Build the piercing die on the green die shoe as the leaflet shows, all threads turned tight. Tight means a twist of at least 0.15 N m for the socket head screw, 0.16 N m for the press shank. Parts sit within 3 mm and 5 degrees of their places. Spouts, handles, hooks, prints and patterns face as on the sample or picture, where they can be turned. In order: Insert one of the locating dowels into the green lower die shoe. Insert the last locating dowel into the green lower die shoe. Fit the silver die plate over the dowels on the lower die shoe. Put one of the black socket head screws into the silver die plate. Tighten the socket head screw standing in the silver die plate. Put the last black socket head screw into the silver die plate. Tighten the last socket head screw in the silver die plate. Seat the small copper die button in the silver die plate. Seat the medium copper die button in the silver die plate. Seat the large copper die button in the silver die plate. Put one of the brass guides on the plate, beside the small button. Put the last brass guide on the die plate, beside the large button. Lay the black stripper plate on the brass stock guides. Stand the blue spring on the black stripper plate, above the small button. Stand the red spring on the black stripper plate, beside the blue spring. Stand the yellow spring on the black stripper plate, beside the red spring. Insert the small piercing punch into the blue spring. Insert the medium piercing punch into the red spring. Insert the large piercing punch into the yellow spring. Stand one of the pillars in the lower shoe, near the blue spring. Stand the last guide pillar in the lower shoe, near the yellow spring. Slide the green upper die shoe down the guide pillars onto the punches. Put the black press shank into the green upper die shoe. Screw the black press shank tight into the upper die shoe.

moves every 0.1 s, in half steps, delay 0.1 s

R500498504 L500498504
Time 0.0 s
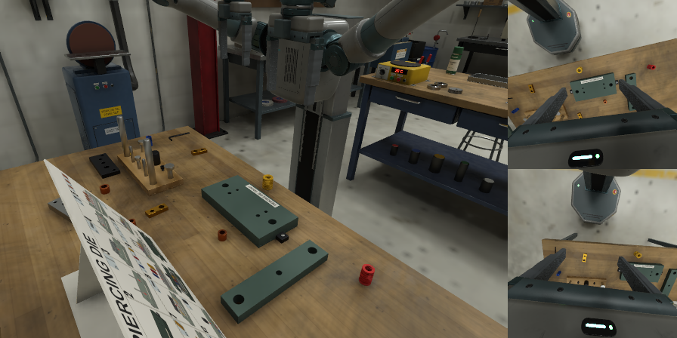C529 R480545515500600500557500418128e415493567 L518549431500600500557500418128e603478427

B504502505
B514507518
B527515534
B538521546
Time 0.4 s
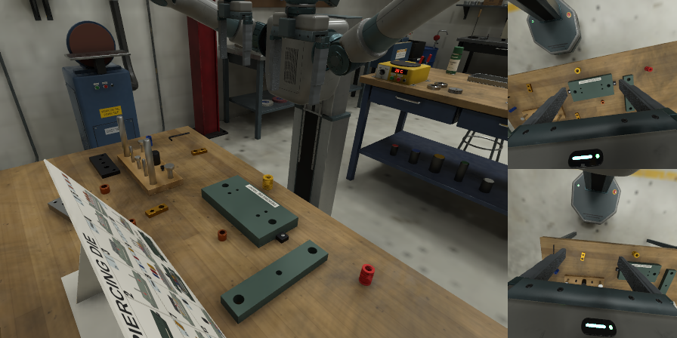C529 R481545511500600499560500420128e414493562 L522548428500600499560500420128e605477426

B544525554
B545525556
R506498504 L506496504 B541523551
B532518540
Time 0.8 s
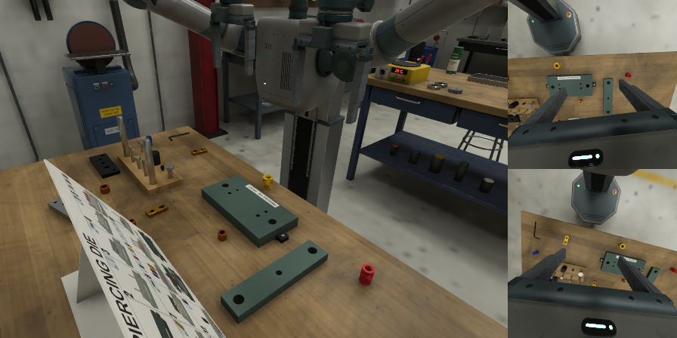C529 R482546477500600501572500431128e409493522 L535550402500600501572500430128e618478417

B519511526
hold
hold
hold
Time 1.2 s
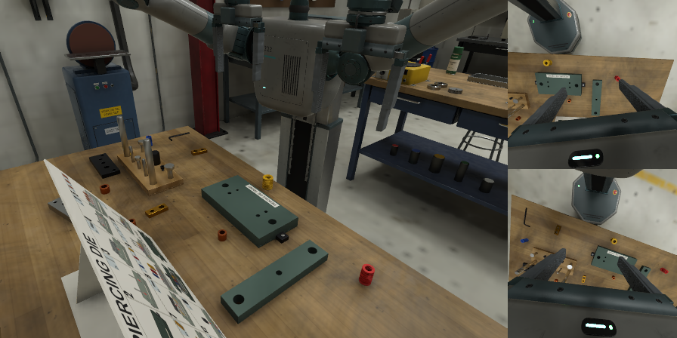C529 R485545467500600501576501436128e409492501 L544549395499600500576501435128e627477414

hold
hold
hold
hold
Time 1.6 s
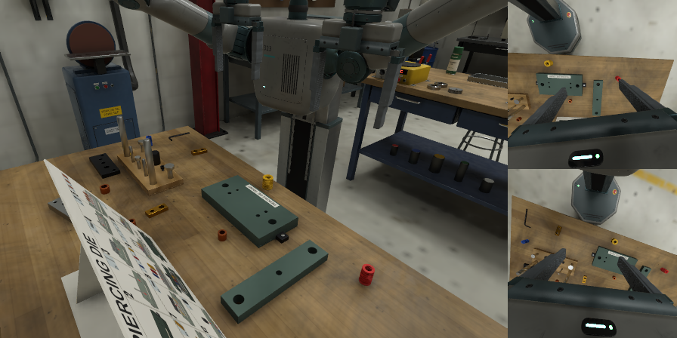C529 R485546467500600500576500435128e409493501 L543549396500600500576500435128e626478414

hold
hold
hold
hold
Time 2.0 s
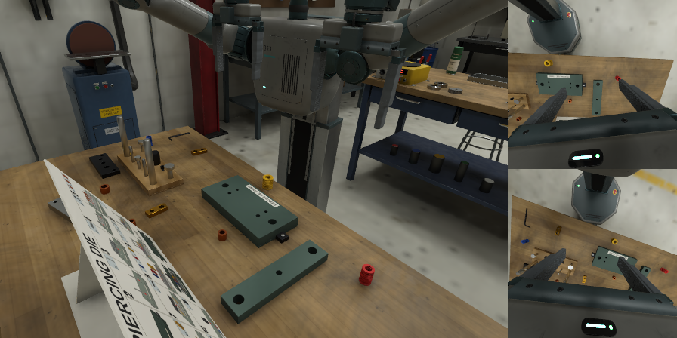C529 R485545468500600500576500435128e409493501 L543549396500600500576500435128e626477414

hold
hold
hold
L503498503
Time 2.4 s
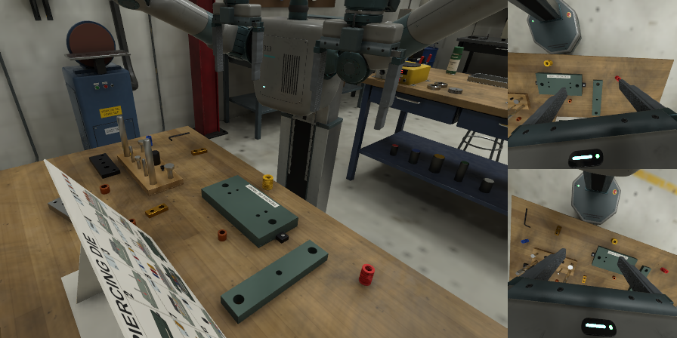C529 R485545467500600500576500435128e409493501 L543549396500600500576500435128e626478414

L510500499498496500500
L523502494498494500500
L536504489498490499500e527514510
L548508486498488499500e536518513
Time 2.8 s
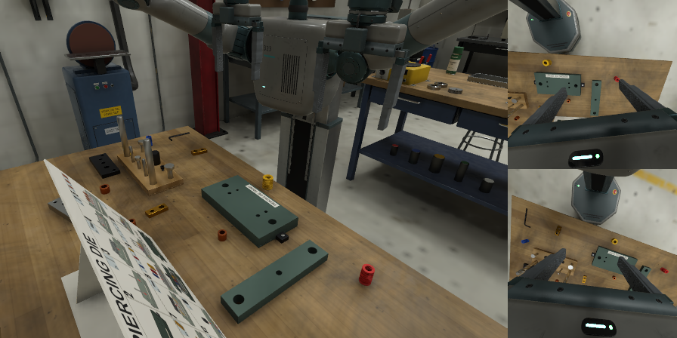C529 R485545468500600500576500435128e409493501 L545549395500600499577500437128e628479414

L558512485498484499500e543524516
L566518485498482499500e552534516
L572526484498480499500e558544516
L574532483498480499500e558550516
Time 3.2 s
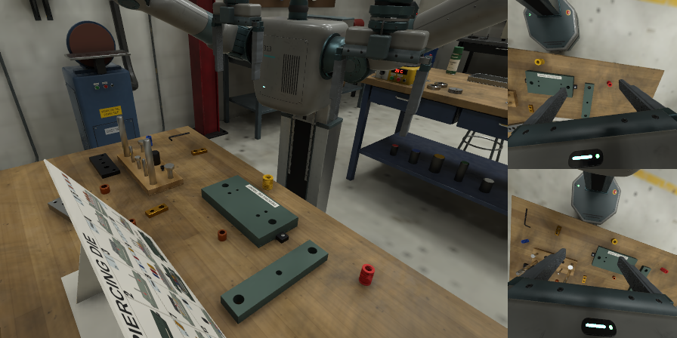C529 R485545468500600500576500435128e409493501 L555552392500600498583499444128e635483417

L573538487498480500500e558558516
L570544492500482500500e555564515
L563550496500482500500
L555554498500484500500
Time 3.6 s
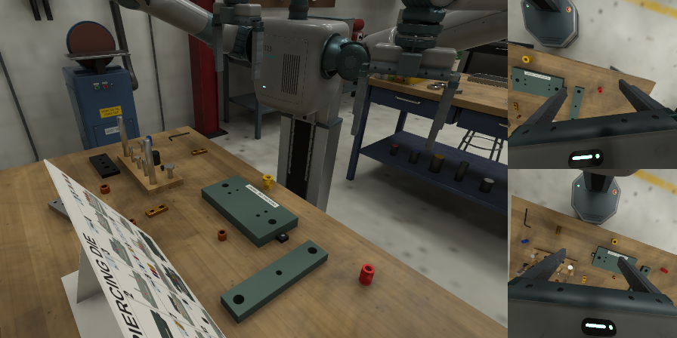C529 R485545467500600500576500435128e408493501 L567559389499600498589500454128e646493420

L546558501502486500500
L536560503502488500500
L526558506501490498500e521572493
L516556506501492498500e514572488
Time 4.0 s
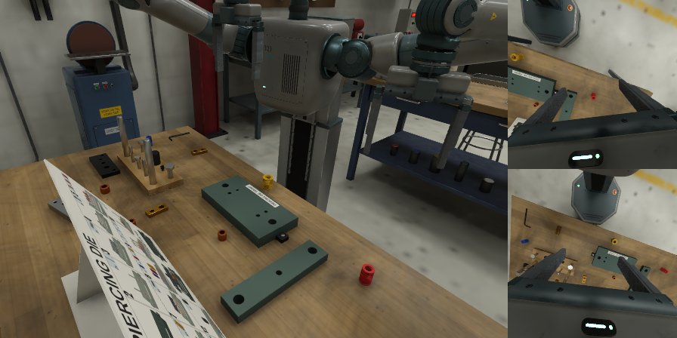C529 R485545467500600500576500435128e408493501 L575569388499600499592501461128e653507421

L508552508e506570484
L502548508502498500500e502568483
L498542507e500562484
L494536508e496556483
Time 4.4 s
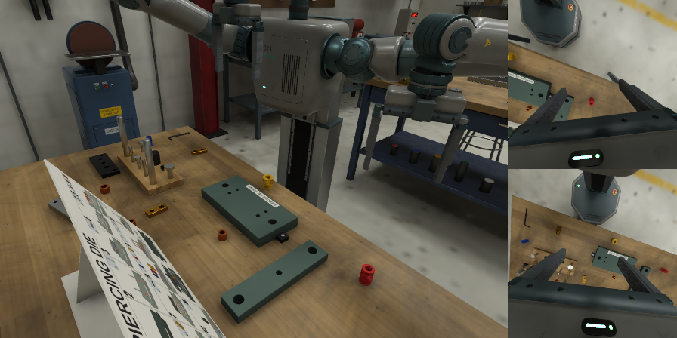C529 R485545467500600500576500435128e408493501 L576578389500600500593500464128e655518419

L492528508e494550483
L491520506e492536485
L493512504
L497506503
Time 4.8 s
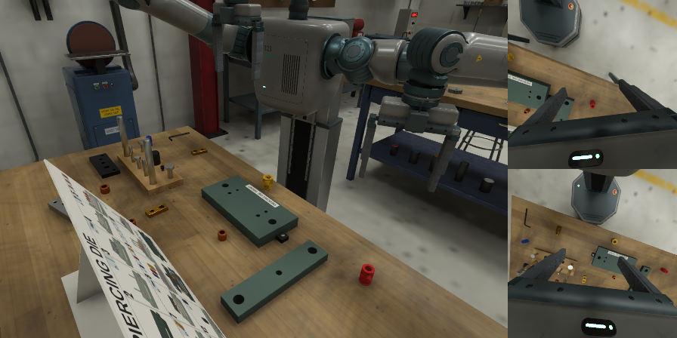C529 R485545467500600500576500435128e408493501 L575583390500600500593500464128e655526417

hold
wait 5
L500496506
hold
hold
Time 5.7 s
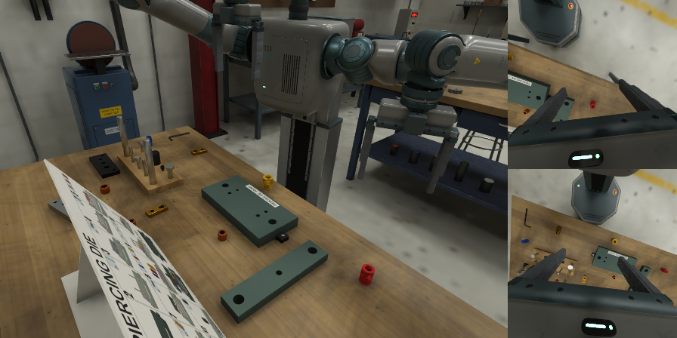C529 R485545467500600500576500435128e408493501 L574583390500600500593500464128e655526416

hold
R492504502500498500500
R481514499500496500500
R455534493500490500500
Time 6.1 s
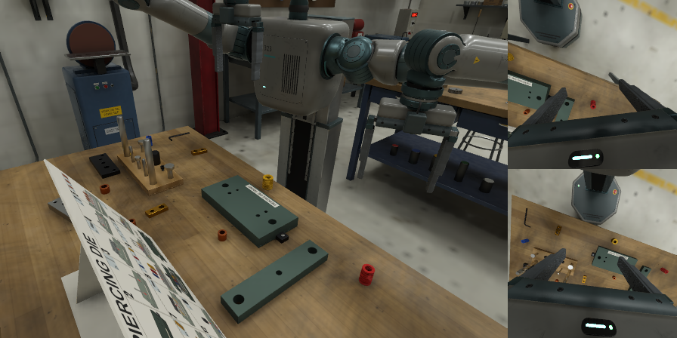C529 R484546467500600500577500436128e408493501 L574583390500600500593500464128e655526417

R429552487500482500460
R407568483500478500460
R396578481498474500460e437582543
R394582480498474500460e440560557
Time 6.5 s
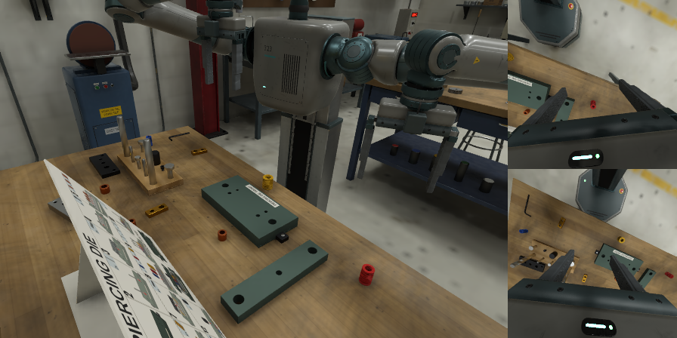C529 R473555465500600501583500444075e401502504 L574583390500600500593500464128e655526416

R394582480498474500463e447554559
R394580480498474500500e452560556
R391582478498474500500e457572550
R391582478499474502500e461576547
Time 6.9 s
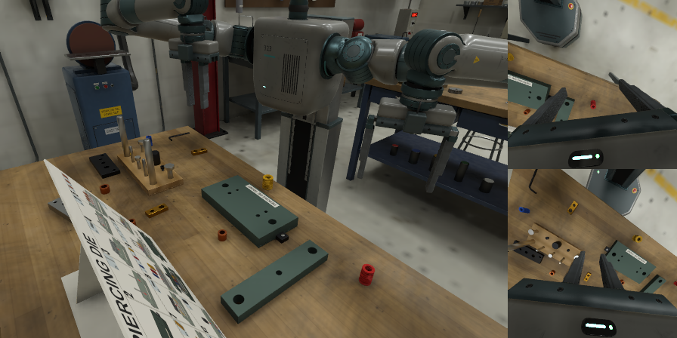C529 R455568461501600500590499457036e392513514 L574583390500600500593500464128e655526417

R389584479500472502500e466570546
R391582478500472502500
R391582478498474500500
R394580480498474500500
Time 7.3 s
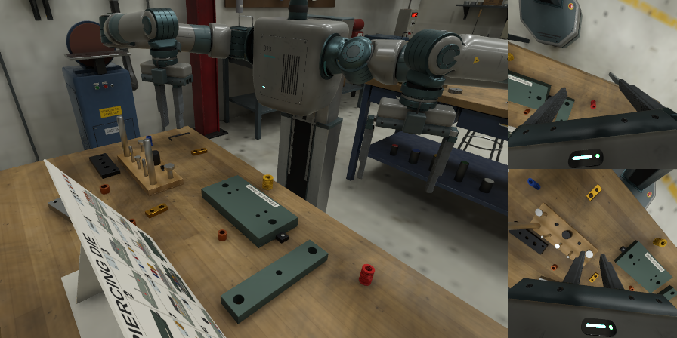C529 R437583456501600501596500472036e385525522 L574583390500600500593500464128e655526417

R396580481498474500500
R409572484499478502500
R428562485499482502500
R457550493
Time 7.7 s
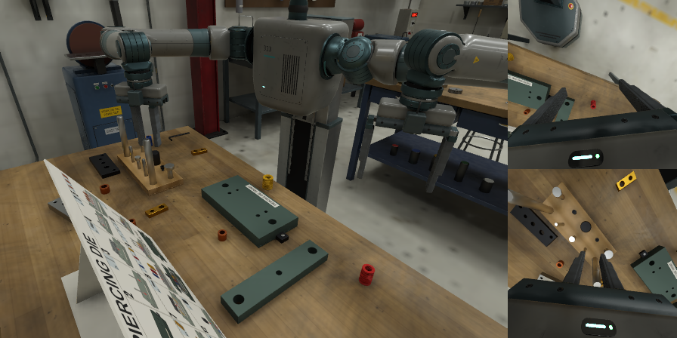C529 R421596453501600501599499485036e382534528 L574583390500600500593500464128e655526417

R479540497
R492526500
hold
hold
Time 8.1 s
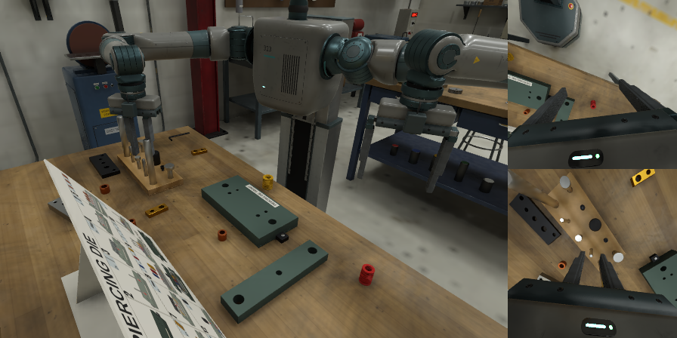C529 R417602452500600500599500489036e382539529 L574583390500600500593500464128e655526417

hold
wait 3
R500496506
hold
hold
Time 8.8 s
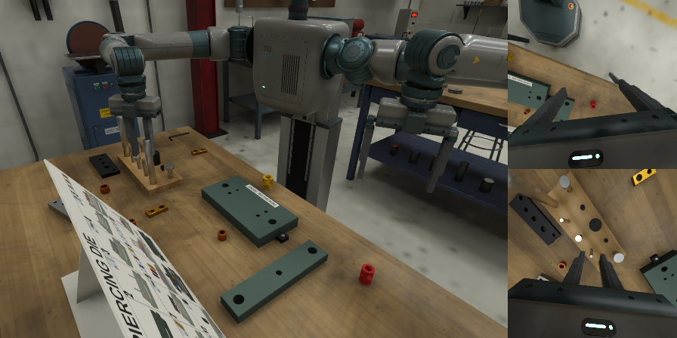C529 R416603452500600500599500489036e382539530 L574583390500600500593500464128e655526417

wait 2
R498502499
R495510495
R495526497
R498540499
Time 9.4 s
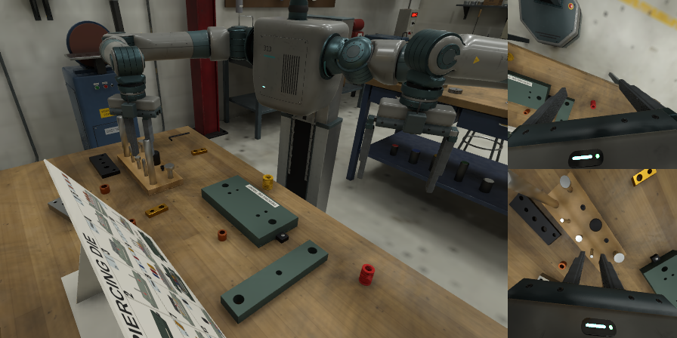C529 R416603452500600500599500489036e382539530 L574583390500600500593500464128e655526417

R500544502498498500500
R500538502
R501524504
hold
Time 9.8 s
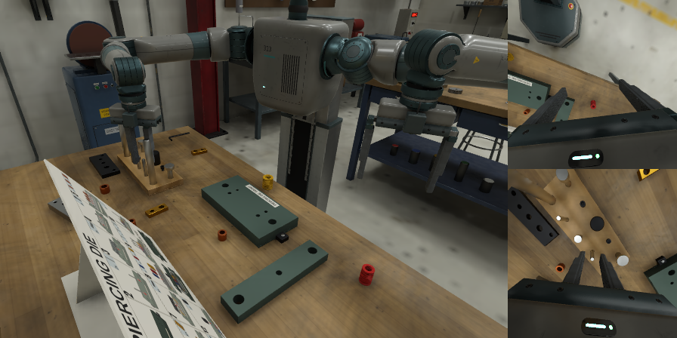C529 R416610451500600500599500489036e382543530 L574583390500600500593500464128e655526417

R500502502
hold
R499498502500500500464
hold
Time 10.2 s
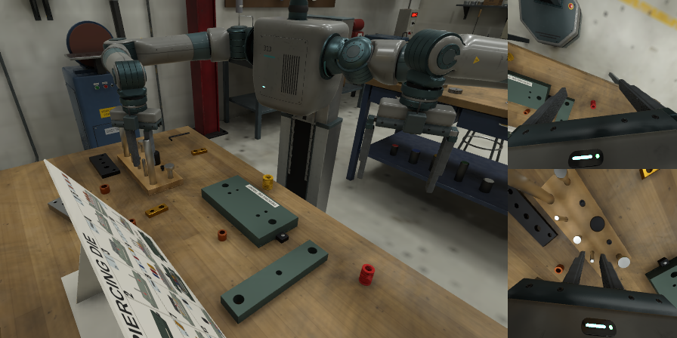C529 R416611451500600500599500489036e382544530 L574583390500600500593500464128e655526417

hold
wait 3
R500492502
R500480502
R500454502
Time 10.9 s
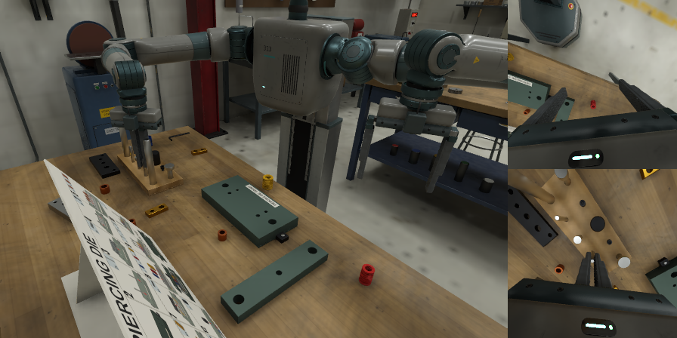C529 R416611451500600500599500489009e382544530 L574583390500600500593500464128e655526417

R501428504
R507410502500502500500
R517408504500504500500e505446486
R542424502500510500500e509454477
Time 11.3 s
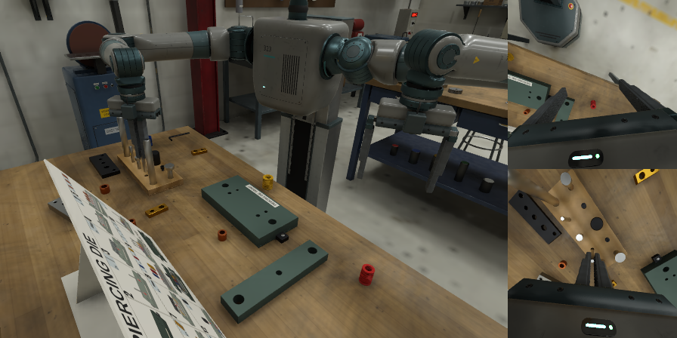C529 R416601451500600499599500489009e382539529 L574583390500600500593500464128e655526417

R568448501500516500500e514464465
R595474498502520500500
R611488496501524498500
R624496491500526498500
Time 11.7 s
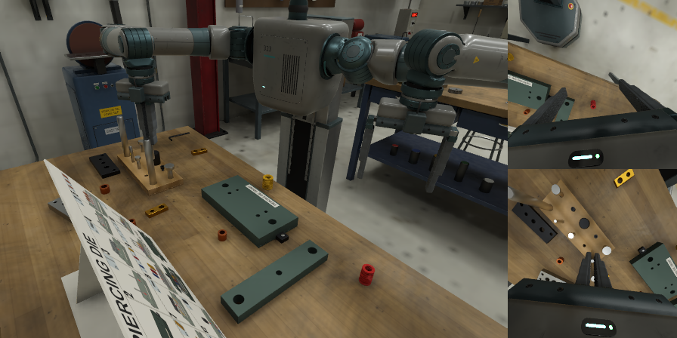C529 R425591451499600499598501482009e384532525 L574583390500600500593500464128e655526417

R630500483500528498500
R632502466500530500500
R627504449500532498500
R615506433500532498500
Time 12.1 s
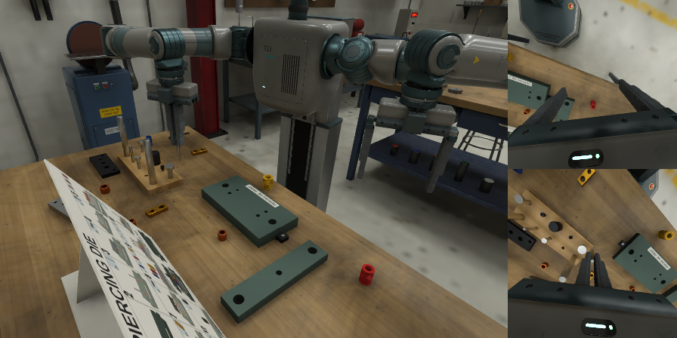C529 R446591448500600500594500466009e390531511 L574583390500600500593500464128e655526417

R603508426500530498500
R596508424498526500500
R592508425498526500500
R592506423498526500500
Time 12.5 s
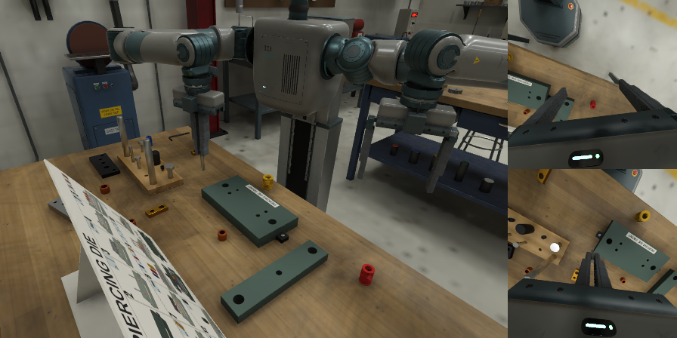C529 R465593436500600501587500450009e403532494 L574583390500600500593500464128e655526417

R590506423498526499500
R590506423498526499500
R590508423498526499500
R590508423498526500500
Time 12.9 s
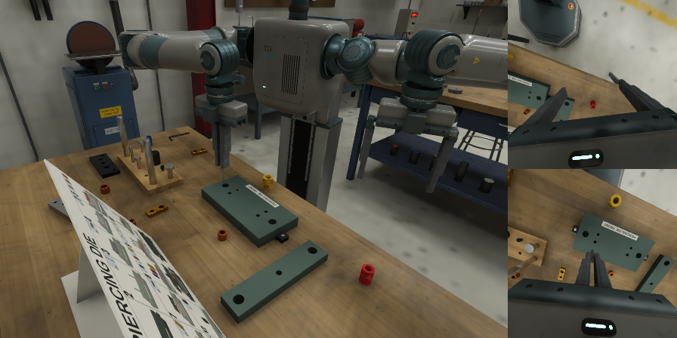C529 R480594422500600501578500438009e417532480 L574583390500600500593500464128e655526417

R588508424498526500500
R583508429498524500500
R573510438498522500500
R553522456
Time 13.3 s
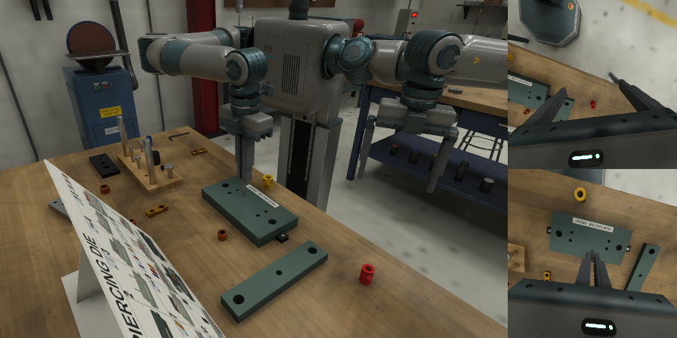C529 R494596409500600501568501427009e434532469 L574583390500600500593500464128e655526416

R532534473498510499500
R514536490498504499500
R504528499
R500516502
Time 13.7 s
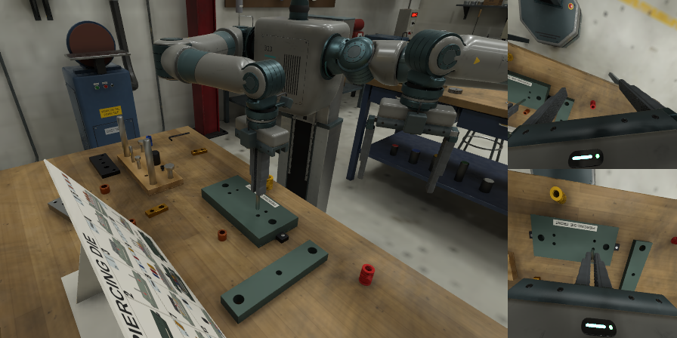C529 R502601403500600500563500422009e443535465 L575583390500600500593500464128e655527416

hold
hold
hold
hold
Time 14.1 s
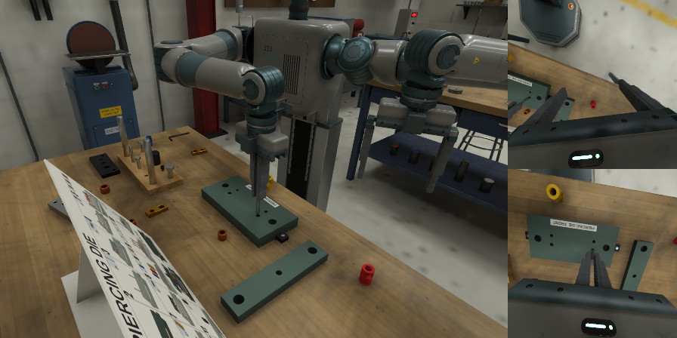C529 R502603403500600500563500422009e443536465 L574583390500600500593500464128e655527416

R499494504
R499490504
hold
hold
hold
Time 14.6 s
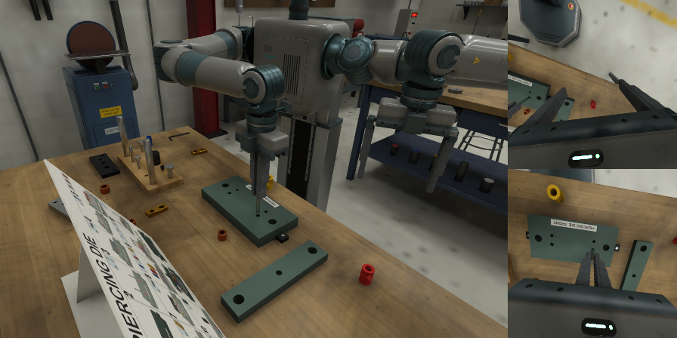C529 R502602403500600500563500422009e443536465 L574583390500600500593500464128e655527416

hold
R500500502
R503504503
R503510503
R503514503
R501518504
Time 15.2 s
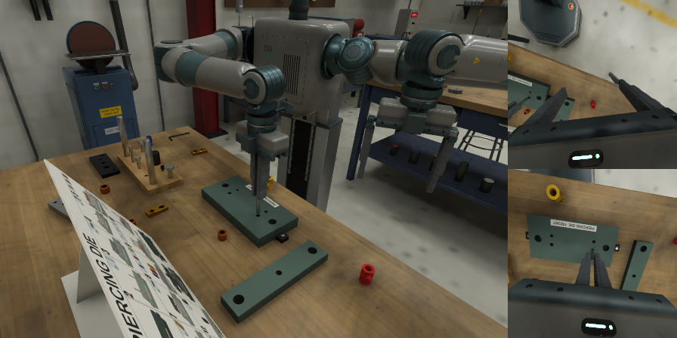C529 R502603403500600500563500422009e443536465 L574583390500600500593500464128e655527416

R501518504
R501512504
hold
hold
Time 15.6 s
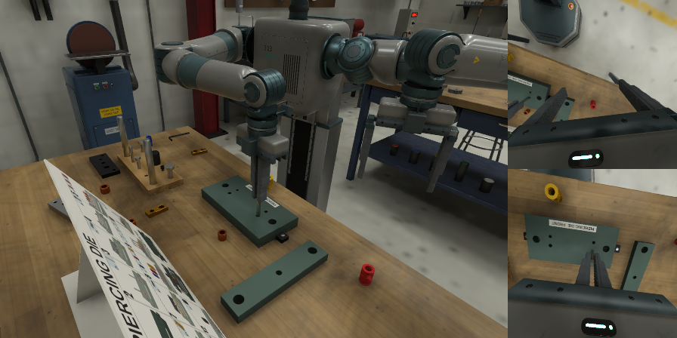C529 R502605403500600499563500422009e443537465 L574583390500600500593500464128e655526416

R501506504
R501500504
R501498504
R501498504500500500510
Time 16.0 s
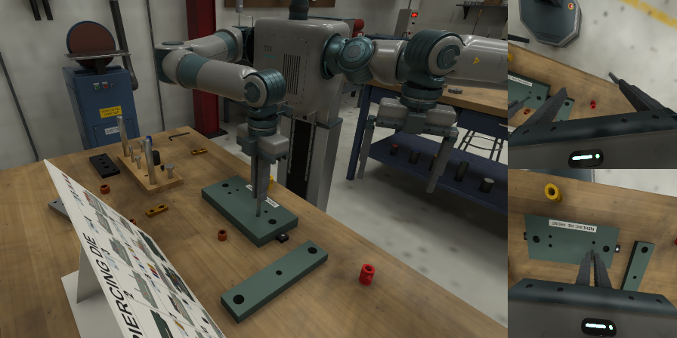C529 R502605403500600500563500422009e443537465 L574583390500600500593500464128e655527416

hold
hold
hold
R499494502
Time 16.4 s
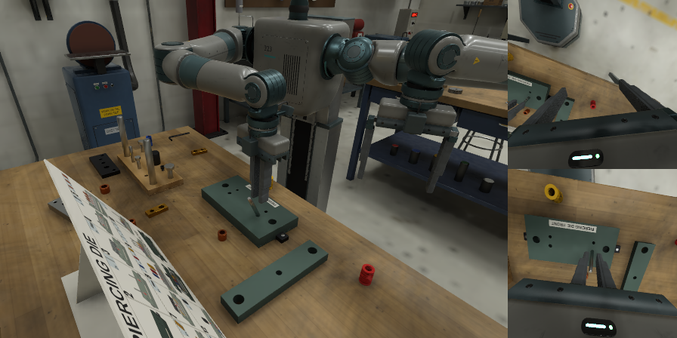C529 R502605403500600500563500422019e443537465 L574583390500600500593500464128e655527416

R499486502
R499476502
R501468504
R501466504
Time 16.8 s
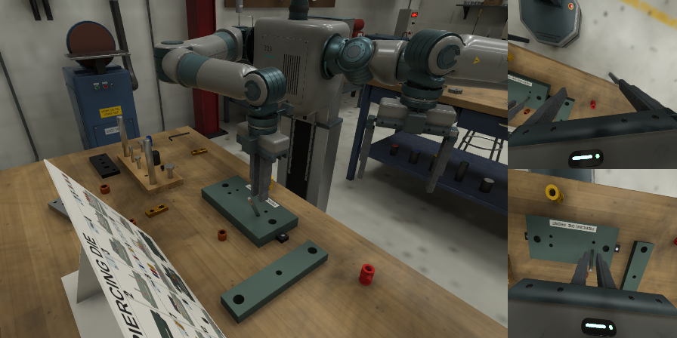C529 R502603403500600500563500422019e443536465 L574583390500600500593500464128e655527416

R501474504
hold
hold
hold
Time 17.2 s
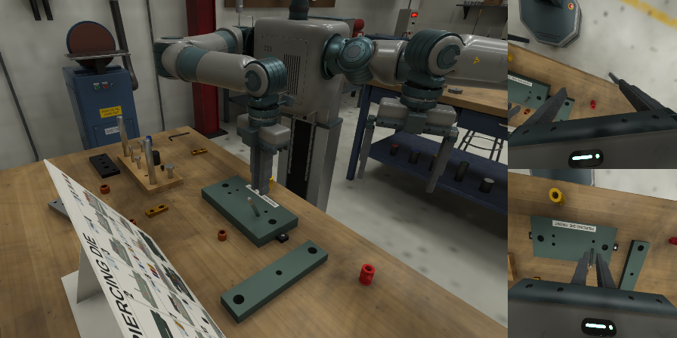C529 R502599403500600500563500422019e443534465 L574583390500600500593500464128e655527416

R499498502500500500482
hold
hold
hold
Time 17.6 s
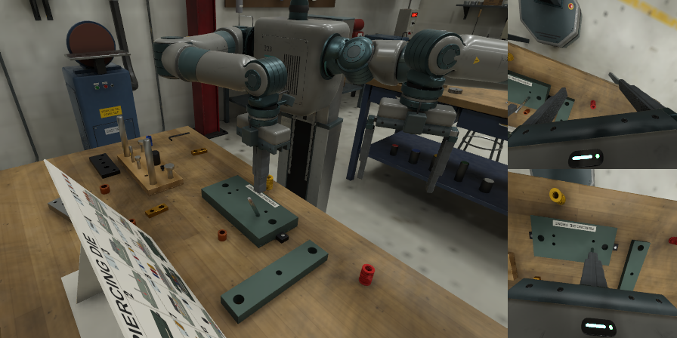C529 R502599403500600500563500422000e443534465 L574583390500600500593500464128e655527416

R501500504
R499506504
R499516504
R499522504
R499528504
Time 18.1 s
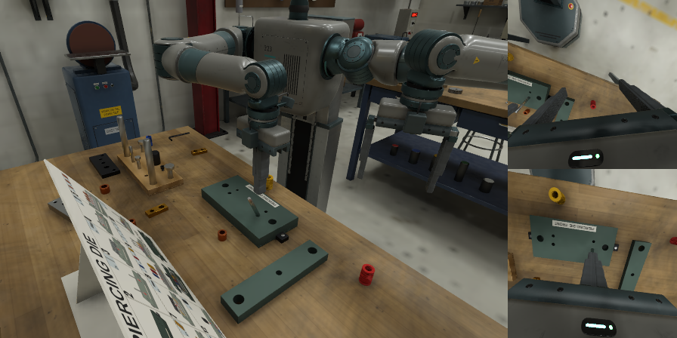C529 R502601403500600500563500422000e443534465 L574583390500600500593500464128e655527416

R499530504
R499532504
R499530504
R499526502
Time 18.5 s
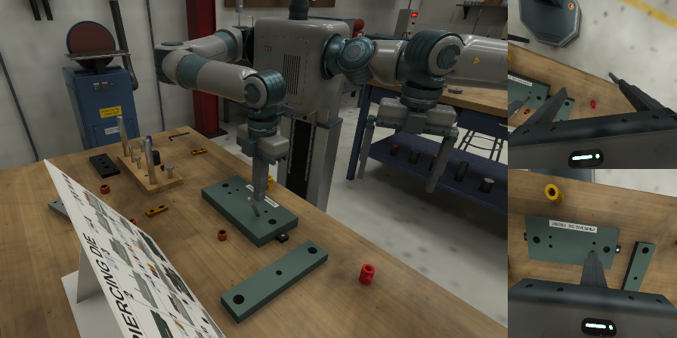C529 R502606403500600500563500422000e443537465 L574583390500600500593500464128e655527416

R499516502
R499508502
hold
hold
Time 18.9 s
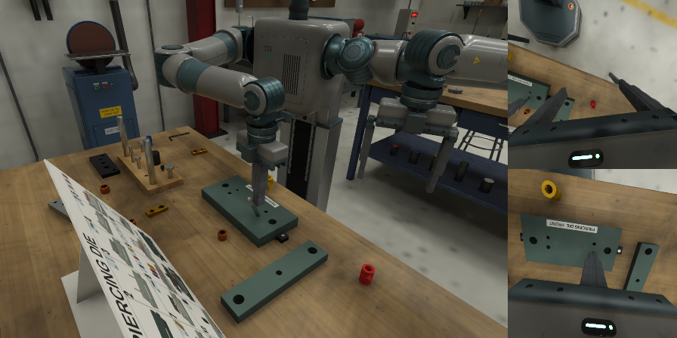C529 R502609403500600500563500422000e443539465 L574583390500600500593500464128e655527416

hold
R501486504
R499470504
R495448505
R486438512
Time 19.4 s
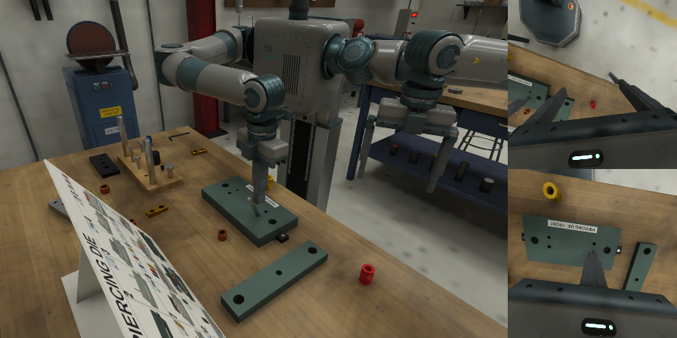C529 R502606403500600500563500422000e443539465 L574583390500600500593500464128e655527416

R462446528
R434468548500500500536
R407486565
R391494575
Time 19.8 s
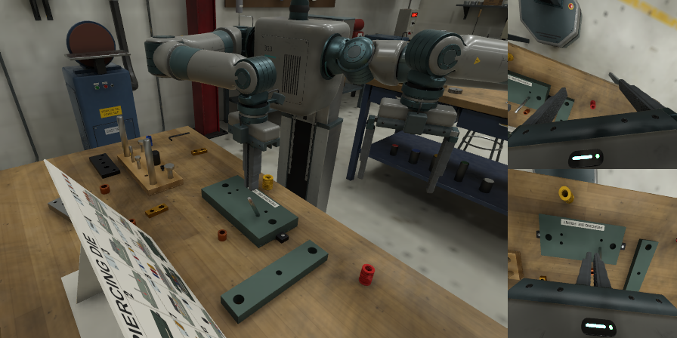C529 R495599408500600500563500422022e437534468 L575583390500600500593501464128e655527416

R385496581
R383498584
R383498584
R383500584
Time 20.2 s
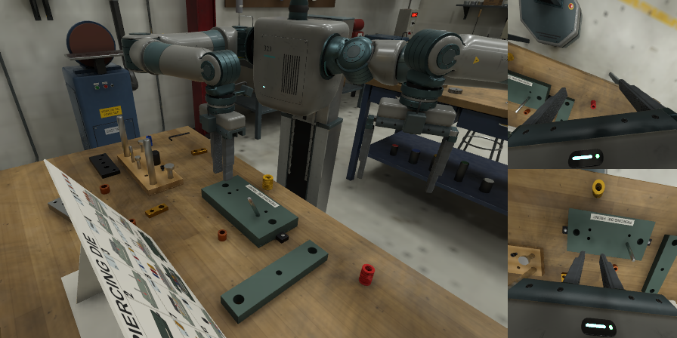C529 R476599421500600499563499422036e418534479 L574583390500600500593500464128e655526417

R381498584
R381498584
R381498584
R383500584
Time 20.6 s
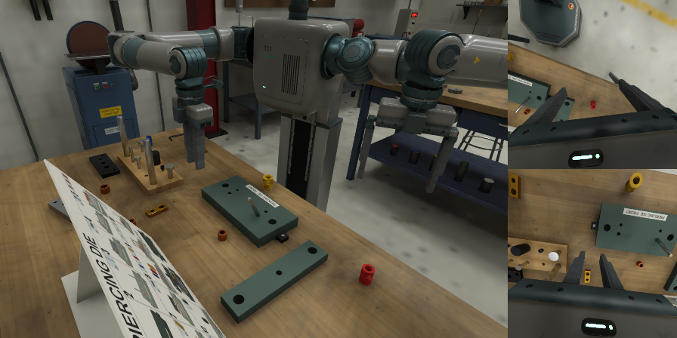C529 R456599434500600499563499422036e401534495 L574583390500600500593500464128e655526417

R383500584
R383498584e436498613
R383498584e442496618 Le494510493
R383498584
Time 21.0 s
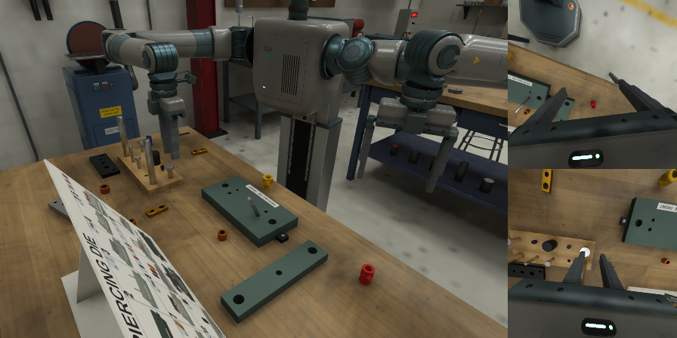C529 R437599448500600499563500422036e388535514 L574583390500600500593500464128e655526417

R383498584
R381500584
R381500584
R385500581
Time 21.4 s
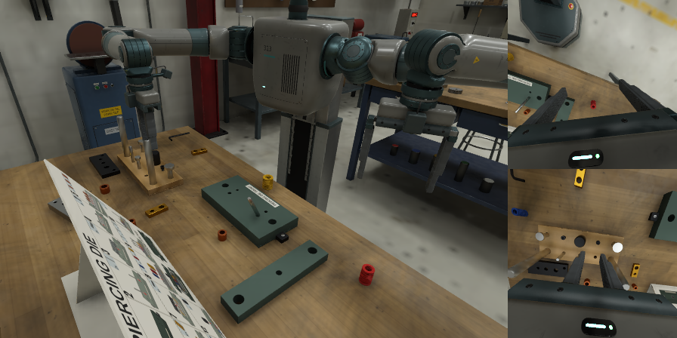C529 R417599461500600500563500422036e380535535 L574583390500600500593500464128e655526417

R401502571
R420506558
R450516538e495504547
R474524519
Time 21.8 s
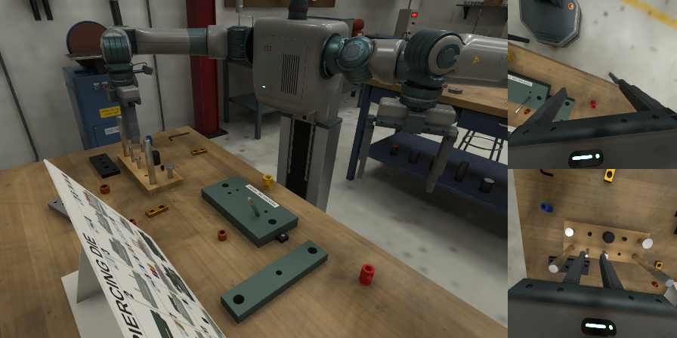C529 R401600472500600500563500422036e376536552 L574583390500600500593500464128e655526417

R492522508
hold
hold
hold
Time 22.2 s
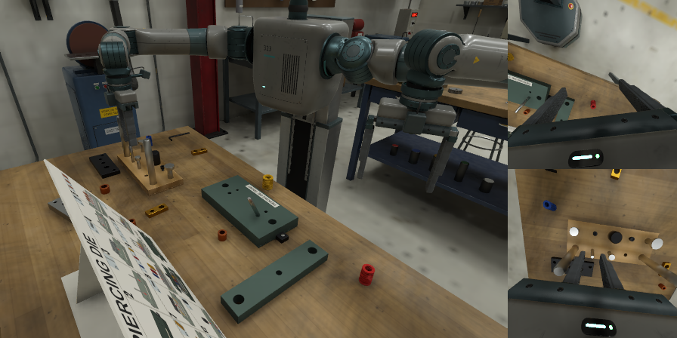C529 R399603473500600500563500422036e376537555 L574583390500600500593500464128e655526417

hold
L489500505501502498500
L476502504503504497500
L456506505507508496500e430632427
L439508505509512496500e407638419
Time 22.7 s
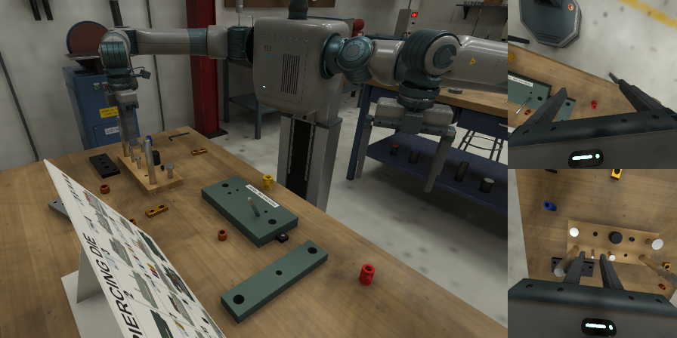C529 R399603474500600500563500422036e376537556 L573583391500600501593500463128e653531414

L428508508509514496460e395610420
L420506510509516496460e397564427
L416506511511516493460e400526433
L414506510511516493460e399506437
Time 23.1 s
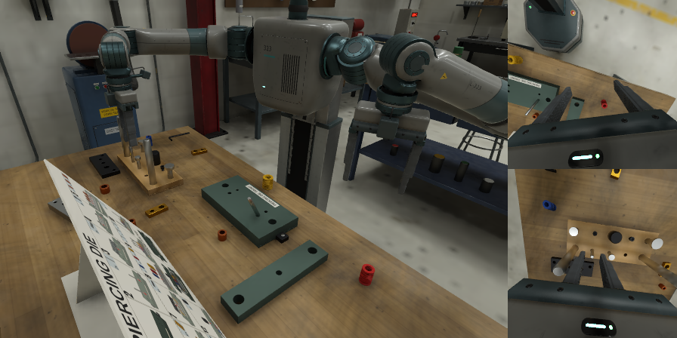C529 R399603473500600500563500422036e376537555 L562585391503600506590500456089e638550401

L407508509511518493461e391498439
L391510509515520492500e374496437
L375514511516522490500e352494437
L363516513517524487500e336488441
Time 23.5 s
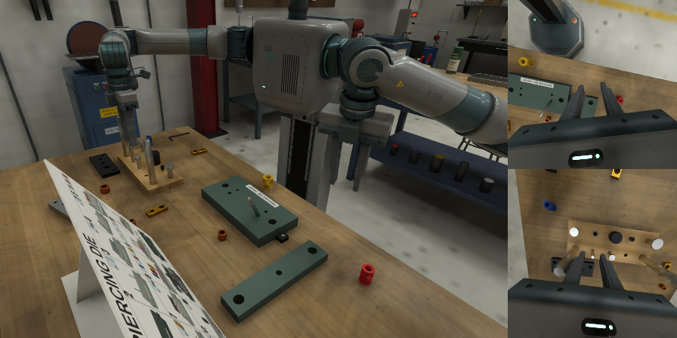C529 R399603473500600500563500422036e376537555 L546587392508599513585500447040e620550391

L359516514515526488500e330482451
L359514514515526488500e333478462
L361514513515528488500e332464473
L360514511515526486500e331444484
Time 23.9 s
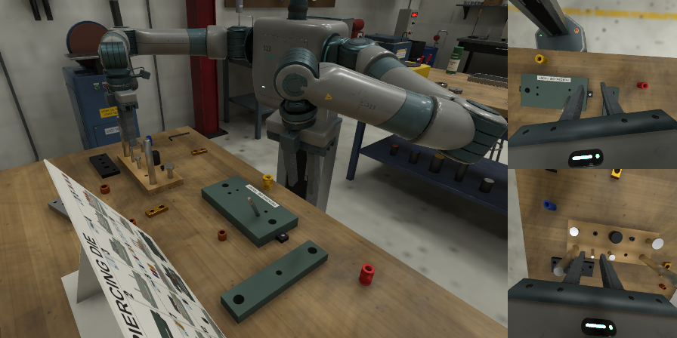C529 R399603473500600500563500422036e376537555 L523590394518596521576500436040e593548382

L369518511513526486500e336438495
R500498502 L385524511512522489500e352442503
Re500502494 L412532512508518492500e385456511
L452536512e428468508
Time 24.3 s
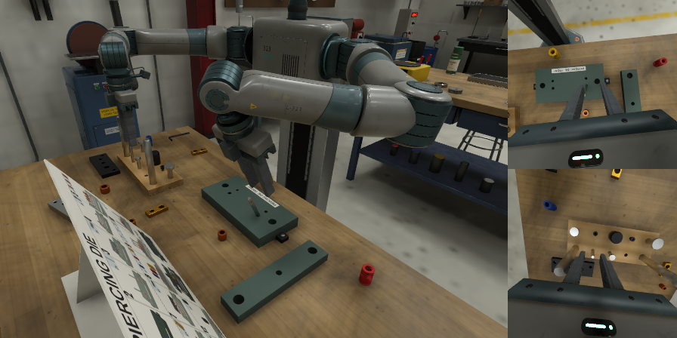C529 R399603474500600500563500422036e376537556 L501593396530592526566500425040e566539380

Re499494496 L485534512e468478504
L502522508500502500500
hold
hold
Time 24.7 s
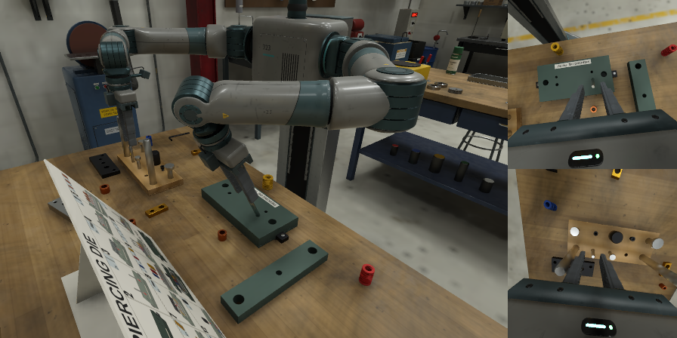C529 R399603474500600500563500422036e376536556 L495598398534590526562499422040e557534381

hold
hold
hold
hold
hold
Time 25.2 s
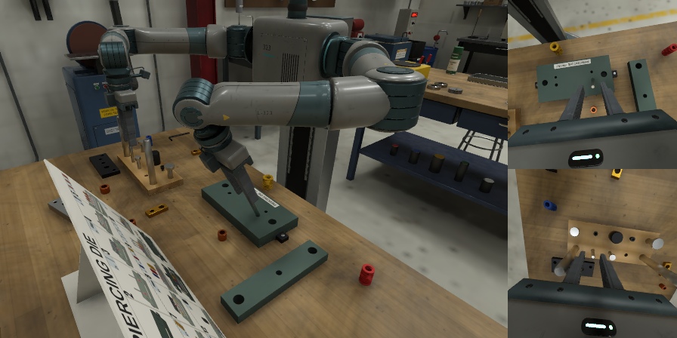C529 R399603474500600500563500422036e376536556 L495599398534590526562500422040e557534381

L504500501
hold
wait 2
Re499502496 L505506503e498498500
L507516504e498496500
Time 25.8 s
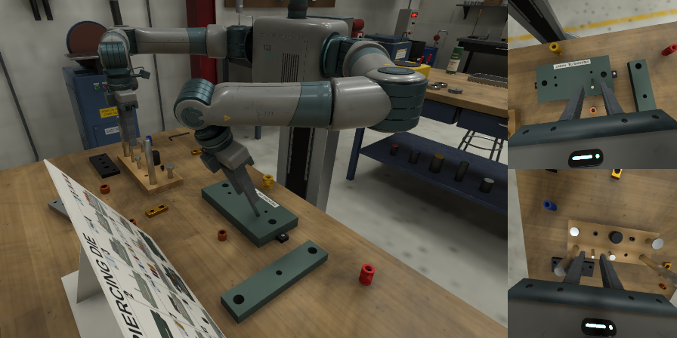C529 R399603474500600500563500422036e376536556 L495599398534590526562500422040e558534381

L512526507e500494500
L515534511e502500500
L515532511
L513526509
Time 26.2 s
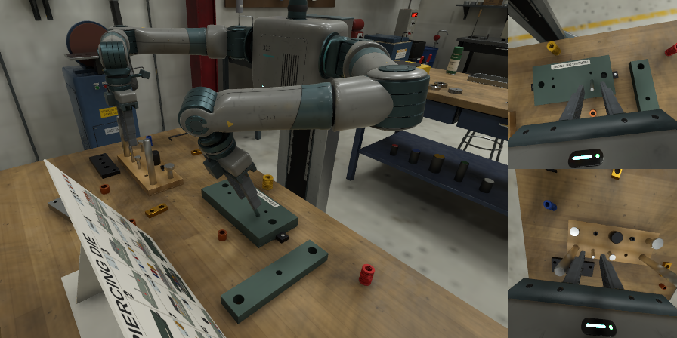C529 R399603474500600500563500422036e376536556 L497604399534590526562499422040e559533381

L508516506
hold
hold
hold
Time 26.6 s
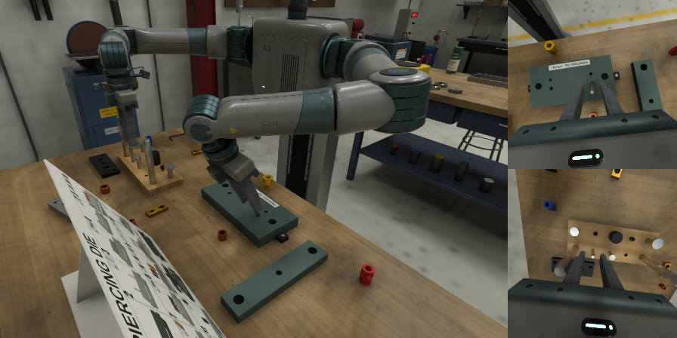C529 R399603474500600500563500422036e376536556 L498607399534590526562500422040e560534381

L502498501500500500460
hold
hold
hold
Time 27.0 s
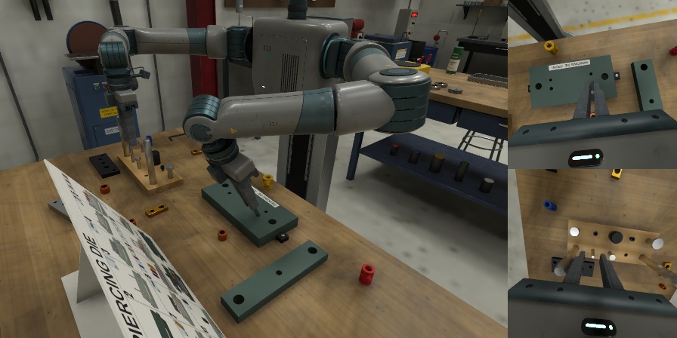C529 R399603474500600500563500422036e376536556 L498607400534590527562500422009e560534381

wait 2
L502498501499500502500
L505496503494500508500
L507492504487500516500
L512488507480500526500
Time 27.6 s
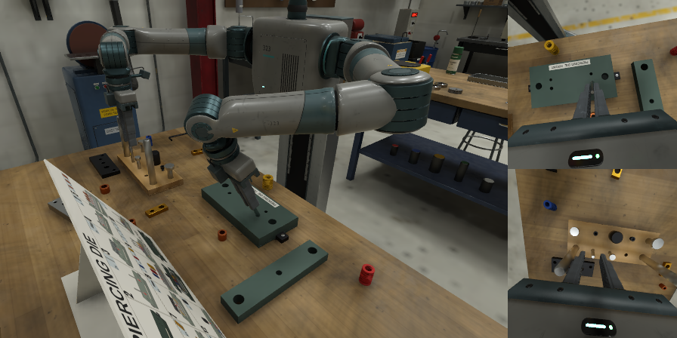C529 R399603473500600500563500422036e376536556 L498607400532591526562500422009e561534381

L515486511475500531500
L516486513472500536500
L516488513472500536500
L514490513475500533500
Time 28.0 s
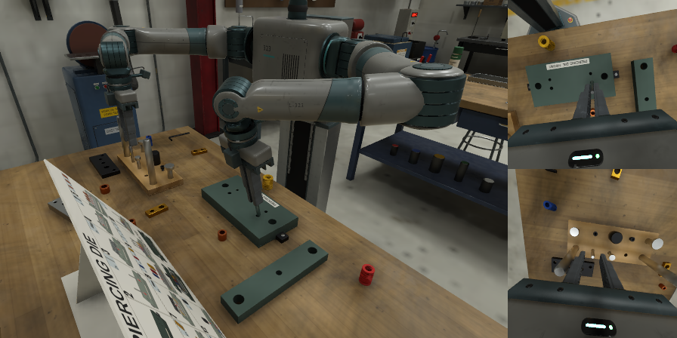C529 R399603474500600500563500422036e376536556 L500605401515598511562499422009e572532380

L511490512482500525500
L508492508488500518500
hold
hold
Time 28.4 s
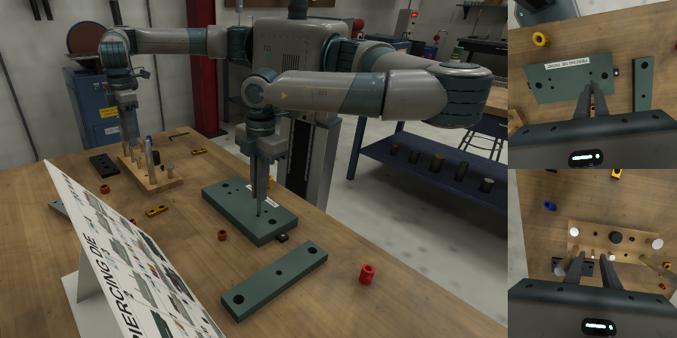C529 R399603474500600500563500422036e376536556 L502604402501600501562500422009e583531380

hold
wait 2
L500502502
L500506502
L499512502
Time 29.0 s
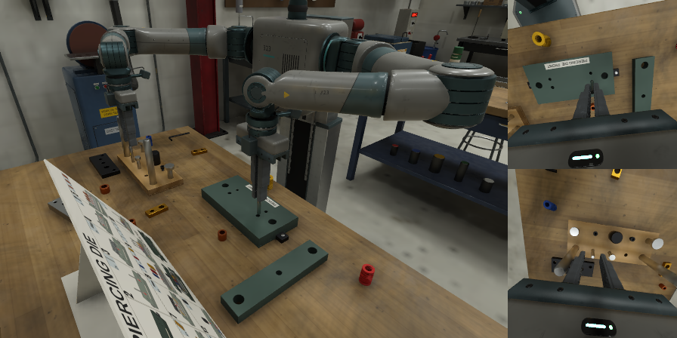C529 R399603473500600500563500422036e376536556 L502604402500600500562500422009e584531380

L500516502e494504500
L500518502
L503518503
L503518503
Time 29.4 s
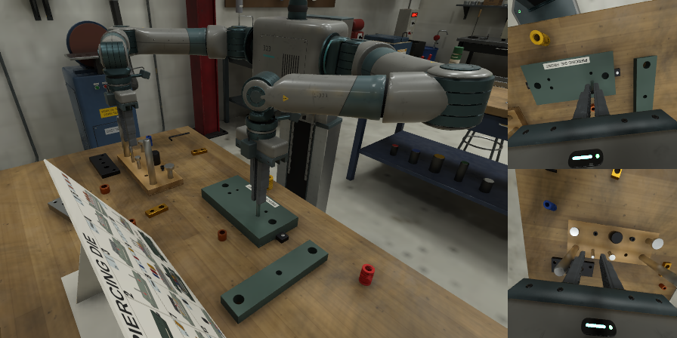C529 R399603474500600500563500422036e376536556 L502606402500600500562500422009e584531380

hold
hold
L504506501
L505500503
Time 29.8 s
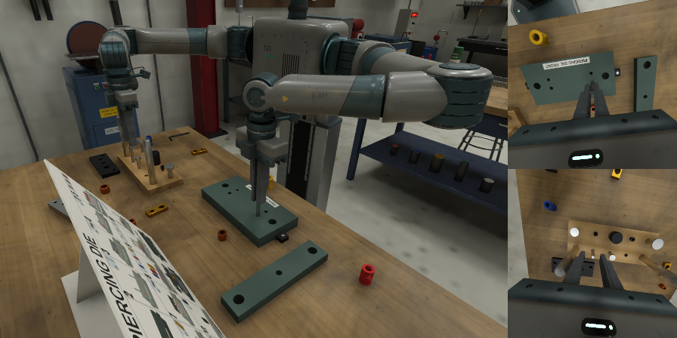C529 R399603474500600500563500422036e376536556 L501606403500600500562500422009e583532380

L505498503
L505498503500500500510
hold
hold
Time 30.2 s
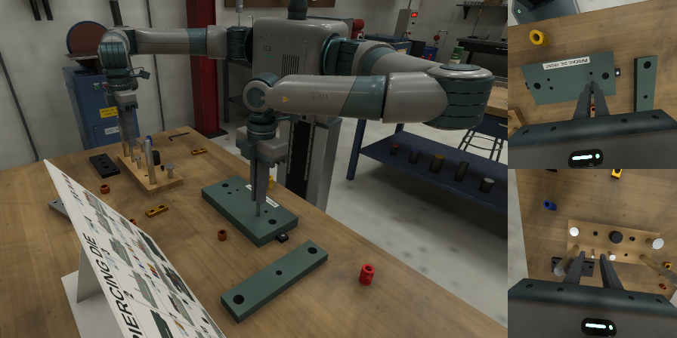C529 R399603473500600500563500422036e376536556 L502606402500600500562500422018e584532380

hold
L500496502
L500484500
L500470500
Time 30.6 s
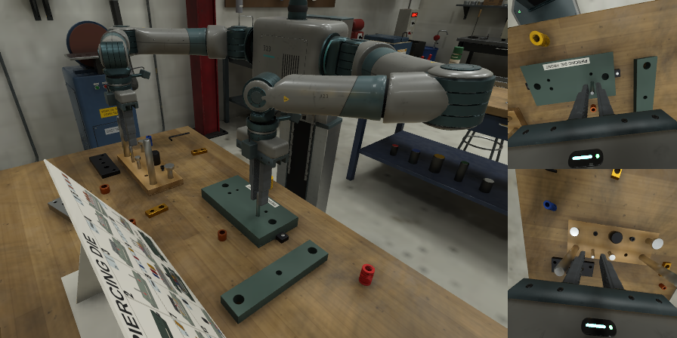C529 R399603473500600500563500422036e376536556 L502606403500600500562500422019e584532380

L500460502
L500458502
L500468502
L502482501
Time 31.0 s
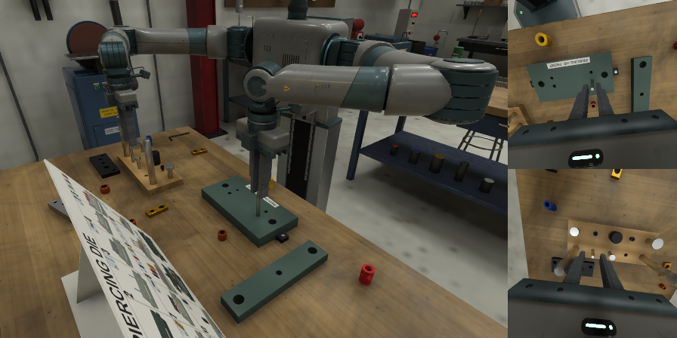C529 R399603474500600500563500422036e376536556 L502600403500600500562500422019e584529381

hold
hold
hold
L500498502500500500482
hold
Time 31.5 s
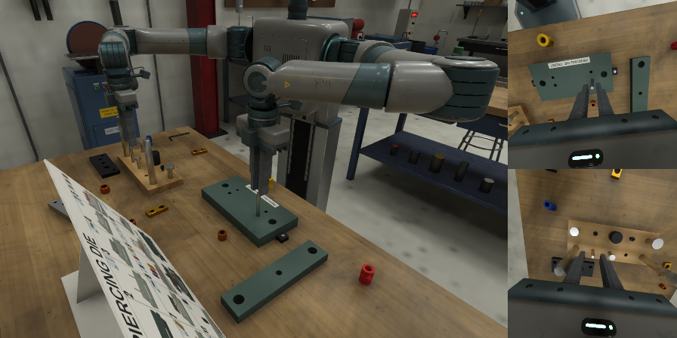C529 R399603473500600500563500422036e376536556 L502599403500600500562500422019e584528381

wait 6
L500500502
hold
hold
hold
L502506501
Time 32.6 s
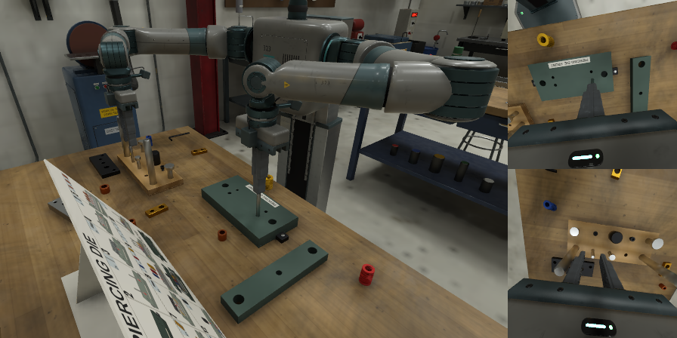C529 R399603473500600500563500422036e376536556 L502599403500600500562500422000e584528381

L502512501
L502520501
L504526501
L504534501
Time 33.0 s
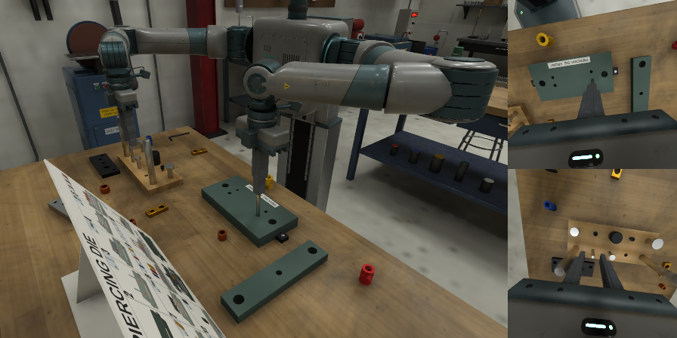C529 R399603474500600500563500422036e376536556 L502600403500600500562500422000e584529381

L506544500
L506550499
L506556500
L506560500e498522499
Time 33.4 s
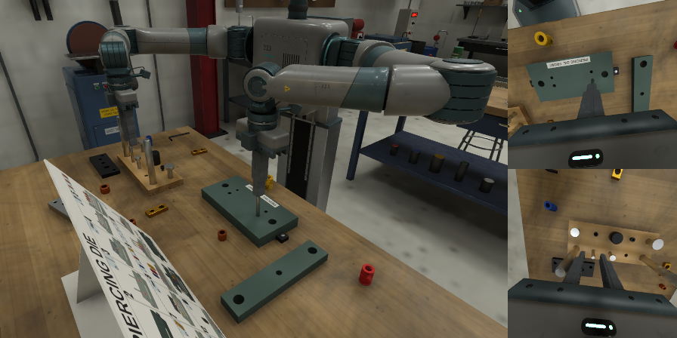C529 R399603474500600500563500422036e376536555 L501602403499600499562500422000e584530381

L506558500e498520499
Le498522499
L506540500
hold
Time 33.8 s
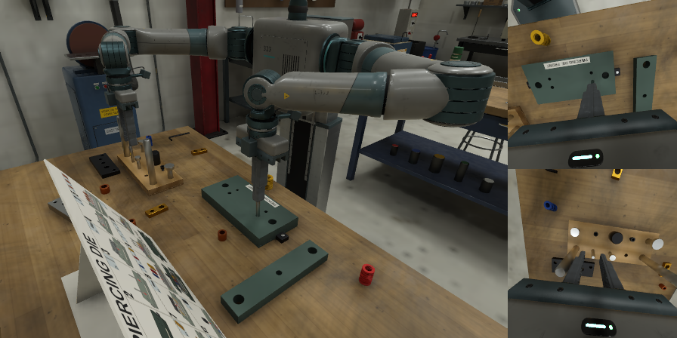C529 R399603474500600500563500422036e376537555 L501605403499600499562500422000e584531380

hold
hold
hold
R498502492 L506524500
R497508488 L506510500
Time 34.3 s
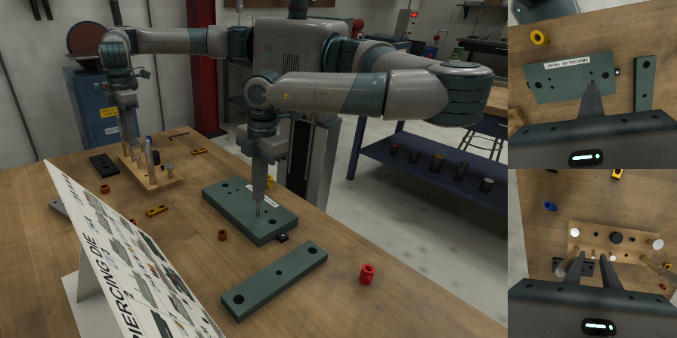C529 R399603474500600500563500422036e376536555 L501605403499600499562500422000e584531380

R497524488 L506488499
R500538494 L502470493
R502540500 L493458473
R503536503 L479452452
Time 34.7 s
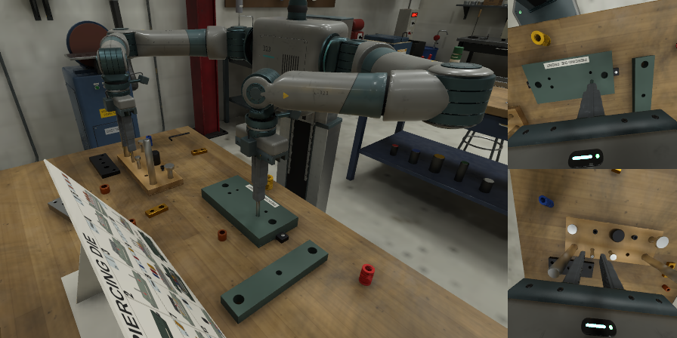C529 R398608472500600500563500422036e376538554 L501603401500600500562500422000e584531380

R503524505 L465454420e475476500
R500512502498500500464 L452454395e461476500
R500504500 L446452380e452476500
L445450376
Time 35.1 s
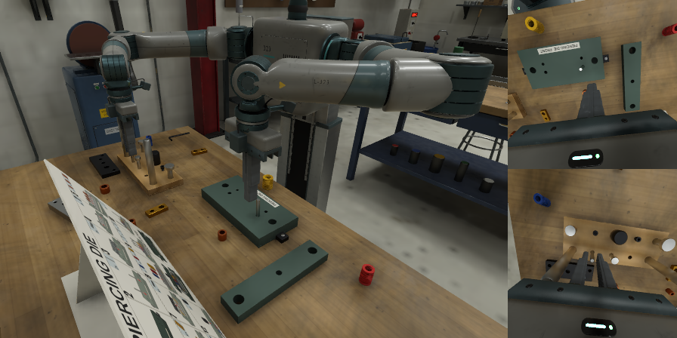C529 R398611472500600500563500422009e376541555 L495595388500600501562500422000e581527381

R502500501500500500500 L445448376
L445448376
L446450378
L448454385
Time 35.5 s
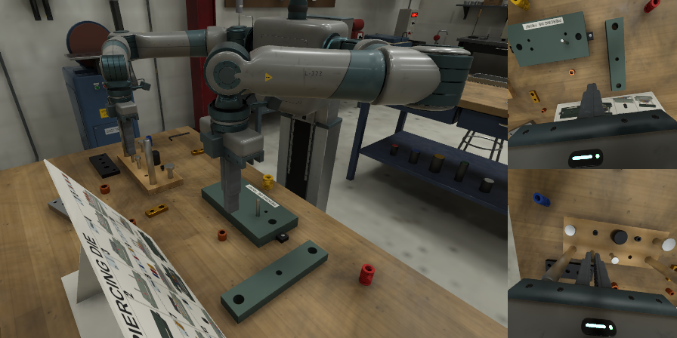C529 R398611472500600500563500422009e376541555 L486587367500600501562501422000e572524381

L461464411e428484510
L474474440
L488486470
hold
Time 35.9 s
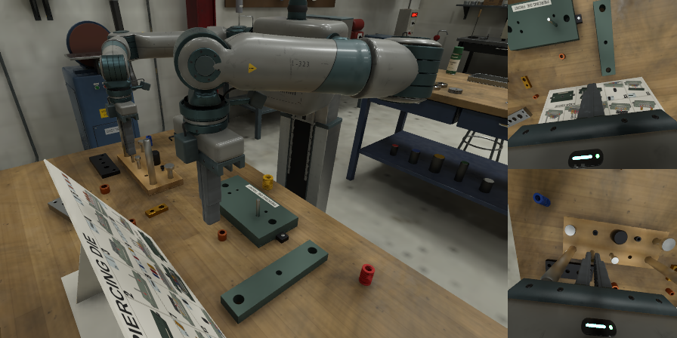C529 R398611472500600500563500422009e376541555 L480581353500600501562501422000e560521382

L499496496
L500498500
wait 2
R500490502
R500476502
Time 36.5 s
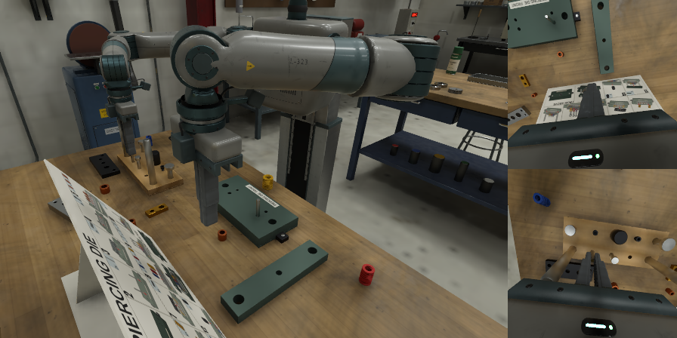C529 R398611472500600500563500422009e376541555 L479581352500600500562500422000e559521382

R500442502
R504412501
R519398493
R535406483
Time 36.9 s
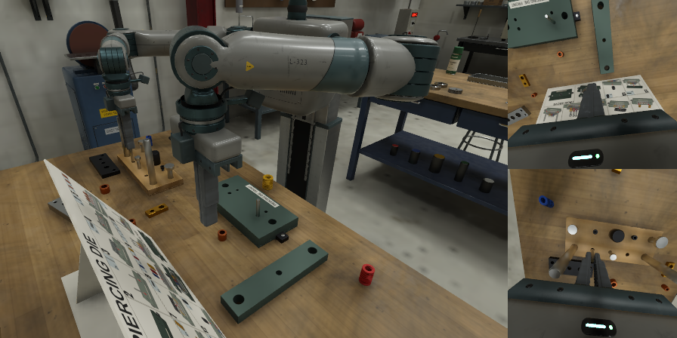C529 R398604472500600499563500422009e376537555 L479581352500600500562500422000e559521382

R566434467
R591464452
R611486443e520486400
R620494436
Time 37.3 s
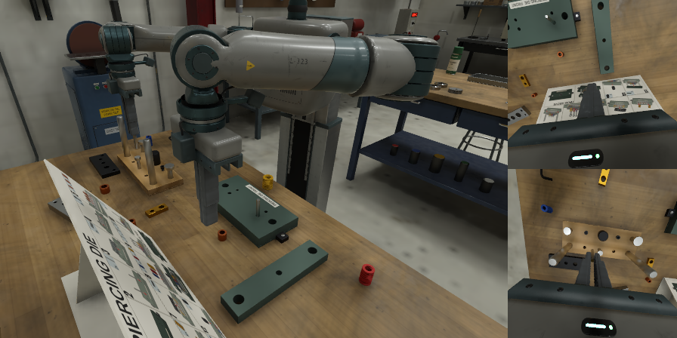C529 R407592468500600500563500422009e377532547 L479581352500600500562500422000e559521382

R624496435
R624498437
R624498437
R622498438
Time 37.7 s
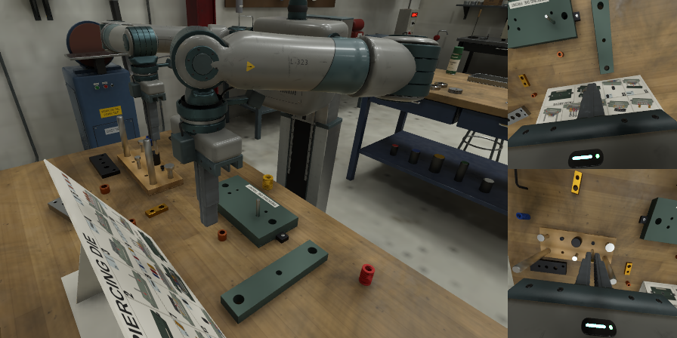C529 R427591457499600500563500422009e382530529 L479581352500600500562500422000e559521382

R622498436e557494386
R622498436e566494386
R624498435e571496389
R622498438e576496394
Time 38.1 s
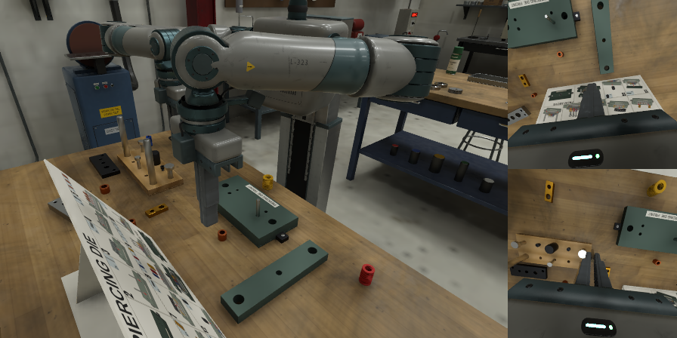C529 R447591446500600500563500422009e391529509 L479581352500600500562500422000e559521382

R622498438
R620500438
R613508442
R601520449
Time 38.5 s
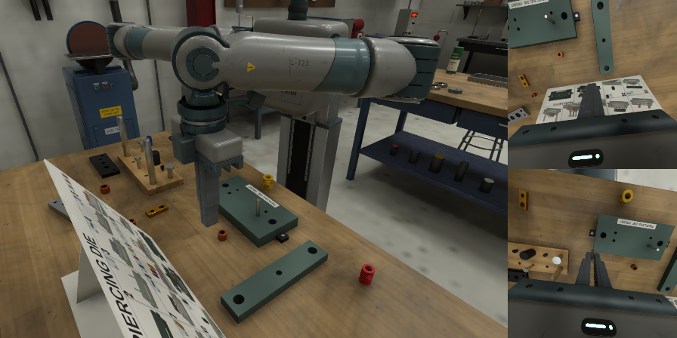C529 R467592435499600500563501422009e405528492 L479581352500600500562500422000e559521382

R572542465
R542558479
R519558493
R506544499
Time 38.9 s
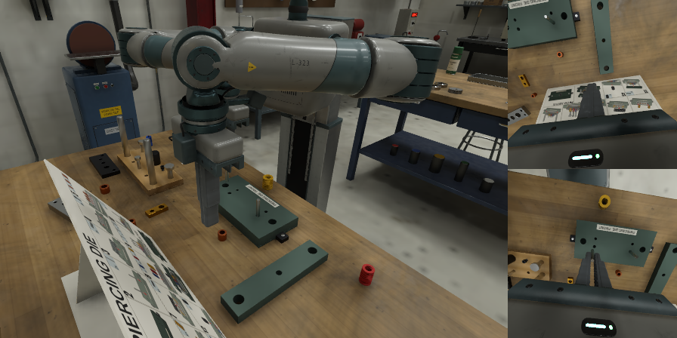C529 R481597427499600500563500422009e415531481 L480581351500600500562500422000e559521382

R502524501
hold
hold
hold
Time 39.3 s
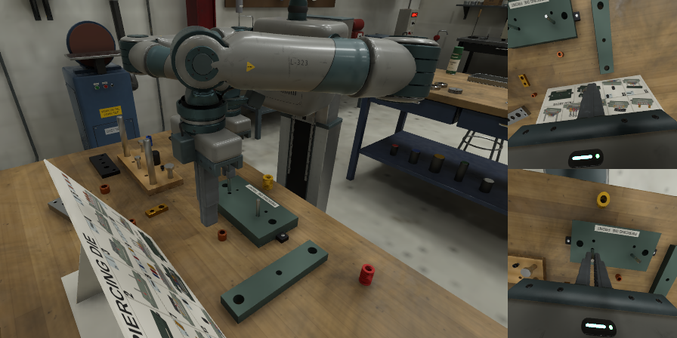C529 R482603427500600500563500422009e416535481 L479581352500600500562500422000e559521382

hold
R499502504
R499506504
R499512504
R499516504
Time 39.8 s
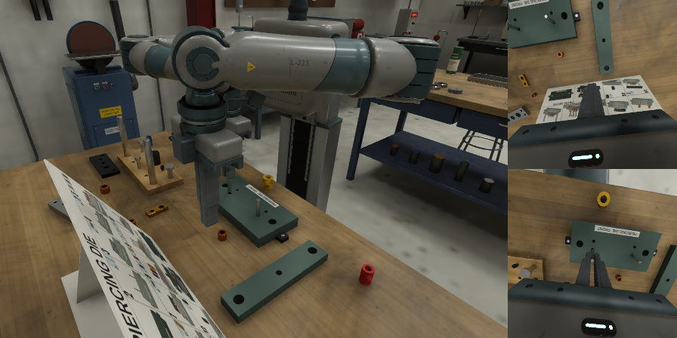C529 R482604427500600500563500422009e416535481 L479581352500600500562500422000e559521382

R501518504
R501518504
R501518504
hold
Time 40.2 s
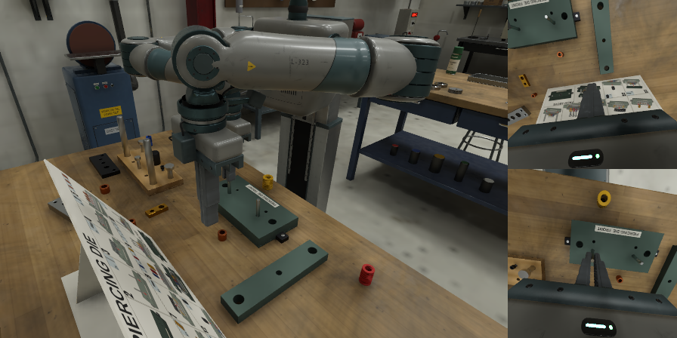C529 R482606427500600499563500422009e416536481 L479581352500600500562500422000e559521382

hold
R500506502
R501500504
R501498504
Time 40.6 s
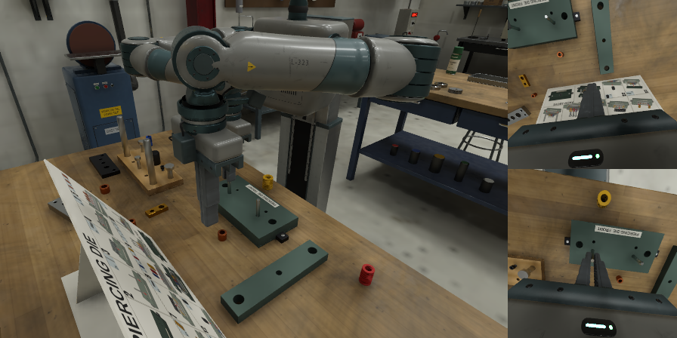C529 R482606427500600499563500422009e416537481 L479581352500600500562500422000e559521382

R501498504500500500510
hold
hold
hold
R499494502
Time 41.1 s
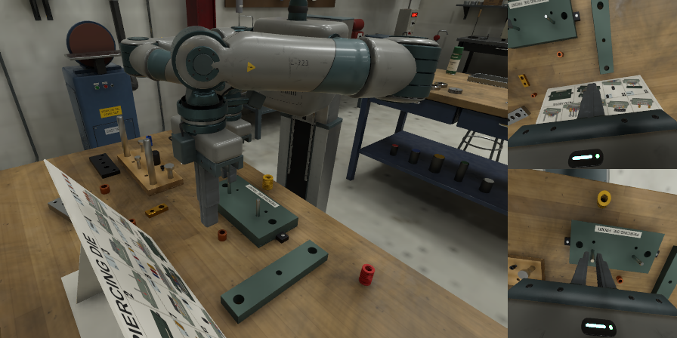C529 R482606427500600500563500422019e416537481 L479581352500600500562500422000e559521382

R499484502
R499470502
R500460502
R501458504
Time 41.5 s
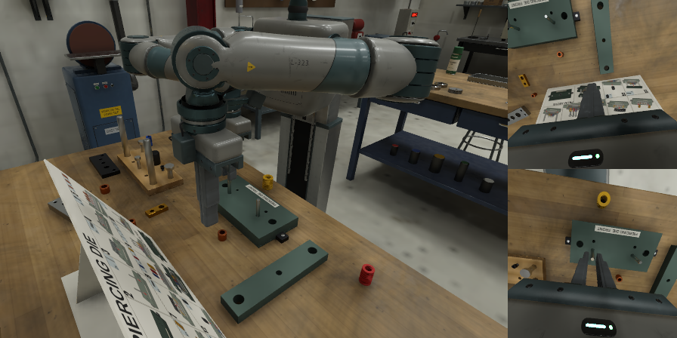C529 R482603427500600500563500422019e416535481 L479581352500600500562500422000e559521382

R500470502
hold
hold
hold
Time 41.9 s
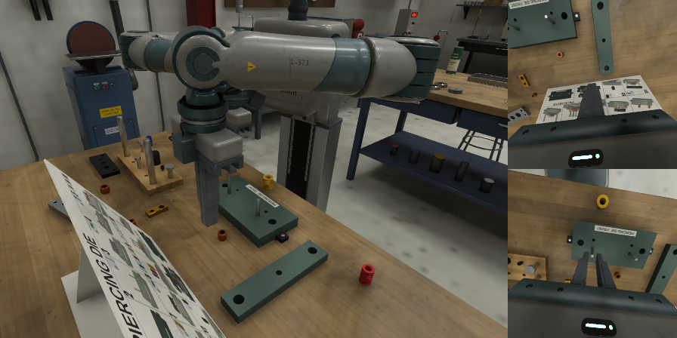C529 R482599427500600500563500422019e416532481 L479581352500600500562500422000e559521382

R499498504500500500482
hold
hold
hold
hold
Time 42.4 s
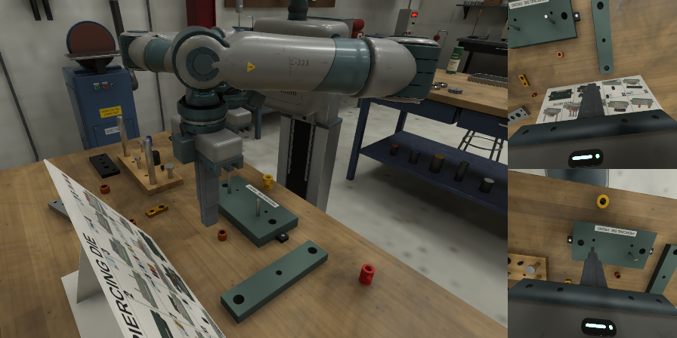C529 R482599427500600500563500422000e416532481 L479581352500600500562500422000e559521382

R500506502
R499512502
R499520504
R499524504
R497532505
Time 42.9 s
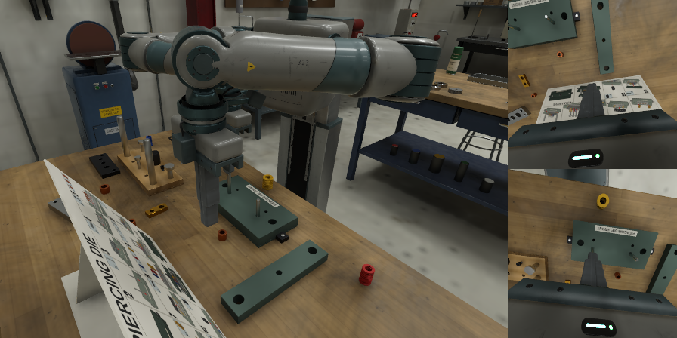C529 R482600427500600500563500422000e416533481 L479581352500600500562500422000e559521382

R497540505
R497548503
R497556503
R497558503502500500500
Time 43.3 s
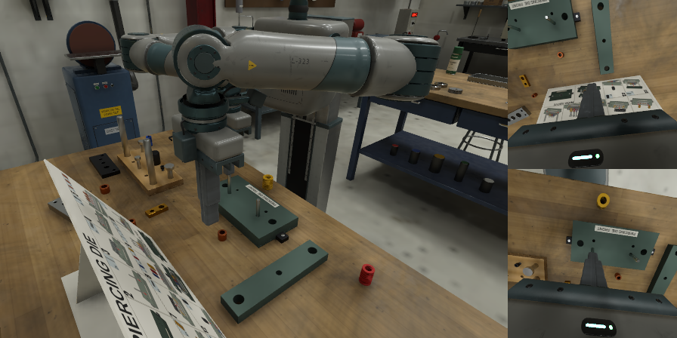C529 R482602427500600499563499422000e416534481 L480581352500600500562500422000e559521382

R497556505
R497548505
hold
hold
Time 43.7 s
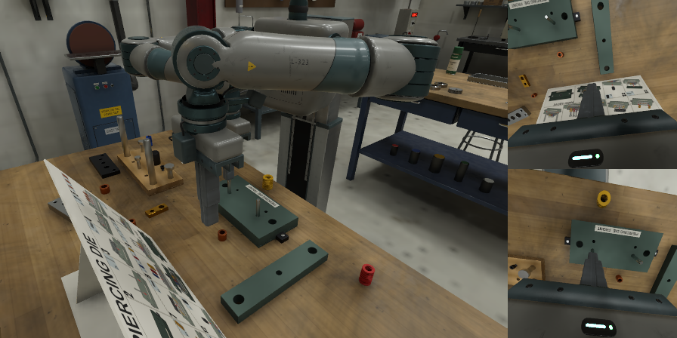C529 R482605427500600499563499422000e416537481 L479581352500600500562500422000e559521382

hold
hold
R498522507
R498508507
R498488507
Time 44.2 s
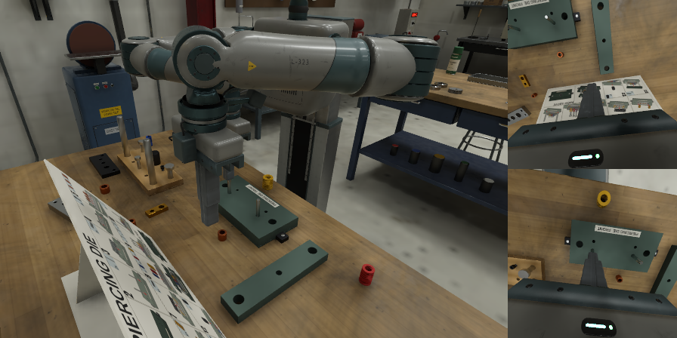C529 R482605427500600499563499422000e416537481 L479581352500600500562500422000e559521382

R493470506500506500500
R476470504500526500500
R459478500500550500540
R439494497500574500540
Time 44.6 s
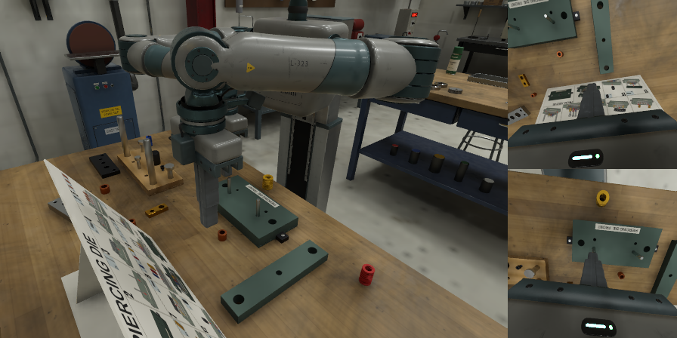C529 R479602427500600500557500417003e415535482 L479581351500600500562500422000e559521382

R424504493500590500540
R415508491500600500540
R413510491500604500523
R413508491500604500500
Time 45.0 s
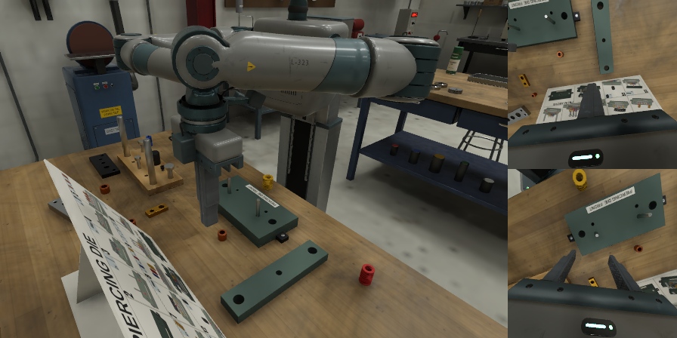C529 R467603425500600500509500400082e409535487 L479581352500600500562500422000e559521382

R412508494498604500500
R412508494499604502500
R412510494500604502500e473504530
R411510492500604500500e476504527
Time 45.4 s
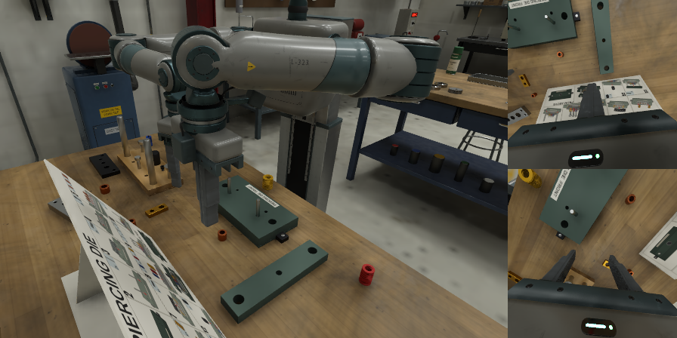C529 R453604424500600500451500413082e403536493 L479581352500600500562500422000e559521382

R413510491500604500500e476506527
R414510493500604500500e479508524
R414508493498604500500e481506521
R413508491498604500500
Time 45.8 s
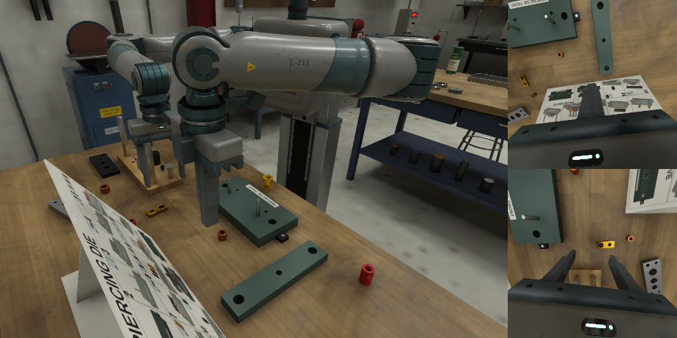C529 R438606422500600500410500456082e399536497 L479581352500600500562500422000e559521382

R411508492498604500500
R414508493500604500500
R412508494500604500500
R413508491500604500500
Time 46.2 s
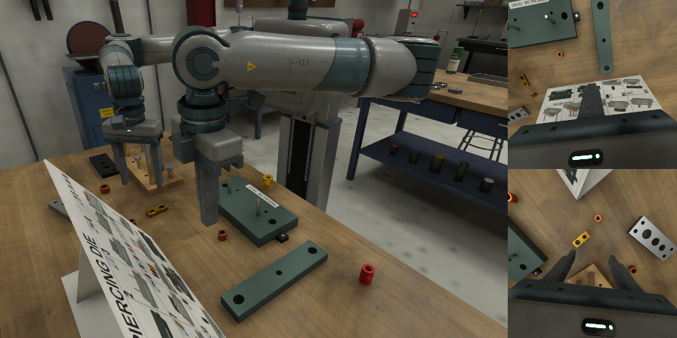C529 R423608420501600500401501515082e396537501 L479581352500600500562500422000e559521382

R413508491500604502500
R413508491500606502500
R412508494499606502500
R412508494499604502500
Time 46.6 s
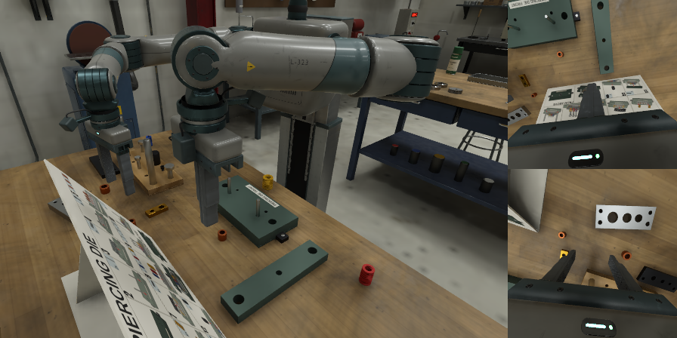C529 R409609418501600501427500569082e395538503 L479581352500600500562500422000e559521382

R412508494498604500500
R413508491500604500500
R413510491500604500500
R415510491500604502500
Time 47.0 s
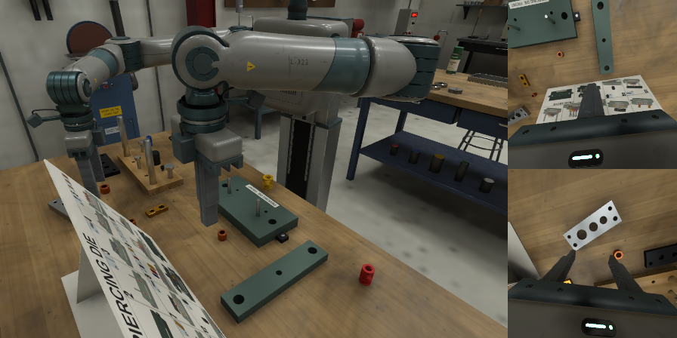C529 R394611417501600500479500598082e395539503 L479581352500600500562500422000e559521382

R416510493499602502500
R422510493499596502500
R431512495499584502500
R452520498500558502500
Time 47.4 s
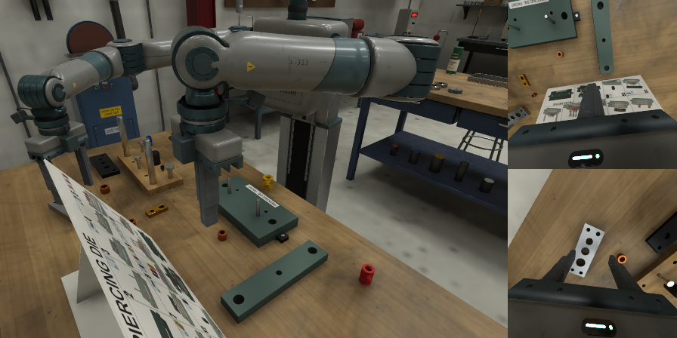C529 R380613415501600500536500593082e398541499 L479581352500600500562500422000e559521382

R473526501500532502500
R490522502
hold
hold
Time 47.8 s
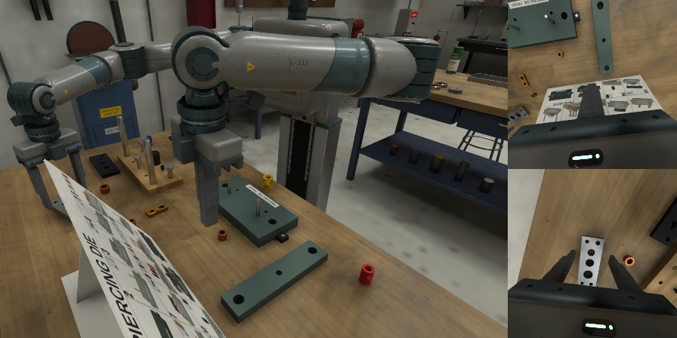C529 R375617414500600500554500584082e400543496 L479581352500600500562500422000e559521382

hold
hold
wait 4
R502502500
R501506498
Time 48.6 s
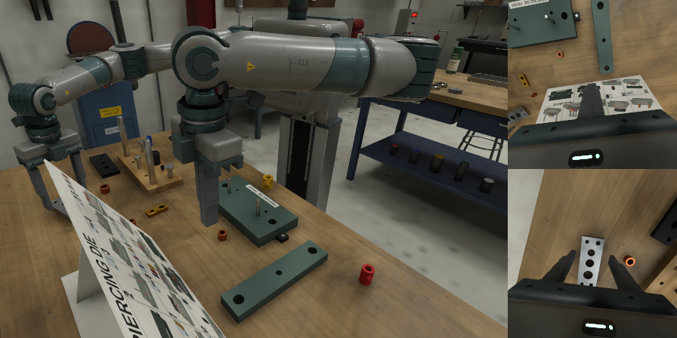C529 R375617414500600500554500584082e400543496 L479581352500600500562500422000e559521382

R501518496500498498500
R502528500
R500532502
R501528504
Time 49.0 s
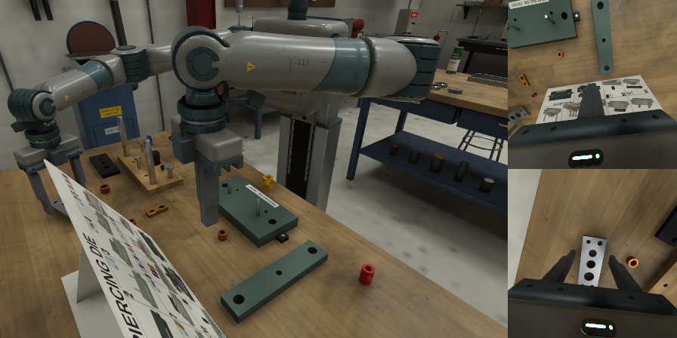C529 R376621413501600500553499585082e402545494 L479581352500600500562500422000e559521382

hold
R503508503
hold
R501498504499500502460
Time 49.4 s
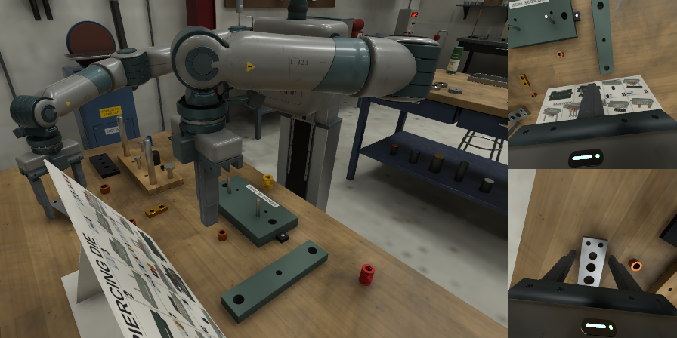C529 R375624413501600500553500585082e403547494 L479581352500600500562500422000e559521382

R501498504499500502460
R501498504500500500460
R501498504500500500490
R501498504500500500490
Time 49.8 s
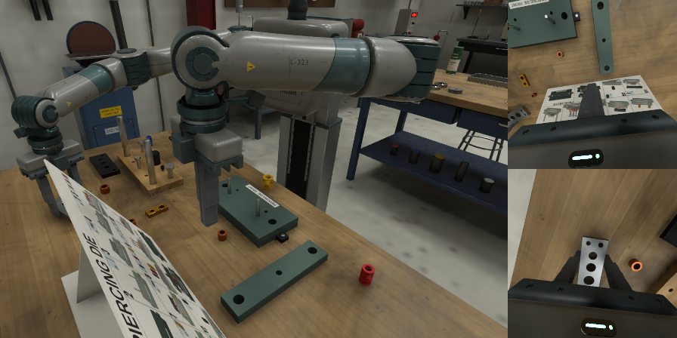C529 R375624413500600500553500585056e403547494 L479581352500600500562500422000e559521382

R501498504500500500490
hold
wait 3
R501488504
R503480503
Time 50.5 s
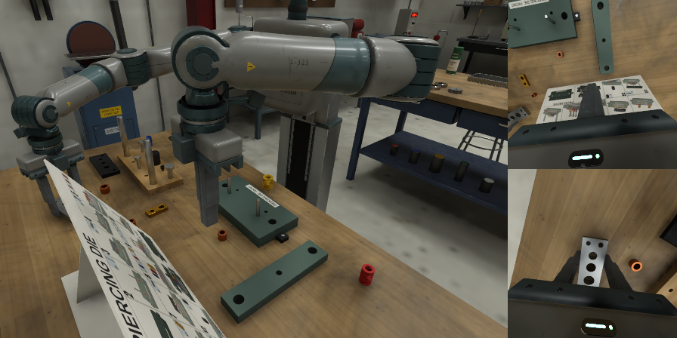C529 R375624413500600500553500585056e403547494 L479581352500600500562500422000e559521382

R507472504500498500500
R516464506498492500500
R540462510498478499500
R564456515497462497500
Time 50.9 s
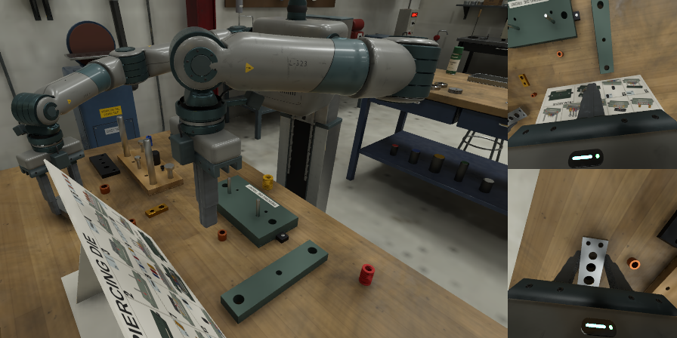C529 R376622413499600501551500586056e402546495 L479581351500600500562500422000e559521382

R587458517499446496500
R601458517500436498500
R610462519500430498500
R613464521500430498500
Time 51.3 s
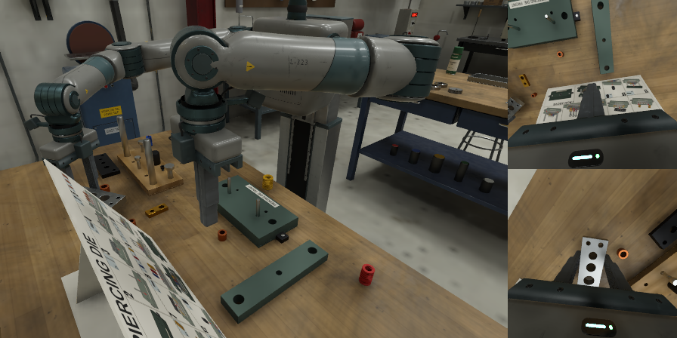C529 R390616416499600500523500597056e397543501 L479581352500600500562500422000e559521382

R615462522499428496500
R615462522499428496500
R615462520499428496500
R615464520500428498500e509480485
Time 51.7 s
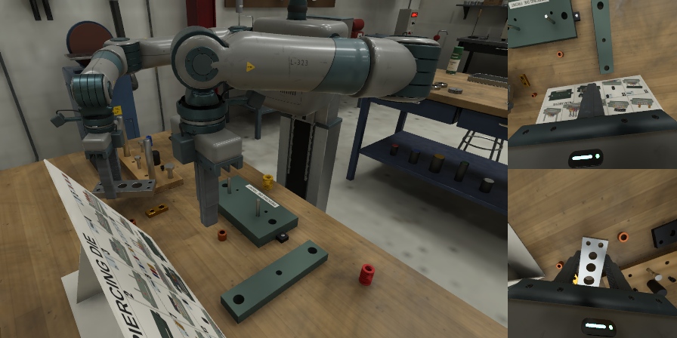C529 R409612419499600500482500598056e395540504 L479581352500600500562500422000e559521382

R615464520501428498500
R615464522501428498500
R615462520501428498500
R615464520501430498500
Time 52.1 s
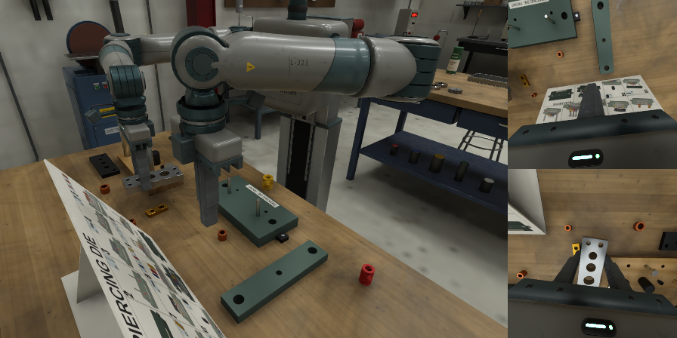C529 R427607422499600500443500582056e396537502 L479581352500600500562500422000e559521382

R615464520501430498500
R615464520500428498500
R620464519500424498500
R625464513501420498500
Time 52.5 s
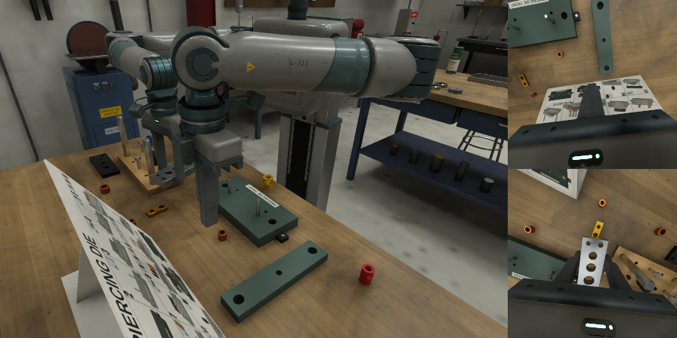C529 R446603424500600499415500552056e399534497 L479581352500600500562500422000e559521382

R632470501502414500500
R635476486502412500500
R630482475502414500500
R622486467502420500500
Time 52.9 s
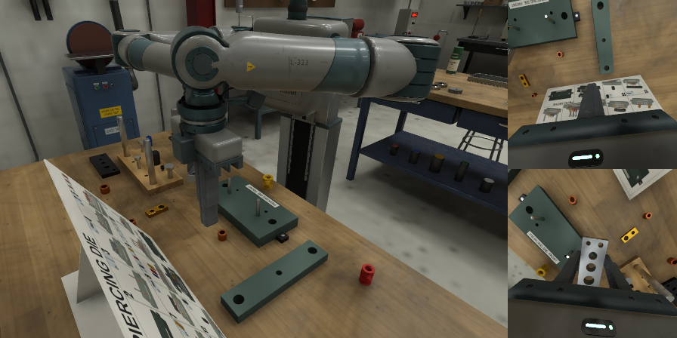C529 R468599424500600499400500505056e408532488 L479581352500600500562500422000e559521382

R612490463500424500500
R607492460500426500500
R602492462500430500500
R592492466500438500500
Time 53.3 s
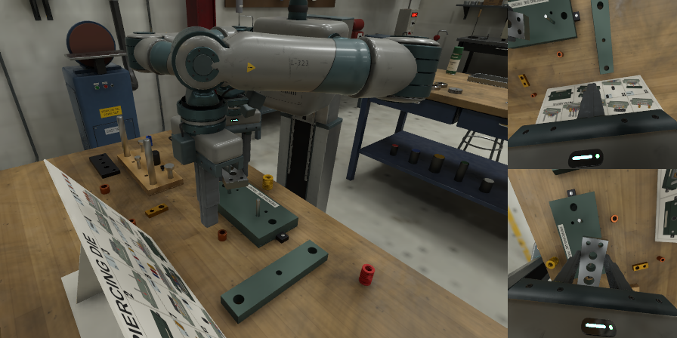C529 R487599417500600499408500461056e422532476 L479581351500600500562500422000e559521382

R572500475500452500500
R548508486500468500500
R523514494
R506512500
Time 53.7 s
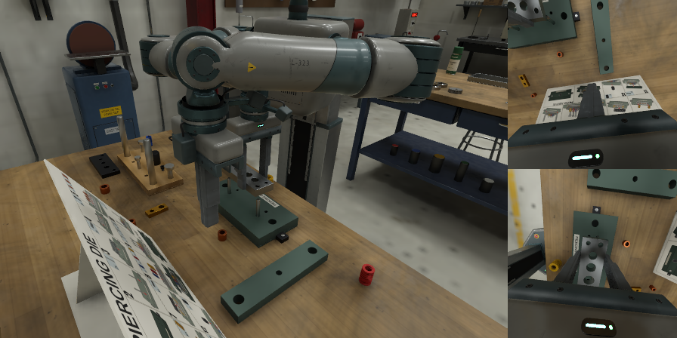C529 R499600412501600499421500438056e434533469 L479581351500600500562500422000e559521382

R501506504
hold
R501494504502500501500
hold
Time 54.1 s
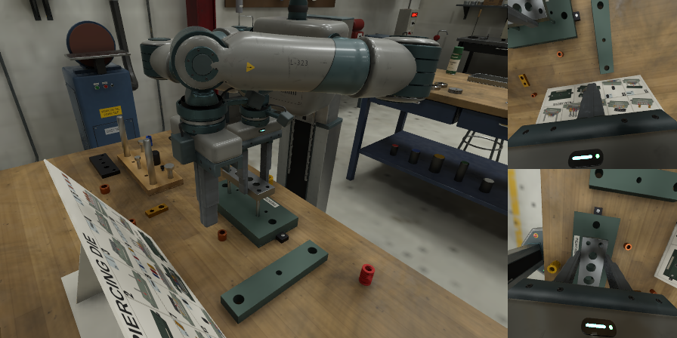C529 R499603412501600499422500437056e434535469 L479581352500600500562500422000e559521382

hold
hold
R497494505
R497498503
R497504503503500503500
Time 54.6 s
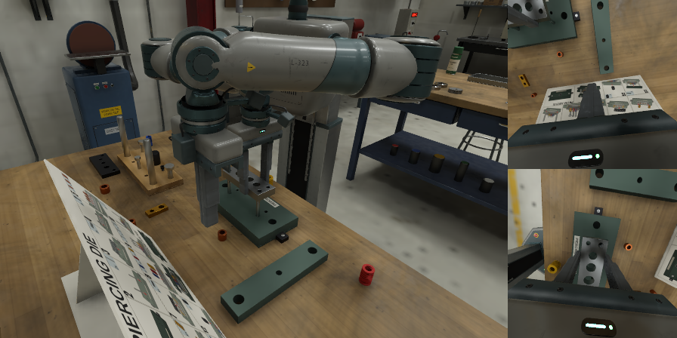C529 R499603412501600500422500437056e435535469 L479581351500600500562500422000e559521382

R499510504
R499516504
R499520504
R499528504
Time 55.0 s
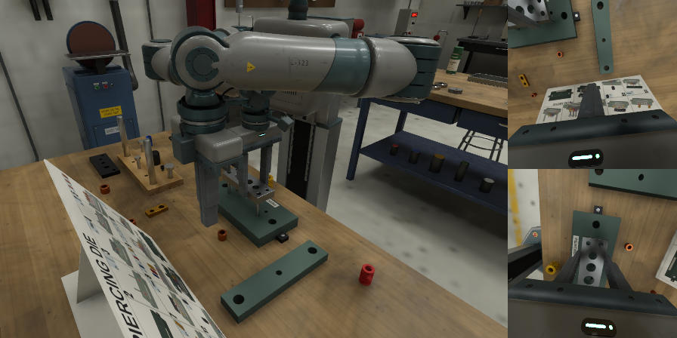C529 R499605411500600500422500437056e435536468 L479581352500600500562500422000e559521382

R501532504
R501532504500500500500
R501532504
R501540504
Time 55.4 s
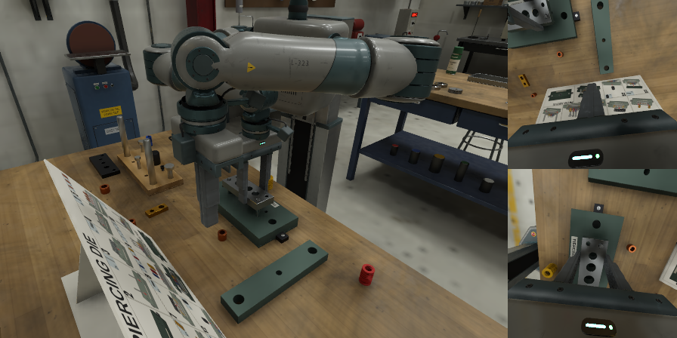C529 R499610411499600500422500437056e436539468 L479581352500600500562500422000e559521382

R499548504
R499546504
R499538504
R499526504
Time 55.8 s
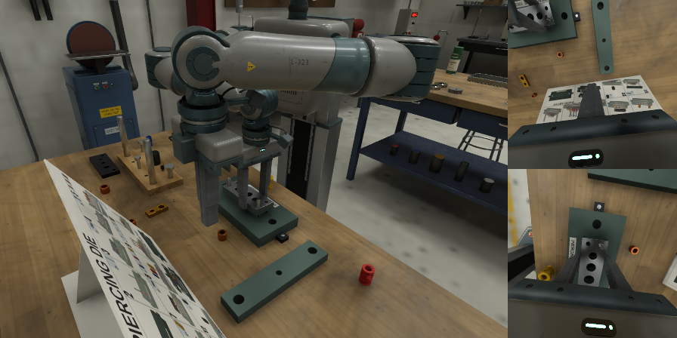C529 R499615412499600500422499437056e436542468 L479581352500600500562500422000e559521382

hold
hold
hold
R499510504
R499504504
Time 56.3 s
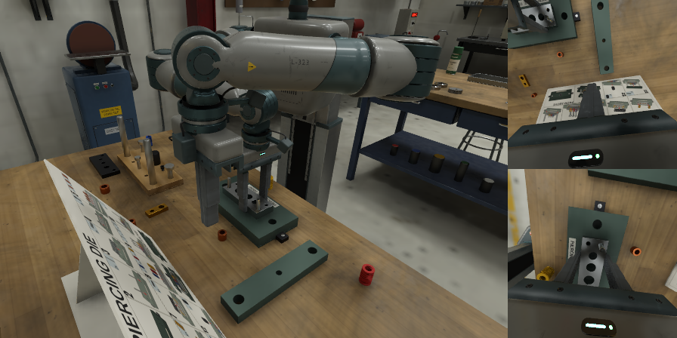C529 R499616412499600501422500437056e437543468 L479581352500600500562500422000e559521382

R499498504
R499492504
R499490504
R499496504497500497512
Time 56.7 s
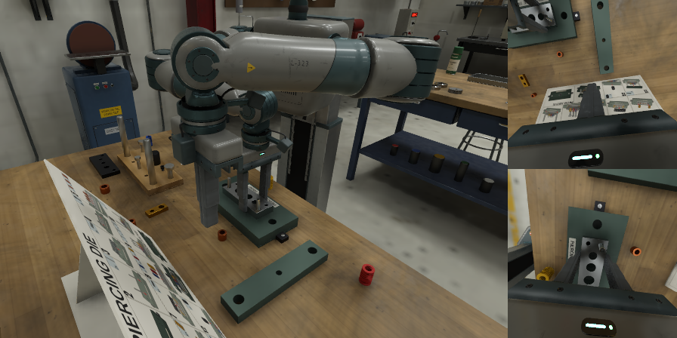C529 R499616412499600501423500437056e437543468 L479581351500600500562500422000e559521382

hold
hold
R499500504
hold
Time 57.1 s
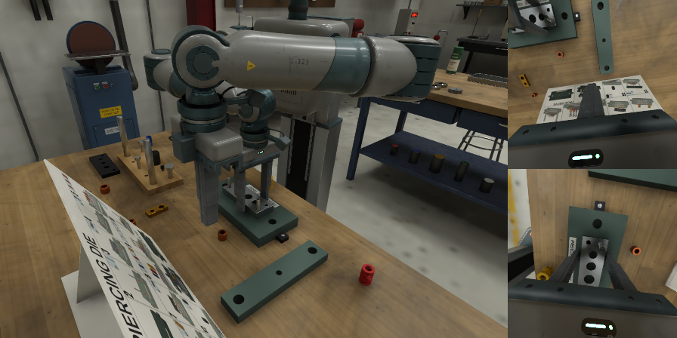C529 R498616412500600500422500437068e435543469 L479581352500600500562500422000e559521382

hold
hold
hold
R501482504
R500470502
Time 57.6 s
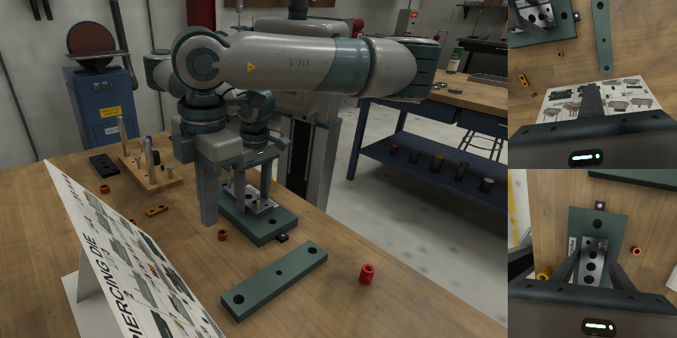C529 R498616412500600500422500437068e435543469 L479581352500600500562500422000e559521382

R500462502
R498466500
R489478497
R482488492
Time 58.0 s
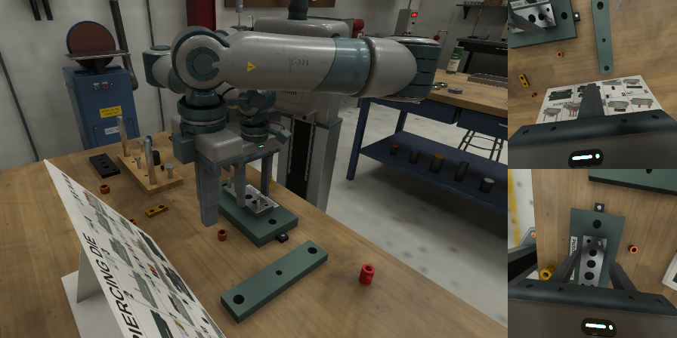C529 R499611412500600500423500437068e435540469 L479581352500600500562500422000e559521382

R483496492
hold
hold
R499498502498500500460
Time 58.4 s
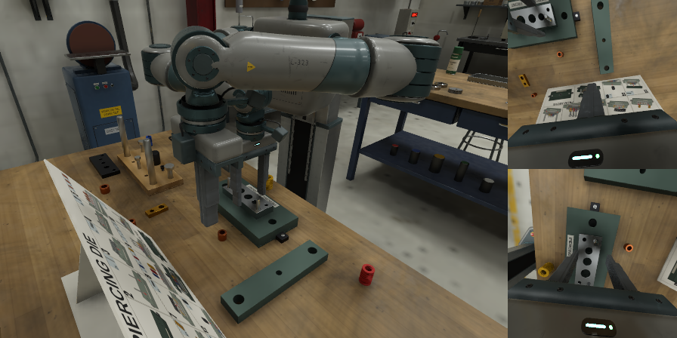C529 R496610410500600500423501437068e434539469 L479581352500600500562500422000e559521382

R499498502498500500460
R499498502500500500460
hold
R502498501
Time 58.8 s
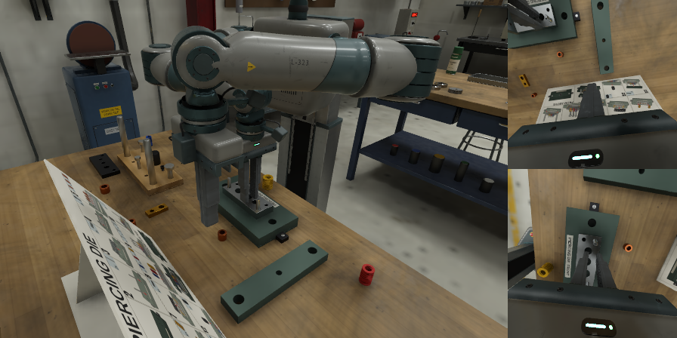C529 R496610410500600500423500437019e434539469 L479581352500600500562500422000e559521382

R507498496
R515498486
R524498473
R530498465
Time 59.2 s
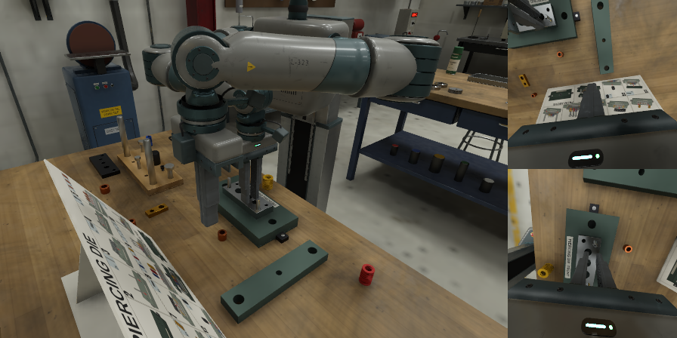C529 R497610409500600500422501437019e436539468 L479581352500600500562500422000e559521382

R526504471
R518512483
R509518494498500500500
R500522500
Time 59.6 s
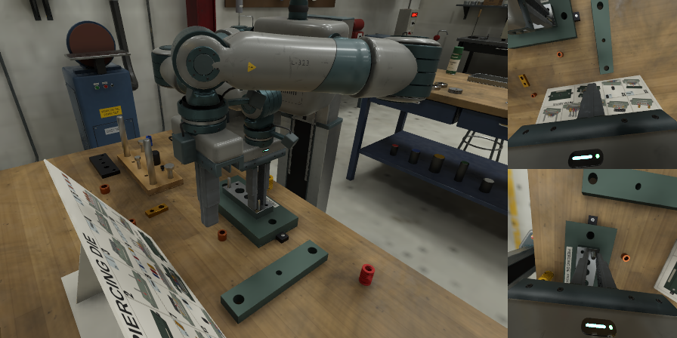C529 R501611404500600501423501437019e442540465 L479581351500600500562500422000e559521382

R499522502
R497524505
R497524503
hold
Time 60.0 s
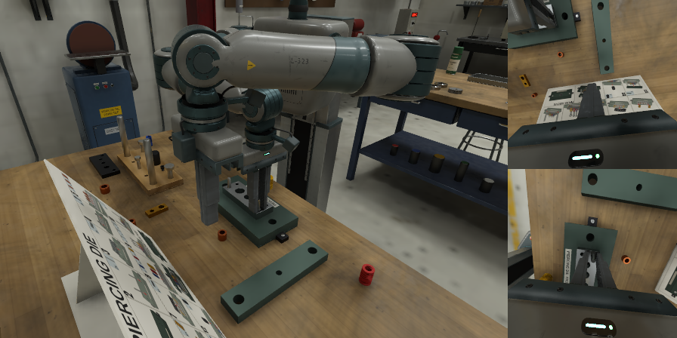C529 R502613403500600500422500437019e443541465 L479581352500600500562500422000e559521382

hold
R499512502
R499494504
R499458504
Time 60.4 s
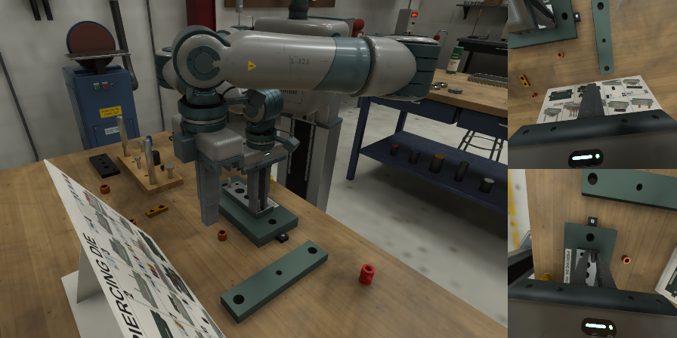C529 R502613403500600500422500437019e443541465 L479581352500600500562500422000e559521382

R497422505
R489408513
R475426525
R446462547
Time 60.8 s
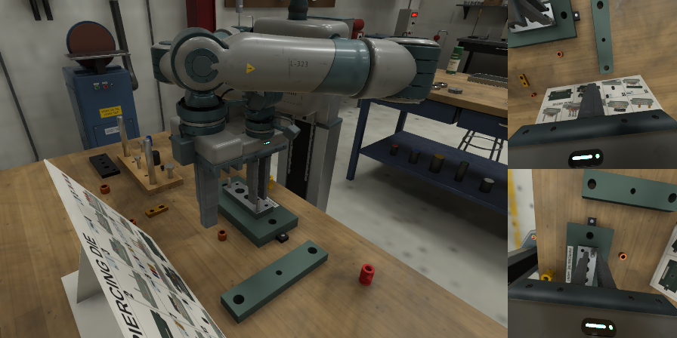C529 R501604403500600500422500437019e442535465 L479581351500600500562500422000e559521382

R419488564500500500520
R397504580
R389510588
R386510593
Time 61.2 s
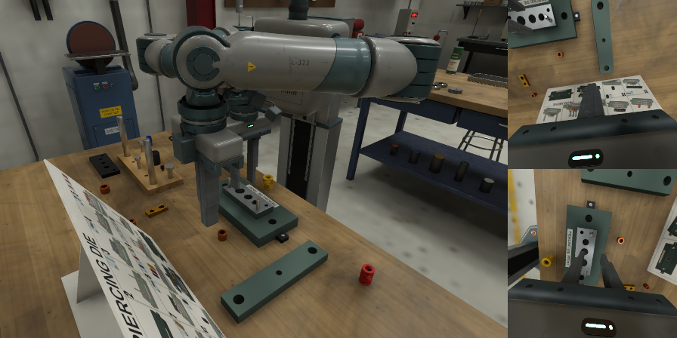C529 R490600412500600499422500437039e428533472 L479581352500600500562500422000e559521382

R386512593
R386512593
R384512594
R384512594
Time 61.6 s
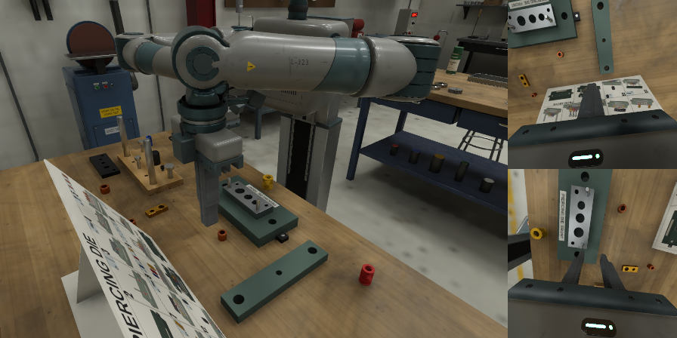C529 R471602427500600499422500437039e409534487 L479581352500600500562500422000e559521382

R384512594
R384512594
R384512594
R386512593
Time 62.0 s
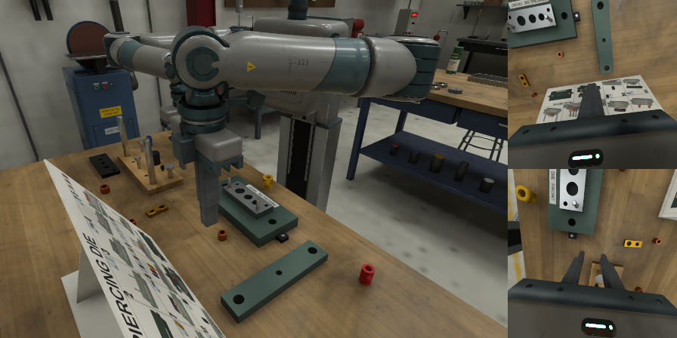C529 R451604442500600499423500437039e394536505 L479581352500600500562500422000e559521382

R389512590
R406520576
R428528558e470510578
R458536536e485518545
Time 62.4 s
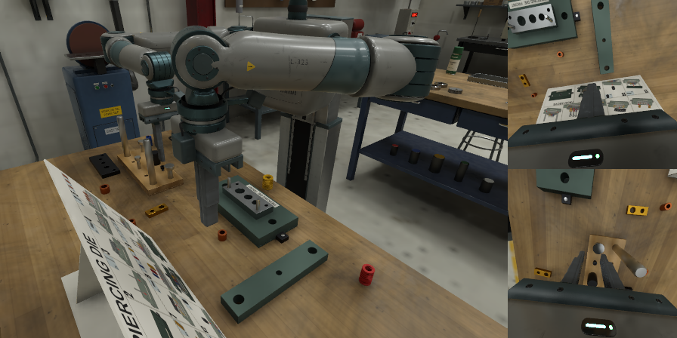C529 R433606456500600499422500437039e383538526 L479581352500600500562500422000e559521382

R480538518e495520520
R494528508e499514504
Re501508498
hold
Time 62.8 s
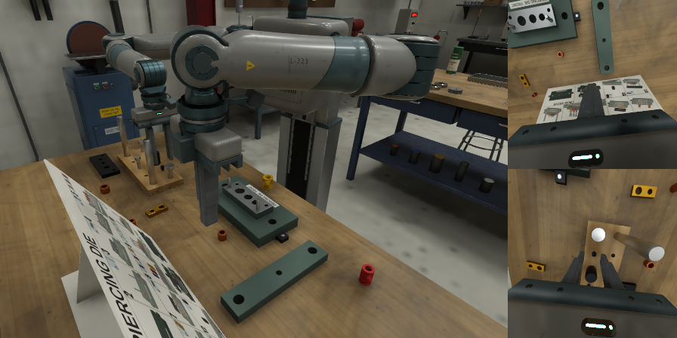C529 R427612461500600500422500437039e381540532 L479581352500600500562500422000e559520382

hold
hold
hold
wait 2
R502498500
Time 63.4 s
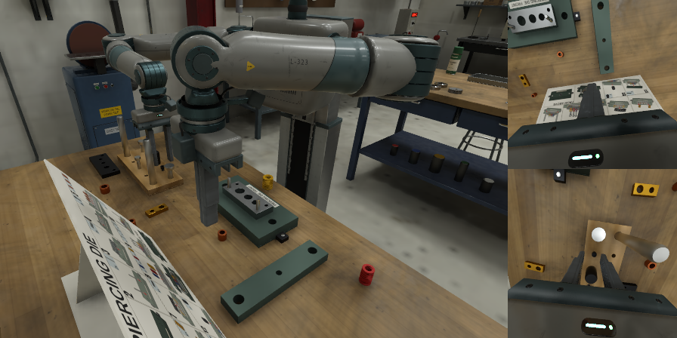C529 R427613461500600500422500437039e381541532 L479581352500600500562500422000e559521382

hold
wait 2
R498506499
R495514495
R497524497
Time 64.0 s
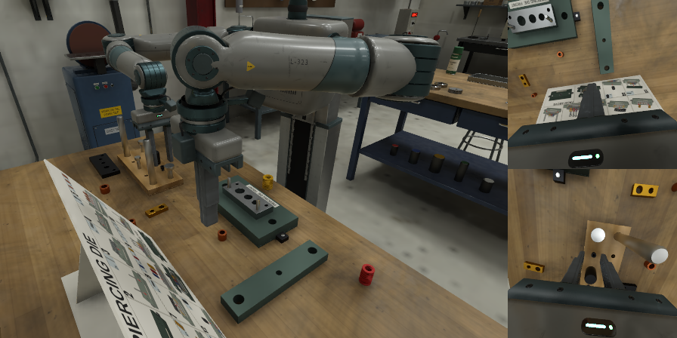C529 R427614460500600500422500437039e381541532 L479581352500600500562500422000e559521382

R500530498
R500524500
hold
R500502502
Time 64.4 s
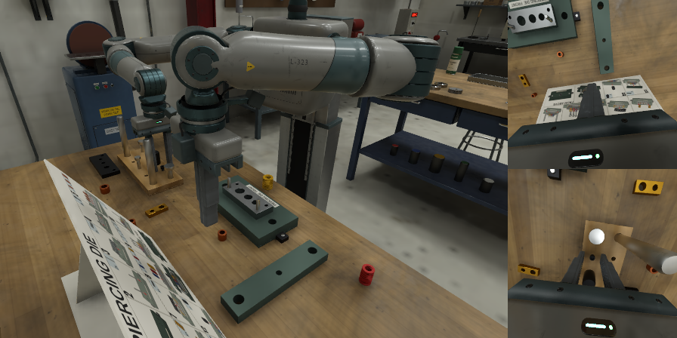C529 R427618460500600500422500437039e381544532 L479581352500600500562500422000e559521382

hold
R500498502500500500461
R500498502
hold
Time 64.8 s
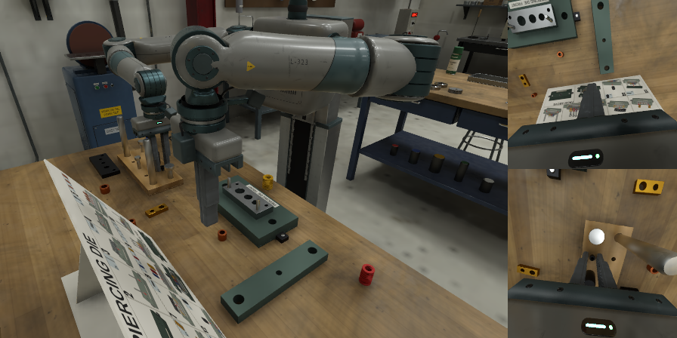C529 R426618460500600500422500437012e381544532 L479581352500600500562500422000e559521382

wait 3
R500488502
R500472502
R500438502
R502408501
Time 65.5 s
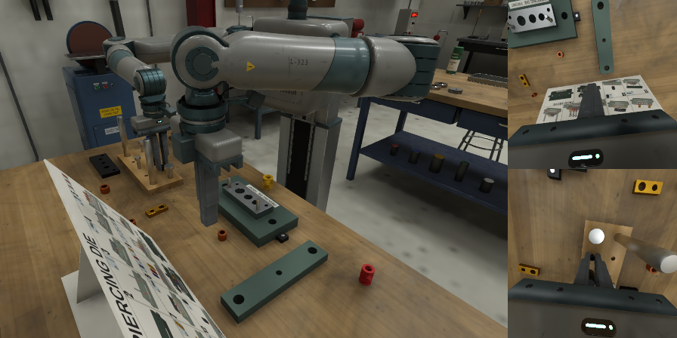C529 R426617460500600500423500437012e381543532 L479581352500600500562500422000e559521382

R510386498500494500500
R522380490500484500500
R548404471500460500500
R576438452500438500500e534462417
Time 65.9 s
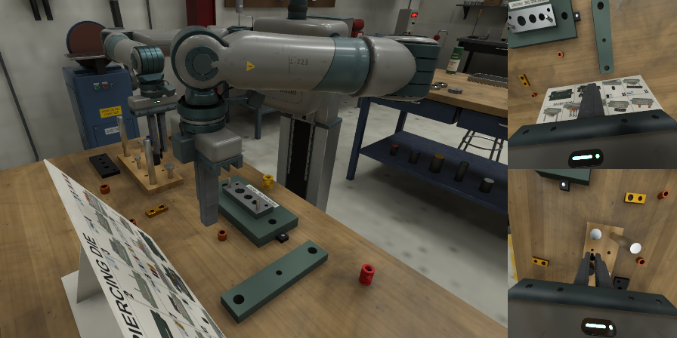C529 R428600459500600500424500435012e381534531 L479581352500600500562500422000e559521382

R600472437500420502500
R612492428500412502500
R617504427500406500500
R617508427500404498500
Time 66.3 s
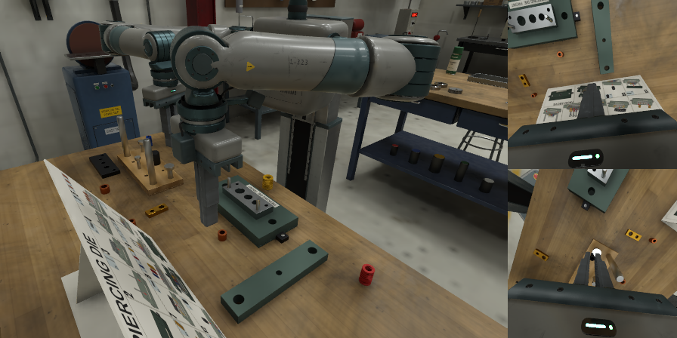C529 R442593450500600500456500410012e388529515 L479581352500600500562500422000e559521382

R618510428500404498500
R617510427498404499500
R617510427498404500500
R617508426498404500500
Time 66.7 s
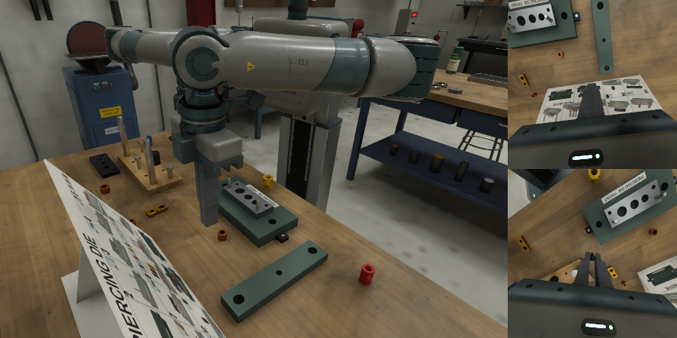C529 R461595437500600501510501401012e401531496 L479581352500600500562500422000e559521382

R617508426498404500500
R617508427498404499500
R617510427498404499500
R616510429498404499500
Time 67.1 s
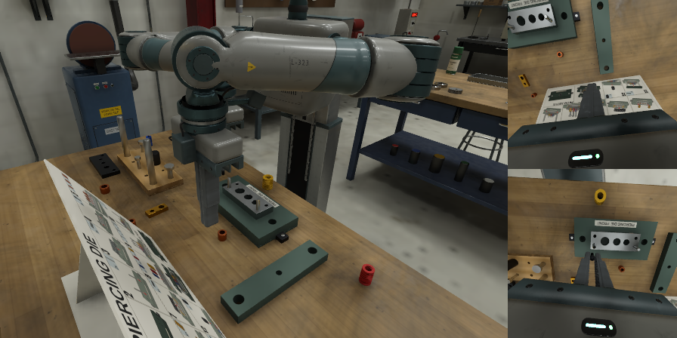C529 R481596424500600501561501421012e417532480 L479581352500600500562500422000e559521382

R614508429498406500500
R607510433498412500500
R586520447498430500500
R557532465498452499500
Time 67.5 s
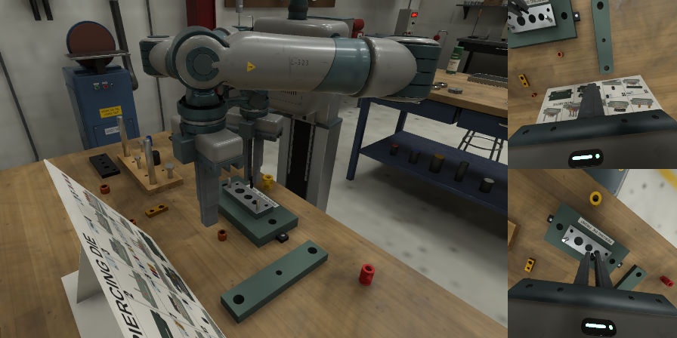C529 R500598412500600501593501463012e436534468 L479581352500600500562500422000e559521382

R529536482498474499500
R511532495
R502520501
hold
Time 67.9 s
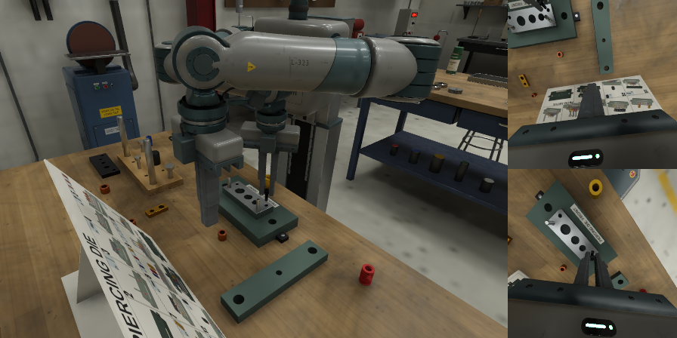C529 R507604407500600500599500484012e444537464 L479581352500600500562500422000e559521382

hold
hold
hold
hold
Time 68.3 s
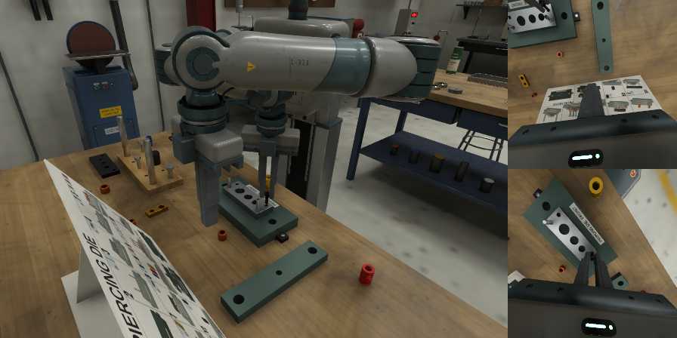C529 R507605407500600500599500484012e444538464 L479581352500600500562500422000e559521382

hold
hold
R499498504
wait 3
R499500504
R501504504
R501508504
R500514502
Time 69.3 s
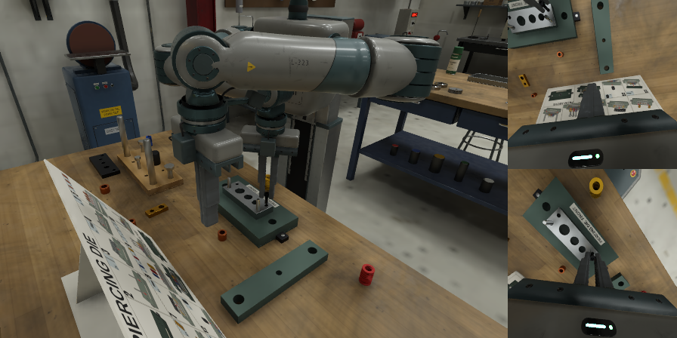C529 R507606407500600500599500484012e444538465 L479581352500600500562500422000e559521382

R499520502
R499524502
R499524504
R499522504
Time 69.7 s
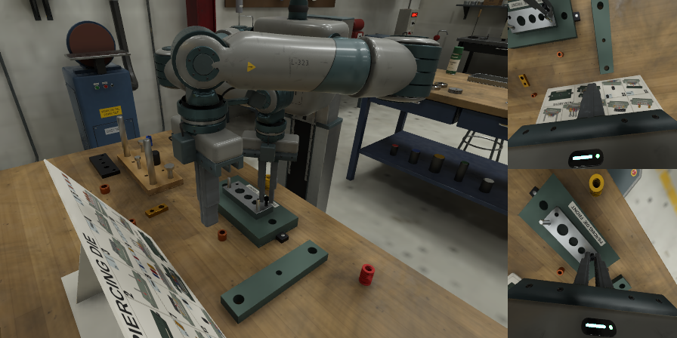C529 R507609407500600500599500484012e444540465 L479581352500600500562500422000e559521382

hold
R500506502
hold
hold
hold
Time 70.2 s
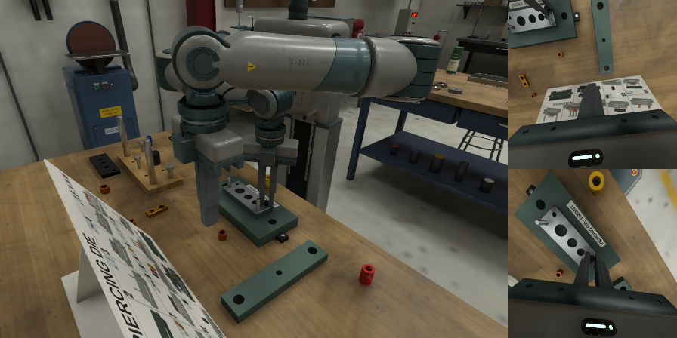C529 R507612407500600500599500484012e444542465 L479581352500600500562500422000e559521382

R499500502500546500500
R499500502500592500500
R499500502500628500500
R499498502500642500500
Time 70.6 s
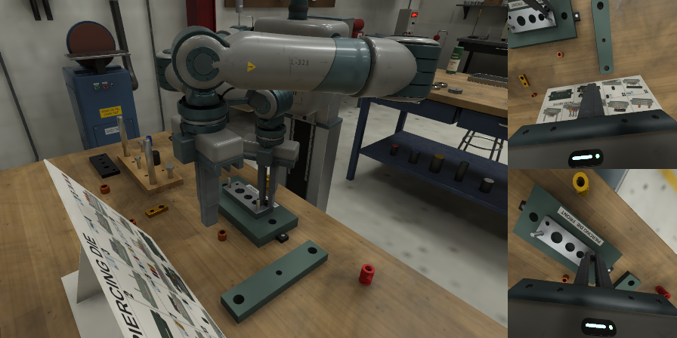C529 R507612407500600500590500456012e444542465 L479581352500600500562500422000e559521382

R499498502500646500500
R499498502500648500500
R497498503500648500500
R497498503500648500500
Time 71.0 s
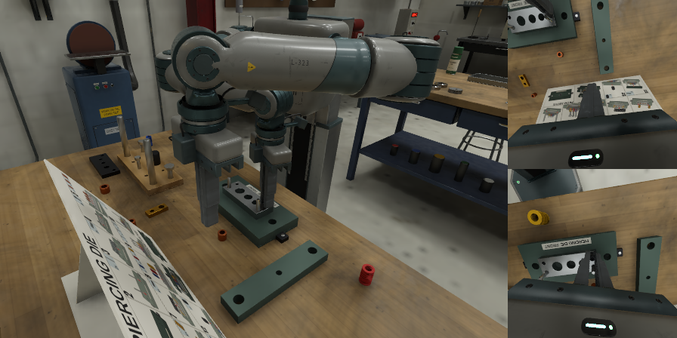C529 R507612407500600500529500404012e444542465 L479581352500600500562500422000e559521382

R497498503500646500500
R497498503500646500500
R497498505500646500500
R497498505500648500500
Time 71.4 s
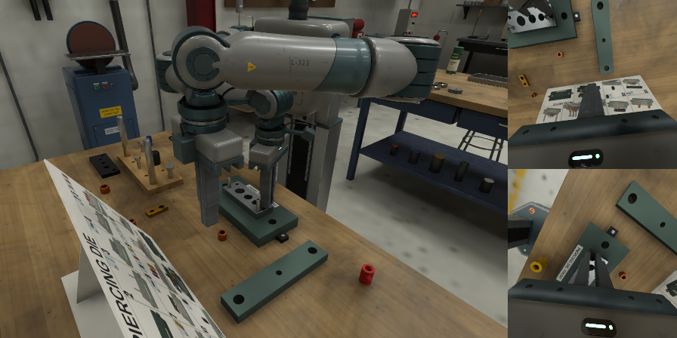C529 R507612407500600500448500414012e444543465 L479581352500600500562500422000e559521382

R497498505500648500500e504516499
R497498505500648500500
R497498505500648500500
R499498504500646500500
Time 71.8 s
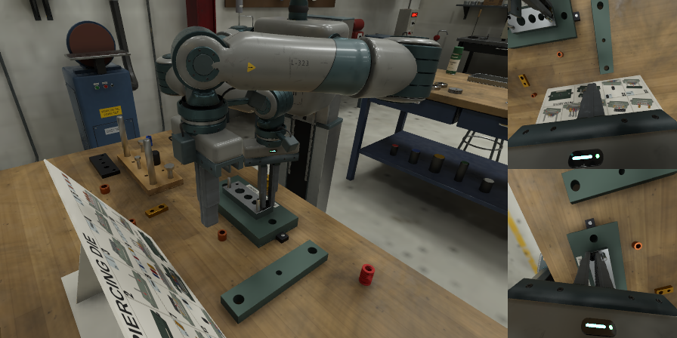C529 R507612407500600499402500481012e444544465 L479581352500600500562500422000e559521382

R500498506500646500500
R500498506500646500500
R500498506500646498500
R500498506500646498500
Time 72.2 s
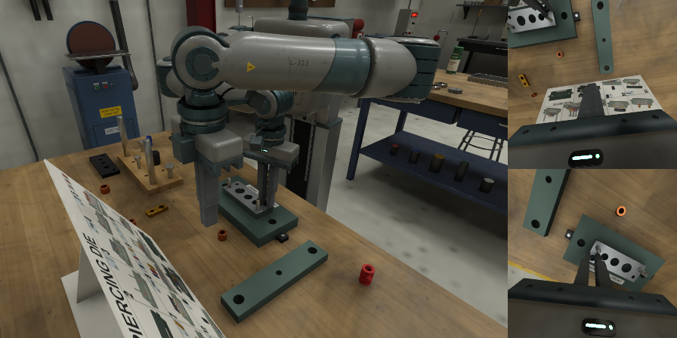C529 R507612407500600500420500561012e444546465 L479581352500600500562500422000e559521382

R500498506500646498500
R501498504501638498500
R501498504502600500500
R501498504500548500540
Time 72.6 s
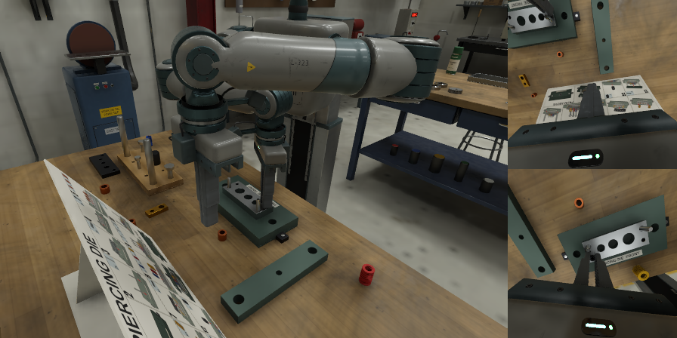C529 R507612407500600500489500599012e444548465 L479581352500600500562500422000e559521382

R501498504500476500540
R501498504500416500540
R499498502500376500520e500496500
R499498502500360500500
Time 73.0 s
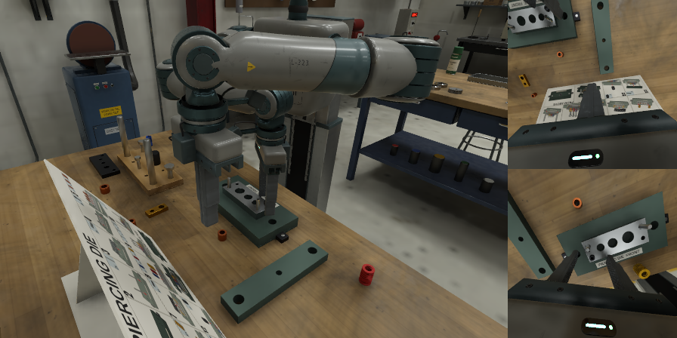C529 R507612407500600500475500597072e445548465 L479581352500600500562500422000e559521382

R499496502500356500500
R501496504500354500500
R501496504500354500500
R501498504500354500500
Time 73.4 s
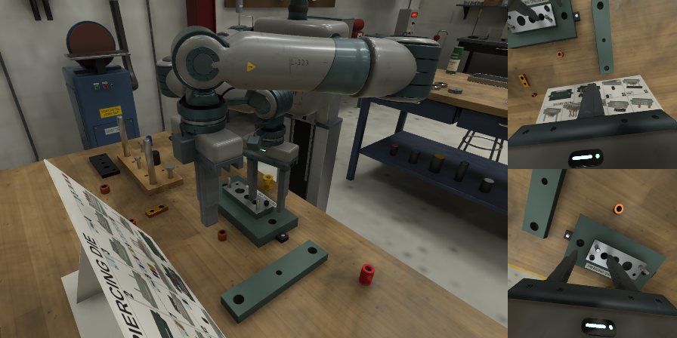C529 R507612407500600500412500547072e444546465 L479581352500600500562500422000e559521382

R499498502500354500500
R499498502500354500500
R500498502500354500500
R500498502500354500500
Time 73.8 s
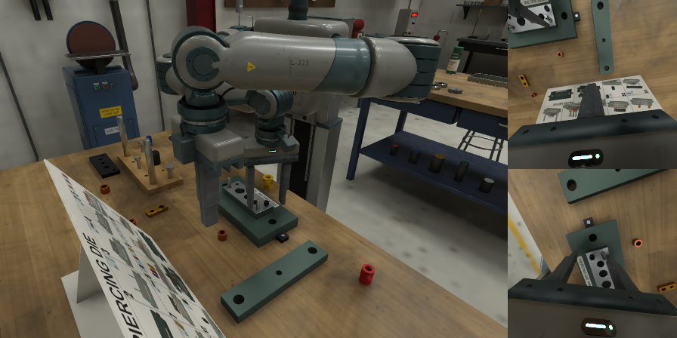C529 R507612407500600500406500466072e444544465 L479581352500600500562500422000e559521382

R501498504500354500500
R499498504500354500500
R499498504500356500500
R499498502500356500500
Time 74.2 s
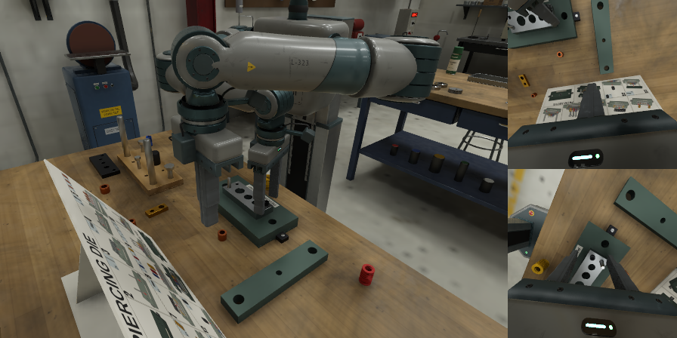C529 R507612407499600500463500407072e445542465 L479581352500600500562500422000e559521382

R500498502500354500500
R500498502500354500500
R500496502500354500500e502502500
R500496502500354500500
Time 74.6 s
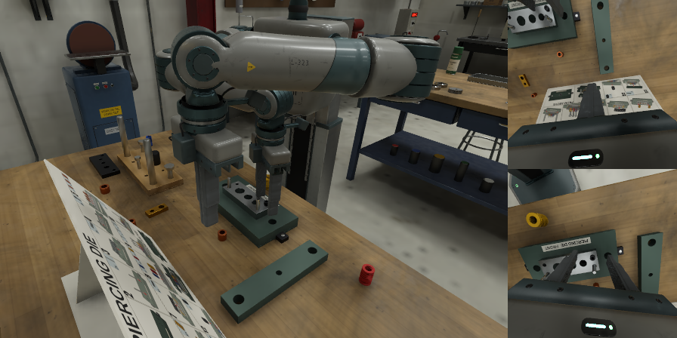C529 R507612407500600500544500410072e444541465 L479581352500600500562500422000e559521382

R499498504500354500500
R499498504500362500500
R499498504500402500500
R500498502500446500500
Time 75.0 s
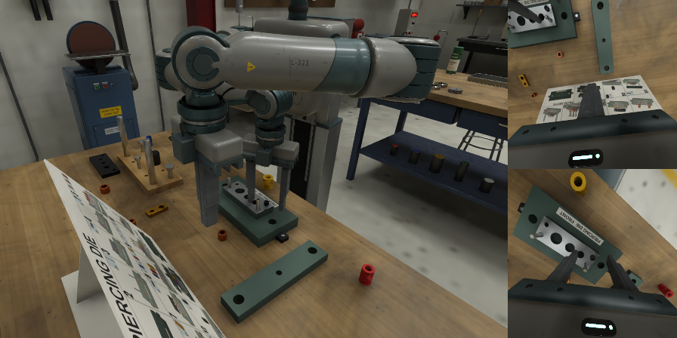C529 R507612407500600500595500470072e444541465 L479581352500600500562500422000e559521382

hold
R500498502500494500460
R499498504500498500460
R499498504500500500460
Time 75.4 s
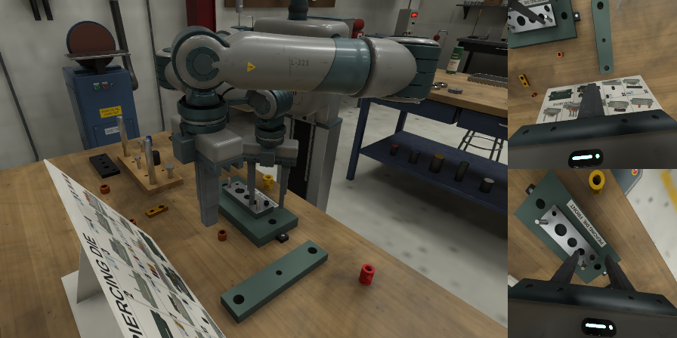C529 R507612407500600500599500485048e444541465 L479581352500600500562500422000e559521382

R499498504500500500467
hold
hold
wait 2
R499498502500548500500
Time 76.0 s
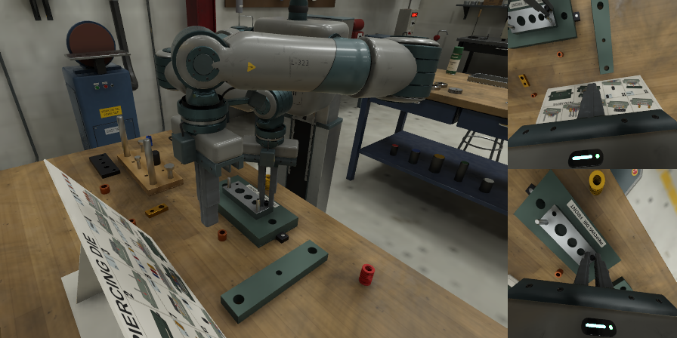C529 R507612407500600500599500485012e444541465 L479581352500600500562500422000e559521382

R499498502500594500500
R499498502500628500500
R499498502500640500500
R499498502500644500500e504512499
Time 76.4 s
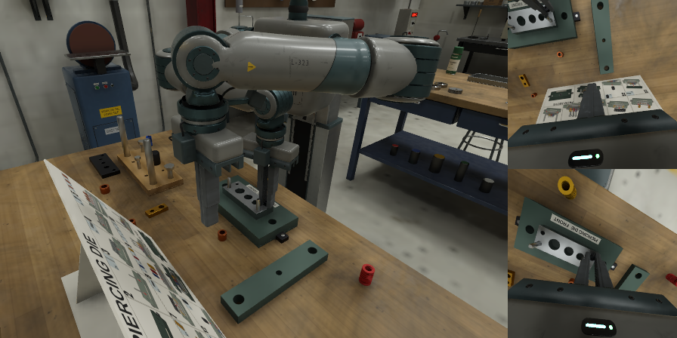C529 R507612407500600500579500439012e444541465 L479581352500600500562500422000e559521382

R499498504500646500500
R499498504500646500500
R499498504500646500500
R499498504500646500500
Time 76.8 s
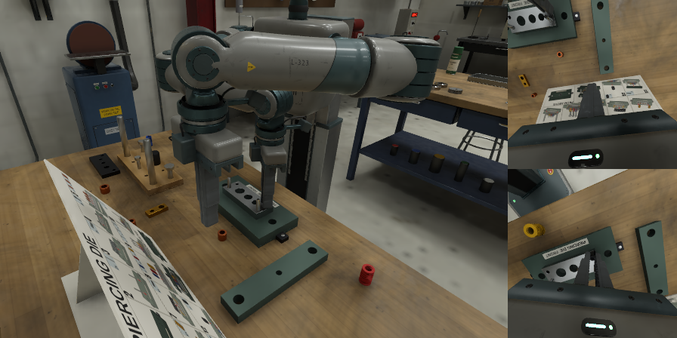C529 R507612407500600500508500400012e444542465 L479581352500600500562500422000e559521382

R499498504500646500500
R499498504500646500500
R499496504500646500500
R499496504500646500500
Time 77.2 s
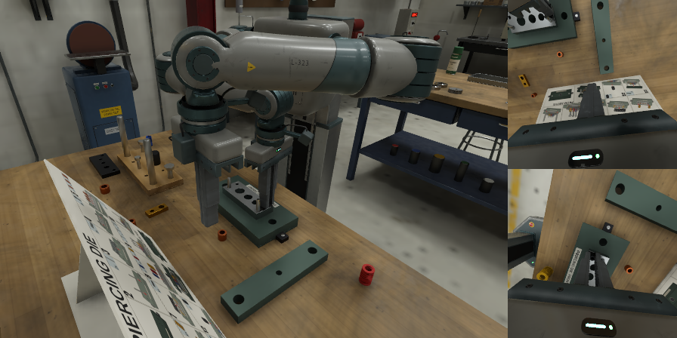C529 R507612407500600500431500428012e444543465 L479581352500600500562500422000e559521382

R499496504500646500500e502518501
R499496504500646500500
R499496504500646500500
R499496504500646500500
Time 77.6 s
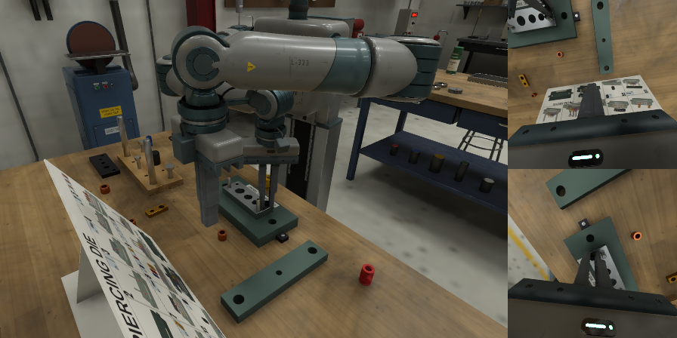C529 R507612407500600500400500503012e444545465 L479581352500600500562500422000e559520382

R499496504500646500500
R499496504500646498500
R499496504500646500500
R499496504500646500500
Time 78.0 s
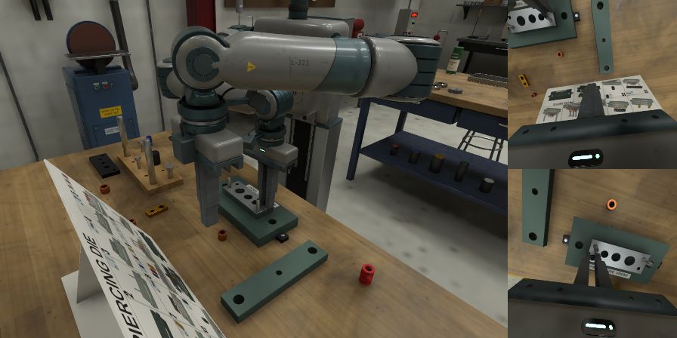C529 R507612407500600500435500576012e445547465 L479581352500600500562500422000e559520382

R499496504500638500500
R499496504500600500500
R499496504500546500540
R499496504500474500540
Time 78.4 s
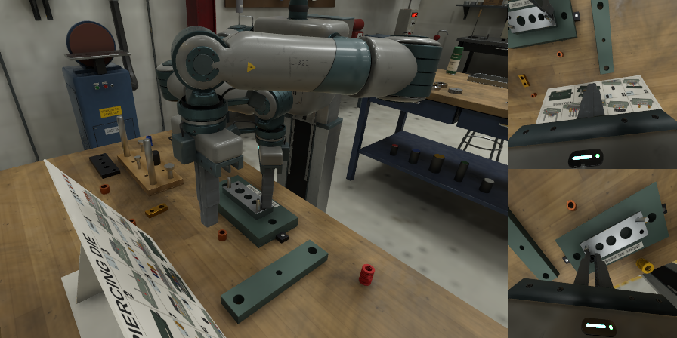C529 R507612407500600500500500600012e445549465 L479581352500600500562500422000e559520382

R499496504500414500540
R500498502500376500521
R500498502500360500500
R500498502500356500500
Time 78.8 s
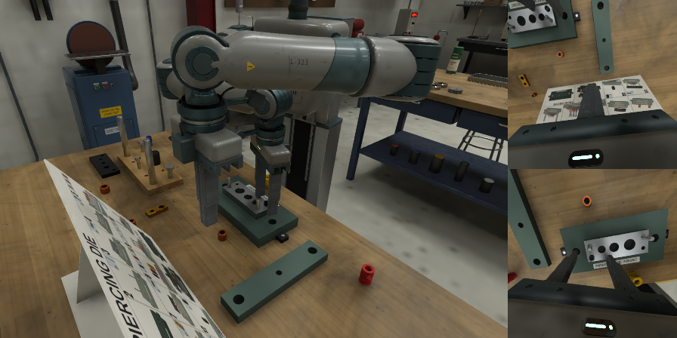C529 R507612407500600500456500590072e445547465 L479581352500600500562500422000e559520382

R500498502498356500500
R500498502498354500500
R501498504500354500500
R499498504500354500500
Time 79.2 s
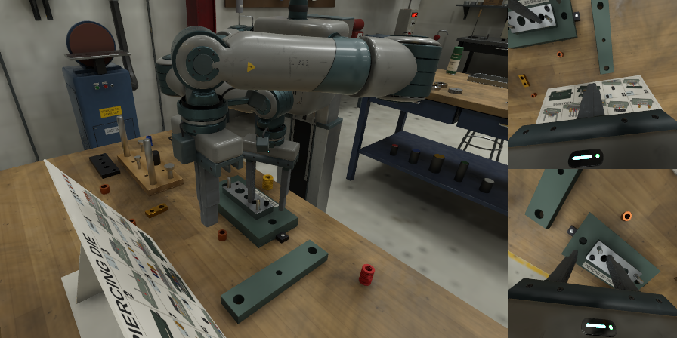C529 R507612407499600500404500528072e445545465 L479581352500600500562500422000e559521382

R501496504500354500500
R500496502500354500500e502502500
R500498502500354500500
R499498502500354500500
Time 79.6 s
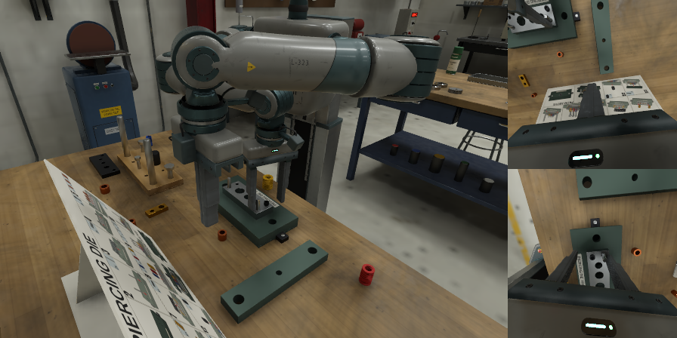C529 R507612407500600500415500447072e444543465 L479581352500600500562500422000e559521382

R499498502500356500500
R499498502500356500500
R501498504500354500500
R501498504500354500500
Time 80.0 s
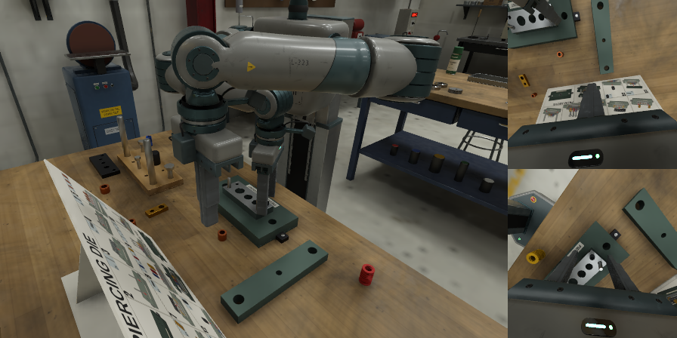C529 R507612407500600500482500402072e444543465 L479581352500600500562500422000e559521382

R501498504500354500500
R499498504500354500500
R499498502500354500500
R499496502500354500500
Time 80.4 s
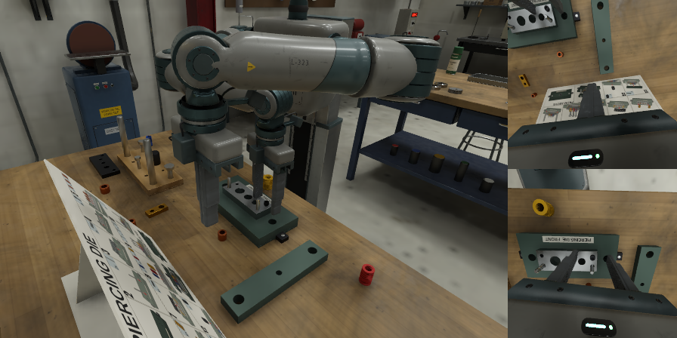C529 R507612407500600500561500421072e444542465 L479581352500600500562500422000e559521382

R500496502500362500500
R501498504500402500500
R501498504500446500500
hold
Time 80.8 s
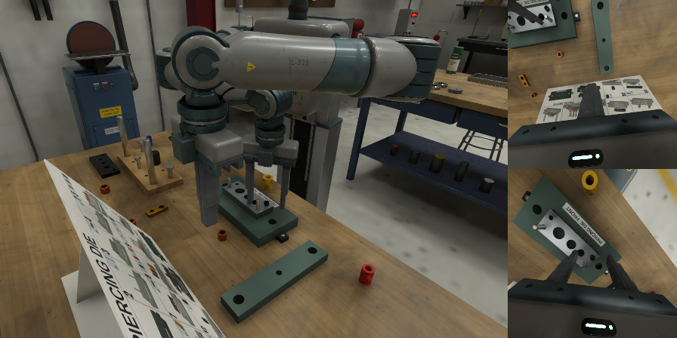C529 R507612407500600500598500479072e444541465 L479581352500600500562500422000e559521382

R499498502500494500460
R499498502500498500460
R499498502500500500460
R501498504498500500469
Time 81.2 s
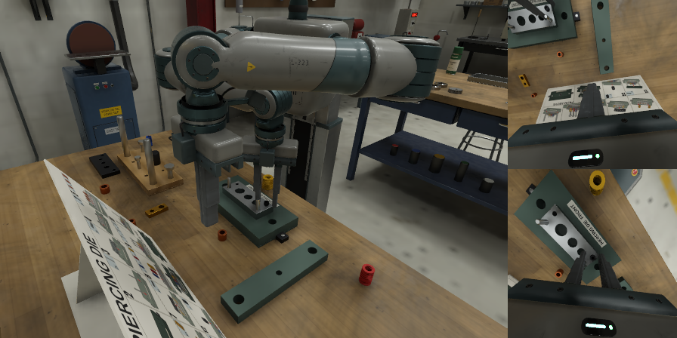C529 R507612407500600500599500485018e444541465 L479581352500600500562500422000e559521382

hold
hold
hold
hold
R499498504500548500500
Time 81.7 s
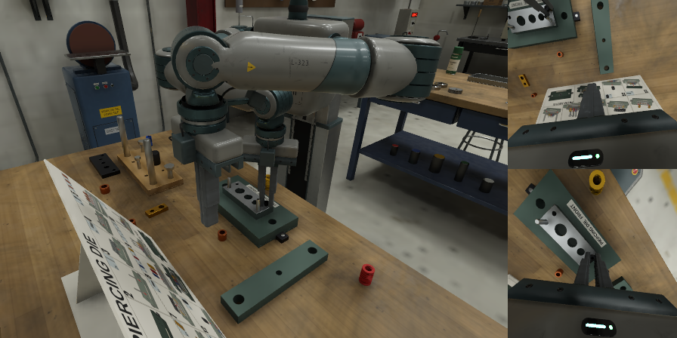C529 R507612407500600499599500485012e444540465 L479581352500600500562500422000e559521382

R499498504500594500500
R499498504500628500500
R499498504502640500500e504512499
R499498504502646500500
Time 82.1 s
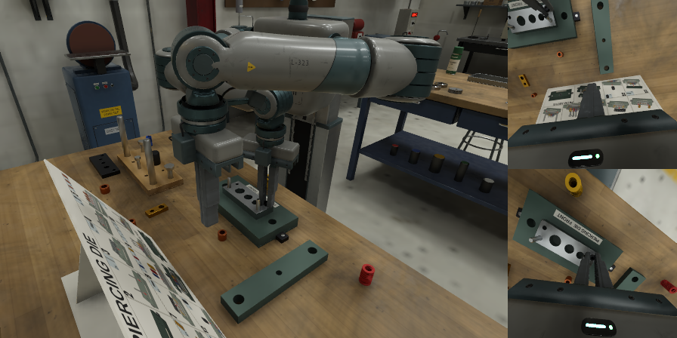C529 R507612407500600499585500447012e444541465 L479581352500600500562500422000e559521382

R499498504500646500500
R499498504500646500500
R499498504500646500500
R499498504500648500500
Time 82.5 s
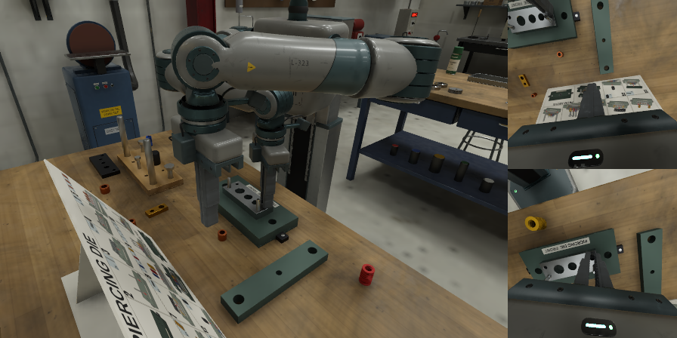C529 R507612407500600500519500402012e444542465 L479581352500600500562500422000e559521382

R499498504500648500500e506518499
R499498504500646500500
R499498504500646500500
R499498504500646500500
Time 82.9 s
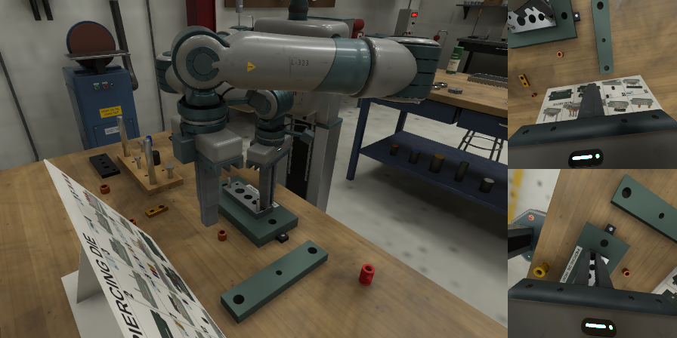C529 R507612407500600500439500421012e444543465 L479581352500600500562500422000e559521382

R499498504500646500500
R499496504500646500500
R499496504500646500500
R499496504500646500500
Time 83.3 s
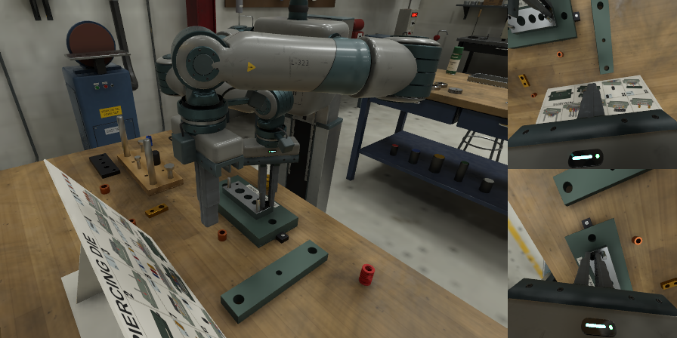C529 R507612407500600500400500492012e445545465 L479581352500600500562500422000e559521382

R499496504500646500500
R499496504500646500500
R499496504500646500500
R499496504500646500500
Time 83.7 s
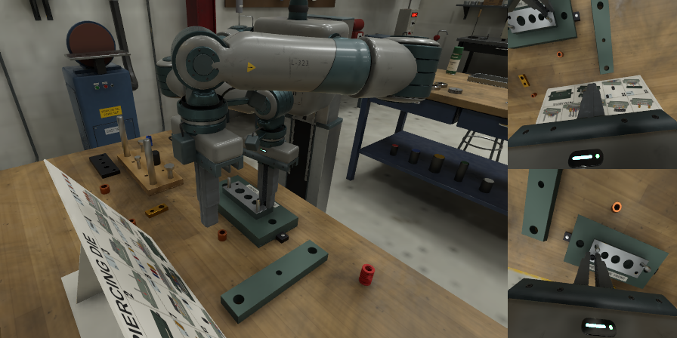C529 R507612407500600500427500569012e445546465 L479581352500600500562500422000e559521382

R499496504500638500500
R499496504500600500500
R499496504500548500540
R499496504498476500540
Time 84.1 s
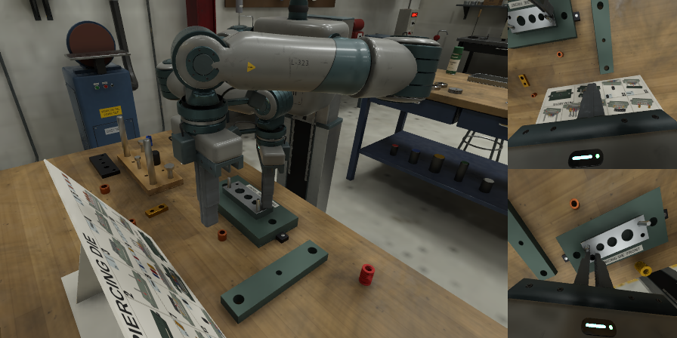C529 R507612407500600500495500600012e445548465 L479581352500600500562500422000e559521382

R499496502498416500540
R500498502500376500520
R500498502500360500500e505496497
R500498502500356500500
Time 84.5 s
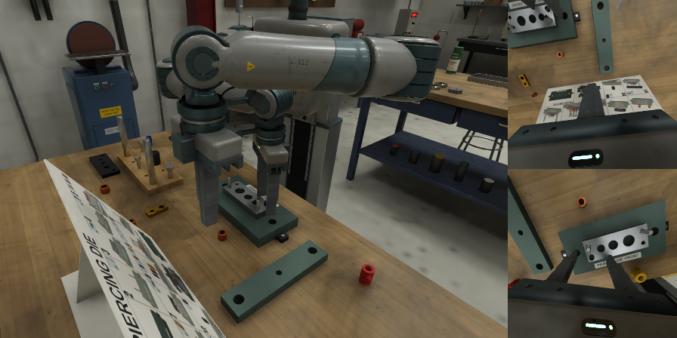C529 R507612407500600500465500594072e444547465 L479581352500600500562500422000e559521382

R500498502500354500500
R499498502500354500500
R499498504500354500500
R499498504500354500500
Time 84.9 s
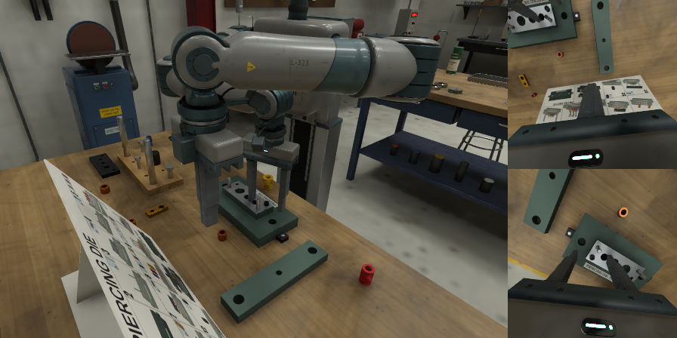C529 R507612407500600500407500537072e445545465 L479581352500600500562500422000e559521382

R500498502500354500500
R500496502500354498500
R500496502500354498500
R499498502500354500500
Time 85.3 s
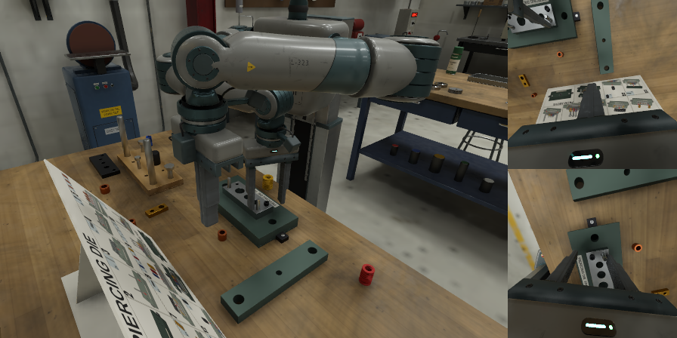C529 R507612407500600500410500456072e445543465 L479581352500600500562500422000e559521382

R499498504500354500500
R501498504500354500500
R501498504500356500500
R500498502500356500500
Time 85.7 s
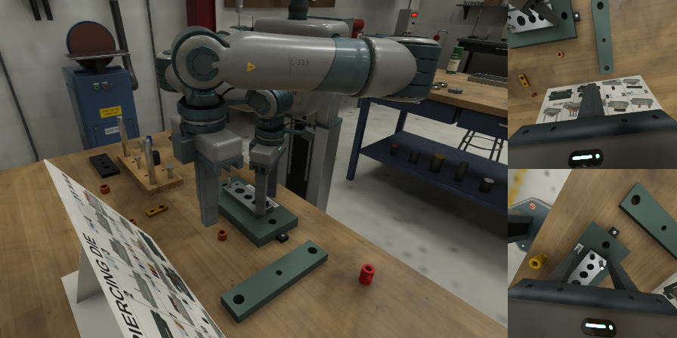C529 R507612407500600500473500404072e444542465 L479581352500600500562500422000e559521382

R500498502500354500500
R499498502500354500500
R499498502500354500500
R499498504500354500500
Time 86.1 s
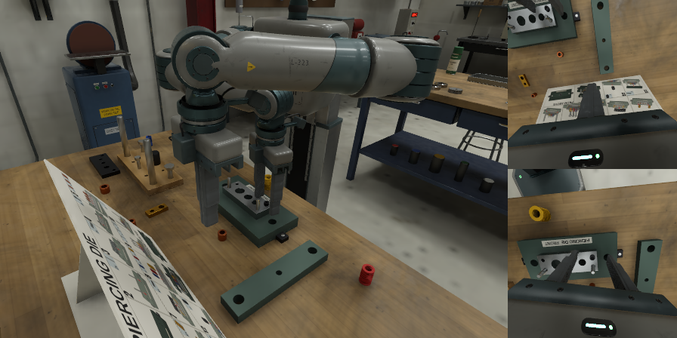C529 R507612407500600500553500415072e444541464 L479581352500600500562500422000e559521382

R499498504500362500500
R501498504500400500500
hold
hold
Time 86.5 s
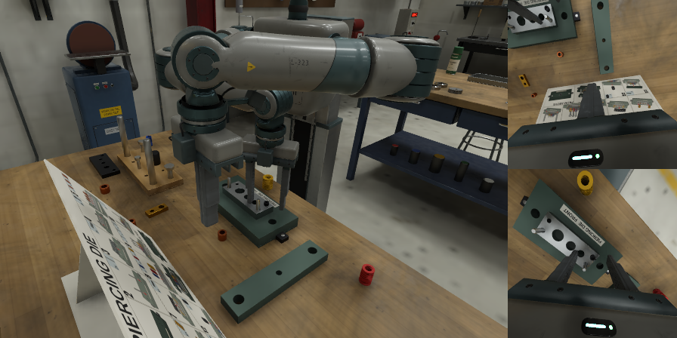C529 R507612407500600500597500476072e444540465 L479581352500600500562500422000e559521382

R499498502500494500460
R499498502500498500460
R499498502500500500460
R501498504500502500462
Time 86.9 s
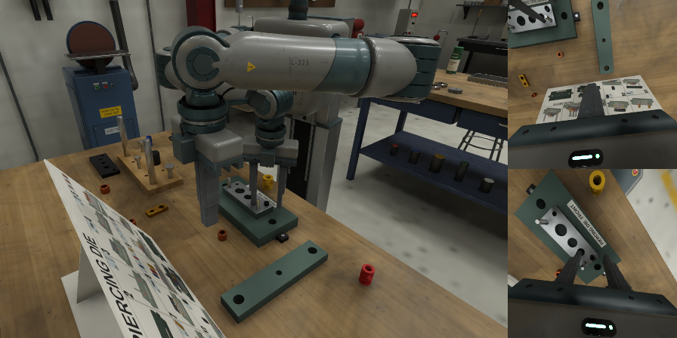C529 R507612407500600500599500485039e444540464 L479581352500600500562500422000e559521382

hold
hold
hold
hold
R499498504500546500500e502510500
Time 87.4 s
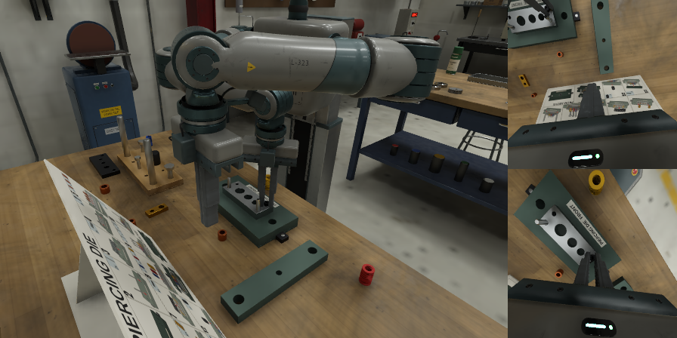C529 R507612407500600500599500484012e444540464 L479581352500600500562500422000e559521382

R499498504500592500500
R499498504500628500500
R499496504500640500500
R499496504500644500500
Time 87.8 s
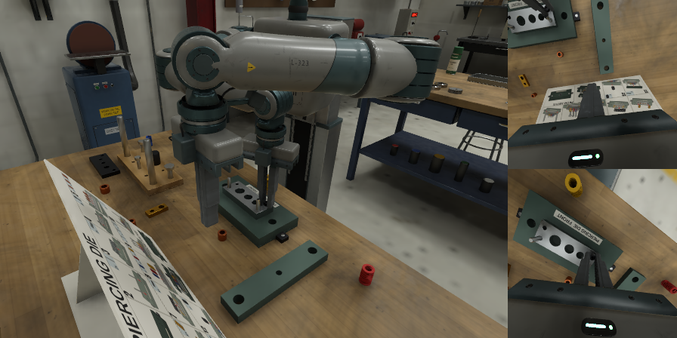C529 R507612407500600500585500447012e444541464 L479581352500600500562500422000e559521382

R499496504500646500500
R499496504500646500500e504514499
R499496504500646500500
R499496504500646500500
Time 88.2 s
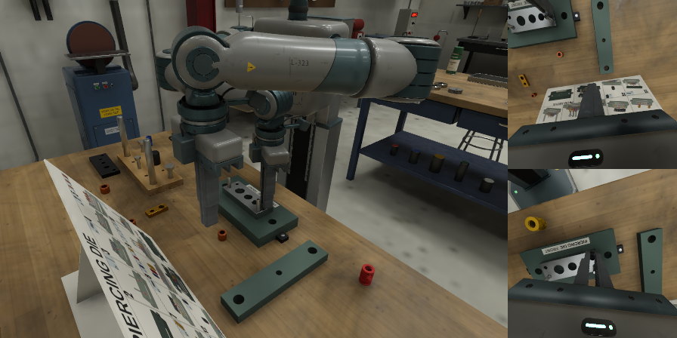C529 R507612407500600500518500402012e444542465 L479581352500600500562500422000e559521382

R499496504500646500500
R499496504500646500500
R499496504500646500500
R499496504500646500500
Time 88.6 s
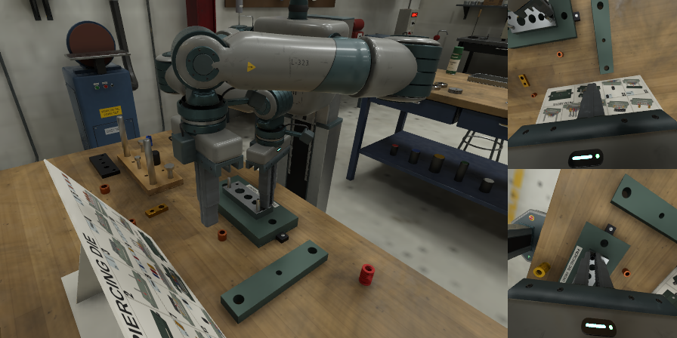C529 R507612407500600500439500421012e444543465 L479581352500600500562500422000e559520382

R499496504500646500500
R499496504500646500500
R499496504500646500500
R499496504500646500500
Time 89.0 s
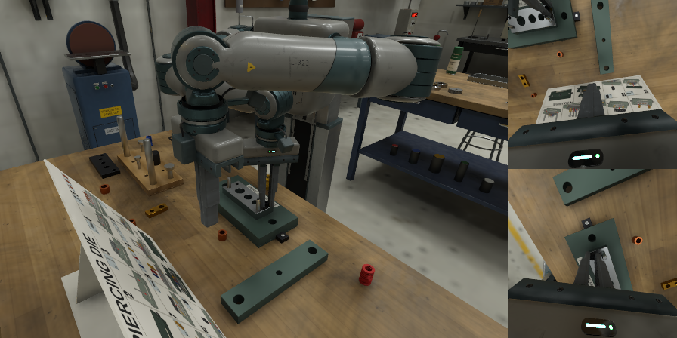C529 R507612407500600500400500492012e444544465 L479581352500600500562500422000e559520382

R499496504500646500500
R499496504500646500500
R499496504500646500500e502518501
R499496504500646500500
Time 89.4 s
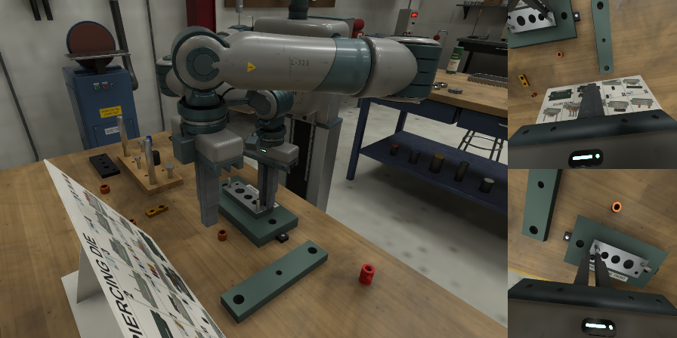C529 R507612407500600500428500569012e444546465 L479581352500600500562500422000e559520382

R499496504500638500500
R499496504500600500500
R499496504500548500540
R499496504500474500540
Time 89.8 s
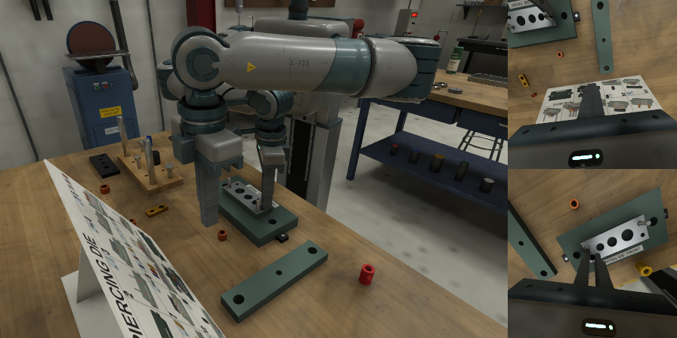C529 R507612407500600500496500600012e445548465 L479581352500600500562500422000e559521382

R499496504500414500540
R499496502500376500530
R500498502500360500500
R500496502500356500500
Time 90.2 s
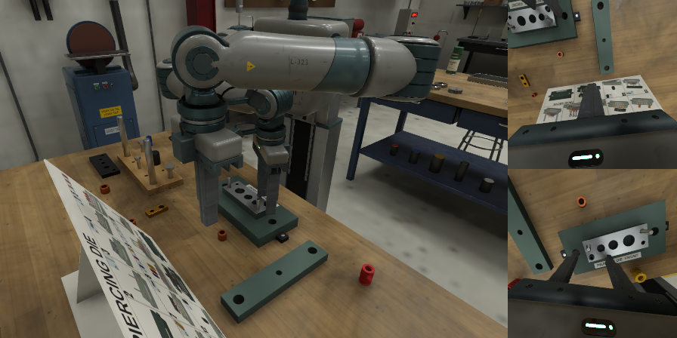C529 R507612407500600500465500594072e445547465 L479581352500600500562500422000e559521382

R500498502500354500500
R499498502500354500500
R499498502500354498500
R500498502500354498500
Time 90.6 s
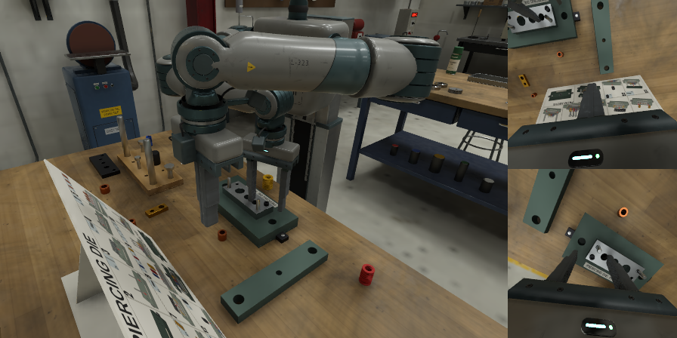C529 R507612407500600500407499537072e445545465 L479581352500600500562500422000e559521382

R500496502500354500500
R500498502498354500500
R501498504500354500500
R499498504500356500500
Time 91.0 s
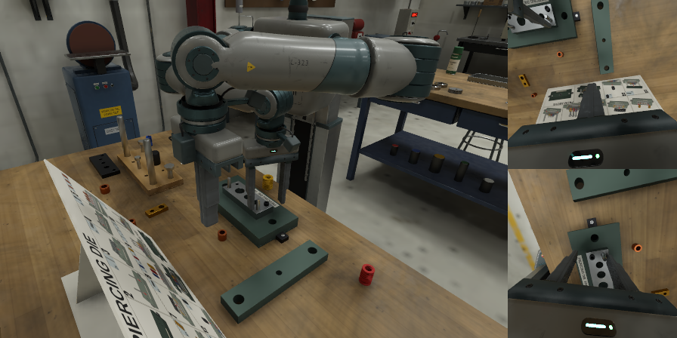C529 R507612407500600500410500456072e445543465 L479581352500600500562500422000e559521382

R499498504500356500500
R499498502500354500500
R500498502500354500500
R500496502500354500500
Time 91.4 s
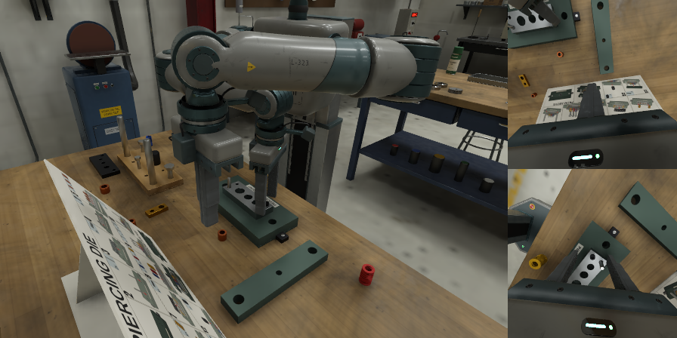C529 R507612407500600500472500404072e444542465 L479581352500600500562500422000e559521382

R501496504500354500500e502502500
R499498504500354500500
R499498504500354500500
R499498502500354500500
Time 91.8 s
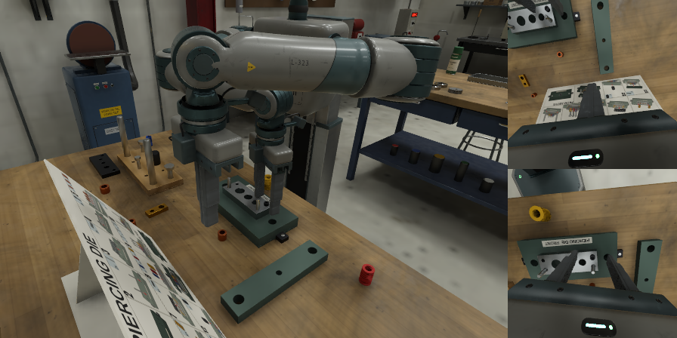C529 R507612407500600500553500415072e444541465 L479581352500600500562500422000e559521382

R500498502500362500500
R500498502500402500500
R501498504500446500500
hold
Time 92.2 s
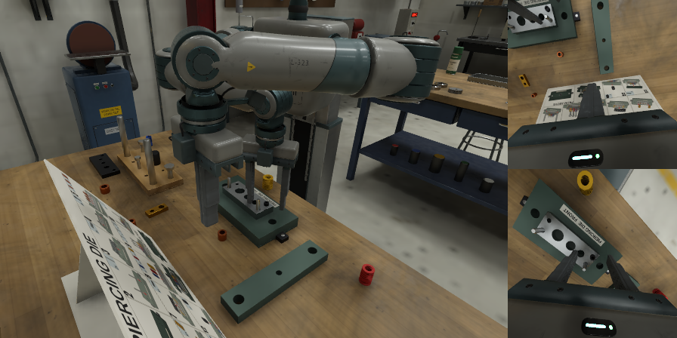C529 R507612407500600500597500476072e444541465 L479581352500600500562500422000e559521382

R499498504500494500460
R499498502500498500460
R499498502500500500460
R500498502500500500468
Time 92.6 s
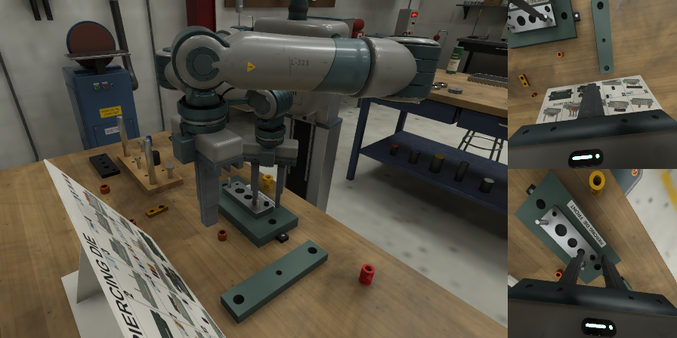C529 R507612407500600500599500485032e444541465 L479581352500600500562500422000e559521382

hold
hold
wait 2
R499498504498548500500
R499498504500594500500
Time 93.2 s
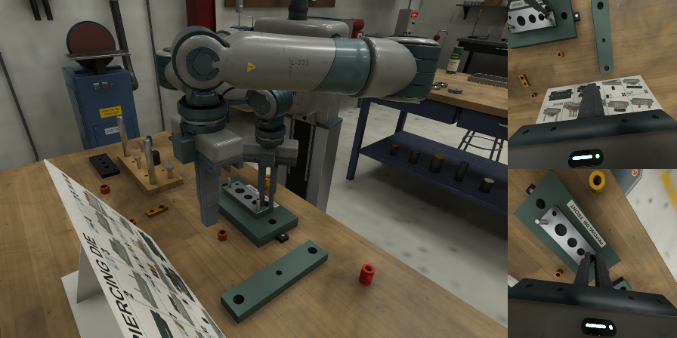C529 R507612407500600500599500485012e444541465 L479581352500600500562500422000e559521382

R499498504500630500500
R499498504500640500500
R499498504500644500500e504514499
R499498504500644500500
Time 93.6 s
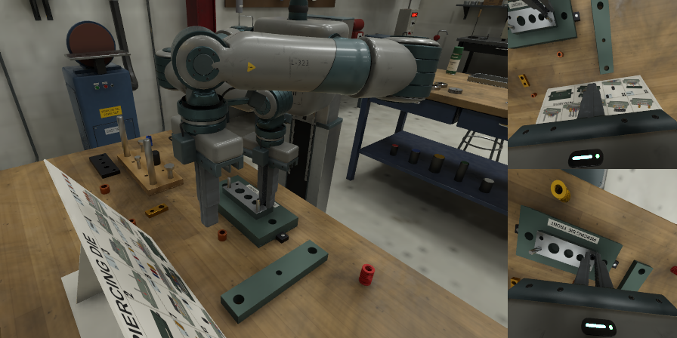C529 R507612407500600500572500431012e444541465 L479581352500600500562500422000e559521382

R499498504500646500500
R499498504500646500500
R499498504500646500500
R499496504500646500500
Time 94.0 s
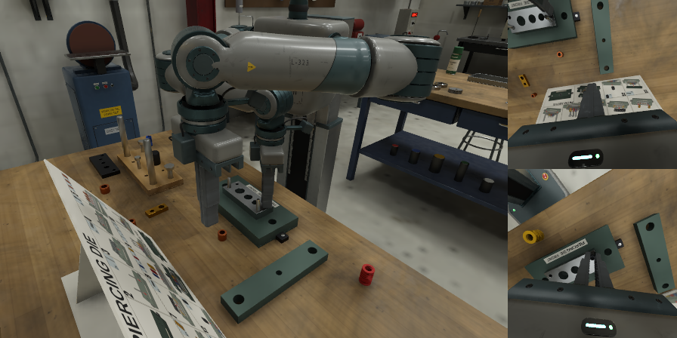C529 R507612407500600500497500400012e444542465 L479581352500600500562500422000e559520382

R499496504500646500500
R499496504500646500500
R499496504500646500500
R499496504500646500500
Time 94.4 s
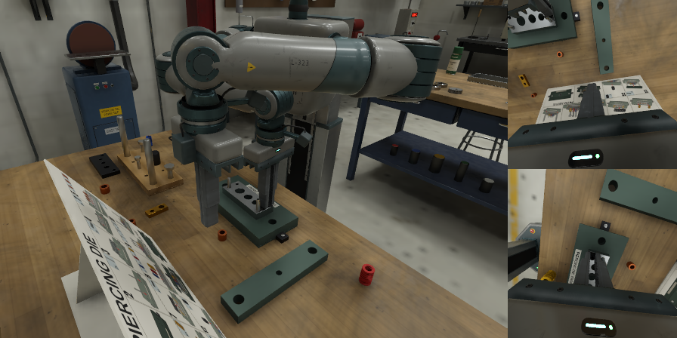C529 R507612407500600500424500435012e444543465 L479581352500600500562500422000e559520382

R499496504500646500500
R499496504500646498500
R499496504500646498500
R499496504500646500500
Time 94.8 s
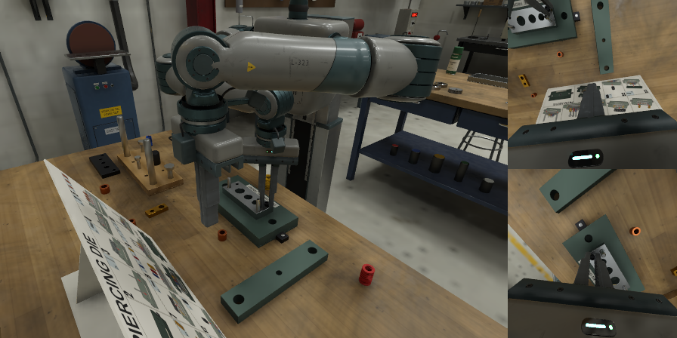C529 R507612407500600500401500513012e444544465 L479581352500600500562500422000e559520382

R499496504500646500500e502518501
R499496504500646500500
R499496504500646500500
R499496504500638500500
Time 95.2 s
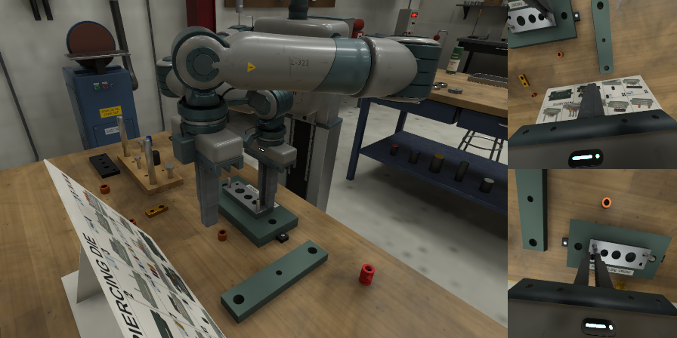C529 R507612407500600500443500582012e444546465 L479581352500600500562500422000e559521382

R499496504500600500500
R499496504500548500540
R499496504500474500540
R499496504500414500540
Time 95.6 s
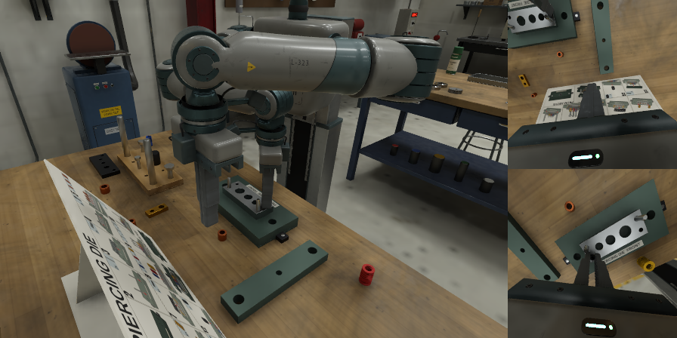C529 R507612407500600500502500600017e445548465 L479581352500600500562500422000e559521382

R500498502500376500524
R500498502500360500500
R500498502500356500500
R500498502500354500500
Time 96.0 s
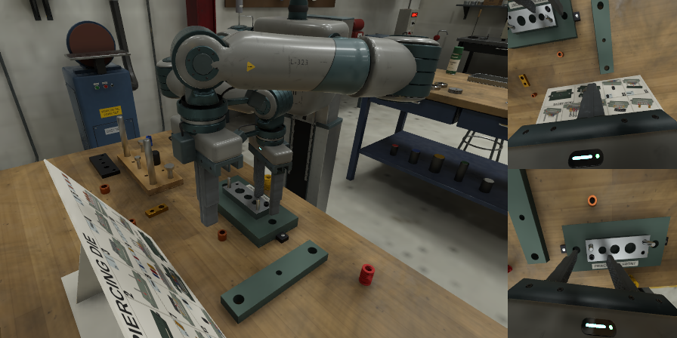C529 R507612407500600500447500585072e445546465 L479581352500600500562500422000e559521382

R500498502500354500500
R501496504500354500500
R499496502500354498500
R499496502500354498500
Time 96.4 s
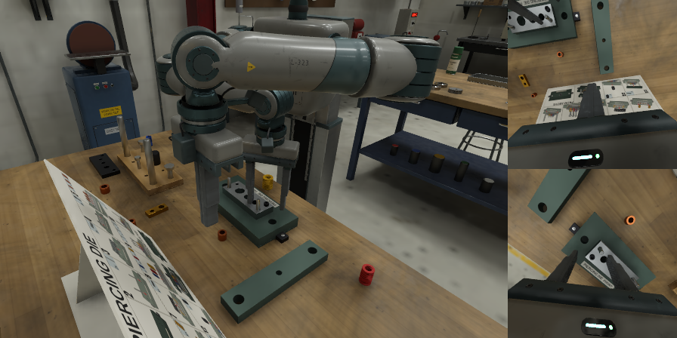C529 R507612407500600500401500517072e445544465 L479581352500600500562500422000e559521382

R499498502500356500500
R501498504500356500500
R501498504500354500500
R501498504500354500500
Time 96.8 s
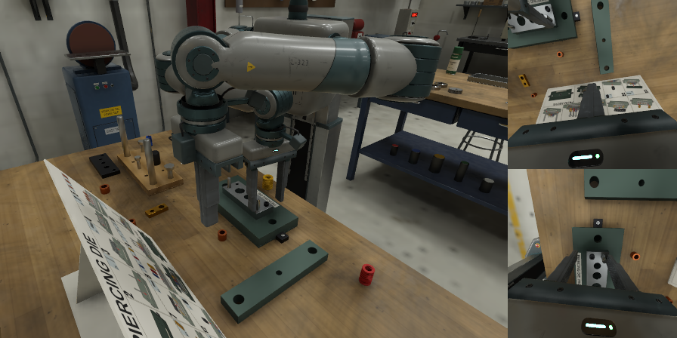C529 R507612407500600500421500439072e444542465 L479581352500600500562500422000e559521382

R499498502500354500500
R499498502500354500500
R500498502500354500500
R500498502500354500500e504508499
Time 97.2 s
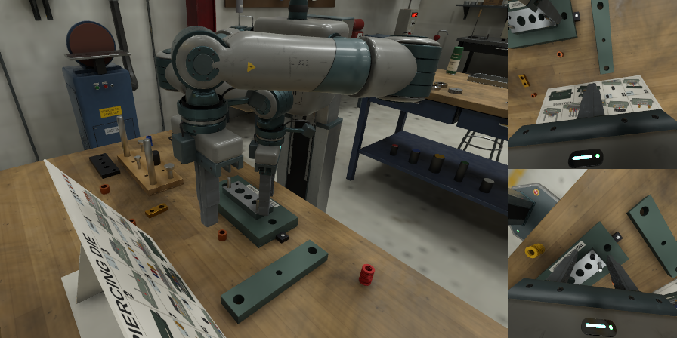C529 R507612407500600500493500400072e444541465 L479581352500600500562500422000e559521382

R501498504500354500500
R499498504500354500500
R499498502500354500500
R499498502500362500500
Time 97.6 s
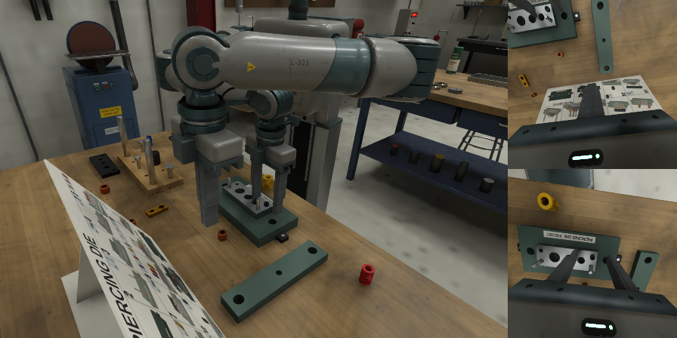C529 R507612407500600500569500428072e444542465 L479581352500600500562500422000e559521382

R500498502500402500500
R501496504500446500500
hold
R499498504500494500460
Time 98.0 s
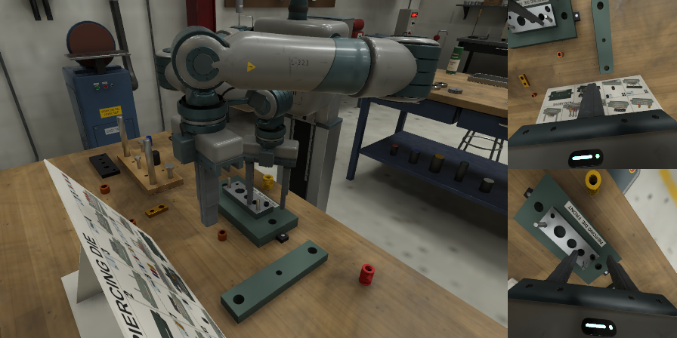C529 R507612407500600500598500482072e444541465 L479581352500600500562500422000e559521382

R499498502500500500460
R499498502500500500460
R500498502500500500468
hold
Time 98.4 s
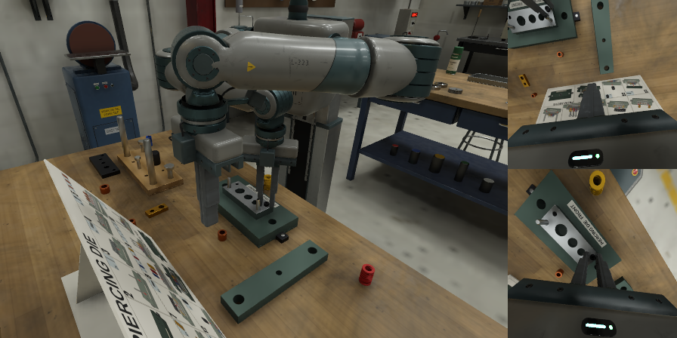C529 R507612407500600500599500485017e444541465 L479581352500600500562500422000e559521382

hold
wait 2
R499498504500544500500
R499498504500590500500
R499498504500622500500
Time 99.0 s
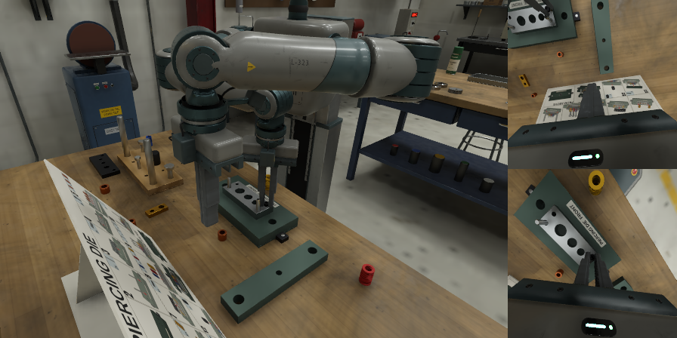C529 R507612407500600500598500480012e444541465 L479581352500600500562500422000e559521382

R499498504500634500500
R499498504500636500500
R499498504500638500500
R499498504500638500500
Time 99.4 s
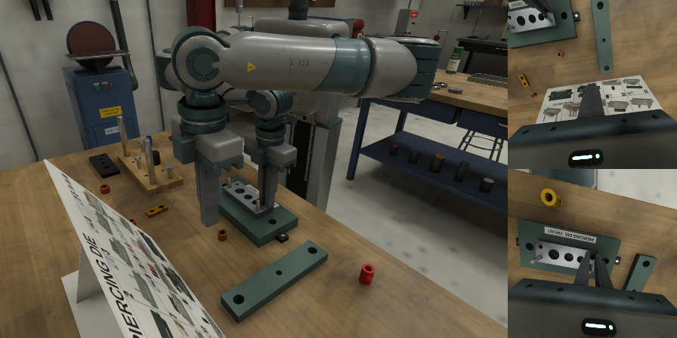C529 R507612407500600500560500420012e444541465 L479581352500600500562500422000e559521382

R499498504500638500500
R499498504500638500500
R499498504500640500500e504514499
R499498504500640500500
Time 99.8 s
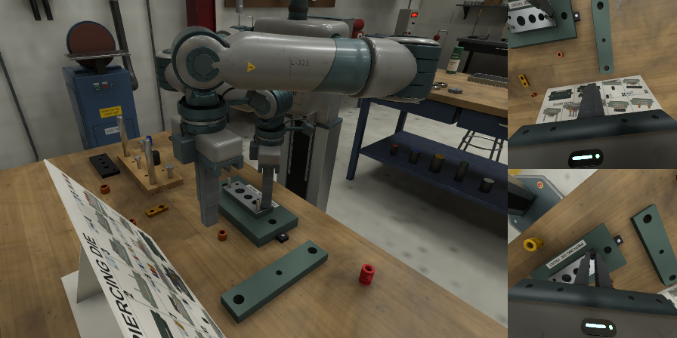C529 R507612407500600500485500401012e444542465 L479581352500600500562500422000e559521382

R499498504500640500500
R499498504500638500500
R499498504500638500500
R499498504500638500500
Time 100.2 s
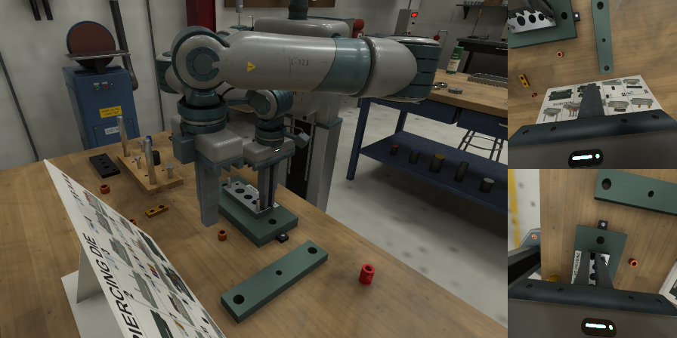C529 R507612407500600500419500442012e444543465 L479581352500600500562500422000e559521382

R499498502500640500500
R499498502500640500500
R499498502500642500500
R499498502500642500500
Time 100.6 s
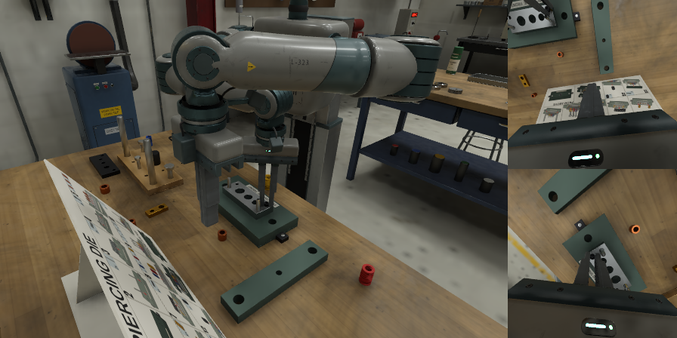C529 R507612407500600500401500516012e444544465 L479581352500600500562500422000e559521382

R499498502500634500500
R499498502500594500500
R499498504500552500500
hold
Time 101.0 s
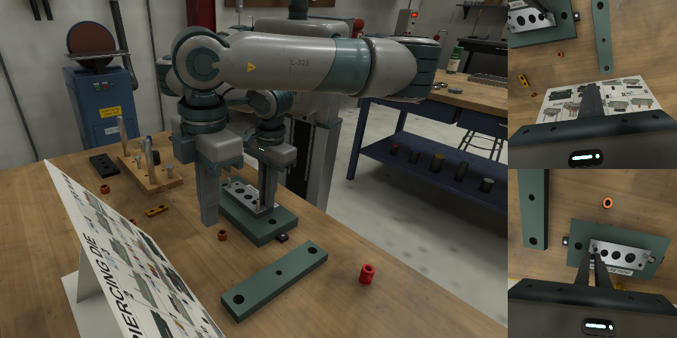C529 R507612407500600500437500578011e444545465 L479581352500600500562500422000e559521382

hold
hold
hold
R499498504500502500512
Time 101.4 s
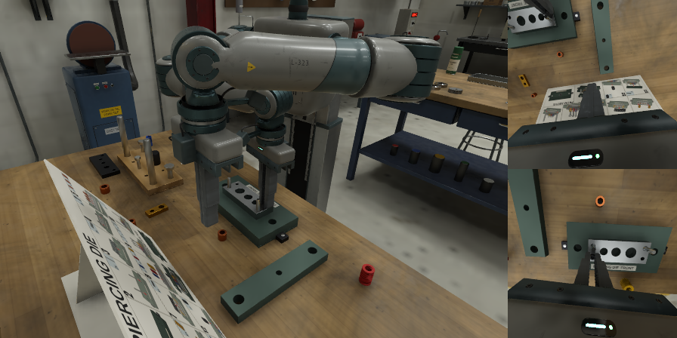C529 R507612407500600500445500583011e444545465 L479581352500600500562500422000e559521382

hold
hold
hold
hold
hold
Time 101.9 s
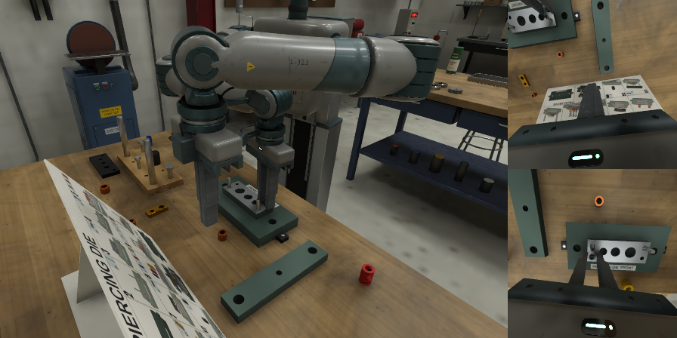C529 R507612407500600500445500584023e444545465 L479581352500600500562500422000e559521382

hold
R500494502
R500486502
R500468502e505492497
R499452504
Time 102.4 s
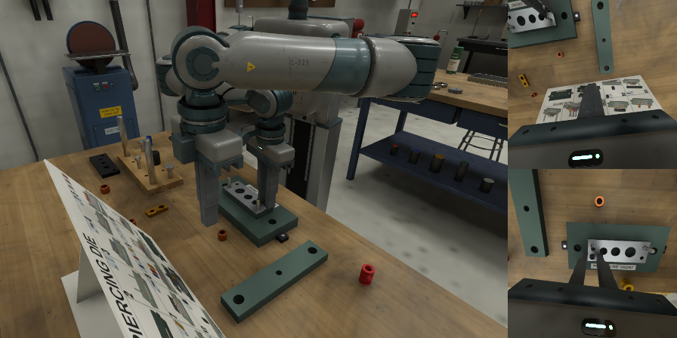C529 R507611407500600500445500584023e444545465 L479581352500600500562500422000e559521382

R499446504
R498450507500498500500
R491464513500494500500
R482480525500490500500
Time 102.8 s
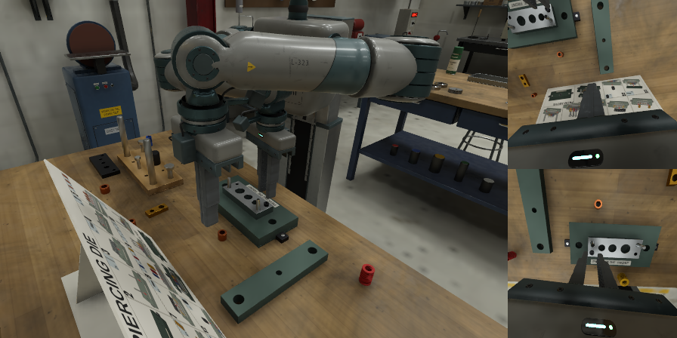C529 R507603407500600500445500583023e444542465 L479581352500600500562500422000e559521382

R467490541500482500500
R455496557500474500500
R446498570500468500500
R441498577500466500516
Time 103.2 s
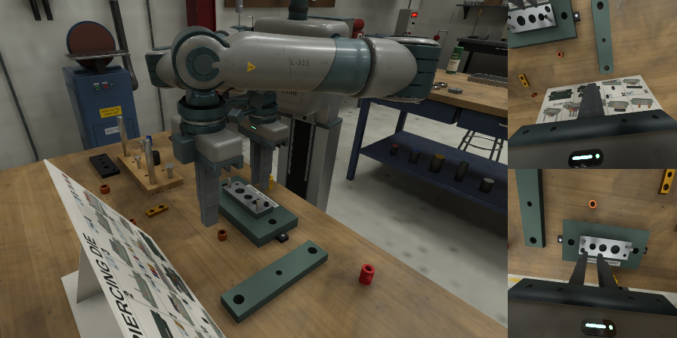C529 R501601414500600500436500577023e438540467 L479581352500600500562500422000e559521382

R442498579500466500500
R441498577500466500500
R441500577502464501500
R439500578502464501500
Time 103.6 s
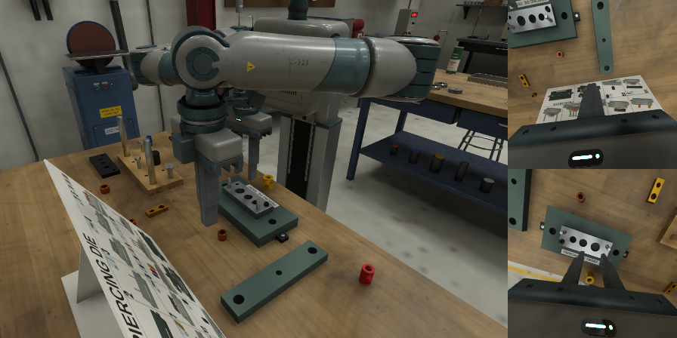C529 R492601426500600499422501563039e424541475 L479581352500600500562500422000e559521382

R440498579502464501500
R440498579502466500500
R440498579502466500500
R437498578502464500500
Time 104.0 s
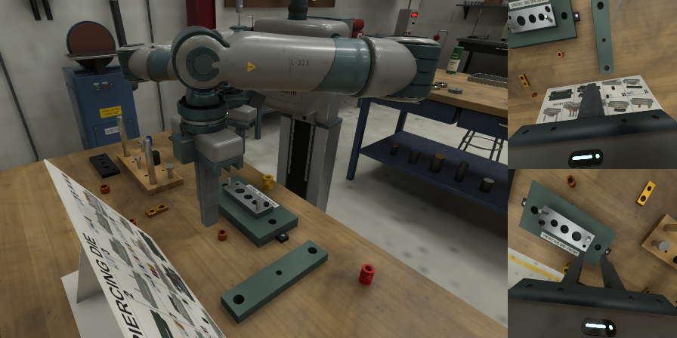C529 R482601439500600499411500545039e412541484 L479581352500600500562500422000e559521382

R432500581500462500500
R424500583500458500500
R414502582500456500500
R404504578502454501500
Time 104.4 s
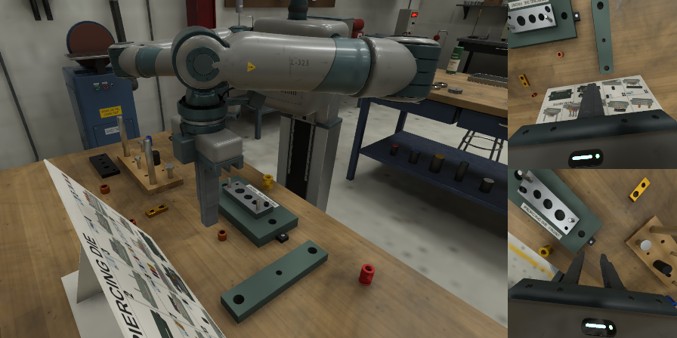C529 R470602452500600499403500524039e401542496 L479581352500600500562500422000e559521382

R401506567502456501500
R405506557502460501500
R409506548500462500500
R410506544500464500500
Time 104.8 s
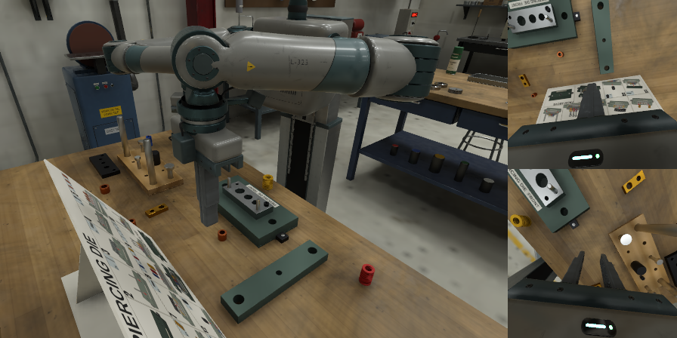C529 R454603462500600500400500499039e389543513 L479581352500600500562500422000e559521382

R411506541500464500500
R411506541500464502500
R414506543500464502500
R414508543500466502500
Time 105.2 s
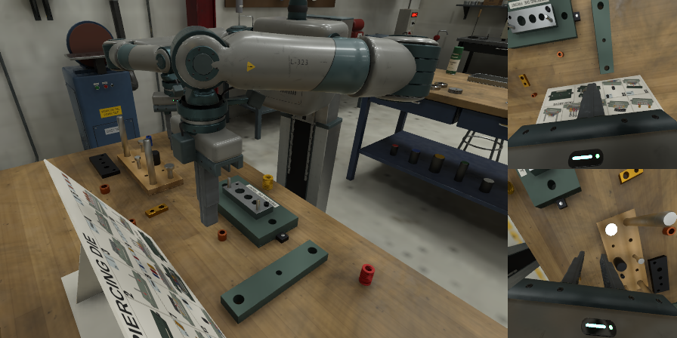C529 R439604469500600500402500478039e382544529 L479581352500600500562500422000e559521382

R413508541500466500500
R413506541500466500500
R413506541500464500500
R415506540500466502500e489494577
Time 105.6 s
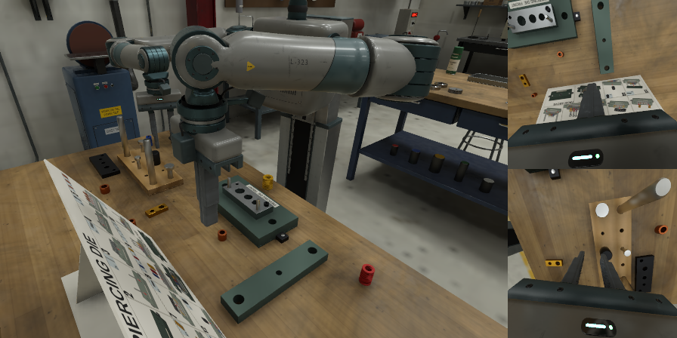C529 R424605475500600500409500460039e378545544 L479581352500600500562500422000e559521382

R423508536500468502500
R436512531500474502500
R454524522500480500500
R472534513
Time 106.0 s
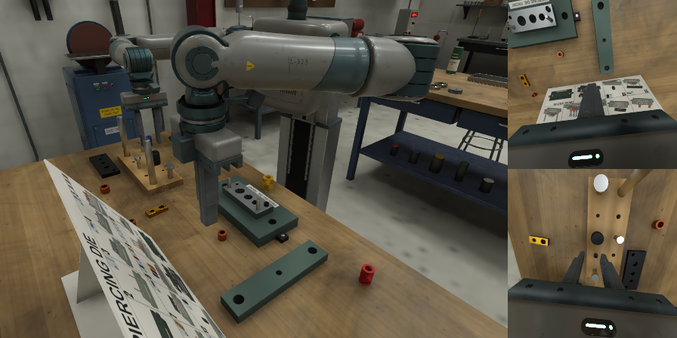C529 R412607481500600500417500444039e376544557 L479581352500600500562500422000e559521382

R487534507
R497528503
hold
R502506501
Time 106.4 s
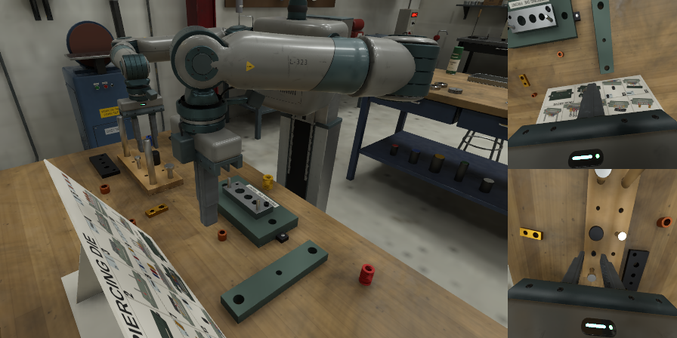C529 R409613482500600500419500441039e376547561 L479581352500600500562500422000e559521382

hold
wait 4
R502498501
R504498499
hold
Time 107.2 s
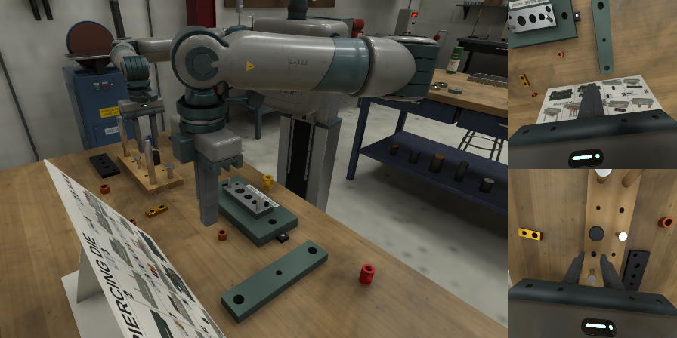C529 R409613482500600500419500441039e376547561 L479581352500600500562500422000e559521382

hold
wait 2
R500506500
R497514497
R497524497
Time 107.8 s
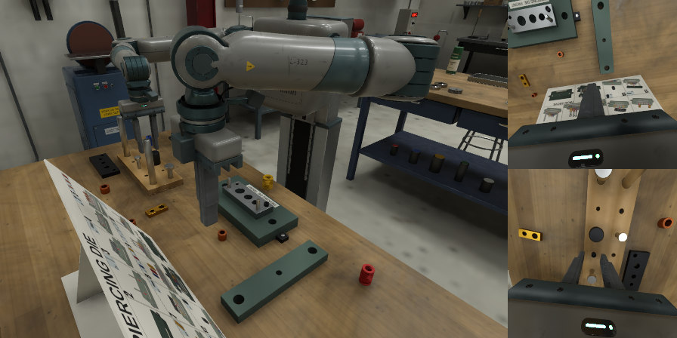C529 R410614482500600500419500441039e376547560 L479581352500600500562500422000e559521382

R500528498
R500522500
hold
hold
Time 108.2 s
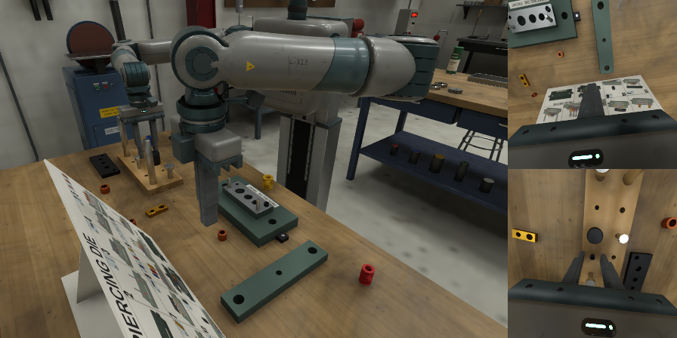C529 R409618481500600500419500441039e377549560 L479581352500600500562500422000e559521382

hold
R502498501500500500461
hold
hold
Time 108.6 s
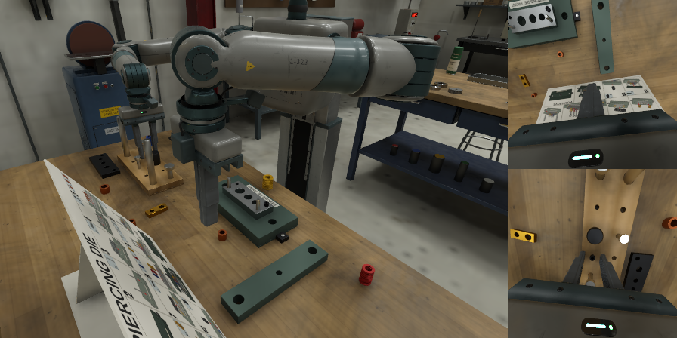C529 R409618481500600500419500441021e377550560 L479581352500600500562500422000e559521382

hold
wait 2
R500486502
R500470502
R502436501
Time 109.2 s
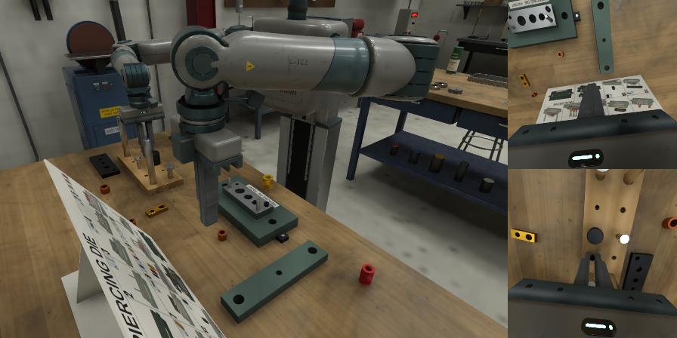C529 R409618481500600500419500441012e377550560 L479581352500600500562500422000e559521382

R506406499500496500500
R524398488500480502500e498450468
R547412474500462500500e502456444
R575444454500436500500e510470409
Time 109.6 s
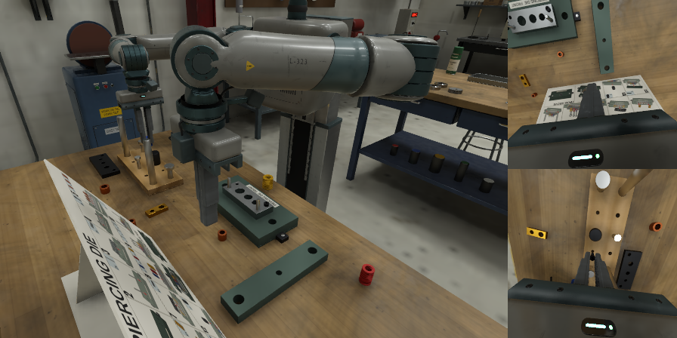C529 R411604480500600500422500437012e376544559 L479581352500600500562500422000e559521382

R598472438500416500500e516486386
R614490429500404500500
R621496426500398500500
R623498425500396500500
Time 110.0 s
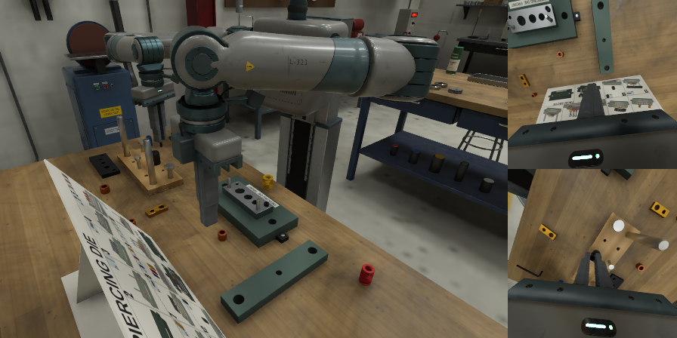C529 R427599470500600500460500408012e378540542 L479581352500600500562500422000e559521382

R621500426500396500500
R621500426500396498500
R621500426498396499500
R621498425498396499500e571500376
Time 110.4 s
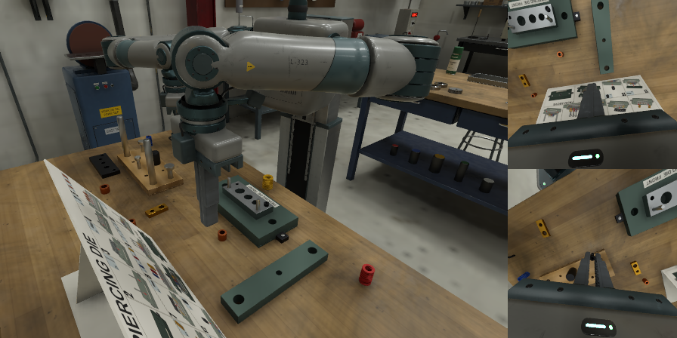C529 R447599457500600501519501402012e386540519 L479581352500600500562500422000e559521382

R622498427498396500500e577496381
R622498427500396500500e586494383
R622500427500396500500
R619500426500398498500
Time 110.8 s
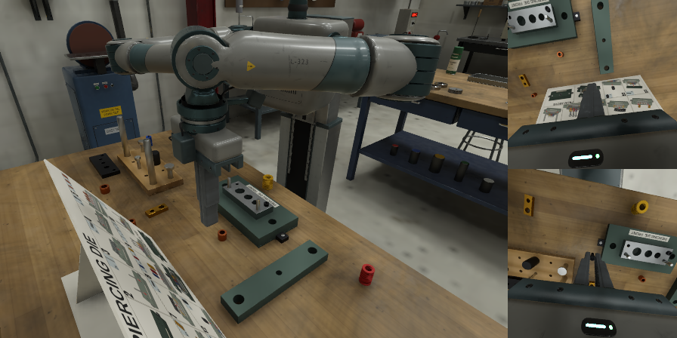C529 R467599444500600501571501430012e399540498 L479581352500600500562500422000e559520382

R612500430498402499500
R591512446498420499500
R565526463498444499500
R536534480498468499500
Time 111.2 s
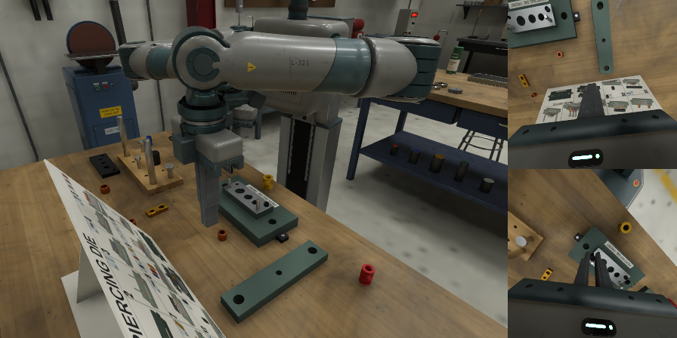C529 R484600433500600501597500475012e414539482 L479581351500600500562500422000e559521382

R515532492
R504522501
hold
hold
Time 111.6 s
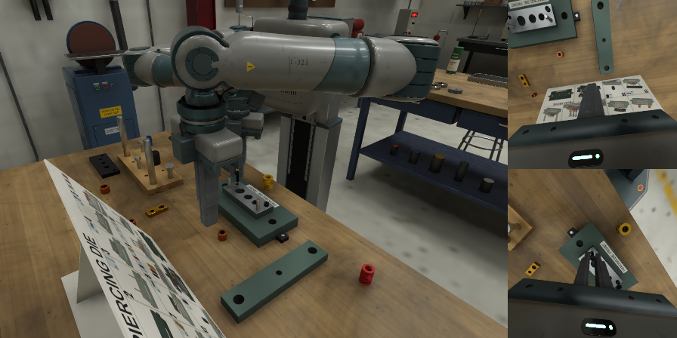C529 R487605431500600500599500484012e418543480 L479581352500600500562500422000e559521382

hold
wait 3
R499498502
R497498503
hold
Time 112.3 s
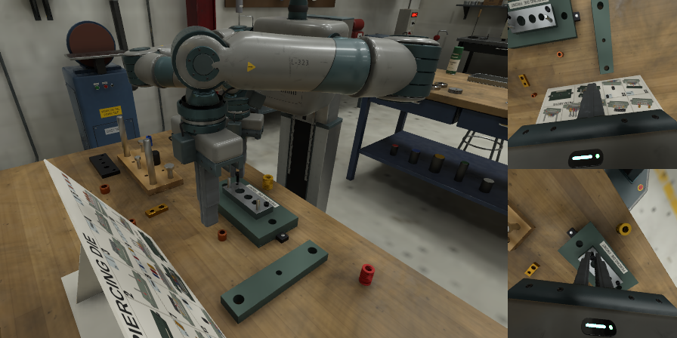C529 R487606431500600500599500484012e418543480 L479581352500600500562500422000e559521382

hold
hold
R499500504
R499504504
R499510504
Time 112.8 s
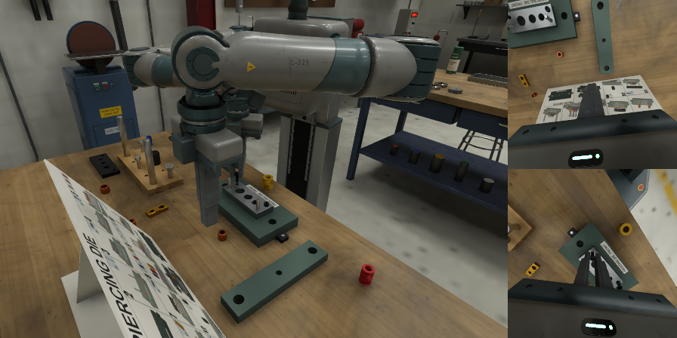C529 R487606431500600500599500484012e417543480 L479581352500600500562500422000e559521382

R500514502
R500520502
R500522502
R501524504
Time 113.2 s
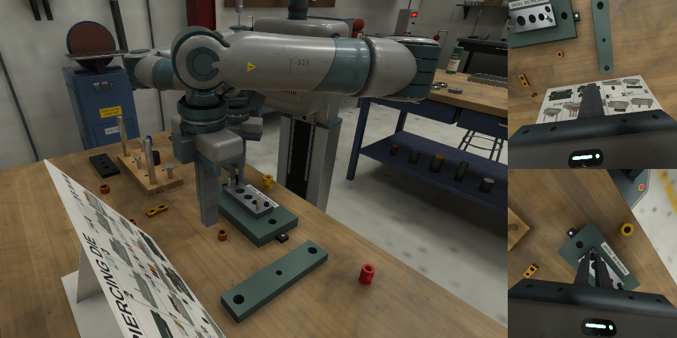C529 R487609431500600500599500484012e417545480 L479581352500600500562500422000e559521382

R501520504
R501514504
hold
hold
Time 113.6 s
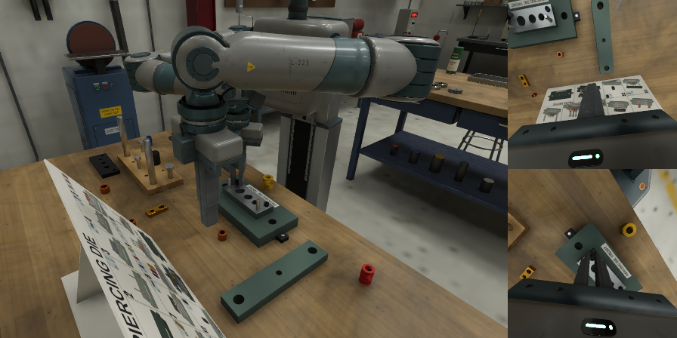C529 R487612431500600500599500484012e418547480 L479581352500600500562500422000e559521382

R499500504500546500500
R499500504500592500500
R499500504500628500500
R499500504500642500500
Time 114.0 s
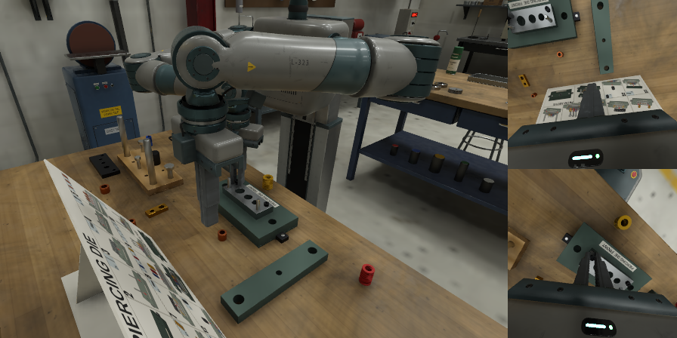C529 R487612431500600500590500456012e418548480 L479581352500600500562500422000e559521382

R499500504500646500500
R499500504500648500500
R499500504500648500500
R499500504500648500500
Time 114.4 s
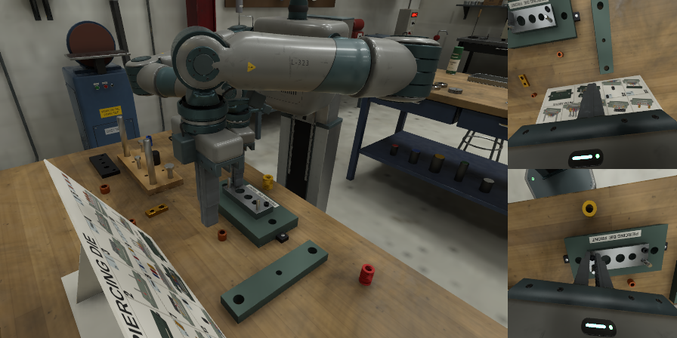C529 R487612431500600500529500404012e418550480 L479581352500600500562500422000e559521382

R499500504500646500500
R499500504500646500500
R499500504500648500500e503530503
R499500504500648500500
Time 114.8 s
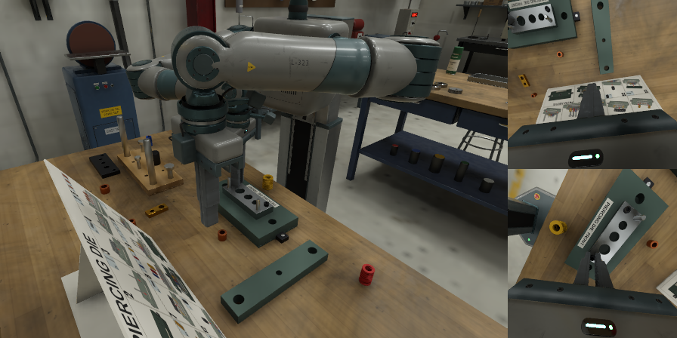C529 R487612431500600500448500414012e418553480 L479581352500600500562500422000e559521382

R499500504500648500500
R499500504500648500500
R499500504500646500500
R499500504500646500500
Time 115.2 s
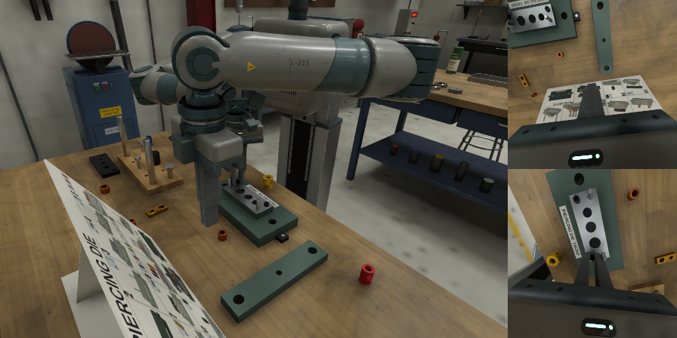C529 R487612431500600500402500482012e419557481 L479581352500600500562500422000e559521382

R499500504500646500500
R499500504500646500500e509536504
R499500504500646500500
R499500504500646500500
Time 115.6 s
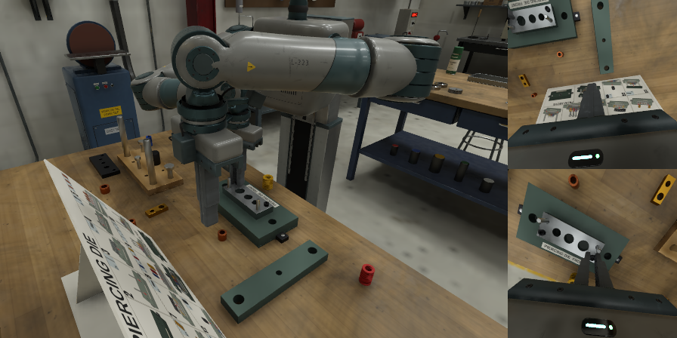C529 R487612431500600500421500561012e420561481 L479581352500600500562500422000e559521382

R499500504500646500500
R501500504500638500500
R501500504500600500500
R501500504500548500540
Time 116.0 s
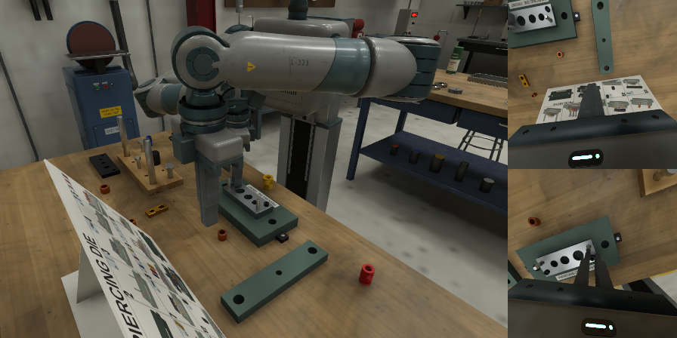C529 R487612431500600500489500599012e422567481 L479581352500600500562500422000e559521382

R501500504500474500540e481448497
R501498504500414500540e467390492
R499496502500376500524e471388491
R497496503500362500500
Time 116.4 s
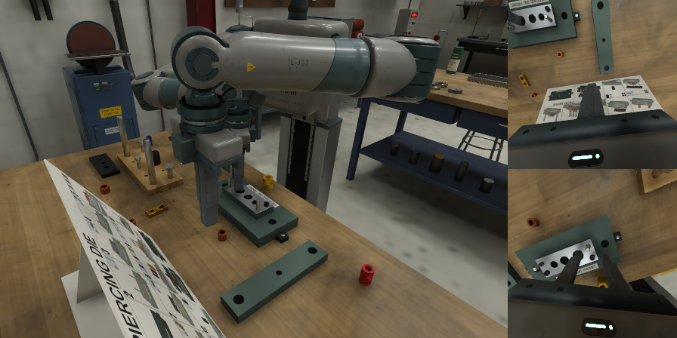C529 R487612431500600500474500597052e421561481 L479581352500600500562500422000e559521382

R499498502500356500500
R499498502500354500500
R500498502500354500500
R500498502500354500500
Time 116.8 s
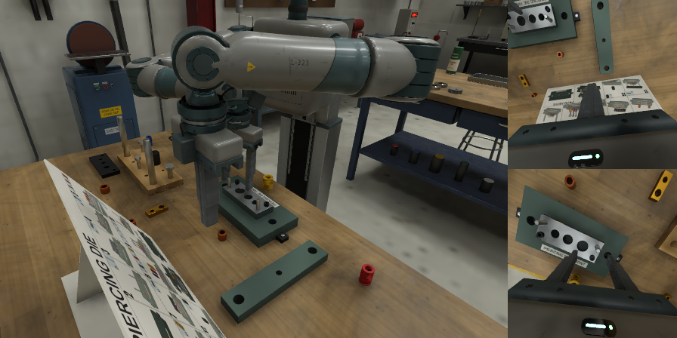C529 R487612431500600500412500547072e418551480 L479581352500600500562500422000e559521382

R501498504500354500500
R501498504500354500500
R499496502500354500500
R499498502500354500500
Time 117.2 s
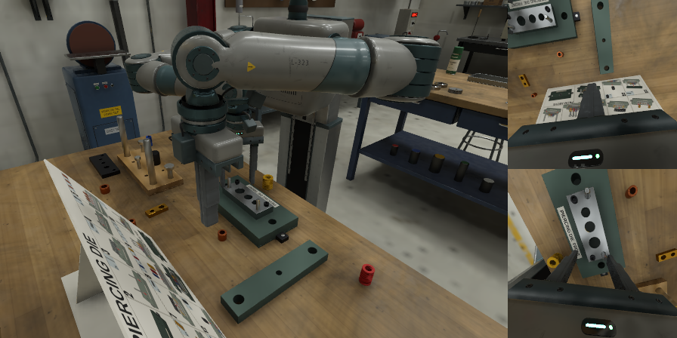C529 R487612431500600500406500466072e418548480 L479581352500600500562500422000e559521382

R500498502500354500500
R501498504500356500500
R501498504500356500500
R499498504500354500500
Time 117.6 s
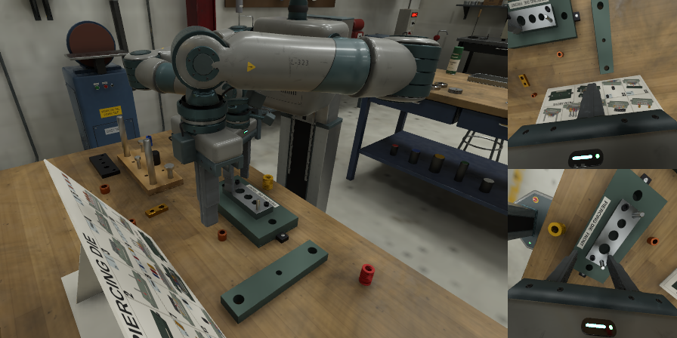C529 R487612431500600500462499407072e418546480 L479581352500600500562500422000e559521382

R499498502500354500500
R500498502500354500500
R500498502500354500500
R500498502500354500500
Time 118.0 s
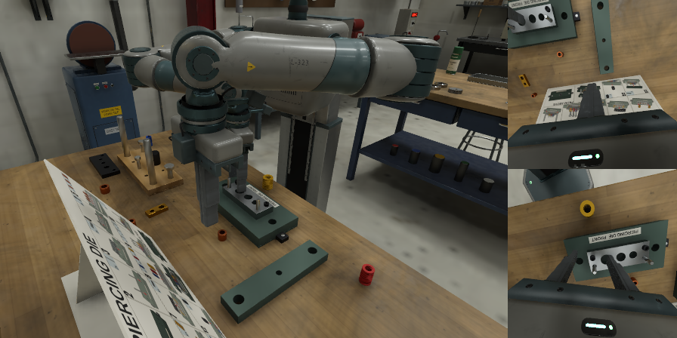C529 R487612431500600500544500410072e417544480 L479581352500600500562500422000e559521382

R500498502500354500500
R499498502500362500500
R499498504500402500500
R499498504500446500500
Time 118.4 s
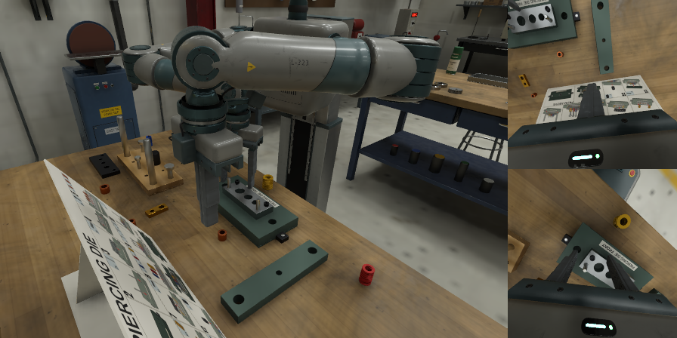C529 R487612431500600500595500470072e417542480 L479581352500600500562500422000e559521382

hold
R500498502500494500460
R500498502500498500460
R500498502498500500460
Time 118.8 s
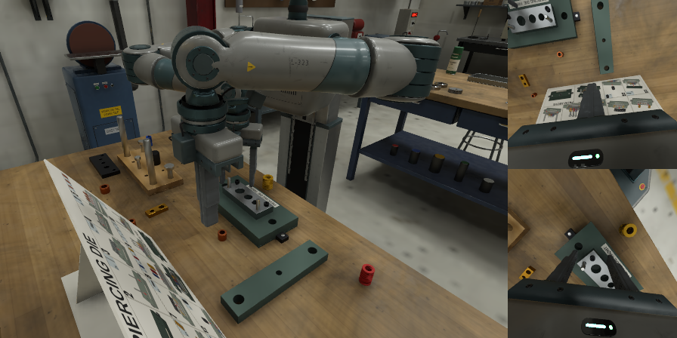C529 R487612431500600500599500485058e417542480 L479581352500600500562500422000e559521382

R500498502498500500460
R499498502500500500468
hold
hold
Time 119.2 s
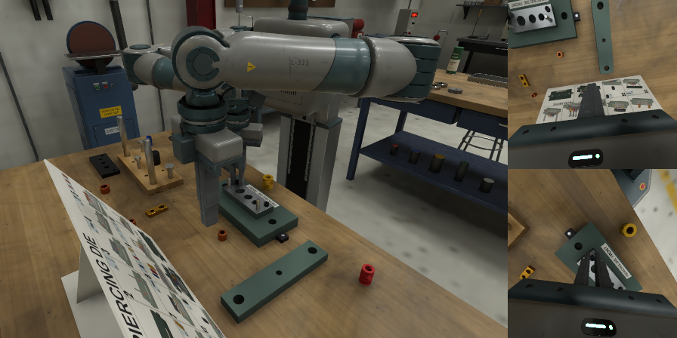C529 R487612431500600500599500485012e417542480 L479581352500600500562500422000e559521382

hold
R499498504500548500500
R499498504500594500500
R499498504500630500500
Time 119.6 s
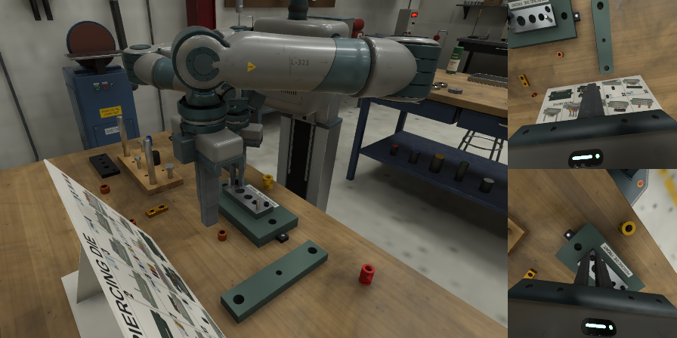C529 R487612431500600500596500472012e417542480 L479581352500600500562500422000e559521382

R499498504500640500500
R499498504500644500500
R499498504500646500500
R499498504500646500500
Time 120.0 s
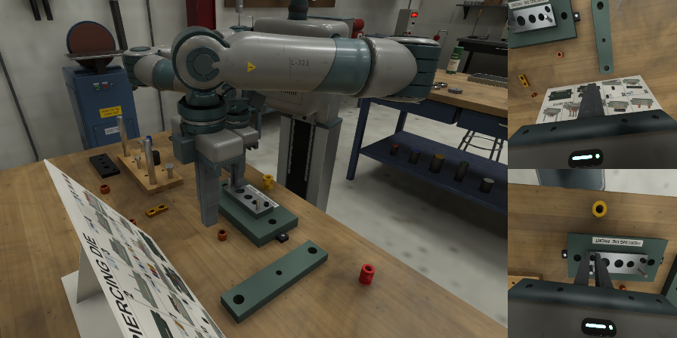C529 R487612431500600500548500412012e417543480 L479581352500600500562500422000e559521382

R499498504500646500500
R499498504500646500500
R499498504500646500500
R499498504500646500500
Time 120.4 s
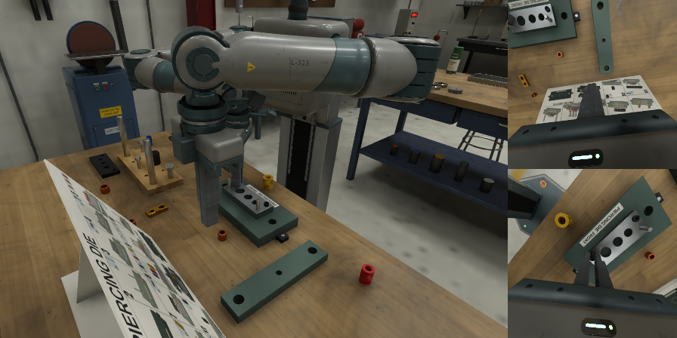C529 R487612431500600500467500406012e417545480 L479581352500600500562500422000e559521382

R499498504500646500500
R499498504500648500500
R499498504500648500500
R499498504500646500500
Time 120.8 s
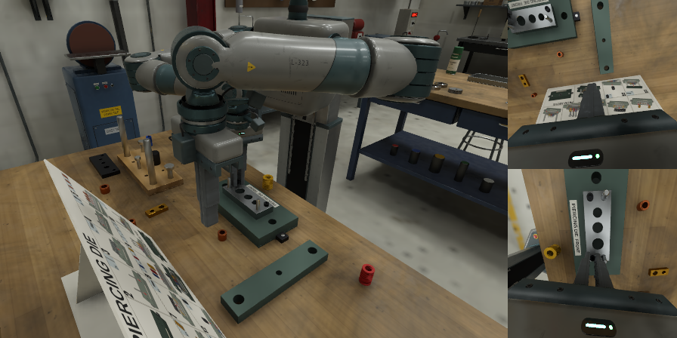C529 R487612431500600500408500462012e418547480 L479581352500600500562500422000e559521382

R499496504500646500500
R499496504500646500500
R499496504500646500500
R499496504500646500500
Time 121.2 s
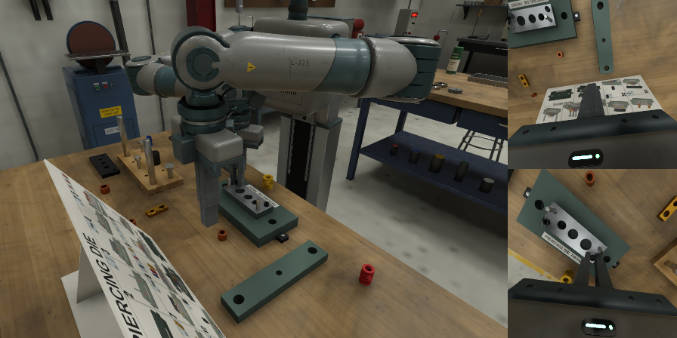C529 R487612431500600500410500543012e418550480 L479581352500600500562500422000e559521382

R499496504500646500500
R501496504500646500500
R501496504500638500500
R501496504500600500500
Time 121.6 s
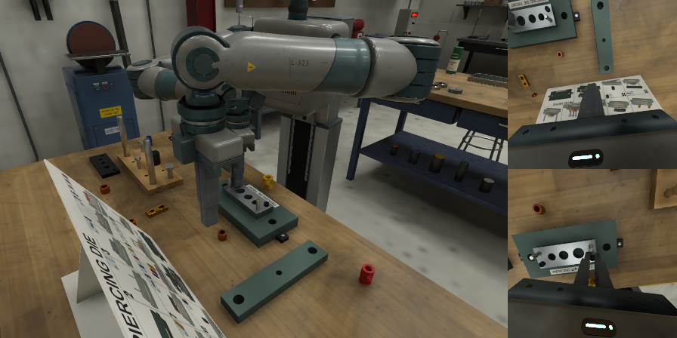C529 R487613431500600500471500596012e418553480 L479581352500600500562500422000e559521382

R501496504500548500540
R501496504500474500540
R501498504500414500540
R499498502500376500520
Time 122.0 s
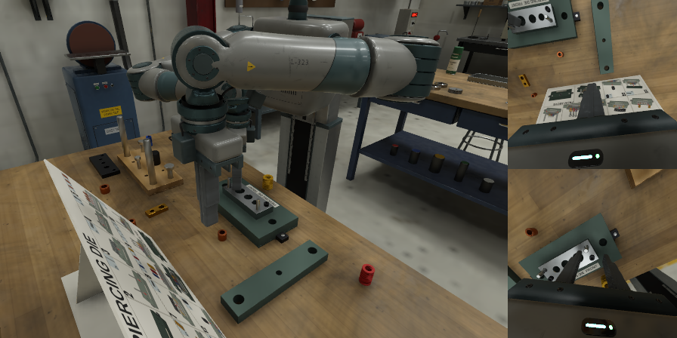C529 R487612431500600500491500600065e419554480 L479581352500600500562500422000e559521382

R499498502500362500500
R499498502500356500500
R501498504500354498500
R501498504500354498500
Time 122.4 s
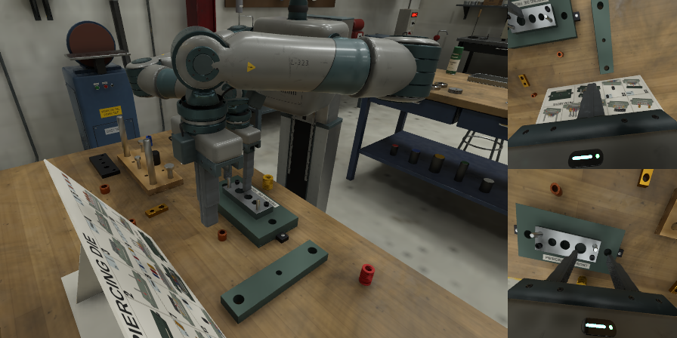C529 R487612431500600500423499564072e418551480 L479581352500600500562500422000e559521382

R499498504500354500500
R500498502498354500500
R500498502500354500500
R500498502500354500500
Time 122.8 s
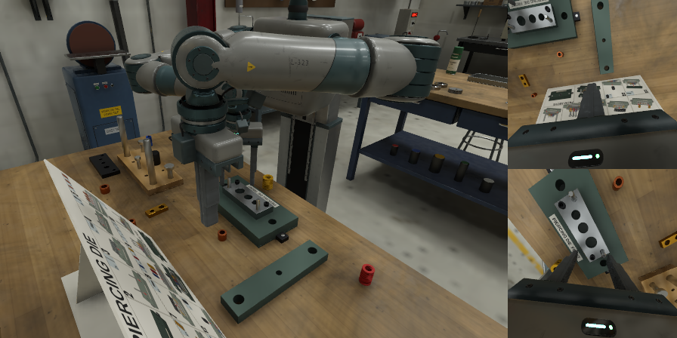C529 R487612431500600500401500486072e418548480 L479581352500600500562500422000e559521382

R499498502500356500500
R500498502500356500500
R501498504500354500500
R501498504500354500500
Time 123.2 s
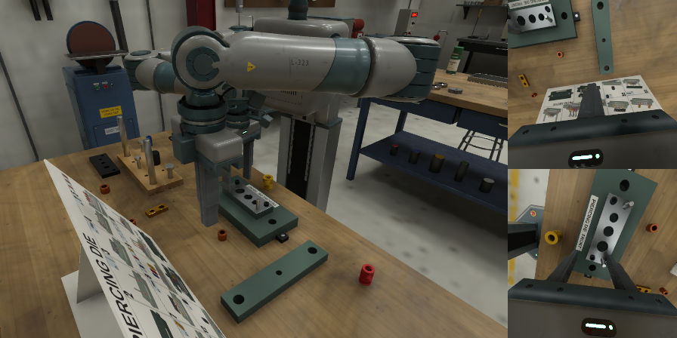C529 R487612431500600500444500417072e418546480 L479581352500600500562500422000e559521382

R499498502500354500500
R499498502500354500500
R499498502500354500500
R500498502500354500500
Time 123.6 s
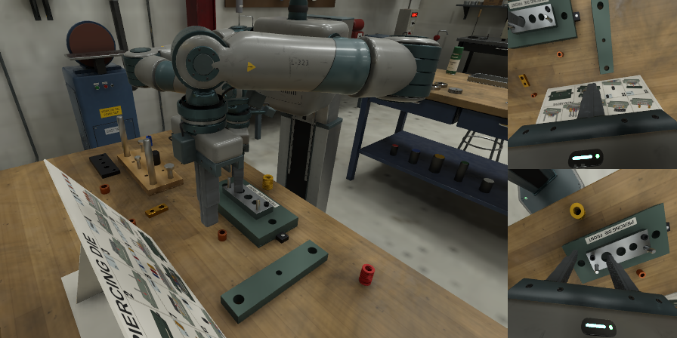C529 R487612431500600500524500403072e418544480 L479581352500600500562500422000e559521382

R500498502500354500500
R501498504500354500500
R501498504500362500500
R499498504500402500500
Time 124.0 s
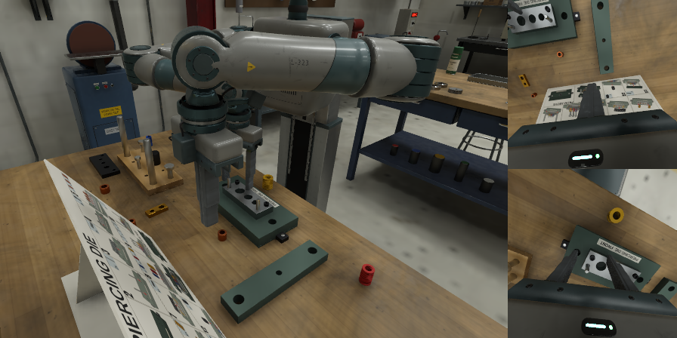C529 R487612431500600500588500453072e417542480 L479581352500600500562500422000e559521382

R499498502500446500500
hold
R500498502500494500460
R500498502500500500460
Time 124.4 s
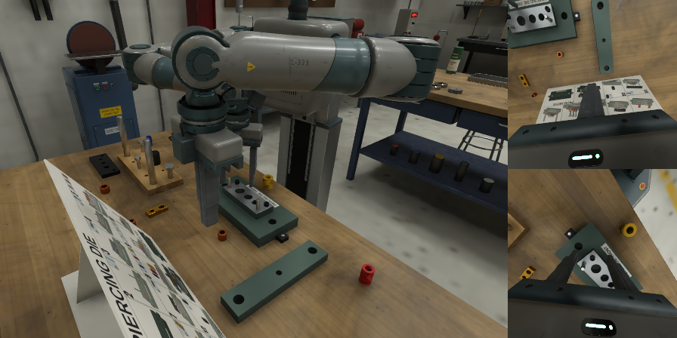C529 R487612431500600500599500484072e417542480 L479581352500600500562500422000e559521382

R500498502500500500460
R499498502500500500465
hold
hold
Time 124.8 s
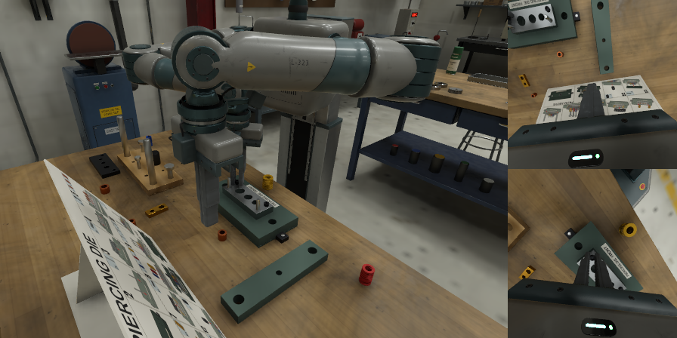C529 R487612431500600500599500485012e417542480 L479581352500600500562500422000e559521382

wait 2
R499498504500546500500
R499498504500594500500
R499498504500630500500
R499498504500642500500
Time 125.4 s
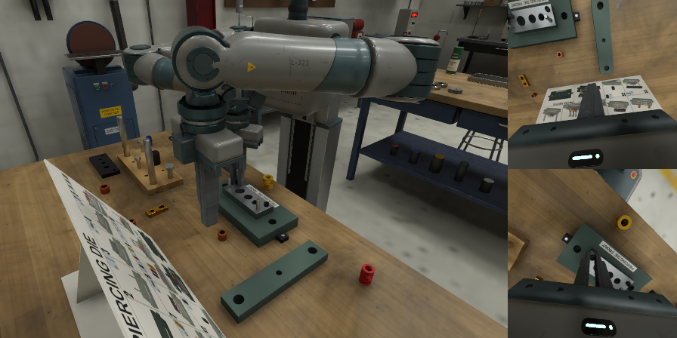C529 R487612431500600500590500456012e417542480 L479581352500600500562500422000e559521382

R499498504500644500500
R499498504500646500500
R499498504500646500500
R499498504500646500500
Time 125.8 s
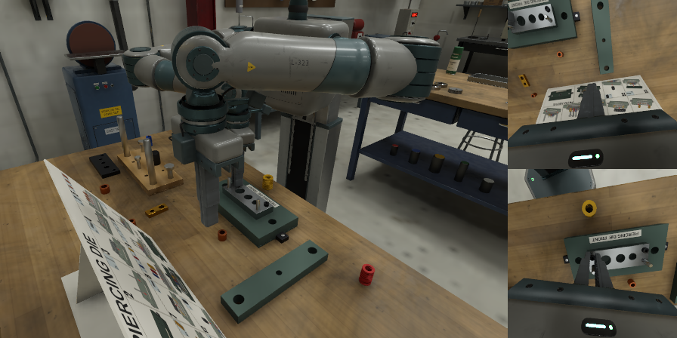C529 R487612431500600500528500404012e417543480 L479581352500600500562500422000e559521382

R499498504500646500500
R499498504500646500500
R499498504500646500500
R499498504500646500500
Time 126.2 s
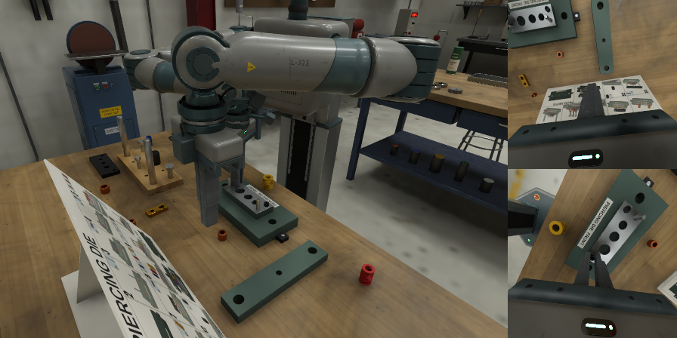C529 R487612431500600500448500415012e417545480 L479581352500600500562500422000e559521382

R499498504500646500500
R499498504500646500500
R499498504500648500500
R499498504500648500500
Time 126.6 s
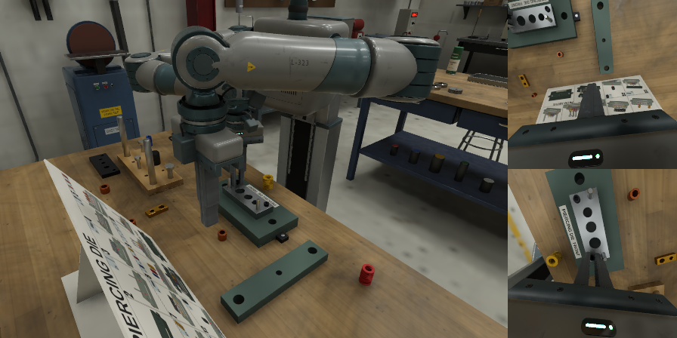C529 R487612431500600500402500481012e418547480 L479581352500600500562500422000e559521382

R499496504500646498500
R499496504500646498500
R499496504500646498500
R499496504500646500500
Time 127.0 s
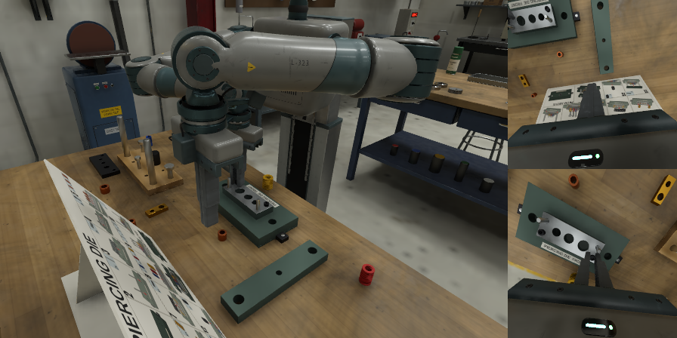C529 R487612431500600500420500561012e418550480 L479581352500600500562500422000e559521382

R499496504500646500500
R499496504500640500500
R499496504500600500500
R499496504500548500540
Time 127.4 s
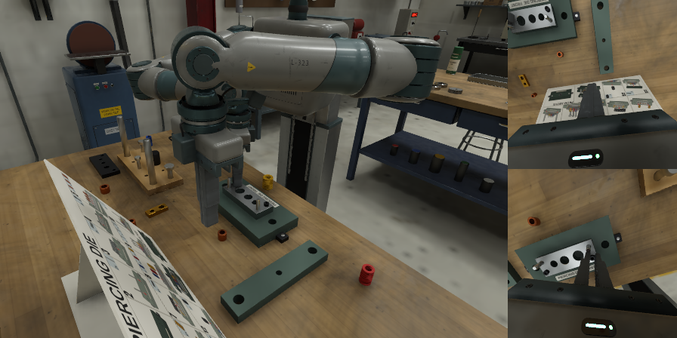C529 R487613431500600500489500599012e418553481 L479581352500600500562500422000e559521382

R499496504500476500540
R501496504500416500540
R500498502500376500524
R500498502500360500500
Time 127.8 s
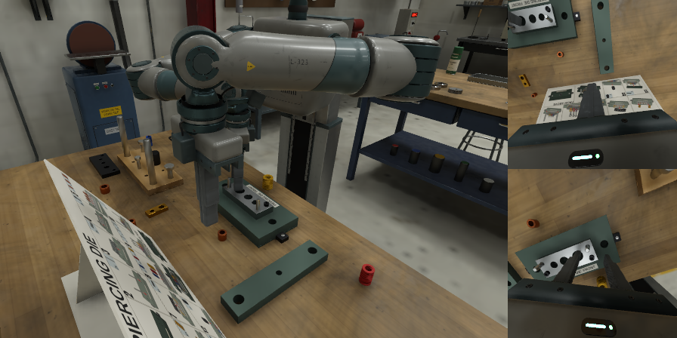C529 R487612432500600500475500597071e418553481 L479581352500600500562500422000e559521382

R500498502500356500500
R500498502500354500500
R501498504500354500500
R501498504500354500500
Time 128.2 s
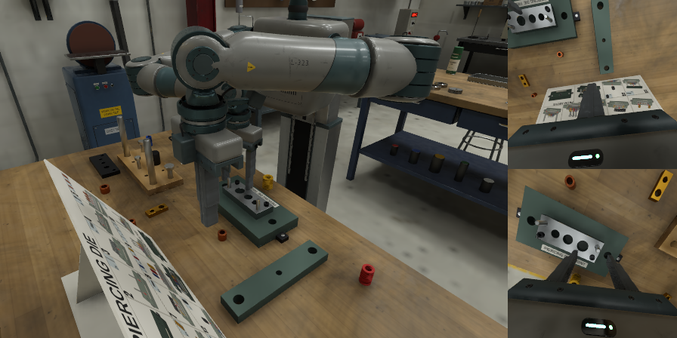C529 R487612431500600500412500547072e418550480 L479581352500600500562500422000e559521382

R500498502500354500500
R500498502500354500500
R499498502500354500500
R499498504500354500500
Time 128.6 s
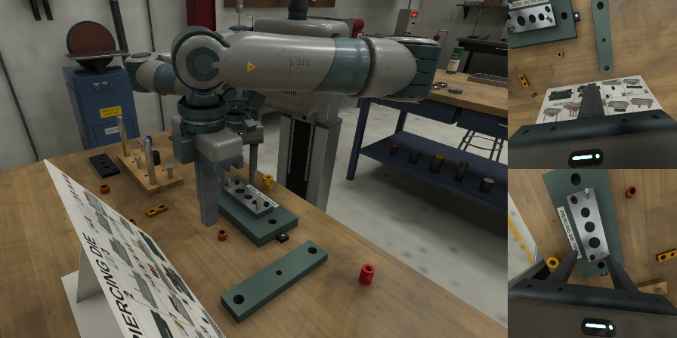C529 R487612431500600500406500466072e418547480 L479581352500600500562500422000e559521382

R499498504500354500500
R501498504500356500500
R500498502500356500500
R500498502500354500500
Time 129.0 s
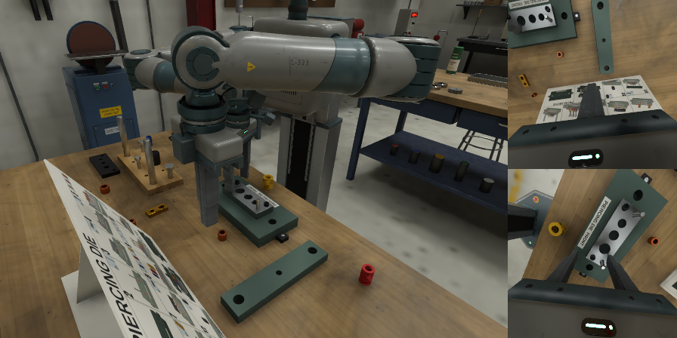C529 R487612432500600500462500407072e418545480 L479581352500600500562500422000e559521382

R500498502500354500500
R499498502500354500500
R499498502500354500500
R499498502500354500500
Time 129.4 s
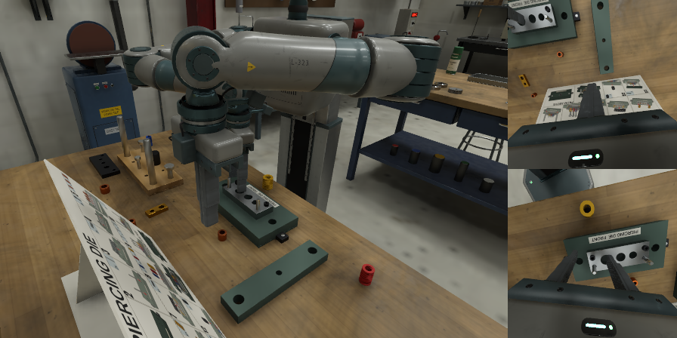C529 R487612431500600500544500410072e418543480 L479581352500600500562500422000e559521382

R501498504500354500500
R501498504500362500500
R501498504500402500500
R499498502500446500500
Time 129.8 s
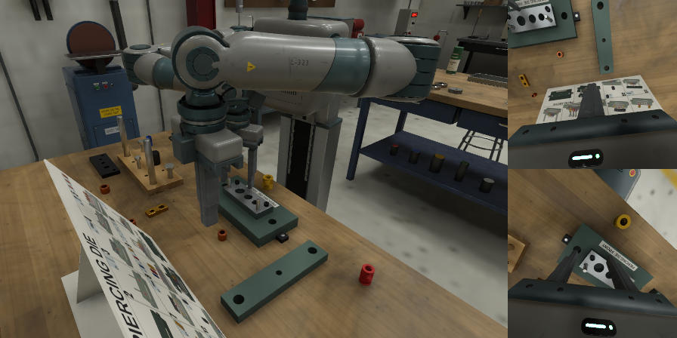C529 R487612431500600500595500470072e417542480 L479581352500600500562500422000e559521382

R499498502
R499498502500494500460
R500498502500500500460
R500498502500500500460
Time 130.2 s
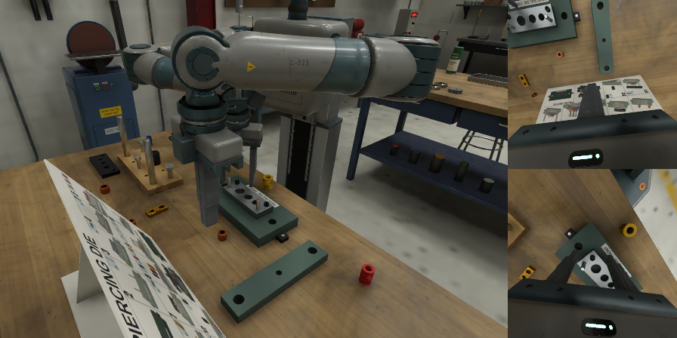C529 R487612431500600500599500485072e417541480 L479581352500600500562500422000e559521382

hold
R501498504500500500460
R499498504500500500465
hold
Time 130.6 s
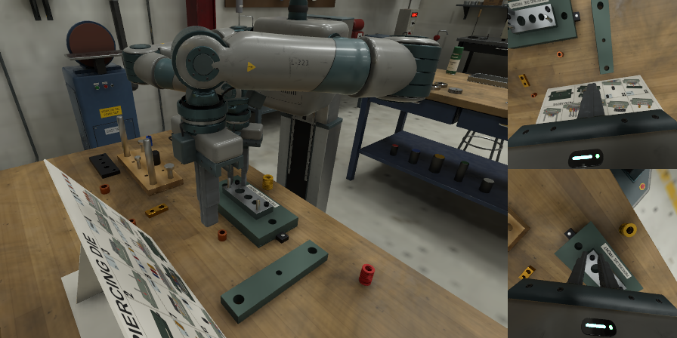C529 R487612431500600500599500484014e417541480 L479581352500600500562500422000e559521382

hold
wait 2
R499498502500546500500
R500498502500594500500
R499498502500630500500
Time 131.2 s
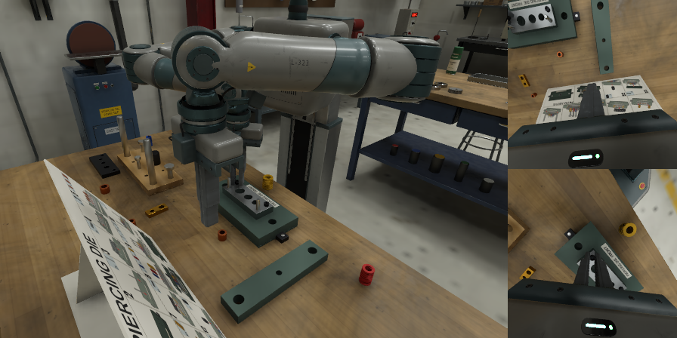C529 R487612431500600500598500479012e417542480 L479581352500600500562500422000e559521382

R499498502500640500500
R499498502500644500500
R499498502500646500500
R499498504500646500500
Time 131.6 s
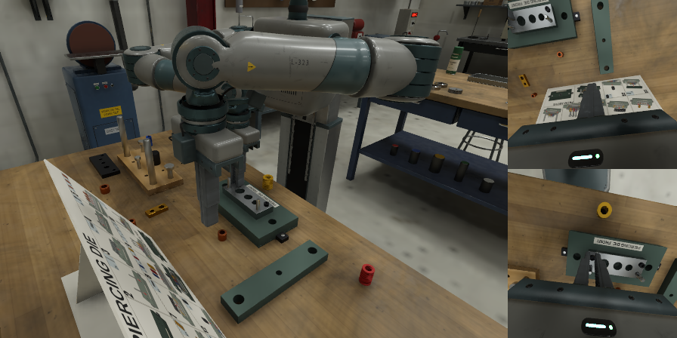C529 R487612431500600500557500418012e417543480 L479581352500600500562500422000e559521382

R499498504500646500500
R499498504500646500500
R499498504500646500500
R499498504500646500500
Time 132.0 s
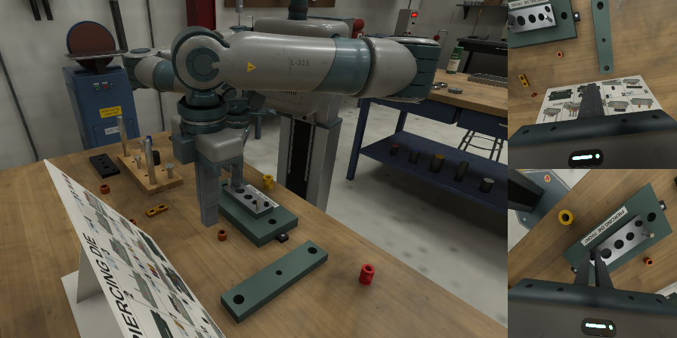C529 R487612431500600500476500403012e417545480 L479581351500600500562500422000e559521382

R499498504500646500500
R499498504500646500500
R499498504500646500500
R499498504500646500500
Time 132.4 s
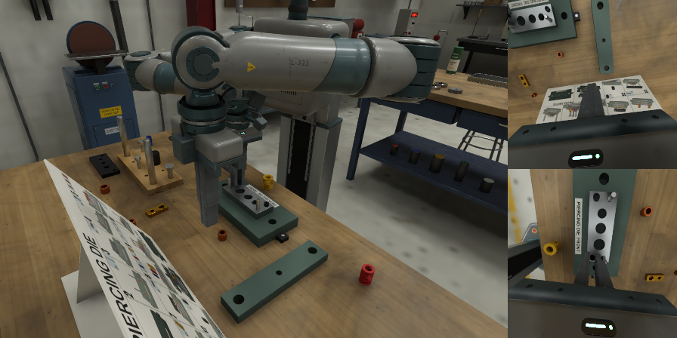C529 R487612431500600500412500453012e418547480 L479581352500600500562500422000e559521382

R499498504500646500500
R499496504500646500500
R499496504500646498500
R499496504500646498500
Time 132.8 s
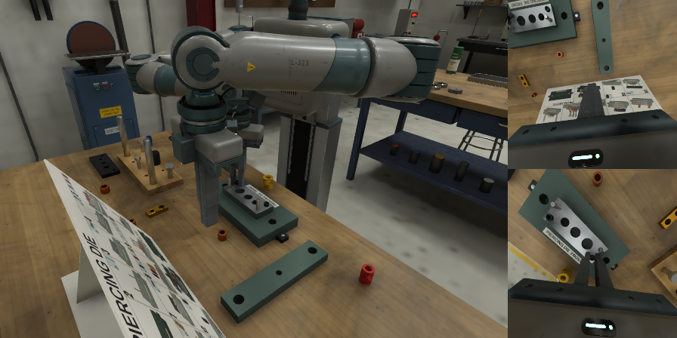C529 R487612431500600500406500534012e418549480 L479581352500600500562500422000e559521382

R501496504500646498500
R501496504500646500500
R501496504500638500500
R501496504500598500500
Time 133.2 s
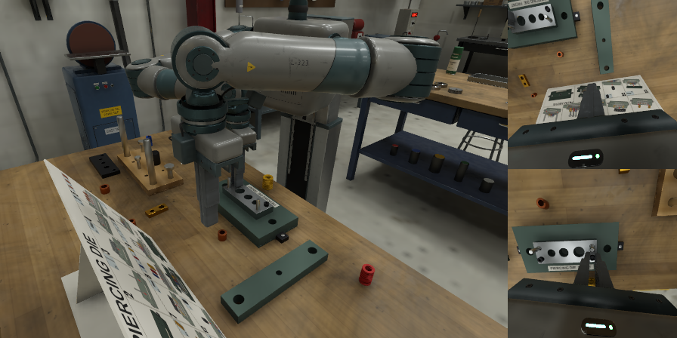C529 R487613431500600500462500593012e418552480 L479581352500600500562500422000e559521382

R501496504500546500540
R501496504500474500540
R501496504500414500540
R499498502500376500527
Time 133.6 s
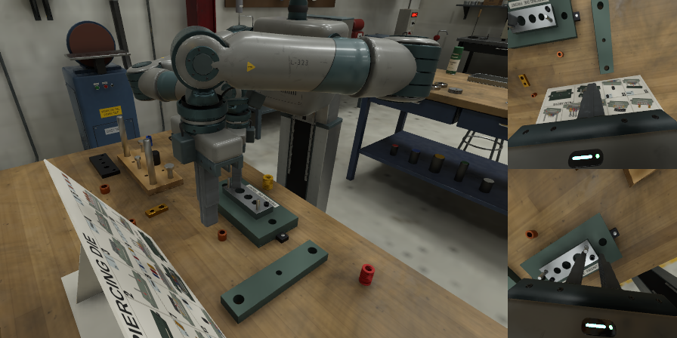C529 R487612431500600500497500600045e419553480 L479581352500600500562500422000e559521382

R499500502500360500500
R499500502500356500500
R501498504500356500500
R501498504500356500500
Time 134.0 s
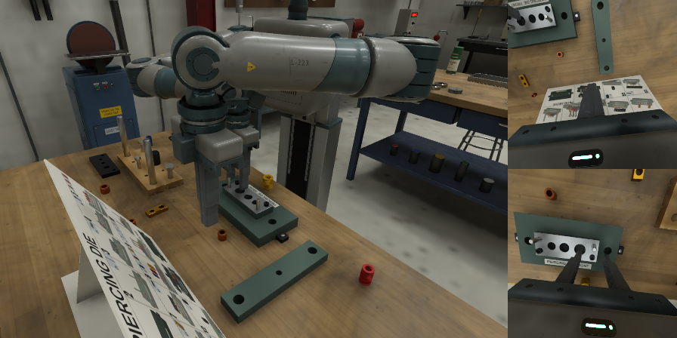C529 R487612431500600500430500572052e418551480 L479581352500600500562500422000e559521382

R501498504500354500500
R500498502500354500500
R499498502500354500500
R499498502500354500500
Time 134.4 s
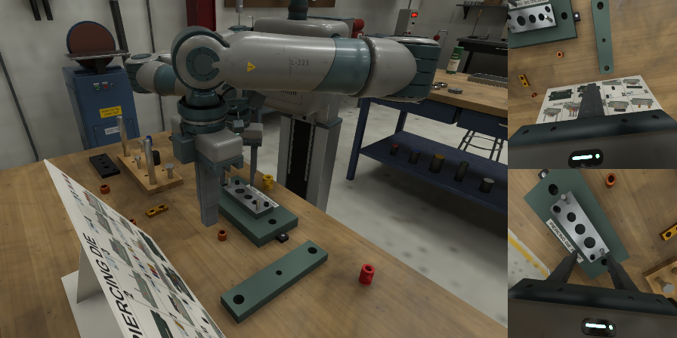C529 R487612431500600500400500497072e418548480 L479581352500600500562500422000e559521382

R499498502500354500500
R501498504500354498500
R501498504500354500500
R500498502500354500500
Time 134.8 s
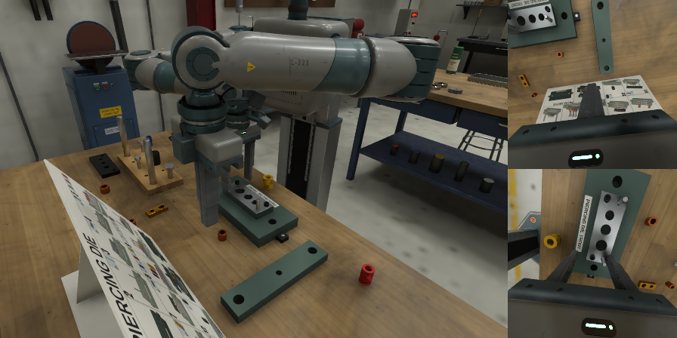C529 R487612431500600500436500423072e418545480 L479581352500600500562500422000e559521382

R500498502500354500500
R500498502500354500500
R499498502500354500500
R499498502500356500500
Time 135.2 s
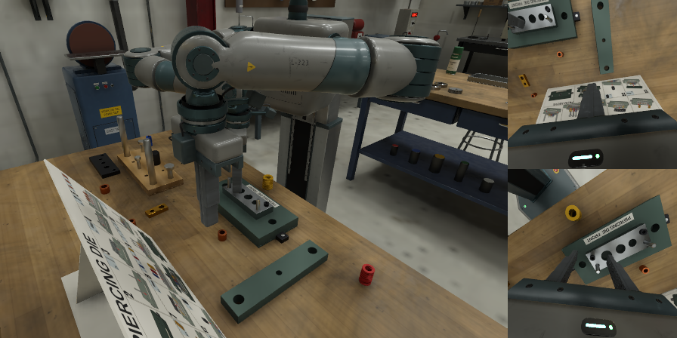C529 R487612431500600500514500401072e418544480 L479581352500600500562500422000e559521382

R499498504500356500500
R501498504500354500500
R501498504500362500500
R500498502500400500500
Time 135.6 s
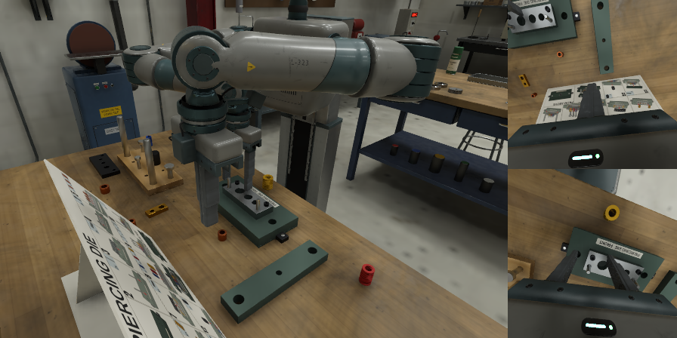C529 R487612431500600500583500444072e417542480 L479581352500600500562500422000e559521382

hold
hold
R499498502500494500460
R499498502500498500460
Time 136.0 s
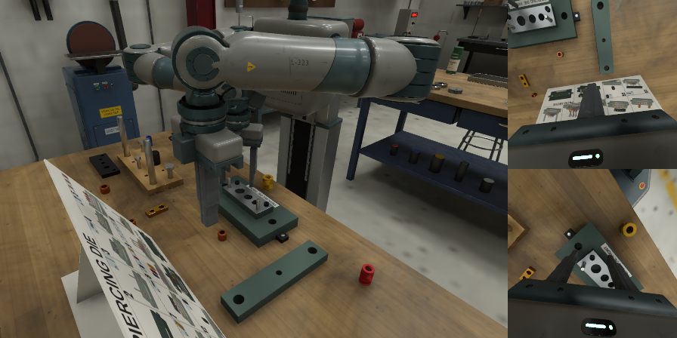C529 R487612431500600500599500484072e417541480 L479581352500600500562500422000e559521382

R499498504500500500460
R501498504500500500468
hold
hold
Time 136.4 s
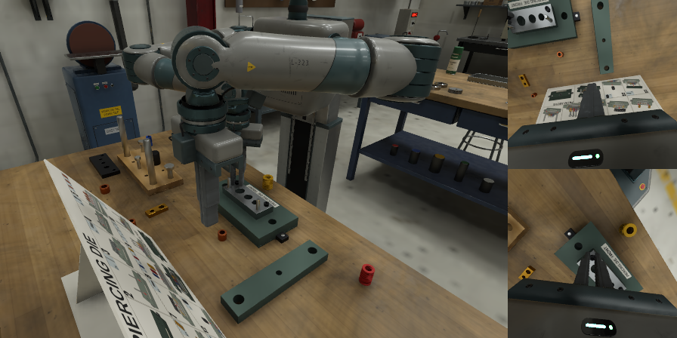C529 R487612431500600500599500485012e417541480 L479581352500600500562500422000e559521382

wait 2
R499498502500548500500
R499498502500594500500
R499498502500630500500
R499498502500640500500
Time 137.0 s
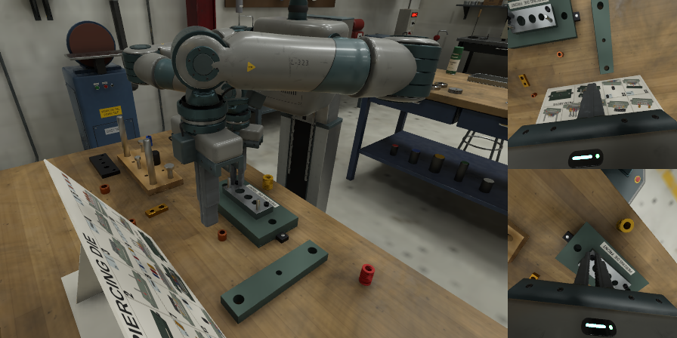C529 R487612431500600500593500464012e417542480 L479581352500600500562500422000e559521382

R499498502500644500500
R499496502500646500500
R499496504500646500500
R499496504500646500500
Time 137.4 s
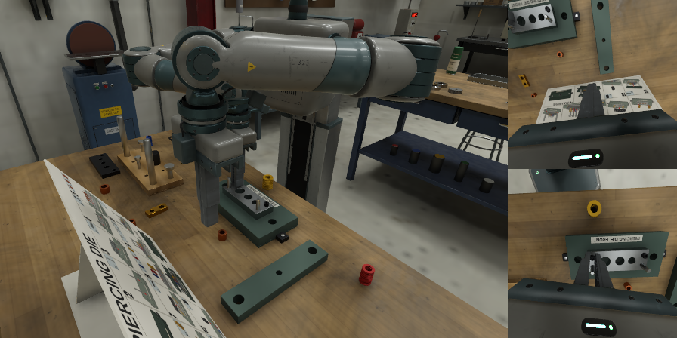C529 R487612431500600500538500408012e417543480 L479581352500600500562500422000e559521382

R499496504500646500500
R499496504500646500500
R499496504500646500500
R499496504500646500500
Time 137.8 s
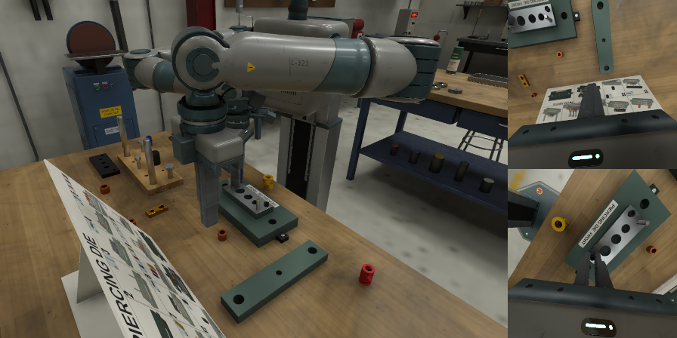C529 R487613431500600500457500410012e417545480 L479581351500600500562500422000e559521382

R499496504500646500500
R499496504500646500500
R499496504500646500500
R499496504500646500500
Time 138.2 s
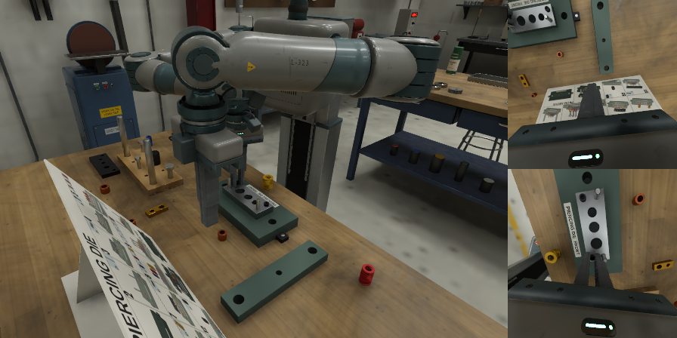C529 R487613431500600500404500472012e418547480 L479581352500600500562500422000e559521382

R499496504500646500500
R499496504500646498500
R499496504500646498500
R501496504500646498500
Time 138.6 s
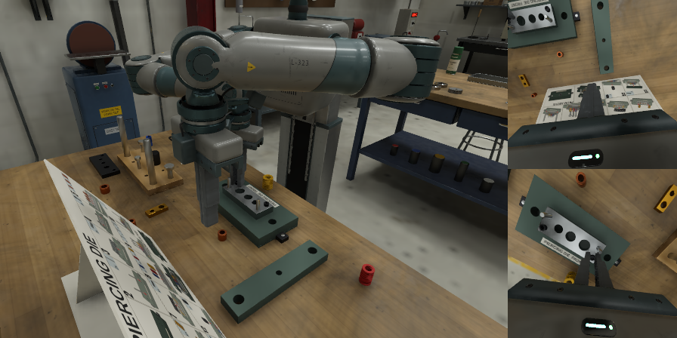C529 R487613431500600500415500553012e418550480 L479581352500600500562500422000e559521382

R501496504500644500500
R501496504500638500500
R501496504500600500500
R501496504500548500540
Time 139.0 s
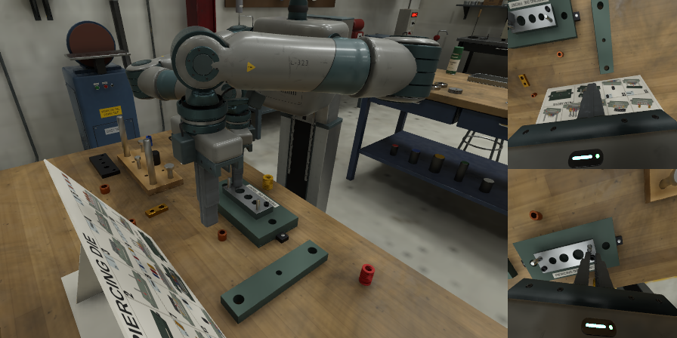C529 R487613431500600500481500598012e418553480 L479581352500600500562500422000e559521382

R501496504500474500540
R501496504500414500540
R501496504500376500540
R501496504500360500540
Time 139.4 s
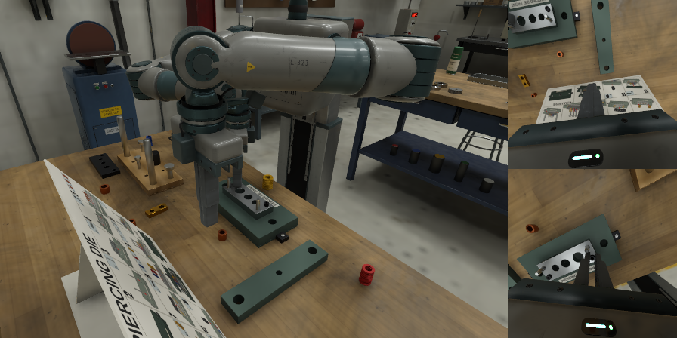C529 R487613431500600500484500599012e418553480 L479581352500600500562500422000e559521382

R501496504500356500540
R499496504500354500540
R499498502500354500524
R499498502500354500500
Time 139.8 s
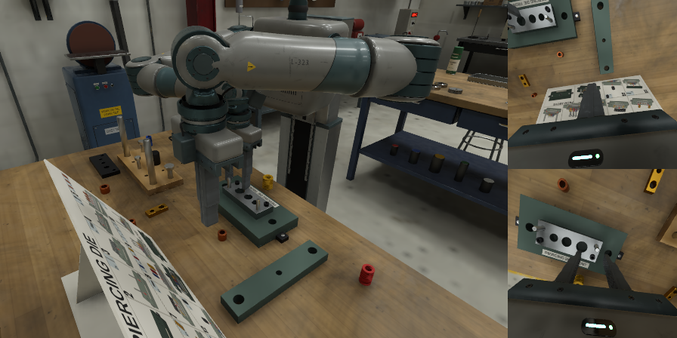C529 R487612431500600500417500556057e418550480 L479581352500600500562500422000e559521382

R500498502500354500500
R500498502500354500500
R501498504500354500500
R499498504500354500500
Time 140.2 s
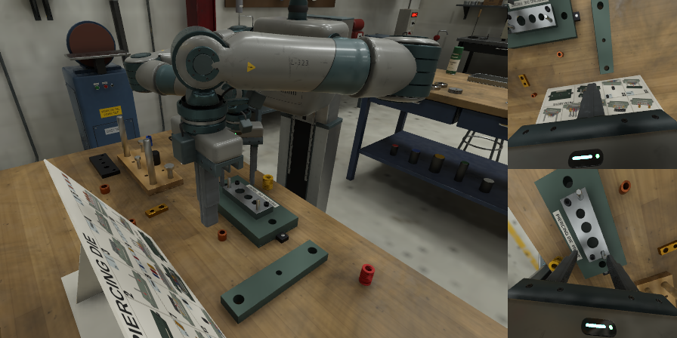C529 R487612431500600500403500476072e418547480 L479581352500600500562500422000e559521382

R499498504500354500500
R499498502500356500500
R500498502500356500500
R500498502500354500500
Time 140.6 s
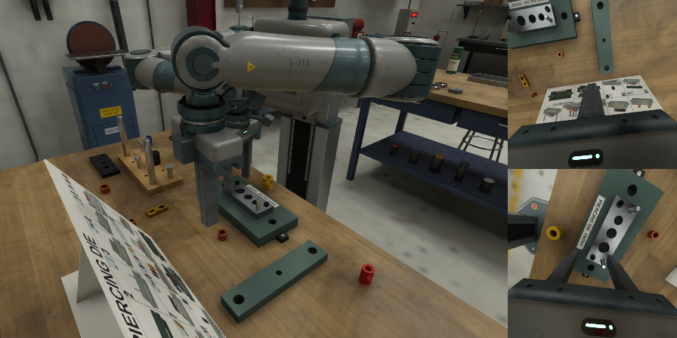C529 R487612432500600500453500412072e418545480 L479581352500600500562500422000e559521382

R500498502500354500500
R500498502500354500500
R499498502500354500500
R499498504500354500500
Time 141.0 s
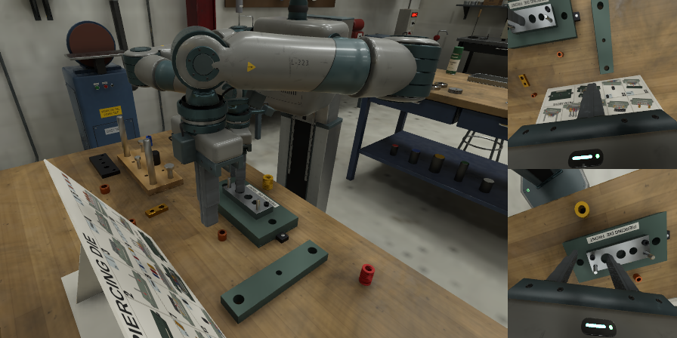C529 R487612431500600500534500406072e418543480 L479581352500600500562500422000e559521382

R499498504500354500500
R501498504500362500500
R500498502500402500500
R500498502500446500500
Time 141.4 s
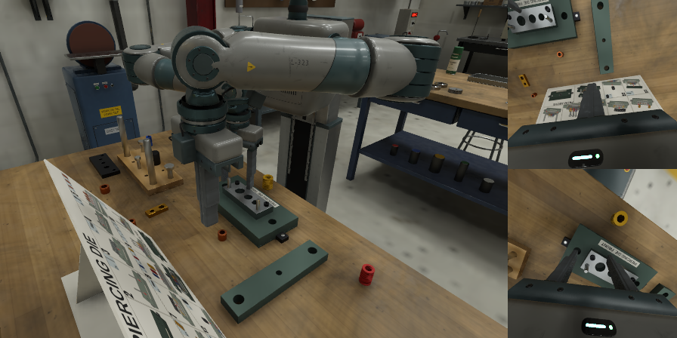C529 R487612431500600500592500462072e417542480 L479581352500600500562500422000e559521382

hold
R499498502500494500460
R499498502500498500460
R499498502500500500460
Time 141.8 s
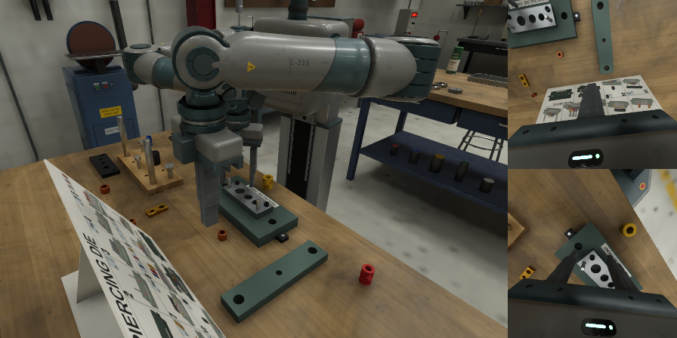C529 R487612431500600500599500484060e417541480 L479581352500600500562500422000e559521382

R501498504500500500468
hold
hold
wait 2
R499498504500544500500
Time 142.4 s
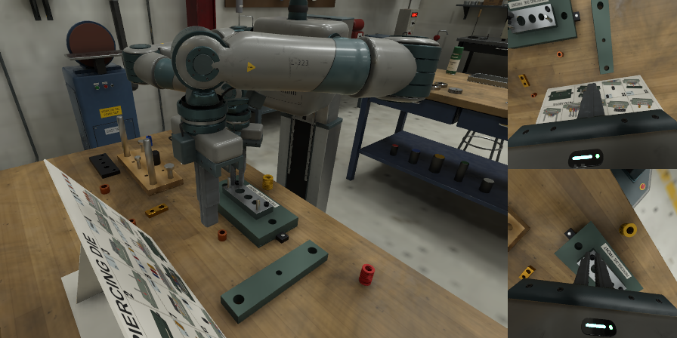C529 R487612431500600500599500485012e417541480 L479581352500600500562500422000e559521382

R499498504500588500500
R499498504500622500500
R499498504500634500500
R499498504500638500500
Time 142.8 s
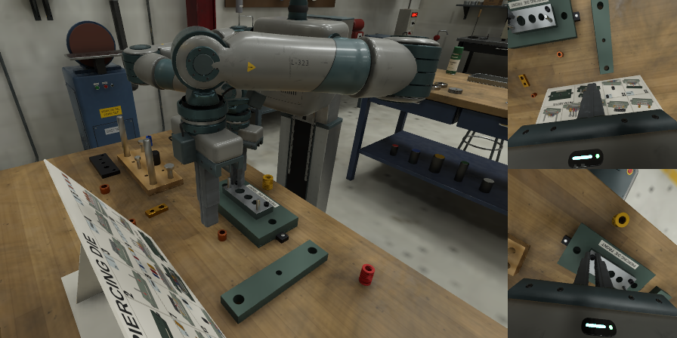C529 R487612431500600500586500449012e417542480 L479581352500600500562500422000e559521382

R499498504500640500500
R499498504500640500500
R499498504500640500500
R499498504500640500500
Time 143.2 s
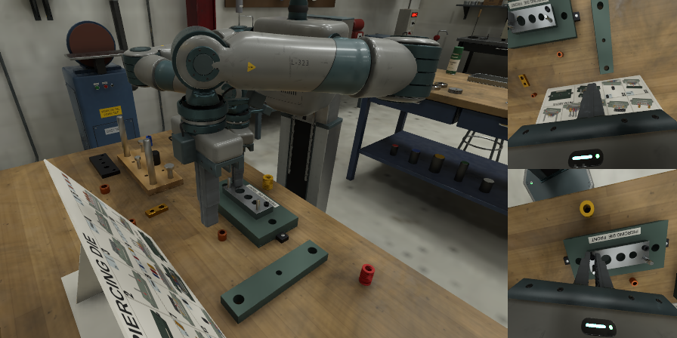C529 R487612431500600500525500403012e417543480 L479581352500600500562500422000e559521382

R499498504500640500500
R499496504500640500500
R499496504500638500500
R499496504500638500500
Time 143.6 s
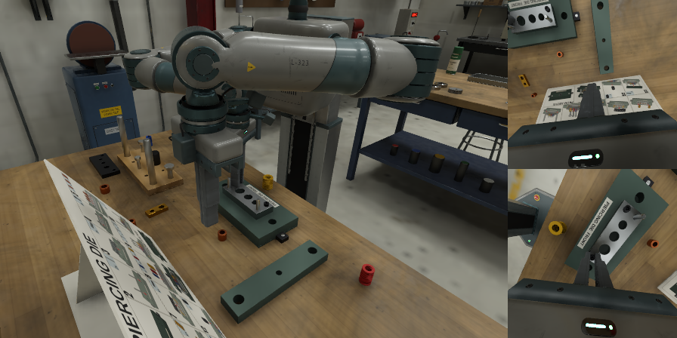C529 R487612431500600500448500415012e417545480 L479581352500600500562500422000e559521382

R499496504500640500500
R499496504500640500500
R499496504500640500500
R499496504500640500500
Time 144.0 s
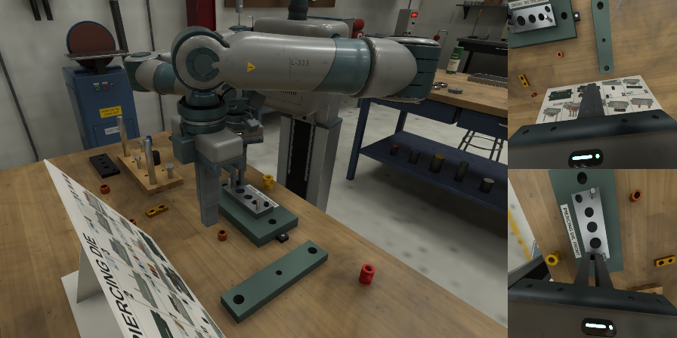C529 R487613431500600500403500477012e418547480 L479581352500600500562500422000e559521382

R499496504500640500500
R500496502500640500500
R499496502500632500500
R499498502500596500500
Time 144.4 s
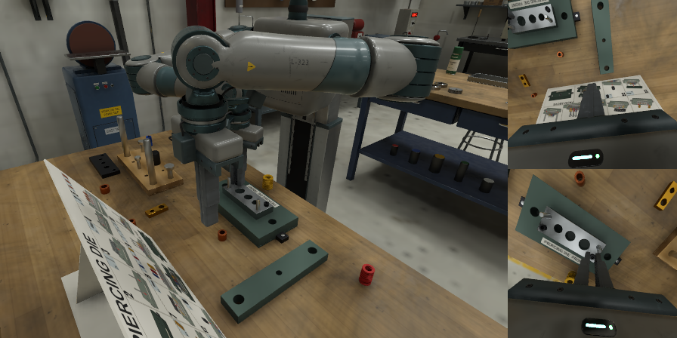C529 R487612432500600500416500554012e418550480 L479581352500600500562500422000e559521382

R499498502500554500500
hold
hold
hold
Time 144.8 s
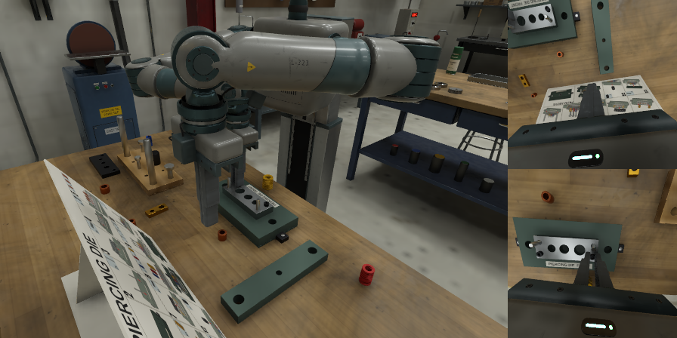C529 R487612431500600500444500583012e418551480 L479581352500600500562500422000e559521382

hold
R499498502500502500511
hold
hold
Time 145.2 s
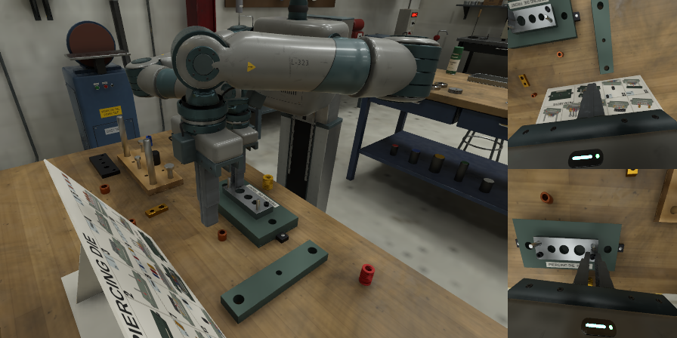C529 R487612431500600500445500583023e418551480 L479581352500600500562500422000e559521382

hold
R501498504
hold
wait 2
R500498502498500500477
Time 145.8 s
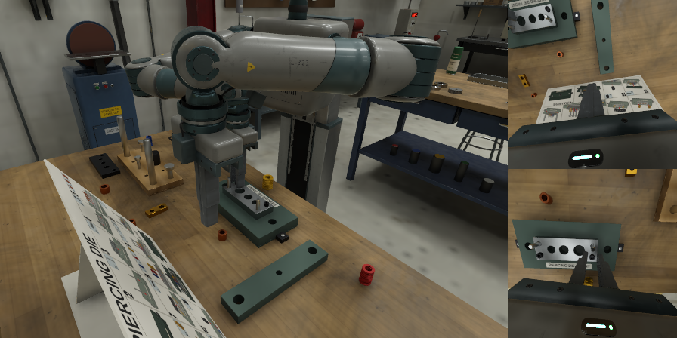C529 R487612431500600500445500584023e418551480 L479581352500600500562500422000e559521382

hold
hold
hold
R499498504500504500500
R499498504500528500500
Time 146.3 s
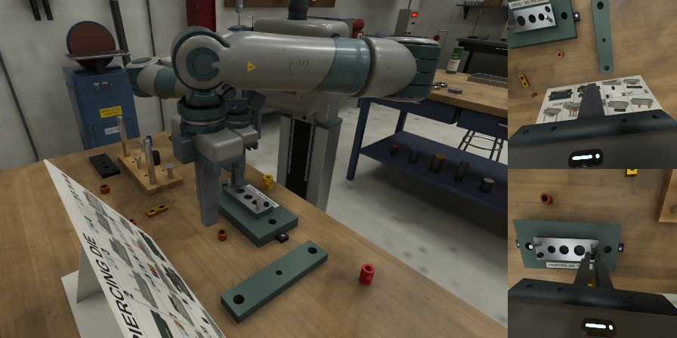C529 R487612431500600500445500584012e418551480 L479581352500600500562500422000e559521382

R499498504500558500500
R499498504500580500500
R499498502500584500500
R499498504500562500500
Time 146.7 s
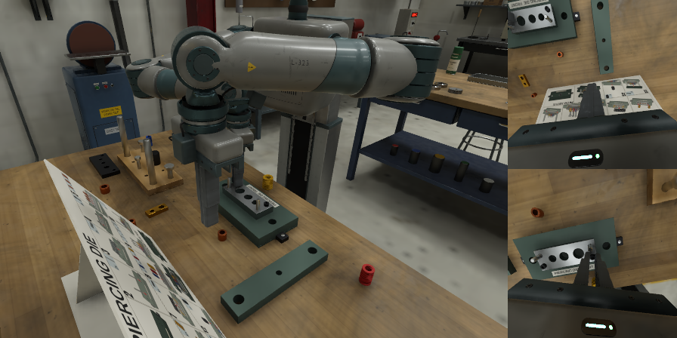C529 R487612431500600500473500596012e418552480 L479581351500600500562500422000e559521382

hold
R499498504500514500500
hold
hold
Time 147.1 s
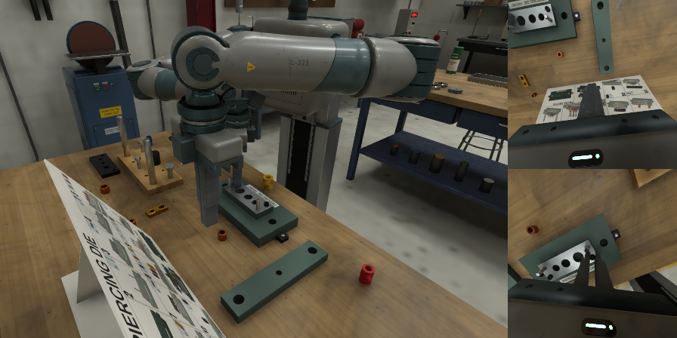C529 R487612431500600499494501600012e418553481 L479581352500600500562500422000e559521382

hold
R499498504500500500511
hold
hold
R500498502
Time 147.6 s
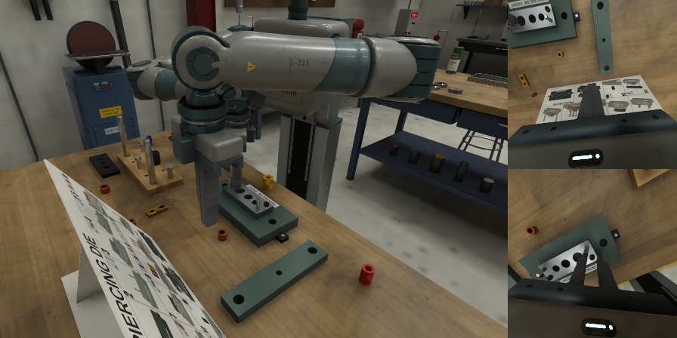C529 R487612431500600500495500600023e418553481 L479581352500600500562500422000e559521382

hold
hold
hold
hold
R501484504 L492500510498508500500
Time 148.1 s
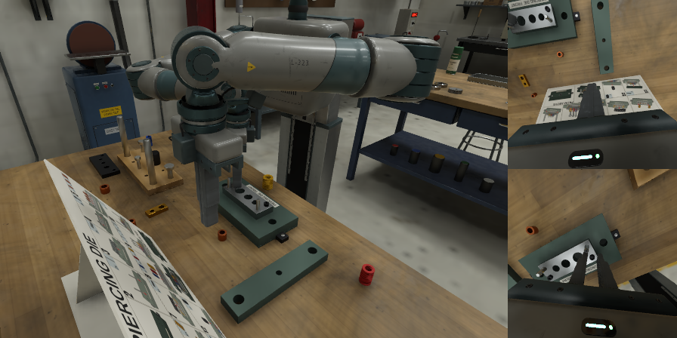C529 R487612431500600500494500600023e418553481 L479581352500600500562500422000e559521382

R501470504 L478504520498518500500
R500448502 L451516543500538500500
R497436505 L426526564500558500540
R486444518500498500500 L407534580500574500540e419518515
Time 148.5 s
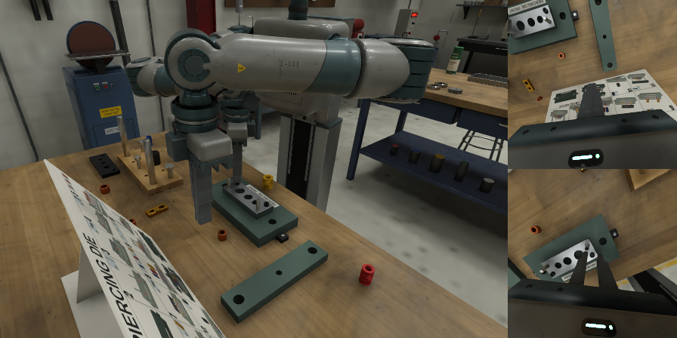C529 R487607431500600500494500600023e418551480 L475583355500600500551500414001e557521382

R470462537 L397538588500582500528e406520520
R446478563500496500500e440472548 L391538592500584500500e404518527
R425482585500494500500e416460573 L392540594498586500500
R412484601500492500500e407464590 L392540594498586500500
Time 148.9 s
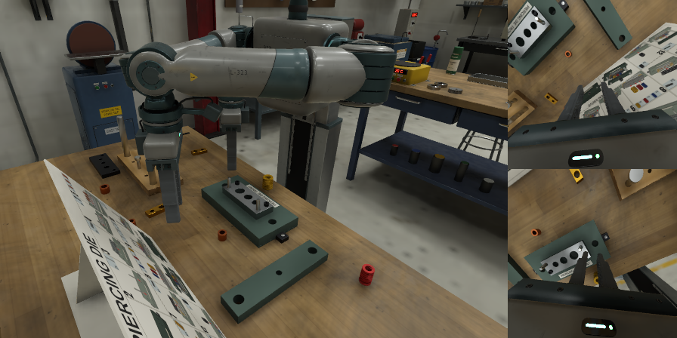C529 R482601438500600499493501600023e414546483 L458589369500600500507500400044e543524385

R408484608502492500500e405476603 L392538594500586500500
R407484611502492500500e412492609 L392538594500586500500
R407484611502492500500e416494616 L391542592500586502500
R408484608 L395546589500584502500
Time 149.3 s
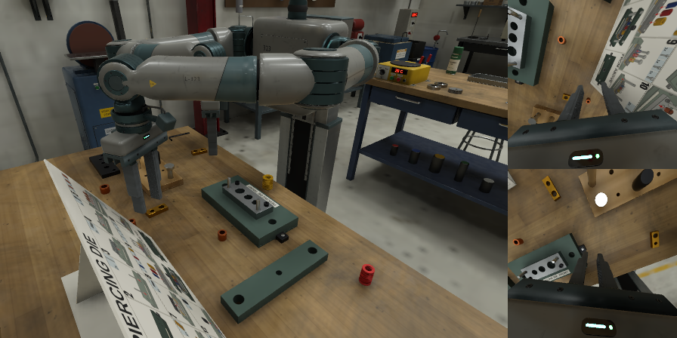C529 R466598455500600499488501599023e398541499 L440596384501600500459500409044e527528392

R414486600502494501500 L405556582500576502500
R433488577502494501500 L429576562498558500500
R458492552 L457592540499536502500
R480496528 L482586519499518502500
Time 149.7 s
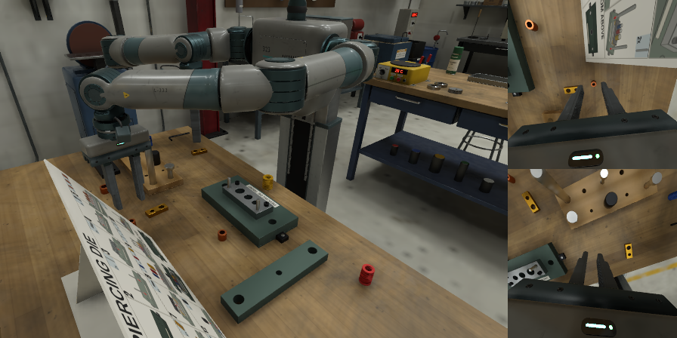C529 R453596470500600499485501599023e386540519 L424607397501600500426500433044e511534401

L496564507500508502500e485536512
L502534500
L502514501
hold
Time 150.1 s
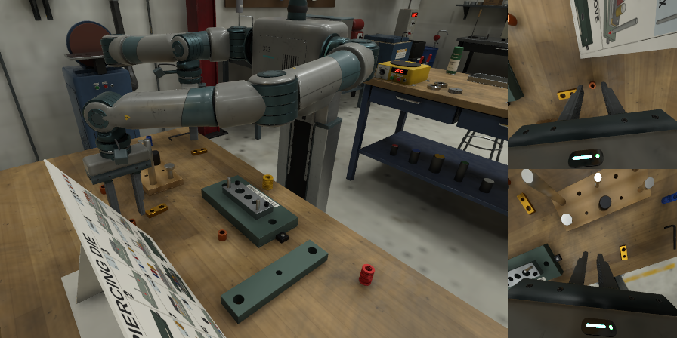C529 R451596472500600500484500599023e384539523 L423617398500600500422500437044e508541403

hold
R502498500
hold
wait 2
R504498499 L504496501
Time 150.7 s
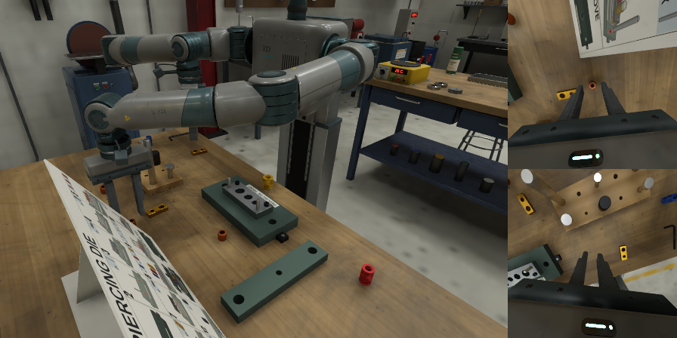C529 R451596472500600500484500599023e384539523 L423618398500600500422500437044e508541403

R506498499
hold
L504498499
hold
hold
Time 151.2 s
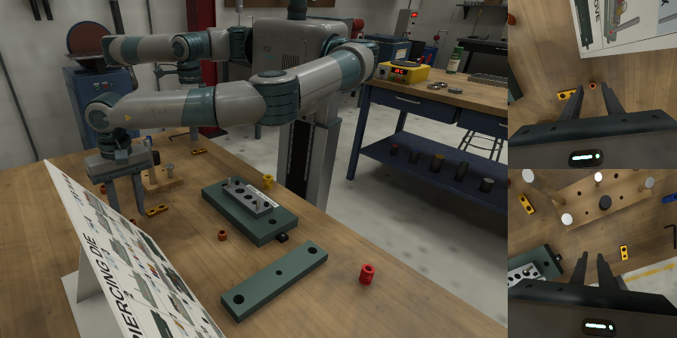C529 R451596472500600500484500599023e384539522 L423618398500600500422500437044e508541403

hold
L502506500
L502516500
L502526500
L502528500
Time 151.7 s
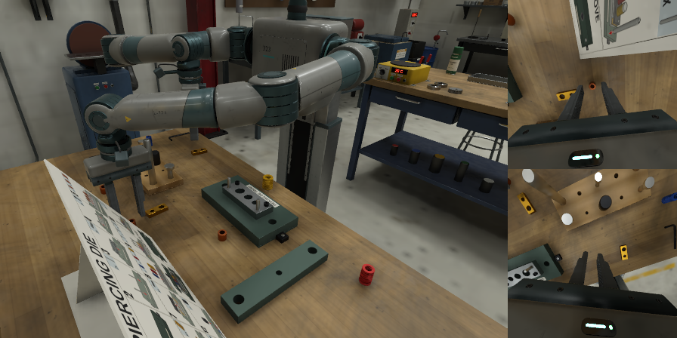C529 R451596472500600500484500599023e384539522 L423619398500600500422500437044e508542403

L504522501
hold
hold
L502498501
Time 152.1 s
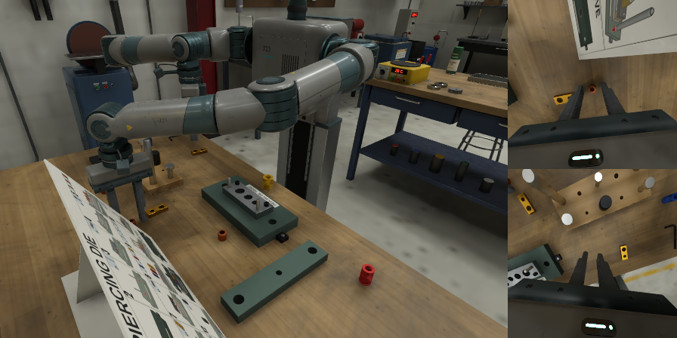C529 R451596472500600500484500599023e384539522 L423623398500600500422500437044e508544403

hold
L502498501500500500460
L502498501500500500460
L502498501500500500460
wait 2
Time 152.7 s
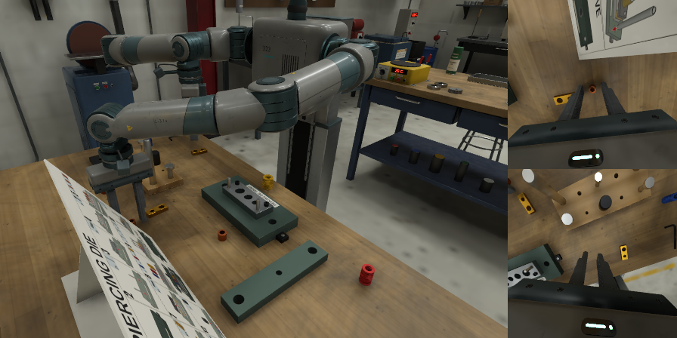C529 R451596472500600500484500599023e384539522 L423623398500600500422500437029e508544403

L502498501500500500483
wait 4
L502486501
L504474501
L517468502
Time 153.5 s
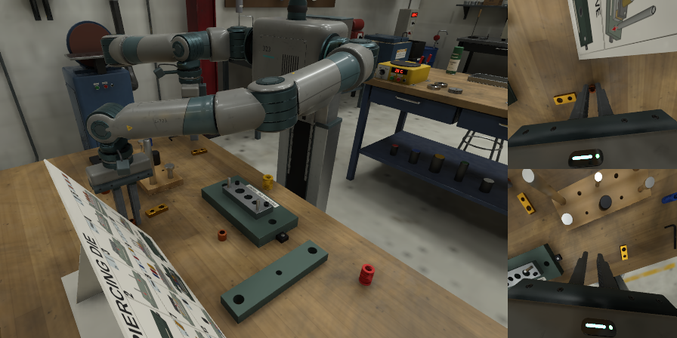C529 R451596472500600500484500599023e384539522 L423623398500600500422500437017e508544404

L537472507
L571476511
L603476517e594480439
L627474519
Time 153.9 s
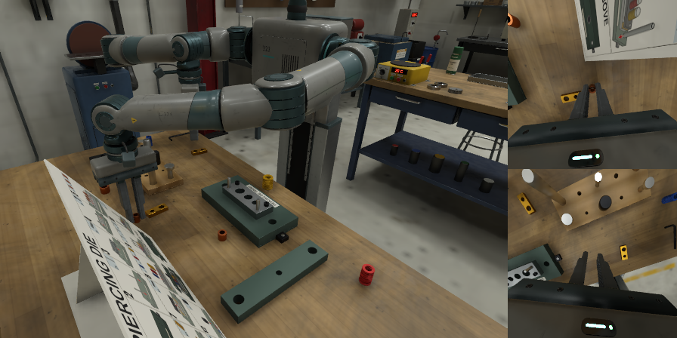C529 R451596472500600500484500599023e384539522 L428618399500600499422500437017e513542399

L638472522
L642474523
L644474523
L644474523e621484458
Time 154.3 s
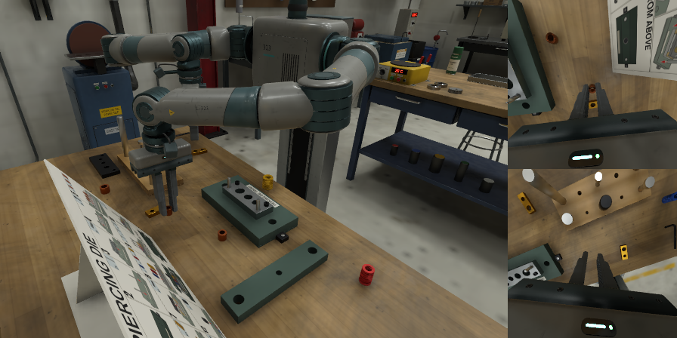C529 R451596472500600500484500599023e384539522 L448614402499600499422499437017e533538388

L643474525e620482467
L643474525e617480474
L643474525
L640474524
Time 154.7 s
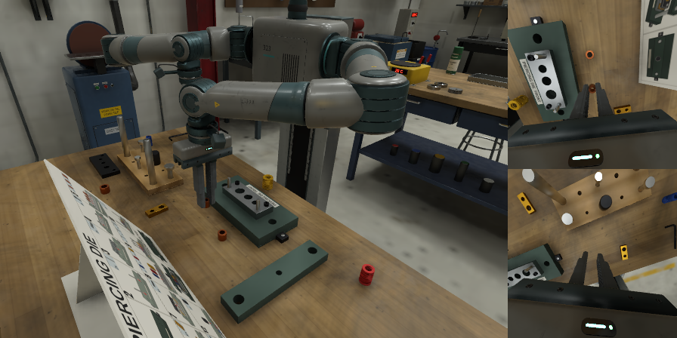C529 R451596472500600500484500599023e384539522 L472610405499600499422499437017e554535382

L636476523
R500498502 L615484520
L588494514
L552508509
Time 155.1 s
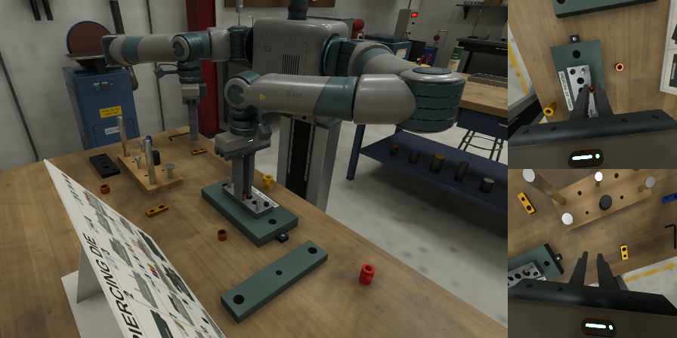C529 R451596472500600500484500599023e384539522 L494607409499600499422499437017e574533380

L524518506
L509516504
hold
hold
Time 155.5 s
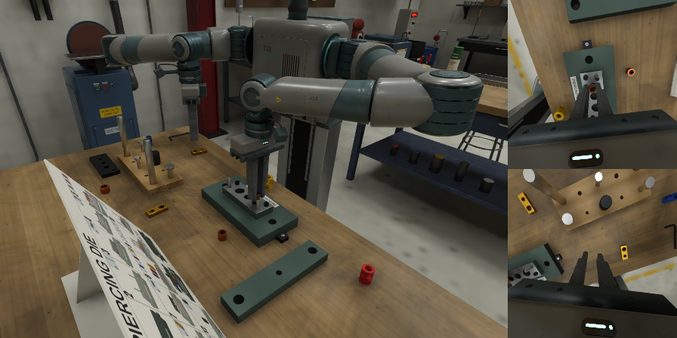C529 R451596472500600500484500599023e384539522 L500609409500600500422500437017e580534380

hold
hold
hold
L499500502
L497500503
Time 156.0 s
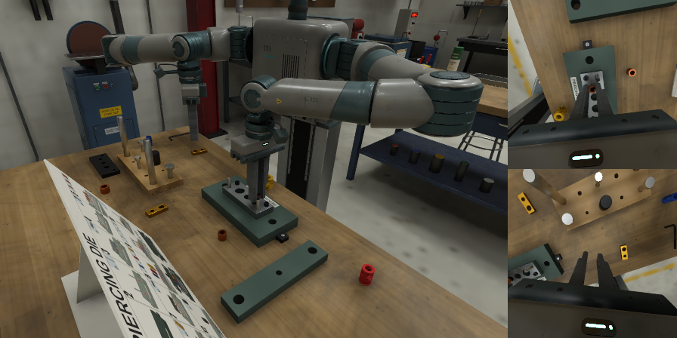C529 R451596472500600500484500599023e384539522 L501609409500600500422500437017e580535380

hold
hold
hold
L499500502
L497502503
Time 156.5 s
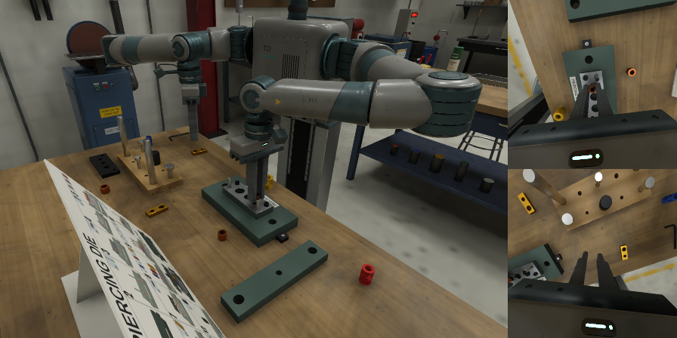C529 R451596472500600500484500599023e384539522 L500609410500600500422500437017e579535380

L497508503
L499514502
L500516502
L500516502
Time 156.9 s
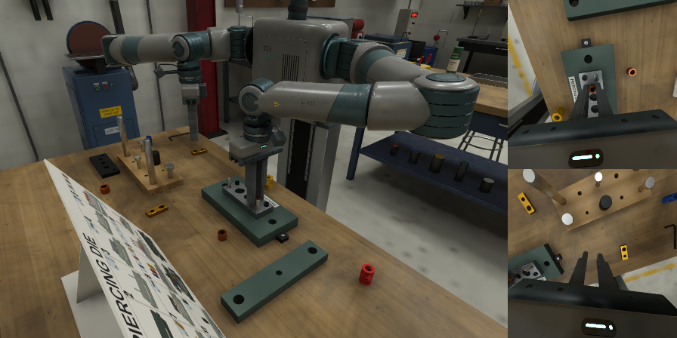C529 R451596472500600500484500599023e384539522 L500611410500600500422500437017e579536380

L500516502
hold
hold
hold
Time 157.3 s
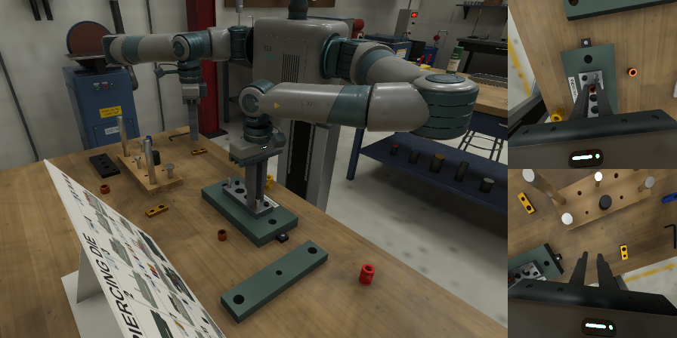C529 R451596472500600500484500599023e384539522 L500612410500600500422500437017e579536380

hold
L500506502
L500500502
hold
L500500502500500500510
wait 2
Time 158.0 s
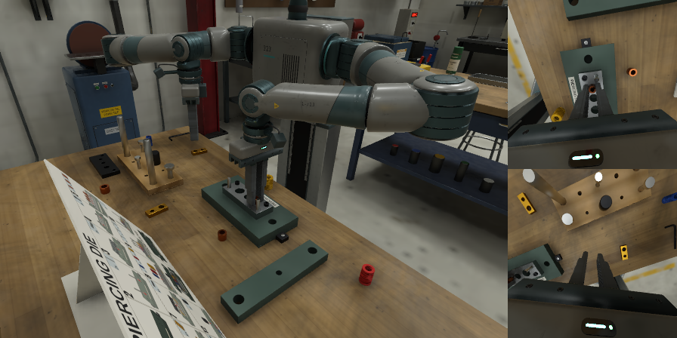C529 R451596472500600500484500599023e384539522 L500612410500600500422500437027e579536380

hold
hold
L500490502
L500482502
L500476502
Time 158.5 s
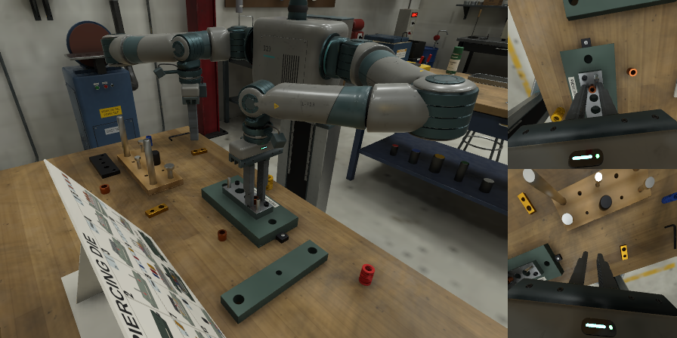C529 R451596472500600500484500599023e384539522 L500611410500600500422500437027e579536380

L500476502
L502482501
hold
hold
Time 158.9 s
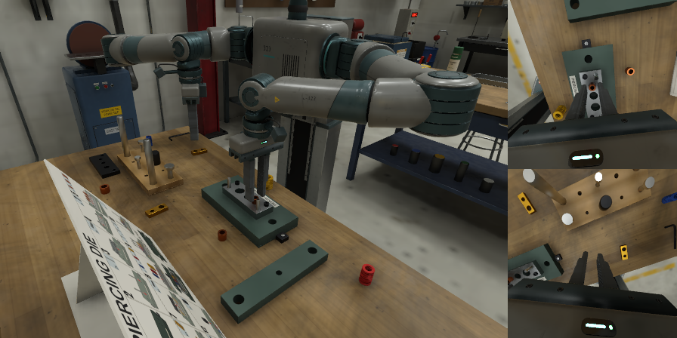C529 R451596472500600500484500599023e384539522 L500608410500600500422500437027e579535380

hold
L499498502500500500473
hold
hold
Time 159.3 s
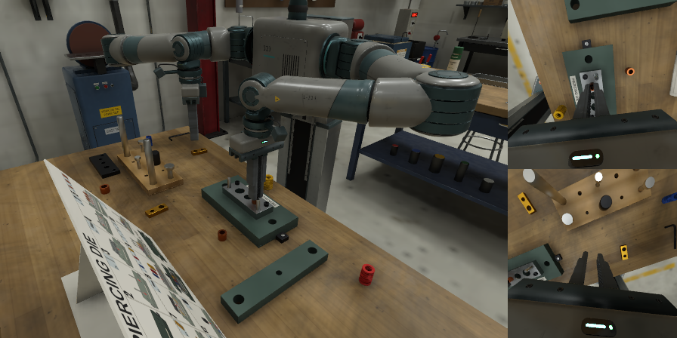C529 R451596472500600500484500599023e384539522 L500608410500600500422500437000e579534380

hold
L503504503
L503512503e498500500
L502522501
L502528501
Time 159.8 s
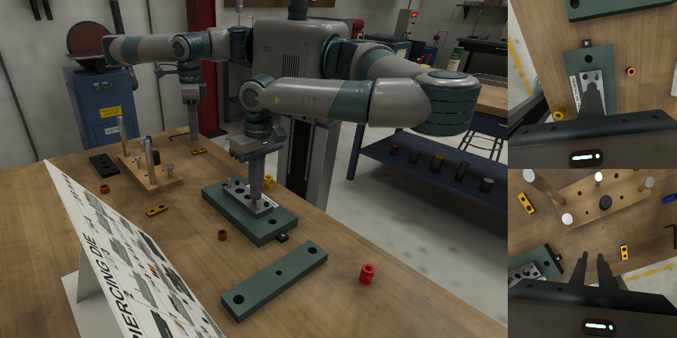C529 R451596472500600500484500599023e384539522 L500609410500600500422500437000e579535380

L502538501
L502548501
L502544501
L502536501
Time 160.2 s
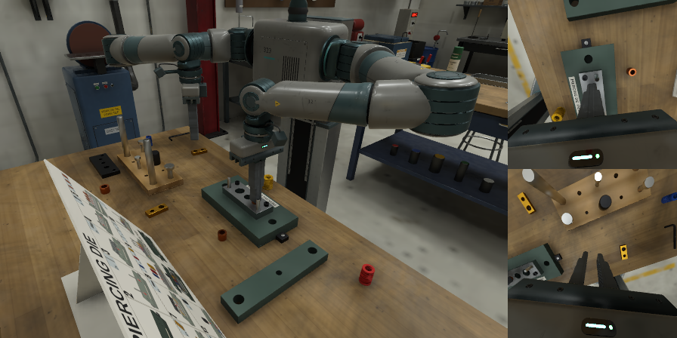C529 R451596472500600500484500599023e384540522 L500612410500600499422499437000e579535380

hold
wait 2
L502514501
L502500501
L502466501
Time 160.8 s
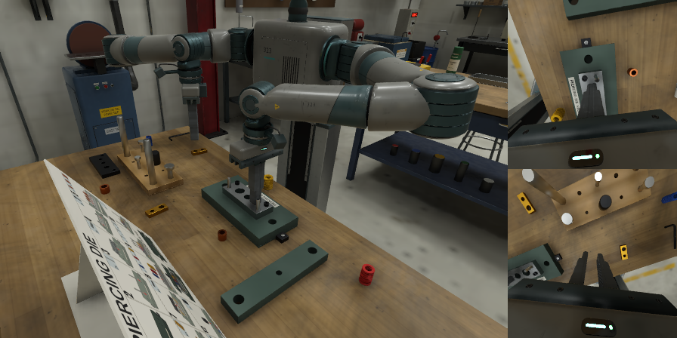C529 R451596472500600500484500599023e384540522 L500612410500600500422500437000e579536380

L500432498
L489416490
L476432477
L454476456
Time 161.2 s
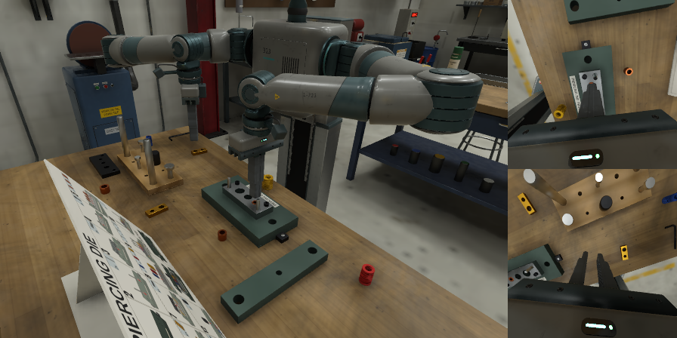C529 R451596472500600500484500599023e384540522 L499605409500600500422500437000e579532380

L434516434500500500540e446510499
L422544421500500500540e438524499
L419554420500500500532e432530501
L433558433e445530502
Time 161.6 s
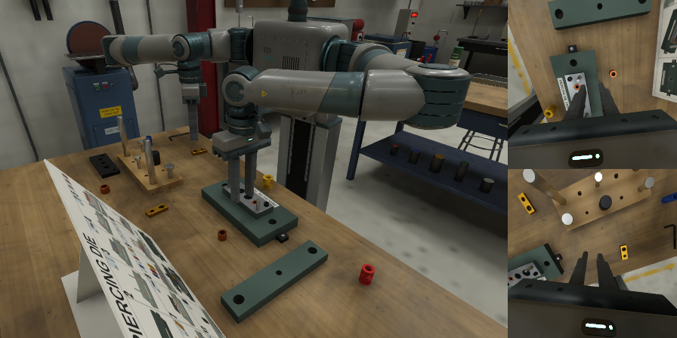C529 R451596472500600500484500599023e384540522 L490604400500600501422501437040e572532380

L452560450
L472554470
L486544487
L497528497
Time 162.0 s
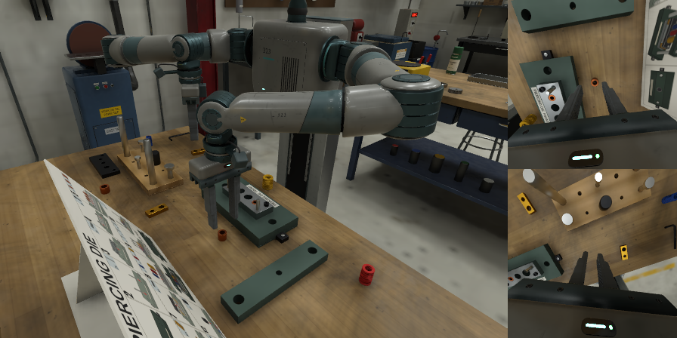C529 R451596472500600500484500599023e384540522 L480614390501600501422501437048e564537380

hold
hold
L500500502
hold
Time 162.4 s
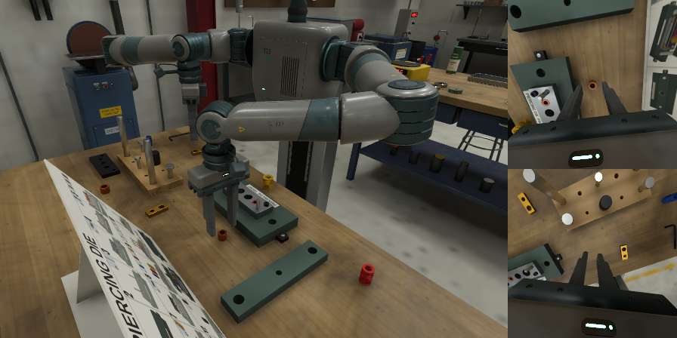C529 R451596472500600500484500599023e384540522 L480618389500600500422500437048e564539380

hold
L500508500
L500516500e496506501
L502526500e496512501
L502528501e496510501
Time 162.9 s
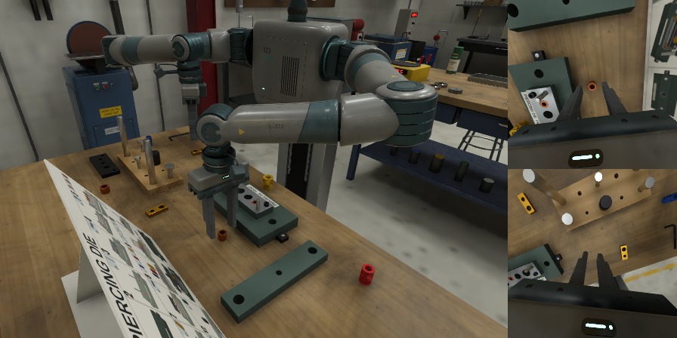C529 R451596472500600500484500599023e384540522 L480619389500600500422500437048e564540380

L502524501
hold
hold
hold
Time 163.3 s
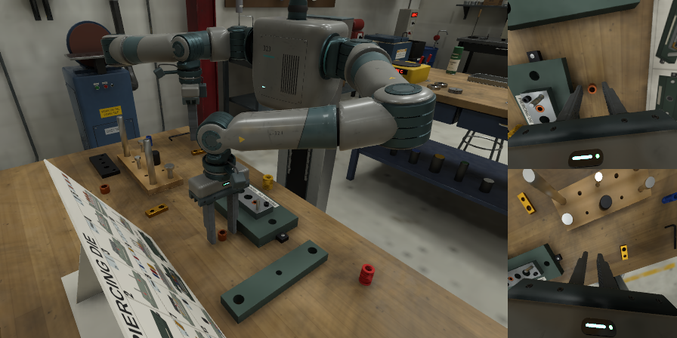C529 R451596472500600500484500599023e384539522 L480623389500600500422500437048e564541381

L501498504498500500460
L500498502498500500460
L500498502500500500464
hold
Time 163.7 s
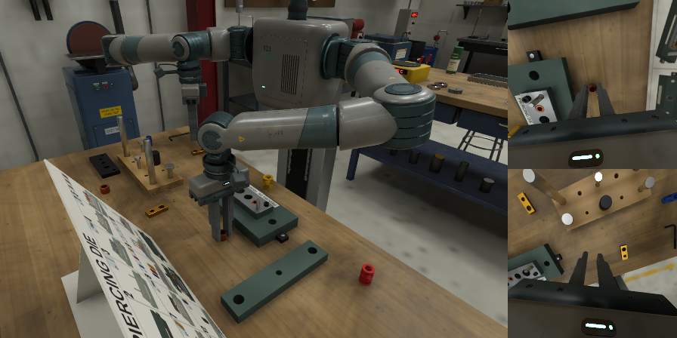C529 R451596472500600500484500599023e384539522 L480623389500600500422500437021e564541381

L500498502500500500500
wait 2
L500486502
L501474504
L504460507
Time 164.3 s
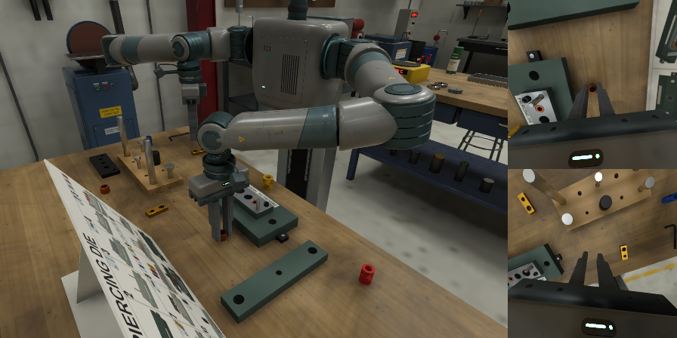C529 R451596472500600500484500599023e384539522 L480623389500600500422500437021e563541381

L511452518
L523450540
L537450565
L549448587
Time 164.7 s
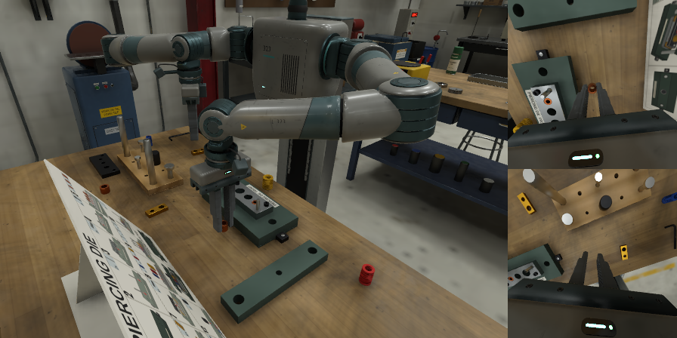C529 R451596472500600500484500599023e384539522 L481616391500600500422500437021e565537380

L556448599e527468499
L556448599e521468501
L553456594
L541480572
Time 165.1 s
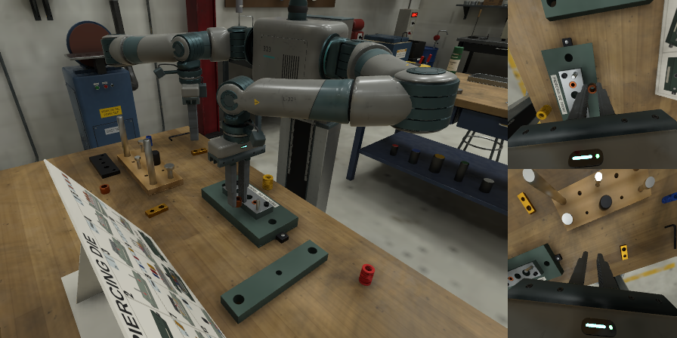C529 R451596472500600500484500599023e384540522 L490608406499600499422499437021e570533380

L527506549
L515524527
L507526513
L503518505
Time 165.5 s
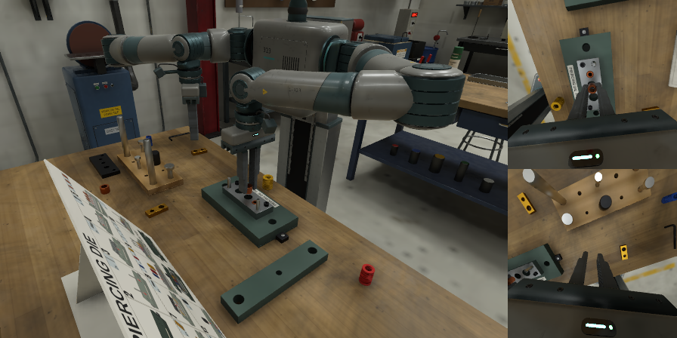C529 R451596472500600500484500599023e384540522 L495607415500600500422500437021e572532380

L501508504
hold
hold
L499502502
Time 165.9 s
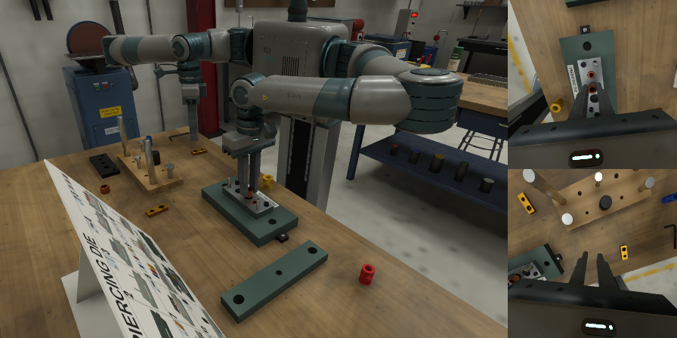C529 R451596472500600500484500599023e384540522 L495609416500600500422500437021e572534380

L498504500
L498510500
L499514502
L500516502
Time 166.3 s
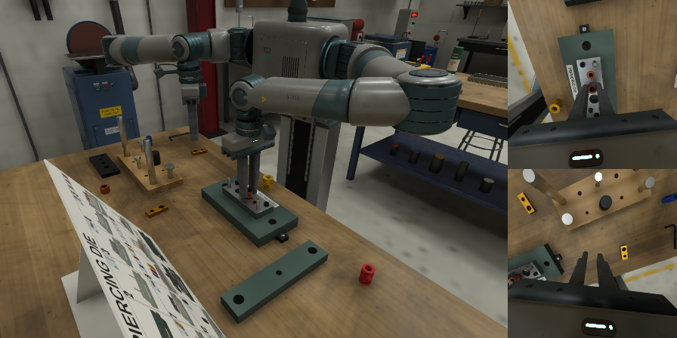C529 R451596472500600500484500599023e384540522 L495611416500600500422500437021e571534380

L500516502
L500516502
hold
hold
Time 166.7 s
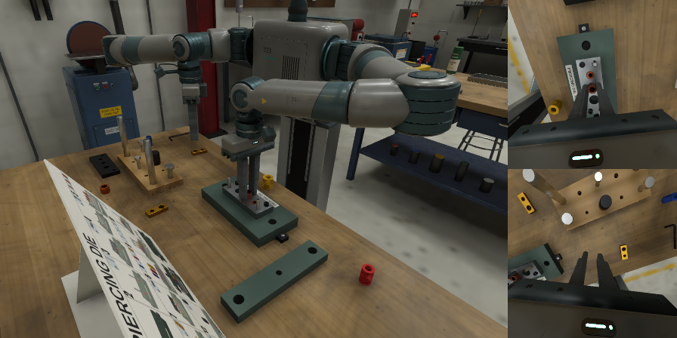C529 R451596472500600500484500599023e384540522 L495612416500600499422499437021e571535380

L500506502
L502502501
L502500501
L500500502500500500510
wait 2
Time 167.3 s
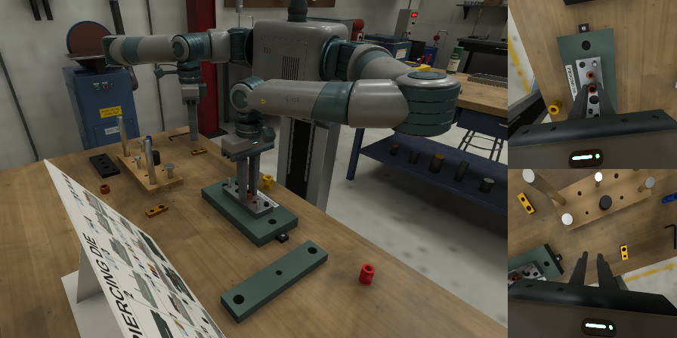C529 R451596472500600500484500599023e384540522 L495612416500600500422500437031e571535380

hold
L503496503
L502490501
L500482502
L500476502
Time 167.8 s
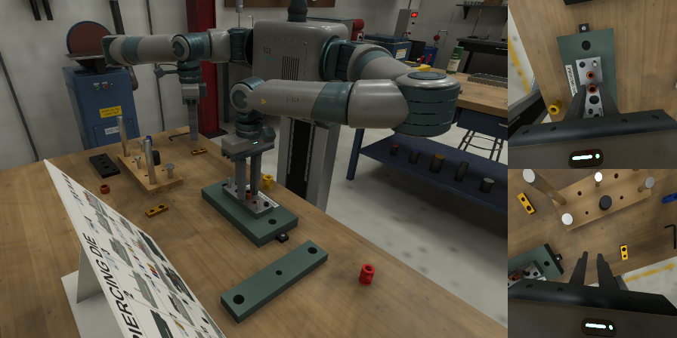C529 R451596472500600500484500599023e384540522 L495611416500600500422500437031e571535380

L500476502
L500482502
hold
hold
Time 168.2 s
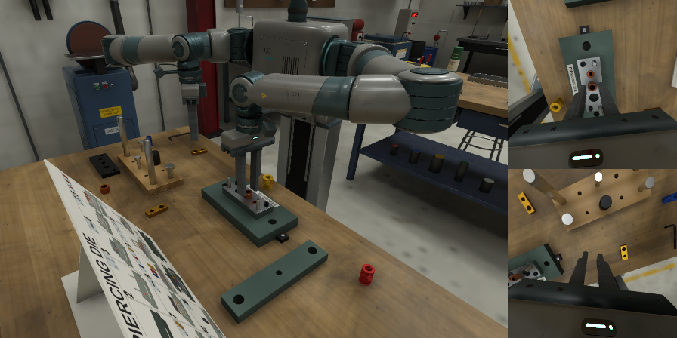C529 R451596472500600500484500599023e384540522 L495608416500600500422500437031e571533380

hold
L500498502500500500469
hold
hold
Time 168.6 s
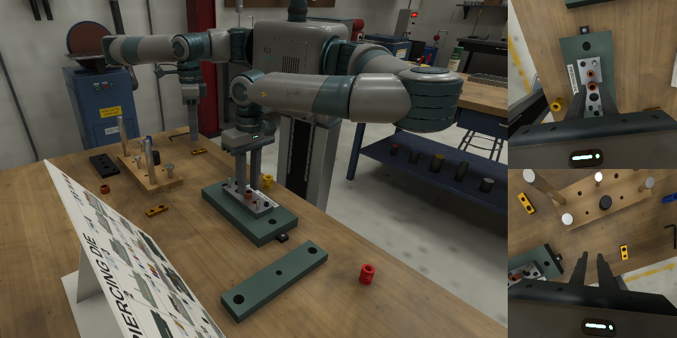C529 R451596472500600500484500599023e384540522 L495608416500600500422500437016e571533380

hold
L500502502
L502510501
L502518501
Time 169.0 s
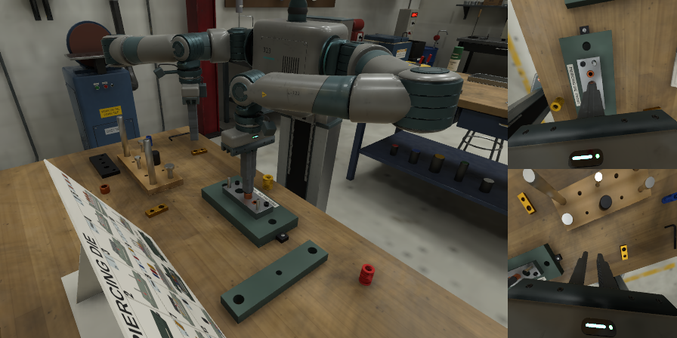C529 R451596472500600500484500599023e384540522 L495608416500600500422500437000e571533380

L502524501
L504534501
L504544501
L504548501
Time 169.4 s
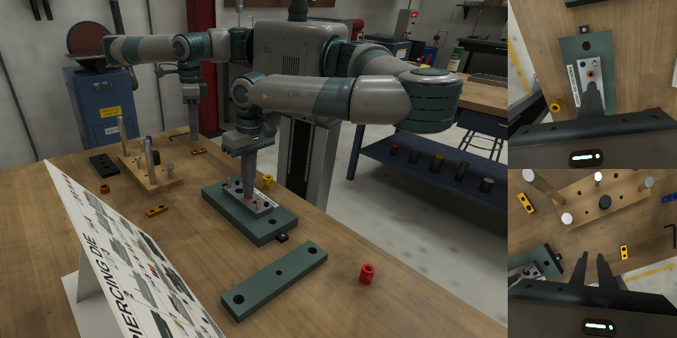C529 R451596472500600500484500599023e384540522 L495609416499600499422499437000e571534380

L504554501
L502550501
L504542501
hold
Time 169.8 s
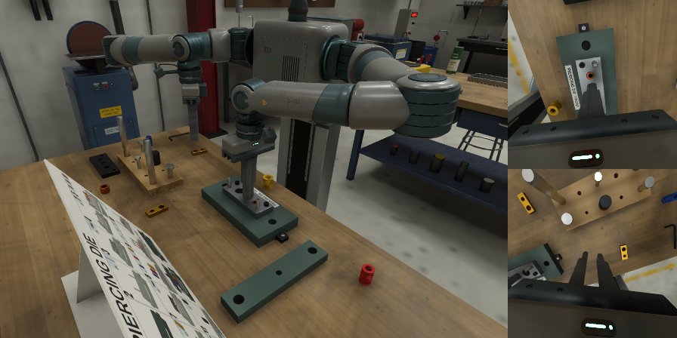C529 R451596472500600500484500599023e384540522 L495612416499600499422499437000e571536380

hold
hold
R493498498 L504524501
R483498496500498500500 L504510501
R455498493500496500500 L502490501
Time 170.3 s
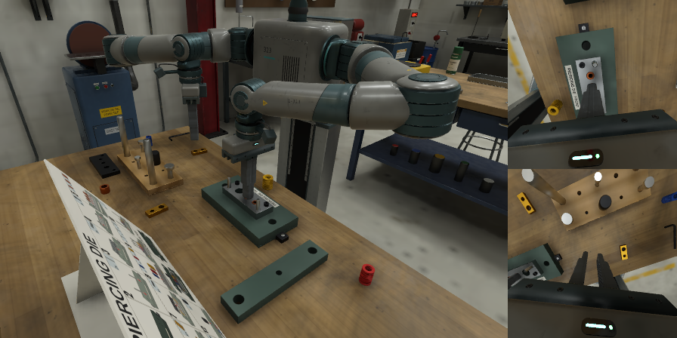C529 R451596472500600500484500599023e384540522 L495612416499600500422499437000e572537380

R427498490500492500529 L501472498500502500500e499478502
R402498490500490500500 L493464481500516500500
R390496489498488500500e477502572 L484464463500532500500
R379498488498488500500 L469470434500554500500
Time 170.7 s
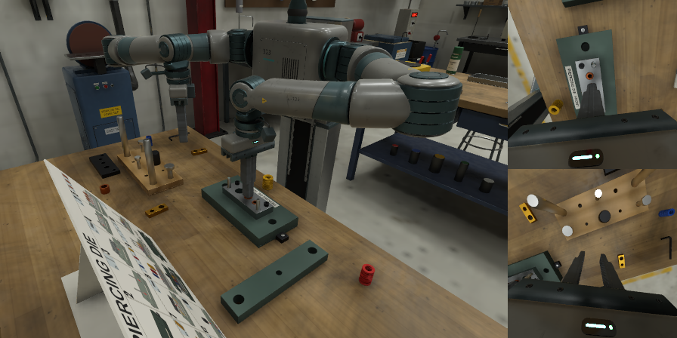C529 R441596470500600501481500598052e382541529 L495610414500600500421500439000e572534380

R375504480498488500500 L458474408500572500500
R373516464500488502500 L451478389500586500500
R377524447500486502500 L447474381500590500500
R391536431500486502500 L446472380498594500500
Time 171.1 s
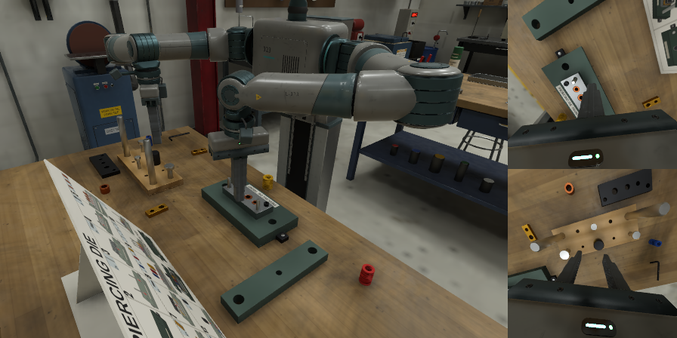C529 R421597467501600500474500596052e379541540 L488605401500600500404501471000e570531380

R409544418499486502500 L446470380499594502500
R424548412499488502500 L449470381499594502500
R432548410499490502500 L449470381499592502500
R436550411499490502500 L450472385499590502500
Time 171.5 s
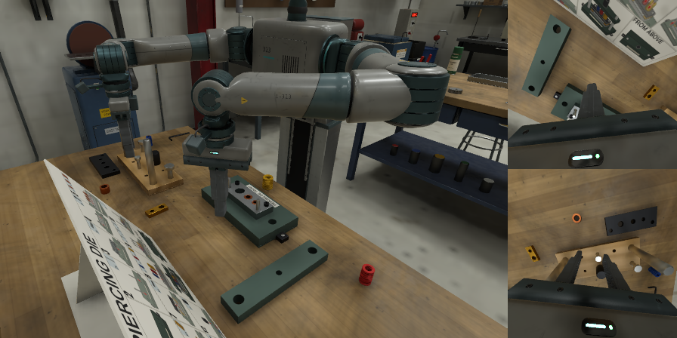C529 R404603454501600501466500594052e380545535 L479601381501600501403500524000e564531381

R439548415497490503500 L452476395498584500500e429496512
R451544430497492503500 L463480421496564501500e441492511
R464540449499494502500 L476486448496544501500
R482534470498496500500 L489490474
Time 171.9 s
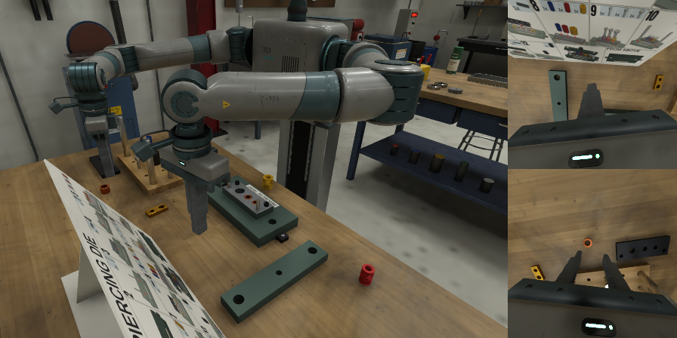C529 R393612440501600501461500592052e384548525 L471597363501600501425500566000e554530382

R494528485
R501518496 L500496498
R502510500
hold
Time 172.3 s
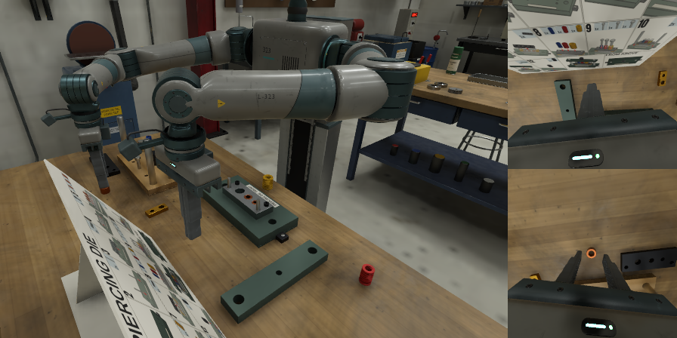C529 R391617436501600500459500591052e386551521 L470596360500600500431500573000e552530383

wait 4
R500498502
hold
hold
R500506500
R500514498
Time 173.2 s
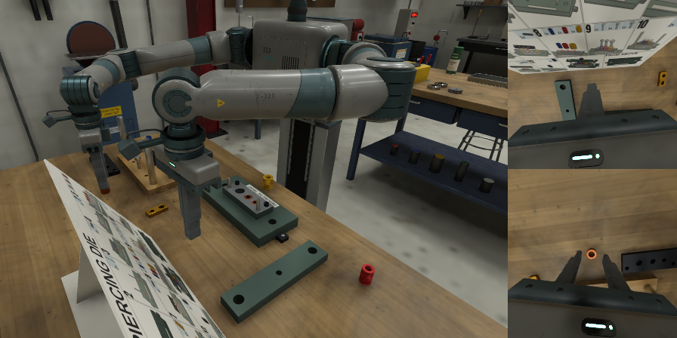C529 R390618436500600500459500591052e386551522 L470596360500600500431500573000e552530383

R500526498
R500530498
R500524500
hold
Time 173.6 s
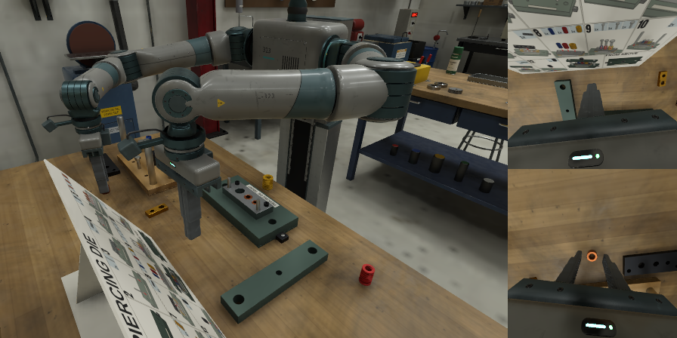C529 R390621435501600500459500591052e386553521 L470596360500600500431500573000e552530383

hold
hold
R502498501500500502460
R502498501500500500460
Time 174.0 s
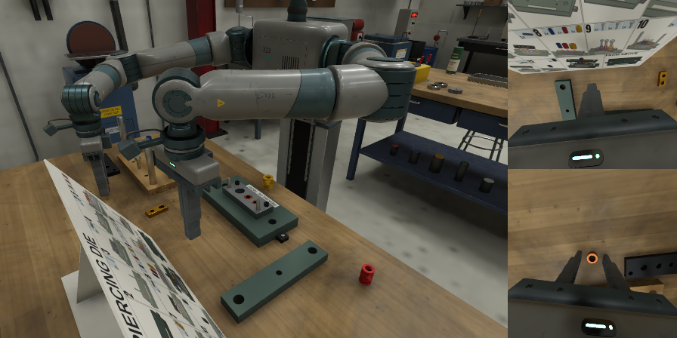C529 R390623435500600500459500591052e386554521 L470596360500600500431500573000e552530383

R502498501500500500460
hold
R501498504500500500460
R501498504498500500475
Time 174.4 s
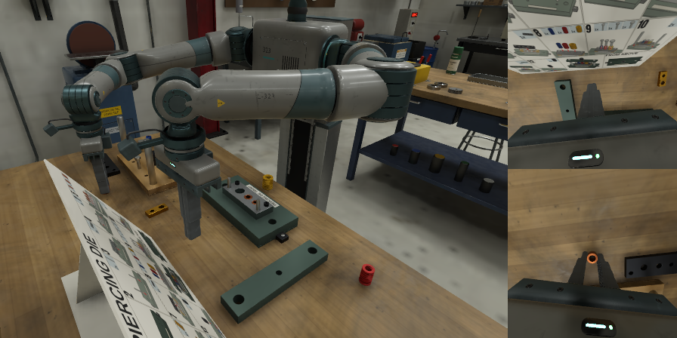C529 R390623435500600500459500591025e386554521 L470596360500600500431500573000e552530383

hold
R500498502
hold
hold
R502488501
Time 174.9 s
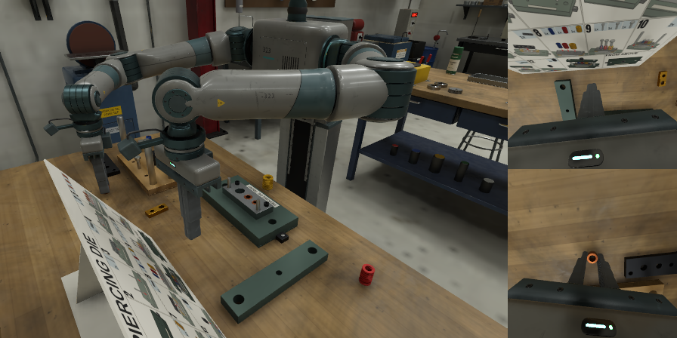C529 R390623435500600499459501591025e386554521 L470596360500600500431500573000e552530383

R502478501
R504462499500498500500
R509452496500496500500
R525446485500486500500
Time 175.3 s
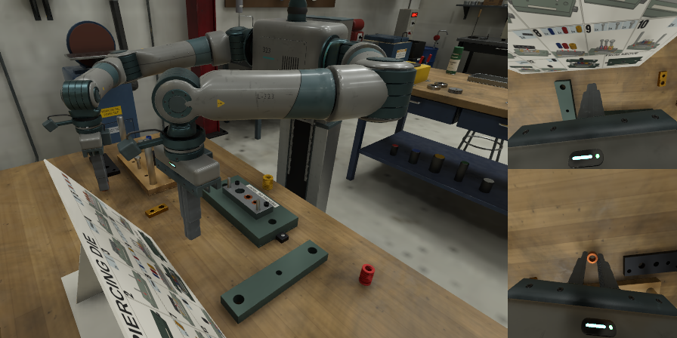C529 R390619435500600499459501591025e386552521 L470596360500600500431500573000e552530383

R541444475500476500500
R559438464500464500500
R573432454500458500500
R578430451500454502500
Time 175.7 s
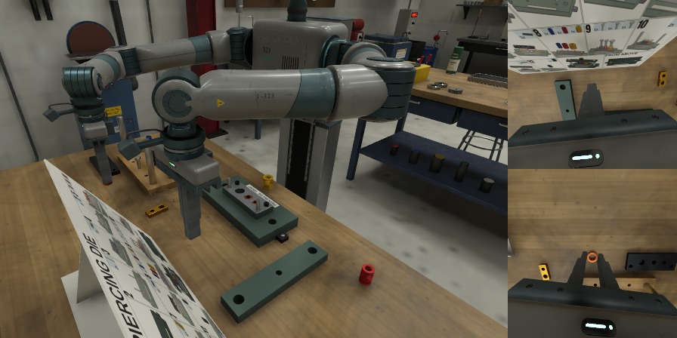C529 R397610431500600499446501584026e387548517 L470596360500600500431500573000e552530383

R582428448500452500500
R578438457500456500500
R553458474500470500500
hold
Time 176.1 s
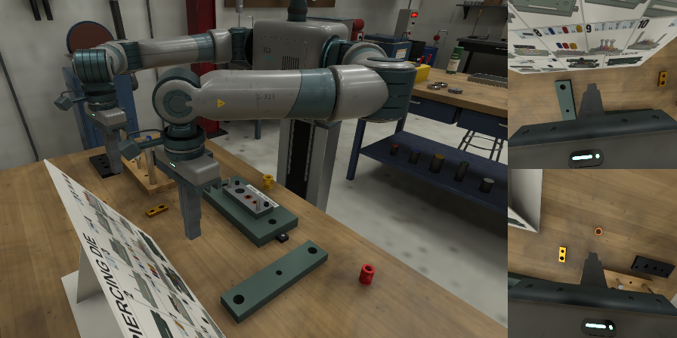C529 R410599422500600500426500568000e393541507 L470596359500600500431500573000e552530383

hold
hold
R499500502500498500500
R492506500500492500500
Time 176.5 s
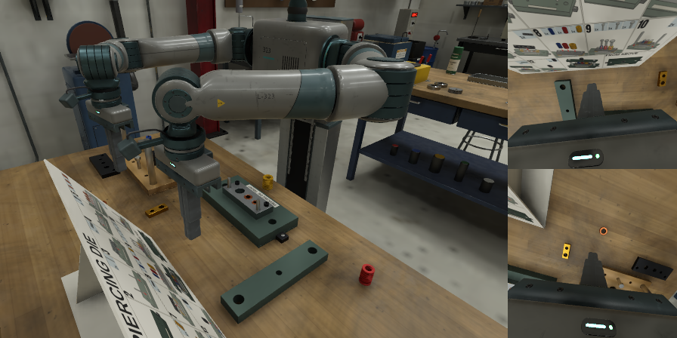C529 R412598422500600500424500564000e394540505 L470596360500600500431500573000e552530383

R482518494500482500500
R456544482500460500500
R435568473500440500540
R426578469500432500540
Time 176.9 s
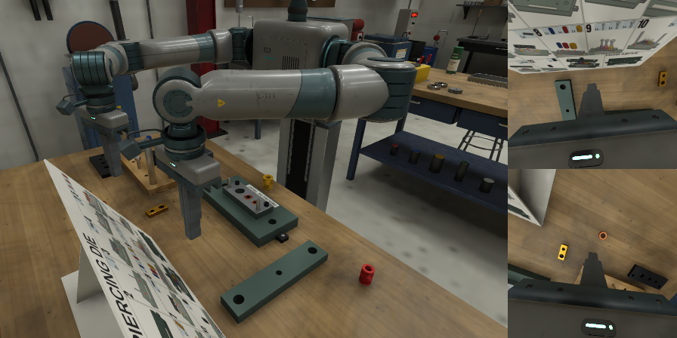C529 R408602420500600500415500553000e394541504 L470596360500600500431500573000e552530383

R433576472500438500540
R454564483498458500518
R475550492498476500500
R491530498
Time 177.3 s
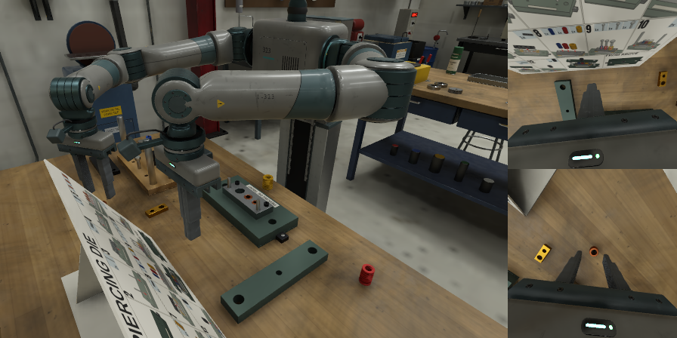C529 R398615415501600501403500524052e397547501 L470596359500600500431500573000e552530383

hold
hold
R500500502
hold
hold
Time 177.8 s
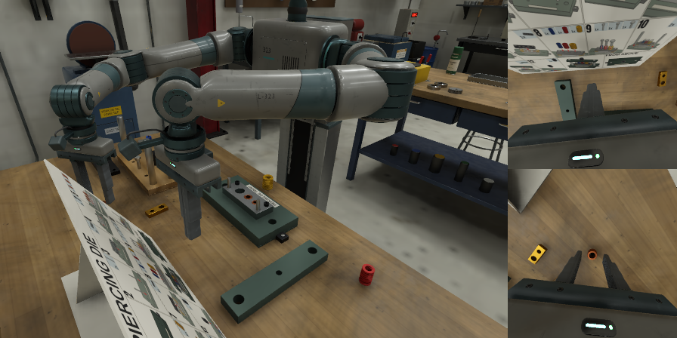C529 R397618415500600500402500521052e398549501 L470596360500600500431500573000e552530383

R501506504
R501514504
R501522504
R501526504
hold
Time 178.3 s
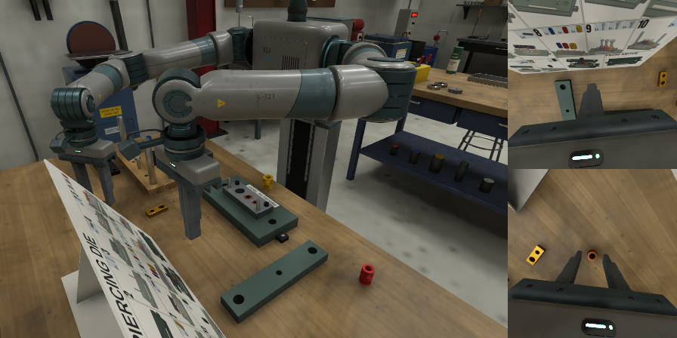C529 R397620415500600500402500521052e398550501 L470596360500600500431500573000e552530383

hold
R500500502499500502500
R500498502499500502460
R500498502500500500460
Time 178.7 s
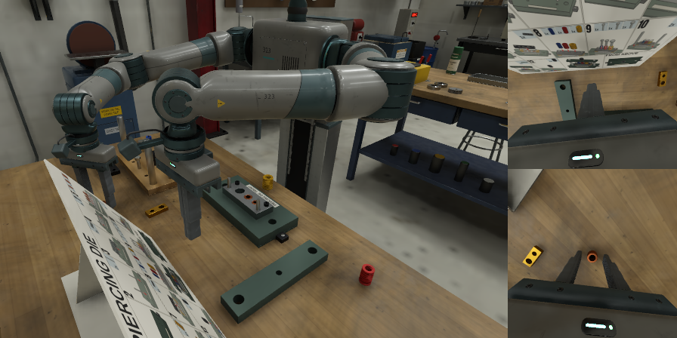C529 R397622415500600500402500521052e398551501 L470596360500600500431500573000e552530383

R500498502500500500460
R500498502500500500490
R501498504500500500490
R501498504500500500490
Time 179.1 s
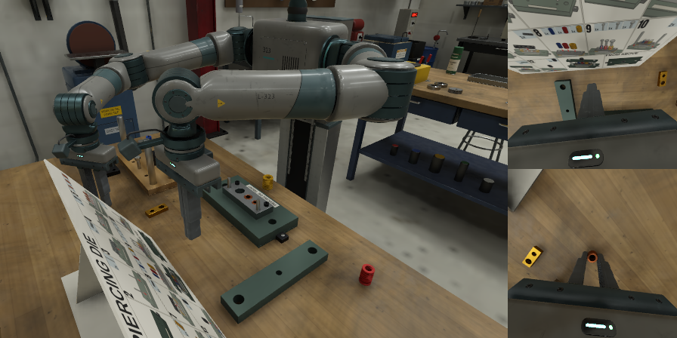C529 R397622415500600500402500521025e398551501 L470596360500600500431500573000e552530383

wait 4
R500494502 L501496504502498500540
R502488501 L503494505504498501540
R505472503498500499500 L505486513511492503540
R507454504495500495500 L509476520518488506515
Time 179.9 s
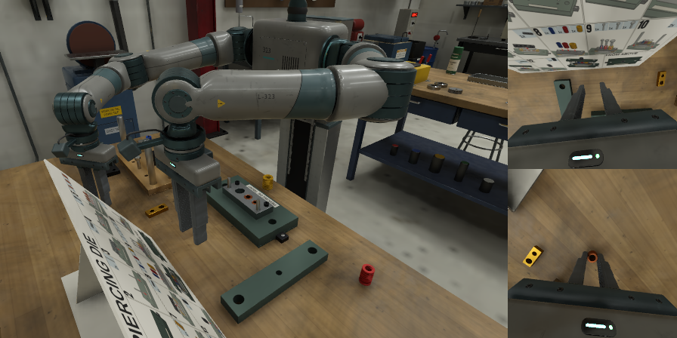C529 R397621415500600500402500521025e398551501 L470596360500600501431499572047e552530383

R514432505489500488500 L514464531525482508500
R522418507483500482500 L517454541529480509500
R533408508477500473500 L519448551534478510500
R542404512471500468500 L517442560535476509500
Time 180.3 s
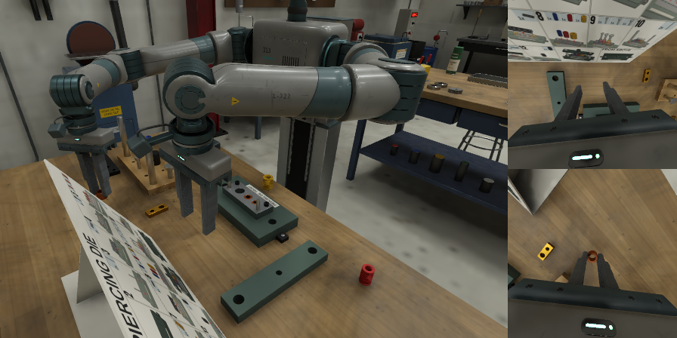C529 R399611415506600493403508521025e395548505 L472590365495599515424486564052e556530382

R551402514470500464500 L517438568535476509500
R558404516468500465500 L517436574535476509500e542500495
R565404519468500463500 L518434578535478509500e547496496
R569404521468500463500 L517432580535478509500
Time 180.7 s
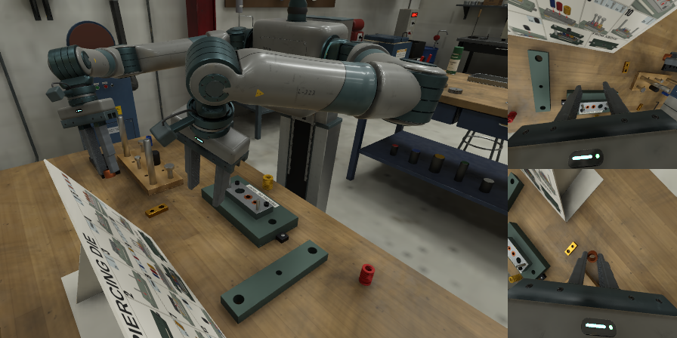C529 R408595417525594476406529518025e388547516 L475581375486593533418470548052e564530381

R572406525468500463500 L514430585535476509500
R577406528468498463500 L514430587535476509500
R580410529468498463500 L513430590537476509500
R584412530468498463500 L511430590538478511500
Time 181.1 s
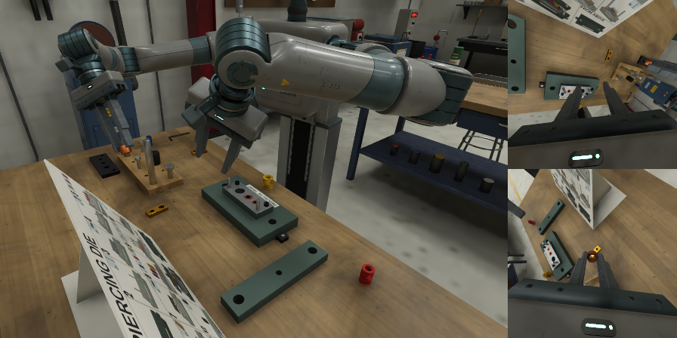C529 R420580421543581460414551510025e383550528 L477569389475584548414458530052e573530380

R584414530468500463500 L511430590538478511500
R587416531468500463500 L508432589536478511500e554510503
R587418531468500463500 L508434589535478509500e555508505
R587422533468498463500 L505436585535476509500e553512505
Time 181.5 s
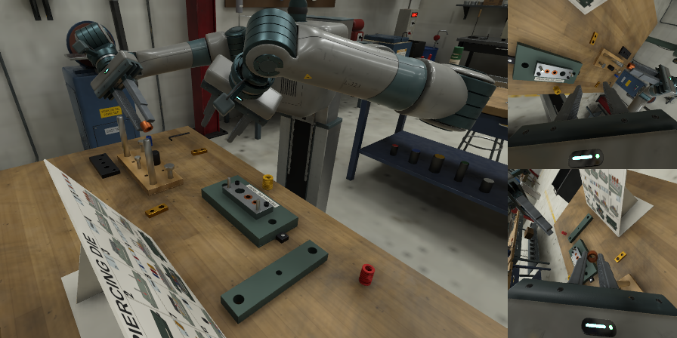C529 R434566425558562446427568499025e381556538 L478558404463571560415448509052e583532380

R585426532468498463500 L505438583537476509500e549514506
R585430532468498463500 L502442580538476511500
R582434531468500465500 L500446574538478511500
R582438531466500465500 L499450570536478511500
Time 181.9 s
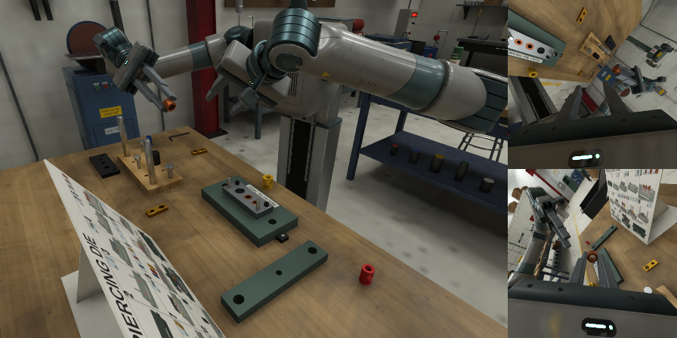C529 R448554430568538438442580485025e381565545 L479548417451556567418444486052e593533382

R580442529466500465500 L497454563535478509500
R575448528466498463500 L494458557535476509500
R570454525466498463500 L492466550535476509500
R564462523468498463500 L490470542536476511500
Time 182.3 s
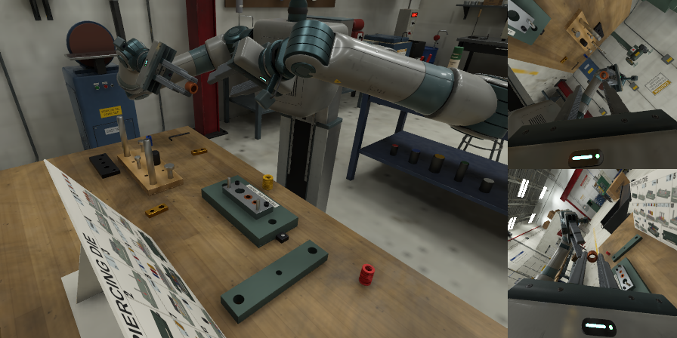C529 R461545435573511433459586469025e384575550 L478541427439539569425445464052e601537383

R554468519471500466500 L490480532532480510500
R541476514474500472500 L489484521529482509500
R528482511480500480500 L491490513520488507500
R516490506488500486500 L494494508513492503500e507524502
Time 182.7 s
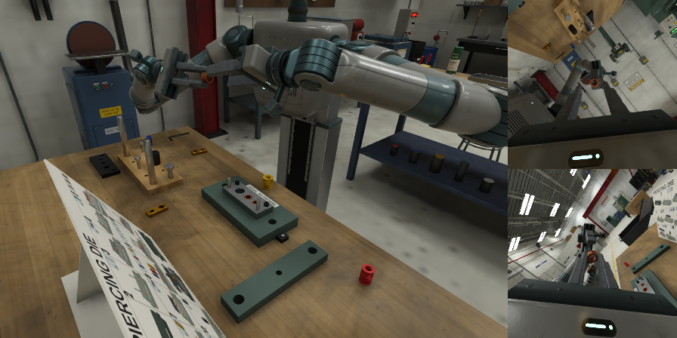C529 R469540437573487433475586455025e390590550 L476538432429523567433449446052e607541385

hold
R503498503497500497500
hold
R501498504
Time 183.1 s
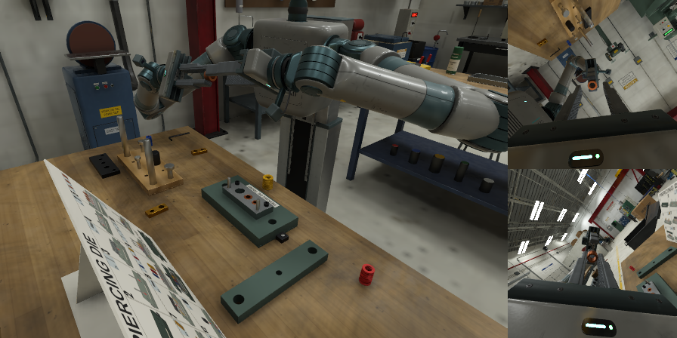C529 R470539438572481434478585452025e394595550 L476538432427520566435451442052e608544385

hold
hold
L494500510
L487500516
L479502524
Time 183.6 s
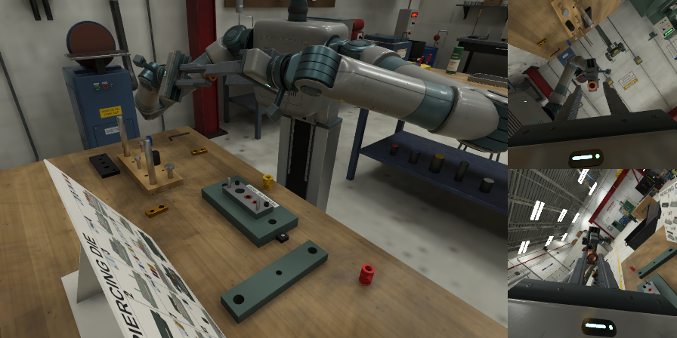C529 R471539438572481434478585452025e394596550 L475538433427520566434451442052e607544385

L474504529
L476504527
L481502521
hold
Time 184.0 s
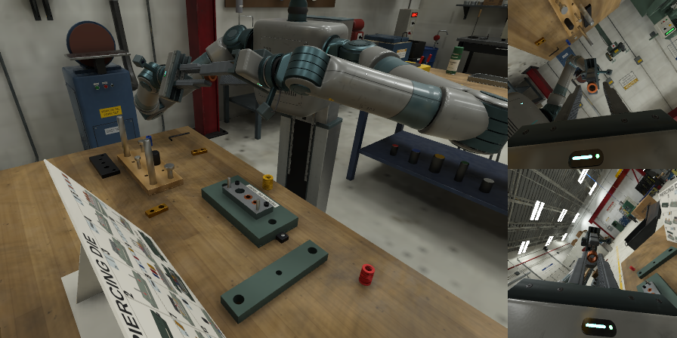C529 R470539438572481434478585452025e394596550 L471539437427520566434451442052e603544384

hold
hold
hold
L501500504500500502460
L501500504500500502460
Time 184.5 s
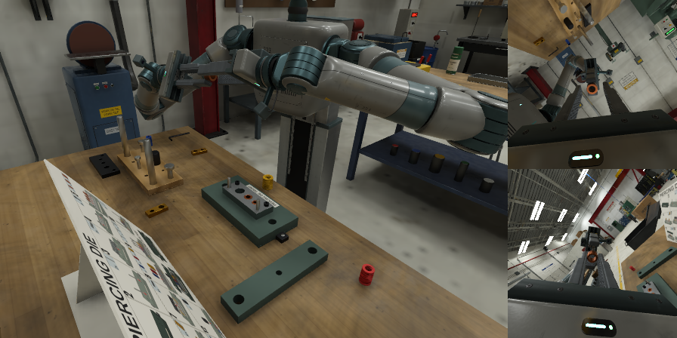C529 R470539438572481434478585452025e394596550 L470539438427520566434451442052e602544384

L501498504500500500460
L500498502500500500490
L500498502500500500490
L500498502500500500490
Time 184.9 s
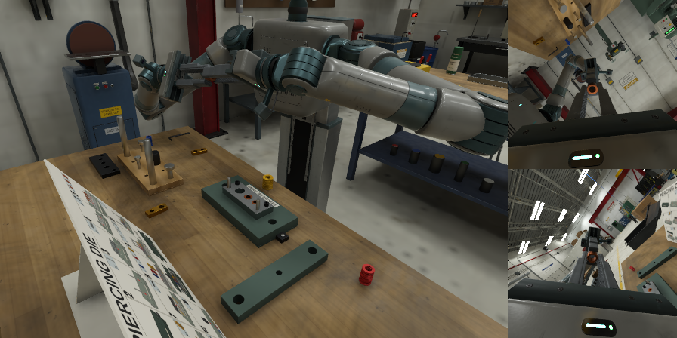C529 R470539438572481434478585452025e394596550 L470539438427519566435451442025e602545384

hold
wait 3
R500498502500500500527
hold
hold
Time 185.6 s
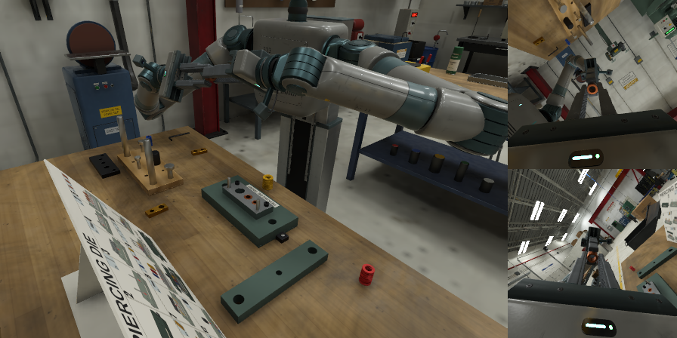C529 R470539438572481434478585452043e394596550 L470539438427519566435451442025e602545384

hold
R501498504
R500498506
R494500510500500502500 L506498499
R486504516502500501500 L511498495497498497500
R473508523507502504500 L516504490494496491500
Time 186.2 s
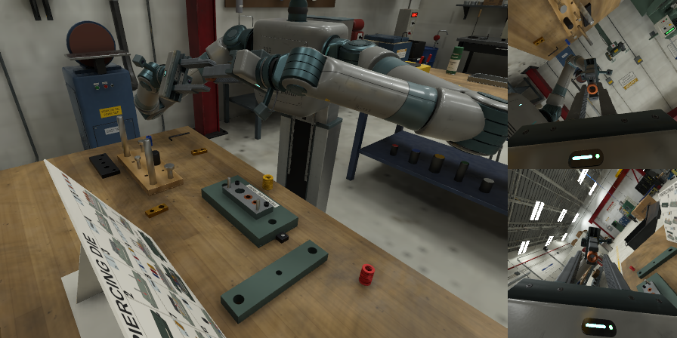C529 R470539438572481434478585452052e394596550 L471539437427519566435451442025e602545384

R460512529517506508500 L519510487490496484500
R450514531526510512500 L521522484485494475500
R442518531535512516500e464438544 L522530482479492468500e507438502
R438520532539514517500e448390569 L524538481476490463500
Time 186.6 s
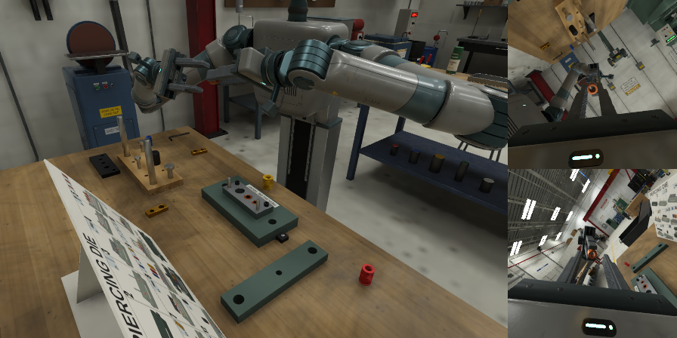C529 R464541442571489431474588460052e389590558 L473541435428528563432453443025e605541384

R434522531542516518500e451382566 L524546481476490461500
R428522533540516519500e456376569 L524552481475490459500
R426524533542516518500 L523558484475490459500
R423522530542516518500 L523562484475490459500
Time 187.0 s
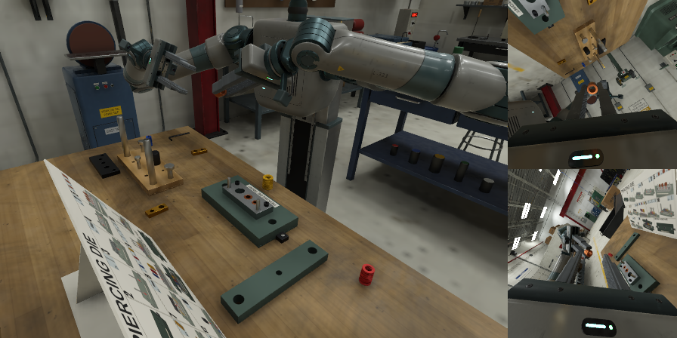C529 R454545447565513425462591483052e381572569 L477548432433551554426461445025e605530385

R423522530542516518500 L523568484473488459500
R423522530542516518500 L523572484473490459500
R423522530542516518500 L521574486473490459500
R421522531542516520500 L521576486476490461500e445460495
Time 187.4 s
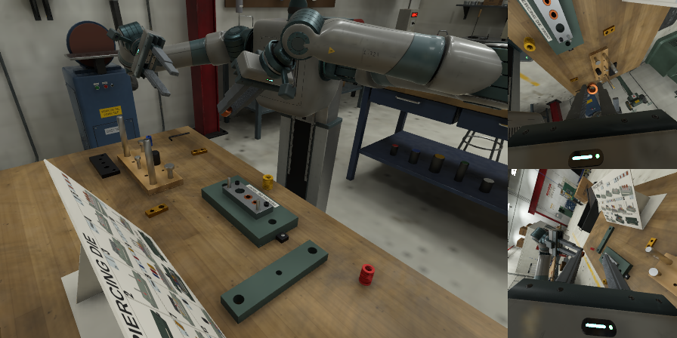C529 R441549451556537426453588508052e378558575 L481559429444572541422471445025e601523384

R423522528542514520500 L519580487476488461500
R423522528542514520500 L522582488476488461500
R426522527542514518500 L520584489475490459500
R428522527542516518500 L520582489473490459500
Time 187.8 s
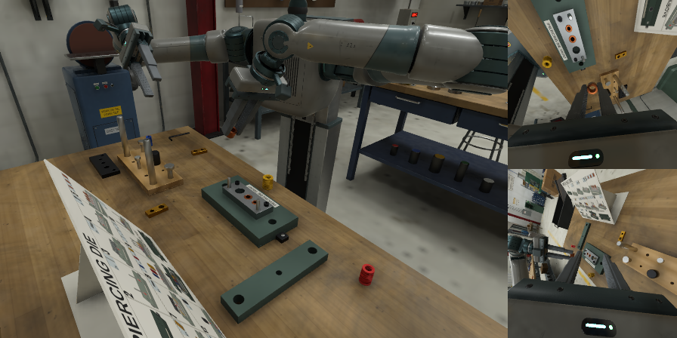C529 R428553456545559433446578532052e377549575 L484573426461588527420482443025e592517383

R430522526542516518500 L518584489473490459500
R432522526542516520500 L518584491476490461500e401482501
R437520527542516520500 L518584491476490463500
R440520526542516520500 L517582494479490466500
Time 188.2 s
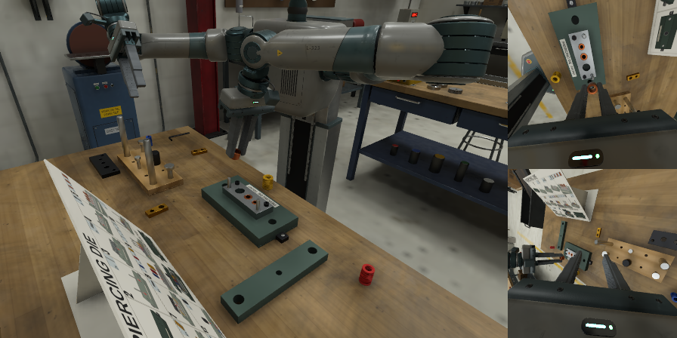C529 R415557460533578446443561554052e376542571 L486587424481598512420492441025e577514383

R446520524542516520500 L515580494483492473500
R452520521542514520500 L512574497487496481500
R457520519540514521500 L508564498
R464518520540514519500 L504548501
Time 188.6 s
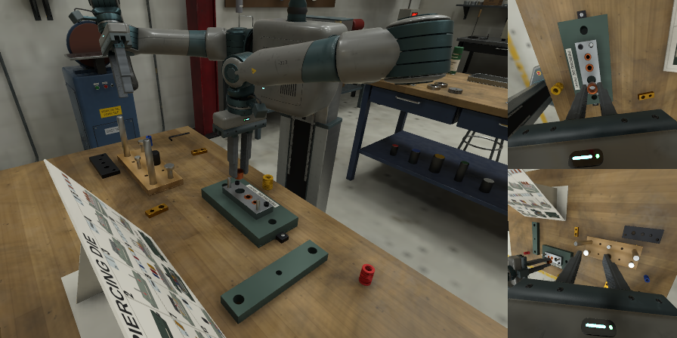C529 R405561464519592465443540572052e376536563 L488601423498600501422499437025e563515383

R470516518540516519500e507460438 L504530501
R477514516540516519500e509450440 L502516501
R483512515537514517500e511442448 L502510501
R491510513529510515500e512446458 L502506501
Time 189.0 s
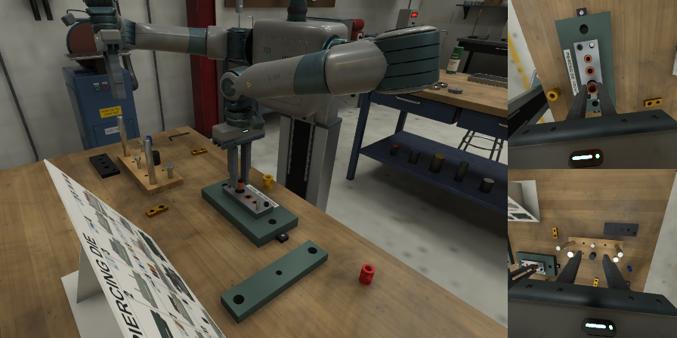C529 R400564467507599486446516583052e377529553 L489608423500600500422500437025e560518383

R496506509519506510500e510458473
R500502506512504505500e506474484
hold
hold
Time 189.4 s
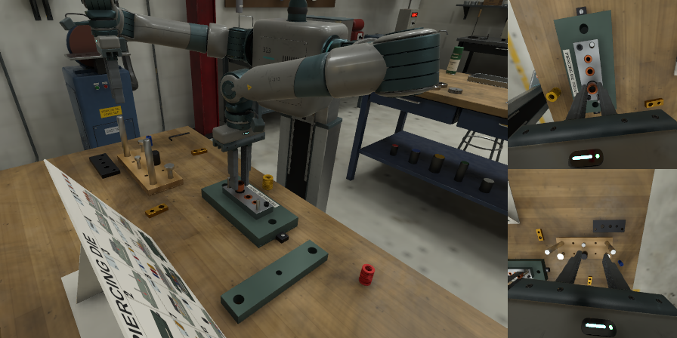C529 R398566468501600499450501586052e378522548 L489609423500600500422500437025e560519383

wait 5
L502498500
hold
hold
L504502501
L504504501
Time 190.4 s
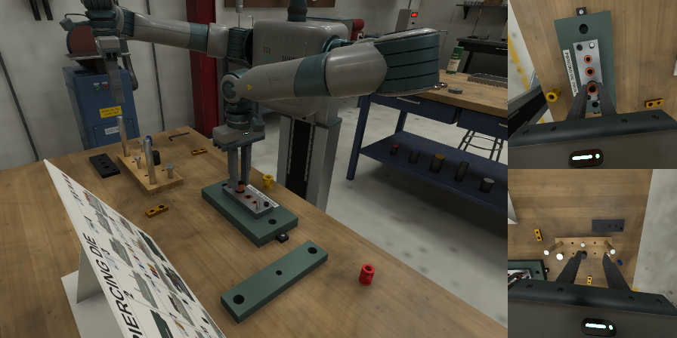C529 R398566468500600500450500587052e378521548 L489609423500600500422500437025e560519383

L504510501
L504514499e498508499
L502518501e494506500
L502518501
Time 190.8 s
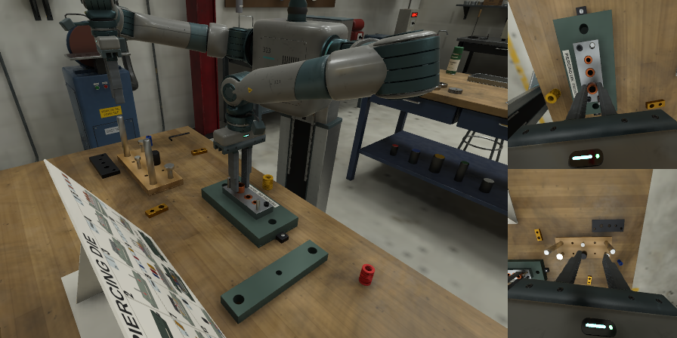C529 R398566468500600500450500587052e378521548 L489610423500600500422500437025e560520382

hold
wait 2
L502506500
L502500500
hold
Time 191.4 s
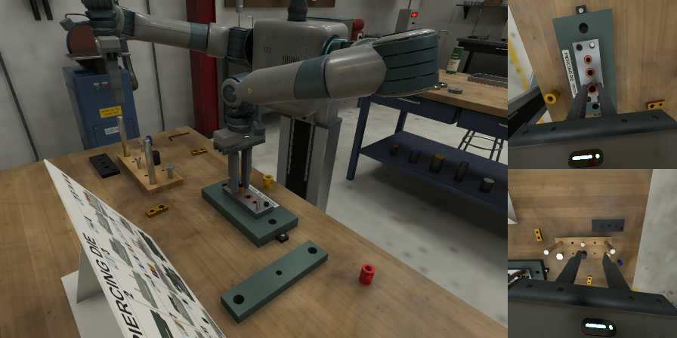C529 R398566468500600500450500587052e378521548 L489611423500600500422499437025e560519383

L502498500500498500510
hold
L502498501
L503498503500500500500
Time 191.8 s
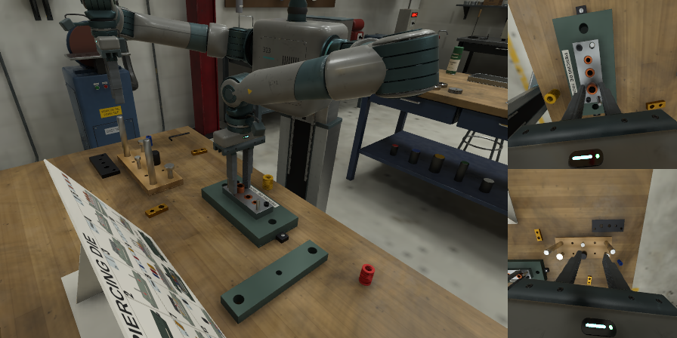C529 R398566468500600500450500587052e378521548 L489611423500600500422500437035e560519383

hold
L502492501
L502486501
L502480500
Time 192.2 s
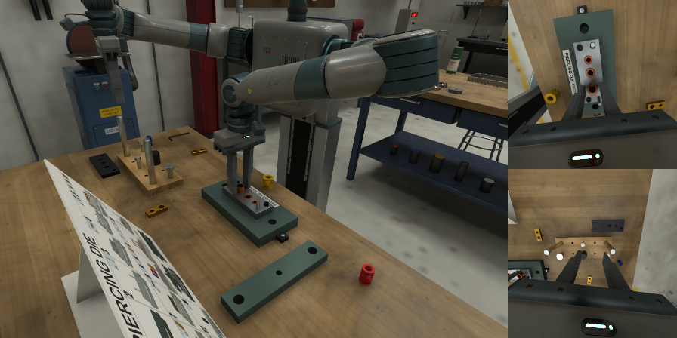C529 R398566468500600500450500587052e378521548 L489611423500600500423500437035e560519383

L502478501
hold
hold
hold
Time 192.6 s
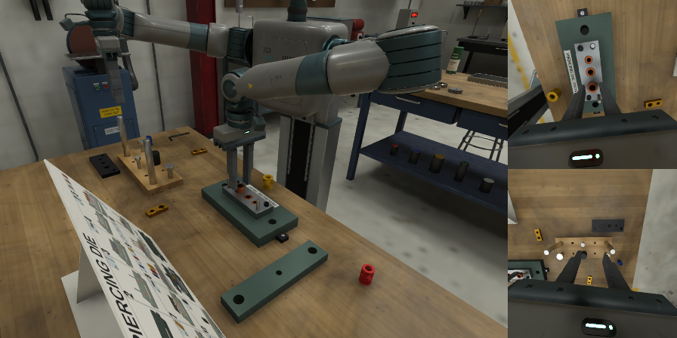C529 R398566468500600500450500587052e378521548 L489608423500600500422500437035e561518383

L500498502500500500465
hold
hold
hold
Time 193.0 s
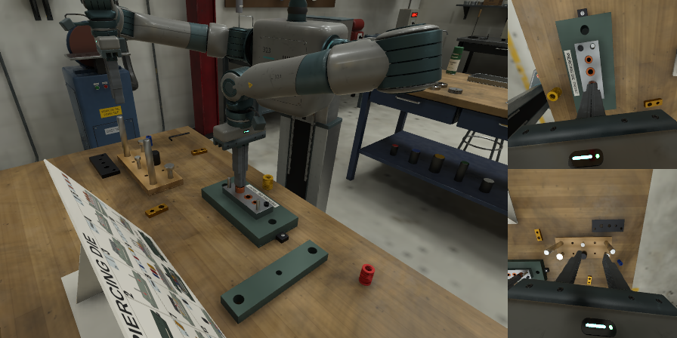C529 R398566468500600500450500587052e378521548 L489608423500600500422500437000e561517383

L502500500
L502506500
L504514499
L504522501
L504528501
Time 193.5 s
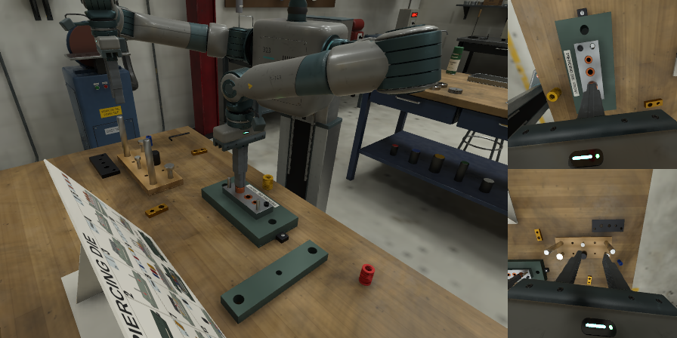C529 R398566468500600500450500587052e378521548 L489608423500600500422500437000e561518383

L504538501
L504546499
L504552499
L506554499
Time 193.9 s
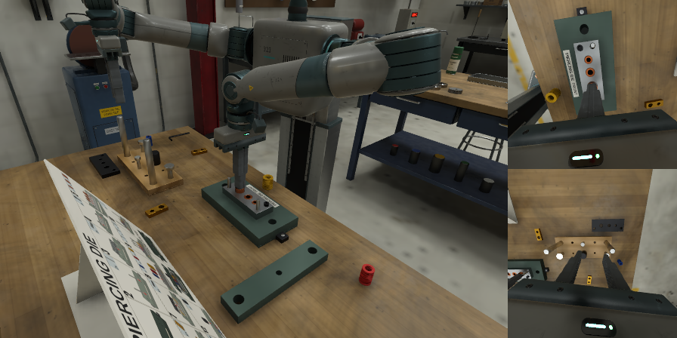C529 R398566469500600500450500587052e378521548 L489610423499600499422499437000e561519382

L506546499
hold
hold
hold
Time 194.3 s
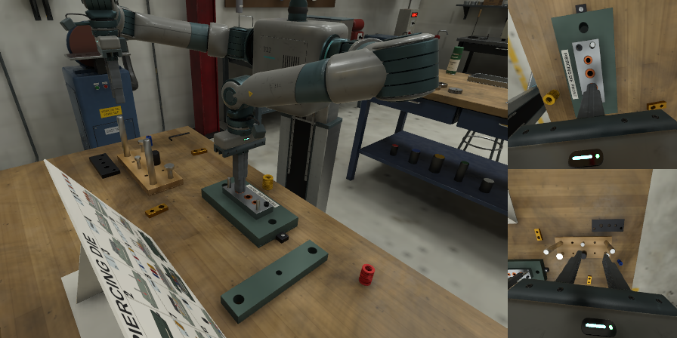C529 R398566469500600500450500587052e378521548 L489612423499600500422499437000e560521382

L506522500
L504506501
L504468499e505478503
R502496500 L500430500500504500500e504452509
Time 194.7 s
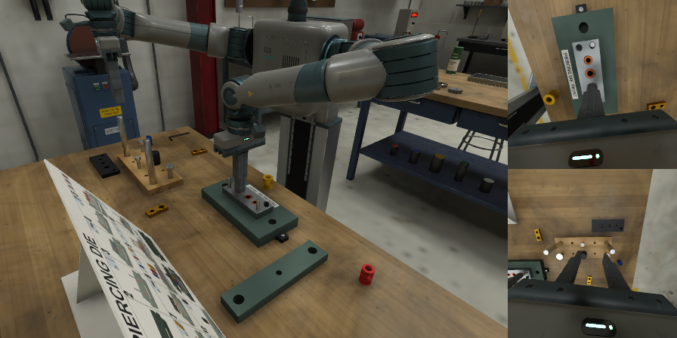C529 R398566468500600500450500587052e378521548 L489612423500600500422500437000e560521382

L479412497500518500500
L455424495500538500500
L420466487500562500500
L392502480500582500540
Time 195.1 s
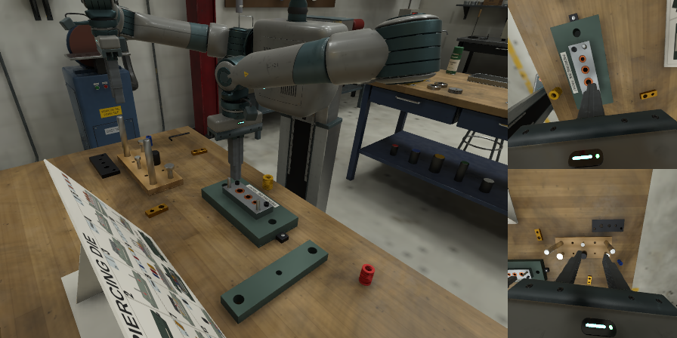C529 R398566468500600500450500587052e378521548 L485601422500600500415500447000e560514384

L372526477500596500540
L365534475500602500532e383538526
L364538477499604502500
L364538477499604502500
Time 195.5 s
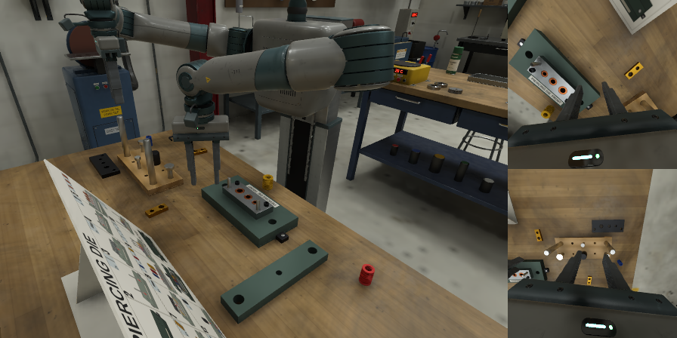C529 R398566468500600500450500587052e378521548 L464604418501600501400501498048e544518386

L366538477499604502500
L370538476499602502500e390554547
L389542479499586502500e408552544
L415546483499568504500e424544540
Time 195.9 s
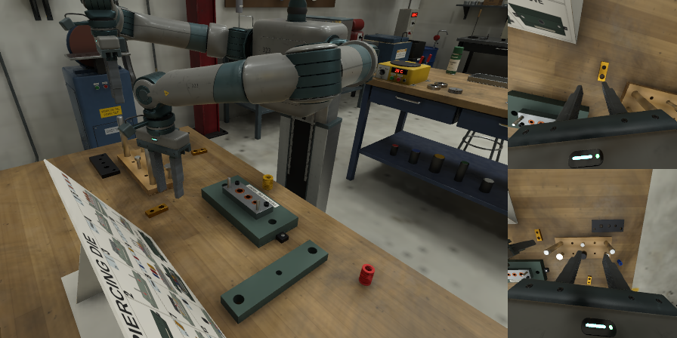C529 R398566468500600500450500587052e378521548 L442611414502600500416501554048e525526393

L450548490499542504500e453542525
L476544494
L493528498
hold
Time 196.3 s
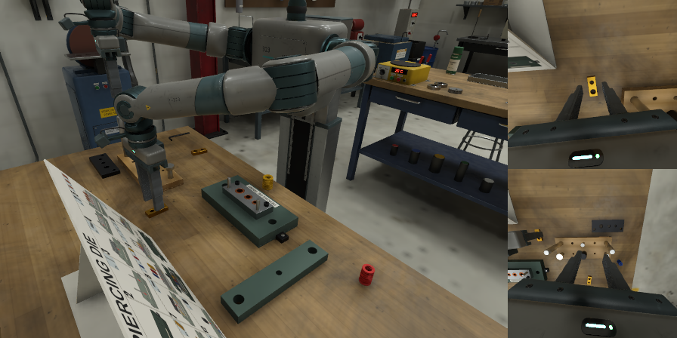C529 R398566468500600500450500587052e378520548 L433618412501600500431500573048e515532398

hold
hold
hold
L504498499
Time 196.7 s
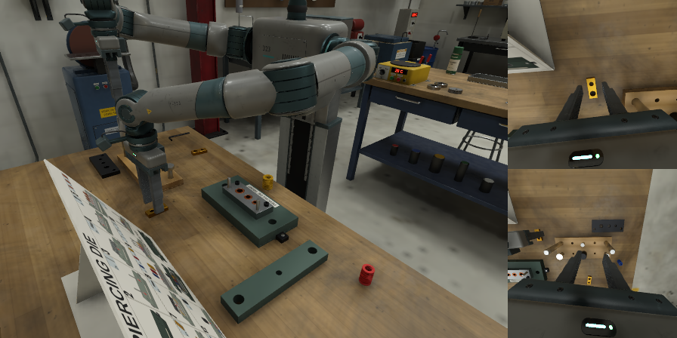C529 R398566468500600500450500587052e378520548 L433620412500600500432500573048e515534398

hold
hold
L504498499
hold
L504498499
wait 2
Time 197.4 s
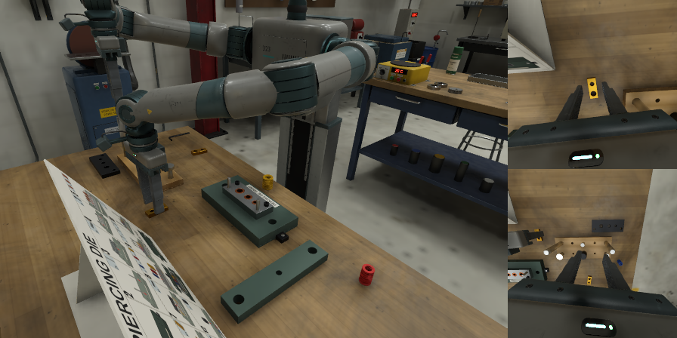C529 R398566468500600500450500587052e378520548 L433620412500600500431500573048e516534398

L502506500
L501514498500502500500
L501524498
L502528500
L502522500
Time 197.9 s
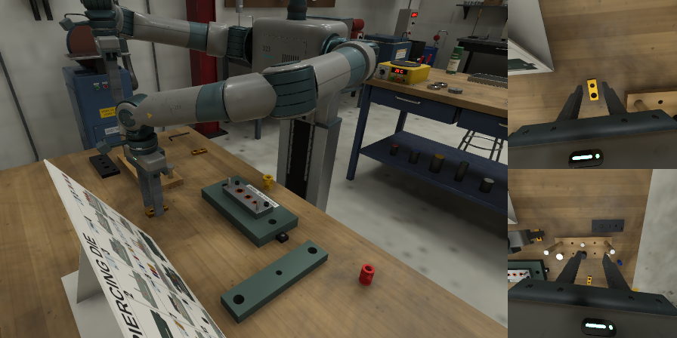C529 R398566468500600500450500587052e378520548 L433622412500600500432500573048e515535398

hold
hold
hold
L504498501500500500460
L504498501500500500460
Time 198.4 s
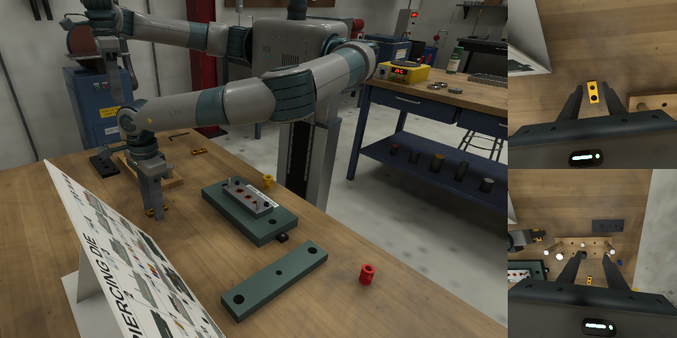C529 R398566468500600500450500587052e378520548 L433625412500600500432500573048e515537398

L504498501500500500460
L502498501500500500479
hold
hold
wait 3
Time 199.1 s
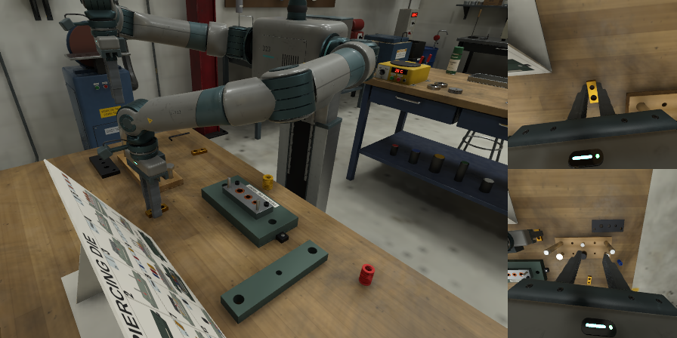C529 R398566468500600500450500587052e378520548 L433625412500600500432500573021e515537398

hold
hold
L502498501
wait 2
L502486501
L504476501
L514470498
L530470496
L560466493
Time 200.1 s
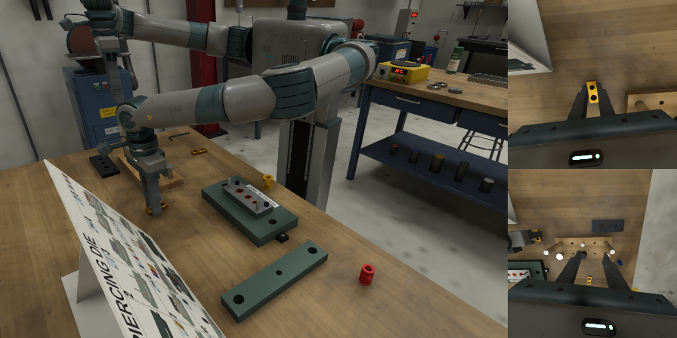C529 R398566468500600500450500587052e378520548 L433622412500600500432500573021e515536398

L590464489500502500500e576472458
L612462488e595462453
L627460486502504500500
L631458487501504498500
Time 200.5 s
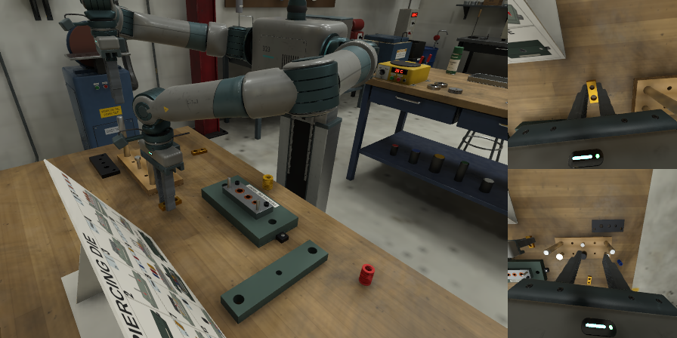C529 R398566468500600500450500587052e378520548 L445617410499600499433500574021e527531391

L633458487501504498500
L633458487501504498500
L633460487e623474473
L635460486501504498500
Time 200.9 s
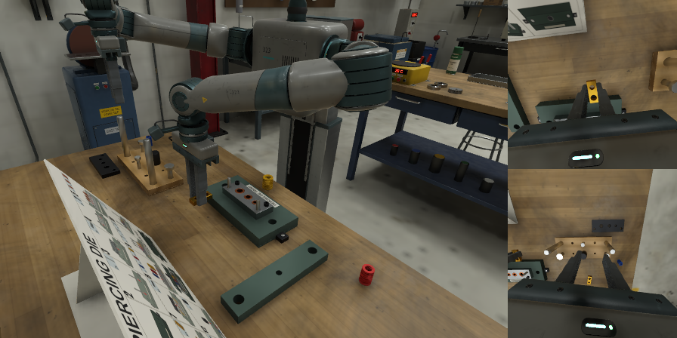C529 R398566468500600500450500587052e378521548 L466610408500600500434500575021e547526384

L633458487500504498500
L631460487500504498500
L625462487500504500500
L602474488
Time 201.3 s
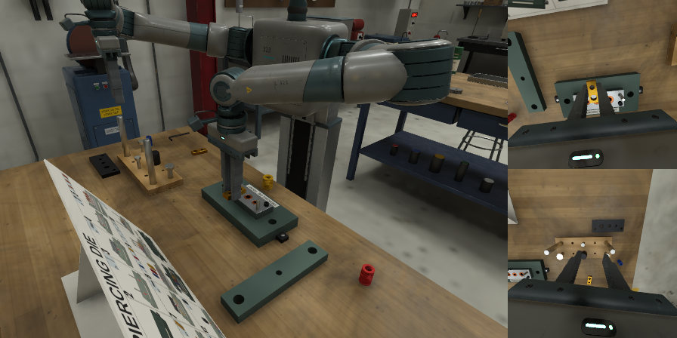C529 R398566468500600500450500587052e378521548 L488604405500600499436500577021e568522381

L577488493e571500502
L545506497501502498500e535502501
L520516499
L508516500
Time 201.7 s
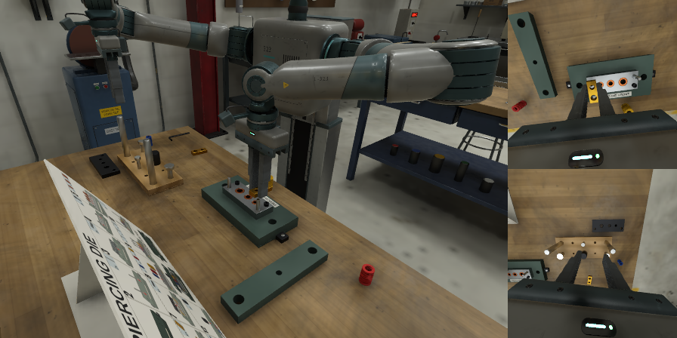C529 R398566468500600500450500587052e378520548 L502601403500600500437500578021e583521381

L502508501
hold
hold
hold
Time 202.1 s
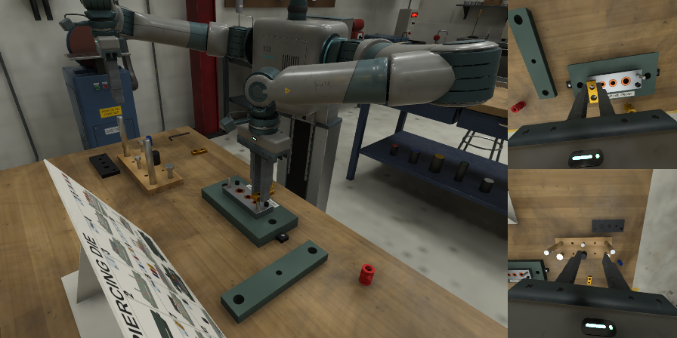C529 R398566468500600500450500587052e378520548 L503604403500600500437500578021e584522381

hold
hold
hold
L499498502
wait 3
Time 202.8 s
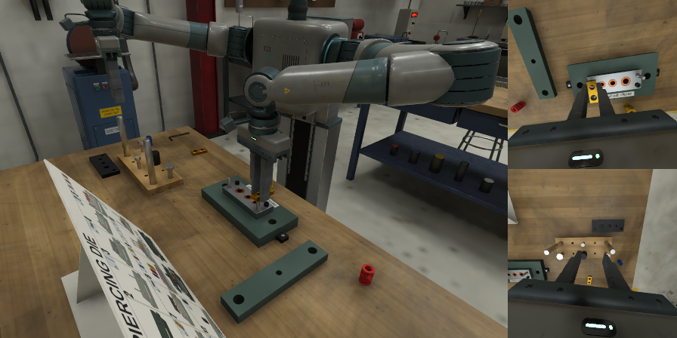C529 R398566468500600500450500587052e378520548 L502604403500600500437500578021e584522381

hold
L500500502
L500504502
L500510502
L500516502
L500526502
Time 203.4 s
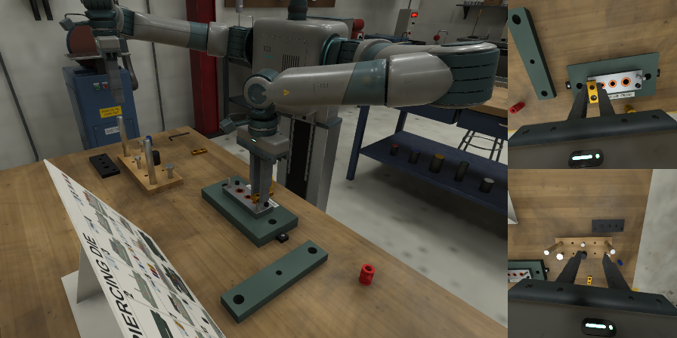C529 R398566468500600500450500587052e378520548 L502605403500600500437500578021e583523381

L500534502
L502540501
L502542501
L502538501
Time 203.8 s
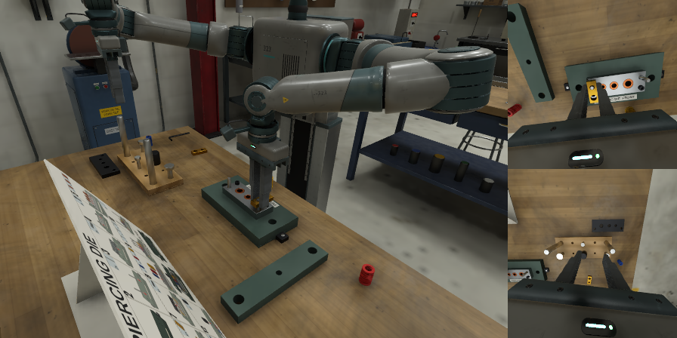C529 R398566468500600500450500587052e378520548 L502609403500600500437500578021e583525381

L502532501
L502522501
hold
hold
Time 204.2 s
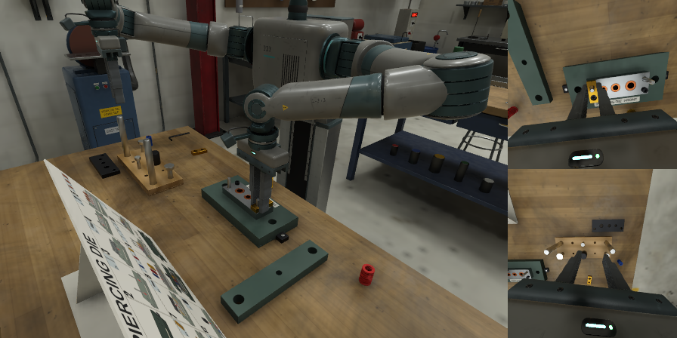C529 R398566468500600500450500587052e378520548 L502612403500600500437500578021e582527381

hold
L502508501
L502500501
hold
L502500501500500500513
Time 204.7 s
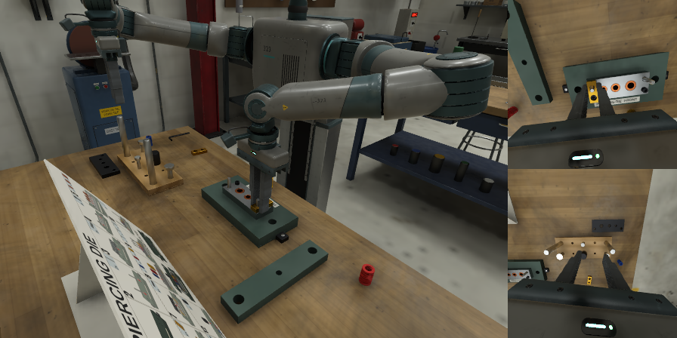C529 R398566468500600500450500587052e378520548 L502612403500600500437500578021e583527381

hold
hold
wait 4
L500488502
L500472502
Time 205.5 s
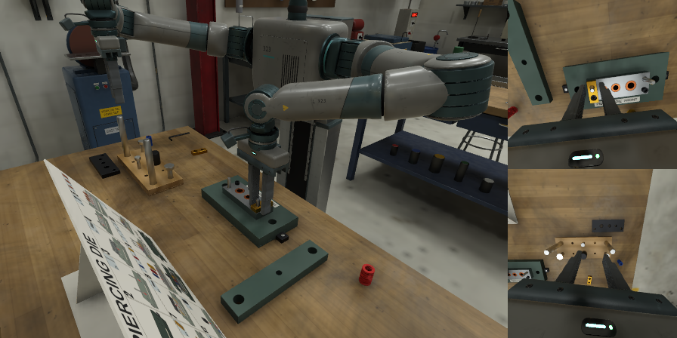C529 R398566468500600500450500587052e378520548 L502612403500600500437500578034e583527381

L500442502e501464504
L498422507
L488426526
L478446549500502500500
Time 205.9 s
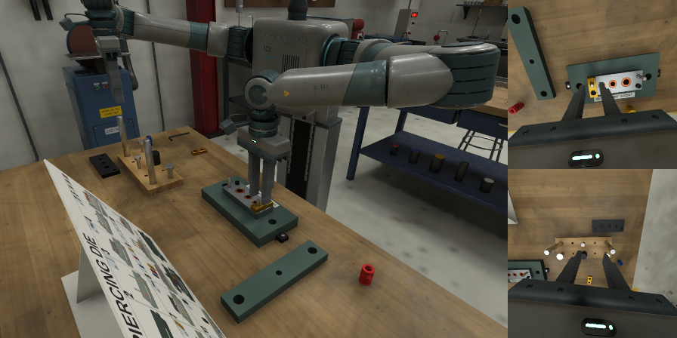C529 R398566468500600500450500587052e378520548 L502603404500600500437500578034e583523381

L462476578500504500500
L449496600500504500514
L441512616500504500500e380492506
L438516621500504500500
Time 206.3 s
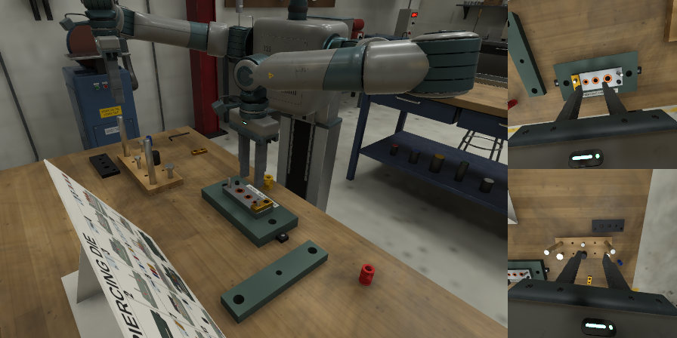C529 R398566468500600500450500587052e378520548 L496599416500600500439500579048e574519381

L439518623500506500500
L441518623
L441518625502504500500
L441518623502504500500e362506542
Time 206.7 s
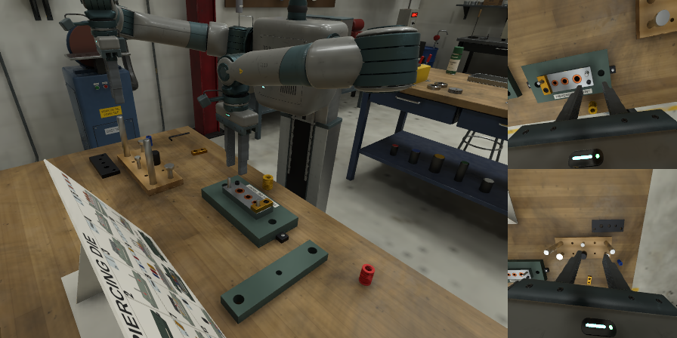C529 R398566468500600500450500587052e378520548 L485603436500600499441501581048e552518384

L439518623500506500500
L439520623
L439520623500506502500
L441518623
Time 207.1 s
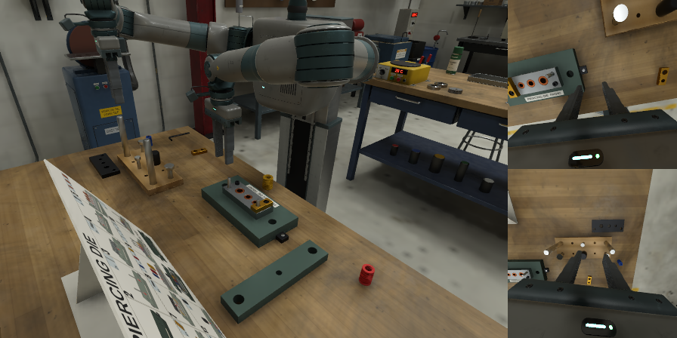C529 R398566468500600500450500587052e378520548 L474606457501600499443501582048e529519392

L440518621502504501500
L441518623502504501500e387514583
L441518623500504502500e391514590
L441518623500506502500
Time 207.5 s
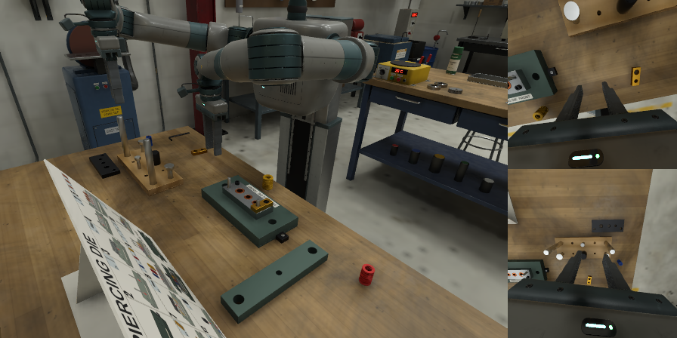C529 R398566468500600500450500587052e378520548 L464609477501600500445501583048e508522405

L440518621
L442518614500504502500
L454526594500504502500
L468534570
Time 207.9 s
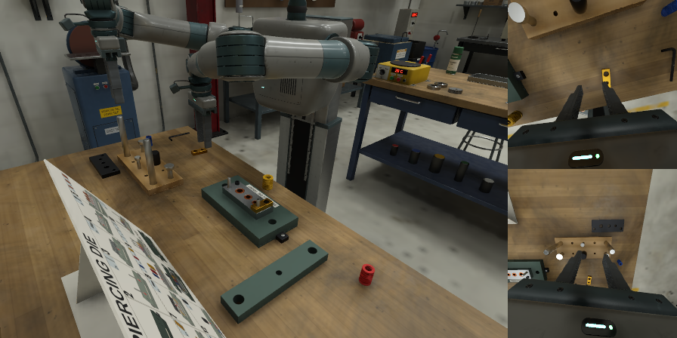C529 R398566468500600500450500587052e378520548 L454613497501600499447501585048e491525421

L484540541
L492536518
L500526506
hold
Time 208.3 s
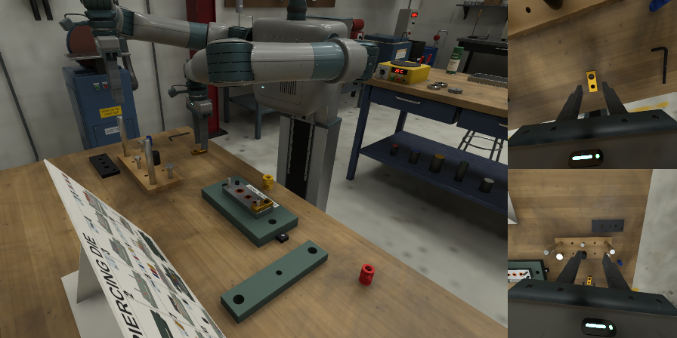C529 R398566468500600500450500587052e378520548 L450619504500600499448501586048e484530429

hold
hold
hold
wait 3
L504498499
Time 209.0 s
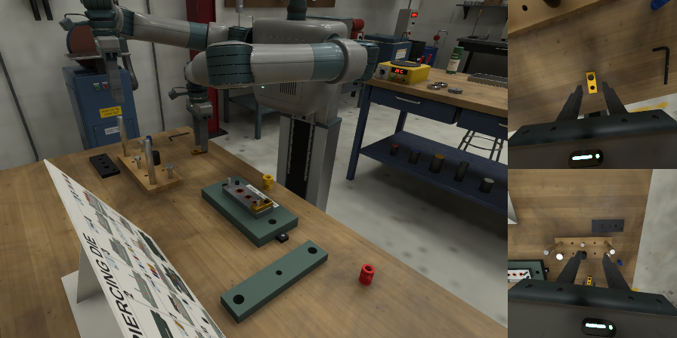C529 R398566468500600500450500587052e378520548 L450620504500600500448500586048e484531429

hold
hold
L504498499
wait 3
L500506500
L498514500500502500500
L498524500
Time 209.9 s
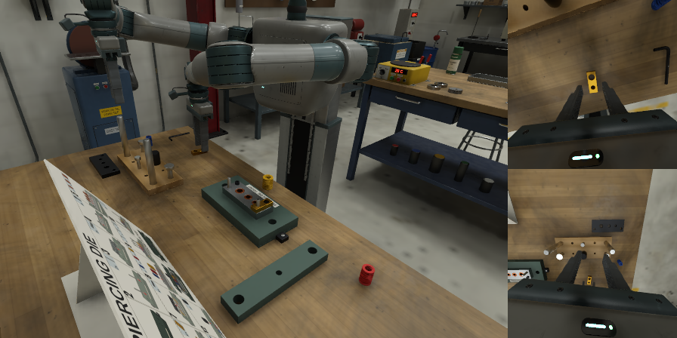C529 R398566468500600500450500587052e378520548 L450620504500600500448500586048e484531429

L500526500
L502520500
hold
hold
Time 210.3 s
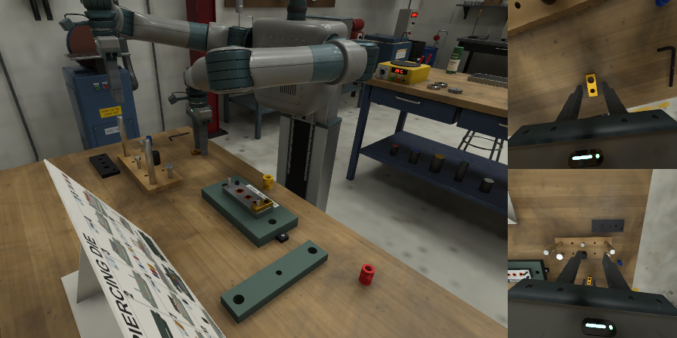C529 R398566468500600500450500587052e378520548 L450624504500600500449500586048e484534430

hold
L502498501500500500460
L502498501500500500460
L502498501500500500460
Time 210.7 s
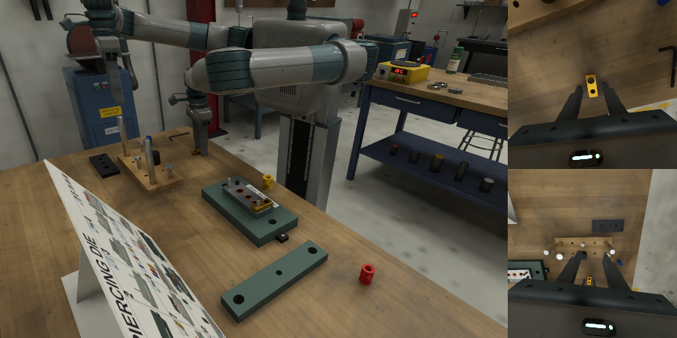C529 R398566468500600500450500587052e378520548 L450625504500600500449500586033e484534430

L502498500500500500479
hold
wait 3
L504486501
L504474499500498500500
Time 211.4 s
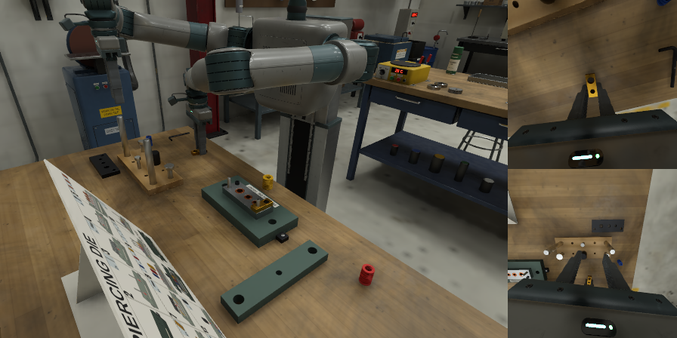C529 R398566468500600500450500587052e378520548 L450625504500600500449500586021e484534430

L508470490500486500500e508476490
L512472476500470500500
L522474455500444502500
L531474436500422500500
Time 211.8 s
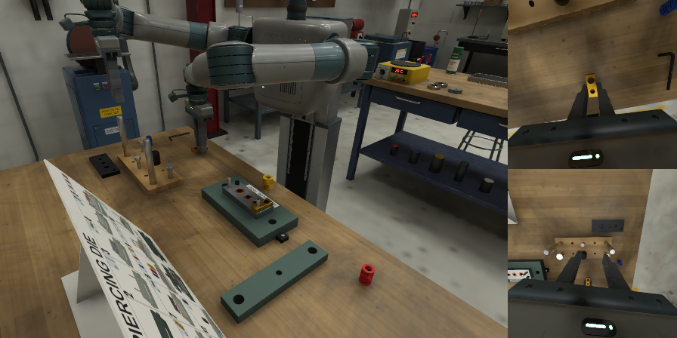C529 R398566468500600500450500587052e378520548 L451621501500600500440500580021e485531428

L536474425500406500500
L539474420500400500500
L539476420500398500500
L539476420500396498500e564478436
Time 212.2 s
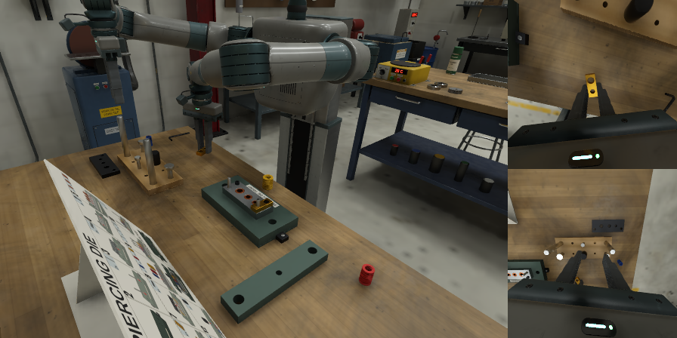C529 R398566468500600500450500587052e378520548 L456617489500600500408500540021e493528418

L539476418500396498500
L539474418498396499500
L539474418498398499500
L539474420498398500500
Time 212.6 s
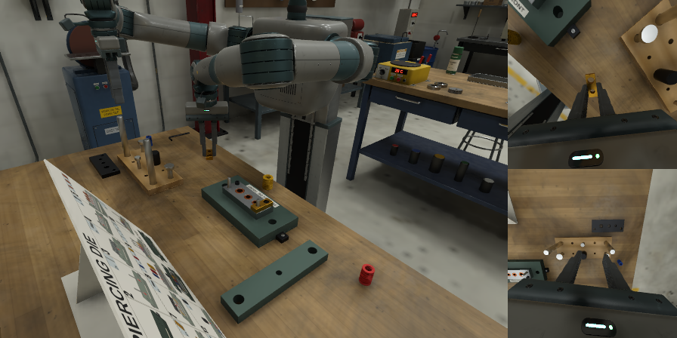C529 R398566468500600500450500587052e378520548 L462613475500600500402500481021e504524407

L539474418500398500500
L539474418500396500500e580478451
L539476418500396500500e581478454
L539476420500396498500e580478459
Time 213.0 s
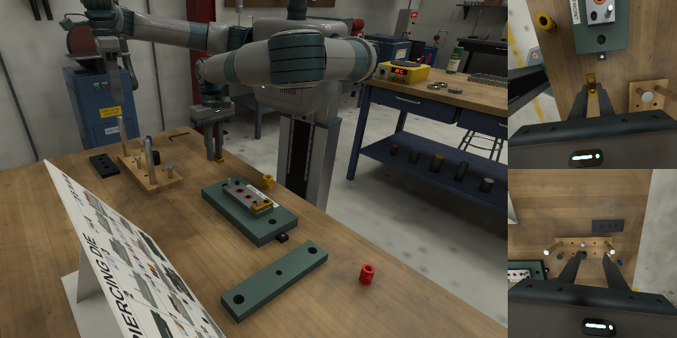C529 R398566468500600500450500587052e378520548 L468609461500600500429500429021e518521398

L539476420500398498500e583482460
L539474418500398500500e586484464
L539474418498398500500e583484468
L539474418498396500500e587482469
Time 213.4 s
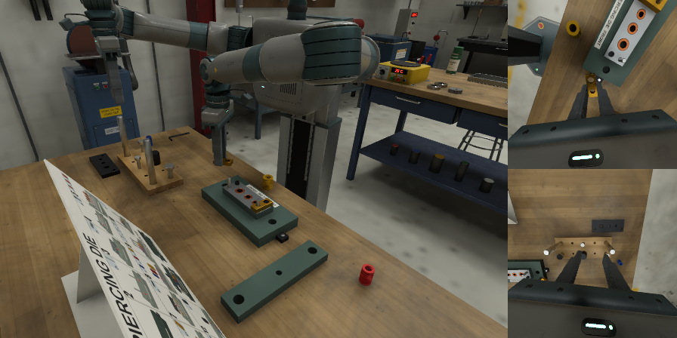C529 R398566468500600500450500587052e378520548 L474605448500600500481500402021e531517391

L539474420500396500500e583482477
L537476420500400500500
L534484429500410500500
L528494441500426498500
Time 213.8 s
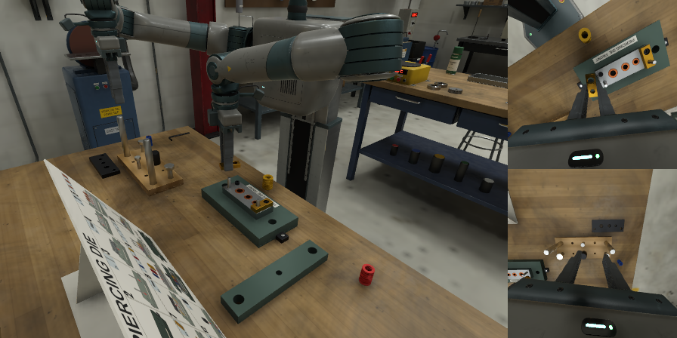C529 R398566468500600500450500587052e378520548 L480601434500600500539500408021e546514386

L520508464500452498500
L510516483
L505514495498490500500
L502508500
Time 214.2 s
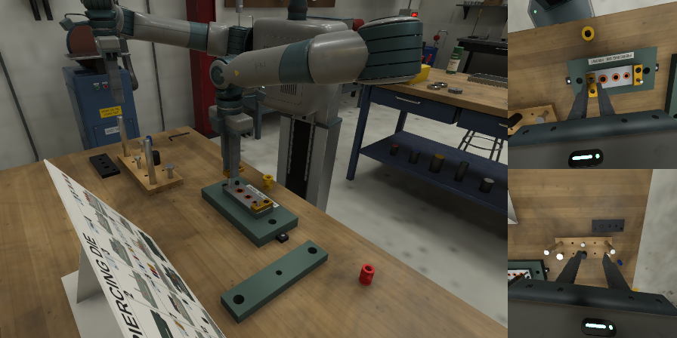C529 R398566468500600500450500587052e378520548 L483603428500600500562500422021e553515384

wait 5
L500498502
hold
hold
L500500502
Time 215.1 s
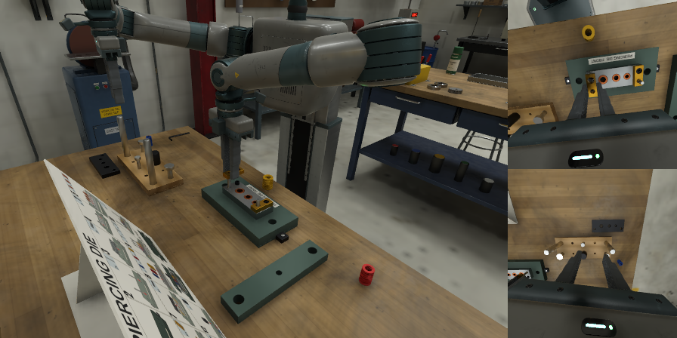C529 R398566468500600500450500587052e378520548 L483604428500600500563500422021e553515384

L499504502500502500500
L499510502
L500516502
L500526500
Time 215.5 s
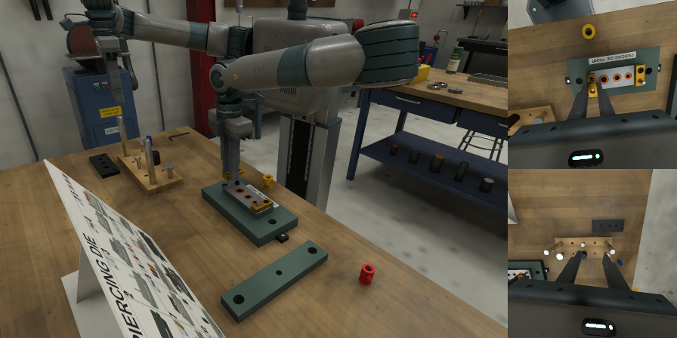C529 R398566468500600500450500587052e378520548 L482605428500600500562500422021e552516384

L502534501
L502538501
L502536501
L502532501e495520497
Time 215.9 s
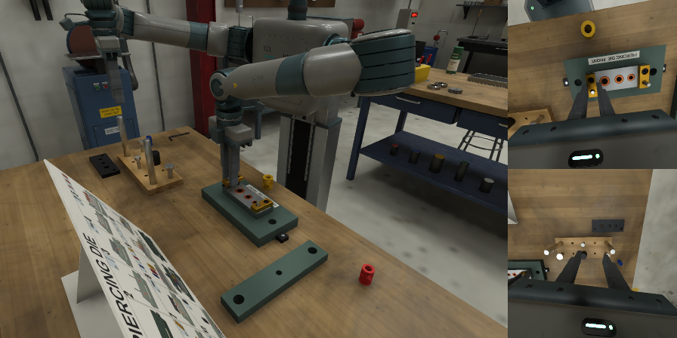C529 R398566468500600500450500587052e378520548 L482610428500600499562500422021e551519384

L504530501e494514500
L504522501e498512499
hold
hold
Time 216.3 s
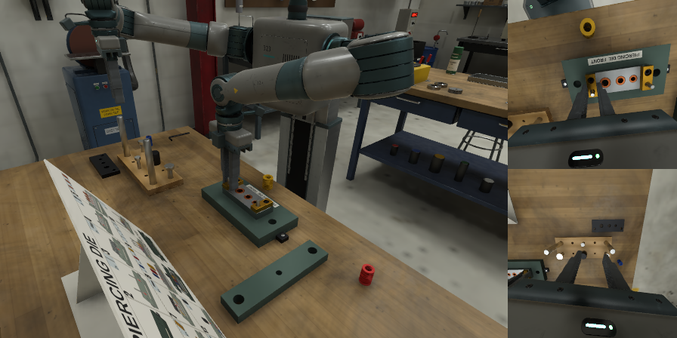C529 R398566468500600500450500587052e378520548 L482612428500600500562500422021e551521384

hold
L502508501
L502500501
hold
L502500501502500500513
hold
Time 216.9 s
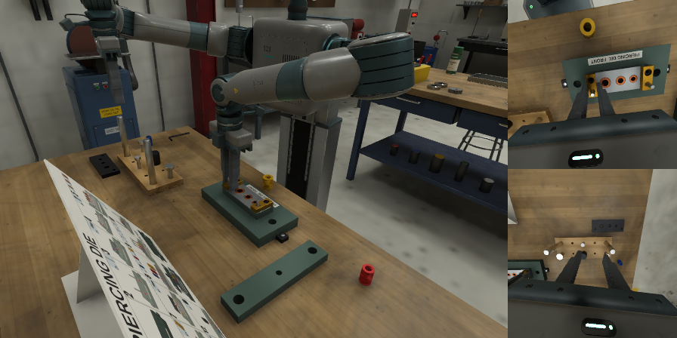C529 R398566468500600500450500587052e378520548 L482612428500600500562500422021e551521384

L504500501
hold
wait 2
R500498508500506500500 L504488501
R494498518500516500500e499486521 L504474501
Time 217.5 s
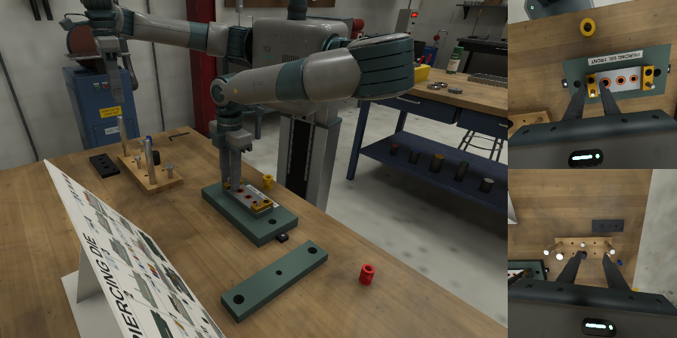C529 R398566468500600500450500587052e378520548 L482612428500600500562500422034e551521384

R483498537500538500500e498478542 L502444500
R474498558500560502512e496480565 L503420497500502500500
R464500575498578500500 L514420482498514500500
R459508581500586500500 L529436461500526498500
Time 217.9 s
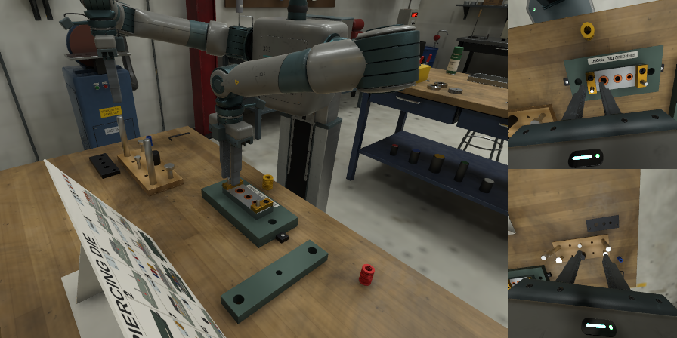C529 R395566473500600500466500594063e378517554 L483605427500600500562501422034e553517384

R451530568500588500500 L549462432500544500500
R448556548500584500500 L565480407500556500500
R450582523500574500500 L575492392500566500500e615516489
R451598502500562500500 L580498386500570500500e612520494
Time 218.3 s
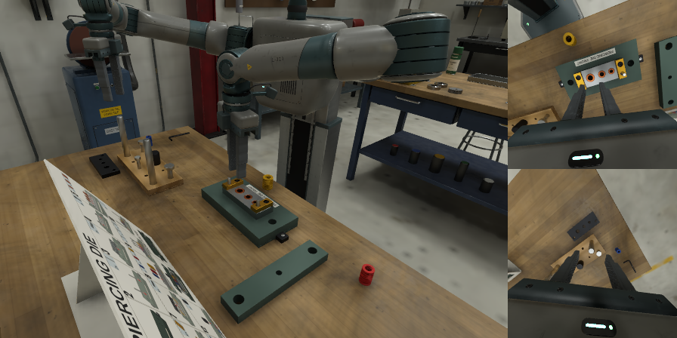C529 R387570485500600500515500599064e377520568 L489597418500600500544500410034e565514383

R454606489500554500500 L580498386500570500500e607522499
R453610485500548502500 L580498386500570500500e602526503
R454612483500548502500 L580498386498570500500e599522508
R454612481500546502500 L579496389498572500500
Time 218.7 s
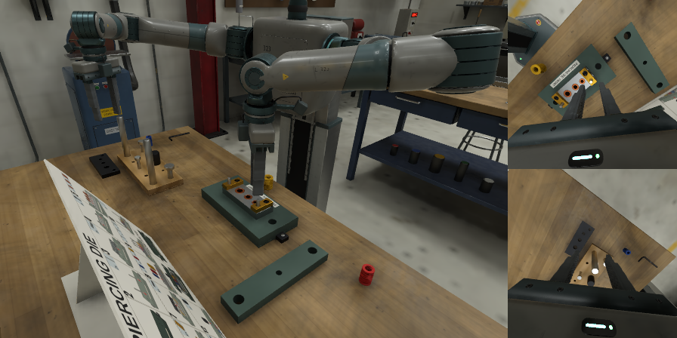C529 R379588484501600500547500588064e376527569 L502597399500600501506501400034e585517382

R456610480500546502500 L579498389498572500500
R458606482500544500500 L579498389498572499500
R465594486498536500500e499536480 L578498387498572499500
R473576490499528502500 L578496387498572499500e555516513
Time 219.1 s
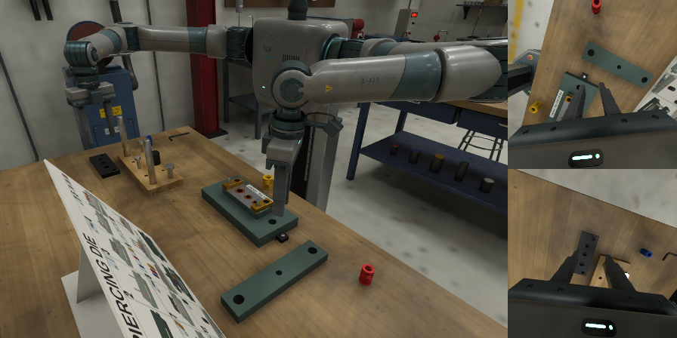C529 R372606481500600501569499572064e376535566 L514597380500600501466501406034e600521384

R484556496499516502500 L575496392498568500500e544512511
R494540500 L572496401498564500500e538508511
R498524500 L555498424498550500500
L537498449498534500500
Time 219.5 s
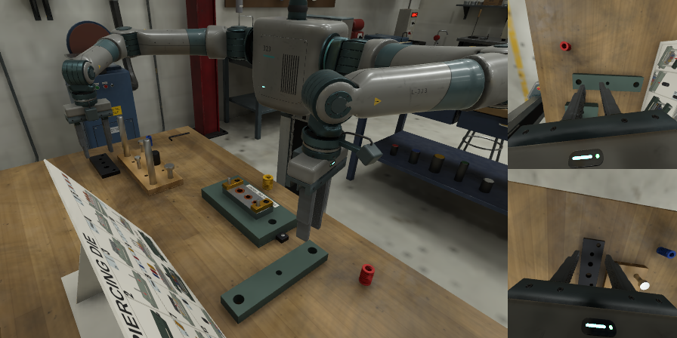C529 R368618479500600500577500563064e376539564 L527596362500600501432500426034e609524386

L518496475
hold
hold
hold
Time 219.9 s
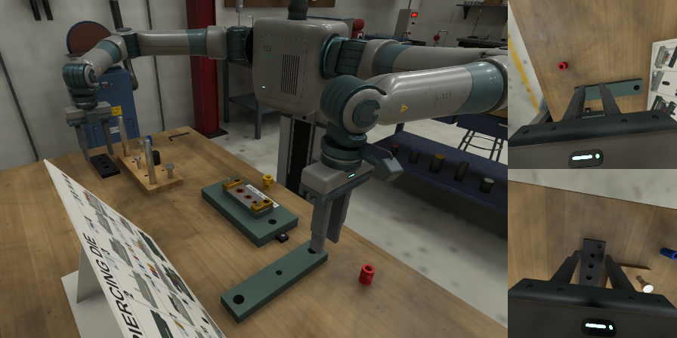C529 R368619479500600500577500563064e376540564 L532596355500600500422500437034e611524387

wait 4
L499498502
hold
hold
hold
R503508503
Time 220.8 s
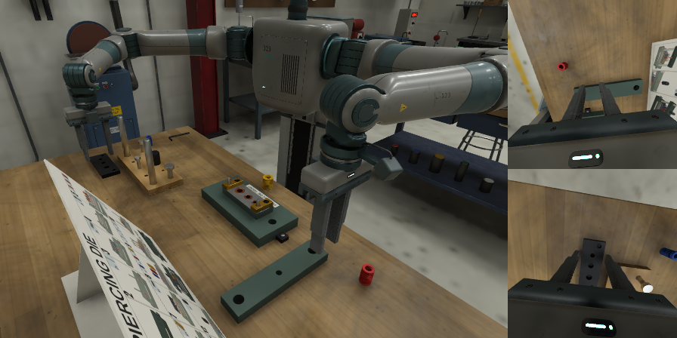C529 R368619479500600500577500563064e376540564 L531596355500600500422500437034e611524387

R503518503500502500500
R503528503
R500530502
R500522500
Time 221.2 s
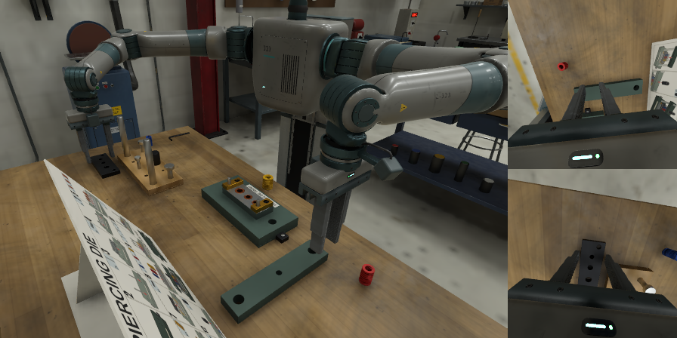C529 R368622479500600500578500563064e376541564 L531596355500600500422500437034e611524387

hold
hold
hold
R500498502500500500460
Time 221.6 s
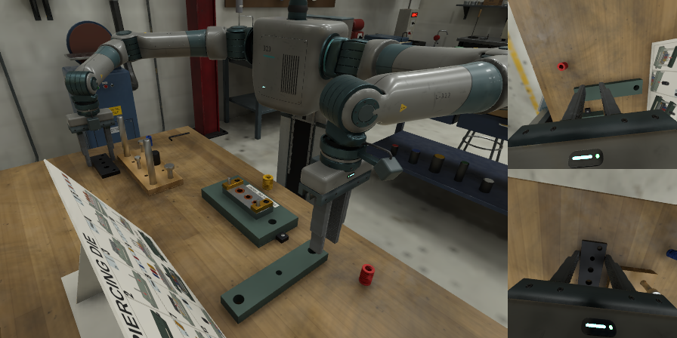C529 R368625479500600500578500563064e376542563 L531596355500600500422500437034e611524387

R500498502500500500460
R500498502500500500460
R500498502500500500490
R500498502500500500490
R500498502500500500490
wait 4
R500490502
R500476502
R500446502
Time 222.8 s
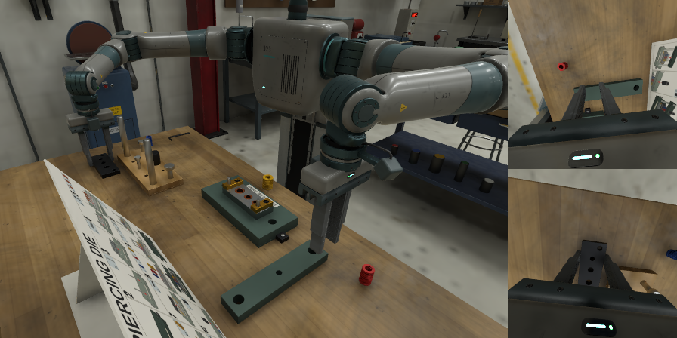C529 R368625479500600500578500563056e376542563 L531596355500600500422500437034e611524387

R502410500
R504382499
R504364501
R504360501
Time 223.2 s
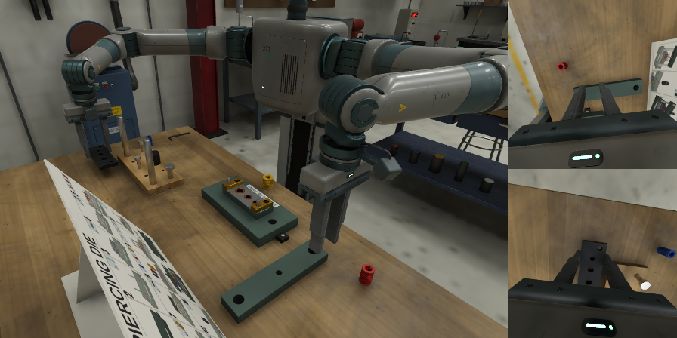C529 R368614479499600501578500563056e376538564 L531596355500600500422500437034e611524387

R508360498498496499500
R524364488498484499500
R547372475498470499500e505446472
R575394462500452498500e507450455
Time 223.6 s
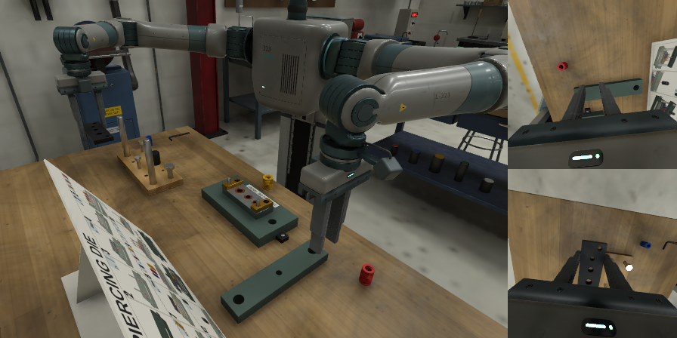C529 R369592479500600501576500565056e376529564 L531596355500600500422500437034e611524387

R595422453500438500500e508460442
R608454445500428500500e508476434
R612476444498426499500e509488430
R614490444498424499500e510494427
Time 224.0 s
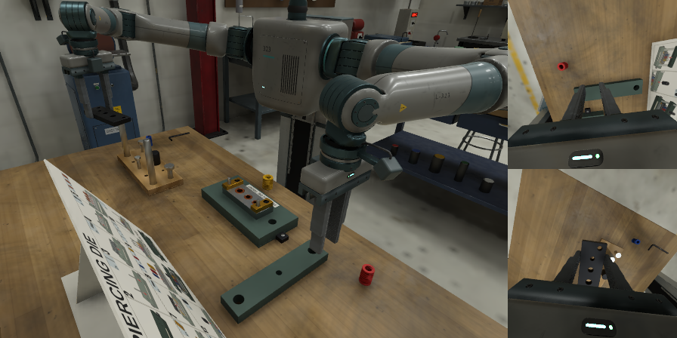C529 R382578472499600501552500586056e377522556 L531596355500600500422500437034e611524387

R614494444499424496500e513496422
R614492444499424496500e517498413
R614492444499426496500e519498415
R614494444500426498500e524498409
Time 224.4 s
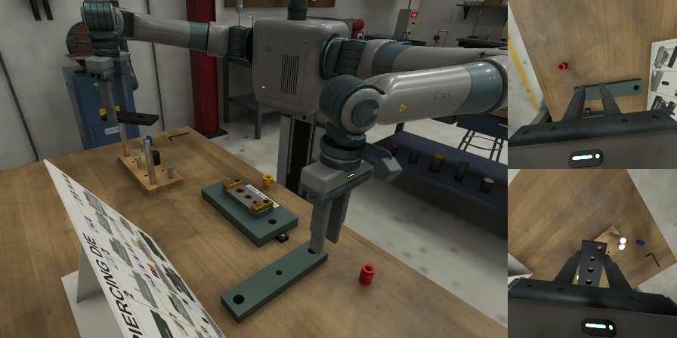C529 R401578462499600501510500599056e379521543 L531596355500600500422500437034e611524387

R614494444500424498500e528498408
R614494444500424498500e533498405
R614492444500424498500e537500404
R612494444500424498500e542500405
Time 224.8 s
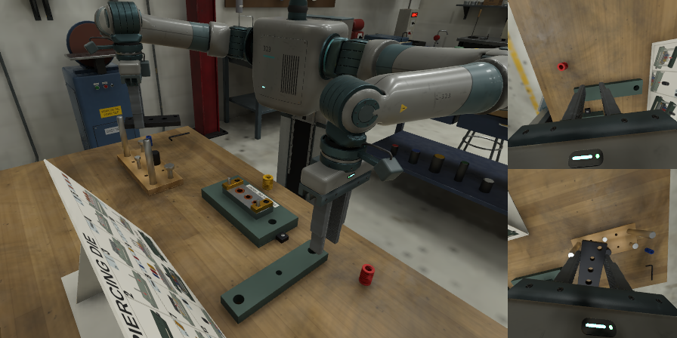C529 R419578452499600500467499594056e383520528 L531596355500600500422500437034e611524387

R612494444500424498500
R612494446501426498500
R612492446501426498500
R612492446501426498500
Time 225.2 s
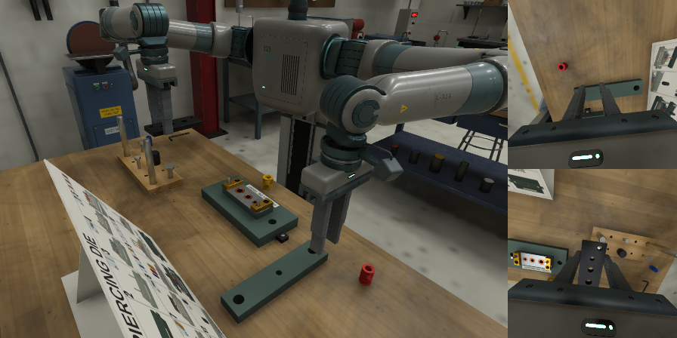C529 R438578442499600500430499571056e391520512 L531596355500600500422500437034e611524387

R612494444500424498500
R612494446500424498500
R612494446501424498500
R612492446501424498500
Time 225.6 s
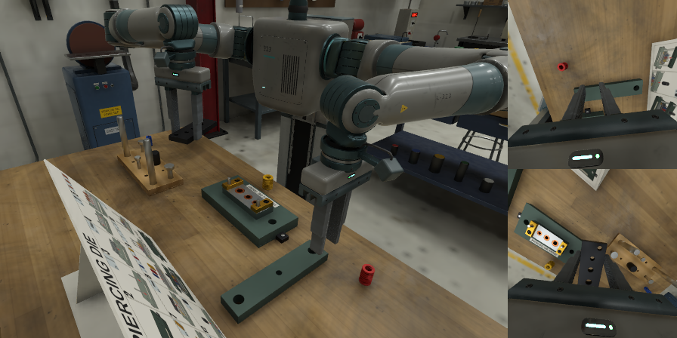C529 R457578432499600500406499534056e402520496 L531596355500600500422500437034e611524387

R612492446502424500500
R612494446500426500500
R612494446500426500500
R610494447500426500500
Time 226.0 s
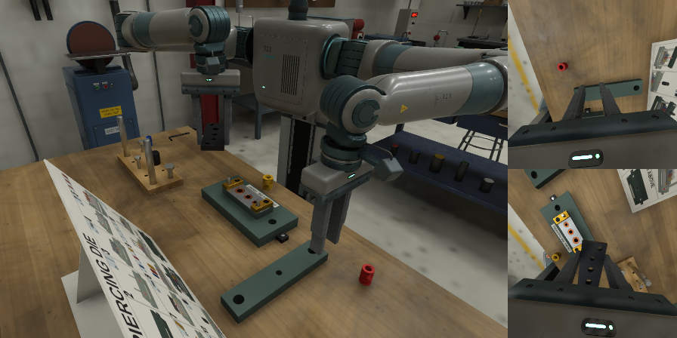C529 R475578422500600500400500491056e416521482 L531596355500600500422500437034e611524387

R608498447500426500500
R596516455502434500500
R579538463502446500500
R550570477500466500500
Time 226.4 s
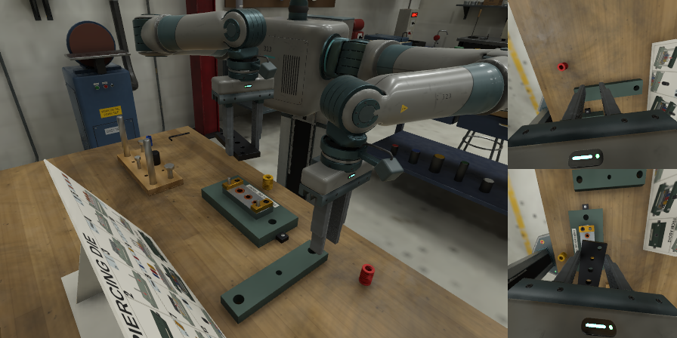C529 R493579413500600500413500450056e432522471 L532596355500600500422500437034e611524387

R524594490500482500500
R506600500
R499590504
R499564504
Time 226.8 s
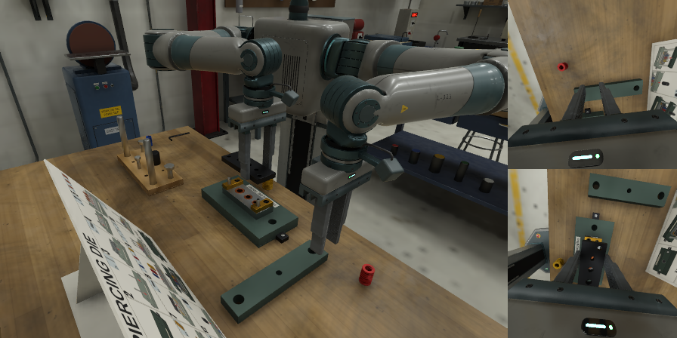C529 R500593409500600499422500437056e437531468 L531596355500600500422500437034e611524387

R499540504
R499518504
hold
hold
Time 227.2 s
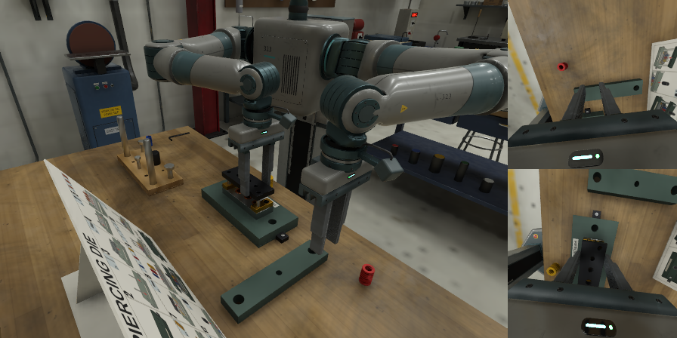C529 R500603409500600499422500437056e437536468 L531596355500600500422500437034e611524387

hold
hold
R501492504502500501500
hold
R501496506
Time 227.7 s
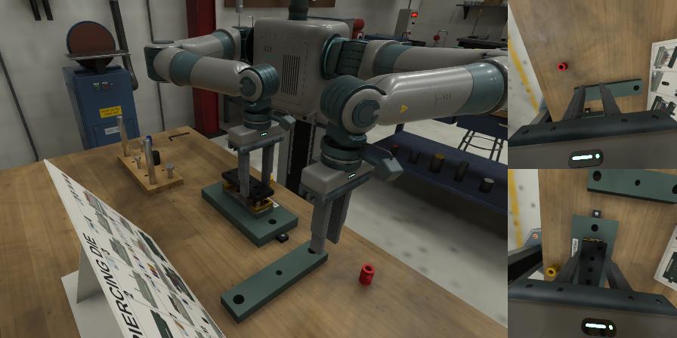C529 R500604409500600500422500438056e437537468 L531596355500600500422500437034e611524387

R502500508500498502500
R500506508
R500512506
R499518504
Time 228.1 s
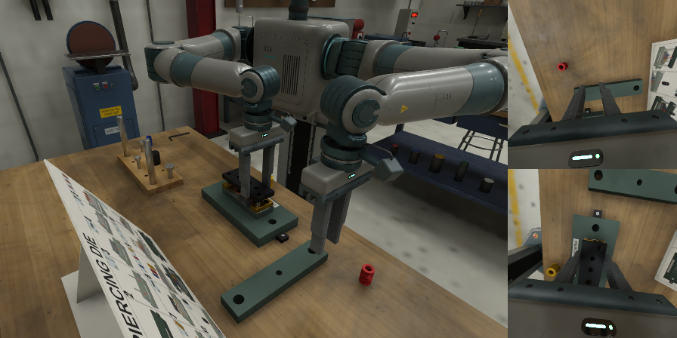C529 R500605410500600500422500437056e437537468 L531596355500600500422500437034e611524387

R501526504
R501530504
R499528504
R499518504502500500500
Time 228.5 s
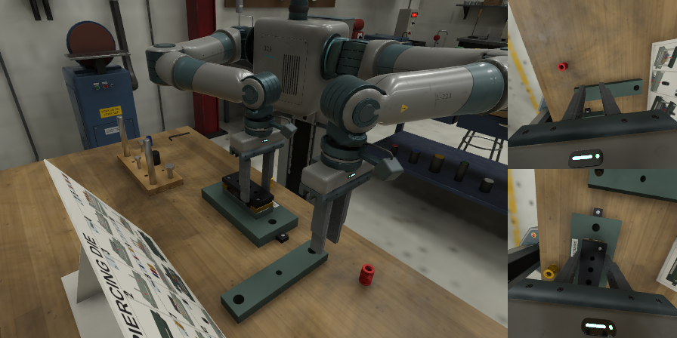C529 R500608410499600500422499437056e437539467 L531596355500600500422500437034e611524387

hold
hold
hold
R499504504
R499496504
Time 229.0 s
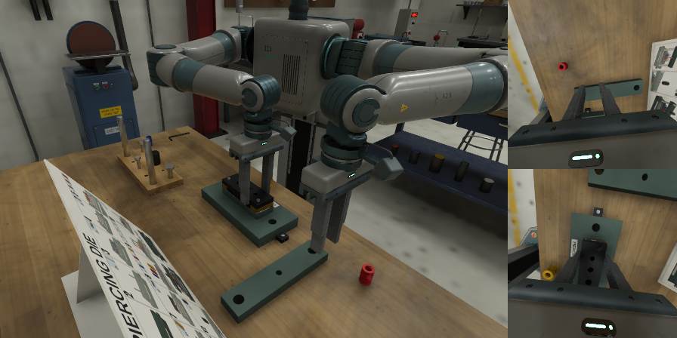C529 R500609410499600501422500437056e438540467 L532596355500600500422500437034e611524387

hold
R499500504500500498512
hold
hold
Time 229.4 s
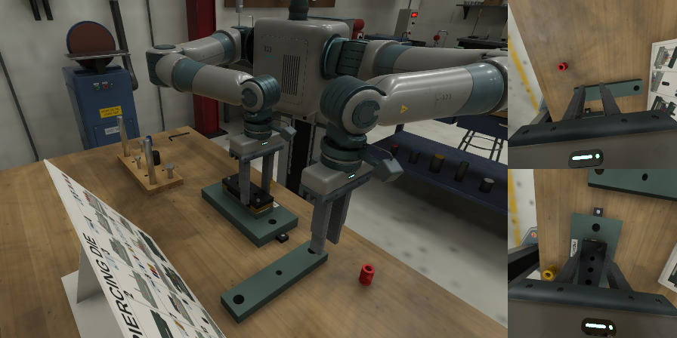C529 R500609410499600501422500437065e437540467 L531596355500600500422500437034e611524387

R501498504
hold
hold
R501484504
R499470504
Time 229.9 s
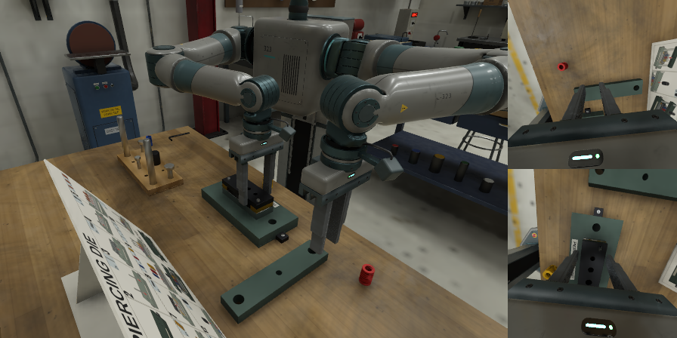C529 R500609410500600500422500437068e437540468 L531596355500600500422500437034e611524387

R496454507
R487448514
R468460535
R445478560500500500478
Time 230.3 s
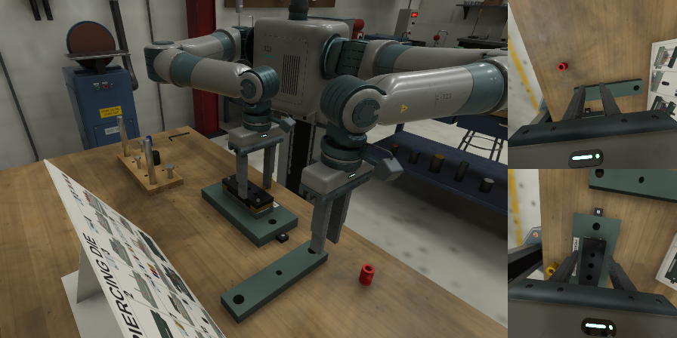C529 R499604411500600500422500437068e436537468 L531596355500600500422500437034e611524387

R422496584
R409504596
R405506603
R403508605
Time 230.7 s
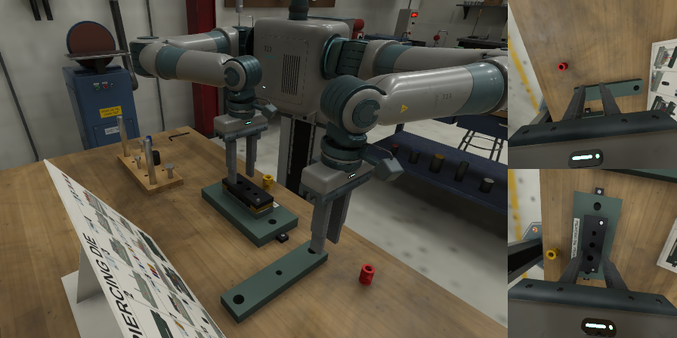C529 R488601422500600500422500437046e422535476 L531596355500600500422500437034e611524387

R403508605
R403508605
R403508605
R402508608
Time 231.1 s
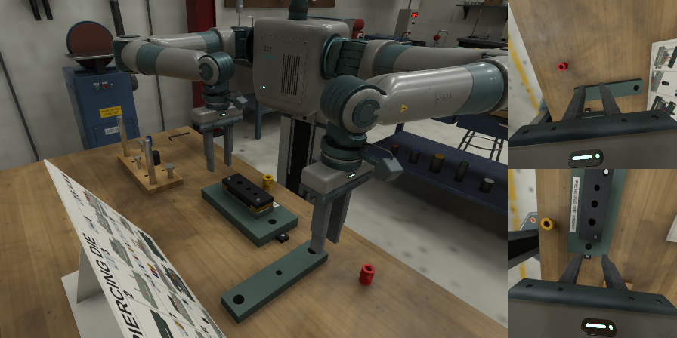C529 R472603439500600499423500437046e405537491 L531596355500600500422500437034e611524387

R402508608
R401508606
R403506605
R403506603e435502634
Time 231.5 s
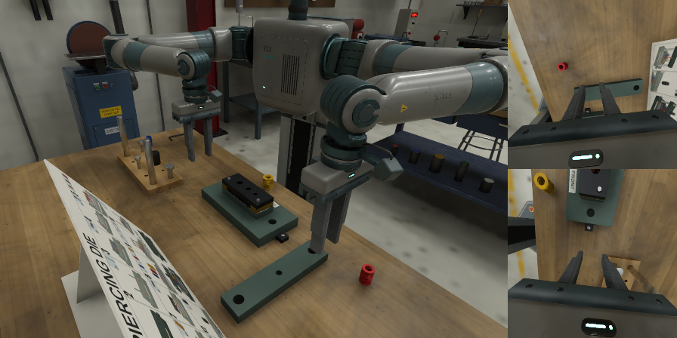C529 R456604456500600500423500437046e390538510 L531596355500600500422500437034e611524387

R403506605e445502638
R403508605e450498645
R403508605 Le493498498
R403508603
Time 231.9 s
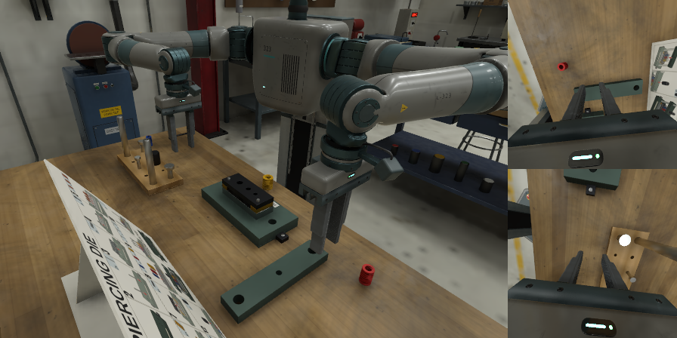C529 R440606473500600500423500437046e380538534 L531596355500600500422500437034e611524387

R403504603
R403508605
R403508605
R403508605
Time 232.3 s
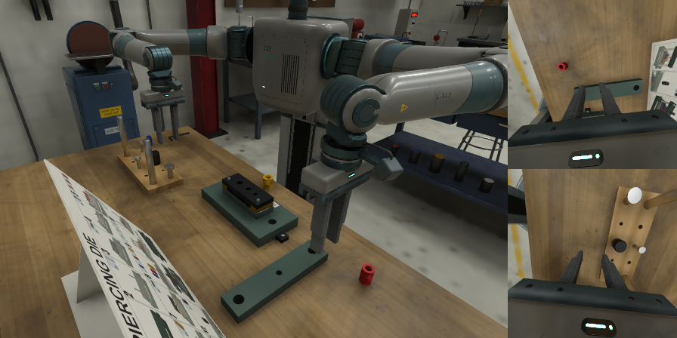C529 R423607490500600500423500437046e376538560 L531596355500600500422500437034e611524387

R405506603
R406506601
R419508587
R435512570
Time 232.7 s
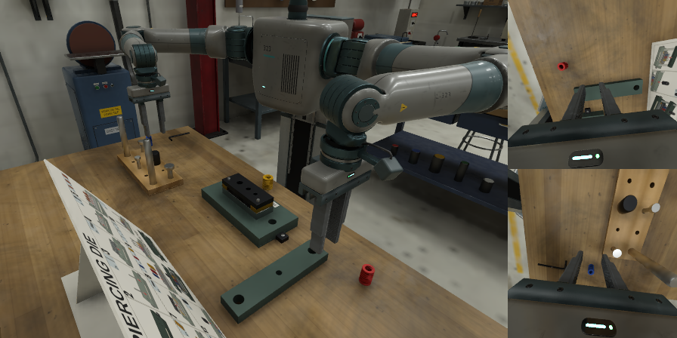C529 R407608506501600500423500437046e378539586 L531596355500600500422500437034e611524387

R461520543
R481526521
R494522508
R499512504
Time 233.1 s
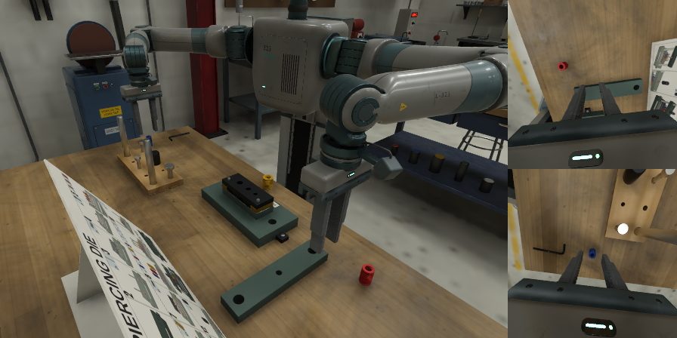C529 R399611515500600500422500437046e381540598 L531596355500600500422500437034e611524387

hold
hold
hold
R500510502
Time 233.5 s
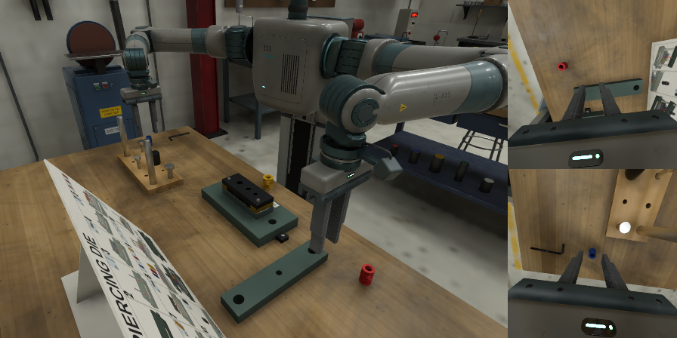C529 R399613516500600500422501437046e381541599 L531596355500600500422500437034e611524387

R500522502
R502532501
R502536501
R502526501
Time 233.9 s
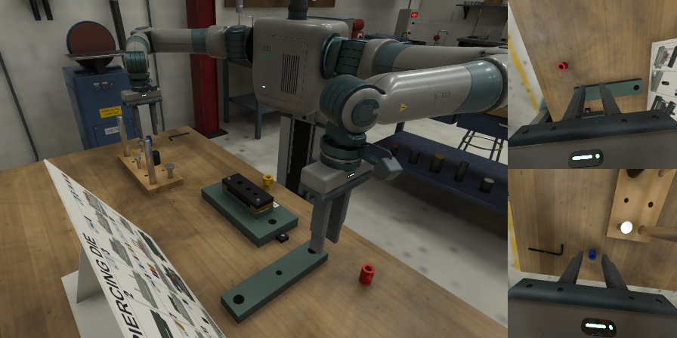C529 R399616516500600500422500437046e381542599 L531596355500600500422500437034e611524387

R500514502
hold
hold
hold
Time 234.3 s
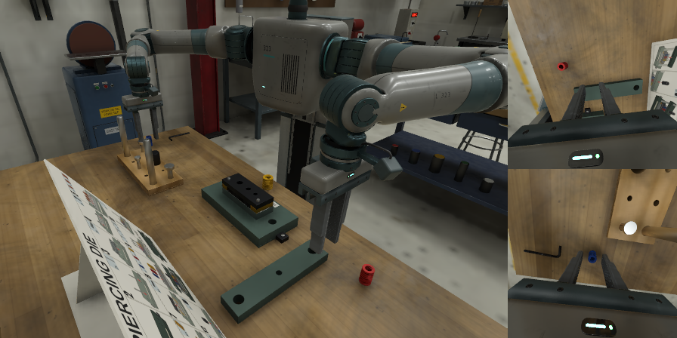C529 R399620516500600501422500437046e381543598 L531596355500600500422500437034e611524387

R502498501498502500460
R502498501498502500460
R502498501500500500466
hold
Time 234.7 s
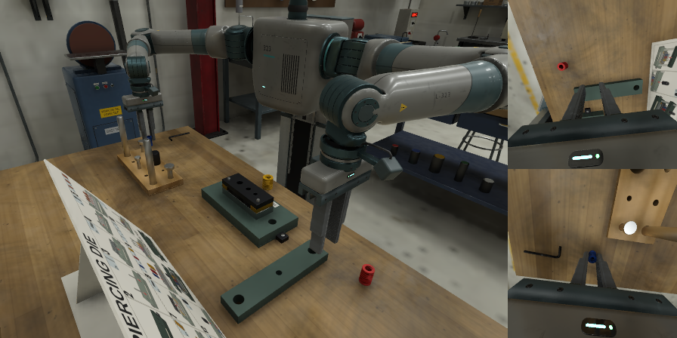C529 R399620516500600500422500437019e381543599 L531596355500600500422500437034e611524387

hold
hold
R500486502
R502472500e497484497
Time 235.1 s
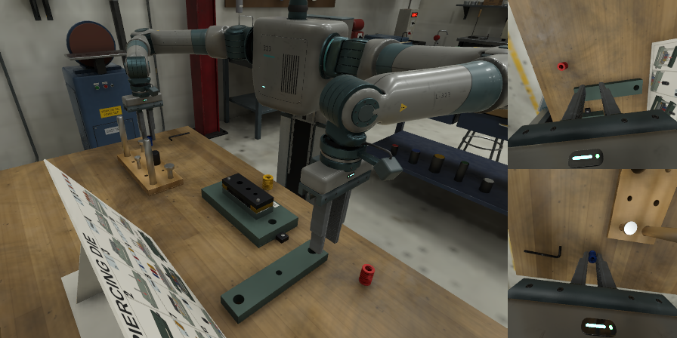C529 R399620516500600500422500437019e381543598 L531596355500600500422500437034e611524387

R509460494
R520458482
R544464456
R567472431
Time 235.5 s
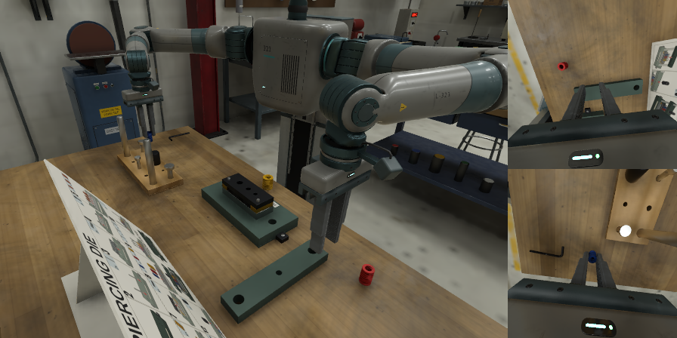C529 R400614514500600500422500437019e381541597 L531596355500600500422500437034e611524387

R585476412
R595478403e475498356
R600478400e483494345
R600478400e494492339
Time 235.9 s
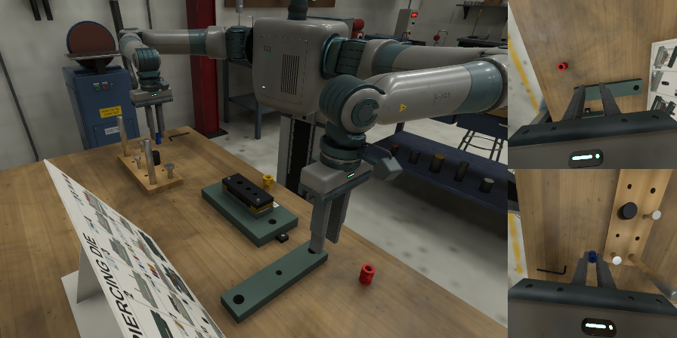C529 R414610499500600501422500437019e377541579 L531596355500600500422500437034e611524387

R600478400e504496338
R600478400e514494337 Le493500498
R600478400e523492341
R600480400
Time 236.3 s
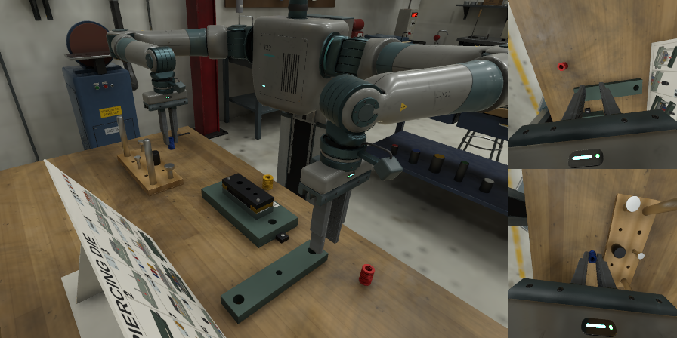C529 R430607482500600501422500437019e377539551 L531596355500600500422500437034e611523387

R600478400
R600478400
R600478400
R598478400
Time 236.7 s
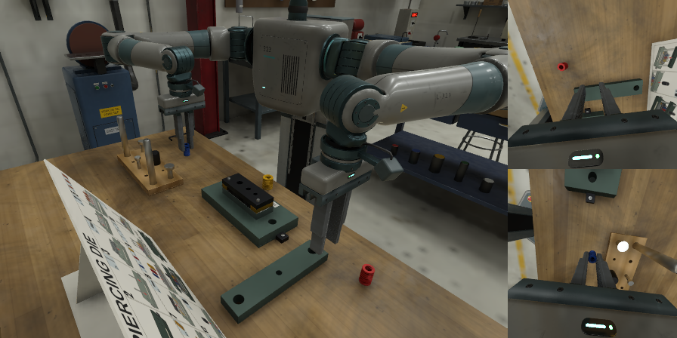C529 R447603465500600501422501437019e383538525 L531596355500600500422500437034e611524387

R598478400e574486371
R598478400e579482381
R598478400
R599478402
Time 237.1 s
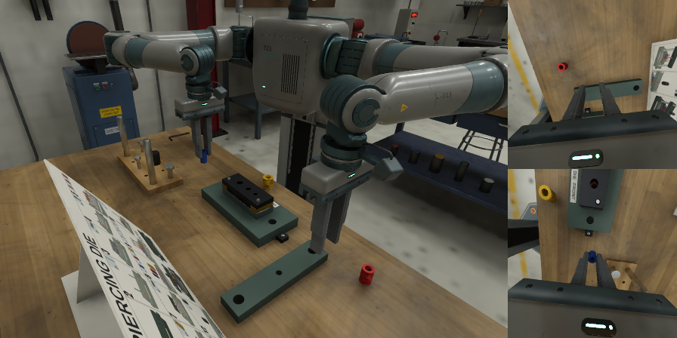C529 R463600448500600501422501437019e395535503 L531596355500600500422500437034e611524387

R598476400
R598478400
R598478400
R598478400
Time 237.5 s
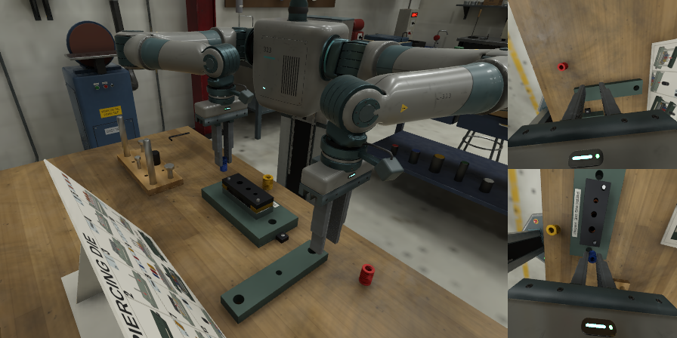C529 R480597431500600501422501437019e411533485 L531596355500600500422500437034e611524387

R597478403
R590482409
R570500428
R548520453
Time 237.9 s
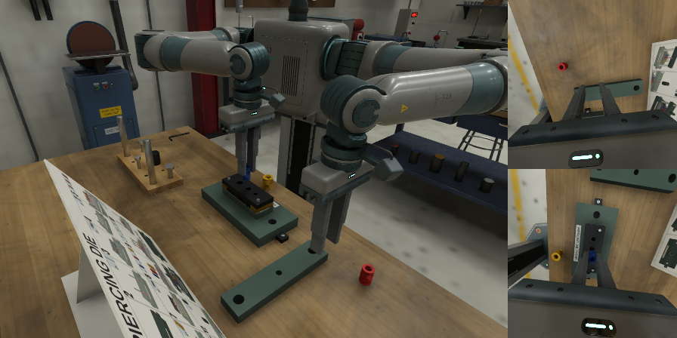C529 R496594415500600501422501437019e430530472 L532596355500600500422500437034e611524387

R523534476
R508532492
R502520500
R500510502498500500500
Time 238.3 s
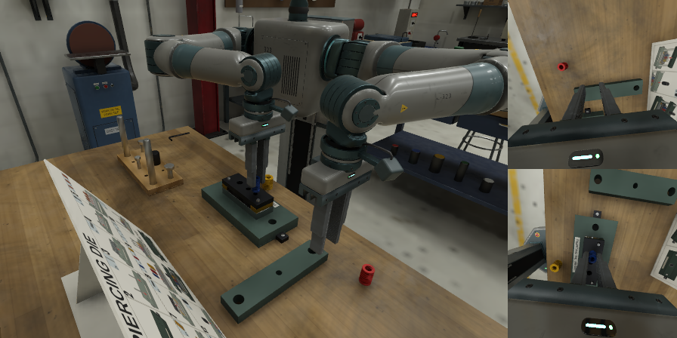C529 R500599410500600501422500437019e437533468 L531596355500600500422500437034e611524387

R501502504
hold
hold
hold
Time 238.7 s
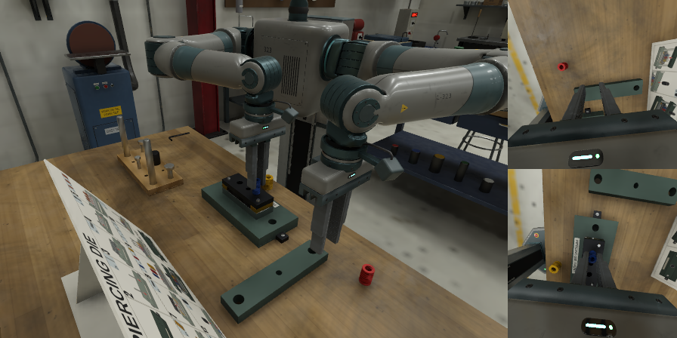C529 R500600410500600500422500437019e437534467 L531596355500600500422500437034e611524387

hold
hold
R497498505
hold
hold
R499498502
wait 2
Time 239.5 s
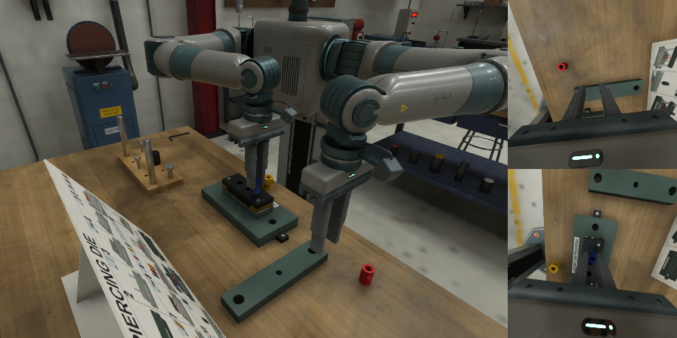C529 R500600410500600500422500437019e437534468 L531596355500600500422500437034e611524387

hold
R501500504
R501502504
R503506503
R501506504
R501504504
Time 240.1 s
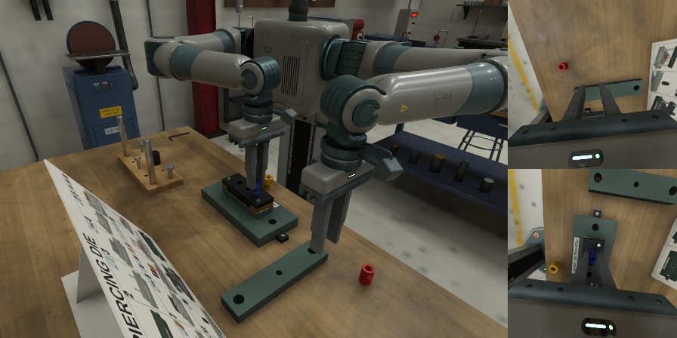C529 R500600410500600500422500437019e437534468 L531596355500600500422500437034e611524387

hold
hold
R501502504500500500510
hold
hold
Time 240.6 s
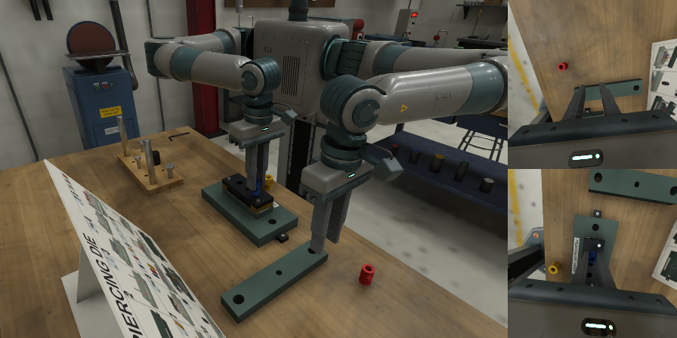C529 R500601410500600500422500437029e437534468 L531596355500600500422500437034e611524387

hold
R499496502
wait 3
R500484502 L507502504
R501470504 L520508507
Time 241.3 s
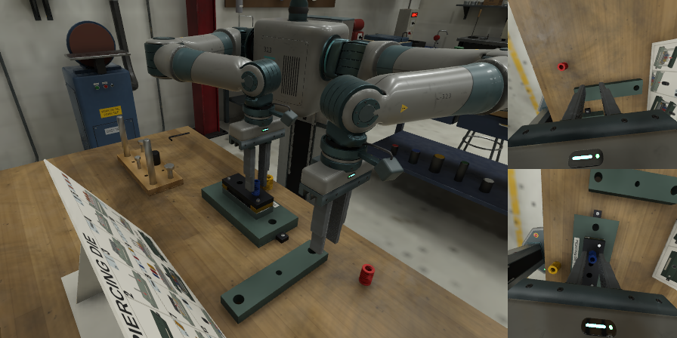C529 R500601410500600500422500437029e437534468 L531596355500600500422500437034e611524387

R500458506 L551522512
R502454516 L578536515500500500517
R502452541 L600548520
R504452571 L608552520e589528541
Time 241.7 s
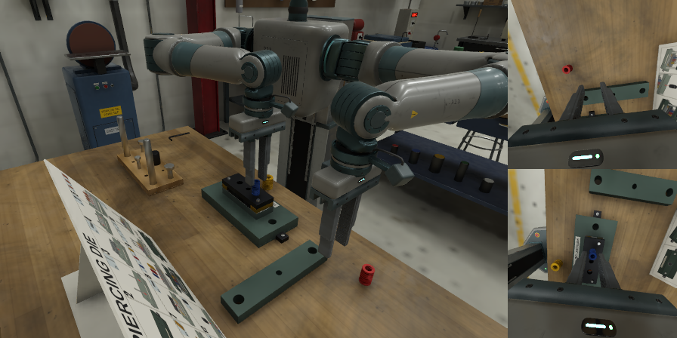C529 R500596411500600500422500437029e437531468 L538600356500600500422500437051e617527389

R505450602 L596550519
R507448622 L574544516
R505446633 L547540513
R506444637 L524534506
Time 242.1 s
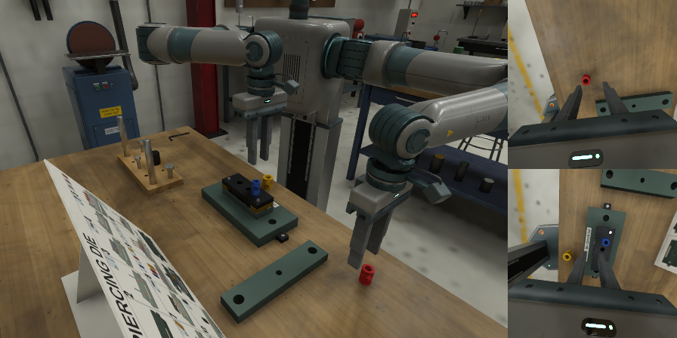C529 R501588424500600499422499437029e430525472 L554608359499600500422499437051e631531396

R506444637 L509522504
R509442638
R509444638 L501502504
R509444638
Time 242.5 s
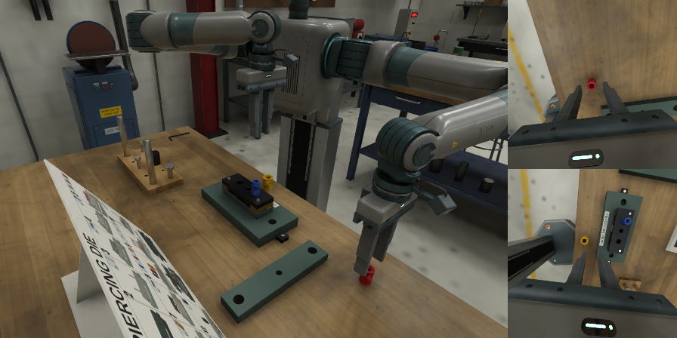C529 R502579446500600499422499437029e423519477 L557613359500600500422500437051e633533397

R508444636
R508448626
R505460600
R503472569
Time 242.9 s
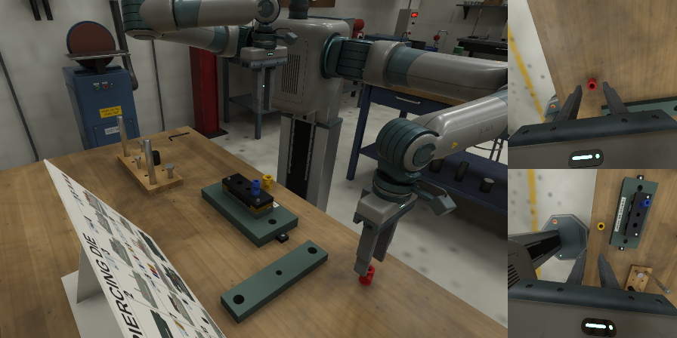C529 R504570468500600499422499437029e421510481 L557613359500600500422500437051e633533397

hold
R501492518
hold
hold
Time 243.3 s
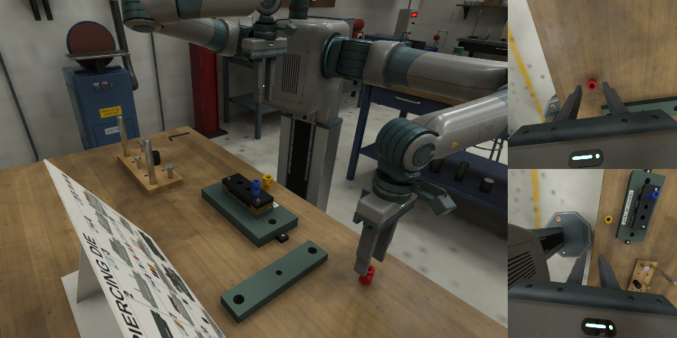C529 R504566476500600499422499437029e420506483 L557613359500600500422500437051e633533397

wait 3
R500500502
R502500501
hold
hold
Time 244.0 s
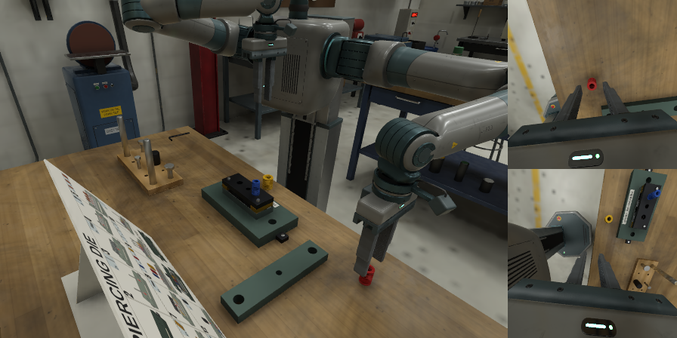C529 R504566476500600500422500437029e420507483 L557613359500600500422500437051e633533397

hold
hold
R499498504 L500508502
L502520501
L503532503
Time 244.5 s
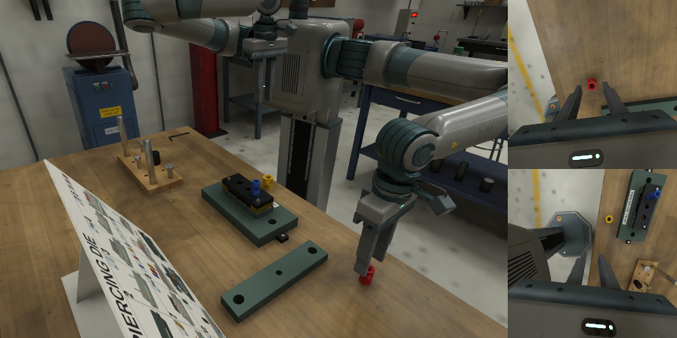C529 R504566476500600500422500437029e421507482 L557613359500600500422500437051e633533397

L501534504
L501526504
hold
hold
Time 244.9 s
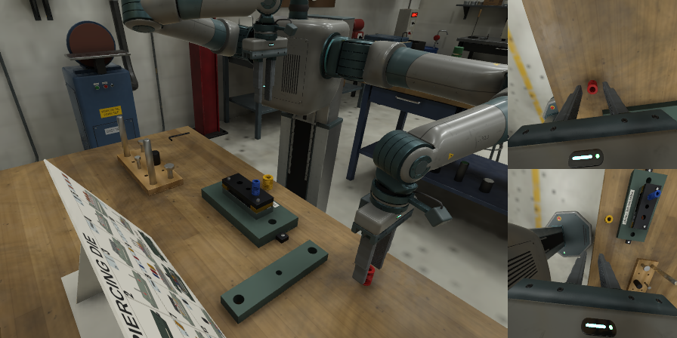C529 R504566476500600500422500437029e421506482 L558619359500600500422500437051e632534397

hold
L500498502500500500460
L499498502500500500460
L499498502500500500460
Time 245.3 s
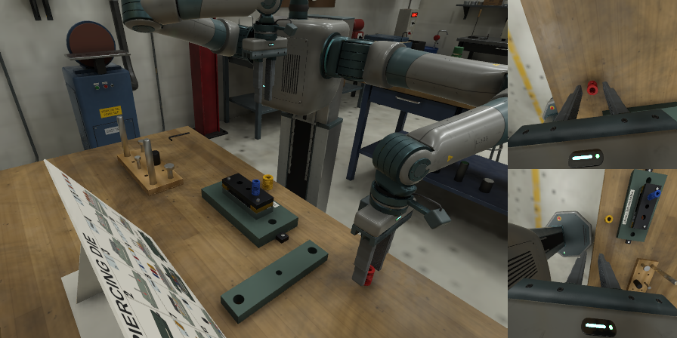C529 R504566476500600500422500437029e421506482 L558620359500600500422500437042e632534397

L499498502500500500490
L500496502500500500490
L500496502500500500490
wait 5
L499484504
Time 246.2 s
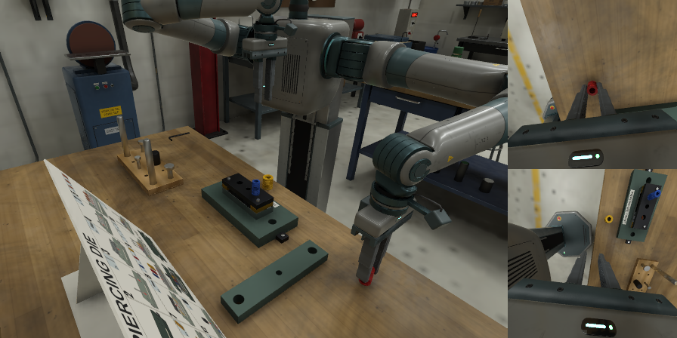C529 R504566476500600500422500437029e421506482 L558620359500600500422500437024e632534397

L499470504
L492458510
L480452520
L457450542
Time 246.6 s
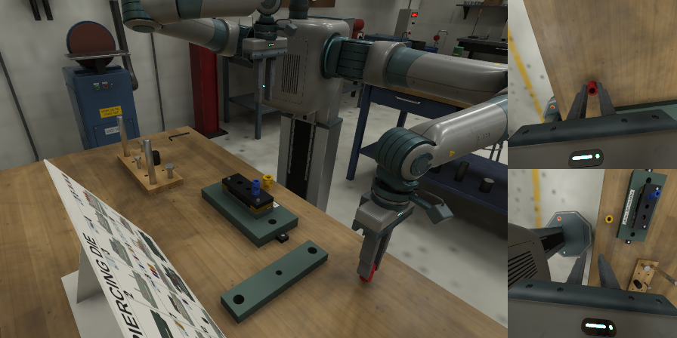C529 R504566476500600500422500437029e421506482 L557616359500600500422500437024e633534397

L433448563e462480479
L415448580e452472473
L406446586
L404446591
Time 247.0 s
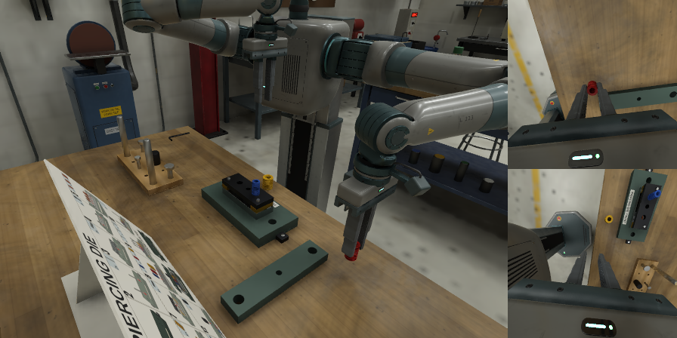C529 R504566476500600500422500437029e421507483 L548608368500600500422500437024e628531395

L404446593
L402448593
L402446593e407460468
L402446593e397454471
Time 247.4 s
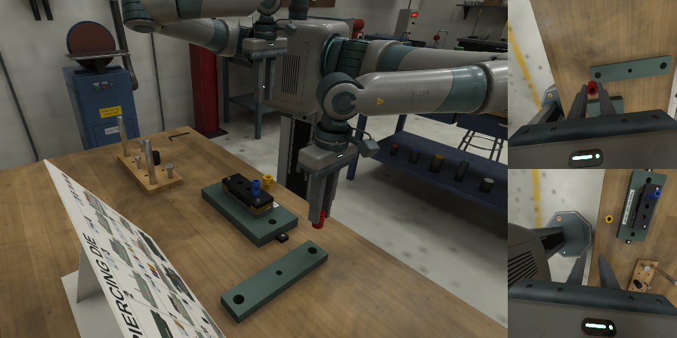C529 R504566476500600500422500437029e421507482 L532600382500600500422500437024e617526389

L402446591500500500500e390452474
L402446593e385456478
L402446593e380456483
L404448591e380456490
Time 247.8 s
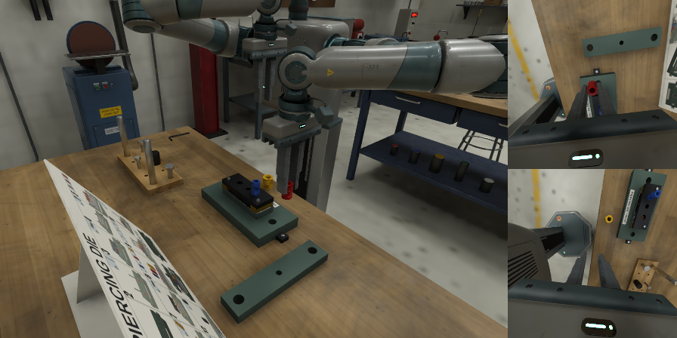C529 R504566476500600500422500437029e421507482 L515591397500600500422500437024e599518384

L407456588e382454497
L420488576
L439524559
L464562538
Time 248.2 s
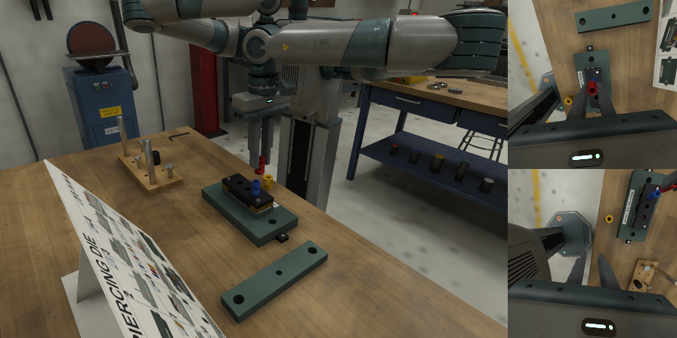C529 R504566476500600500422500437029e421507482 L500584411500600499422500437024e580511383

L482580519
L494572508
L499552504
hold
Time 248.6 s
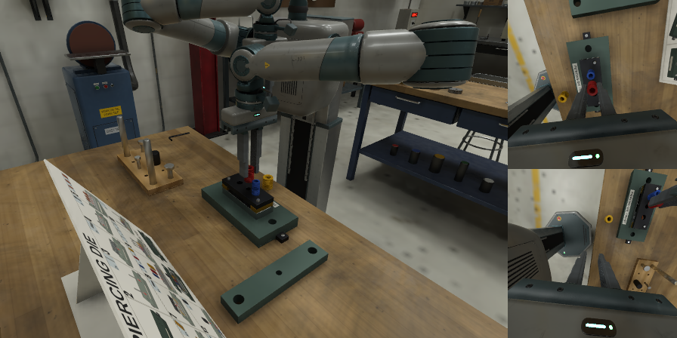C529 R504566476500600500422500437029e421507482 L495596416500600500422500437024e572516382

L501510504
hold
hold
hold
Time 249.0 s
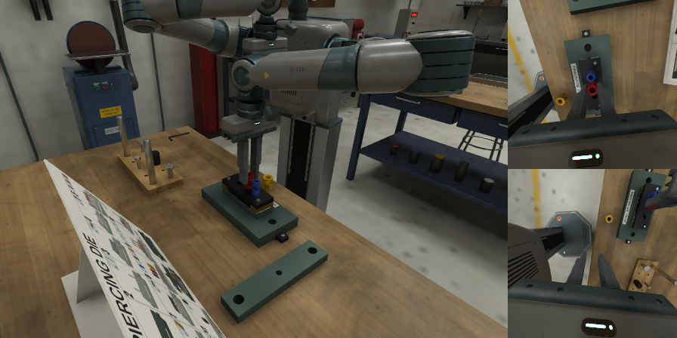C529 R504566476500600500422500437029e421507482 L495599416500600500422500437024e572518382

L499500502
L497504503
L497506503
L499506504
L501504504
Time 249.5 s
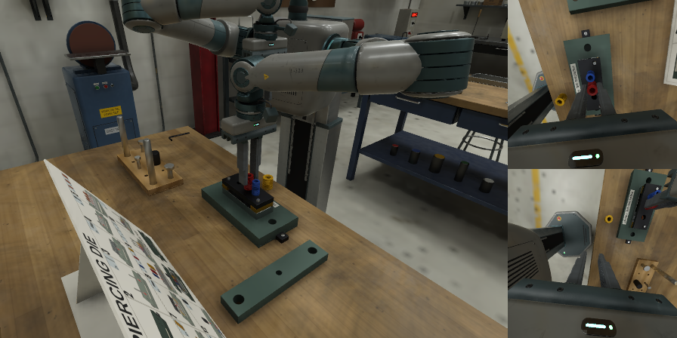C529 R504566476500600500422500437029e421507482 L495600416500600500422500437024e571519381

hold
hold
L500500502500500500511
hold
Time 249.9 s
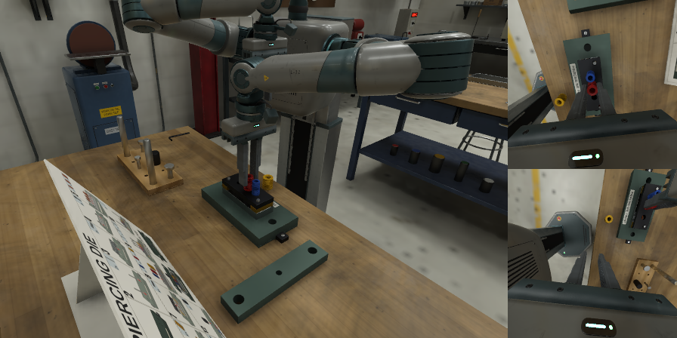C529 R504566476500600500422500437029e421507482 L495601416500600500422500437024e571519381

hold
hold
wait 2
R501506498 L499484504
R503518489 L499468502
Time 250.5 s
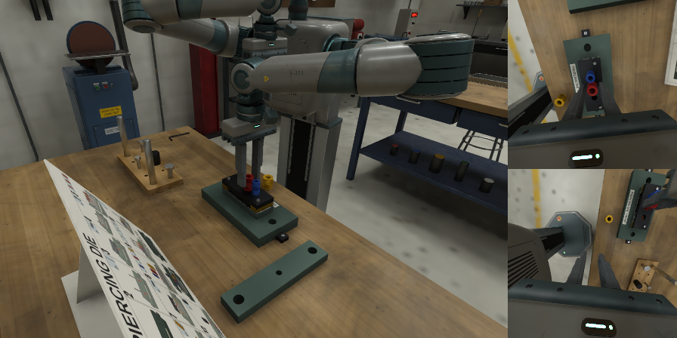C529 R504566476500600500422500437029e421507482 L495601416500600500422500437035e572519381

R507544469 L501450498e507472504
R508568452500500500529 L507444488e514468507
R511590437 L521458460
R513602429 L535478429
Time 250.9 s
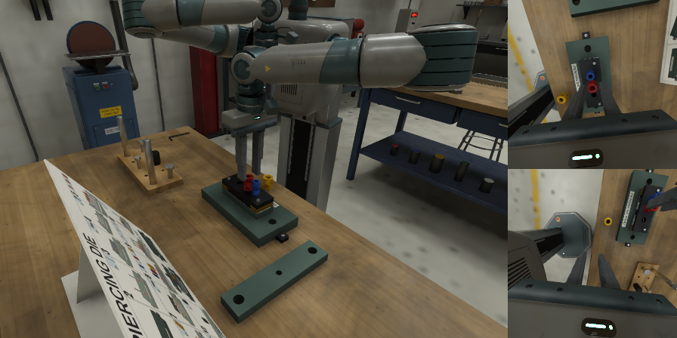C529 R505572472500600500422500437038e422511480 L495595415500600500422500437035e573516382

R516606424 L551496400
R515608422 L561502383
R516606424 L565506374e582524506
R513604429 L566506372e579518509
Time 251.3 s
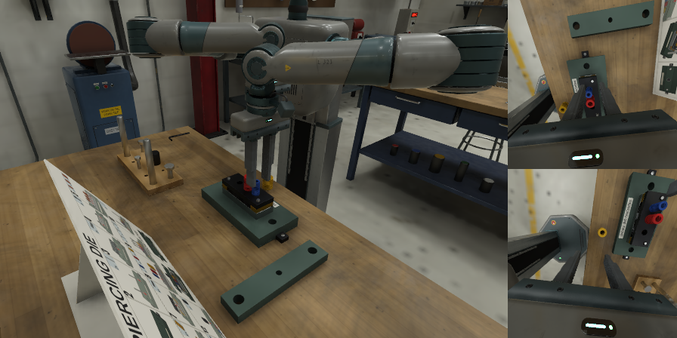C529 R508590459500600501422500437058e425525475 L502593400499600501422500437035e585517382

R510596442 L566504372
R507586457 L566504372
R504568476 L566504370
R503550489 L566506370
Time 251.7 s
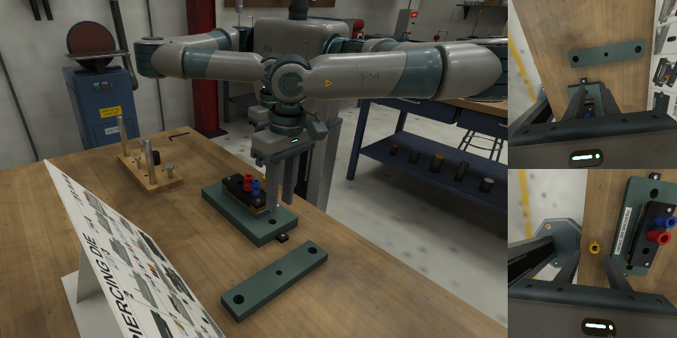C529 R509606449500600501422500437058e429536472 L513594378499600501422500437035e598520384

R501530498 L566506370e526510506
L566506370
L562504373
L558502382
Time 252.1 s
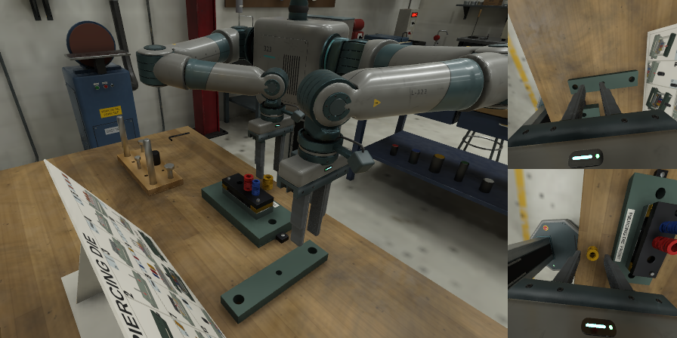C529 R510613447500600500422500437058e429541472 L524595356500600501422500437035e604523385

L546502408
L532502438
L515498469
R499498504
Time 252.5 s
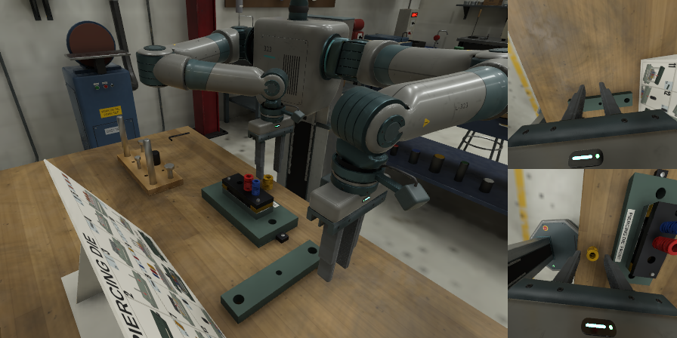C529 R510613447500600500422500437058e429541472 L533596339500600501422500437035e605525385

hold
hold
hold
L500498502
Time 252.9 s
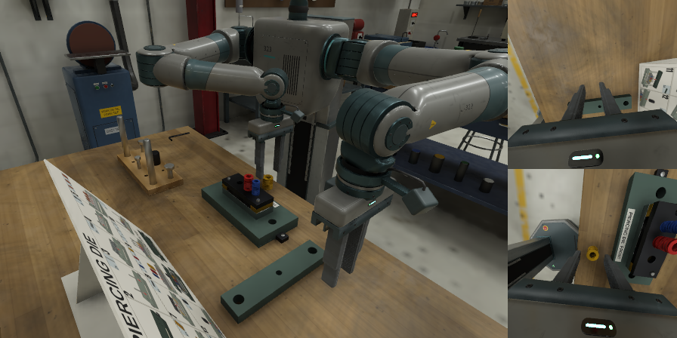C529 R510613447500600500422500437058e429541472 L533596337500600500422500437035e605525385

hold
R500504502
R500514502
R499526502
R499534502
R499532502
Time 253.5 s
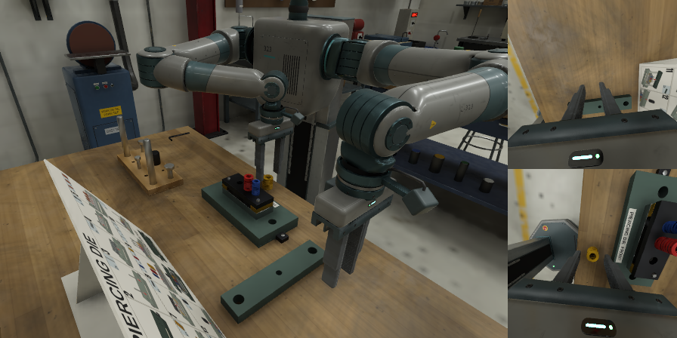C529 R510615447500600500422500437058e429542472 L534596337500600500422500437035e605525385

R500520502
hold
hold
hold
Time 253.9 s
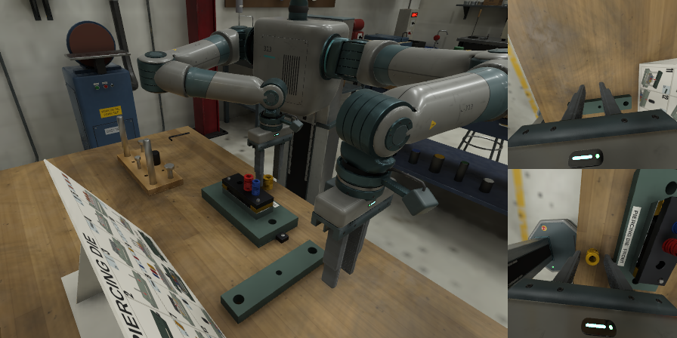C529 R510620447500600500422500437058e429545472 L533596337500600500422500437035e605525385

R499498502500500500460
R499498502500500500460
R499498502500500500460
R500498502500500500490
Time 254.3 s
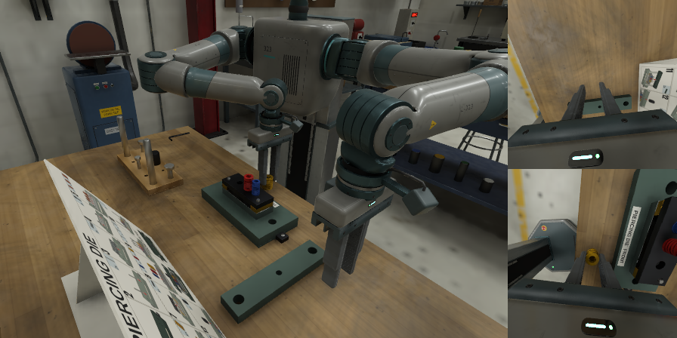C529 R510620447500600500422500437031e429545472 L534596337500600500422500437035e605525385

R500498502500500500490
R500498502498500500490
hold
hold
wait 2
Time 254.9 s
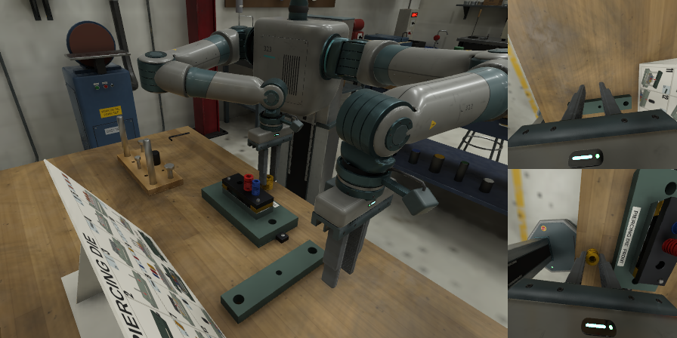C529 R510620447500600500422500437031e429545472 L534596337500600500422500437035e605525385

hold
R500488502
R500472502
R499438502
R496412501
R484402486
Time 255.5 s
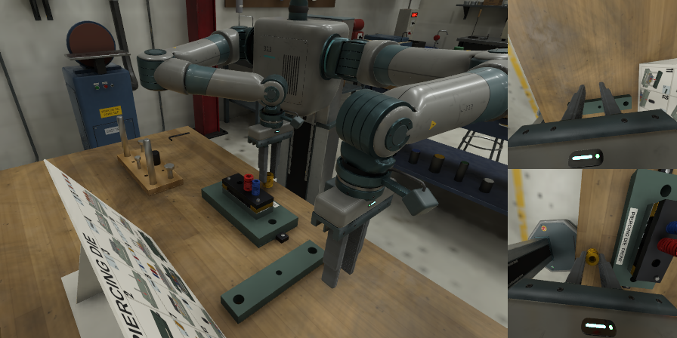C529 R510616447500600500422499437031e429543472 L533596337500600500422500437035e605525385

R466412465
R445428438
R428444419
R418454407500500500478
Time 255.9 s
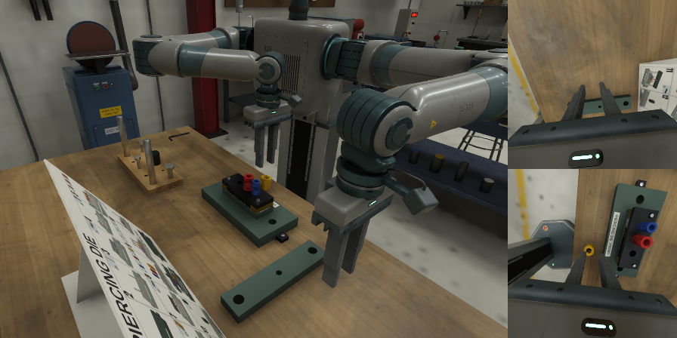C529 R505601441500600500422500437023e427533473 L534596337500600500422500437035e605525385

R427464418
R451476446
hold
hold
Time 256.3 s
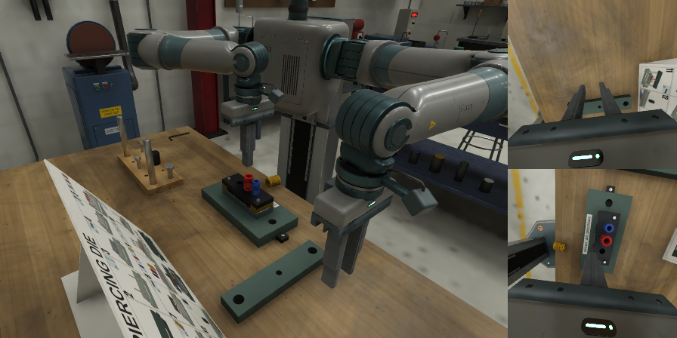C529 R493595427500600501422500437000e423530476 L533596337500600500422500437035e605525385

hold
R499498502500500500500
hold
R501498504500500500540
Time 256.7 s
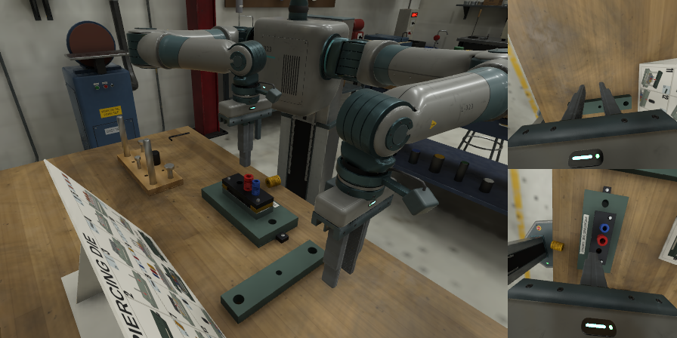C529 R493594427500600500422500437000e423530476 L534596337500600500422500437035e605525385

R501498506500502500540
R504496507502504500540
R507494513506514499521
R513490519510526498500
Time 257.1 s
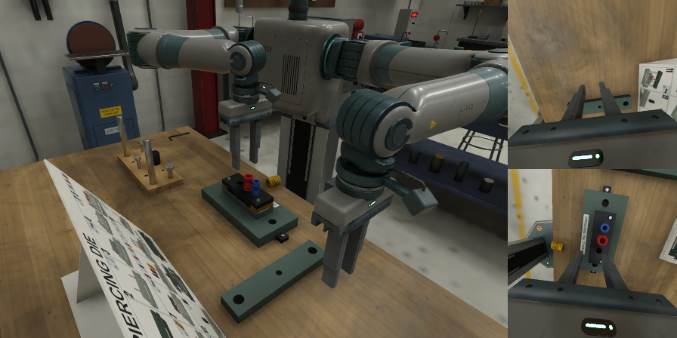C529 R493594427500600501422500438047e423530476 L533596337500600500422500437035e605525385

R519488526516538498500
R525486535520548497500
R528486538522552496500
R531488542522554496500
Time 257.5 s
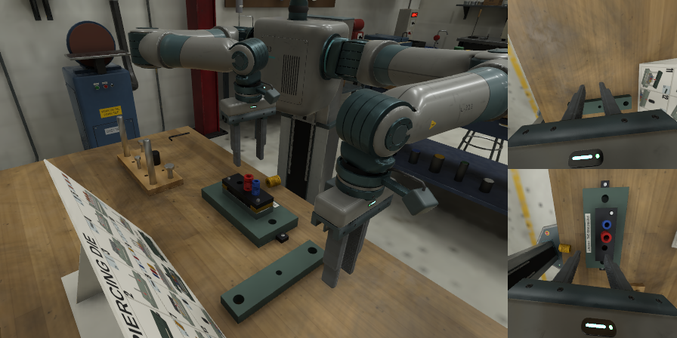C529 R496593430502600508412506454058e425529474 L533596337500600500422500437035e605525385

R531492542524556496500
R531494542524556496500
R531498540523556494500
R528502538523554494500
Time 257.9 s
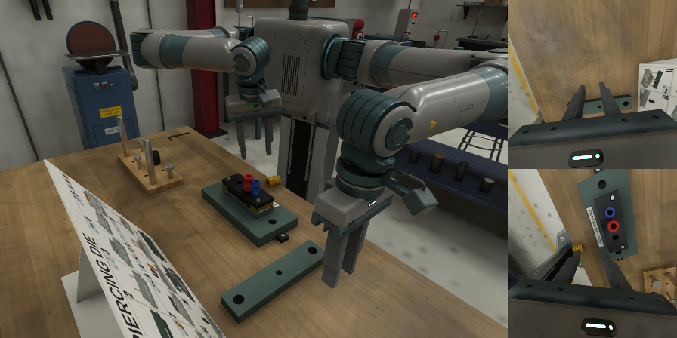C529 R501592437509598520402512485058e426530474 L534596337500600500422500437035e605525385

R526506537524556496500
R525510535524556496500
R525516533524556496500
R524520531524554496500
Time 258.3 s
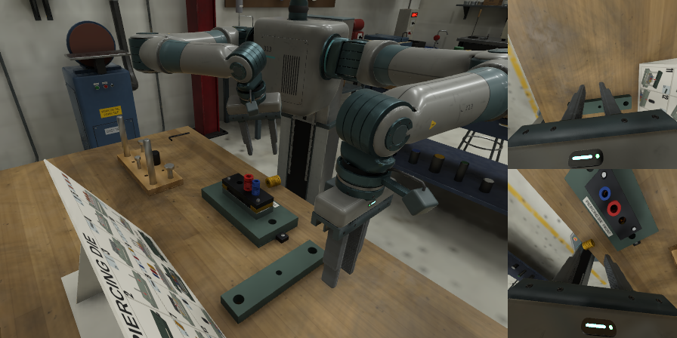C529 R505593442519594528403514519058e425533475 L533596337500600500422500437035e605525385

R522524528524554496500
R521528524523556494500
R518536520523556494500
R513540517524556496500
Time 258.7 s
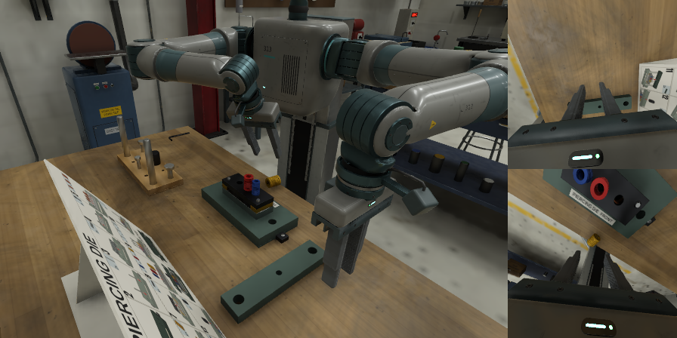C529 R509597446531589533414512550058e421538477 L534596337500600500422500437035e605525385

R512546514522554496500
R509550510522552496500
R506552509519546495500
R503548503515536496500
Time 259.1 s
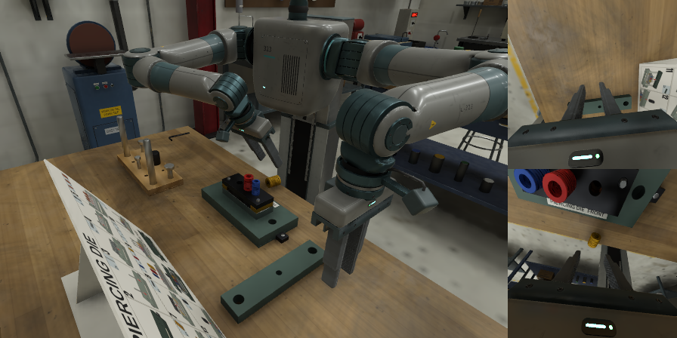C529 R511604449544584532435505575058e416545481 L533596337500600500422500437035e605525385

R500538502510524498500
R498524500
R500512502
hold
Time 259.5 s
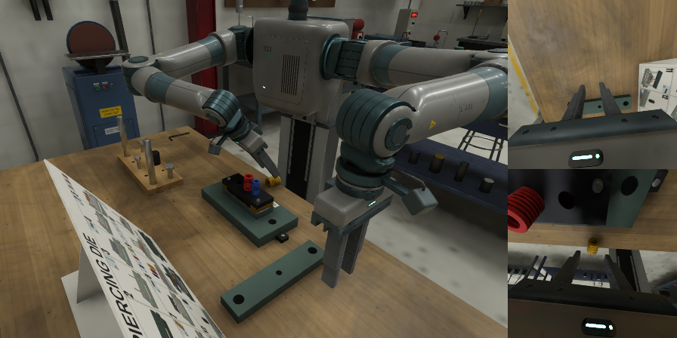C529 R512611449550581530448500586058e414551484 L533596337500600500422500437035e605525385

hold
hold
R501510506
R506524507
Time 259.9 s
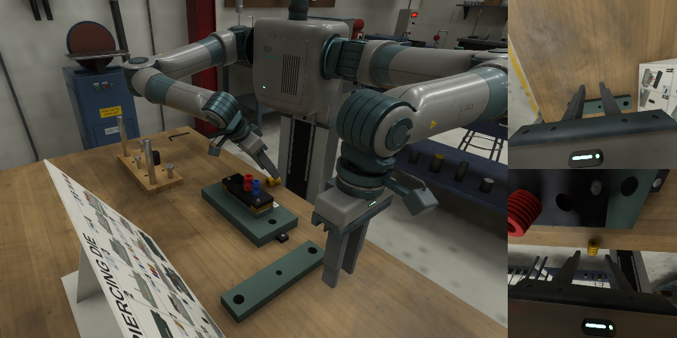C529 R512612449551581530449500586058e414552484 L534596337500600500422500437035e605525385

R511538510
R513546509
R511544510
R508534508
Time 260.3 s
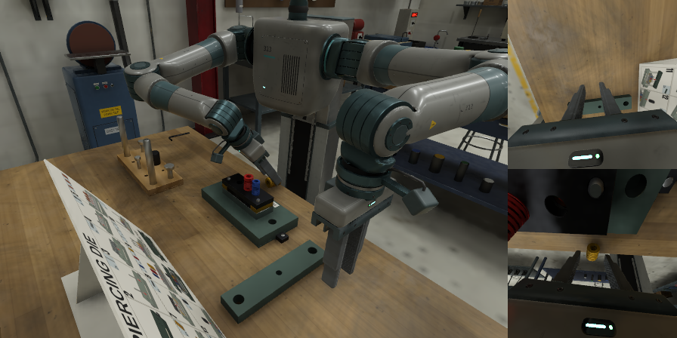C529 R514618450551581530449500586058e414555484 L534596337500600500422500437035e605525385

R504520507
hold
hold
hold
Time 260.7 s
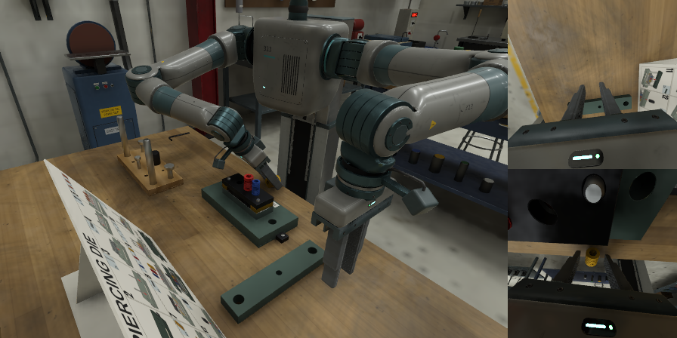C529 R514622450551581530449500586058e415558484 L533596337500600500422500437035e605525385

R500498502500500500460
R500498502500500500460
R500498502500500500460
R500498502498500500471
hold
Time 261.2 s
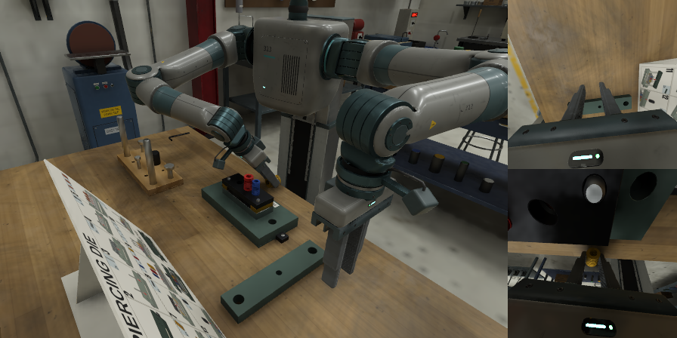C529 R514622450550581530449500586029e415558484 L533596337500600500422500437035e605525385

hold
hold
R499494502
R499488504
R500472506498500500500
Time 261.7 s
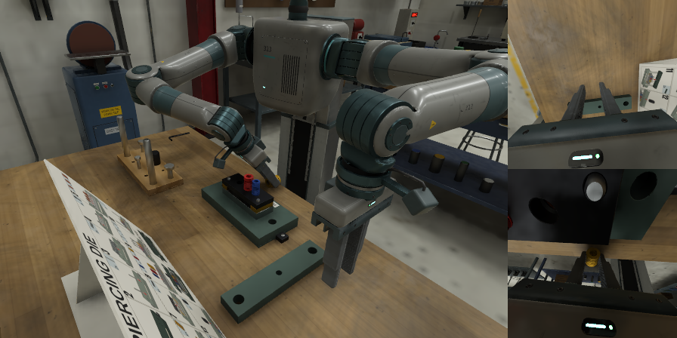C529 R514622450550581530448500586029e415558484 L534596337500600500422500437035e605525385

R498456507494496501500
R495438505485488504500
R491428504474480505500
R485426500465472507500
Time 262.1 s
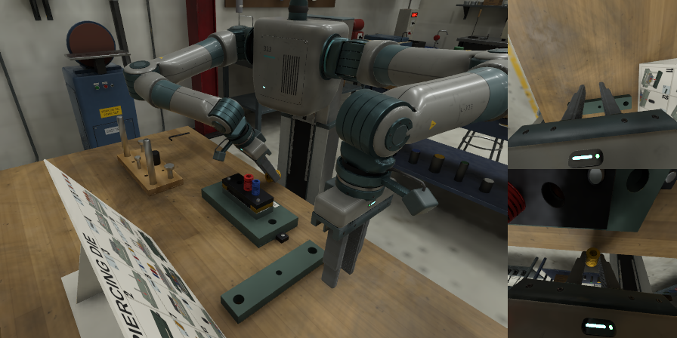C529 R514616451549583528447503585029e414553484 L533596337500600500422500437035e605525385

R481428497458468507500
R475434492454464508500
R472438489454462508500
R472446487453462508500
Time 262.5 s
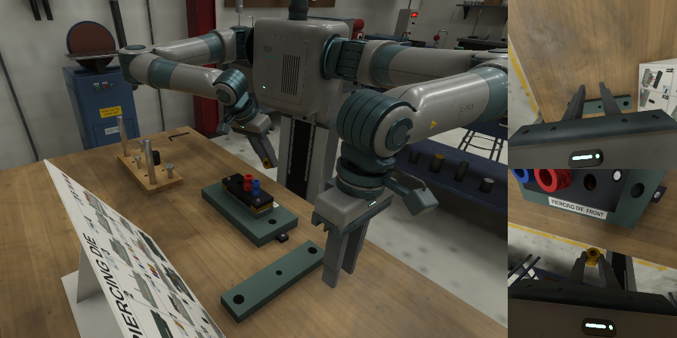C529 R511605450542589516433518572029e412542485 L534596337500600500422500437035e605525385

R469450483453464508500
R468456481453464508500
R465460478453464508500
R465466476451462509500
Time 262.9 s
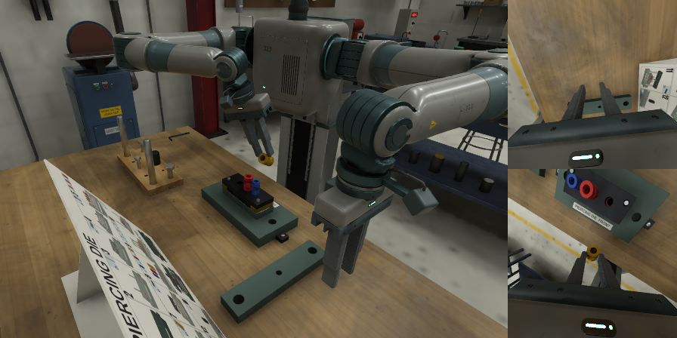C529 R506596447535593500418531549013e408533488 L534596337500600500422500437035e605525385

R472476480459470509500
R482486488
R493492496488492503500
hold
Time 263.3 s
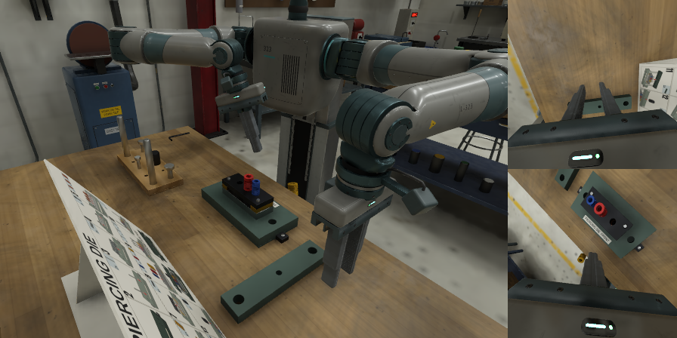C529 R501592443533593483410536525000e404530493 L533596337500600500422500437035e605525385

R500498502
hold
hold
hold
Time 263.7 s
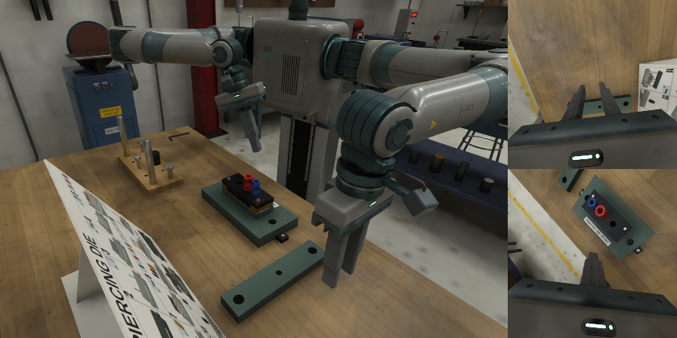C529 R501592443533593482410536524000e403530493 L534596337500600500422500437035e605525385

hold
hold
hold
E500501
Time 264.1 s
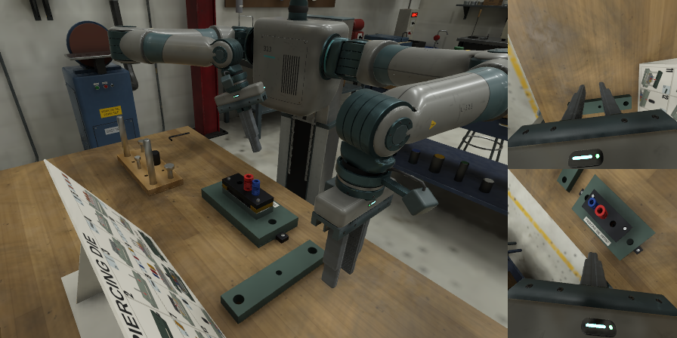C529 R501592443533593482410536524000e403530493 L533596337500600500422500437035e605525385

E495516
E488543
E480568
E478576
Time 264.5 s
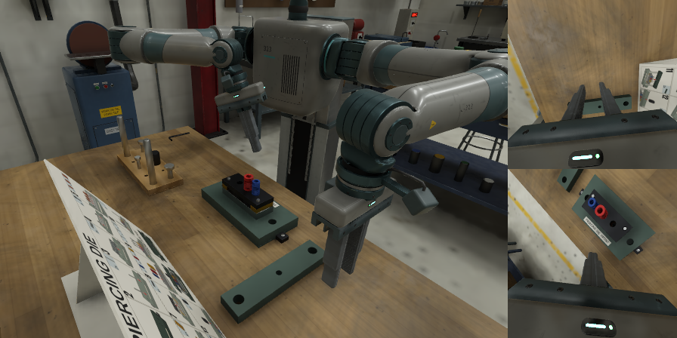C529 R501592443533593482410536524000e403530493 L534596337500600500422500437035e605525385

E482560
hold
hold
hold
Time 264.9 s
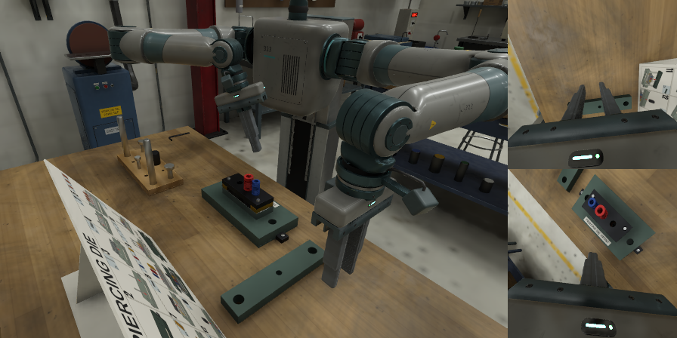C529 R501592443533593482410536524000e403530493 L534596337500600500422500437035e605525385

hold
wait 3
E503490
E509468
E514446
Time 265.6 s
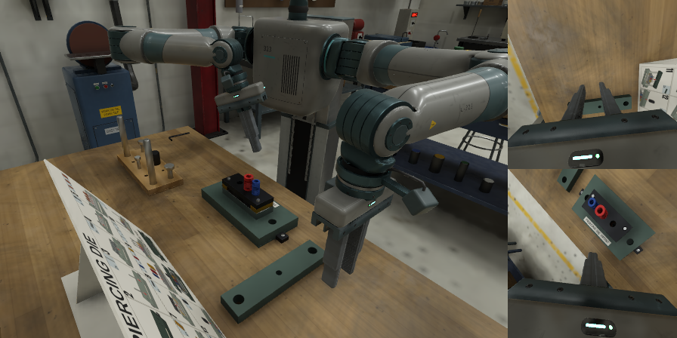C529 R501592443533593482410536524000e403530493 L534596337500600500422500437035e605525385

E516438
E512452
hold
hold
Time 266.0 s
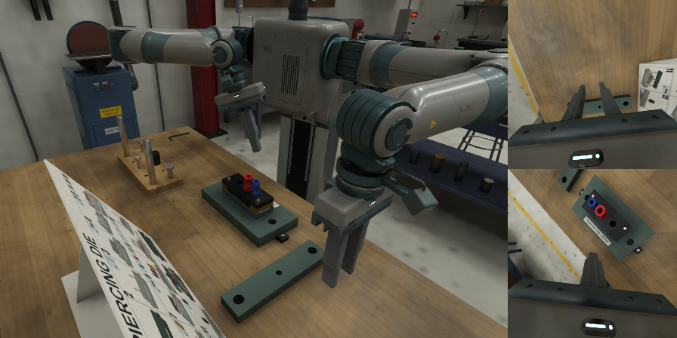C529 R501592443533593482410536524000e403530493 L534596337500600500422500437035e605525385

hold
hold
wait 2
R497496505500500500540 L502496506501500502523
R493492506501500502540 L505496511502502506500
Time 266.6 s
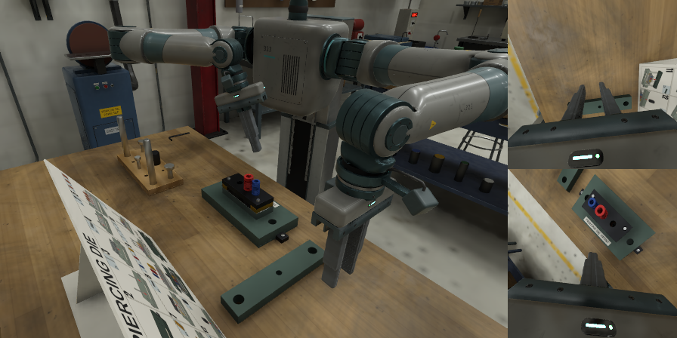C529 R501592443533593482410536524000e403530493 L534596337500600500422500437035e605525385

R481484512501498504537 L513496523506504513500
R466476518502496508500 L524494539508506521500
R445468524503496510500 L535492556513508530500
R425464530505494511500 L545492570517512537500
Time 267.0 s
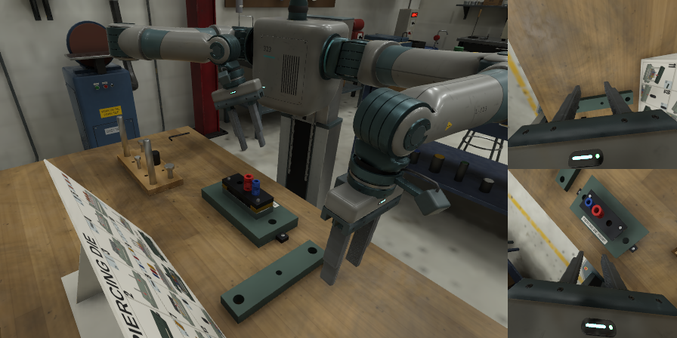C529 R497589444530594484409533523044e402528494 L536596341492600504421496439058e610526387

R406464534505494511500 L552492579521514542500
R394466535506494513500 L555492582523514543500
R383470534506494513500 L558492585525514543500
R376474532506494513500 L563494588526516540500
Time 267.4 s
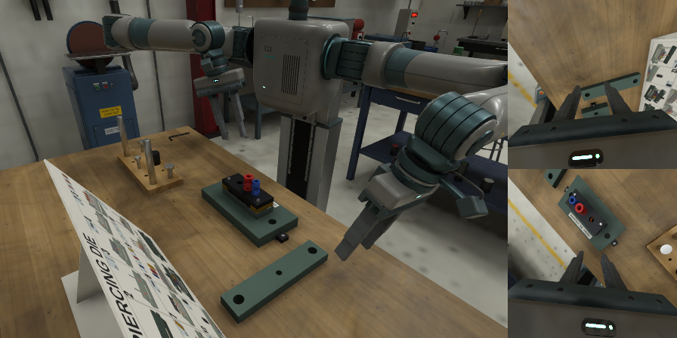C529 R482584449525596487406527521044e396524504 L545595353470594516419484444058e629532395

R372478531506494513500 L570498590528516540500
R365482531506494513500e461486580 L573500593530518537500
R363486530506494513500 L580506595531518535500
R360490528506494513500 L585510598530520533500
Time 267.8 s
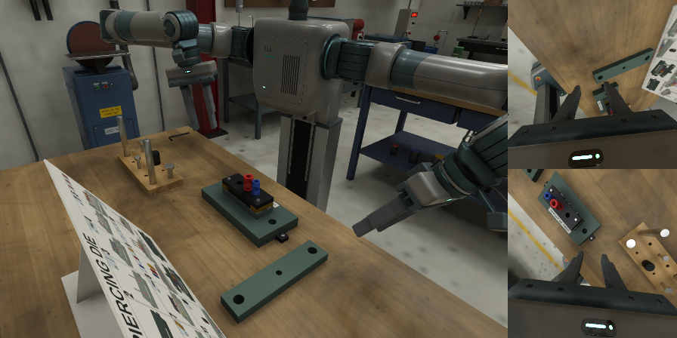C529 R461580454518598491404520518044e388521517 L556595368453582534418474448058e645536406

R360494526506496513500 L592518600531520528500
R360498526506496513500 L596524601530520523500
R364502525506494513500 L602534599528522517500
R367506524506494515500e488506539 L606542598526524509500e530510537
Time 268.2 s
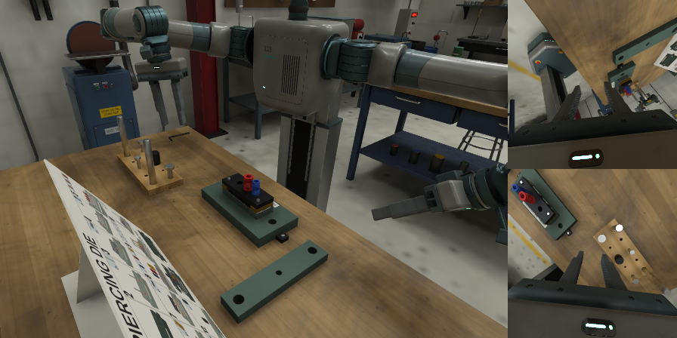C529 R437579458512599494402513516044e382521530 L571599384446566552417470453058e655538417

R373510520506494515500e488500543 L608554593521524502500
R380512518504494515500 L609564587517524495500
R399512517504496513500 L609576581513524486500
R419512515503496512500 L607584575506526477500
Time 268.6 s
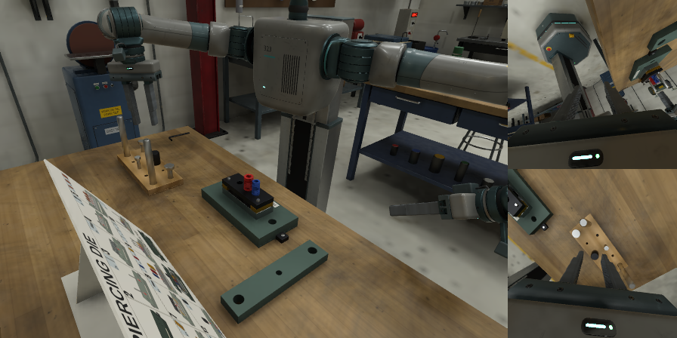C529 R416581461505600498401505512044e380522539 L589609399453558566412474461058e661539423

R445508510 L604590565498524471500
R468504505502498506500 L599596554492524467500
R487502504 L593598546487524464500
R495500504 L586600537484524461500
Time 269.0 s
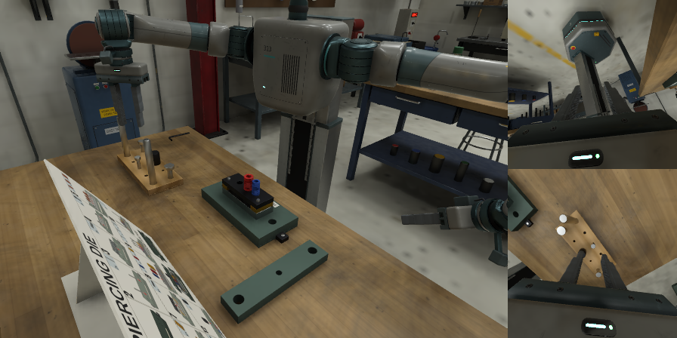C529 R407583462500600500401500511044e379522542 L606624409472564571404488473058e662539426

L580600533482522459500e494504493
L576604532479520458500e491508490
L568608534479516458500
L561612538480512460500
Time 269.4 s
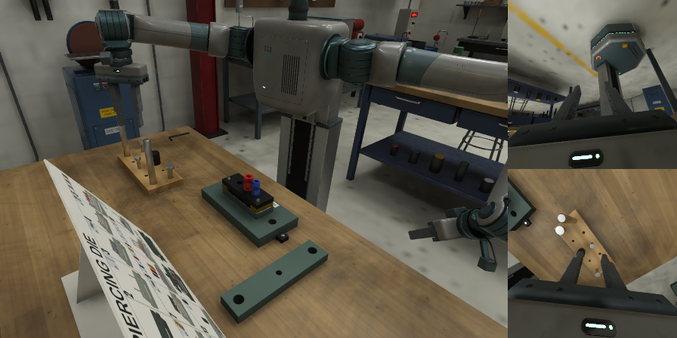C529 R407583462500600500401500511044e379523542 L620642415497574567401509485058e662539425

L549618546481508462500
L536624552481504464500
L517626560484496467500
L501624566486490473500
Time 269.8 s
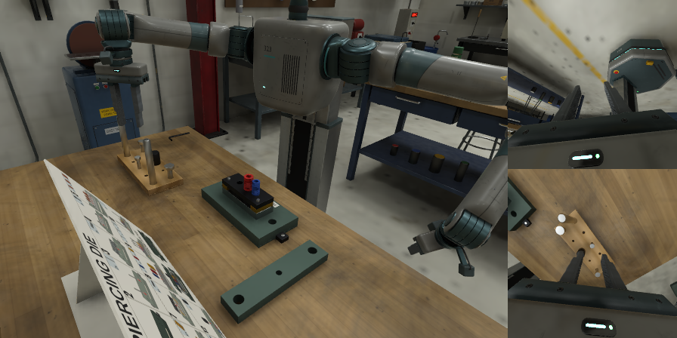C529 R407583462500600500401500511044e379522542 L628662422517579559405529487058e657541419

L481620570488482479500
L463616573489476484500e432570447
L445610576493470492500e441580463
L431604578495464497500
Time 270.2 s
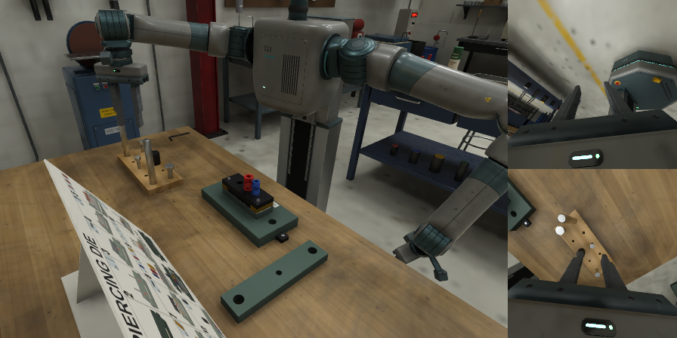C529 R407583462500600500401500511044e379522542 L624683433521580556411540476058e646550408

L420596577496460501500
L411590574495458506500
L406582569494458508500
L401574566493456512500
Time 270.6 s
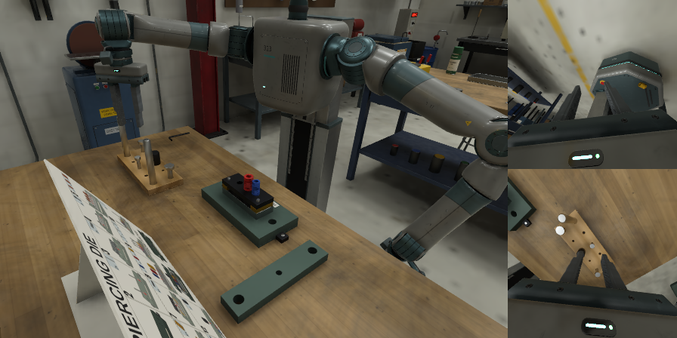C529 R407583462500600500401500511044e379522542 L611699446508581558419539456058e638564405

L398568563494456514500
L397564561492456515500e471566508
L396562557492456515500e470568511
L396558557492454515500e472570517
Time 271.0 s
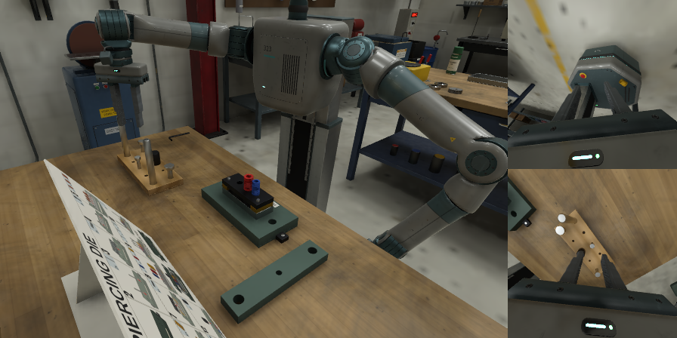C529 R407583462500600500401500511044e379522542 L594711456487583554430531436058e633575406

L395558556490454515500e468574520
L397558553490454515500
L397560553488456516500e448584521
L399560552487456514500e441590528
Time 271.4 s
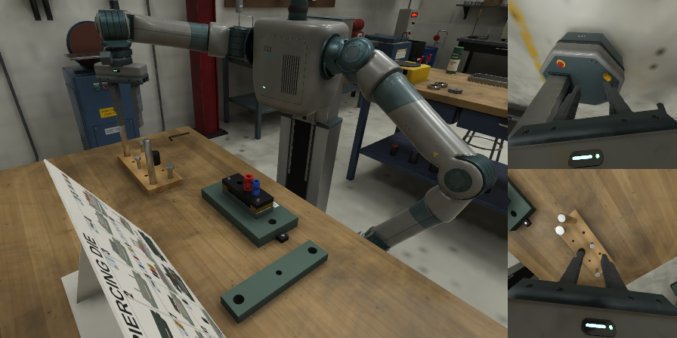C529 R407583462500600500401500511044e379522542 L577721465467584544447523418058e627587408

L400564550487456512500e440594538
L402566549486456510500
L402568549484456511500
L404570549484456511500
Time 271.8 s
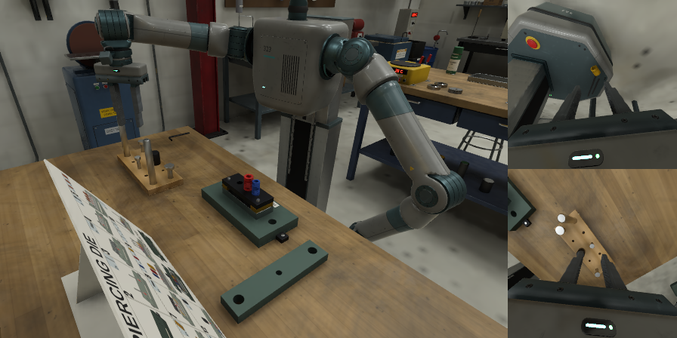C529 R407583462500600500401500511044e379522542 L559732474452583528468513406058e618603414

L408576548484458511500
L411578545484460509500
L424578539487464506500
L441572532489472505500
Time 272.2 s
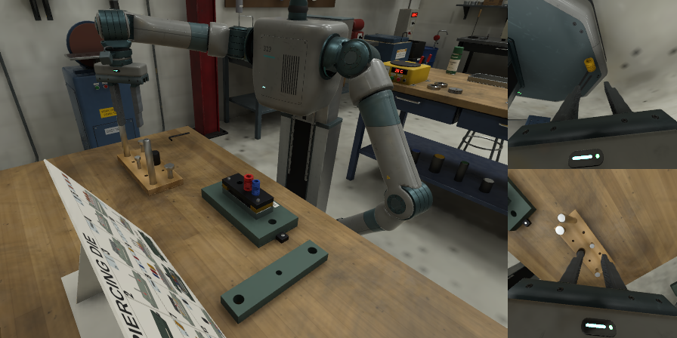C529 R407583462500600500401500511044e379522542 L544745481443581509491504401058e610620429

L464556519492482502500
L482536511
L492518502498496501500
hold
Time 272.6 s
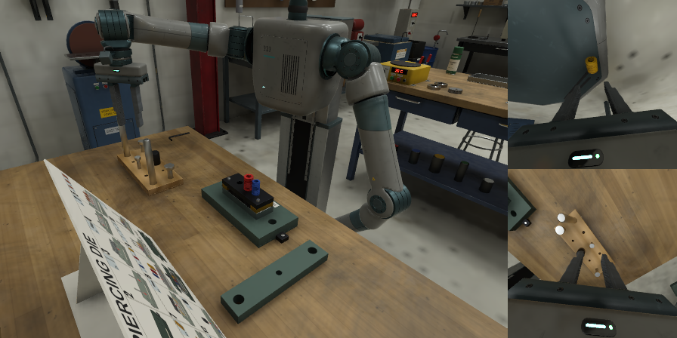C529 R407583462500600500401500511044e379522542 L538754485441581499501500400058e604630443

hold
R502498501
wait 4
R502498501 L502500499
hold
R502498499
L502500499
hold
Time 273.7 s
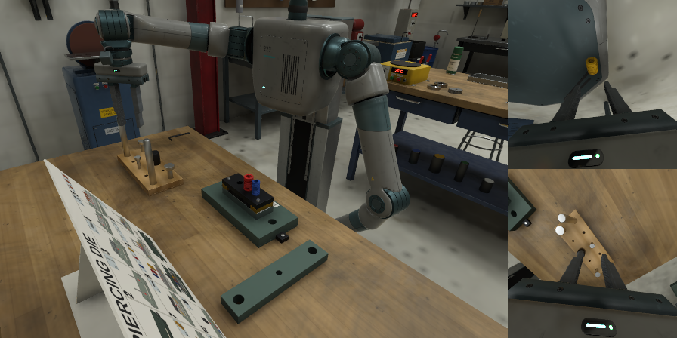C529 R407583462500600500401500511044e379522542 L538755485441581499502500400058e603631444

R502498501
hold
L502506499
L503518497
L503536495
L504558493
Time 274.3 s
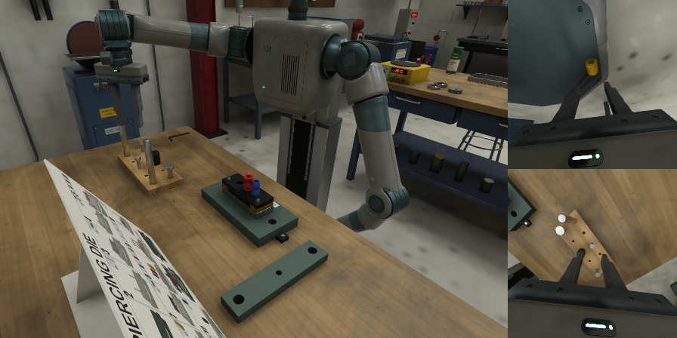C529 R407583462500600500401500511044e379522542 L538756484441581499502500400058e603631444

L504570493
L503570495
L501558498
L500542500
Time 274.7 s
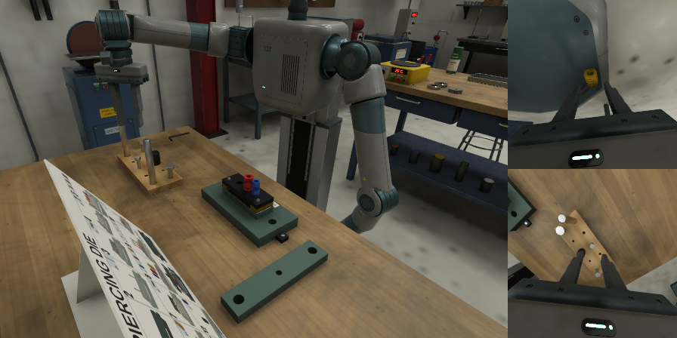C529 R407583462500600500401500511044e379522542 L539766483441580499502500400058e598636452

L502528499
hold
hold
hold
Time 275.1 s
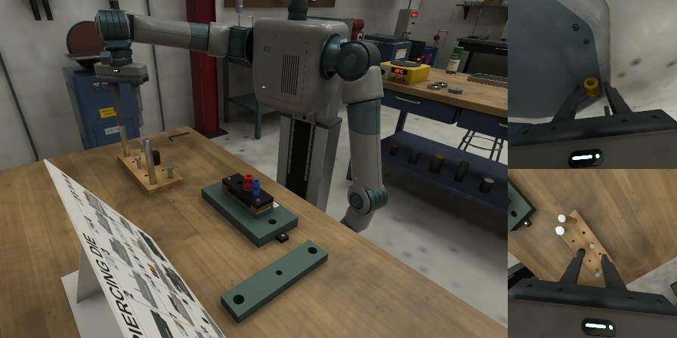C529 R407583462500600500401500511044e379522542 L539772483441581499502500400058e593638458

hold
L500498500500500500460
L500498500500500500460
L500498500500500500460
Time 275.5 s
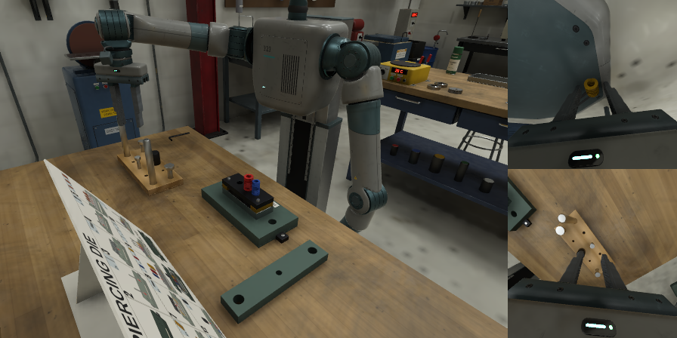C529 R407583462500600500401500511044e379522542 L539772483441581499502500400040e593638458

L500500500500500500471
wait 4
L500494500e498498492
L502486499500498500500e508494483
L514464490499496498500e532480459
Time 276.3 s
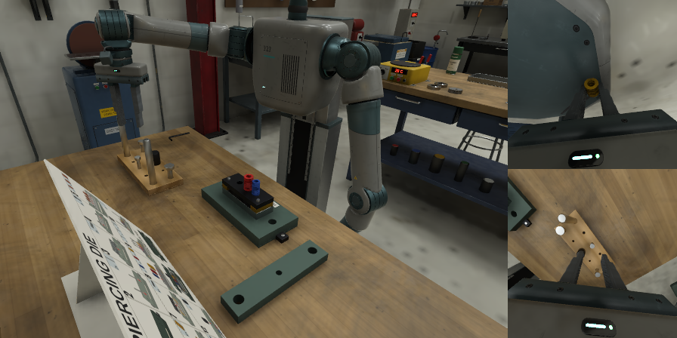C529 R407583462500600500401500511044e379522542 L539772483441581499502501400029e593638457

L529442479499494498500e557466438
L551422460499492496500
L569412444501488496500
L584414432500484494500
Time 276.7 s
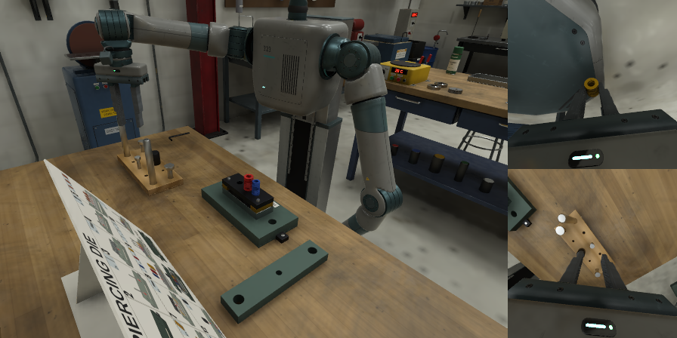C529 R407583462500600500401500511044e379522542 L544763479443582497505500400029e601634449

L595418424502482493500
L600426421502482491500e582422432
L603432418502480491500e576420438
L605436417502480491500e572420446
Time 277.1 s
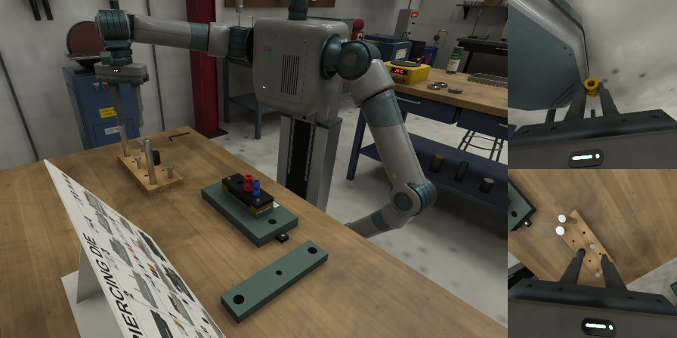C529 R407583462500600500401500511044e379522542 L560750466448585492516500401029e616621436

L607440417502480491500e570420453
L609442416502480491500e567418458
L609446416502480491500e562418461
L611446416504478491500
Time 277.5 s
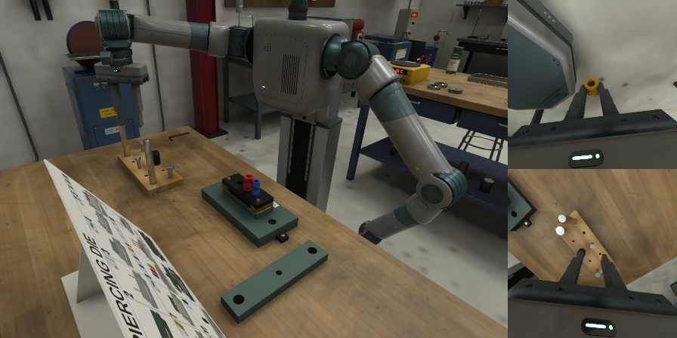C529 R407583462500600500401500511044e379522542 L577740452454588487527500404029e628608427

L611448416504478491500
L610446414504478491500
L608446414504478491500
L606442415505478490500
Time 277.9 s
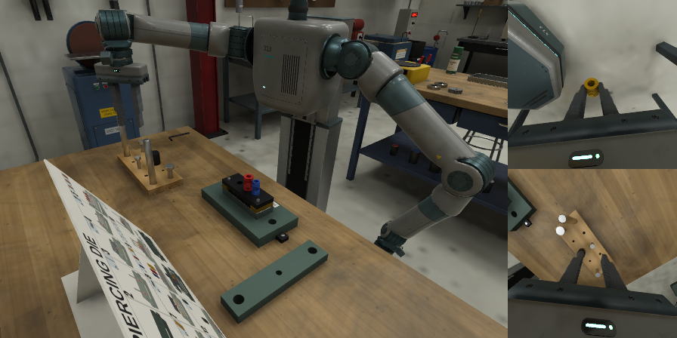C529 R407583462500600500401500511044e379522542 L596732438461591484539501408029e638594422

L603436416507478490500
L600430415507478490500
L596426416509476489500
L590422417511474488500
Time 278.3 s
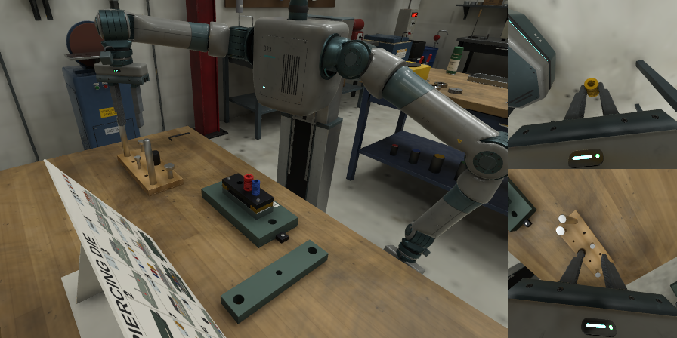C529 R407583462500600500401500511044e379522542 L613721424468593483550502414029e646578418

L584416417511474488500
L578410419513474488500
L573404420516474489500
L565400423518472491500
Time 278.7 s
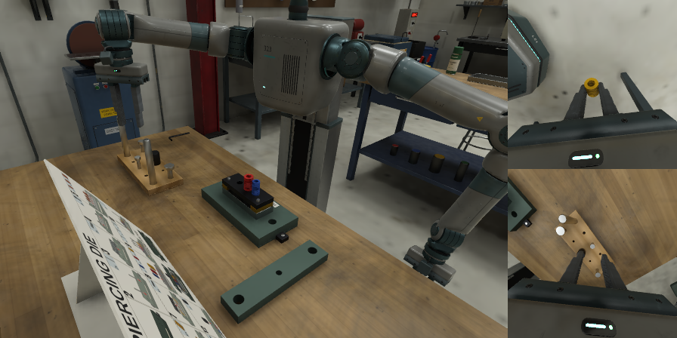C529 R407583462500600500401500511044e379522542 L627708409477596486563504422029e652561416

L560394426519472492500
L550390429519472492500
L544384431521472492500
L535382434522472491500
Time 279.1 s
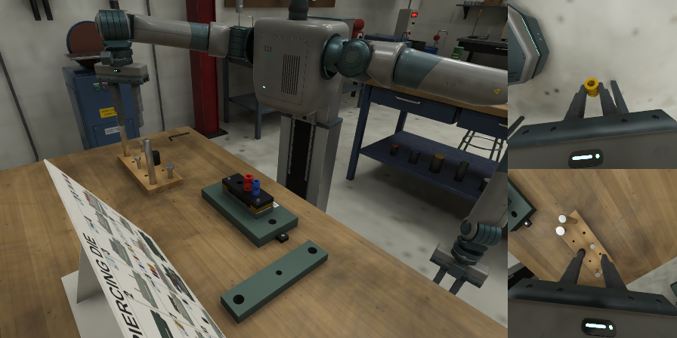C529 R407583462500600500401500511044e379522542 L637691397484598494575508434029e656543417

L527378436523472493500
L520376440524472495500
L513372444524474497500
L503370447527474498500
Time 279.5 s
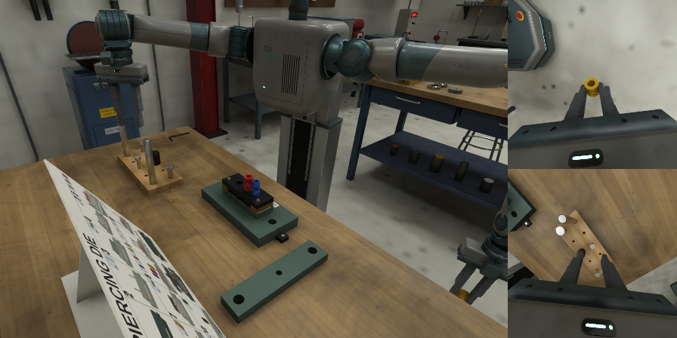C529 R407583462500600500401500511044e379522542 L641671386488599505585513449029e658529420

L496368451527474500500
L487368454527472500500
L479368456528472502500
L467372460528472504500
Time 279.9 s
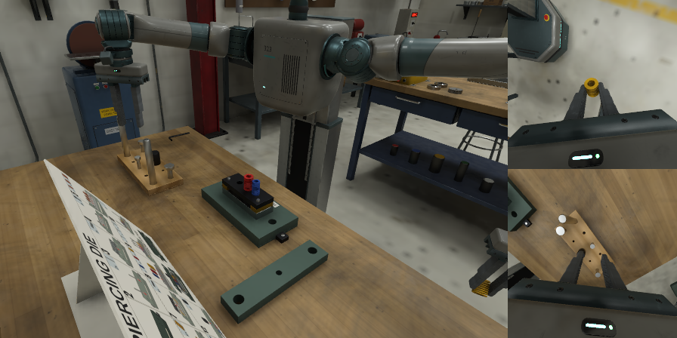C529 R407583462500600500401500511044e379522542 L641649377486597518592519465029e659522423

L456374463529470506500
L443378469529470506500
L431384472529470508500
L419392478530470510500
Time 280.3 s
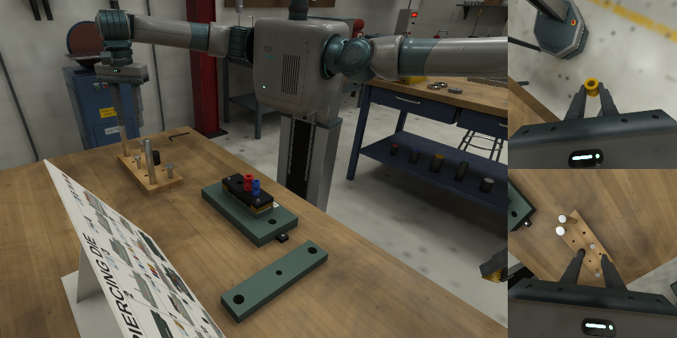C529 R407583462500600500401500511044e379522542 L633629371479593531595526485029e658521422

L407398481529470512500
L394406487527470513500
L386414489527470513500
L376424495525470516500
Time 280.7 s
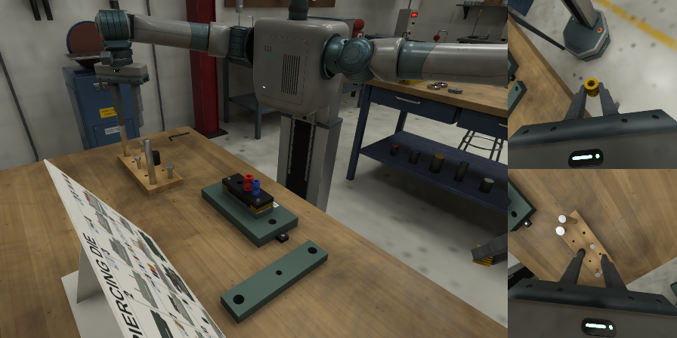C529 R407583462500600500401500511044e379522542 L618613367468585541594533506029e657525419

L370432498523470516500
L364440504522470517500
L360446507520472517500
L355454511520474517500
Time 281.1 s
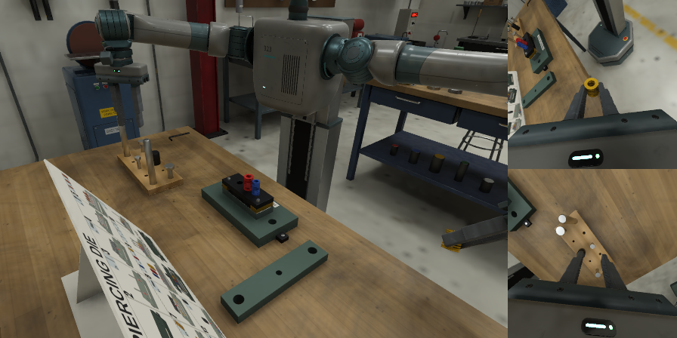C529 R407583462500600500401500511044e379522542 L596602366453576545588538527029e654531416

L353460511518474518500
L352468514516474518500
L353472516514474519500
L351478518514476519500
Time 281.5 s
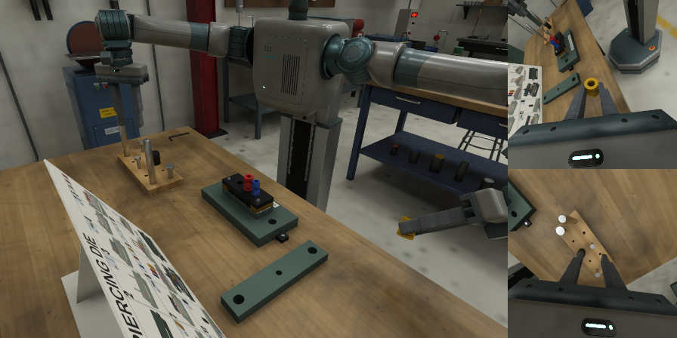C529 R407583462500600500401500511044e379522542 L572596368440567544580542543029e652536413

L356482519511478518500
L368488520511480516500
L389490518508482512500
L423494514505488509500
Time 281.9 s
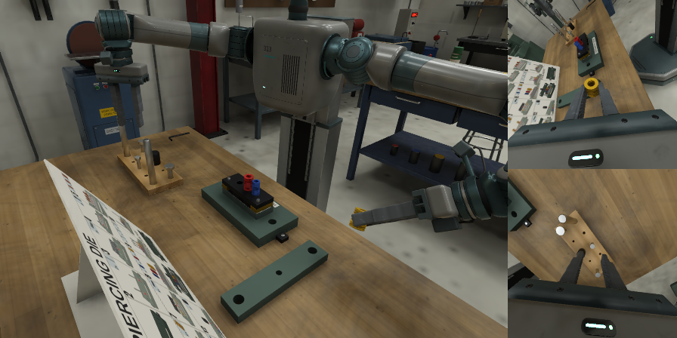C529 R407583462500600500401500511044e379522542 L549593371430558541570546555029e649542410

L453494510502492506500
L478496504
hold
hold
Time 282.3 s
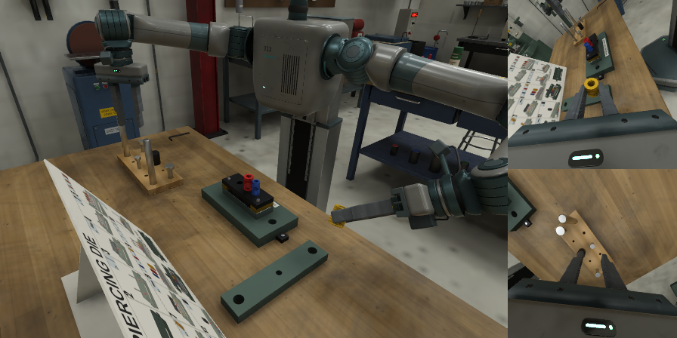C529 R407583462500600500401500511044e379522542 L541593372426555539566547559029e648545409

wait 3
L500498506
L500496506
hold
hold
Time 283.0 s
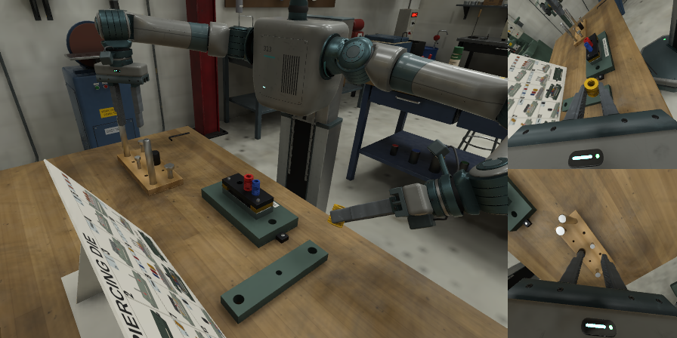C529 R407583462500600500401500511044e379522542 L541593372426555538566547559029e648545409

hold
L497496505
L493494510
L480490523503502497500
L467486537506502492500
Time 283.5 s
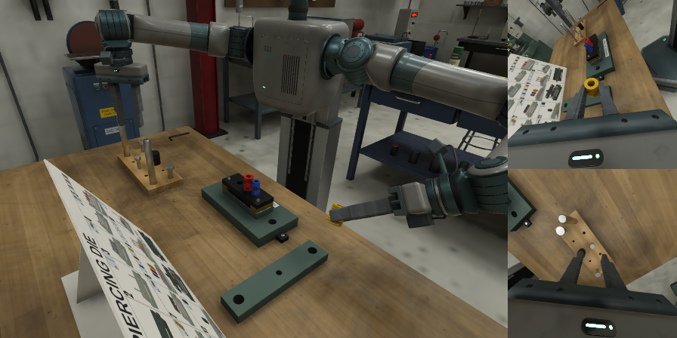C529 R407583462500600500401500511044e379522542 L540593373426555539566547559029e648545409

L446480557511502488500
L430476573513502486500
L416472585516502483500
L410472591518504482500
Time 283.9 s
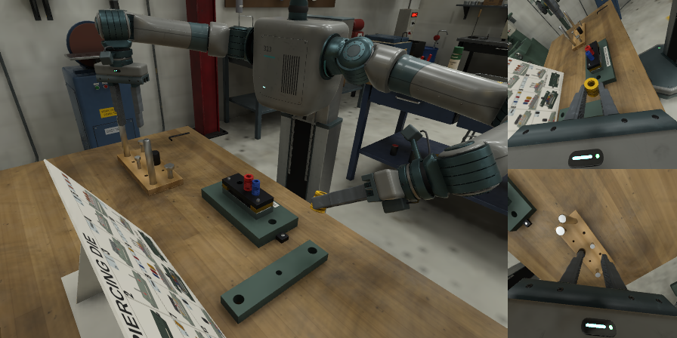C529 R407583462500600500401500511044e379522542 L531590381430558543569538561029e645548407

L407474596518504482500
L405478596518504482500
L405480596518504482500
L404484599520504482500
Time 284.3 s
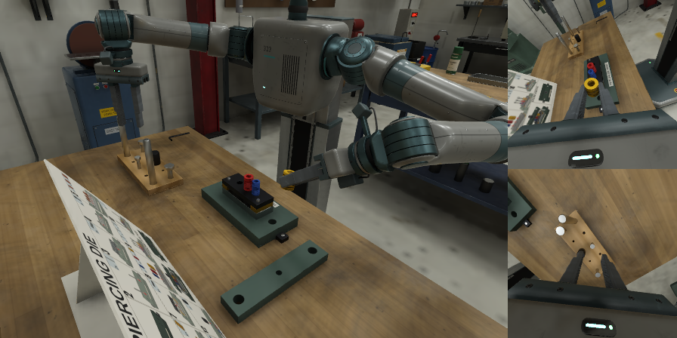C529 R407583462500600500401500511044e379522542 L515586397438560550574524563029e635556401

L404492599520502484500
L406502598520502484500
L412520592519502486500
L421534586517502487500
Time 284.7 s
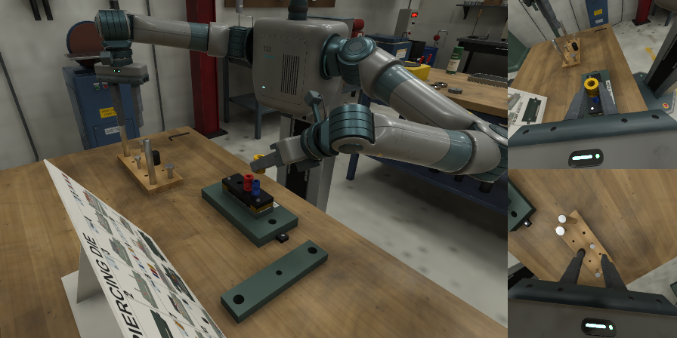C529 R407583462500600500401500511044e379522542 L499586412445560558577509563029e619564393

L440546565512502490500
L459550545
L481540526504500499500
L491526513
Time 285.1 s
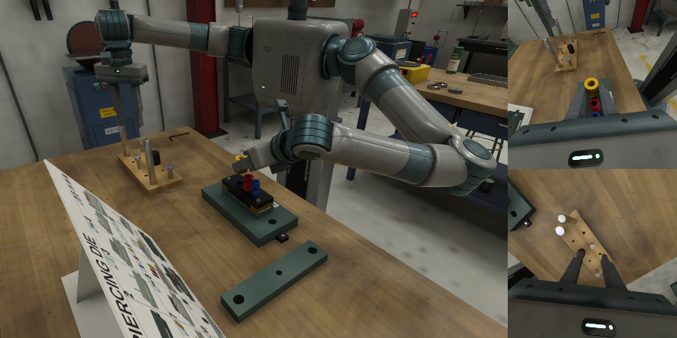C529 R407583462500600500401500511044e379522542 L489594423449559563578501563029e607571391

hold
L501504502
hold
hold
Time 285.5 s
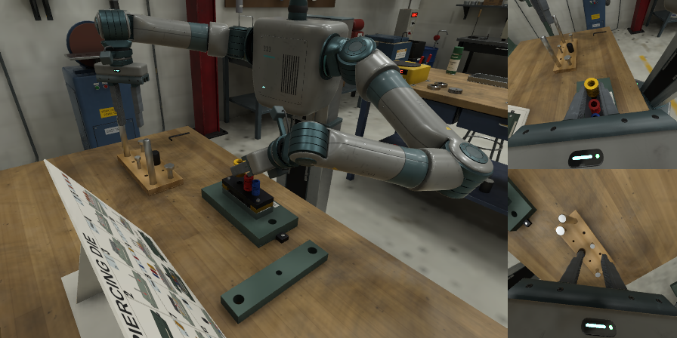C529 R407583462500600500401500511044e379522542 L489596424449558563578501563029e606573391

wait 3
L501506502
L502516501
L502524501
L502528501
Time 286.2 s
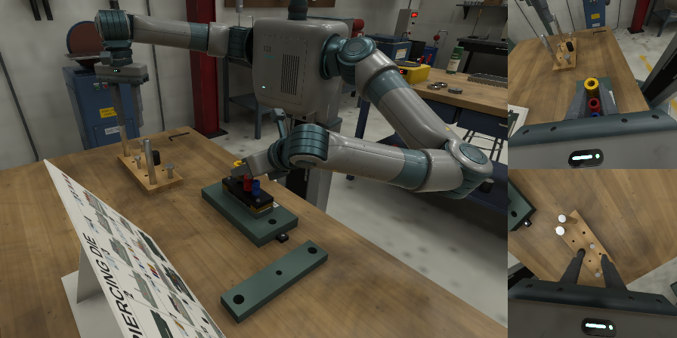C529 R407583462500600500401500511044e379522542 L489598423449558563578501563029e607574392

L501526502
L501520502
L501512502
L501504502
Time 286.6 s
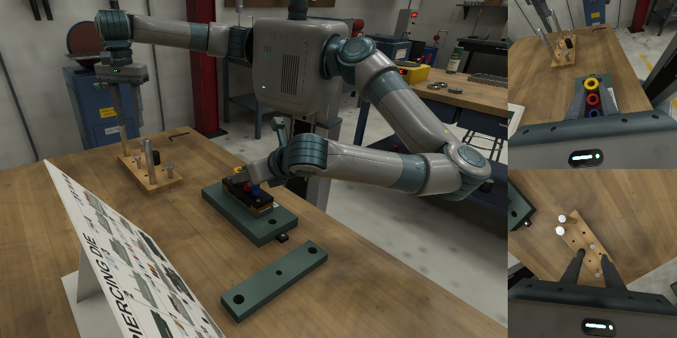C529 R407583462500600500401500511044e379522542 L489602423449558563578501563029e607576393

L501500502499500498500
hold
hold
hold
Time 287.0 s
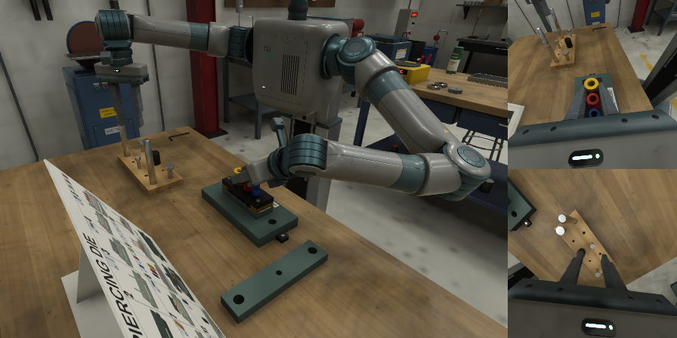C529 R407583462500600500401500511044e379522542 L489602423449559563578500563029e607576393

L501500502500500500519
hold
hold
hold
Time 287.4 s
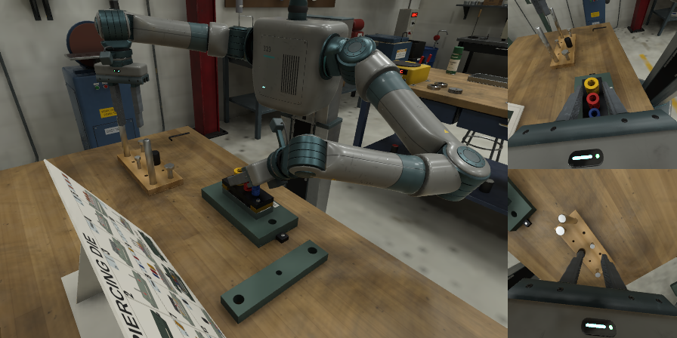C529 R407583462500600500401500511044e379522542 L489603423449558563578500563048e607576393

L501498504
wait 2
L501494502
L502484499
L508464491498502499500e495478489
L515444481495506497500e491464484
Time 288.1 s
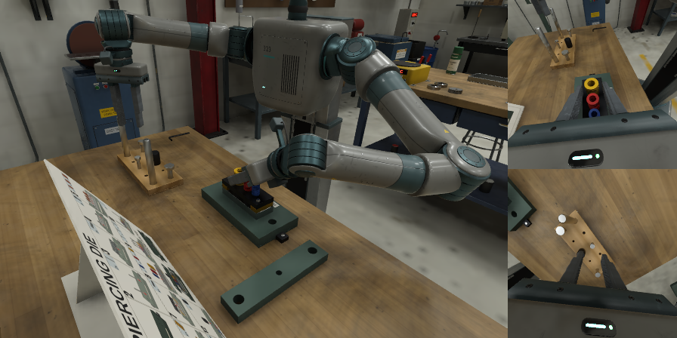C529 R407583462500600500401500511044e379522542 L489602423449558563578500563048e607576392

L530430460490514495500
L541428440485520490500
L551440425482528487500
L557456417477532486534
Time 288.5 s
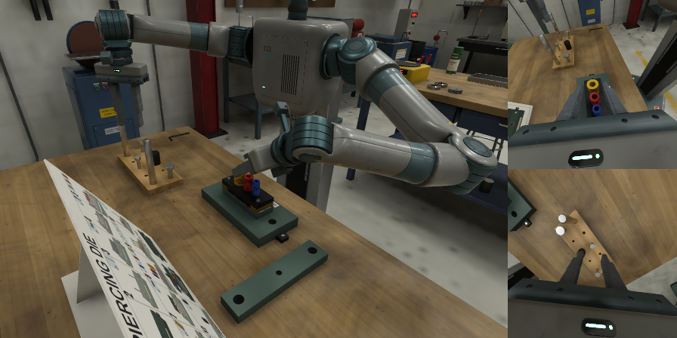C529 R407583462500600500401500511044e379522542 L493592417454563563581501558048e606569390

L558474414475534484500
L560486412473534485500
L560496412471536488500
L559502410469536488500e470456484
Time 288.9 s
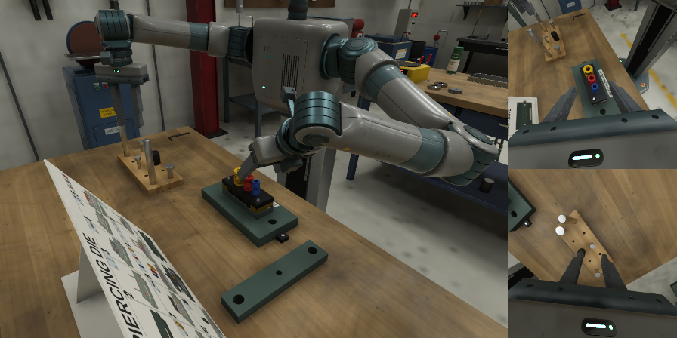C529 R407583462500600500401500511044e379522542 L502587403471574561591501542082e600561386

L559508408470536490500e481442485
L559510408468534491500e490432486
L558512406469534492500e495430489
L558514406467534495500e502436493
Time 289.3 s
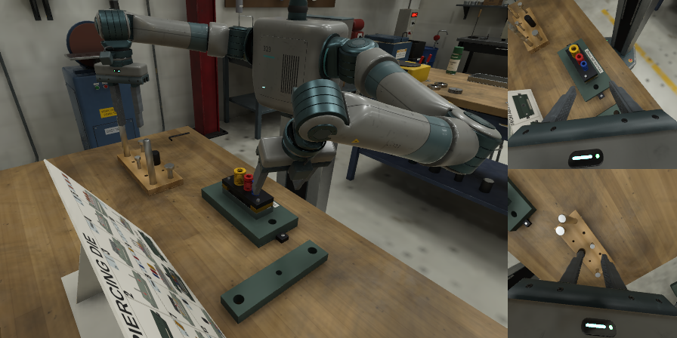C529 R407583462500600500401500511044e379522542 L512588388487585552597501523082e597553383

L557516404468536497500e498446494
R501502502 L556516405468536497500e501464498
R501514502 L555518403468534499500e506478500
R501532502 L555518403467534501500
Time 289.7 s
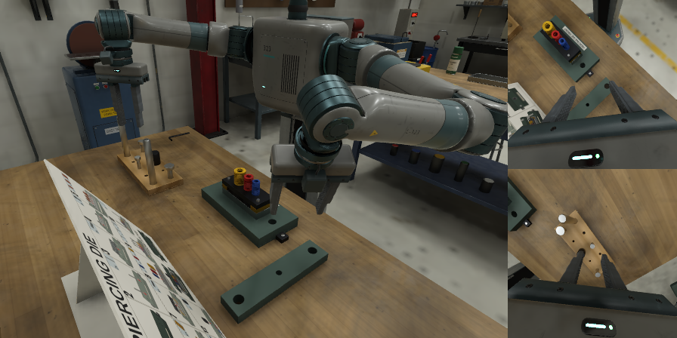C529 R407583462500600500401500511044e379522542 L521590371498593537600501502082e598543383

R501554504 L553518403468534503500
R501574504 L553520403468534503500
R501588504 L551522404468534505500
R501590502 L550520406470534505500
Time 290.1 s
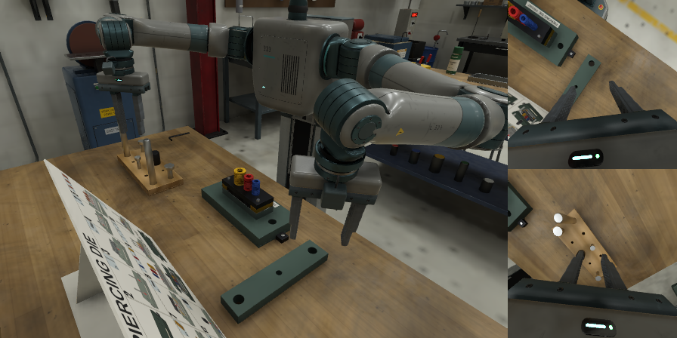C529 R407591462500600500401500511044e379526542 L530594355502598520598501483082e601542383

R501578502 L544518416473530506500
R501560504 L538514429477526507500
R501536504 L525510451483518505500
L515504473
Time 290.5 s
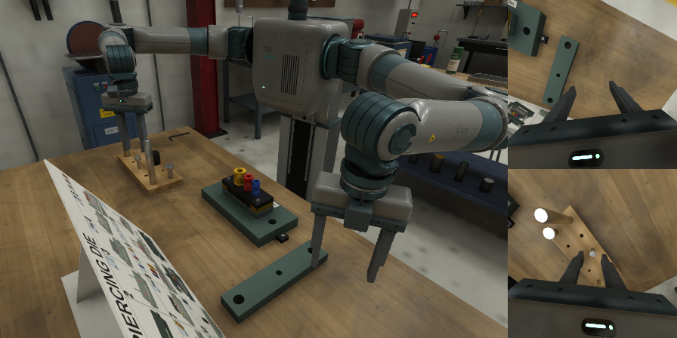C529 R407604462500600500401500511044e378534542 L537598340501600505594501465082e607542385

L507500488494504502500
hold
hold
L499498504
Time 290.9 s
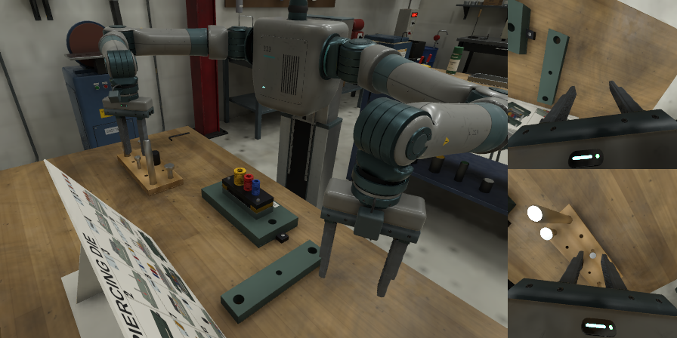C529 R407606462500600500401500511044e378535542 L539599336500600500592500461082e608543385

L499498504
hold
hold
R499500502
hold
hold
R499498504
R499498504
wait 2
R501506502e501500496
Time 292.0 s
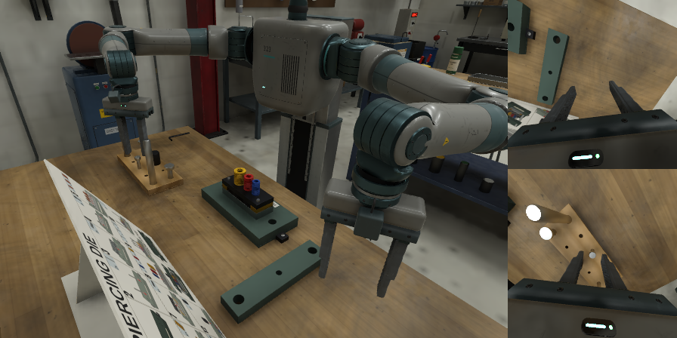C529 R407607462500600500401500511044e378535542 L539599336500600500592500461082e608543386

R501514502e501504496
R501524502e501508496
R499526502
R499518502
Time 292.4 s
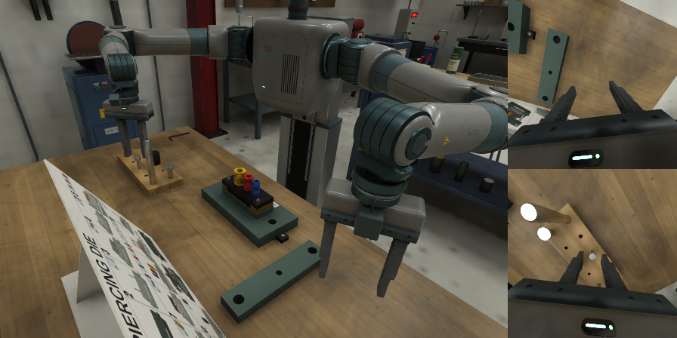C529 R407609462500600500401500511044e378536542 L539599336500600500592500461082e608542386

hold
R501502504
hold
R501500504500500500460
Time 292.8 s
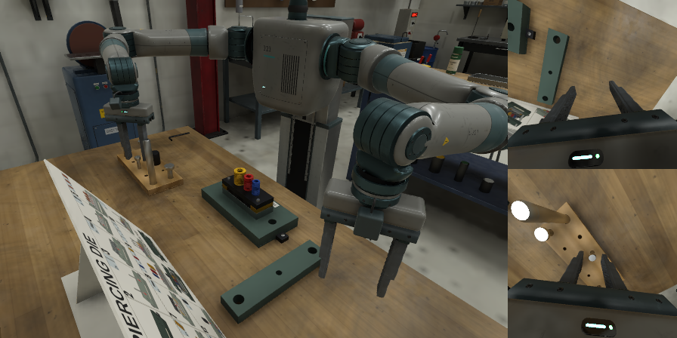C529 R407611462500600500401500511044e378537542 L539599336500600500592500461082e608543386

R501498502500500500460
R501498502500500500471
hold
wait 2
R499490502
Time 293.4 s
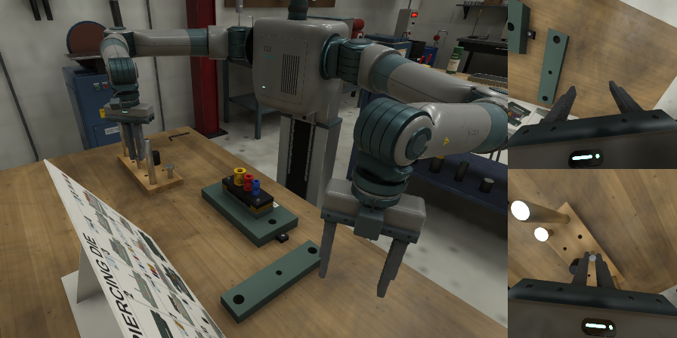C529 R407611462500600500401500511017e378537542 L539599336500600500592500461082e608543386

R499480502
R501464502
R502454501
R513454500500498500500
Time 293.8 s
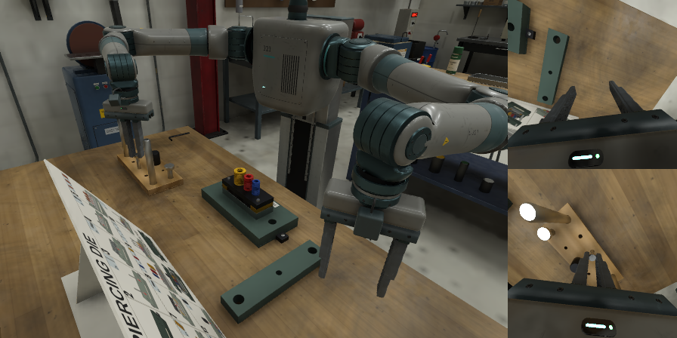C529 R407608462500600500401500511017e378535542 L539599336500600500592500461082e608543386

R526462497500494500500
R552464491500488500500
R573460485500484500500
R592454479500480500500
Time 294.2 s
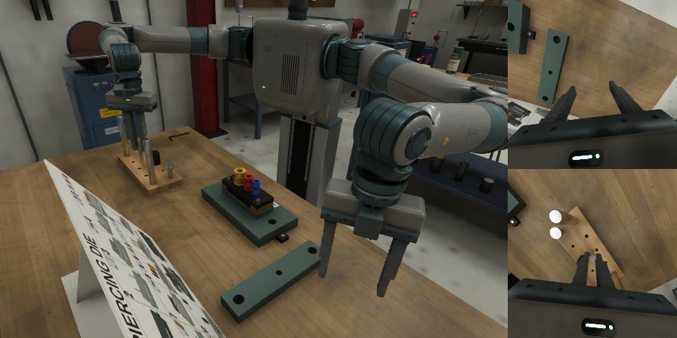C529 R412601461500600500400500507017e379532540 L539599336500600500592500461082e608543386

R600452479499480498500
R604450478499478498500e527470428
R604450478499478498500e531464426
R604450478500478500500
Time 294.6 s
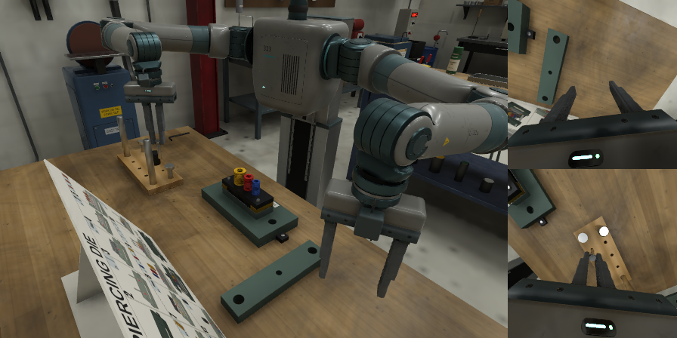C529 R429593457500600500400500495017e382528530 L539599336500600500592500461082e608543386

R604450478500478500500
R606450477500478500500
R607450475499478498500
R613452465499476498500
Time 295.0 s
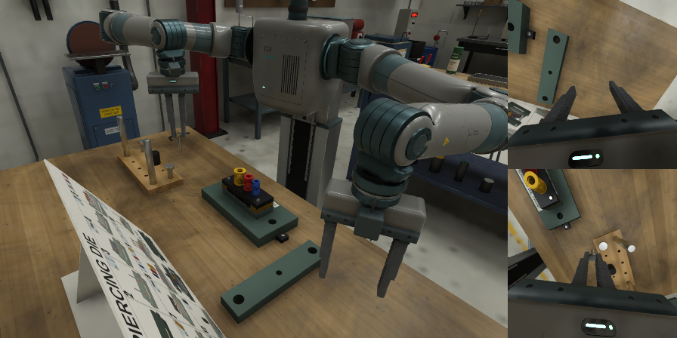C529 R446585452499600500402499482017e388521517 L539599336500600500592500461082e608543386

R615458452499474498500
R613468438500472500500
R608480427500472500500
R598490421500474500500
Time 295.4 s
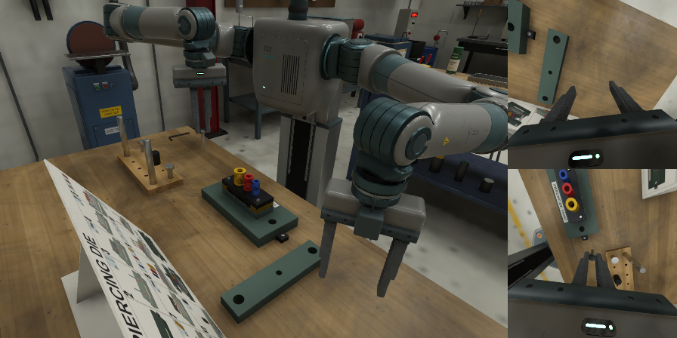C529 R465579444500600500405500468017e399517501 L539599336500600500592500461082e608543386

R589494420499474498500
R583498420498476499500
R583498420498476499500
R583498420498476501500
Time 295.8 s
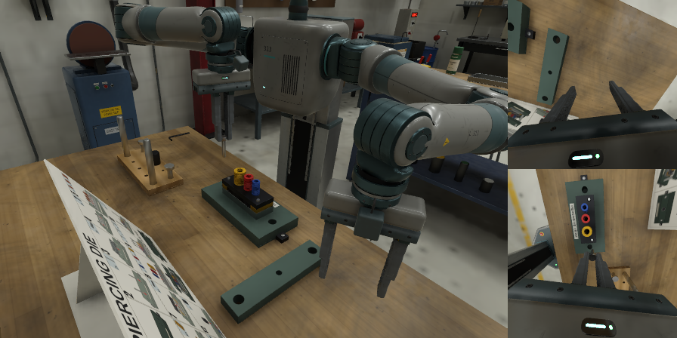C529 R480578430500600501411501454017e413516486 L539599336500600500592500461082e608543386

R583498422498476501500
R580498425498476501500
R572500431498478499500
R554506449498484499500
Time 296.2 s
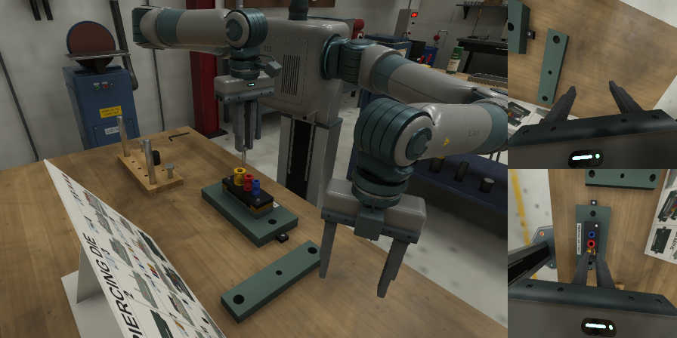C529 R494578416500600501418501442017e429517474 L539599336500600500592500461082e608543386

R536514467498490499500
R518518484
R507518494
R502512499
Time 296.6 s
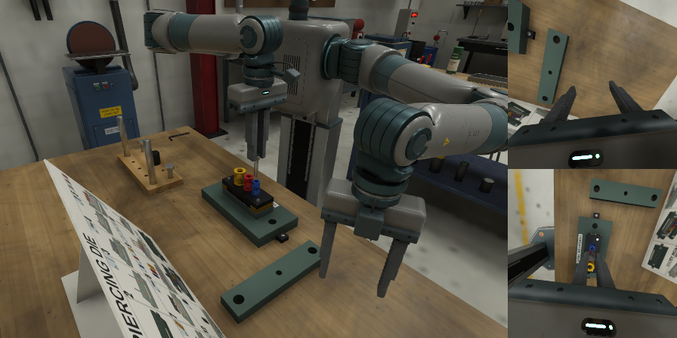C529 R500581410500600501422501437017e438519469 L539599336500600500592500461082e608543385

hold
R501502504
hold
hold
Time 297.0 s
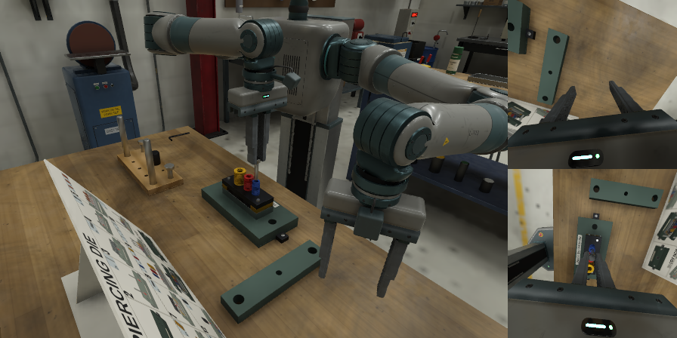C529 R500582410500600500422500437017e438520469 L539599336500600500592500461082e608543385

hold
R499500504
R499506504
R501512504
R501520504
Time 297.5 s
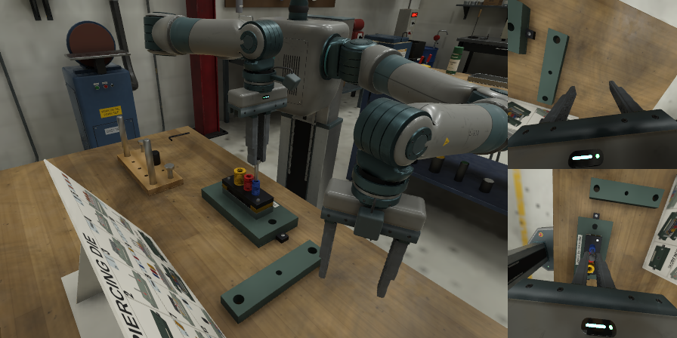C529 R500583410500600500422500437017e438520469 L539599336500600500592500461082e608543385

R501532504
R499544504
R499550504
R499550504
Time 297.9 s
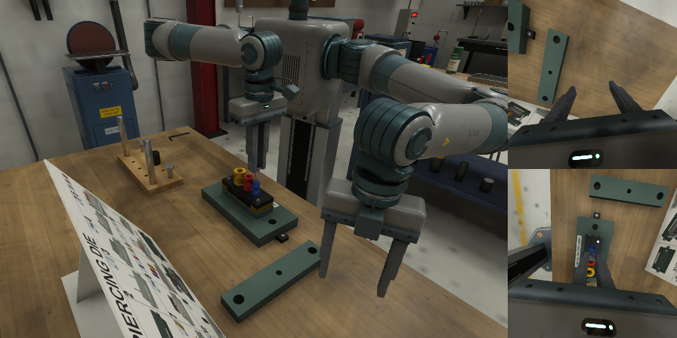C529 R500589410500600500422500437017e438523468 L539599336500600500592500461082e608543385

R499542504
R501528502
R501516504
hold
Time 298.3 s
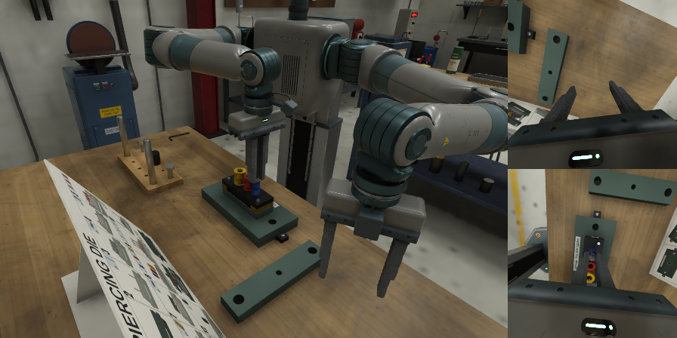C529 R500596410500600500422500437017e437527468 L539599336500600500592500461082e608543385

hold
R499502504500500500511
hold
hold
hold
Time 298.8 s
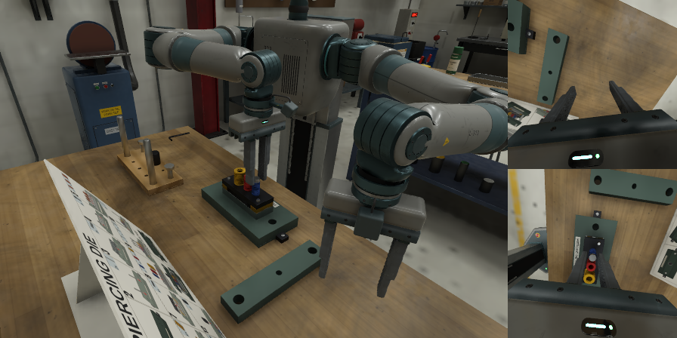C529 R500597410500600500422500437028e437528468 L539599336500600500592500461082e608543385

R501496502
hold
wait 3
R499488504
R499478504
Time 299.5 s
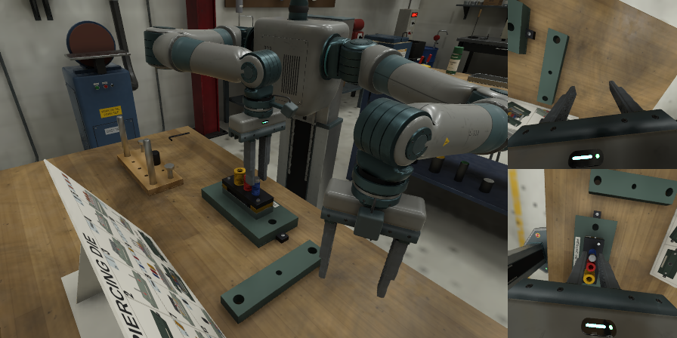C529 R500597410500600500422500438028e437528468 L539599336500600500592500461082e608543385

R497470505
R495468510
R481476526500504500500
R465486544500508500500
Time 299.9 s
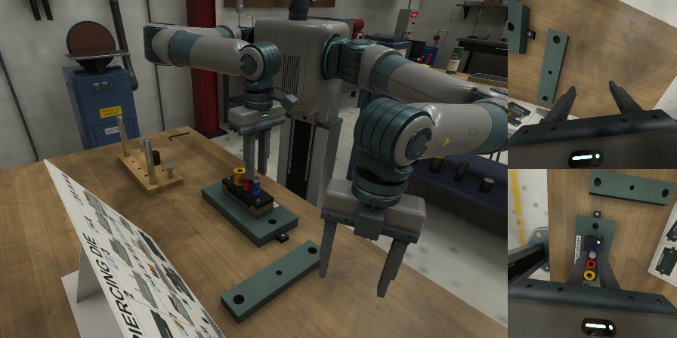C529 R500592411500600500422500438028e437526468 L539599336500600500592500461082e608543385

R444494564498514501500
R432496580500518500522
R424498589500520500500
R423498593502520499500
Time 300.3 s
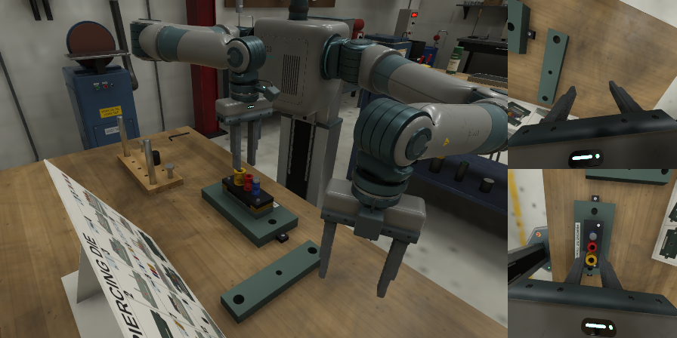C529 R491591421500600499417500444048e427524474 L539599336500600500592500461082e608543385

R421498594502520499500e411492572
R421498594502520499500
R421498594500520500500
R421500594500520500500
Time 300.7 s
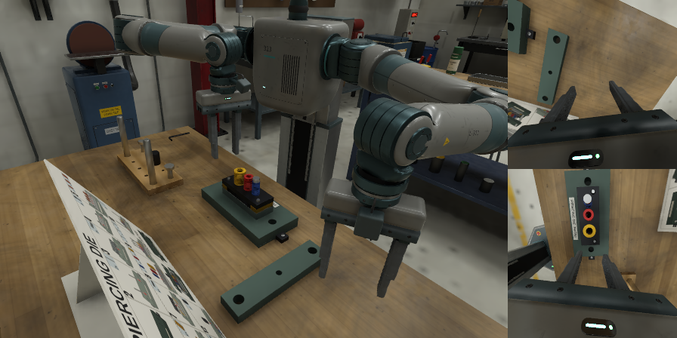C529 R477591436500600499411500454050e411523486 L539599336500600500592500461082e608543386

R421500594502522499500
R421500594502522499500
R421498594502520501500
R421498594502520501500
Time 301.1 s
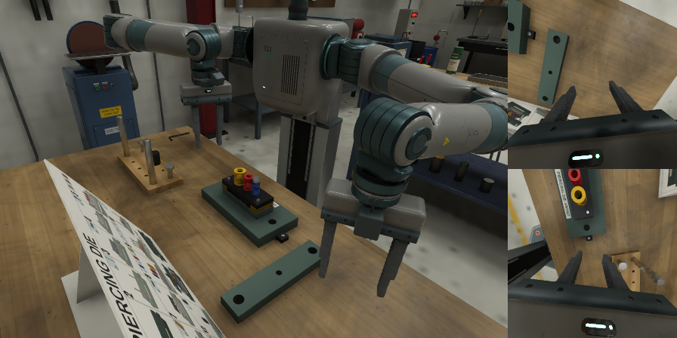C529 R464591451501600499406500465050e398523501 L539599336500600500592500461082e608543386

R421498594502520501500
R421500594502520499500
R415502596500522500500e446504622
R409504595500522500500e447508634
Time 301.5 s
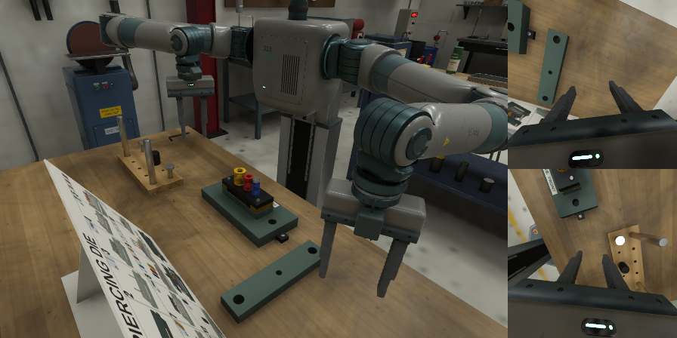C529 R451591466500600500403500476050e387524518 L539599336500600500592500461082e608543386

R395510591500524500500e454514643
R386516581502524499500e461518645
R382524568502524499500
R384528553502522501500
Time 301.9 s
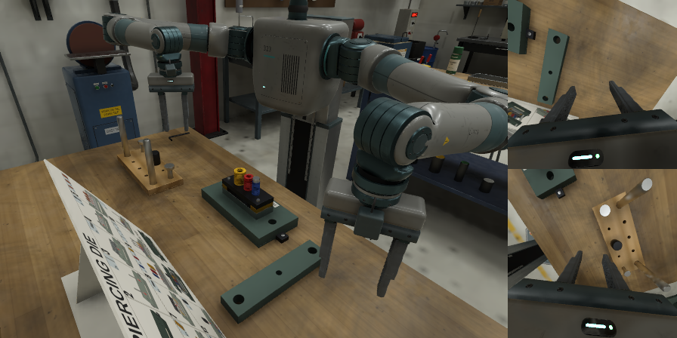C529 R434593480501600499401501490050e379525542 L539599336500600500592500461082e608543386

R386530544501520502500
R389530541501520502500
R393530540501520502500
R399530538501518502500
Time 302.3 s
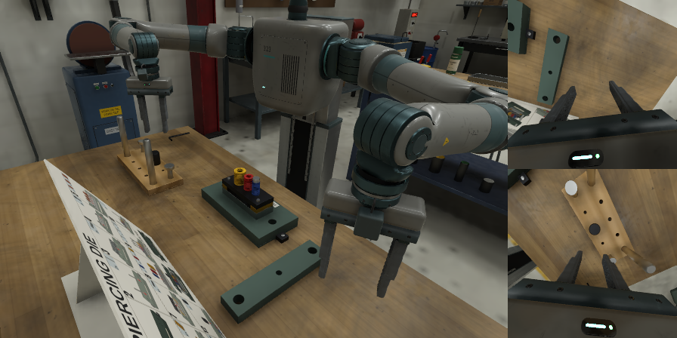C529 R415598487501600500400501502050e376530561 L539599336500600500592500461082e608543386

R419530530501514502500
R440528522499510502500
R466528512
R485526506
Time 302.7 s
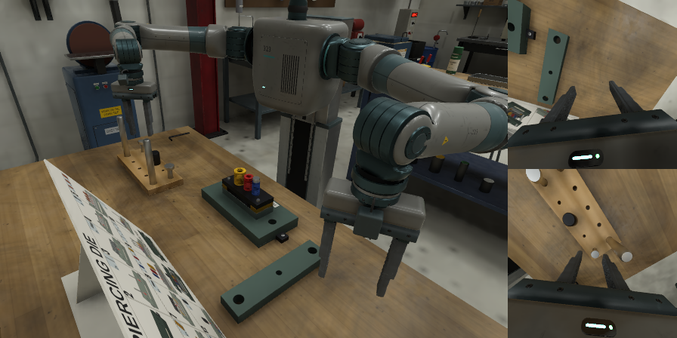C529 R402604492500600500400500510050e376534572 L539599336500600500592500461082e608543386

R495518504500502500500
hold
R501502502
Re500492494
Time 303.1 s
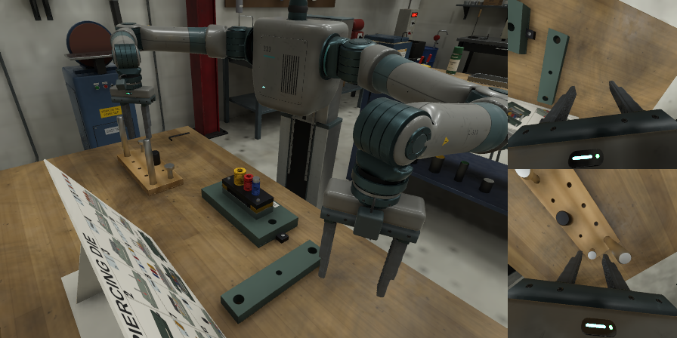C529 R400607492500600500401500511050e376535574 L539599336500600500592500461082e608543385

Le495492497
hold
hold
hold
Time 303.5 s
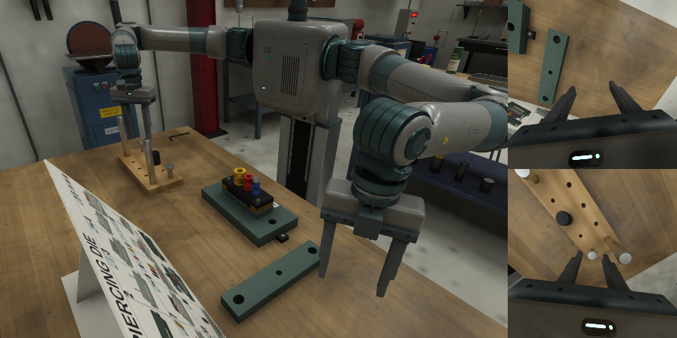C529 R400607492500600500401500511050e376535574 L539599336500600500592500461082e608542385

hold
R501506502
R501514502
R501522502
R501524502
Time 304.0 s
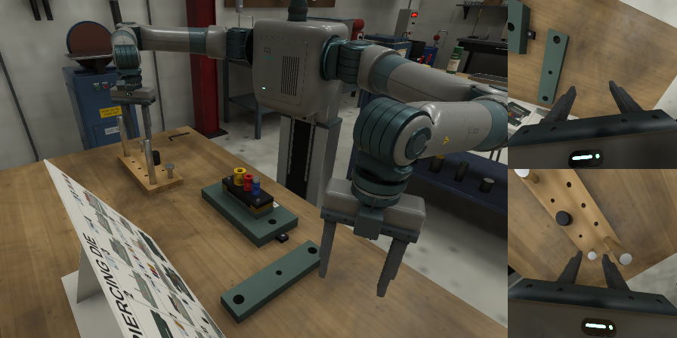C529 R400608492500600500401500511050e376535574 L539599336500600500592500461082e608542385

R501518502
hold
hold
hold
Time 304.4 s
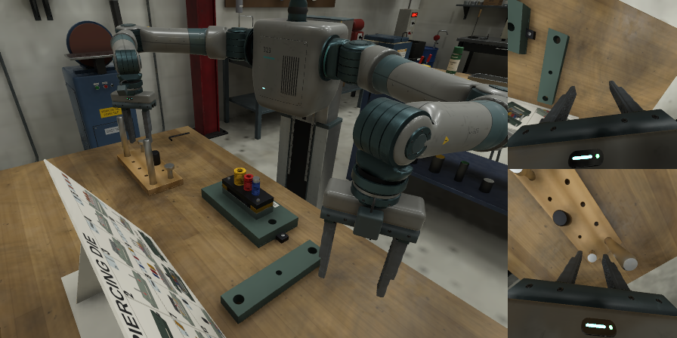C529 R400611492500600500401500511050e376537573 L539599336500600500592500461082e608542385

R501500504500500500460
R501500504500500500460
R501498502500500500460
R501498502
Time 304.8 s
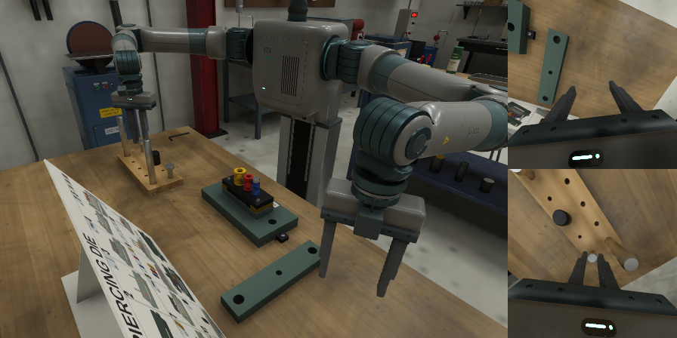C529 R400611492500600500401500511022e376537574 L539599336500600500592500461082e608542385

hold
hold
R501486502
R501468502
R504438501
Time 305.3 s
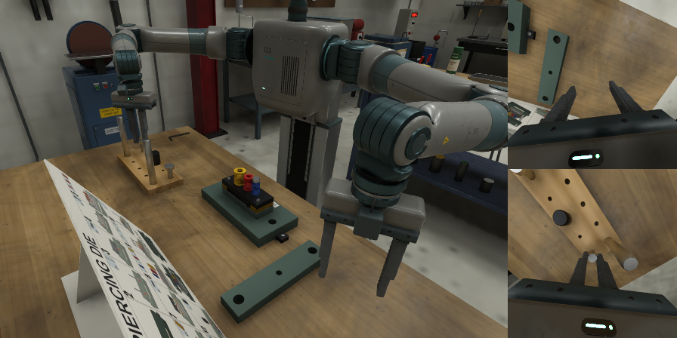C529 R400610492500600500401500511022e376537573 L539599336500600500592500461082e608542385

R509418495500498500500
R531420476500492500500e499460461
R556436457500486500500e498466430 Le493506498
R583454436500480500500e500468400
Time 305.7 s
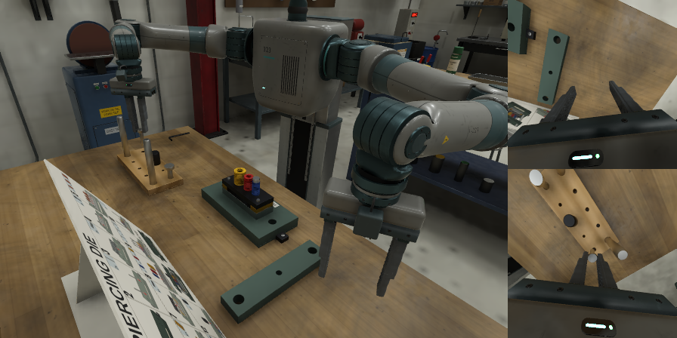C529 R403599490500600500400500509022e376532572 L539598336500600500592500461082e608541385

R602468422500476500500e505476376
R610472414500474500500e514476361
R614472413500474500500e521478356
R614472413500474500500e529480356
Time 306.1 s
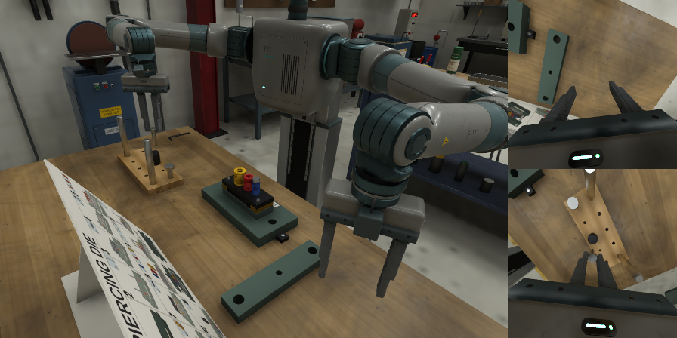C529 R419593477500600500400500495022e377527554 L539599336500600500592500461082e608542385

R614472413498472499500e540478357
R614472413498472499500
R614472413498472499500
R614474413498474501500
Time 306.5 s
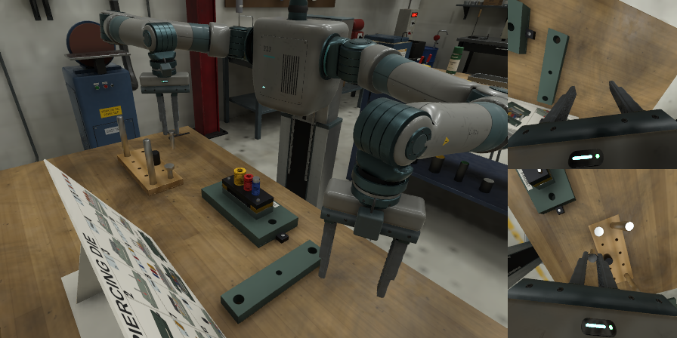C529 R438589462500600500402500479022e383523530 L539599336500600500592500461082e608542386

R614474413500474500500
R614474413500474500500
R614472413499472498500
R614472413498472499500e590482388
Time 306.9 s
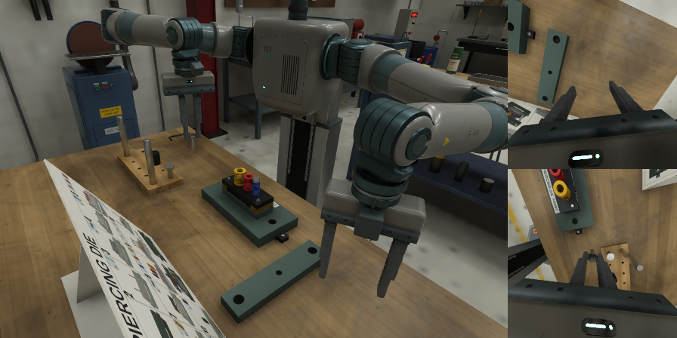C529 R457585446500600501406500465022e394520507 L539599336500600500592500461082e608542386

R614472413498472499500
R614472413498474499500
R612472413498474501500
R611472416498474501500
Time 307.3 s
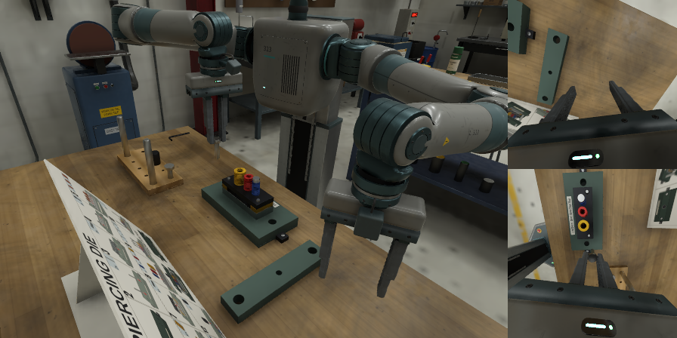C529 R476580431500600501413500450022e410517489 L539599336500600500592500461082e608542386

R606478419498474501500
R585494436498480499500
R560514455498486499500
R533526476
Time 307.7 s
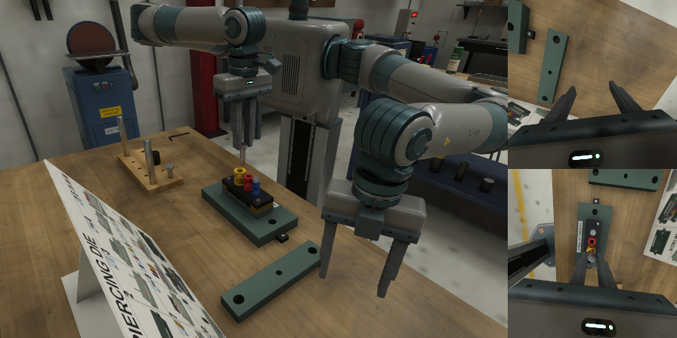C529 R493578418500600501421500439022e428515475 L539599336500600500592500461082e608542386

R512528492
R504520499
hold
hold
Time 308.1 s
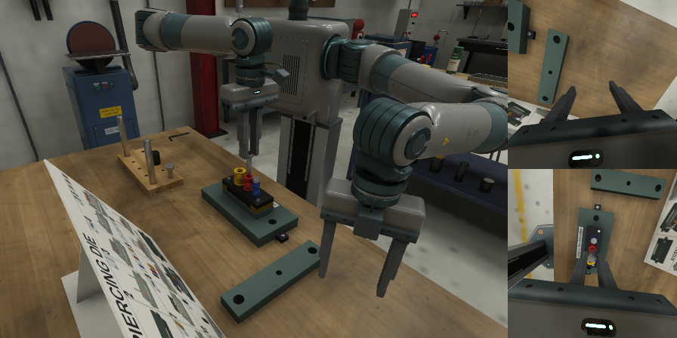C529 R495582416500600500422500437022e431518472 L539599336500600500592500461082e608542385

hold
hold
hold
R499500504
R499506504
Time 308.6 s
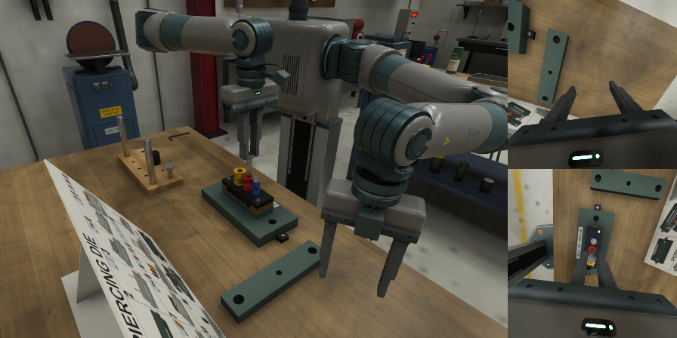C529 R495583416500600500422500437022e431518472 L539599336500600500592500461082e608542386

R499512504
R499520504
R501532504
R501544504
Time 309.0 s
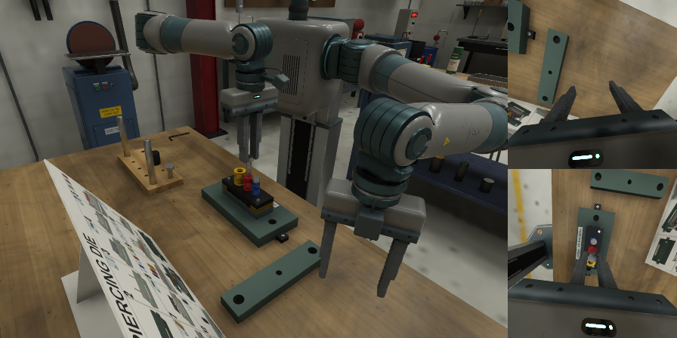C529 R495585416500600500422500437022e431519472 L539599336500600500592500461082e608542386

R501552502
R499550502
R499540502
R499530504
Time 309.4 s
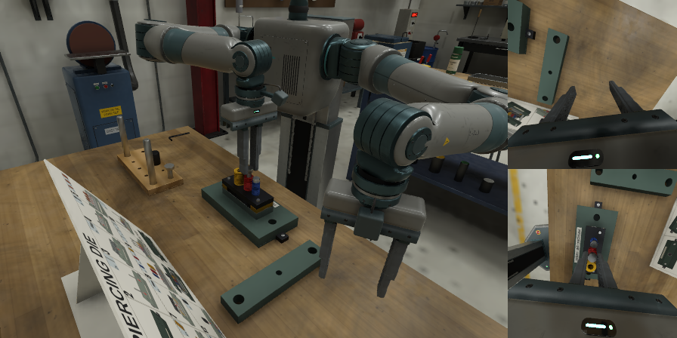C529 R495594416500600500422500437022e431524472 L539599336500600500592500461082e608542385

R501516504
hold
hold
R501502504500500500510
hold
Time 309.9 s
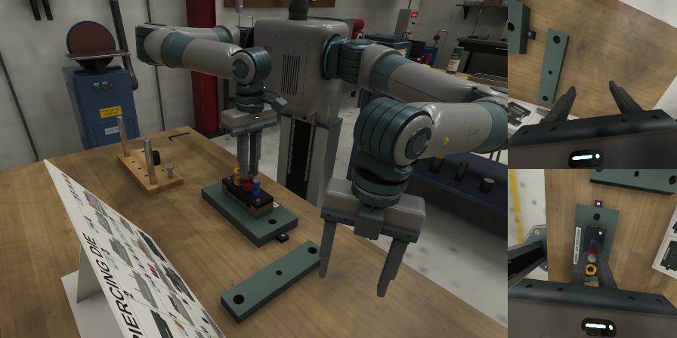C529 R495596416500600500422500437022e431526471 L539599336500600500592500461082e608542385

hold
hold
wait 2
R499484502
R499470502
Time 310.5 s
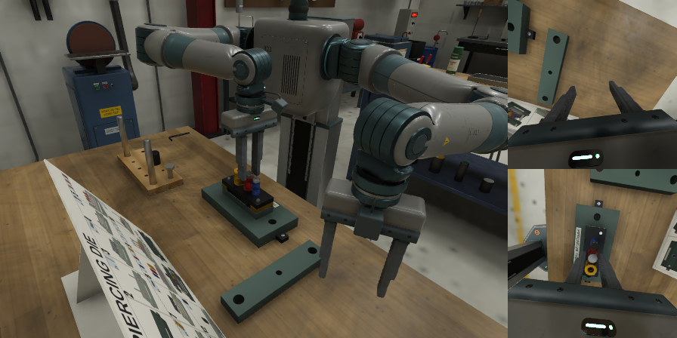C529 R495597416500600500422500437032e431527471 L539599336500600500592500461082e608542385

R492456507500502500500
R479454514500506500500
R450464529500518500500
R420480548500530500524
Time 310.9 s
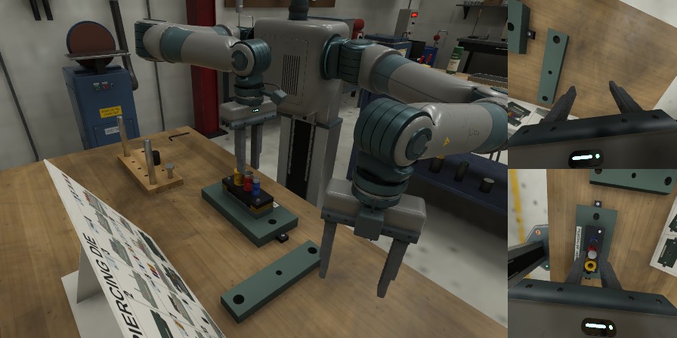C529 R494591416500600500421500438032e430523472 L539599336500600500592500461082e608542385

R395490562500538500500
R380496568500544500500
R377496571500546500500
R375498572500546500500
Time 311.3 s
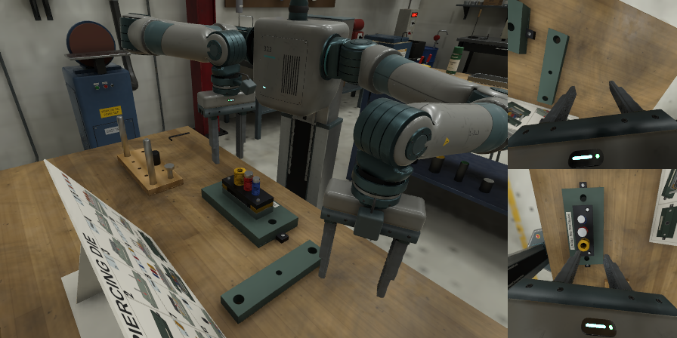C529 R479589425500600499411500455056e416522482 L539599336500600500592500461082e608542385

R378498573500546500500
R376498574502546499500e415496602
R376498574502548499500
R377500571502546501500
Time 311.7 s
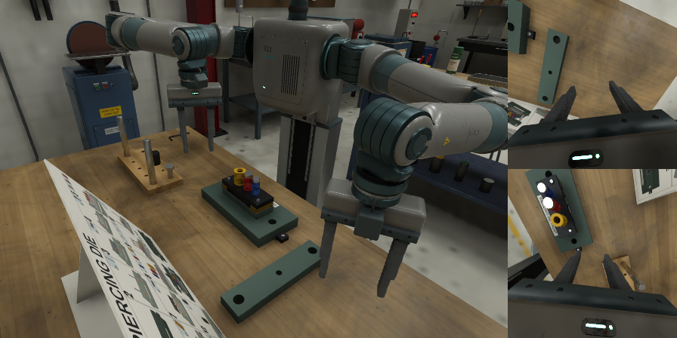C529 R458589436500600499402500480056e400521499 L539599336500600500592500461082e608542386

R390516565501542502500
R407538554501534502500
R438572537500524500500
R465592523
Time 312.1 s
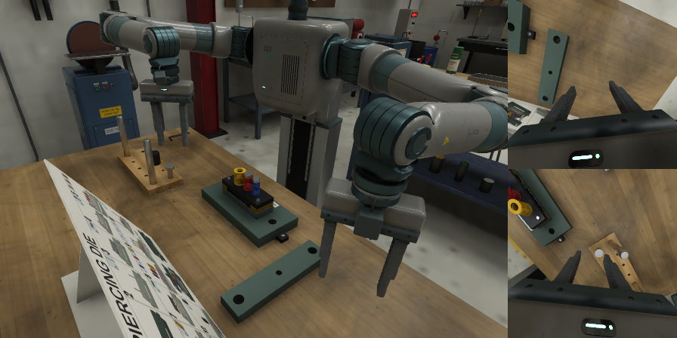C529 R440591447500600499400500505056e389523515 L539599336500600500592500461082e608542386

R486586510
R495562506
R499532504
hold
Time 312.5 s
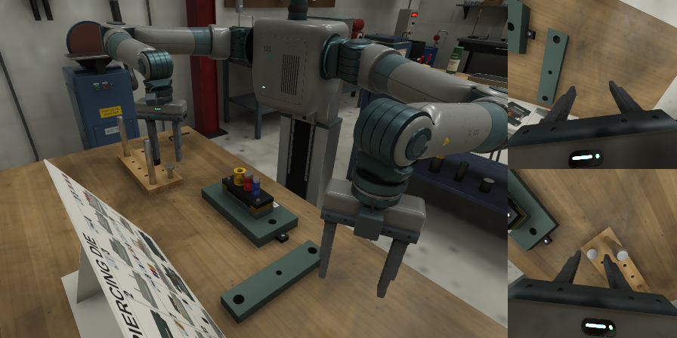C529 R435605449500600500401500510056e386531519 L539599336500600500592500461082e608542386

R501502502500500500500
hold
hold
hold
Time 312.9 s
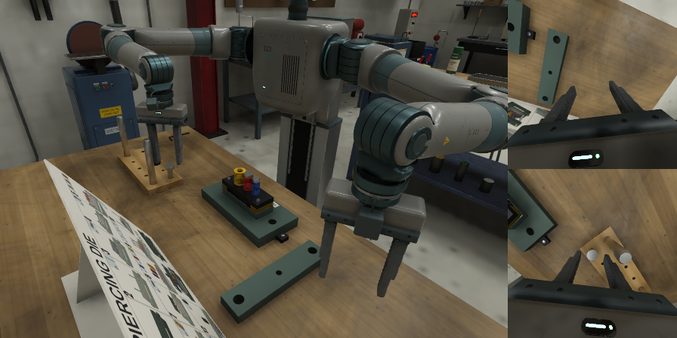C529 R435607449500600500401500510056e386532519 L539599336500600500592500461082e608542386

R501506502
R499514504
R499522504
R499524502
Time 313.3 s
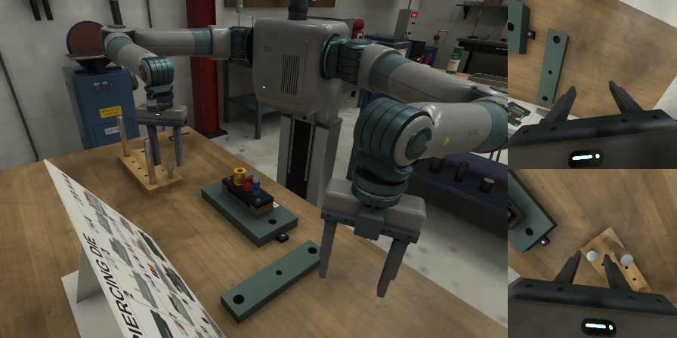C529 R435608449500600500401500510056e386533519 L539599336500600500592500461082e608542386

R501518502
hold
hold
hold
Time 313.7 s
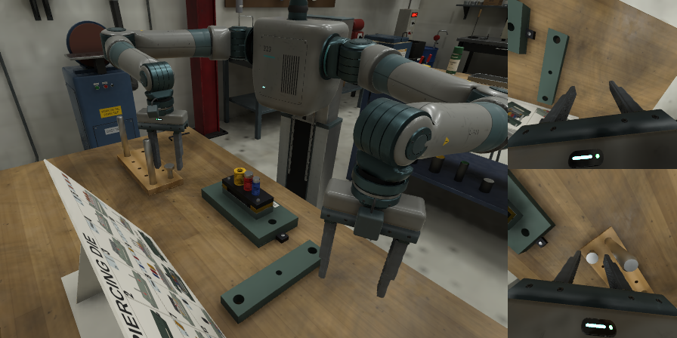C529 R435611449500600500401500510056e386535518 L539599336500600500592500461082e608542386

R499498504500500500460
R499498504500500500460
R499498504500500500460
R501498502500500500490
R501498502500500500490
R501498502500500500490
hold
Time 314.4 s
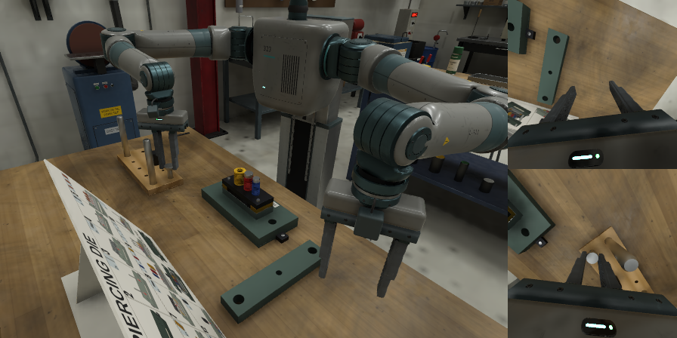C529 R435611449500600500401500510029e386535518 L539599336500600500592500461082e608542386

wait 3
R499486502
R501470502
R502448501e505466494
R512434499500496500500
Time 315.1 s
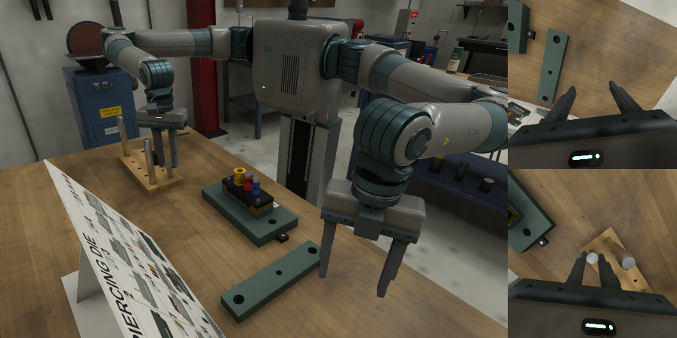C529 R435609449500600500401500510029e386534518 L539599336500600500592500461082e608542386

R537432485498484501500
R567440472500472500500
R594446458500462500500
R610450449500456500500
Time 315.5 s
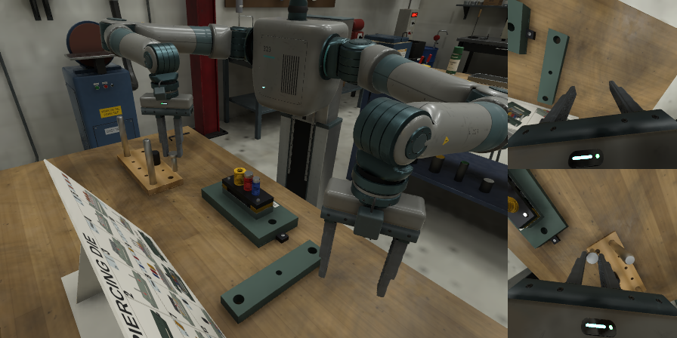C529 R442598446500600500400500500029e389527515 L539599336500600500592500461082e608542386

R619448444500452500500
R621446444500450500500
R624446445500448500500
R624446445498448499500
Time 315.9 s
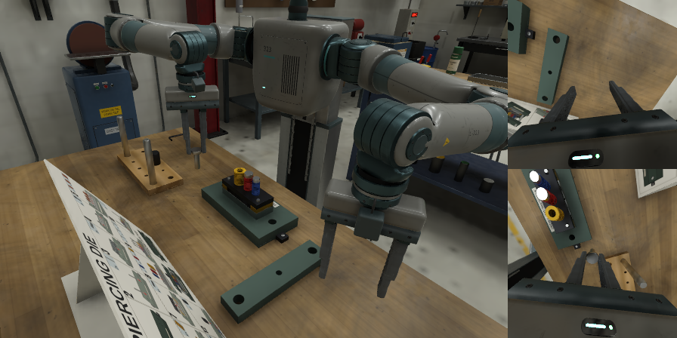C529 R461590436500600501404500473029e400523498 L539599336500600500592500461082e608542386

R624446445498448499500
R620448446498452499500e599470419
R602462456500458500500
R577476465498468501500
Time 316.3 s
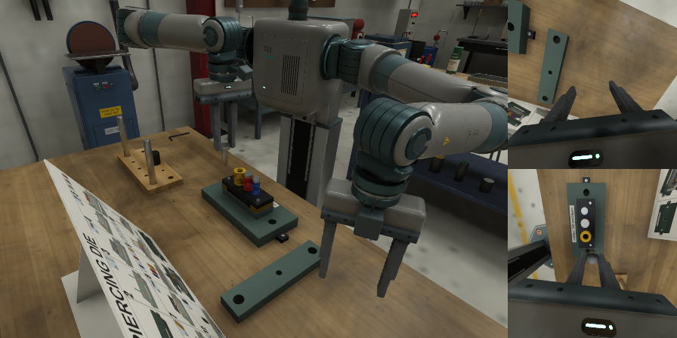C529 R482582427500600500416500446029e415518484 L539599336500600500592500461082e608542385

R544498481
R521512492499490498500
R504514501
hold
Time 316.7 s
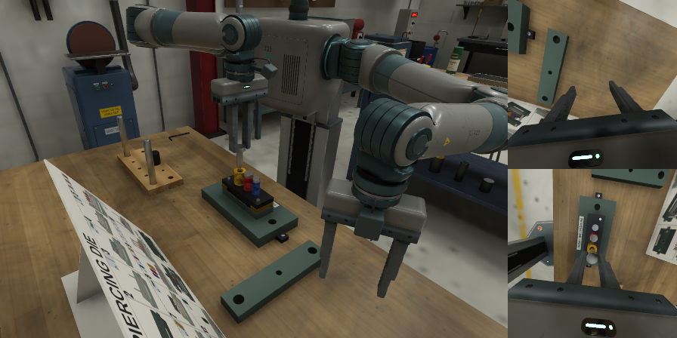C529 R489582423500600500422500437029e424517477 L539599336500600500592500461082e608542385

hold
hold
R503502503
R502506501
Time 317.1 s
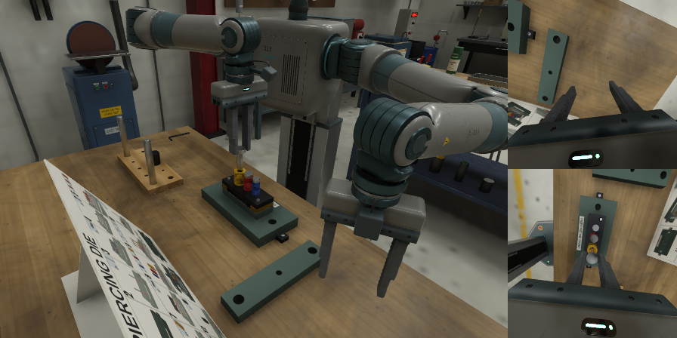C529 R489582423500600500423500437029e424518477 L539599336500600500592500461082e608542386

R501512502
R501520502
R501532504
R501544504
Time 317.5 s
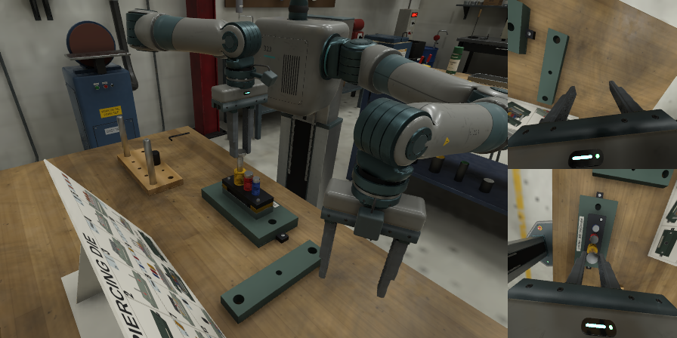C529 R490585423500600500422500437029e424519477 L539599336500600500592500461082e608542386

R499550504
R499550504498500501500
R499540504
R501530504
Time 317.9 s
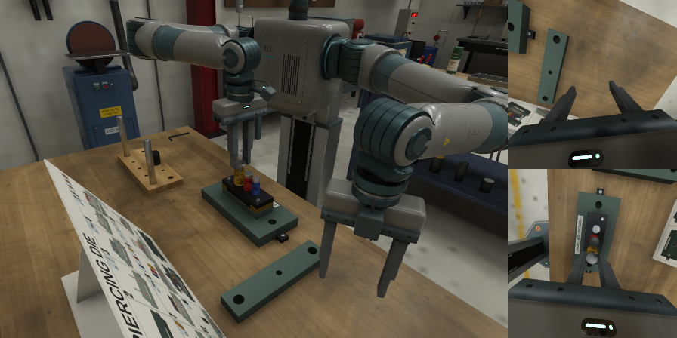C529 R490593423500600500422500437029e423524476 L539599336500600500592500461082e608542386

hold
R501506502
hold
hold
R501502502500500500510
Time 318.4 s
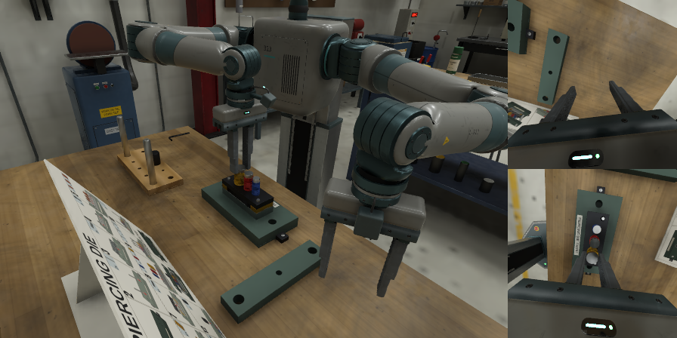C529 R490596423500600500422500437029e423526476 L539599336500600500592500461082e608542386

hold
hold
R499498504
hold
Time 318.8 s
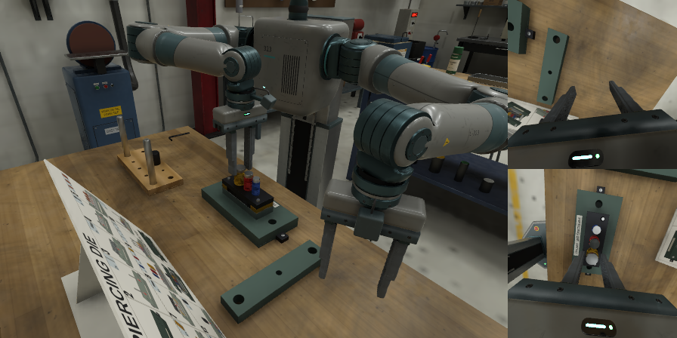C529 R490597422500600500422500437039e423526476 L539599336500600500592500461082e608542386

hold
hold
hold
R501484502
R499472504
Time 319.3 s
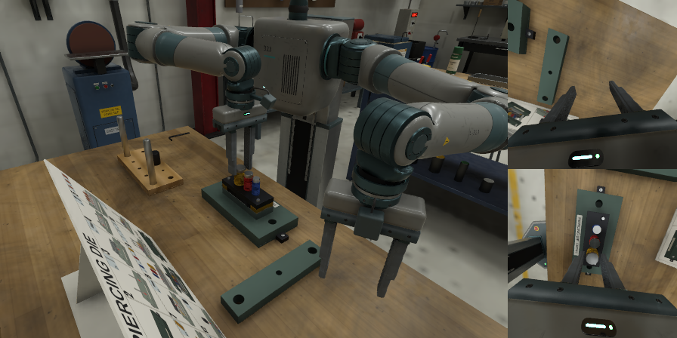C529 R490597423500600500422500437039e423526476 L539599336500600500592500461082e608542386

R491464505
R476466509
R443470519
R410472528500500500507
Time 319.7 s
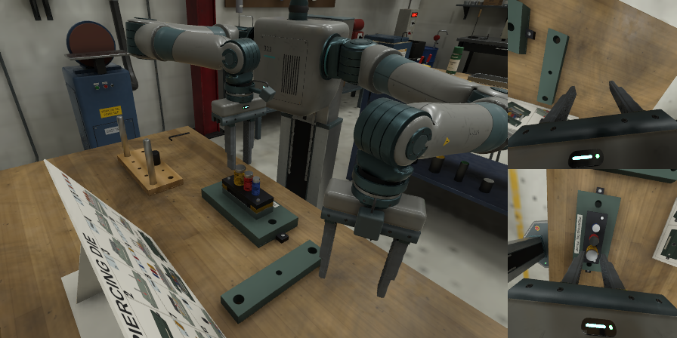C529 R488592423500600500422500437039e422523477 L539599336500600500592500461082e608542386

R383472536
R370470540
R364468540
R364468540
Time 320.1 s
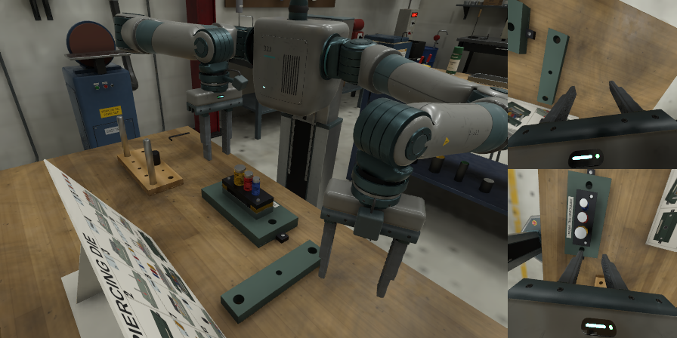C529 R472588428500600500422500437046e410522487 L539599336500600500592500461082e608542385

R362468540
R362470542
R362470542
R366470541
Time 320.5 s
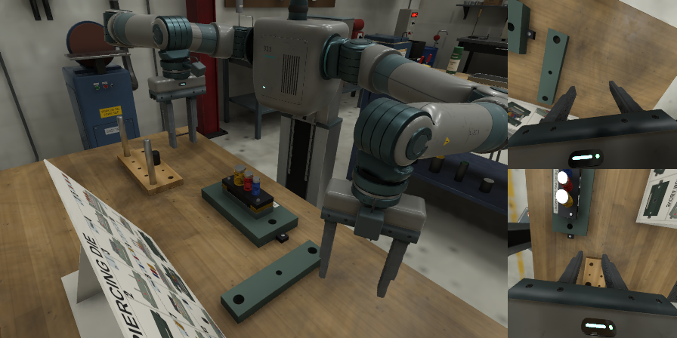C529 R449583434500600500423500437046e397520502 L539599336500600500592500461082e608542386

R383476536
R405486530e470498555
R439504520e482502532
R468518511
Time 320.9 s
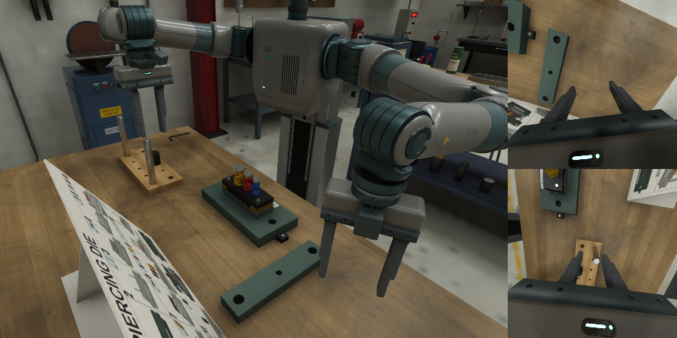C529 R429579439500600500422500437046e389520515 L539599336500600500592500461082e608542386

R489518505
hold
hold
hold
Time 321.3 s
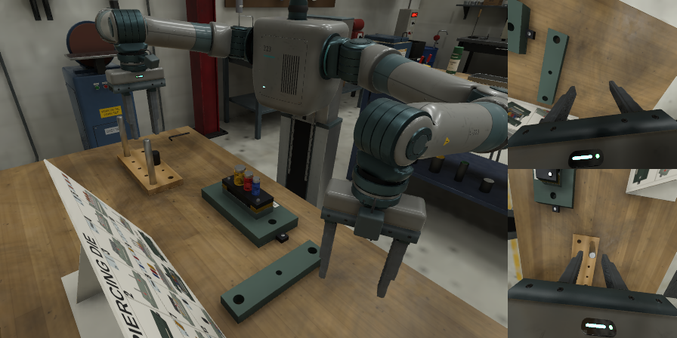C529 R425581440500600500423500437046e388521517 L539599336500600500592500461082e608542386

hold
R499508502
R499520502
R499550502
R501578504
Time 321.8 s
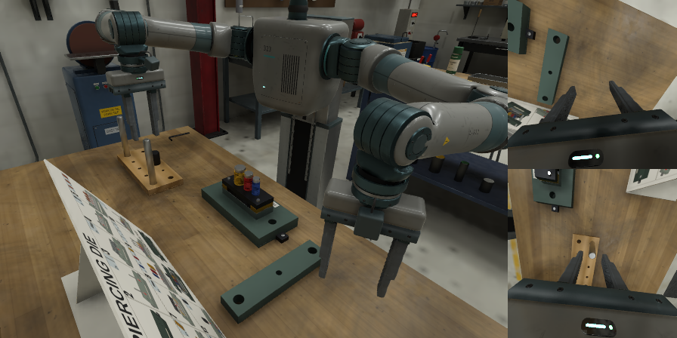C529 R424583440500600500422500437046e388522517 L539599336500600500592500461082e608542386

R501604504
R501616502
R499618502
R499612502
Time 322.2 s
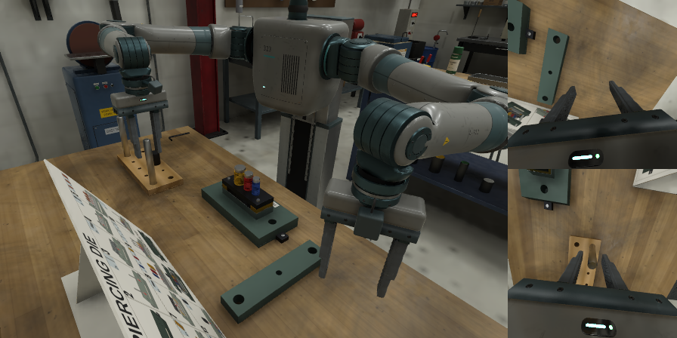C529 R424598440500600500422500437046e387530517 L539599336500600500592500461082e608542386

R501588504
R501562504
R501532502
hold
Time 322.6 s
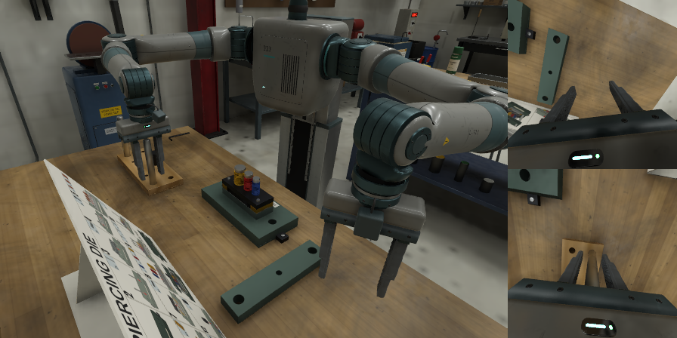C529 R424614440500600500422500437046e387540517 L539599336500600500592500461082e608542386

R499504502
hold
R499498504500500500460
R501498504500500500460
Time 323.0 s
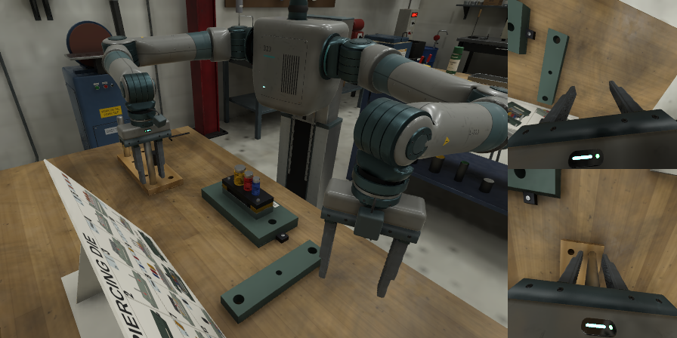C529 R424616440500600500422500437046e387541517 L539599336500600500592500461082e609542386

R501498502500500500466
R501498502
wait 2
R501490502
R501480502
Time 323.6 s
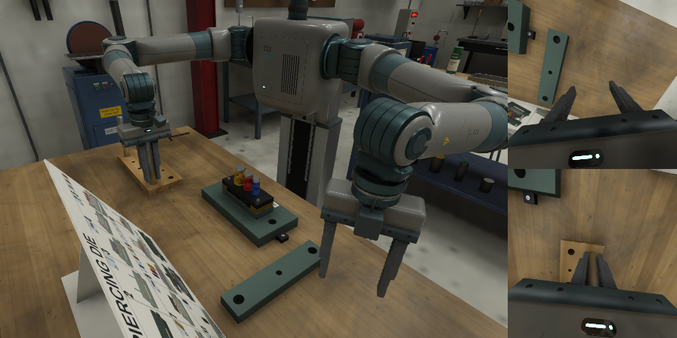C529 R424616441500600500422500437020e387541517 L539599336500600500592500461082e608542386

R501460502
R502442501
R509438495e505464488 Le493504498
R520444484e513470473
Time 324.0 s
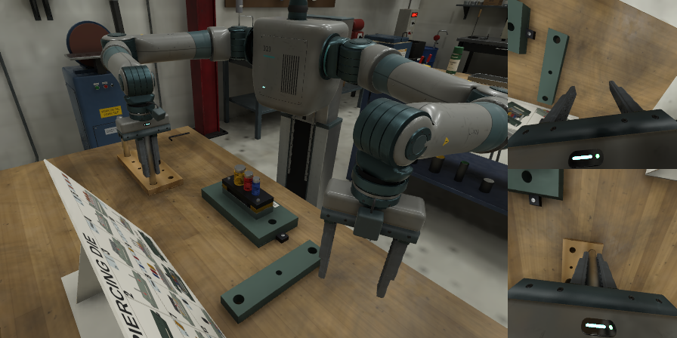C529 R425611440500600500422500437020e387539517 L539599336500600500592500461082e609542386

R537456464e528474452
R556464448e539482432 Le493502498
R569468436e550482421
R577462430 Le493498498
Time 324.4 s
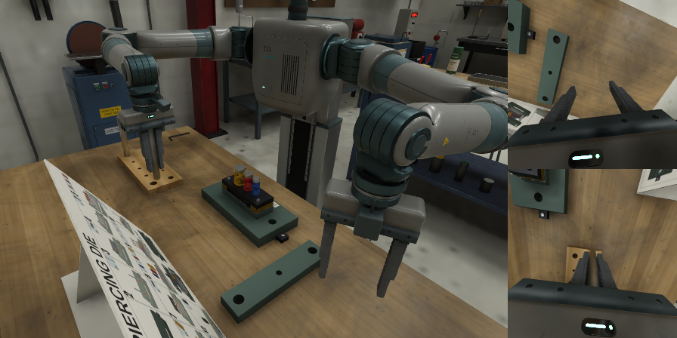C529 R431604434500600500422500437020e390534511 L539599336500600500592500461082e609542386

R579464429
R579462427
R579466427
R583464426
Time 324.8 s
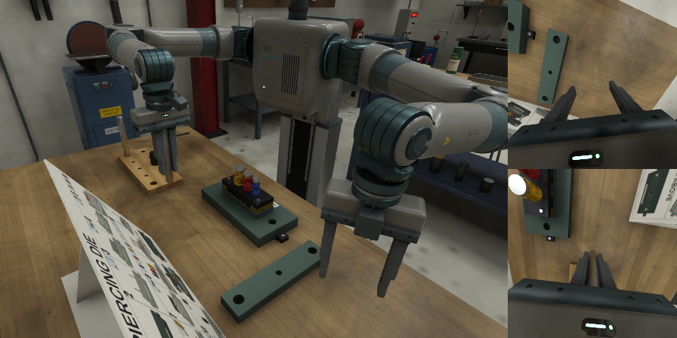C529 R444598421500600501422500437020e400530497 L539599336500600500592500461082e609542386

R591464426
R600466429
R613472438
R621478450
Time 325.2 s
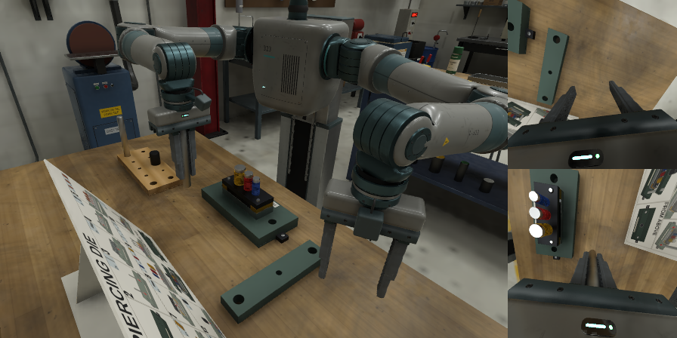C529 R459593409500600501422500437020e413527483 L539599336500600500592500461082e608542386

R621486465
R618492476
R614494483
R614496485
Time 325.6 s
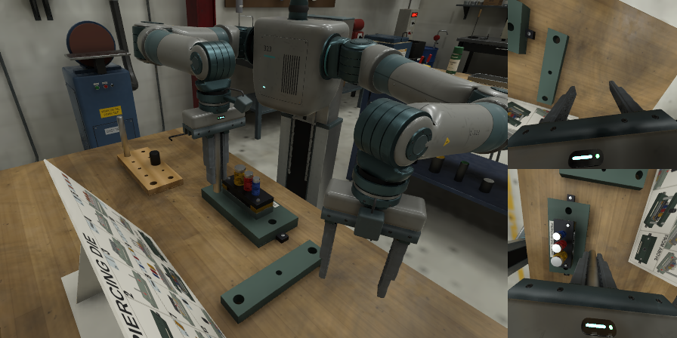C529 R479592402499600500422500437020e429526473 L539599336500600500592500461082e608542386

R614496483
R612498484
R606504486
R597516488
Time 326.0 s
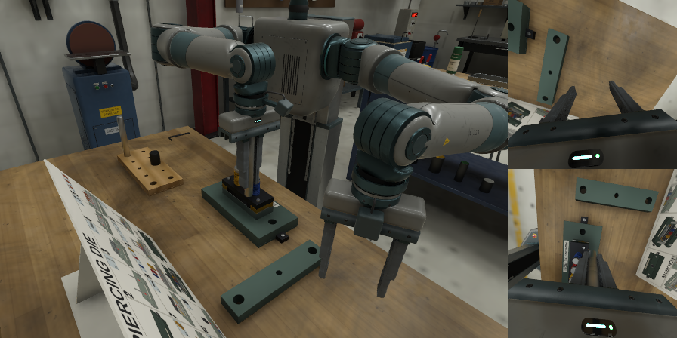C529 R498592399500600501422500437020e443526466 L539599336500600500592500461082e608542386

R572540491
R546562495
R523570500
R509564502
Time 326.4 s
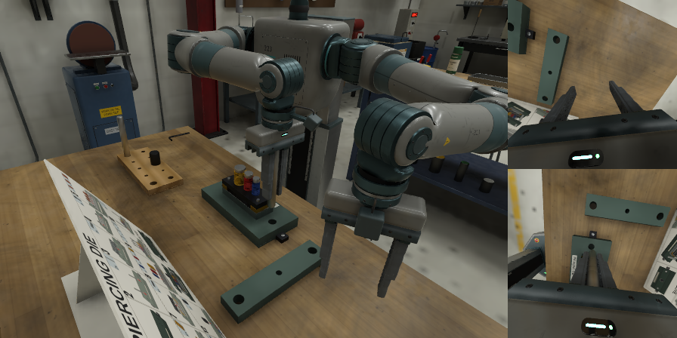C529 R510600397499600500422500437020e453529462 L539599336500600500592500461082e608542385

R503548503
R501532504
hold
hold
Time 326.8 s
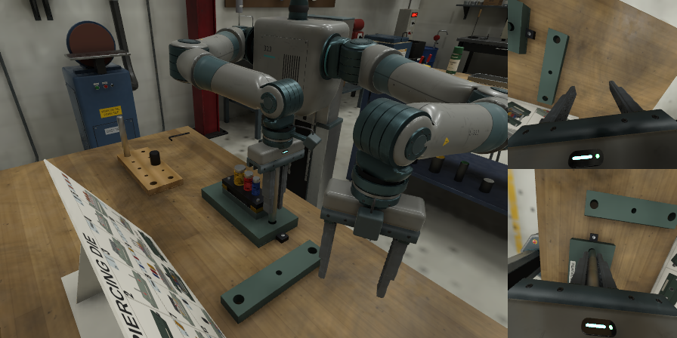C529 R510608397500600500422500437020e454535461 L539599336500600500592500461082e608542385

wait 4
R499494504
hold
hold
R500498506
R502502506
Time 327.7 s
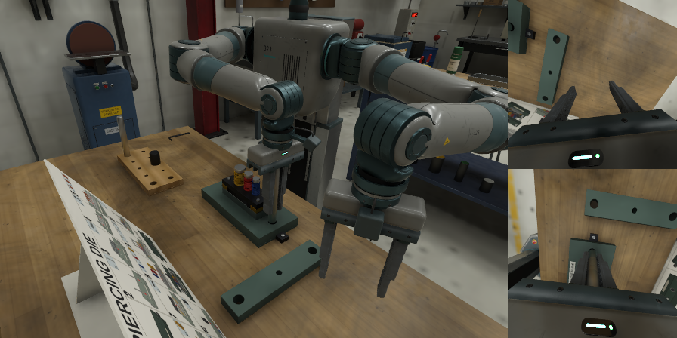C529 R510609397500600500422500437020e454535461 L539599336500600500592500461082e608542386

R502508506
R501512504
R501518504
R499526502
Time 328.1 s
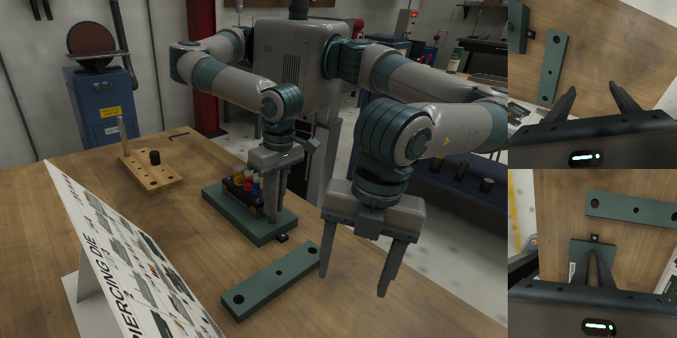C529 R511610397500600500422500437020e454536461 L539599336500600500592500461082e608542385

R499536502
R499542502
R499548502
R499554504
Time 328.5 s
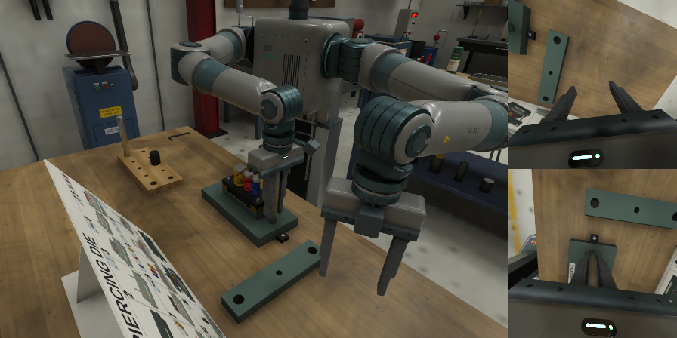C529 R511611397500600499422499437020e455537461 L539598337500600500592500461082e608542385

R497558505
R497554505
R497546505
hold
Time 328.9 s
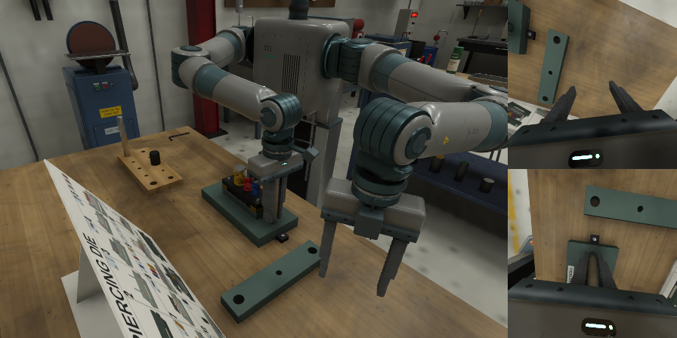C529 R511615397500600499422500437020e455539461 L539599336500600500592500461082e608542385

hold
hold
R497538505
R497542505
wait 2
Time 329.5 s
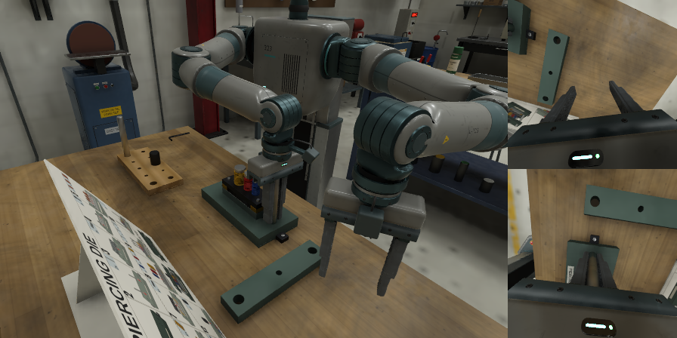C529 R511616397500600499423500437020e455540461 L539598336500600500592500461082e608542385

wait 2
R498528507
R498518507
R498506507
R498498507
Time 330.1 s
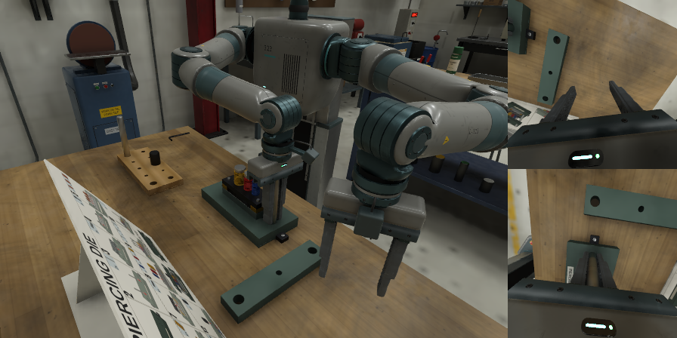C529 R511616397500600499423500437020e455540461 L539599336500600500592500461082e608542385

R498496507
R498498507500500500510
hold
hold
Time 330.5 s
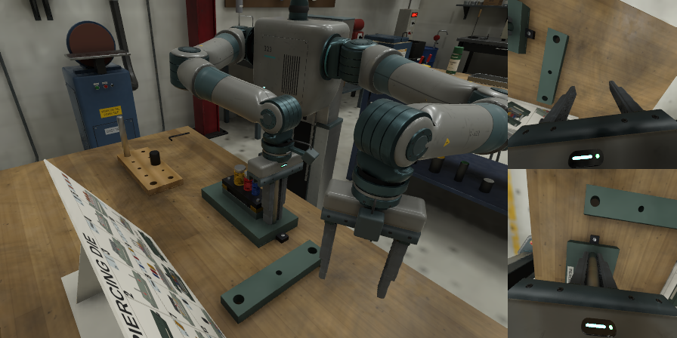C529 R511616397500600499423500437030e454540461 L539599336500600500592500461082e608542385

hold
hold
hold
hold
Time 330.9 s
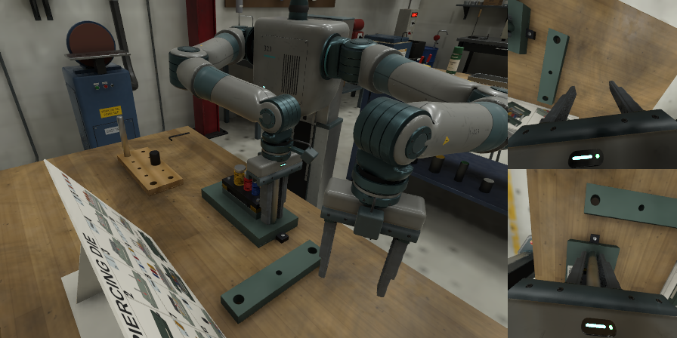C529 R510616397500600499423500437030e454540461 L539598336500600500592500461082e608542385

hold
hold
R501500502
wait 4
R499488504
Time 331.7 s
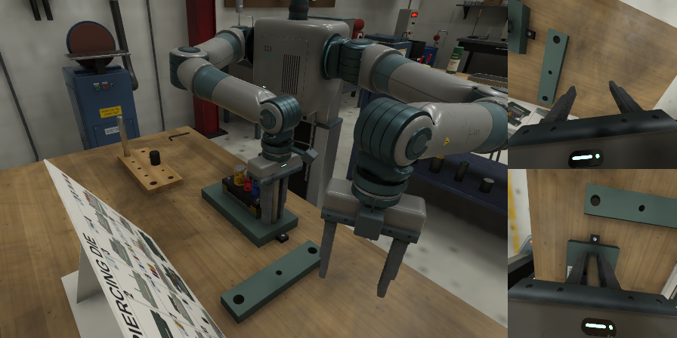C529 R511616397500600500423500437030e454540461 L539599336500600500592500461082e608542385

R499472504
R499438502
R499406502
R501380502
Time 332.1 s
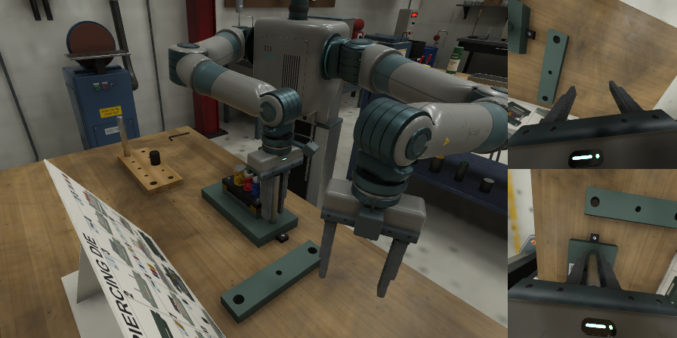C529 R510611397500600499423500437030e454537461 L539599336500600500592500461082e608542385

R501368504
R501370504
R498382507
R491414511
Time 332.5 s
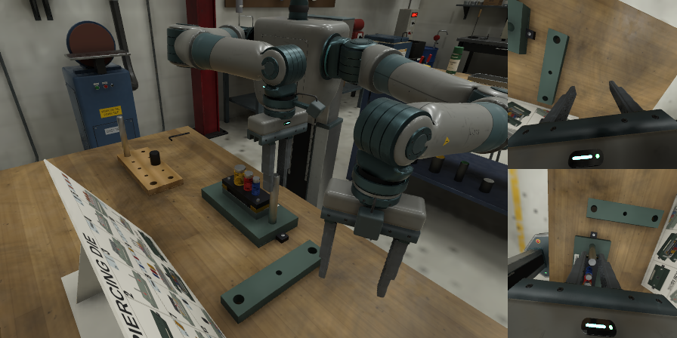C529 R510590397500600499423500437030e454525462 L539599336500600500592500461082e608542385

R478446519
R450474537
R423488558500502500516
R400494573
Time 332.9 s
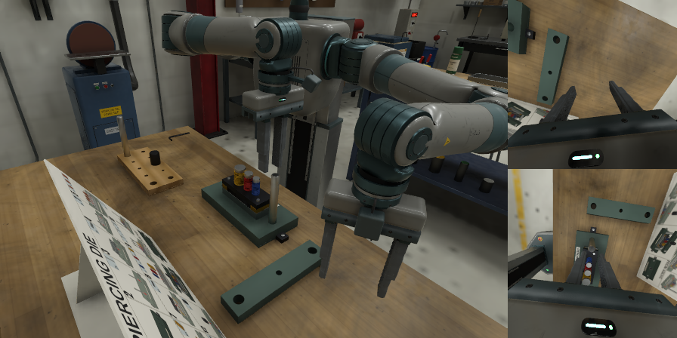C529 R506581401500600499423500437030e450519464 L539599336500600500592500461082e608542385

R391496582502500499500
R387496585
R387496585
R385496586
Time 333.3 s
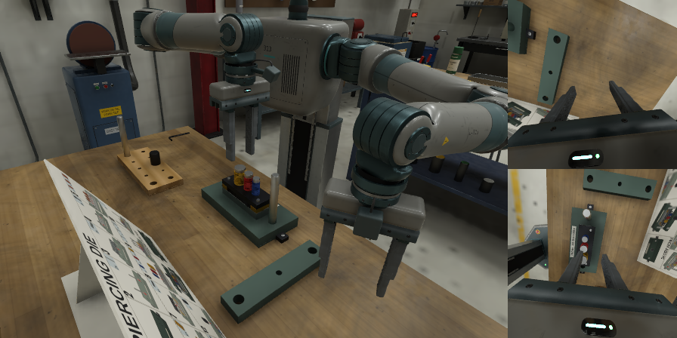C529 R488580413500600499422500437046e430518473 L539599336500600500592500461082e608542385

R386496587
R384496588
R386496587
R385496585
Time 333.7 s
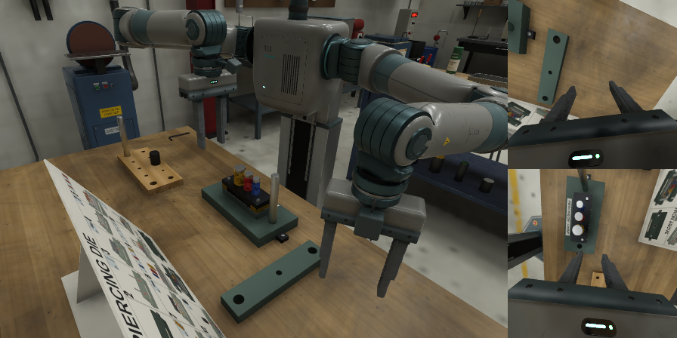C529 R469580427500600499422500437046e412518487 L539599336500600500592500461082e608542386

R385496586
R385496586
R387496585
R387496585
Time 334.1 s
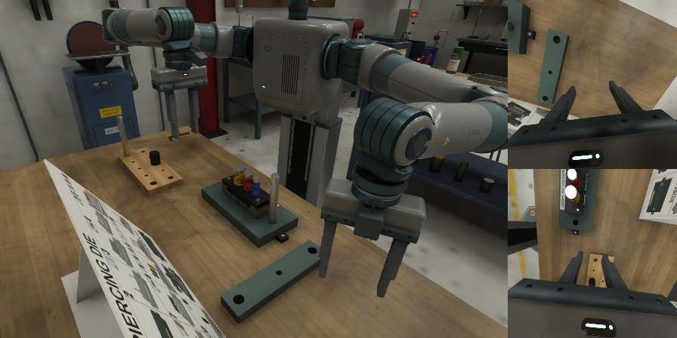C529 R450579441500600499422500437046e396520504 L539599336500600500592500461082e608542386

R385496586
R385496586
R385496586
R387496585
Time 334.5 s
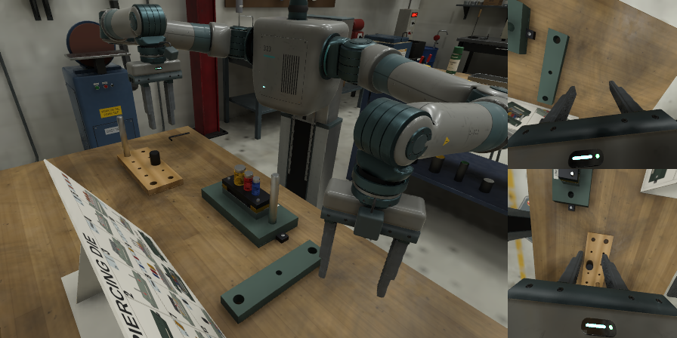C529 R431579454500600500422500437046e385522523 L539599336500600500592500461082e608542386

R385496584
R385496584
R385496586
R387496585e483508613
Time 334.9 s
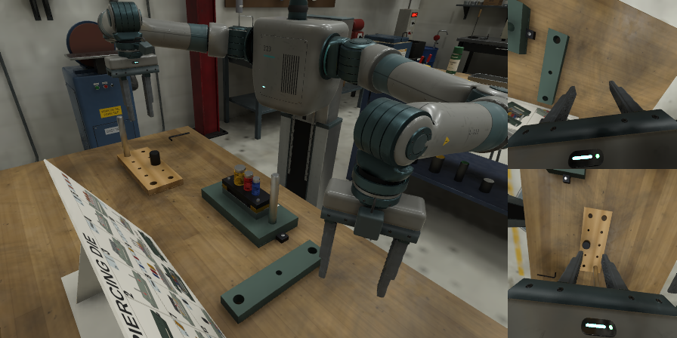C529 R412578468501600500422500437046e379524543 L539599336500600500592500461082e608542386

R391496584
R406500571
R425504557
R452516537
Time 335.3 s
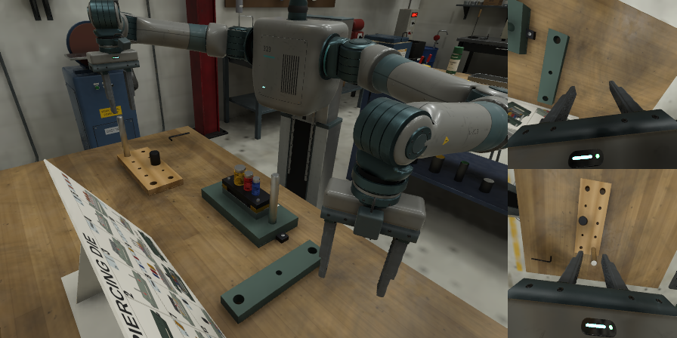C529 R394578480501600500422500437046e376526561 L539598336500600500592500461082e608542386

R476522519
R492520509
hold
R501502502
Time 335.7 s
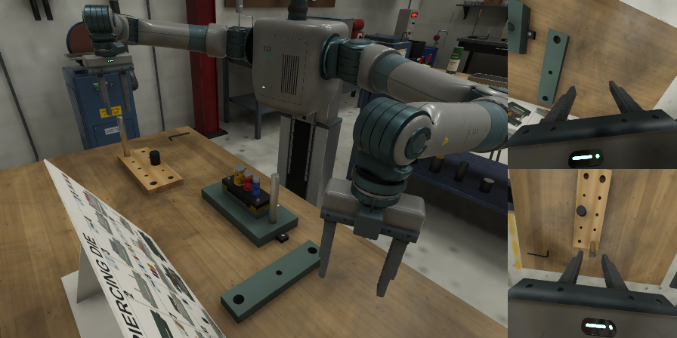C529 R390581484500600500422500437046e376528567 L539599336500600500592500461082e608542386

hold
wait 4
R502498499
hold
hold
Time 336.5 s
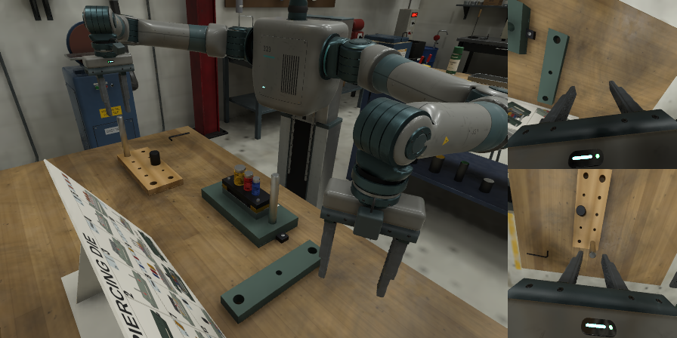C529 R390582483500600500422500437046e376528566 L539599336500600500592500461082e608542386

hold
hold
R501508504
R501520504
R499550504
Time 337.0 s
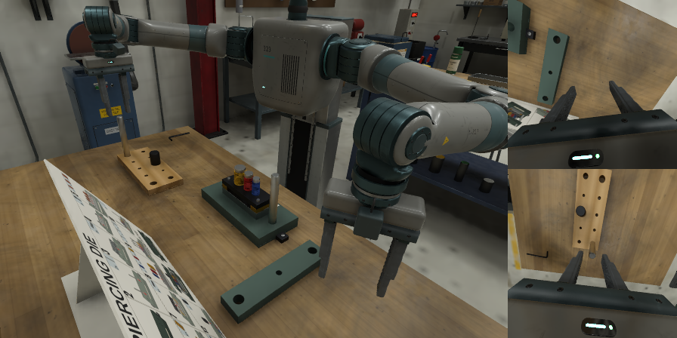C529 R390582483500600500422500437046e376528566 L539599336500600500592500461082e608542385

R499580502
R499606502
R501616502e499546502
R501618502
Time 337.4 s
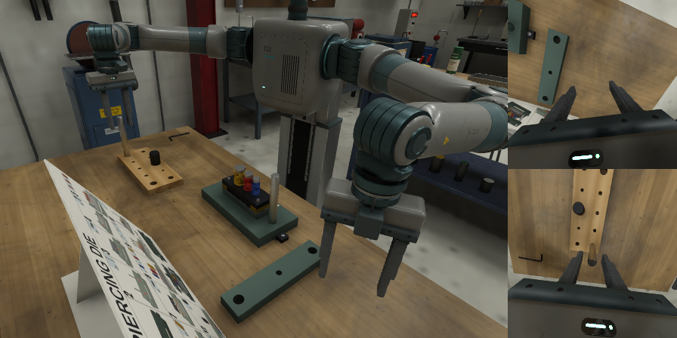C529 R390596483500600500422500437046e376534567 L539599336500600500592500461082e608542386

R502610501
R503590503
R501564502
R501534502
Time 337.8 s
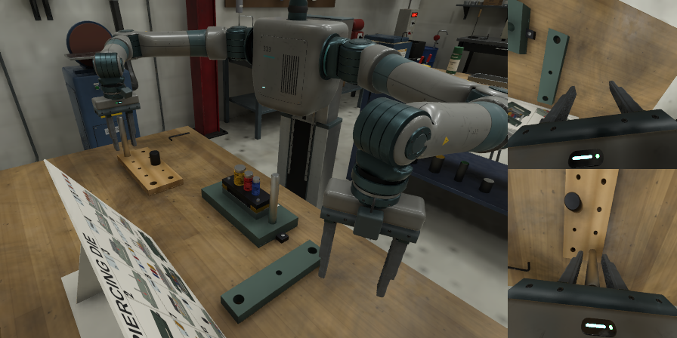C529 R390613483500600500422501437046e376541567 L539599336500600500592500461082e608542386

hold
hold
hold
R501498502498500501460
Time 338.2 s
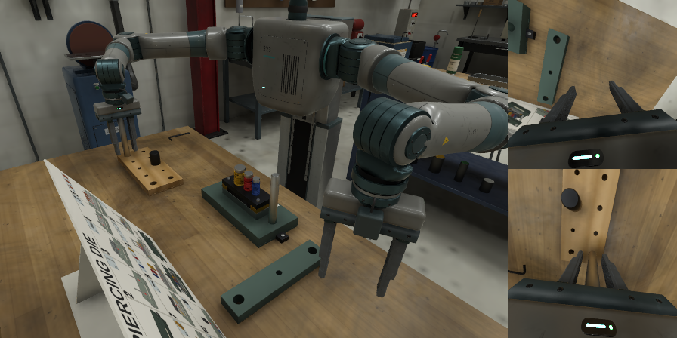C529 R390616483500600500422500437046e376543567 L539599336500600500592500461082e608542386

R501498502498500501460
R501498502500500500466
hold
hold
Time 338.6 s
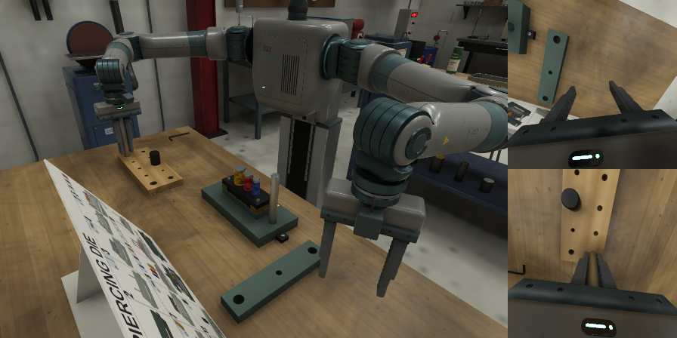C529 R390616483500600500422500437020e376543568 L539599336500600500592500461082e608542386

hold
R501490502
R501480502
R501462502
R502452499
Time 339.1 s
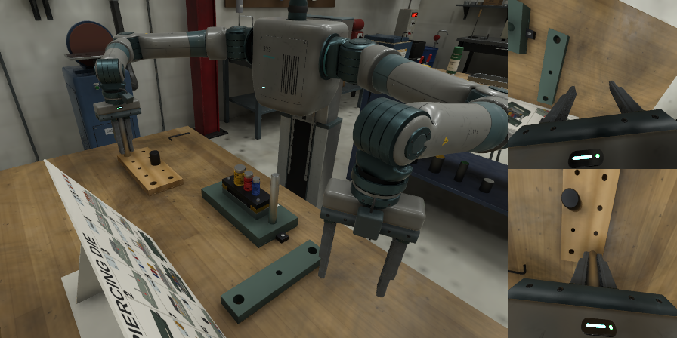C529 R390616483500600500422500437020e376543567 L539599336500600500592500461082e608542386

R508454491
R519466478
R533478457
R548482436
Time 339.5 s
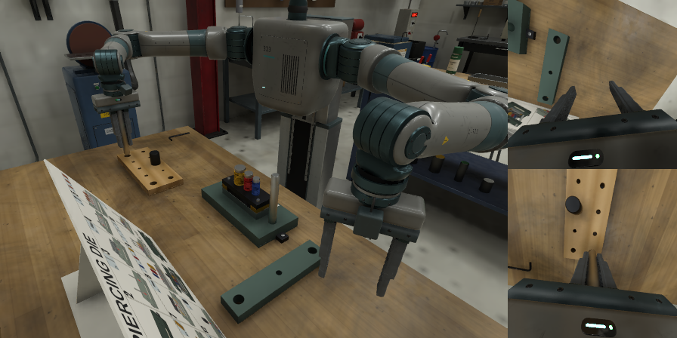C529 R391609482500600500422500437020e376541566 L539598336500600500592500461082e608542386

R560482420e506492405
R570480411e510490393
R579482408498500501500e516490389
R592482409
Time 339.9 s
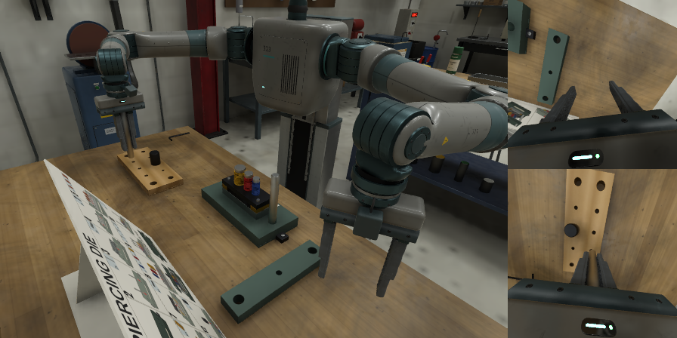C529 R399607470500600500422501437020e377539552 L539599336500600500592500461082e608542386

R606486419
R616488433
R618492449
R618494461
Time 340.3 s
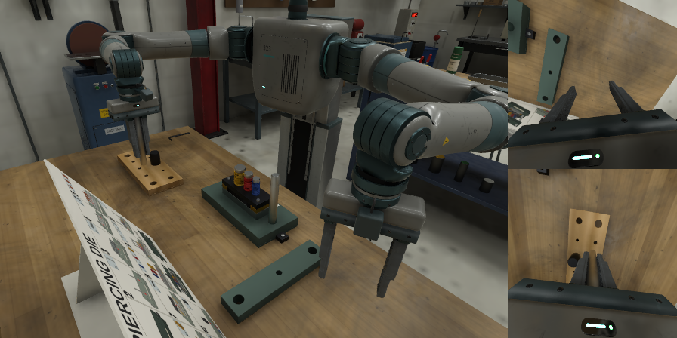C529 R416605455500600500422500437020e380539533 L539599336500600500592500461082e609542386

R614496469
R613496473
R613496473e542498415 Le493500498
R613496473e548494413
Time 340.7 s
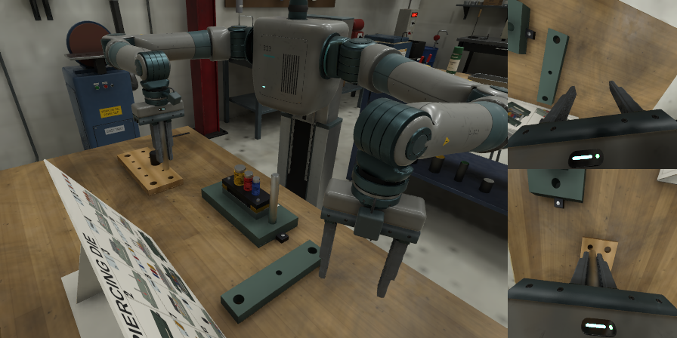C529 R435605449500600500422500437020e386539519 L539599336500600500592500461082e609542386

R612496471
R612496471
R612496471
R611496472
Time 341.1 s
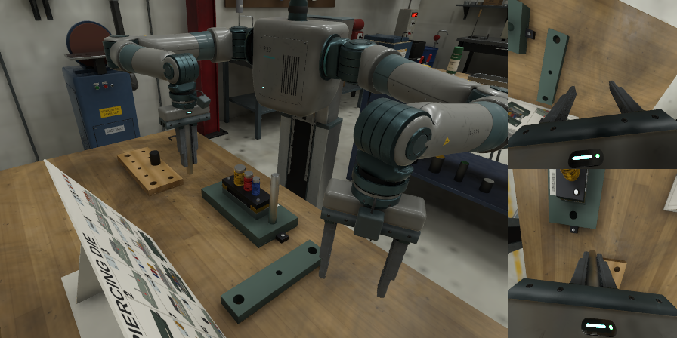C529 R454605444500600500422500437020e394538504 L539599336500600500592500461082e609542386

R607496475
R598496478
R575504484
R549512490
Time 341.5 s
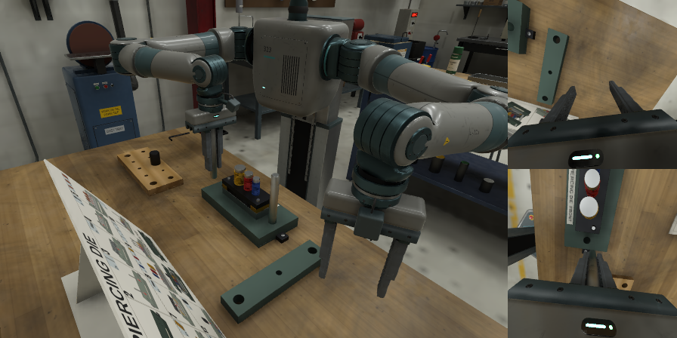C529 R472605439500600500422500437020e405539491 L539599336500600500592500461082e608542386

R524518495
R510518499
hold
hold
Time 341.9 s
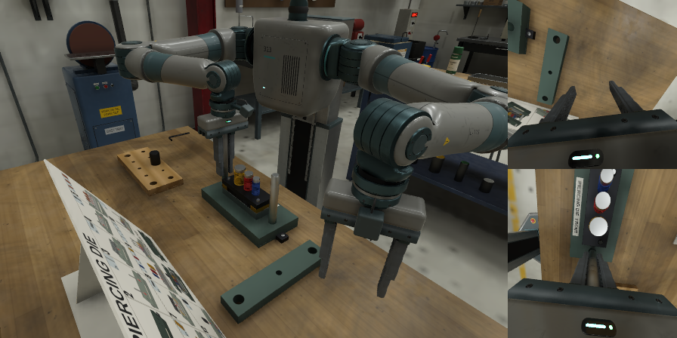C529 R478608437500600500422500437020e409541487 L539599336500600500592500461082e608542385

R501498504
hold
hold
hold
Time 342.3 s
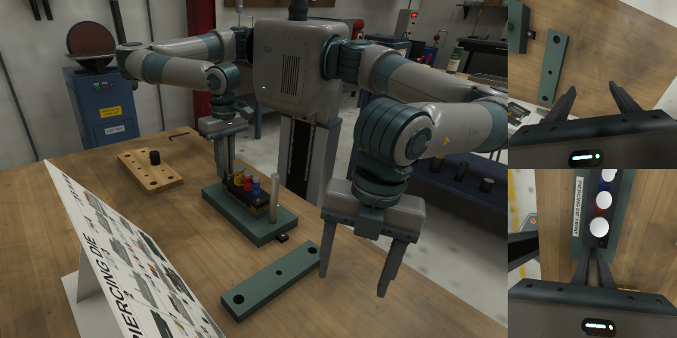C529 R478609437500600500422500437020e409541487 L539599336500600500592500461082e608542386

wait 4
R499498502
R499502502
R499508502
R499514502
R499520502
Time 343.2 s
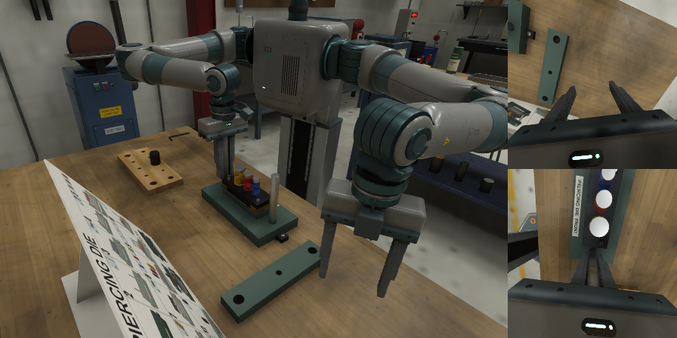C529 R478610437500600500422500437020e409542487 L539599336500600500592500461082e608542386

R499524504
R499532504
R499540504
R497546505
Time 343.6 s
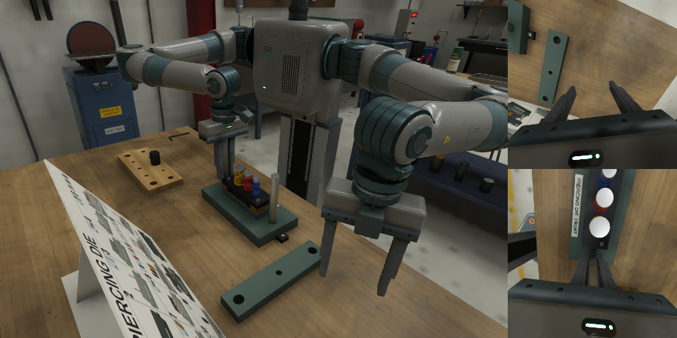C529 R478611437500600499422499437020e409543487 L539598336500600500592500461082e608542385

R497552505
R495556506
R495554506
R495546506
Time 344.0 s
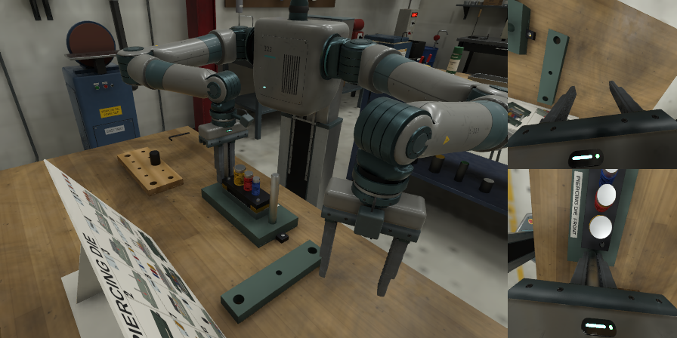C529 R478614437500600499422499437020e409545487 L539599336500600500592500461082e608542385

hold
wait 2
R495524506
R495514506
R495506506
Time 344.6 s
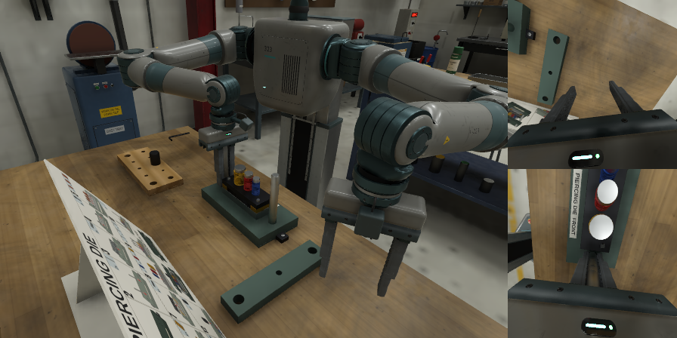C529 R478616437500600499422500437020e409547488 L539599336500600500592500461082e608542385

R495498506
hold
R497498505502500501510
hold
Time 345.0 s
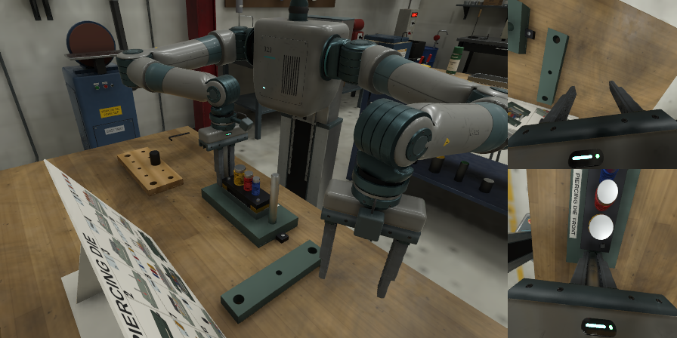C529 R478616437500600499422500437020e409546488 L539599336500600500592500461082e608542385

hold
R499500504
hold
hold
hold
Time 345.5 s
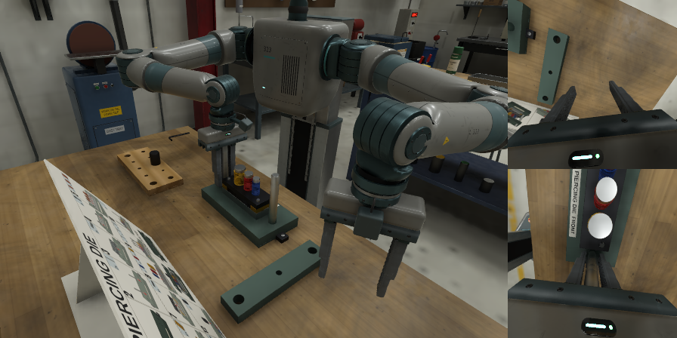C529 R478616437500600500422500437030e409546487 L539599336500600500592500461082e608542385

R501490504 L494502508500504500500
R501474504 L484506517500508500500
R501442502 L460518535500520500500
R499410502 L440528553500530500500
R499384502 L422538567500540500500
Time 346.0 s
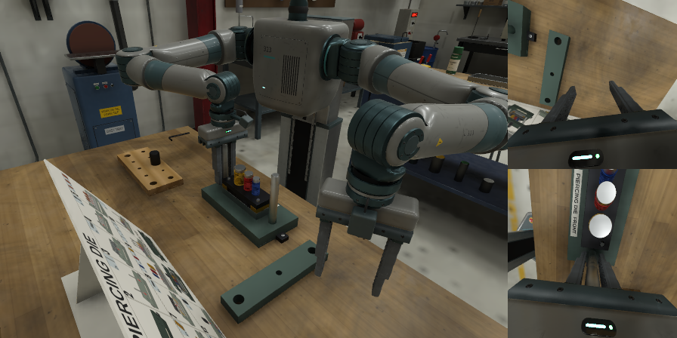C529 R478613437500600500422500437030e409544487 L537600338500600500590500457082e608543385

R499370504 L414542575500544500500
R499368504 L408546579500546500500
R499374504 L412544578500544500500e445522489
R492404507 L423542566500538500500
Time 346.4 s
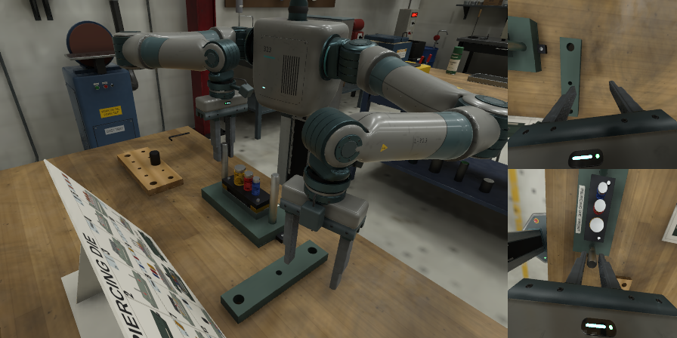C529 R477593437500600500422500437030e409531487 L523607349500600500578500437082e601546384

R477438513 L440538553501530502500
R448484523 L464536533501518502500
R418516532 L482532518501510502500
R397538540 L494522508
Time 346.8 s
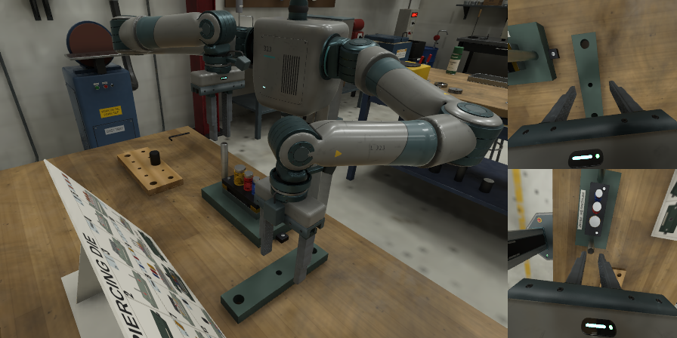C529 R474580439500600500422500437030e407524490 L513614358500600500564500423082e594550382

R386546546
R383548549
R381548549
R384546546
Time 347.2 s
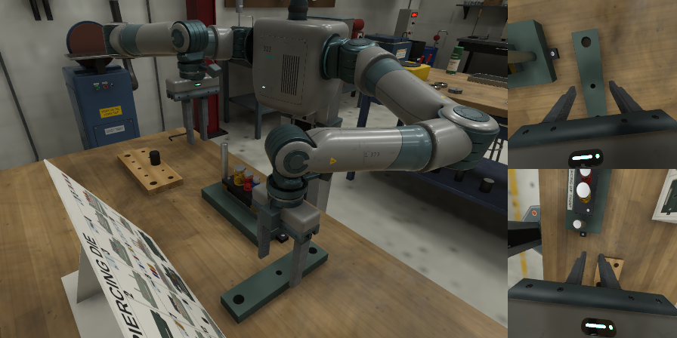C529 R456587445500600500422500437030e395530503 L512617359500600500563501422082e594551383

R394542543e448528592
R418534534
R447522524
R472510512
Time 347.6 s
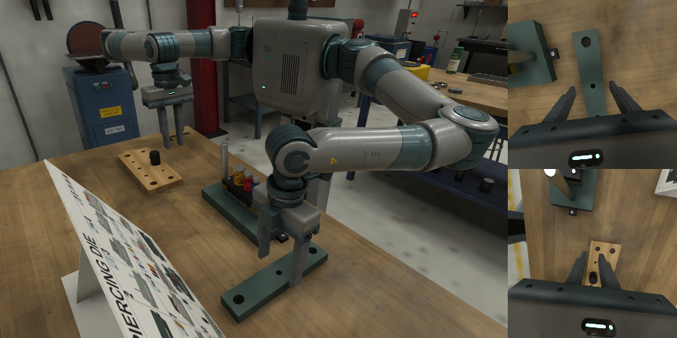C529 R438595452500600500422500437030e386535519 L512617359500600500563501422082e594551383

hold
hold
hold
hold
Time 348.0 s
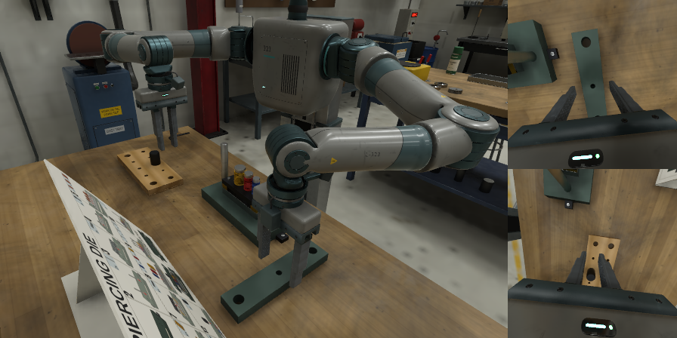C529 R435596453500600500422500437030e385536521 L512617359500600500563501422082e594551383

L501502502
L501510502
L502522501
L501532504
L501534504
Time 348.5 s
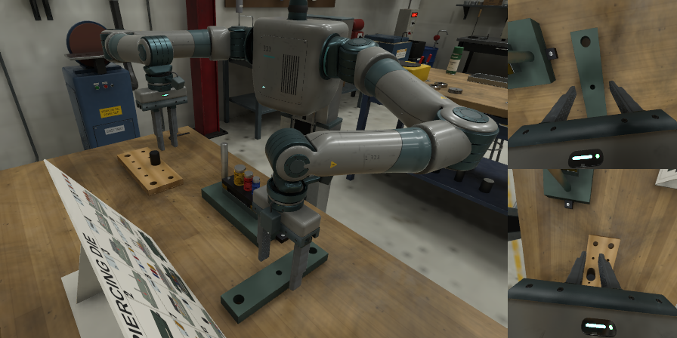C529 R435596453500600500422500437030e385536521 L512619359499600500563501422082e594552383

L501528504
L499516502
hold
hold
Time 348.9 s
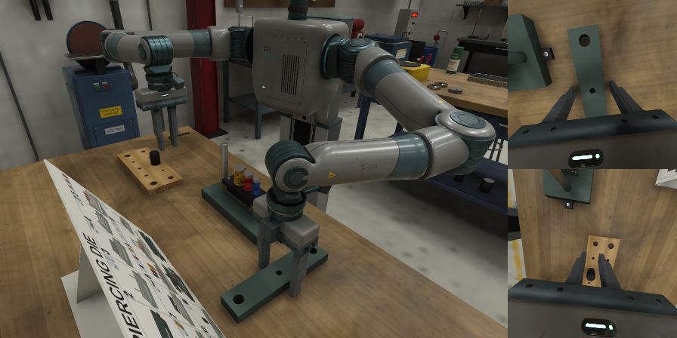C529 R435596453500600500422500437030e385536521 L512624359500600500563501422082e594554383

hold
L501498502500500500460
L501498502500500500460
L501498502500500500460
L501498504500500500490
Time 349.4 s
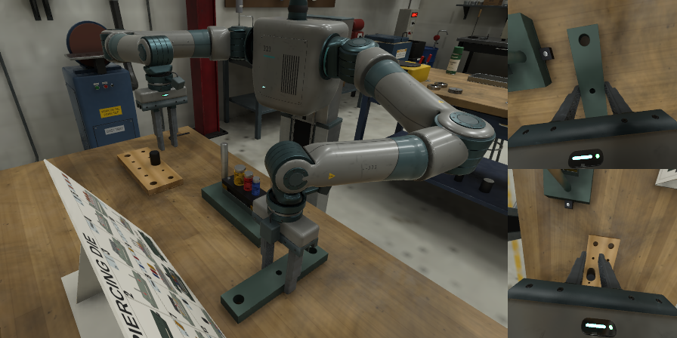C529 R435596453500600500422500437030e385536521 L512624359500600500563501422056e594554383

L501498504500500500490
L501498504500500500490
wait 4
L501488502
L501478502
L502466506500498500500
L501454510498496501500
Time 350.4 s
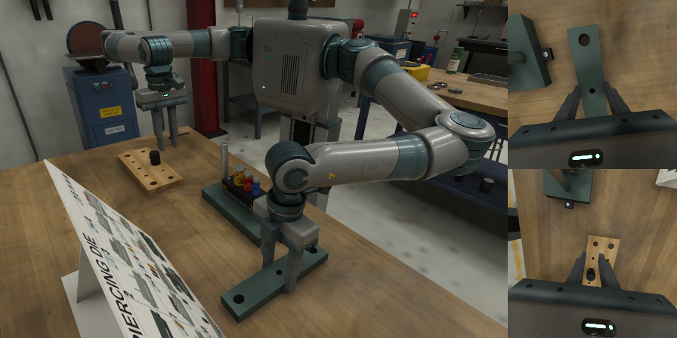C529 R435596453500600500422500437030e385536521 L512624359500600501563501422056e594554383

L505440524498488501500
L512420534500478500500
L517402543500470500500e514462498
L521392550500466500500e518454499
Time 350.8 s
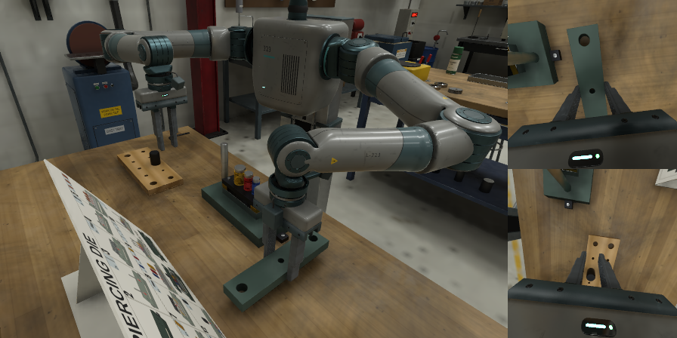C529 R435596453500600500422500437030e385536521 L513616361500600500568500426056e596551383

L520388555500464500500
L523388556500462500500
L521388558500460500500
L518388561500458500500
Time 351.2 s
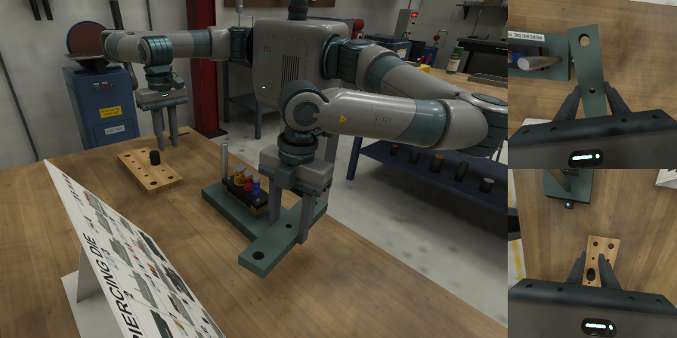C529 R435596453500600500422500437030e385536521 L516599369500600500581500442056e600544383

L508394571500452500500
Re501502496 L494406581502444499500e484450496
L477430586502438499500e467448493
L463452586502436499500e454456491
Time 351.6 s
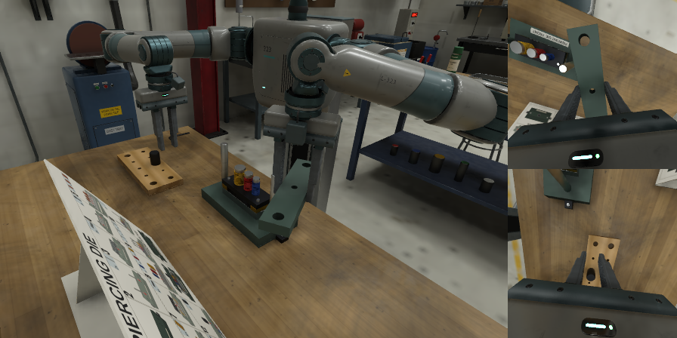C529 R435596453500600500422500437030e385536521 L518583380499600500594500466056e601537383

L452472585500436500500e443468490
L447484582500438500500e438478489
L446492578500440500500e433482490
L446492578500440500500
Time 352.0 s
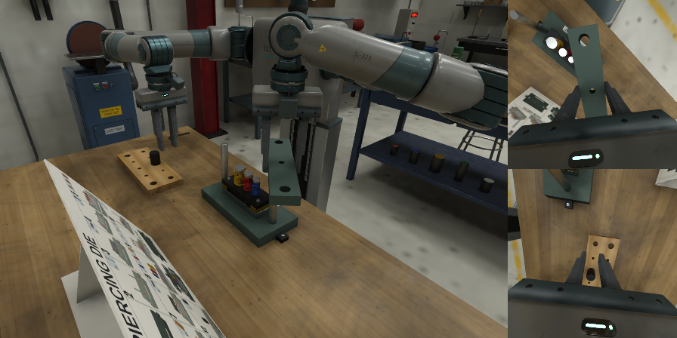C529 R435596453500600500422500437030e385536521 L511578393500600500600500503056e593531382

L446492578500440500500
L446492578500440500500
L447492576500442500500
L450494571501446502500e429478500
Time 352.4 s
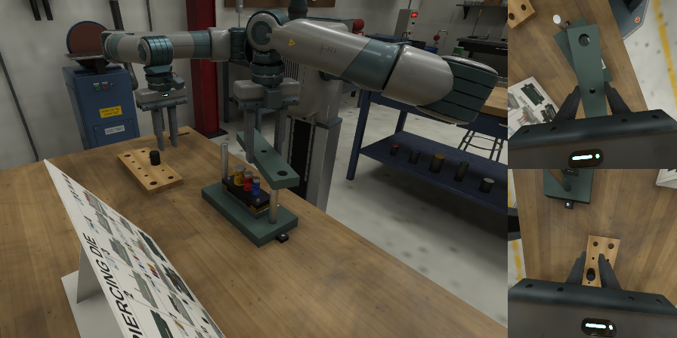C529 R435596453500600500422500437030e385536521 L502578406500600499593500537056e581528381

L460502557501456502500e447468503
L472510541501468502500e465478502
L486516525e480492502
L495516512e488502501
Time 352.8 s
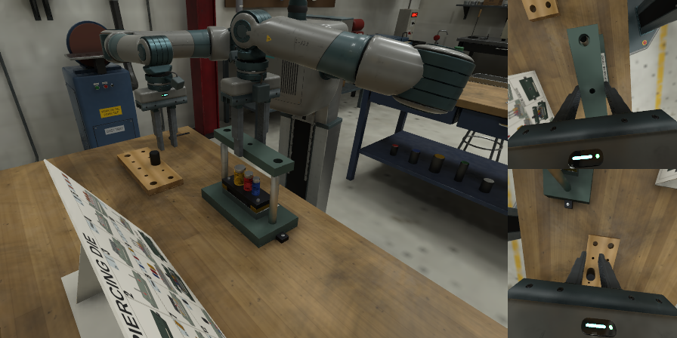C529 R435596453500600500422500437030e385536521 L495579416500600500579500561056e572524381

hold
hold
L501494504500500500500
R501498504
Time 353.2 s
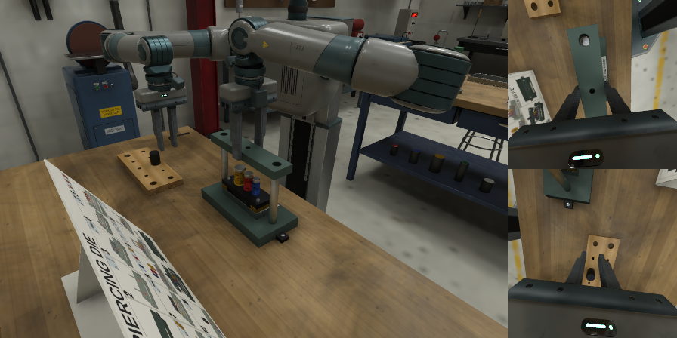C529 R435596453500600500422500437030e385536521 L494582417500600500577500563056e571524381

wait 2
L501498502
L501502502
L499508502
L501514502
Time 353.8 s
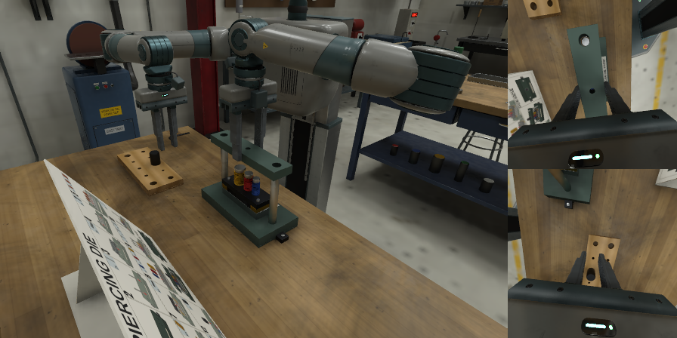C529 R435596453500600500422500437030e385536521 L494583417500600500577500563056e571525381

L501524502
L501532502
L501538502
L501536502
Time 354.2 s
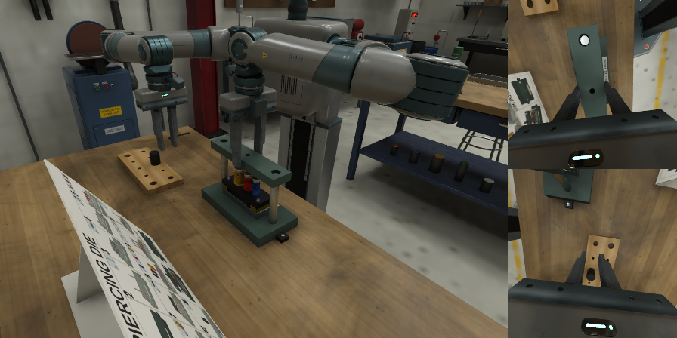C529 R435596453500600500422500437030e385536521 L494588417500600500578500563056e571527380

L501530502
L501520502
L501510502
hold
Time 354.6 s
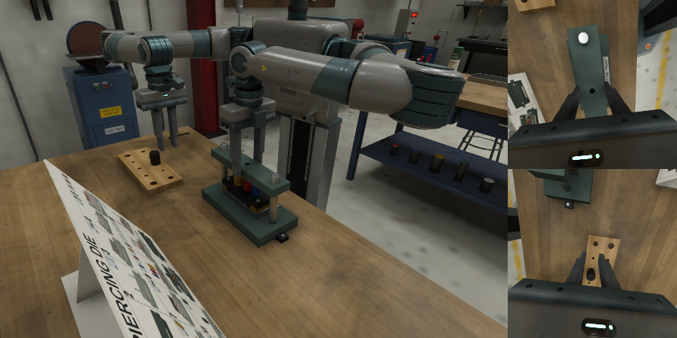C529 R435596453500600500422500437030e385536521 L494593417500600500578500563056e571531380

hold
L501496502
L501494502
hold
L501498502500500500512
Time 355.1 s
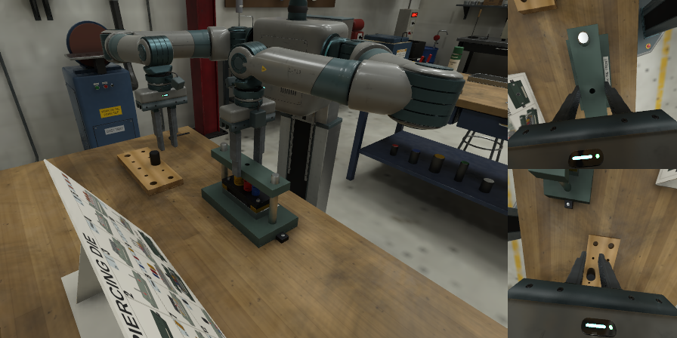C529 R435596453500600500422500437030e385536521 L494593417500600500578500563056e571531380

hold
hold
hold
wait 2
R496500507500496500500 L503486503
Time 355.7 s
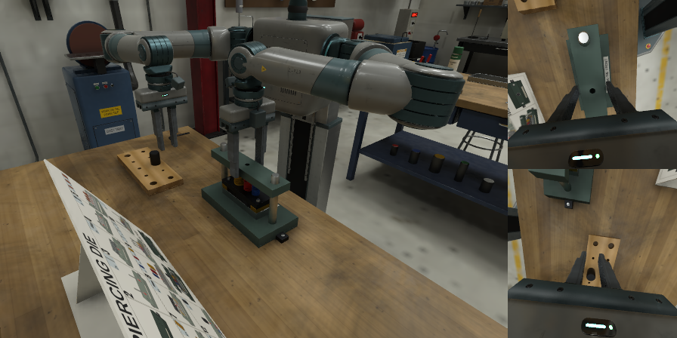C529 R435596453500600500422500437030e385536521 L494593417500600500578500563068e571531380

R488504516500486500500 L503470503
R467510537500466500500 L504444501
R448518557498446501528 L510426497
R431524572498430501500 L531432485
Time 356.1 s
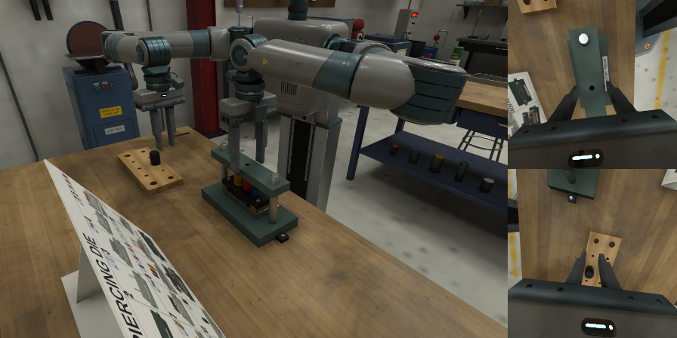C529 R432597456500600500430500428030e384536524 L495588416500600500578500563068e571529380

R425526578500422500500 L561454472
R435528569500432500500 L591476455
R453528553500446500500 L612492442
R474528531500468500500 L623498437e641510519
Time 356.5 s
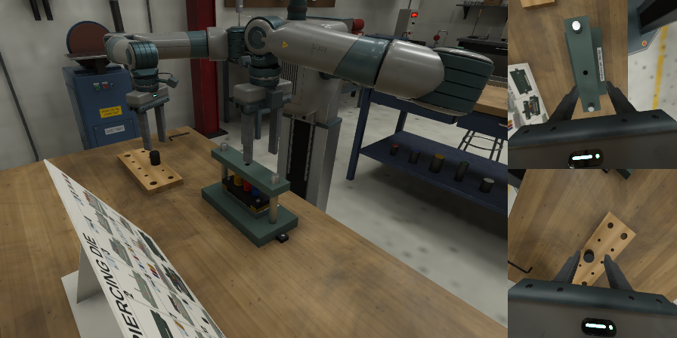C529 R420602468500600499464499407058e378540540 L504581411499600500578501563068e581526381

R488528516 L627500436
R495520506502494501500 L627500436
L627500436
R501502502 L627500434
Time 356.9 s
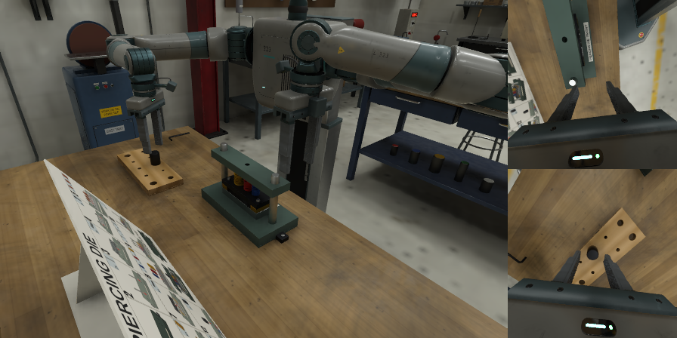C529 R418606471500600500474500403058e377543546 L525581400499600500578501563068e605528385

L627500436
L623498437
L615498444
L587498456
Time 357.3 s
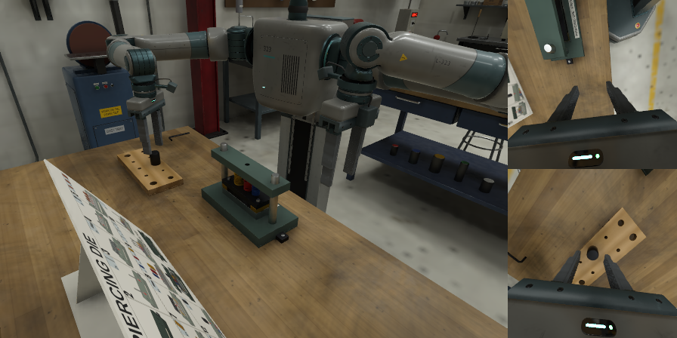C529 R418607471500600500474500403058e378543546 L546581389499600500578500563068e627531394

L559498472
L530498487
hold
L504498499
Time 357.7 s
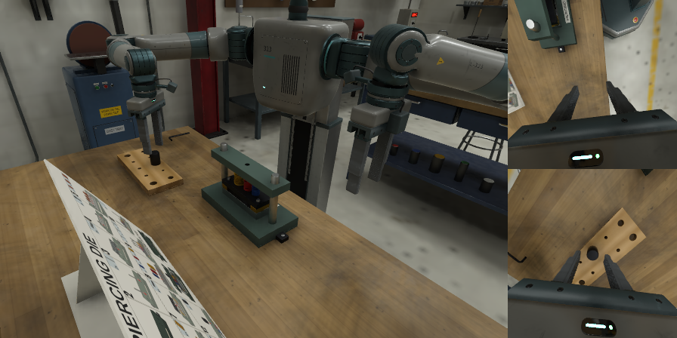C529 R418607471500600500474500403058e378543546 L556581384499600500578500563068e637533400

hold
hold
hold
R501504502 L499498504
R499512502
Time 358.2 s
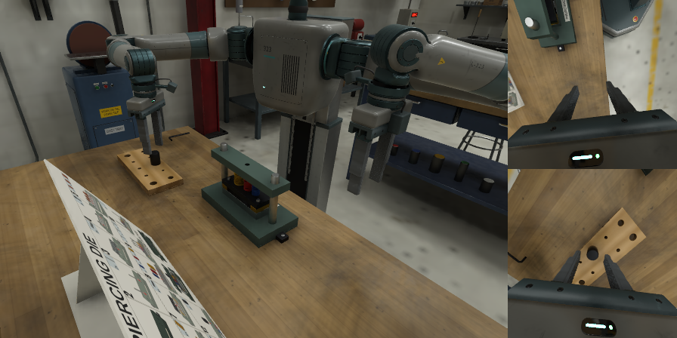C529 R418607471500600500474500403058e378543545 L556581384500600500578500563068e637533400

R499526502e501508498
R499536502
R501538502
R501532504
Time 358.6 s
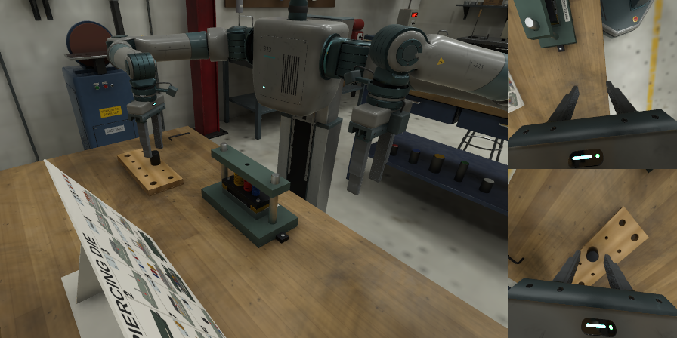C529 R418610471500600500474500403058e378544546 L556581384500600500578500563068e637533400

R501520502
hold
hold
hold
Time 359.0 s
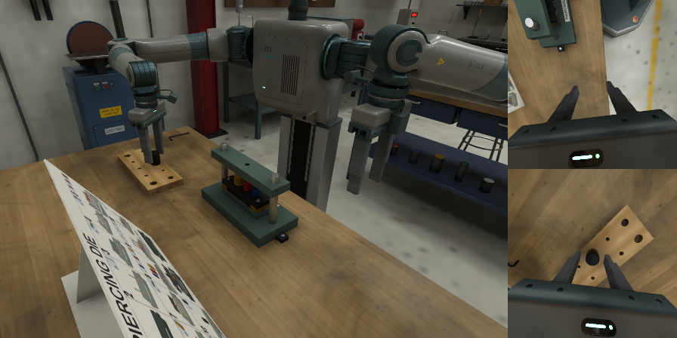C529 R418615471500600500474500403058e378546546 L556581384500600500578500563068e637533400

R501498502498500501460
R501498502498500501460
R501498504500500500460
hold
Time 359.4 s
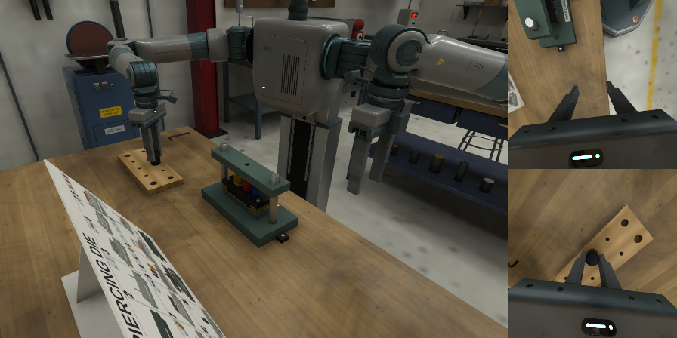C529 R418615470500600500474500403031e378546546 L556581384500600500578500563068e637533400

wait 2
R501488502
R501478502
R502468499500498500500
R507462494498494501500
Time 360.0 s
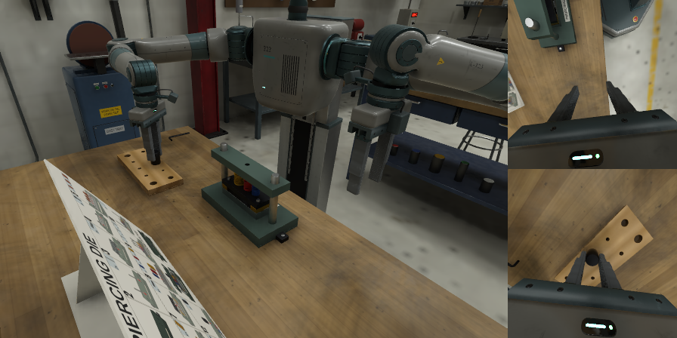C529 R418614471500600500474500403031e378546546 L556581384500600500578500563068e637533400

R519454478498480501500
R532448461500464500500
R546440443500448500500
R554434428500438500500
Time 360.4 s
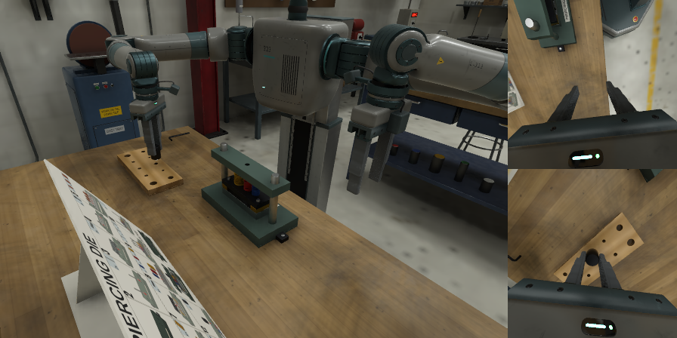C529 R420607468500600500484500401031e378543542 L556581384500600500578500563068e637533400

R561430424500432500500
R562428421500430500500
R562428421498430501500
R562426421498428501500
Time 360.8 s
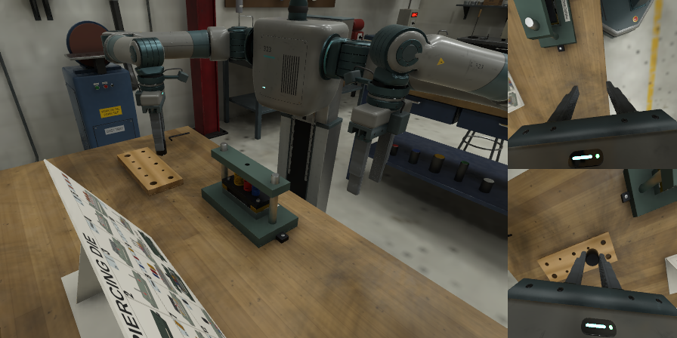C529 R430596455500600500521500402031e383537526 L556581384500600500578500563068e637533400

R564426421498428501500e550456406
R568426420500426500500e556454407
R581432420500418500500e568458399
R596440422500410500500e575468399
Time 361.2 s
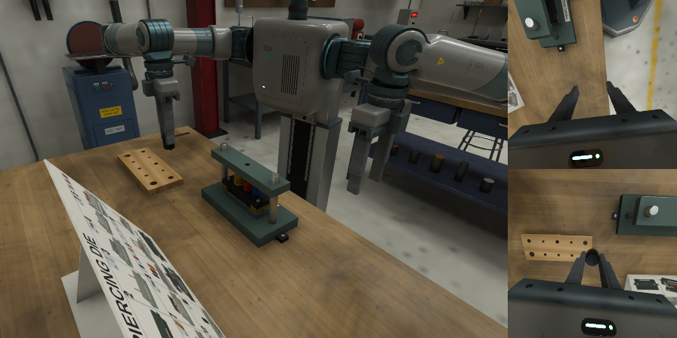C529 R440584441500600500559500419031e391529510 L556581384500600500578500563068e637533400

R611456432498404501500e580474402
R619472444498404501500e580478410
R623486456498408501500e578468423
R620492463500412500500e581472426
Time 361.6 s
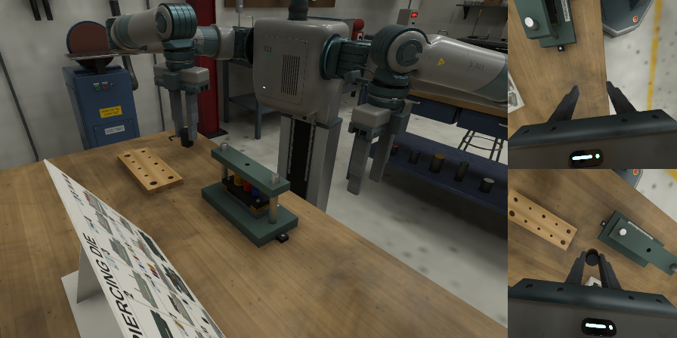C529 R457577429500600500592500460031e404524493 L556581384500600500578500563068e637533400

R619494465500414500500e582482430
R617496466500414500500e584496432
R615496466498416499500e585500436
R608498471498422499500
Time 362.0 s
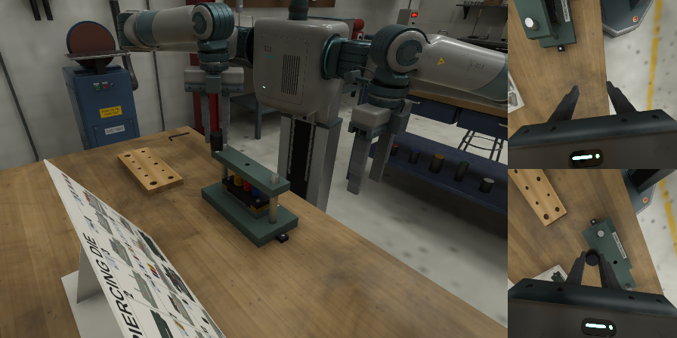C529 R477576422499600500600501509031e417520481 L556581384500600500578500563068e637533400

R585504477498440499500
R558512485500458500500
R531518493500476500500
R513520500
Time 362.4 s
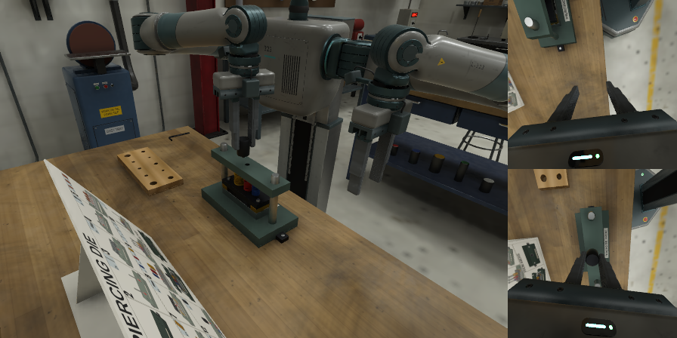C529 R493577417500600500589500546031e429521473 L556581384500600500578500563068e637533400

hold
hold
hold
hold
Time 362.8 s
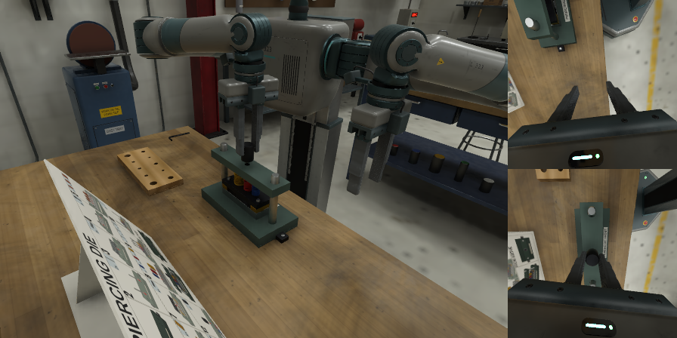C529 R494580417500600500586500550031e430523472 L556581384500600500578500563068e637533400

R499500502
R499502502
R499506502
R499508504
R499506504
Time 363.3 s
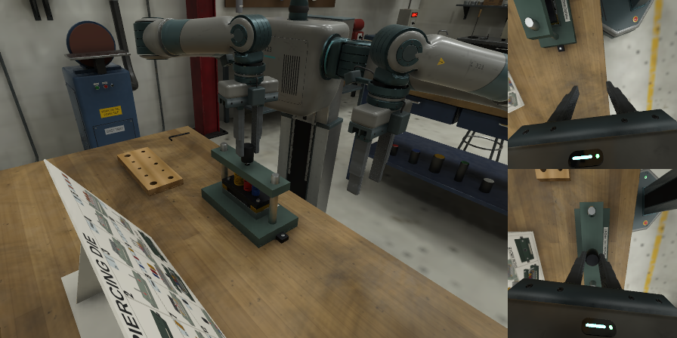C529 R494581417500600500587500550031e430523472 L556581384500600500578500563068e637533400

hold
hold
R499500504500546500500
R499500504500594500500
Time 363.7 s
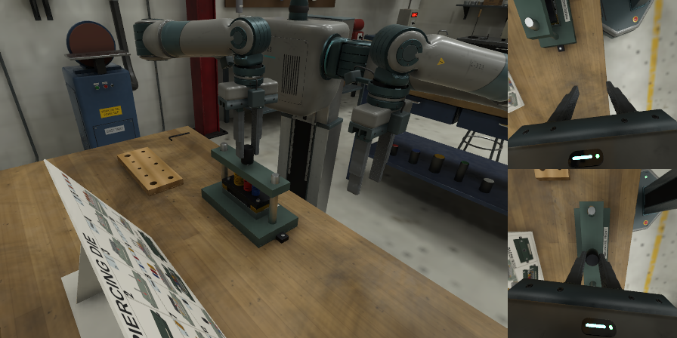C529 R494582417500600500587500550031e430524472 L556581384500600500578500563068e637533400

R499500504500628500500
R499498504500640500500
R499498504500644500500
R499498504500646500500
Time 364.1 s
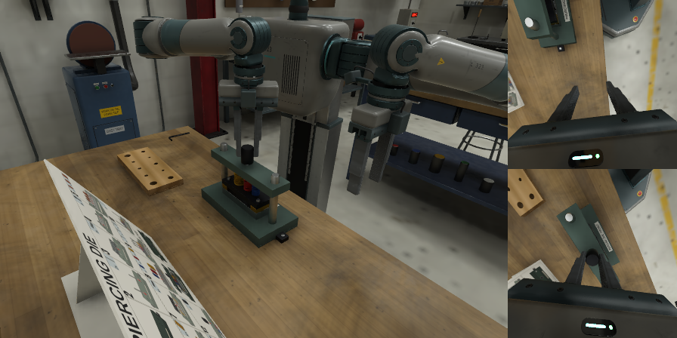C529 R494582417500600500600500492031e430523472 L556581384500600500578500563068e637533400

R499498504500646500500
R499498504500646500500
R499498504500646500500
R499498504500646500500
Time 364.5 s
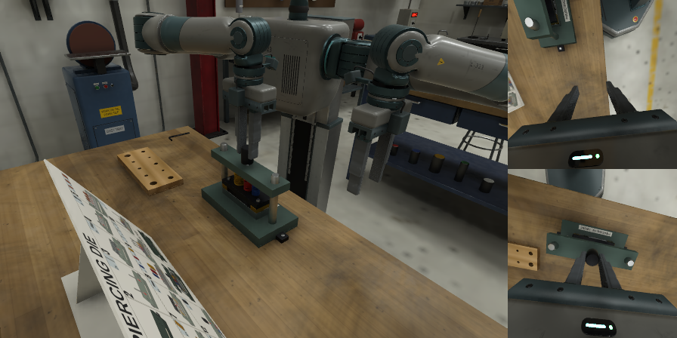C529 R494582417500600500561500421031e430520473 L556581384500600500578500563068e637533400

R501498504500646500500
R501498504500646500500
R501498502500646500500
R501498502499646498500e505476503
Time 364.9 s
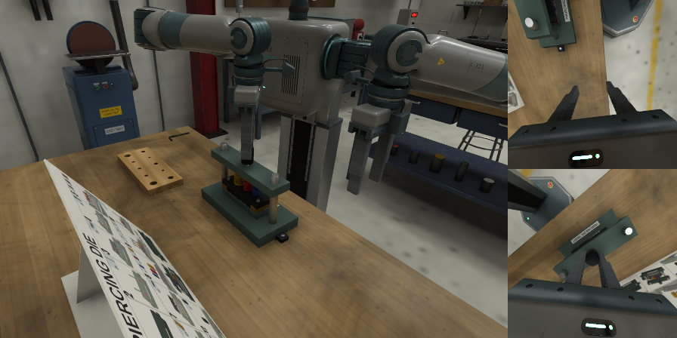C529 R494582417500600500482500402031e430517473 L556581384500600500578500563068e637533400

R501498502499646498500
R501498502498646501500
R501498502498646501500
R499498502498646501500
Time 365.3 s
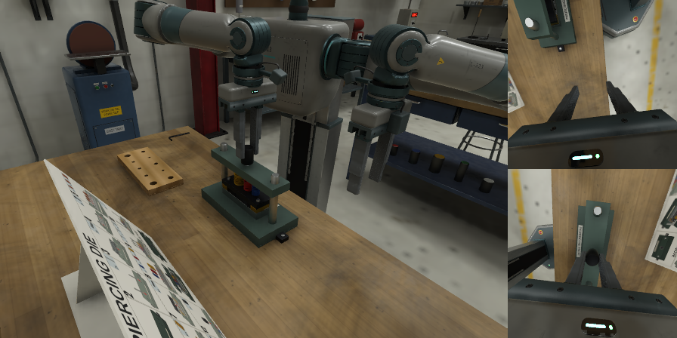C529 R494582417500600500415500448031e431513474 L556581384500600500578500563068e637533400

R499498502498646501500
R499498502498646501500
R499496502498646501500
R499496502498646501500
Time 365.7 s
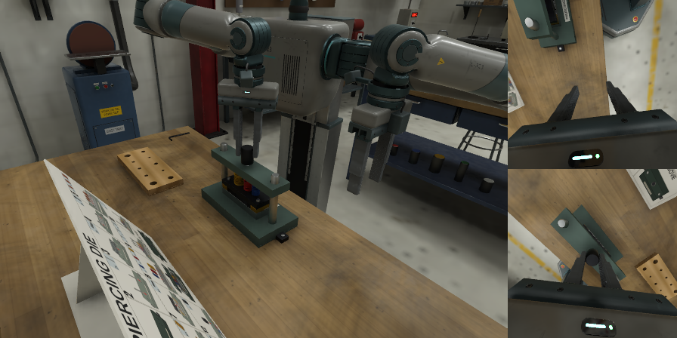C529 R494582417500600500404500528031e432508475 L556581384500600500578500563068e637533400

R499496502498646501500
R499496502498646501500
R499496502498646501500
R499496502498638501500e520460505
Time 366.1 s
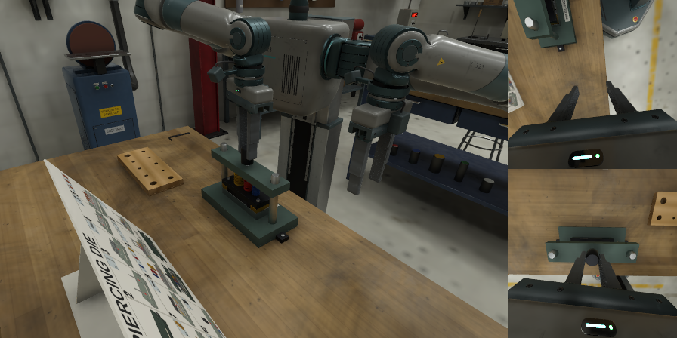C529 R494582417500600500457500590031e433503476 L556581384500600500578500563068e637533400

R499496502500600500500
R499498502500548500510
R499498502498474501509
R499498502498414501500
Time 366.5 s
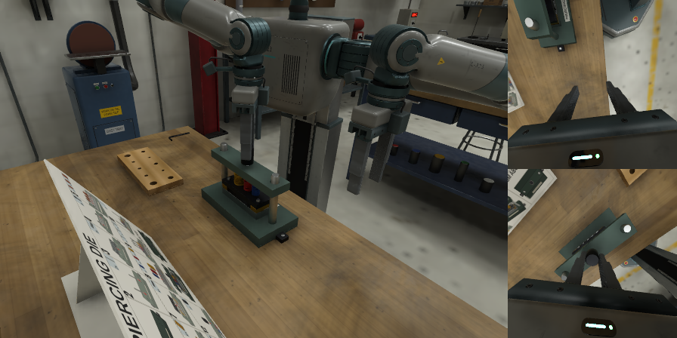C529 R494582417500600500517500599041e435498477 L556581384500600500578500563068e637533400

R499498504500376500500
R499498504501360502500
R501498504500356500500
R501500502500356500500
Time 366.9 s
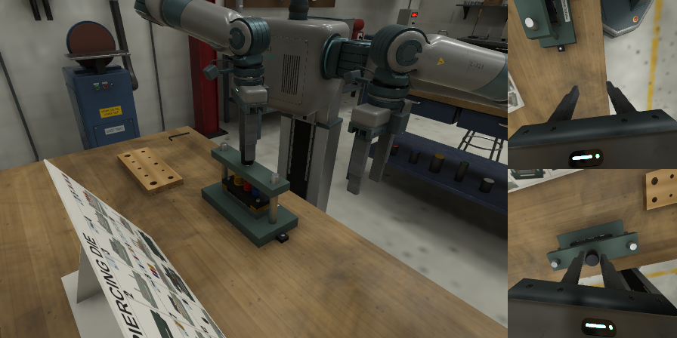C529 R494582417500600500461500592040e433502476 L556581384500600500578500563068e637533400

R499498502500354500500
R499498502500354500500
R499498504498354501500
R501498504498354501500
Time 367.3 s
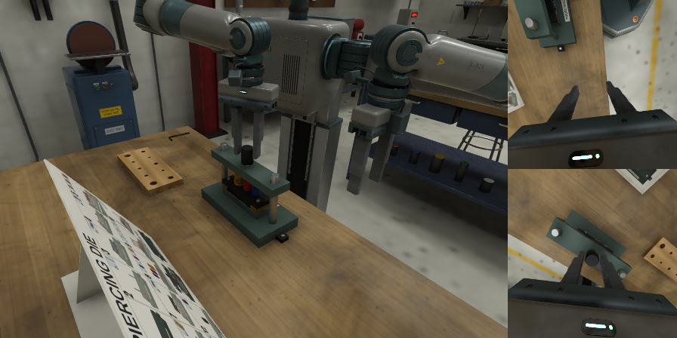C529 R494582417500600500405500532040e432508475 L556581384500600500578500563068e637533400

R501498504498354501500
R501498504500354500500
R501498502500354500500
R499500502500356500500
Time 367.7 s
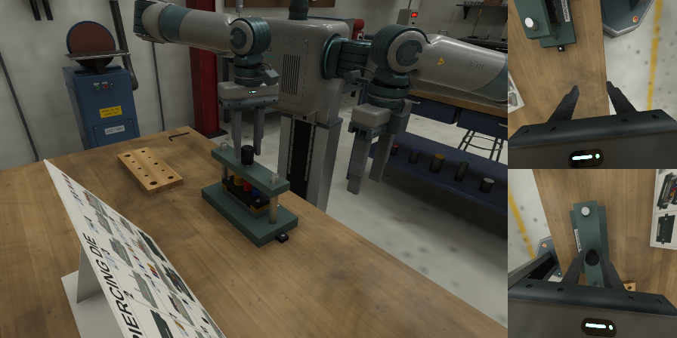C529 R494582417500600499413500451040e430513474 L556581384500600500578500563068e637533400

R499500502500356500500
R499498504501354502500
R501498504501354502500
R501498502500354500500
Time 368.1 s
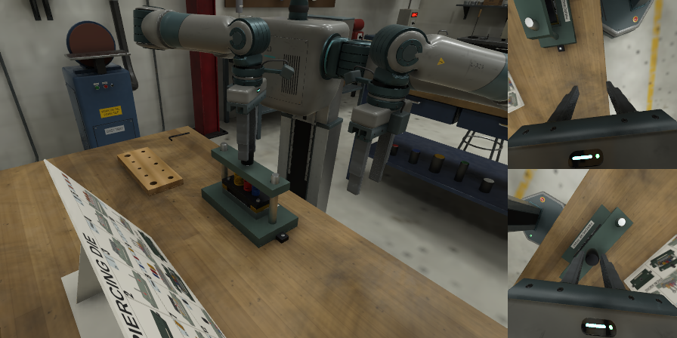C529 R494582417500600500477500403040e430517473 L556581384500600500578500563068e637533400

R501498502500354500500
R499498504500354500500
R499498504500354500500
R499498504500354500500
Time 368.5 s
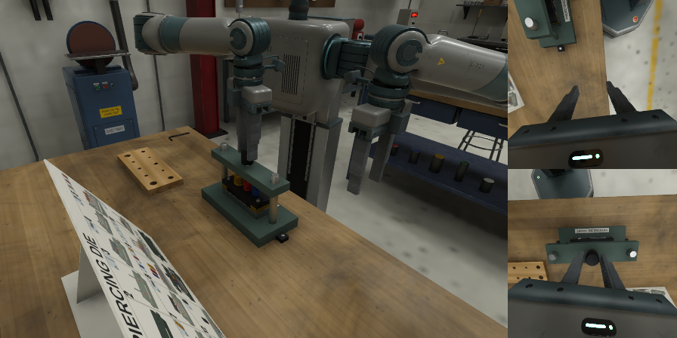C529 R494582417500600500557500418040e430521473 L556581384500600500578500563068e637533400

R501498502500354500500
R501498502500354500500
R501498502498354501500
R499498504498362501500
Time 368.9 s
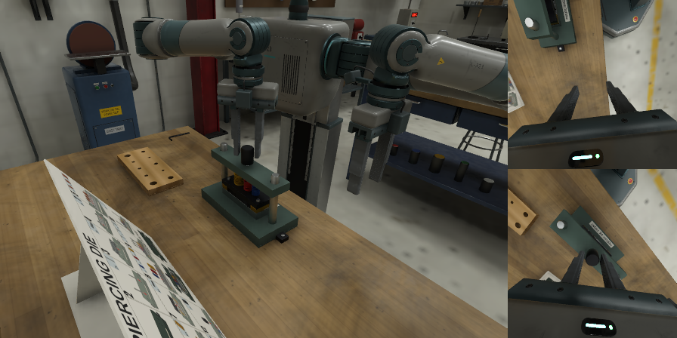C529 R494582417500600500599500488040e430524472 L556581384500600500578500563068e637533400

R499498504498402501500
R499498504501446502500
hold
R501498502500494500460
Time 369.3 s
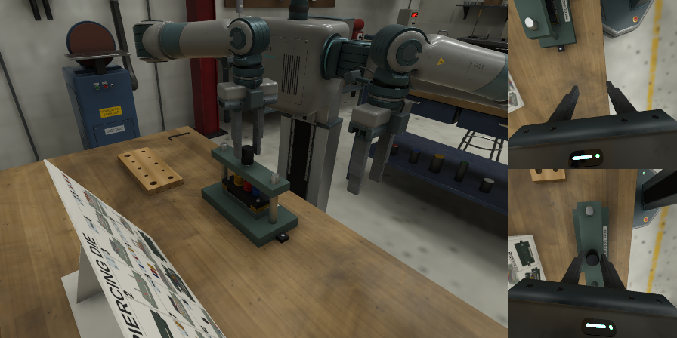C529 R494582417500600500588500548040e430525472 L556581384500600500578500563068e637533400

hold
hold
hold
hold
hold
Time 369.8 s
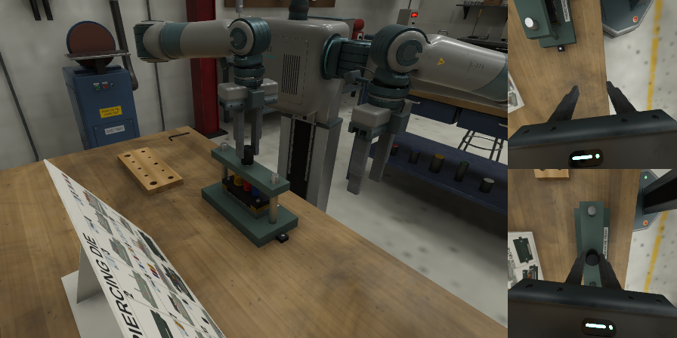C529 R494582417500600500586500550031e430525472 L556581384500600500578500563068e637533400

R499498504500546500500
R499498504500594500500
R499498504500630500500
R499498504500640500500
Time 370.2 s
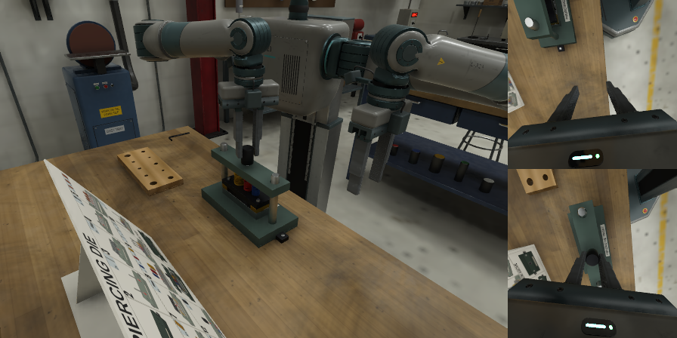C529 R494582417500600500598500522031e430525472 L556581384500600500578500563068e637533400

R499498504500644500500e502482501
R499498502500646500500
R499498502500646500500
R499498502498646501500
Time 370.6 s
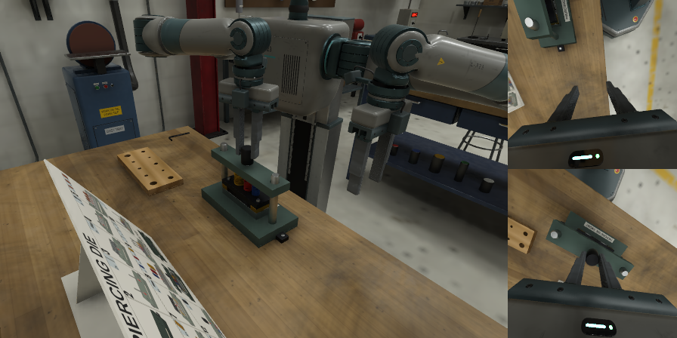C529 R494582417500600500582500443031e430522472 L556581384500600500578500563068e637533400

R499498504498646501500
R499498502498646501500
R499498502500646500500
R499498502500646500500
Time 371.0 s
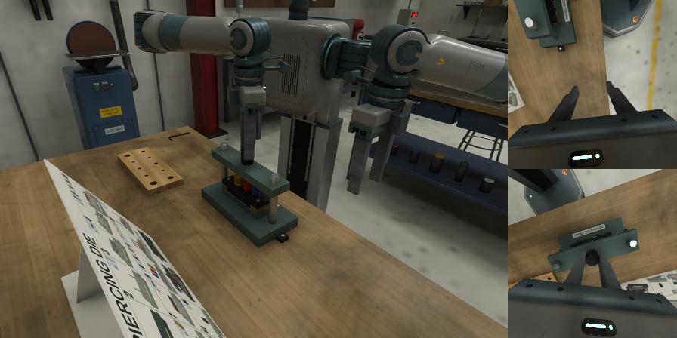C529 R494582417500600500513500401031e430519473 L556581384500600500578500563068e637533400

R499498502498646501500
R499498502498646501500
R499496502498646501500
R499496502498646501500e507468504
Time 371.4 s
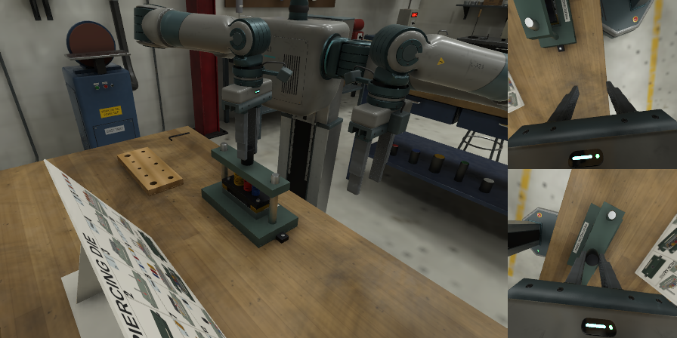C529 R494582417500600500435500424031e430516473 L556581384500600500578500563068e637533400

R499496502498646501500
R499496502500646500500
R499496502500646500500
R499496502500646500500
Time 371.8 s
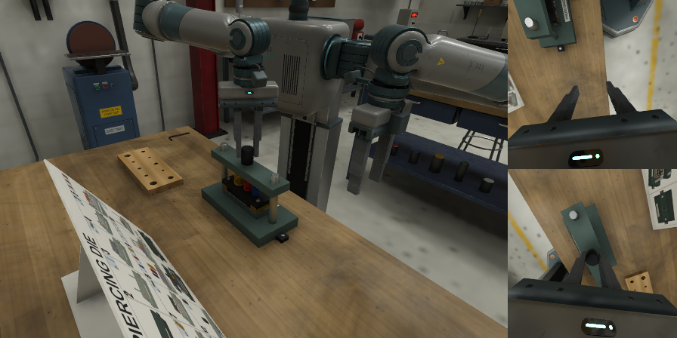C529 R494582417500600500400500497031e431511474 L556581384500600500578500563068e637533400

R499496502498646501500
R499496502499646502500
R499496502498646501500
R499496502500646500500
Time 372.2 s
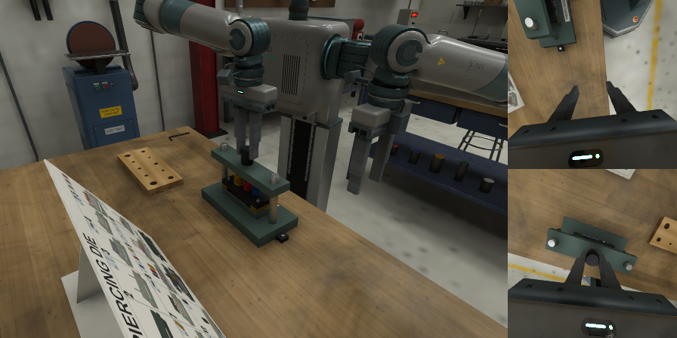C529 R494582417500600500431500573031e432506475 L556581384500600500578500563068e637533400

R499496502500646500500
R499496502500638500500
R499496504500600500500
R499496504498548501510
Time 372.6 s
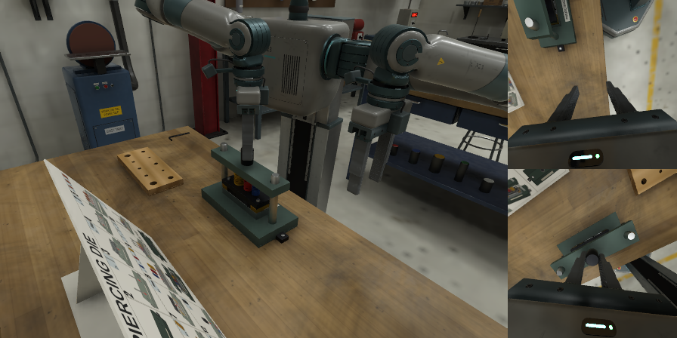C529 R494583417500600500505500600031e434500476 L556581384500600500578500563068e637533400

R499496504498474501509
R499496504500414500500
R499498502500376500500
R501498502500360500500
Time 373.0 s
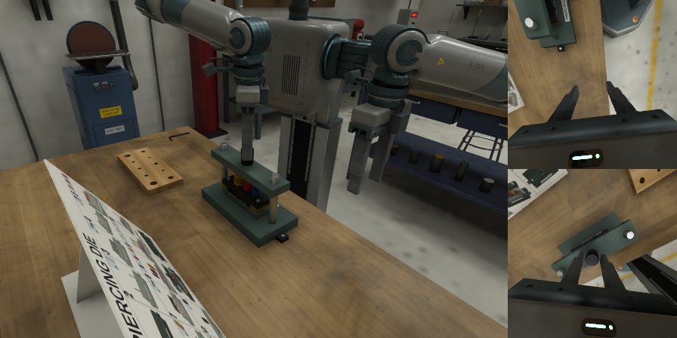C529 R494582417500600500490500599040e434500477 L556581384500600500578500563068e637533400

R501498502500356500500
R501498504500354500500
R501498504498354501500
R499498504498354501500
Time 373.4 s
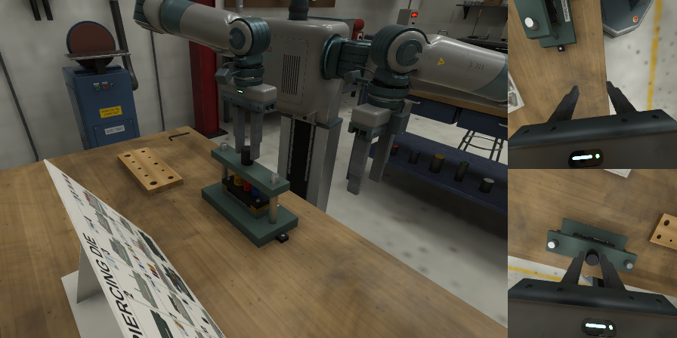C529 R494582417500600500420500560040e432506475 L556581384500600500578500563068e637533400

R501498504498354501500
R499500502501354502500
R501498502500354500500
R501500502500356500500
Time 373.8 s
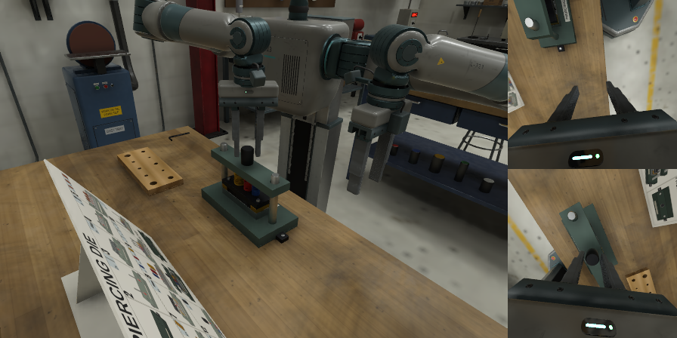C529 R494582417500600500402500481040e431511474 L556581384500600500578500563068e637533400

R501498502500356500500
R499498504500354500500
R499498504500354500500
R499498504500354500500
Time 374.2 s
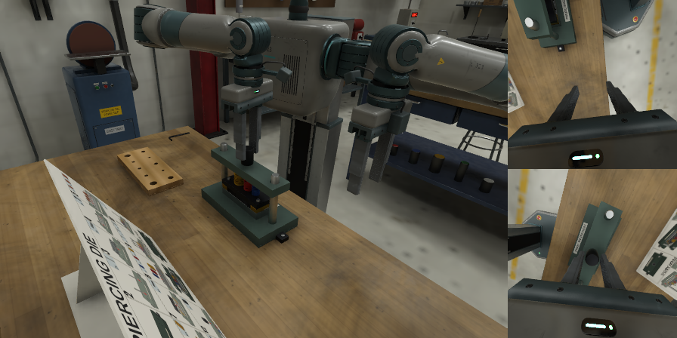C529 R494582417500600500448500414040e430516473 L556581384500600500578500563068e637533400

R501498504500354500500
R501498502498354501500
R501498502498354501500
R499498504500354500500
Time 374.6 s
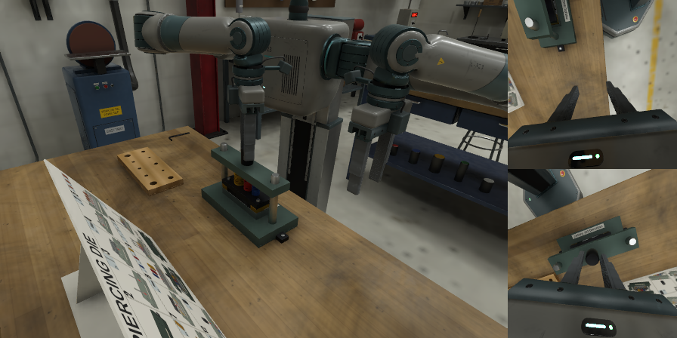C529 R494582417500600500529500404040e430520473 L556581384500600500578500563068e637533400

R499498502501354502500
R499498502501354502500
R501498504500354500500
R499498504500354500500
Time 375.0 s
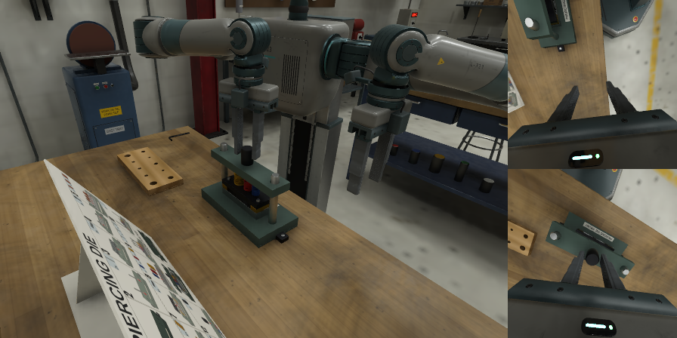C529 R494582417500600500591500458040e430523472 L556581384500600500578500563068e637533400

R499498504500356500500
R499498502498362501500
R501498502498402501500
R501498504500446500500
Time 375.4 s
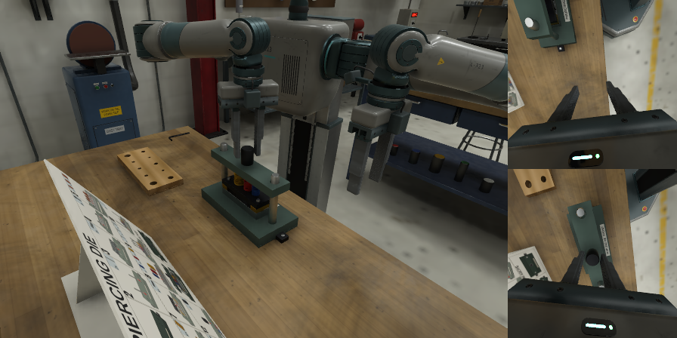C529 R494582417500600500593500536040e430525472 L556581384500600500578500563068e637533400

hold
R499498504500494500460
hold
hold
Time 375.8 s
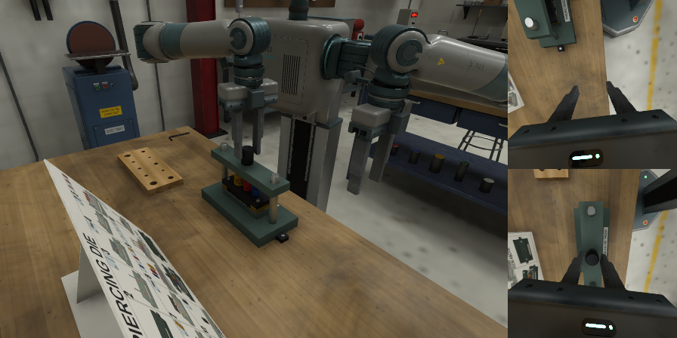C529 R494582417500600500587500550031e430526472 L556581384500600500578500563068e637533400

hold
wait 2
R499498502500546500500
R499498502500592500500
R499498502500628500500e502480501
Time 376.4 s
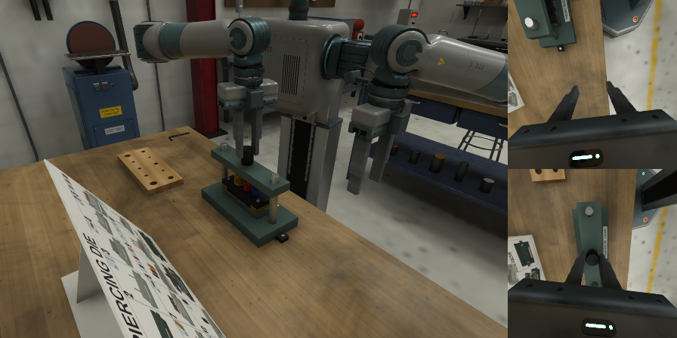C529 R494582417500600500592500539031e430526472 L556581384500600500578500563068e637533400

R499498502500640500500
R499498502500644500500
R499498502500646500500
R499498502500646500500
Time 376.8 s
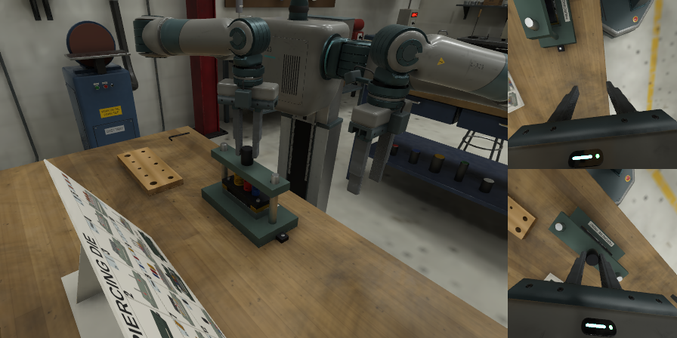C529 R494582417500600500592500462031e430522473 L556581384500600500578500563068e637533400

R499498502500646500500
R499498502500646500500
R499498504500646500500
R499498504500646500500
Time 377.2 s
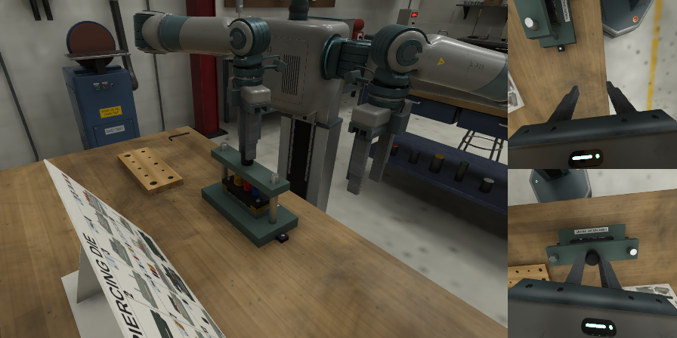C529 R494582417500600500534500406031e430520473 L556581384500600500578500563068e637533400

R499498504500646500500
R499498504500646500500
R499498504500646500500
R499498504500646500500
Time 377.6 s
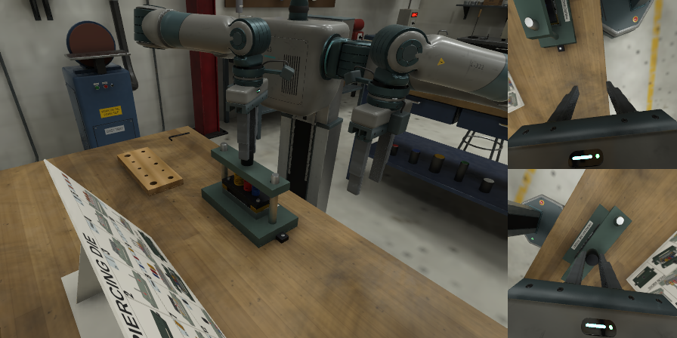C529 R494582417500600500453500412031e430517473 L556581384500600500578500563068e637533400

R499498504500646500500
R499498504498646501500
R499496504498646501500
R499496504498646501500
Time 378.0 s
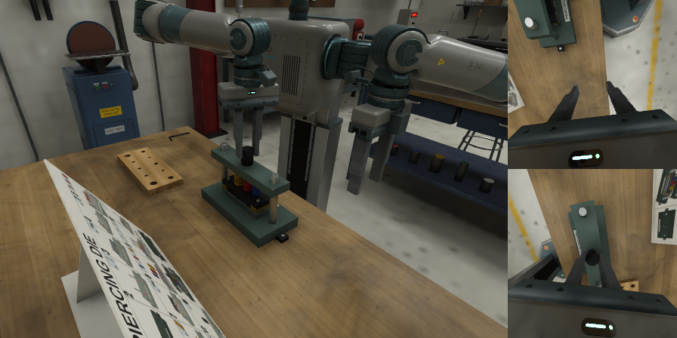C529 R494582417500600500403500476031e431513474 L556581384500600500578500563068e637533400

R499496502500646500500
R499496502500646500500
R501496504498646501500
R501496504498646501500
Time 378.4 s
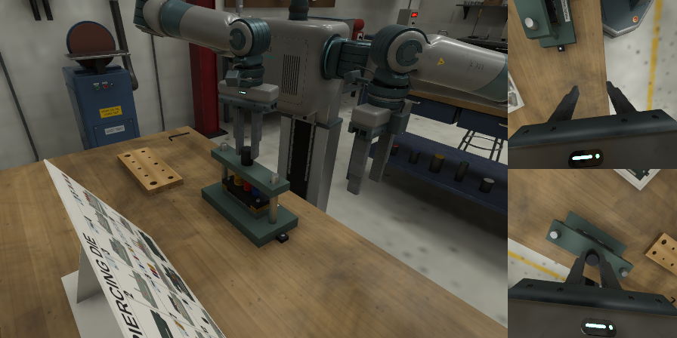C529 R494582417500600500417500556031e432508475 L556581384500600500578500563068e637533400

R501496504498646501500
R499496502500646500500
R499496502500638500500
R499496502500600500500
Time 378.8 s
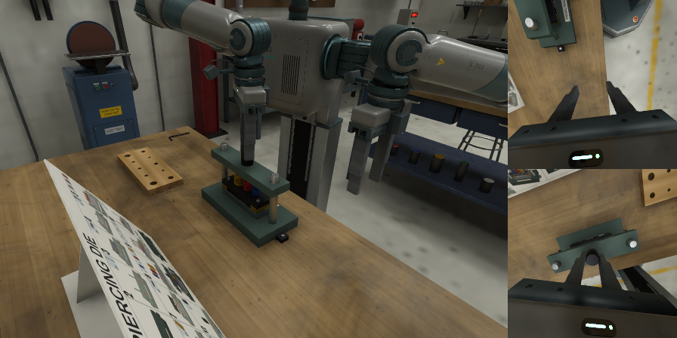C529 R494583417500600500486500599031e434503476 L556581384500600500578500563068e637533400

R499496502498548501510
R499496502498476501509
R499496504498416501500
R501498504500376500500
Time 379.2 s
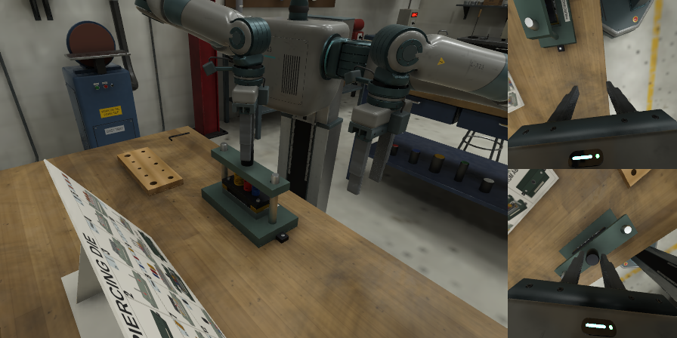C529 R494582417500600500507500600040e434500476 L556581384500600500578500563068e637533400

R501498504500360500500
R501500504500356500500
R499498502501354502500
R499498502500354500500
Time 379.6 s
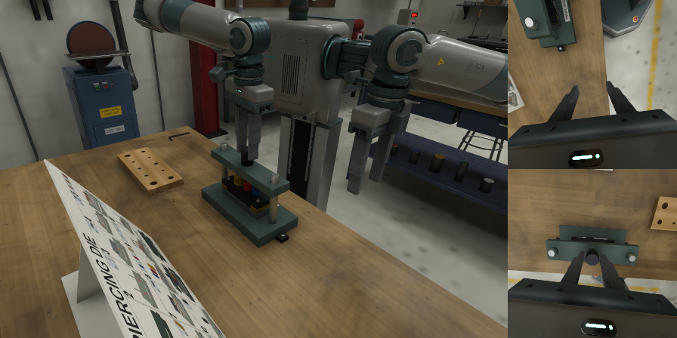C529 R494582417500600500435500576040e432505475 L556581384500600500578500563068e637533400

R499498502498354501500
R499500504500354500500
R501498504498354501500
R501498504500354500500
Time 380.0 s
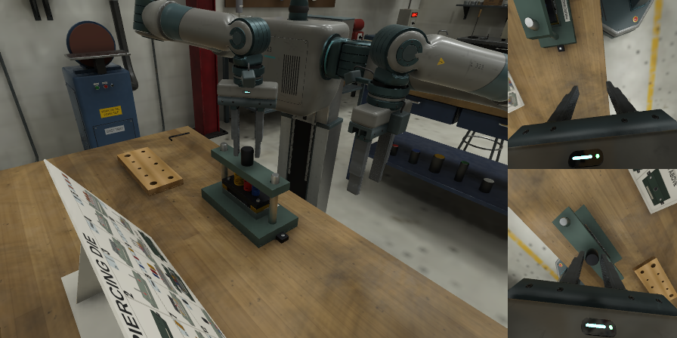C529 R494582417500600500400500502040e431511474 L556581384500600500578500563068e637533400

R501498502500354500500
R499498502500354500500
R499500502500354500500
R499498504500354500500
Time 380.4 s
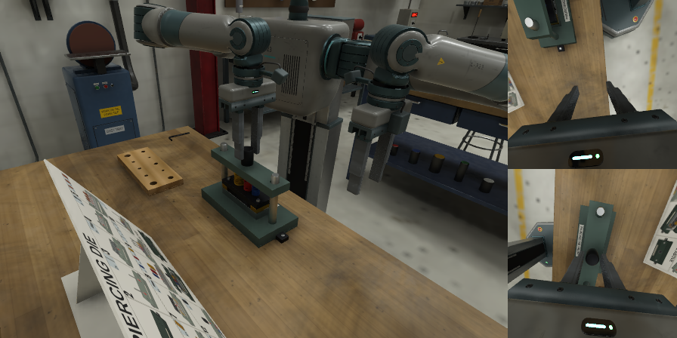C529 R494582417500600500432500427040e430516474 L556581384500600500578500563068e637533400

R501500504500354500500
R501498504498354501500e503514495
R501498502498354501500
R499498504500356500500
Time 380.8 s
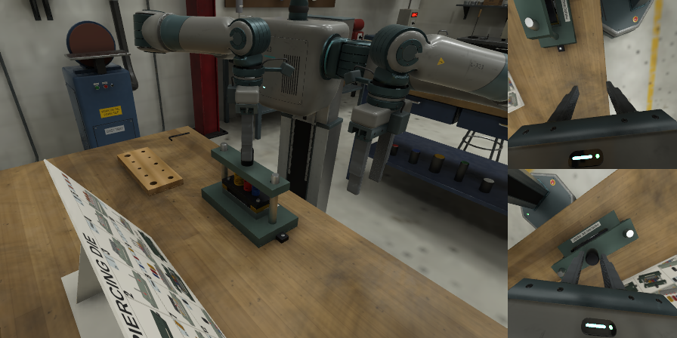C529 R494582417500600500509500400040e430519473 L556581384500600500578500563068e637533400

R499498504501356502500
R499498502501354502500
R501498502500354500500
R501498502500354500500
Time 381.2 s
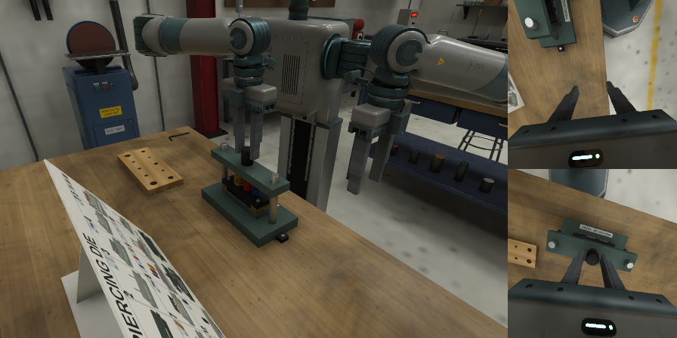C529 R494582417500600500580500440040e430521473 L556581384500600500578500563068e637533400

R501498504500354500500
R499498504500354500500
R499498504500362500500
R499498502498400501500
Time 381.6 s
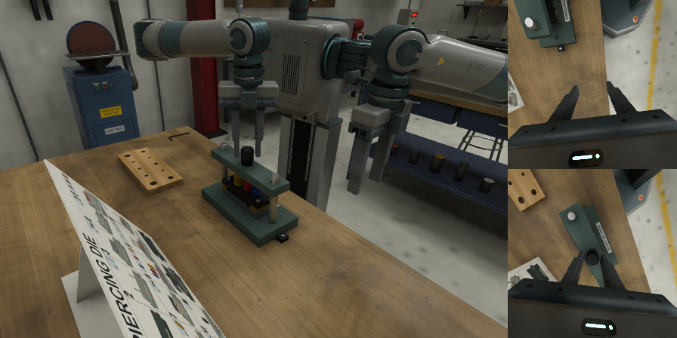C529 R494582417500600500598500519040e430524472 L556581384500600500578500563068e637533400

hold
hold
R501498504500494500460
hold
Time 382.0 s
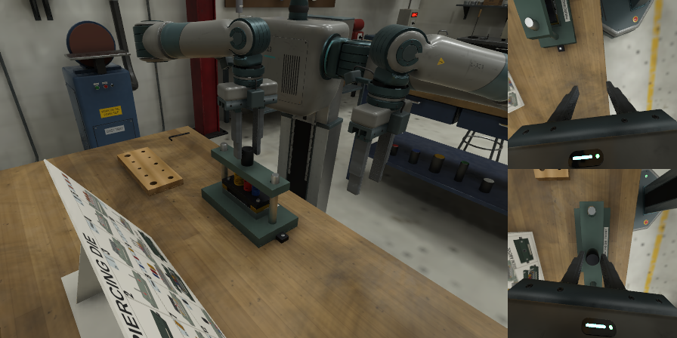C529 R494582417500600499587500550040e430525472 L556581384500600500578500563068e637533400

hold
hold
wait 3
R499498502500548500500
R499498502500594500500
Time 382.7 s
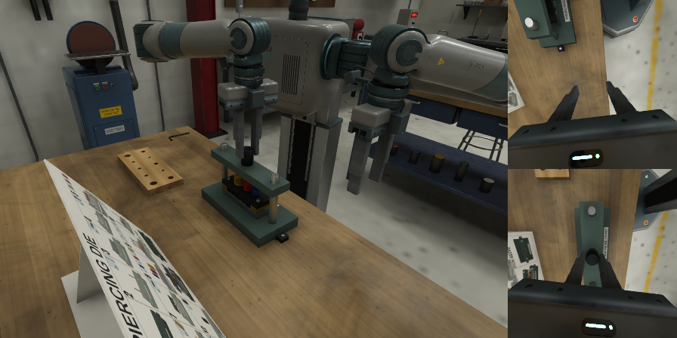C529 R494582417500600499586500550031e430525472 L556581384500600500578500563068e637533400

R499498502500630500500
R499498504500640500500
R499498504500644500500
R499498504499646498500
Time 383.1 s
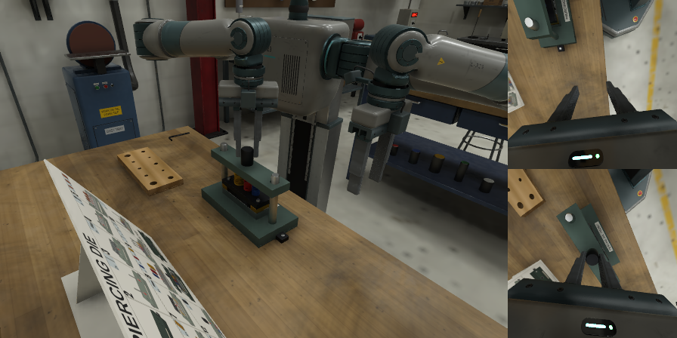C529 R494582417500600500600500492031e430524472 L556581384500600500578500563068e637533400

R499498502499646498500
R501498502499646498500
R501498502499646498500
R501498502498646499500
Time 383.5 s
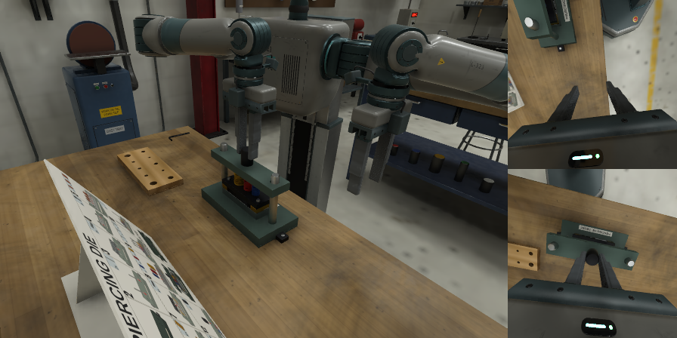C529 R494582417500600500561500421031e430521473 L556581384500600500578500563068e637533400

R501498502498646499500
R501498502498646499500e501478504
R499498502498646499500
R499496502498646499500
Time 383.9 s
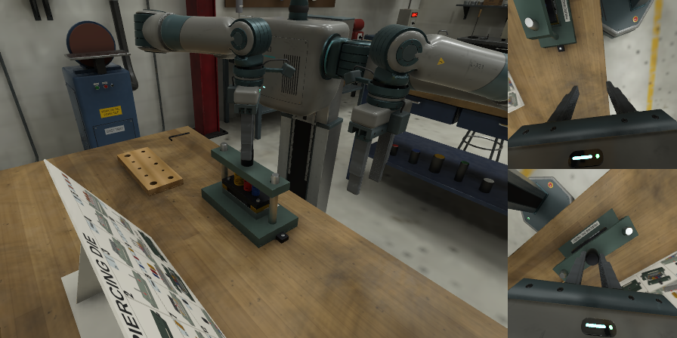C529 R494582417500600500482500402031e430518473 L556581384500600500578500563068e637533400

R499496502498646501500
R499496502498646501500
R499496502498646501500
R499496502498646501500
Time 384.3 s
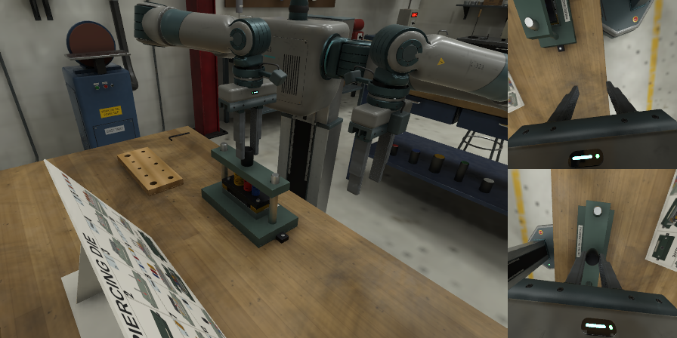C529 R494582417500600501415500448031e431515474 L556581384500600500578500563068e637533400

R499496502498646501500
R499496502498646501500
R499496502498646501500
R499496504498646501500
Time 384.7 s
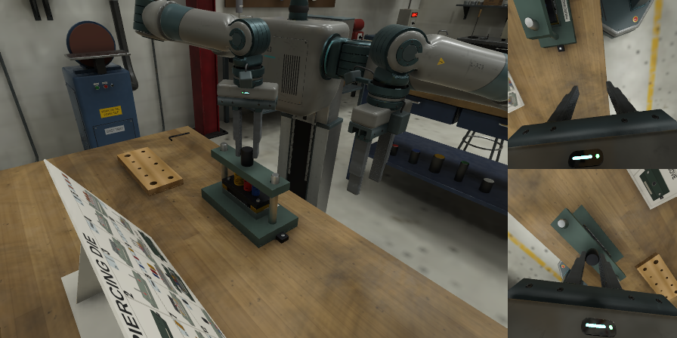C529 R494582417500600500404500528031e431510474 L556581384500600500578500563068e637533400

R499496504500646500500e516462504
R499496502500646500500
R501496502501646502500
R501496504501638502500
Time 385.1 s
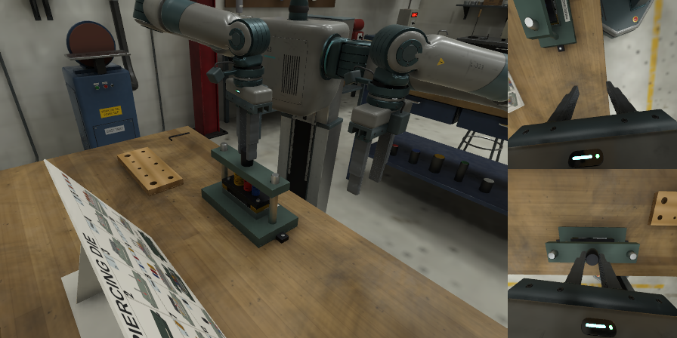C529 R494583417501600500457500590031e432504476 L556581384500600500578500563068e637533400

R499496504500600500500
R499496504500546500510
R499496502500474500509
R499496502501414502500
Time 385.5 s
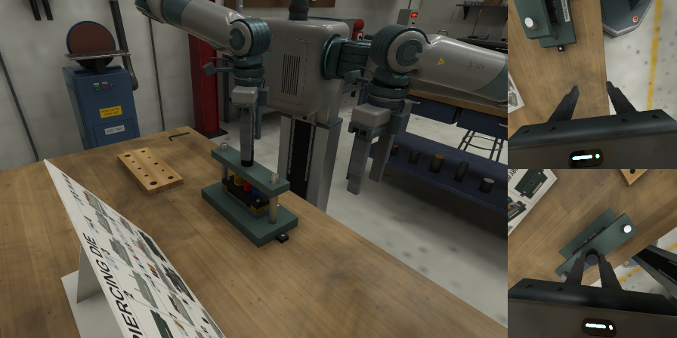C529 R494583417500600500517500599031e434500477 L556581384500600500578500563068e637533400

R499496504500376500500
R499496504500362500500
R499496504500356500500
R499498502498354501500
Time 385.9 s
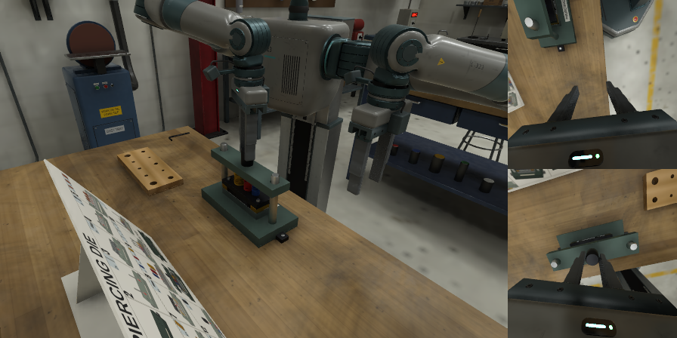C529 R494582417500600500461500592040e433504476 L556581384500600500578500563068e637533400

R501498502500354500500
R501498502500354500500
R501498504500354500500
R501498504498354501500
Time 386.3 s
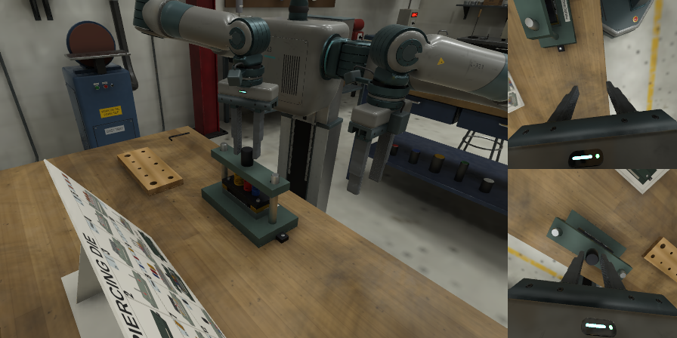C529 R494582417500600500405500533040e431510475 L556581384500600500578500563068e637533400

R499500504498354501500
R499498502498354501500
R499498504500354500500
R501498502500356500500
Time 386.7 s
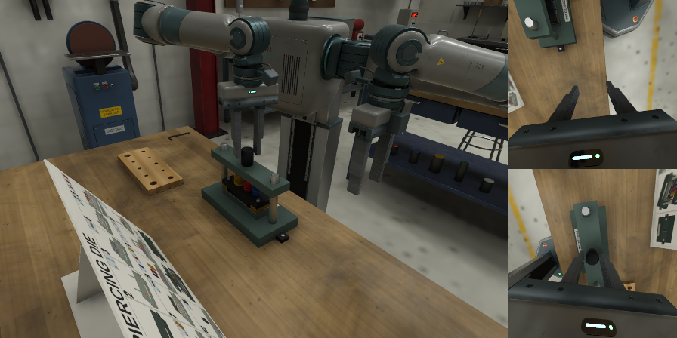C529 R494582417500600500413500451040e430515474 L556581384500600500578500563068e637533400

R501498502501356502500
R501500504501354502500
R501498504500354500500
R499498504500354500500
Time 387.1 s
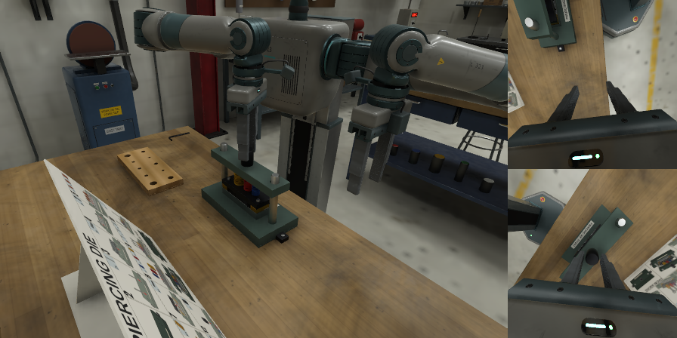C529 R494582417500600500477500403040e430518473 L556581384500600500578500563068e637533400

R499498504500354500500
R499498502500354500500
R499498502500354500500
R501498502500354500500
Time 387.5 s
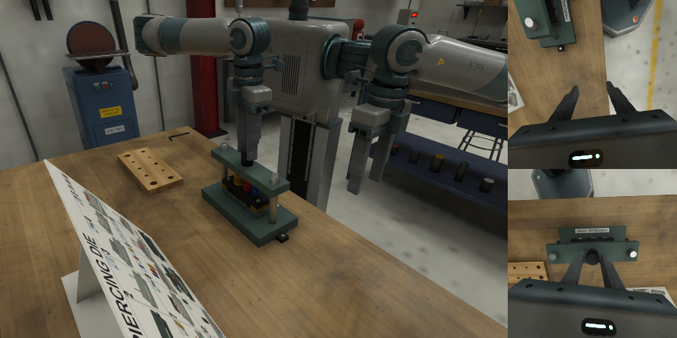C529 R494582417500600500557500418040e430522473 L556581384500600500578500563068e637533400

R501498504500354500500
R501498504498354501500
R499498502498354501500
R499498502498362501500
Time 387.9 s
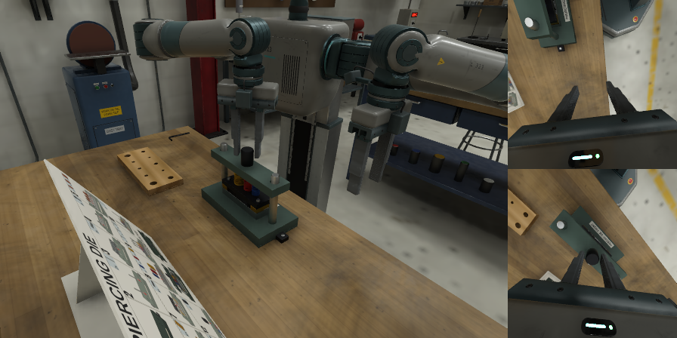C529 R494582417500600500599500488040e430524472 L556581384500600500578500563068e637533400

R499498502501402502500
R501498504501446502500
R501498504
R501498504500494500488
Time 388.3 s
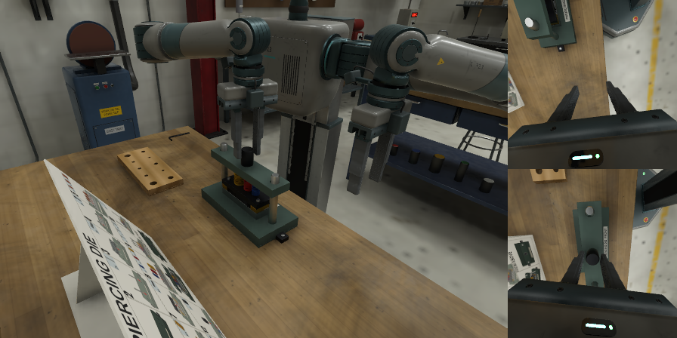C529 R494582417500600500588500548040e430526472 L556581384500600500578500563068e637533400

hold
hold
hold
R499498504500500500495
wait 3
R499498504500544500500
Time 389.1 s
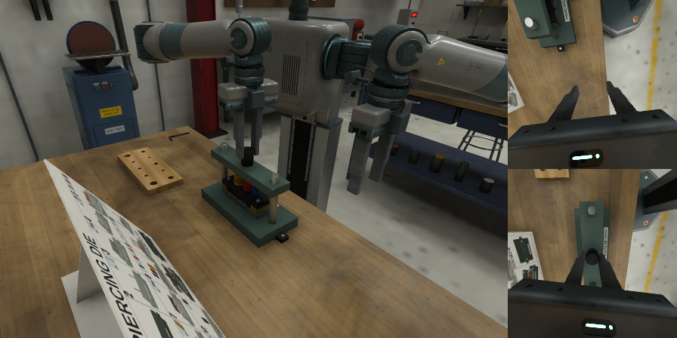C529 R494582417500600500586500550031e430526472 L556581384500600500578500563068e637533400

R499498504500590500500
R499498504500624500500
R499498504500636500500
R499498504500638500500
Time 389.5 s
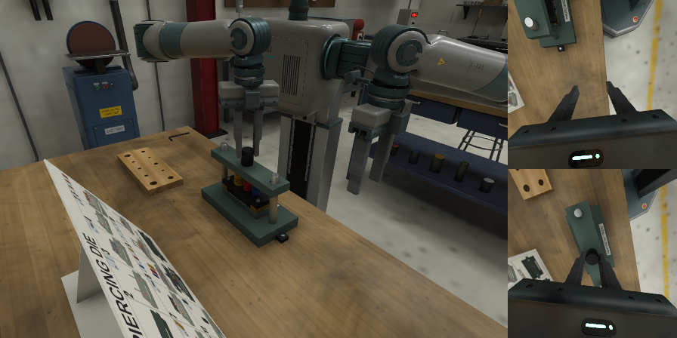C529 R494582417500600500599500514031e430525472 L556581384500600500578500563068e637533400

R499498504500640500500
R499498504500640500500
R499498504500640500500
R501498504500640500500e504480501
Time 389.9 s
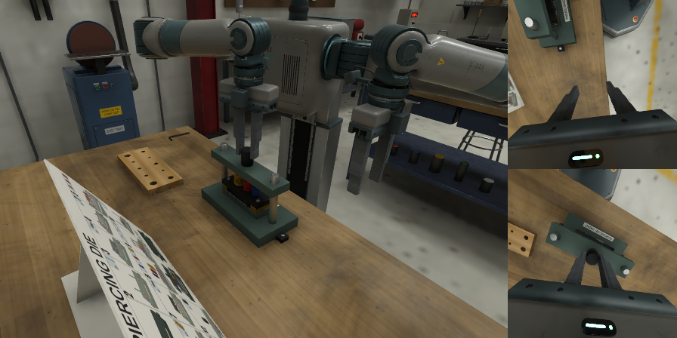C529 R494582417500600500579500439031e430523472 L556581384500600500578500563068e637533400

R501498504498640501500
R501498504498640501500
R501498502500640500500
R499498502499642498500
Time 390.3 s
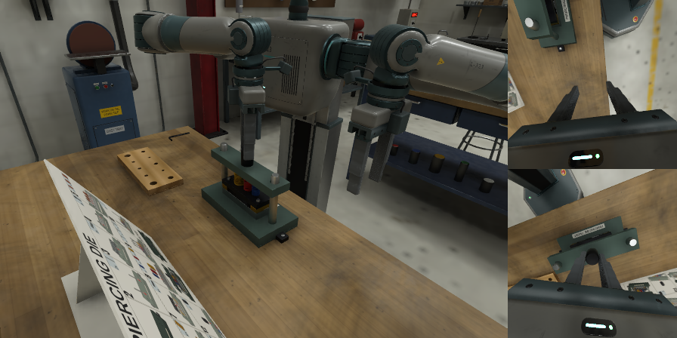C529 R494582417500600500511500401031e430519473 L556581384500600500578500563068e637533400

R499498502499642498500
R499496502498640501500
R501496502500640500500
R501496502500640500500
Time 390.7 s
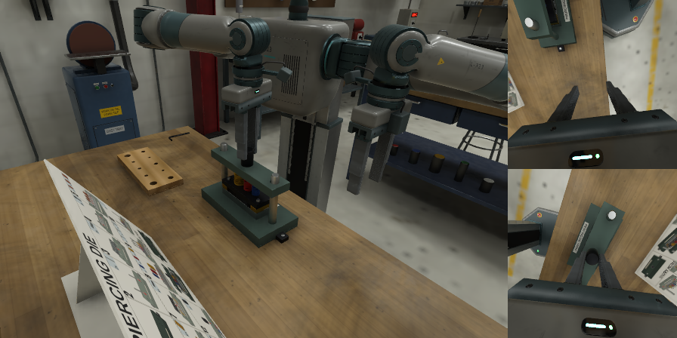C529 R494582417500600500435500424031e430516473 L556581384500600500578500563068e637533400

R501496502498640501500
R501496502498640501500
R499496502498640501500
R499496502500640500500
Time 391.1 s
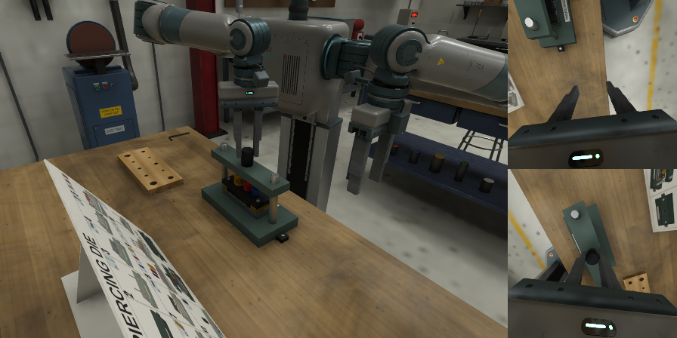C529 R494582417500600500400500493031e431513474 L556581384500600500578500563068e637533400

R499496502500642500500
R499496502500642500500
R499496504500644500500
R501496504500642500500e516462504
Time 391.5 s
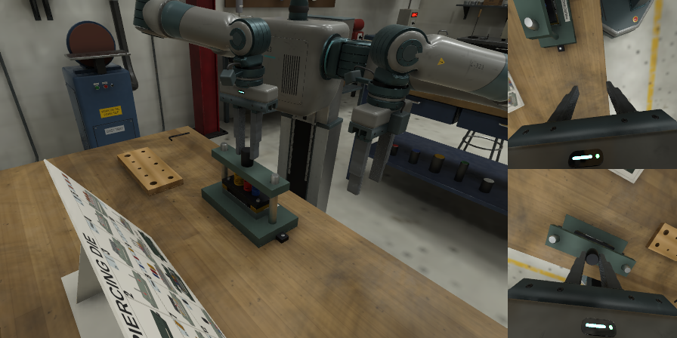C529 R494582417500600500425500567032e432508475 L556581384500600500578500563068e637533400

R501496504500636500500
R499498502498598501500
R499498502
R499498502500522500500
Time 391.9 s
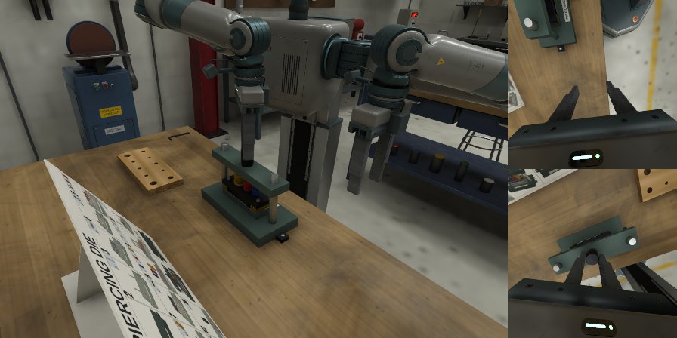C529 R494582417500600500490500599032e433502476 L556581384500600500578500563068e637533400

hold
hold
hold
R501498504500504500511
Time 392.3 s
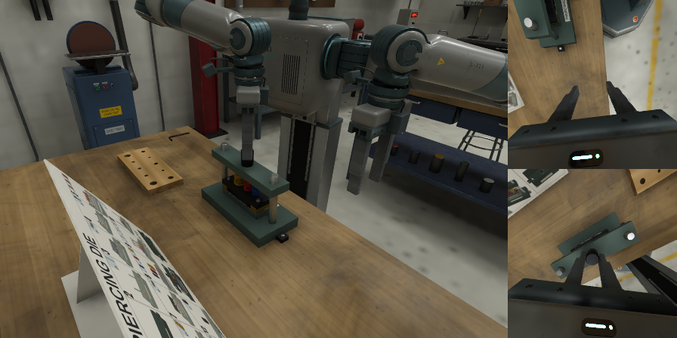C529 R494582417500600500498500600031e434502476 L556581384500600500578500563068e637533400

hold
hold
hold
R499498502
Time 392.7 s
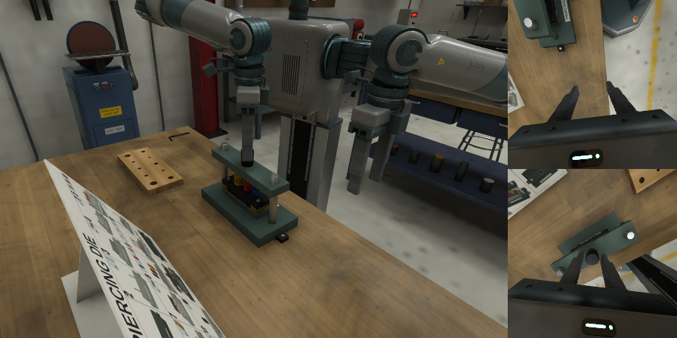C529 R494582417500600500499500600042e434502476 L556581384500600500578500563068e637533400

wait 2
R499484504
R499470504
R499452504
R496446507
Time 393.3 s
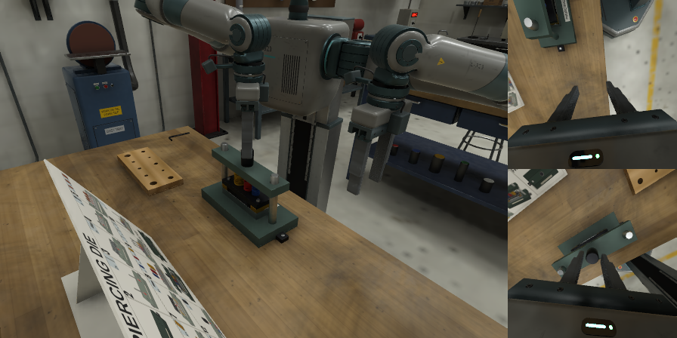C529 R494580417500600500500500600042e434501476 L556581384500600500578500563068e637533400

R480460523
R456482542
R430500566
R408508583
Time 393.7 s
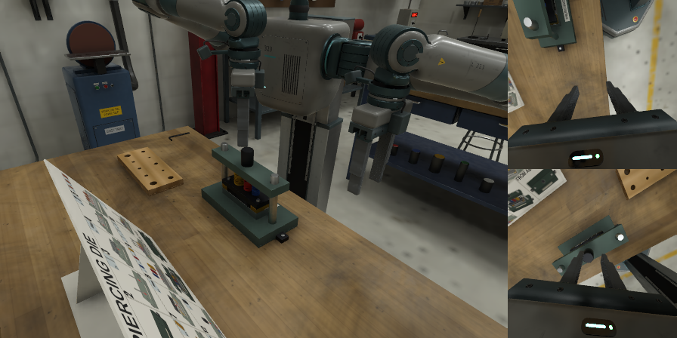C529 R490574421500600500500500600042e431497480 L556581384500600500578500563068e637533400

R398510594
R396510599500500500500
R396510599
R394512600
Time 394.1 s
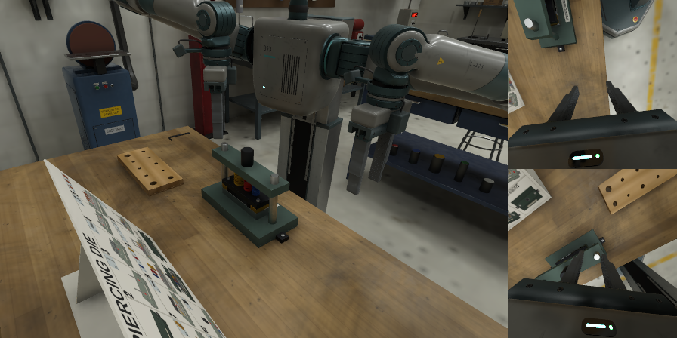C529 R473576435500600499500501600042e415496492 L556581384500600500578500563068e637533400

R394512600
R394514600
R393512598
R393512598
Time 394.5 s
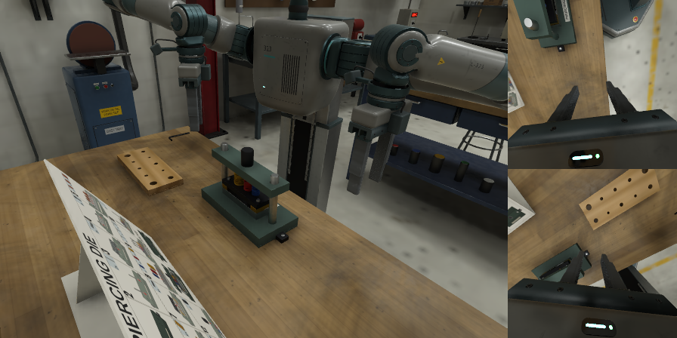C529 R455578451500600499500501600042e399498510 L556581384500600500578500563068e637533400

R397512597
R404512591
R425508572e462516592
R449506548
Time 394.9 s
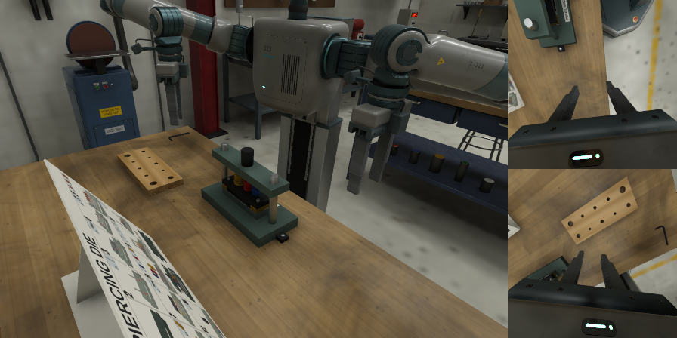C529 R439581467500600499500501600042e387502531 L556581384500600500578500563068e637533400

R476502526
R491500511
hold
hold
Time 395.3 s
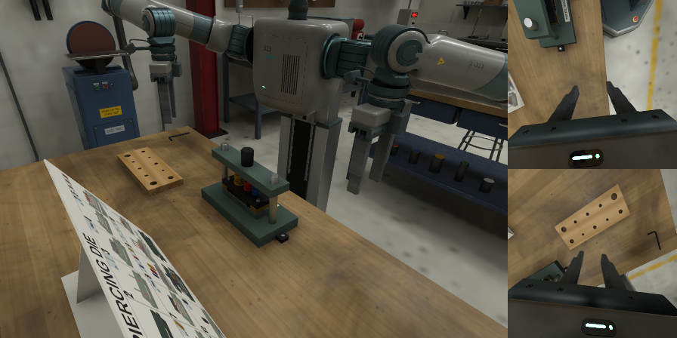C529 R434581471500600500500500600042e384503539 L556581384500600500578500563068e637533400

hold
hold
hold
hold
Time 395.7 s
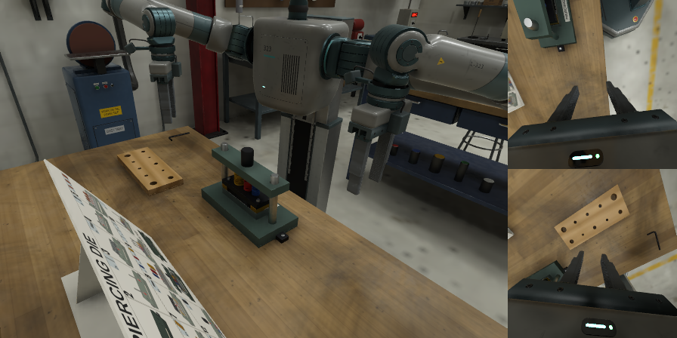C529 R434581471500600500500500600042e384503539 L556581384500600500578500563068e637533400

hold
hold
hold
hold
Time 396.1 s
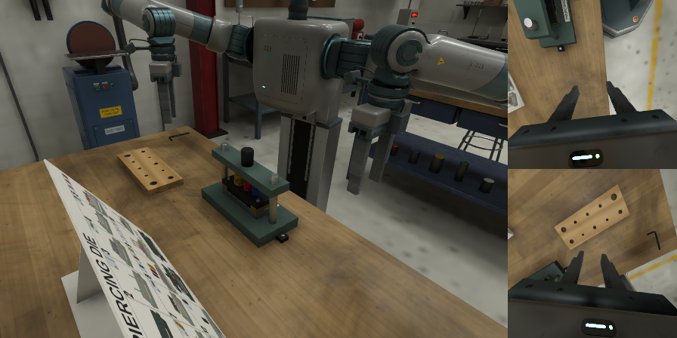C529 R434581471500600500500500600042e384503539 L556581384500600500578500563068e637533400

done
